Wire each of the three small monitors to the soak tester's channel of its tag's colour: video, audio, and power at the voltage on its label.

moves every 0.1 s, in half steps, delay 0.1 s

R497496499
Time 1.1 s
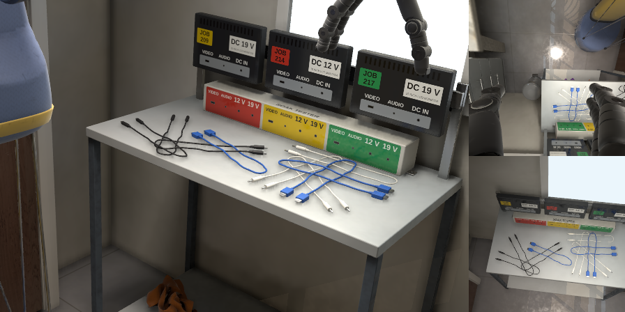C523 R563565518500600500424500565152t500408677i515590678m485590678e495443436

hold
hold
R496498500
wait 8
R497500499
R496502498502502499500
R497504495503502501500
R497506495503502501500
R497510495504502502500
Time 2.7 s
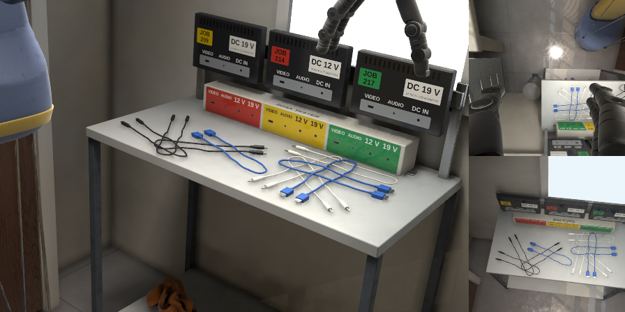C523 R563566517500600501425500566152t500408677i515590678m485590678e495444435

R497512495504502502500e511526479
R496514493504502502500e511530476
R496516493506504501500e509532476
R496518493506504501500e509534476
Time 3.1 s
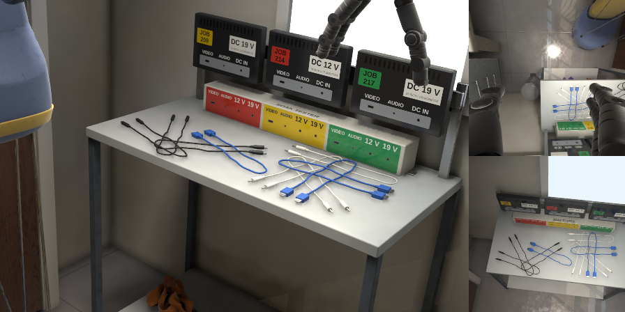C523 R563569516498600504426496567152t500408677i515590678m485590678e497450430

R494520494506504501500e510536475
R495522496507504503500e515540474
R493526497508504505500e515544474
R493530497508504505500e514548473
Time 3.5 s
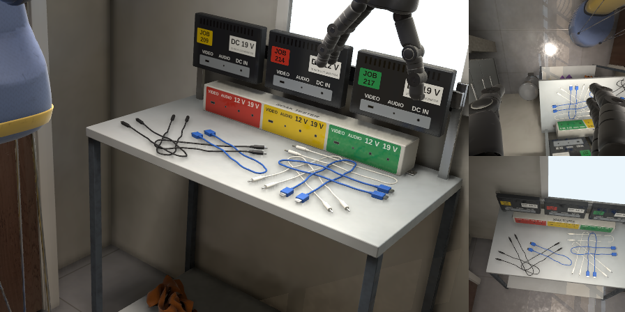C523 R563574515497600508428492569152t500408677i515590678m485590678e498455426

R492532498507504503500e515552472
R492534503508504505500e518554472
R492536505508504505500e517554475
R489538509508504505500e517558475
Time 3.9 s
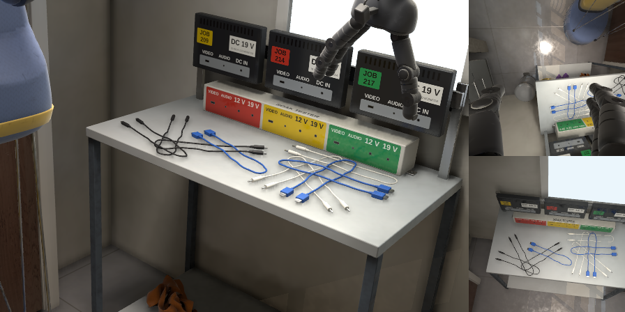C523 R562581515494599514431486571152t500408677i515590678m485590678e500465420

R487540510509502506500e519562474
R486542516509502506500e520566476
R487544520510502505500e521566480
R484546524509502506500e523572481
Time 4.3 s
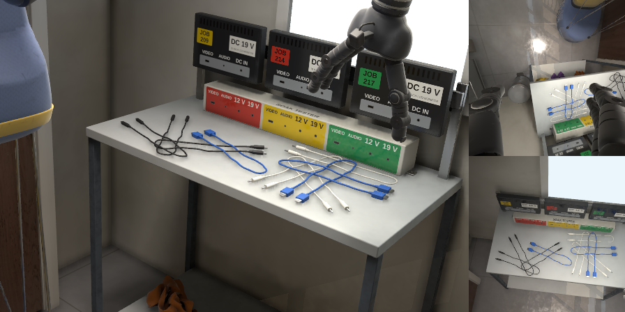C523 R560590517490597520433478571152t500408677i515590678m485590678e504477415

R484544527509502506500e524570485
R481546533510502508500e527576490
R479546539510500508500e526572493
R478546544509498506500e529574498
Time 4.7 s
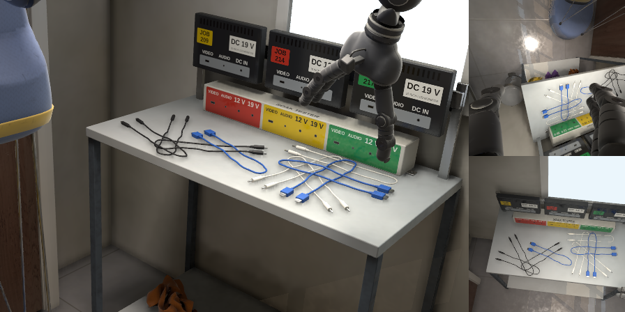C523 R557600523485595527436470570152t500408677i515590678m485590678e509492412

R477546547509498506500e530574503
R473544552510498508500e530574507
R472544557510498508500e532570513
R470540561509496506500e533574515
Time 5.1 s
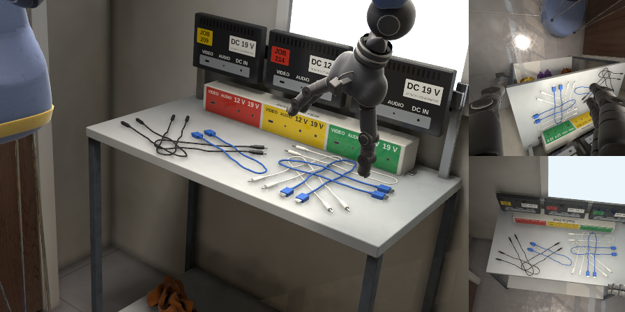C523 R552612535478592534437460567152t500408677i515590678m485590678e517512413

R469538567509494506500e536574524
R465536572509494506500e537568529
R462536575509494506500e537566536
R462530578508494505500
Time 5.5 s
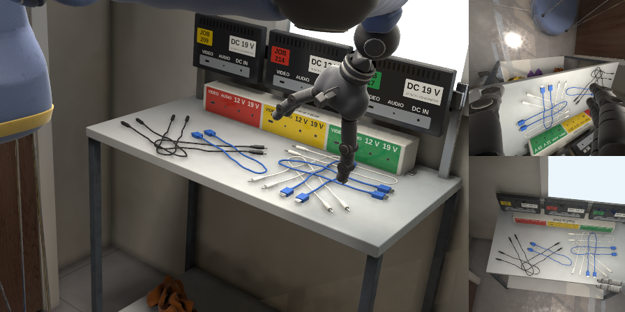C523 R546620547473589538437454562152t500408677i515590678m485590678e523523417

R460526579506492506500
R456524581506490506500
R456520581507490503500
R453518583507490503500
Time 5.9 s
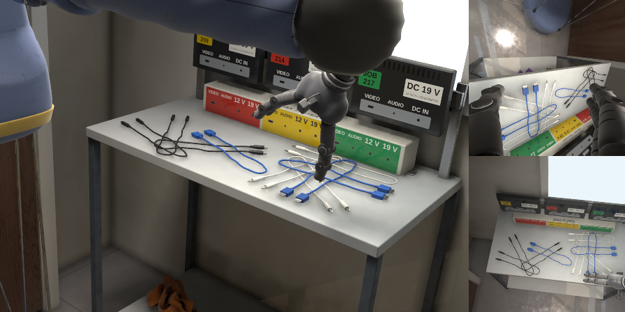C523 R538626564467585540435449556152t500408677i515590678m485590678e532536428

R451514585507488503500e538538561
R449510584504488502500e542522571
R444506592504486500500e545518580
R434506605504484500500e551528600
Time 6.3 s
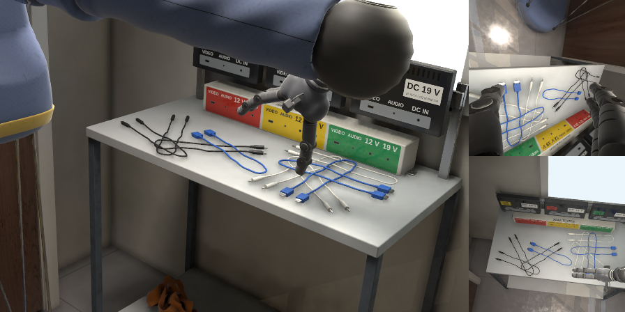C523 R529630580462583541432445549152t500408677i515590678m485590678e541546442

R433504608504482500500e549526606
R443498590502484499500e539514593
R447498571501486497500e530506575
R446494569501486494500e529502581
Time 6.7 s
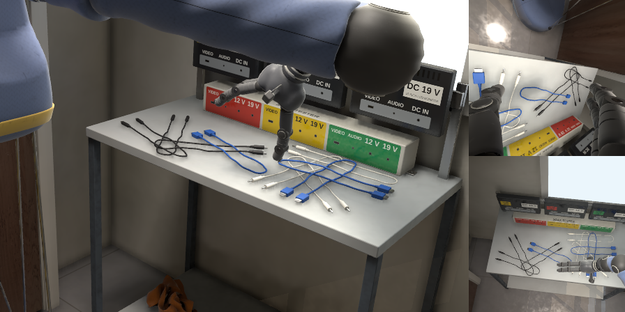C523 R517631601458583537427445540152t500408677i515590678m485590678e550550463

R449494565501486494500e526496580
R449492565501486494500e525488586
R451492561500486493500e522486585
R453490557500486493500e520480584
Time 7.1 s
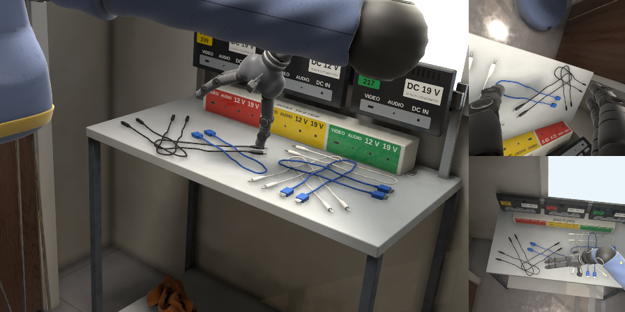C523 R506631615457584533421448532152t500408677i515590678m485590678e556548482

R455490552499486491500e515478578
R457490548499488491500e514470579
R458490545498488489500e511468582
R462490540498488489500e509468579
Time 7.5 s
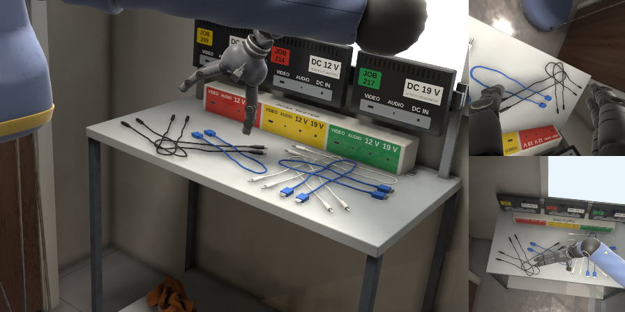C523 R497629626460587528415453524152t500408677i515590678m485590678e559542500

R464490537498488489500e506464574
R467490535497488488500
R471488532499488487500e500456568
R473492529497490488500e500452564
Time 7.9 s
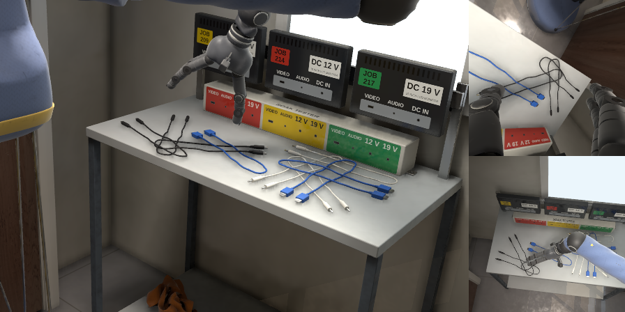C523 R491628633464590524410460518152t500408677i515590678m485590678e559536512

R478488525497490488500e494450563
R479488523497490488500e494452558
R482490521499490487500e490452556
R486492518498492485500e489454554
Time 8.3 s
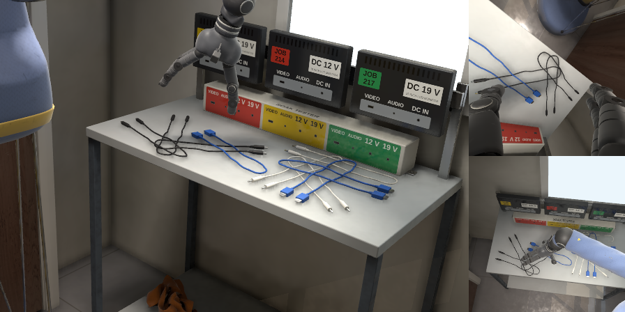C523 R487626638470593520406468511152t500408677i515590678m485590678e558525526

R487492517498494485500e489452550
R489490516497494488500e486456549
R492490514497492488500e488456541
R496490512499492487500e483458541
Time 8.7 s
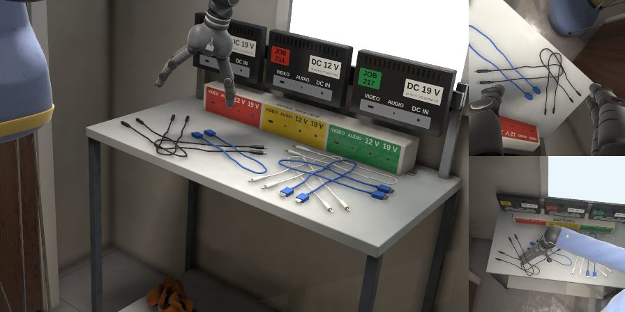C523 R485625642479596516403478506152t500408677i515590678m485590678e555513540

R496490509499494487500e484460536
R496490509498496489500e483462534
R498492508498496489500e484464531
R499492510498496489500e485466528
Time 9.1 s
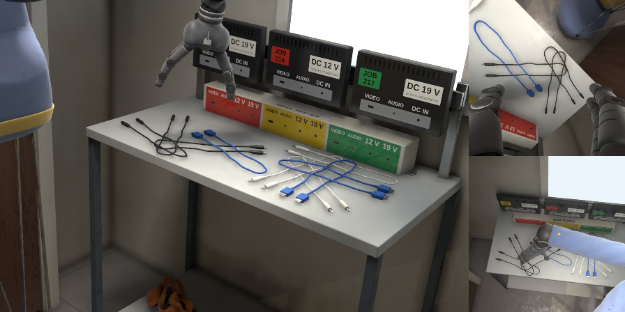C523 R485624645487598514401486502152t500408677i515590678m485590678e551504548

R500490507498496489500e485470526
R501490506498496489500e488474522
R500492504499498491500e487476520
R500494504500498493500e487480517
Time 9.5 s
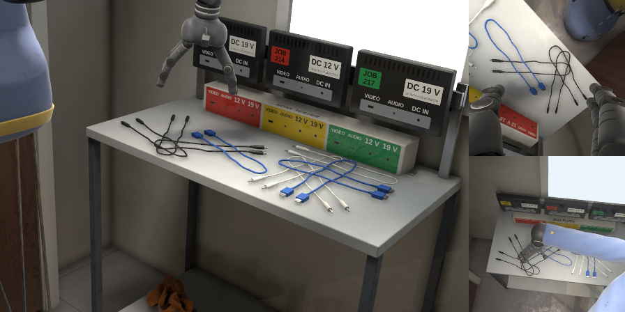C523 R486622646494599513400494499152t500408677i515590678m485590678e548497553

R500492504499498494500
R501492502499498494500e491484512
R501494502e490486511
R499494503500498496500
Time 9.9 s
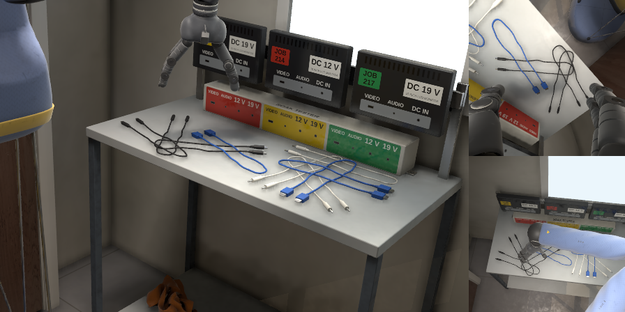C523 R487622647498599512400498498152t500408677i515590678m485590678e545493556

hold
hold
hold
hold
hold
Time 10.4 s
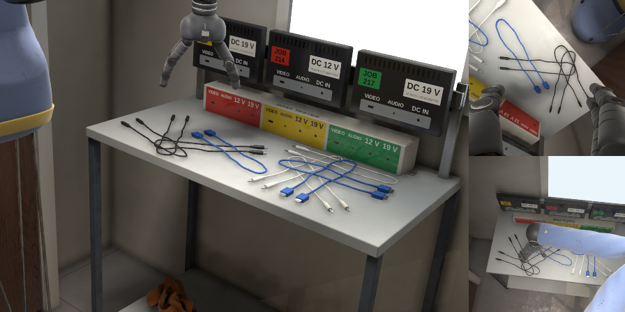C523 R487621647499599512400499497152t500408677i515590678m485590678e545492557

hold
R494496499
R494494499
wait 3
R500498496499506498500t500508500i500492500m500492500
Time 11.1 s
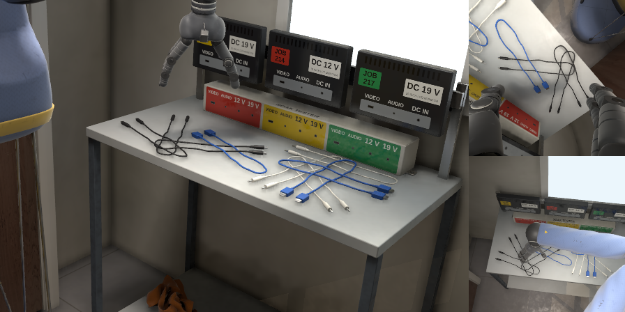C523 R486621647499599512400499497152t500408677i515590678m485590678e545492557

R502498492501514497500t500512500i500488500m500488500
R501498487502520499500t500511500i500489500m500489500
R504498483500526500500t500509499i500490499m500490499
R506498480500532500500t500507500i500489500m500489500e503500489
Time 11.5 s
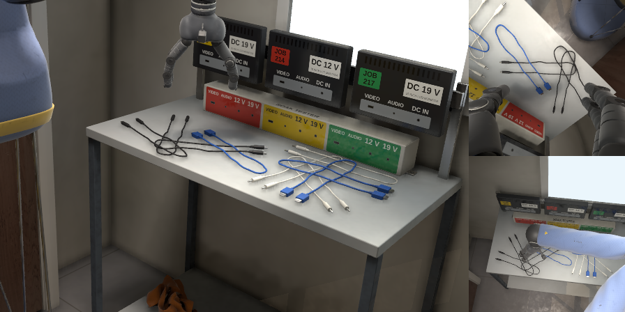C523 R487621645501599513400500509136t500420677i515578679m485578679e545493555

R506498480499534498500t500506500i500489500m500489500
R505496478499534498500t500506500i500488500m500488500
R506496480500534500500t500507500i500489500m500489500
R508498479500534500500t500507500i500489500m500489500
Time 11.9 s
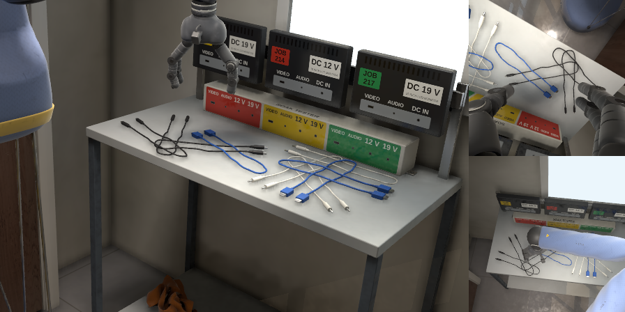C523 R489621641504599512406500533114t500428677i515565678m485565678e546492553

R508498479499534498500t500508500i500488500m500488500
R506498480499532498500t500508500i500488500m500488500
R504496483500528500500t500509499i500488497m500488497e503500489
R503498486500522500500t500509499i500488491m500488491
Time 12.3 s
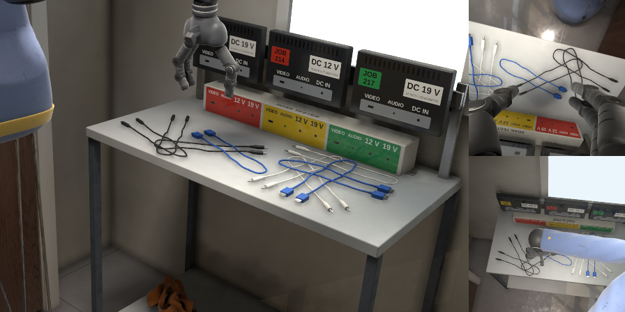C523 R491621637507599510415500552094t500436677i515553678m485553678e547493551

R501498490499516498500t500510500i500488486m500488486
R499498494t500510500i500488485m500488485
R497496499500502500500t500512494i500489490m500489490
R497496499t500512489i500490495m500490495
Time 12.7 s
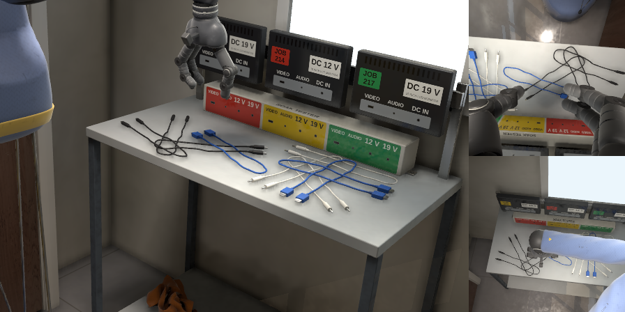C523 R492621635508599509422501562063t500449676i515535663m485535663e547492551

Rt500512485i500493498m500493498
Rt500512487
Rt500510492
Rt500507497i500499500m500499500
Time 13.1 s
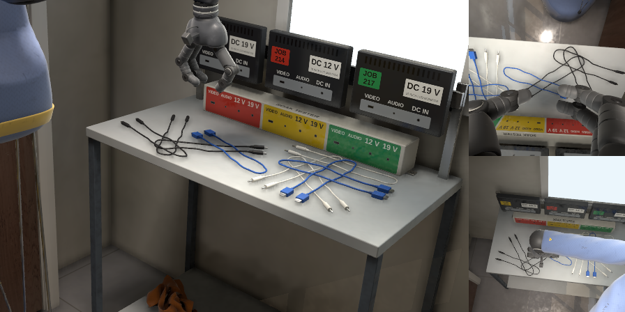C523 R492621634508599510422500562041t500463662i515527660m485527660e547492550

Rt500506499
Rt500497503i500497499m500497499
Rt500501500i500501500m500501500
R500502507499494498500
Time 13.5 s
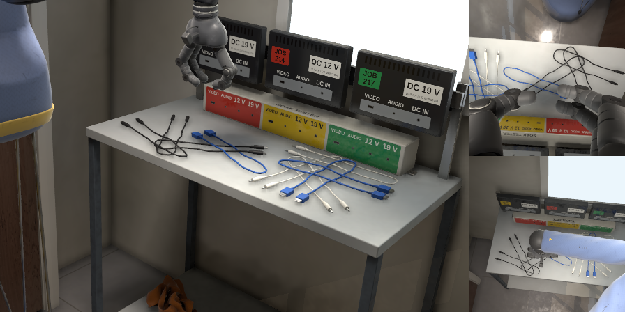C523 R492621635508599510422500562033t500471659i515526660m485526660e547492550

R503508517499484498500
R506518532496470498500t500498499i500505500m500505500
R510524546496458498500t500500499i500501501m500501501
R511530555496450498500t500494500i500507500m500507500e491516539
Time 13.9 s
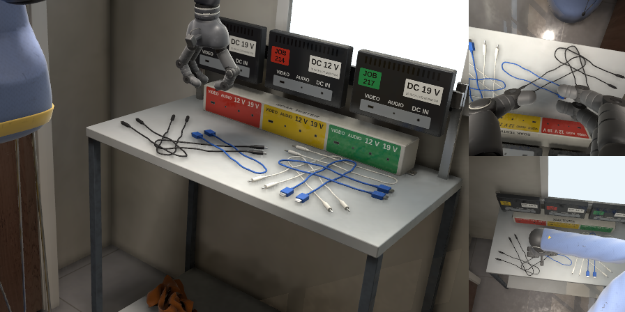C523 R493623638508599509415502553034t500471659i515527660m485527660e546493553

R513532558497444495500t500498500i500501500m500501500e489512542
R515532559497444495500t500494503i500508505m500508505e486514546
R514534560497444495500t500495505i500503503m500503503e486518546
R515534559499442494500i500507507m500507507e485518545
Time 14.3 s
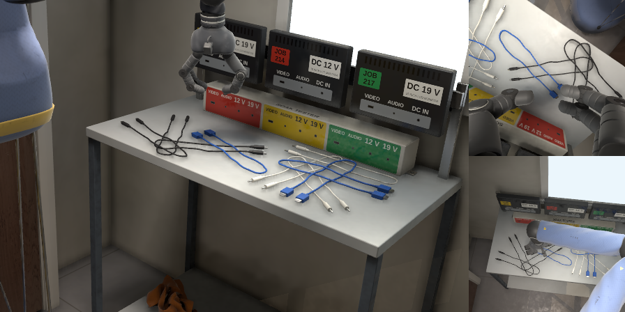C523 R497630650507599508402505517043t500466659i515532661m485532661e543496563

R515534559500442493500t500494507i500505505m500505505e486518542
R514532560500444493500t500493509i500510512m500510512e484516543
R513536558500444493500t500494509i500505507m500505507e483518544
R511550552501450494500t500495507i500506508m500506508
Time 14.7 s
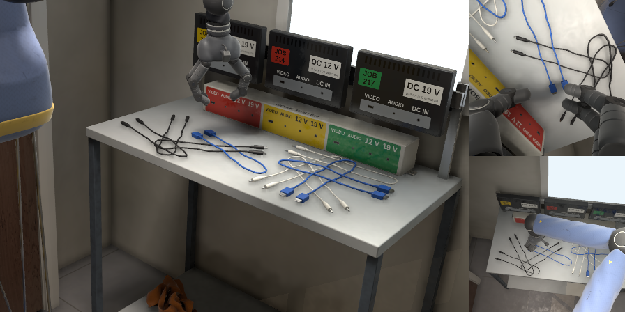C523 R500638663507599509404509475060t500459667i515541670m485541670e540499573

R509568541501460494500t500497505i500503504m500503504
R505570523502476496500t500498503e507576519
R501556509502490499500e515576502
R499534498t500499501e511550498
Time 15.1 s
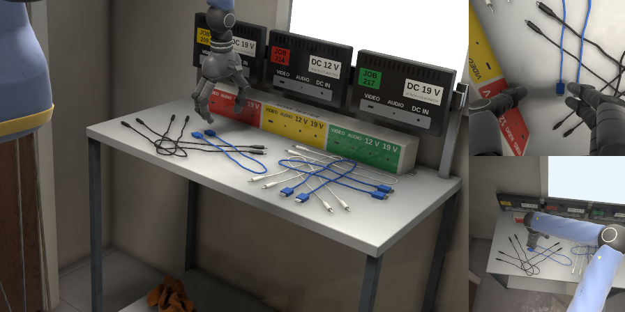C523 R503653672507599511416512448072t500452676i515547678m485547678e539511581

R497512499e503518501
Re502508499
hold
hold
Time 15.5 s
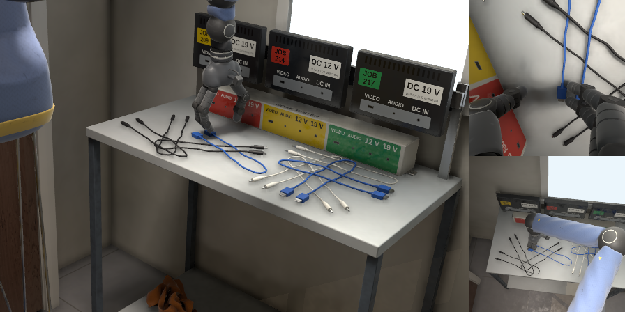C523 R503656672507599511416512448073t500452676i515547678m485547678e539513581

R496502498500498500500
R492510498500492500500
R494516501
R501518506
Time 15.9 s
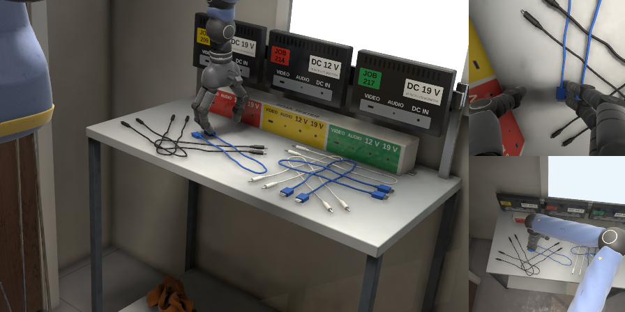C523 R502657672507599512417512446073t500452677i515547678m485547678e539514581

R512512511
R521504515502498499500
R528500518m500498501
R528500518
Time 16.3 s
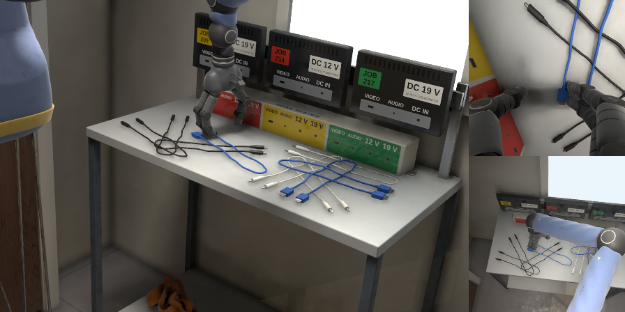C523 R506660674507599512418512444074t500452677i515547678m485549677e539516581

R518496514m500497501
R507492507t500501500i500498499m500499501
R494488499499502498500t500507491i500490486
R489484493498504501500t500511486i500487483m500501500
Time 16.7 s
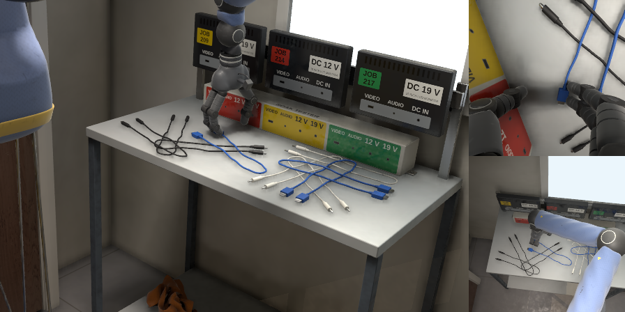C523 R509659676506599512418512444074t500452677i515547678m485548678e539516581

R486488492498506501500t500511483i500489485
R489496493498506501500t500510489i500496493
R490506495498506504500i500497498
R492510495498506504500i500497500
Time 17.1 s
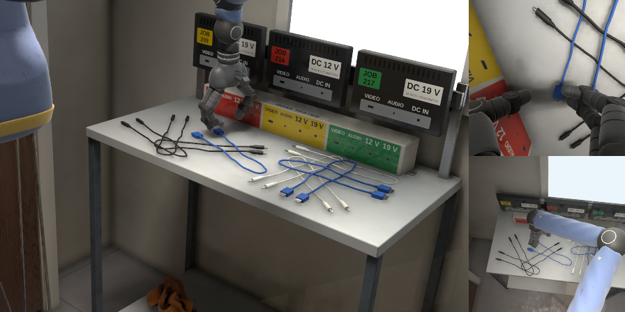C523 R507658675506599510416510447052t500466659i515533660m485549678e539516581

R491510494498506504500i500497500
R489508493498506504500t500499506i500497499m500495500
R489508493498508504500t500505504i500490496m500483497e499512506
R490510495498506504500t500495502i500499500m500492492e499512506
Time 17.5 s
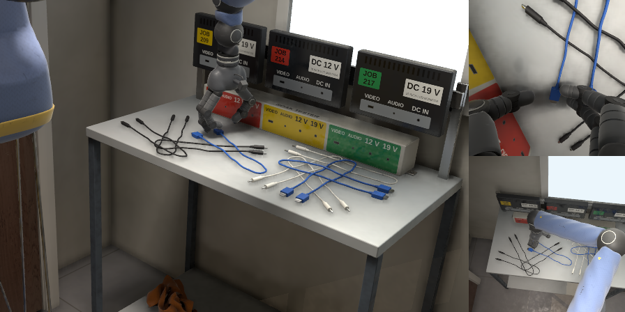C523 R505660674503600509413507451049t500468659i515530660m485549678e539518581

R490508495499506503500t500497496m500490482
R491506494499506503500m500495485
R492502495498506504500m500493490
R490500495498506504500t500500499i500501500m500498497
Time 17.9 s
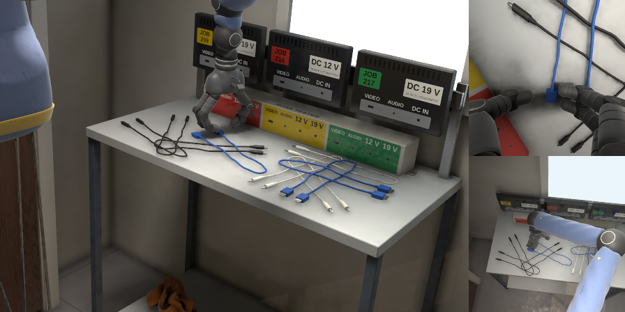C523 R504662673501600508411505455043t500466659i515528660m485534663e540520581

Rt500502500i500501500m500497499
Rt500503500
R497498499
Rt500502500
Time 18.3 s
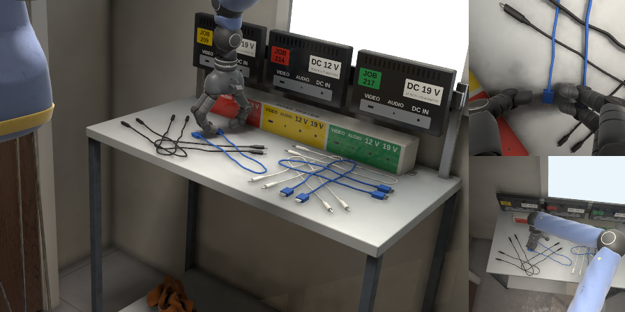C523 R503663672500600507410503457040t500467658i515529660m485530660e540521581

hold
hold
R497498499500502500500
R494500499t500504499i500496499m500496499
R493502497498504501500t500503500i500498500m500497500
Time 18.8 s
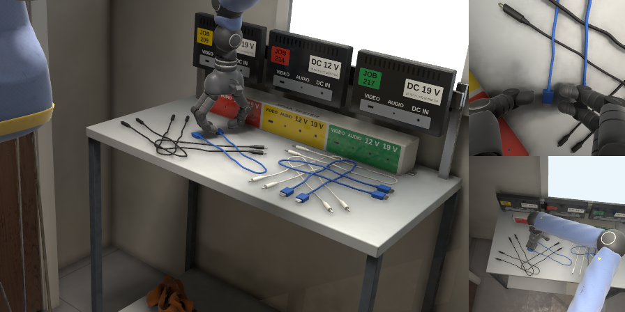C523 R503663672500600507409502458038t500469658i515529660m485530660e540521581

R492502498498504501500t500506498i500495498m500495498
R492502498500504500500t500499500i500500501m500500501
R494504499t500504499i500496499m500496499
R497506499500502500500t500498501i500501501m500501501
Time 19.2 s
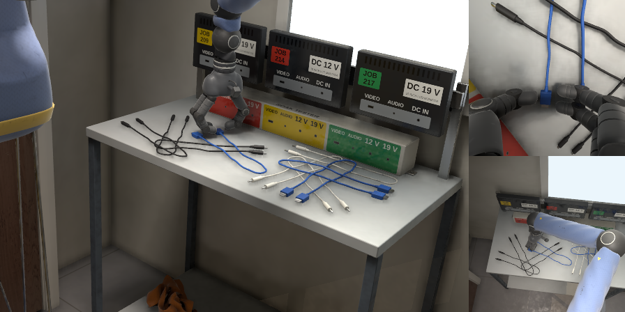C523 R501664672499600506408502460031t500472657i515526660m485526660e540522581

R497508499t500499501
R497508499
R498506501
R498502501
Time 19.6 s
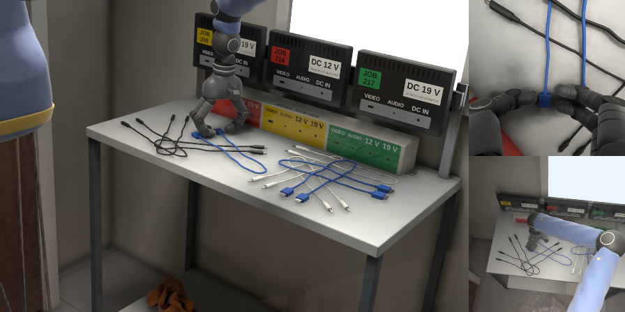C523 R501666672499600506408501461032t500472658i515526660m485526660e540524582

R497504499
R497506499i500501501
R498508501
R497498499500500500500
hold
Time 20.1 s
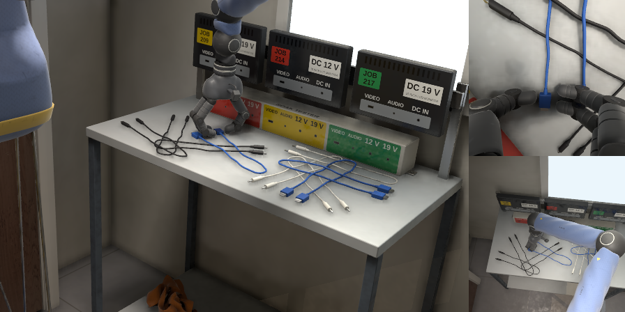C523 R501666672498600505408500461033t500471658i515527659m485526660e540524582

R498498501502500496500i500501501
hold
hold
hold
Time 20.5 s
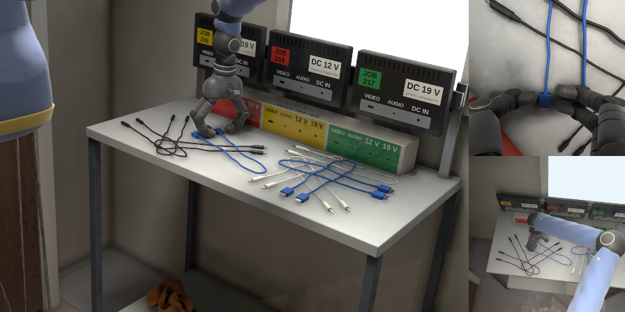C523 R501666672498600505408501460033t500471658i515527660m485526660e540524582

Rt500501500i500499500m500499500
Rt500505500i500495500m500495500
hold
Rt500504500i500495500m500495500
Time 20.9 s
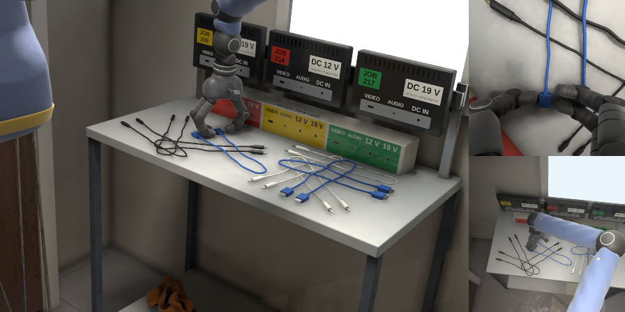C523 R501666672498600506408501460028t500474658i515525660m485524660e540524582

Rt500503500i500495500m500495500
Ri500495500m500496500
Rt500503500m500497500
Rt500503500
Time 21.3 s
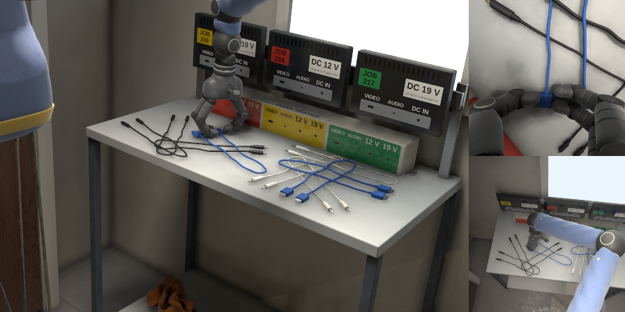C523 R501666672499600506408501460020t500477658i515520660m485519660e540524582

Rt500503498i500497499m500497499
Rt500509494i500492496m500491495
Rt500514491i500488494m500486493
Rt500519488i500485491m500482490
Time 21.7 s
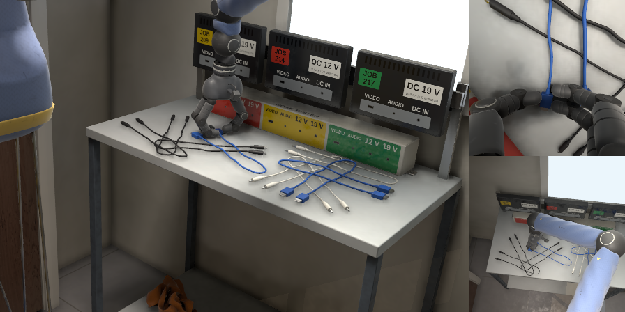C523 R501666672499600506408501460012t500481657i515514658m485517659e540524582

Rt500520488i500486492m500480489
Rt500523486i500483491m500477488
hold
Rt500524485i500482490m500476487
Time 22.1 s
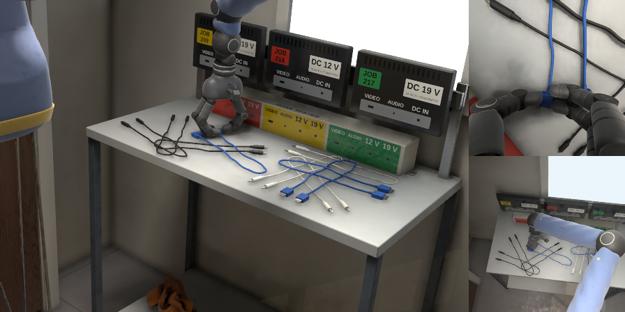C523 R501666672499600506408501460011t500481657i515513658m485518660e540524582

Ri500482489
hold
hold
R497496499
R497488499
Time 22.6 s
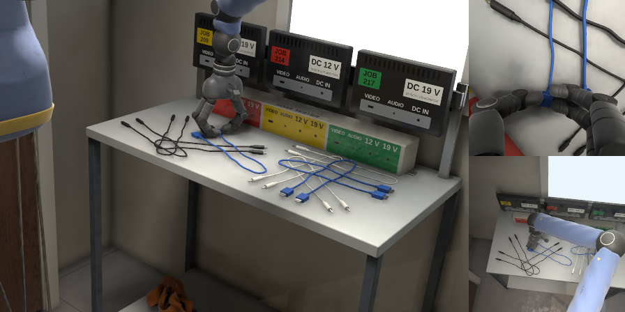C523 R502666672499600506408501461011t500482658i515513659m485518661e540524582

R497480499
R497470499i500481488m500475485
R497466499
R497464499
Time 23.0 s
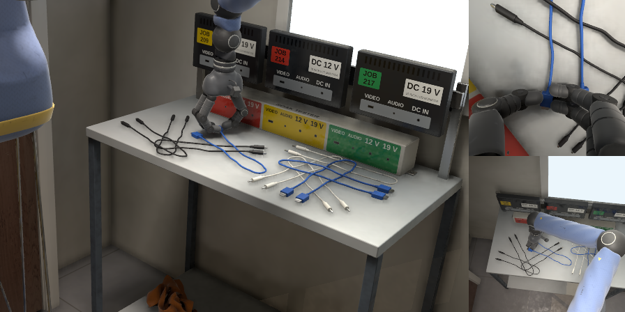C523 R501662672499600506408501460011t500482658i515513659m485517661e540521580

R497472499
hold
R498494501
hold
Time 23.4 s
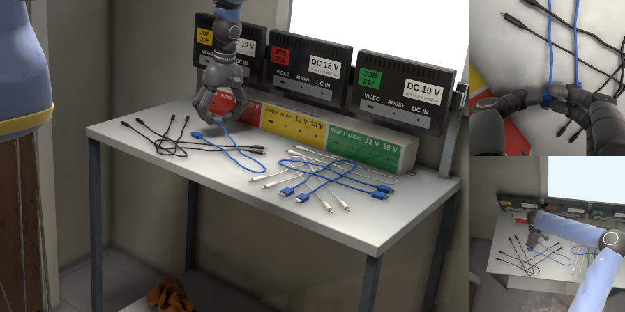C523 R501657671499600506408501460011t500482659i515513659m485517661e540519580

hold
hold
R509502499500504500500
R521508499500510500500
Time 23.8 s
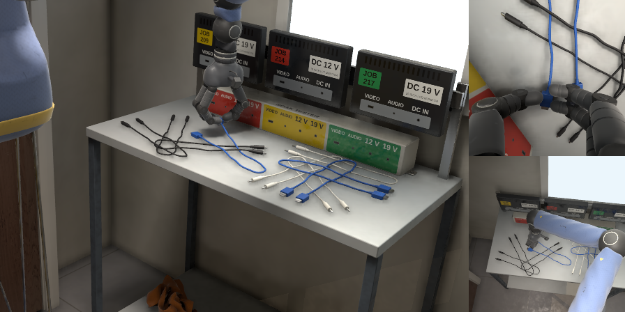C523 R502657672499600506408501461011t500482659i515513659m485517661e540519580

R528520499500512500500
R525530499500510500500e501520502
R514532500e499520506
R504526500501502497500t500518489i500485491m500481489e499520506
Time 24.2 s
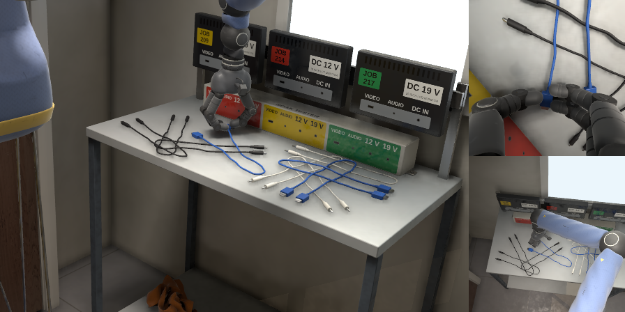C523 R507663672499600506405501468011t500482659i515513659m485517661e541522579

R497514499t500506497i500495497m500493497e501520502
R497502499t500499500i500501500m500501500e499510503
Rt500498500i500502500m500502500
Rt500496500i500504500m500504500
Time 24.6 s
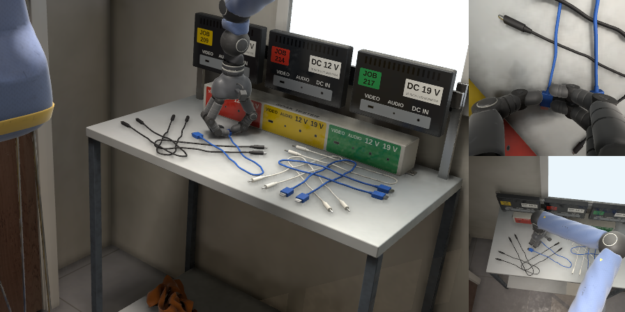C523 R508666672500600506405502468012t500481659i515513660m485518661e541524579

Rt500495500i500505500m500504500
Rt500489500i500514500m500511499
Ri500514500
Rm500507499
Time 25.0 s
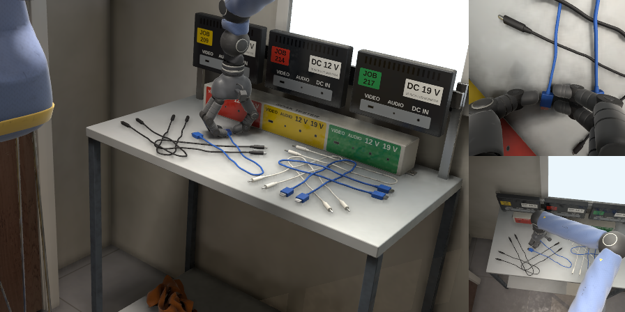C523 R508666672500600506405502468028t500473659i515522660m485525661e541524580

hold
hold
hold
R497496499
R497486499
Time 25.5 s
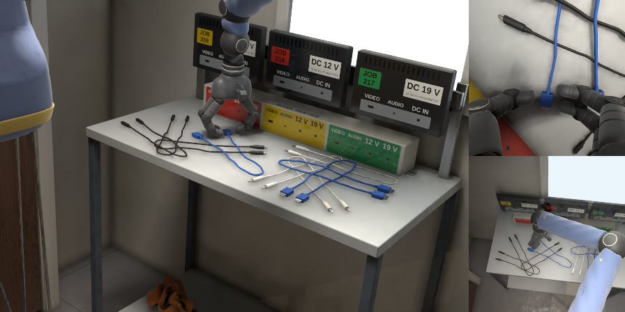C523 R508666671500600506405502468038t500469659i515530660m485529660e541524579

R497476499
R497480499
hold
hold
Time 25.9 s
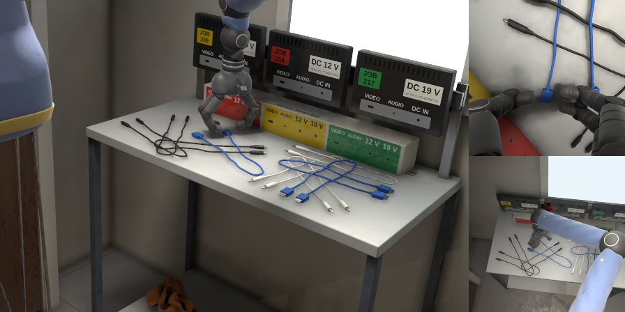C523 R508663671500600506405502468038t500469659i515530660m485529660e541522579

R498498501
hold
hold
R497498499500504500500t500504499m500499499
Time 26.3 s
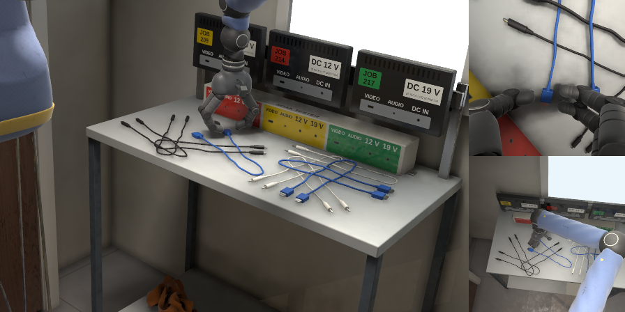C523 R508663672500600506405502468038t500469659i515530660m485529660e541522579

R496500498500510500500t500507499i500497500m500497499
R494504499500516500500t500503500i500499500m500499500
R494504499500518500500t500505499i500497499m500496499
R496504500500514500500t500507497i500494498m500494498
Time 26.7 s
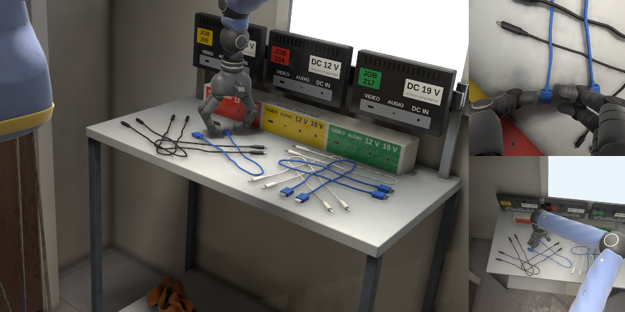C523 R507664671500600506403502476032t500473658i515528660m485528660e541523579

R496506500t500508497m500493498
R496508500t500496501i500500501m500501501
R497508499t500492503i500503502m500504502
R497506499
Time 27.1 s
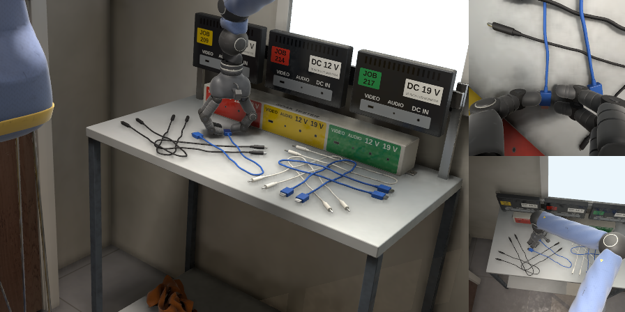C523 R507665672500600506402502480023t500478655i515524659m485524659e541525579

R497508499t500493504
R497510499t500496503
Rt500499501
R500502500t500501500
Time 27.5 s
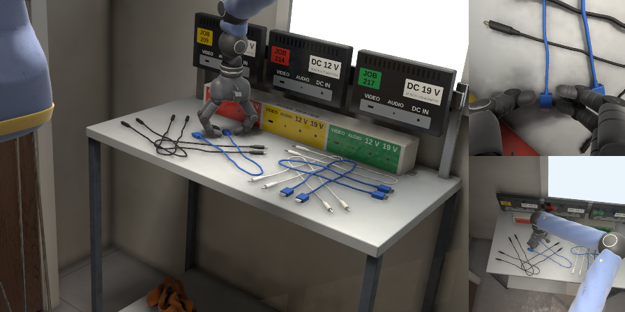C523 R507667671500600506402501480034t500470659i515527659m485527660e541527579

R498504501
R497506499
Rt500501500i500501502
R498498501
hold
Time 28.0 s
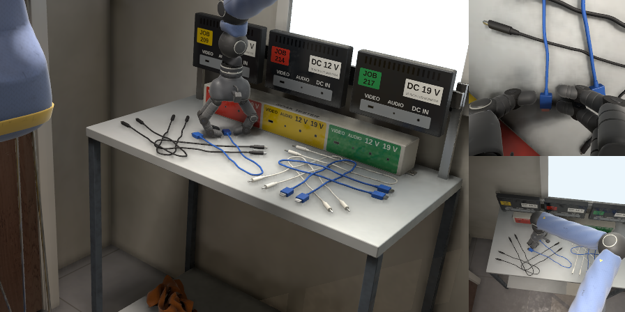C523 R507667671500600506402501480033t500471658i515526659m485527660e541527579

Ri500502503
R499498498
hold
hold
Rt500503500i500498501m500497500
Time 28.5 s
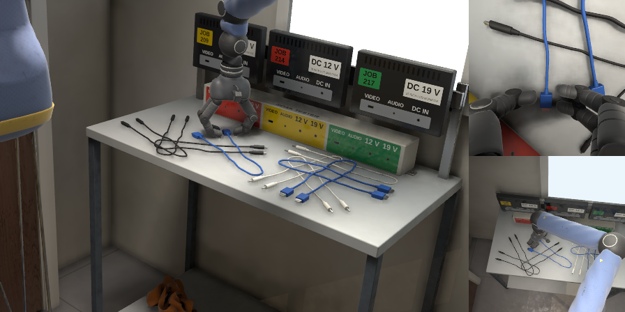C523 R507667671500600506402501480032t500472659i515526660m485527660e541527579

Rt500505500i500495501m500495500
Ri500495500
Rt500504500i500495500m500495500
Ri500495500m500495500
Rt500503500m500495500
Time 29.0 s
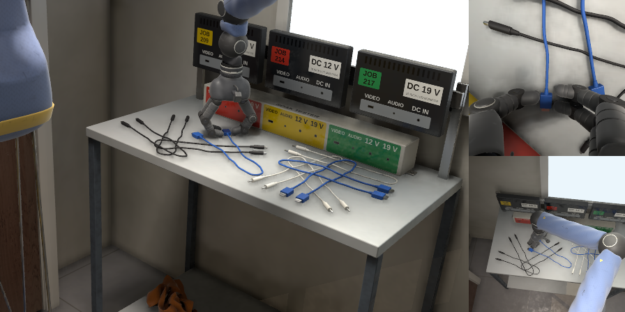C523 R507667671500600506402501480023t500477659i515522659m485522660e541527579

Rt500503500i500497501m500497500
Rt500501499i500499500m500498499
Rt500509494i500493497m500491496
Rt500516489i500488493m500486492
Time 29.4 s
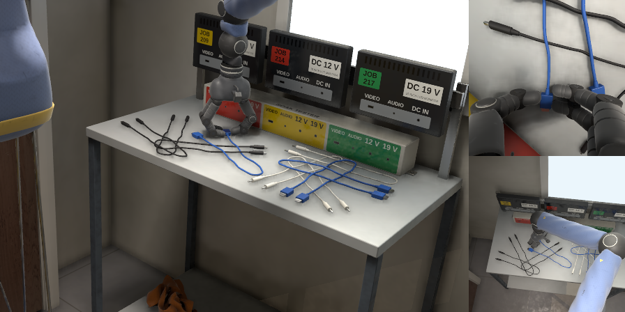C523 R507667671500600506402501480017t500479659i515518659m485519660e541527579

Rt500517490i500487493m500485492
Rt500522487i500484492m500479489
Rt500523486i500484492
Ri500484492m500478488
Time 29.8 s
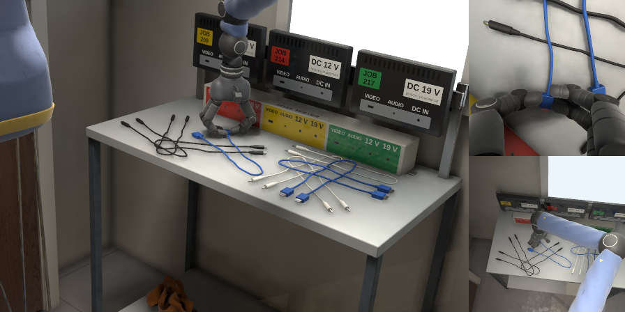C523 R507667671500600506402502480011t500482657i515513657m485518660e541527579

Rt500524484i500483491m500477487
Rm500476487
hold
hold
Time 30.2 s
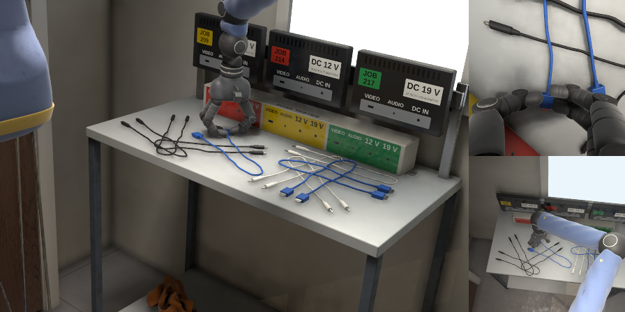C523 R507667671500600506402501480011t500482658i515512658m485518660e541527579

hold
R497492499
R497486499
R498476501
R498468501
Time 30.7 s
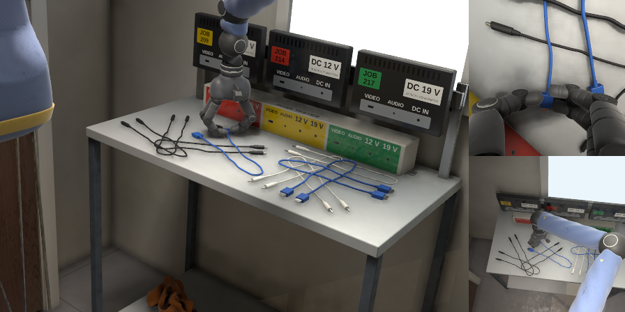C523 R507665671500600506402502480010t500482658i515512658m485518660e542525578

R497464499
R497464499
R499476498
hold
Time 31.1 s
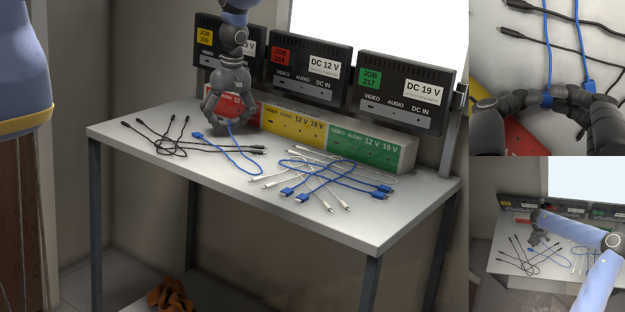C523 R507659672500600506402502480010t500482658i515512658m485518660e542522577

R497498499
hold
hold
hold
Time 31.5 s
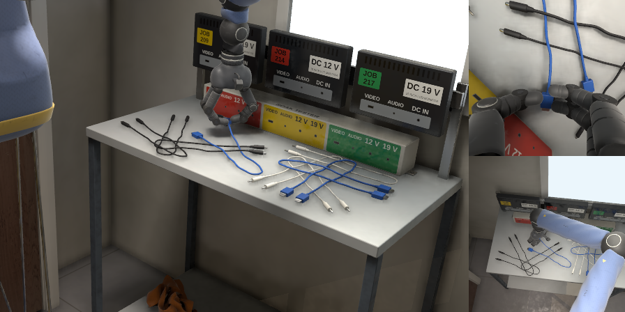C523 R507658671500600506402502480010t500482658i515512658m485518660e542522577

R499476498500502500500
R501454497500504500500
R508434490500514500500e506464480
R513428480500524500500e512464467
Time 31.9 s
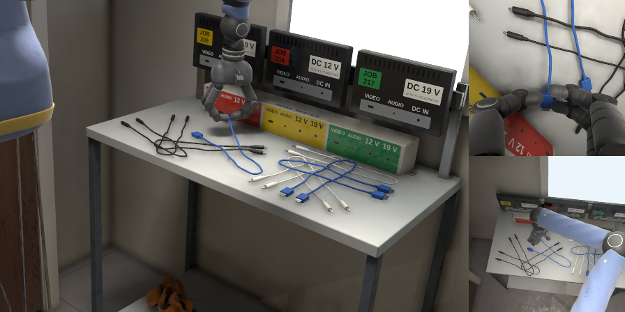C523 R507654671500600506402501482010t500482658i515512658m485518660e543520576

R521430473500532500500e517472456
R523440469501536502500e518478453
R526446470501538502500
R526444470500538500500
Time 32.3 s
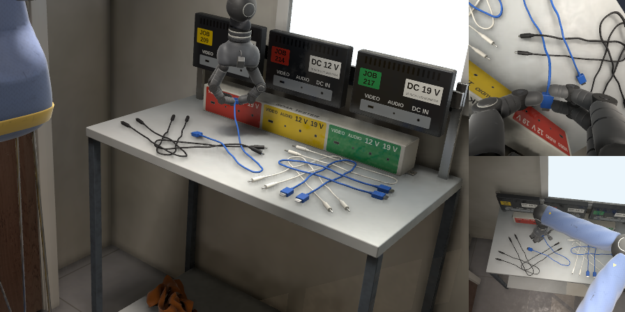C523 R512640666501600507400501503010t500482658i515512658m485518660e546512567

R526444474500538500500
R527448483500538500500
R535458495500538500500
R541466512500538500500e500490496
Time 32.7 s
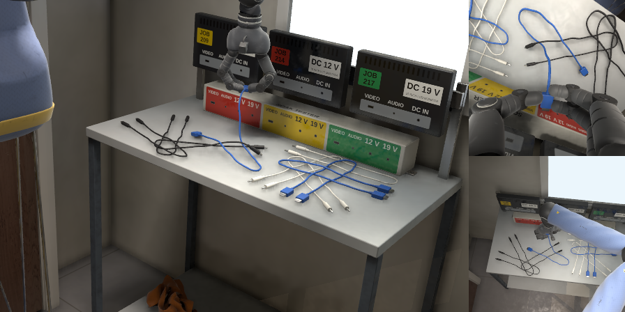C523 R518630661503600508405500530010t500482658i515512658m485518660e549508558

R547476530500538500500
R548484543501534497500
R547502549501522497500
R542514549
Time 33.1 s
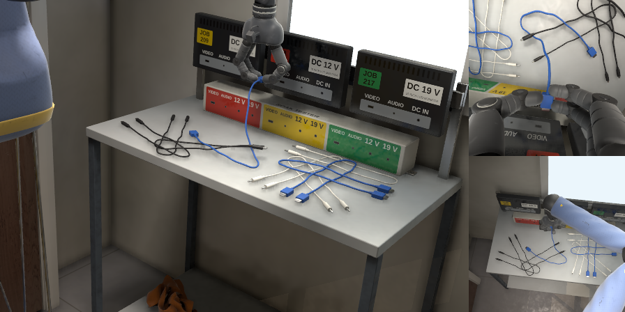C523 R528625666504600507416500555010t500482658i515512658m485518660e548507560

R534516543500502500500e489516535
R523512533e489508531
R513506518e495510515
R503500505
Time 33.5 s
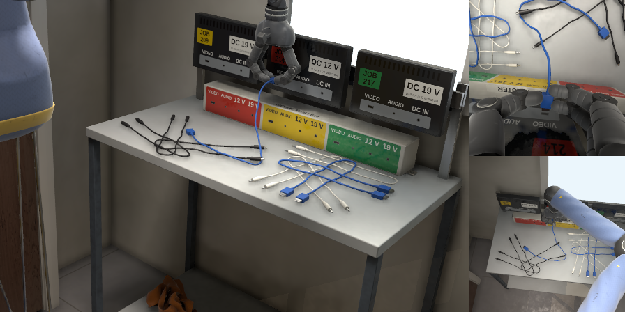C523 R536628675504600507419500558010t500482658i515512658m485518660e545509567

hold
hold
hold
hold
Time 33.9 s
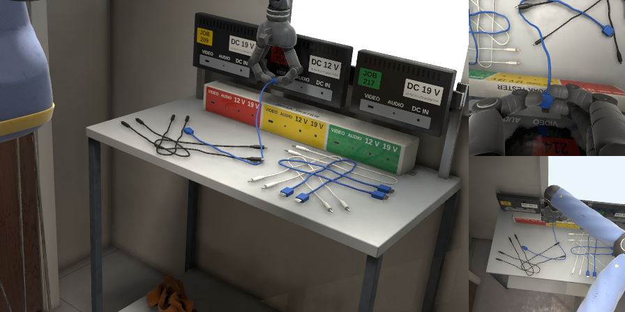C523 R537628675505600507419500558010t500482658i515512658m485518660e545510567

hold
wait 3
R497500502
R497502502
R498502504501500497500
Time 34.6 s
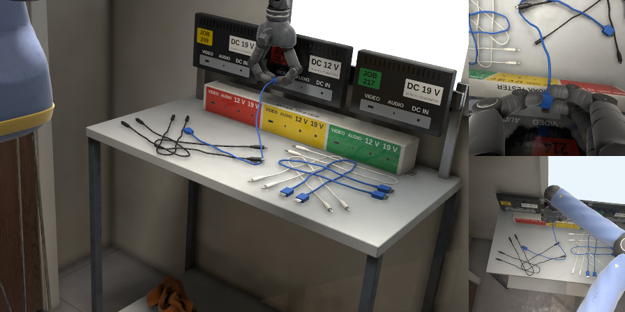C523 R537629676505600507419500558010t500482658i515512658m485518660e545510567

R498500504
R498500504
R500500504
R503500505
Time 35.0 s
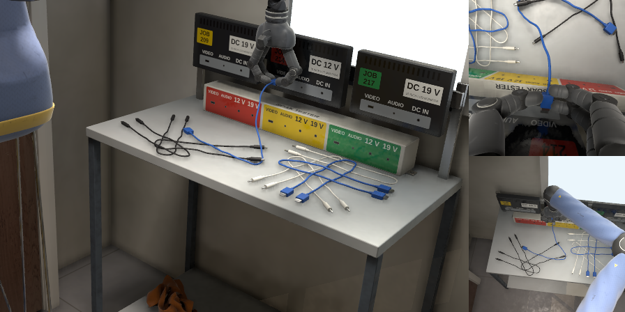C523 R537630677506600507419501558010t500482658i515512658m485518660e545511568

R503500505
R503500505
R501500506
R500500504
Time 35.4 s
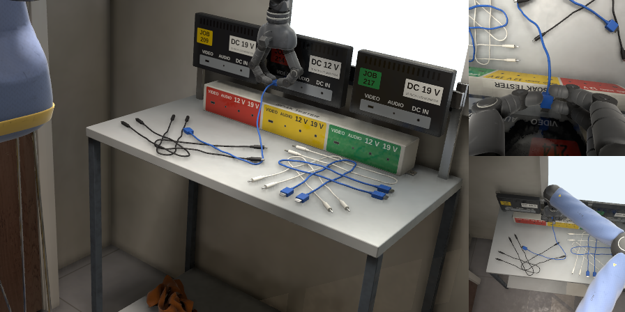C523 R538630678506600507419501558010t500482658i515512658m485518660e544511569

R500500504
R503498505
R504496507
R503496508
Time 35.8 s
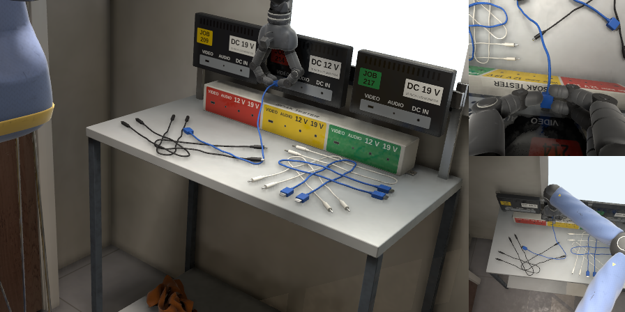C523 R539631679506600507419501558010t500482658i515512658m485518660e544512570

R504494510
R505494511
R505496511
R507496512
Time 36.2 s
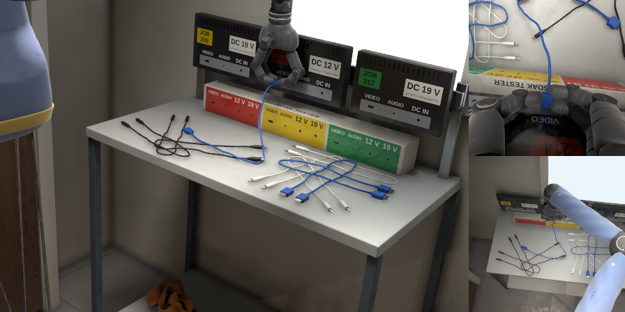C523 R539631679506600507419501558010t500482658i515512658m485518660e544512571

R508496514
R506496513
R506496513
R508496516500500500500
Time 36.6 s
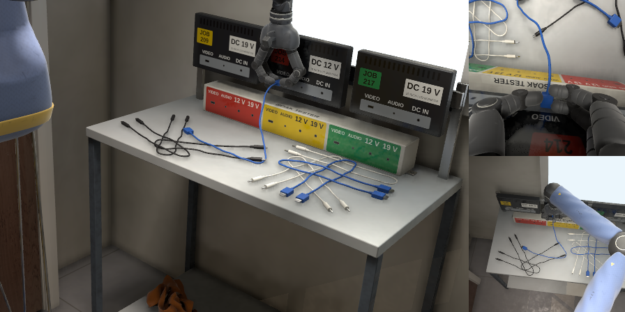C523 R540631680506600507418501558010t500482658i515512658m485518660e544512571

R511494517
R498496501
hold
hold
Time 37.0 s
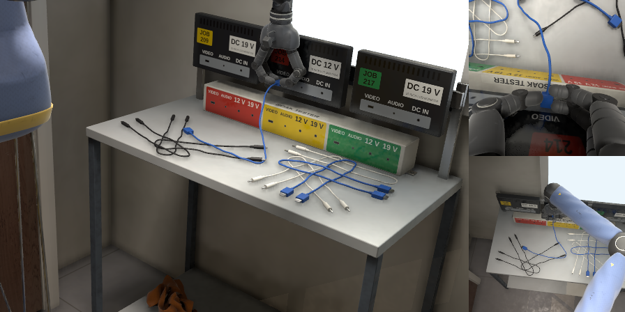C523 R540631680506599508418500557010t500482658i515512658m485518660e544512571

hold
R498496504
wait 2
R497496502
R496496500t500523485i500484492m500477488
Rt500513492i500494496m500487493
Rt500498499i500507501m500501498
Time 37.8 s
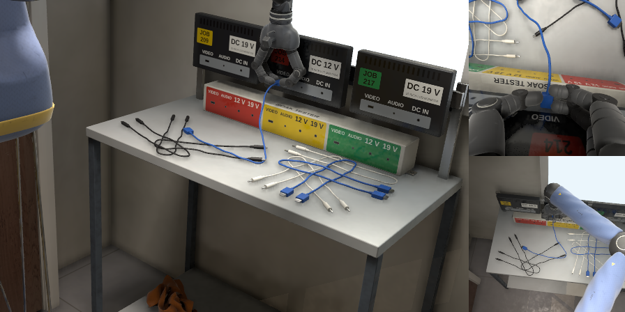C523 R540631680506600508418500558011t500482658i515512658m485518661e544512571

Rt500492501i500513502m500507499
Rt500491501i500514502m500507499
Rt500492501i500509502m500507500
Rt500497500i500503501m500505501
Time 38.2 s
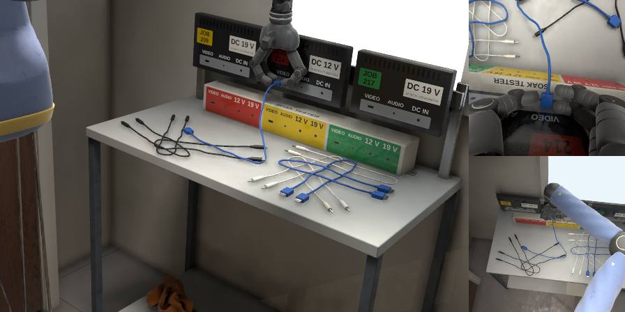C523 R540631680506600507418500558026t500475659i515524660m485523659e544512571

Rt500500499m500504501
R492492495t500501500
R483480485t500501500
R471466469m500500501
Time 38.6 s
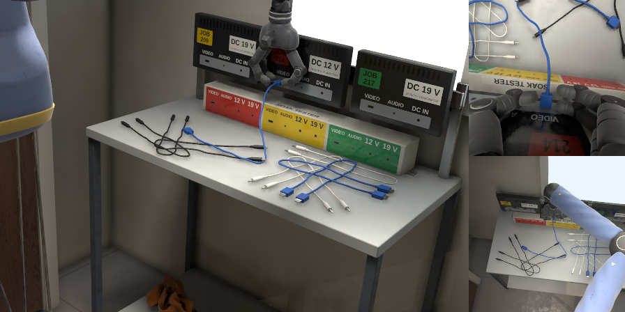C523 R538629679506600507418501558030t500473659i515525660m485527660e544511569

R458452451m500498500
R441456443500494500500e512476459
R421480445500486500500e510486468
R408506458499480503500e507502484
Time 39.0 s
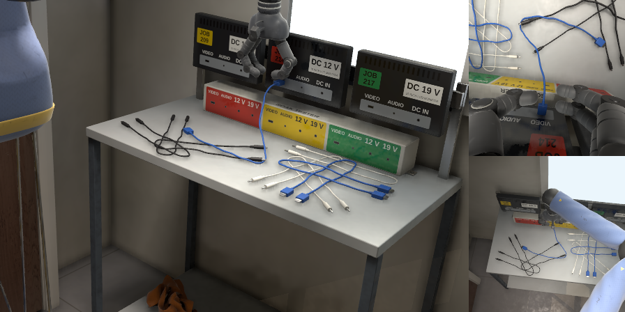C523 R529622669506599508417501555029t500474659i515525660m485526660e547507562

R402524479500476504500e502516503
R404536505500474504500e494522528
R411542534502474503500
R416546555502474503500
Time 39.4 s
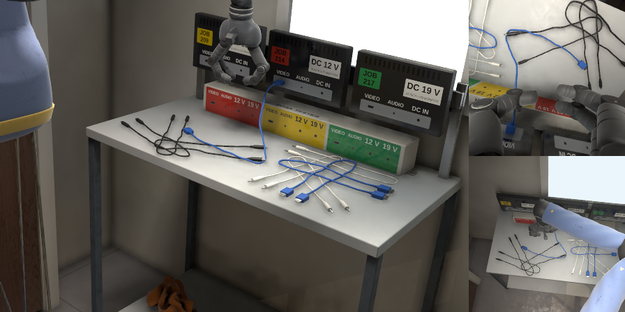C523 R509628667503599510408498540029t500474659i515525660m485526660e547508563

R423546562502476503500
R426544563502476503500e467532575
R426544563502476503500
R426544563502476503500
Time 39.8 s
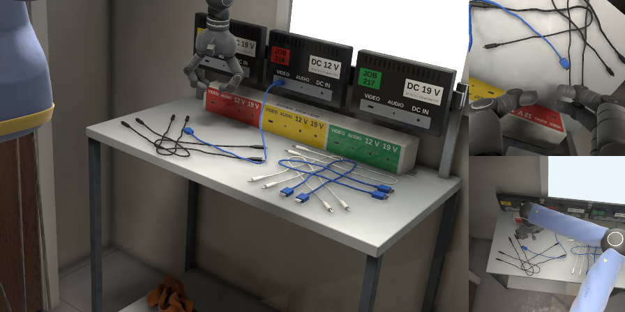C523 R492639682498599511402496521029t500474659i515525660m485526660e538515582

R426550563504476502500
R436558556504478502500
R453570541503484501500e468546551
R470572524503490501500
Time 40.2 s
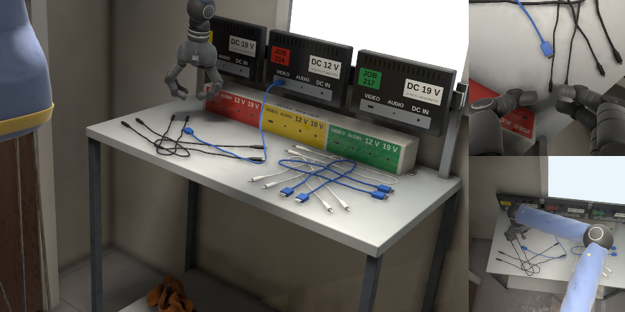C523 R479652693495599511400494506029t500474659i515525660m485526660e530524596

R485558510
R496536500
R498516497
hold
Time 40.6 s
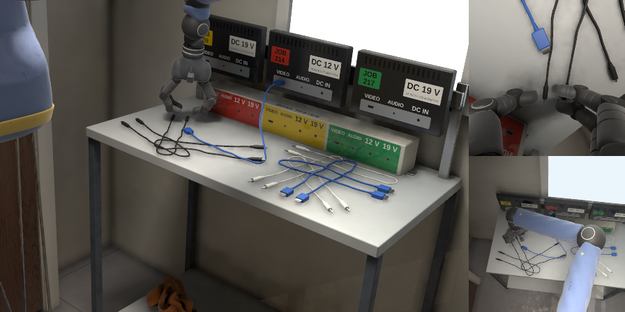C523 R477661695494599512400494504029t500474659i515525660m485526660e529530598

hold
Rt500503500i500497500m500496500
R497498499500502500500t500504500i500495500m500495500
R498502497t500504500m500495500
R496504493500504500500t500504498i500496498m500496498
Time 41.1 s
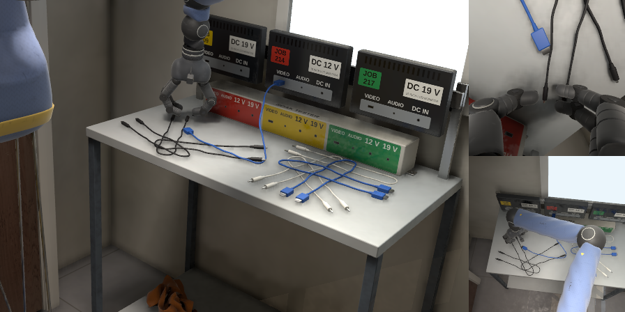C523 R477661695494599512400494504025t500476659i515523660m485523660e529531598

R496504493500504500500t500501500i500499500m500499500
R494504494500504500500t500502499i500496499m500496499
R497504495500504500500t500507496i500492497m500492497
R497506495t500500501i500501501m500500501
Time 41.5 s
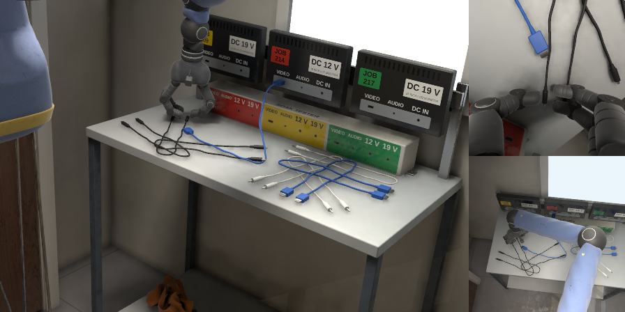C523 R477663693495599512400494507017t500479658i515518659m485519659e530532597

R496508498i500503501m500503501
R497508499t500496503
R498508501
R498506501
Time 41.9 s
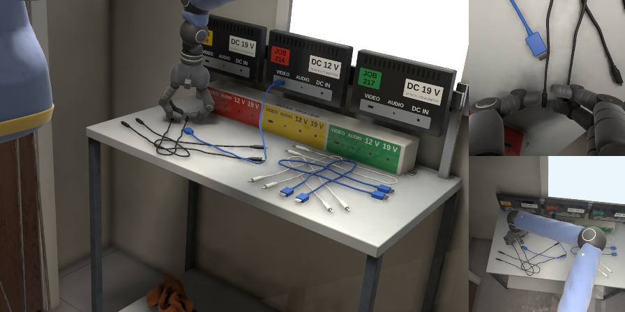C523 R477665693495599512401494508018t500479659i515519660m485520660e530534597

R497504499
R497502499
R497502499
R497502499
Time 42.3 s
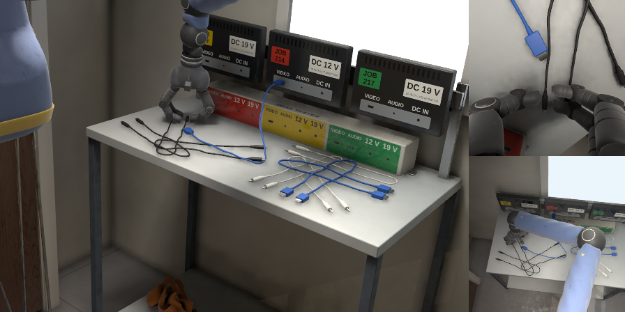C523 R477666693495599512401494508019t500479659i515520660m485520660e530534597

R497502499
R497502499
R497498499
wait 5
Rt500504500i500497500m500497500
Rt500506500i500495500m500495500
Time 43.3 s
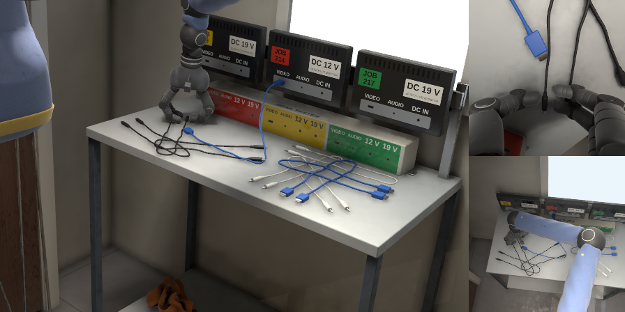C523 R477667693495599512401494508019t500479658i515520660m485520660e529535598

hold
Rt500504500i500495500m500495500
Rt500503500i500496500m500495500
Rt500503500i500496500m500495500
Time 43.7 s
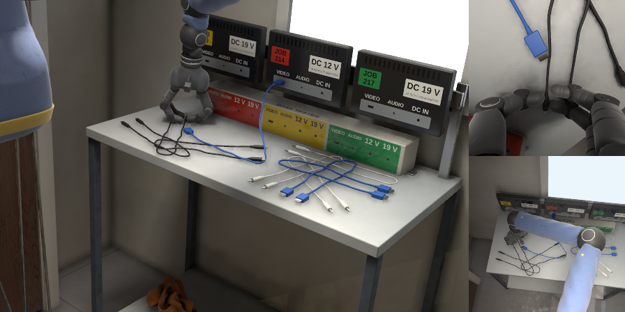C523 R477667693495599512401494508007t500485658i515514660m485515660e529535598

Rt500503500i500496500m500495500
Rt500499500i500496501m500499500
Rt500498500i500496501
Ri500495500m500501500
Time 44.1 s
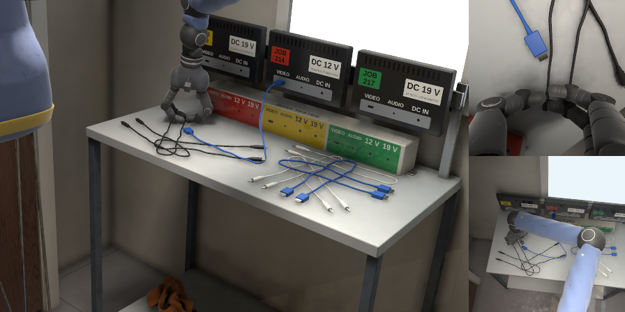C523 R477667693495599512401494508003t500486659i515511660m485512661e530535597

Ri500495500
Ri500495500
Rt500501500i500499500m500499500
Rt500504498i500499499m500496498
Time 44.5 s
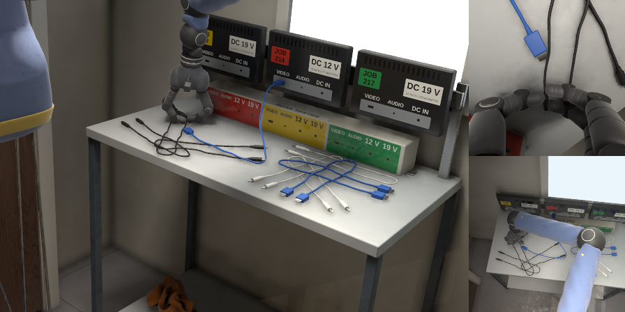C523 R477666693495599512401494508002t500484659i515506660m485512661e529535598

Ri500499499
Rt500504498
Rt500504498i500498499m500496498
Rt500505498i500497499
Rm500495498
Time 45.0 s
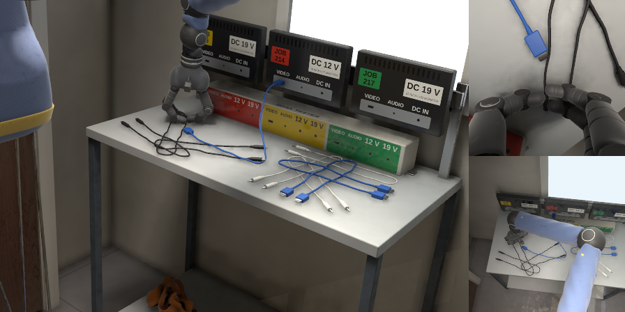C523 R477667693495599512401494508001t500486658i515506660m485512660e529535598

Rt500506497i500496498m500495497
Rm500494497
Rt500507497
R497498499t500507496i500495497m500493496
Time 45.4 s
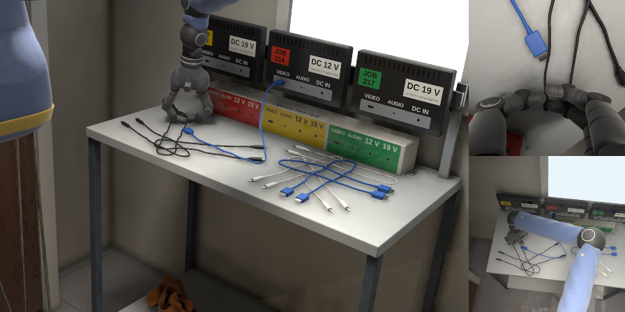C523 R477667693495599512401494508001t500486658i515506660m485512661e529535598

R497492499
R497484499t500508496i500494497m500492496
R498476501
R498470501t500509495i500493496
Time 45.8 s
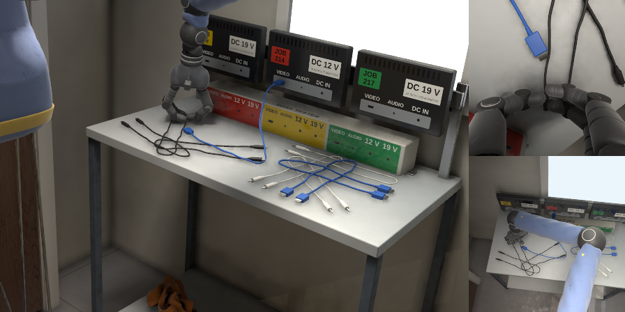C523 R477664693495599512401494508000t500486659i515506660m485512661e530533597

R497464499m500491496
R499464498t500510494i500492495m500491495
R500474500m500490495
R498488501t500511494i500491495
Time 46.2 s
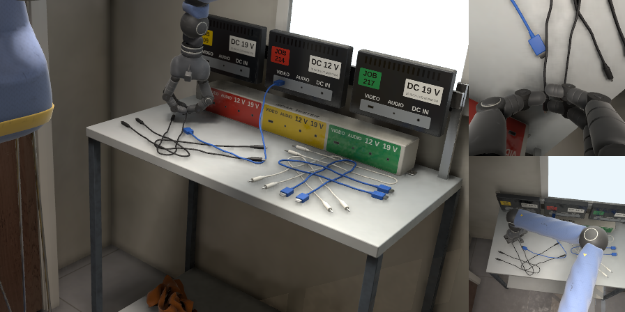C523 R477658693495599513401494508000t500486659i515506660m485511661e531530596

Rt500511493
Rt500512493i500490495m500489494
Ri500490494
Rt500513492m500488493
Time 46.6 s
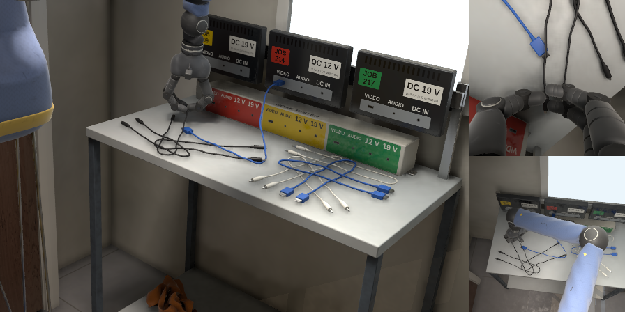C523 R477658693495599512401494508000t500486659i515506660m485511661e530530596

R497490499i500489493
R494472501500498500500t500514491m500487493
R484456505499492498500
R468446513501484497500e479458523
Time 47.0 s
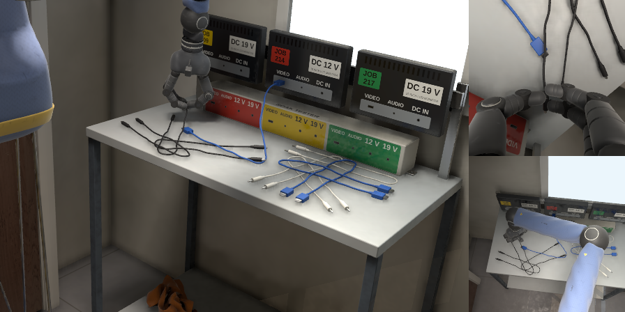C523 R476654693494599512400493507000t500487659i515505660m485511661e531529596

R452448521500474496500t500515490i500488492m500486492e471458532
R440460525500468496500e461470543
R432484523500466496500t500516489i500487492m500485491
R429508518501464494500
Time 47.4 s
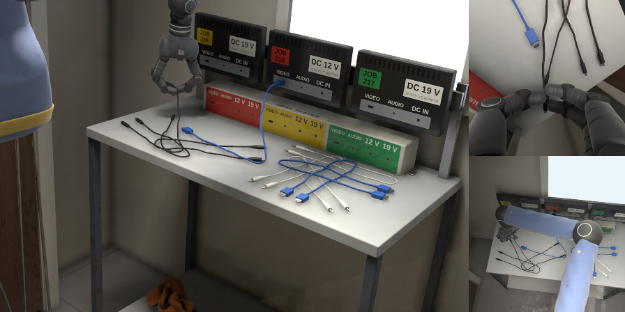C523 R466646698495599511401496487000t500487659i515505660m485511661e525520602

R433532509502466496500t500517489m500484491
R437550504502470496500
R452558502503478498500t500518488i500486491
R469558500502486499500t500519488m500483490e484538519
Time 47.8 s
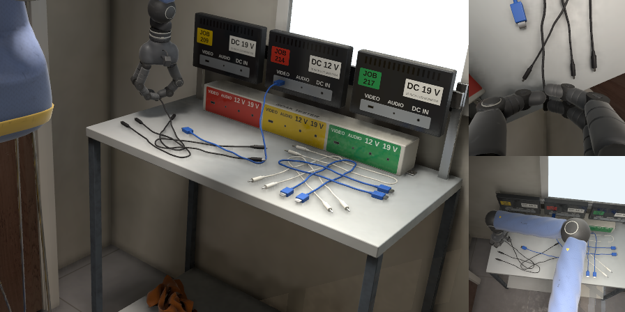C523 R453654700495599511406500465000t500487659i515505660m485511661e517522611

R487554499t500519487i500485490e488532515
R496544500m500482489e496532509
R497530499t500520486i500484490m500481489e500528504
R496516498i500485490m500482489
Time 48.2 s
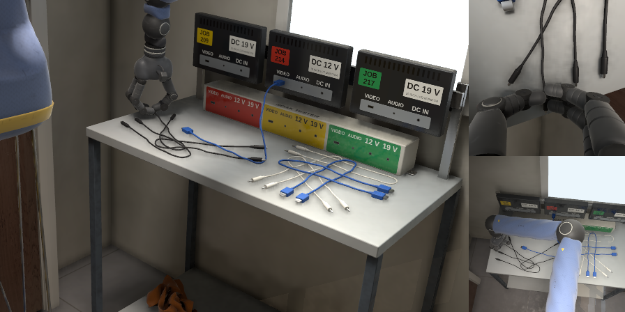C523 R451665700495599511408500461000t500487659i515505660m485512661e514529614

R498498501t500518488i500487491m500484490
Rt500508493i500497495m500493494
R497498499t500496498i500510499m500504498
Rt500491500i500515500m500509499
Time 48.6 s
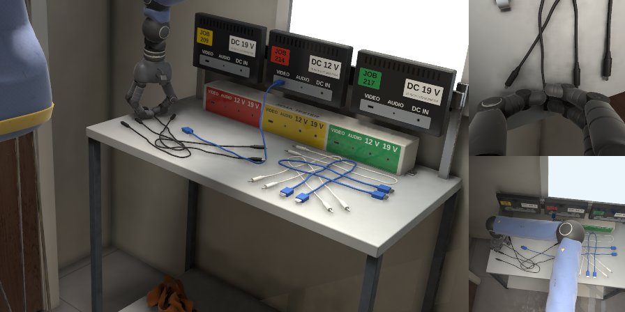C523 R450666700495599511408500461001t500487658i515508660m485512660e514531614

Rt500490500i500515500m500510499
Ri500510501m500507501
Rt500498500i500504500m500503500
hold
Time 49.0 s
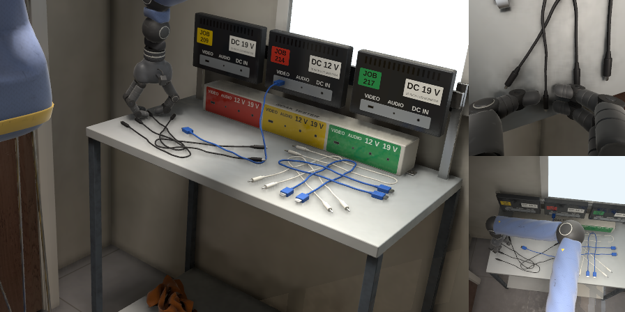C523 R450666700495599511408500461021t500477658i515521660m485521660e514531614

R497492499t500496500i500504500m500505500
R497480499
R498476501
R500484500
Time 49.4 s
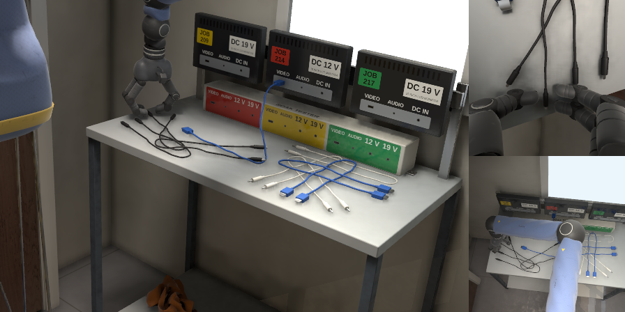C523 R450663700495599512408500461028t500474658i515524660m485525660e514530614

hold
hold
hold
R497480499t500498500i500502500m500501500
R498460497t500496500i500503500m500503500
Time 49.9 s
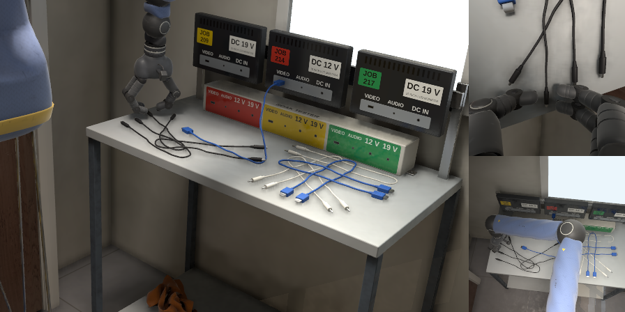C523 R451662700495599511408500461029t500473658i515525660m485526660e515528613

R510442486499496498500i500504500m500504500
R528440473499492498500m500503500e524452471
R550456455498488497500
R562482438496486498500
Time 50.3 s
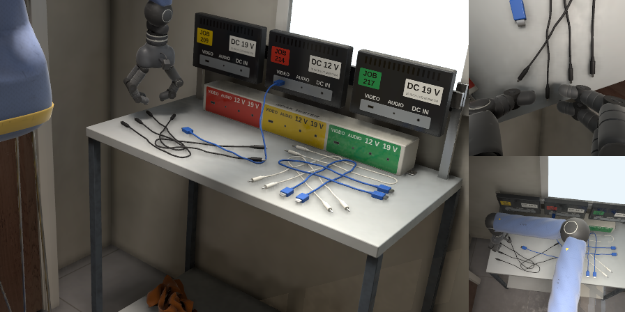C523 R454652697496599511409501459036t500470658i515529660m485529660e518521610

R573496431494484499500
R575498432495482496500e547480440
R573502431495482496500e541480444
R565508434495484496500
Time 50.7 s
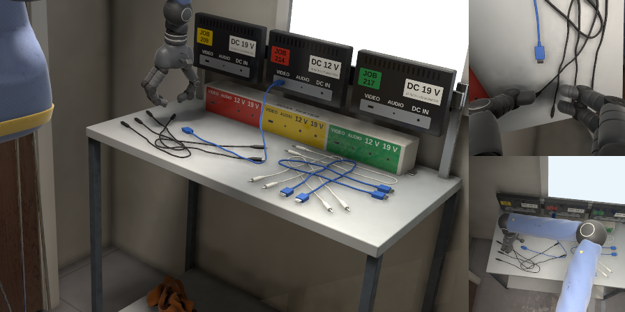C523 R468650683496600509414501448037t500470658i515529660m485529660e528516598

R554532447496488498500
R537550465498492497500
R517554482
R503542493499498498500
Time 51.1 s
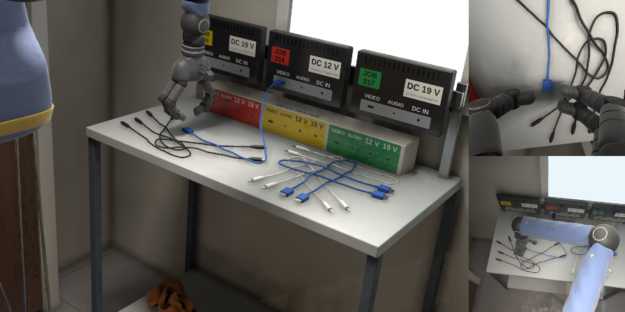C523 R481658671498600506420502440037t500470658i515529660m485529660e535519589

R497522499
hold
hold
Rt500502501
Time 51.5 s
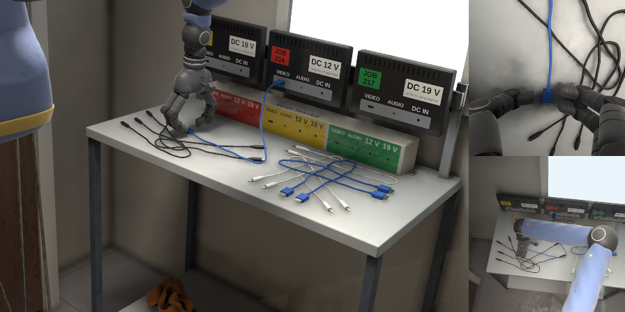C523 R481663671498600506420502440037t500470658i515529660m485529660e535521589

R498500497t500504499i500498499m500498499
R499502494500502500500t500502500i500498500m500498500
R497504492t500503499i500498499m500497499
R497504492500502500500t500505498i500496498m500495498
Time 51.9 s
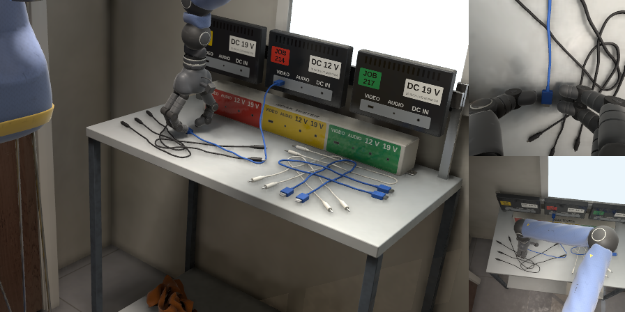C523 R481663670498600506420502441033t500472658i515528660m485528660e535522589

R497506495t500508497i500494498m500494498
R497508499t500498501i500500501m500501501e499506503
R498508501t500495502e495504508
R498506501
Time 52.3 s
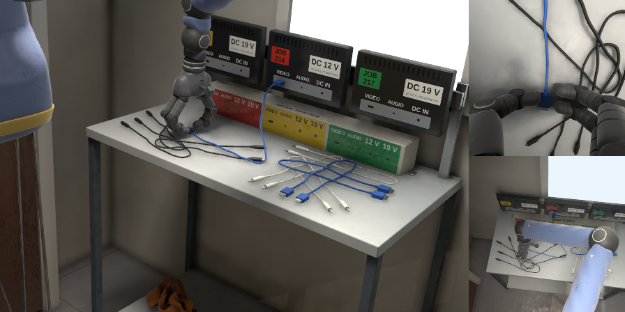C523 R481665670498600506419502441024t500478656i515524658m485524658e535523589

R497504499
R497504499
R497502499
R497502499
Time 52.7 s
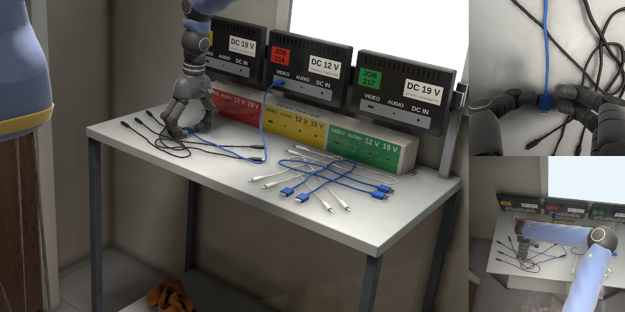C523 R481667670498600506419502441033t500472658i515527660m485527660e535523590

R498504501
R498504501
R498506501i500501502
R498508501
R498498501i500502503
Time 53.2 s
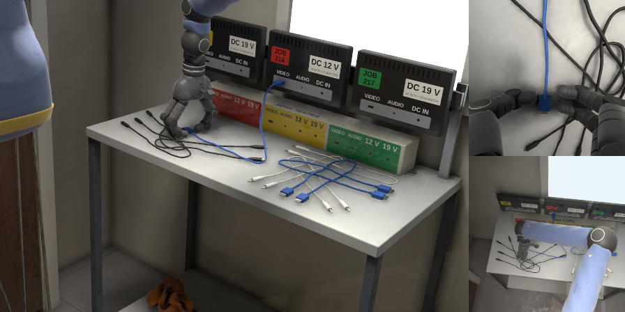C523 R481667670498600505419501441032t500472658i515526658m485527660e535524590

hold
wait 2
Ri500502503
hold
Rt500504500i500497502m500496500
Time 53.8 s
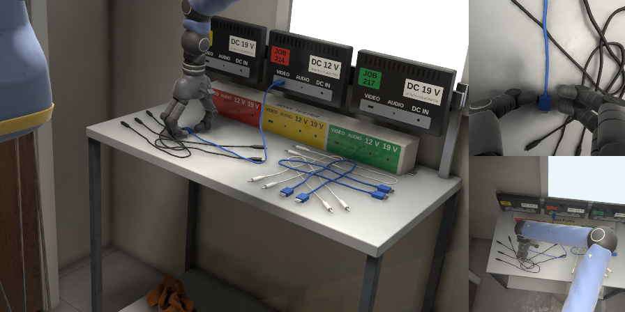C523 R481667670498600505419502441033t500471658i515526660m485527660e535523590

Rt500505500i500495501m500495500
Ri500495500m500495500
R500502500t500503500i500495500m500495500
R500500500t500502500i500495500m500495500
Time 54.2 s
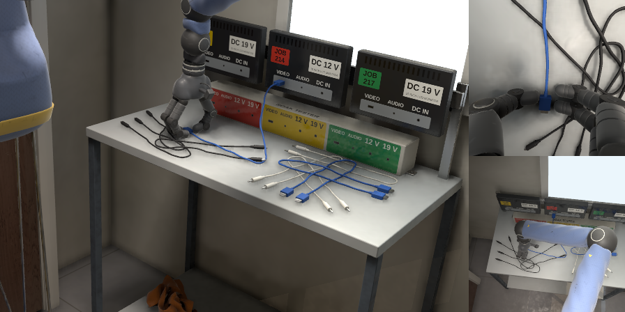C523 R481667670498600505419502441023t500476658i515522659m485522660e535523590

Rt500502500m500495500
Rt500503500m500497500
Rt500504500
Rt500506496i500496498m500494497
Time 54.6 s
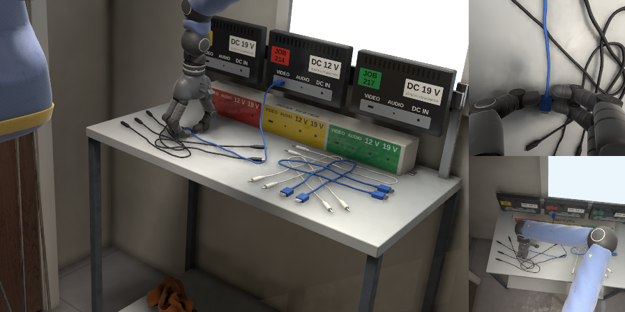C523 R481667670498600506419502441018t500478659i515518659m485519660e535523590

Rt500512492i500490495m500488493
Rt500517488i500485492m500483490
Rt500521487i500483492m500479489
Rt500522486i500485492m500478488
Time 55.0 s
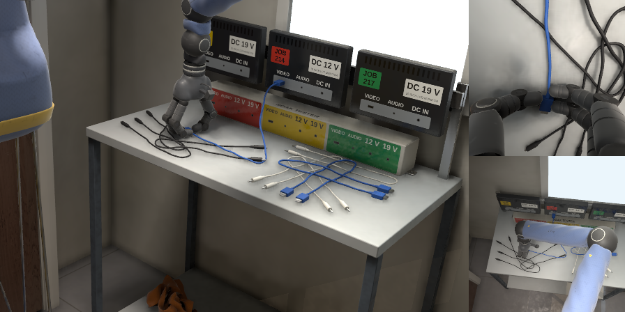C523 R481667670498600506419502441011t500481657i515511656m485518659e535524590

Rt500523486i500485492m500477488
Rt500523485i500485492m500476488
Rt500523485
Rt500524484i500484491m500475487
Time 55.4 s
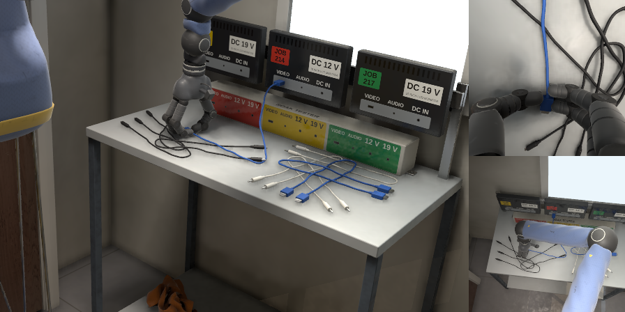C523 R481667670498600506419502441010t500482657i515510657m485518660e535524589

hold
hold
R497492499
R497486499
R498476501t500524483i500483490m500474486
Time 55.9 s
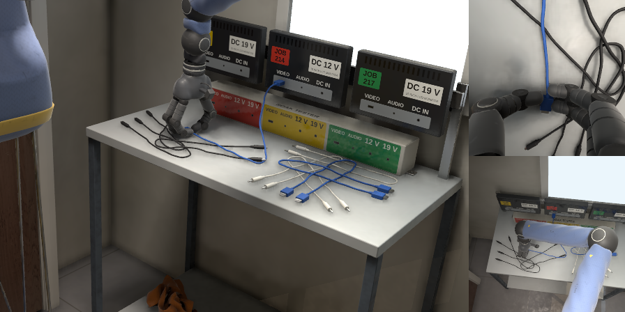C523 R481666670498600506419502441009t500483658i515510658m485518661e535523589

R497470499
R497464499
R497466499
R498476501
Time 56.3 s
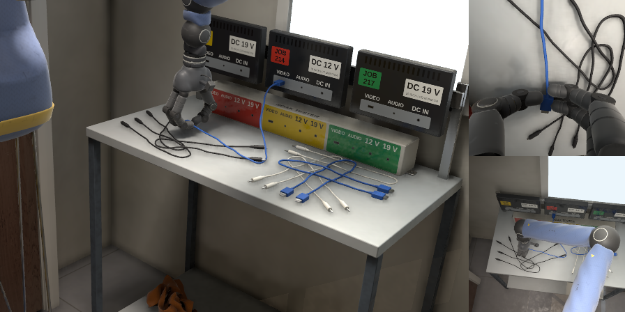C523 R481660670498600506419502441009t500482658i515510658m485518661e535520588

hold
hold
R497498499
R497494499
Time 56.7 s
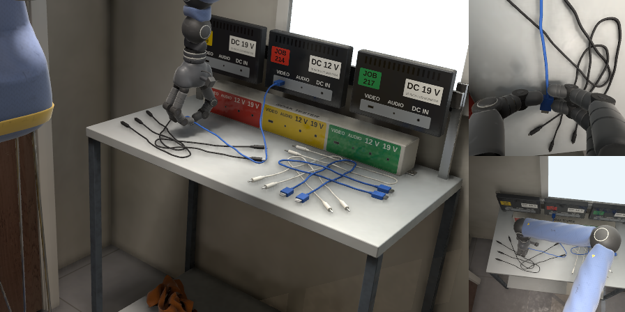C523 R481658670498600506419502441009t500482658i515510658m485518661e535518588

R498476497
R500456493500502500500e503472489
R506432480500504500500e509456473
R510418463500508500500e520450452
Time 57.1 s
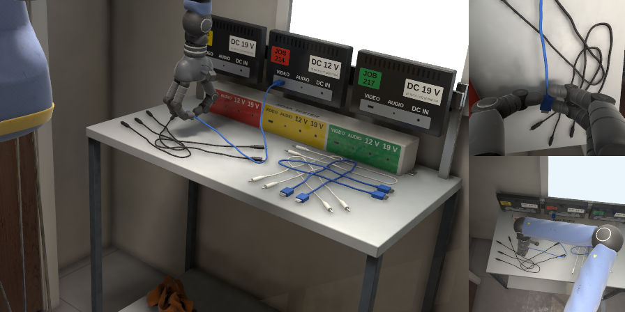C523 R481653669498600506419502442009t500482658i515510658m485518661e536515586

R518412446500510500500e529450433
R523414434498512501500e529450425
R525414430498514501500e527448419
R524416429497514499500
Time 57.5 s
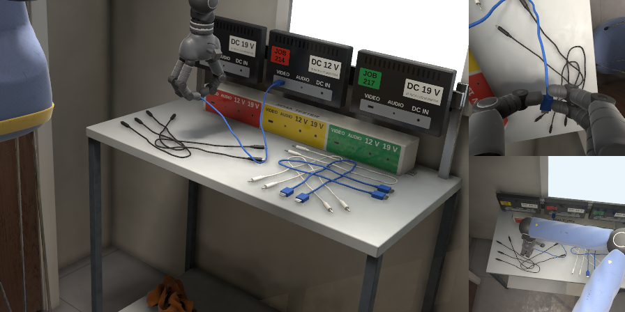C523 R486634657498600507414502448009t500482658i515510658m485518661e541503573

R524418429497514499500
R524416429497514499500
R524416429498514501500e516456408
R524414429498514501500e512454405
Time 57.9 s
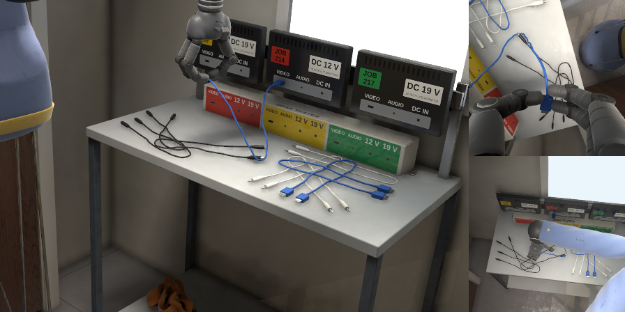C523 R491618642499600507410502457009t500482658i515510658m485518661e546493555

R524416429497514499500e511458404
R525416430497514499500e508464403
R523416431497514499500e505468402
R518416435497516499500e501468407
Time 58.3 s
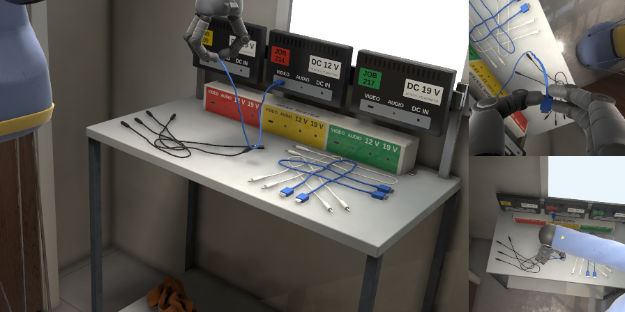C523 R498598625500600507405502468009t500482658i515510658m485518661e548482529

R501422460497524499500e488456444
R480434491497530499500e472436489
R459472540497528499500e471446551
R443508575498522501500e475476596
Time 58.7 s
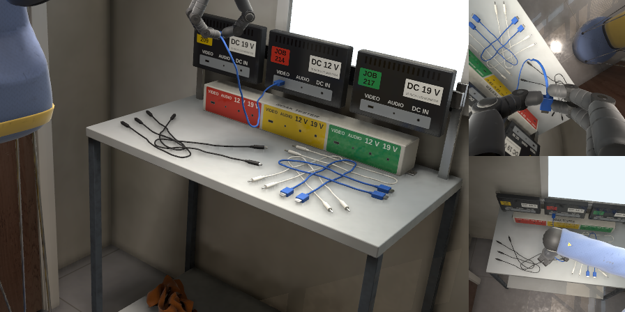C523 R496586621501600507401502484009t500482658i515510658m485518661e545474522

R438532590498518501500e480504619
R442536588500518500500e479514614
R440534585500518500500e477516611
R440532585503516501500e472520607
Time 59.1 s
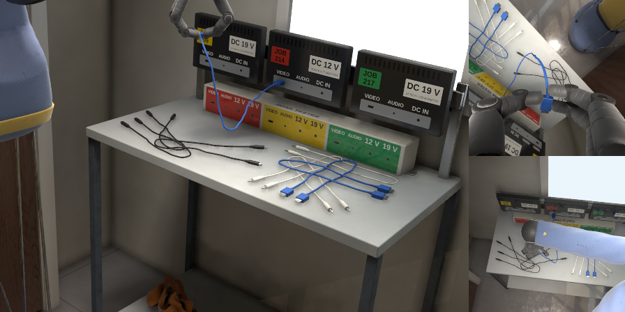C523 R483593641502600505400502499009t500482658i515510658m485518661e538471552

R437532589503516501500
R439536587502516499500
R446542588502518499500
R455550587502520499500e467540594
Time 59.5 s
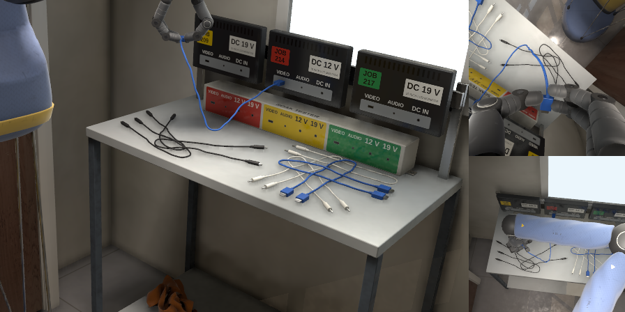C523 R471601660502600505401502512009t500482658i515510658m485518661e530476575

R472560583503522501500e470550585
R486572579503524501500e476558574
R506582570503524501500
R521586560502524499500
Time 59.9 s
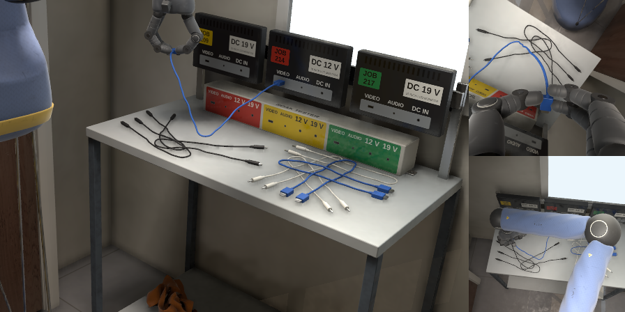C523 R468616677503600505404501528009t500482658i515510658m485518661e523487592

R531588554503524498500
R533590550503526498500e497574537
R535590549502524499500e493574538
R533588550502524499500e493580535
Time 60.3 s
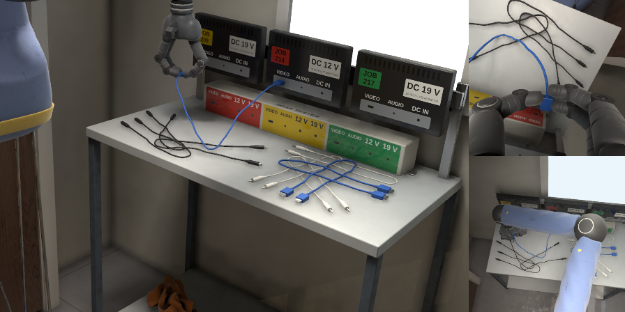C523 R475635688504600504411502545009t500482658i515510658m485518661e522502601

R538586549503522498500e500592526
R540578548503518498500e496582524
R540562548e490562522
R539546547502504499500e484544524
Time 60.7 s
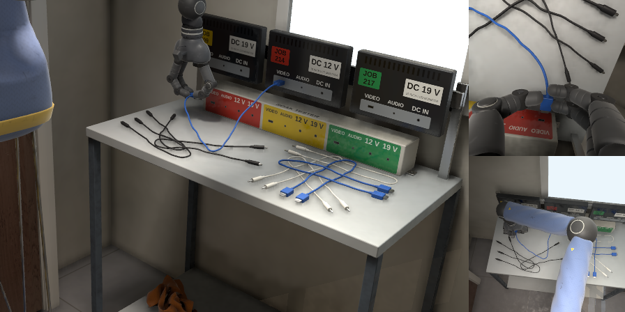C523 R483652699504600504417501556009t500482658i515510658m485518661e520518608

R533530538
R526518531
R515508517
hold
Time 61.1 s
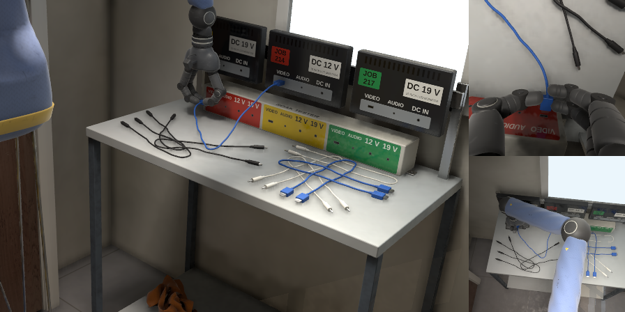C523 R488657705504600504417501556009t500482658i515510658m485518661e517522611

hold
R500496500502500499500
R498498501
R499502503503500498500
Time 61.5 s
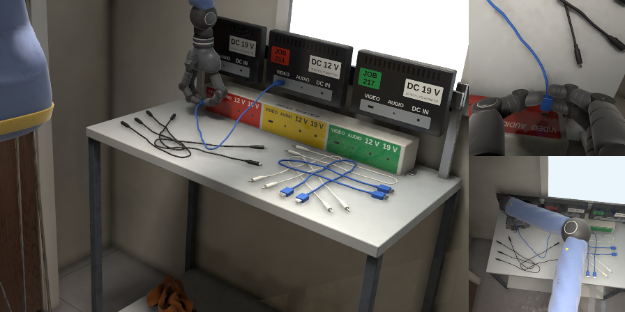C523 R489657706505600505417501556009t500482658i515510658m485518661e517522610

R500504504
R502502503
R503502505502500499500
R503502505
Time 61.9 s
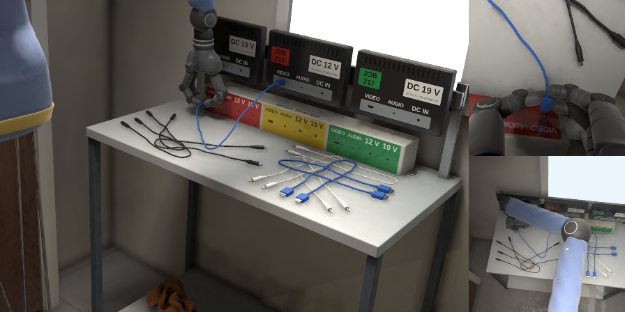C523 R489658707506600506417501556009t500482658i515510658m485518661e518523610

R503500505
R500500504
R500502504
R501502506
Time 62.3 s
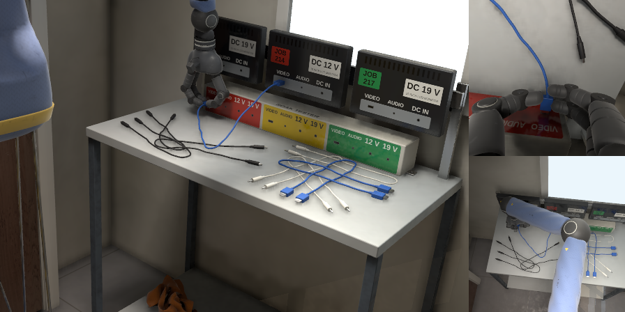C523 R490659708506600506417501556009t500482658i515510658m485518661e517524611

R503500505
R504500507502500499500
R505498508
R506498510
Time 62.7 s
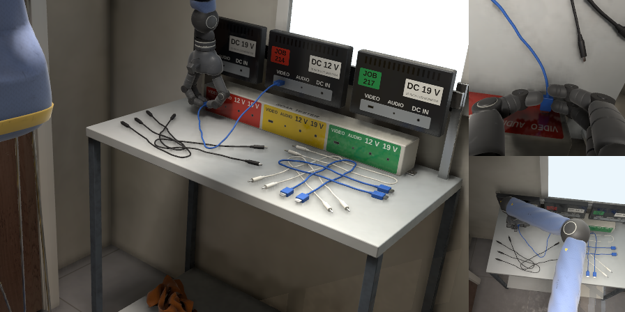C523 R491659708506600507417501556009t500482658i515510658m485518661e517524611

R506498510502500499500
R507496512
R508496514
R510496515
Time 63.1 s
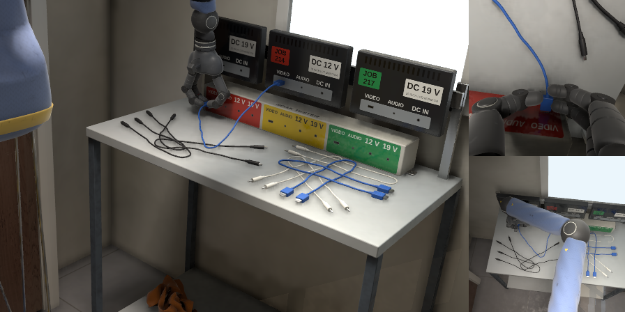C523 R491659709507599508417501556009t500482658i515510658m485518661e517524611

R508498514
R508496514
R511498514
R498498501500500500500
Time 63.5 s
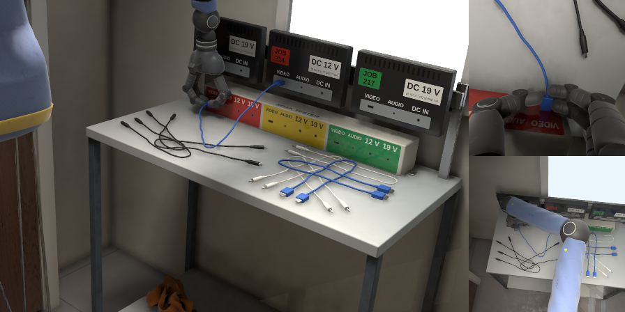C523 R492659709506599508417501556009t500482658i515510658m485518661e517525611

hold
hold
hold
hold
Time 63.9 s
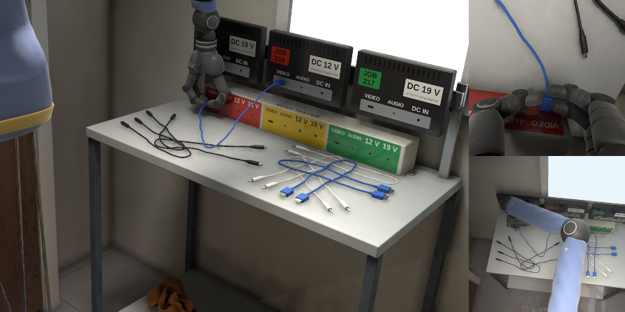C523 R491659709506599508417501556009t500482658i515510658m485518661e517524611

hold
R498498501499502498500
R497498499t500525483
Rt500518489i500490494m500481490
Rt500504497i500504499m500495496
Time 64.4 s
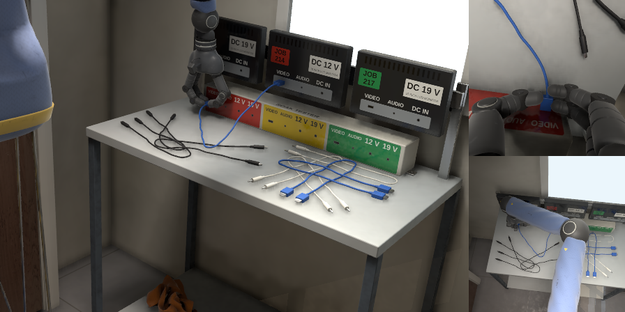C523 R491659709507599508417502556009t500482658i515510658m485518661e517524611

R499498498500500500500t500493502i500513502m500505499
Rt500491502i500515502m500507499
Rt500490502i500514503m500507499
Rt500495499i500506501m500504499
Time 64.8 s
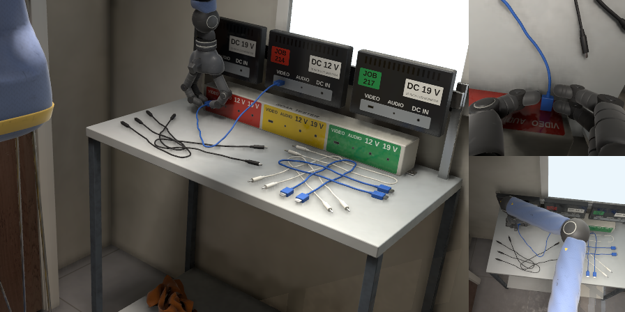C523 R492659709507599508417501556027t500475660i515524660m485524660e517524611

Rt500499499i500501500m500501500
R494494499t500501499
R487484487
R476472473i500501500
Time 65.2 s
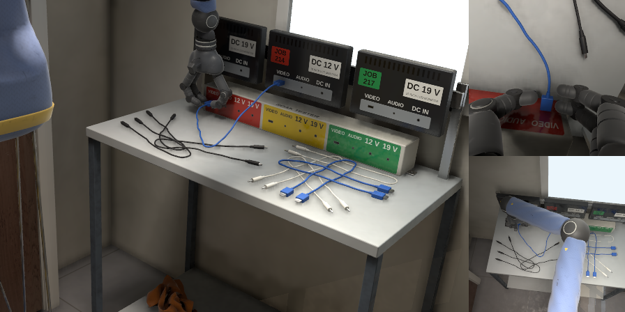C523 R491659709507599508417501556029t500473659i515525660m485525660e517524611

R464458454i500501500
R459450438500504500500e527466467
R474460417500514500500e539470452
R498472402500524500500
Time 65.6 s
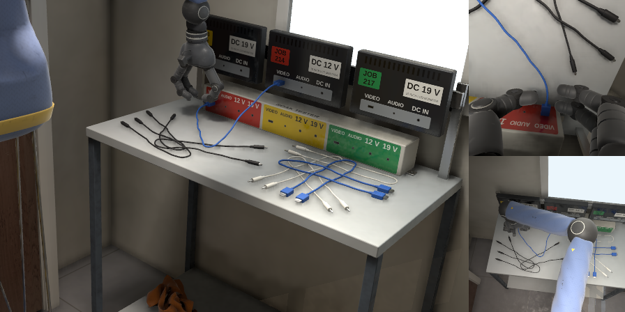C523 R484651698507599508419501558029t500474659i515526660m485525660e521518606

R519470398498532501500
R531458405499534503500
R537446411498534501500e548470423
R541440418500534500500e542464424
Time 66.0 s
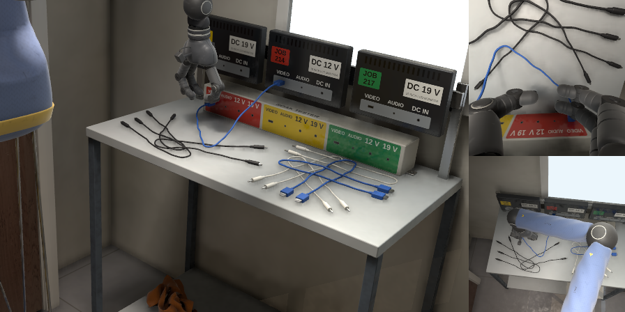C523 R489644678508599508433500575029t500474659i515526660m485525660e533514591

R549440420500536500500e540468421
R558452419498536501500e541478415
R568468420498534501500e540490414
R576480425499534498500e541500411
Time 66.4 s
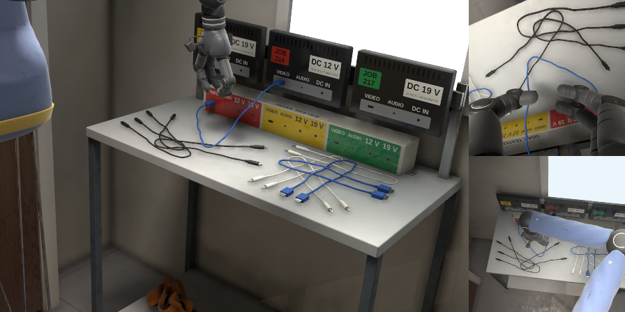C523 R500633661510599506454499589029t500474659i515526660m485525660e542507573

R579494427499536498500e535506417
R577510431499536498500e531512422
R567536437500536500500e526530436
R554566443500536500500e525550449
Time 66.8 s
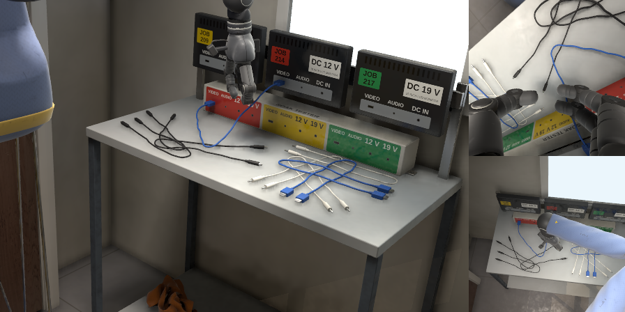C523 R518635644511599504482499598029t500474659i515526660m485525660e551509552

R535586454499532498500e518560472
R523594469501526497500e511564491
R508594490501514497500e506564506
R501584513502506499500e496558528
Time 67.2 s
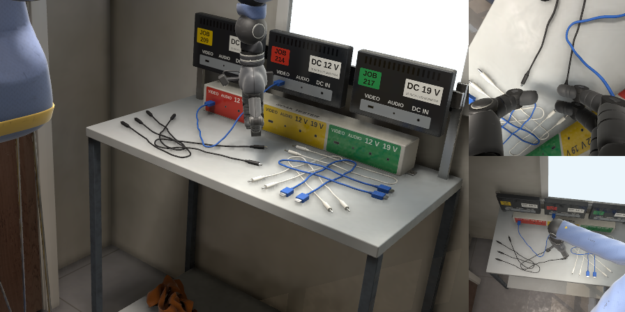C523 R524652637512599501500499600029t500474659i515526660m485525660e553518548

R496554538
R494520555
R494498558
R494496546
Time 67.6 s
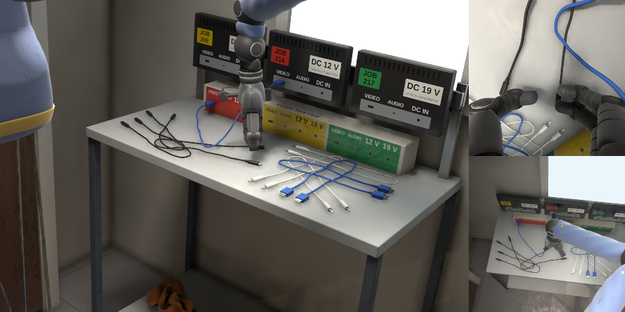C523 R524662647512599501501499600029t500474659i515526660m485525660e551526559

R495496526
hold
hold
hold
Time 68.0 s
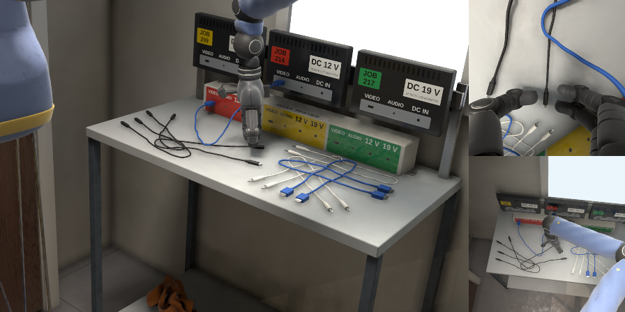C523 R524662650512599502501498600029t500474659i515526660m485525660e550527561

R498498501t500505500i500495500m500495500
R501500502
R506502501i500495500
R507502503t500504498i500496498m500496498
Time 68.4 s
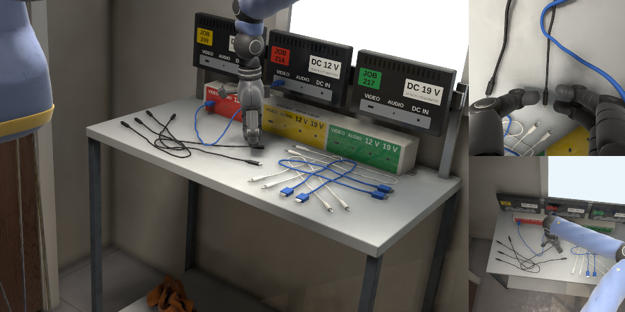C523 R525663651512599502501498600020t500478659i515521660m485521660e550527561

R507502503t500501500i500499500m500499500
R505502504500502500500t500502498i500496498m500496498
R504504502t500498501i500501501m500501501
R501504502t500499501i500500501
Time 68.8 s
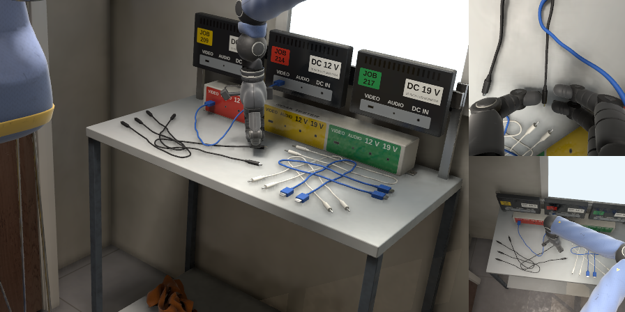C523 R526664651512599501502498600016t500480657i515519659m485518659e550528561

R499506498
R497506499
R497506499
R497504499
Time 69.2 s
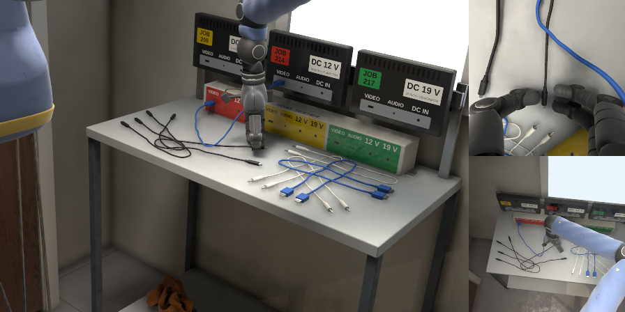C523 R526666651512599501502498600019t500479659i515520660m485520660e550529562

R497504499
R497502499
R497502499
R497504499i500501500e499502503
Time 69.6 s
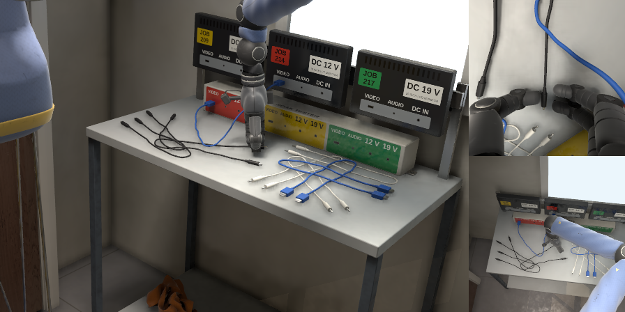C523 R526666651512599502502498600018t500479659i515519660m485520660e550530562

R497496499e500506500
Re500506500
Ri500501501
hold
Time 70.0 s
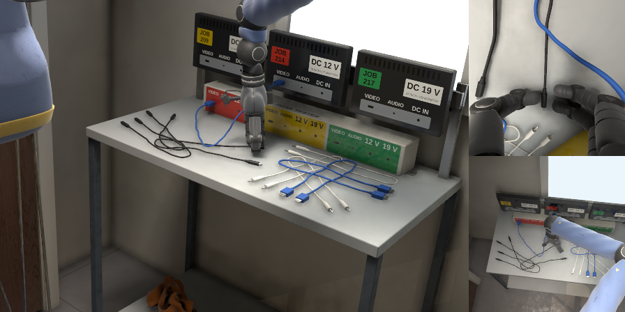C523 R526666651512599502502498600019t500479659i515520659m485520660e550530562

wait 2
Rt500505500i500495500m500495500
hold
Rt500505500i500495500m500495500
Rt500504500i500495500m500495500
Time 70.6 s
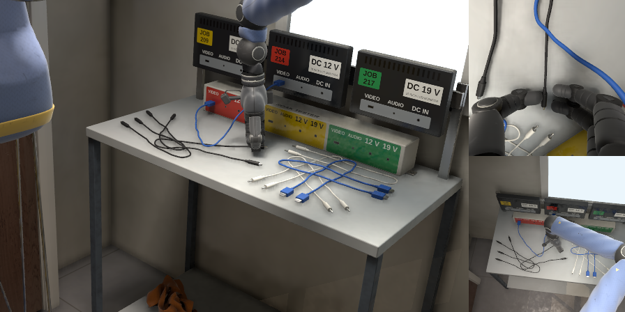C523 R526666651512599501502498600013t500482659i515517660m485517660e550530562

Rt500498500i500495500m500495500
Ri500495500m500495500
Ri500495500m500495500
Ri500495500m500495500
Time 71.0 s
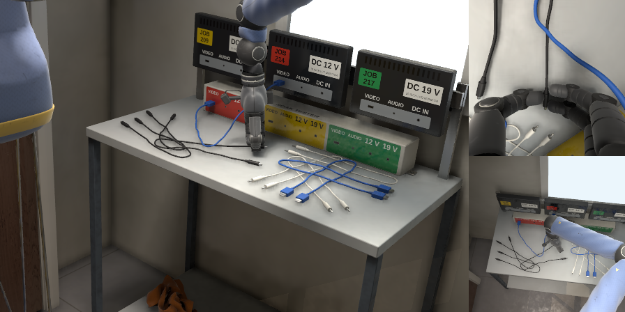C523 R526666651512599501502498600006t500482659i515511660m485511660e550530562

Ri500495500m500495500
Ri500495500m500495500
Ri500495500m500500499
Rt500506498i500498498m500497498
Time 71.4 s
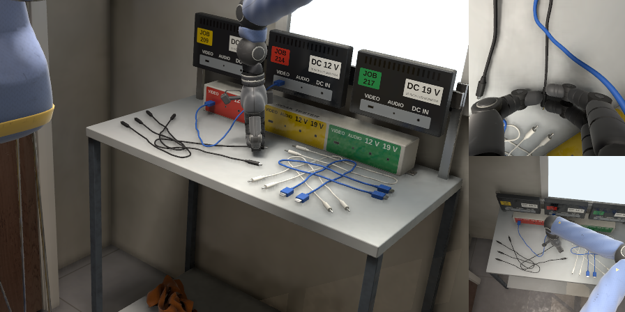C523 R526666651512599501502498600003t500481659i515507660m485507661e550530562

Ri500498498
hold
hold
Rt500505498m500496498
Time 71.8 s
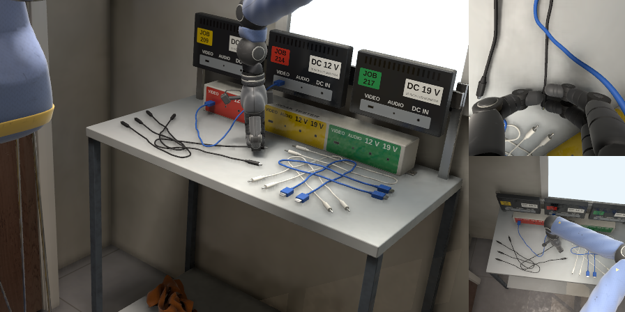C523 R526666651512599501502498600002t500482659i515506660m485507661e550530562

Rt500506497m500495497
hold
Rt500507497i500496498m500494497
hold
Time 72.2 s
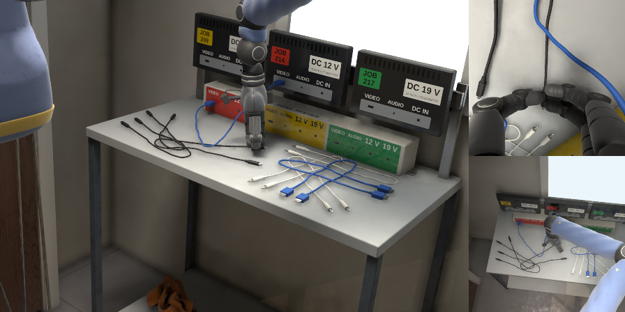C523 R526666651512599501502498600002t500483659i515506660m485507661e550530562

hold
R497492499t500508496i500495497m500493496
R497484499
R497474499t500509495i500494496m500492495
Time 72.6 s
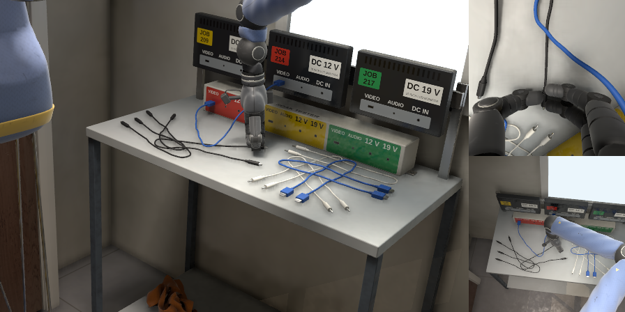C523 R526666651512599501502498600002t500483659i515506660m485508661e550529561

R498466501
R498462501
R497464499t500511495i500493496m500490495
R497480499
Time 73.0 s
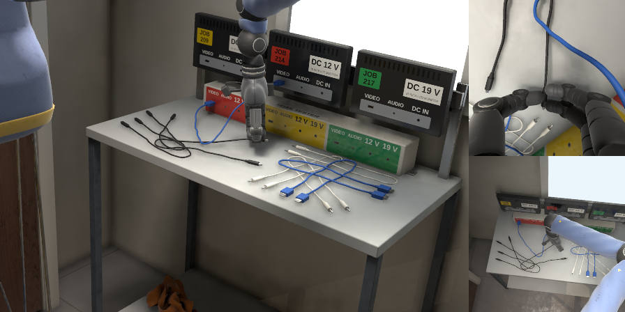C523 R526660651512599502502498600002t500483659i515506660m485508661e550526560

Rt500512493i500492495m500490494
Rt500512493i500491495m500488494
R497496499
Rt500513492i500490494m500488493
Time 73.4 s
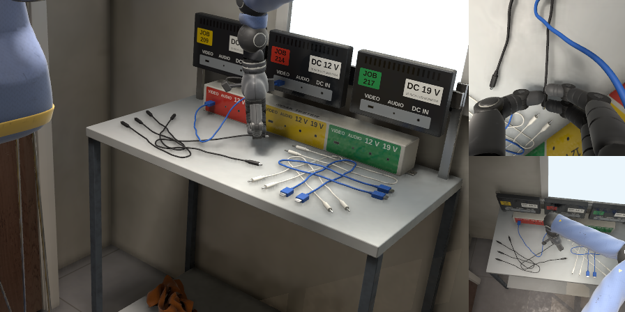C523 R526658651512599502502498600001t500483659i515506660m485508662e550525560

hold
Rt500514491i500489493m500487492
R498496501
Rt500515491i500488493m500486492
R497496499
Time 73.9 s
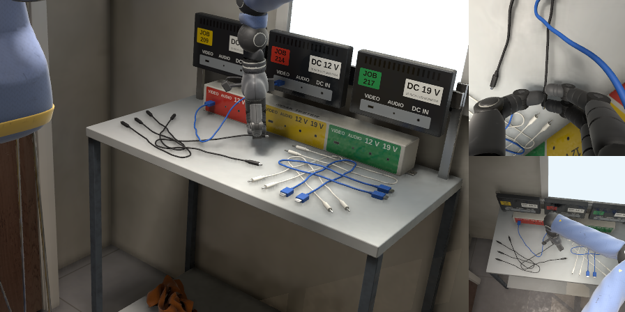C523 R526658651512599501502498600001t500483660i515506661m485508662e550525560

Rt500516490m500485491
Rt500517490i500487492
hold
R496484498t500518489i500486491m500484490
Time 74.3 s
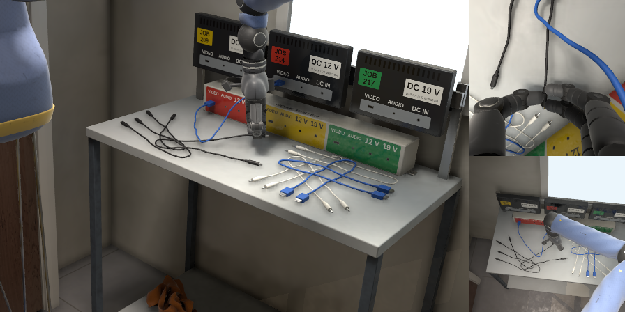C523 R526658651512599501502498600001t500484660i515506661m485508662e550525560

R497466495500498500500e503480489
R489454474500494500500t500519488i500485490m500483489e505472478
R479454444499488498500e514472451
R470468418499484498500e520482431
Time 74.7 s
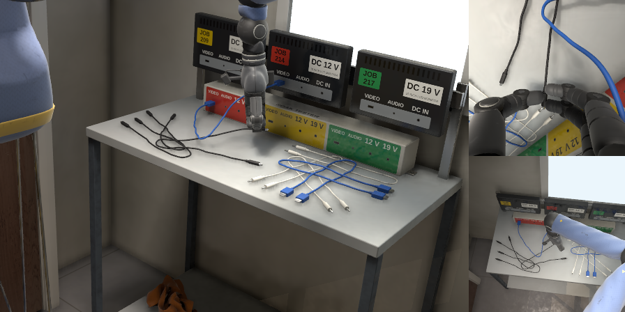C523 R524650646513599502497498600001t500484660i515506661m485508662e552520554

R463482403500482500500t500520487i500484490m500482489e521492423
R460494398498480501500e519498425
R460494398498478501500t500521486i500483489m500481488e516498424
R450488413497474499500e510496444
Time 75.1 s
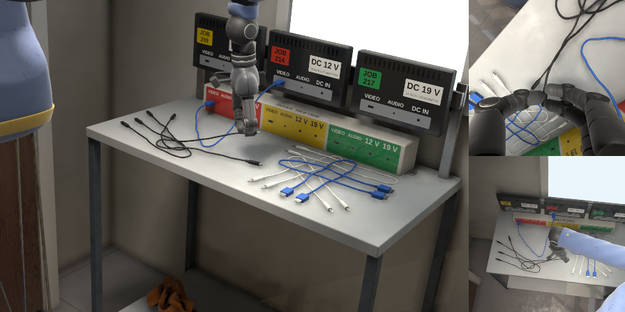C523 R518648628513599504485498599001t500484660i515506661m485508662e555518542

R436474439497470499500t500522485i500482488m500480487e504488469
R429462485497470502500e495480510
R433454537498472501500e485474552
R441452575497476499500t500523484i500481487m500479486e478472582
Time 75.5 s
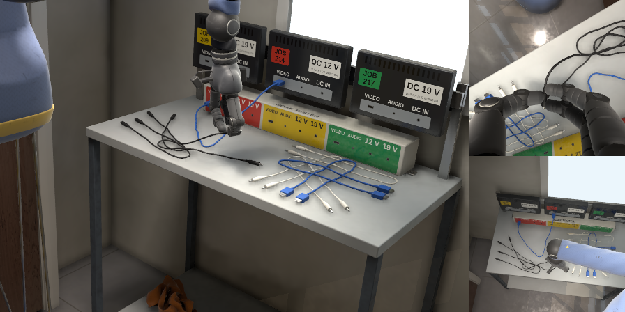C523 R504641620512599506462498593001t500484660i515506662m485508662e555513539

R446454588497478499500e474470587
R453460591498478501500t500524483m500478485e471476582
R459468594500478500500e472482576
R470484599500478500500t500525482i500480486m500477485e472496576
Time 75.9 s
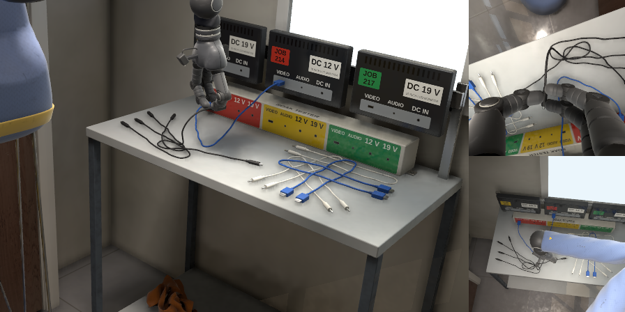C523 R495634637511599507449500586001t500484660i515506662m485508662e550508554

R483500605500476500500e471506575
R499520604500474500500e472518569
R510534600502474499500t500526481i500479485m500476484e478528559
R520544593502476499500e481536552
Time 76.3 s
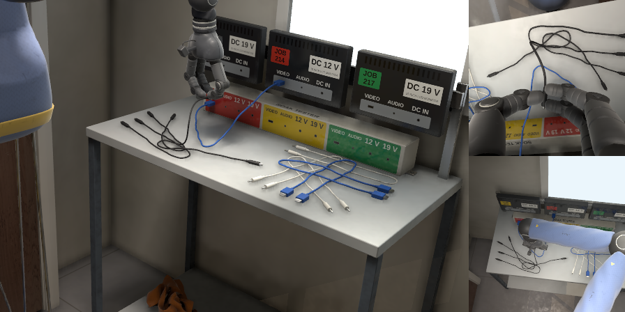C523 R493636659510599507435501576000t500484660i515506662m485508663e543508571

R526548590502476499500t500527480i500478484m500475483e480538550
R528550586502478499500e479538549
R529550581503482498500t500528479i500477483m500475482e482542542
R532546567503488498500e483540537
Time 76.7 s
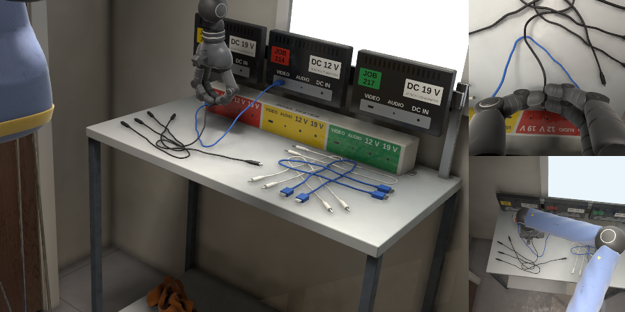C523 R499648680508599509422501563000t500484660i515506662m485508663e536516586

R537542555e488538526
R532532544e489528521
R527522532
R517512520
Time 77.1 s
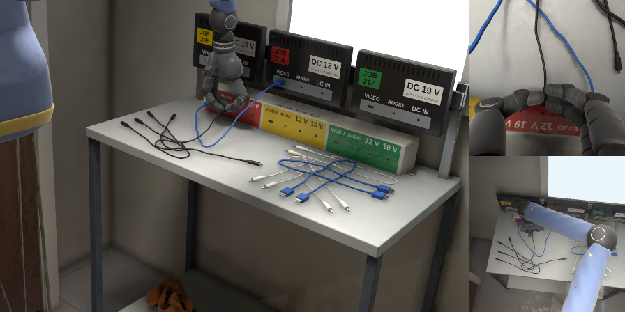C523 R506655690508599509421501561000t500484660i515506662m485508663e533522591

R505504508
R501498502
hold
hold
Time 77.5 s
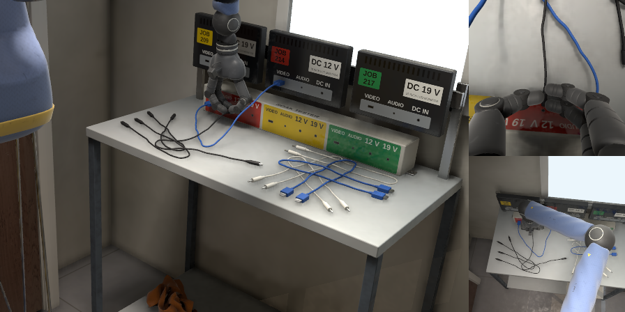C523 R507656691509599510421501561000t500484660i515506662m485508663e533523592

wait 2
R499500503
R500502504500498500500
R503504505
R503502505
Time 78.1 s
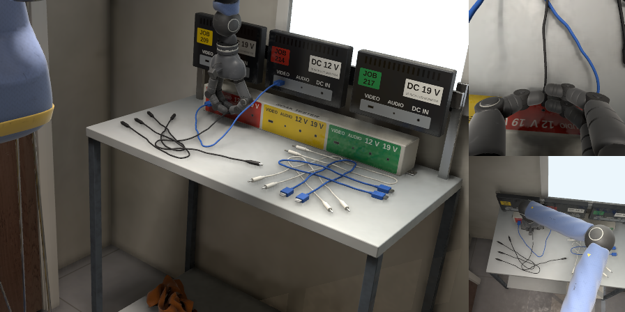C523 R508657692508599510420501560000t500484660i515506662m485508663e533523592

R503502505
R501502506
R503502505
R503502505
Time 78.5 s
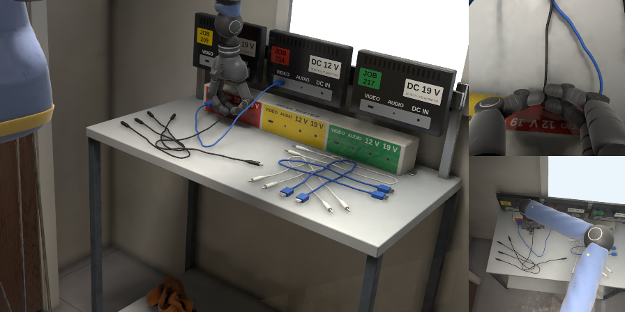C523 R509658693508599510420501560000t500484660i515506662m485508663e532524593

R500502504
R500500504
R501498506
R504496507
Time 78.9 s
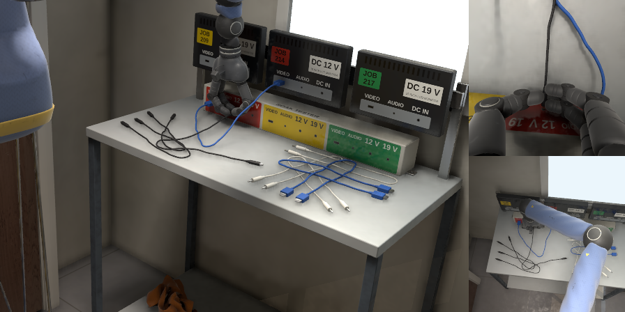C523 R510659694508599510420501560000t500484660i515506662m485508663e532525593

R505496508
R506496510
R505498508
R505496508500500500500
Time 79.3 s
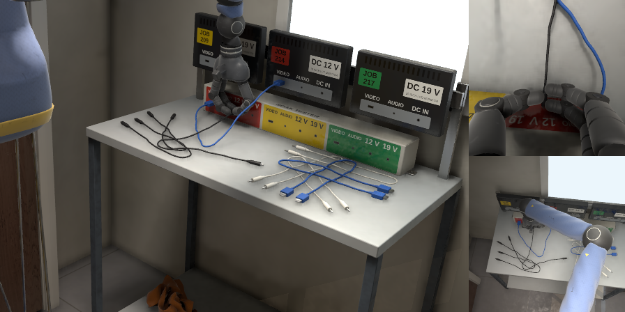C523 R510658695508599510420501561000t500484660i515506662m485508663e532525594

R505496508
R505498508
R506498510
R507498512
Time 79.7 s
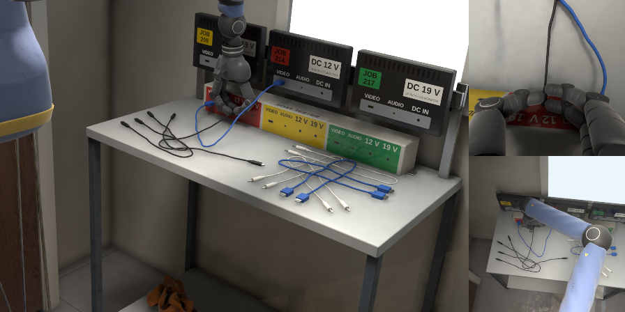C523 R511658695508599510420501560000t500484660i515506662m485508663e532525594

R510498515
R511498517
R498498501
hold
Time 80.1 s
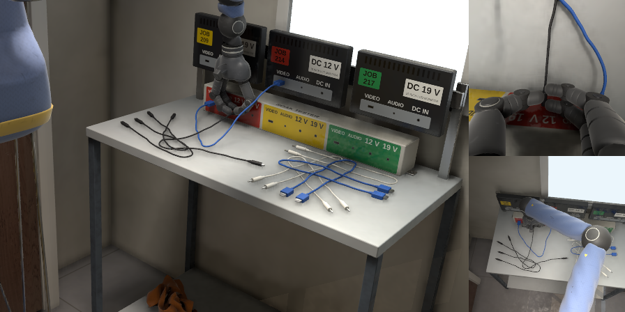C523 R511658695508599510420501560000t500484660i515506662m485508663e532525594

hold
hold
hold
hold
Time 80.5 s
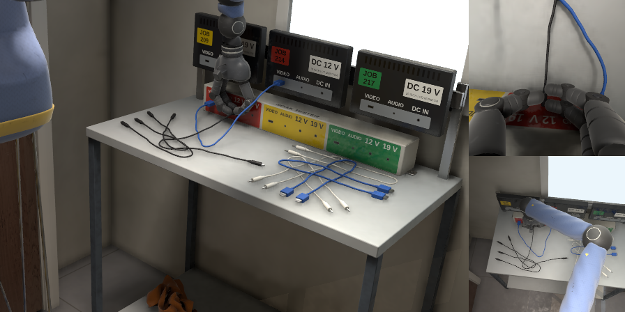C523 R511658695508599510420501560000t500484660i515506662m485508663e532525594

R498496501
Rt500528479
R497496499t500521485i500485488m500483487
Rt500507493i500501495m500499494
Rt500497498i500512498m500510497
R497496499t500495499i500514499m500512498
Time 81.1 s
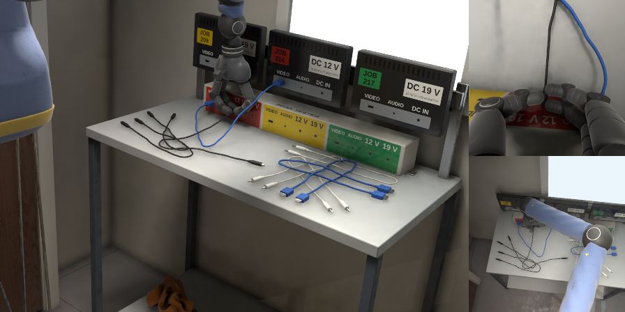C523 R511659695508599510420501560002t500484658i515509659m485510660e532525594

Rt500494500i500513500m500512499
Ri500506500m500510500
Rt500499500i500501500m500506500
R496496498m500504501
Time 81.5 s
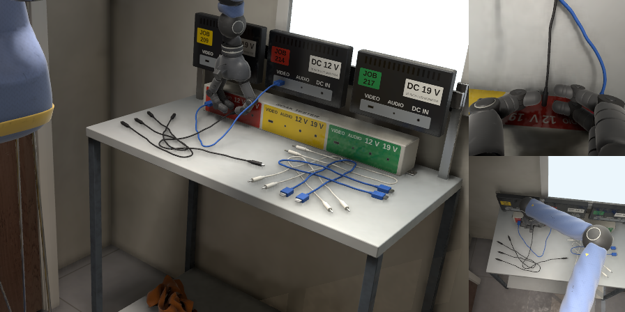C523 R511658695508599510420501560019t500479658i515520660m485521659e532525594

R487486487m500501501
R476472473t500495500i500505500m500504501
R464454454500498500500m500502500
R456440440498494501500t500495500e520460464
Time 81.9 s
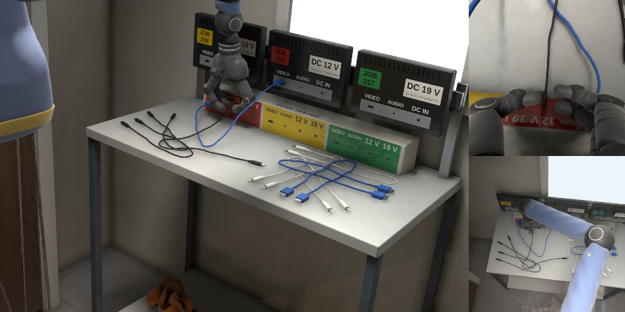C523 R508655692508599510420501560023t500477659i515521660m485525660e533523592

R457432428498480501500t500497500i500503500e524450452
R465432418497462502500e528446440
R478434412495450503500e531446429
R490436412495444503500
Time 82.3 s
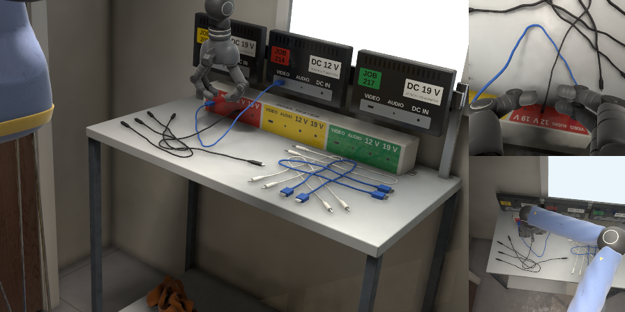C523 R500640674505599511408501540030t500473658i515525660m485525660e540510577

R510450414494442501500
R531460417494442501500
R556476420494442501500e529474414
R574488426496442500500e528480412
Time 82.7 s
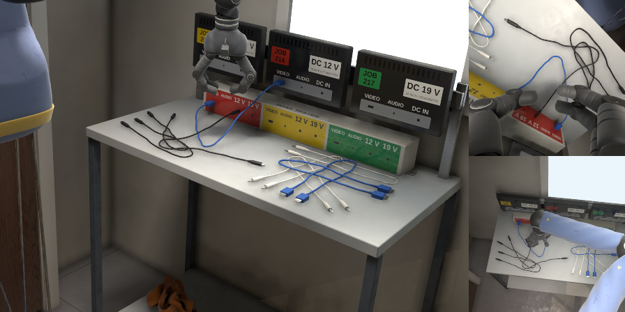C523 R506632656501600509400501499030t500473659i515525660m485525660e547502559

R582494428496444500500e526488413
R583498429496446500500e522492418
R585506435496444498500e517494428
R587514443496442498500e516506438
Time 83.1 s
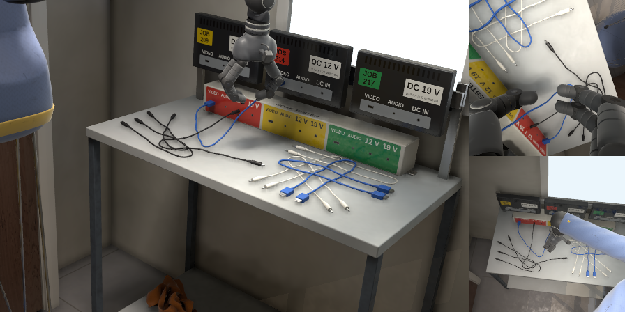C523 R524632641498600507409501459030t500473659i515525660m485525660e551499541

R583534460496442498500e518540458
R581552478498444497500e516552481
R572572495498448497500e510552508
R565578509500454496500e509566518
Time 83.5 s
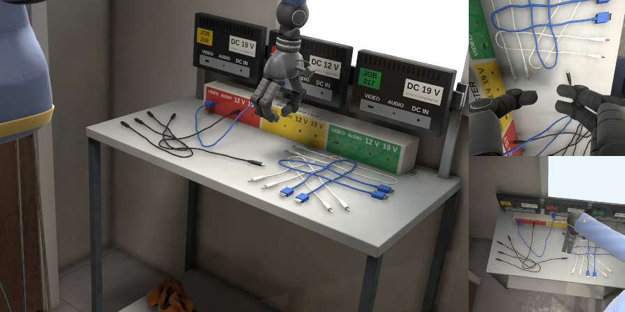C523 R540641635497600504429501429030t500473659i515525660m485525660e554505536

R553584521501466497500e506572529
R544580525501480497500e501564539
R530564526501490497500
R515544521
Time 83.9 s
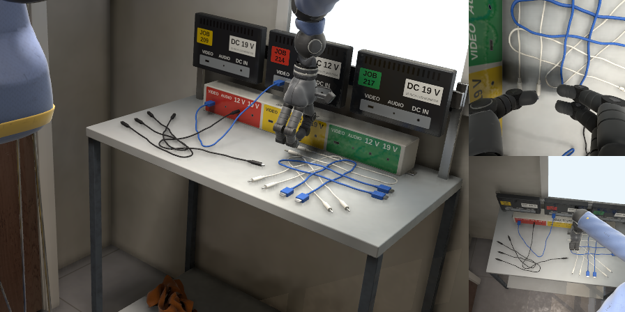C523 R551658639497600502446500416030t500473659i515525660m485525660e555517541

R503520512
hold
R497496499
hold
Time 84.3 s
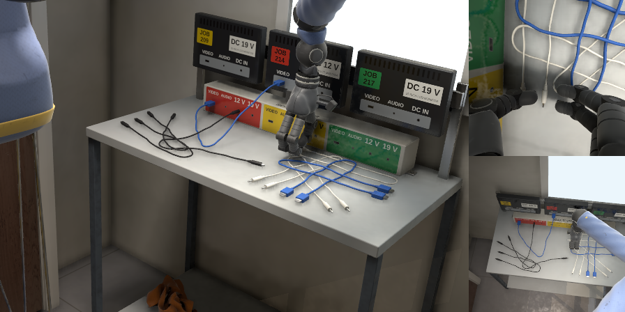C523 R553662641497600503447501415030t500473659i515525660m485525660e554521545

hold
hold
R497498502
hold
hold
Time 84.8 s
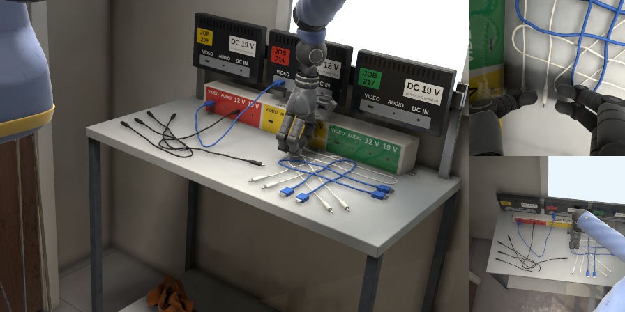C523 R553663642498600503447501415030t500473659i515525660m485525660e554521545

hold
R496498500500502500500t500506500i500495500m500495500
R493498504500504500500
R492500505500504500500
R492500505500506500500t500499500i500499500m500501500
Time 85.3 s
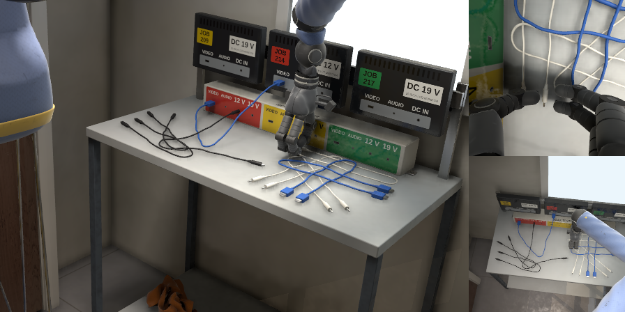C523 R552663642497600503445501416021t500478659i515522660m485522660e554521546

R492500505500506500500t500504497i500496498m500496498
R492498505499506498500t500501500i500498500m500498500
R493500504t500504498i500496499m500495499
R494504501500502500500t500510495i500491496m500490496
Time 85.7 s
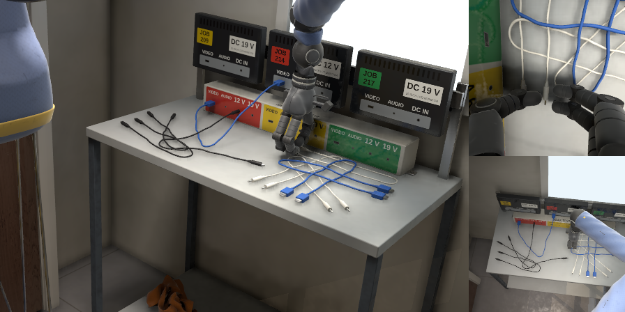C523 R551664643498600503442501419016t500480658i515519659m485519659e554522547

R497506499t500501500i500499500m500499500
R499506498t500505499i500495499m500496499
R499506498t500494504i500505503m500505503
R497504499
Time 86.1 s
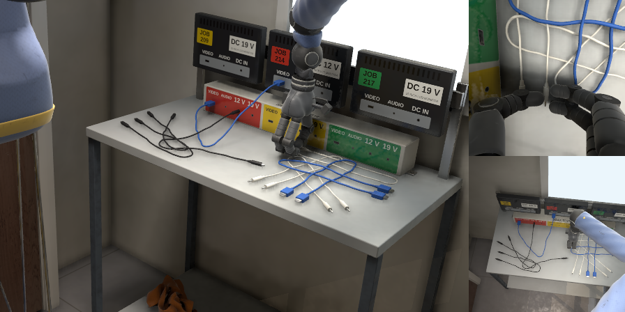C523 R551666643498600503441501419007t500485656i515514658m485515658e554524547

R498502501
R498502501
R497504499
hold
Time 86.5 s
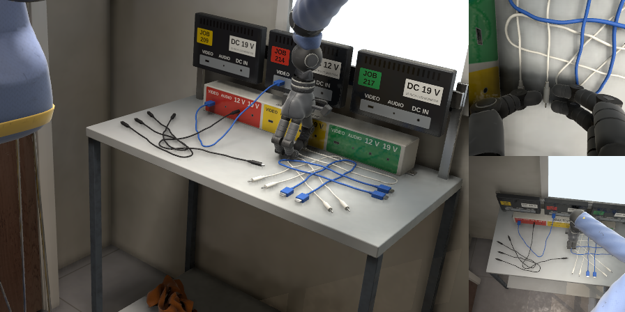C523 R551666644498600503441501419015t500480658i515518660m485518660e554524548

R496506498
R497498499t500499501
hold
hold
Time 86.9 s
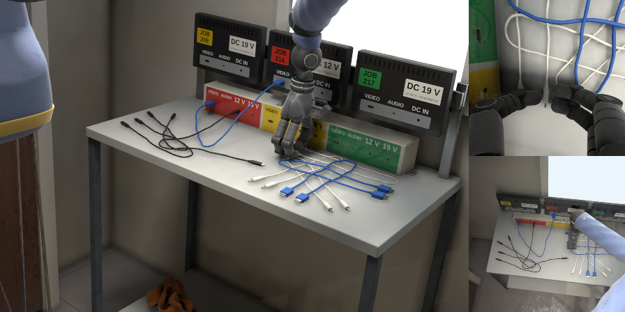C523 R551666643498600503441502419016t500480658i515518660m485518660e554524547

R497498499
Rt500500501
hold
Rt500505500i500495500m500495500
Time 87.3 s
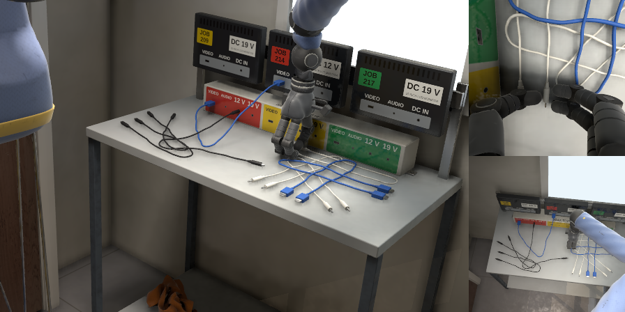C523 R551666644498600503441501419016t500480659i515518660m485518660e554524547

Rt500505500
Rt500505500
Rt500504500i500495500m500495500
Rt500503500i500495500m500495500
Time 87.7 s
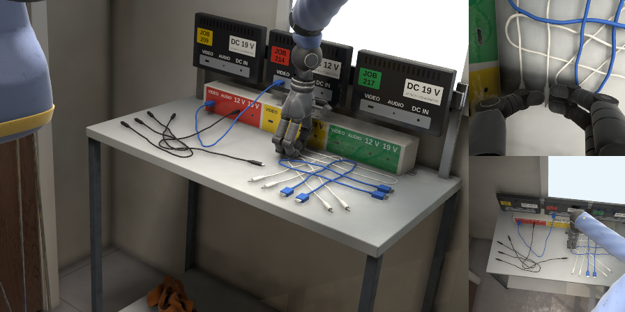C523 R551666644498600503441501419005t500486658i515513660m485513660e554524547

Rt500503500i500495500m500495500
Rt500500499i500499500m500499500
Rt500510494i500492495m500492495
Rt500519487i500484491m500484490
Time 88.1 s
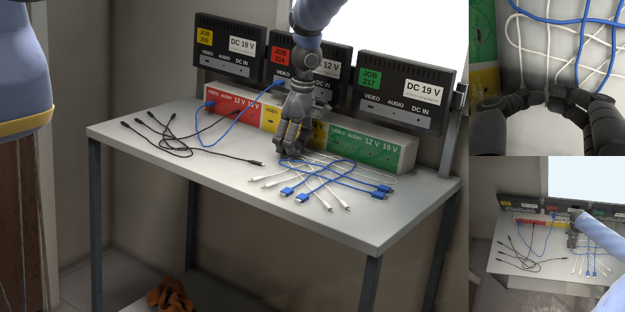C523 R551666644498600503441501419003t500486659i515511661m485511661e554524547

Rt500526481i500479486m500478486
hold
Rt500526480i500479486
Ri500478486m500478486
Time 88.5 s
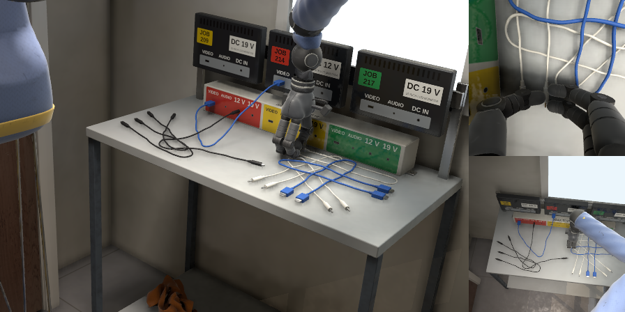C523 R551666644498600503441501419002t500486660i515511660m485511660e554524548

hold
hold
R498496497
hold
R497496499
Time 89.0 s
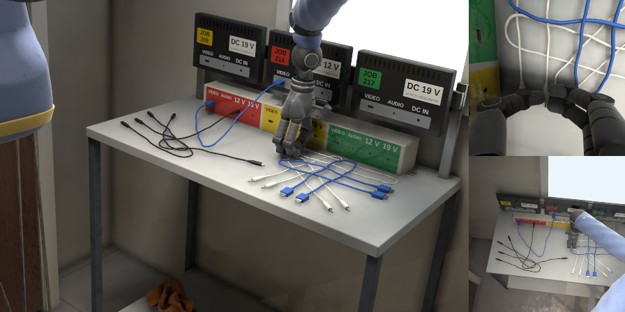C523 R551666643498600503441501419002t500486660i515511660m485511661e554524547

R498492501
R498488501
R497480499
R497472499
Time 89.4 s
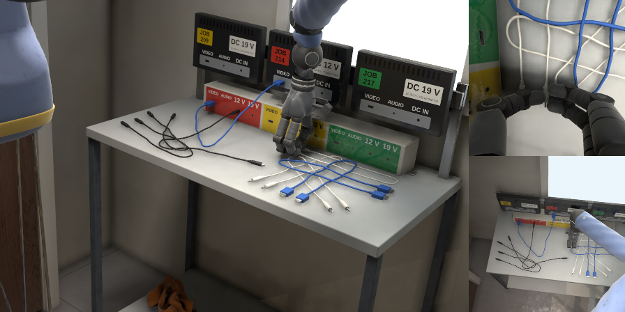C523 R551665643498600503441501419002t500486660i515510660m485511661e554523547

R497466499
R497464502
R497470502
R497482499
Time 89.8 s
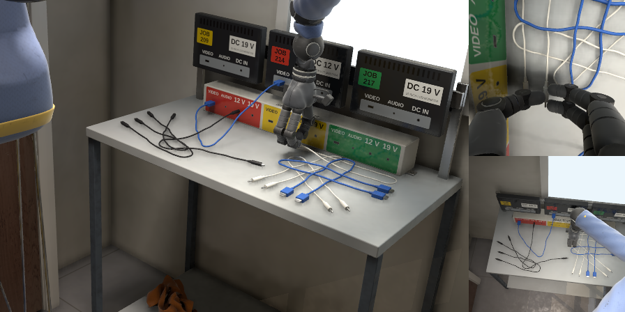C523 R551658643498600503441501419002t500486660i515510660m485511661e554520545

hold
hold
hold
R492478498
R481462496
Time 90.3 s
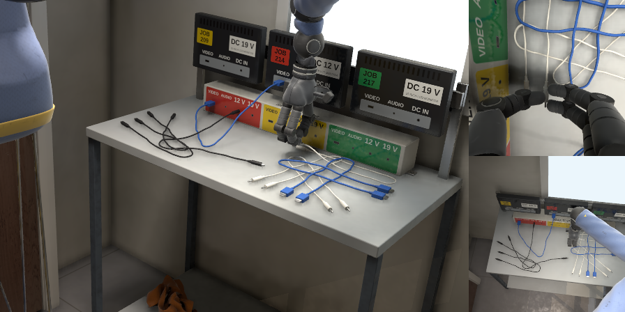C523 R551657643498600503441501419002t500486660i515510660m485511661e554519545

R449462487500502500500
R417478476500504500500e501490487
R399492471500506500500e503496489
R393498472500506500500e500504500
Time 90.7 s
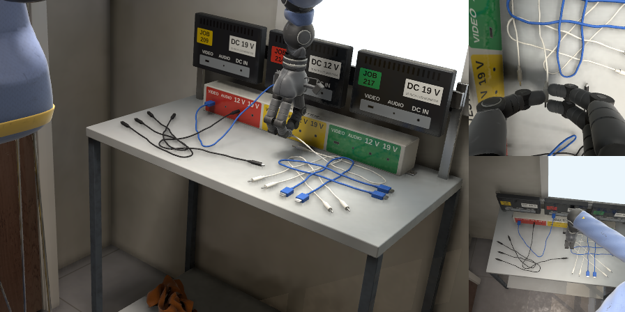C523 R539651640498600504440502420002t500486660i515510660m485511661e555515541

R396502480499508503500e500512507
R411506497499508503500e497514521
R467510530499510503500
R522522557499510503500
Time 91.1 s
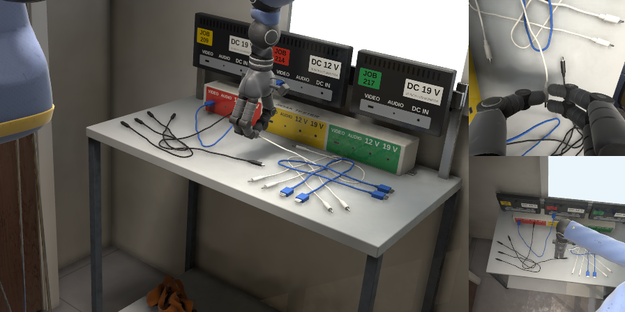C523 R521652637498600504436502423002t500486660i515510660m485511661e554516543

R537538552499508503500
R524552530
R508550509
R501540502e499526510
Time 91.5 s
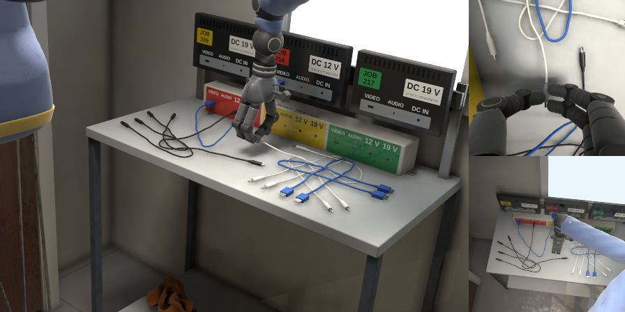C523 R526662647496600503432500427002t500486660i515510660m485511661e553524552

R499522498
Rt500521485i500483490m500483490
R498498501t500508496i500494497m500494497
Rt500499500i500501500m500501500
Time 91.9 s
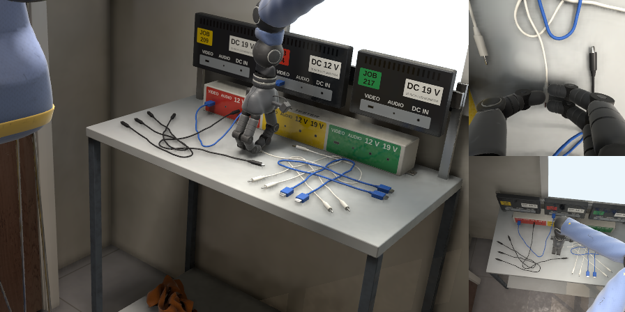C523 R526666647496600503432500427002t500486660i515510660m485511661e553526553

Rt500497500i500502500m500502500
Rt500496500i500504500m500504500
Rt500495500i500505500m500505500
Rt500493499i500509500m500509500
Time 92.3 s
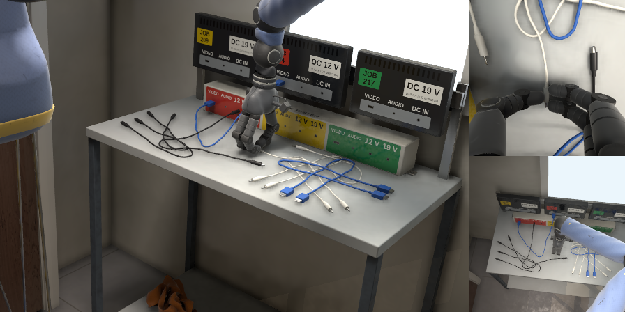C523 R526666647497600504432500427007t500483660i515513660m485513661e553526553

hold
Rt500497499i500505500m500505499
hold
hold
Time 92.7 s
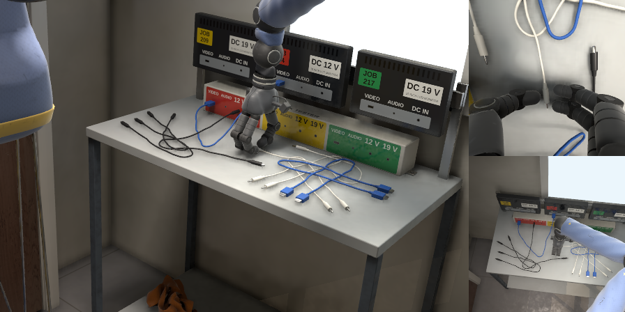C523 R526666647497600504432500427020t500478659i515520660m485521661e553526553

hold
R497494499t500497500i500503500m500503500
R497484499t500495500i500505500m500505500
R497474499
R497480499
Rt500499500m500501500
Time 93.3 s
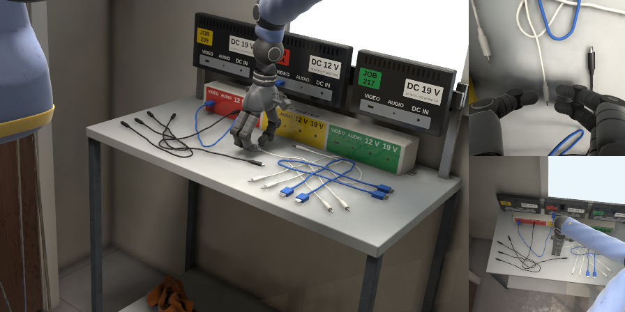C523 R526663647497600504432500427028t500474659i515524661m485525660e553524552

R497498499
hold
R498494501t500497500i500504499m500503500
R497476499t500491501i500509500m500509501
R499456498500502500500t500497500i500503500m500503500
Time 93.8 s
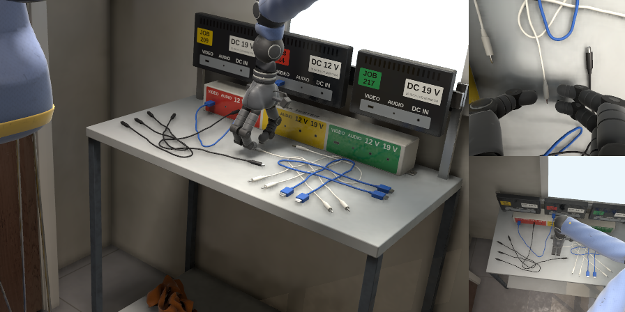C523 R526662647496600504432500427033t500471659i515527660m485527660e553523552

R503438498500512500500t500493502i500509505m500509505
R508434497498520501500t500492510i500515517m500515517e503472482
R517450497498530504500t500485517e502480485
R521472496498536504500
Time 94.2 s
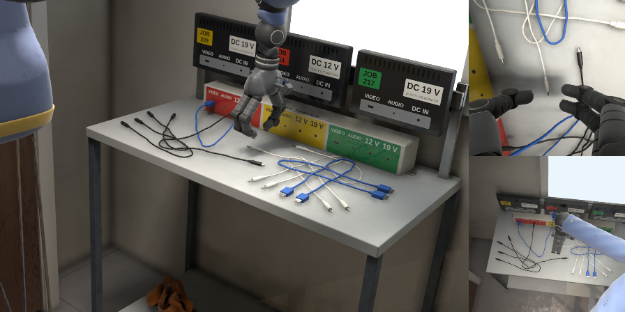C523 R527650646496600504425500434057t500462665i515541671m485541671e553517548

R522486493498538504500i500503504m500503504
R522486493498538504500m500501501
R521486496500538504500i500500501
R522486501500540504500t500500499
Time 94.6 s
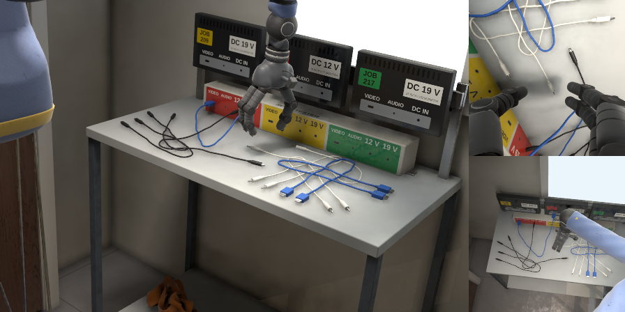C523 R533647645494600504410496457073t500452677i515548678m485547678e555519543

R521488503499540503500
R519490507499538503500
R517494508500538504500e504510491
R519494512500538504500
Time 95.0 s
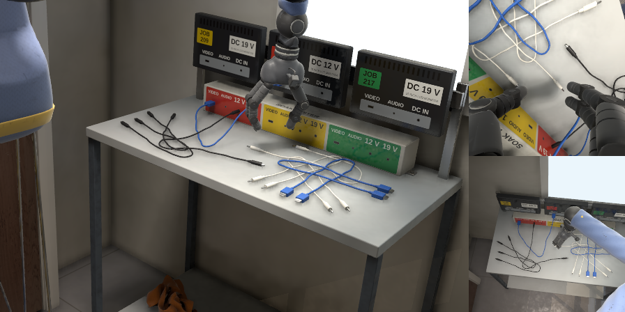C523 R537646646492600506401493485073t500452676i515547678m485547678e555521540

R518492514502538503500
R516494518502538503500
R519498519502538503500
R520504521502538503500
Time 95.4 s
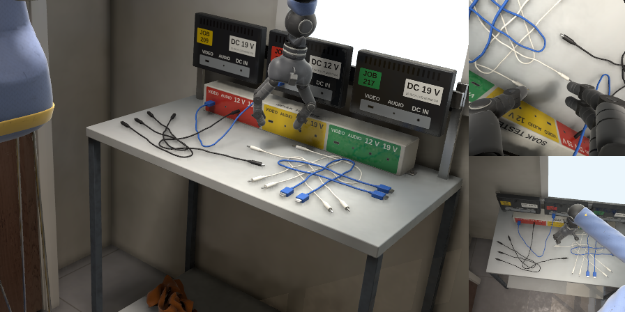C523 R541645649491599509401490510073t500452676i515547678m485547678e556523540

R525530529501530502500
R529552536501520502500
R523556533502510499500e493536535
R517540523502504499500e496526524
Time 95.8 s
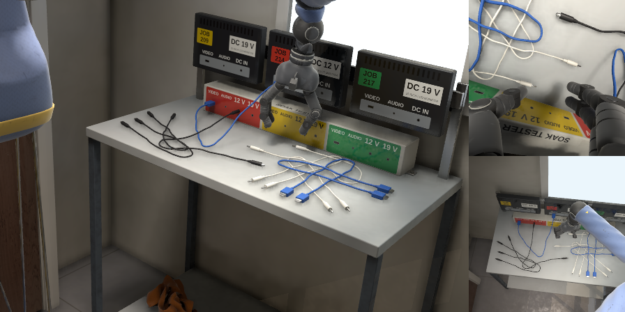C523 R548653656491599512406488532073t500452676i515547678m485547678e555530545

R505518511e498512515
R501504502e500510504
Re499502503
R496500498
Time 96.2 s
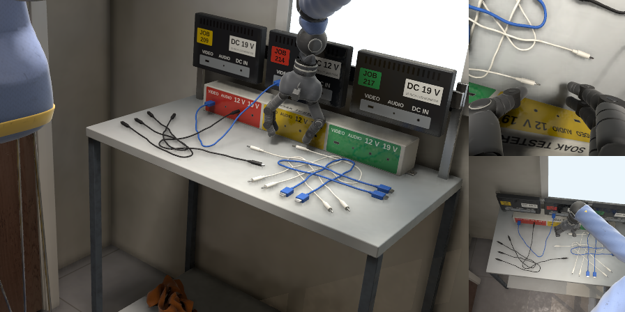C523 R550657658491599512406488533073t500452676i515547678m485547678e555532546

hold
R499506506
R500512507
R496514500
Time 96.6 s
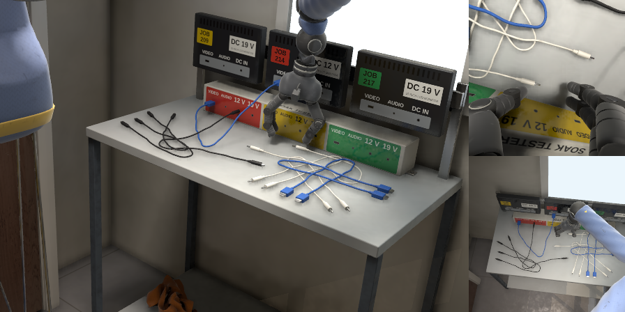C523 R550658658492599512406488533073t500452676i515547678m485547678e554532547

R488508489
R483502480
R478498476
R478498476
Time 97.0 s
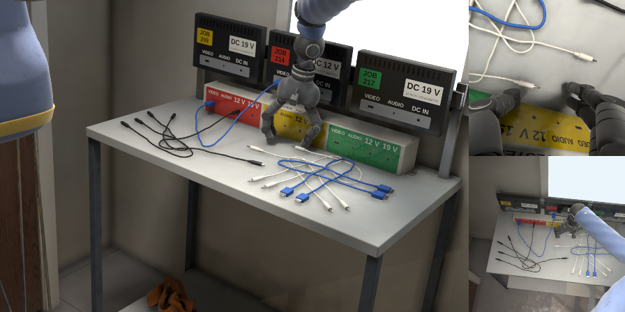C523 R548660657492599512406488533073t500452676i515547678m485547678e555533546

R478498476
R479498478
R483496480
R490490487t500499501
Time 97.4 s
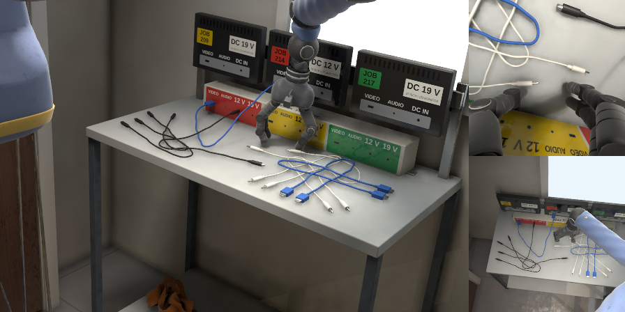C523 R543660651492599512406488533073t500452676i515547678m485547678e556534540

R498484497500498500500t500504494i500496494m500495494
R501484497499486498500t500509489i500488482m500487482
R503488493498472497500t500512483i500488483m500488483e499480510
R506494491498466497500t500511487i500490488m500490488
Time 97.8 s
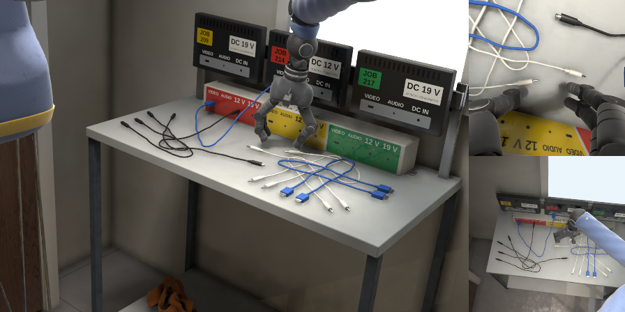C523 R543658650492599512405489529062t500456672i515541672m485541672e556532540

R507500493498464497500t500508492i500490496m500491496
R508508490498464497500i500497499m500496499
R508508490500464496500t500503500i500495500m500495500
R506508491500466496500t500504500i500497500m500497500
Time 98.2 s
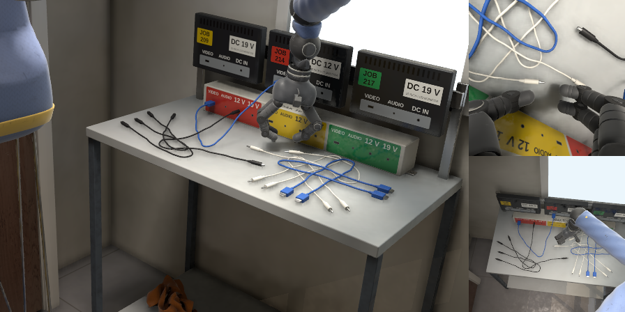C523 R545659648491599508400491500038t500468658i515529660m485529660e556529542

R506508491500466496500t500496503i500497499m500497499
R507508493500466496500t500508496i500490496m500490497
R506508491500466496500t500504498i500497499m500498499
R506506491500466496500t500511495i500494498m500494498e497490511
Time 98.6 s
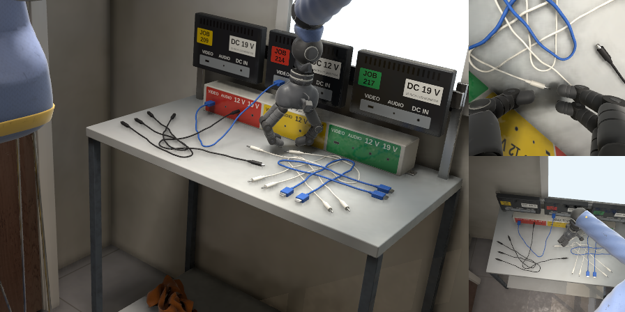C523 R547661646492600506403494478033t500469659i515525659m485525659e555528543

R506504491501466497500t500499502i500504502m500504502
R506502491501464497500
R508500490501464494500
R509496492501466494500
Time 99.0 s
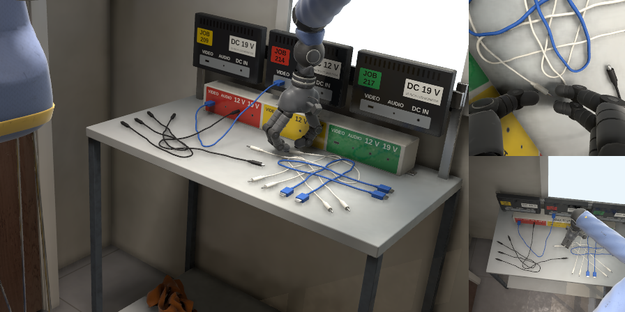C523 R549663645493600504411496454026t500475658i515523659m485523659e555526545

R507496493502466496500
R506496491502464496500
R505498490502468496500e498490504
R503496493501480497500
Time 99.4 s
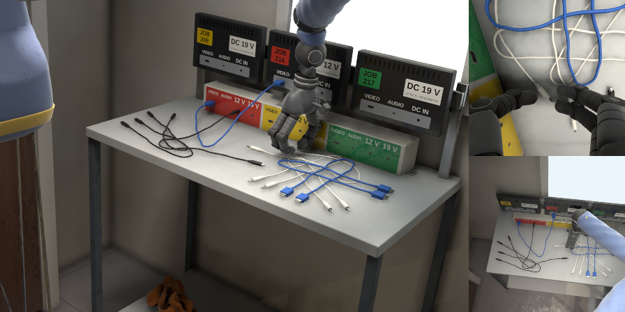C523 R551663643495600504426499433030t500473659i515525660m485525660e555523544

hold
hold
hold
R498498501500494500500t500507500i500495500m500495500
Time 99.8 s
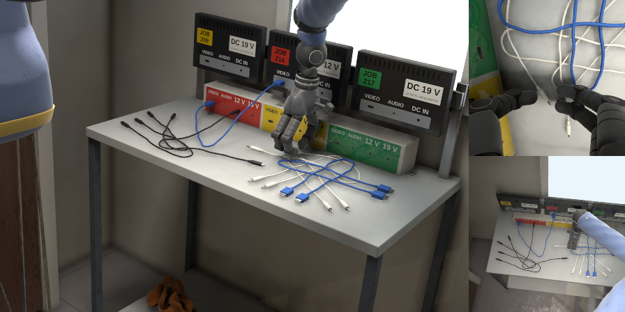C523 R552663642496600504432500426030t500473659i515525660m485525660e555521545

R501498502500484500500
R501496502501478502500m500495500
R501496502501476502500t500501499i500499500m500499500
R501496502500474500500t500506496i500494497m500494497
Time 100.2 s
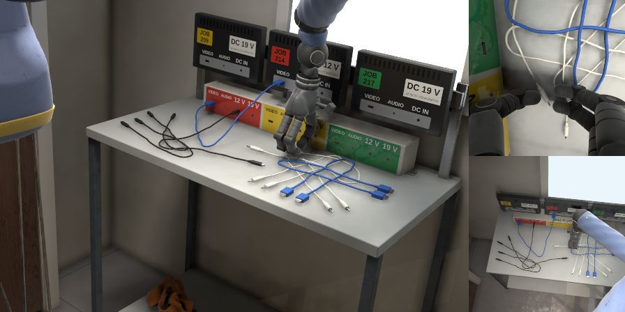C523 R552663643495600504441500419019t500479659i515521660m485520660e554521545

R501498502500474500500t500500499i500498499m500498499
R501498502500474500500t500505498i500494498m500494498e500518504
R501496502501474502500t500499501i500500501m500500501e504526495
R501496502501474502500t500498502i500502502m500502502
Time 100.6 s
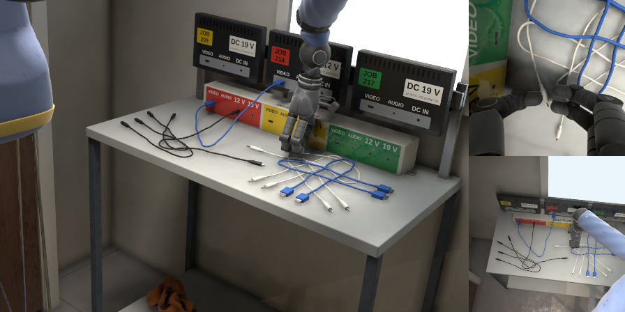C523 R553663643494600503456500410013t500482657i515517658m485517658e554521547

R502496503500474500500i500503502m500503502
R500498504500474500500
R500496504500476500500
R501496502500476500500e501516502
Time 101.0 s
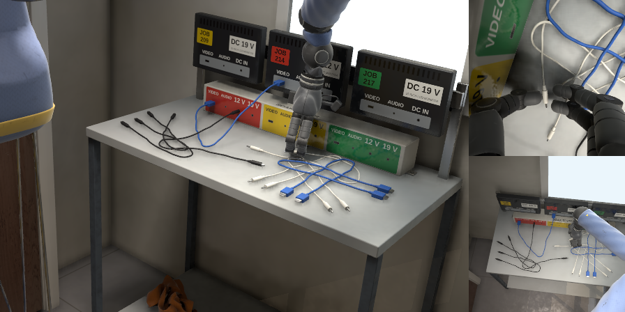C523 R554663643492600502474500403016t500480658i515519660m485518660e554522548

R501496502501474502500e501524502
R502500499501480502500
R501502502
R497506499
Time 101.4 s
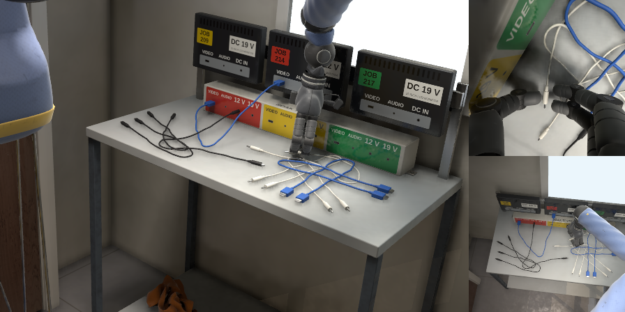C523 R555664644491600501491501400016t500480659i515519660m485519660e554524548

R496508500
R497506499
R497506499
R497504499
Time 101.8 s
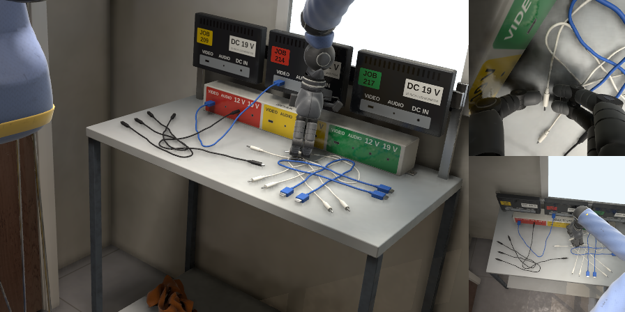C523 R554665644491600501491500400016t500480659i515519660m485519660e554525548

R497502499
R497500499
R497500499
R497502499
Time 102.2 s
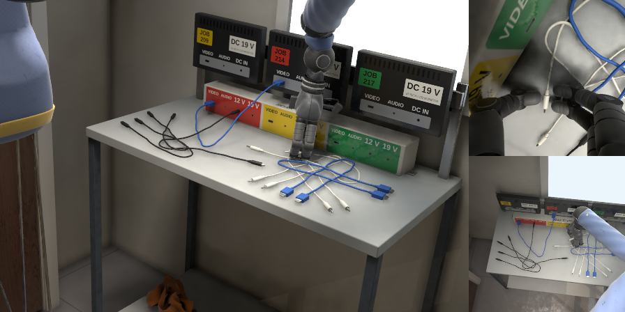C523 R554667644491600501491500400016t500480659i515519660m485519660e554526549

R497504499
R497504499
R497496499
Ri500501502
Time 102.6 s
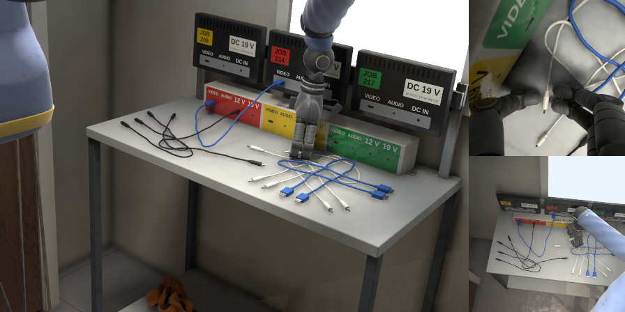C523 R554667644492600501491500400016t500480658i515518659m485519660e554526549

hold
hold
Ri500501502
hold
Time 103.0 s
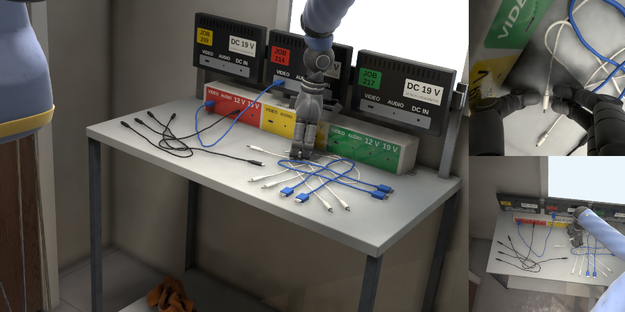C523 R554667644492600501491500400017t500480659i515519660m485519660e554526549

Rt500505500i500496501m500495500
Ri500495500
R498500501t500505500i500495500m500495500
Rt500504500i500495500m500495500
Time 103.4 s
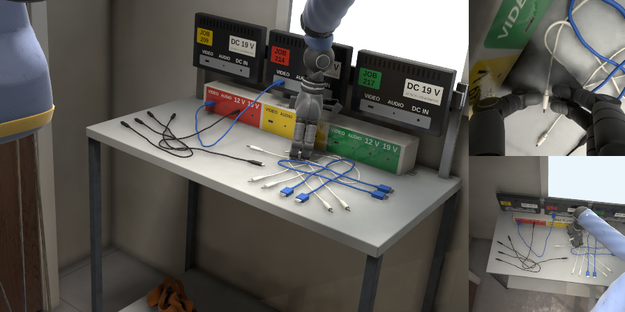C523 R554667644492600501491500400011t500483659i515516660m485516660e554526549

Rt500503500i500495501m500495500
Rt500503500i500496501m500495500
Rt500500499i500499500m500499499
Rt500503498i500498499m500497498
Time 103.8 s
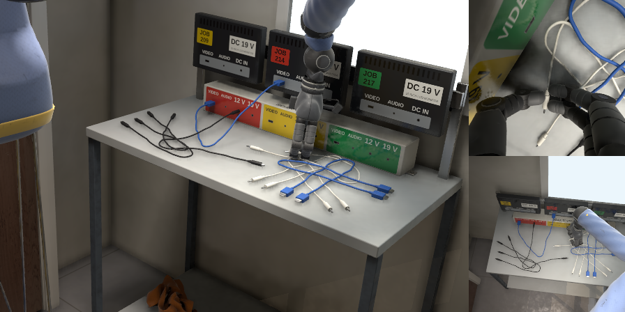C523 R555667644492600501491500400003t500486659i515511660m485511661e554526549

Rt500504498m500497498
hold
hold
hold
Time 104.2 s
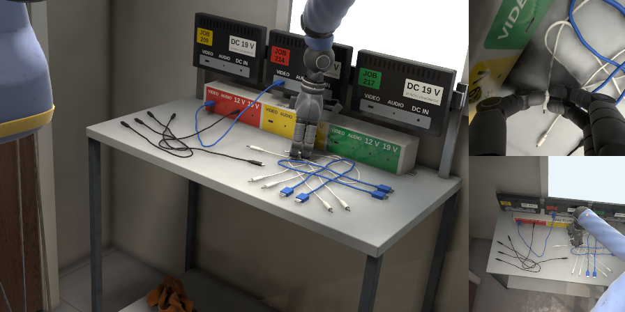C523 R555667644492600501491500400002t500486659i515511659m485511660e554526549

R497498499
R497496499
hold
hold
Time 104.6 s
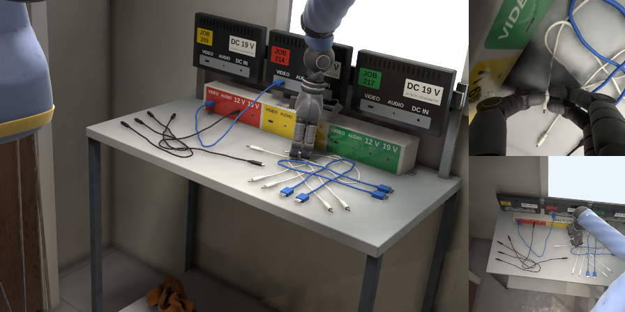C523 R555667644491600501491500400002t500487659i515511660m485511660e554526549

R497494499
R497490499
R497482499
R497474499
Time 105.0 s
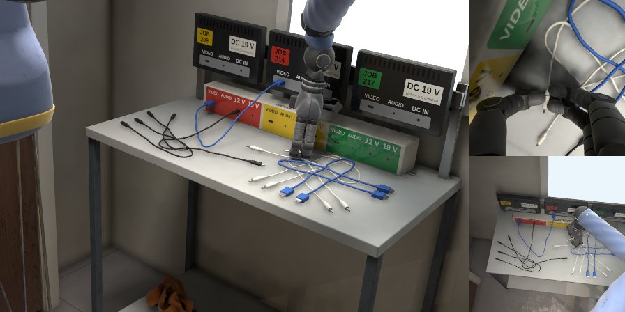C523 R554665644491600501491501400002t500487659i515511660m485511660e554525548

R498468501t500504497i500496498m500496498
R498464501
R497466499
R497478499t500506497i500495498m500494498
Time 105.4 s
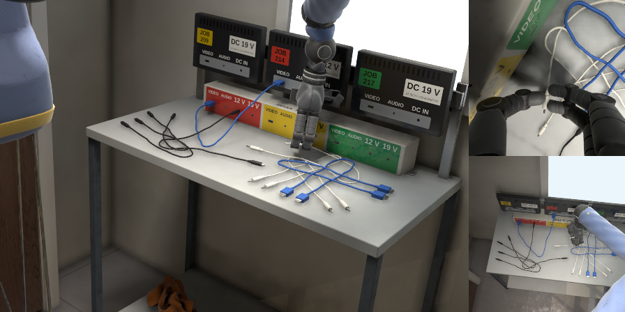C523 R555660644491600501491501400002t500487659i515511660m485511660e554522547

hold
hold
Rt500508495i500494497m500493496
R493492497
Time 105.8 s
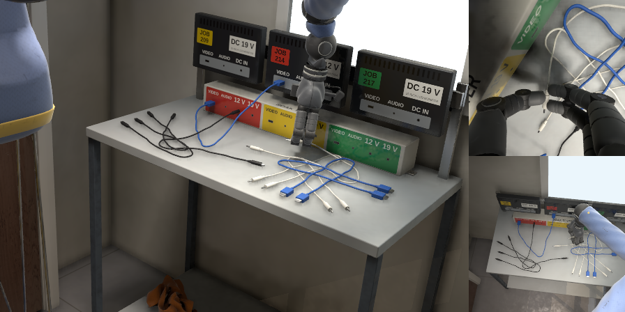C523 R555658644491600501491501400001t500487659i515510660m485511661e554521546

R485480488
R477464479499504498500t500509495i500494497m500492496
R468446471499516498500
R464440473500530500500t500510494i500493496m500491495
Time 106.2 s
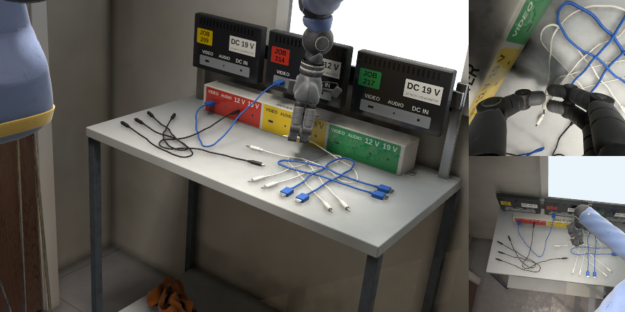C523 R551652640492600501486500401001t500487659i515510660m485510661e555518541

R468450487500542500500e504486472
R475462501498552501500t500511493i500492496m500490495
R479468511498554501500
R480470510498554501500
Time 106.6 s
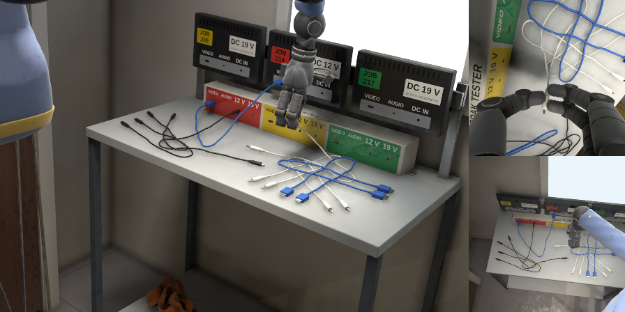C523 R546644639493600504458501409001t500487659i515510660m485510661e556515536

R479470508500556500500t500513492i500491495m500489494
R479468508499556498500
R478468509499554498500e499498503
R479468511500554500500t500514491i500490494m500488493e499498506
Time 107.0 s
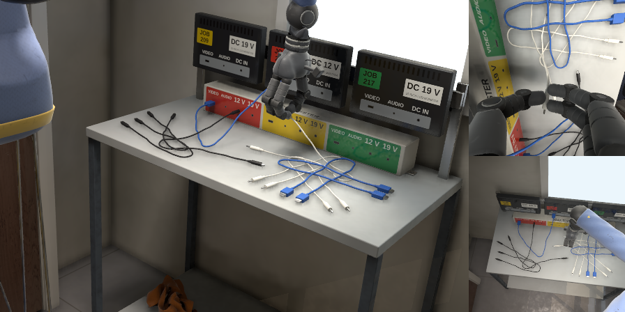C523 R541637641496600506422501437001t500487659i515510660m485511661e556516535

R480470510500554500500e499498503
R480470510500554500500t500515491i500489494m500487493
R480470510500556500500
R482470513498556501500t500516490i500488493m500486492
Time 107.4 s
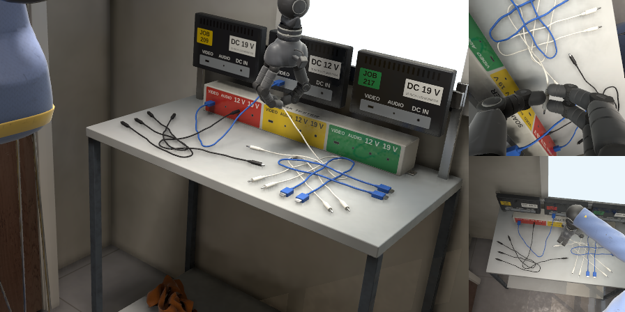C523 R538632643498600508405501467001t500487659i515510660m485511661e556515535

R486474516498554501500e494484520
R490476518499554498500t500517488i500487492m500485491e489466528
R496476519499554498500e491476527
R500478523500556500500e493490526
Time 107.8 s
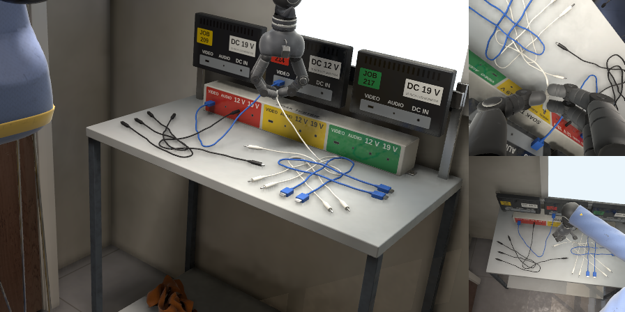C523 R536628647501600507400501507000t500487659i515510660m485511661e555511538

R507484526500556500500t500518488i500486492m500484491e491492531
R509488530499554498500e487478539
R513490536499552498500t500519487i500485491m500483490e485482545
R521496541500544500500e489502542
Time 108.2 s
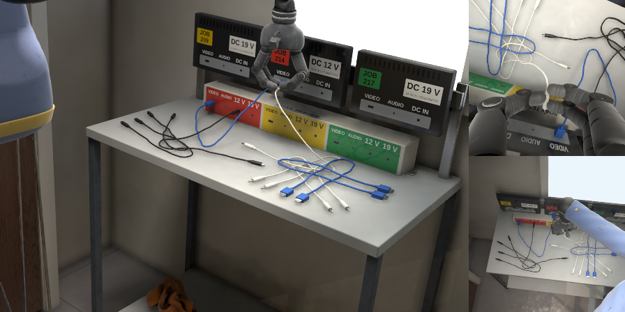C523 R538625652504600506411501546000t500487659i515510661m485511661e552507545

R528508544500526500500e490514541
R532516544502510499500t500520486i500484490m500482489
R530516540
R522510528t500521485i500483489m500481489
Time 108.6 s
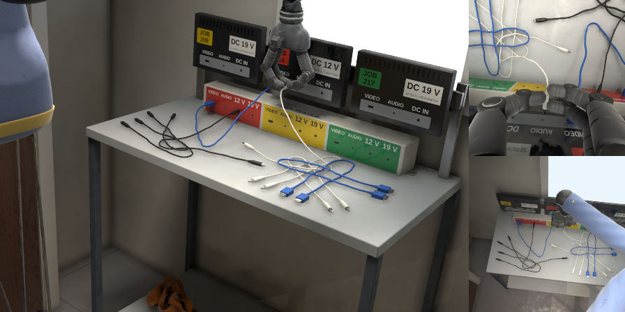C523 R545627662505600505420500560000t500487659i515509661m485511661e550508554

R508502514
Rt500522484m500480488
R497496499
Rt500523483i500482488m500479487
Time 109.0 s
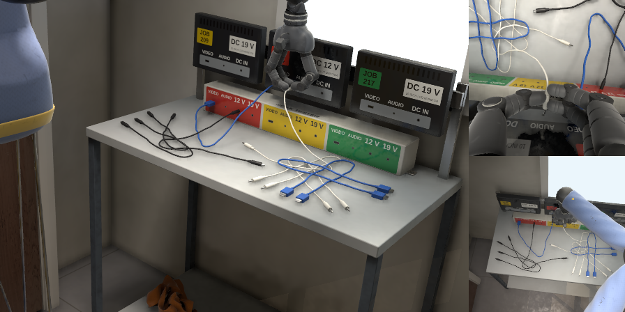C523 R547628664505600506420500560000t500487659i515509661m485511661e549509557

hold
hold
Rt500524482i500481487
hold
Rt500524481i500480486m500478486
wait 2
Rt500525480i500479486m500477485
hold
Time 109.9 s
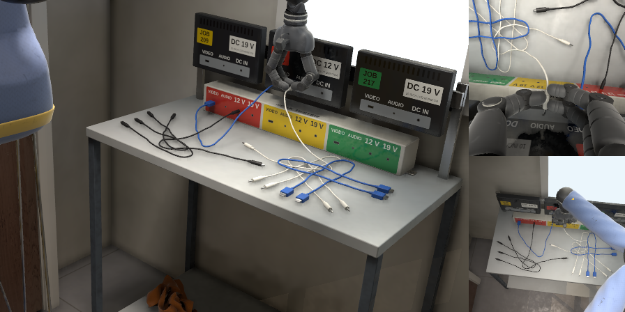C523 R547629665505600506420500560000t500488659i515509661m485511661e549509557

R500498500497502502500
R503500501493502504500
R503502505493500504500
R501502506
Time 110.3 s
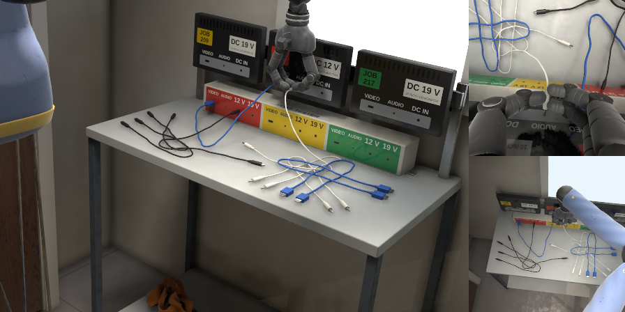C523 R548629665503600503420500560000t500488659i515509661m485511661e549510558

R502502503
R501502502
R502502503
R501502506
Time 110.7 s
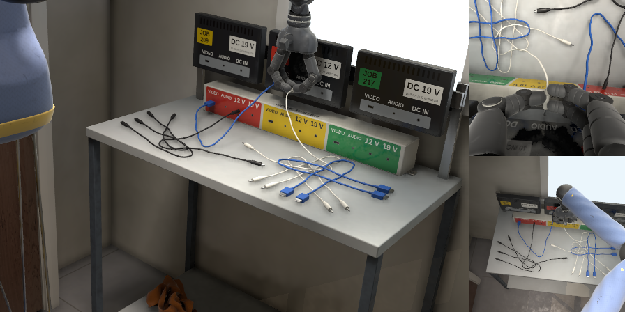C523 R549630666502600502420501560000t500488659i515509661m485511661e548510560

R501502506
R501502506502500499500
R500500504
R503500505503500498500
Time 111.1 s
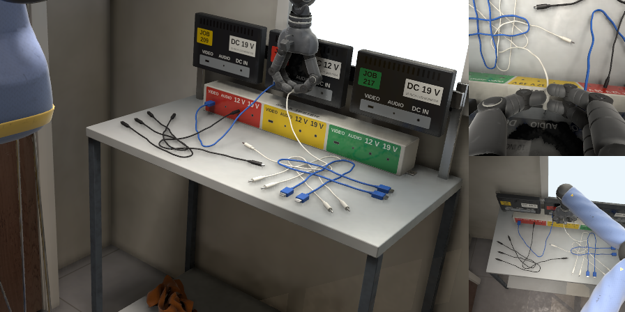C523 R550631667503600503420500560000t500488659i515509661m485511661e548511561

R503498505
R503498505503500498500
R504498507
R503498508502500496500
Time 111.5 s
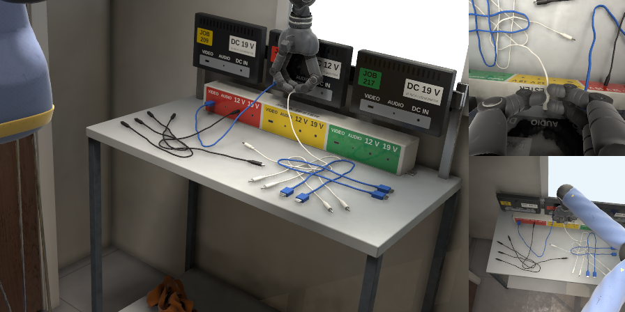C523 R551631668504600505420500560000t500488659i515509661m485511661e548511561

R504498510
R506498510
R507500512502502499500
R508500514
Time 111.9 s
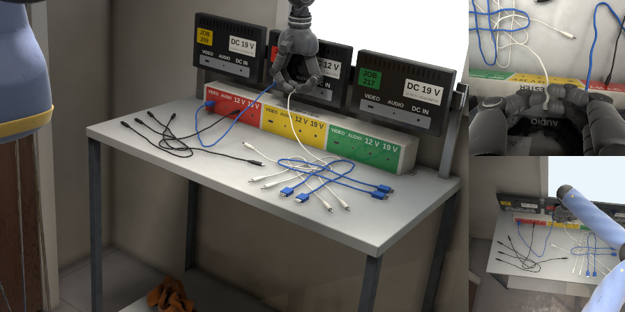C523 R551631668505600505420501560000t500488659i515509661m485511661e548512561

R511498514
R498498501500500500500
hold
hold
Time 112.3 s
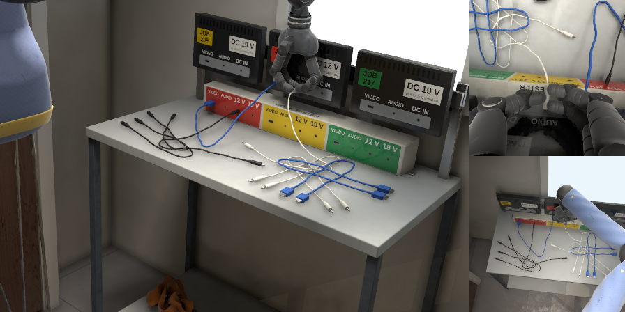C523 R551631668506600506420501560000t500488659i515509661m485511661e548512560

hold
hold
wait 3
R500498504501498502500
R503498505
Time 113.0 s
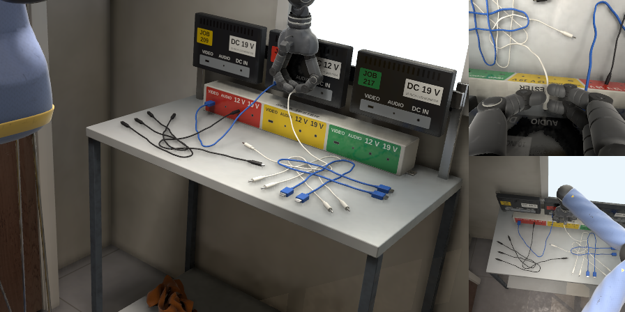C523 R551631668505600506420501560000t500488659i515509661m485511661e548512560

R505500508502500499500
R506500510
R507498512
R510498515
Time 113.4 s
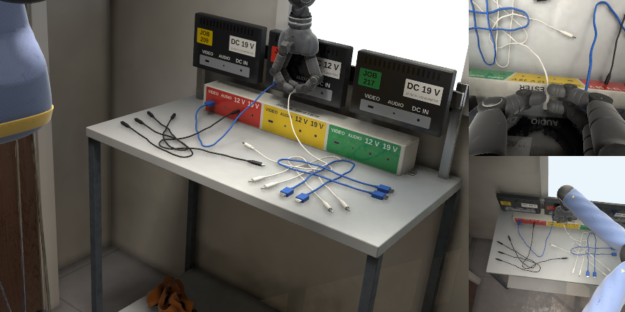C523 R551631668505600506420500560000t500488659i515509661m485511661e548512560

R511498517
R513498518
R515500521
R514500519
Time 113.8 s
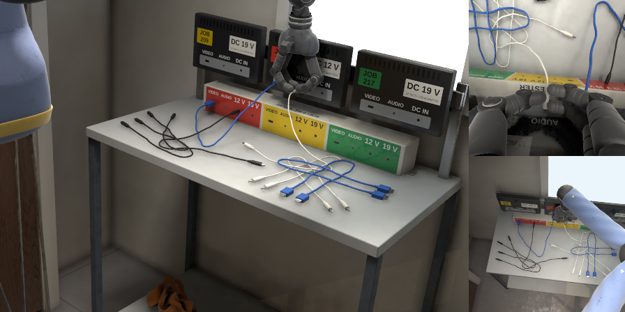C523 R551631668505600506420500560000t500488659i515509661m485511661e548512561

R513500518
R512500519
R515500521
hold
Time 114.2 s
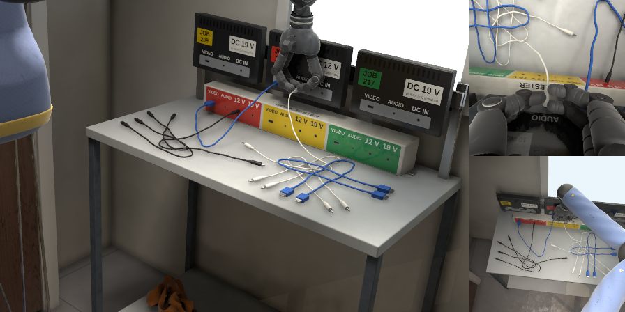C523 R552631669505600506420500560001t500487659i515510661m485511661e548513562

R498500501
hold
hold
hold
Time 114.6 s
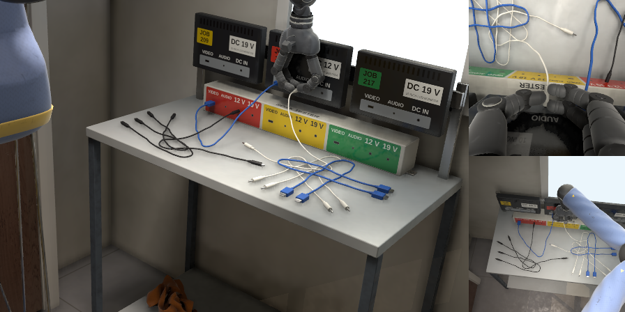C523 R552631669505600507420500560001t500487659i515510661m485511661e548512561

hold
hold
R497498499
R496498498
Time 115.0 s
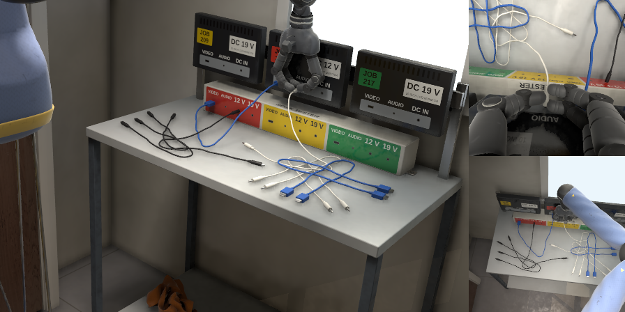C523 R552631669505600507420500560001t500487659i515510661m485511661e548512561

hold
Rt500520485i500483489m500481489
Rt500507496i500494497m500493497
Rt500499500i500501500m500501500
Rt500498500i500502500m500502500
R496500498t500497500i500504500m500504500
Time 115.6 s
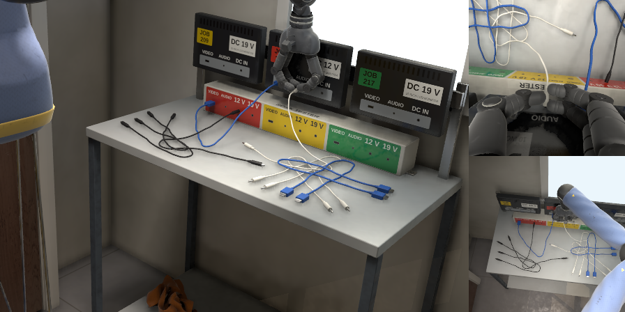C523 R552630669505600507420500560001t500487660i515510661m485511661e548512560

Rt500495500i500505500m500505500
Rt500488499i500512499m500511499
Rt500491499i500510499m500509499
Rt500495499i500507499m500506499
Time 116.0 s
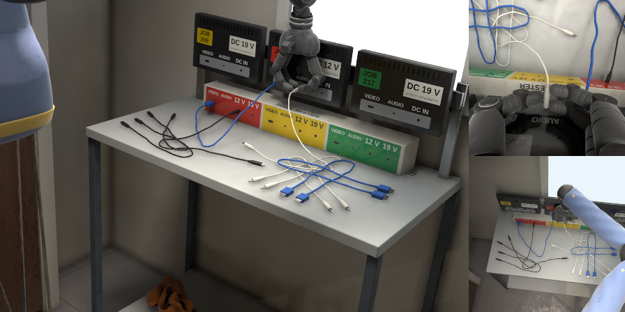C523 R552631669505600507420500560017t500478659i515518661m485519660e549512560

hold
Rt500501500
hold
hold
Rm500500501
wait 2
R494500499500502500500
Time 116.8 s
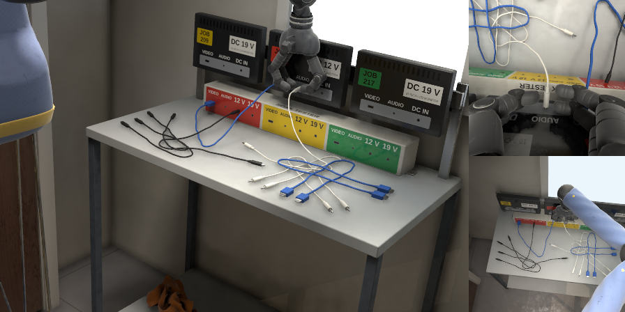C523 R552631669505600507420500560023t500476658i515522660m485522660e549512560

R493502497502504499500
R493504497502504499500
R493506497502504499500m500501500
hold
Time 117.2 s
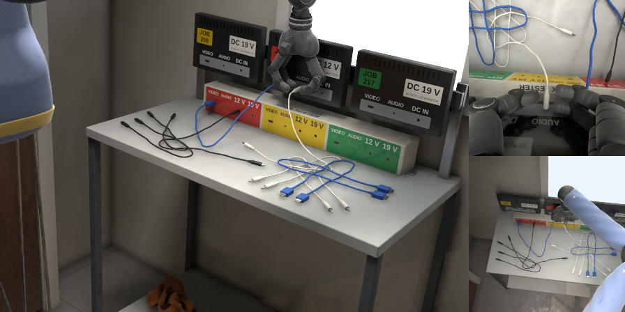C523 R551632669506599508422499562022t500476658i515522660m485520660e549513558

R494502499
R494500499499500498500m500503501
Rt500505500i500495500m500496501
hold
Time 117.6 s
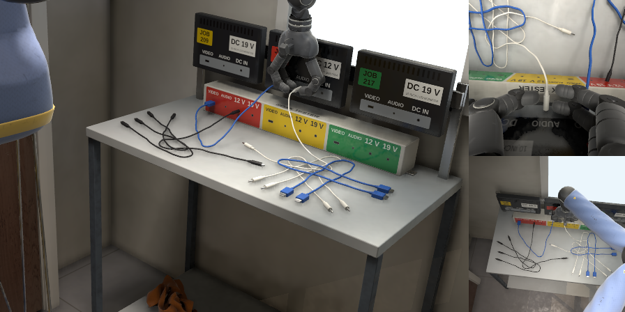C523 R551632668506599509422499563022t500477659i515522660m485520659e550513558

Ri500495500m500496501
Rt500504500i500495500m500495500
Ri500495500m500495500
Rt500503500i500495500m500495500
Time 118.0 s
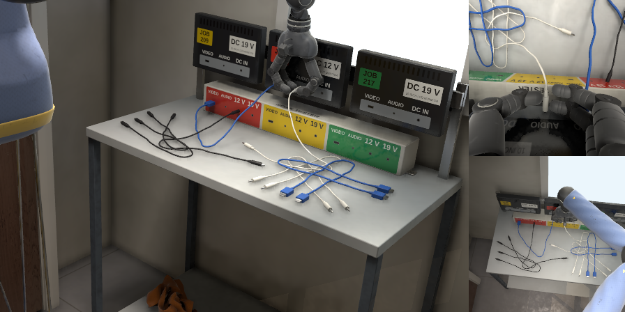C523 R551632668506599508422500563011t500482659i515516660m485515660e549514558

Rt500498500i500495500m500495500
Ri500495500m500500499
Ri500495500
Rt500501500i500500499m500498499
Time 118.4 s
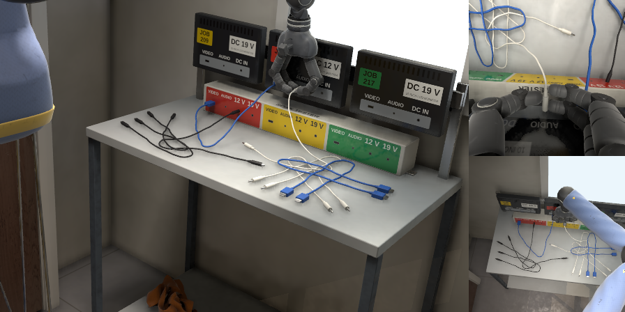C523 R551632668506599508422500563008t500481659i515510660m485513661e549513558

Rt500511495i500494496m500490496
Rt500519488i500488491m500483491
Rt500518489i500487492
Rt500519488i500485492m500482490
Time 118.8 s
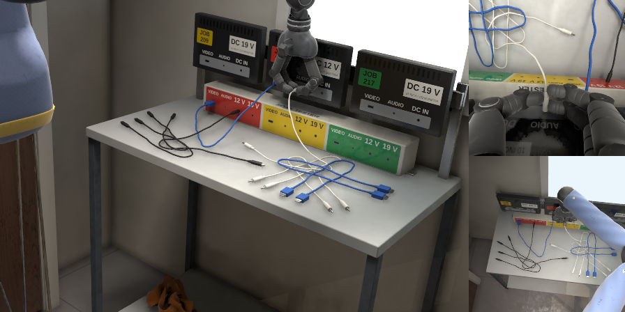C523 R551632668506599508422500563002t500485657i515509658m485511660e549513558

Rt500521486i500484490m500480488
Rt500523484i500482489m500478487
Rt500523484i500481489
hold
Rm500477486
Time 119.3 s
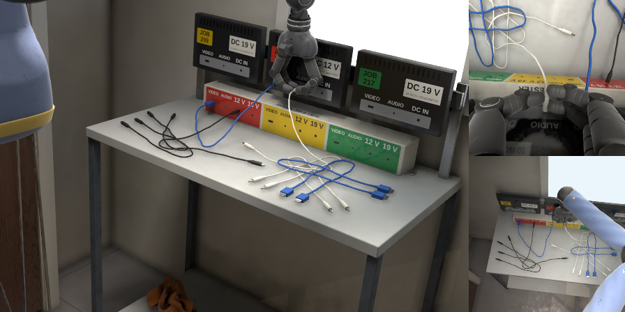C523 R551632668506599508422500563001t500486657i515508659m485511660e549513558

hold
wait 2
R498498501
R502498503
R503496505
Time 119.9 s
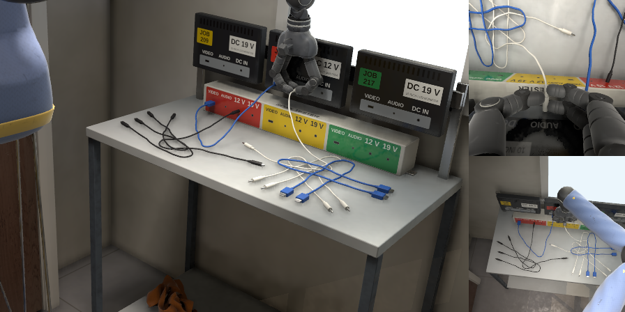C523 R551632668506599508422500563001t500486658i515508659m485511660e549513558

R504496507
R505496508
R506498510
R506498510
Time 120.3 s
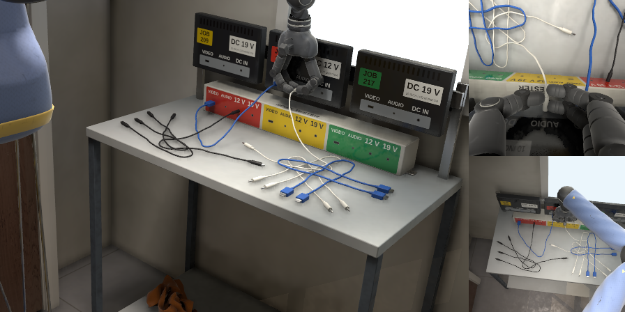C523 R551632669506599508422500563001t500486658i515508659m485511660e549514559

R506498510
R507498512
R510498513
R511498514
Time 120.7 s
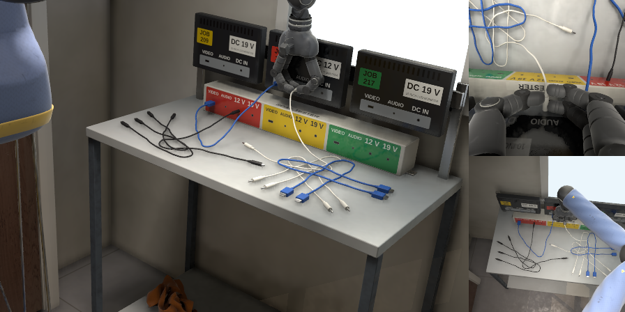C523 R552632669506599508422500563001t500486658i515508659m485511660e549514560

R513498518
R514498519
R515498521
R498500501
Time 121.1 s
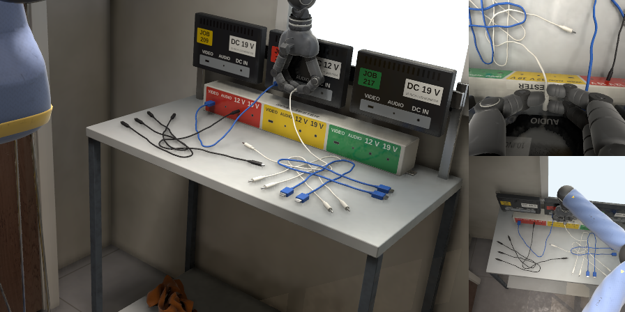C523 R552632670506599508422500562001t500486657i515509659m485511660e549514560

hold
hold
R499498503
hold
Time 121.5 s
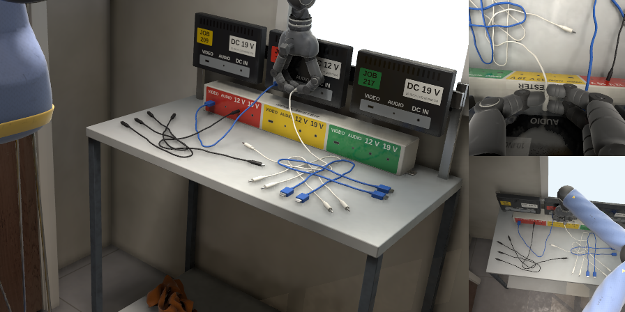C523 R552632670506599508422500562001t500486657i515508659m485511660e549514559

hold
R498498501
Rt500523484m500478486
Rt500517489i500487491m500484490
Rt500504497i500500498m500498497
Rt500495501i500509501m500507500
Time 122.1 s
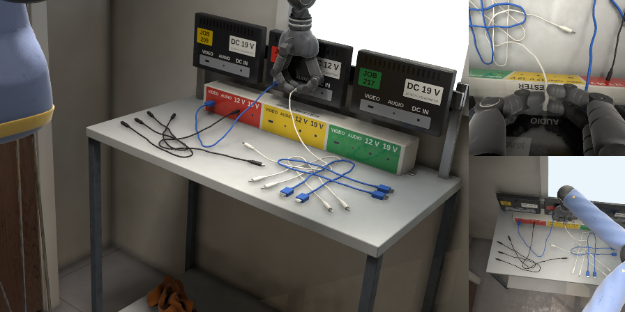C523 R552632670506599508422500562002t500486657i515509659m485511660e549514559

Rt500493502i500511501m500508500
Rt500493502i500511501m500508500
Ri500505500m500507500
Rt500499500i500501500m500506500
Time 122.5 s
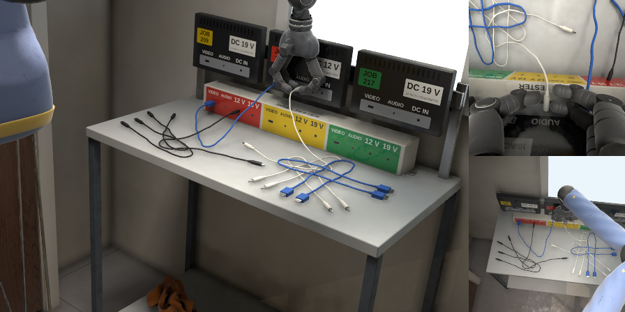C523 R552632669506599508422500563018t500479659i515520660m485518659e549514559

R494494499t500501500m500505501
R486484490
R474472476t500496500i500504500m500509501
R460458459500498500500t500495500m500506501
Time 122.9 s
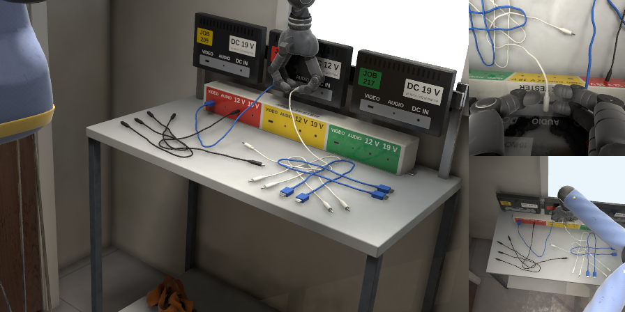C523 R551630668506599508422500563019t500479659i515520660m485522660e549513558

R452450445500494500500i500504500m500502500e511474450
R449466440500476500500t500497500i500503500e512480448
R450486442500458500500m500499500e512490448
R451506448499448503500i500502500e511498453
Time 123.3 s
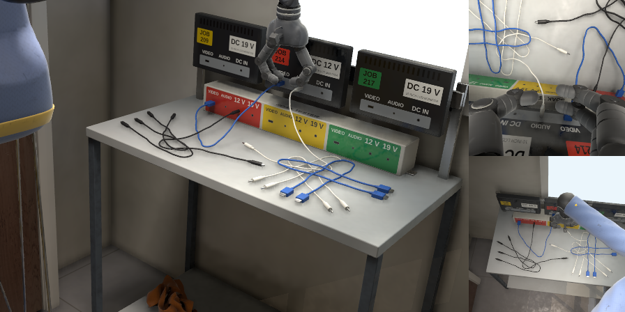C523 R541623657506599510415500553028t500474659i515524660m485526660e552508548

R456514456499444503500t500499500
R461520463499442503500
R462528469501444502500
R466538476501444502500
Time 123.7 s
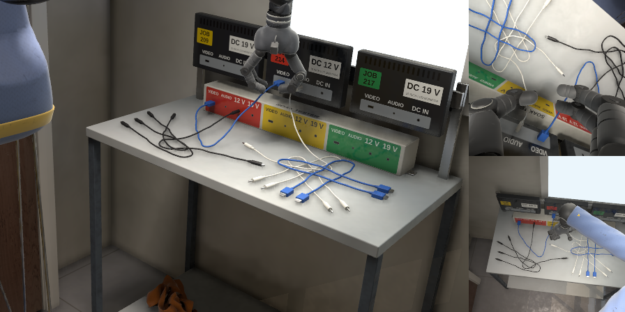C523 R533627648501599511401499515030t500473659i515526660m485526660e554508539

R471544483501444502500e504518495
R469550489501444502500
R469556489501446502500
R476570491501456502500
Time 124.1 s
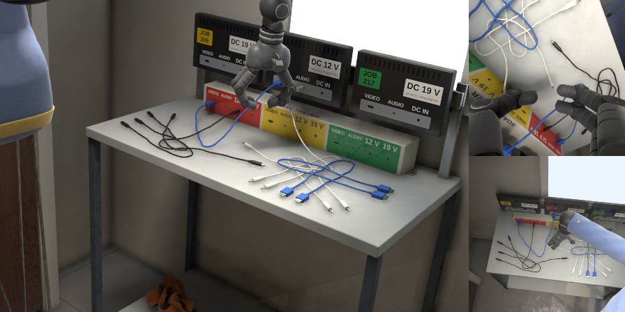C523 R526637645496599511403499475030t500473659i515526660m485526660e555511538

R482584494501466502500
R489588505500476500500e498548534
R492580517500482500500e494542544
R493558526502486499500
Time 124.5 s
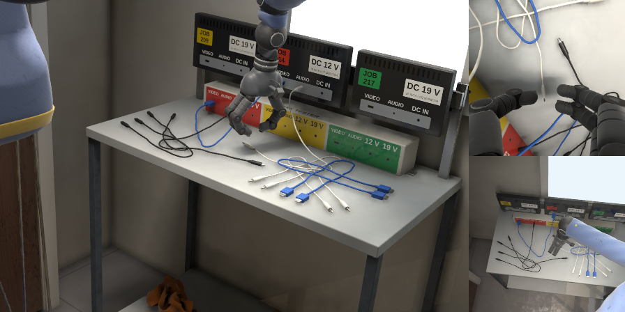C523 R524655645492599509412498453030t500473659i515526660m485526660e555520542

R493538523502488499500
R495516515502492499500
hold
hold
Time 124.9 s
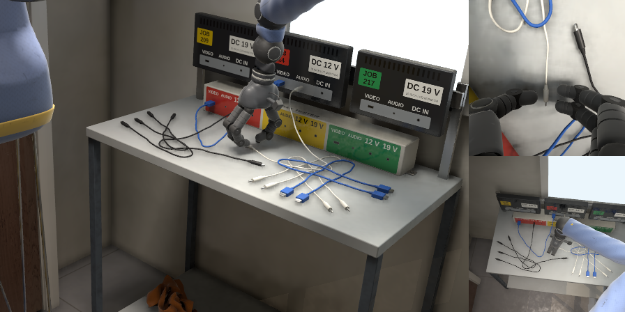C523 R523663649492599509416498446030t500473659i515526660m485526660e554525549

hold
R497498499500500500500t500505500i500496500m500496500
R497502499500494500500i500495500m500495500
R499504498500490500500i500495500m500495500
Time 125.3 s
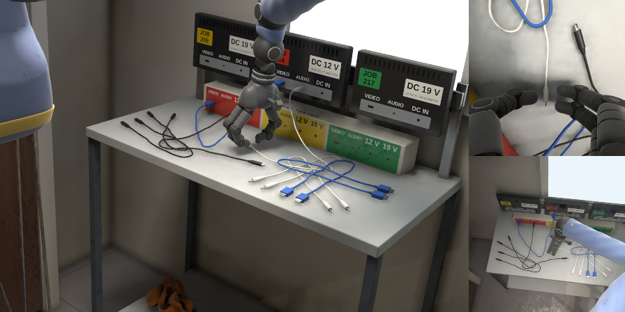C523 R523663649492599509417498445024t500476659i515523660m485523660e554525549

R499506498500492500500t500501499i500498499m500498499
R499506498t500507496i500494497m500494497
R497508499t500500499i500498499m500498499
R497506499t500504498i500494498m500494498
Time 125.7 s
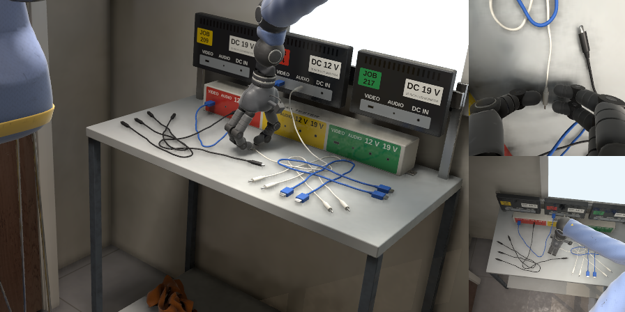C523 R523665649491599509419498442016t500480657i515519658m485519659e554526549

R497504499t500497503i500502502m500502502
R497502499t500498502
R497502499
R498502501
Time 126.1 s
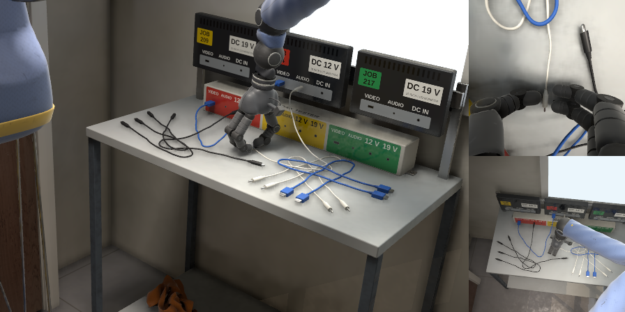C523 R523666648491599509419498442018t500479658i515519660m485519660e554527550

R498502501
R497502499
R497504499
R497506499
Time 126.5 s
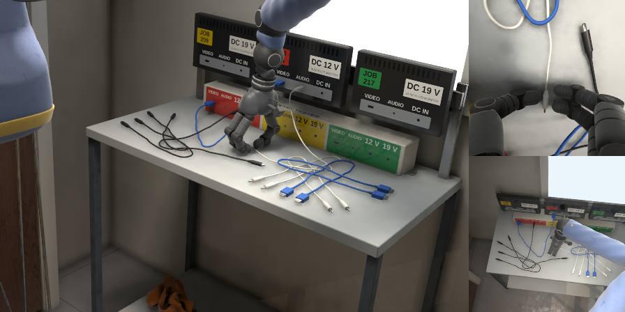C523 R523667649491599509419498442019t500479658i515520659m485520660e554527550

R497496499
Ri500501502
hold
hold
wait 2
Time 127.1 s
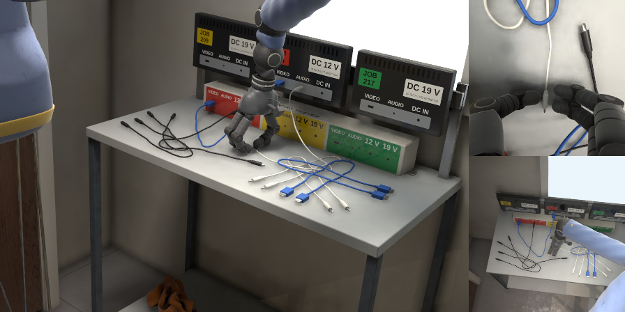C523 R523667648491599509419498442019t500478659i515520660m485520660e554527550

Rt500505500i500496501m500496500
Ri500495500m500495500
R500500500t500505500m500495500
R500500500t500504500i500495500m500495500
Rt500503500i500495501m500495500
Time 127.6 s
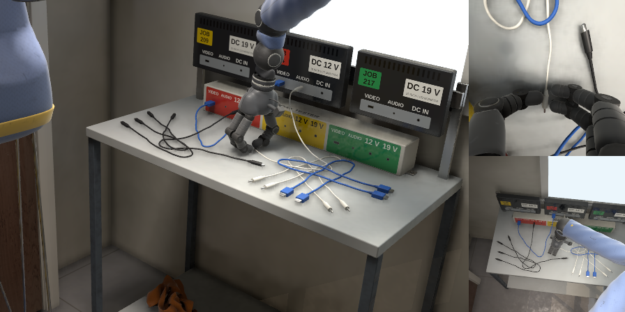C523 R523667648491599509419498442010t500483659i515515659m485515660e554527550

Rt500503500i500496501m500495500
Rt500504500i500496501m500495500
Rt500499500i500495501m500498500
Rt500503498i500498499m500497498
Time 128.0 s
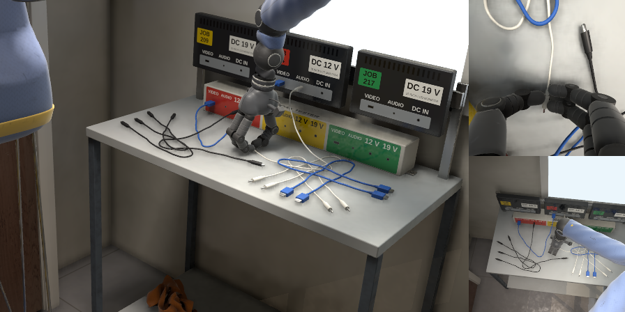C523 R523666648491599509419498442003t500486659i515511660m485511661e554527550

Ri500497499m500496498
Rt500504498
Rt500504498i500498499
Rm500496498
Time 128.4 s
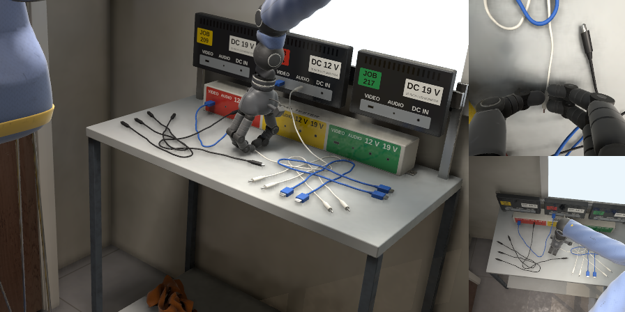C523 R523667648491599509419498442002t500486659i515510660m485510660e554527550

Rt500505498i500497499
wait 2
Rt500506497i500496498m500494497
hold
R497498499t500507496i500495498
R497492499
R497484499t500508495i500495497m500493496
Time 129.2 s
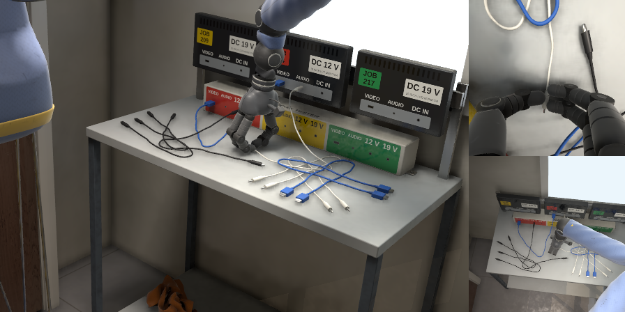C523 R523667648491599509419498442002t500486659i515510660m485511661e554527550

R497474499
R497468499t500509495i500494497m500491496
R497464499
R497464499
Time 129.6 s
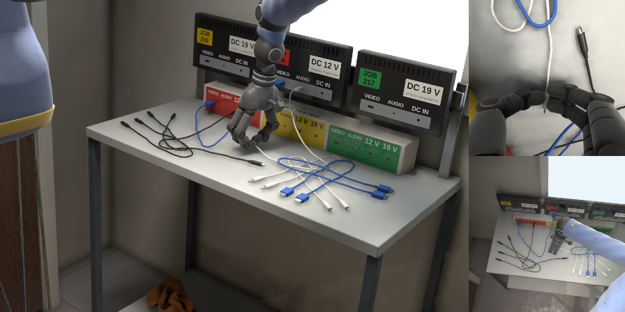C523 R523662648491599509419498442001t500486659i515509660m485511661e554524548

R498476501t500511494i500493496m500490495
hold
Rt500512493i500492495m500489494
hold
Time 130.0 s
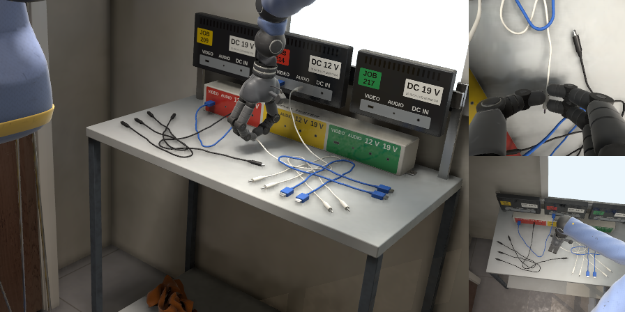C523 R523658648491599509419498442001t500487659i515509660m485511661e554523547

R497496499t500513492i500491495m500488493
hold
Ri500490494m500487492
hold
Rt500514491i500489494m500486492
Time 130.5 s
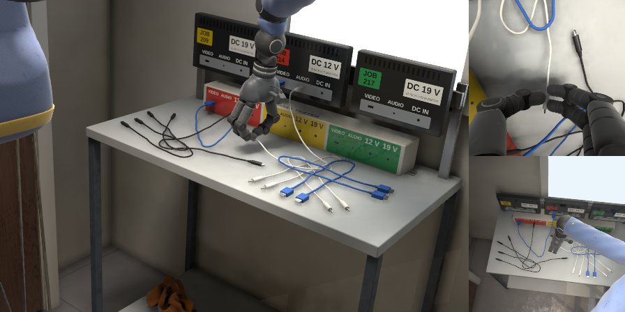C523 R523658648491599509419498442001t500487659i515509660m485511661e554523547

hold
Rt500515490i500488493
Rt500516490m500485492
hold
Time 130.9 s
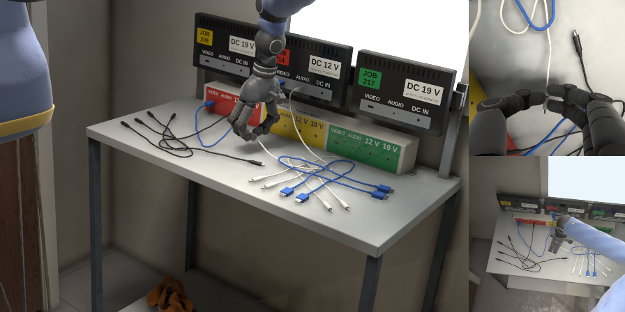C523 R523658648491599509419498442001t500487659i515509661m485511661e554523547

Rt500517489i500488492m500484491
R496482500
R493464500500502500500t500518488i500487491m500483490
R481448496500516500500e499476491
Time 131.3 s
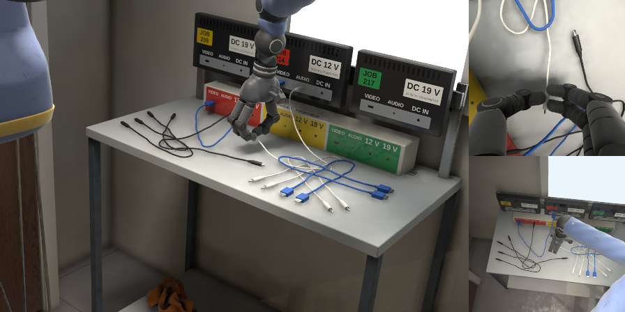C523 R523656649491599509418498442000t500487659i515508660m485511662e554521547

R462444488499532498500
R444452490498544497500t500519487i500486491m500481489
R434466496499552498500
R427482519497554499500
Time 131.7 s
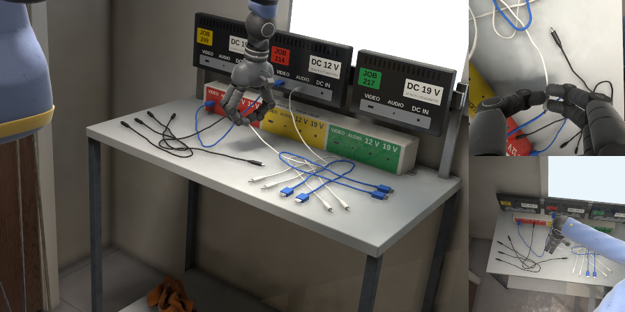C523 R514646647495599511407499464000t500487659i515508660m485511662e554517546

R423488543497552499500t500520485i500485490m500480488e478504575
R419492567497548499500e469504597
R424494578499542498500t500522485i500484490m500480488e461508604
R432500585499544498500
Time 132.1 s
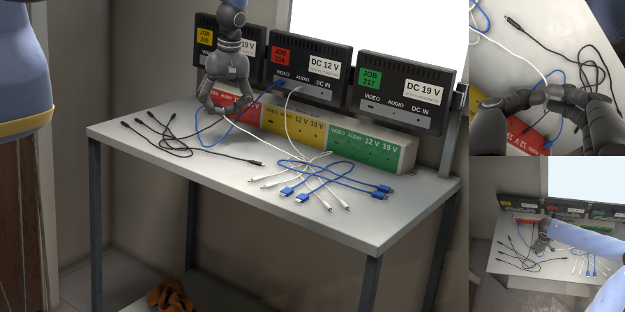C523 R501644655499599511400499496000t500487660i515507660m485511661e550518559

R444502587499548498500t500522483i500484489m500479487
R460508586497552499500
R476512586497554499500t500523482i500483488m500478486
R494520581500552500500e459528570
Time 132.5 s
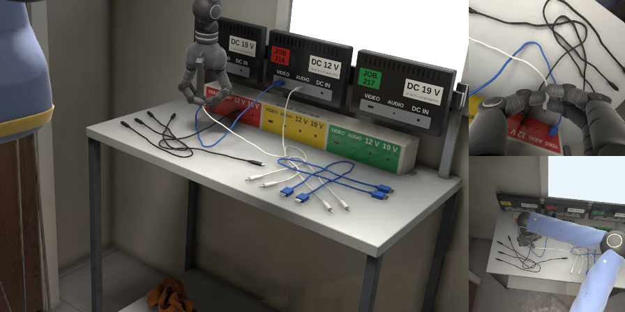C523 R490645673503600508405500530000t500487660i515507660m485511662e540521581

R508526577502546499500t500524482i500482488m500477486
R521530567502530499500
R529534555t500525481i500482487m500476485
R531528542502502499500
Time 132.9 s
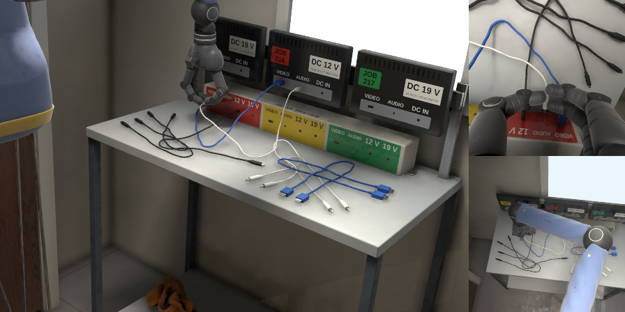C523 R491651689505600506419500559000t500487660i515507660m485511662e532527594

R525520532t500526479i500481486m500475484
R517508520
R507502507t500523482i500483488m500478486
Rt500520485i500486490m500480488
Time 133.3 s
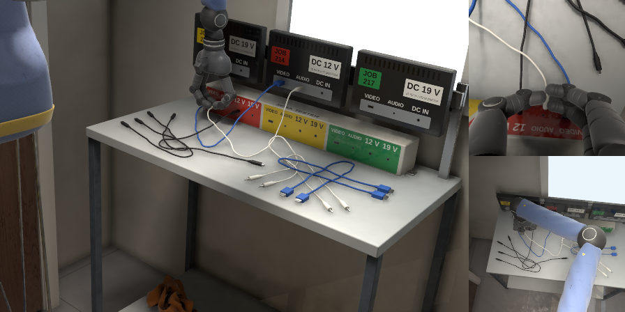C523 R496656697505600506420500560000t500488660i515507660m485511662e529531598

hold
hold
hold
hold
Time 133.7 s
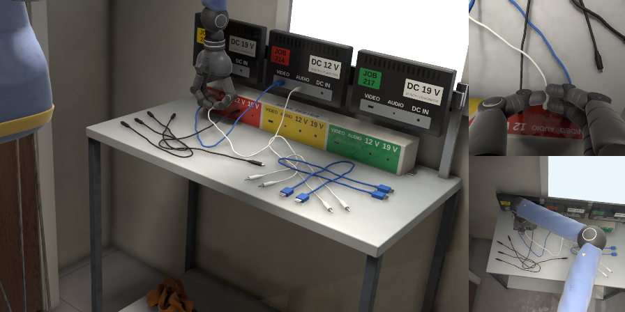C523 R497656697505600507420500560000t500487660i515507660m485511662e529531598

hold
hold
hold
hold
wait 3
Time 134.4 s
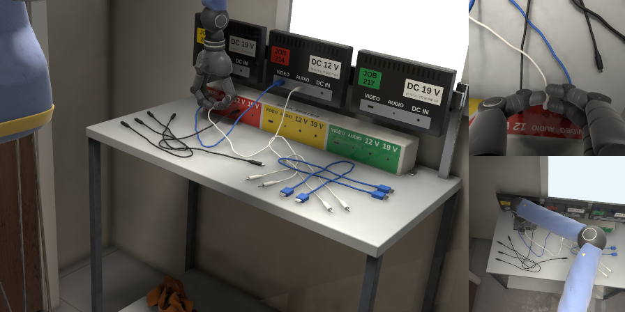C523 R497656697505600507420500560000t500487660i515507660m485511662e529531598

R498500501501500497500
R501502502502500496500
R502504503503500498500
R502502503
R501502506
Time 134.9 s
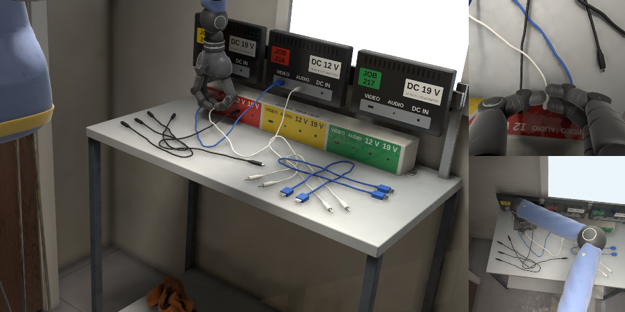C523 R497657697507599508420500560000t500487660i515507660m485511662e530532597

R501502506
R500502504
R502502503
R503502505
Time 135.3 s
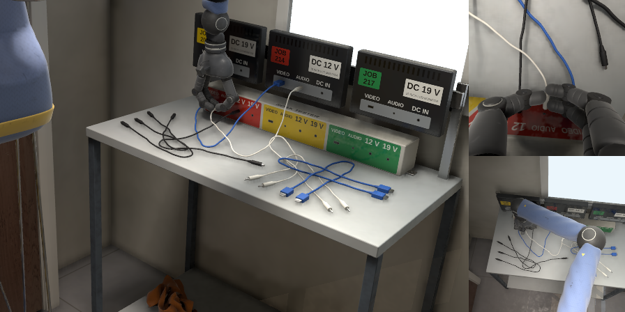C523 R498658699506599508420500560000t500487660i515507660m485511662e529533598

R503502505
R501502506t500522484i500485490m500479487
R501500506t500524482i500483488m500477486
R501498506t500526480i500481486m500475484e494496509
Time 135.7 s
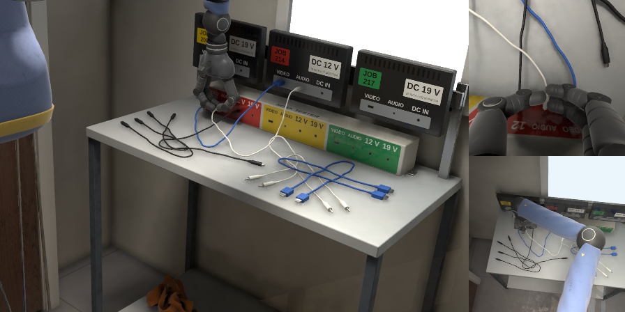C523 R499658699506599509420500560000t500487660i515507660m485511662e529533598

R503498508t500527478i500480485m500474483e495498510
R503498508
R503498508
R503498508
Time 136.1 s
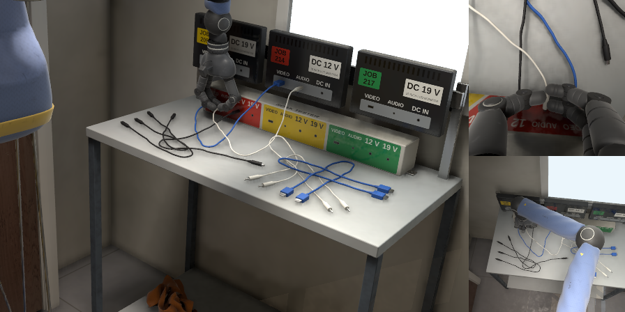C523 R500658701506599508420500560000t500488660i515507660m485511662e528532599

R505498508
R506498510
R505498511
R504498510
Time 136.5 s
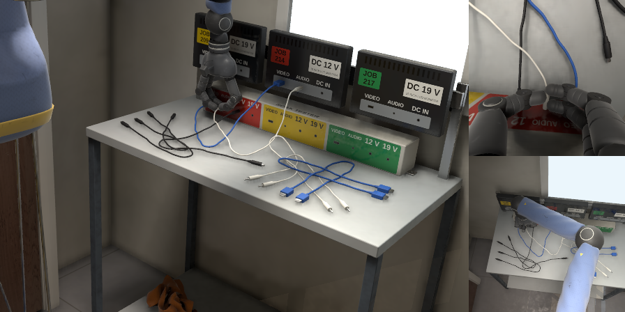C523 R501658701506599508420500559000t500488660i515507660m485511662e528533599

R506498510
R508498514
R510498515
R511498517
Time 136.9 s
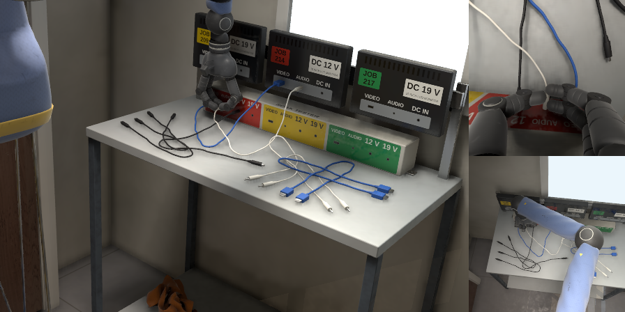C523 R501658702506599508420500559000t500488660i515507660m485511662e528533600

R514498519
R498498501500500500500
hold
R498498501499500498500
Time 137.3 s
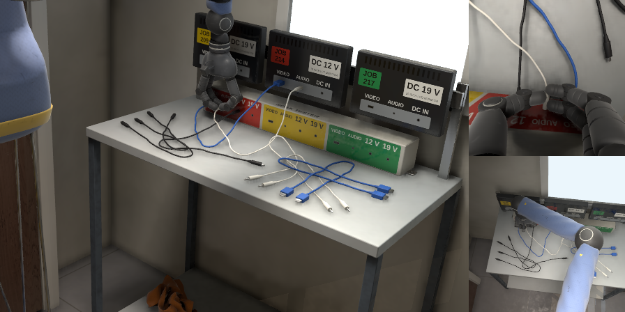C523 R501658702506599509420499559000t500488660i515507660m485511662e528533599

hold
hold
hold
hold
R498498501t500526479i500480486m500475484
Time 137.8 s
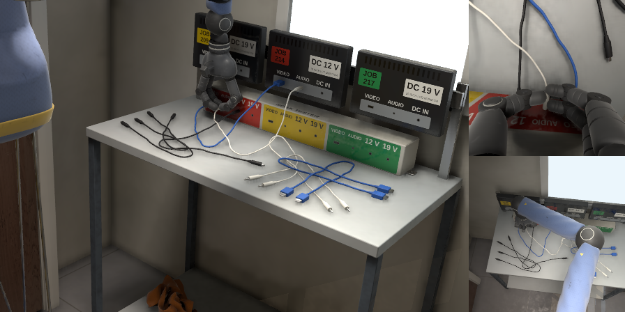C523 R501658702506599509419500559000t500488660i515507661m485511662e528533599

Rt500519485i500487490m500482488
Rt500504493i500501496m500496494
Rt500493498i500511499m500507498
R497496499t500491499i500513500m500509498
Rt500491501i500513501m500509500
Rt500496501i500506501m500505501
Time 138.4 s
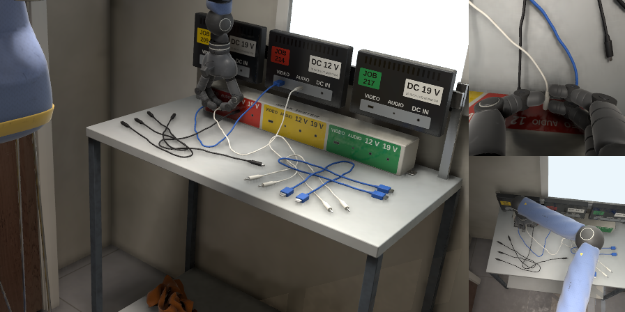C523 R501658702506599509420500559013t500481658i515517660m485517660e528533599

Ri500501500m500501500
R496496498
R489488490m500499500
R479476478t500496500i500503500m500504500
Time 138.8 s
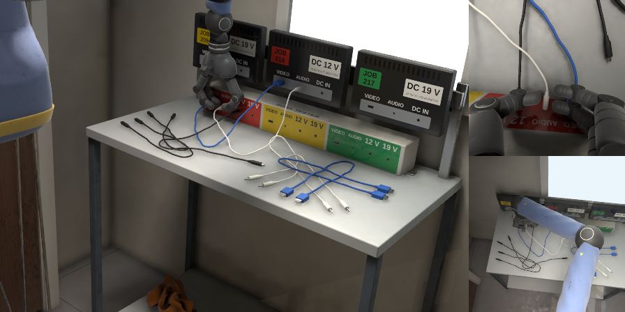C523 R501658701507599509419500559018t500479659i515520660m485520660e528532599

R468462464m500504500
R459452453i500504500
R447444448500492500500t500497500i500504500m500504500e516464476
R436444455500480500500
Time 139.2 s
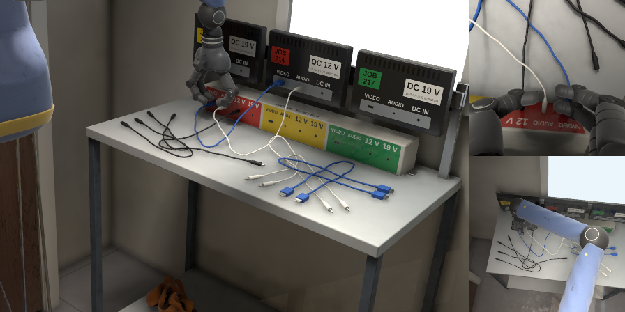C523 R495652695507599509420500559025t500475659i515522660m485523660e531529595

R430454478498472501500t500498500m500502500
R427468503498468501500
R424486533498466501500
R426502548498466501500e457502555
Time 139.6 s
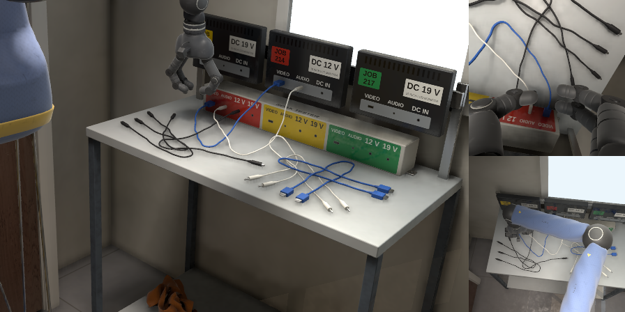C523 R481642690505599511410500544030t500473659i515525660m485525660e531522595

R439532543501466502500e463516547
R453556527501468502500
R471574511501478502500
R486574504
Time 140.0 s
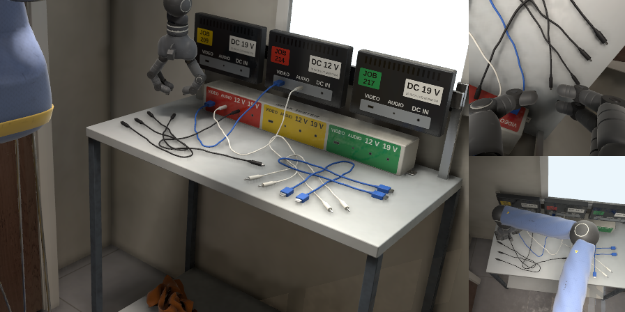C523 R468650698501599511402499519030t500473659i515525660m485525660e522527606

R496564500
R497544499
R497520499
hold
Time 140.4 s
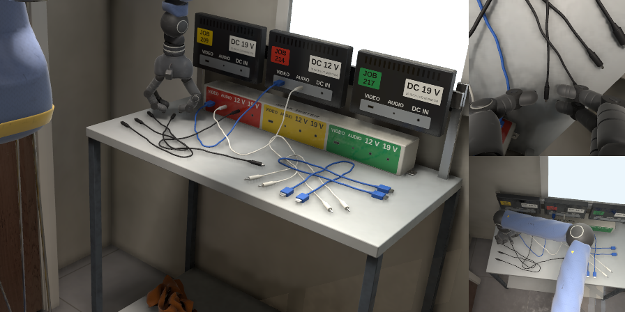C523 R467662699501599511401499517030t500473659i515525660m485525660e521534607

R499498498
R499498498500498500500
hold
hold
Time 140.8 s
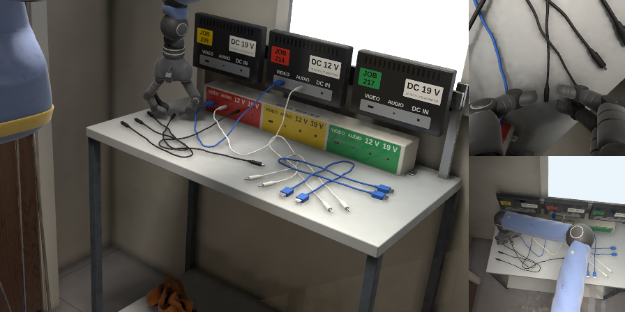C523 R467663698501599511401499516030t500473659i515525660m485525660e522534607

Rt500505500i500496500m500496500
R496502498502500499500i500495500m500495500
R496504493503498501500m500495500
R496508493t500505498i500497499m500497499
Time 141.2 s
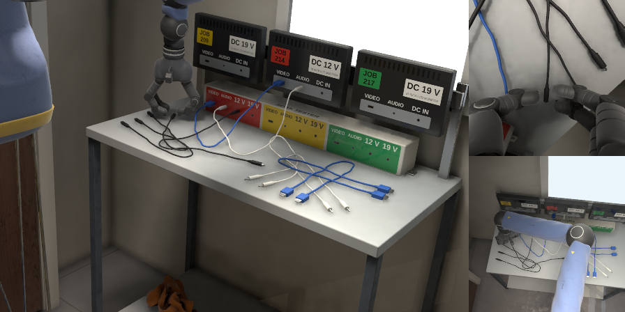C523 R467663698501599512401499516022t500477659i515522660m485522660e522534607

R496508498t500501500i500499500m500499500
R496508500t500503498i500496498m500496498
R497506502t500499501i500500501m500500501
R498504501
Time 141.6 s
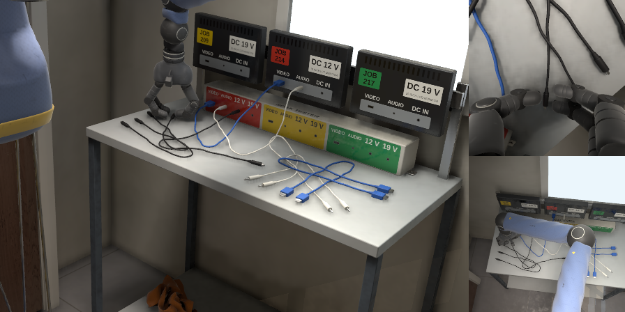C523 R467665698500599513401498515016t500480657i515519659m485519659e522536606

R497504499
R499504498
R497504499
Re496500505
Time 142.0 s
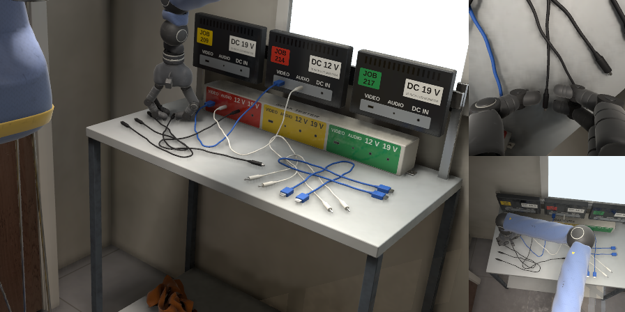C523 R467666698500599513401498515019t500479659i515520660m485520660e522537606

R497504499
R499498498
hold
hold
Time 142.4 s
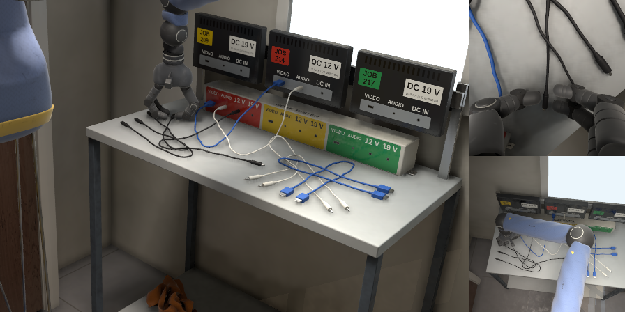C523 R466667698500599512401498515018t500479659i515520660m485520660e522536606

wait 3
Rt500505500i500496501m500495500
hold
Ri500495500m500494499
Rt500503500i500495500m500494499
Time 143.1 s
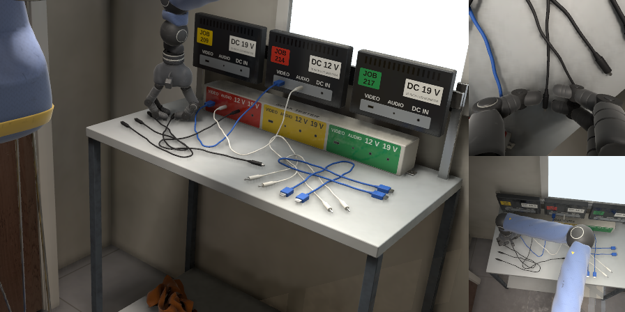C523 R466666698500599512401498515013t500482659i515518660m485517661e522536606

Rt500503500i500495500m500495500
Rt500503500i500496500m500495500
Rt500504500i500496501m500495500
Rt500498500i500496501m500501500
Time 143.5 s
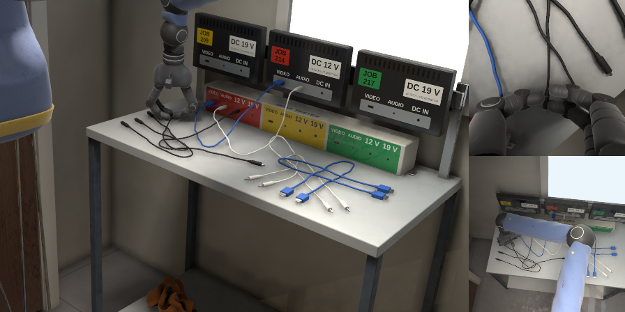C523 R466667698500599512401498515003t500486659i515512660m485511660e522536606

Ri500495501m500501500
Rt500504498i500498499m500496498
hold
hold
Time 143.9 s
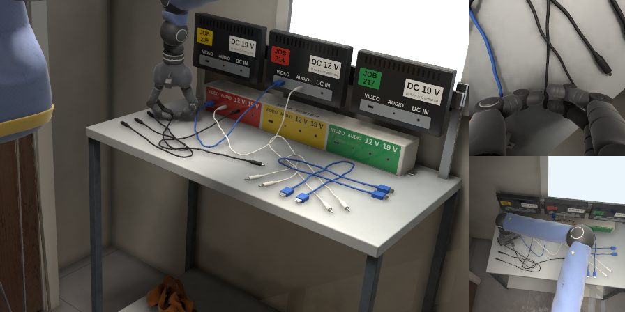C523 R466666698500599513401498515003t500484659i515508660m485511660e522536606

hold
Rt500504498i500498499
Rm500495498
Rt500505497i500497498
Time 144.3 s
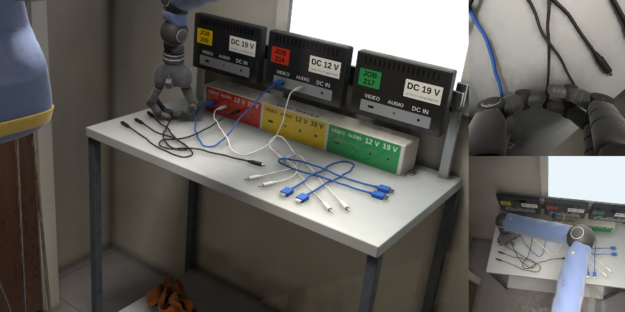C523 R467666698500599513401498515002t500486659i515510660m485511661e522536606

hold
hold
R497496499t500506497i500496498m500494497
R497490499
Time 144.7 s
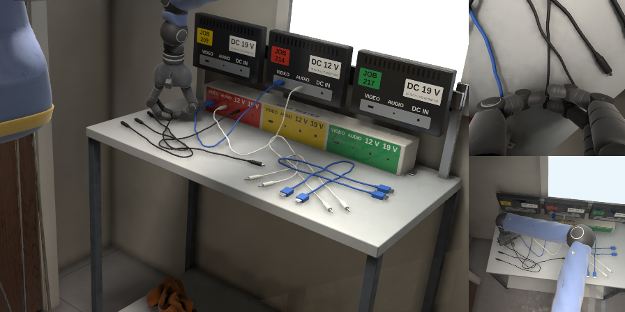C523 R467666698500599513401498515002t500486659i515510660m485511661e522536606

R498482501t500507496m500493496
R498474501t500508496i500495498m500492496
R497468499
R496464498
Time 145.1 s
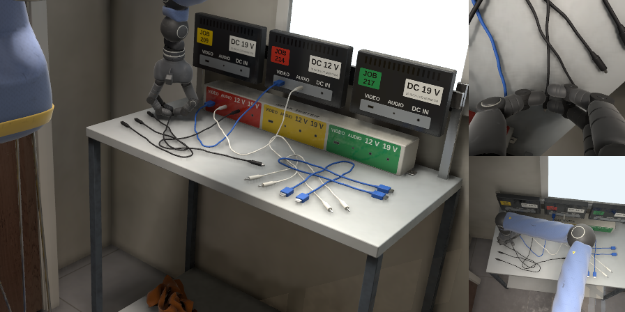C523 R467663698500599513401498515001t500487659i515510660m485511661e523535606

R497468499t500509494i500494496m500491495
R498480501
Rt500510494i500493496m500490495
hold
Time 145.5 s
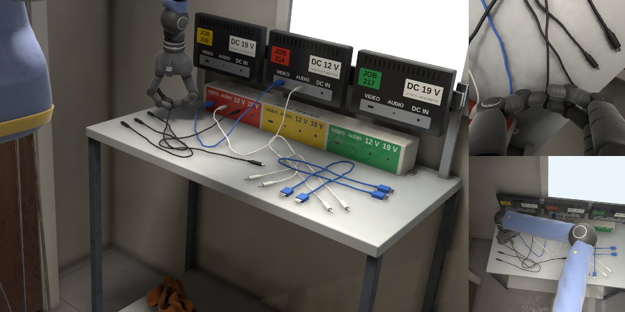C523 R467658698500599513401498515001t500487659i515510660m485511661e523531605

R497498499t500511493i500492496m500489494
R497492499
R497476499
R502454499500502500500t500513492i500491495m500488493
R511434495499510498500
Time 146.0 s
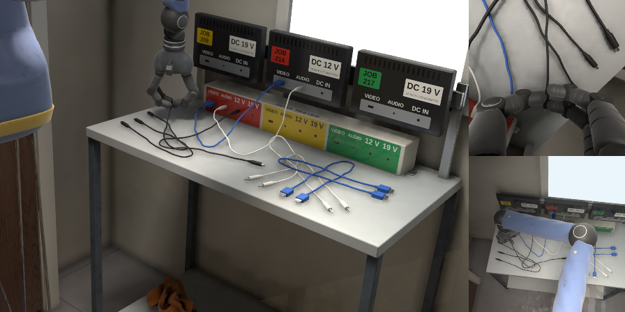C523 R467656698500599513401498515001t500487659i515509660m485511661e523530605

R528422488499516498500
R545422474499524498500t500514491i500490494m500486492
R557430460497530499500
R564438451497530499500e534452446
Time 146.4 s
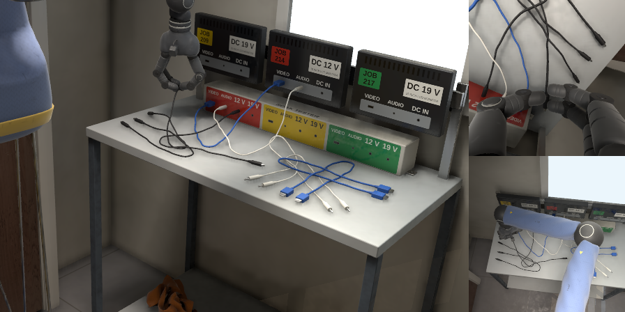C523 R473641695502599513403499526001t500487659i515509660m485511661e527522599

R565438453497530499500t500515490i500489493m500485492e523426450
R569440464497532499500e517434456
R576448486496534498500t500516489i500488493m500484491e513460468
R576466516496528498500e496462493
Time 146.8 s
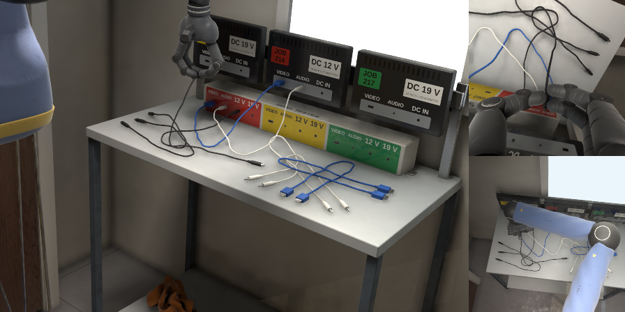C523 R487629685505599511412499547001t500487659i515509660m485511661e533509588

R569484539497522499500e480466517
R558500551499512498500t500518488i500487492m500483490e479490527
R540514546e485516528
R528516537e489520524
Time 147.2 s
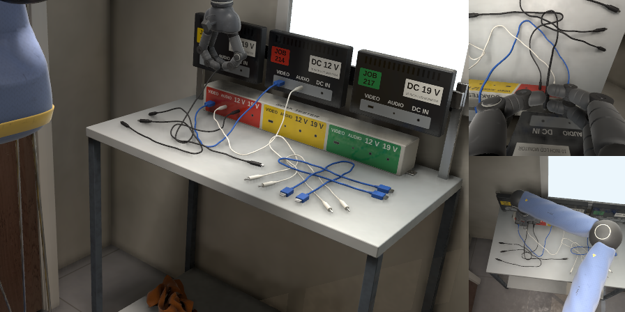C523 R502625692507599508421500561001t500487659i515509660m485511661e531503589

R521510527t500519487i500485491m500482489e492516517
R510504513
R500498504
Rt500520485i500484490m500481488
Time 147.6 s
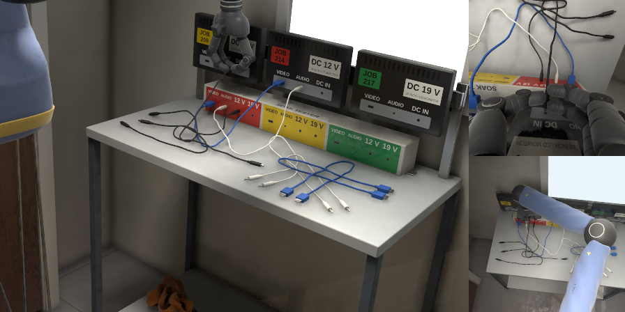C523 R507628697507599508421501561001t500487659i515509660m485511661e529506592

hold
hold
R497498499500502500500t500522484i500483489m500480487
R498498504502504499500
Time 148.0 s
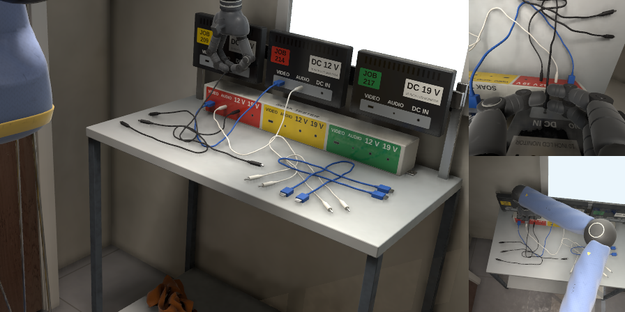C523 R507628698507599508421501561001t500487659i515509660m485511661e529506593

R499500506502504499500
R500500507t500523483i500482488m500478486
R501502506
R501502506
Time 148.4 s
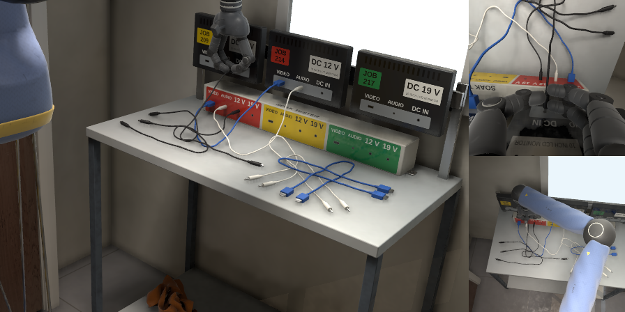C523 R508628699508599509422500562001t500487659i515509660m485511661e529506593

R500502504
R502502503t500524481i500481487m500477485
R503502505
R503502505
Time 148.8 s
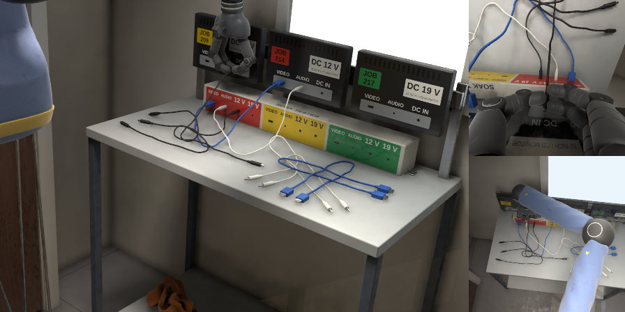C523 R509630700508599509422501562001t500487659i515509660m485511661e529507594

R500500504t500525480i500480486m500476484
R500498504
R503496505
R504496507
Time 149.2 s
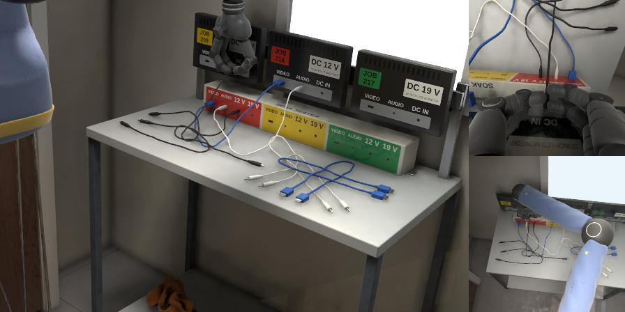C523 R509630701508599509422501562001t500487659i515509660m485511661e528508595

R505496508
R504496510
R505496508
R506496510
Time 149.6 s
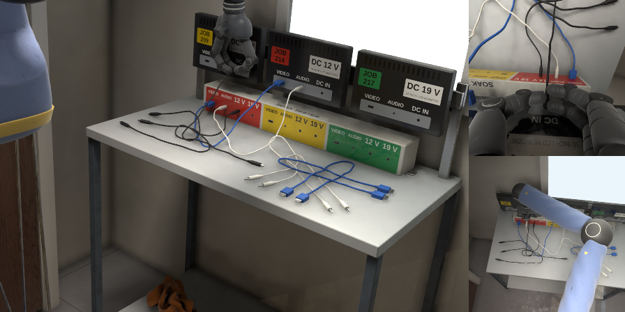C523 R510630701508599509422501562001t500487659i515509660m485511661e528508595

R508496514
R508496514
R505496511
R508496514
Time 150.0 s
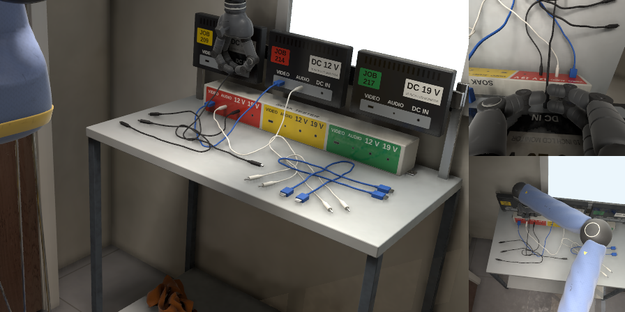C523 R511630702508599509422501562001t500487659i515509660m485511661e528508596

R510496515
R498498501
hold
hold
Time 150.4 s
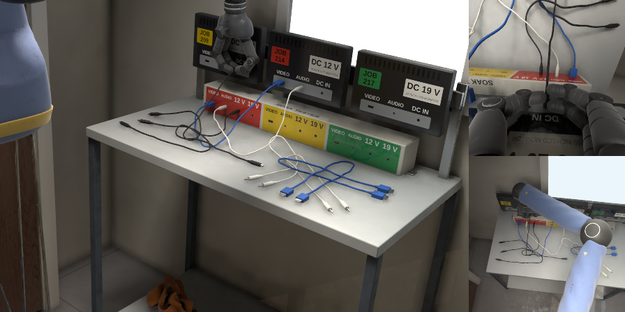C523 R511630702508599509422501562001t500487659i515509660m485511661e528509595

hold
hold
hold
R497494502
R496494500
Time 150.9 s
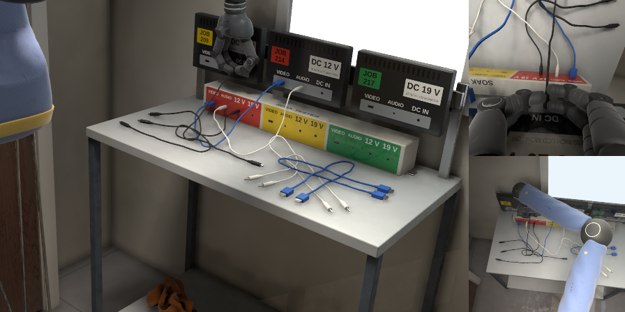C523 R511630702508599509422501562001t500487659i515509660m485511661e528508595

Rt500519486i500487491m500483489
Rt500504495i500500496m500497495
Rt500494499i500509499m500507498
Rt500492500i500511500m500508499
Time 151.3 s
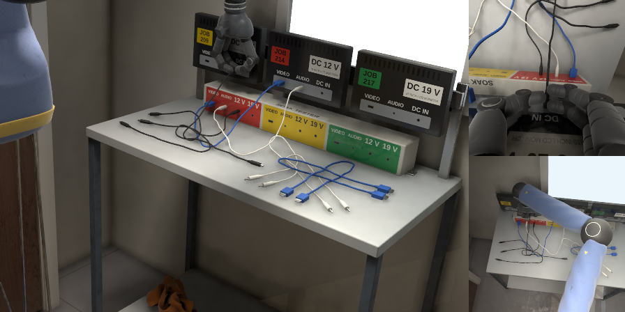C523 R511630702508599509422501562002t500487659i515510659m485512661e528508595

Rt500491500i500510501m500509500
Rt500496500i500505501m500504500
Rt500499500i500501500m500501500
R496498498
R489486486
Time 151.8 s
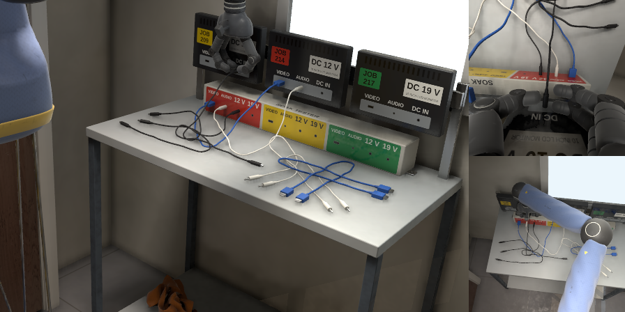C523 R510630702508599509422501562018t500479658i515520660m485520660e528508595

R476472473t500496500i500504500m500504500
R461456456500498500500t500495500i500505500m500505500
R448450443500492500500t500496500i500504500m500504500
R440468445498474501500t500497500i500503500m500504500e515472467
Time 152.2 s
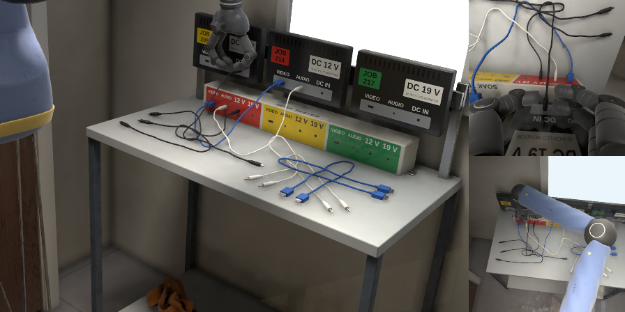C523 R505623695508599509421500561025t500475659i515523660m485523660e531503589

R436494455498456501500t500498500e509484480
R437512466498444501500e505496490
R441518478499442503500e504502495
R443522488499440503500
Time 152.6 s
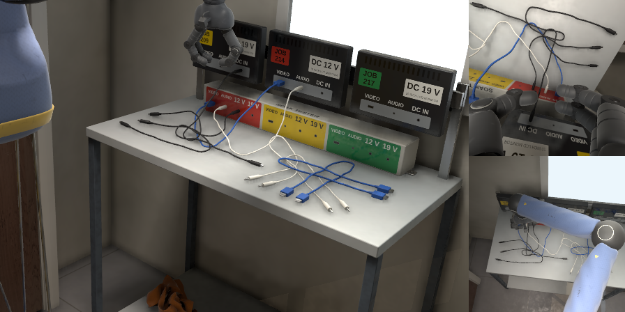C523 R494622687505599511408500538029t500473658i515525660m485525660e532500586

R445522499499442503500
R445528511499442503500
R447530521501442502500e479514534
R447532528501442502500e475512539
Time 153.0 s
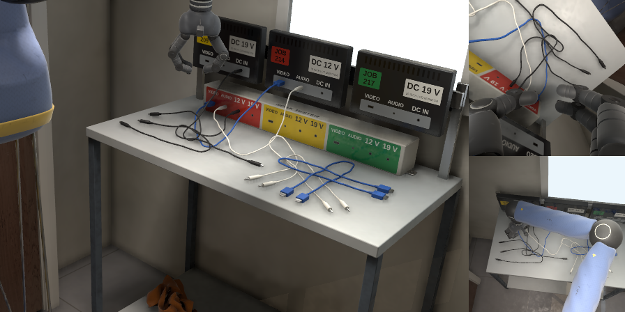C523 R481629687498599511400499491030t500473658i515525660m485526660e529502591

R449530532501442502500e469512545
R448530530501442502500
R448532530501442502500
R450534529500442500500
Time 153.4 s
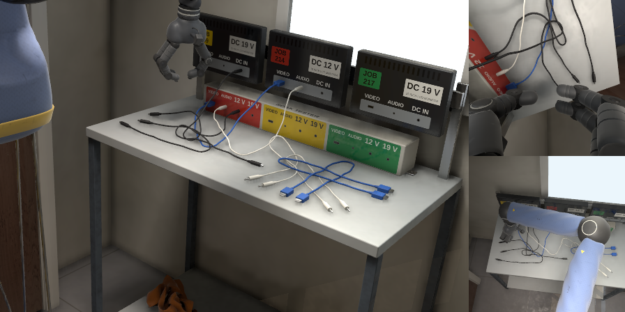C523 R472635693493599510411498455030t500473658i515525660m485526660e524503598

R449536527500442500500
R449542520501442502500e460514546
R455552514501444502500
R465566508501456502500
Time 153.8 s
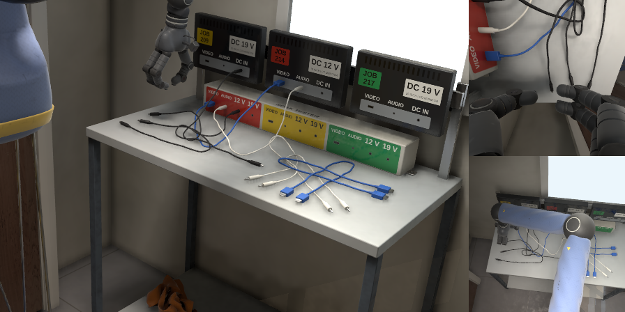C523 R460645699489599505442498419030t500473658i515525660m485526660e513506611

R474578504500468500500
R484572501502482499500
R494550501
R497526499
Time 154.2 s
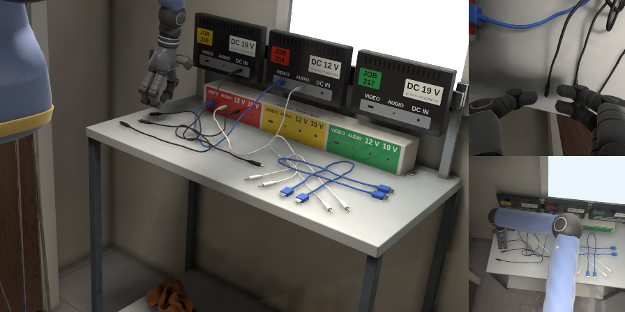C523 R456660700488599503459498409030t500473658i515525660m485526660e510515616

hold
hold
Rt500505500i500496500m500496500
R499498498496502493500i500495500m500495500
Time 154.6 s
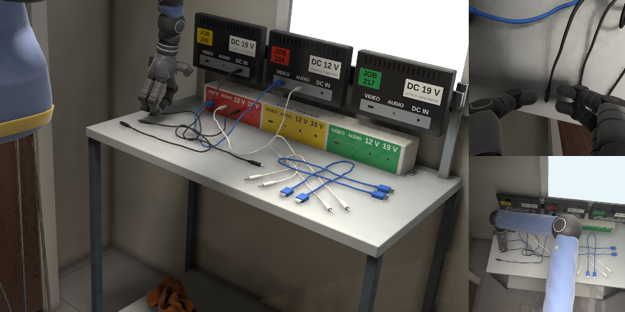C523 R456662700488599503459498409030t500473658i515525660m485526660e510516616

R500498496492504484500e460484530
R498496497492506479500t500501499i500499499m500499499
R498496497492506479500t500507497i500495498m500495498
R499498494490506480500t500500499i500499500m500499500
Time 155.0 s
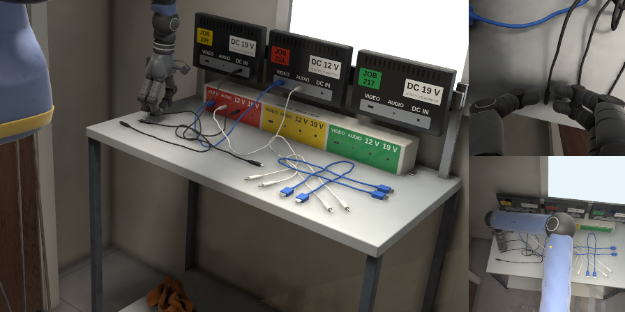C523 R456662699497600500457498410021t500478658i515521660m485521660e503514621

R500500493490506480500t500504498i500495499m500494499
R498502497t500497502i500502502m500501502
R498504501m500501501
R500506500499500498500
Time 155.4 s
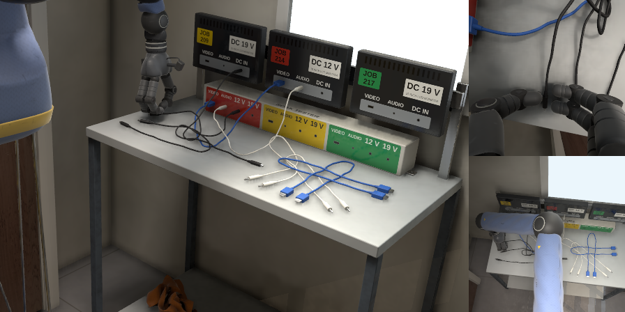C523 R457662698508599494453498412014t500481657i515517659m485518659e495512627

R499508498i500501500
R496506498
R497504499
R497504499
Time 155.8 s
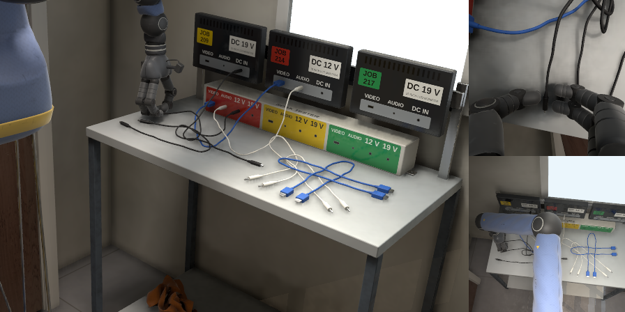C523 R457664698509599493453498412019t500478659i515520660m485520660e494514628

R497504499
hold
hold
Rt500506500i500495500m500495500
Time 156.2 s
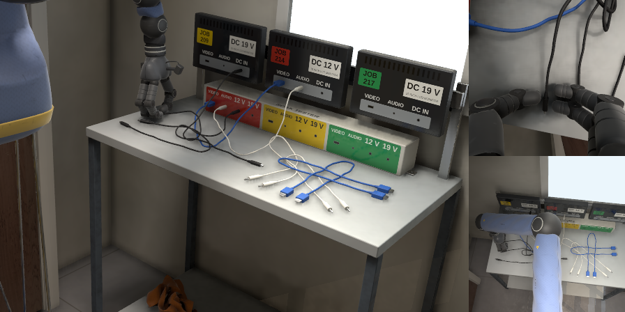C523 R457665698509599493453498412019t500478659i515520660m485520660e494515628

hold
Rm500495500
Rt500504500i500495500m500495500
Ri500495500m500495500
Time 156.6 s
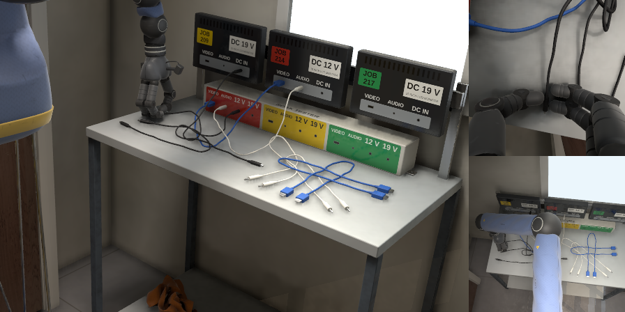C523 R457665698509599493453498412009t500484659i515515660m485515660e494515628

Rt500503500i500495500m500495500
Rt500501500i500495500m500499500
Rt500499500i500495500m500501500
Ri500494499
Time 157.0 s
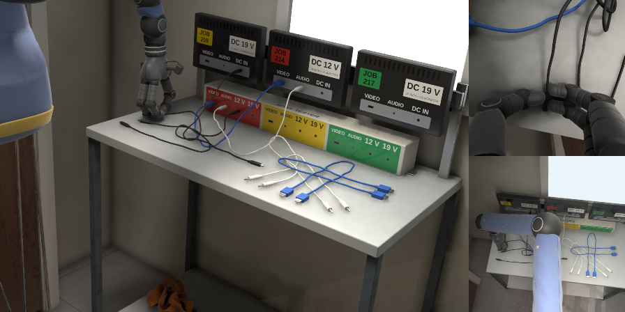C523 R457665698509599493453498412003t500486659i515511661m485512661e494515628

Ri500494499
Ri500494499
Rt500504498i500498498m500496498
Rt500505498
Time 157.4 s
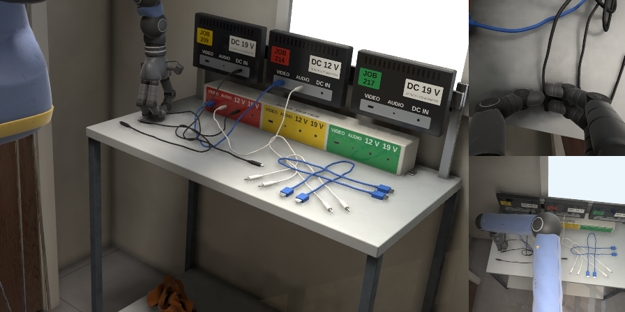C523 R457665698509599493453498412003t500484659i515505661m485513661e494515628

Ri500499498
Rt500504498
Rt500504498i500497498m500496498
Rt500505498
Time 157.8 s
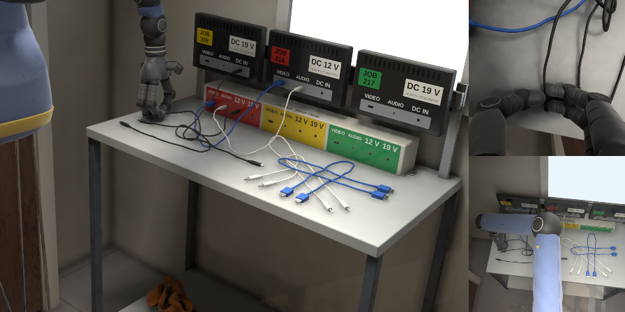C523 R457665698509599493453498412001t500486658i515507660m485512660e494515628

Ri500496498m500495498
hold
Rt500505497i500495497m500494497
R497496499t500506497
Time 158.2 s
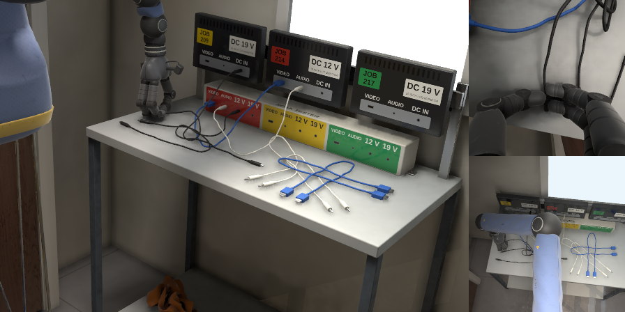C523 R457665698509599493453498412000t500487658i515507660m485512660e494515628

R499490498i500494497m500493497
R499486498t500507496
R498486501i500494496m500493496
R497486499t500508496i500493496m500492496
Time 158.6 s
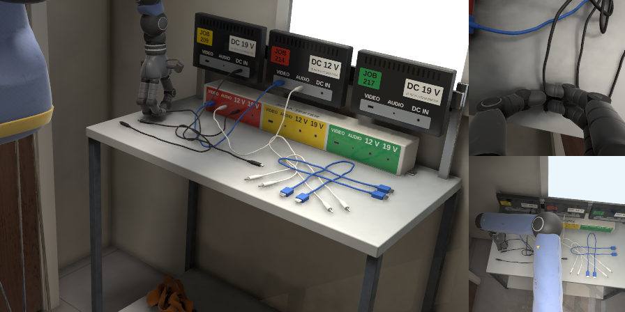C523 R457663698509599493453498412000t500487658i515506660m485512661e494513628

R497486499
R497486499t500509495m500491496
R498486501i500492495m500491495
R498484501t500510494m500490495
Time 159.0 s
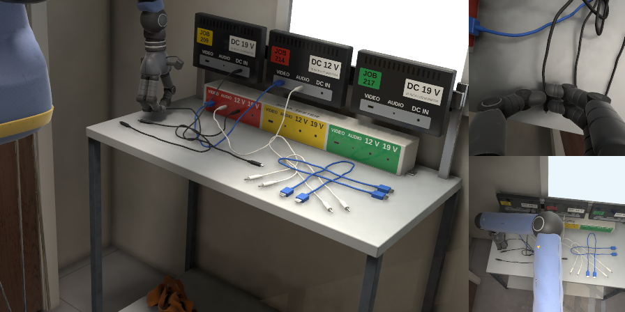C523 R457661698509599493453498412000t500487658i515506660m485512661e494512627

R497484499i500491495
R497486499t500511494m500489494
R497486499t500511493
R497486499t500512493i500491494
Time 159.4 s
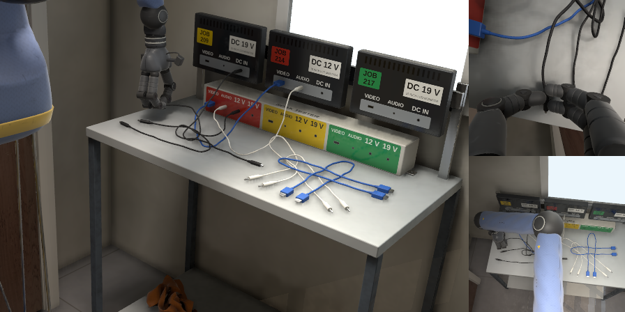C523 R457659698509599493453498412000t500487658i515505660m485512661e495510627

R497486499i500490494m500488494
R498490501t500513492m500488493
Rm500487493
Rt500514491i500489493
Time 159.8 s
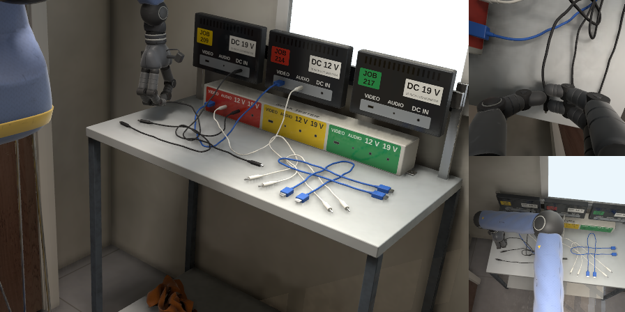C523 R457657698509599493453498412000t500488658i515505660m485512661e495509626

Rm500486492
hold
R498486497
R498466497500502500500t500515490i500488492m500485491e498478497
R503450489500514500500
R506440475502530503500t500516489i500487492
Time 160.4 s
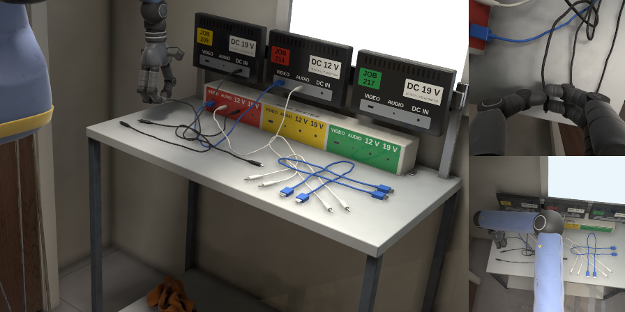C523 R457654698508599493453498412000t500488658i515505660m485512661e495506626

R512444462503544505500
R519452455505552504500t500517489m500484491
R527464448505556504500i500486491m500483490
R534466441506556506500t500518488e579500427
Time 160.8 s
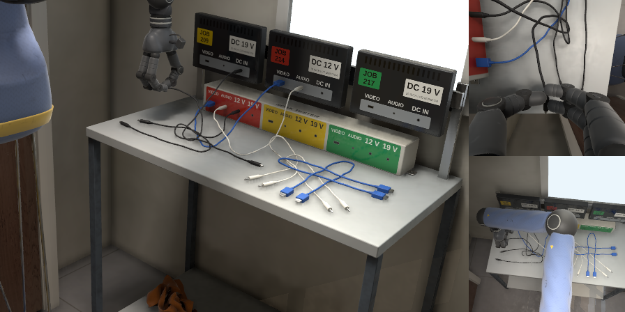C523 R460642690504600495426499432000t500488658i515505660m485512661e510502613

R546466434506558506500e584496415
R557466429507556503500t500519487i500485490m500482489
R568472424506554501500
R574478426506548501500
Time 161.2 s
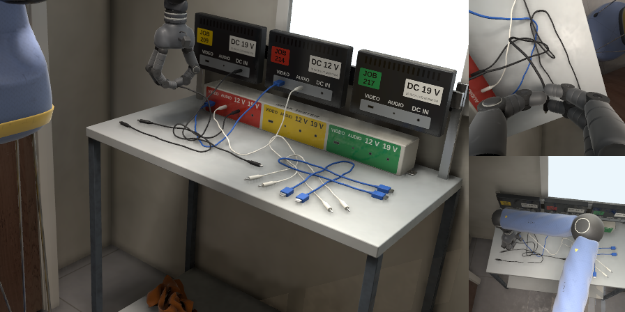C523 R471635676500600500405500468000t500488659i515505660m485512661e528500593

R580488429504542502500t500520486i500484490m500481489e568508401
R584496431503534501500e560506404
R585500433503530501500t500521485i500483489m500480488e552508406
R585502435503528501500e550512403
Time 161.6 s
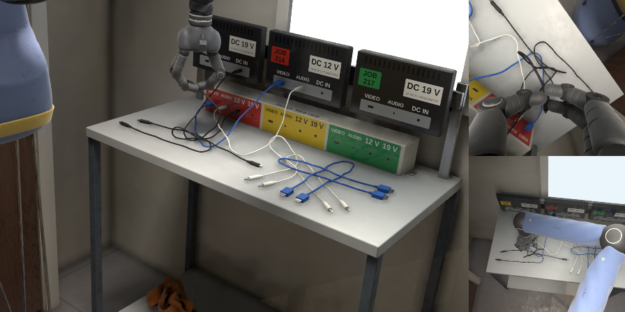C523 R489634661499600504400499496000t500488659i515505660m485512661e541501572

R586502434503530498500e544510404
R585502435503528498500t500522484i500482488m500479487
R585498440503528498500
R587488446503528498500t500523483i500481487m500478486e528508409
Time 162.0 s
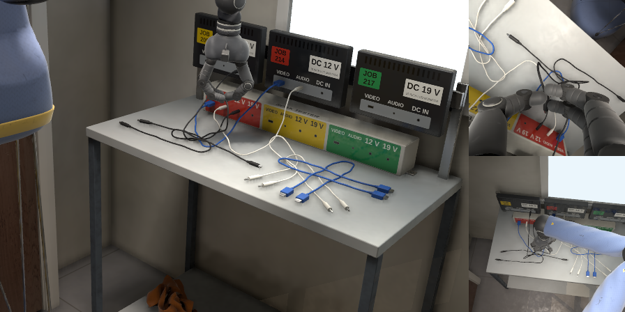C523 R505635649500600506401499515000t500488659i515504660m485512661e548503556

R589482449503530498500e522500414
R590480451503530498500e518502416
R591492453502530496500t500524481i500480486m500477485e517510421
R592510459502532496500e515522434
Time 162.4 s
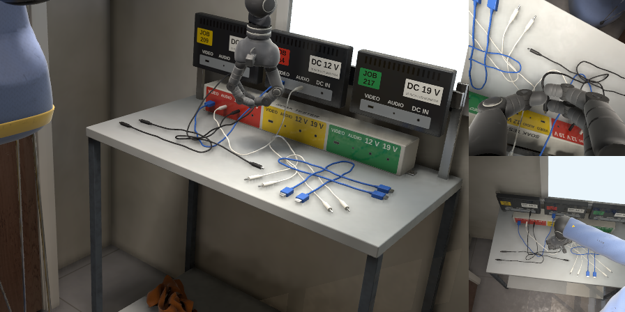C523 R527632636502600509408499538000t500488659i515504660m485512661e554503532

R586534479502534496500e513534461
R575558507502532496500e509542499
R563572529502528496500e505546527
R554572542502522496500
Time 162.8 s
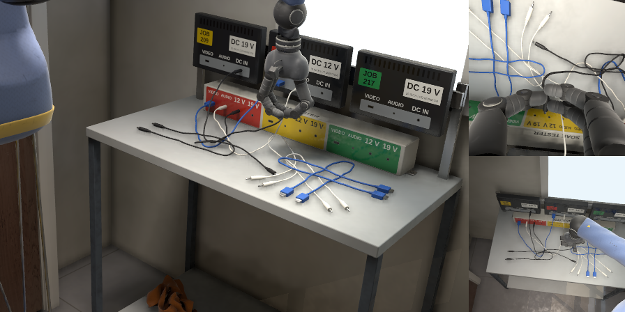C523 R543639633506599510418499557000t500488659i515504660m485511661e556509528

R546562544502516496500
R537550545
R531536542
R524524539e494518539
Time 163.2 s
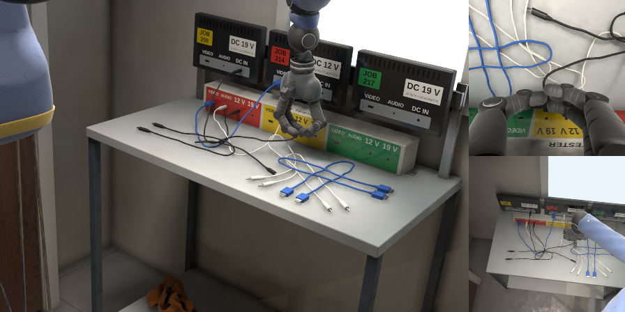C523 R554653642508599510425500566000t500488659i515504660m485511661e556517537

R515512528
hold
R499496503502500499500
hold
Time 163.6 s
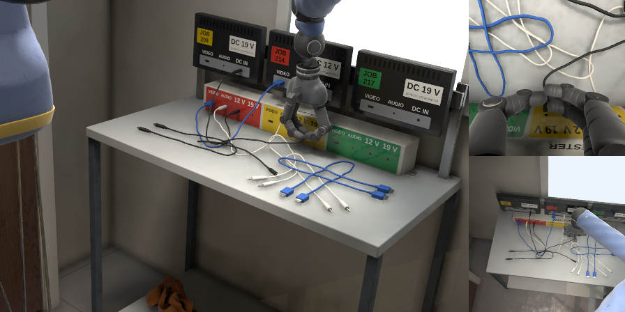C523 R558657647509599510425500566000t500488659i515504660m485511661e555520543

hold
hold
R498498501501498497500
R501500502502496496500
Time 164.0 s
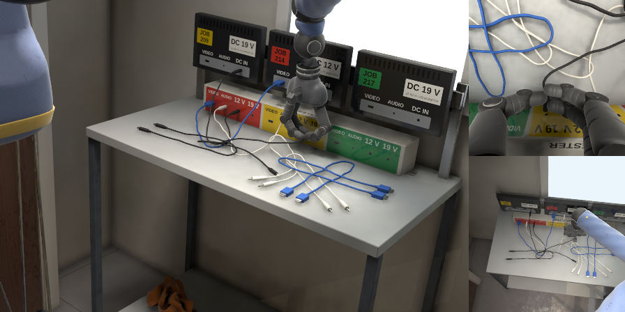C523 R558657648509599511425499566000t500489659i515504660m485511661e555520543

R502502503
R502502503502498499500
R501502506
R503502505
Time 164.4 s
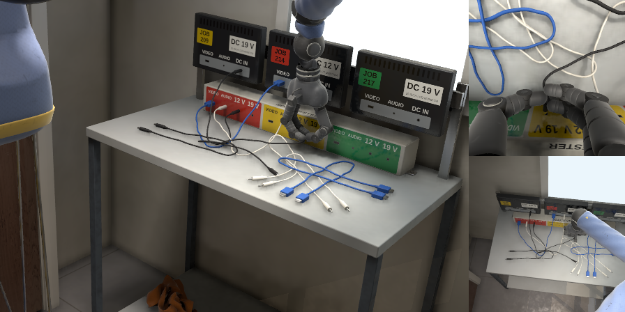C523 R559658648510599512424500565000t500489659i515504660m485511661e555520543

R503502505
R503500505
R501500506
R500502504
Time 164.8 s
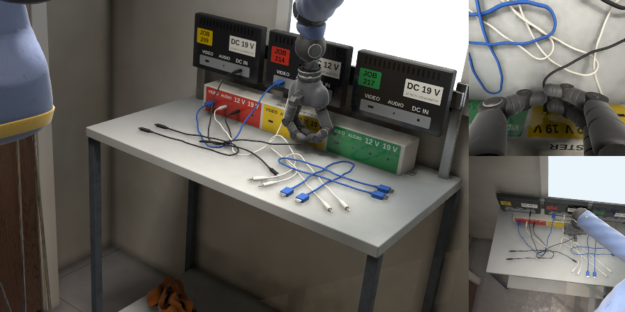C523 R560659650510599512424500565000t500489659i515504660m485511661e555521544

R502500503
R503496505
R505496508
R506494510
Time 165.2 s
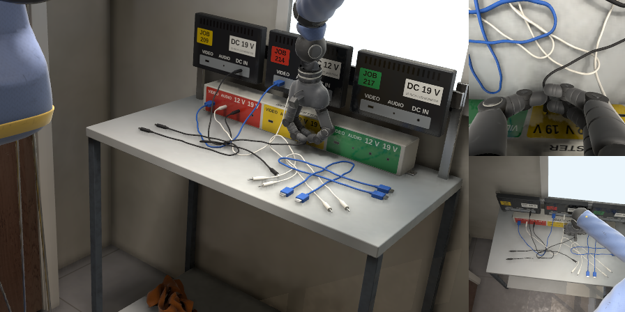C523 R561659650510599512424500565000t500489659i515504660m485511661e555522544

R507494512
R510494513
R512494516
R513492518
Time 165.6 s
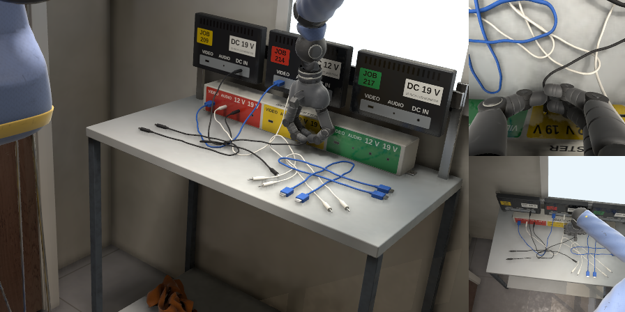C523 R561659650510599512424500565000t500489659i515504660m485511661e554522545

R497494499
hold
hold
Rt500525481m500476485
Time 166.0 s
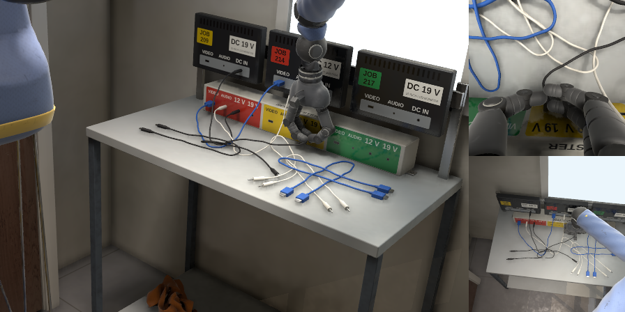C523 R561659651510599512424500565000t500489659i515504660m485512661e555522545

hold
hold
Ri500479485m500475484
R495496496
R498496497
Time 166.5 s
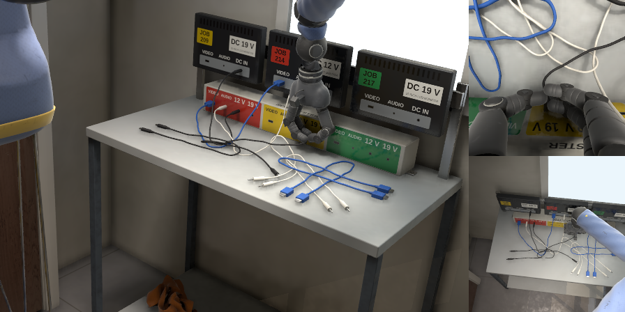C523 R561659651510599512424500565000t500489659i515504661m485512662e555522545

R499496498
R501496502
R502496503
R503494505
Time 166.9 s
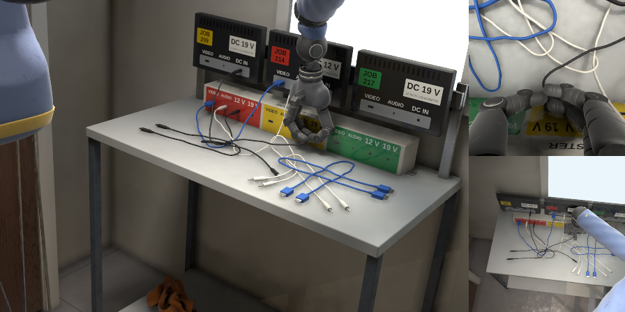C523 R561659651510599512424500565000t500489659i515504661m485512662e554522545

R507494507
R508494509
R508494509
R506494510
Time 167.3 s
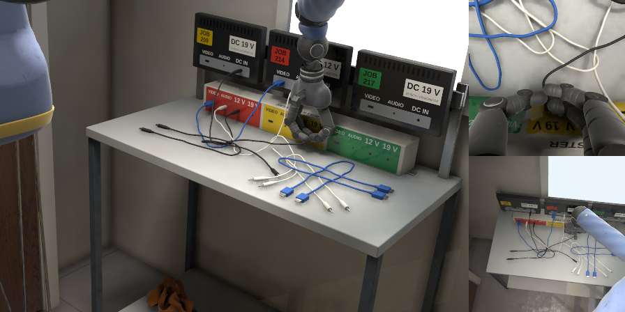C523 R562659652510599512424500565000t500489659i515504661m485512662e554522546

R507494512
R508494514
R512494516
R513494518
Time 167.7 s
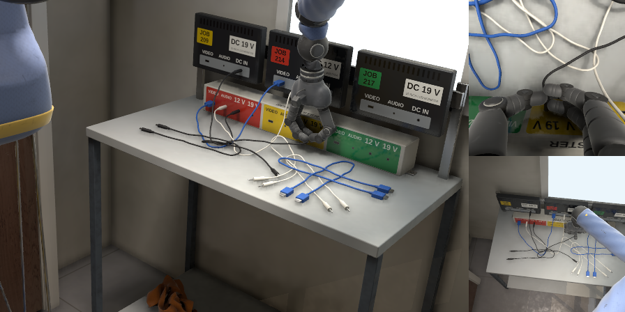C523 R562659652510599512424500564000t500489659i515504661m485512662e554523546

R514494519
R517494523
R498498501500500500500
R498496501502500499500
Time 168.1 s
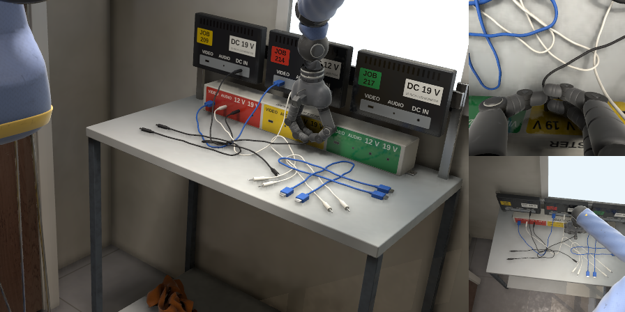C523 R562659652510599512423500564000t500489659i515503661m485512662e554523546

hold
hold
hold
hold
R499494503
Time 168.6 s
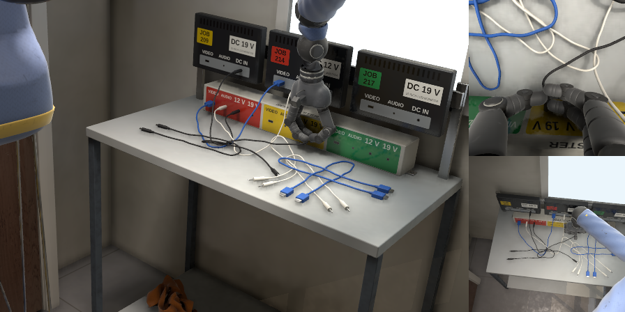C523 R562659652510599512423500564000t500489659i515504661m485512662e554523545

R498494501500502500500
Ri500480485
Rt500518486i500488489m500482488
Rt500503495i500503496m500496495
Rt500492499i500514499m500506498
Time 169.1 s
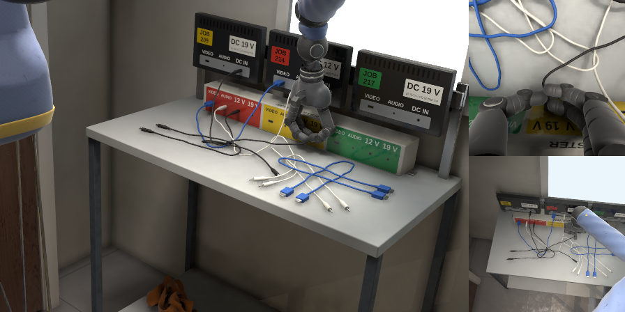C523 R562659652510599512424500565000t500489659i515504661m485512662e554523545

Rt500490500i500515500m500508499
Rt500490501i500514500m500508499
Rt500495501i500506501m500505500
Rt500499500i500501500m500501500
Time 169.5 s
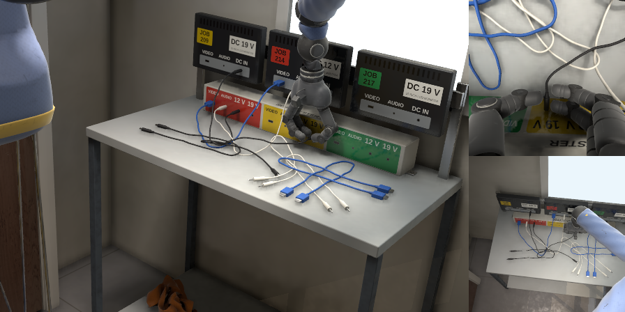C523 R562659652510599512424500565016t500480658i515518660m485518660e554523545

R495494496
R486484485
R475470471t500496500i500504500m500504500
R463456455502504499500t500492500i500507500m500507500
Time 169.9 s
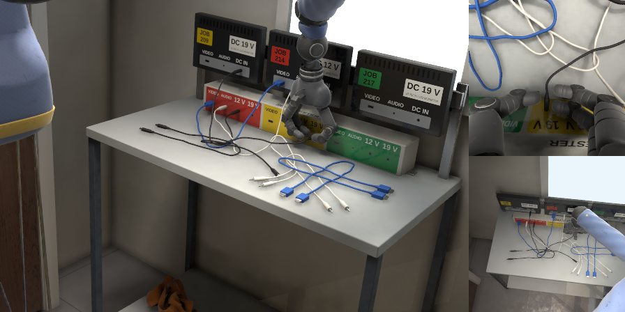C523 R560657650510599512424500565018t500479658i515520660m485520660e555521542

R451448444500510500500t500496500i500504500m500504500e508474448
R456462448498528501500t500495500i500507500m500505500e504480465
R465482458498546501500
R473496468498556501500i500504500m500503500
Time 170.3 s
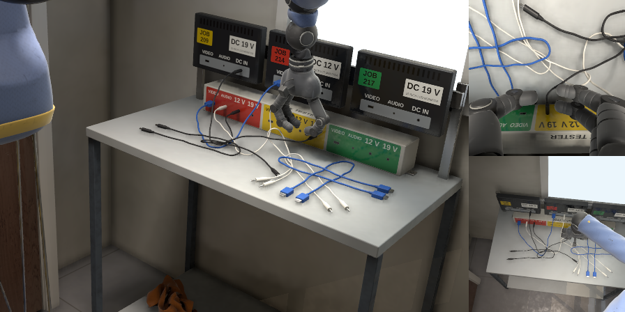C523 R552649639512599511434499575031t500473658i515526660m485526660e556517533

R478498472498560501500i500501500
R476498470499560503500i500499500e500510504
R478498472499558503500e500508504
R476498470498558501500e501508502
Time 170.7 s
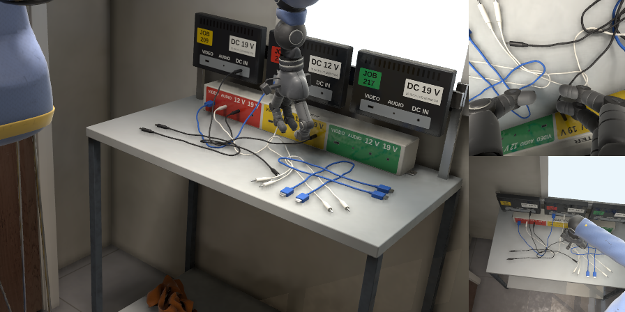C523 R548649634514599506467499594035t500471658i515529660m485528660e557519533

R478500469498560501500e501512502
R479498471498560501500
R479498471501560502500
R479498471501558502500
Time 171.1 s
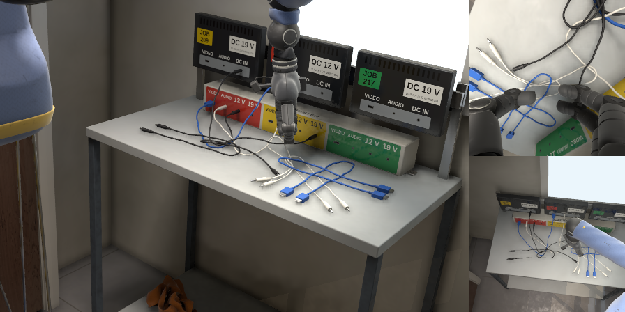C523 R544649627514599500509499600035t500471658i515528660m485528660e557520533

R481498469500558500500e504512491
R479498471498560501500e503510493
R478498472500560500500e498492501
R478500469500558500500e497480499
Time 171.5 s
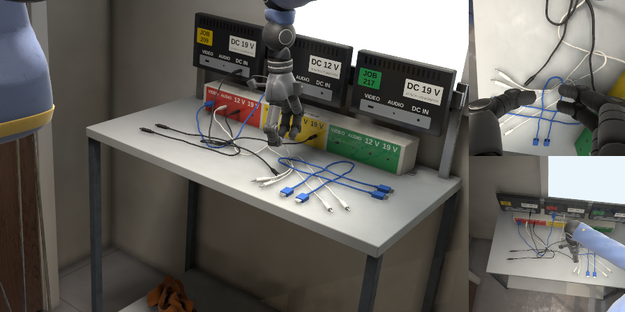C523 R540649621512599495550498587035t500471658i515528660m485528660e557522531

R481502469501556502500e499490494
R483526473501552502500
R486554478501542502500
R491558489500524500500
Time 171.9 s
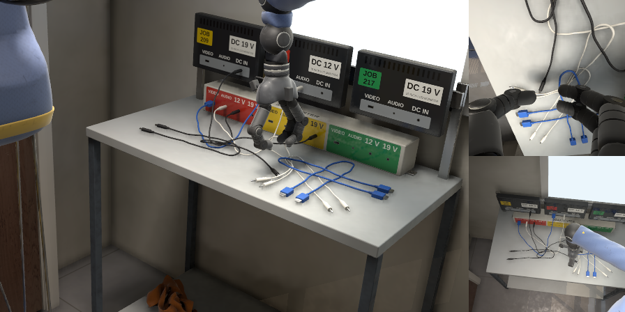C523 R536654614509599491583498556035t500471658i515528660m485528660e557523529

R493546497
R496524500
R497506499
hold
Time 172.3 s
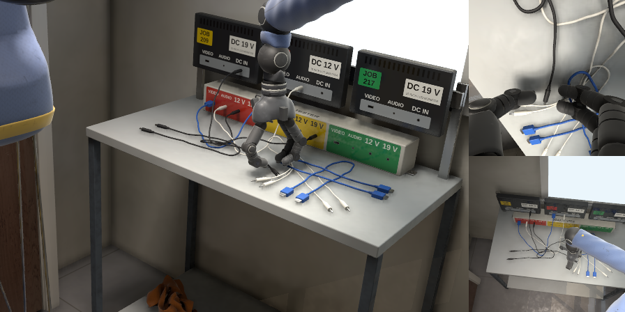C523 R535663613508599490586498550035t500471658i515528660m485528660e558528531

hold
hold
hold
R500498500t500505500i500495500m500495500
R502500499
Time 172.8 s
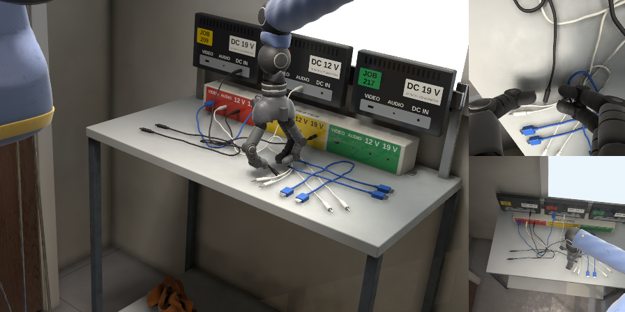C523 R535662613508599491586498551035t500471658i515528660m485528660e558528531

R503502498i500495500m500495500
R503504498500498500500t500503500i500496500m500496500
R502504499
R500506500t500499500i500499500
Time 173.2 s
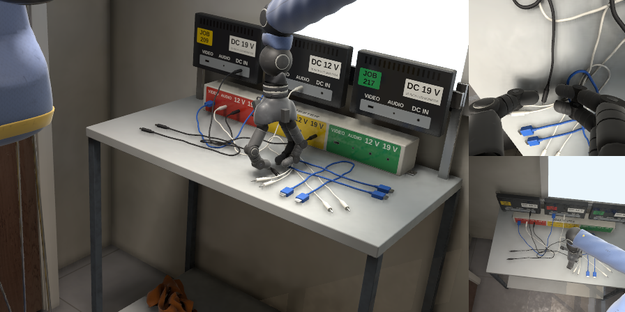C523 R537664613508599491586498551023t500476658i515522660m485522660e558529530

R498506501t500505497i500494498m500494498
R496506500t500500499i500499499m500498499
R497506499t500506498i500495498m500495498e499504506
R497506499t500499502i500502501m500503501
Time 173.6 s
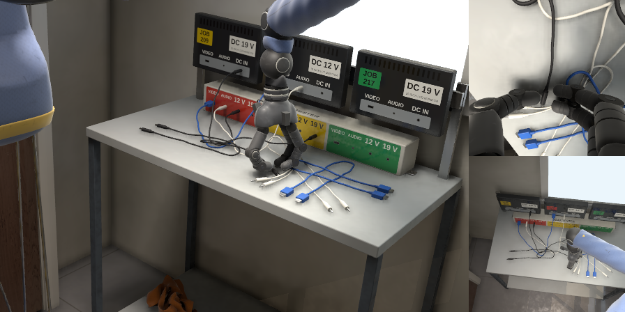C523 R537665613508599491586498551017t500479657i515518659m485518659e558529531

R497502499
R497500499
R497502499
R497502499
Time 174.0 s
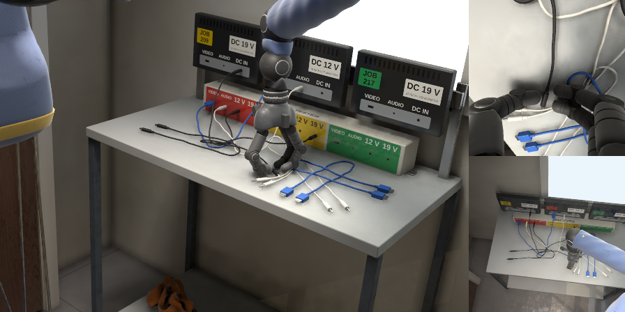C523 R537667613508599491586498551019t500478658i515520659m485520660e558530531

R497496499i500502501
Ri500502502
hold
hold
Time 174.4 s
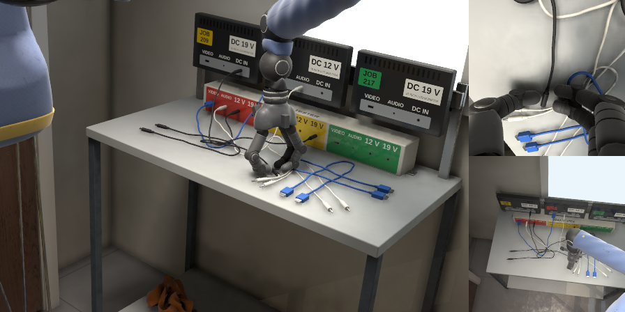C523 R537667613508599491586498551020t500478659i515520659m485521660e558530531

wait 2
Rt500502500i500500501m500499500
Rt500505500i500496500m500495500
Rt500505500i500495500
Rt500504500m500495500
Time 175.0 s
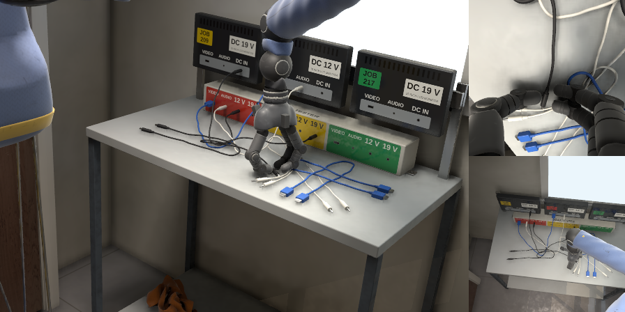C523 R537667613508599491586498551014t500481659i515518660m485517660e558530531

Rt500503500i500495500m500495500
R497498499t500503500i500495500m500495500
Rt500503500m500495500
Rt500504500i500496500m500495500
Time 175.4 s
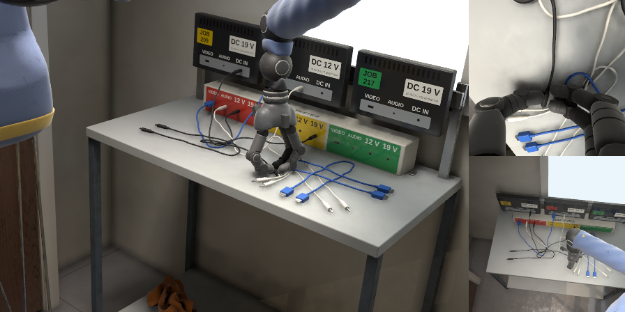C523 R537667613508599491586498551006t500484659i515513660m485513660e558530531

Rt500499500i500496501m500495500
Rt500501499i500499500m500499499
Rt500511493i500491496m500491495
Rt500521486i500485490m500484489
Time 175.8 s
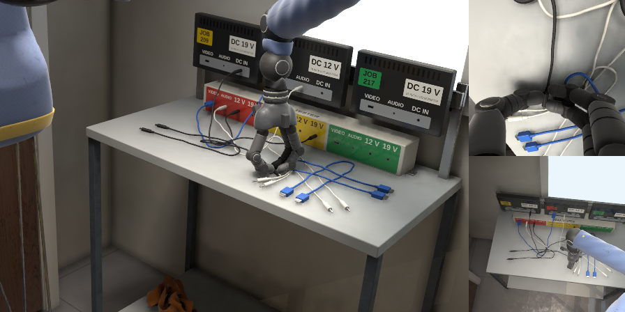C523 R537667613508599491586498551003t500485659i515511660m485510660e558530531

Rt500525481i500480487m500479486
Rt500525482
Rm500478486
Rt500525481
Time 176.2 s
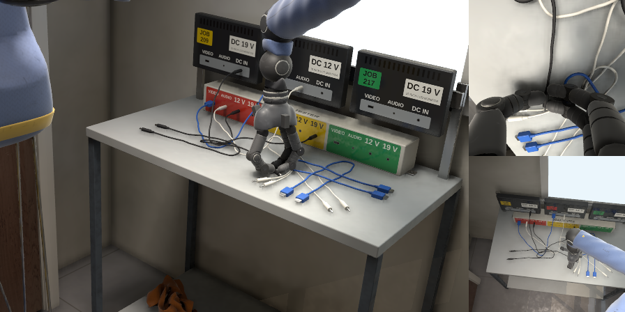C523 R537667613508599491586498551001t500487659i515510660m485511660e558530531

Ri500480487
hold
hold
hold
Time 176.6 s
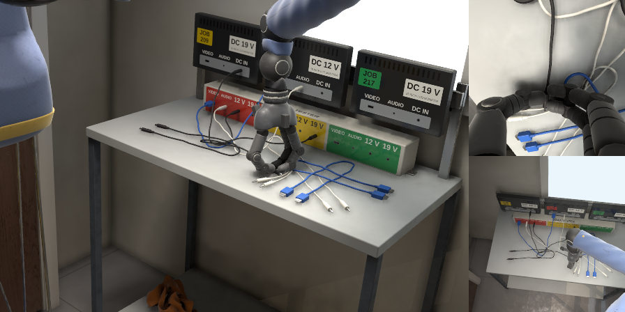C523 R537666613508599491586498551001t500487659i515509660m485511660e558530531

hold
R497494499
R497488499
R497478499
R498470501
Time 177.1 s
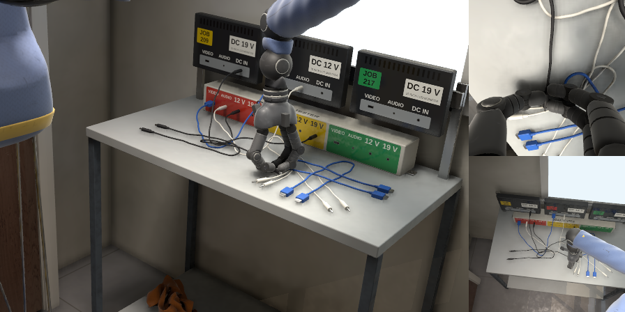C523 R537665613508599491586498551001t500487659i515509660m485511661e558529531

R498464501
R498462501
R497472499
hold
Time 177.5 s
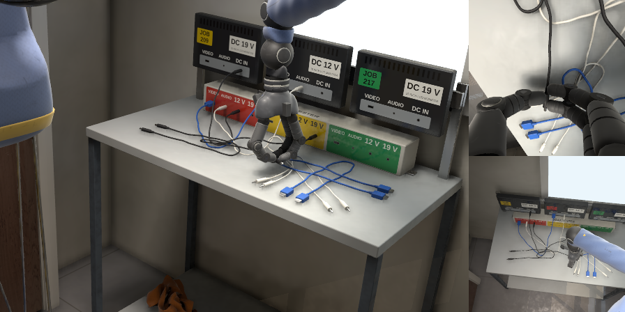C523 R537659613508599491586498551001t500487659i515509660m485511661e558526529

hold
hold
R498476501500498500500
R499454503500494500500e499474494
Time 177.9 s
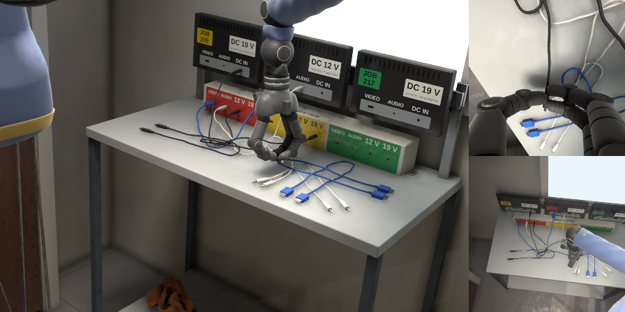C523 R537657613508599491586498552001t500487659i515509660m485511661e558525528

R503438512500478500500
R507440522501460502500
R512448530501448502500
R513458532499444503500e496472505
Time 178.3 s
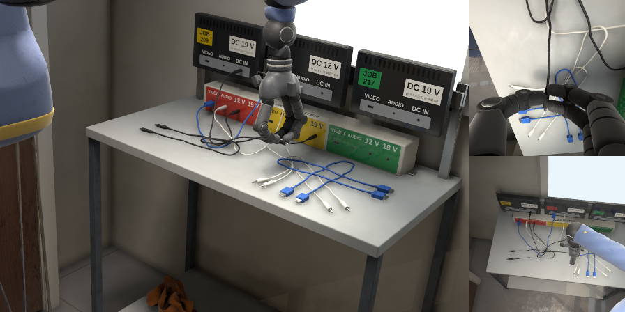C523 R539645617509599494570498572001t500487659i515509660m485511661e557518527

R513464532499442503500e495474508
R511464533501442502500e496478505
R510464531501442502500e497478502
R512466530501442502500
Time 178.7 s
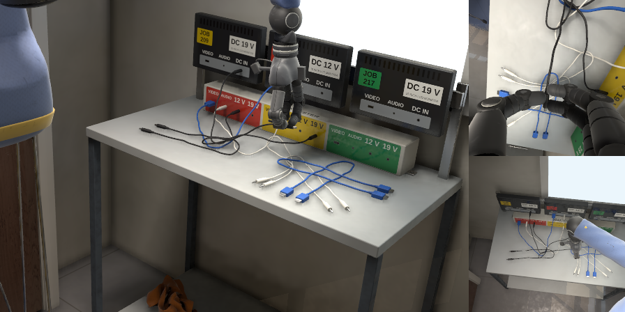C523 R542638624509600498534499594001t500487659i515509660m485511661e556512529

R513466532501442502500
R513466532501440502500
R513466532499442503500e495480510
R514464534498442501500e494478513
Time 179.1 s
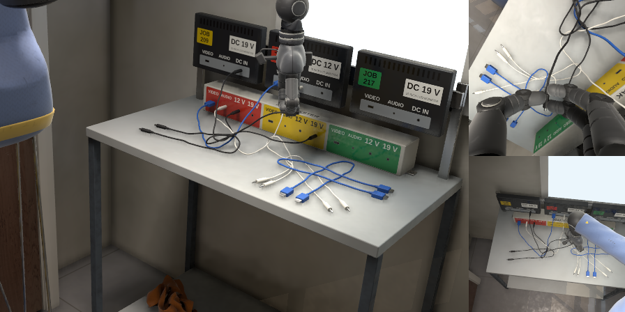C523 R545632631508600501492499600001t500487659i515509660m485511661e555507531

R514466534500442500500e492476517
R517472534501442502500
R519474535499442503500
R522480536498442501500
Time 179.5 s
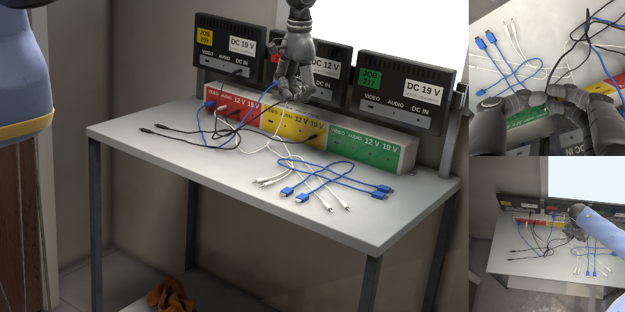C523 R549626638505600504451499587001t500487659i515509660m485511661e553503534

R523482540498442501500e491486534
R526488545500446500500e489488540
R533500550500464500500
R538514549499482498500
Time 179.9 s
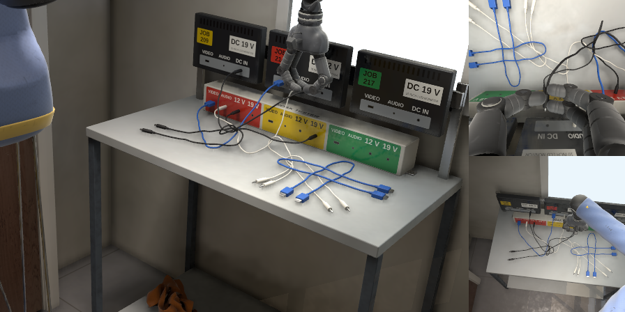C523 R554624646503600504425500566001t500487659i515509660m485511661e551500540

R535518544
R527514535
R512506519
hold
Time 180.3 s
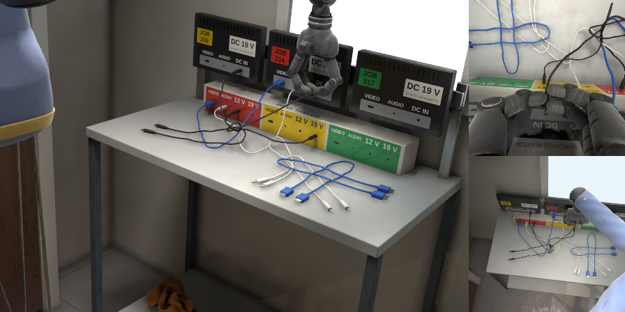C523 R561628655503600503422500562001t500487659i515509660m485511661e550503549

R497496499
R497496499502500499500
hold
R499500503498500501500
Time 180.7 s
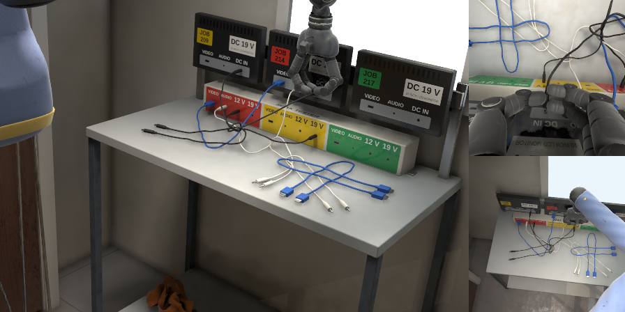C523 R561628655504600504422500562001t500487659i515509660m485511661e550503550

R500500507
R501502509
R500502507
R500502504
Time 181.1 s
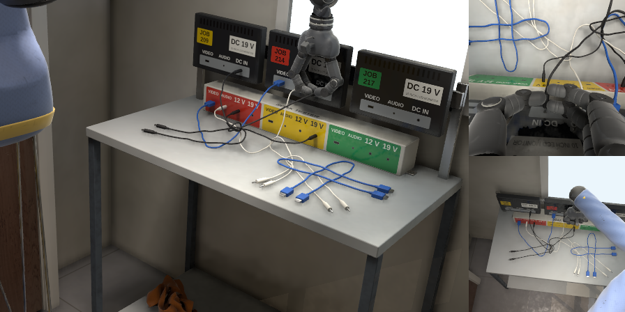C523 R562629656503600503422500562001t500487659i515509660m485511661e549504552

R500500504501500502500
R500500504
R503500505500500500500
R503502505
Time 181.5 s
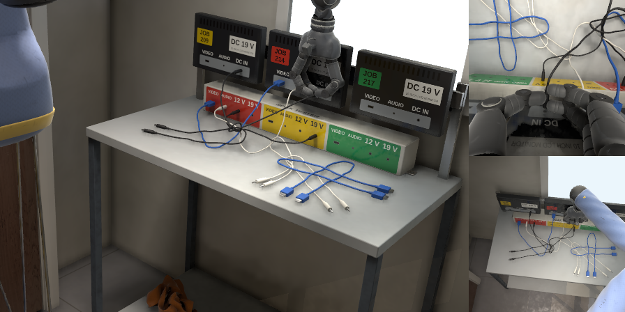C523 R563630657502600504422499562001t500487659i515509660m485511661e549505552

R501502506e496502512
R501498506502500499500
R501494506502500496500
R504496507
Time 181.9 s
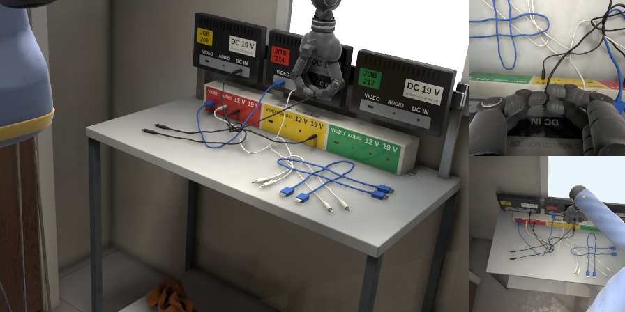C523 R564631658503600504422500562001t500487659i515509660m485511661e549504554

R505496508502500499500
R505496508502500499500
R506496510
R507496512502500499500
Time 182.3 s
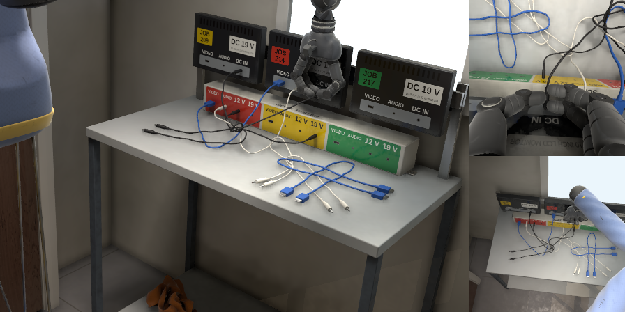C523 R564631659504600505422500562001t500487659i515510660m485511661e549505554

R508494514
R507496512
R508496514
R511494517
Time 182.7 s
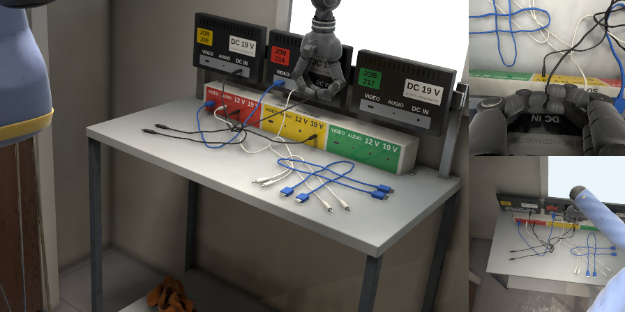C523 R564631659504600506422500562001t500487659i515510660m485511661e549505554

R512494519
R498498501500500500500
R498496501
hold
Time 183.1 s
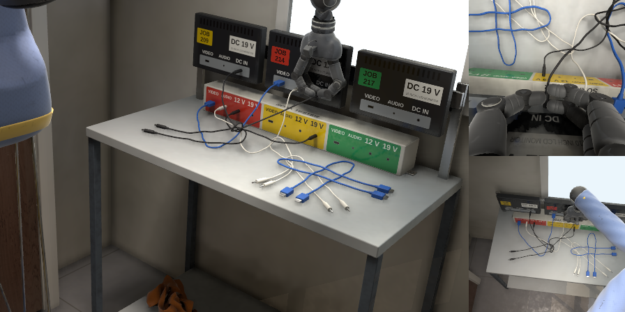C523 R565631659505600506421500561001t500487659i515510660m485511661e549505553

R498496504498502501500
hold
hold
R497496502
Rt500525481
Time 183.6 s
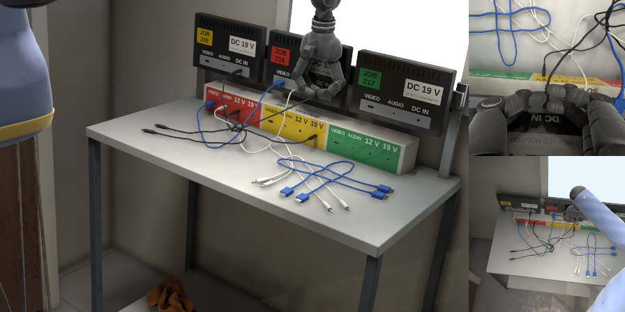C523 R565631659505600506421500561001t500487659i515509660m485511661e549505553

Rt500518487i500487491m500484490
Rt500504495i500499496m500497496
Rt500494500i500508499m500507499
Rt500492501i500510500m500509500
Rt500491501i500510501m500510500
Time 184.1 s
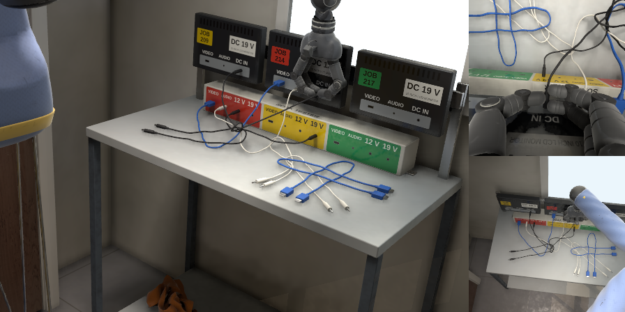C523 R564631659504600506421500562009t500483658i515515659m485514659e549505553

R497494502t500495500i500505501m500509501
Rt500499500
R496492500t500499500m500506501
R488484489t500500501m500504501
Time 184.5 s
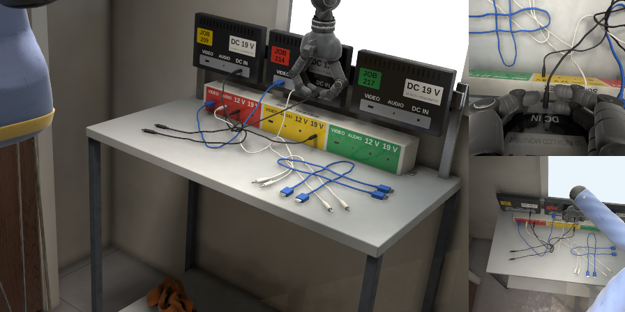C523 R564631659504600506421500562019t500479659i515520660m485521659e549505553

R477472474t500496500i500504500m500507501
R464456457500502500500t500488501i500513500m500511500
R456452440498506501500t500496500i500505500m500501500e509476443
R459466422499522503500t500490500i500510500m500506500e514486428
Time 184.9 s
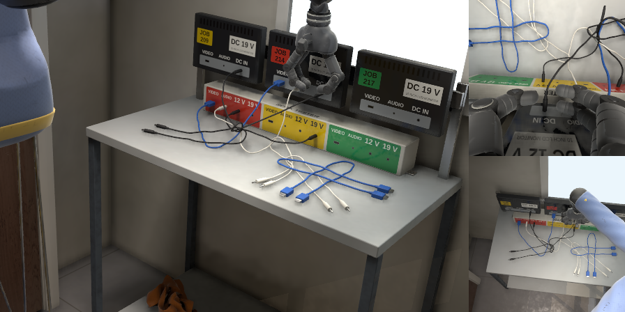C523 R558623651505600506423500563036t500471659i515528660m485530660e551500544

R466490408500538504500t500490505i500514511m500511511e519504413
R486508402500550504500t500483515i500514515m500513515
R506518407502554503500t500486516i500510513m500509513
R530526420502556503500i500507508m500507508
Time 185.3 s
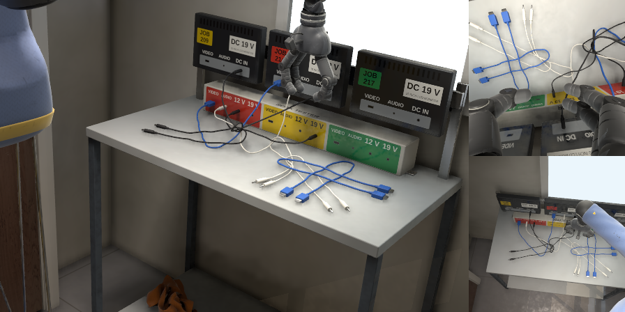C523 R555623634504600506443498582061t500458669i515541672m485541672e553501529

R552530428502556503500i500505504m500505504
R565532434502556503500i500504503e510536437
R573534436504556502500e507532439
R577532438504556500500t500499500
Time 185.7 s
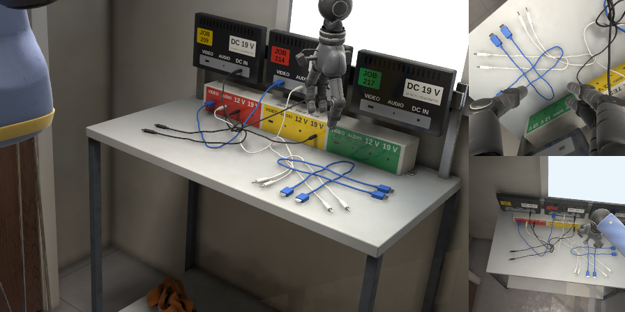C523 R566630619504600507481494598073t500452677i515547678m485547678e556508513

R577532438504556500500
R576532441503554498500
R577534442503554498500e502530461
R578538447503554498500e502530473
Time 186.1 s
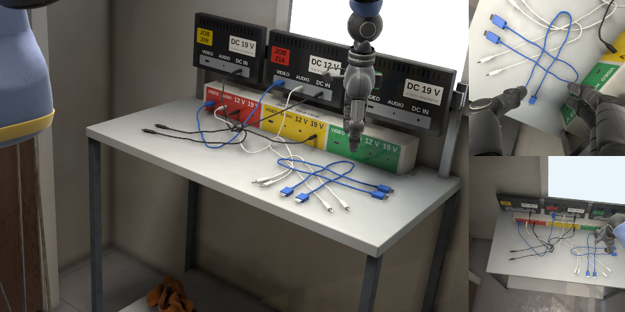C523 R585639605507599507526491596074t500451677i515548678m485547678e557517499

R576544455503550498500e503534482
R563556480502536496500e505538508
R549564503502522496500e506536529
R531558516501510497500
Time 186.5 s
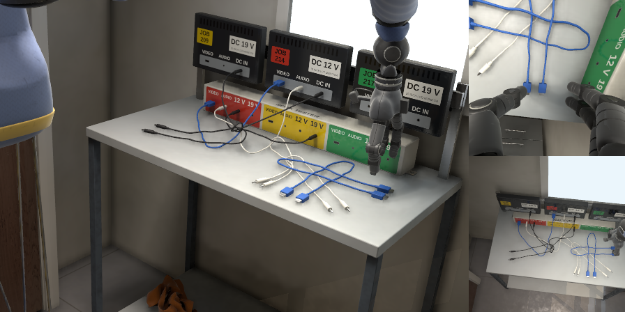C523 R598649599510599507550490586074t500451677i515547678m485547678e558521497

R516540518
R505516511
R498502504
hold
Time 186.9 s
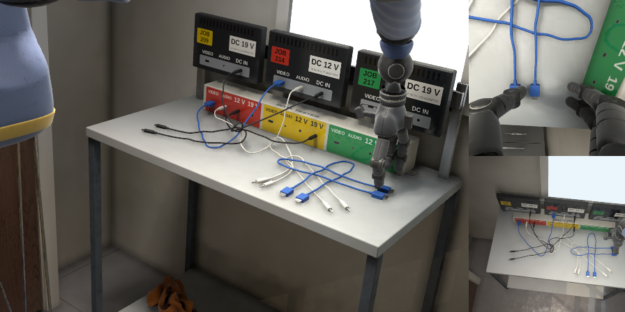C523 R602657601510599506552489584074t500451677i515547678m485547678e559526503

hold
hold
hold
R503508501502502499500
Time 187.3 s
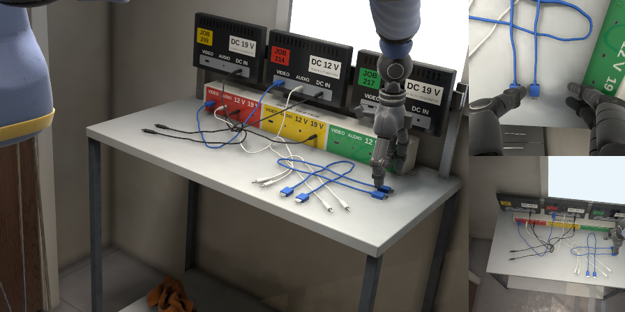C523 R602657602511599507552489585074t500451677i515547678m485547678e559526503

R506516501
R500518493501502497500
R490510485
R481504474
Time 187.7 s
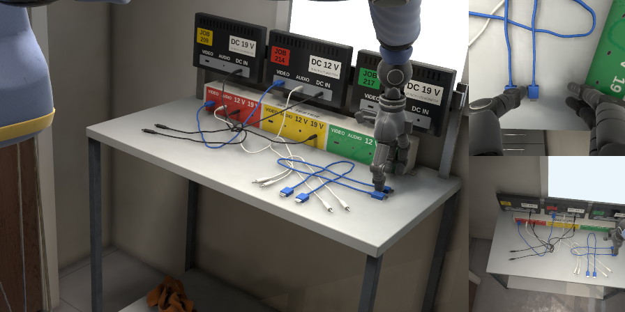C523 R603661600512599507553488584073t500452677i515547678m485547678e559528502

R478498469
R477498467t500499500e497500469
R480496472t500504494i500496495m500495494
R489488486498500501500t500508488i500488483m500487482
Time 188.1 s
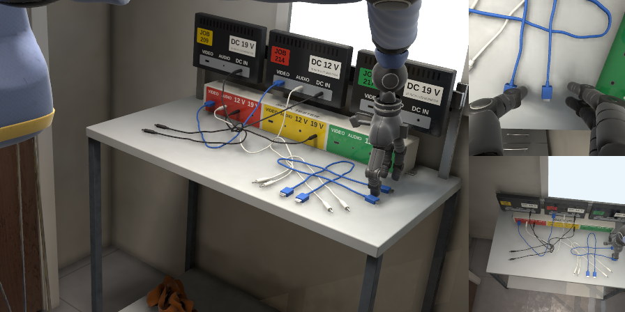C523 R599660595512599507553487584072t500453677i515547678m485547678e558528497

R496480498497500502500t500511483i500488483m500487483
R499484506495500503500t500511487i500489487m500489488
R499498506495500503500i500497495m500497496
R499508506495500503500t500504498i500497499m500497500
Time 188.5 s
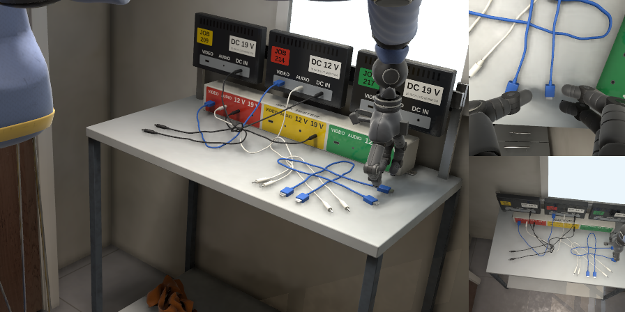C523 R598658594510599505553490584045t500465660i515533661m485532660e558527497

R499510506495500503500t500502501i500499500m500499500
R499508506495500503500t500500506i500493498m500493498
R499508506495500503500t500494505i500498500m500499500
R499508506t500504497i500498499m500498499
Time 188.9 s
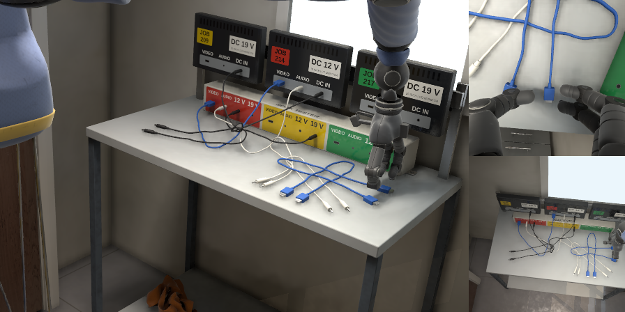C523 R599661596507600501553495584039t500467663i515528659m485528659e559528503

R499508506497500502500t500502496i500501501m500502501
R500504504495500503500
R500502504494500501500t500500499
R499498506494500501500
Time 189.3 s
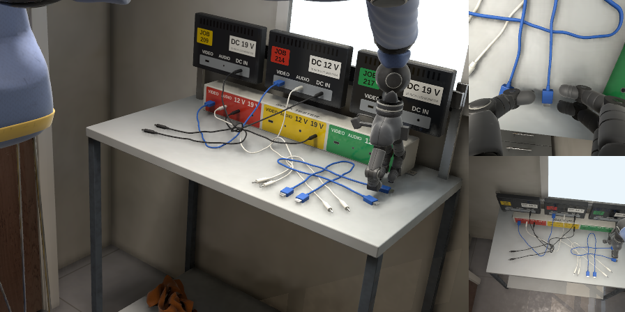C523 R599663597506600498554499584037t500469659i515529660m485529660e559528507

R499496506497500502500
R499494503498500501500
hold
hold
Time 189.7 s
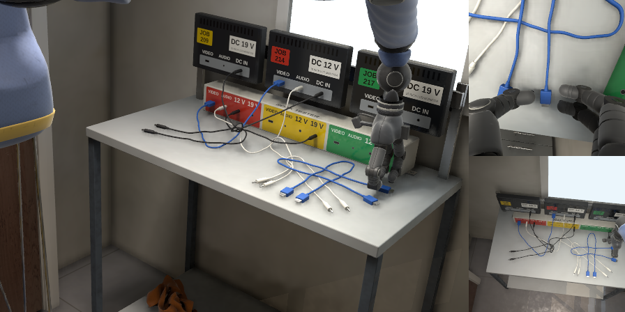C523 R599663597504600496554501584038t500469659i515529660m485529660e559528511

hold
R497498499t500504499i500497499m500498499
R497502499500498500500t500502500i500498500m500498500
R497504499t500505498i500496499m500496499
R497506499t500508497i500493498m500493498
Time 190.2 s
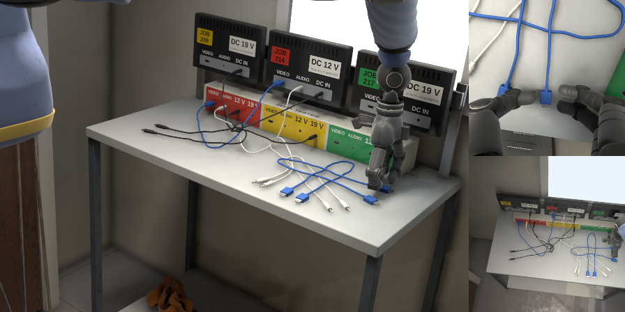C523 R599664597504600496553501585034t500471658i515527660m485528659e559529511

R497506499t500501500i500499500m500499500
R497506499t500497502i500502501m500501501
R497504499t500495502e500504512
R497504499m500502501
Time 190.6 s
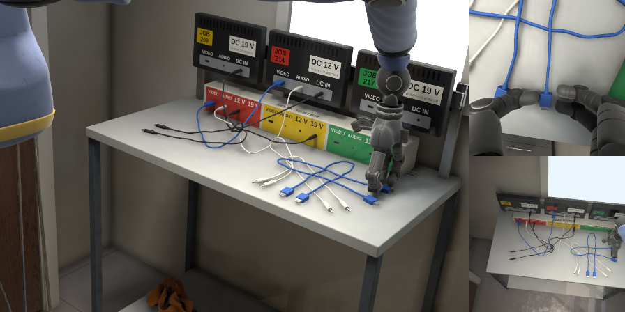C523 R599666597504600496553502585031t500472658i515526660m485526660e559529512

R498502501
R498502501
R497502499
R497504499
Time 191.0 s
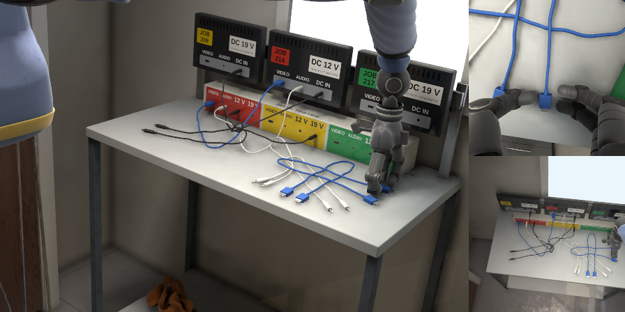C523 R599667597504600496553501585032t500472658i515526659m485527660e559529512

R497504499
R497506499i500502502
R497508499i500502503
R497496499500500500500
Rt500500501m500501501
Ri500503503
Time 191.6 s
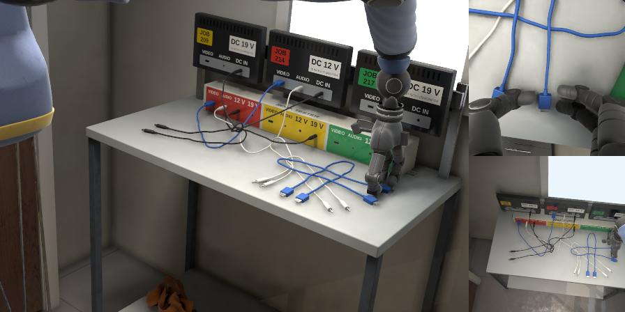C523 R599667597504600497553501585033t500471658i515526659m485527660e559530511

Ri500503503
hold
Ri500504503
R496500498497500499500t500505500i500498502m500496500
Ri500495501m500495500
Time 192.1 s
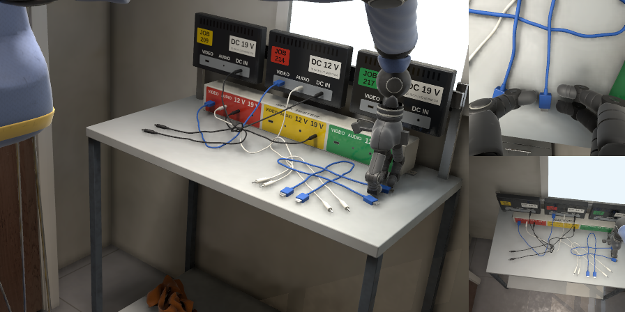C523 R599667597504600496553501585032t500472659i515526660m485526660e559530511

Rt500505500i500495500m500495500
Rt500503500i500495500m500495500
Rt500503500i500495500m500495500
hold
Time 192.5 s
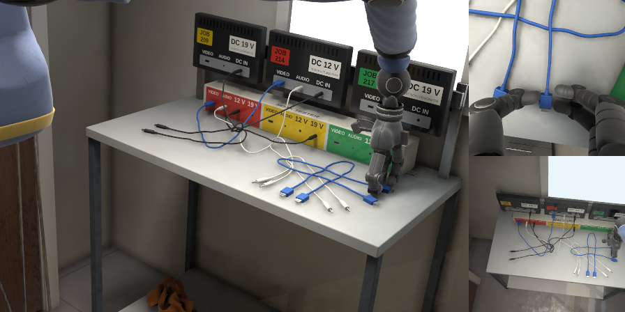C523 R599667597504600496553501585022t500477659i515521659m485521660e559530512

Rt500503500
Rt500502498i500499500m500497499
Rt500510494i500493497m500491495
Rt500516490i500488494m500485492
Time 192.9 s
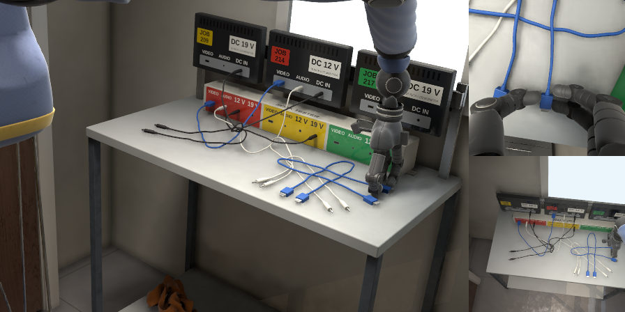C523 R599667597504600496553502585015t500480658i515517659m485518660e559530512

Rt500516490i500487493m500484491
Rt500522486i500484491m500479489
Rt500523486i500484492m500478489
Rt500523485m500477488
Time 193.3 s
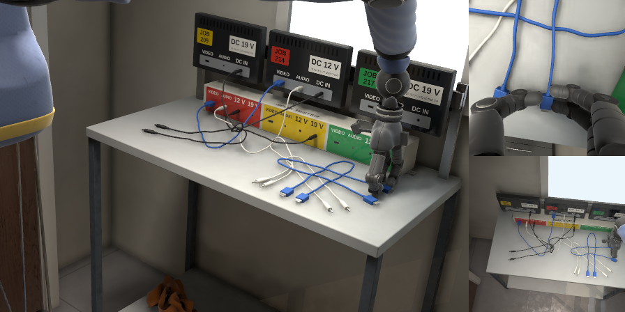C523 R599667597504600495553502585011t500482657i515512657m485518660e559530512

Rt500523485i500484492
Rt500524484i500483491m500476487
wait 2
R497496499
R497490499
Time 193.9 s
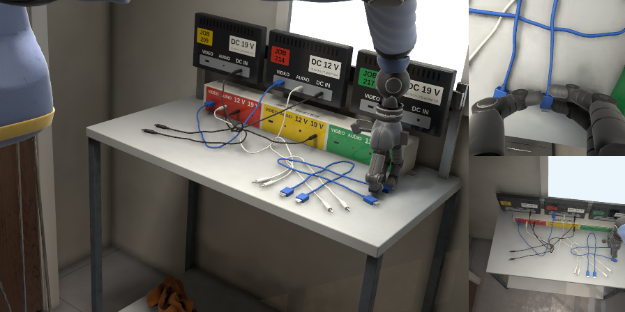C523 R599667597504600495553502585010t500482658i515512658m485518660e559530512

R497484499
R498474501t500525483i500483490m500475486
R497468499
R497462499
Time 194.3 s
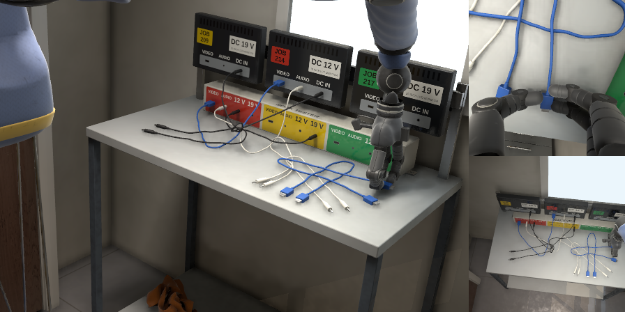C523 R599664597504600496553501585010t500482658i515512658m485518661e559529511

R497464499
R497476499
R497490499
R497496499
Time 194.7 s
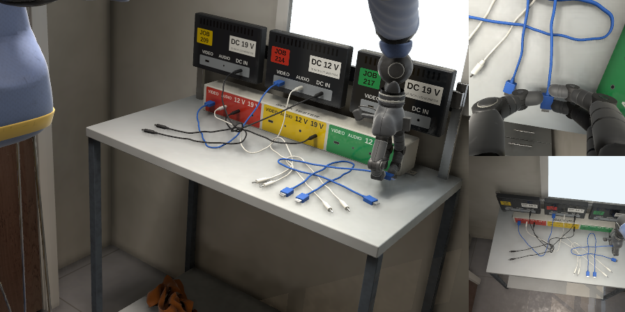C523 R599658597504600496553501585010t500482658i515512658m485518661e559526509

hold
hold
hold
R496476500
R490454504500494500500e498480501
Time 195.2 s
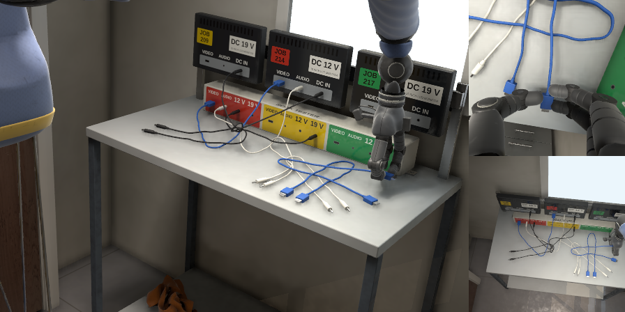C523 R599658597504600495553502585010t500482658i515512658m485518661e559526510

R476432510499482498500e497466499
R458420516498470497500e496462498
R444414523498456497500e495458496
R434418527497448495500e494456501
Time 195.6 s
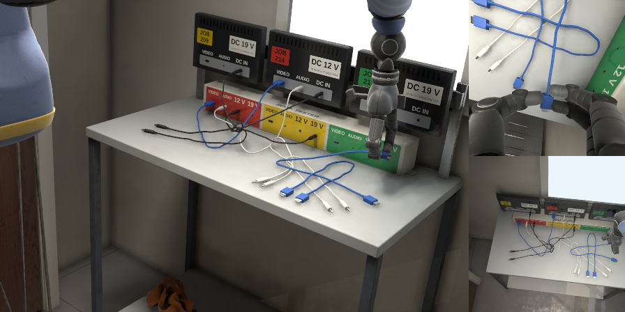C523 R594644600507600496539501592010t500482658i515512658m485518661e558519507

R427422534497444495500e493456504
R422432537498446497500e494462509
R418444542499446498500e494468513
R412454548499446498500e495472522
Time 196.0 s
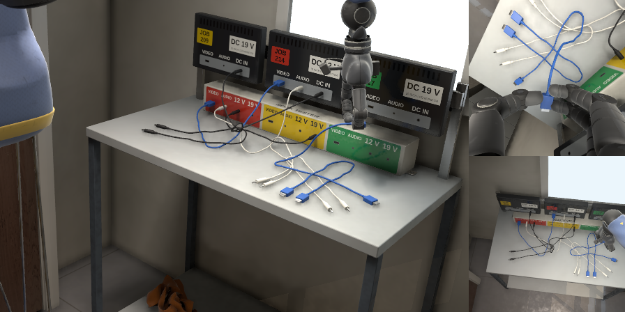C523 R578629607512599498500502600010t500482658i515512658m485518661e557509507

R407466551500448500500e496478531
R405476555498448501500e497482540
R407486555498452501500e497488544
R408490560501452502500e495490553
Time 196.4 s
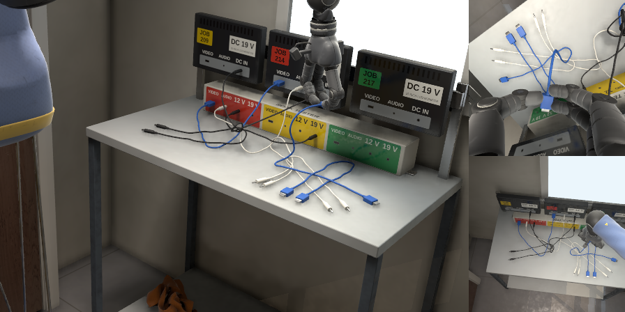C523 R557623620513599503458503591010t500482658i515512658m485518661e555503516

R413496564501456502500e494492558
R415502567501458502500e494496565
R419510574501462502500e491502576
R426518577501466502500e490508582
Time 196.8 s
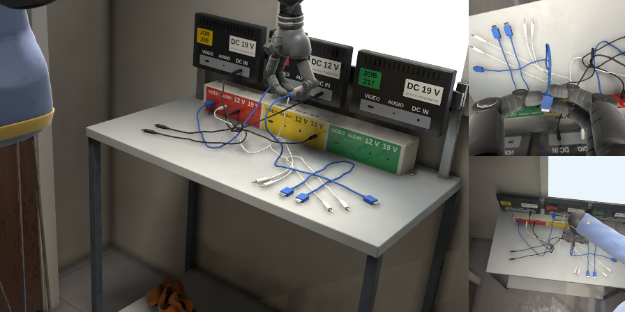C523 R540624634511599507433502574010t500482658i515512658m485518661e553500531

R435530578500470500500e489516585
R449536574500474500500e489522580
R467546565501482502500e490530570
R486556553503490501500
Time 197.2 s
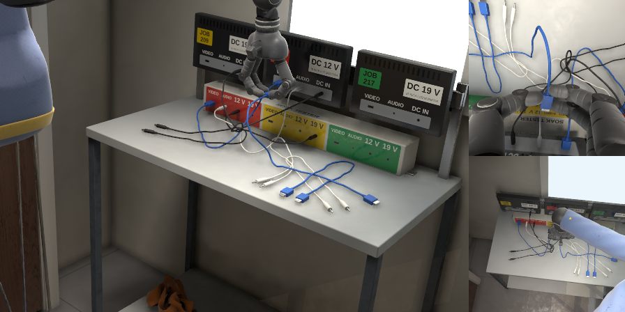C523 R530631648509599507420503561010t500482658i515512658m485518661e551502545

R504560540
R511562533502498499500
R508556532
R502548534
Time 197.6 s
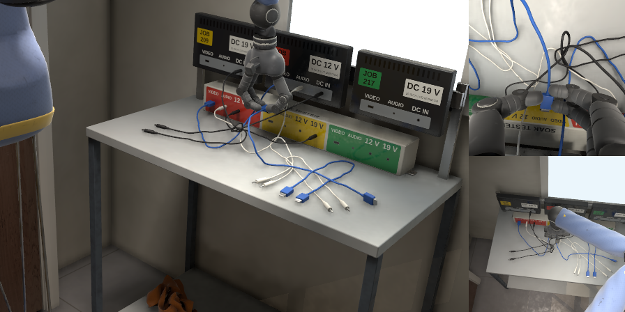C523 R531645658509599508418502558010t500482658i515512658m485518661e549512558

R494538539e491532539
R488534541e487526543
R489528540e486522542
R494526536
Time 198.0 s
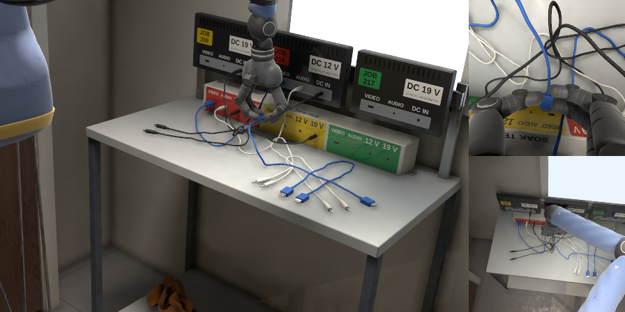C523 R530653666509599508419502558010t500482658i515512658m485518661e546517567

R501522532
R505516527
R503508517
hold
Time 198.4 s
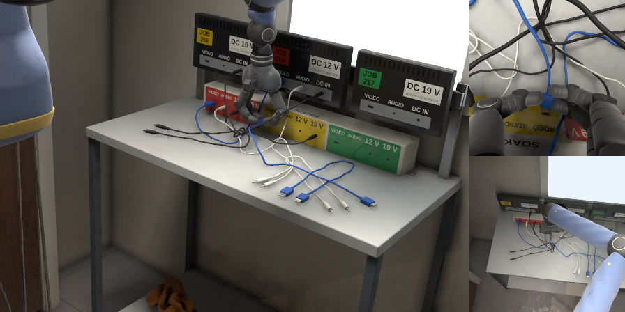C523 R531657672509599508419502558010t500482658i515512658m485518661e544520572

R497498499
hold
hold
R499500503500498500500
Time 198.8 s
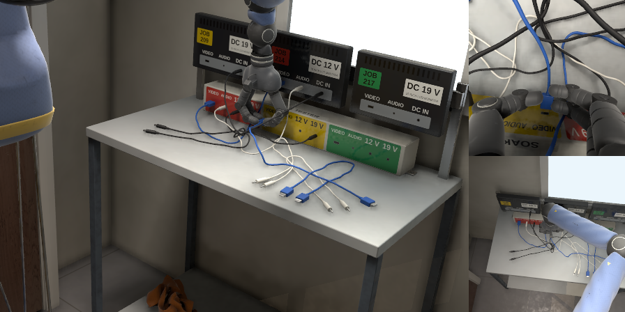C523 R531658672509599509419502558010t500482658i515512658m485518661e545521572

R502500503501496502500
R502502503501494502500
R502500503500494500500
R501500506
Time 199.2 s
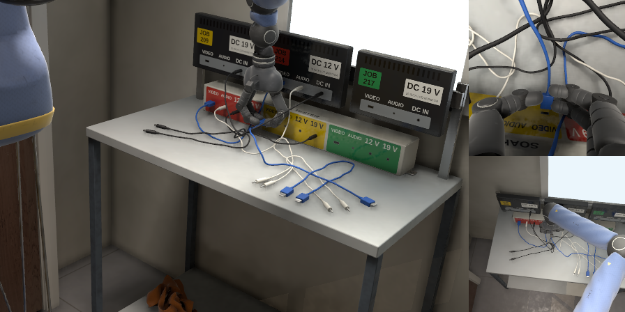C523 R531658673508599509416501555010t500482658i515512658m485518661e545521572

R503500508500498500500
R501502506
R500502504
R501500506
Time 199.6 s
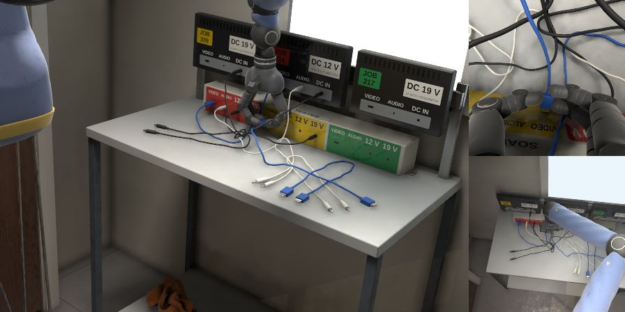C523 R532659674507599510416501554010t500482658i515512658m485518661e544522572

R503500505
R503500505
R503502505500500500500
R504500507502500499500
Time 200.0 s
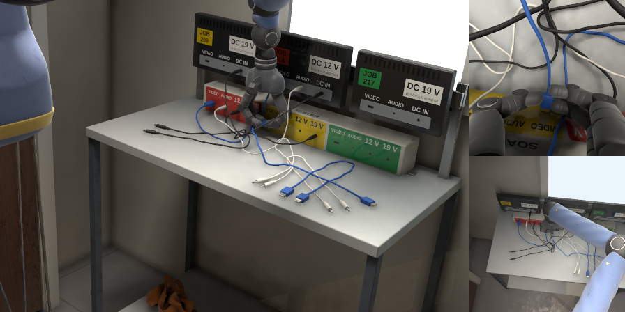C523 R533660675508599510416501554010t500482658i515512658m485518661e544522573

R505498508501500497500
R505498508501500497500
R505498511502500499500
R505498511502500499500
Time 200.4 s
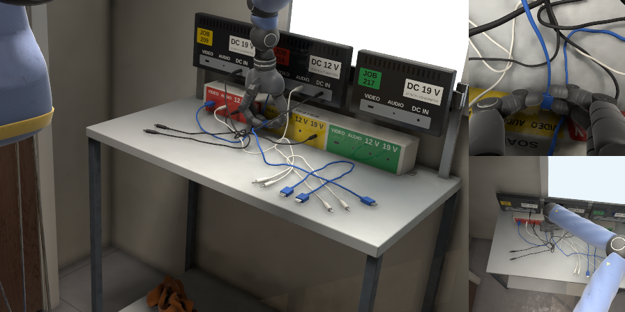C523 R534660675510599513416502554010t500482658i515512658m485518661e544523572

R507496512
R508496514
R510496515
R508498516e492500517
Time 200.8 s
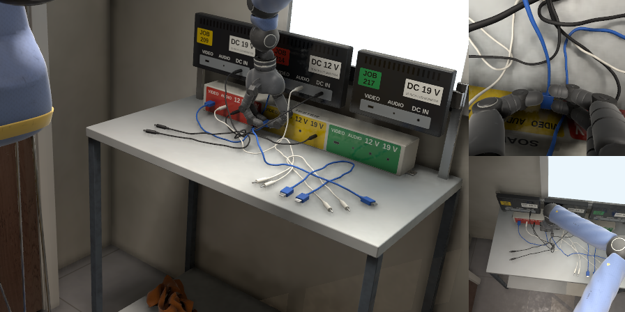C523 R534660676511598514416502554010t500482658i515512658m485518661e545523572

R509498518
R512498519
R498498501500500500500
R498498501498500501500
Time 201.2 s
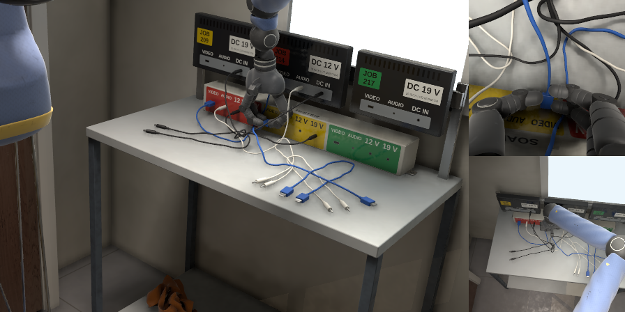C523 R534660676513598516416502554010t500482659i515512658m485518661e545522572

hold
hold
hold
hold
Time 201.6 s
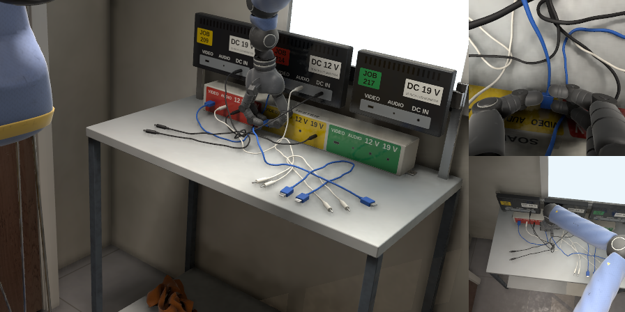C523 R534660676512598515416502554010t500482658i515512658m485518661e545522572

hold
R498498501
Rm500475486
R499498498497500502500t500518488i500489494m500482490
Rt500504497i500502500m500496496
Rt500493501i500512502m500506499
Rt500491501i500513502m500507499
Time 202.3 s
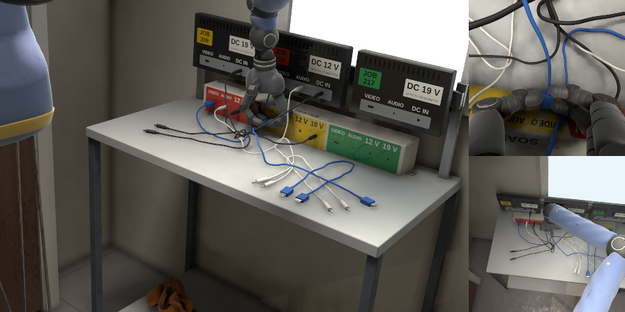C523 R534660676512598514416502554012t500482658i515513658m485519661e545522572

Rt500491501i500513503m500507499
Rt500495500i500505501m500505500
Rt500499500m500504500
R497496499i500501500m500504500
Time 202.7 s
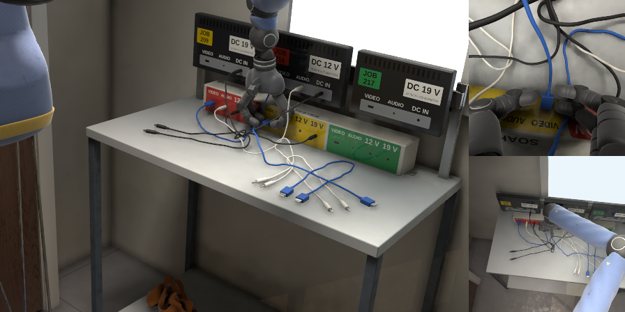C523 R534660676512598514416502554030t500473659i515525660m485525660e545522572

R488484489
R477470474t500497500i500504500m500505501
R465452458499500503500t500490502i500512504m500512505
R456438445498500504500t500494501i500504500m500502500e512462459
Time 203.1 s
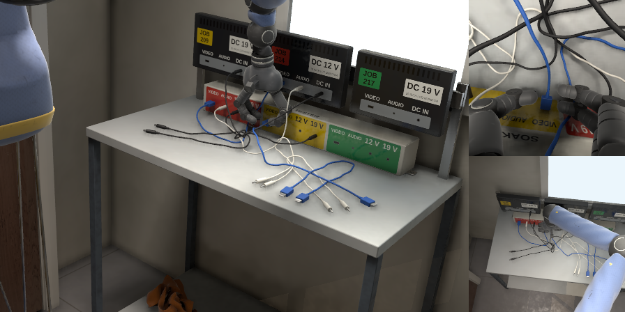C523 R531656673511598514416502554034t500472659i515527660m485530660e545520570

R461420442493498507500t500492502i500510505m500507505e507446462
R472408447489494509500t500489512i500510514m500508514
R482404445486484511500t500485516
R492416441486472511500t500490513i500505509
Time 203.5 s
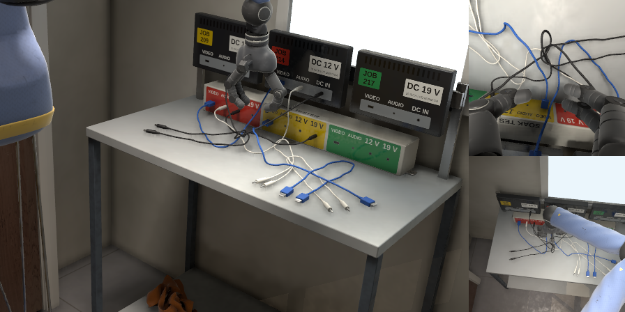C523 R524637659505599509413500550064t500457670i515543674m485543674e548507558

R502442440490458506500i500504504m500504504
R509472443493448504500e508474453
R511490446497444502500i500503502e509482454
R514494447498442501500t500499500e510488451
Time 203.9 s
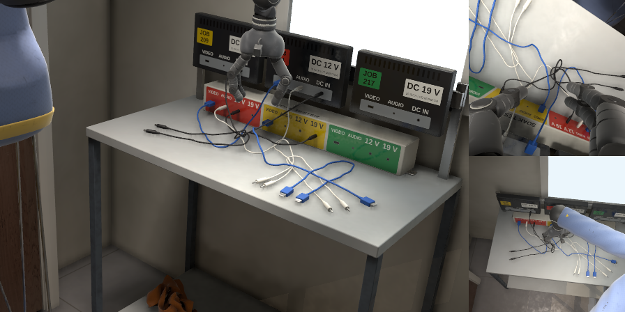C523 R526630647500600505401499517072t500452677i515547678m485547678e550500547

R513494445498442501500t500499500e510490449
R513496445501442502500e509494450
R512494448501442502500e507490451
R513496445500442500500e509498450
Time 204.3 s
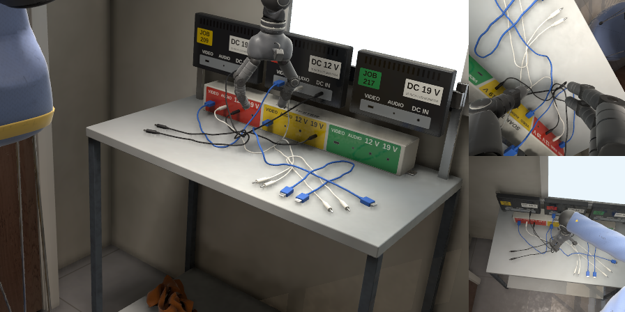C523 R529629636497600505403498474073t500451677i515547678m485547678e552497536

R513494449500442500500e514520444
R512498448500442500500e514524444
R511500450500442500500e510516451
R509500454502442499500e506506456
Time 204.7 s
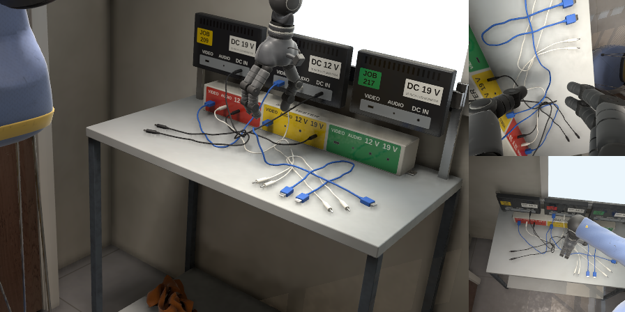C523 R531629626495600504419499441073t500451677i515547678m485547678e553499527

R506504456502442499500e511530453
R506508456502442499500e513536452
R507512458503442501500e507522458
R506514461504442500500
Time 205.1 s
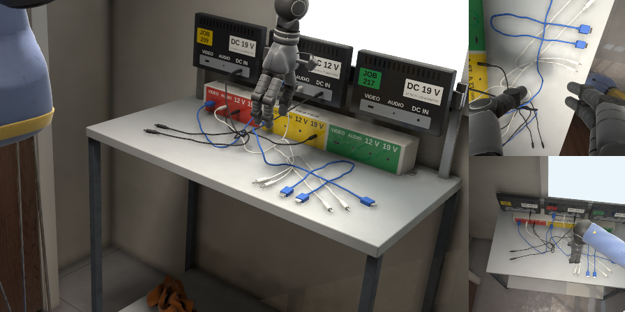C523 R534631617495600503451500413073t500451677i515547678m485547678e555503517

R504514462504442500500
R504512462504442500500e508538453
R504514462504442500500
R506516461506444501500
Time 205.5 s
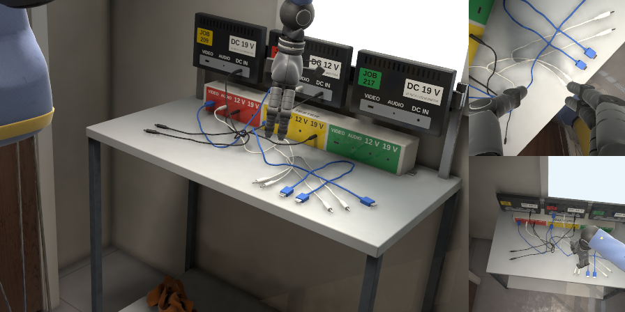C523 R535634609493600504492503400073t500451677i515547678m485547678e556506508

R506514464506444501500
R504514462506442501500
R503514463504442502500e501526464
R506514464504442502500e502534461
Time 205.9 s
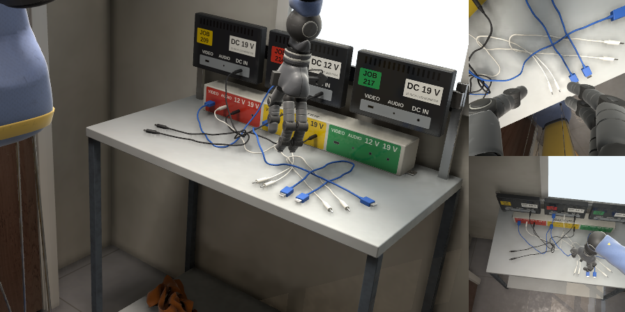C523 R537638601490599504533507406073t500451677i515547678m485547678e556510499

R507516462504442502500
R504522462505444504500
R502542468504452502500
R501562476502464503500e505540492
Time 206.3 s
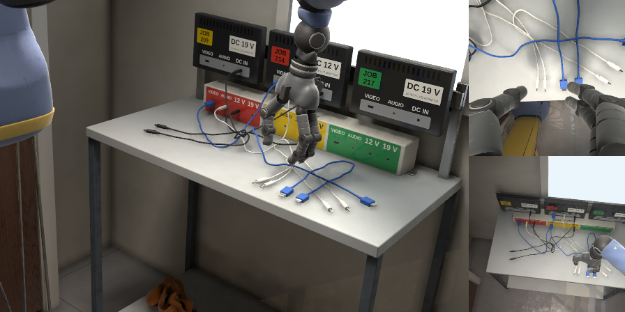C523 R538643593486599503568511427073t500451677i515547678m485547678e556515492

R500564486501478502500e506552499
R499548494e504542500
R496524498e502524499
Re500510500
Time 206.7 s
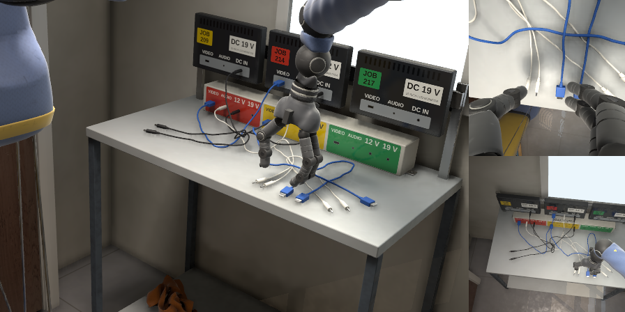C523 R539655590485599501577513437073t500451677i515547678m485547678e557523492

hold
hold
R497512495502498499500
R497522492502496496500
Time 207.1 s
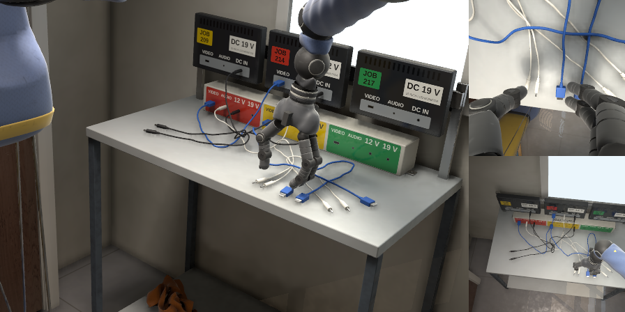C523 R538656590485599502577512438073t500451677i515547678m485547678e557525491

R503522489502496496500
R509514488
R515506483
R522502479
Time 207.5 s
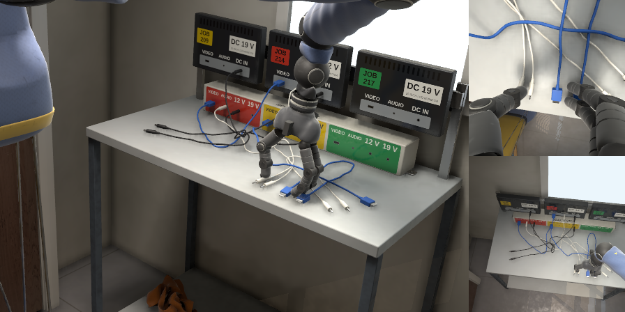C523 R540660588487599502579512439073t500451677i515547678m485546678e557526490

R527498479m500502501
R528498478
R519498481497500495500
R508498486492500491500
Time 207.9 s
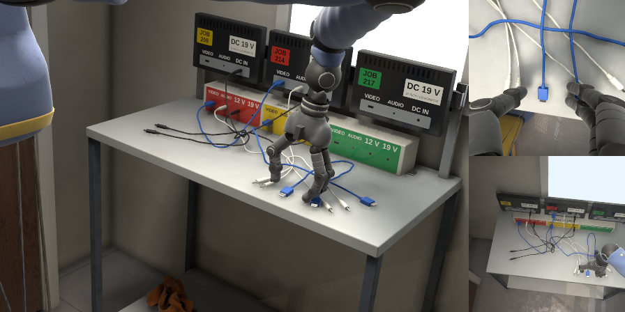C523 R546660583487599502578512439073t500451677i515546678m485547678e556527485

R502498492490500487500
R500496496488500484500e506488536
R499496494488500484500m500499500
R499496494488500484500
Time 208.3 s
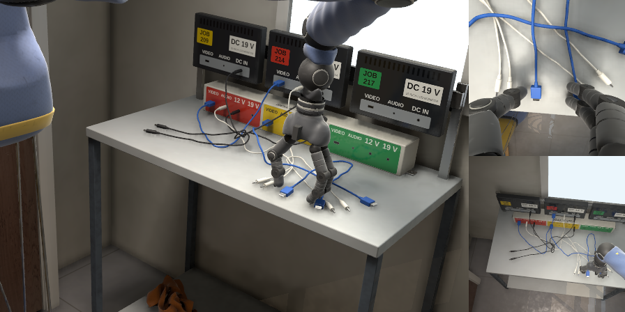C523 R547661581498600494579498439073t500451677i515547678m485548679e557525491

R499498491489500486500
R503496489490500487500
R510496486
R513496487
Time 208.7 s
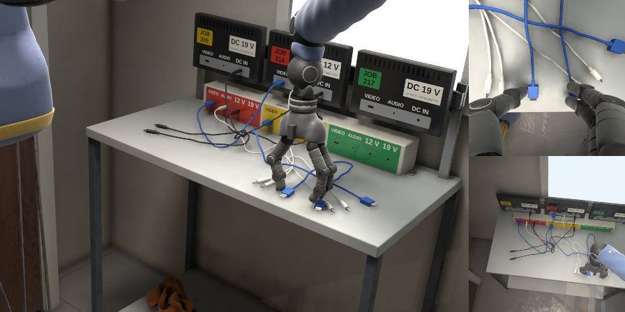C523 R548660579506599488578488439073t500451677i515547678m485547679e558524496

R506494491
R497488499t500504495i500496494m500496494
R490484506501500502500t500509489i500488482m500488482
R489486509504498502500t500512484i500488483m500488483
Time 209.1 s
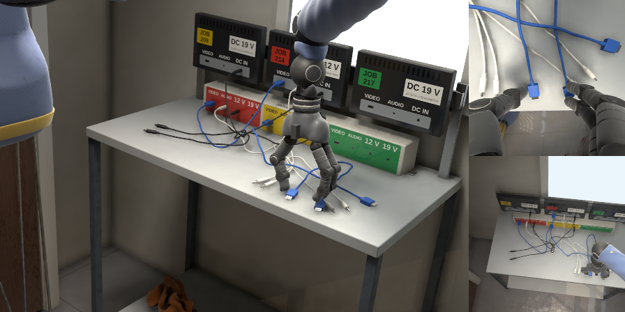C523 R550659578506599488578488439068t500454674i515544675m485544676e558523495

R491494508504498502500t500511486i500490488m500490487
R493502507502500503500t500508492i500497496m500497496
R494508509503500505500i500497499m500497499e500504504
R494510509503498505500t500502500i500499500m500499500
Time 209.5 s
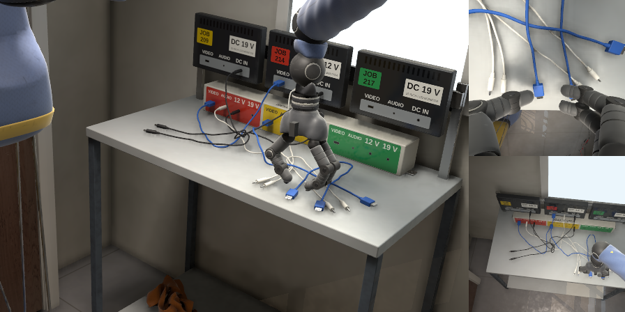C523 R548660580503599490579492439041t500468659i515532660m485532660e558523494

R492508505505498504500t500500505i500493498m500493498
R490510504505498504500t500494505i500498500m500498500
R493508504503498505500t500502499
R493508507503498505500t500502496
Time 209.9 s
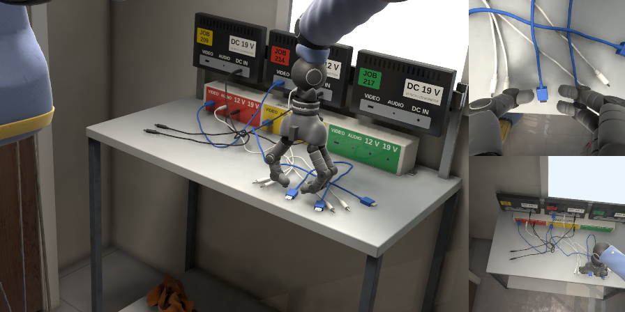C523 R547662581500600493580496440040t500466663i515528659m485528659e558524494

R494506509
R494502506504500502500i500501500
R494498506505500504500
R493498504503498505500
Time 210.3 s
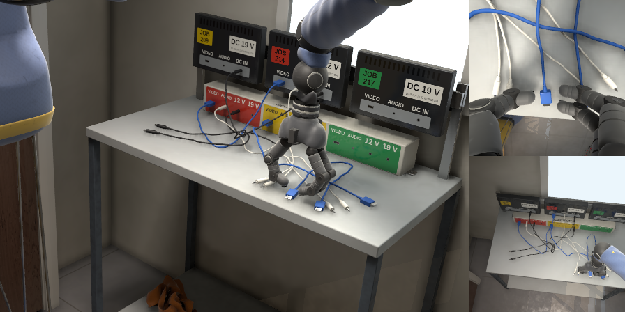C523 R546663583497600495581499441038t500469658i515529660m485529660e558526494

R495496503502498503500
R497496502
hold
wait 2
R497498499500492500500t500504499i500497499m500497499
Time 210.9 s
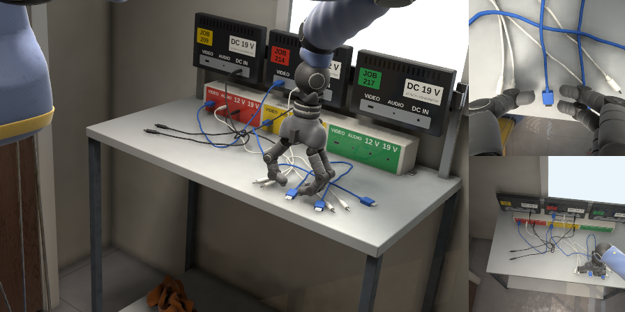C523 R545663583495600496581502442038t500469658i515530660m485529660e558526492

R499500498500484500500t500503500i500497500m500498500
R498500497500480500500t500505499i500496499m500496499
R498500497500482500500t500500501i500499501m500500501
R498502497500488500500t500503499i500497499m500497499
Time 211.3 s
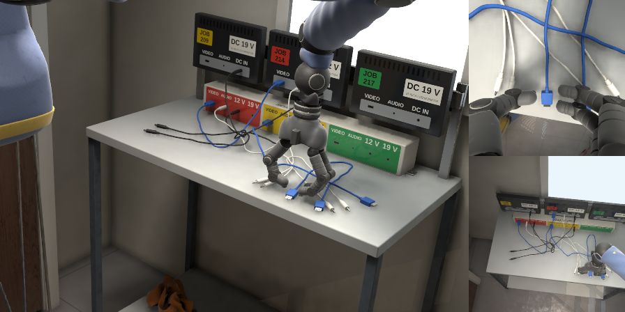C523 R546664583495600495587502451031t500473658i515526659m485526660e558526493

R497506499t500499501i500501501m500501501
R497508499
R498506501e501516497
R498504501m500501500e500524493
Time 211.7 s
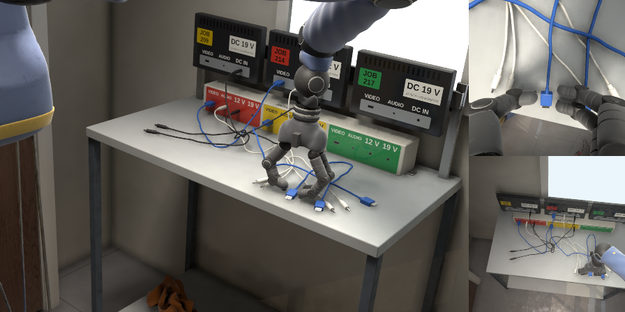C523 R546666583495600495589502454031t500473658i515526660m485526660e558527493

R497502499t500499500e500522493
R496502498e500514493
R497502499
R497504499
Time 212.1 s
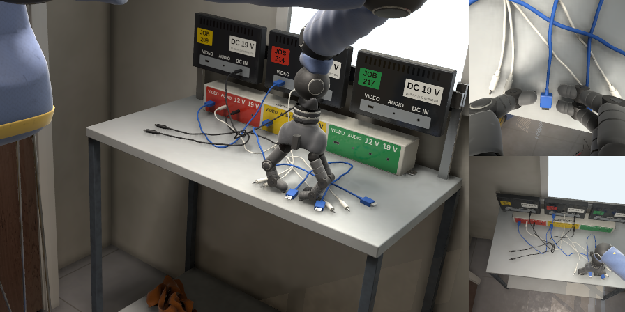C523 R546667583495600495589502454033t500472659i515527660m485527660e558530492

R497504499
R497506499
R497506499500500500500
R497498499
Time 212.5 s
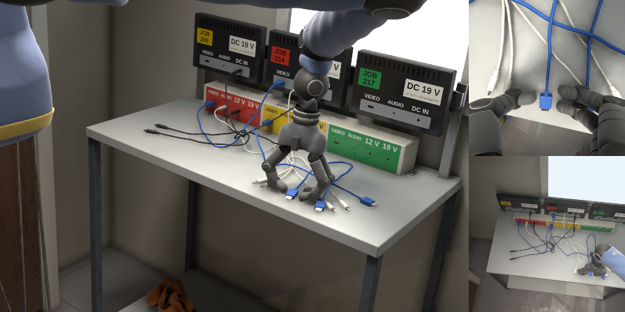C523 R546667583496600495589502454033t500472659i515526659m485527660e558530492

hold
Ri500501502
Ri500502502
Ri500502503
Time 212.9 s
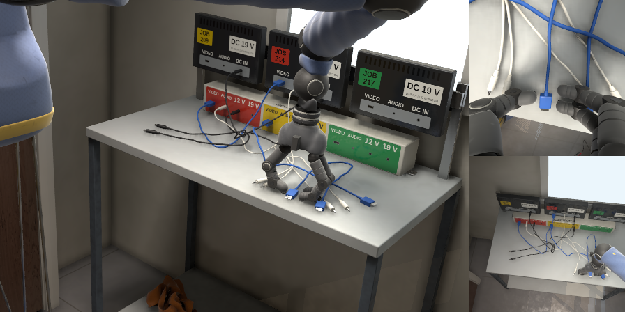C523 R546667583496600496589501454033t500471659i515526659m485527660e558530492

hold
Rt500501500i500501502m500499500
R496500500t500505500i500496501m500495500
Ri500495500
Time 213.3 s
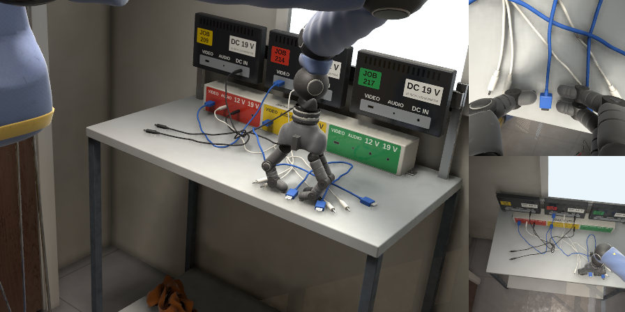C523 R546667583496600496589501454031t500473659i515526660m485526660e558530492

Rt500504500m500495500
Rt500503500i500496500m500495500
Ri500496501m500495500
Rt500503500i500496501
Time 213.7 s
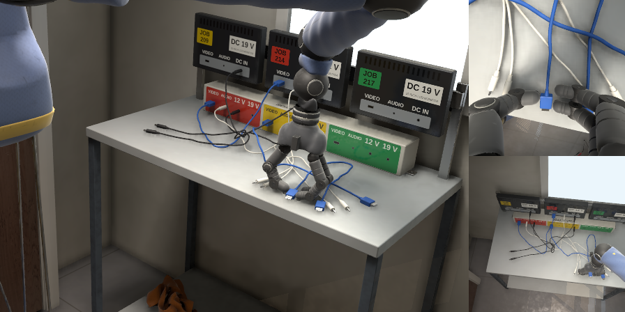C523 R546667583496600496589502454021t500477659i515521659m485520660e558530492

Rt500503500
Rt500504497i500498499m500496498
Rt500512492i500492495m500489494
Rt500517489i500487493m500484491
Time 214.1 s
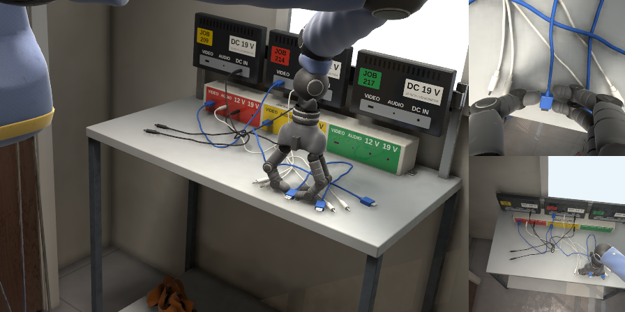C523 R546667583496600496589502454016t500480658i515518659m485518660e558530492

Rt500519488i500485492m500481490
Rt500522486i500484492m500479489
Rm500478489
Rt500523486i500485493
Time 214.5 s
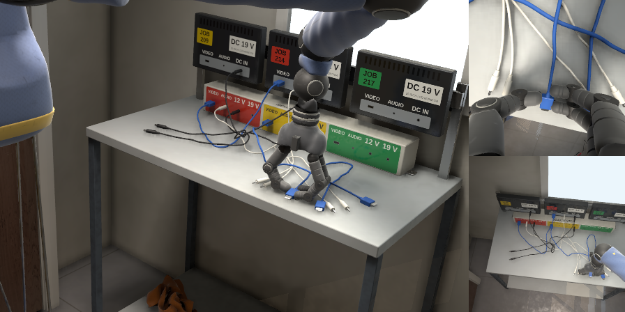C523 R546667583496600495589502454011t500482657i515513656m485518659e558531492

Rt500523485i500484492m500477488
hold
hold
hold
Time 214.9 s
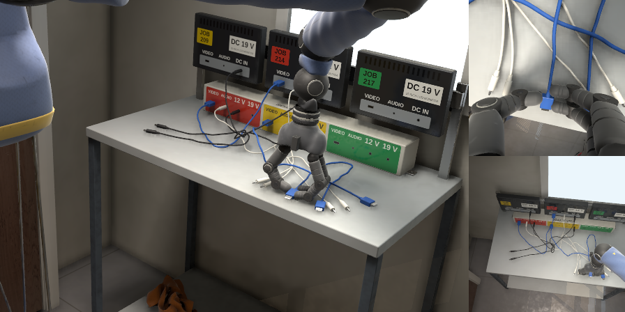C523 R546667583496600495589502454010t500482657i515513658m485517660e558531492

R497492499
R497486499
R497478499
R497470499
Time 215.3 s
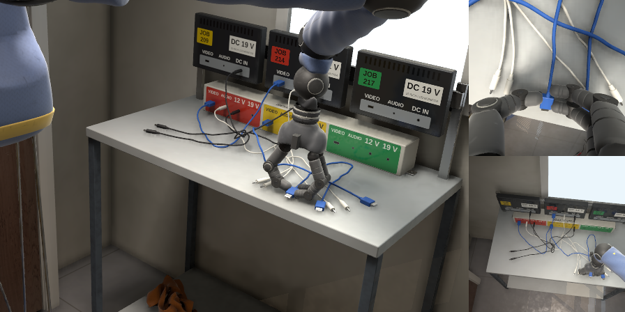C523 R546666583496600495589502454010t500482657i515513658m485517660e558530492

R498464501
R498462501
R498472501
R497486499
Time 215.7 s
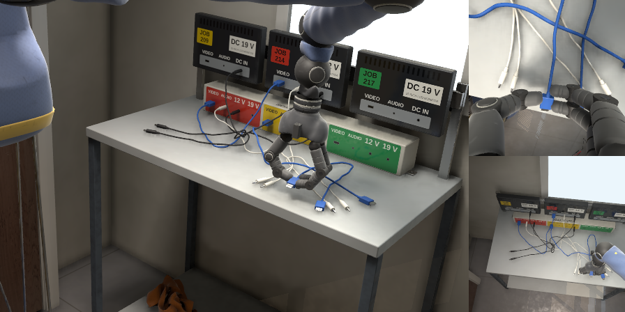C523 R546659582496600496589502454010t500482657i515513658m485517660e557528489

hold
hold
hold
hold
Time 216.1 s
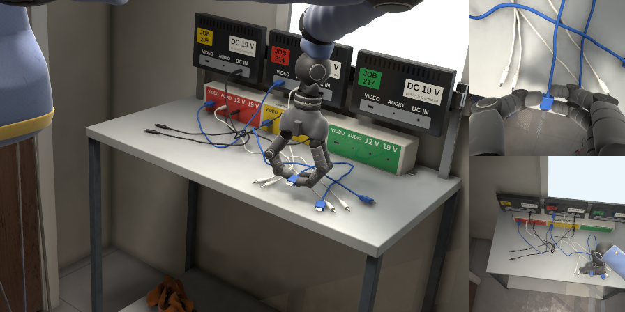C523 R546658582496600495589502454010t500482657i515513658m485517660e557527489

hold
hold
hold
hold
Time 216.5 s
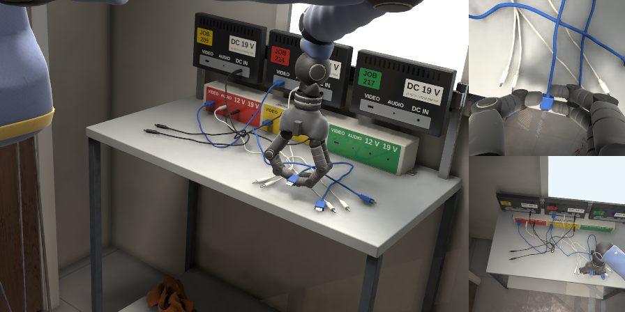C523 R546658582496600495589502454010t500482657i515513658m485517660e557527489

hold
hold
hold
hold
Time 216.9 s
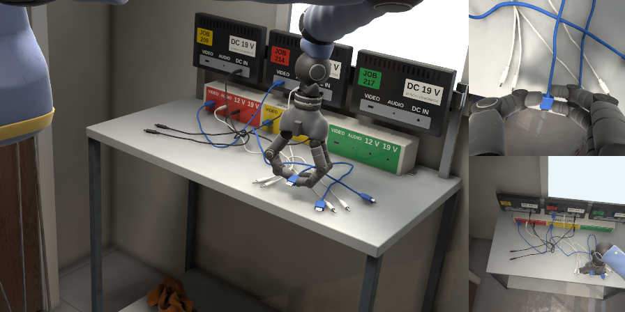C523 R546658582496600495589502454010t500482657i515513658m485517660e557527489

hold
hold
hold
hold
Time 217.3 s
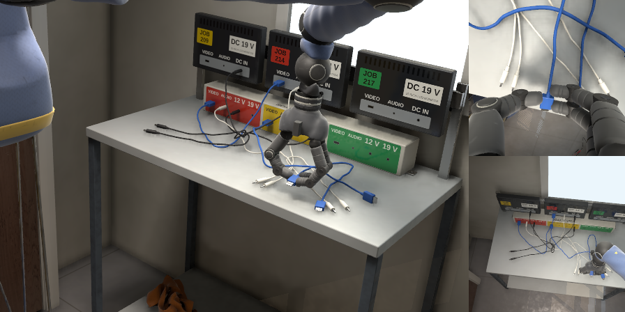C523 R546658582496600495589502454010t500482657i515513658m485517660e557527489

hold
hold
hold
hold
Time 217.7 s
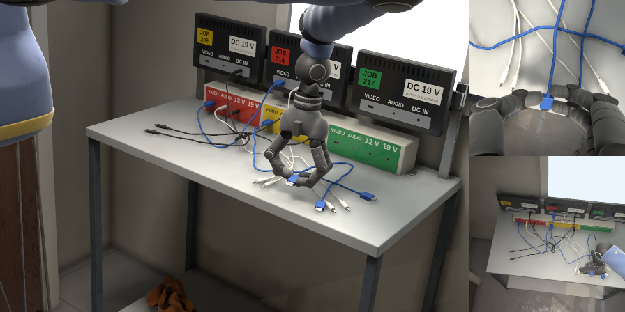C523 R546658582496600495589502454010t500482657i515513658m485517660e557527489

hold
R498476501500502500500
R499456503500508500500
R501446509497522499500
R503448512496538500500e500482507
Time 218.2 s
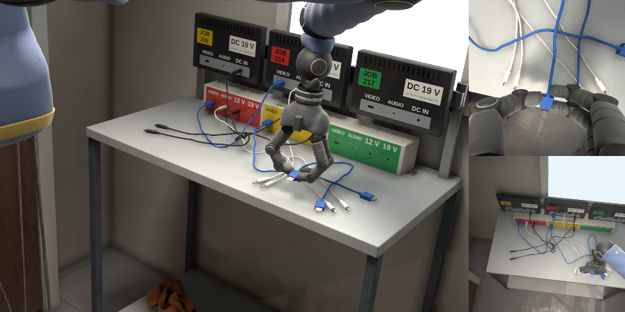C523 R546654583496600496588502452010t500482657i515513658m485517660e557526488

R505454520497550502500e500484507
R505462520497556502500e500490512
R504468518497556502500
R507466519497556502500
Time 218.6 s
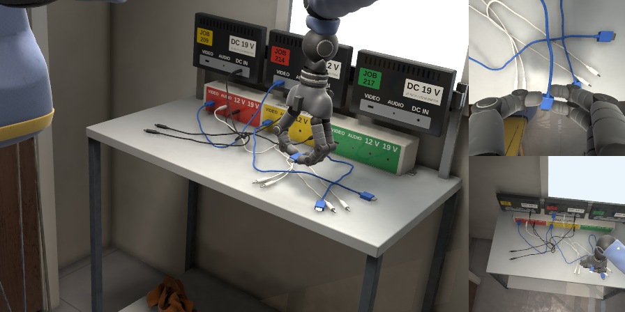C523 R547644587492600495563501422010t500482657i515513658m485517660e557522490

R506468517495556503500
R505468520498556504500e499484506
R507468522498556504500e498470504
R507470522499556503500e498480504
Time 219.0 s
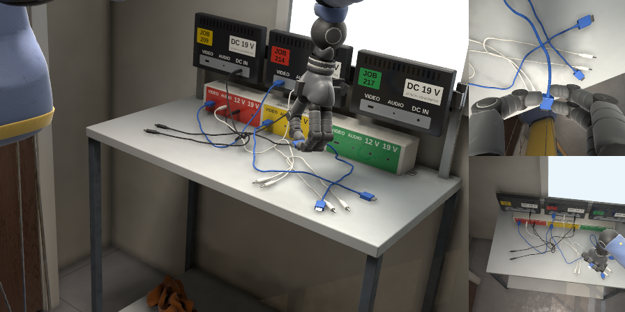C523 R549638591488599498526501404010t500482657i515513658m485517660e557519491

R504474521499556503500e499496498
R505480523499556503500
R508484524500556500500
R507486526500556500500
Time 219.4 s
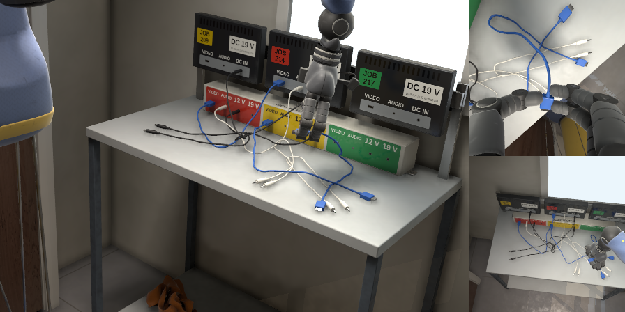C523 R550634595486599501491500400010t500482657i515513658m485517660e557518491

R505490527500556500500
R505492530500556500500e502508503
R505496530502556499500e501506502
R506496529502556499500e501508509
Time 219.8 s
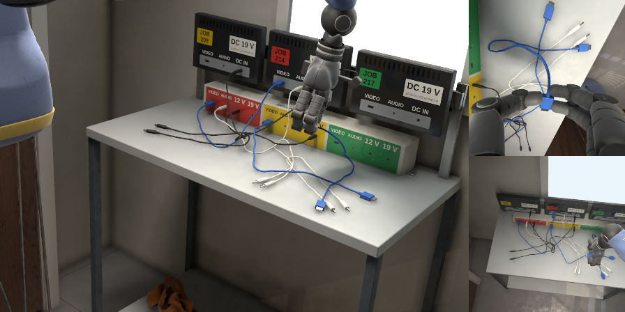C523 R552633601487599507451500413010t500482657i515513658m485517660e557519491

R506494529500556500500e503510508
R506494529500556500500e502508515
R505496530502556499500
R506496532501556497500
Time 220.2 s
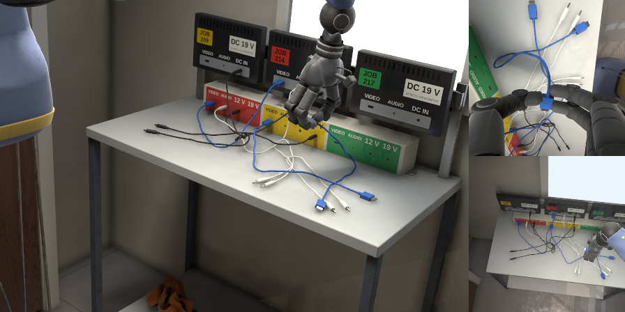C523 R555632608492599512417500444010t500482657i515513658m485517660e557521494

R505498530502556499500
R506502532500556500500
R508510532500556500500e504508528
R512518535499558498500
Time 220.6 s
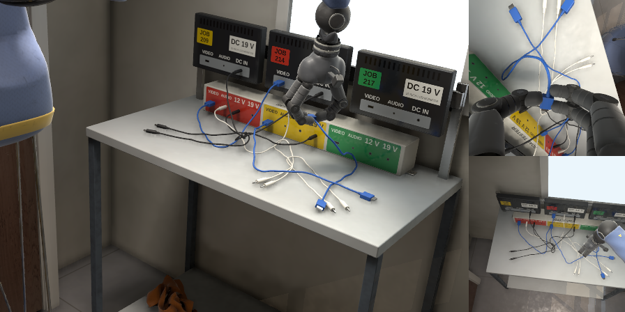C523 R556633614497599514403500476010t500482657i515513658m485517660e558522497

R512530535501556497500
R515536535502556499500
R515542535502556499500
R516546537500556500500e502524553
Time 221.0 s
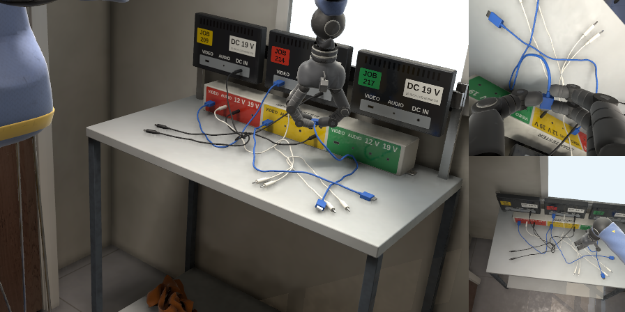C523 R560639622503599514401500517010t500482657i515513658m485517660e559525506

R519548542500550500500
R525548543499544498500
R529546543501528497500
R530542540e499542543
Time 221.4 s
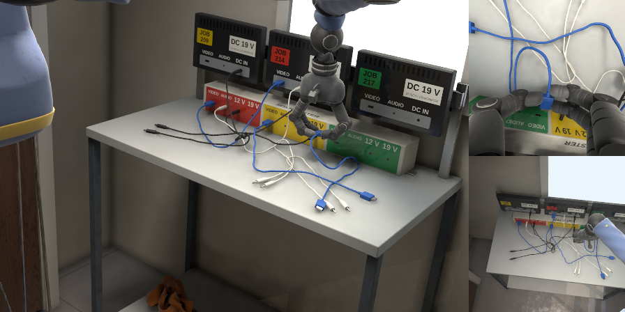C523 R566651631508599511416500554010t500482657i515513658m485517660e559532521

R530530533e500536533
R523518526
R513506513
hold
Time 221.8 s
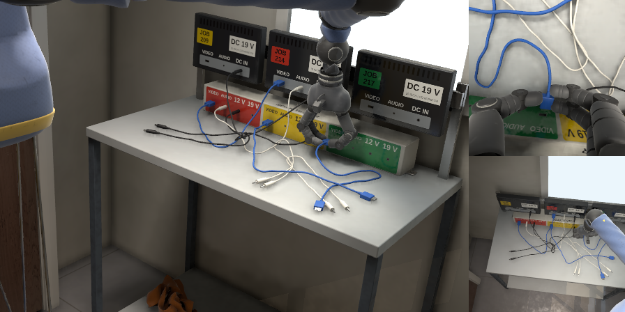C523 R572658638508599512417500556010t500482657i515513658m485517660e558537526

R498496501
hold
hold
R498498501
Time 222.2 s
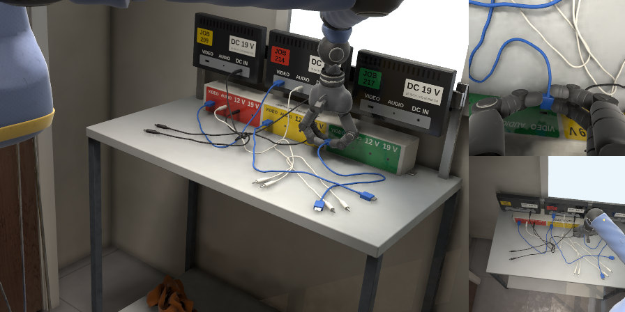C523 R572657638509599512417500556010t500482657i515513658m485517660e558537526

R501498502502498499500
R504498502
R504498502503500498500
R503500505
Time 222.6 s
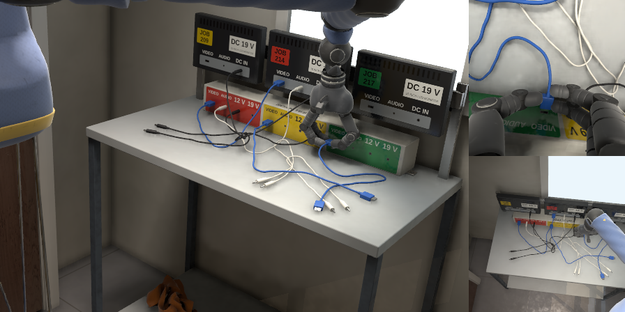C523 R573658639509599513417500555010t500482657i515513658m485517660e558537526

R503500505
R501498506
R501500506
R500500504
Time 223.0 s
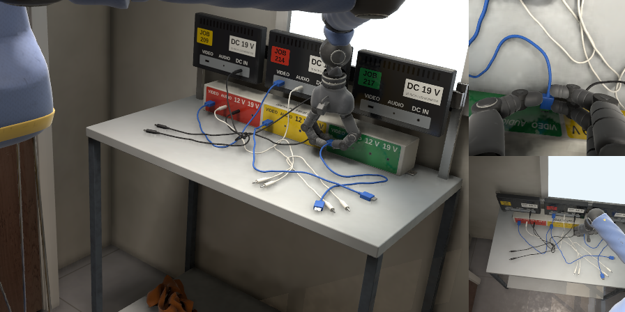C523 R574659640509599514417500555010t500482657i515513658m485517660e558538527

R502500503
R503500505
R501500506
R501498506
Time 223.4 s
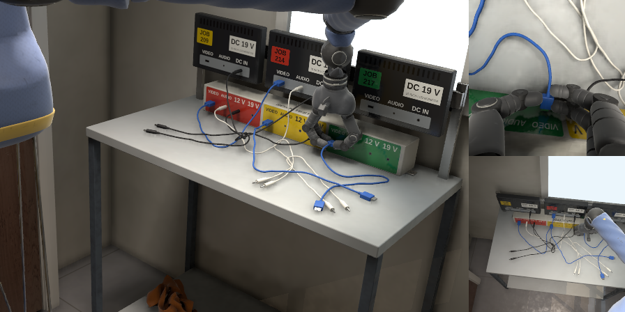C523 R575659641509599514417500555010t500482657i515513658m485517660e558538528

R503494505
R503492505
R504492507500500500500
R505492508
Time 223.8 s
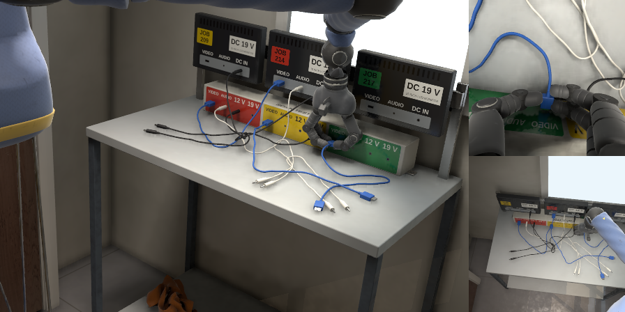C523 R575659642509599513417500555010t500483657i515513658m485518660e558538529

R506494510
R507494512
R511492514
R512492516
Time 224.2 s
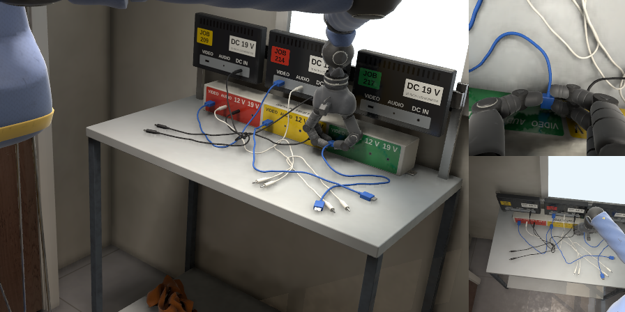C523 R576659642509599513416500555010t500483657i515513657m485518660e558538529

R512492516
R498496501
R497494499
hold
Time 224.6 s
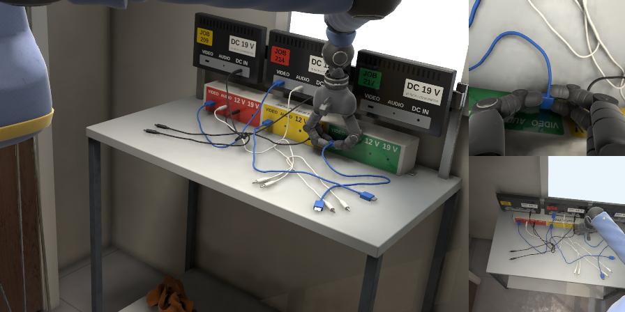C523 R576660642509599514417500555010t500483657i515513658m485518660e558539529

hold
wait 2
R499492503
R502490503501500502500
R502488503
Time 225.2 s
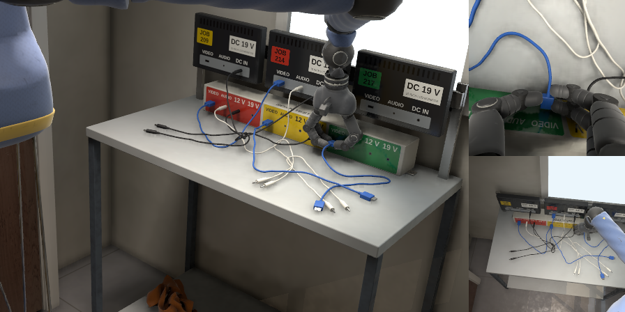C523 R576660642509599514416500555010t500483657i515513658m485518660e558539529

R504488507
R505488508t500523485i500483491m500476487
R506488510502502499500
R510490513
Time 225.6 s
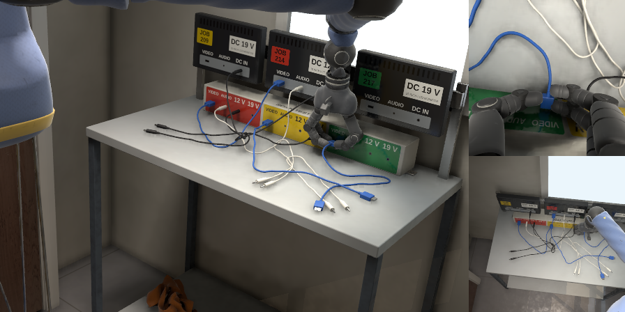C523 R576659642508599514416499555010t500483657i515513658m485518660e558539529

R511490514
R512490516
R513490518
R514490519
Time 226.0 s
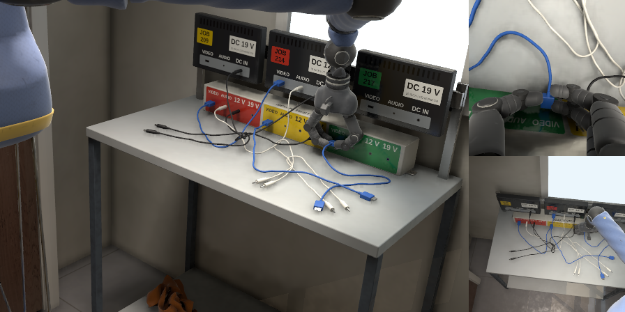C523 R576659642508599514417499555010t500483657i515513658m485518660e558539529

R517490523
R517488523
R515488521
R498496501500500500500
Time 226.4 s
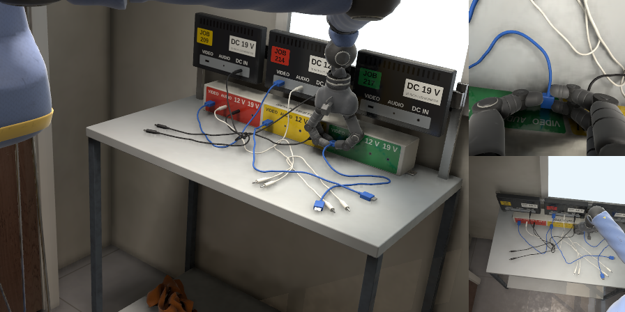C523 R576660643508599514417499555010t500483657i515513658m485518660e558539530

R497496499
hold
hold
hold
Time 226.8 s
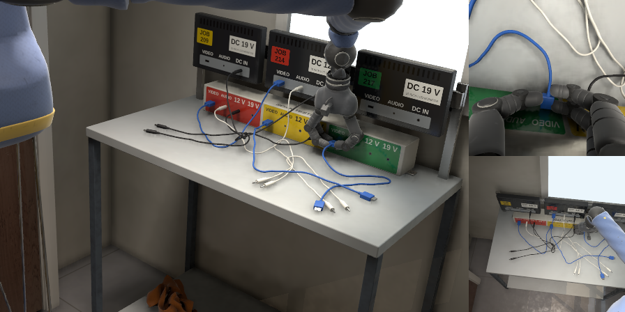C523 R576660643508599514416499555010t500483657i515513658m485518660e558539529

hold
hold
R498496501i500482490
Rt500516490i500489494m500482491
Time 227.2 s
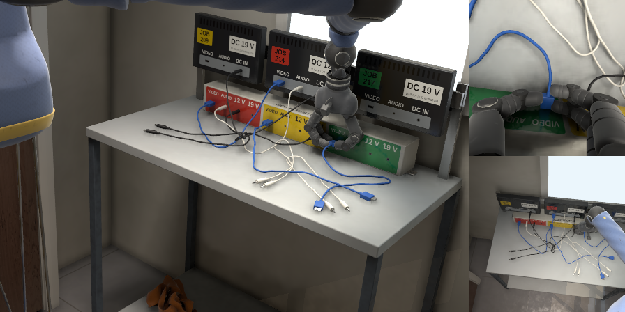C523 R576660643508599514417499555010t500483657i515513658m485518660e558539529

Rt500503498i500501499m500496497
Rt500492502i500510502m500505500
Rt500491502i500512502m500507500
Rt500491502i500511502m500507500
Ri500505501
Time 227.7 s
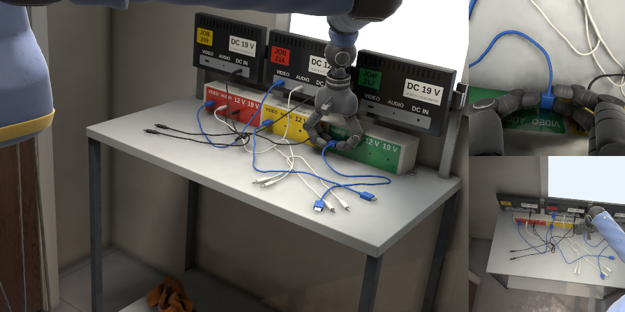C523 R576660643508599514417499555027t500474659i515524660m485524660e558539529

Rt500499500i500501500m500501500
R495494496
R487484487
R477472474t500497500i500503500m500503500
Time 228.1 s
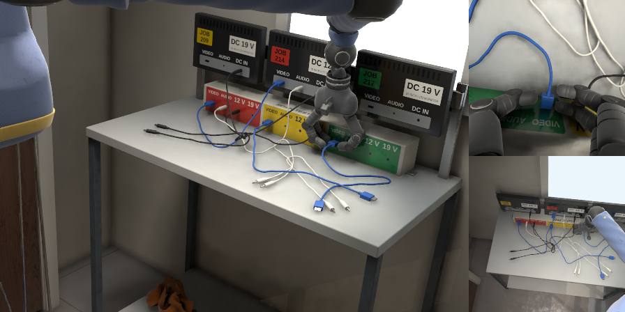C523 R576659642508599514417499555029t500473659i515525660m485525660e558539528

R465458458
R457452447500506500500i500503500
R464458438498522501500t500498500i500503500m500503500e504482446
R474474436497540502500i500502500m500502500
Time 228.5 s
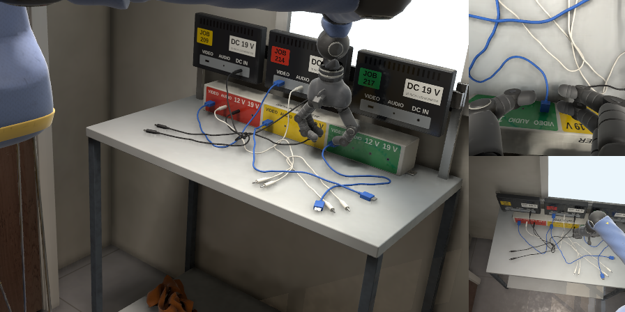C523 R568651631509599514420499561036t500470659i515528660m485528660e559535516

R485488439495550503500
R495498442495554503500
R505498447497554502500
R514498447497554502500
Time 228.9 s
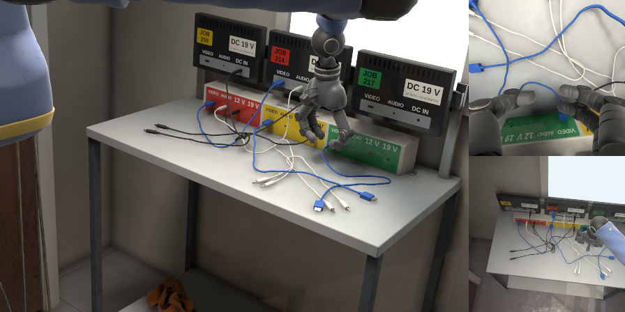C523 R567650620511599509444499583038t500470659i515530660m485530660e559535511

R522496449495556503500
R527496453497556502500
R530496453497554502500
R528498450497552502500
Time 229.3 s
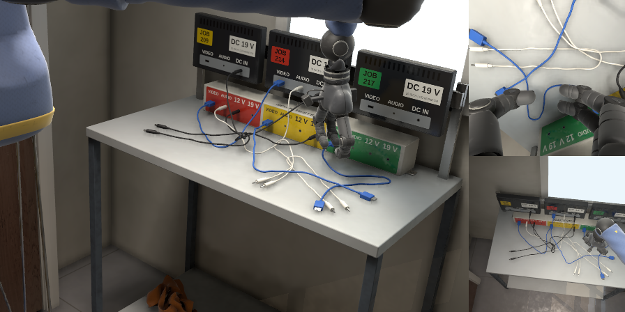C523 R573650609511599502482500598038t500469659i515530660m485530660e559537505

R527496453498554504500
R529496451499554503500
R529496451499554503500
R529498451498554501500
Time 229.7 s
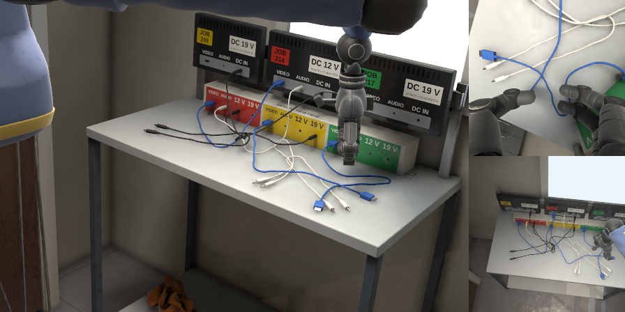C523 R579650599509600497521501598038t500469659i515530660m485530660e559538499

R530498450499556503500
R527504453499552503500
R521530458499544503500
R516552469498532501500e504456510
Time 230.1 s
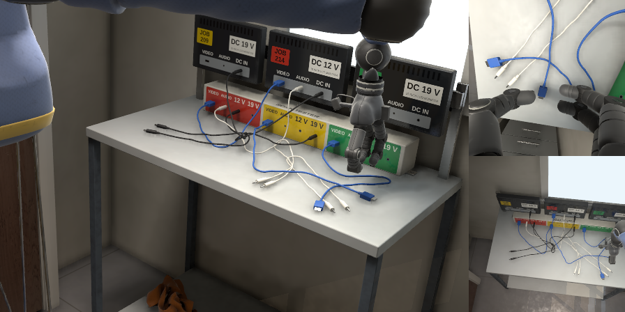C523 R586653588504600494560502580038t500469659i515530660m485530660e558541492

R509556485500518500500e504434528
R505542492
R500524493
hold
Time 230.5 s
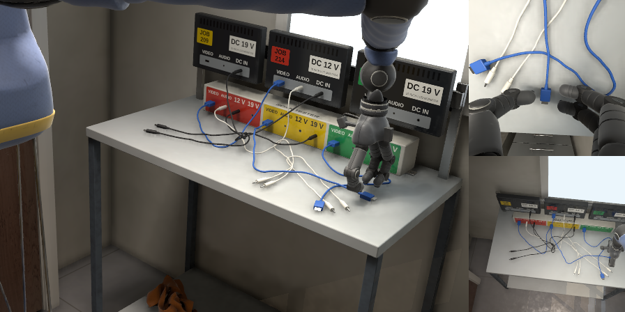C523 R587662586503600494566503575038t500469659i515530660m485530660e558533496

hold
hold
R497498502t500501500i500499500
R497500502500502500500t500504499i500497499m500498499
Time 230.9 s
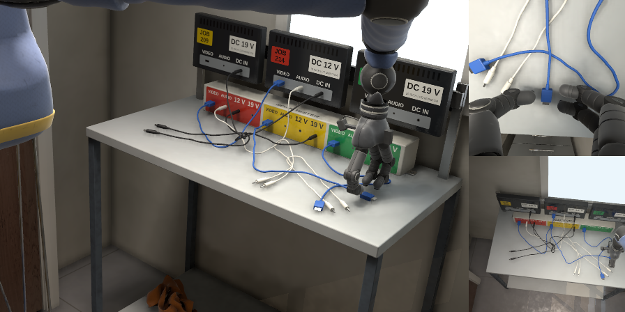C523 R587662586503600494566502575038t500470659i515530660m485530660e558533495

R497502499t500502500i500497500m500497500
R497502499502504499500t500504499i500497499m500497499
R497504499502504499500t500507497i500495498m500494498
R497504499t500499500i500500501m500499500
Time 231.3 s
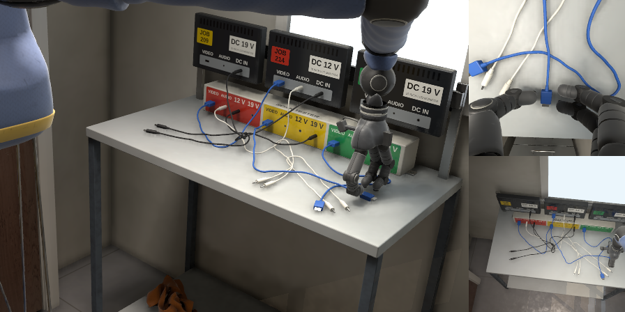C523 R587664586503600495568502574029t500474658i515526659m485526659e558534495

R497506499i500501501m500501501
R496506500
R497506499i500501500
R497504499
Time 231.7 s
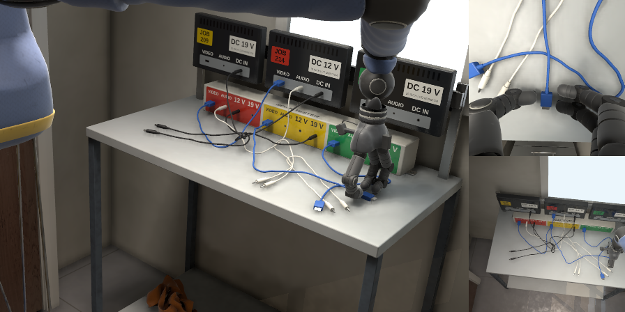C523 R587665586503600495568502574032t500472658i515527660m485527660e558535495

R497504499
hold
R497502499
R497502499
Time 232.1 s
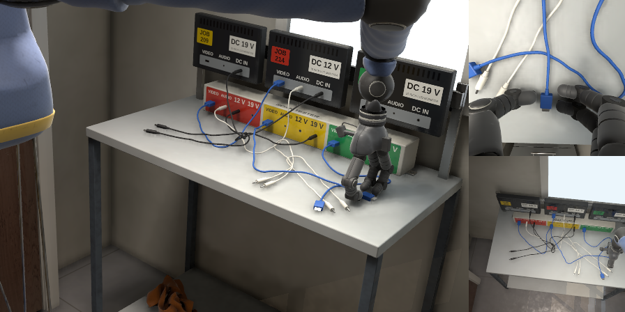C523 R587667586503600495568502574033t500471658i515526660m485527660e558536496

R497504499
R497504499i500501501
R497506499
Ri500502502
R497496499500500500500
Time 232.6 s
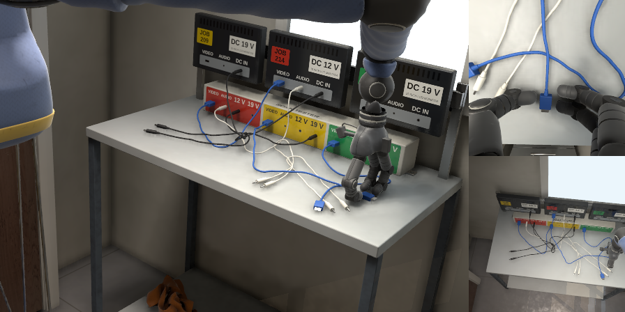C523 R587667586504600495568501574032t500471658i515526658m485527660e558536495

Ri500503503
R497498499i500503503
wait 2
Ri500503503
Rt500502500i500501502m500498500
R496500498497500499500t500505500i500496501m500495500
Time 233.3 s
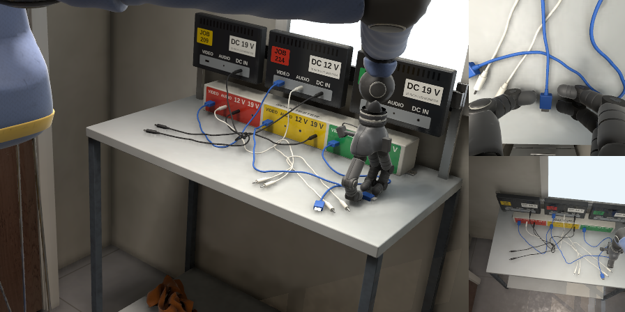C523 R587667586503600496568501573033t500471658i515526660m485527660e558536495

Rt500505500
Rt500504500i500495500m500495500
Rt500503500i500496500m500495500
Ri500496501m500495500
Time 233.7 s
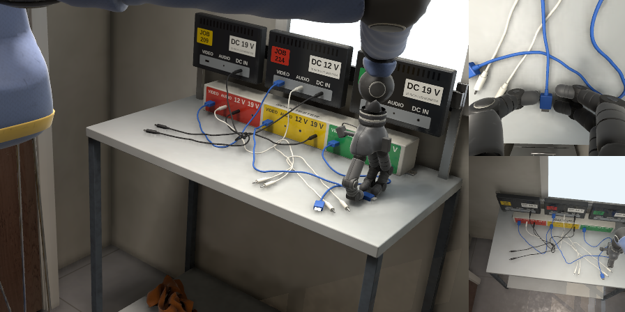C523 R587667586504600495568501573023t500476658i515522659m485522660e558536495

Rt500503500i500496501
Rt500503500m500499500
Rt500505497i500497499m500495498
Rt500512492i500491495m500488493
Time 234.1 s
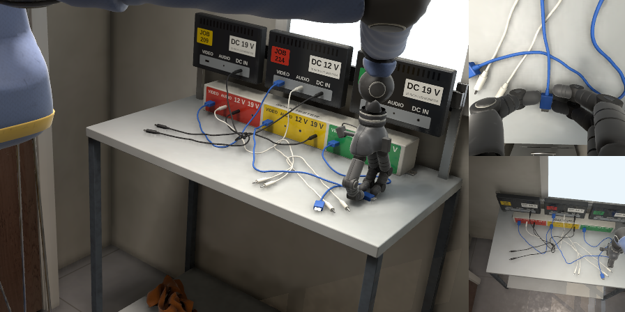C523 R587667586504600495568501573017t500479659i515518659m485519660e558536495

Rt500518488i500486492m500482490
Rt500520487i500485491m500480488
Rt500522486i500485492m500478488
Rt500523486i500485493
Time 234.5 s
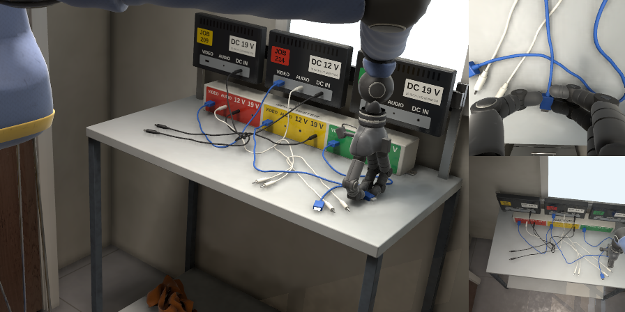C523 R587667586504600495568502573011t500481657i515512656m485518659e558536496

Rm500477488
Rt500523485i500485492m500476487
Rt500524484i500484491m500475487
hold
hold
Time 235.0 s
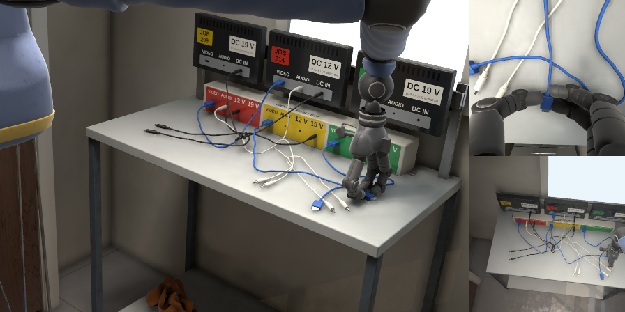C523 R587667586504600494568502573010t500482658i515512657m485518660e558536496

R497492499
R497486499
R498476501
R496470500
R496464500
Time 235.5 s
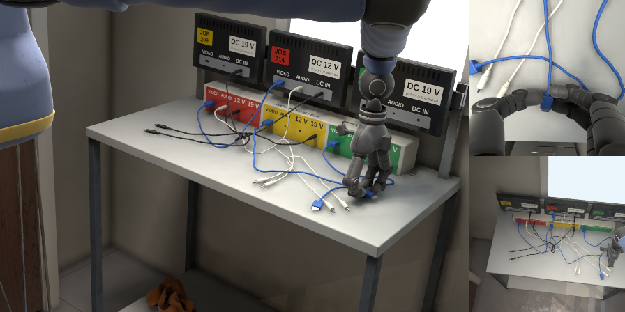C523 R587664586504600495568501573010t500482658i515512657m485518661e558535495

R498462501
R500470500
hold
R497496499
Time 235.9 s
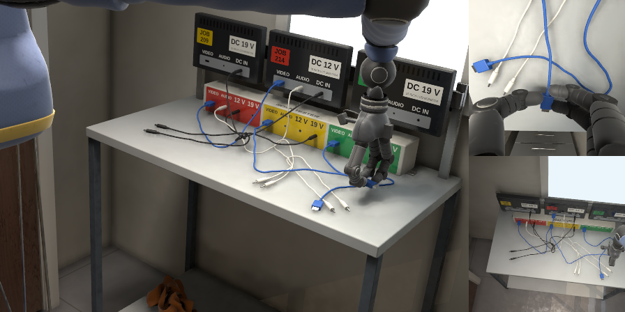C523 R587658586504600495568501574010t500482658i515512657m485518661e558533493

hold
hold
R496482500
R494460501500496500500
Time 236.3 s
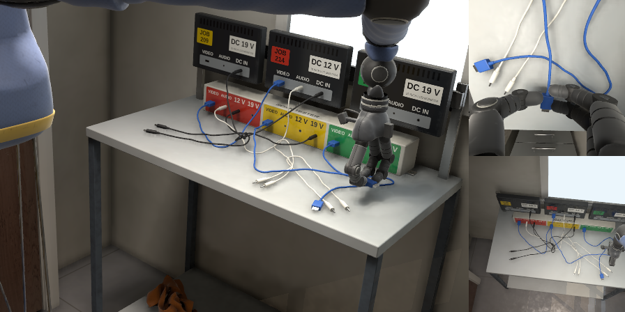C523 R587658586503600494568502573010t500482658i515512657m485518661e558533493

R483436511501484502500e499474494
R469420519501470502500e498464497
R456414528501458502500e498466501
R447412536501448502500e499468506
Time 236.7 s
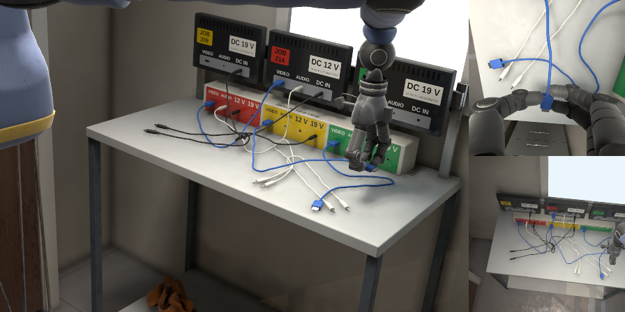C523 R584647588504600496559501581010t500482658i515512657m485518661e558528492

R441416541501442502500e499464513
R436422545501442502500e499464524
R429428552501446502500e497446533
R423438558501448502500e493422549
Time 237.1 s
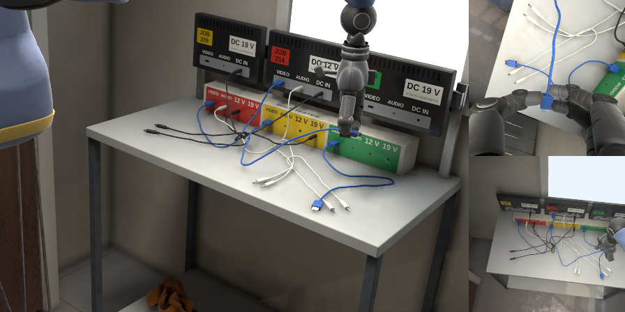C523 R572630596504600499523500597010t500482658i515512657m485518661e557520494

R418448561499452503500e492426559
R415458565499456503500e492442566
R414468566499460503500e488440571
R415472567501462502500e487450574
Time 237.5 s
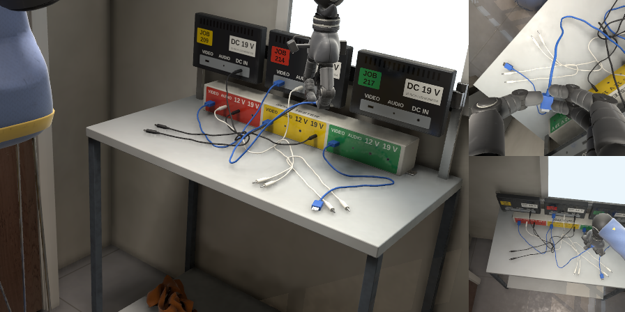C523 R556620609504600500487500599010t500482658i515512657m485518661e555505505

R415472567500462500500e489466573
R413476568500464500500e490480575
R414478570501466502500e488482578
R415480572501468502500e484480581
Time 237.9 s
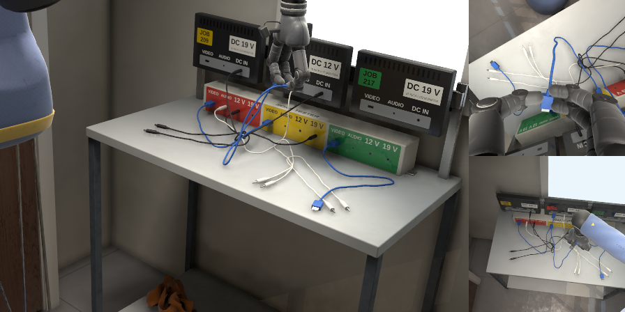C523 R536614625504600501458500591010t500482658i515512657m485518661e552494526

R416484573501470502500
R417488578501472502500
R419492579501474502500e476494590
R420496580500476500500e473492592
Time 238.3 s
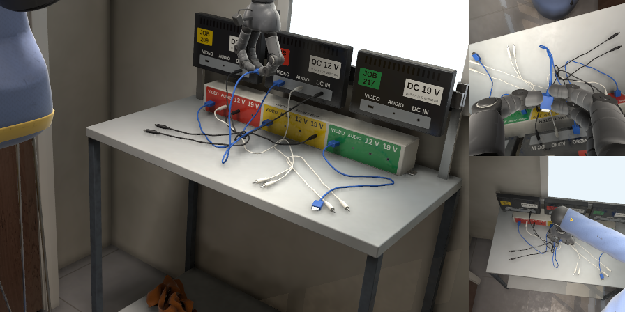C523 R521612639503600502441500581010t500482658i515512657m485518661e548491540

R423496581500480500500e470496592
R424498583501480502500e467502591
R426502582501482502500e465504590
R426502582502482499500e462506590
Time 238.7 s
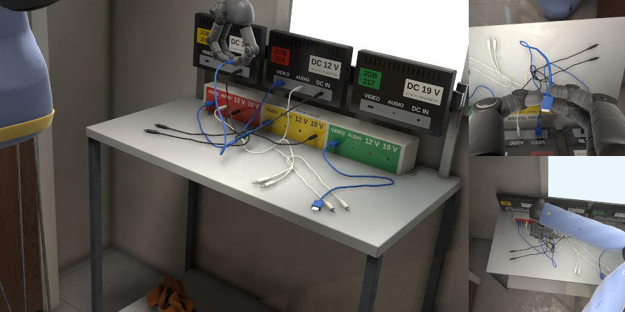C523 R505611657502600502429500570010t500482658i515512657m485518661e541489561

R425504584502484499500e455508594
R431510586502486499500e453512591
R438514590501488502500e452518589
R445520593501492502500e451526587
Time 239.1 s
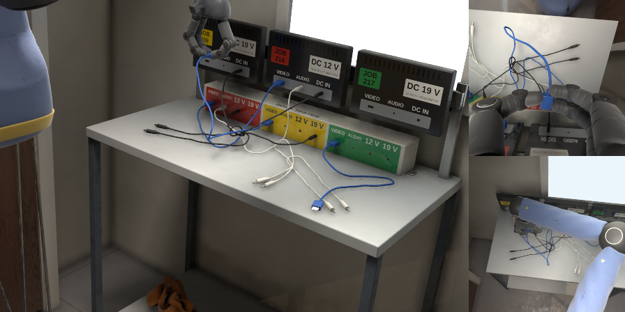C523 R489614677502600502420501561010t500482658i515512657m485518661e528490586

R450526597503494501500e446532588
R455530599e444536587
R466532597e443538583
R476534593
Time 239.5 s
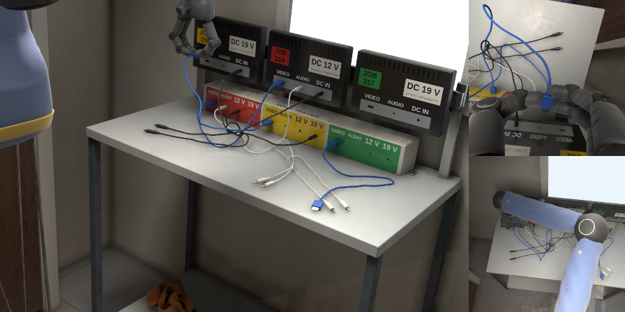C523 R480619695501600502418500557010t500482658i515512657m485518661e519495600

R495532583
R516528568
R529520550
R529514536
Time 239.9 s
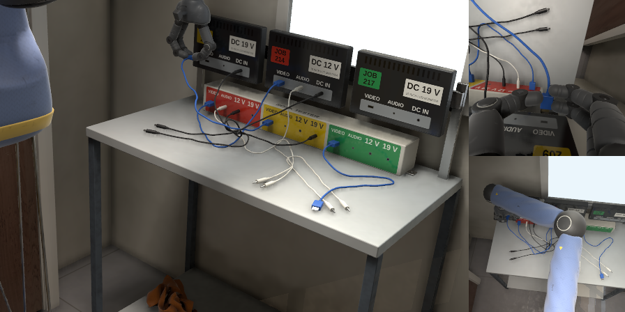C523 R479626713501600502418500557010t500482658i515512657m485518661e509502613

R519506523
hold
R498498501
hold
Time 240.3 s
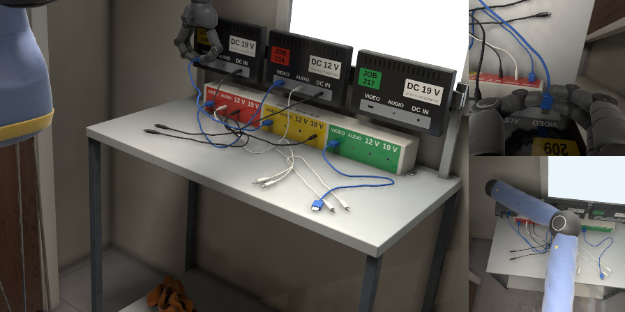C523 R483628719501600503418499557010t500482658i515512657m485518661e507505616

hold
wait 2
R499498498
hold
hold
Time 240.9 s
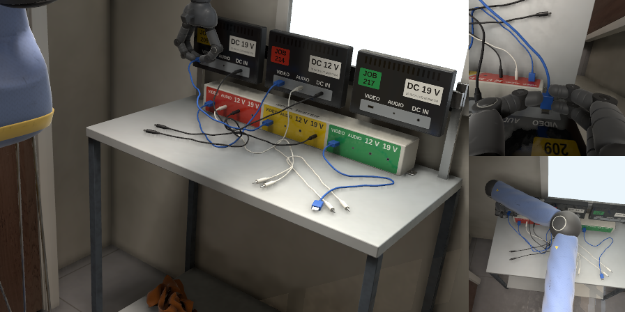C523 R483628718501600503418499558010t500482658i515512657m485518661e507505616

R497498499
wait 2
R498500501
R499502503
R500502504
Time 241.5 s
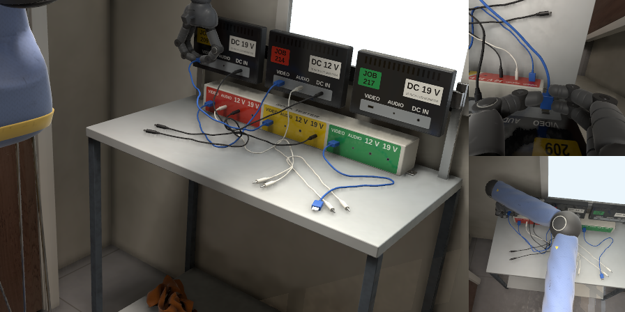C523 R483629719501600503418499558010t500482658i515512657m485518661e507505616

R501500506
R501500506
R500500504
R500500504
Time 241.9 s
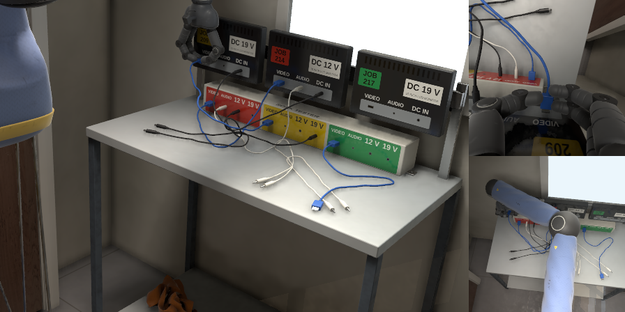C523 R484629720501600503418499558010t500482658i515512657m485518661e506506617

R501500506
R501502506501500497500
R500502504502500496500e491502508
R503498505503500498500
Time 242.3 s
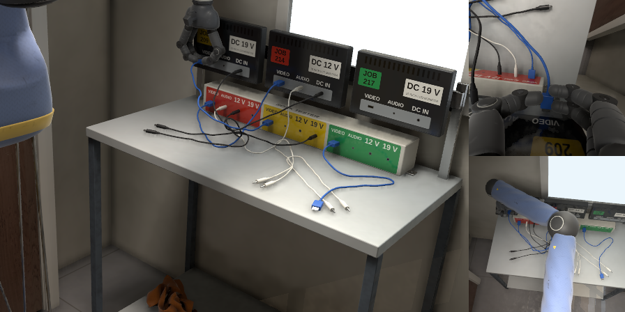C523 R485630721502600503418500558010t500482658i515512658m485518661e506507618

R503496505503500498500
R506498506505500497500
R507496507i500483491m500474486
R505496508503500498500
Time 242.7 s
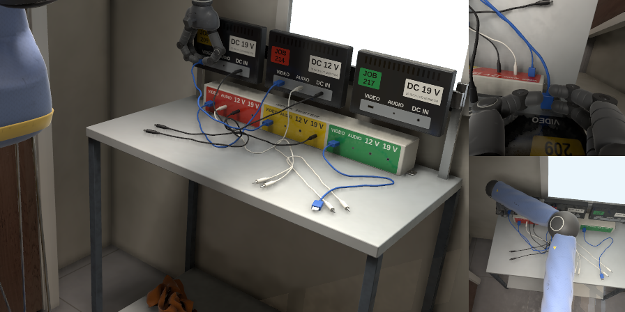C523 R485631721504600506418500557010t500483658i515512658m485518661e506506617

R506496510
R509496511
R509496511
R508496509
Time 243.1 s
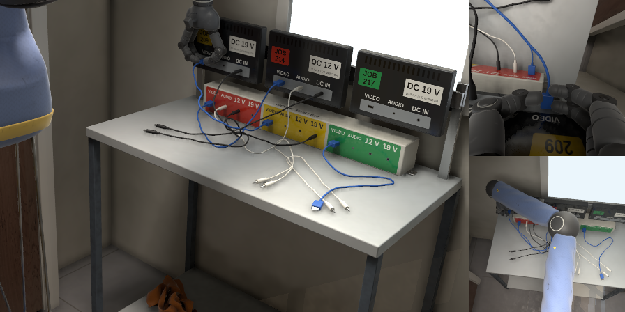C523 R486631723504600507418500557010t500482658i515512658m485518661e506506617

R509496511t500525483i500482490m500473485
R511496514
R514496515
R498500501500500500500
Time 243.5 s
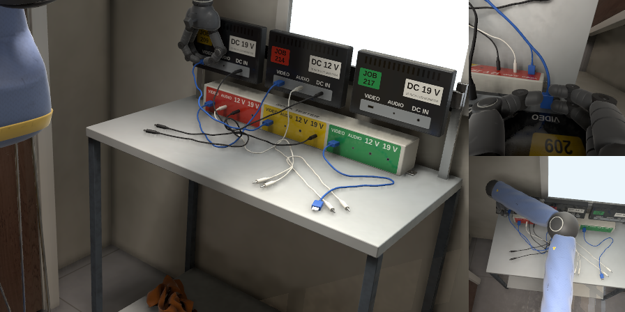C523 R486631723504600507418500557010t500482658i515512658m485518661e505507617

R500498500
R500498500500500500500
hold
hold
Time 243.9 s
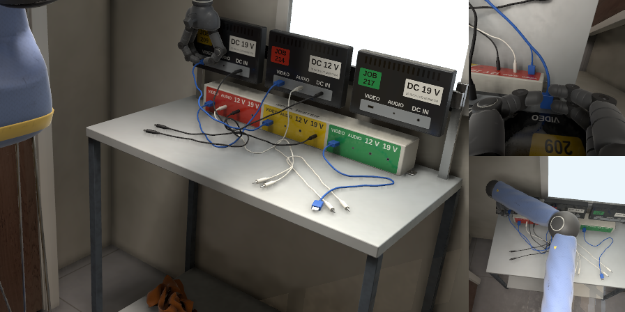C523 R486631723505600507418500557010t500482658i515512658m485518661e506506617

hold
R501496502
R502496499
Ri500483490m500474486
Rt500518488i500489493m500481489
R499496498t500504497i500502499m500495496
Rt500493501i500512501m500505498
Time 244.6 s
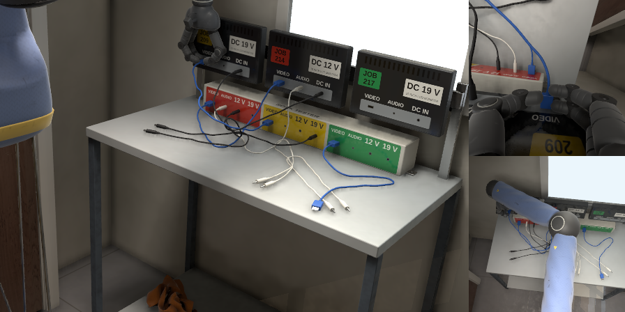C523 R486631723505600507418500557010t500482659i515512658m485518662e506506617

Rt500491501i500513502m500507498
Rt500490501i500513502m500506498
Rt500495500i500505501m500505499
Rt500499499m500501500
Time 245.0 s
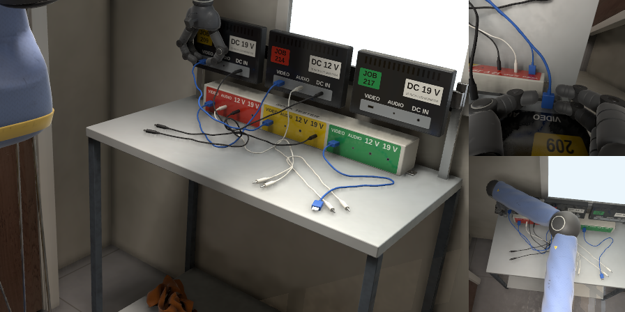C523 R486630722505600507418500557029t500473659i515525660m485525659e506506617

R496496498t500500499i500501500m500501500
R487486487i500501500m500500501
R476472473t500496500i500504500m500503500
R461456453499498498500t500490503i500512505m500512505
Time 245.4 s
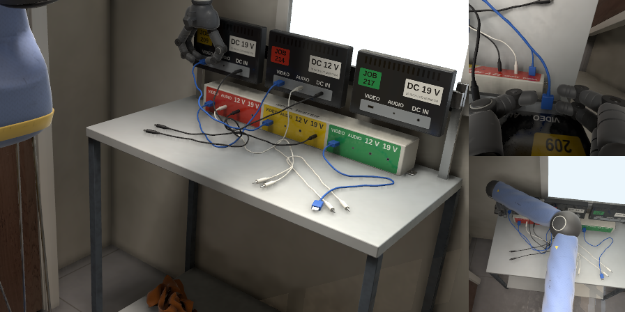C523 R485629721505600507418500557031t500473658i515526660m485526660e507505616

R454450437499492498500t500495502i500504500m500504500e520462468
R459464419500476500500t500493503i500509505m500510506e534460453
R471488405499458503500t500492510i500509513m500509513e547468440
R490504400499446503500t500487516
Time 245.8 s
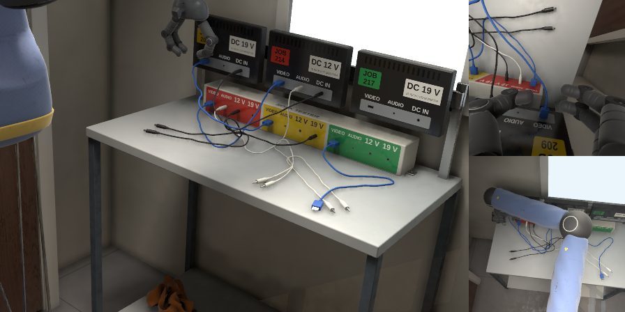C523 R477621706505600509412500547047t500465661i515535664m485535664e512497608

R502510405498440504500m500505509
R519512410498440504500i500505505m500505505
R534514411498440504500e553492427
R543514414499442506500e549492427
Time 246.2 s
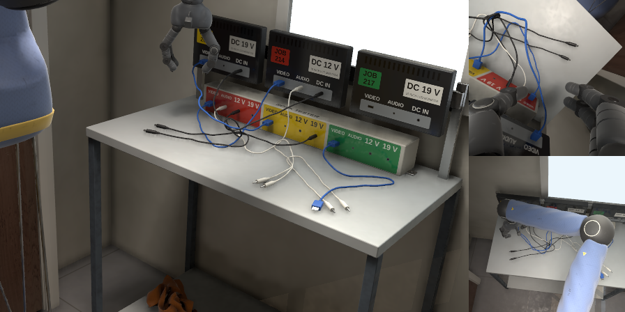C523 R479624687499600509400499506070t500453677i515545677m485545677e524493593

R547514417498442504500e546492426
R549514415498442504500t500499500e541494430
R549516415498442504500e538494429
R548514418499442503500e531494436
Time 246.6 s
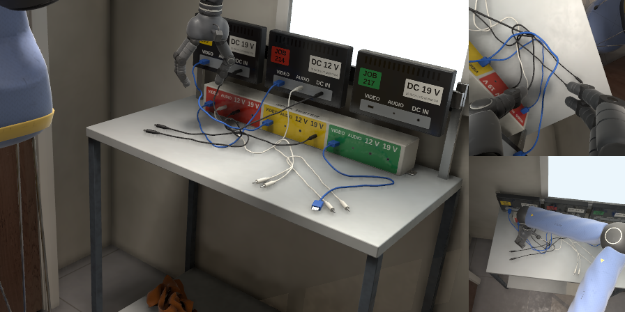C523 R489627669493600507407496464072t500452677i515547678m485547678e533490578

R547514417498442501500e539514431
R547514417497442502500e543526429
R547516417497442502500e542540431
R547516417497442502500e538538432
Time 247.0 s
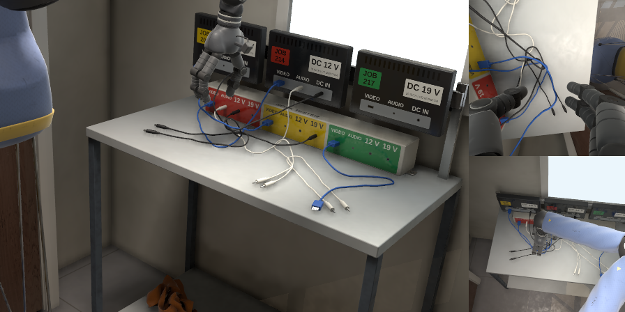C523 R500631651490599502430494429073t500452677i515547678m485547678e541491562

R547516417496442500500e536540433
R546514419497442499500e531536436
R545514418497442499500e524524440
R545514418496442500500e525534437
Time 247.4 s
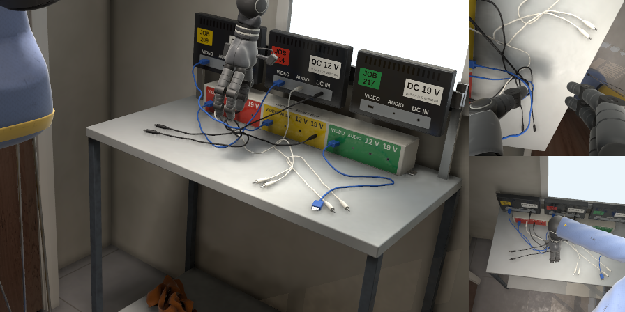C523 R511635631490599496471493405073t500452677i515547678m485547678e550499543

R546514419496442500500
R548516418497442499500
R547514417497440499500
R544512416496440498500
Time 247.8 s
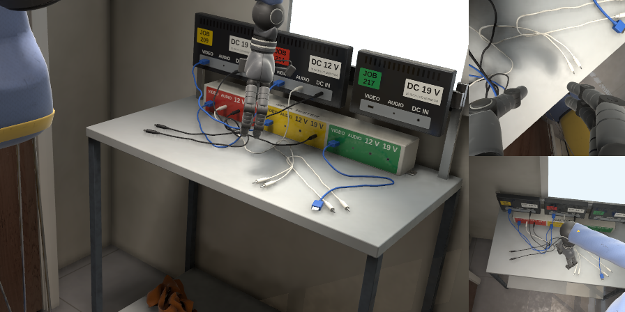C523 R521638616492599491507491401073t500452677i515547678m485547678e553502533

R545514418496442498500
R545516418496442498500e513524433
R546520419496444498500e513532433
R538542432497452499500
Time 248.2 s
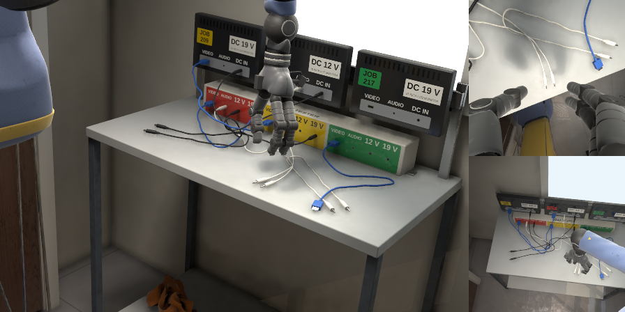C523 R532643596499599486552489415073t500452677i515547678m485547678e556505516

R525562449497464499500
R512562474499480498500e510552489
R504546491e509556492
R499524498e506540494
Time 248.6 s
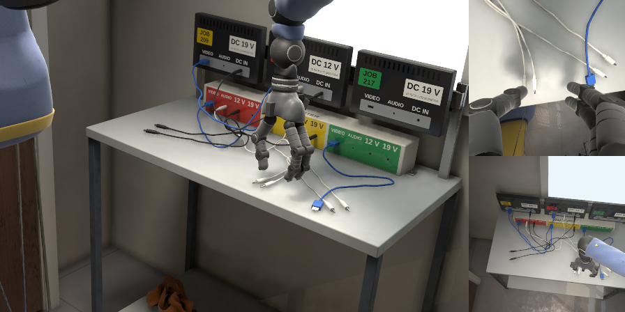C523 R536654589501599485566488426073t500452677i515547678m485547678e557511513

hold
hold
hold
hold
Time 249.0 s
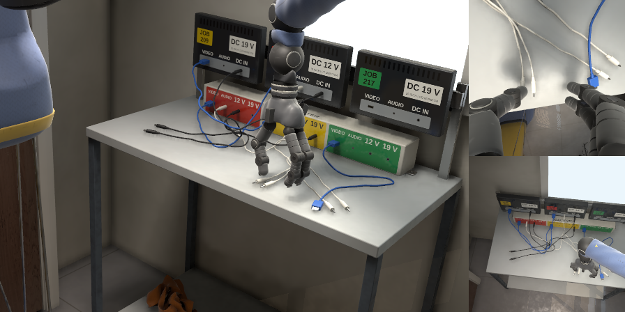C523 R536656589502599485566488426073t500452677i515547678m485547678e558516512

hold
R504500488500496500500
R511504479500494500500
R511508479500494500500
R506508487
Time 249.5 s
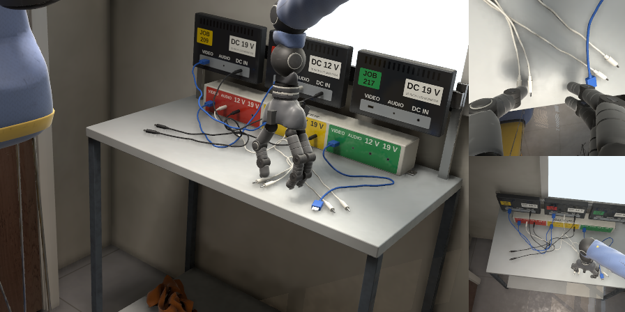C523 R538657587502599485568488427073t500452677i515547678m485547678e558516510

R499508498
R493506507
R489506509
R491506508
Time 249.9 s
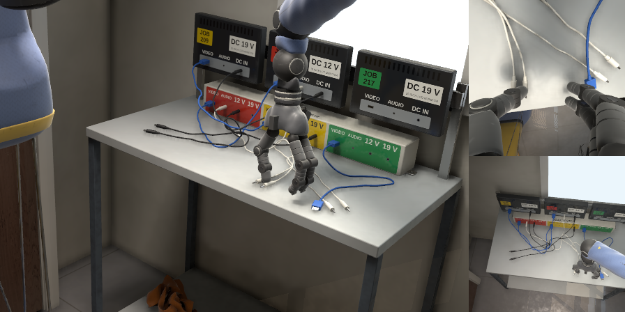C523 R538659586502599485569488428073t500452677i515547678m485547678e558518510

R487504510
R482502516
R475500520t500499500
R473498524
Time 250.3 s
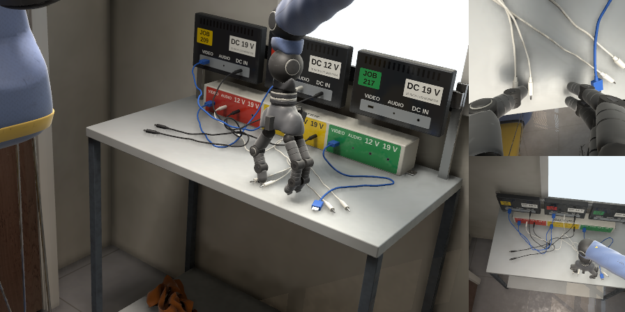C523 R535660589502599485569488428072t500452677i515547678m485547678e558519515

R473498524
R476496522t500504494i500496495m500495494
R487486513t500509489i500488483m500488482
R496478505501500502500t500512483i500488483m500488483e498488497
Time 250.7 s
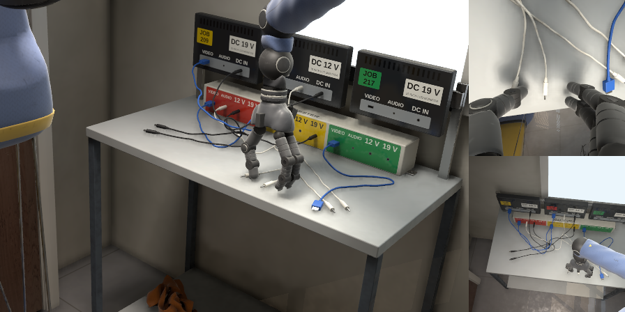C523 R531660593502599485569488428070t500453676i515546677m485546677e558519519

R503486501502500503500t500511487i500490488m500490489
R502500499502500503500t500507492i500490495m500491496
R502508499502500503500t500504497m500497499
R501508502502500503500t500503499m500494499
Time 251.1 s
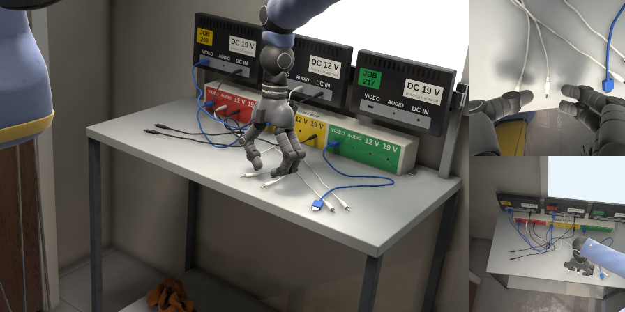C523 R531659594500599486569490428042t500467659i515531661m485531661e558517518

R501508502502500503500t500504500m500497500
R500508500502500503500t500496503i500498499m500497499
R501508497502500503500t500508497i500492497m500491497
R502508499502500503500t500504498i500498499m500498499
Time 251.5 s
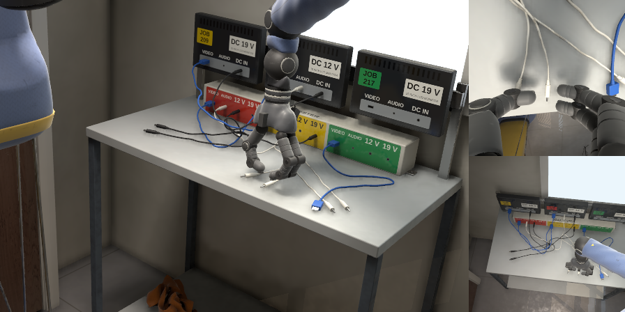C523 R532661594498599487569492428034t500470659i515526660m485526660e558519517

R501506502502500503500t500511495i500495498m500494498
R501504502502500503500t500499502i500504502m500504502e504524483
R501502502t500498502e505528478
R502500499502500503500e502530477
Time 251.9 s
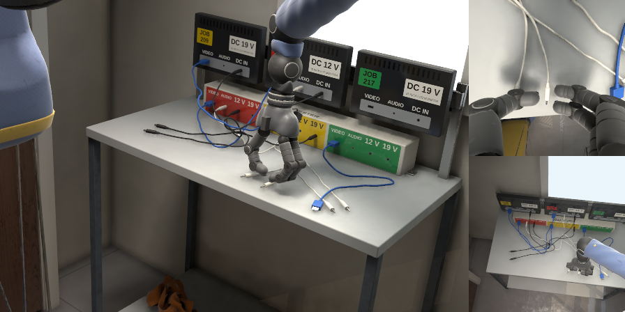C523 R532663594495599489569496428024t500476657i515522659m485522659e559523513

R502498499
R502496499502500503500
hold
hold
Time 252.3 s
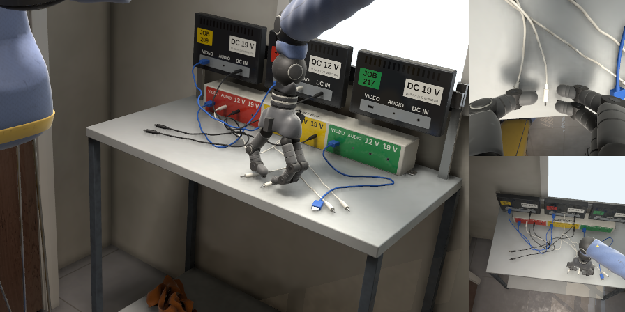C523 R533663594493599490570498428030t500473658i515525660m485525660e559525511

hold
hold
Rt500505500i500495500m500495500
R501500502
R502504503m500495500
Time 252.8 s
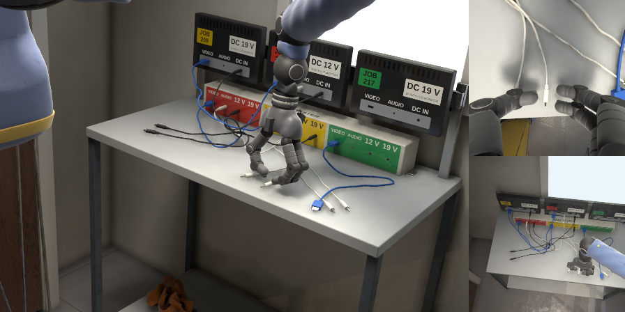C523 R533663594492599490570498428026t500475658i515523660m485524660e559525511

R501506502t500505498i500497498m500497498
R498506501t500501500i500499500m500499500
R497506499t500502499i500496499m500496499
R497506499t500499501i500500501m500500501
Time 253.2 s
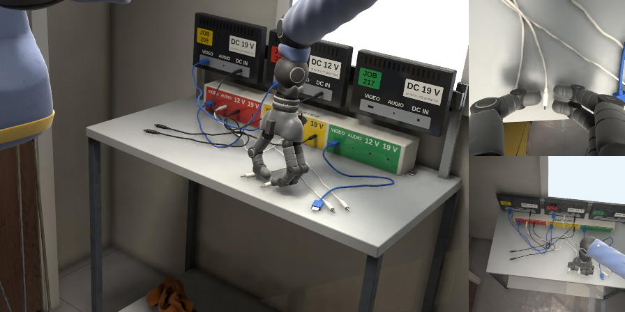C523 R534665595492599490570498428018t500480658i515520659m485520659e559526511

R497504499
R496502500
R496502500
R498502501
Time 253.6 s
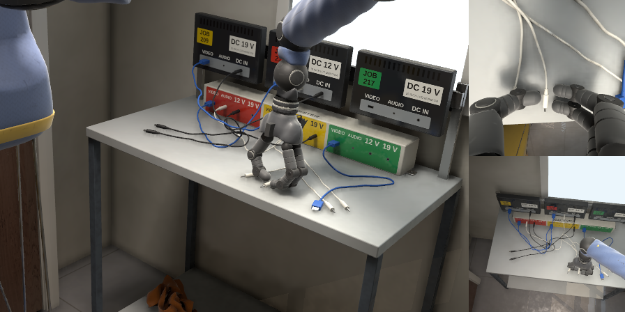C523 R534667595492599490570498428018t500479658i515519660m485520660e559527512

R498502501
R497504499i500501501
R497496499
Ri500502502
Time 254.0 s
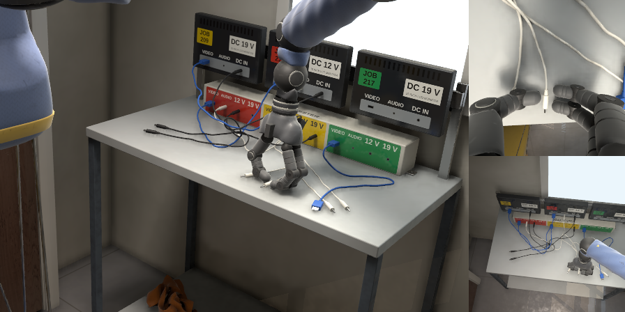C523 R534667595493599490569498428018t500479658i515519659m485520660e559527512

Ri500502502
Ri500501501
hold
Ri500501501
Rt500505500i500496500m500495500
hold
Ri500495500m500495500
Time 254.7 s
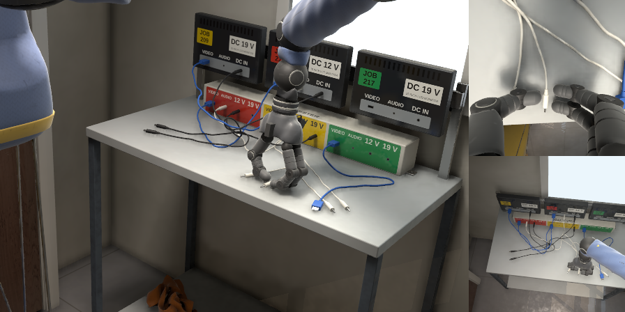C523 R534667595493599490570498428012t500482658i515517660m485517660e559527512

Rt500503500i500496500m500495500
Rt500503500i500496500m500495500
Rt500503500i500496501m500495500
Rt500504500i500496501m500495500
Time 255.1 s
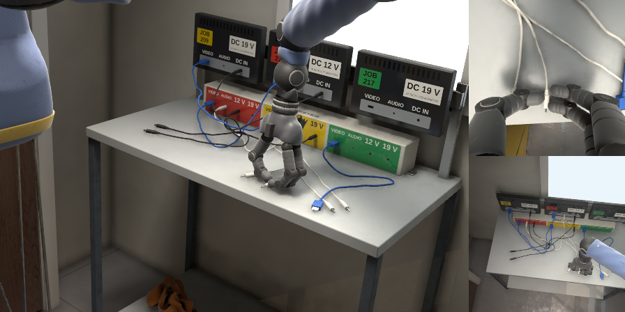C523 R534667595492599490570498428004t500485659i515513659m485512660e559527512

Rt500499500i500496501m500501500
Rt500501499i500499500m500498499
Rt500509494i500493496m500491495
Rt500508496i500495497m500493497
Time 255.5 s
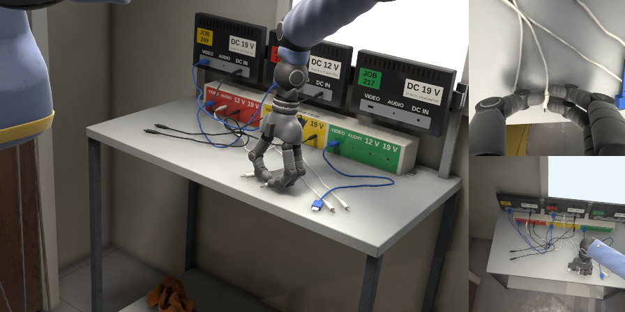C523 R534667595493599490570498428002t500486658i515510660m485511660e559527512

Rt500506497i500496498m500494497
Rt500506497
Rt500507496i500496498m500493497
hold
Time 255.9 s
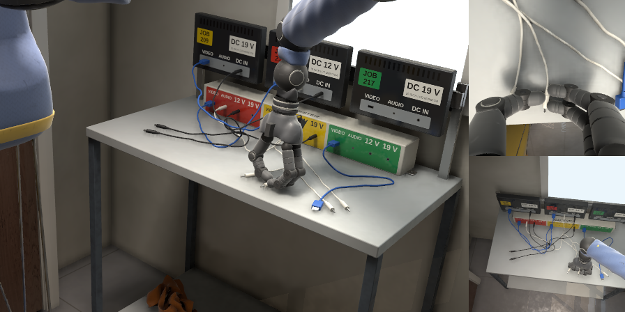C523 R534667595492599490570498428002t500486658i515510659m485511660e559527512

hold
Rt500508495i500495497m500492495
hold
R497496499t500509495i500494497m500491495
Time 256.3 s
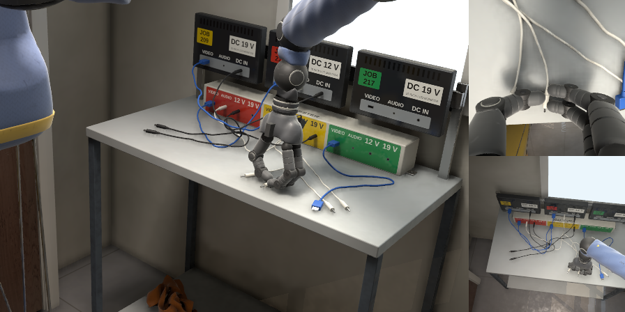C523 R534667595492599490570498428002t500486658i515510659m485511661e559527512

R497490499
R497482499t500510494i500493497m500490495
R497472499
R498466501t500511493i500492496m500489494
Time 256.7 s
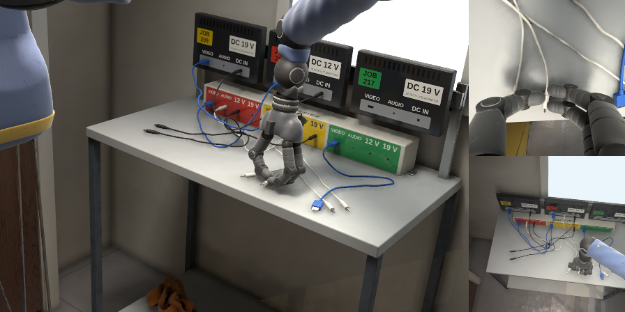C523 R534665594492599490570498428002t500486659i515510659m485511661e559527511

R498462501
R498468501t500513492
R497482499
R497492499i500491495m500488493
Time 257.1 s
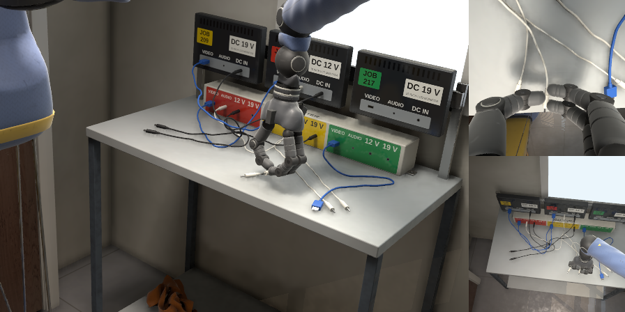C523 R534658595493599490570498428002t500486659i515510660m485511661e559524509

hold
Rt500514491i500490494m500486493
hold
Rt500515490i500489493m500486492
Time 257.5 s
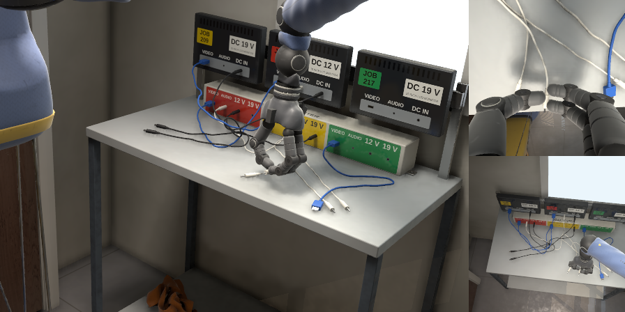C523 R534658595492599490570498428001t500486659i515510660m485511661e559523509

hold
Rt500517489i500488493m500485491
hold
hold
R498474501500502500500t500518488i500487492m500484490
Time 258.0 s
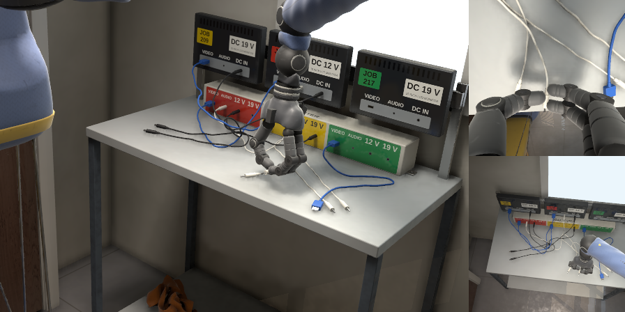C523 R534658595492599490570498428001t500486659i515510660m485511661e559523509

R500454504500508500500
R505444511502524499500e496476486
R511448514500542500500t500519487i500486492m500482490
R517452520500552500500
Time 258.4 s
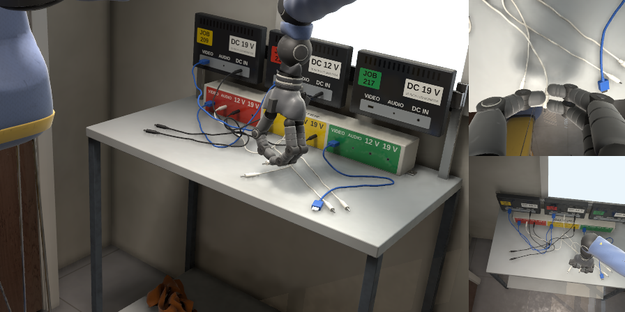C523 R534651596492599491564499423001t500487659i515510660m485511661e558520507

R518460522500556500500t500520486i500485491m500482489
R517464523502558499500
R518464522501560497500t500521485i500484490m500481488
R518466522501558497500e500496488
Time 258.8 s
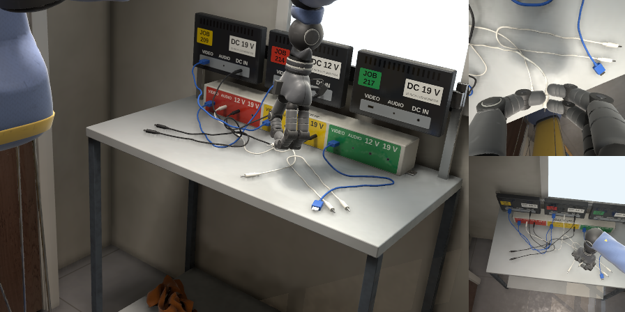C523 R539642601489599497523499403001t500487659i515509660m485511661e558519503

R518470522502558499500t500522484i500483489m500480487e499496491
R520474521502558499500
R521478518502558499500
R522482517499558498500t500523483i500482489m500479487
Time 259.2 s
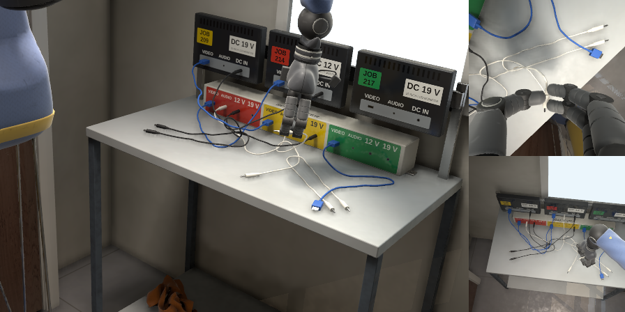C523 R544636605490599502481500402001t500487660i515509660m485511661e558518500

R523486518499558498500
R525494517500558500500t500524482i500481488m500478486
R526498515502558499500e500508493
R527498514502558499500t500525481i500481487m500477485
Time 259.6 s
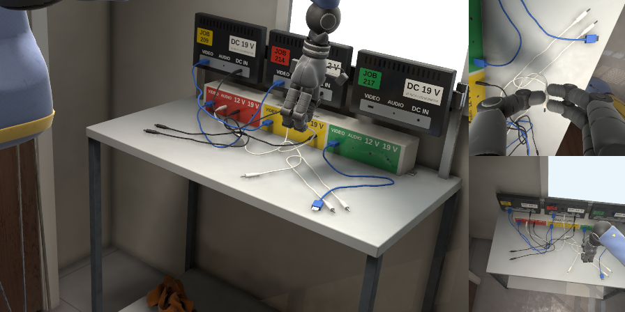C523 R549634609491599505446500416001t500487660i515509660m485511662e558520500

R526498515501558497500
R526498515499558498500t500526480i500480486
R526500515500558500500
R527498516502558499500t500527479m500476484e501508509
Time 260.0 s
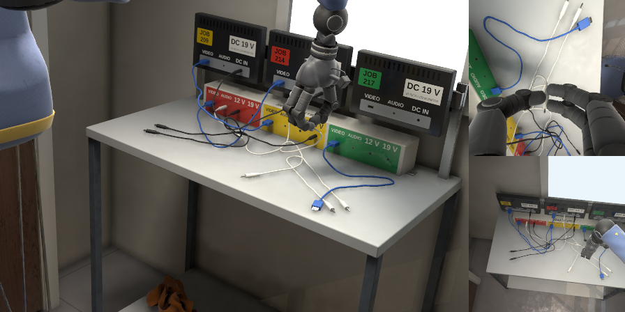C523 R555635612495599509414500450000t500487660i515509661m485510661e558522501

R527500514501558497500
R526504515501558497500
R526512515500558500500
R528518518500558500500
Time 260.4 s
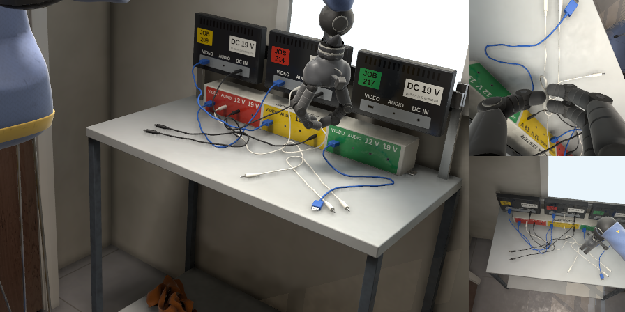C523 R562636615500599510400500491000t500487660i515509661m485511661e558524503

R528526518500558500500e503518527
R527532516501558497500
R527534516501558497500
R528538518502556499500
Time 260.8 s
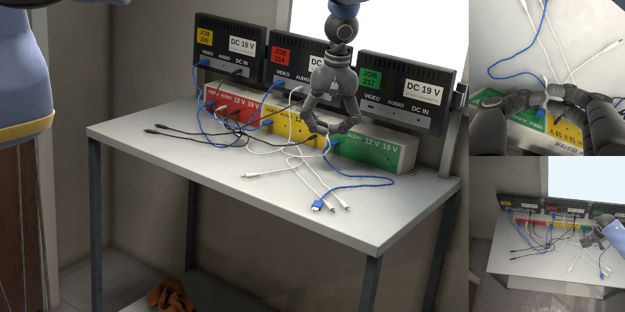C523 R568643619504599509406500533000t500487660i515509661m485511661e559528508

R530540521502554499500
R532544529501536497500e500524545
R533544538499518498500
R530530540500506500500
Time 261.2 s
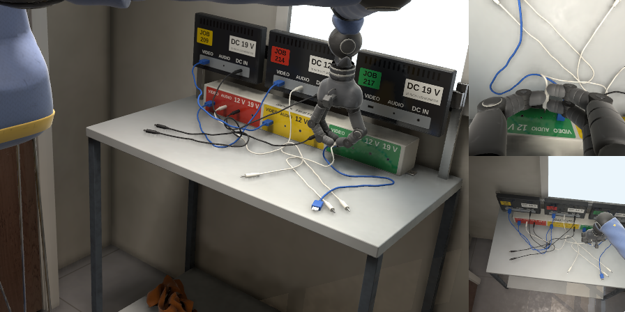C523 R576652624507599508421500561000t500487660i515509661m485511661e559533518

R524512535
R512504519
R501498506
hold
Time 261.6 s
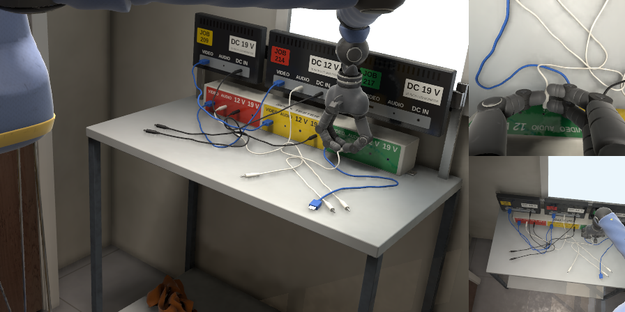C523 R580656630506600508422500562000t500487660i515509661m485511661e559535522

hold
hold
hold
R501498502493498504500
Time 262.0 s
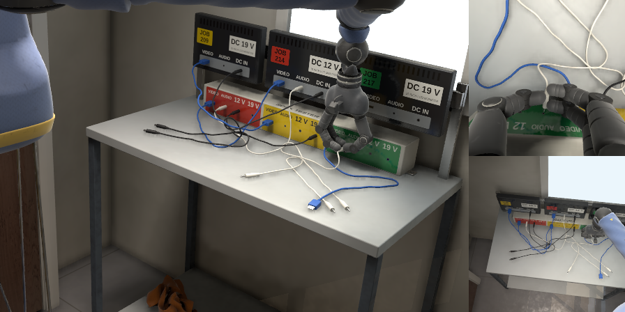C523 R580656630506599508422500562000t500487660i515509661m485511661e559535522

R503500505488494507500
R503500508
R501502506497498502500
R504502502
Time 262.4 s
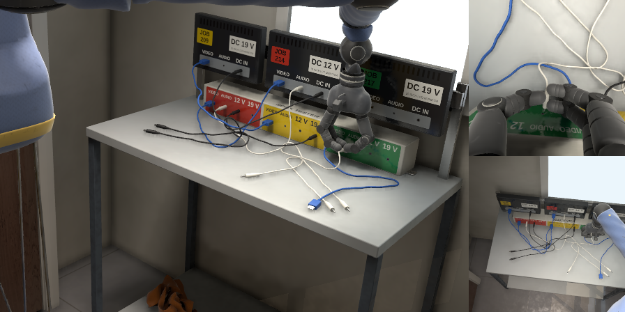C523 R581657631502600503420500560000t500487660i515509661m485511661e558535528

R502502503
R501502506
R501502506
R501502506
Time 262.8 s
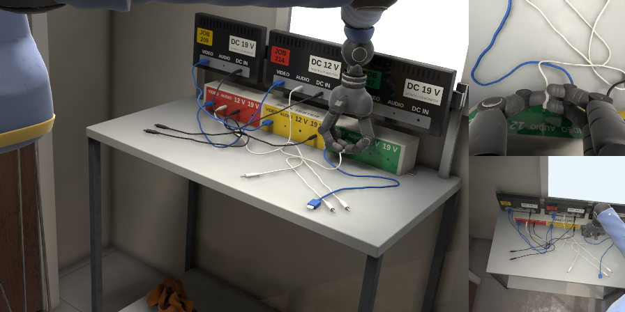C523 R582658632502600503420500560000t500487660i515509661m485511661e558535530

R503502505502500499500
R503500505
R503496505502500496500
R501496509
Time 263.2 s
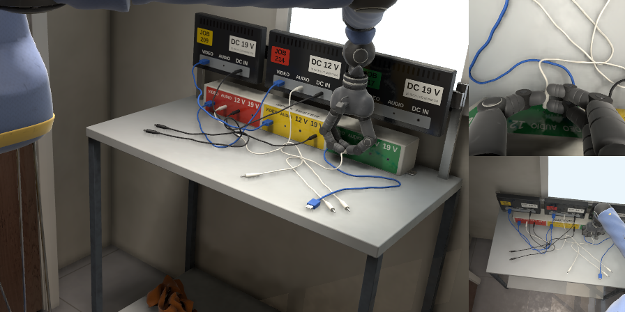C523 R583658633503600504420500560000t500487660i515509661m485510661e558536530

R501496509502500496500
R501496509
R501496509
R502498511502500499500
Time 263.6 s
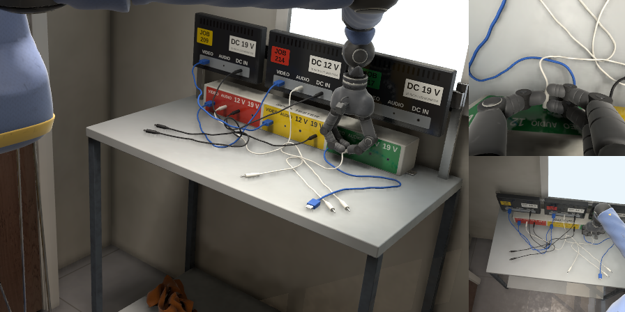C523 R584658634504600505420500560000t500487660i515509661m485510661e558536530

R502498511502500496500
R505496511
R506496513
R507496515
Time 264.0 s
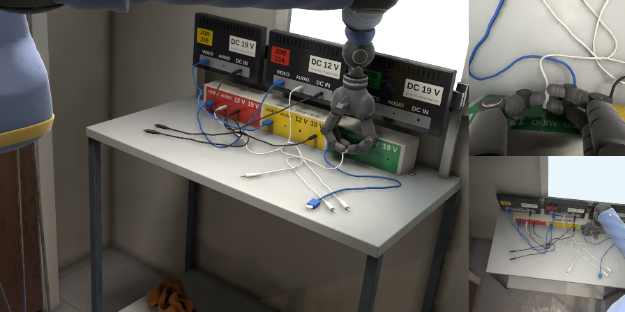C523 R584658634505600506420500560000t500487660i515509661m485510662e558536530

R508496516
R504498514
R505498516
R508498516
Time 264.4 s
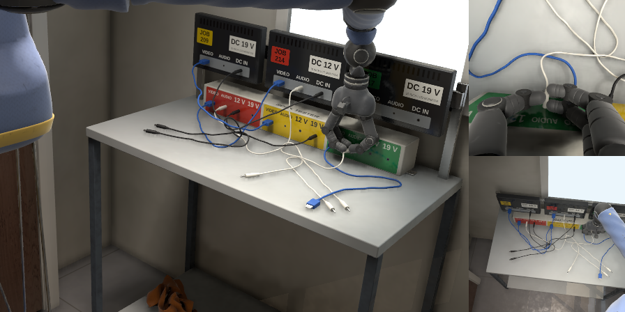C523 R585658635505600506420500560000t500487660i515509661m485510662e558536531

R510498520
R511498521
R498498501500500500500
R497498502
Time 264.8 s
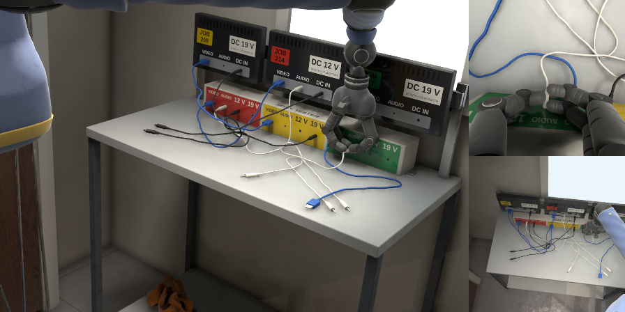C523 R585658635504600506420500560000t500487660i515509661m485510662e558537531

R497498502499500498500
hold
hold
hold
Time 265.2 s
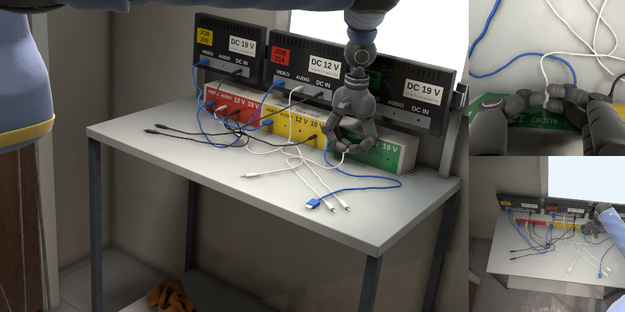C523 R585658635504600507420499560000t500487660i515509661m485510662e558537530

R496496505
R495496503i500479485m500476484
Rt500520485i500486490m500483489
Rt500505494i500499496m500497495
Rt500494499i500509499m500508498
Rt500492499i500511499m500510498
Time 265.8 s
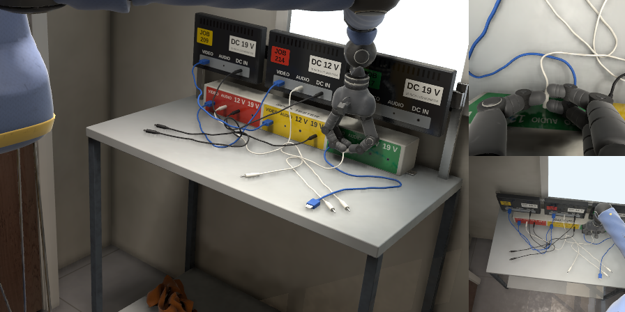C523 R585658635504600507420499560001t500486660i515510660m485510661e558537530

Rt500492500i500511501m500510500
Ri500505501m500508501
Rt500499500
R496494498t500499499i500501500m500505500
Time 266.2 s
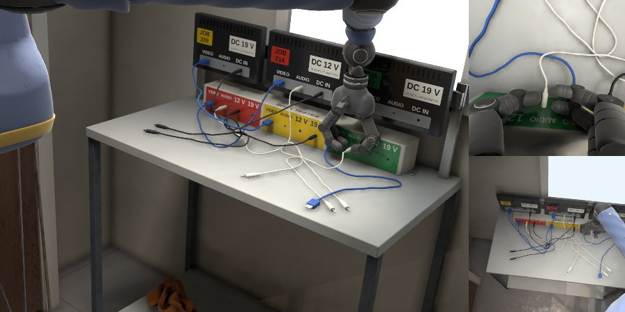C523 R585658635505600506420500560020t500478659i515520660m485521660e558536530

R487484487m500504501
R476472473t500496500i500504500m500505500
R463456455499498498500t500488500i500512500m500510500
R452450442499492498500t500495501i500505500m500502500
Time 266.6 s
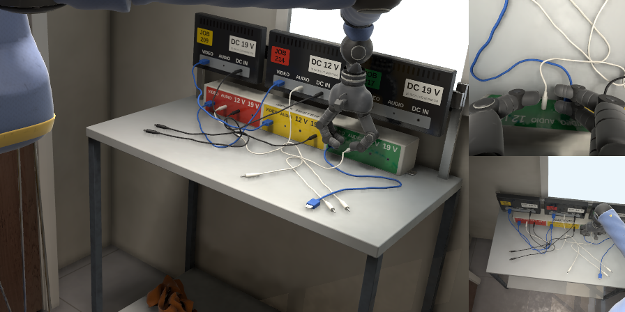C523 R582655632505600506420500560025t500476658i515522660m485525660e558535526

R456458445499474498500t500490500i500510500m500508500e502476440
R468476452498454501500t500491507i500515512m500513512
R475490459496444500500t500484516i500515516m500514516
R478494464497442499500t500486517m500510514
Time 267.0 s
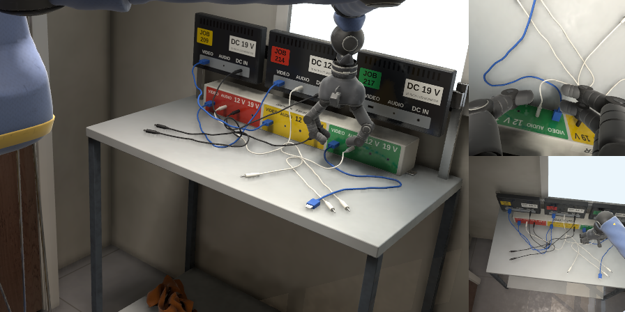C523 R574648621505600507408502540051t500464662i515537667m485537666e559530513

R479494466497442499500i500507508m500506508
R481494465497442499500e500490469
R479494466499442498500e498488471
R479494466499444498500
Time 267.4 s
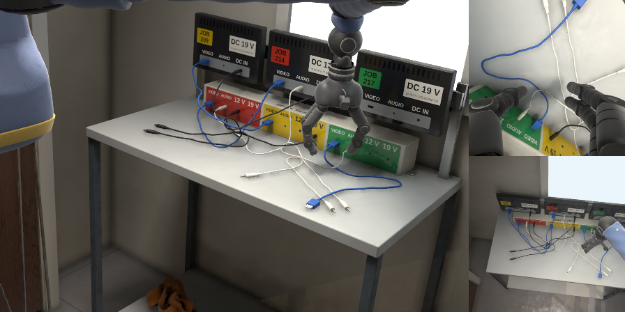C523 R570647613503600507400503498072t500452677i515547678m485546678e559528506

R479496463499444498500t500500499
R482490467499444498500
R481494465499442498500t500499500
R479496466499442498500
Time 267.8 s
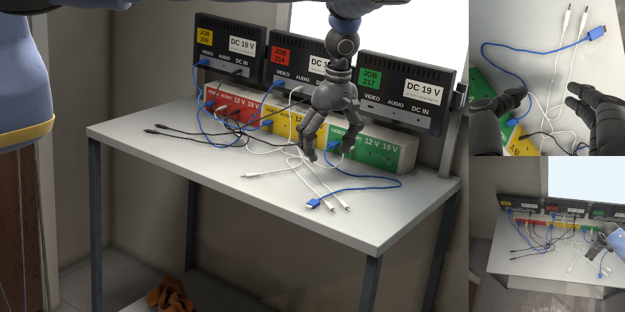C523 R566647606502600507409505458073t500452676i515547678m485547678e558527499

R481494465502444499500e495494465
R481494465502444499500
R481492465502442499500
R479494466500442500500
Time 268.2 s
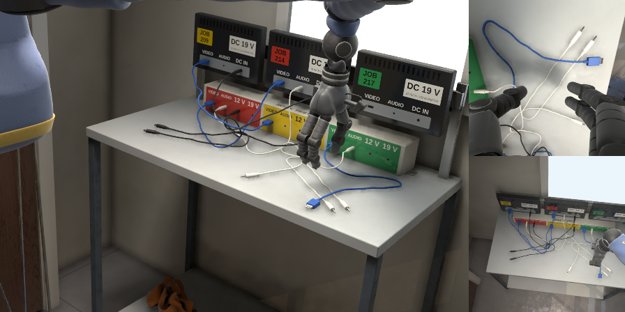C523 R562646599500600508435506424073t500451677i515547678m485547678e557525491

R480494468500442500500
R480494468502444499500e494498471
R481494465502444499500e493496469
R481494465502444499500
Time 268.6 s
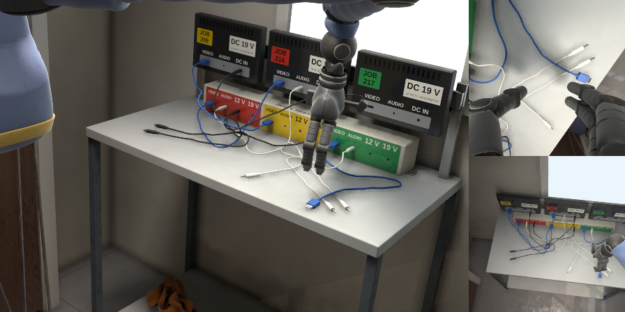C523 R559646592497600509472507404073t500451677i515547678m485547678e556525484

R481494465500442500500
R481494465501442502500
R479494466501442502500
R481496465501442502500e493498474
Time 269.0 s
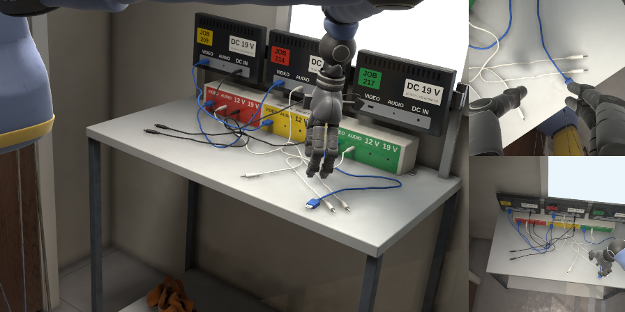C523 R555645584494600508513508401073t500451677i515547678m485547678e554525477

R482494467501444502500e493496478
R482494467501444502500e492500476
R481494465501442502500e493502478
R480500468501444502500e496504482
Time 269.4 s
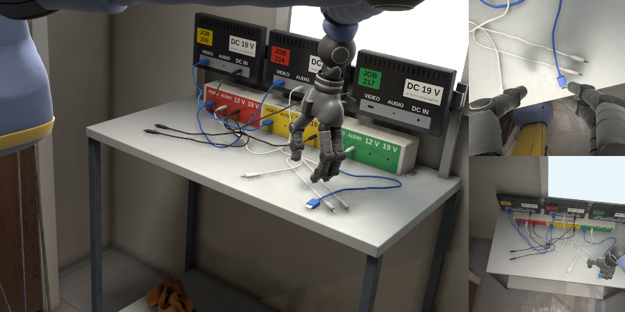C523 R551645577490599505552510415073t500451677i515547678m485547678e553524471

R483524473501452502500e500508493
R485552476501462502500e502518503
R492556486500478500500
R497544495500492500500
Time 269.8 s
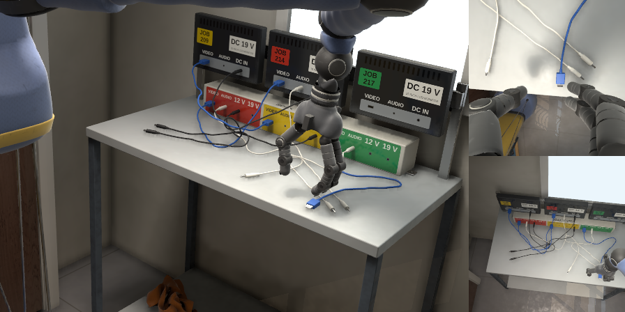C523 R548652572488599502577511437073t500451677i515547678m485547678e552526470

R497524499
hold
hold
hold
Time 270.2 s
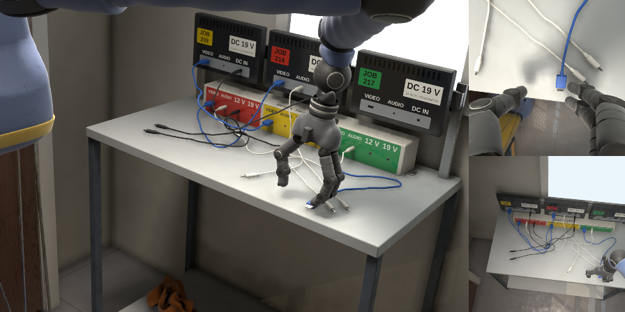C523 R548657571488599502578511438073t500451677i515547678m485547678e553528471

R501506497500498500500
R502516499501496502500
R493516504
R484510512
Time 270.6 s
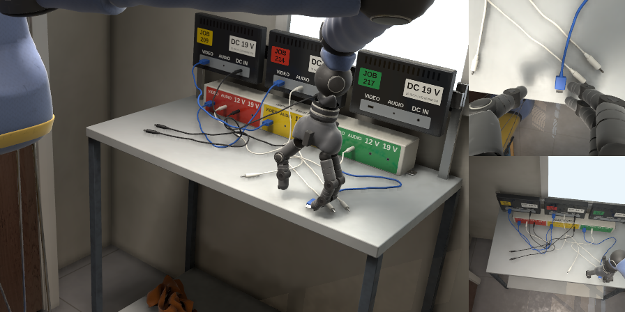C523 R549659571487599502578512439073t500451677i515547678m485547678e553529471

R476502518
R472498520
R469498519
R471498521e505520511
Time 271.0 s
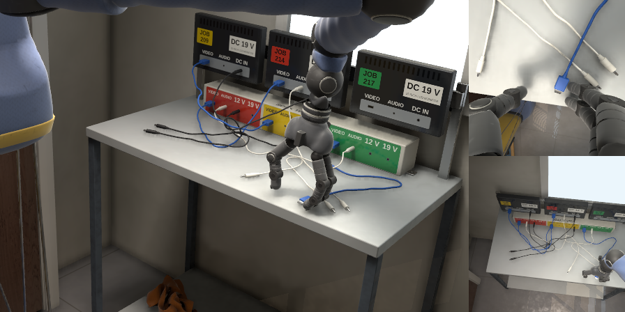C523 R544660575487599502578512439073t500451677i515548678m485547678e554529475

R472498520i500499500
R476496515
R485492510
R497488502t500504495i500496496m500496494
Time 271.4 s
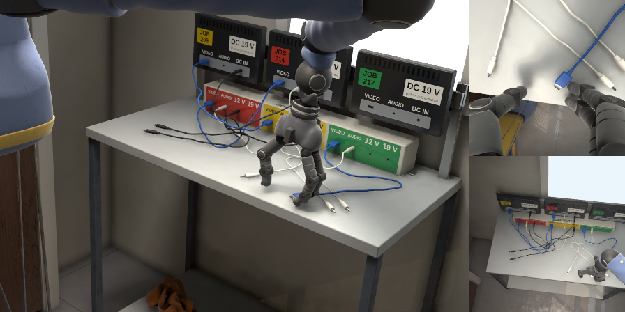C523 R539660579487599502578512439073t500451677i515547678m485547678e555531478

R506484499500504500500t500509489i500488483m500488482
R512484497499508498500t500512484i500488483m500488483
R513492499498508497500t500511486i500490487m500490488
R512502500497508495500t500508491i500497495m500497496
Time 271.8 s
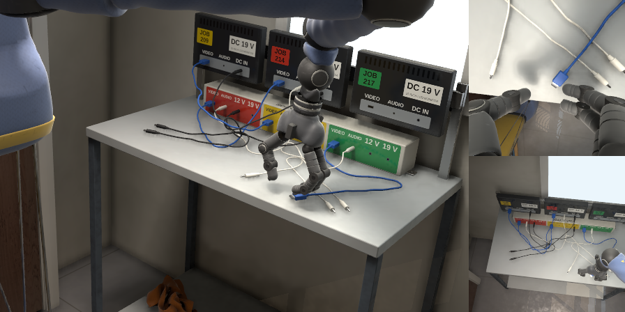C523 R542658578488599502576511436047t500464662i515534661m485533661e555531477

R510508501497508495500i500497498m500496499
R510508501498508497500t500502500i500499500m500499500
R510508501498510497500t500500506i500493498m500494498
R510508501496510498500t500494505i500498500m500499500
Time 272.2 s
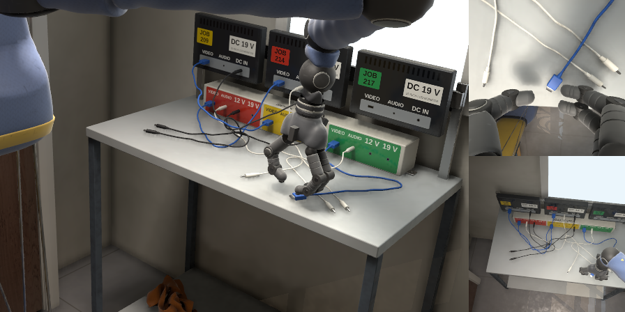C523 R544660578490600501573508432041t500468658i515532660m485531660e555531479

R510508501496508498500t500502498i500496499m500497499
R510508501498508497500t500502496i500501501m500501501
R510506501497508495500
R510504501497508495500
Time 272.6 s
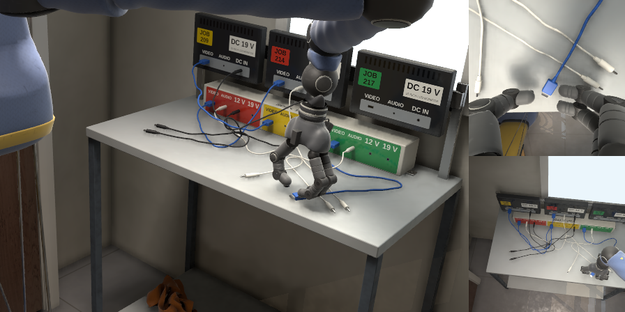C523 R547663578493600499568504426037t500469659i515529660m485529660e556532482

R508502502498510497500
R508500502498508497500
R506498501499506498500
hold
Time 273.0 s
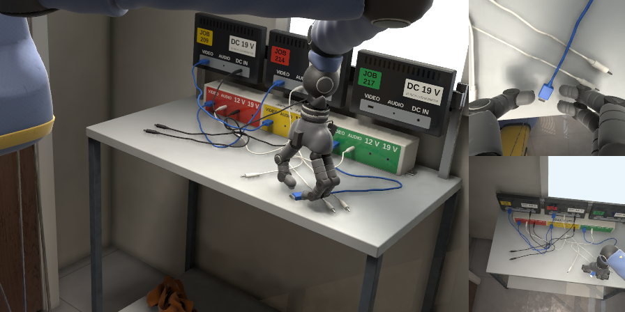C523 R549663579494600498564502423038t500469658i515529660m485529660e556532483

R499496498500500500500
hold
hold
hold
R498498501500506500500t500502500i500499500m500499500
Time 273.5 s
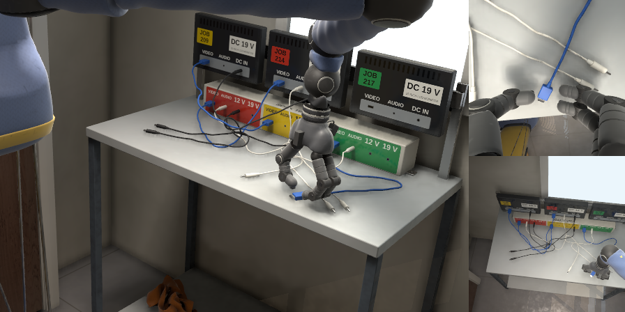C523 R549663579494600498563502423038t500469658i515529660m485529660e556532483

R500498500500516500500t500506498i500495498m500495498
R501498502500522500500t500503499i500498499m500498499
R503498501499524498500t500507497i500494498m500494498
R503498501499524498500t500500501i500500501m500500501
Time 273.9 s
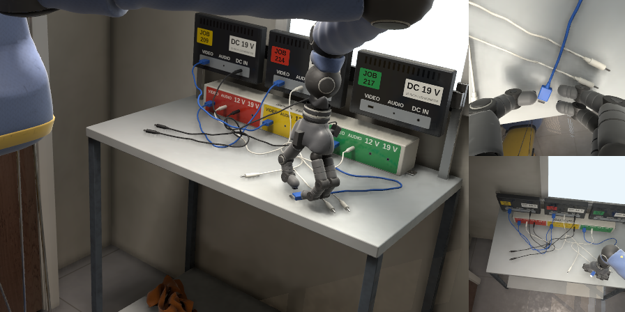C523 R550663579494600498556502417031t500473657i515526659m485526659e556533482

R501498502500524500500t500503499i500496499m500497499e501500497
R501498502500524500500t500496502i500503501m500503501
R501498502500524500500i500502501m500502501
R500502500500520500500
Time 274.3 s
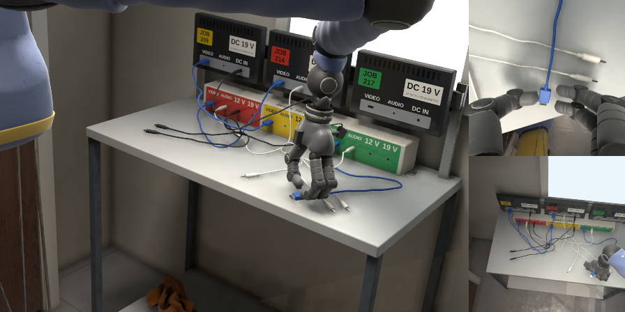C523 R551664579494600499538501408029t500474657i515525659m485525659e556533482

R500502500t500499501
R499506498
R497508499
R497506499
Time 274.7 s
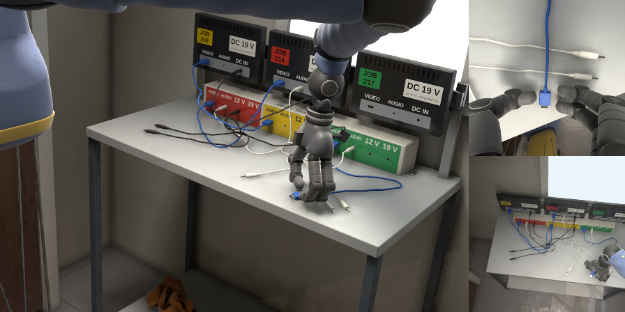C523 R551665579494600500532502405032t500471659i515526660m485526660e556534482

R497504499
R497502499
R497502499
hold
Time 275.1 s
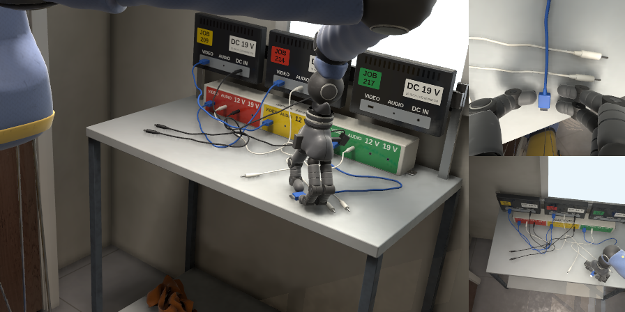C523 R551667579494600500532502405032t500472659i515526660m485526660e556534482

R498502501
R498504501i500501501
hold
R497504499i500502502
R497506499
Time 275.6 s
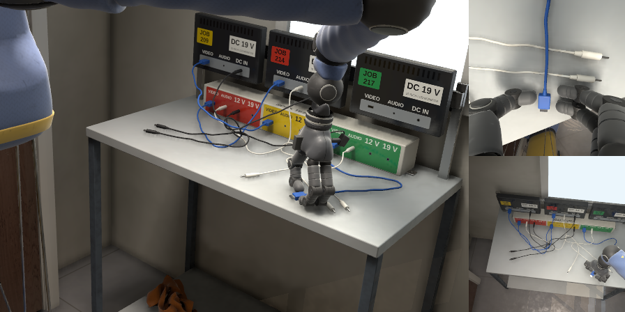C523 R551667579494600500532501405032t500472659i515526658m485526660e556534483

R497508499
R497496499500500500500i500502503
hold
Ri500503503
hold
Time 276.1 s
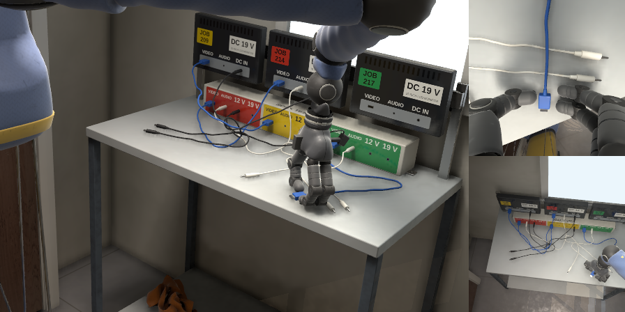C523 R551667579495600499532501405032t500472659i515526660m485527660e556535483

R497500499
hold
Rt500505500i500496501m500495500
hold
Rt500505500i500495500
Rt500503500i500495500m500495500
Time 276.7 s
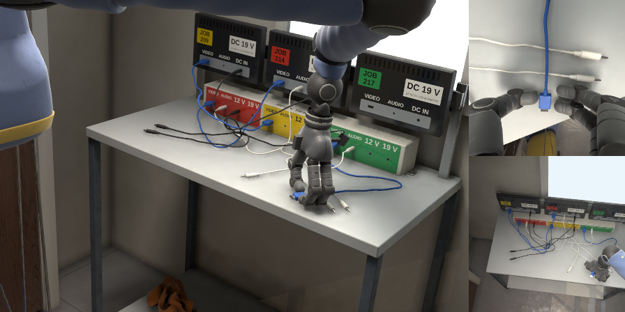C523 R551667579495600499532501405024t500476659i515523660m485522660e556535483

Rt500502500i500496501m500495501
Rt500503500i500496501
Rt500499500i500497501m500500501
Rt500505497i500497499m500495497
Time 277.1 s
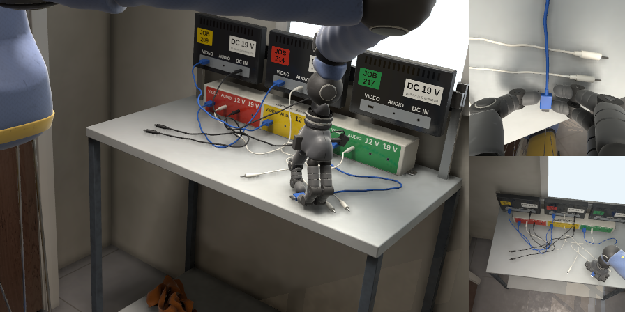C523 R551667579494600499532501405019t500478659i515519659m485519661e556535482

Rt500513492i500491495m500488493
Rt500518489i500488493m500484491
Rt500518488i500486492m500483490
Rt500522486i500484492m500479489
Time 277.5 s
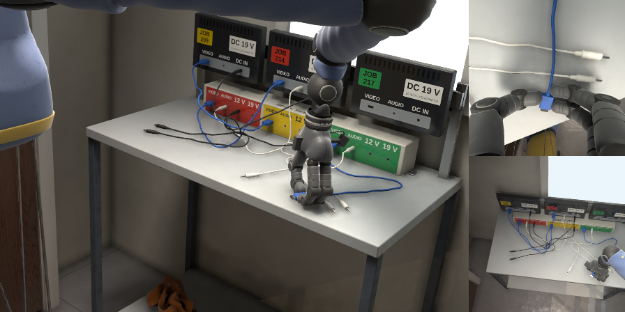C523 R551667579494600500532501405012t500481657i515514657m485518659e556535483

Rt500523486m500478488
Ri500485492m500477488
Rt500524485i500484492
Rm500476487
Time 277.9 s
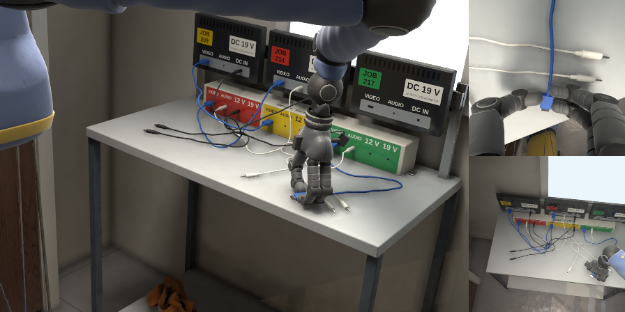C523 R551667579494600500532502405011t500482657i515513657m485518660e556535483

hold
hold
R497496499t500524484i500483491m500475487
R497490499
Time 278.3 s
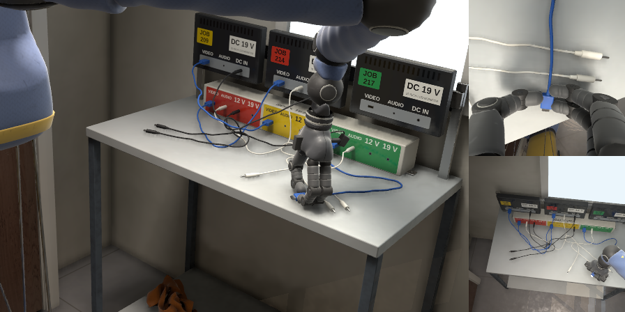C523 R551667579494600499532501405011t500482658i515512658m485518660e556535483

R497482499
R497472499
R498466501
R498462501
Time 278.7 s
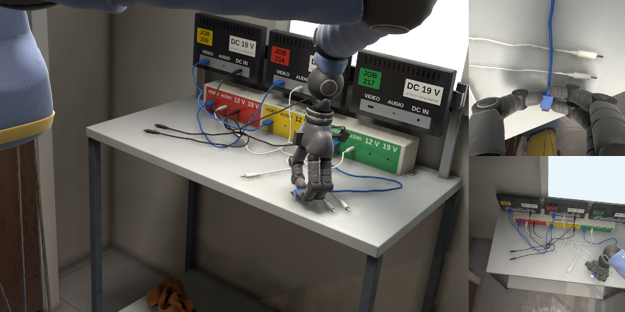C523 R551663579494600500532502405010t500482658i515512658m485518661e556534481

R497466499
R497480499
R498492501
hold
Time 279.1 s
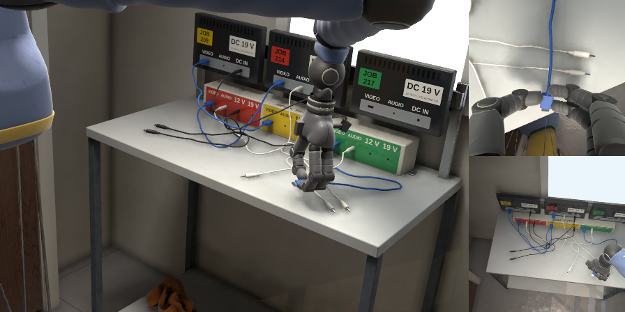C523 R551658579494600500532502405010t500482658i515512658m485518661e556532480

hold
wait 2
Rt500525483i500483490m500474486
hold
hold
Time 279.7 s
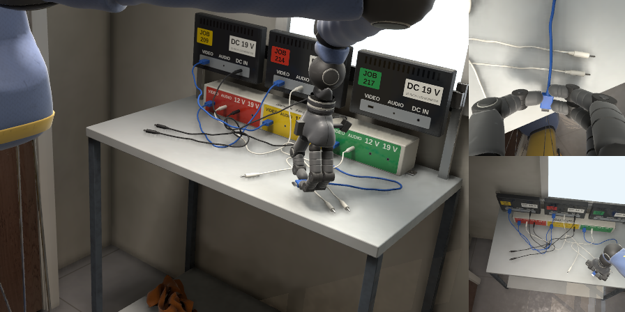C523 R551658579494600500532502405010t500482658i515512658m485518661e556532480

hold
hold
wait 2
R498476501500502500500
R499456503500508500500
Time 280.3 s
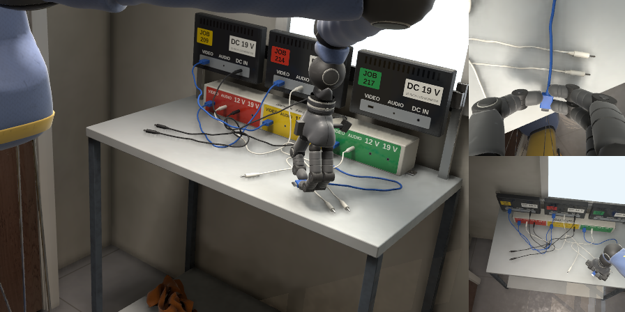C523 R551657579494600500531502405010t500482659i515512658m485517661e556532480

R506442513500522500500
R511444521500540500500e499484503
R518448529500550500500e501484509
R519456531498554501500e503486512
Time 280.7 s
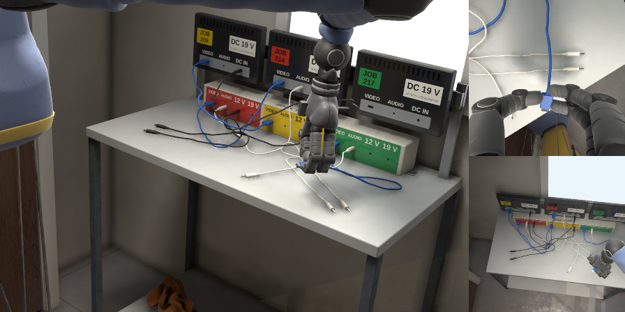C523 R553647582494600501512502401010t500482659i515512658m485517661e555529479

R520460532498556501500e504488514
R519460531500558500500
R519460531500558500500
R518462529500556500500e502480518
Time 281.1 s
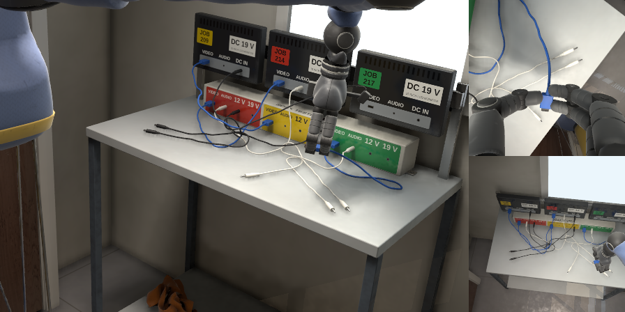C523 R559638590494600504466502406010t500482659i515512658m485517661e556526482

R519464531500556500500e501468521
R520464532500558500500e502474518
R518470533500556500500e503490524
R520474532500556500500e504498521
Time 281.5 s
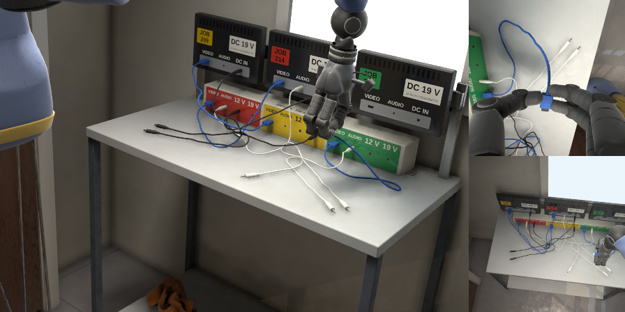C523 R563632596496600506431502428010t500482659i515512658m485517661e556520487

R520478532500556500500e504500521
R519480535502556499500e502486529
R519484535499556498500e502474537
R519484535499558498500e502480541
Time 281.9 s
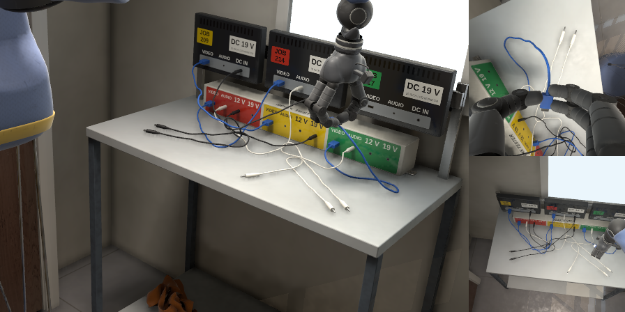C523 R568628604498600507407501462010t500482659i515512658m485517661e557517493

R521484537499558498500e503492536
R519486535502556499500e503502536
R521486537502556499500e503504536
R519486535500558500500e501492544
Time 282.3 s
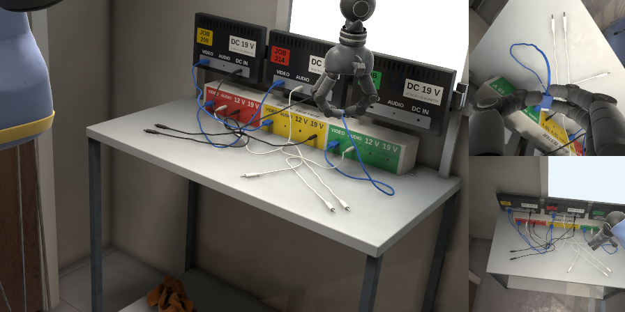C523 R573626610501600508400501498010t500482659i515512658m485517661e557515499

R519486535499556498500e498476550
R522486538501556497500e498480550
R529496546501550497500e500496557
R538506549500544500500
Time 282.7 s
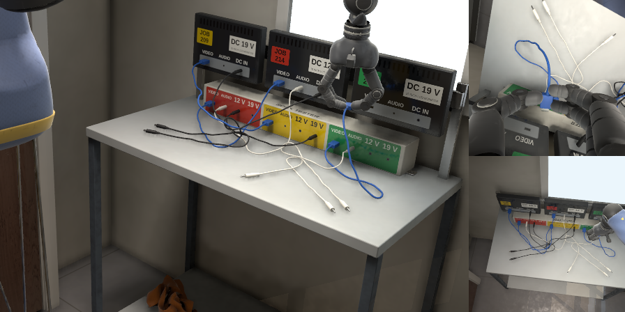C523 R578624618504600506408502538010t500482659i515512658m485517661e557512509

R540514553500532500500
R538516549501520497500
R532512539501510497500
R524506527
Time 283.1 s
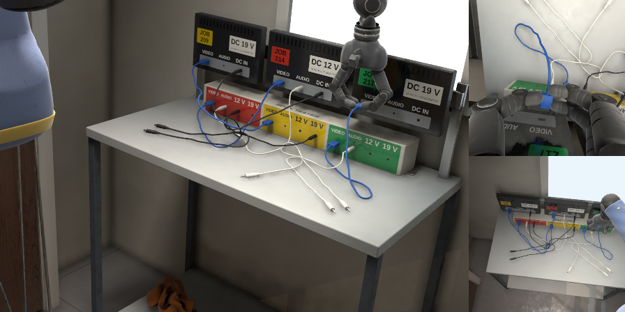C523 R587628629505600505417502556010t500482659i515512658m485517661e557514522

R512500516502502499500
hold
hold
hold
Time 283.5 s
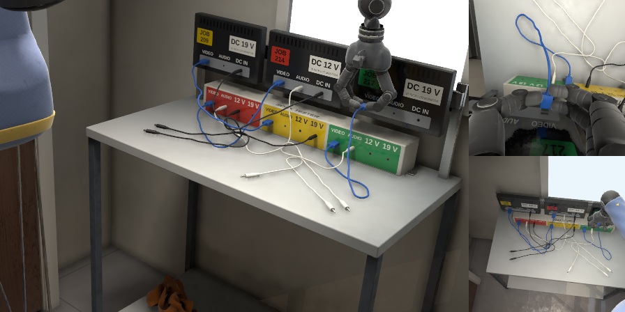C523 R590629632505600505418501558010t500482659i515512658m485517661e557515526

hold
hold
hold
hold
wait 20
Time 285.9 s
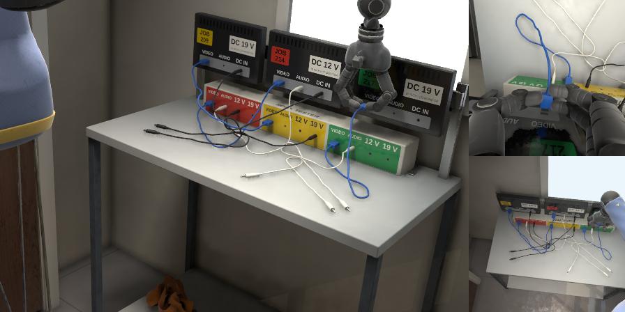C523 R589629632506600505418502558010t500482659i515512658m485517661e557515526

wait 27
R498498501498500501500
R499498503498498501500
R500500504
R500500504498498501500
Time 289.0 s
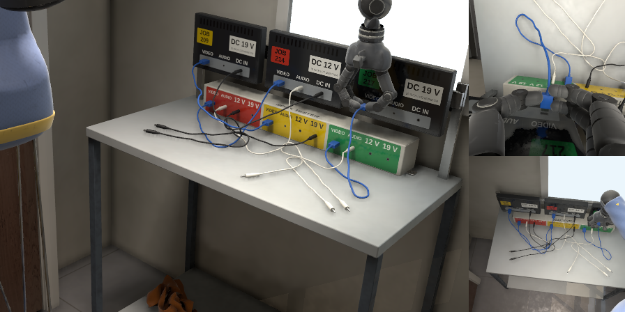C523 R590629632505600505418501557010t500482659i515512658m485517661e556515527

R500500504
R501498506
R501500506
R501500506
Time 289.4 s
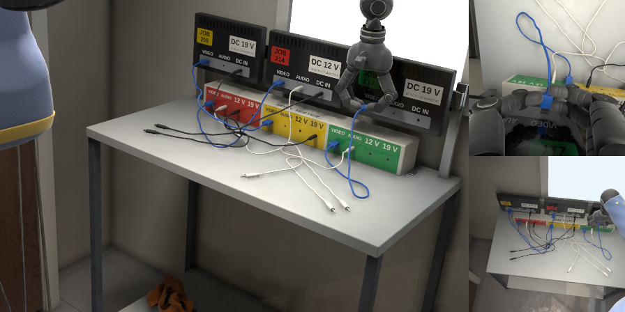C523 R591630633504600504417501556010t500482659i515512658m485517661e556515529

R502500503
R502498503
R503498505
R501498506
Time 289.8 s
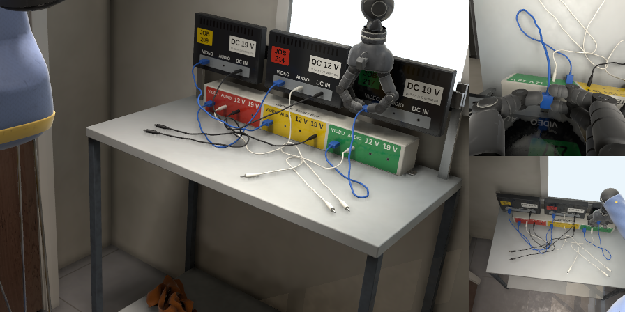C523 R592630634504600504417501556010t500482659i515512658m485517661e556516531

R501498506502500499500
R501496506
R503496508
R504496510
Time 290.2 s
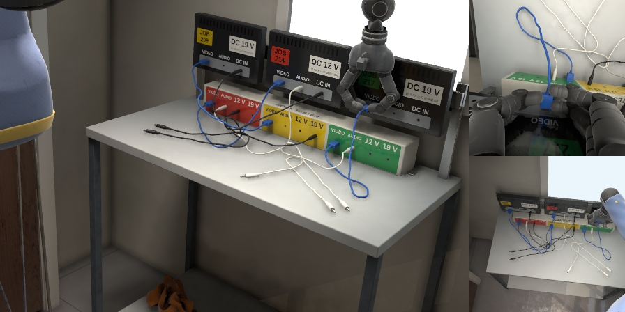C523 R592631635505600505417501556010t500482659i515512658m485517661e556516531

R504496510
R505496511
R506496513
R507496512
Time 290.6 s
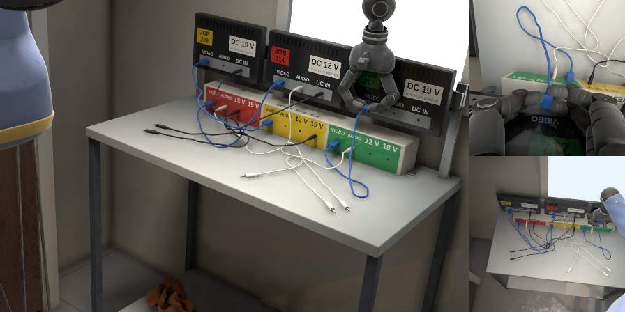C523 R593631636505600505417501556010t500482659i515512658m485517661e556517533

R505496511e497498514
R506496513
R510496515
R511496517
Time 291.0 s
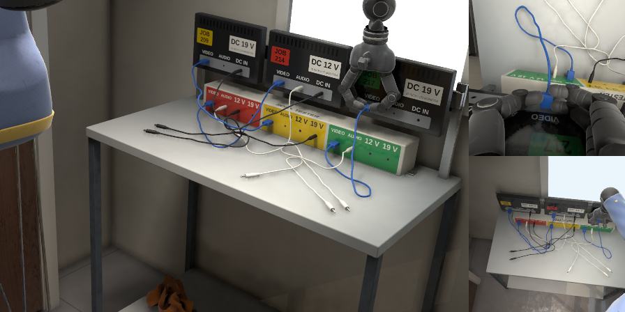C523 R593631636505600505417501556010t500482659i515512658m485518661e556516533

R498498501500500500500
hold
hold
R498496504
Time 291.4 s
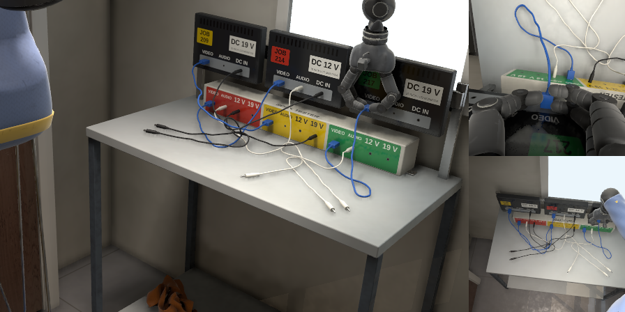C523 R593631636505600506417501556010t500482659i515512658m485517661e556516532

hold
hold
R498494504
R497494502t500526482
Rt500519487i500489493m500482489
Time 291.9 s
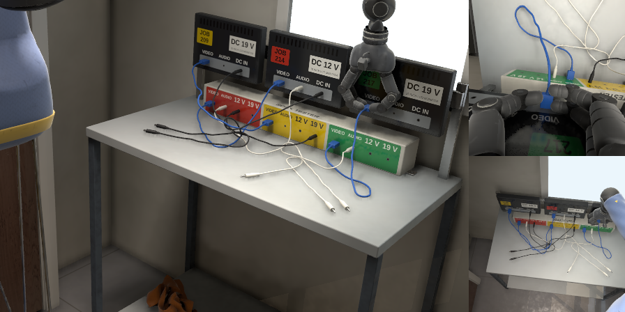C523 R593631636505600506417501556010t500482659i515512658m485517661e556516532

Rt500504495i500502499m500496495
Rt500494499i500511501m500506498
Rt500492500i500513502m500507499
Rt500491502i500513503m500507500
Rt500495501i500506501m500506500
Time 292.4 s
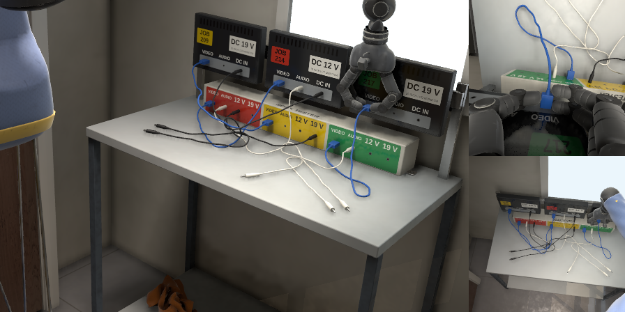C523 R593631636505600506417501556023t500476658i515522659m485522660e556516532

Rt500499500i500501500m500504500
R496496498t500500499i500501500m500504500
R487484487m500501500
R475470471t500496500i500504500m500502500
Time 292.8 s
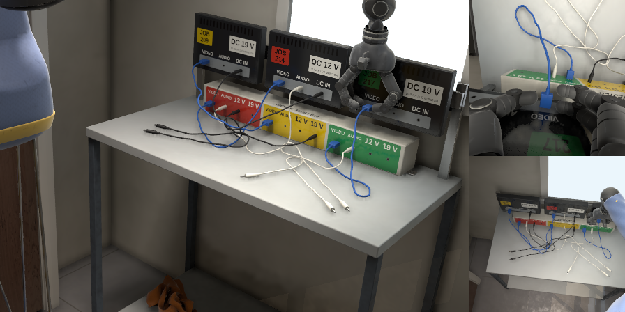C523 R593630636505600506417501556030t500473658i515525660m485527660e556516532

R460454452500502500500t500490503i500512505m500510505
R453450440498510501500t500494502i500504500m500503500e500468439
R456464438498528501500t500493503i500510506m500509506e500478443
R463488445501548502500t500492511i500510514m500509514e502496450
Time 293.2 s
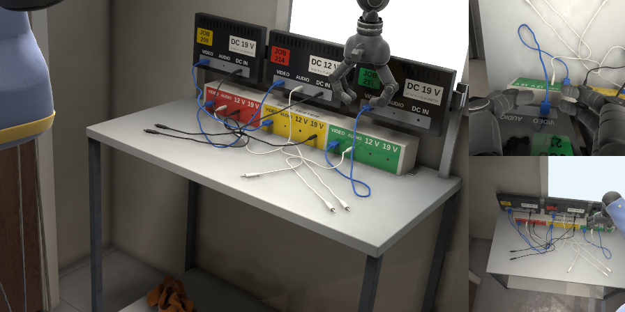C523 R586623627506600505419501559045t500466660i515533663m485533663e556511520

R471506450502558503500t500487516m500510514e500494458
R478508453502558503500e498492463
R480508453502558503500i500504504m500505504
R482510452501558502500
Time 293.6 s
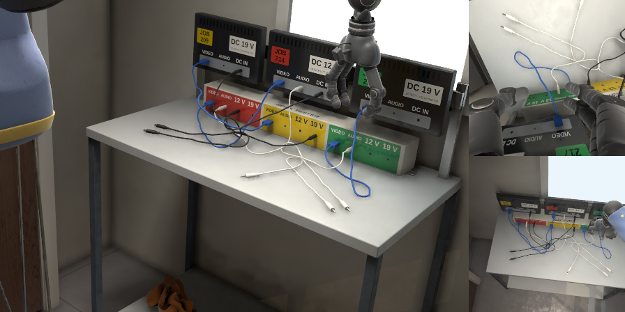C523 R580623617506600505447499585067t500454675i515544676m485543676e556508510

R486514452503560501500
R490516454503560501500t500499499
R493520455503560501500e501522464
R496520455502558499500e499516465
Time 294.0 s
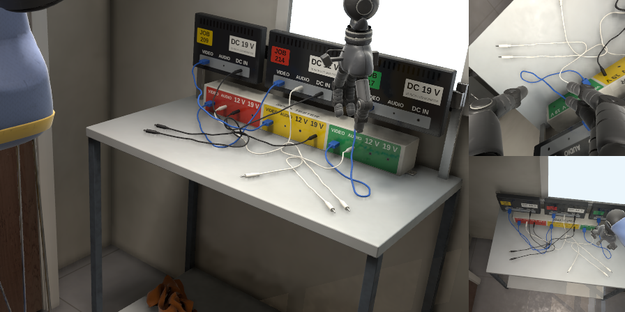C523 R578626607507600504487497599072t500452677i515547678m485547678e557513500

R499520456503558498500
R498520454503558498500
R499520453503558498500
R499522456502558499500
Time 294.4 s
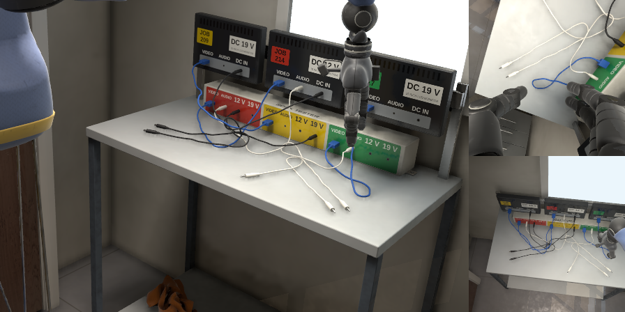C523 R578632596510599503535494594073t500451676i515547678m485547678e556518490

R499522456502558499500e499520475
R499522456502558496500e497516473
R499522453502558496500e496516472
R498522454502558496500e497520476
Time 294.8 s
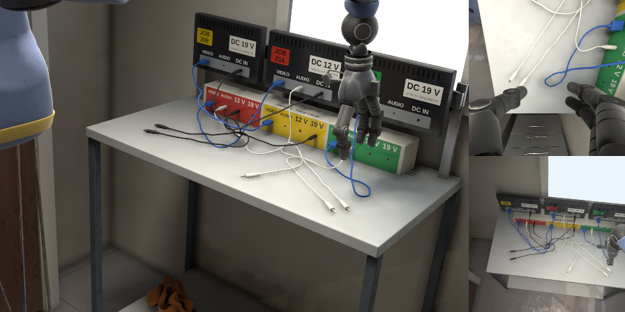C523 R578637586512599500571491570073t500451676i515547678m485547678e556522484

R499522456501558497500e497518480
R499526456501558497500e498516485
R500546462500550496500
R499564472500538496500
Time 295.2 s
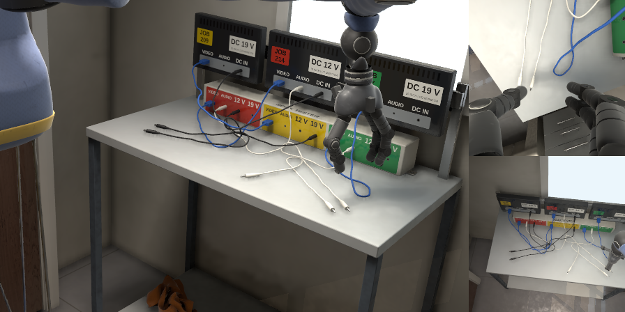C523 R579642578513599496591490540073t500451676i515547678m485547678e555524480

R498568482499522498500
R499550494
R497524499
hold
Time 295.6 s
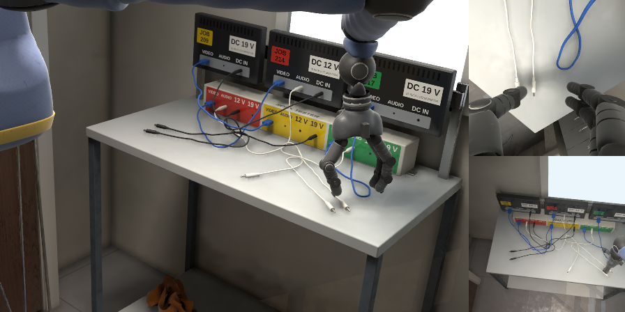C523 R579656574513599493597489522073t500451676i515547678m485547678e556530482

R496494500502500499500
hold
R498498501
R503508501502496499500
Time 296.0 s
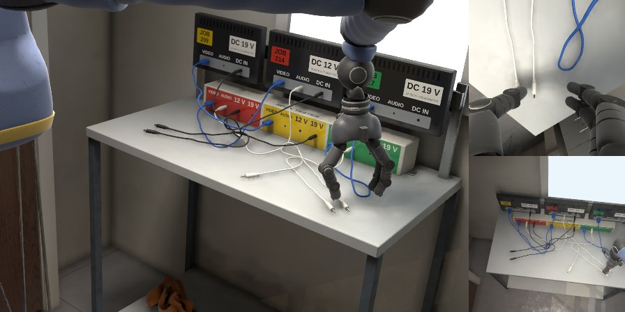C523 R579656574514599493597488522073t500451676i515547678m485547678e556530481

R503516498
R495516496502496499500
R485512495
R474506493e499500494
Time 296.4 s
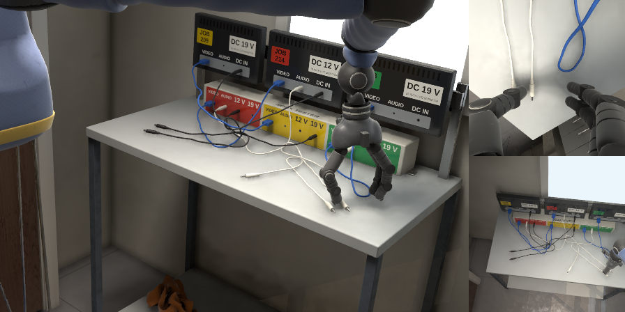C523 R580659574514599495596488524073t500451676i515547678m485547678e556531480

R469500491
R467496492
R470496493t500505494i500496494m500496495
R481486496499500503500t500509489i500488482m500488484
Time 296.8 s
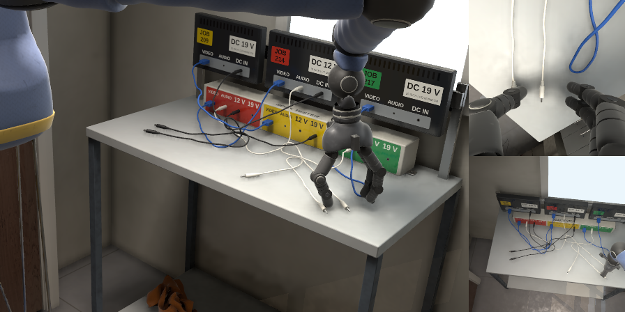C523 R574660572515599495596487525073t500452676i515547678m485547678e555531479

R493478500498500504500t500512483i500488483m500488483
R499484503t500511487i500490488m500489487
R499498503498500504500t500508492i500490496m500490495
R498508501498500504500i500497499m500496499
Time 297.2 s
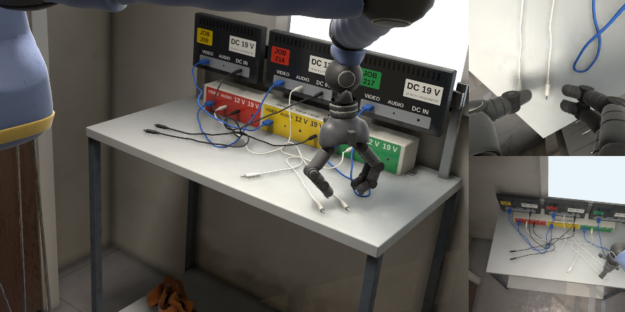C523 R572658572513599494596489525047t500464661i515533661m485534661e555531478

R499508503498500504500t500503500i500495500m500495500
R501508502t500504501i500497500m500497500
R501508502497500502500t500496503i500497499m500497499
R498508501498500504500t500508497i500490497m500490497
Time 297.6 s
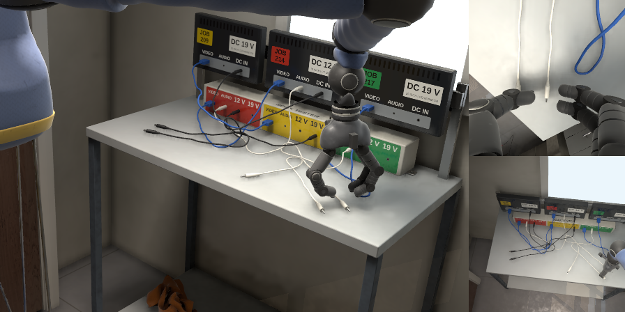C523 R572660572510599493596492525035t500470659i515527660m485527660e556531481

R497508502t500504498i500498499m500498499
R498506501499502503500t500511495i500495498m500494498
R501502502497500502500t500499501i500504502m500504502
R499500503497500502500
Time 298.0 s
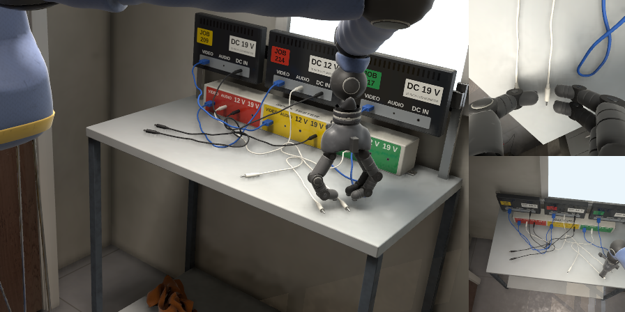C523 R573663573507599491597495524022t500477656i515522658m485521658e556532484

R499500503498500504500
hold
R498496501499500503500m500501500
R498494501498500501500
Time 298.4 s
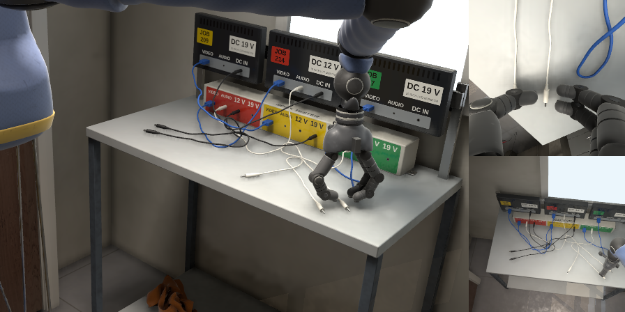C523 R573663573505599490597497525030t500473658i515525660m485525660e557532485

hold
hold
R497498499
hold
hold
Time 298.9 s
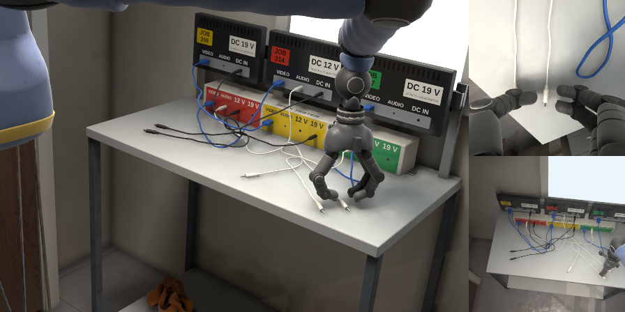C523 R573663573505599489597498525030t500473658i515525660m485526660e557532486

Rt500505500i500496500m500496500
R497498502499500503500t500506500i500495500m500495500
R496500505m500495500
R496504505t500505498i500496498m500496498
R498506501t500501500i500499500m500498500
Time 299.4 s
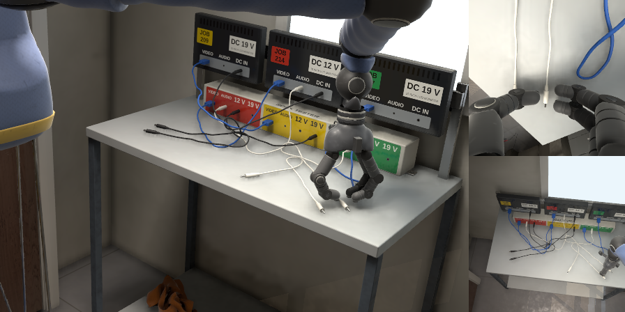C523 R573664574504599489597499525020t500478658i515521660m485521660e557533487

R499506498t500502498i500496498m500496498
R497506499t500507496i500492497m500492497
R498504501t500499501i500501501m500501501
R498502501i500503502
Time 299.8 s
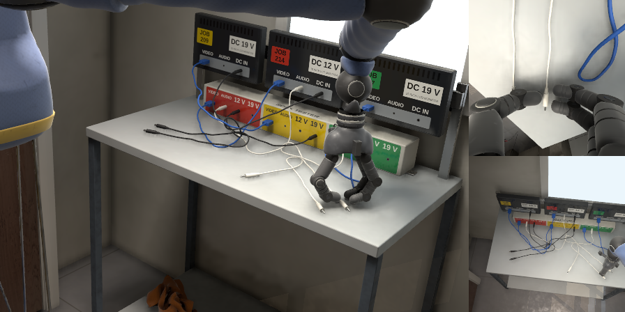C523 R573665574503599489597499525014t500481656i515517658m485517658e557533488

R497502499
R497502499
R497502499e501498509
R497502499
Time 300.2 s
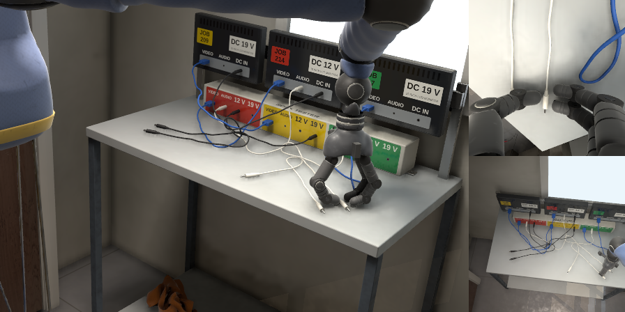C523 R573667574504599489597499525018t500479659i515519659m485520660e557533488

R497496499
hold
Ri500502501
hold
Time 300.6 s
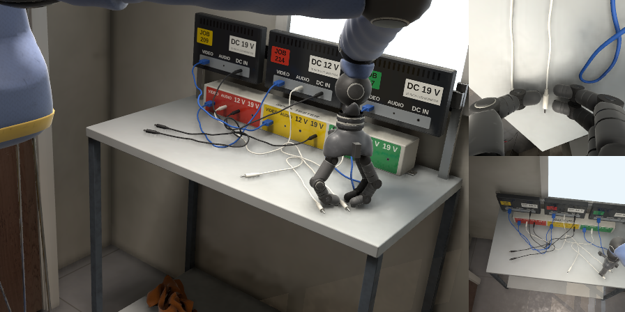C523 R573667574504599489597499525018t500479659i515519659m485520660e557533488

Ri500502501
hold
Rt500505500i500497501m500496500e500512500
Ri500496501m500495500
Rt500505500i500495500m500495500
R496498498t500504500i500495500m500495500
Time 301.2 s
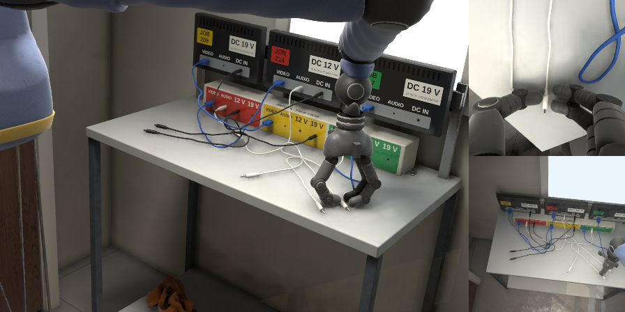C523 R573666574504599489597499525011t500483659i515517660m485516660e557534488

Rt500503500i500495500m500495500
Rt500503500i500495500m500495500
Rt500503500i500496501m500495500
Rt500499500i500495501m500499500
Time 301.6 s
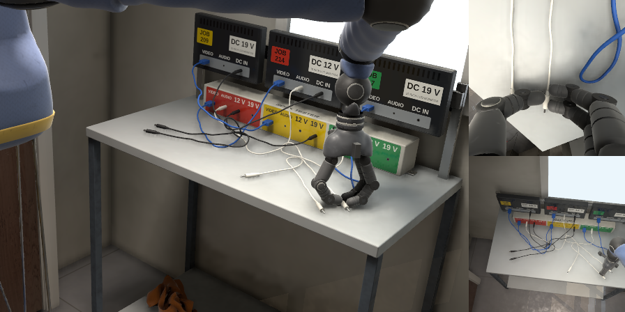C523 R573667574504599489597499525003t500486659i515512660m485512661e557534488

Rt500503498i500498499m500497498
Ri500498499m500496498
Rt500504498
Rt500504498i500498499
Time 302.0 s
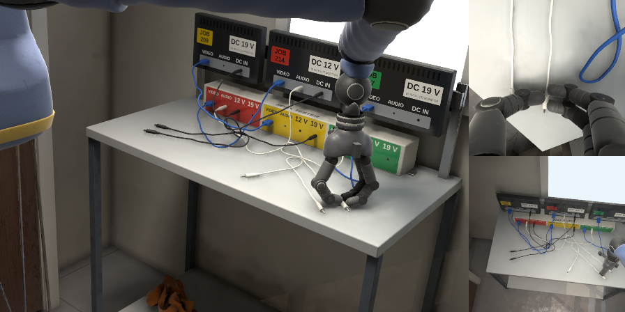C523 R573667574504599489597499525002t500486659i515510660m485511660e557534488

Rm500496498
Rt500505498m500495498
hold
Rt500506497i500497498
hold
Rt500507497i500496498m500493497
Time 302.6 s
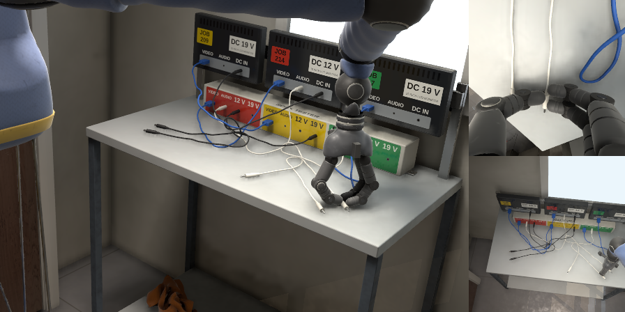C523 R573667574504599489597499525002t500486659i515510660m485511661e557534488

hold
R497492499t500508495i500495497m500493496
R497484499
R498474501t500509495i500494497m500491496
R498466501
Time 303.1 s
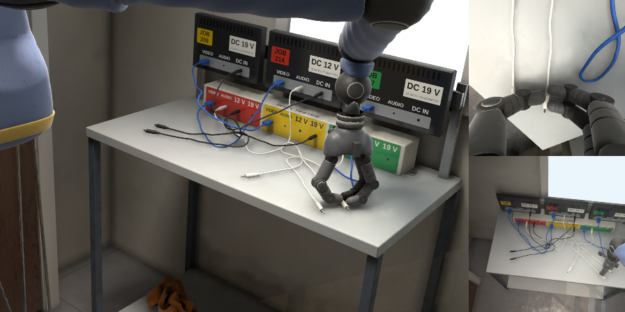C523 R573666574504599489597499525001t500487659i515510659m485511661e557534487

R498462501
R497464499t500510493i500493496m500490494
R496476500
Rt500511493i500492496m500489494
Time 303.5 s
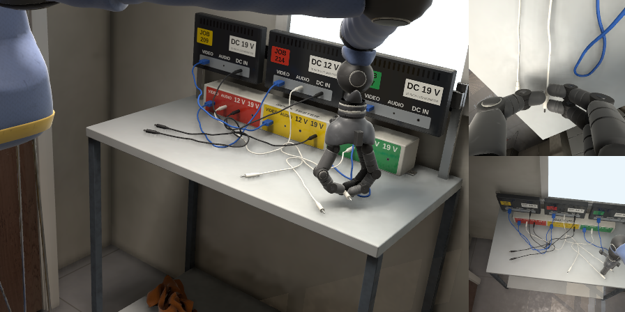C523 R573659574504599489597499525001t500487659i515510660m485511661e557531485

hold
Rt500512492i500491495
Rt500513492m500488493
R497494499
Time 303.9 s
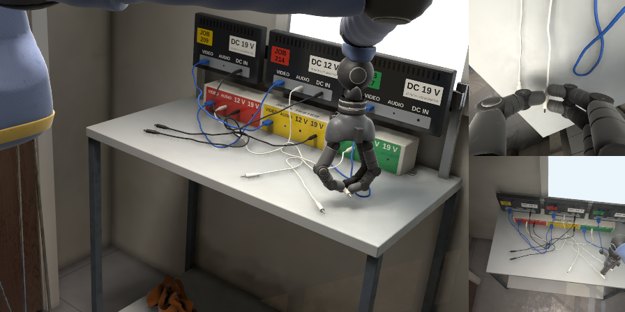C523 R573658574503599489597499525001t500487659i515509660m485511661e557531485

R496476500t500514491i500490494m500487493
R492456503500494500500e498480497
R480438510500478500500
R468432517498462501500t500515490i500489494m500486492e499460506
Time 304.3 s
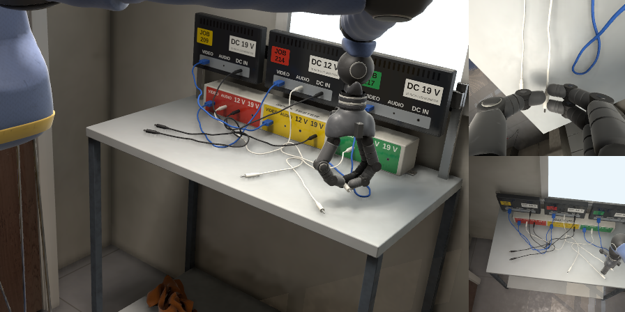C523 R572654574504599489596499526001t500487659i515509660m485511661e556529485

R460434523498452501500e499452513
R455442526499448503500t500516489i500488493e499458513
R452448525499448503500t500517489m500485492e498472508
R453446527498446501500e499476510
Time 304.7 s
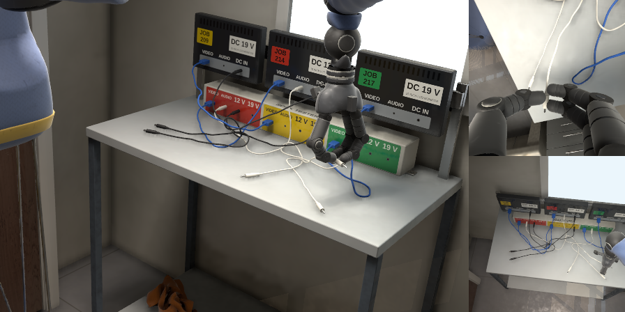C523 R565641578507599490583500556001t500487659i515509660m485511661e556520486

R451450531498442501500t500518488i500487492m500484491e500474514
R448452537498442501500e498456527
R447460543498444501500t500519487i500486492m500483490e497450537
R445462551501444502500e497460537
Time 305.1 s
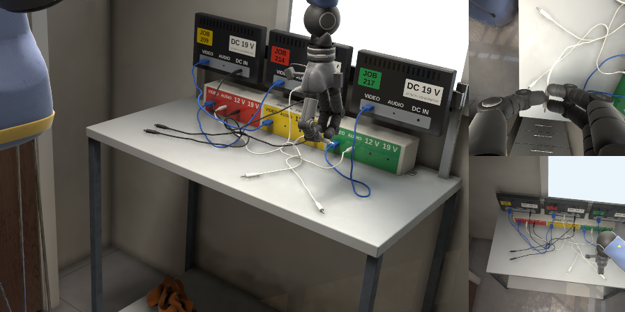C523 R554630586510599494549501587001t500487660i515509660m485511661e555510492

R444470554501442502500t500519486i500485491m500482489e499476540
R444474558501442502500e500478545
R444478561500442500500t500520485i500484490m500481488
R440480563500442500500
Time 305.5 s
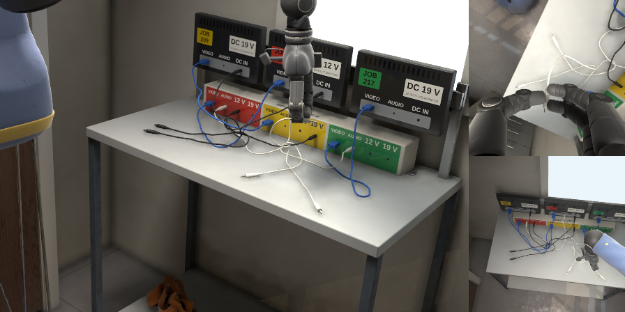C523 R544625596511599498515501599001t500487660i515509660m485511661e555505499

R441482565501444502500t500521484m500480488
R444484568501444502500e497486556
R452486577501444502500t500522484i500483489e493480568
R456492589501444502500
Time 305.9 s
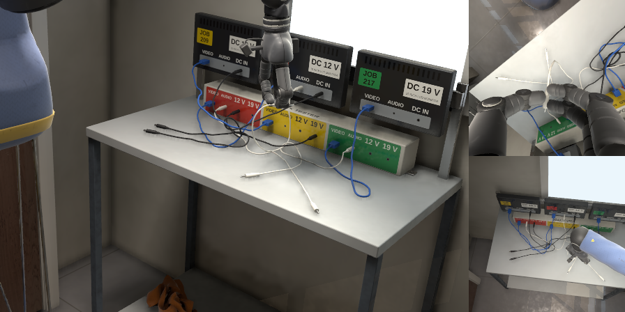C523 R533622610511599502473501596001t500487660i515509660m485511661e554501513

R465500599501448502500t500523483i500482489m500479487
R478508605500452500500
R487514607502458499500e488506590
R491518607503462501500t500524481i500481487m500478486
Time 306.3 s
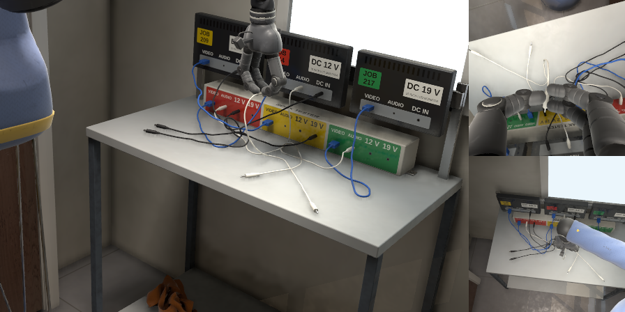C523 R526622634509599506436501577000t500487660i515509661m485511661e551499537

R498528595503468501500e493534572
R504540582503476501500
R512554561502486499500t500526480i500480486m500477485
R515558547
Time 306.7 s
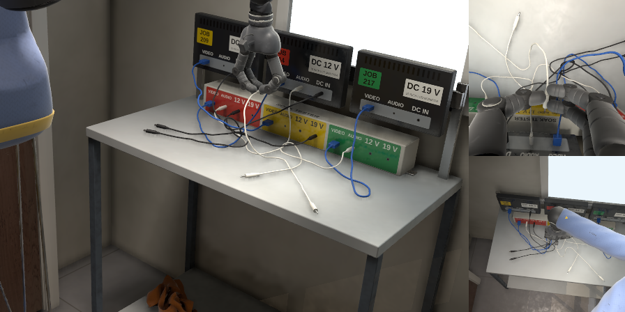C523 R526630653506599508421500561000t500487660i515509661m485511661e549505552

R516562533
R517560527t500527479i500479486m500475484
R522558520e502542518
R525554513e501536513
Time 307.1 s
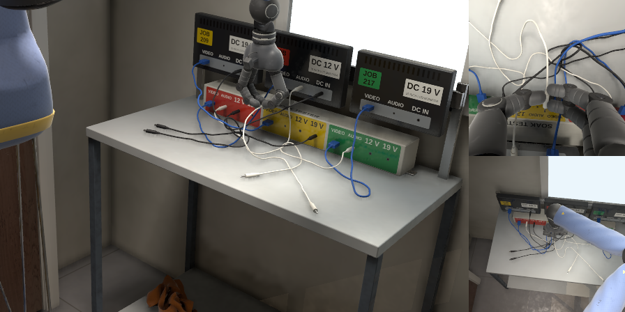C523 R529642660507599508420501561000t500487660i515509661m485511662e549512558

R528548506502500499500e503532505
R529540505e504530502
R529532505
R526526507
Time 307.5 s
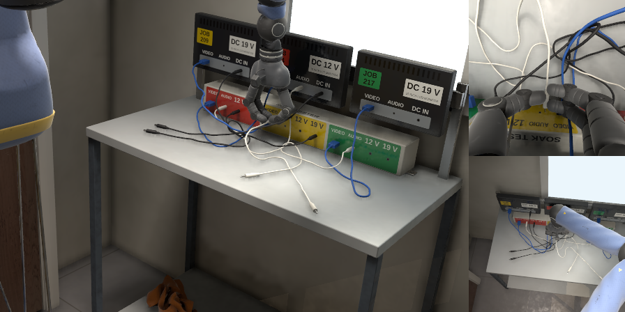C523 R535652662507599508420500561000t500487660i515509661m485511662e549518560

R516514507
hold
hold
R497498499
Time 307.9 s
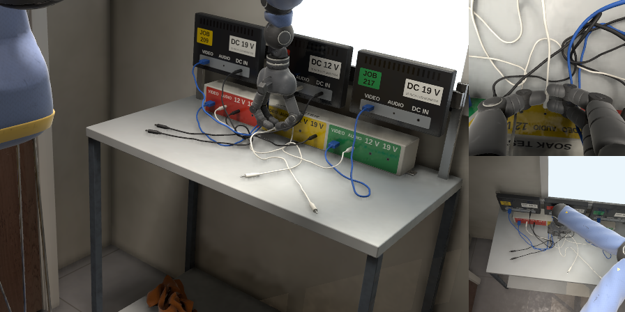C523 R539656663507599508420500561000t500487660i515509661m485511662e549521561

hold
hold
hold
R499500503
R499502506
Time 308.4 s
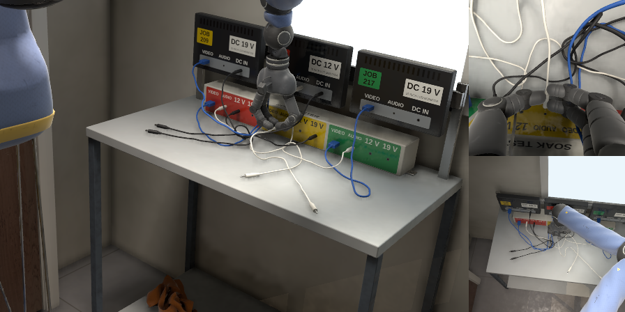C523 R539657663507599508420501561000t500487660i515509661m485511662e549521561

R499502506
R500502504
R503504505
R503504505
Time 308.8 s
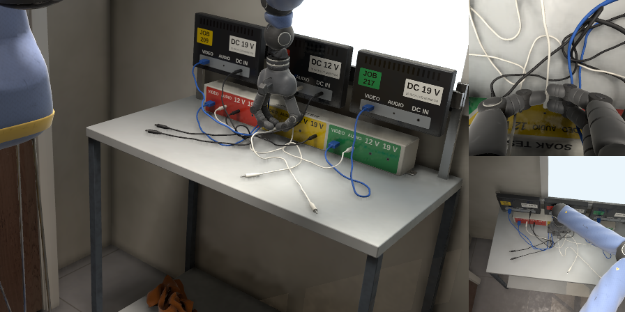C523 R540657664507599509421501561000t500487660i515509661m485511662e549521562

R501504506
R501504506
R501504506500500500500
R501504506502500499500
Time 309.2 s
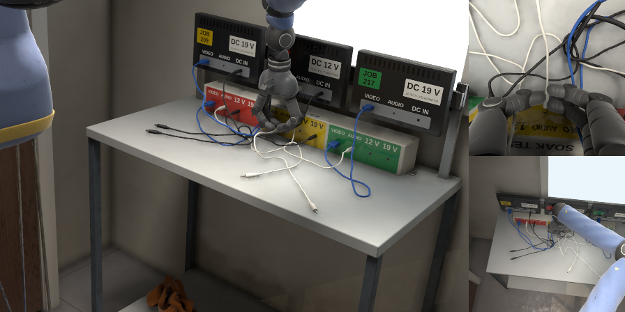C523 R541658666507599509420500561000t500487660i515509661m485511662e549522563

R503502505
R504500507502500499500
R505500508502500499500
R505500508501500497500
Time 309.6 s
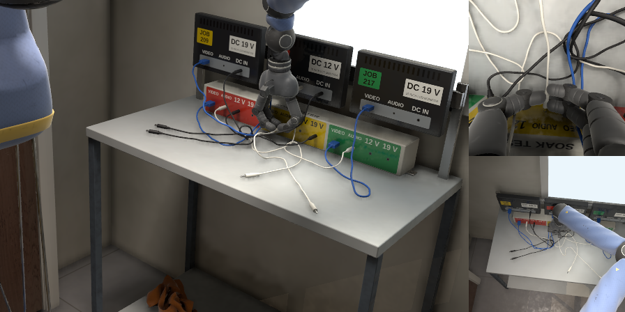C523 R542659666508599511420500560000t500487660i515509661m485511662e549523562

R505500508501500497500
R506500510
R505500508502502499500
R506502510
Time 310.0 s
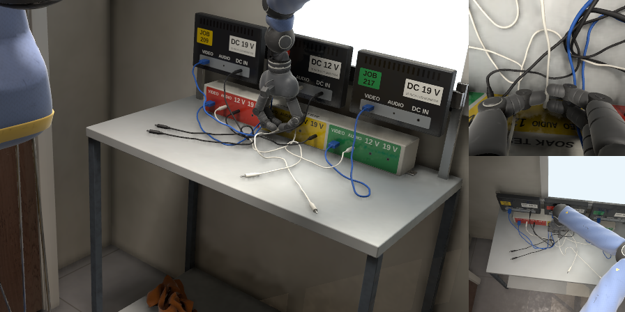C523 R542659667510599513420500560000t500487661i515509661m485511662e549523561

R507500512
R508500514
R511500514
R512500516
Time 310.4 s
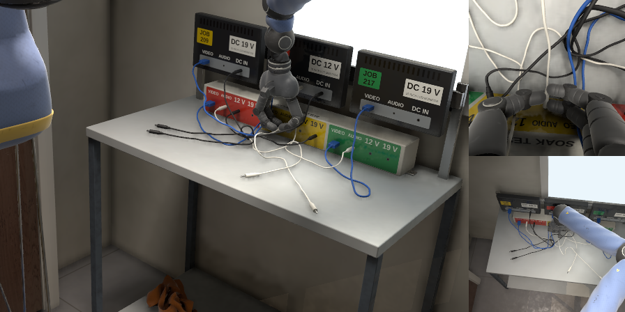C523 R543659668510599514420500560000t500487661i515509661m485511662e549524562

R513500518
R513500518
R514500519
R498498501500500500500
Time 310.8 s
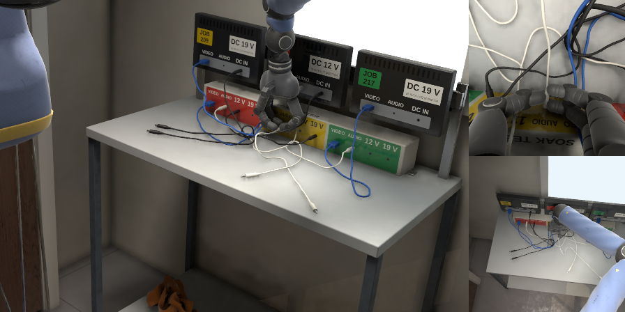C523 R543659668510598514420500560000t500487661i515508661m485511662e549524562

R497500499
R499500498497502502500
hold
hold
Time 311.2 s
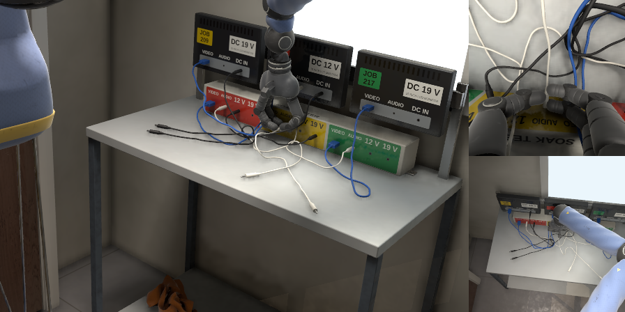C523 R543659668511598515420500560000t500487661i515508661m485510662e549524561

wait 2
R497500499t500527478
Rt500520484i500486490m500483488
Rt500505494i500500496m500497495
Rt500494499i500509499m500507498
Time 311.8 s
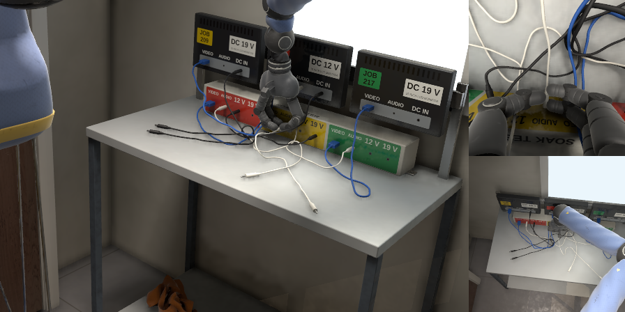C523 R543659668511598515420500560000t500487661i515508661m485511662e549524561

Rt500492499i500511500m500509498
R497498499497502502500t500491499i500511501m500510499
Rt500493499i500505501m500508500
hold
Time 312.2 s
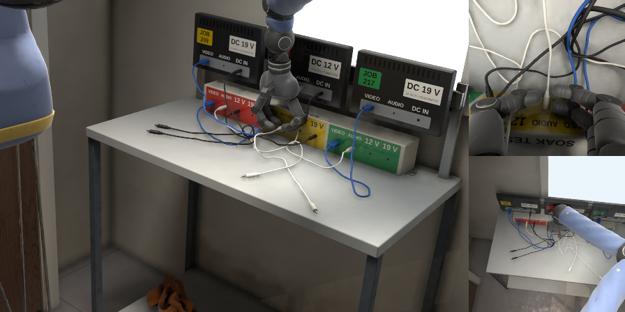C523 R543659668511598514420500560019t500478658i515520660m485520659e549524561

R497496499
R488484489i500499500m500501501
R478470476t500494500i500505500m500506501
R465450458t500494500
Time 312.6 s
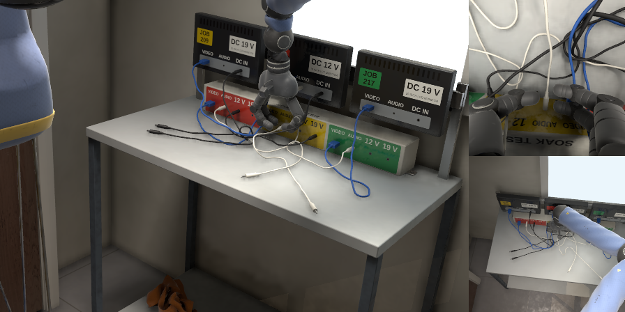C523 R541657666511598514420500560022t500476658i515519660m485522660e550523560

R453436447497498502500t500495501i500506500e507458462
R454418449495492503500t500500501i500503500m500501500
R458404455492486505500m500499500
R465406458492474505500
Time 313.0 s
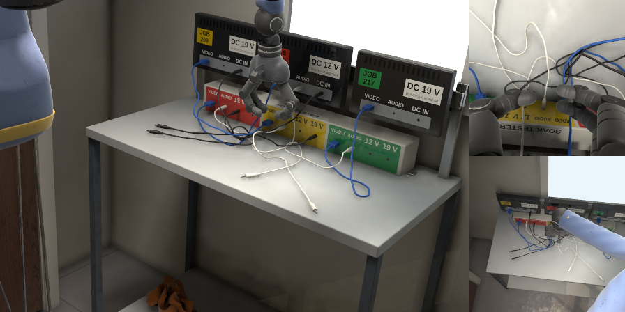C523 R532641655508599512417500556032t500472659i515525660m485527660e551512550

R471422457492460505500
R480450456493448504500m500499500e504466457
R488478458498444504500e505480459
R492494460499442503500e506490461
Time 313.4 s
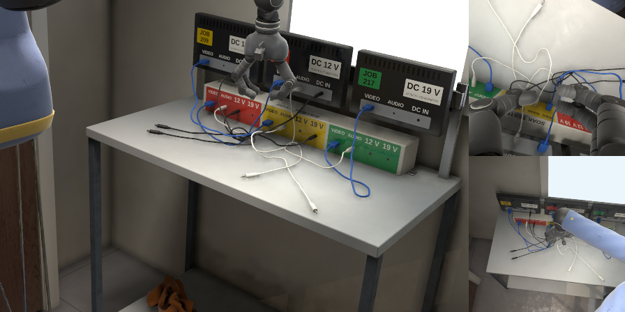C523 R528630647503599510405500530030t500473659i515525660m485526660e552505543

R492496460499442503500e506496461
R490496461501442502500e504494465
R490496461501440502500e506498464
R490494461500440500500e505498466
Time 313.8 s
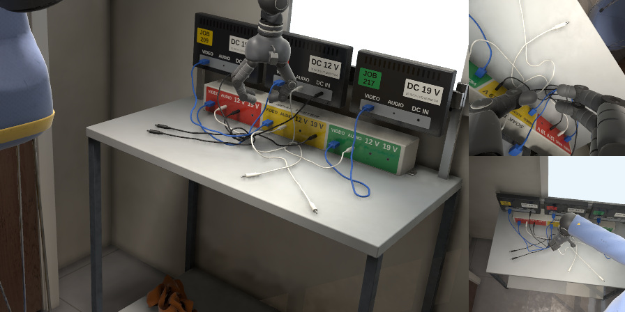C523 R526630638497599510402499482030t500473659i515525660m485526660e553502533

R493498462500442500500e504498469
R493502462499442503500e504496472
R493504462499442503500e503498475
R494508464501442502500e504508476
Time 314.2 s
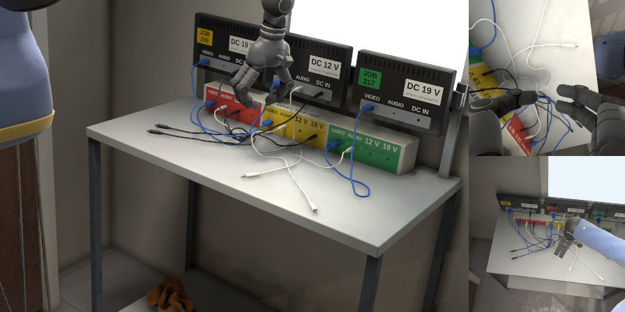C523 R525631630492599508418498443030t500473659i515525660m485526660e554501527

R495510465501442502500e509528473
R495516465499442503500e511532479
R495522465498442501500
R496524467500442500500
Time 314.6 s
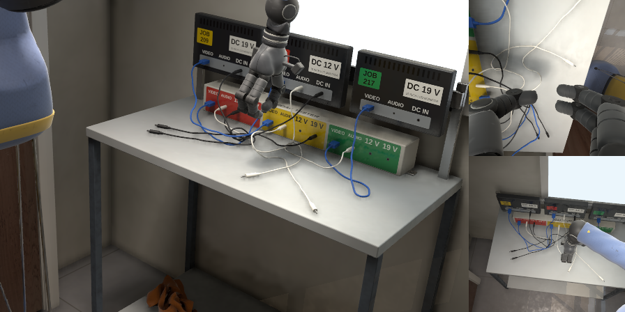C523 R524635623488599504449497414030t500473659i515525660m485526660e555505523

R494524468500442500500e509534488
R496524467499442503500e509536488
R497526464499442503500
R496524467500442500500
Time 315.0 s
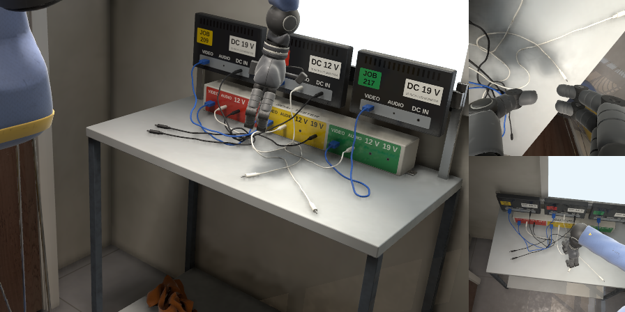C523 R524641615486599499489497401030t500473659i515525660m485526660e556509521

R494524468500442500500
R495526470500442500500e504520502
R497532469500442500500e508540495
R495552470500450500500e506544506
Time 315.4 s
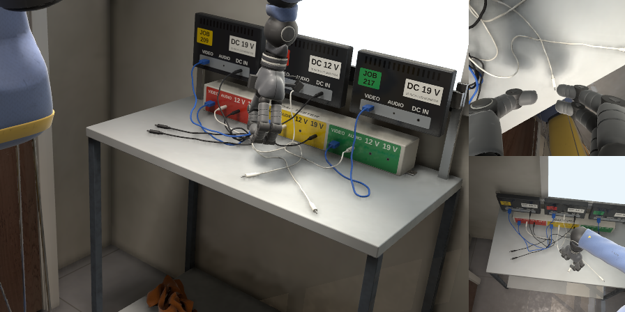C523 R524646610488599494526497404030t500473659i515525660m485526660e556511521

R497570476500462500500
R496568486500480500500
R497548495500494500500
R496524498
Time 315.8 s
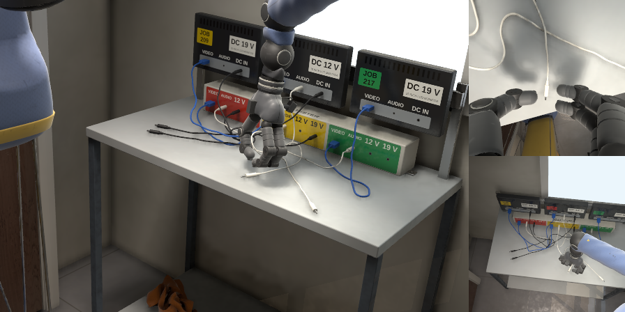C523 R524659605489599491548497412030t500473659i515525660m485526660e557519523

hold
hold
Rt500504500i500496500m500496500
R501500502t500505500i500495500m500495500
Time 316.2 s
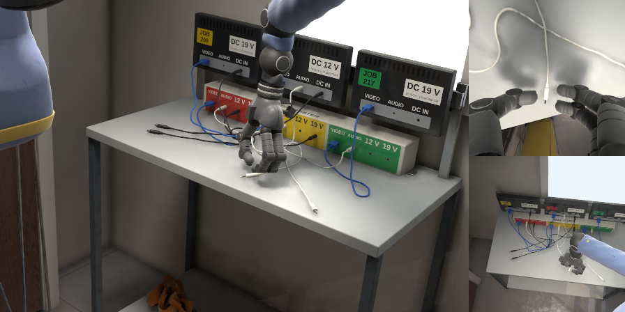C523 R523661605489599491548497412030t500473659i515525660m485526660e558521524

R504504502502502499500i500495500m500495500
R504504502t500501499i500498499m500498499
R504504500502502499500t500507496i500494497m500494497
R504504500502502499500t500500499i500498499m500499499
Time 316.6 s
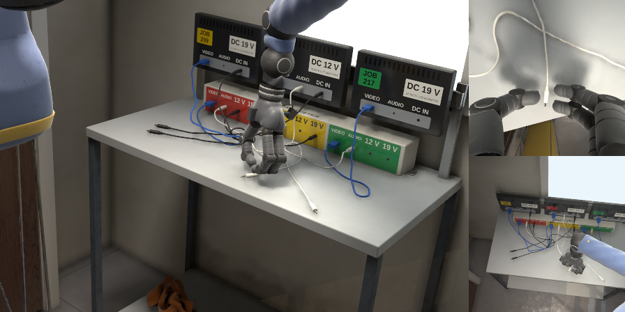C523 R525663606489599492547498412019t500478658i515520659m485520659e558522523

R503504501503504498500t500505497i500495498m500495498e503518486
R501504502t500498502i500502502m500502502e503528486
R500508500e502534492
R497508499e501526497
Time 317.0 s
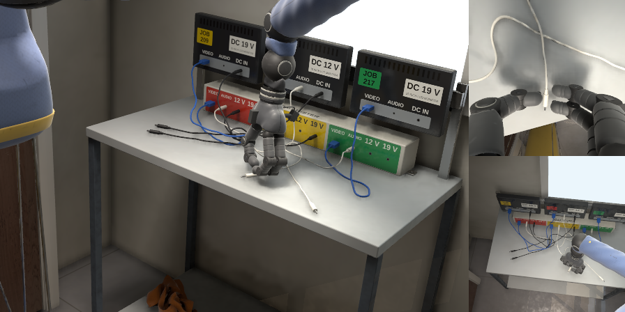C523 R526664606490599493545499411015t500480657i515518659m485518659e558524521

R498506501
R497504499
R497504499
R496502500
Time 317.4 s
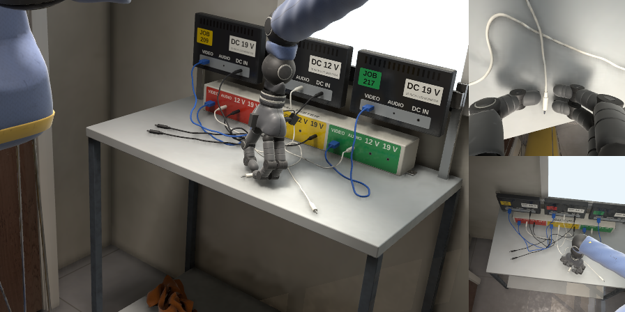C523 R526666606490599493545499411018t500479658i515520660m485520660e559528521

R498502501
R498502501
R497504499
R497496499i500501501
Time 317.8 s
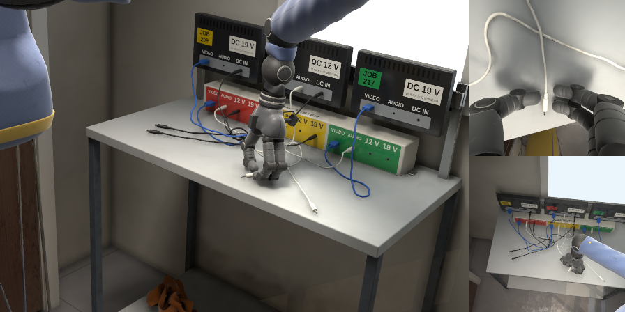C523 R526667606490599493545499411018t500479658i515519659m485520660e559528521

hold
hold
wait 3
Rt500505500i500496500m500495500
Ri500495500
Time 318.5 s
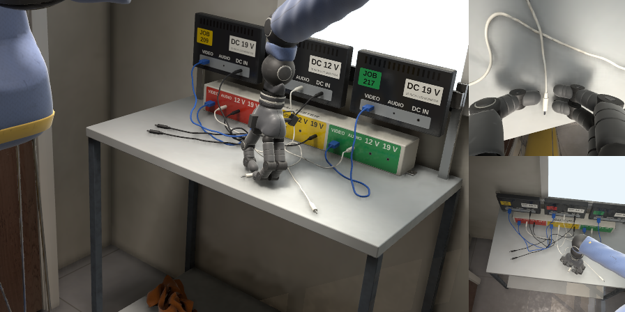C523 R526667606490599493545499411018t500479658i515519660m485519660e559528521

Rm500495500
Rt500503500i500495500m500495500
Rt500503500i500495500m500495500
Rt500503500m500495500
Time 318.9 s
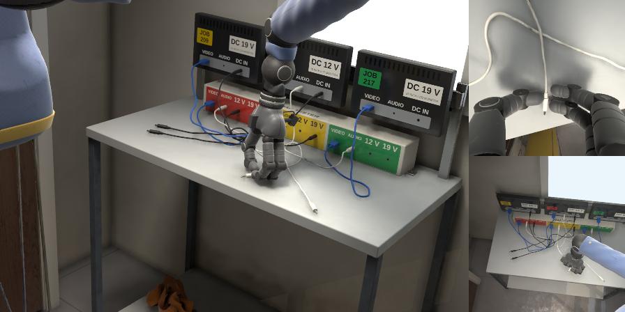C523 R526667606490599493545499411007t500484658i515514660m485514660e559528521

Rt500504500i500495500m500495500
Rt500501500i500495500m500495500
Rt500500499i500501500m500499499
Rt500511493i500493495m500490494
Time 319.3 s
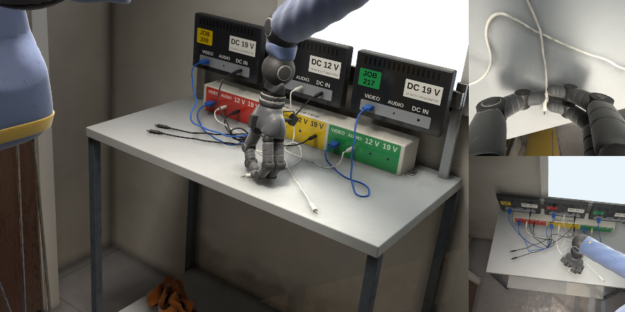C523 R526666606490599493545499411002t500486659i515509660m485510661e559528521

Rt500520486i500486490m500483489
Rt500526481i500480487m500478485
Ri500483489
Rt500525481m500477486
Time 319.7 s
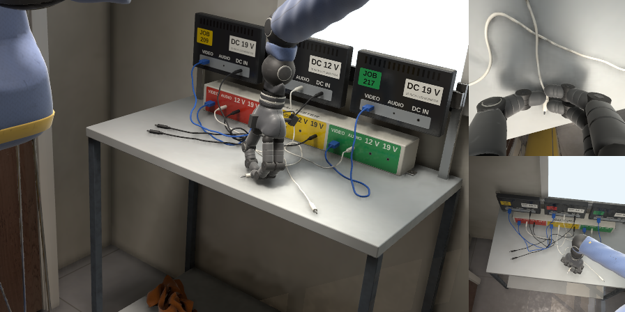C523 R526667606490599493545499411000t500487659i515504657m485511660e559528521

Rt500522484i500487493m500479488
Rt500519486i500489494m500481489
Rt500517488i500491495m500483491
Rt500514491i500494496m500486493
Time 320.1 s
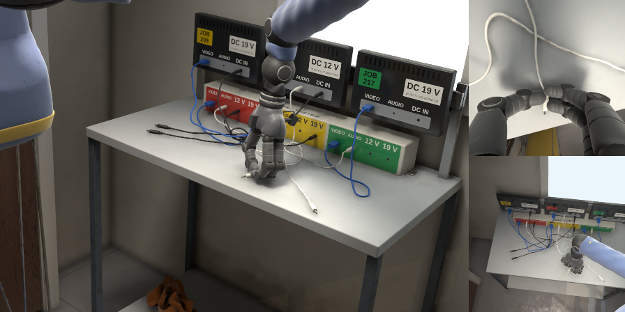C523 R526667606490599493545499411000t500488659i515504658m485511661e559528521

Rt500513491i500494496
hold
hold
R497490499
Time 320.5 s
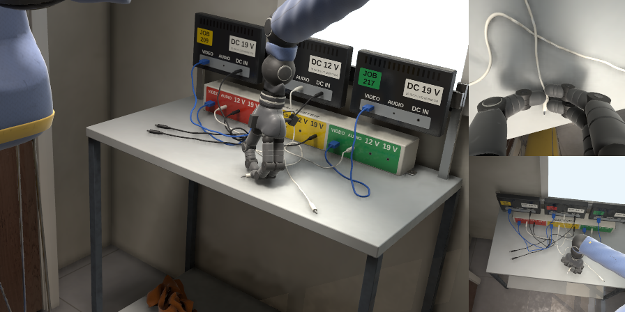C523 R526667606490599493545499411000t500487660i515505659m485511661e559528521

R497482499
R498474501
R497470499
R497464499
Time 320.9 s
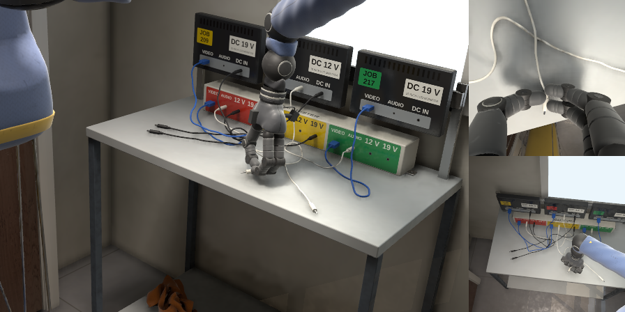C523 R526663606490599494545499411000t500487660i515505659m485511661e559527520

R497464499
R498476501
hold
R497498499
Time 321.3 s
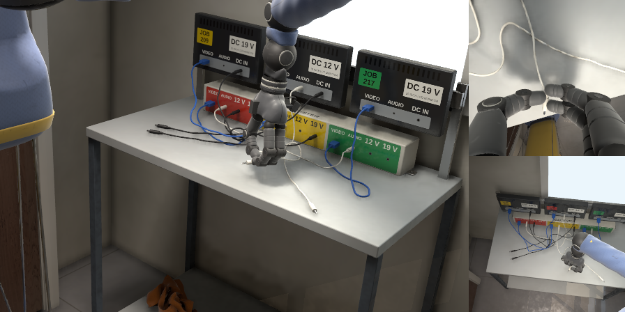C523 R526658606490599494545499411000t500487660i515505659m485511661e558524518

hold
R497492499
R498474501499502498500
R503454501499508498500
R514444503500526500500e499478475
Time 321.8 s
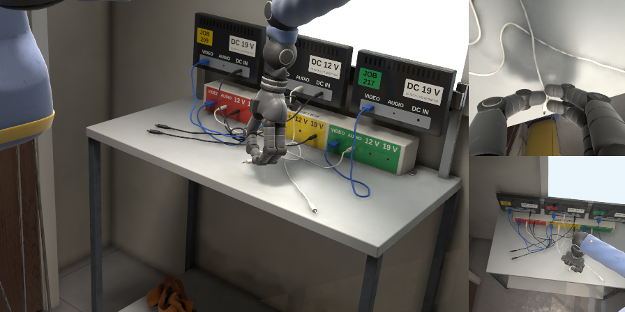C523 R526655606490599493544498410000t500487660i515505659m485511661e558522517

R525444506502544499500e498478466
R531450509501554497500e499486468
R531458509501558497500t500516489i500491494m500484491
R531462509500558496500t500519487i500489493m500482490
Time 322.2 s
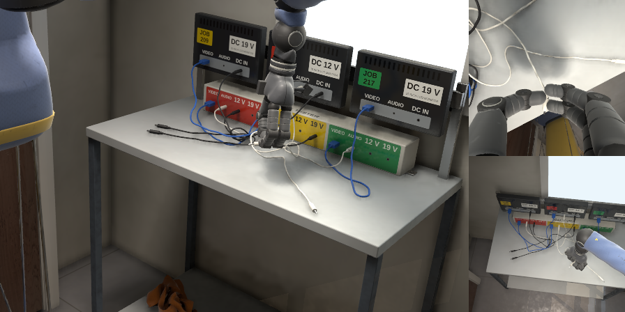C523 R531645607490599497519499402000t500487660i515505659m485511661e558518512

R531462509500558496500t500521485i500487492m500480489
R534462509500558496500t500523483i500485491m500478487
R538464507501560497500t500525480i500484489m500476485e499498479
R540468508501558497500t500526479i500483488m500475484e498492482
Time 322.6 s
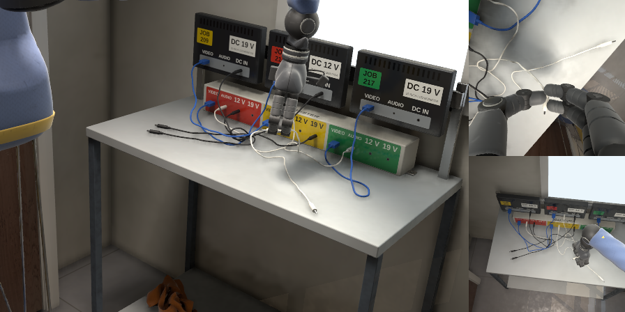C523 R538638609492600501476499403000t500488660i515504659m485511661e558518507

R545470507500558496500i500483488
R548474505500558496500
R553476505501560497500
R556480503499560498500
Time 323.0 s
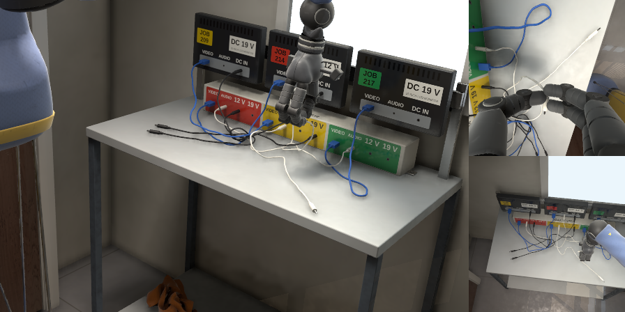C523 R549631610495600505434500425000t500488660i515504659m485511662e557517502

R558482502499558498500
R559482503499558498500e501502497
R558482502499558498500e498482504
R559482503501558497500e496472505
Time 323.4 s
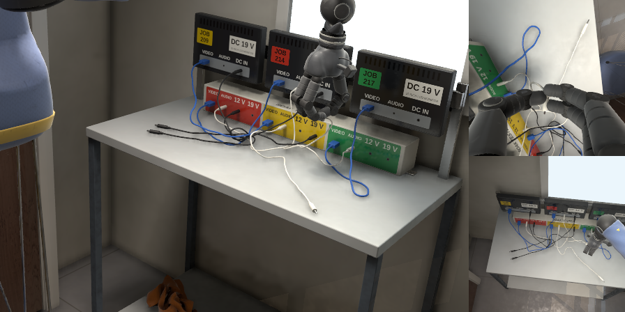C523 R561629611497600506411500455000t500488660i515504659m485511662e557517502

R559480503501558497500e498484504
R558480502499558498500e500500504
R560482502499558498500e502506511
R561488507501556497500e502508515
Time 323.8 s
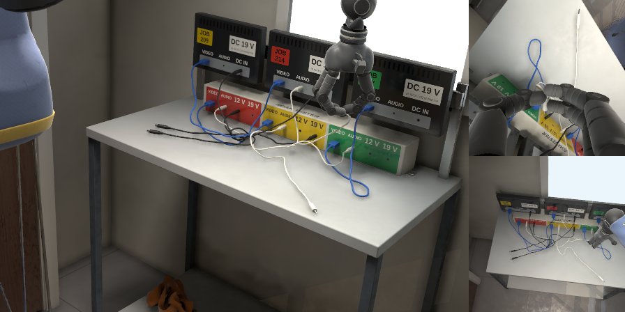C523 R575625611500600506400500502000t500488660i515504659m485511662e557514503

R559492511501552497500e502506522
R553498514499546498500
R552502519499542498500
R551506522501536497500
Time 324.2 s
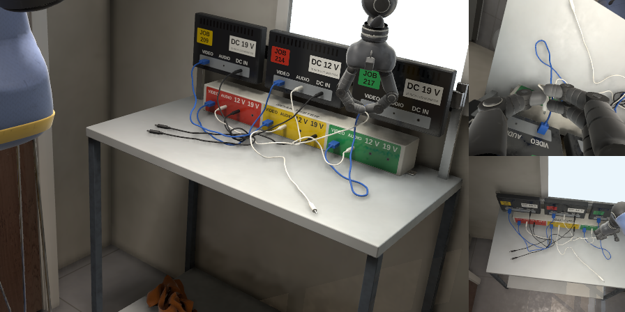C523 R587624613502600505406500534000t500488660i515504659m485511662e557514507

R550510523501532497500
R542512521501522497500
R531508519501512497500t500525480i500484489m500476485
R515502509t500523482i500486490m500477486
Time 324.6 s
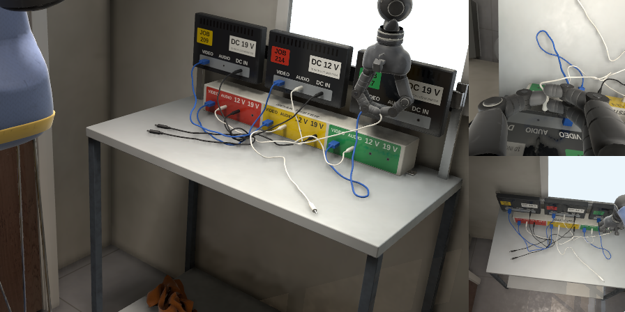C523 R598627618504600505416501555000t500488660i515504659m485511662e558517515

Rt500521485i500488492m500479488
Rt500518487i500490493m500482490
Rt500515490i500493495m500485492
R498496501
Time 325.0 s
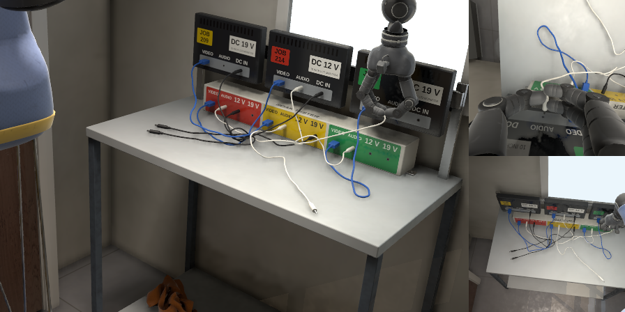C523 R600628619505600505417501556000t500488660i515504659m485510662e558517517

R499498503500502500500i500493495
R500498504
R502498503503502501500
R502498503
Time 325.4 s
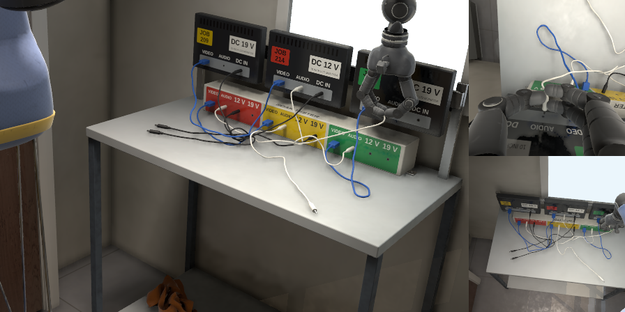C523 R600628620505600505418501557000t500488660i515505659m485510662e558517517

R502500503
R501500506
R501500506
R501502506
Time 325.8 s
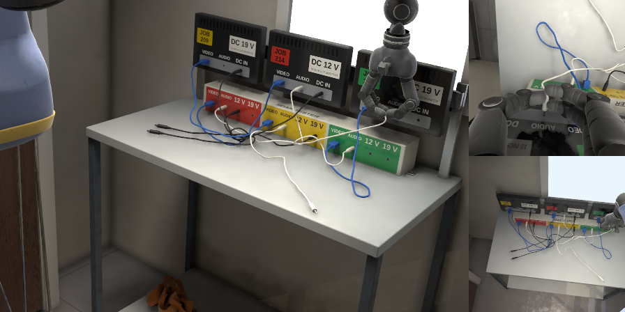C523 R602629621504600506418500557000t500488660i515505659m485510662e558518518

R500502504
R500502504
R503500505
R501500506e499500517
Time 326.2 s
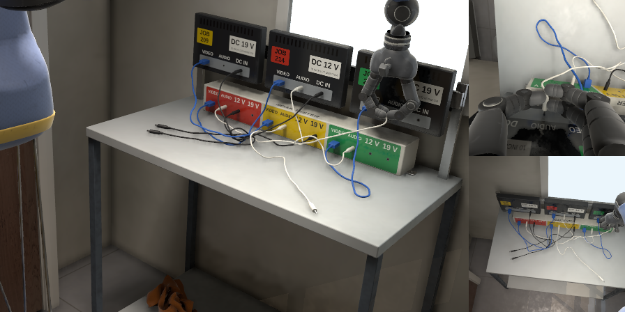C523 R602630622504600506418500557000t500488660i515505659m485510662e558519519

R504498510t500517488i500490493m500483490
R504498510t500519486i500488492m500481489
R504498507t500522484i500486491m500479488
R503498505501500497500t500524482i500484489m500477486
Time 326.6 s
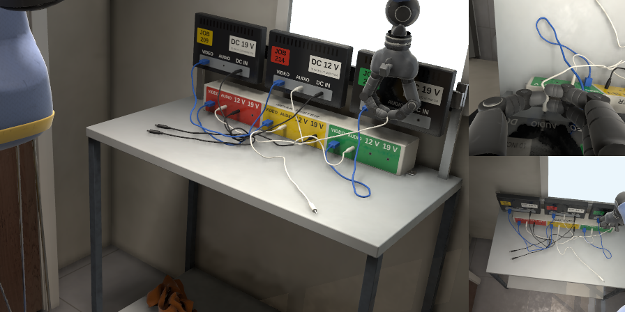C523 R603630623504600506418500557000t500488660i515505659m485510662e558518521

R503496505t500526480i500483488m500475485
R503496508t500527479i500482487m500474484
R504498510t500527478m500474483
R506498510
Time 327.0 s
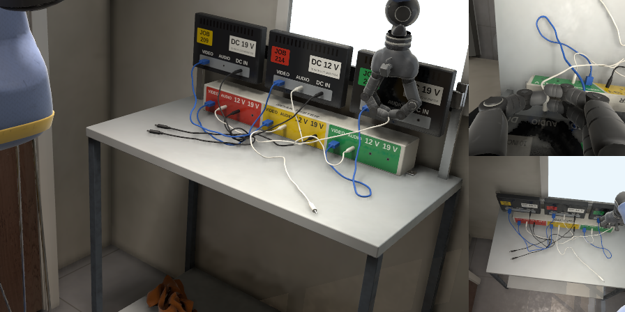C523 R604630624506600507418501557000t500488660i515504659m485511662e558518521

R507496512
R507498512
R506496510
R508496514
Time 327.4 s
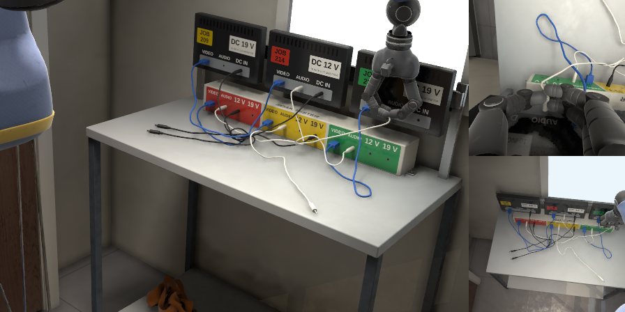C523 R605630624505600506418501557000t500489660i515504660m485511662e557518523

R510496515
R511496517
R512496519
R498498501
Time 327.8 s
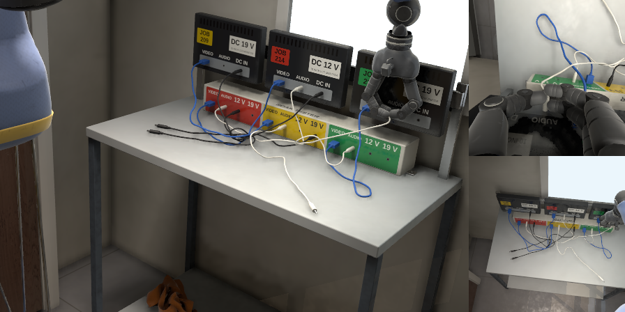C523 R605630624505600506418501557000t500489660i515504660m485511662e557519524

hold
hold
hold
hold
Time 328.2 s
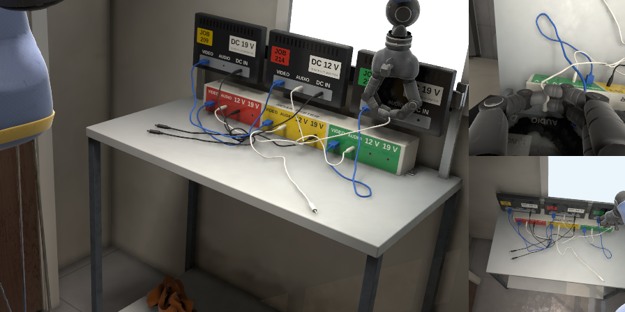C523 R605630625506600507418501557000t500489660i515504660m485511662e558519522

hold
R497494502500500500500
Rt500526479m500475484
R497496499t500518485i500490491m500482488
Rt500502494i500505498m500498495
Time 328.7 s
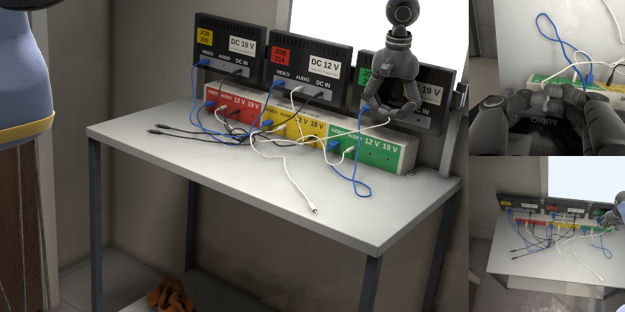C523 R604630625506600507418501558000t500489660i515504660m485511662e558519522

Rt500490499i500516500m500509498
Rt500487500i500517501m500512499
Rt500487501i500515501m500512500
Rt500494500i500506501m500506501
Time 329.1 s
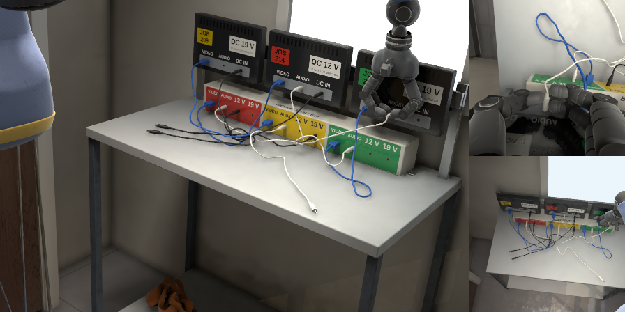C523 R604630625506600507418501558012t500482659i515516659m485516659e558518522

Rt500499499m500501500
Rt500502499
hold
R496494498t500501500
R491478494
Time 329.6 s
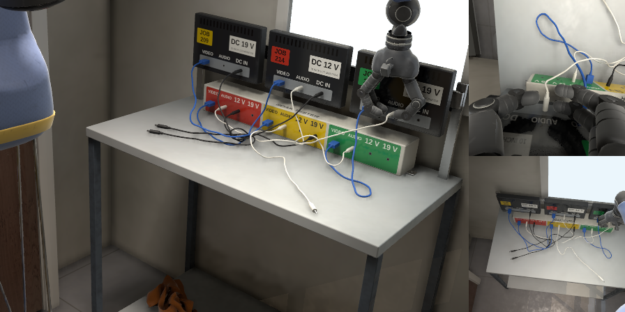C523 R604630624506600507418501558023t500477658i515522660m485522660e558518522

R483460485t500496500i500504500m500504500
R467448462500502500500e497468457
R450450442500506500500t500496500i500504500m500504500e495458435
R444468433500524500500e496478429
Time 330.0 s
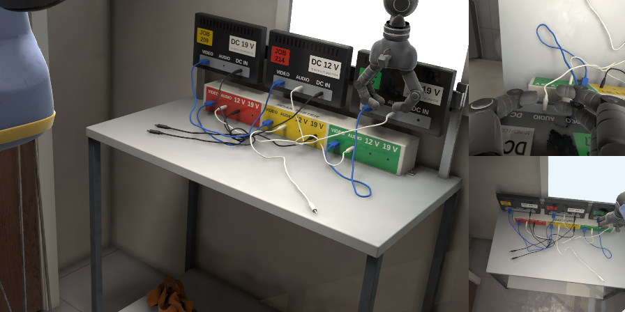C523 R599622617506600507419501559030t500473658i515525660m485525660e557512511

R445492438501542502500e499506434
R450510446499554503500t500499500m500501500e500518448
R455518455499558503500e500514462
R457522458498558501500e497498473
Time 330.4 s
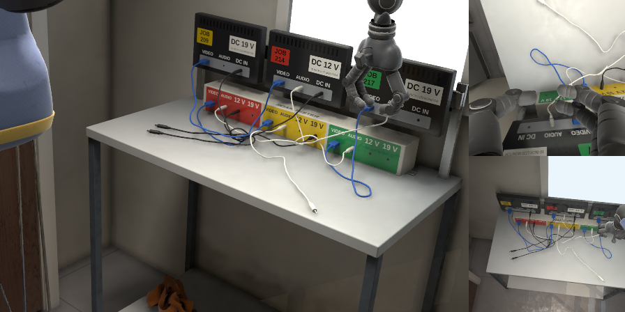C523 R590622607508600506440500580031t500472658i515526660m485526660e557512501

R459522457500558500500e497500473
R460520459500558500500e499512472
R460524459500558500500e500520474
R458528460500560500500e501522478
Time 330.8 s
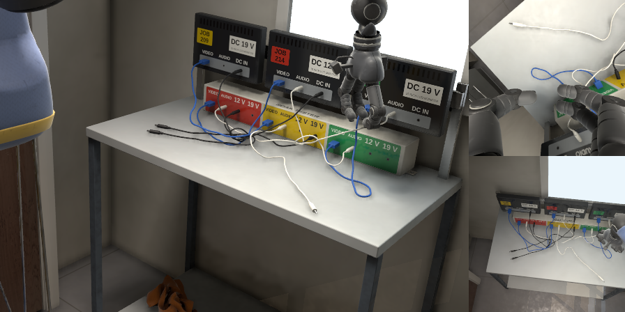C523 R580628597510599502485500599032t500472658i515526660m485527660e556514493

R461528463500558500500e501522478
R461526463500558500500e501522478
R461526461500558500500e500522481
R460526459500558500500e499522484
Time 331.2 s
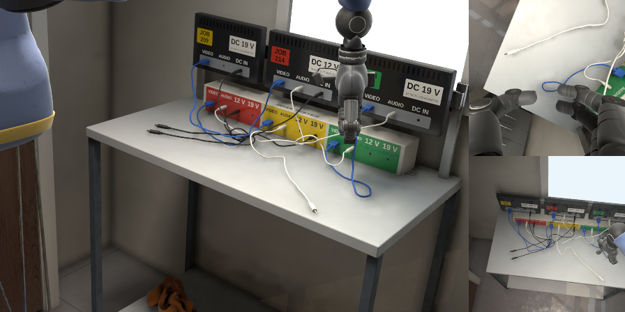C523 R574634590510599499522499598032t500472658i515526660m485527660e556517489

R461528461500558500500e499522484
R462526462500556500500e499522484
R460528462499558498500e499518484
R460526462499558498500
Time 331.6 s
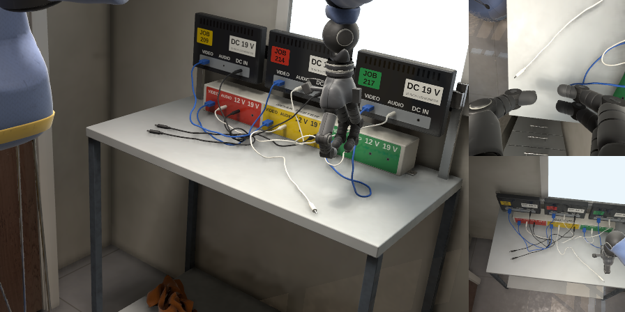C523 R566640581509599495560499580032t500472658i515526660m485527660e556521485

R461526461499558498500
R461528461500558500500
R461534461498558501500
R467552466498548501500e500526493
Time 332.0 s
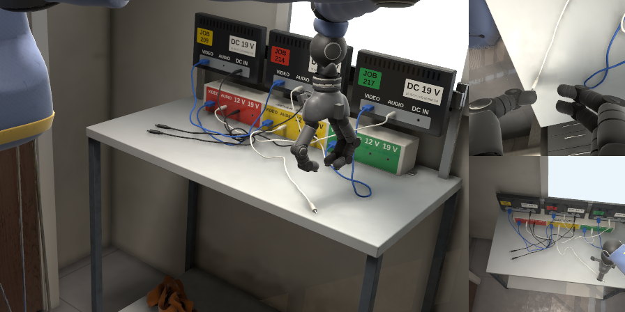C523 R558647573507599491588498548032t500472658i515526660m485527660e555525481

R475570475500536500500e502526499
R484568486500520500500e503526505
R492548495500508500500
R497524499
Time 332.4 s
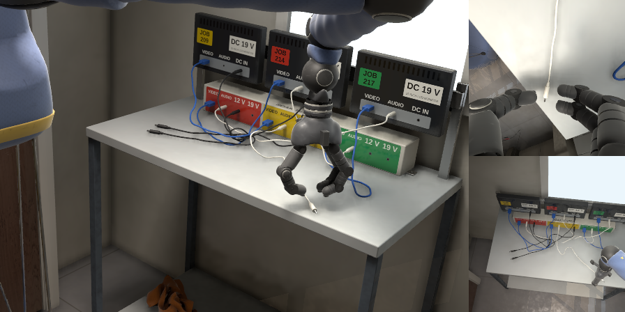C523 R554660569504599489596499527032t500472658i515526660m485527660e556530481

hold
hold
hold
Rt500505500i500496500m500496500
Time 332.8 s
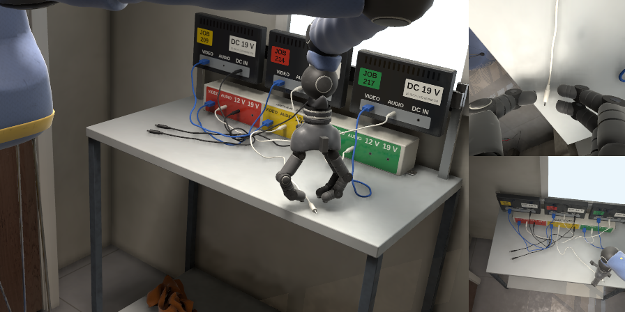C523 R554662568504599489596499527032t500472658i515526660m485527660e556531481

R498502501i500495500m500495500
R499506503i500495500m500495500
R499508503t500503500i500496500m500496500
R498506501t500500499i500498499m500498499
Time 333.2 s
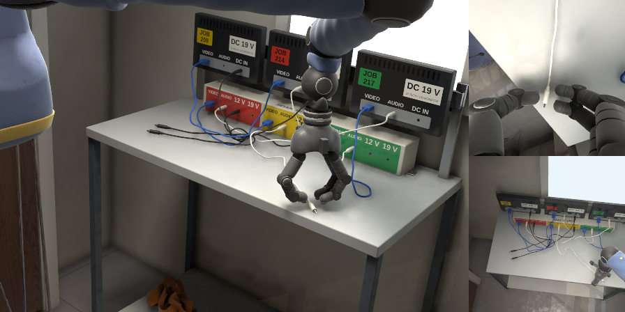C523 R554664569504599489596499527023t500477658i515522660m485522660e556532482

R497506499t500506497i500494497m500494497
R497506499t500500499i500498500m500499500
R498504501t500505498i500494498m500494498
R498502501t500499503i500502502m500502502
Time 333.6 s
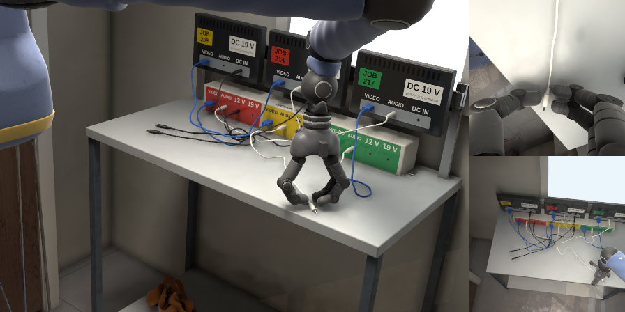C523 R554666569504599489596499527016t500480656i515517659m485518659e556533483

R497502499t500499502
R497502499
R497502499
R497502499i500501500
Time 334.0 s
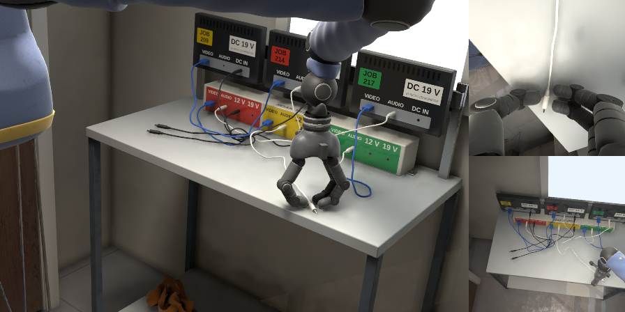C523 R554667569504599489596499527018t500479658i515519660m485520660e556533483

R497502499
R497496499i500502501
hold
hold
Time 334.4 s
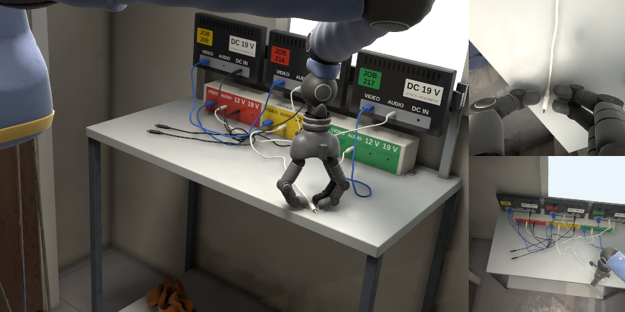C523 R554667569504599489596499527019t500479658i515520660m485520660e556533483

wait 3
Rt500503500i500497500m500496500
R499498498t500505500i500495500m500495500
Rm500495500
Rt500504500i500495500m500495500
Rt500503500i500496500m500495500
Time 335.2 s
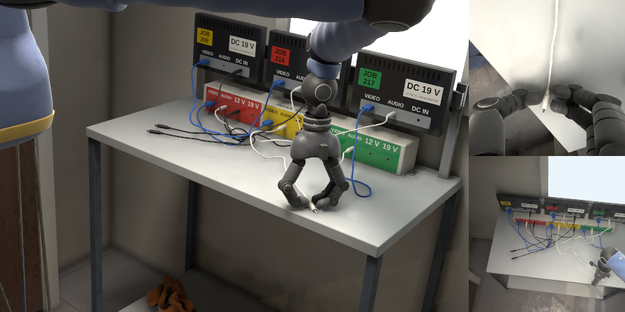C523 R555667569504599489596499527010t500483658i515516660m485515660e556533483

Rt500503500i500496500m500495500
Rt500503500i500496501m500495500
Rt500504500i500496501m500495500
Rt500499500i500500501m500499500
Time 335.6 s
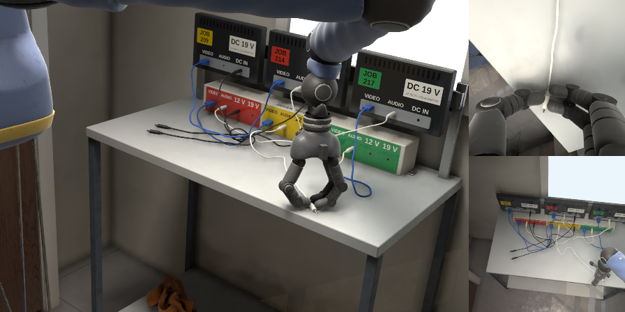C523 R555667569504599489596499527003t500486659i515512660m485511660e556533483

Rt500504498i500497499m500496498
Ri500497498
hold
Rt500505497m500495497
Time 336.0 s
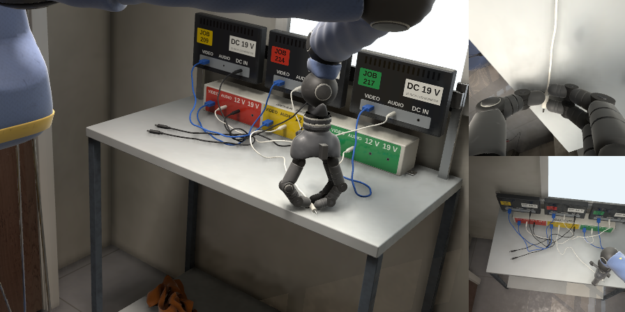C523 R555666569504599489596499527002t500486659i515511660m485510661e556533483

Ri500496498
Rt500506497
hold
hold
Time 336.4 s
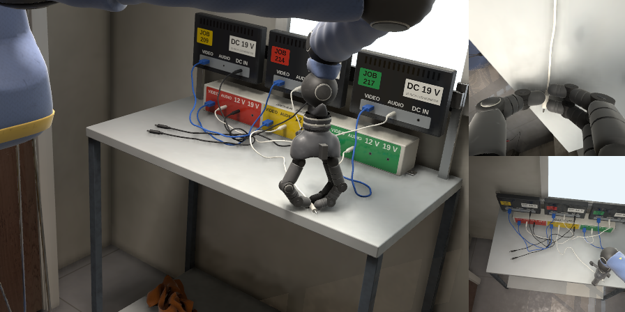C523 R555667569504599489596499527002t500486659i515511660m485510661e556533483

Rt500507496i500495497m500493496
R497496499
R497492499
R497484499t500508495i500494497m500492496
R497474499
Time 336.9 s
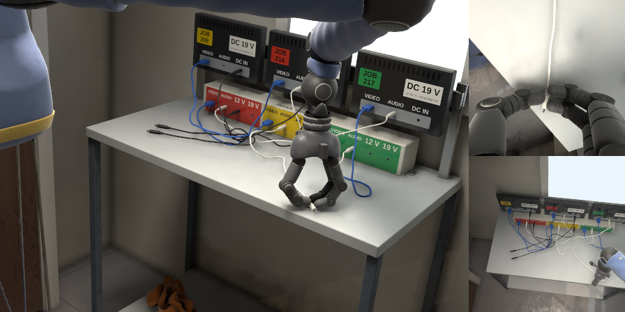C523 R554665569504599489596499527002t500486659i515510659m485510661e556533482

R498468501t500509494m500491495
R497464502
R497464502t500510494i500493497
R497474499
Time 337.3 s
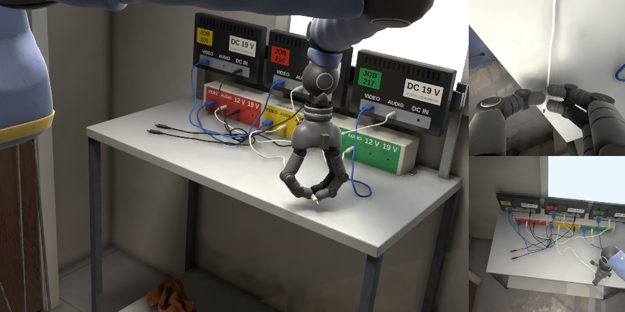C523 R554659569504599489596499527002t500486659i515510659m485510661e556531480

Rt500511493i500493496m500490494
hold
R498498501t500512493i500492496m500489494
hold
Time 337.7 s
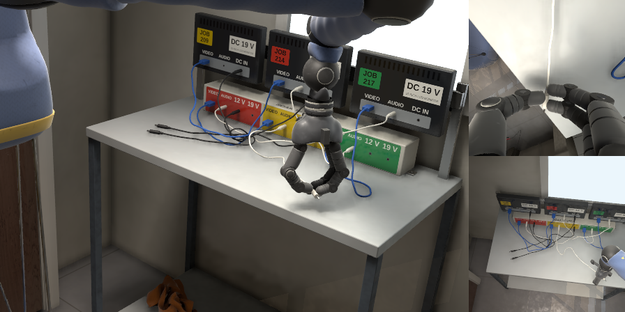C523 R554658569504599489596499527001t500486659i515509660m485510661e556530480

Rt500513492i500491495m500488493
hold
Rt500514491i500490494m500487492
hold
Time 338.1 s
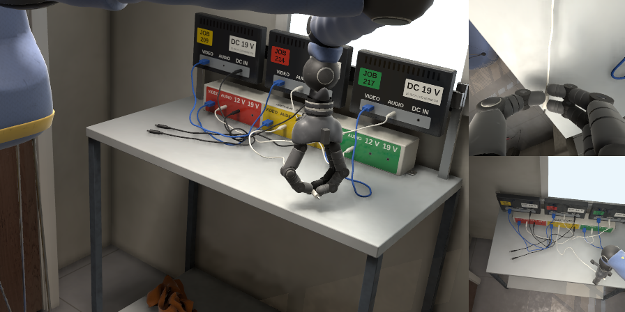C523 R554658569504599489596499527001t500486659i515509660m485511661e556530480

hold
Rt500515490i500489493m500486492
hold
Rt500516489m500485491
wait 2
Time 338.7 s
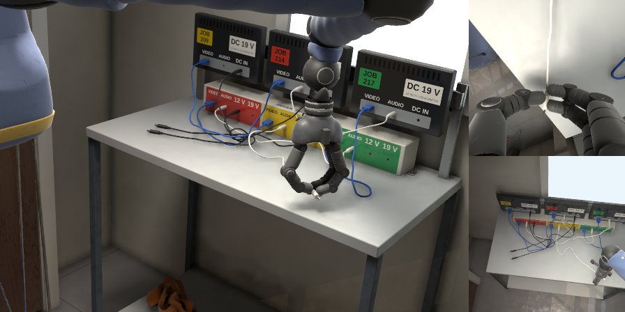C523 R554658569504599489596499527001t500486659i515509660m485511661e556530480

R497492499t500518488i500488492m500484490
R497476502500498500500
R495454508500494500500
R489432524500480500500t500519488i500487492m500482490e500472504
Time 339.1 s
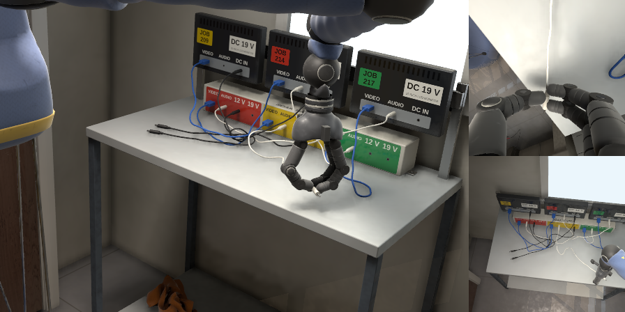C523 R554655569504599489596499528001t500487659i515509660m485511661e556530480

R482418539501464502500e501462521
R476414555501450502500t500519487i500486491m500481489e504460528
R473418562501444502500t500520486i500485490m500480488e504464540
R469420567499442503500e505462549
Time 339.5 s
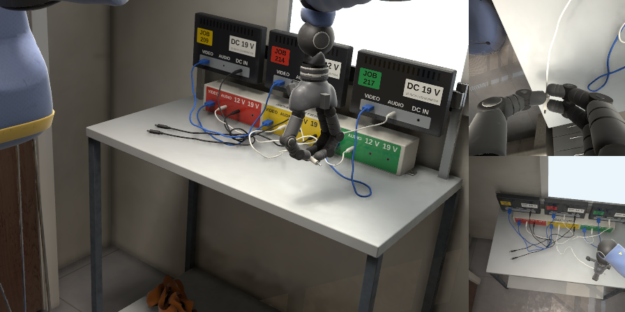C523 R551639578506599492584499554000t500487659i515508660m485511662e556523483

R466428571499442503500e503458554
R462434575499440503500t500521485i500484490m500479487e498432565
R455442580499440503500e492412578
R450450586501442502500t500522484i500484489m500478487e489422585
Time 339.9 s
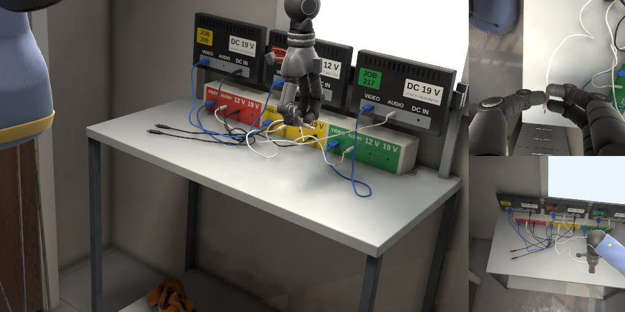C523 R543623595508600495549500587000t500487660i515508660m485511662e555506500

R445460589501442502500e491448584
R442468588501442502500t500523483i500483488m500477486e491468584
R441470591500444500500e490474586
R439472592500444500500t500524482i500482488e488478587
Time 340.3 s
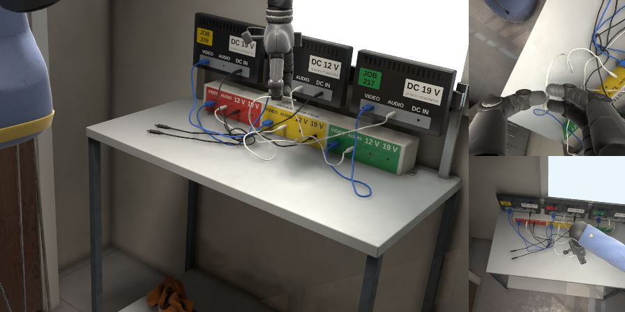C523 R533617612509600498514501599000t500487660i515508660m485511662e554498514

R439474592501444502500e484480588
R439478595501446502500t500525481i500482487m500476485e481480587
R438484593501450502500e480486588
R438488593503452501500t500526480i500481486m500475484e477490588
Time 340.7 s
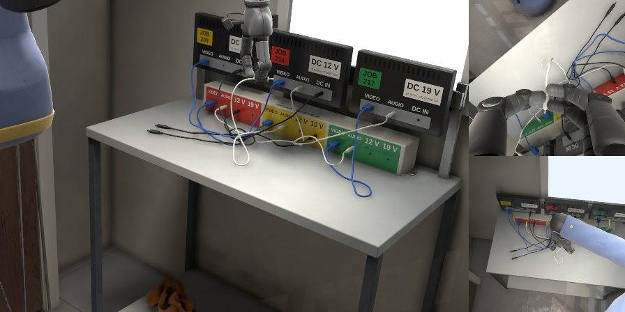C523 R519612635508600501470501595000t500487660i515508660m485511662e548491539

R436490594502452499500e473492590
R436496594500454500500e470496592
R436500594501458502500e467500591
R437502596503460501500e465502590
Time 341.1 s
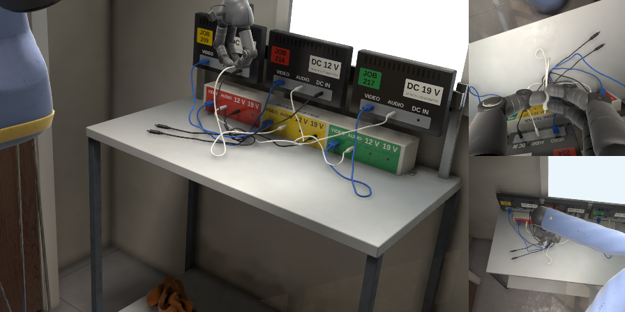C523 R508612652508600503443501582000t500487660i515508660m485511662e543489555

R439502595503460501500e462502587
R441508594502464499500
R444516596502470499500
R453526598503482501500
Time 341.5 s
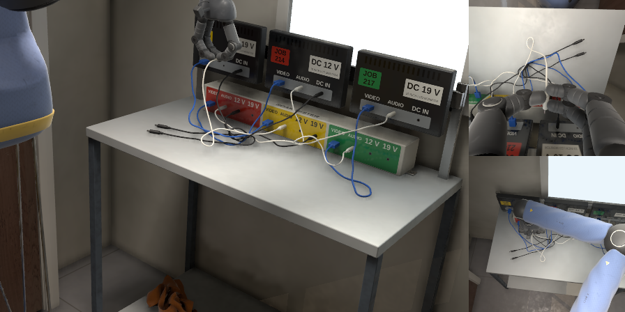C523 R494614675506600506421501562000t500487660i515508660m485511662e532490579

R463532599501490502500e455532587
R473540597e452536586
R483540593502498499500e460552576
R502536579e473558559
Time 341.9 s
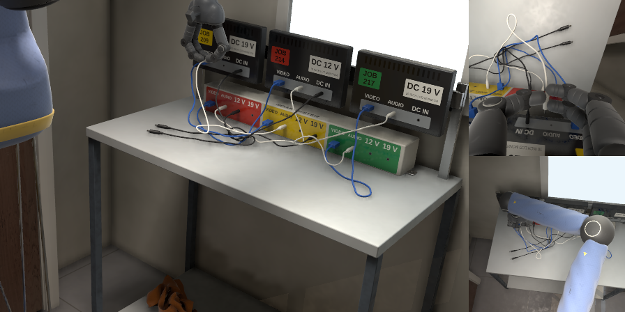C523 R488622696505600505418501558000t500487660i515508660m485511662e522497597

R522530562
R531520542
R524514530
R512504516
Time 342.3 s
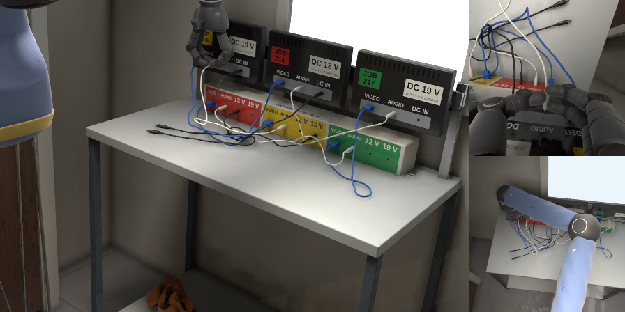C523 R493628706505600506418501558000t500487660i515508660m485511662e519504604

R503498505t500524482i500482488m500477486
Rt500521485i500485490m500479488
Rt500520485i500486490m500480488
hold
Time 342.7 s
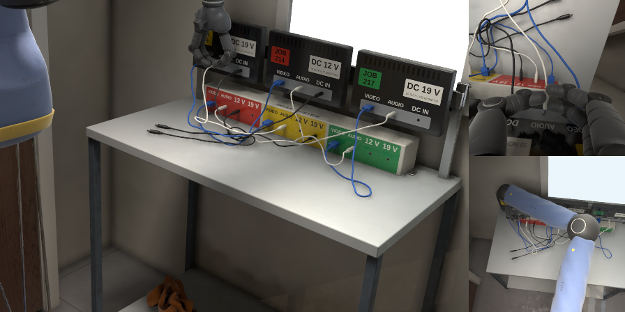C523 R494628707505600506418501558000t500487660i515507661m485511662e519504604

R499500503498504501500
R499500506498506504500
R499502506497506502500
R500502504498502501500
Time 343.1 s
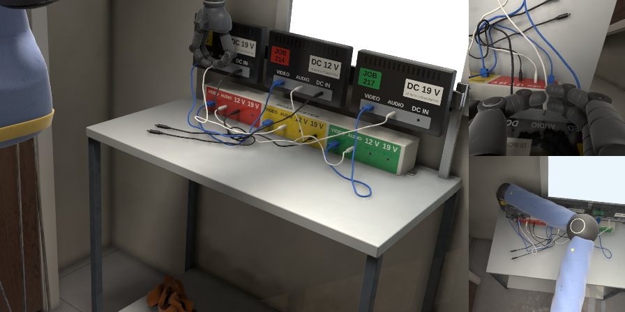C523 R494629708504600505420500560000t500487660i515507661m485511662e518505605

R502502503
R502502503
R500502504
R501504506
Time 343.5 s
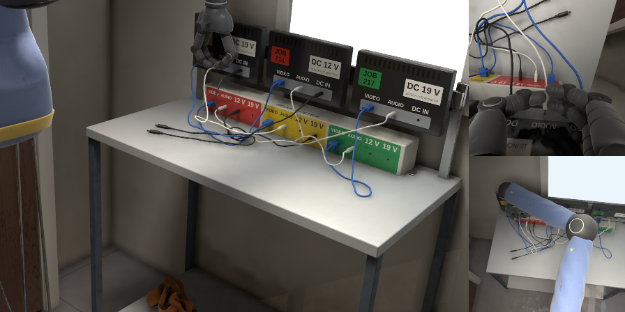C523 R495629709504600505420500560000t500487660i515507661m485511662e518506606

R501502506
R503502505
R505500508502500499500t500522484i500484489m500478487
R506500510t500524482i500482487m500476486
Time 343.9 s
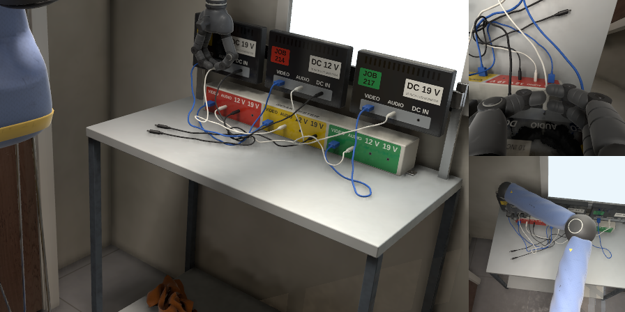C523 R496630710504600505420500560000t500487660i515508661m485511661e518507606

R506498510502500499500t500526479i500480485m500475484
R505498508
R504498507501500497500
R504498507
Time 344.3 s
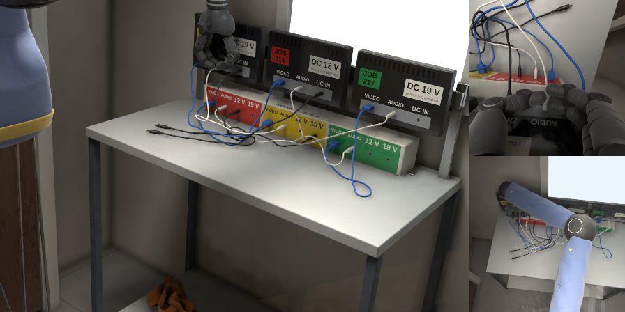C523 R497630711505600506420500560000t500488660i515508661m485511661e517507606

R505498508
R506498510
R507498512
R508498514
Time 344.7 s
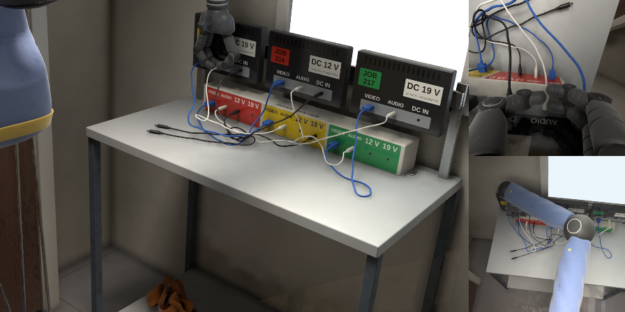C523 R497630712505600506420501560000t500488660i515508661m485511661e517507607

R508498514502500499500
R511498514
R511498514
R513498518
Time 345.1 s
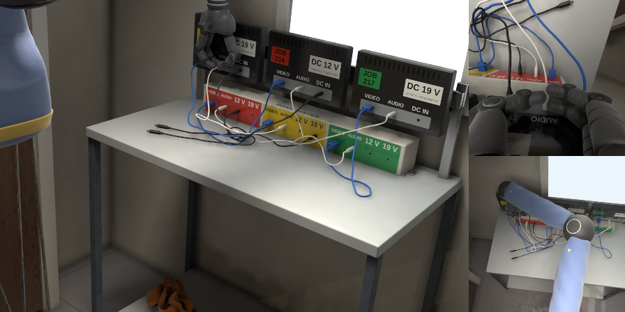C523 R497630712506600506420501560000t500488660i515508661m485511661e517508607

R514498519
R498498501
hold
hold
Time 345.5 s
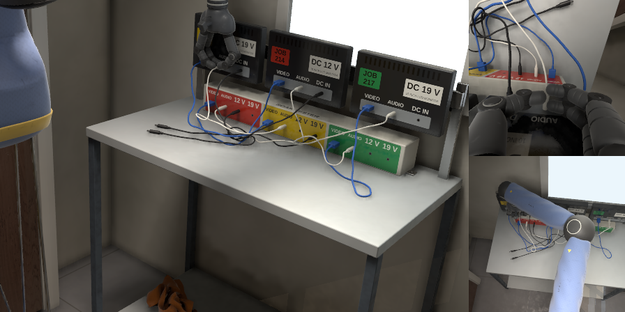C523 R498630712506600506420501560000t500487660i515508661m485511661e517508607

hold
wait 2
R500496500
hold
Rt500518486i500488490m500483489
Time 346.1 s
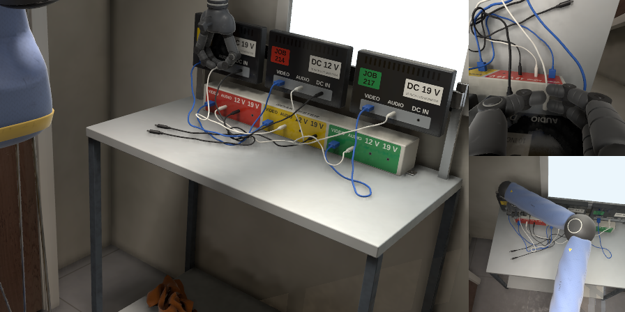C523 R498630712506600507420501560000t500488660i515508661m485511661e517507607

Rt500502495i500502496m500498495
Rt500490500i500513499m500509498
Rt500488501i500514500m500511499
R497496499t500488501i500514501m500512500
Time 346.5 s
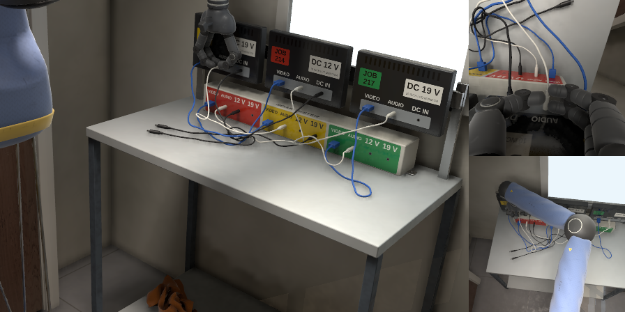C523 R498630712506600507420501560013t500481659i515517659m485517659e517507607

Rt500495500i500506501m500506501
Rt500500499i500501500m500501500
hold
Rm500499500
R496494498
R490480492
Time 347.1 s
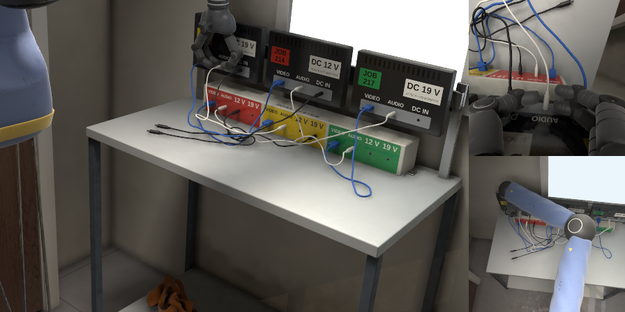C523 R498630712506600507420501560022t500477658i515522660m485522660e517507607

R485462483t500497500i500503500m500503500
R468452464
R452452442500496500500t500496500i500503500m500504500e518466468
R446470437500478500500i500502500e519470467
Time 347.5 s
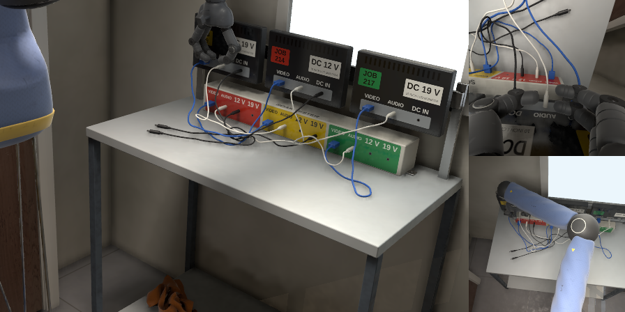C523 R493623706506600507420501560027t500475658i515524660m485524660e520501601

R450490442498458501500e516480473
R457506449497446499500e516490476
R463514455499442498500e512492481
R465520458500442500500e511496484
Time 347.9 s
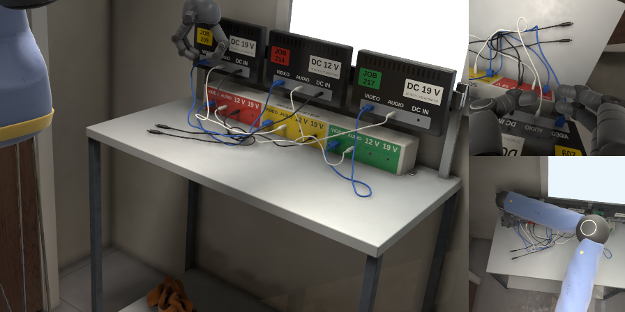C523 R484621695505600509405502533030t500473658i515525660m485526660e523496595

R467522462500444500500
R468526464500444500500
R469528465500444500500
R471530464500444500500e509506492
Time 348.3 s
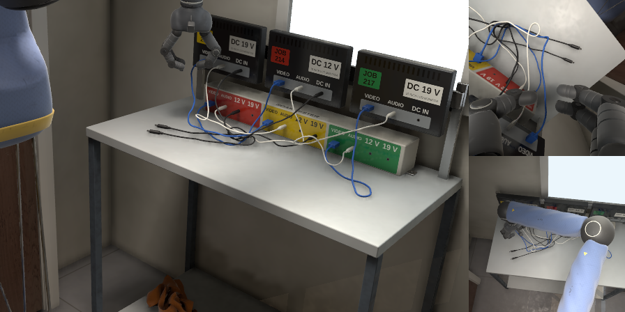C523 R478626688502599510400502497030t500473658i515526660m485526660e525496593

R472532466502444499500e507504493
R471532469503444501500e507508493
R472534466501444502500e507514496
R472532466500442500500e508510495
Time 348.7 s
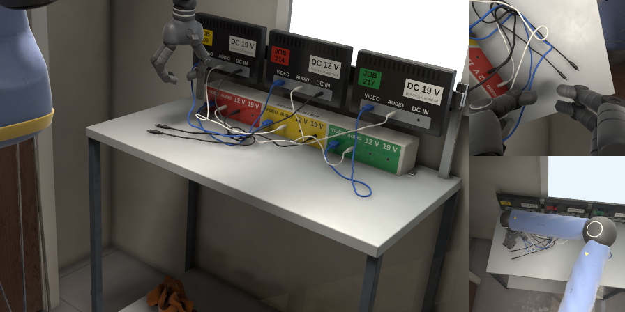C523 R472633681498599511410503457030t500473658i515526660m485526660e526496592

R470532467502442499500e504510500
R471534469503444501500e504512500
R471534469503444501500e504510500
R473534468501444502500
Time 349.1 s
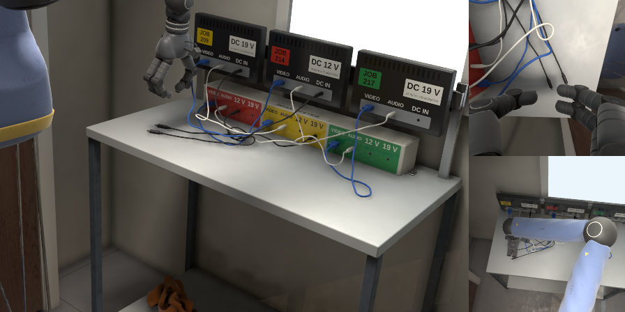C523 R466641674494599511436504424030t500473658i515526660m485526660e527497592

R471538469501446502500
R476558473501454502500
R480572479501466502500e500546519
R490568487500482500500
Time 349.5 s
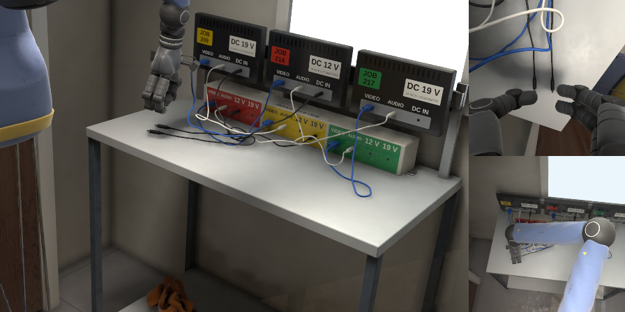C523 R460653667489599508472505404030t500473658i515526660m485526660e527504595

R493550497
R497524499
R497506499502500499500
hold
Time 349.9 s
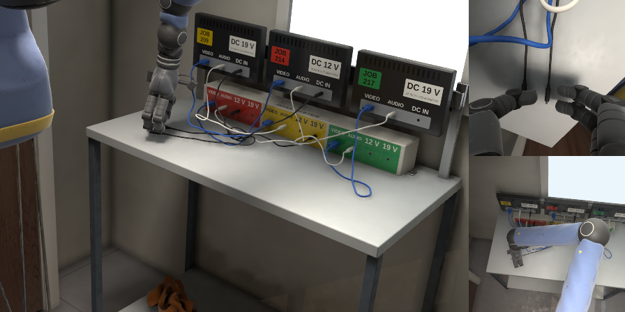C523 R460662666489599507477505403030t500473658i515526660m485526660e527509597

hold
Rt500505500i500496500m500496500
R499500498500502500500t500506500i500495500m500495500
R497502495500504500500t500505500
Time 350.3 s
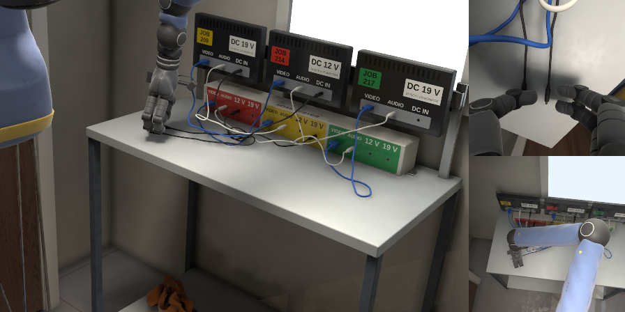C523 R460662666489599508477505403029t500474658i515525660m485525660e526509597

R496502493500504500500t500501499i500499499m500499499
R497502495500504500500t500506496i500494497m500495497
R498506497500504500500t500500499i500498500m500498500
R497508499t500505498i500494499m500494499
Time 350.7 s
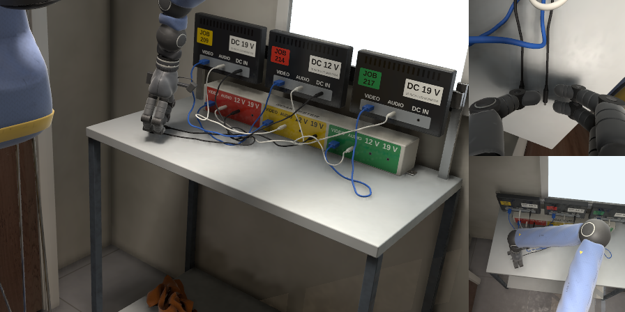C523 R460663665489599508474505403020t500479657i515521659m485521659e527510596

R497508499t500498503i500502502m500501502
R498506501t500498502
R497506499
R497504499
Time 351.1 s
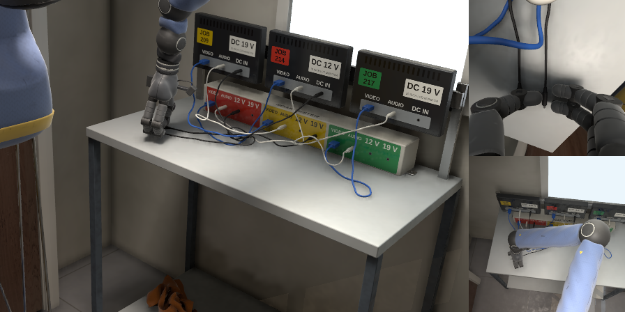C523 R460665665489599508473505404016t500480658i515519660m485519659e527511596

R497504499
hold
R497502499
R497502499
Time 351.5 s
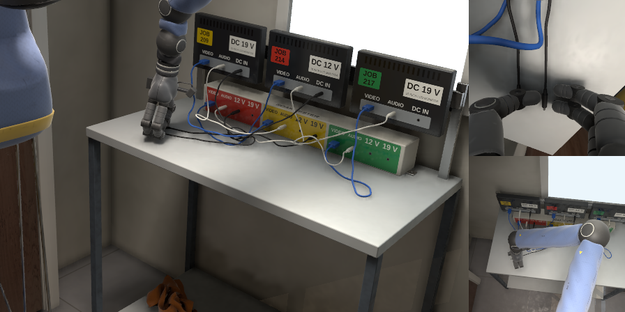C523 R460666665489599508473505404019t500479658i515520660m485520660e527512597

R497504499
R497504499e510524494
R498506501e512532493
R498506501e512536493
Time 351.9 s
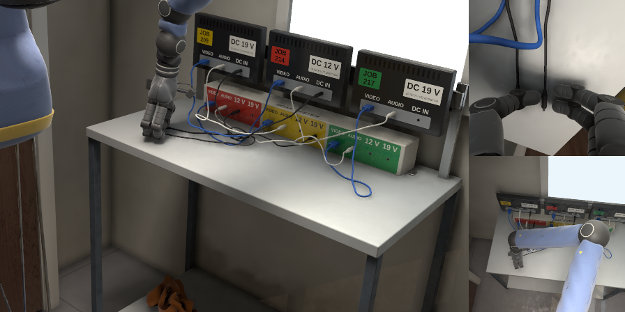C523 R460667665489599508473505404019t500479658i515519659m485520660e528514596

R498498501e498498501
Ri500501503e495488503
R497498499
hold
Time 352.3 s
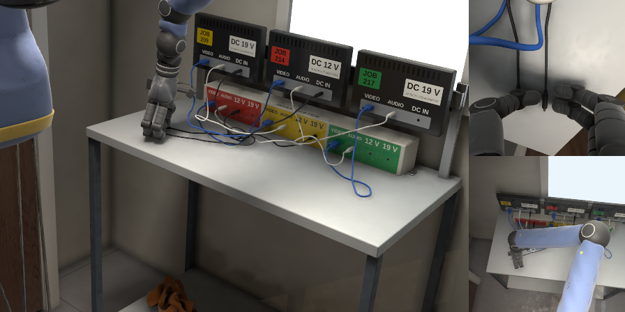C523 R460666665489599508473505404018t500479658i515519659m485520660e528514596

hold
Ri500503502
Rt500505500i500496501m500495500
hold
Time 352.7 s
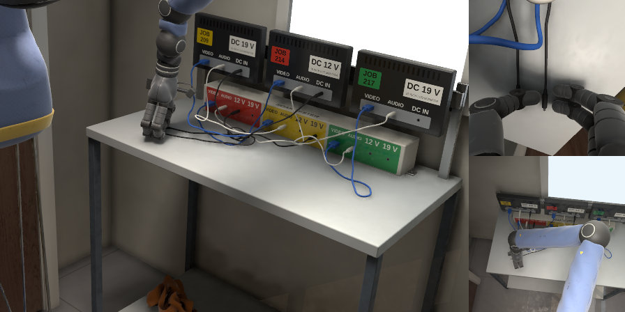C523 R460666665489599508473505404018t500478658i515519660m485520660e528514596

Rm500495500
Rt500504500i500495500m500495500
Ri500495500m500495500
Rt500498500m500495500
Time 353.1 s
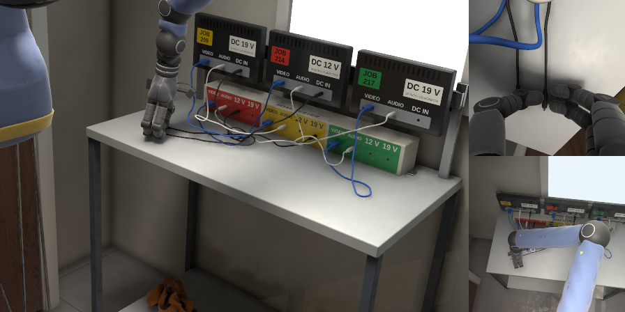C523 R460666665489599508473505404007t500484658i515514660m485514660e528514596

Ri500496501m500495500
Ri500496501m500495500
Rt500500501i500499501m500499500
Rt500509496i500495497m500495496
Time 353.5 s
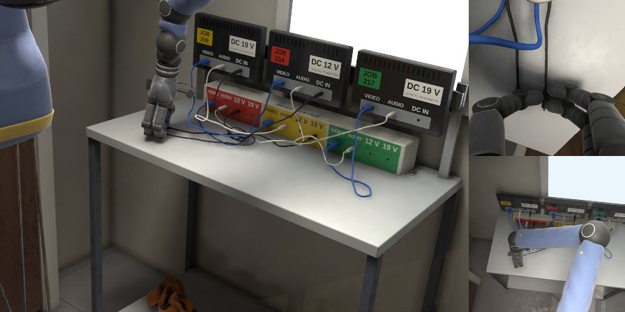C523 R460666665489599508473505404004t500482658i515509660m485508660e528514596

Rt500519490i500488493m500487492
Rt500526482i500481487m500480486
Rt500523484i500483489m500481487
Rt500521487i500485491m500482490
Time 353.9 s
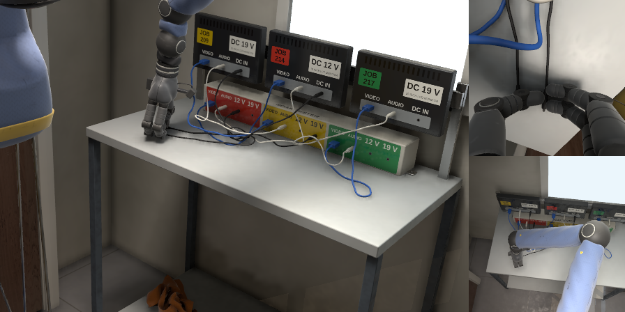C523 R460667665489599508473505404001t500485659i515508659m485509660e528514596

Rt500519488i500486492m500483491
hold
Rt500522485i500484490m500480489
R497498499t500524482i500482488m500479486
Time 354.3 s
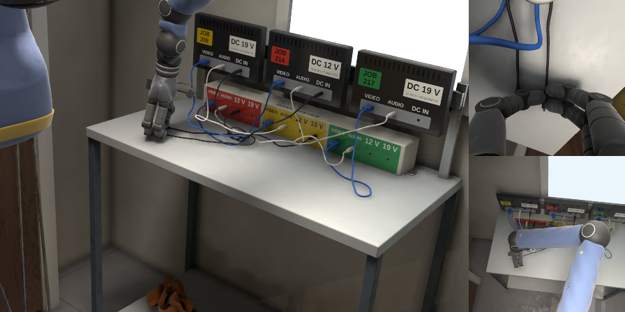C523 R460666665489599508473505404001t500485659i515508660m485509661e528514596

Rt500526480i500480486m500477484
Ri500480487m500477485
R497496499t500523483i500482488m500479487
R497490499t500520486i500485490m500482489
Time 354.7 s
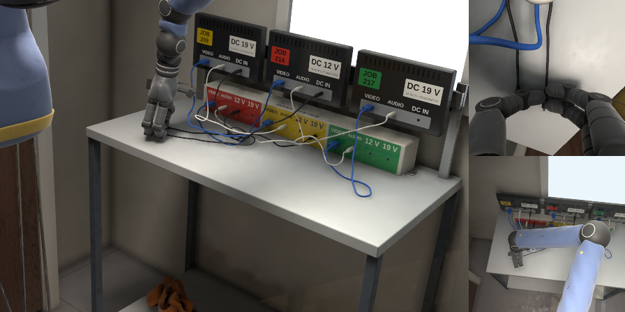C523 R460666665489599508473505404001t500485660i515507660m485509661e528514596

R498484501i500485490
R498474501
R497468499
R497464499
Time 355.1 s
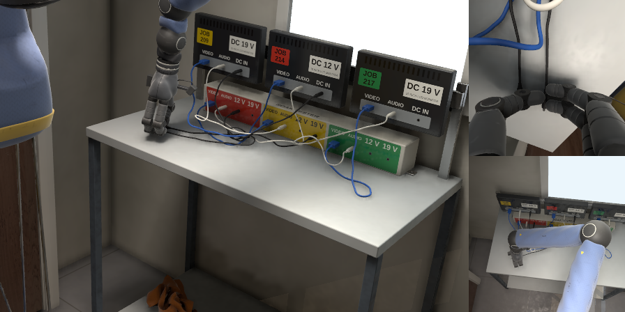C523 R460664665489599508473505404000t500485660i515507660m485509661e528512595

R498468501
R498480501
hold
hold
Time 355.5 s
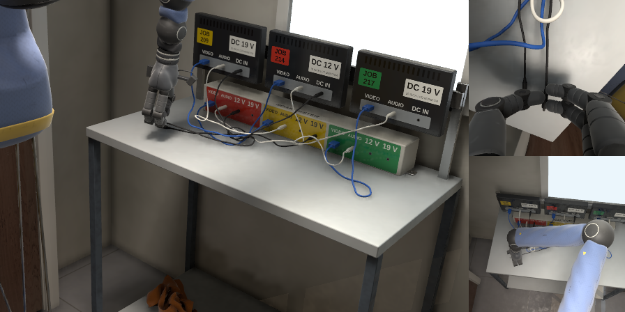C523 R460658665489599509473506404000t500485660i515507660m485509661e529508594

hold
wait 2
R499500498
hold
hold
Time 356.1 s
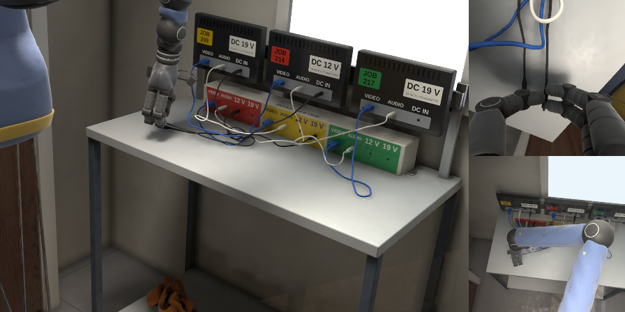C523 R460658665489599508473505404000t500485660i515507660m485509661e529509594

hold
R491490482497506499500
R486484459496512500500
R488476432496524500500e521488466
R495472413494534501500e530486450
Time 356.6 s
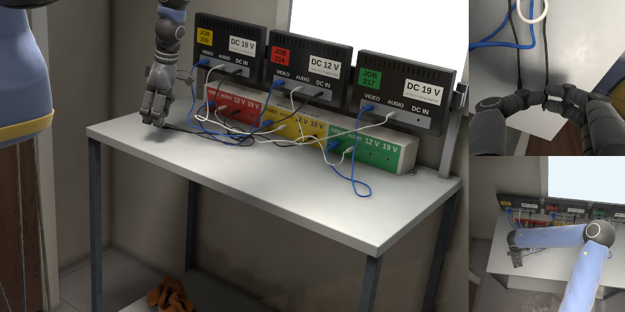C523 R459657661489599507469504405000t500485660i515507660m485509661e530508592

R516470405494546501500t500522485i500484490m500481489e544488428
R539472407496554500500t500524483i500482488m500479487e553492408
R556476413498556501500t500526480i500480486m500477485e553494396
R564478418498556501500t500527479i500479485m500476484e552494390
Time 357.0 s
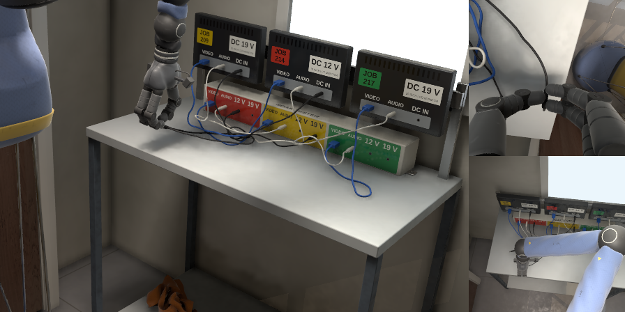C523 R462651642491599508441501419000t500485660i515507661m485509661e538505577

R572478422497558499500e546494389
R574480426497558499500e543496384
R574480430497558499500e537496385
R579478434499558498500e532496381
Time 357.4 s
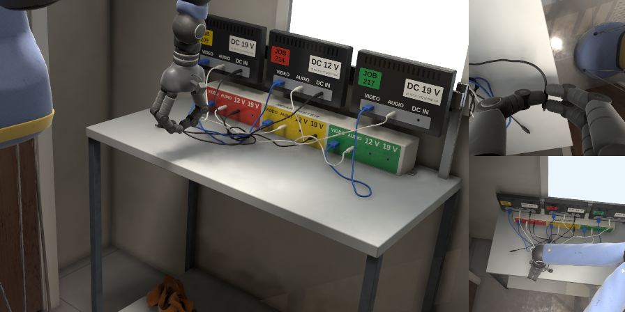C523 R479647623494599511411500455000t500486660i515507661m485509661e550503548

R582480439499558498500e526498383
R584482445499558498500e520500389
R589480449499558498500
R589482454499556498500e519538382
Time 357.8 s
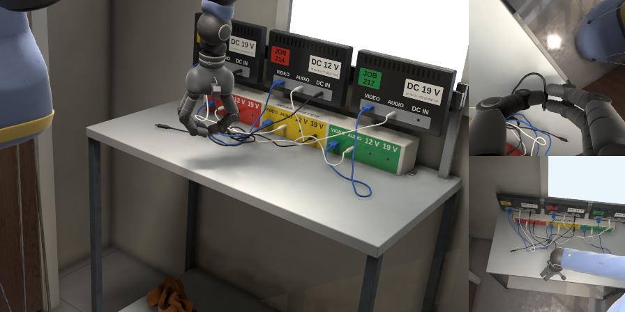C523 R495643612499599513400500491000t500486660i515507661m485509661e554502529

R593482456499558498500t500526480i500480486m500476485e520570377
R595484455499558498500
R598484457499558498500t500527479i500479485m500475484
R599486462499556498500
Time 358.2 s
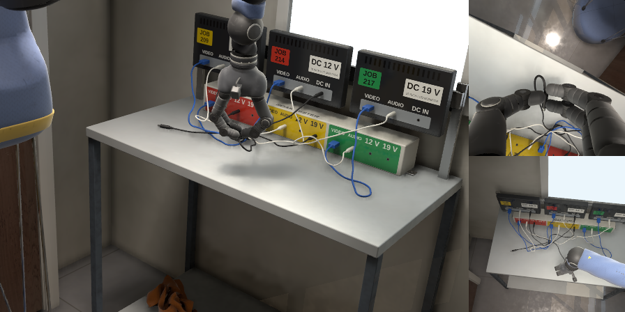C523 R518640601504599512407499537000t500486660i515507661m485509662e557512500

R602488467499556498500e493508436
R604492470499554498500e493504448
R605496475499552498500
R606498477499550498500
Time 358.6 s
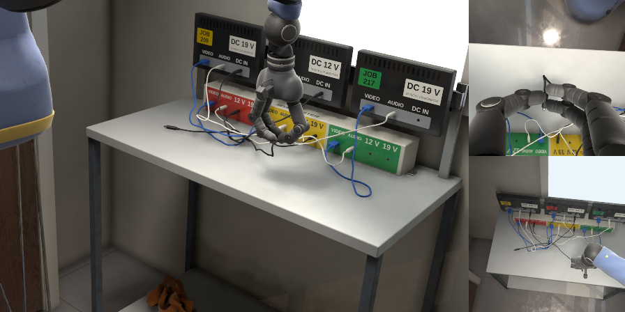C523 R541638594508599509430499571000t500486660i515507661m485509662e555514488

R607500478498550497500t500526480i500480486m500477485
R603500480498548497500t500523483i500482488m500479487e499508484
R597500477499544498500t500526480i500480486m500477485e499506487
R593500475499540498500t500528478i500478484m500475483e499506487
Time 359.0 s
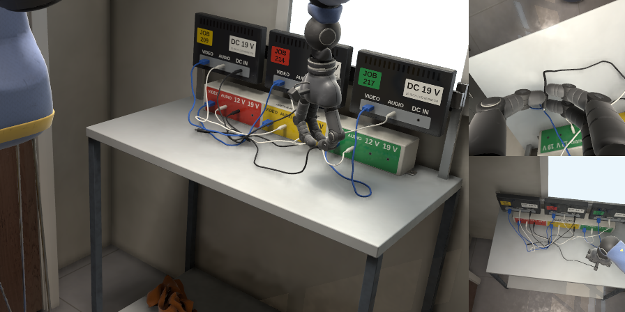C523 R561639590510599505455500589000t500485660i515507661m485509662e555515485

R586502472501536497500e499510491
R579504472501532497500t500527479i500479485m500476484
R572506472499528498500
R566506470499526498500t500525482i500481487m500478486
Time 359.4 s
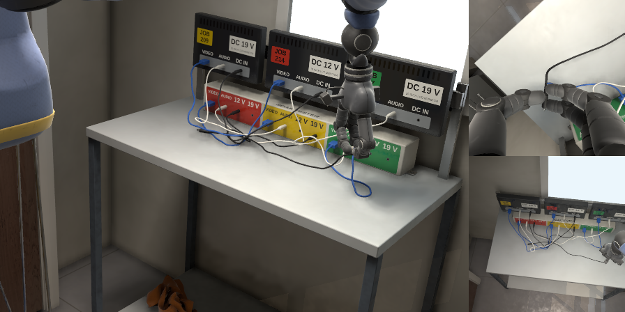C523 R580640584511599503481500598000t500486660i515507661m485509662e555517482

R566504470501526497500t500522484i500483489m500480488
R564504470501524497500t500521485i500484489m500481488e500504496
R552502474499520498500t500523483i500483488m500480487e501504502
R541500482499514498500e503506508
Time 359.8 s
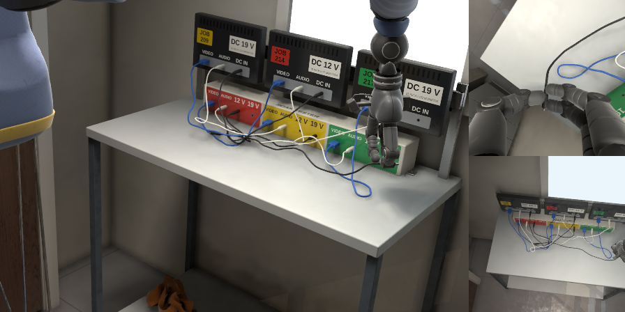C523 R594642577511599500500500600000t500486661i515507661m485509662e555519480

R521500489499508498500t500521484i500484489m500480488
hold
Rt500521485
hold
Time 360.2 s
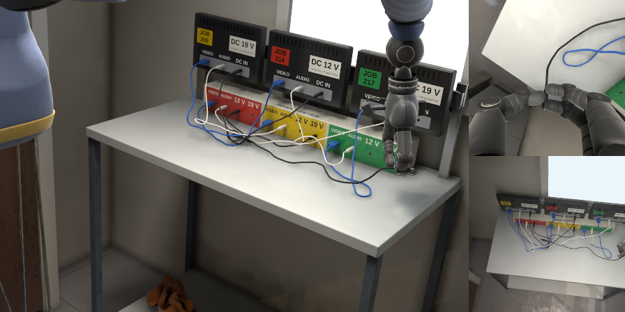C523 R600643575512599499507500600000t500486661i515507661m485509662e555519481

hold
hold
hold
hold
hold
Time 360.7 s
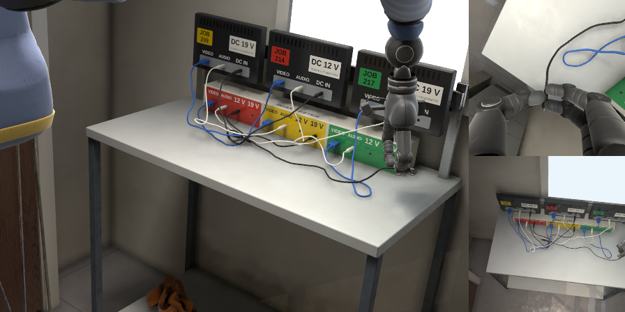C523 R600643575512599499507500600000t500485661i515507661m485509662e555519481

R505494485
R514494470
R518494458
R520494457
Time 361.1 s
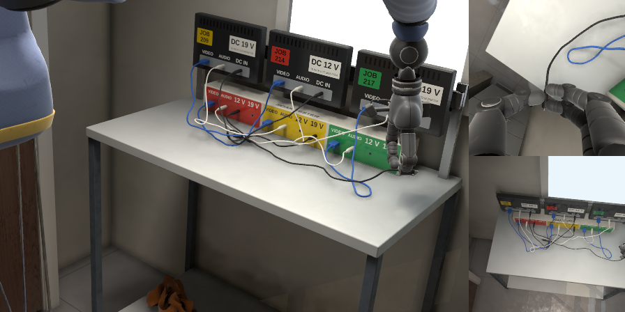C523 R603642569512599499507500600000t500485661i515507661m485509662e554520476

R522494456
R521492458e493504474
R520492457e492502472
R520492457e493504478
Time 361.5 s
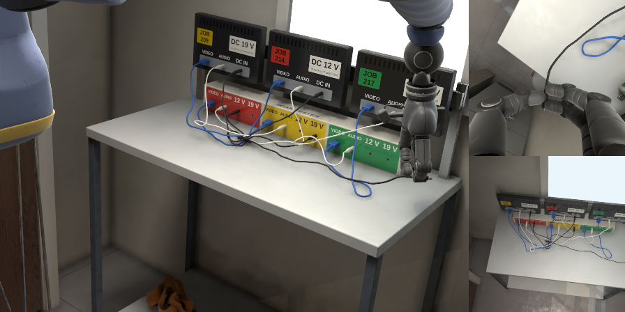C523 R607642561512599499507500600000t500485661i515507661m485509662e553521471

R522494456
R522496456
R520494460
R517494466
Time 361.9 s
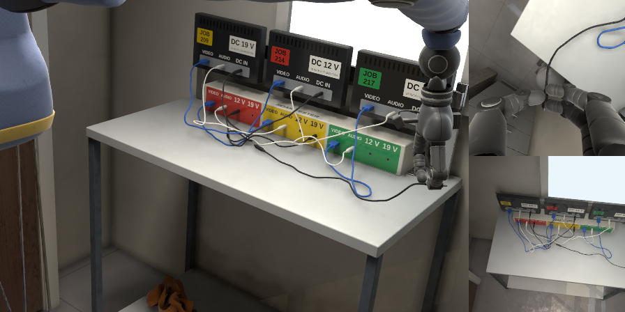C523 R613641551512599499507500600000t500485661i515507661m485509662e550522463

R509494480
hold
hold
hold
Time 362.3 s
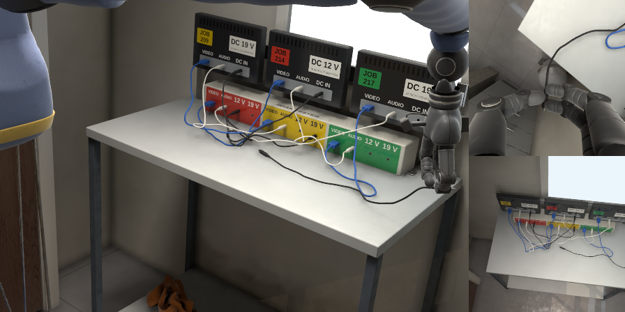C523 R615641549512599499507500600000t500485661i515507661m485509662e550523462

R504492483
R508486464500496500500
R516486446500494500500
R517488437500492500500e487504468
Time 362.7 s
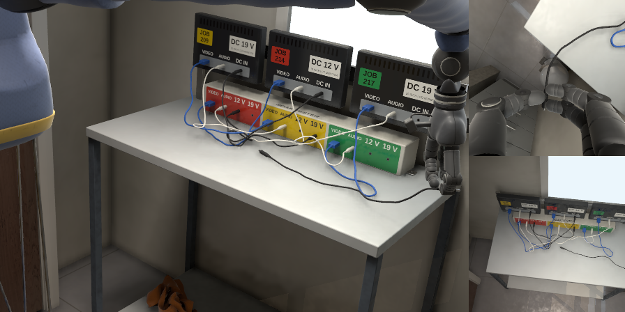C523 R616640544512599499505500600000t500485661i515507661m485509662e549523459

R521488435501490502500e486506466
R517486447501486502500
R500488488498478501500
R480488543497470499500
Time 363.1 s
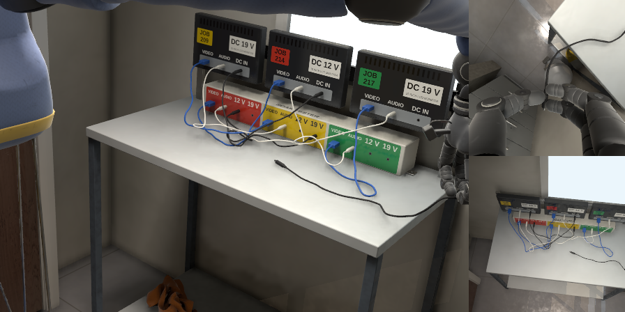C523 R620638532510599501496500600000t500485661i515507661m485509662e545525451

R467486579499464498500t500523483i500483488m500480487
R461488588500462500500t500522484i500484489m500481488
R459492589500462500500e521480556
R460496591500462500500e521478560
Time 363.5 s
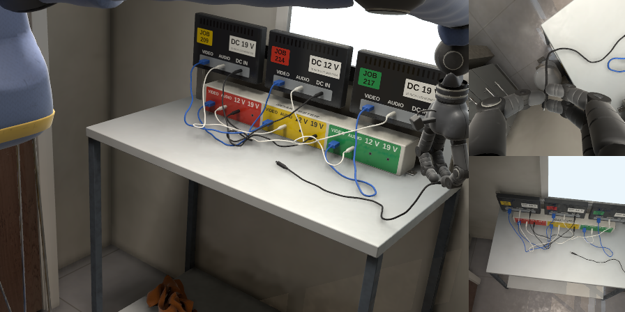C523 R614636548510599503470501595000t500486661i515507661m485509662e547523457

R462500594500462500500e521482564
R462506597501464502500t500523483i500483488m500480487e522500566
R463514599501466502500e523512571
R465522595500470500500t500524482i500482487m500479486
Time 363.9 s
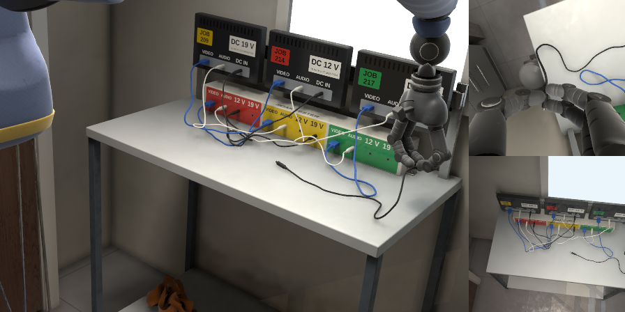C523 R606638568509599505446501584000t500486661i515507661m485509662e552519470

R465524595502470499500m500478486
R467526594503472501500t500523483i500483488m500479487
R468528596503472501500t500525481i500481487m500478486e516506587
R469532595502474499500t500527479i500479485m500476484e514504590
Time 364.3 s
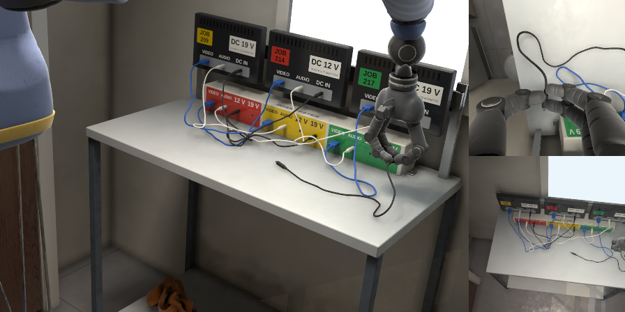C523 R600644588508599507429501571000t500486661i515507661m485509662e556520485

R480532585502482499500t500528478i500478484m500475483
R493536572500490500500
R504534563502494499500
R511530555502498499500t500527479i500479485
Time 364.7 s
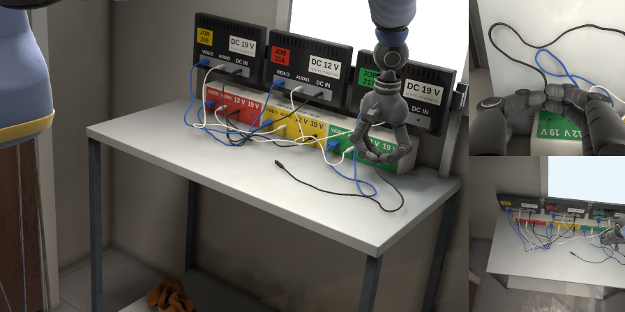C523 R598653607507600507421501561000t500486661i515507661m485509662e558522507

R513520544m500476484
R513508536
R508500521t500524482i500481487m500478486
Rt500522484i500484489m500480488
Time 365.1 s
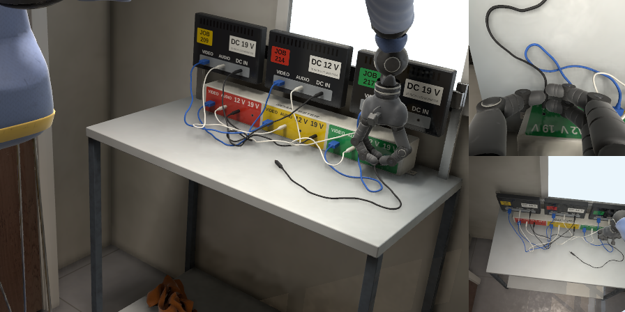C523 R600657615507599508421501561000t500486661i515507661m485509662e559525515

hold
R497496499
hold
R499500503
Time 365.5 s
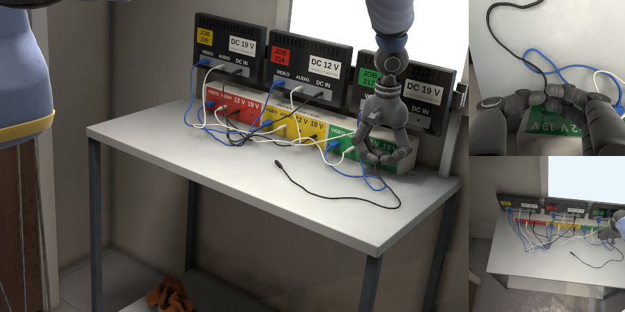C523 R601656615507599508421501561000t500485661i515507661m485509662e559525516

R503500505
R503502505
R503502505
R500502504
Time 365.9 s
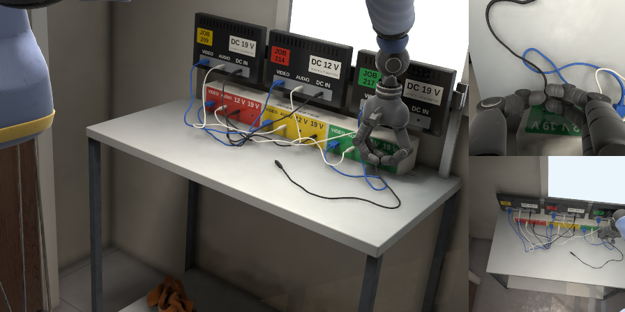C523 R602657616507599508421501561000t500485661i515507661m485509662e559525517

R500500504
R502502503e499500517
R503502505e499502517
R503502508
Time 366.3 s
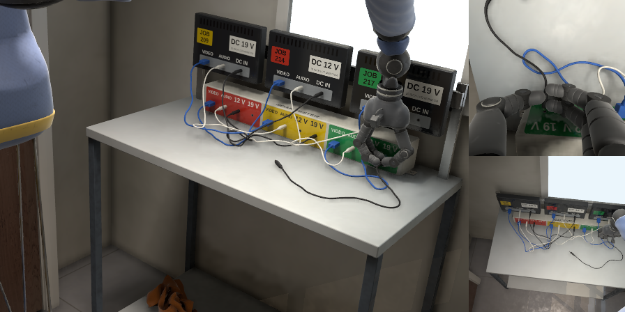C523 R603658617507599508421500561000t500485661i515507661m485509662e559525519

R501502506502500499500
R501500506502500496500t500523483i500483488m500479487
R504498507504500495500t500525481i500481486m500477485
R505498508504500495500t500527479i500479485m500476484
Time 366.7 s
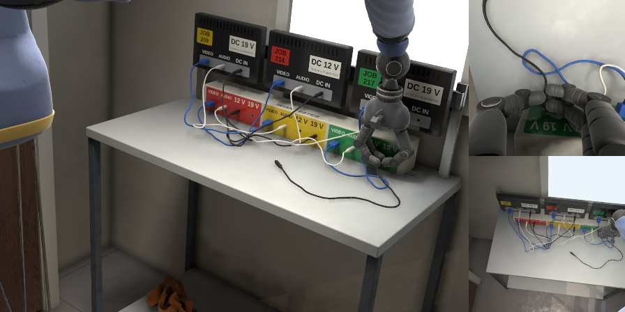C523 R603659618509599510421501561000t500486661i515507661m485509662e559526518

R504498507504500495500t500528478i500478484m500475483
R504496507
R505496508
R507496512502502499500
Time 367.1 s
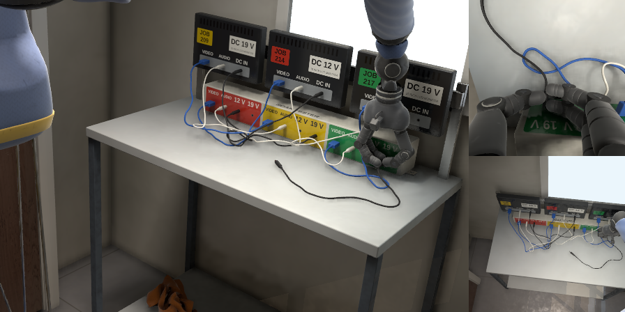C523 R604659618510599512421501561000t500486660i515507662m485510662e559527517

R508496514
R510496515
R511496517
R512496519
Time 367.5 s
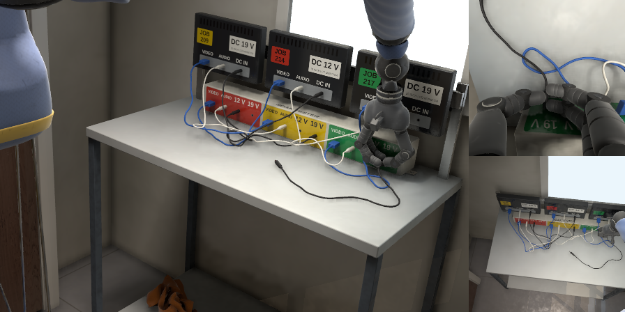C523 R604659619510599513421501561000t500486660i515507662m485510662e559527517

R514496519
R498498501500500500500
hold
hold
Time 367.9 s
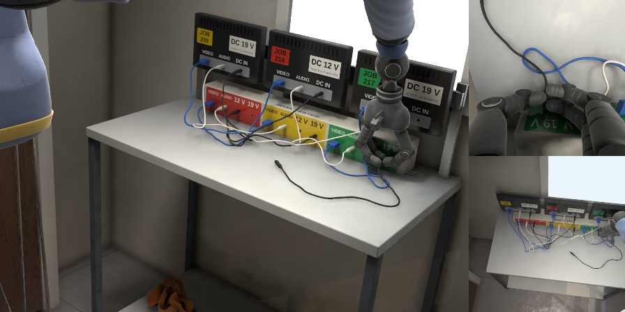C523 R604659619510599513421500561000t500486660i515507662m485510662e559527517

hold
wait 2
R497496502
Rt500527479
Rt500519485i500486489m500483488
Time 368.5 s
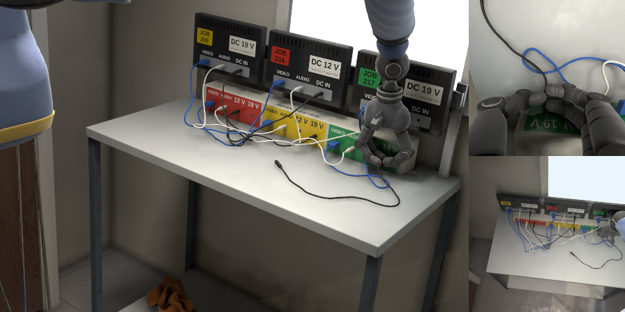C523 R604659619510599513421500561000t500486660i515507662m485510662e559527516

R496496500t500504493i500502495m500499494
Rt500492498i500513498m500511497
Rt500490500i500515499m500513498
R496494500t500489501i500514501m500513500
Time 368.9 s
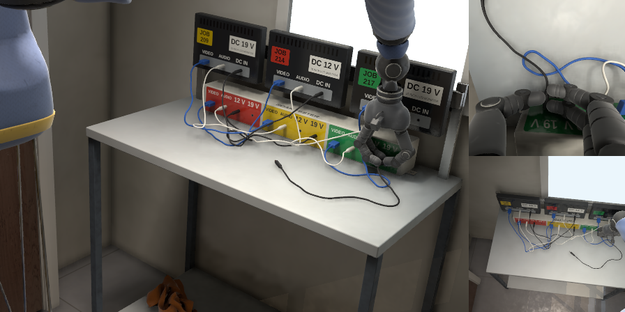C523 R604659619510599513421500561003t500485658i515510659m485511659e559527516

Rt500495501i500506501m500510501
hold
Rt500501500
Ri500499500
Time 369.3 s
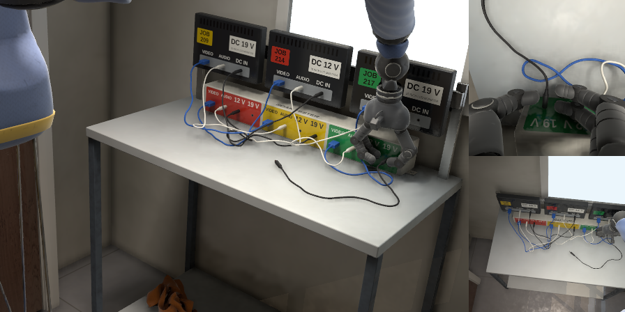C523 R604659619510599513421500561025t500476659i515523660m485525660e559527516

R497494499m500500501
R491480494m500499500
R486462485t500497500i500502500m500501500
R472450466
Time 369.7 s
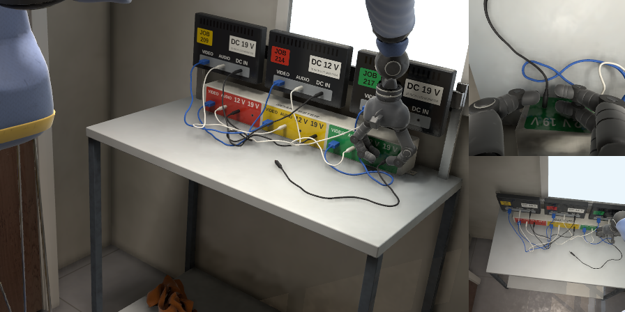C523 R603657618510599513421500561024t500477659i515522660m485525660e559526515

R454448449499498498500t500496500i500503500m500503500e497476438
R436452439498492501500t500498500m500502500e495478428
R427456440497484502500e493484429
R417464443495476503500i500501500m500499500e492488434
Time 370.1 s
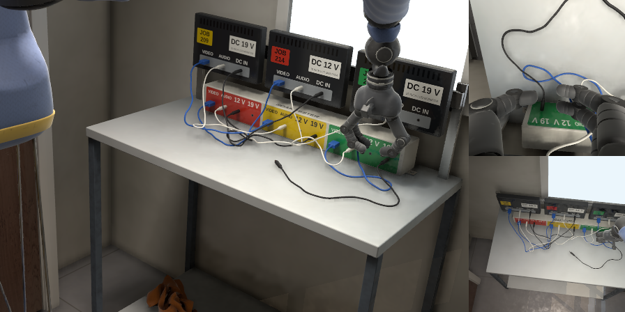C523 R591646606510599513417501556031t500473659i515525660m485528660e558520497

R414470452496470505500m500498500e492488449
R414478471496466505500
R416488494496464505500
R419502518497464502500
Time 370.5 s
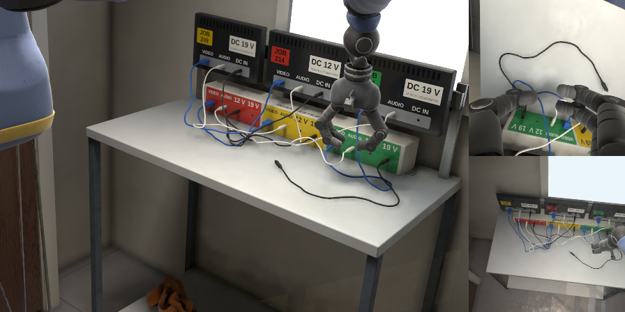C523 R575642599506599513408501539030t500473659i515525660m485526660e556518489

R427510534497462502500
R430514543499462503500e506498551
R431516548499462503500
R433514547501464502500
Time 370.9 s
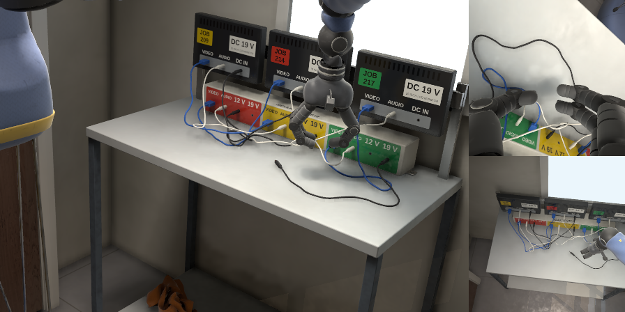C523 R560645607502599512401500513030t500473659i515525660m485526660e557517495

R431516545501462502500
R433518544501464502500e503504557
R434524546499464503500e502504564
R446544538499470503500e503518562
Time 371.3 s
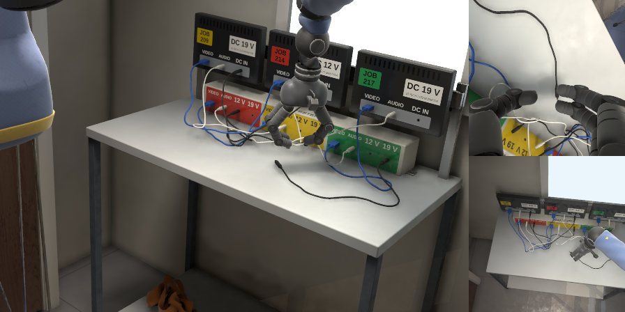C523 R547649616498599512401499486030t500473659i515525660m485526660e558517507

R462560526501480502500e502530546
R480560510502490499500
R492544503
R497520499
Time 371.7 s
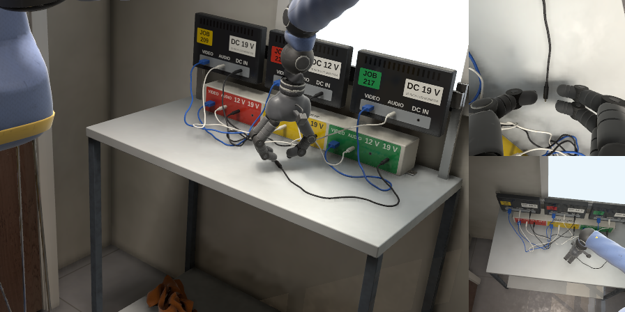C523 R540661621496599511404499473030t500473659i515525660m485526660e558521518

hold
hold
hold
Rt500504500i500496500m500496500
R498500497499502503500t500505500i500495500m500495500
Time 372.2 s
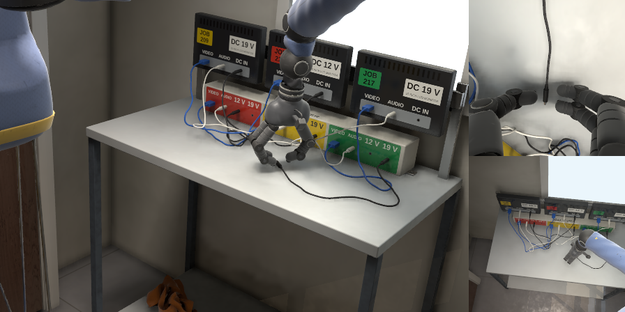C523 R540663621496599511404499473029t500473659i515525660m485525660e558523519

R497504495i500495500m500495500
R498508497t500501499i500498499m500498499
R497508499t500507496i500494497m500494497
R497508499t500500499i500499499m500499499
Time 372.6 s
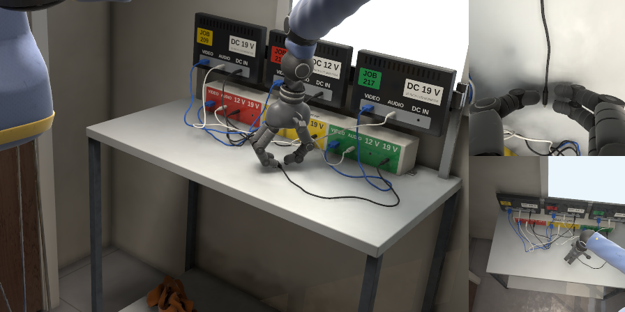C523 R540664621495599511404498474021t500477658i515521660m485521660e558524518

R497506499t500505497i500495498m500494498e503526493
R497504499t500497502i500502502m500502502e504530491
R497504499t500499502e503530489
R497504499e501518494
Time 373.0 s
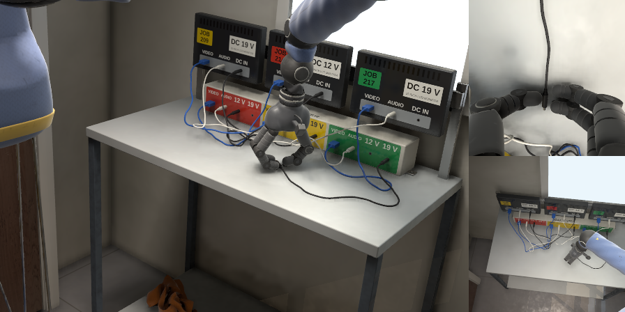C523 R540666620495599511404498474015t500480657i515518659m485518659e559528517

R497504499t500499501
R498496501
hold
hold
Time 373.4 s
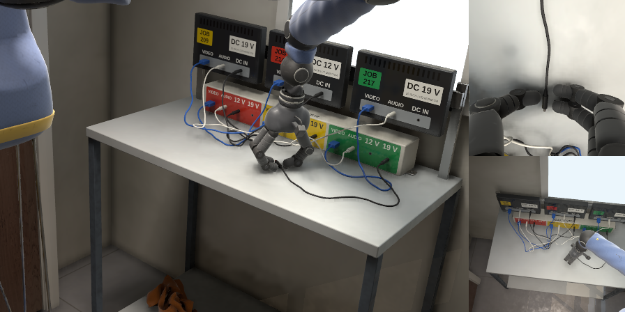C523 R540667620495599511404498474019t500479658i515519660m485520660e559530517

R497498499i500501501
hold
Ri500502501
Rt500505500i500496501m500495500
hold
Rt500505500m500495500
Rt500504500i500495500m500495500
Ri500495500m500495500
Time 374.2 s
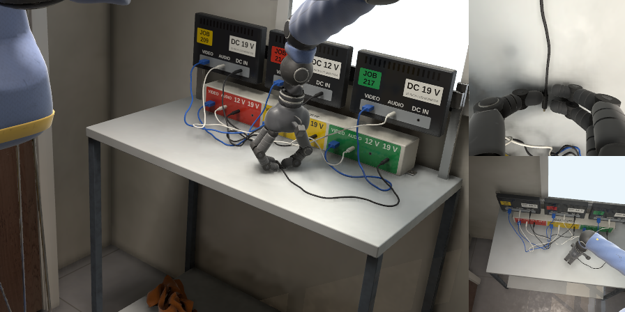C523 R540667620495599511404498474010t500483658i515516660m485515660e559530517

Rt500503500i500495500m500495500
Rt500503500i500496501m500495500
Rt500499500i500496501m500499500
Ri500499501
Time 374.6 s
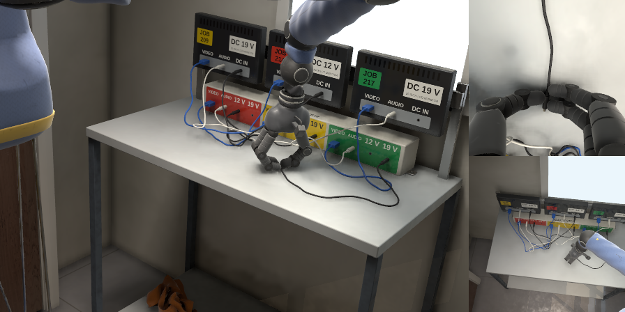C523 R540667620495599511404498474003t500486659i515511660m485511661e559530517

Rt500504498i500498499m500496498
hold
hold
Ri500498499
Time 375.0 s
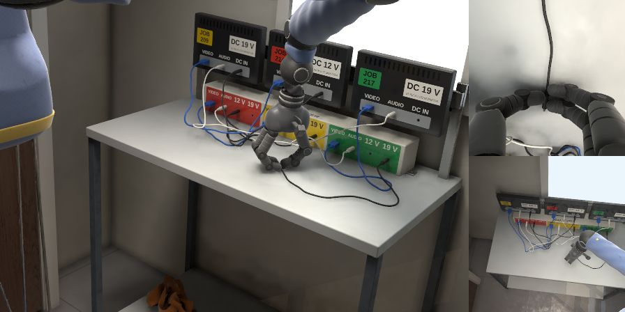C523 R540667620495599511404498474002t500486659i515510660m485511660e559530517

Rt500504498i500497499m500496498
Rm500495498
Rt500505497i500496498
hold
Rt500506497i500496498m500494497
R497496499
R497492499t500507496i500495497m500493496
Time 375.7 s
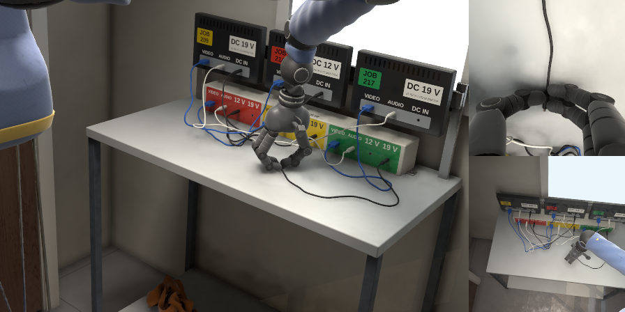C523 R540667620495599511404498474002t500486659i515510660m485511661e559530517

R497484499
R497474499t500508495i500494497m500492496
R498466501
R498462501
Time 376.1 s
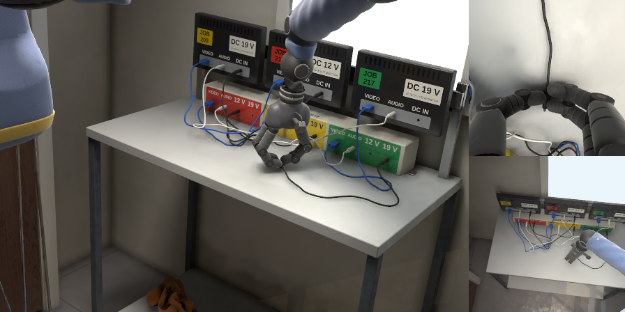C523 R540662620495599511404498474001t500486659i515509659m485511661e559528515

R498464501t500510494m500491495
R497478499i500493496
hold
Rt500511494i500492496m500490495
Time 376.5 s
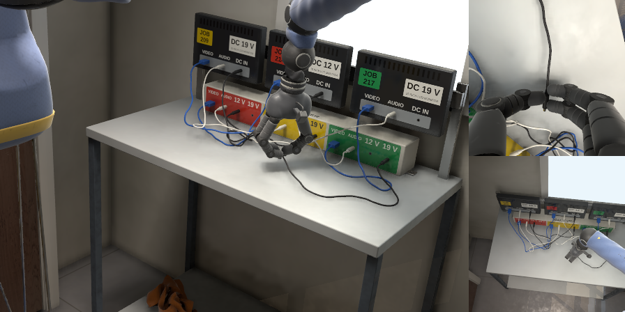C523 R540658620495599511404498474001t500486659i515509659m485511661e559526514

hold
R497492499t500512493m500489494
R499476498500502500500t500513492i500491495m500488493
R506458494500506500500
R524442485502514499500e497478469
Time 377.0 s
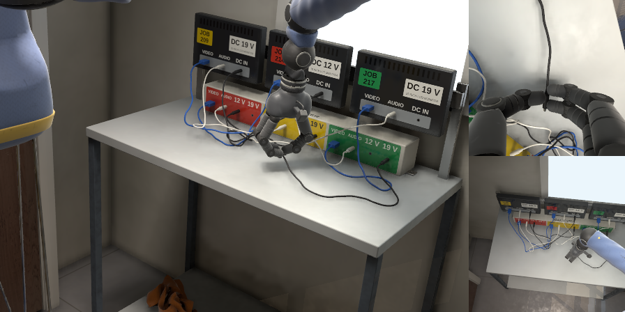C523 R540656620495599511403498474001t500487659i515509660m485511661e559525514

R542436476502522499500t500514491i500490494m500487492e496474455
R554438469499530498500
R560444465499534498500
R565446464499536498500t500515490i500489494m500486492
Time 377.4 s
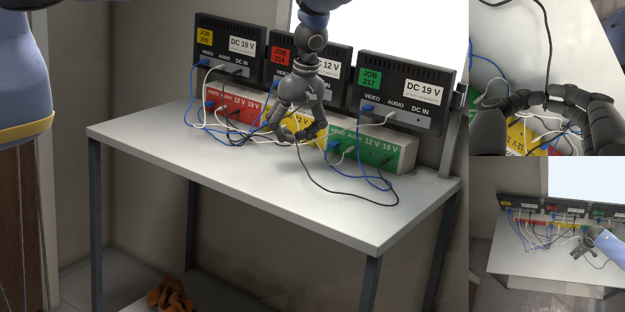C523 R548645616497599512401498489001t500487659i515509660m485511661e558520505

R567448463499538498500
R570448466499538498500t500516489i500488493m500485491e494488457
R574452468501536497500e493486466
R584456471498536497500
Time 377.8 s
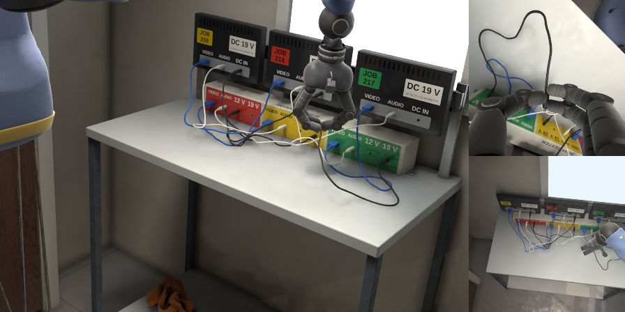C523 R563634608501599513401499516001t500487659i515509660m485511661e557518494

R591462476499536498500t500517488i500487492m500484490
R595470483499534498500
R598478486499530498500t500518488i500486492m500483490
R597480489499530498500e502492518
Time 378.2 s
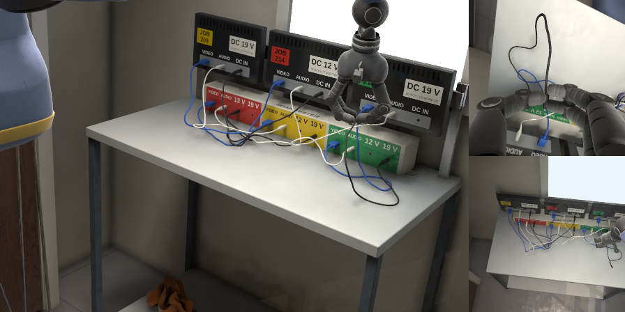C523 R582627603505599512409499541001t500487659i515509660m485511661e556516490

R597482494499528498500t500519487i500485491
R588492509499522498500t500520486m500482489
R572506521499514498500
R554514534500506496500
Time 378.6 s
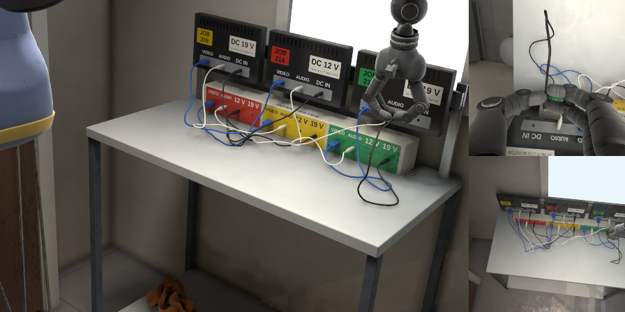C523 R605624602506599510419499559001t500487659i515509660m485511661e557515498

R538514538t500521485i500484490m500481488
R526512534
R517506527
R508502516t500522484i500483489m500479487
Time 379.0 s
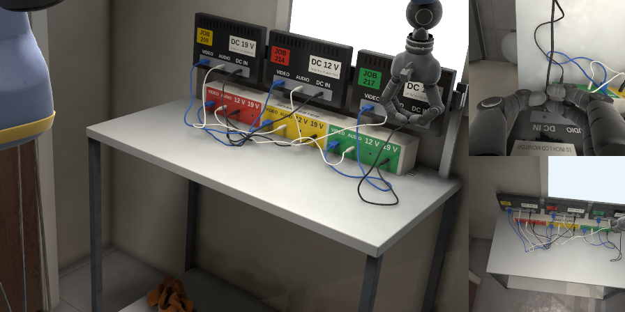C523 R613627609507599510420500560001t500487659i515509660m485511661e558516506

hold
Rt500523483i500482488
hold
hold
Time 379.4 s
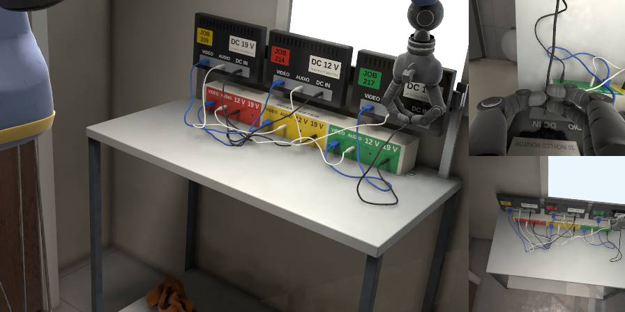C523 R614628611508599510420500560001t500487659i515509660m485511661e558517508

R499498503t500524482i500481488m500478486
R502498503
R502500503t500525481i500480487m500477485
R500500504
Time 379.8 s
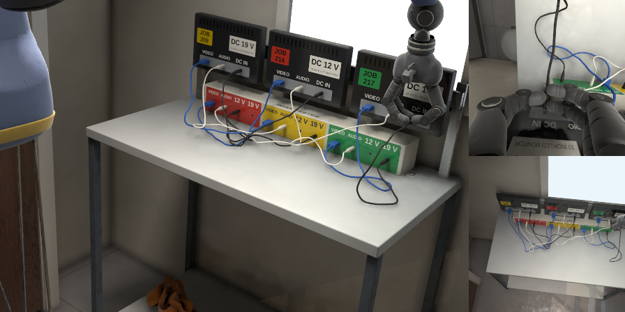C523 R615628611508599510420500560000t500487659i515509660m485511661e558517509

R500500504t500526480i500479486m500476484
R500500504
R500502504
R501502506
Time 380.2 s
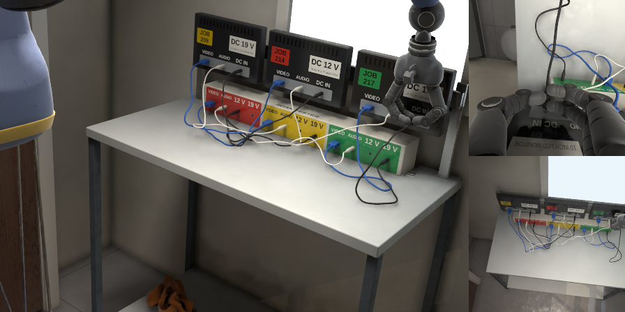C523 R615629612508599510420500560000t500487660i515509660m485511661e558517510

R501502506
R500500504e501504521
R500500504e500500519
R500500504
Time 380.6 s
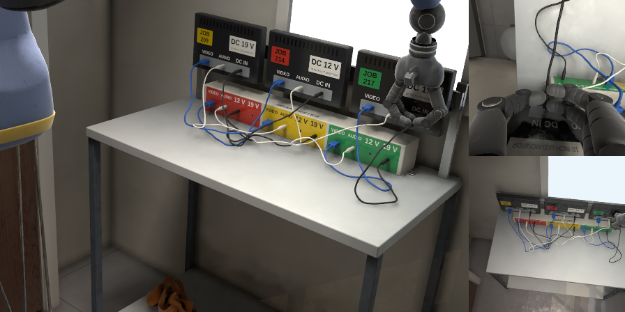C523 R616631613508599510420500560000t500487660i515509660m485511661e558518512

R503498505
R504496507
R505494508
R506494510
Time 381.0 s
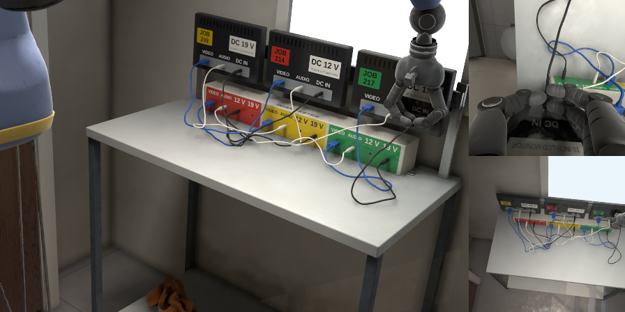C523 R617631614508599510420501560000t500487660i515509661m485511661e558517514

R507496512
R506496510
R507496512
R508496514
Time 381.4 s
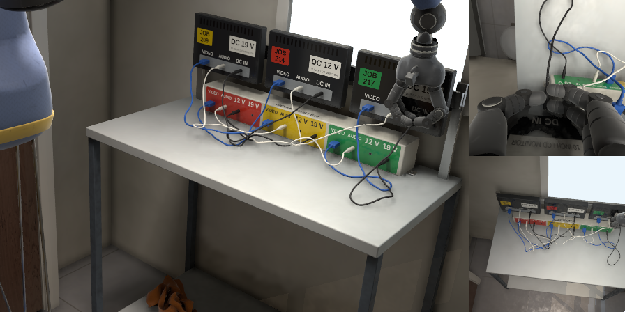C523 R617631614508599510420501559000t500487660i515509661m485511661e558518515

R510496513500502500500
R510496513
R511496514
R512496516
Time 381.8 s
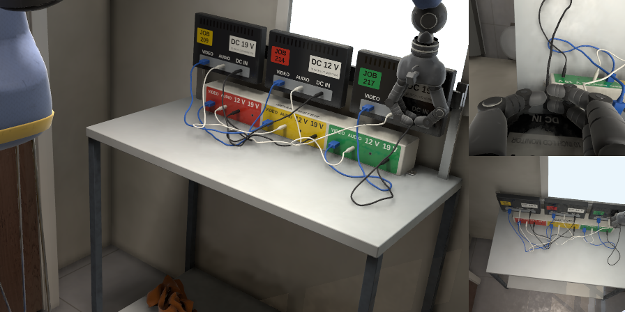C523 R618630615508599510420500560000t500488660i515509661m485511661e558518517

R498498501500500500500
hold
hold
hold
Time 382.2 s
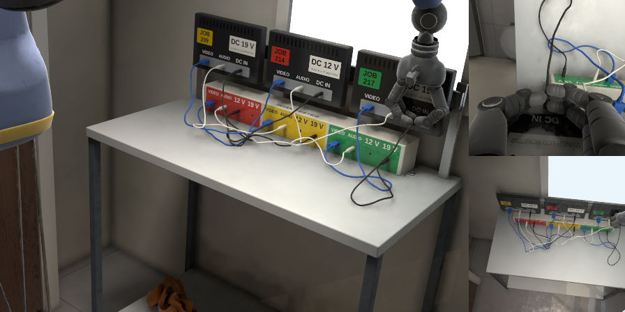C523 R618631615507599509420500560000t500487660i515509661m485511661e558518516

hold
hold
R498496501502500499500
hold
R497494499t500518486i500486490m500483489
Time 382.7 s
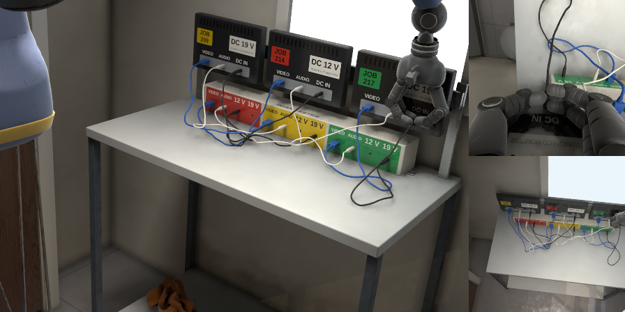C523 R618631615508599510420500560000t500488660i515509661m485511661e558518515

Rt500503494i500501496m500498495
Rt500491499i500512499m500509498
Rt500489500i500513500m500511499
Rt500488501i500513501m500512500
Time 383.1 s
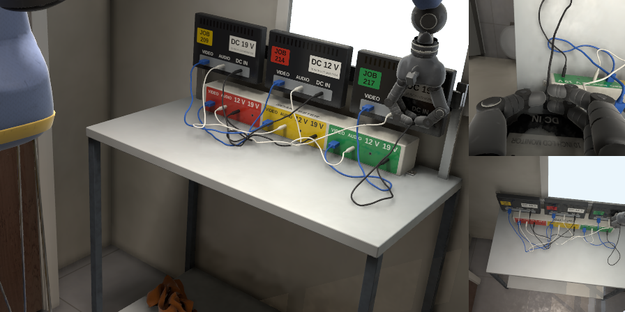C523 R618630615508599510420500560007t500484657i515514659m485514659e558518515

Rt500495501i500505501m500506501
Rt500499500m500501500
R497498499
Rm500499500
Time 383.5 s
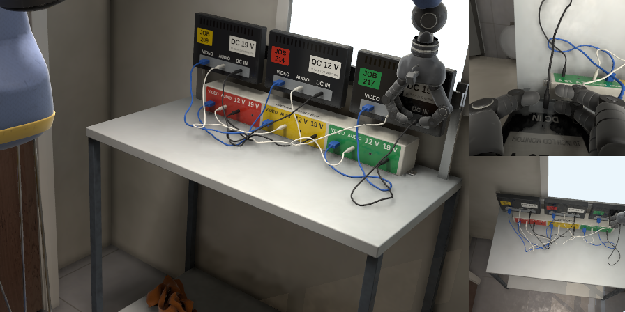C523 R618630615508599510420500560023t500476659i515522660m485522660e558518515

R494494499
R491478494m500501500
R486462485t500496500i500504500m500504500
R470452467t500488500i500512500m500512500
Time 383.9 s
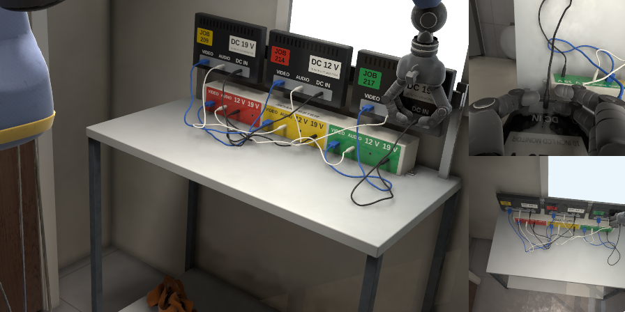C523 R617629615508599510420500560023t500477659i515522660m485522660e558517514

R454450449t500496500i500504500m500504500
R437452440t500491500i500509500m500509500e494486422
R425456443500502500500t500492506i500511508m500511509e491488421
R414460450502502499500t500490508i500511509e490494424
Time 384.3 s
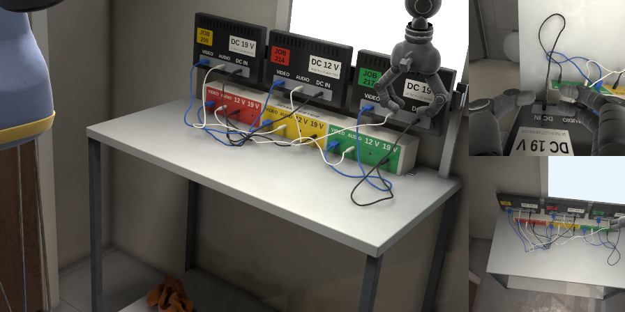C523 R609620606509599511420500560037t500469659i515529660m485529660e557513500

R410462455502502499500e488500425
R409462456503502501500e487502426
R409464456503502501500
R408464454
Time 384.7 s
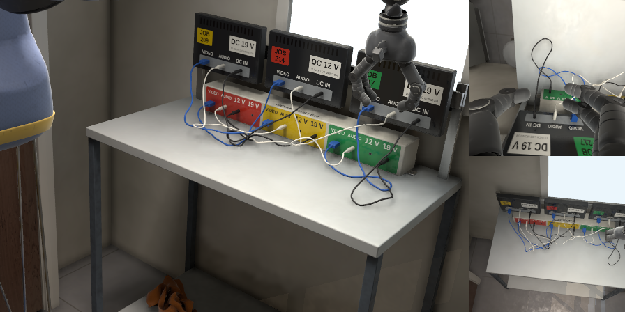C523 R591612596511599513421501561058t500459667i515540669m485540669e554512482

R409464456502502499500
R409464456502502499500
R409464456502502499500t500499501e481502443
R414466460503502501500t500499501e479490447
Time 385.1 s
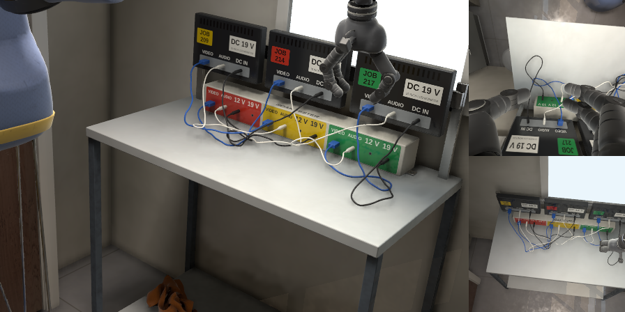C523 R573605586513598515422501562059t500459667i515540669m485540669e550514468

R420468463e480488453
R436474469e486496462
R454482479500500500500
R478490490
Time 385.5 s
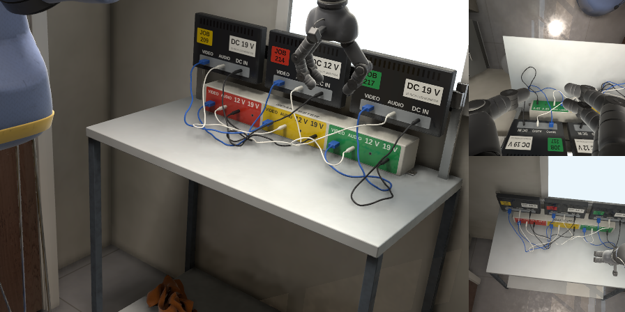C523 R556599578514598517422500563060t500458668i515540669m485540669e546512457

hold
hold
hold
hold
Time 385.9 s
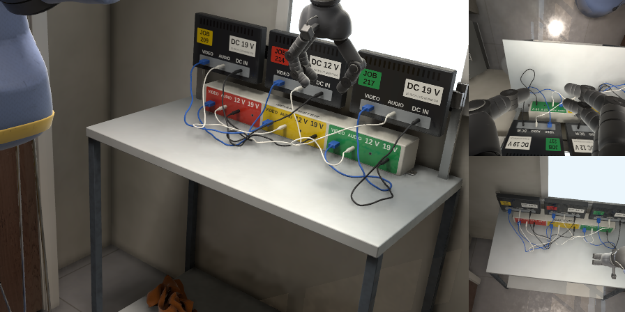C523 R555598577514598517422500563060t500458668i515540669m485540669e546512457

hold
hold
hold
hold
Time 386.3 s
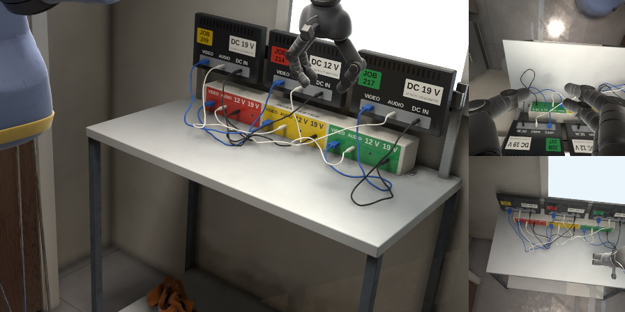C523 R555598577514598517422500563060t500458668i515540669m485540669e546512457

hold
hold
hold
hold
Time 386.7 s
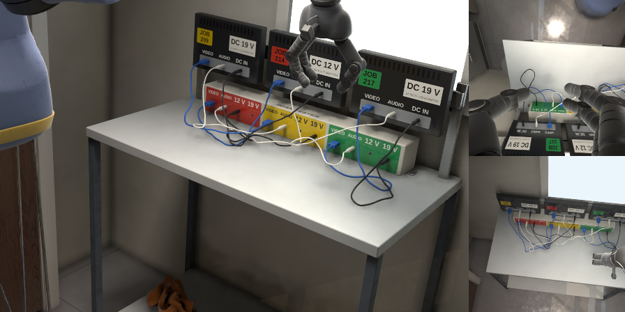C523 R555598577514598517422500563060t500458668i515540669m485540669e546512457

done
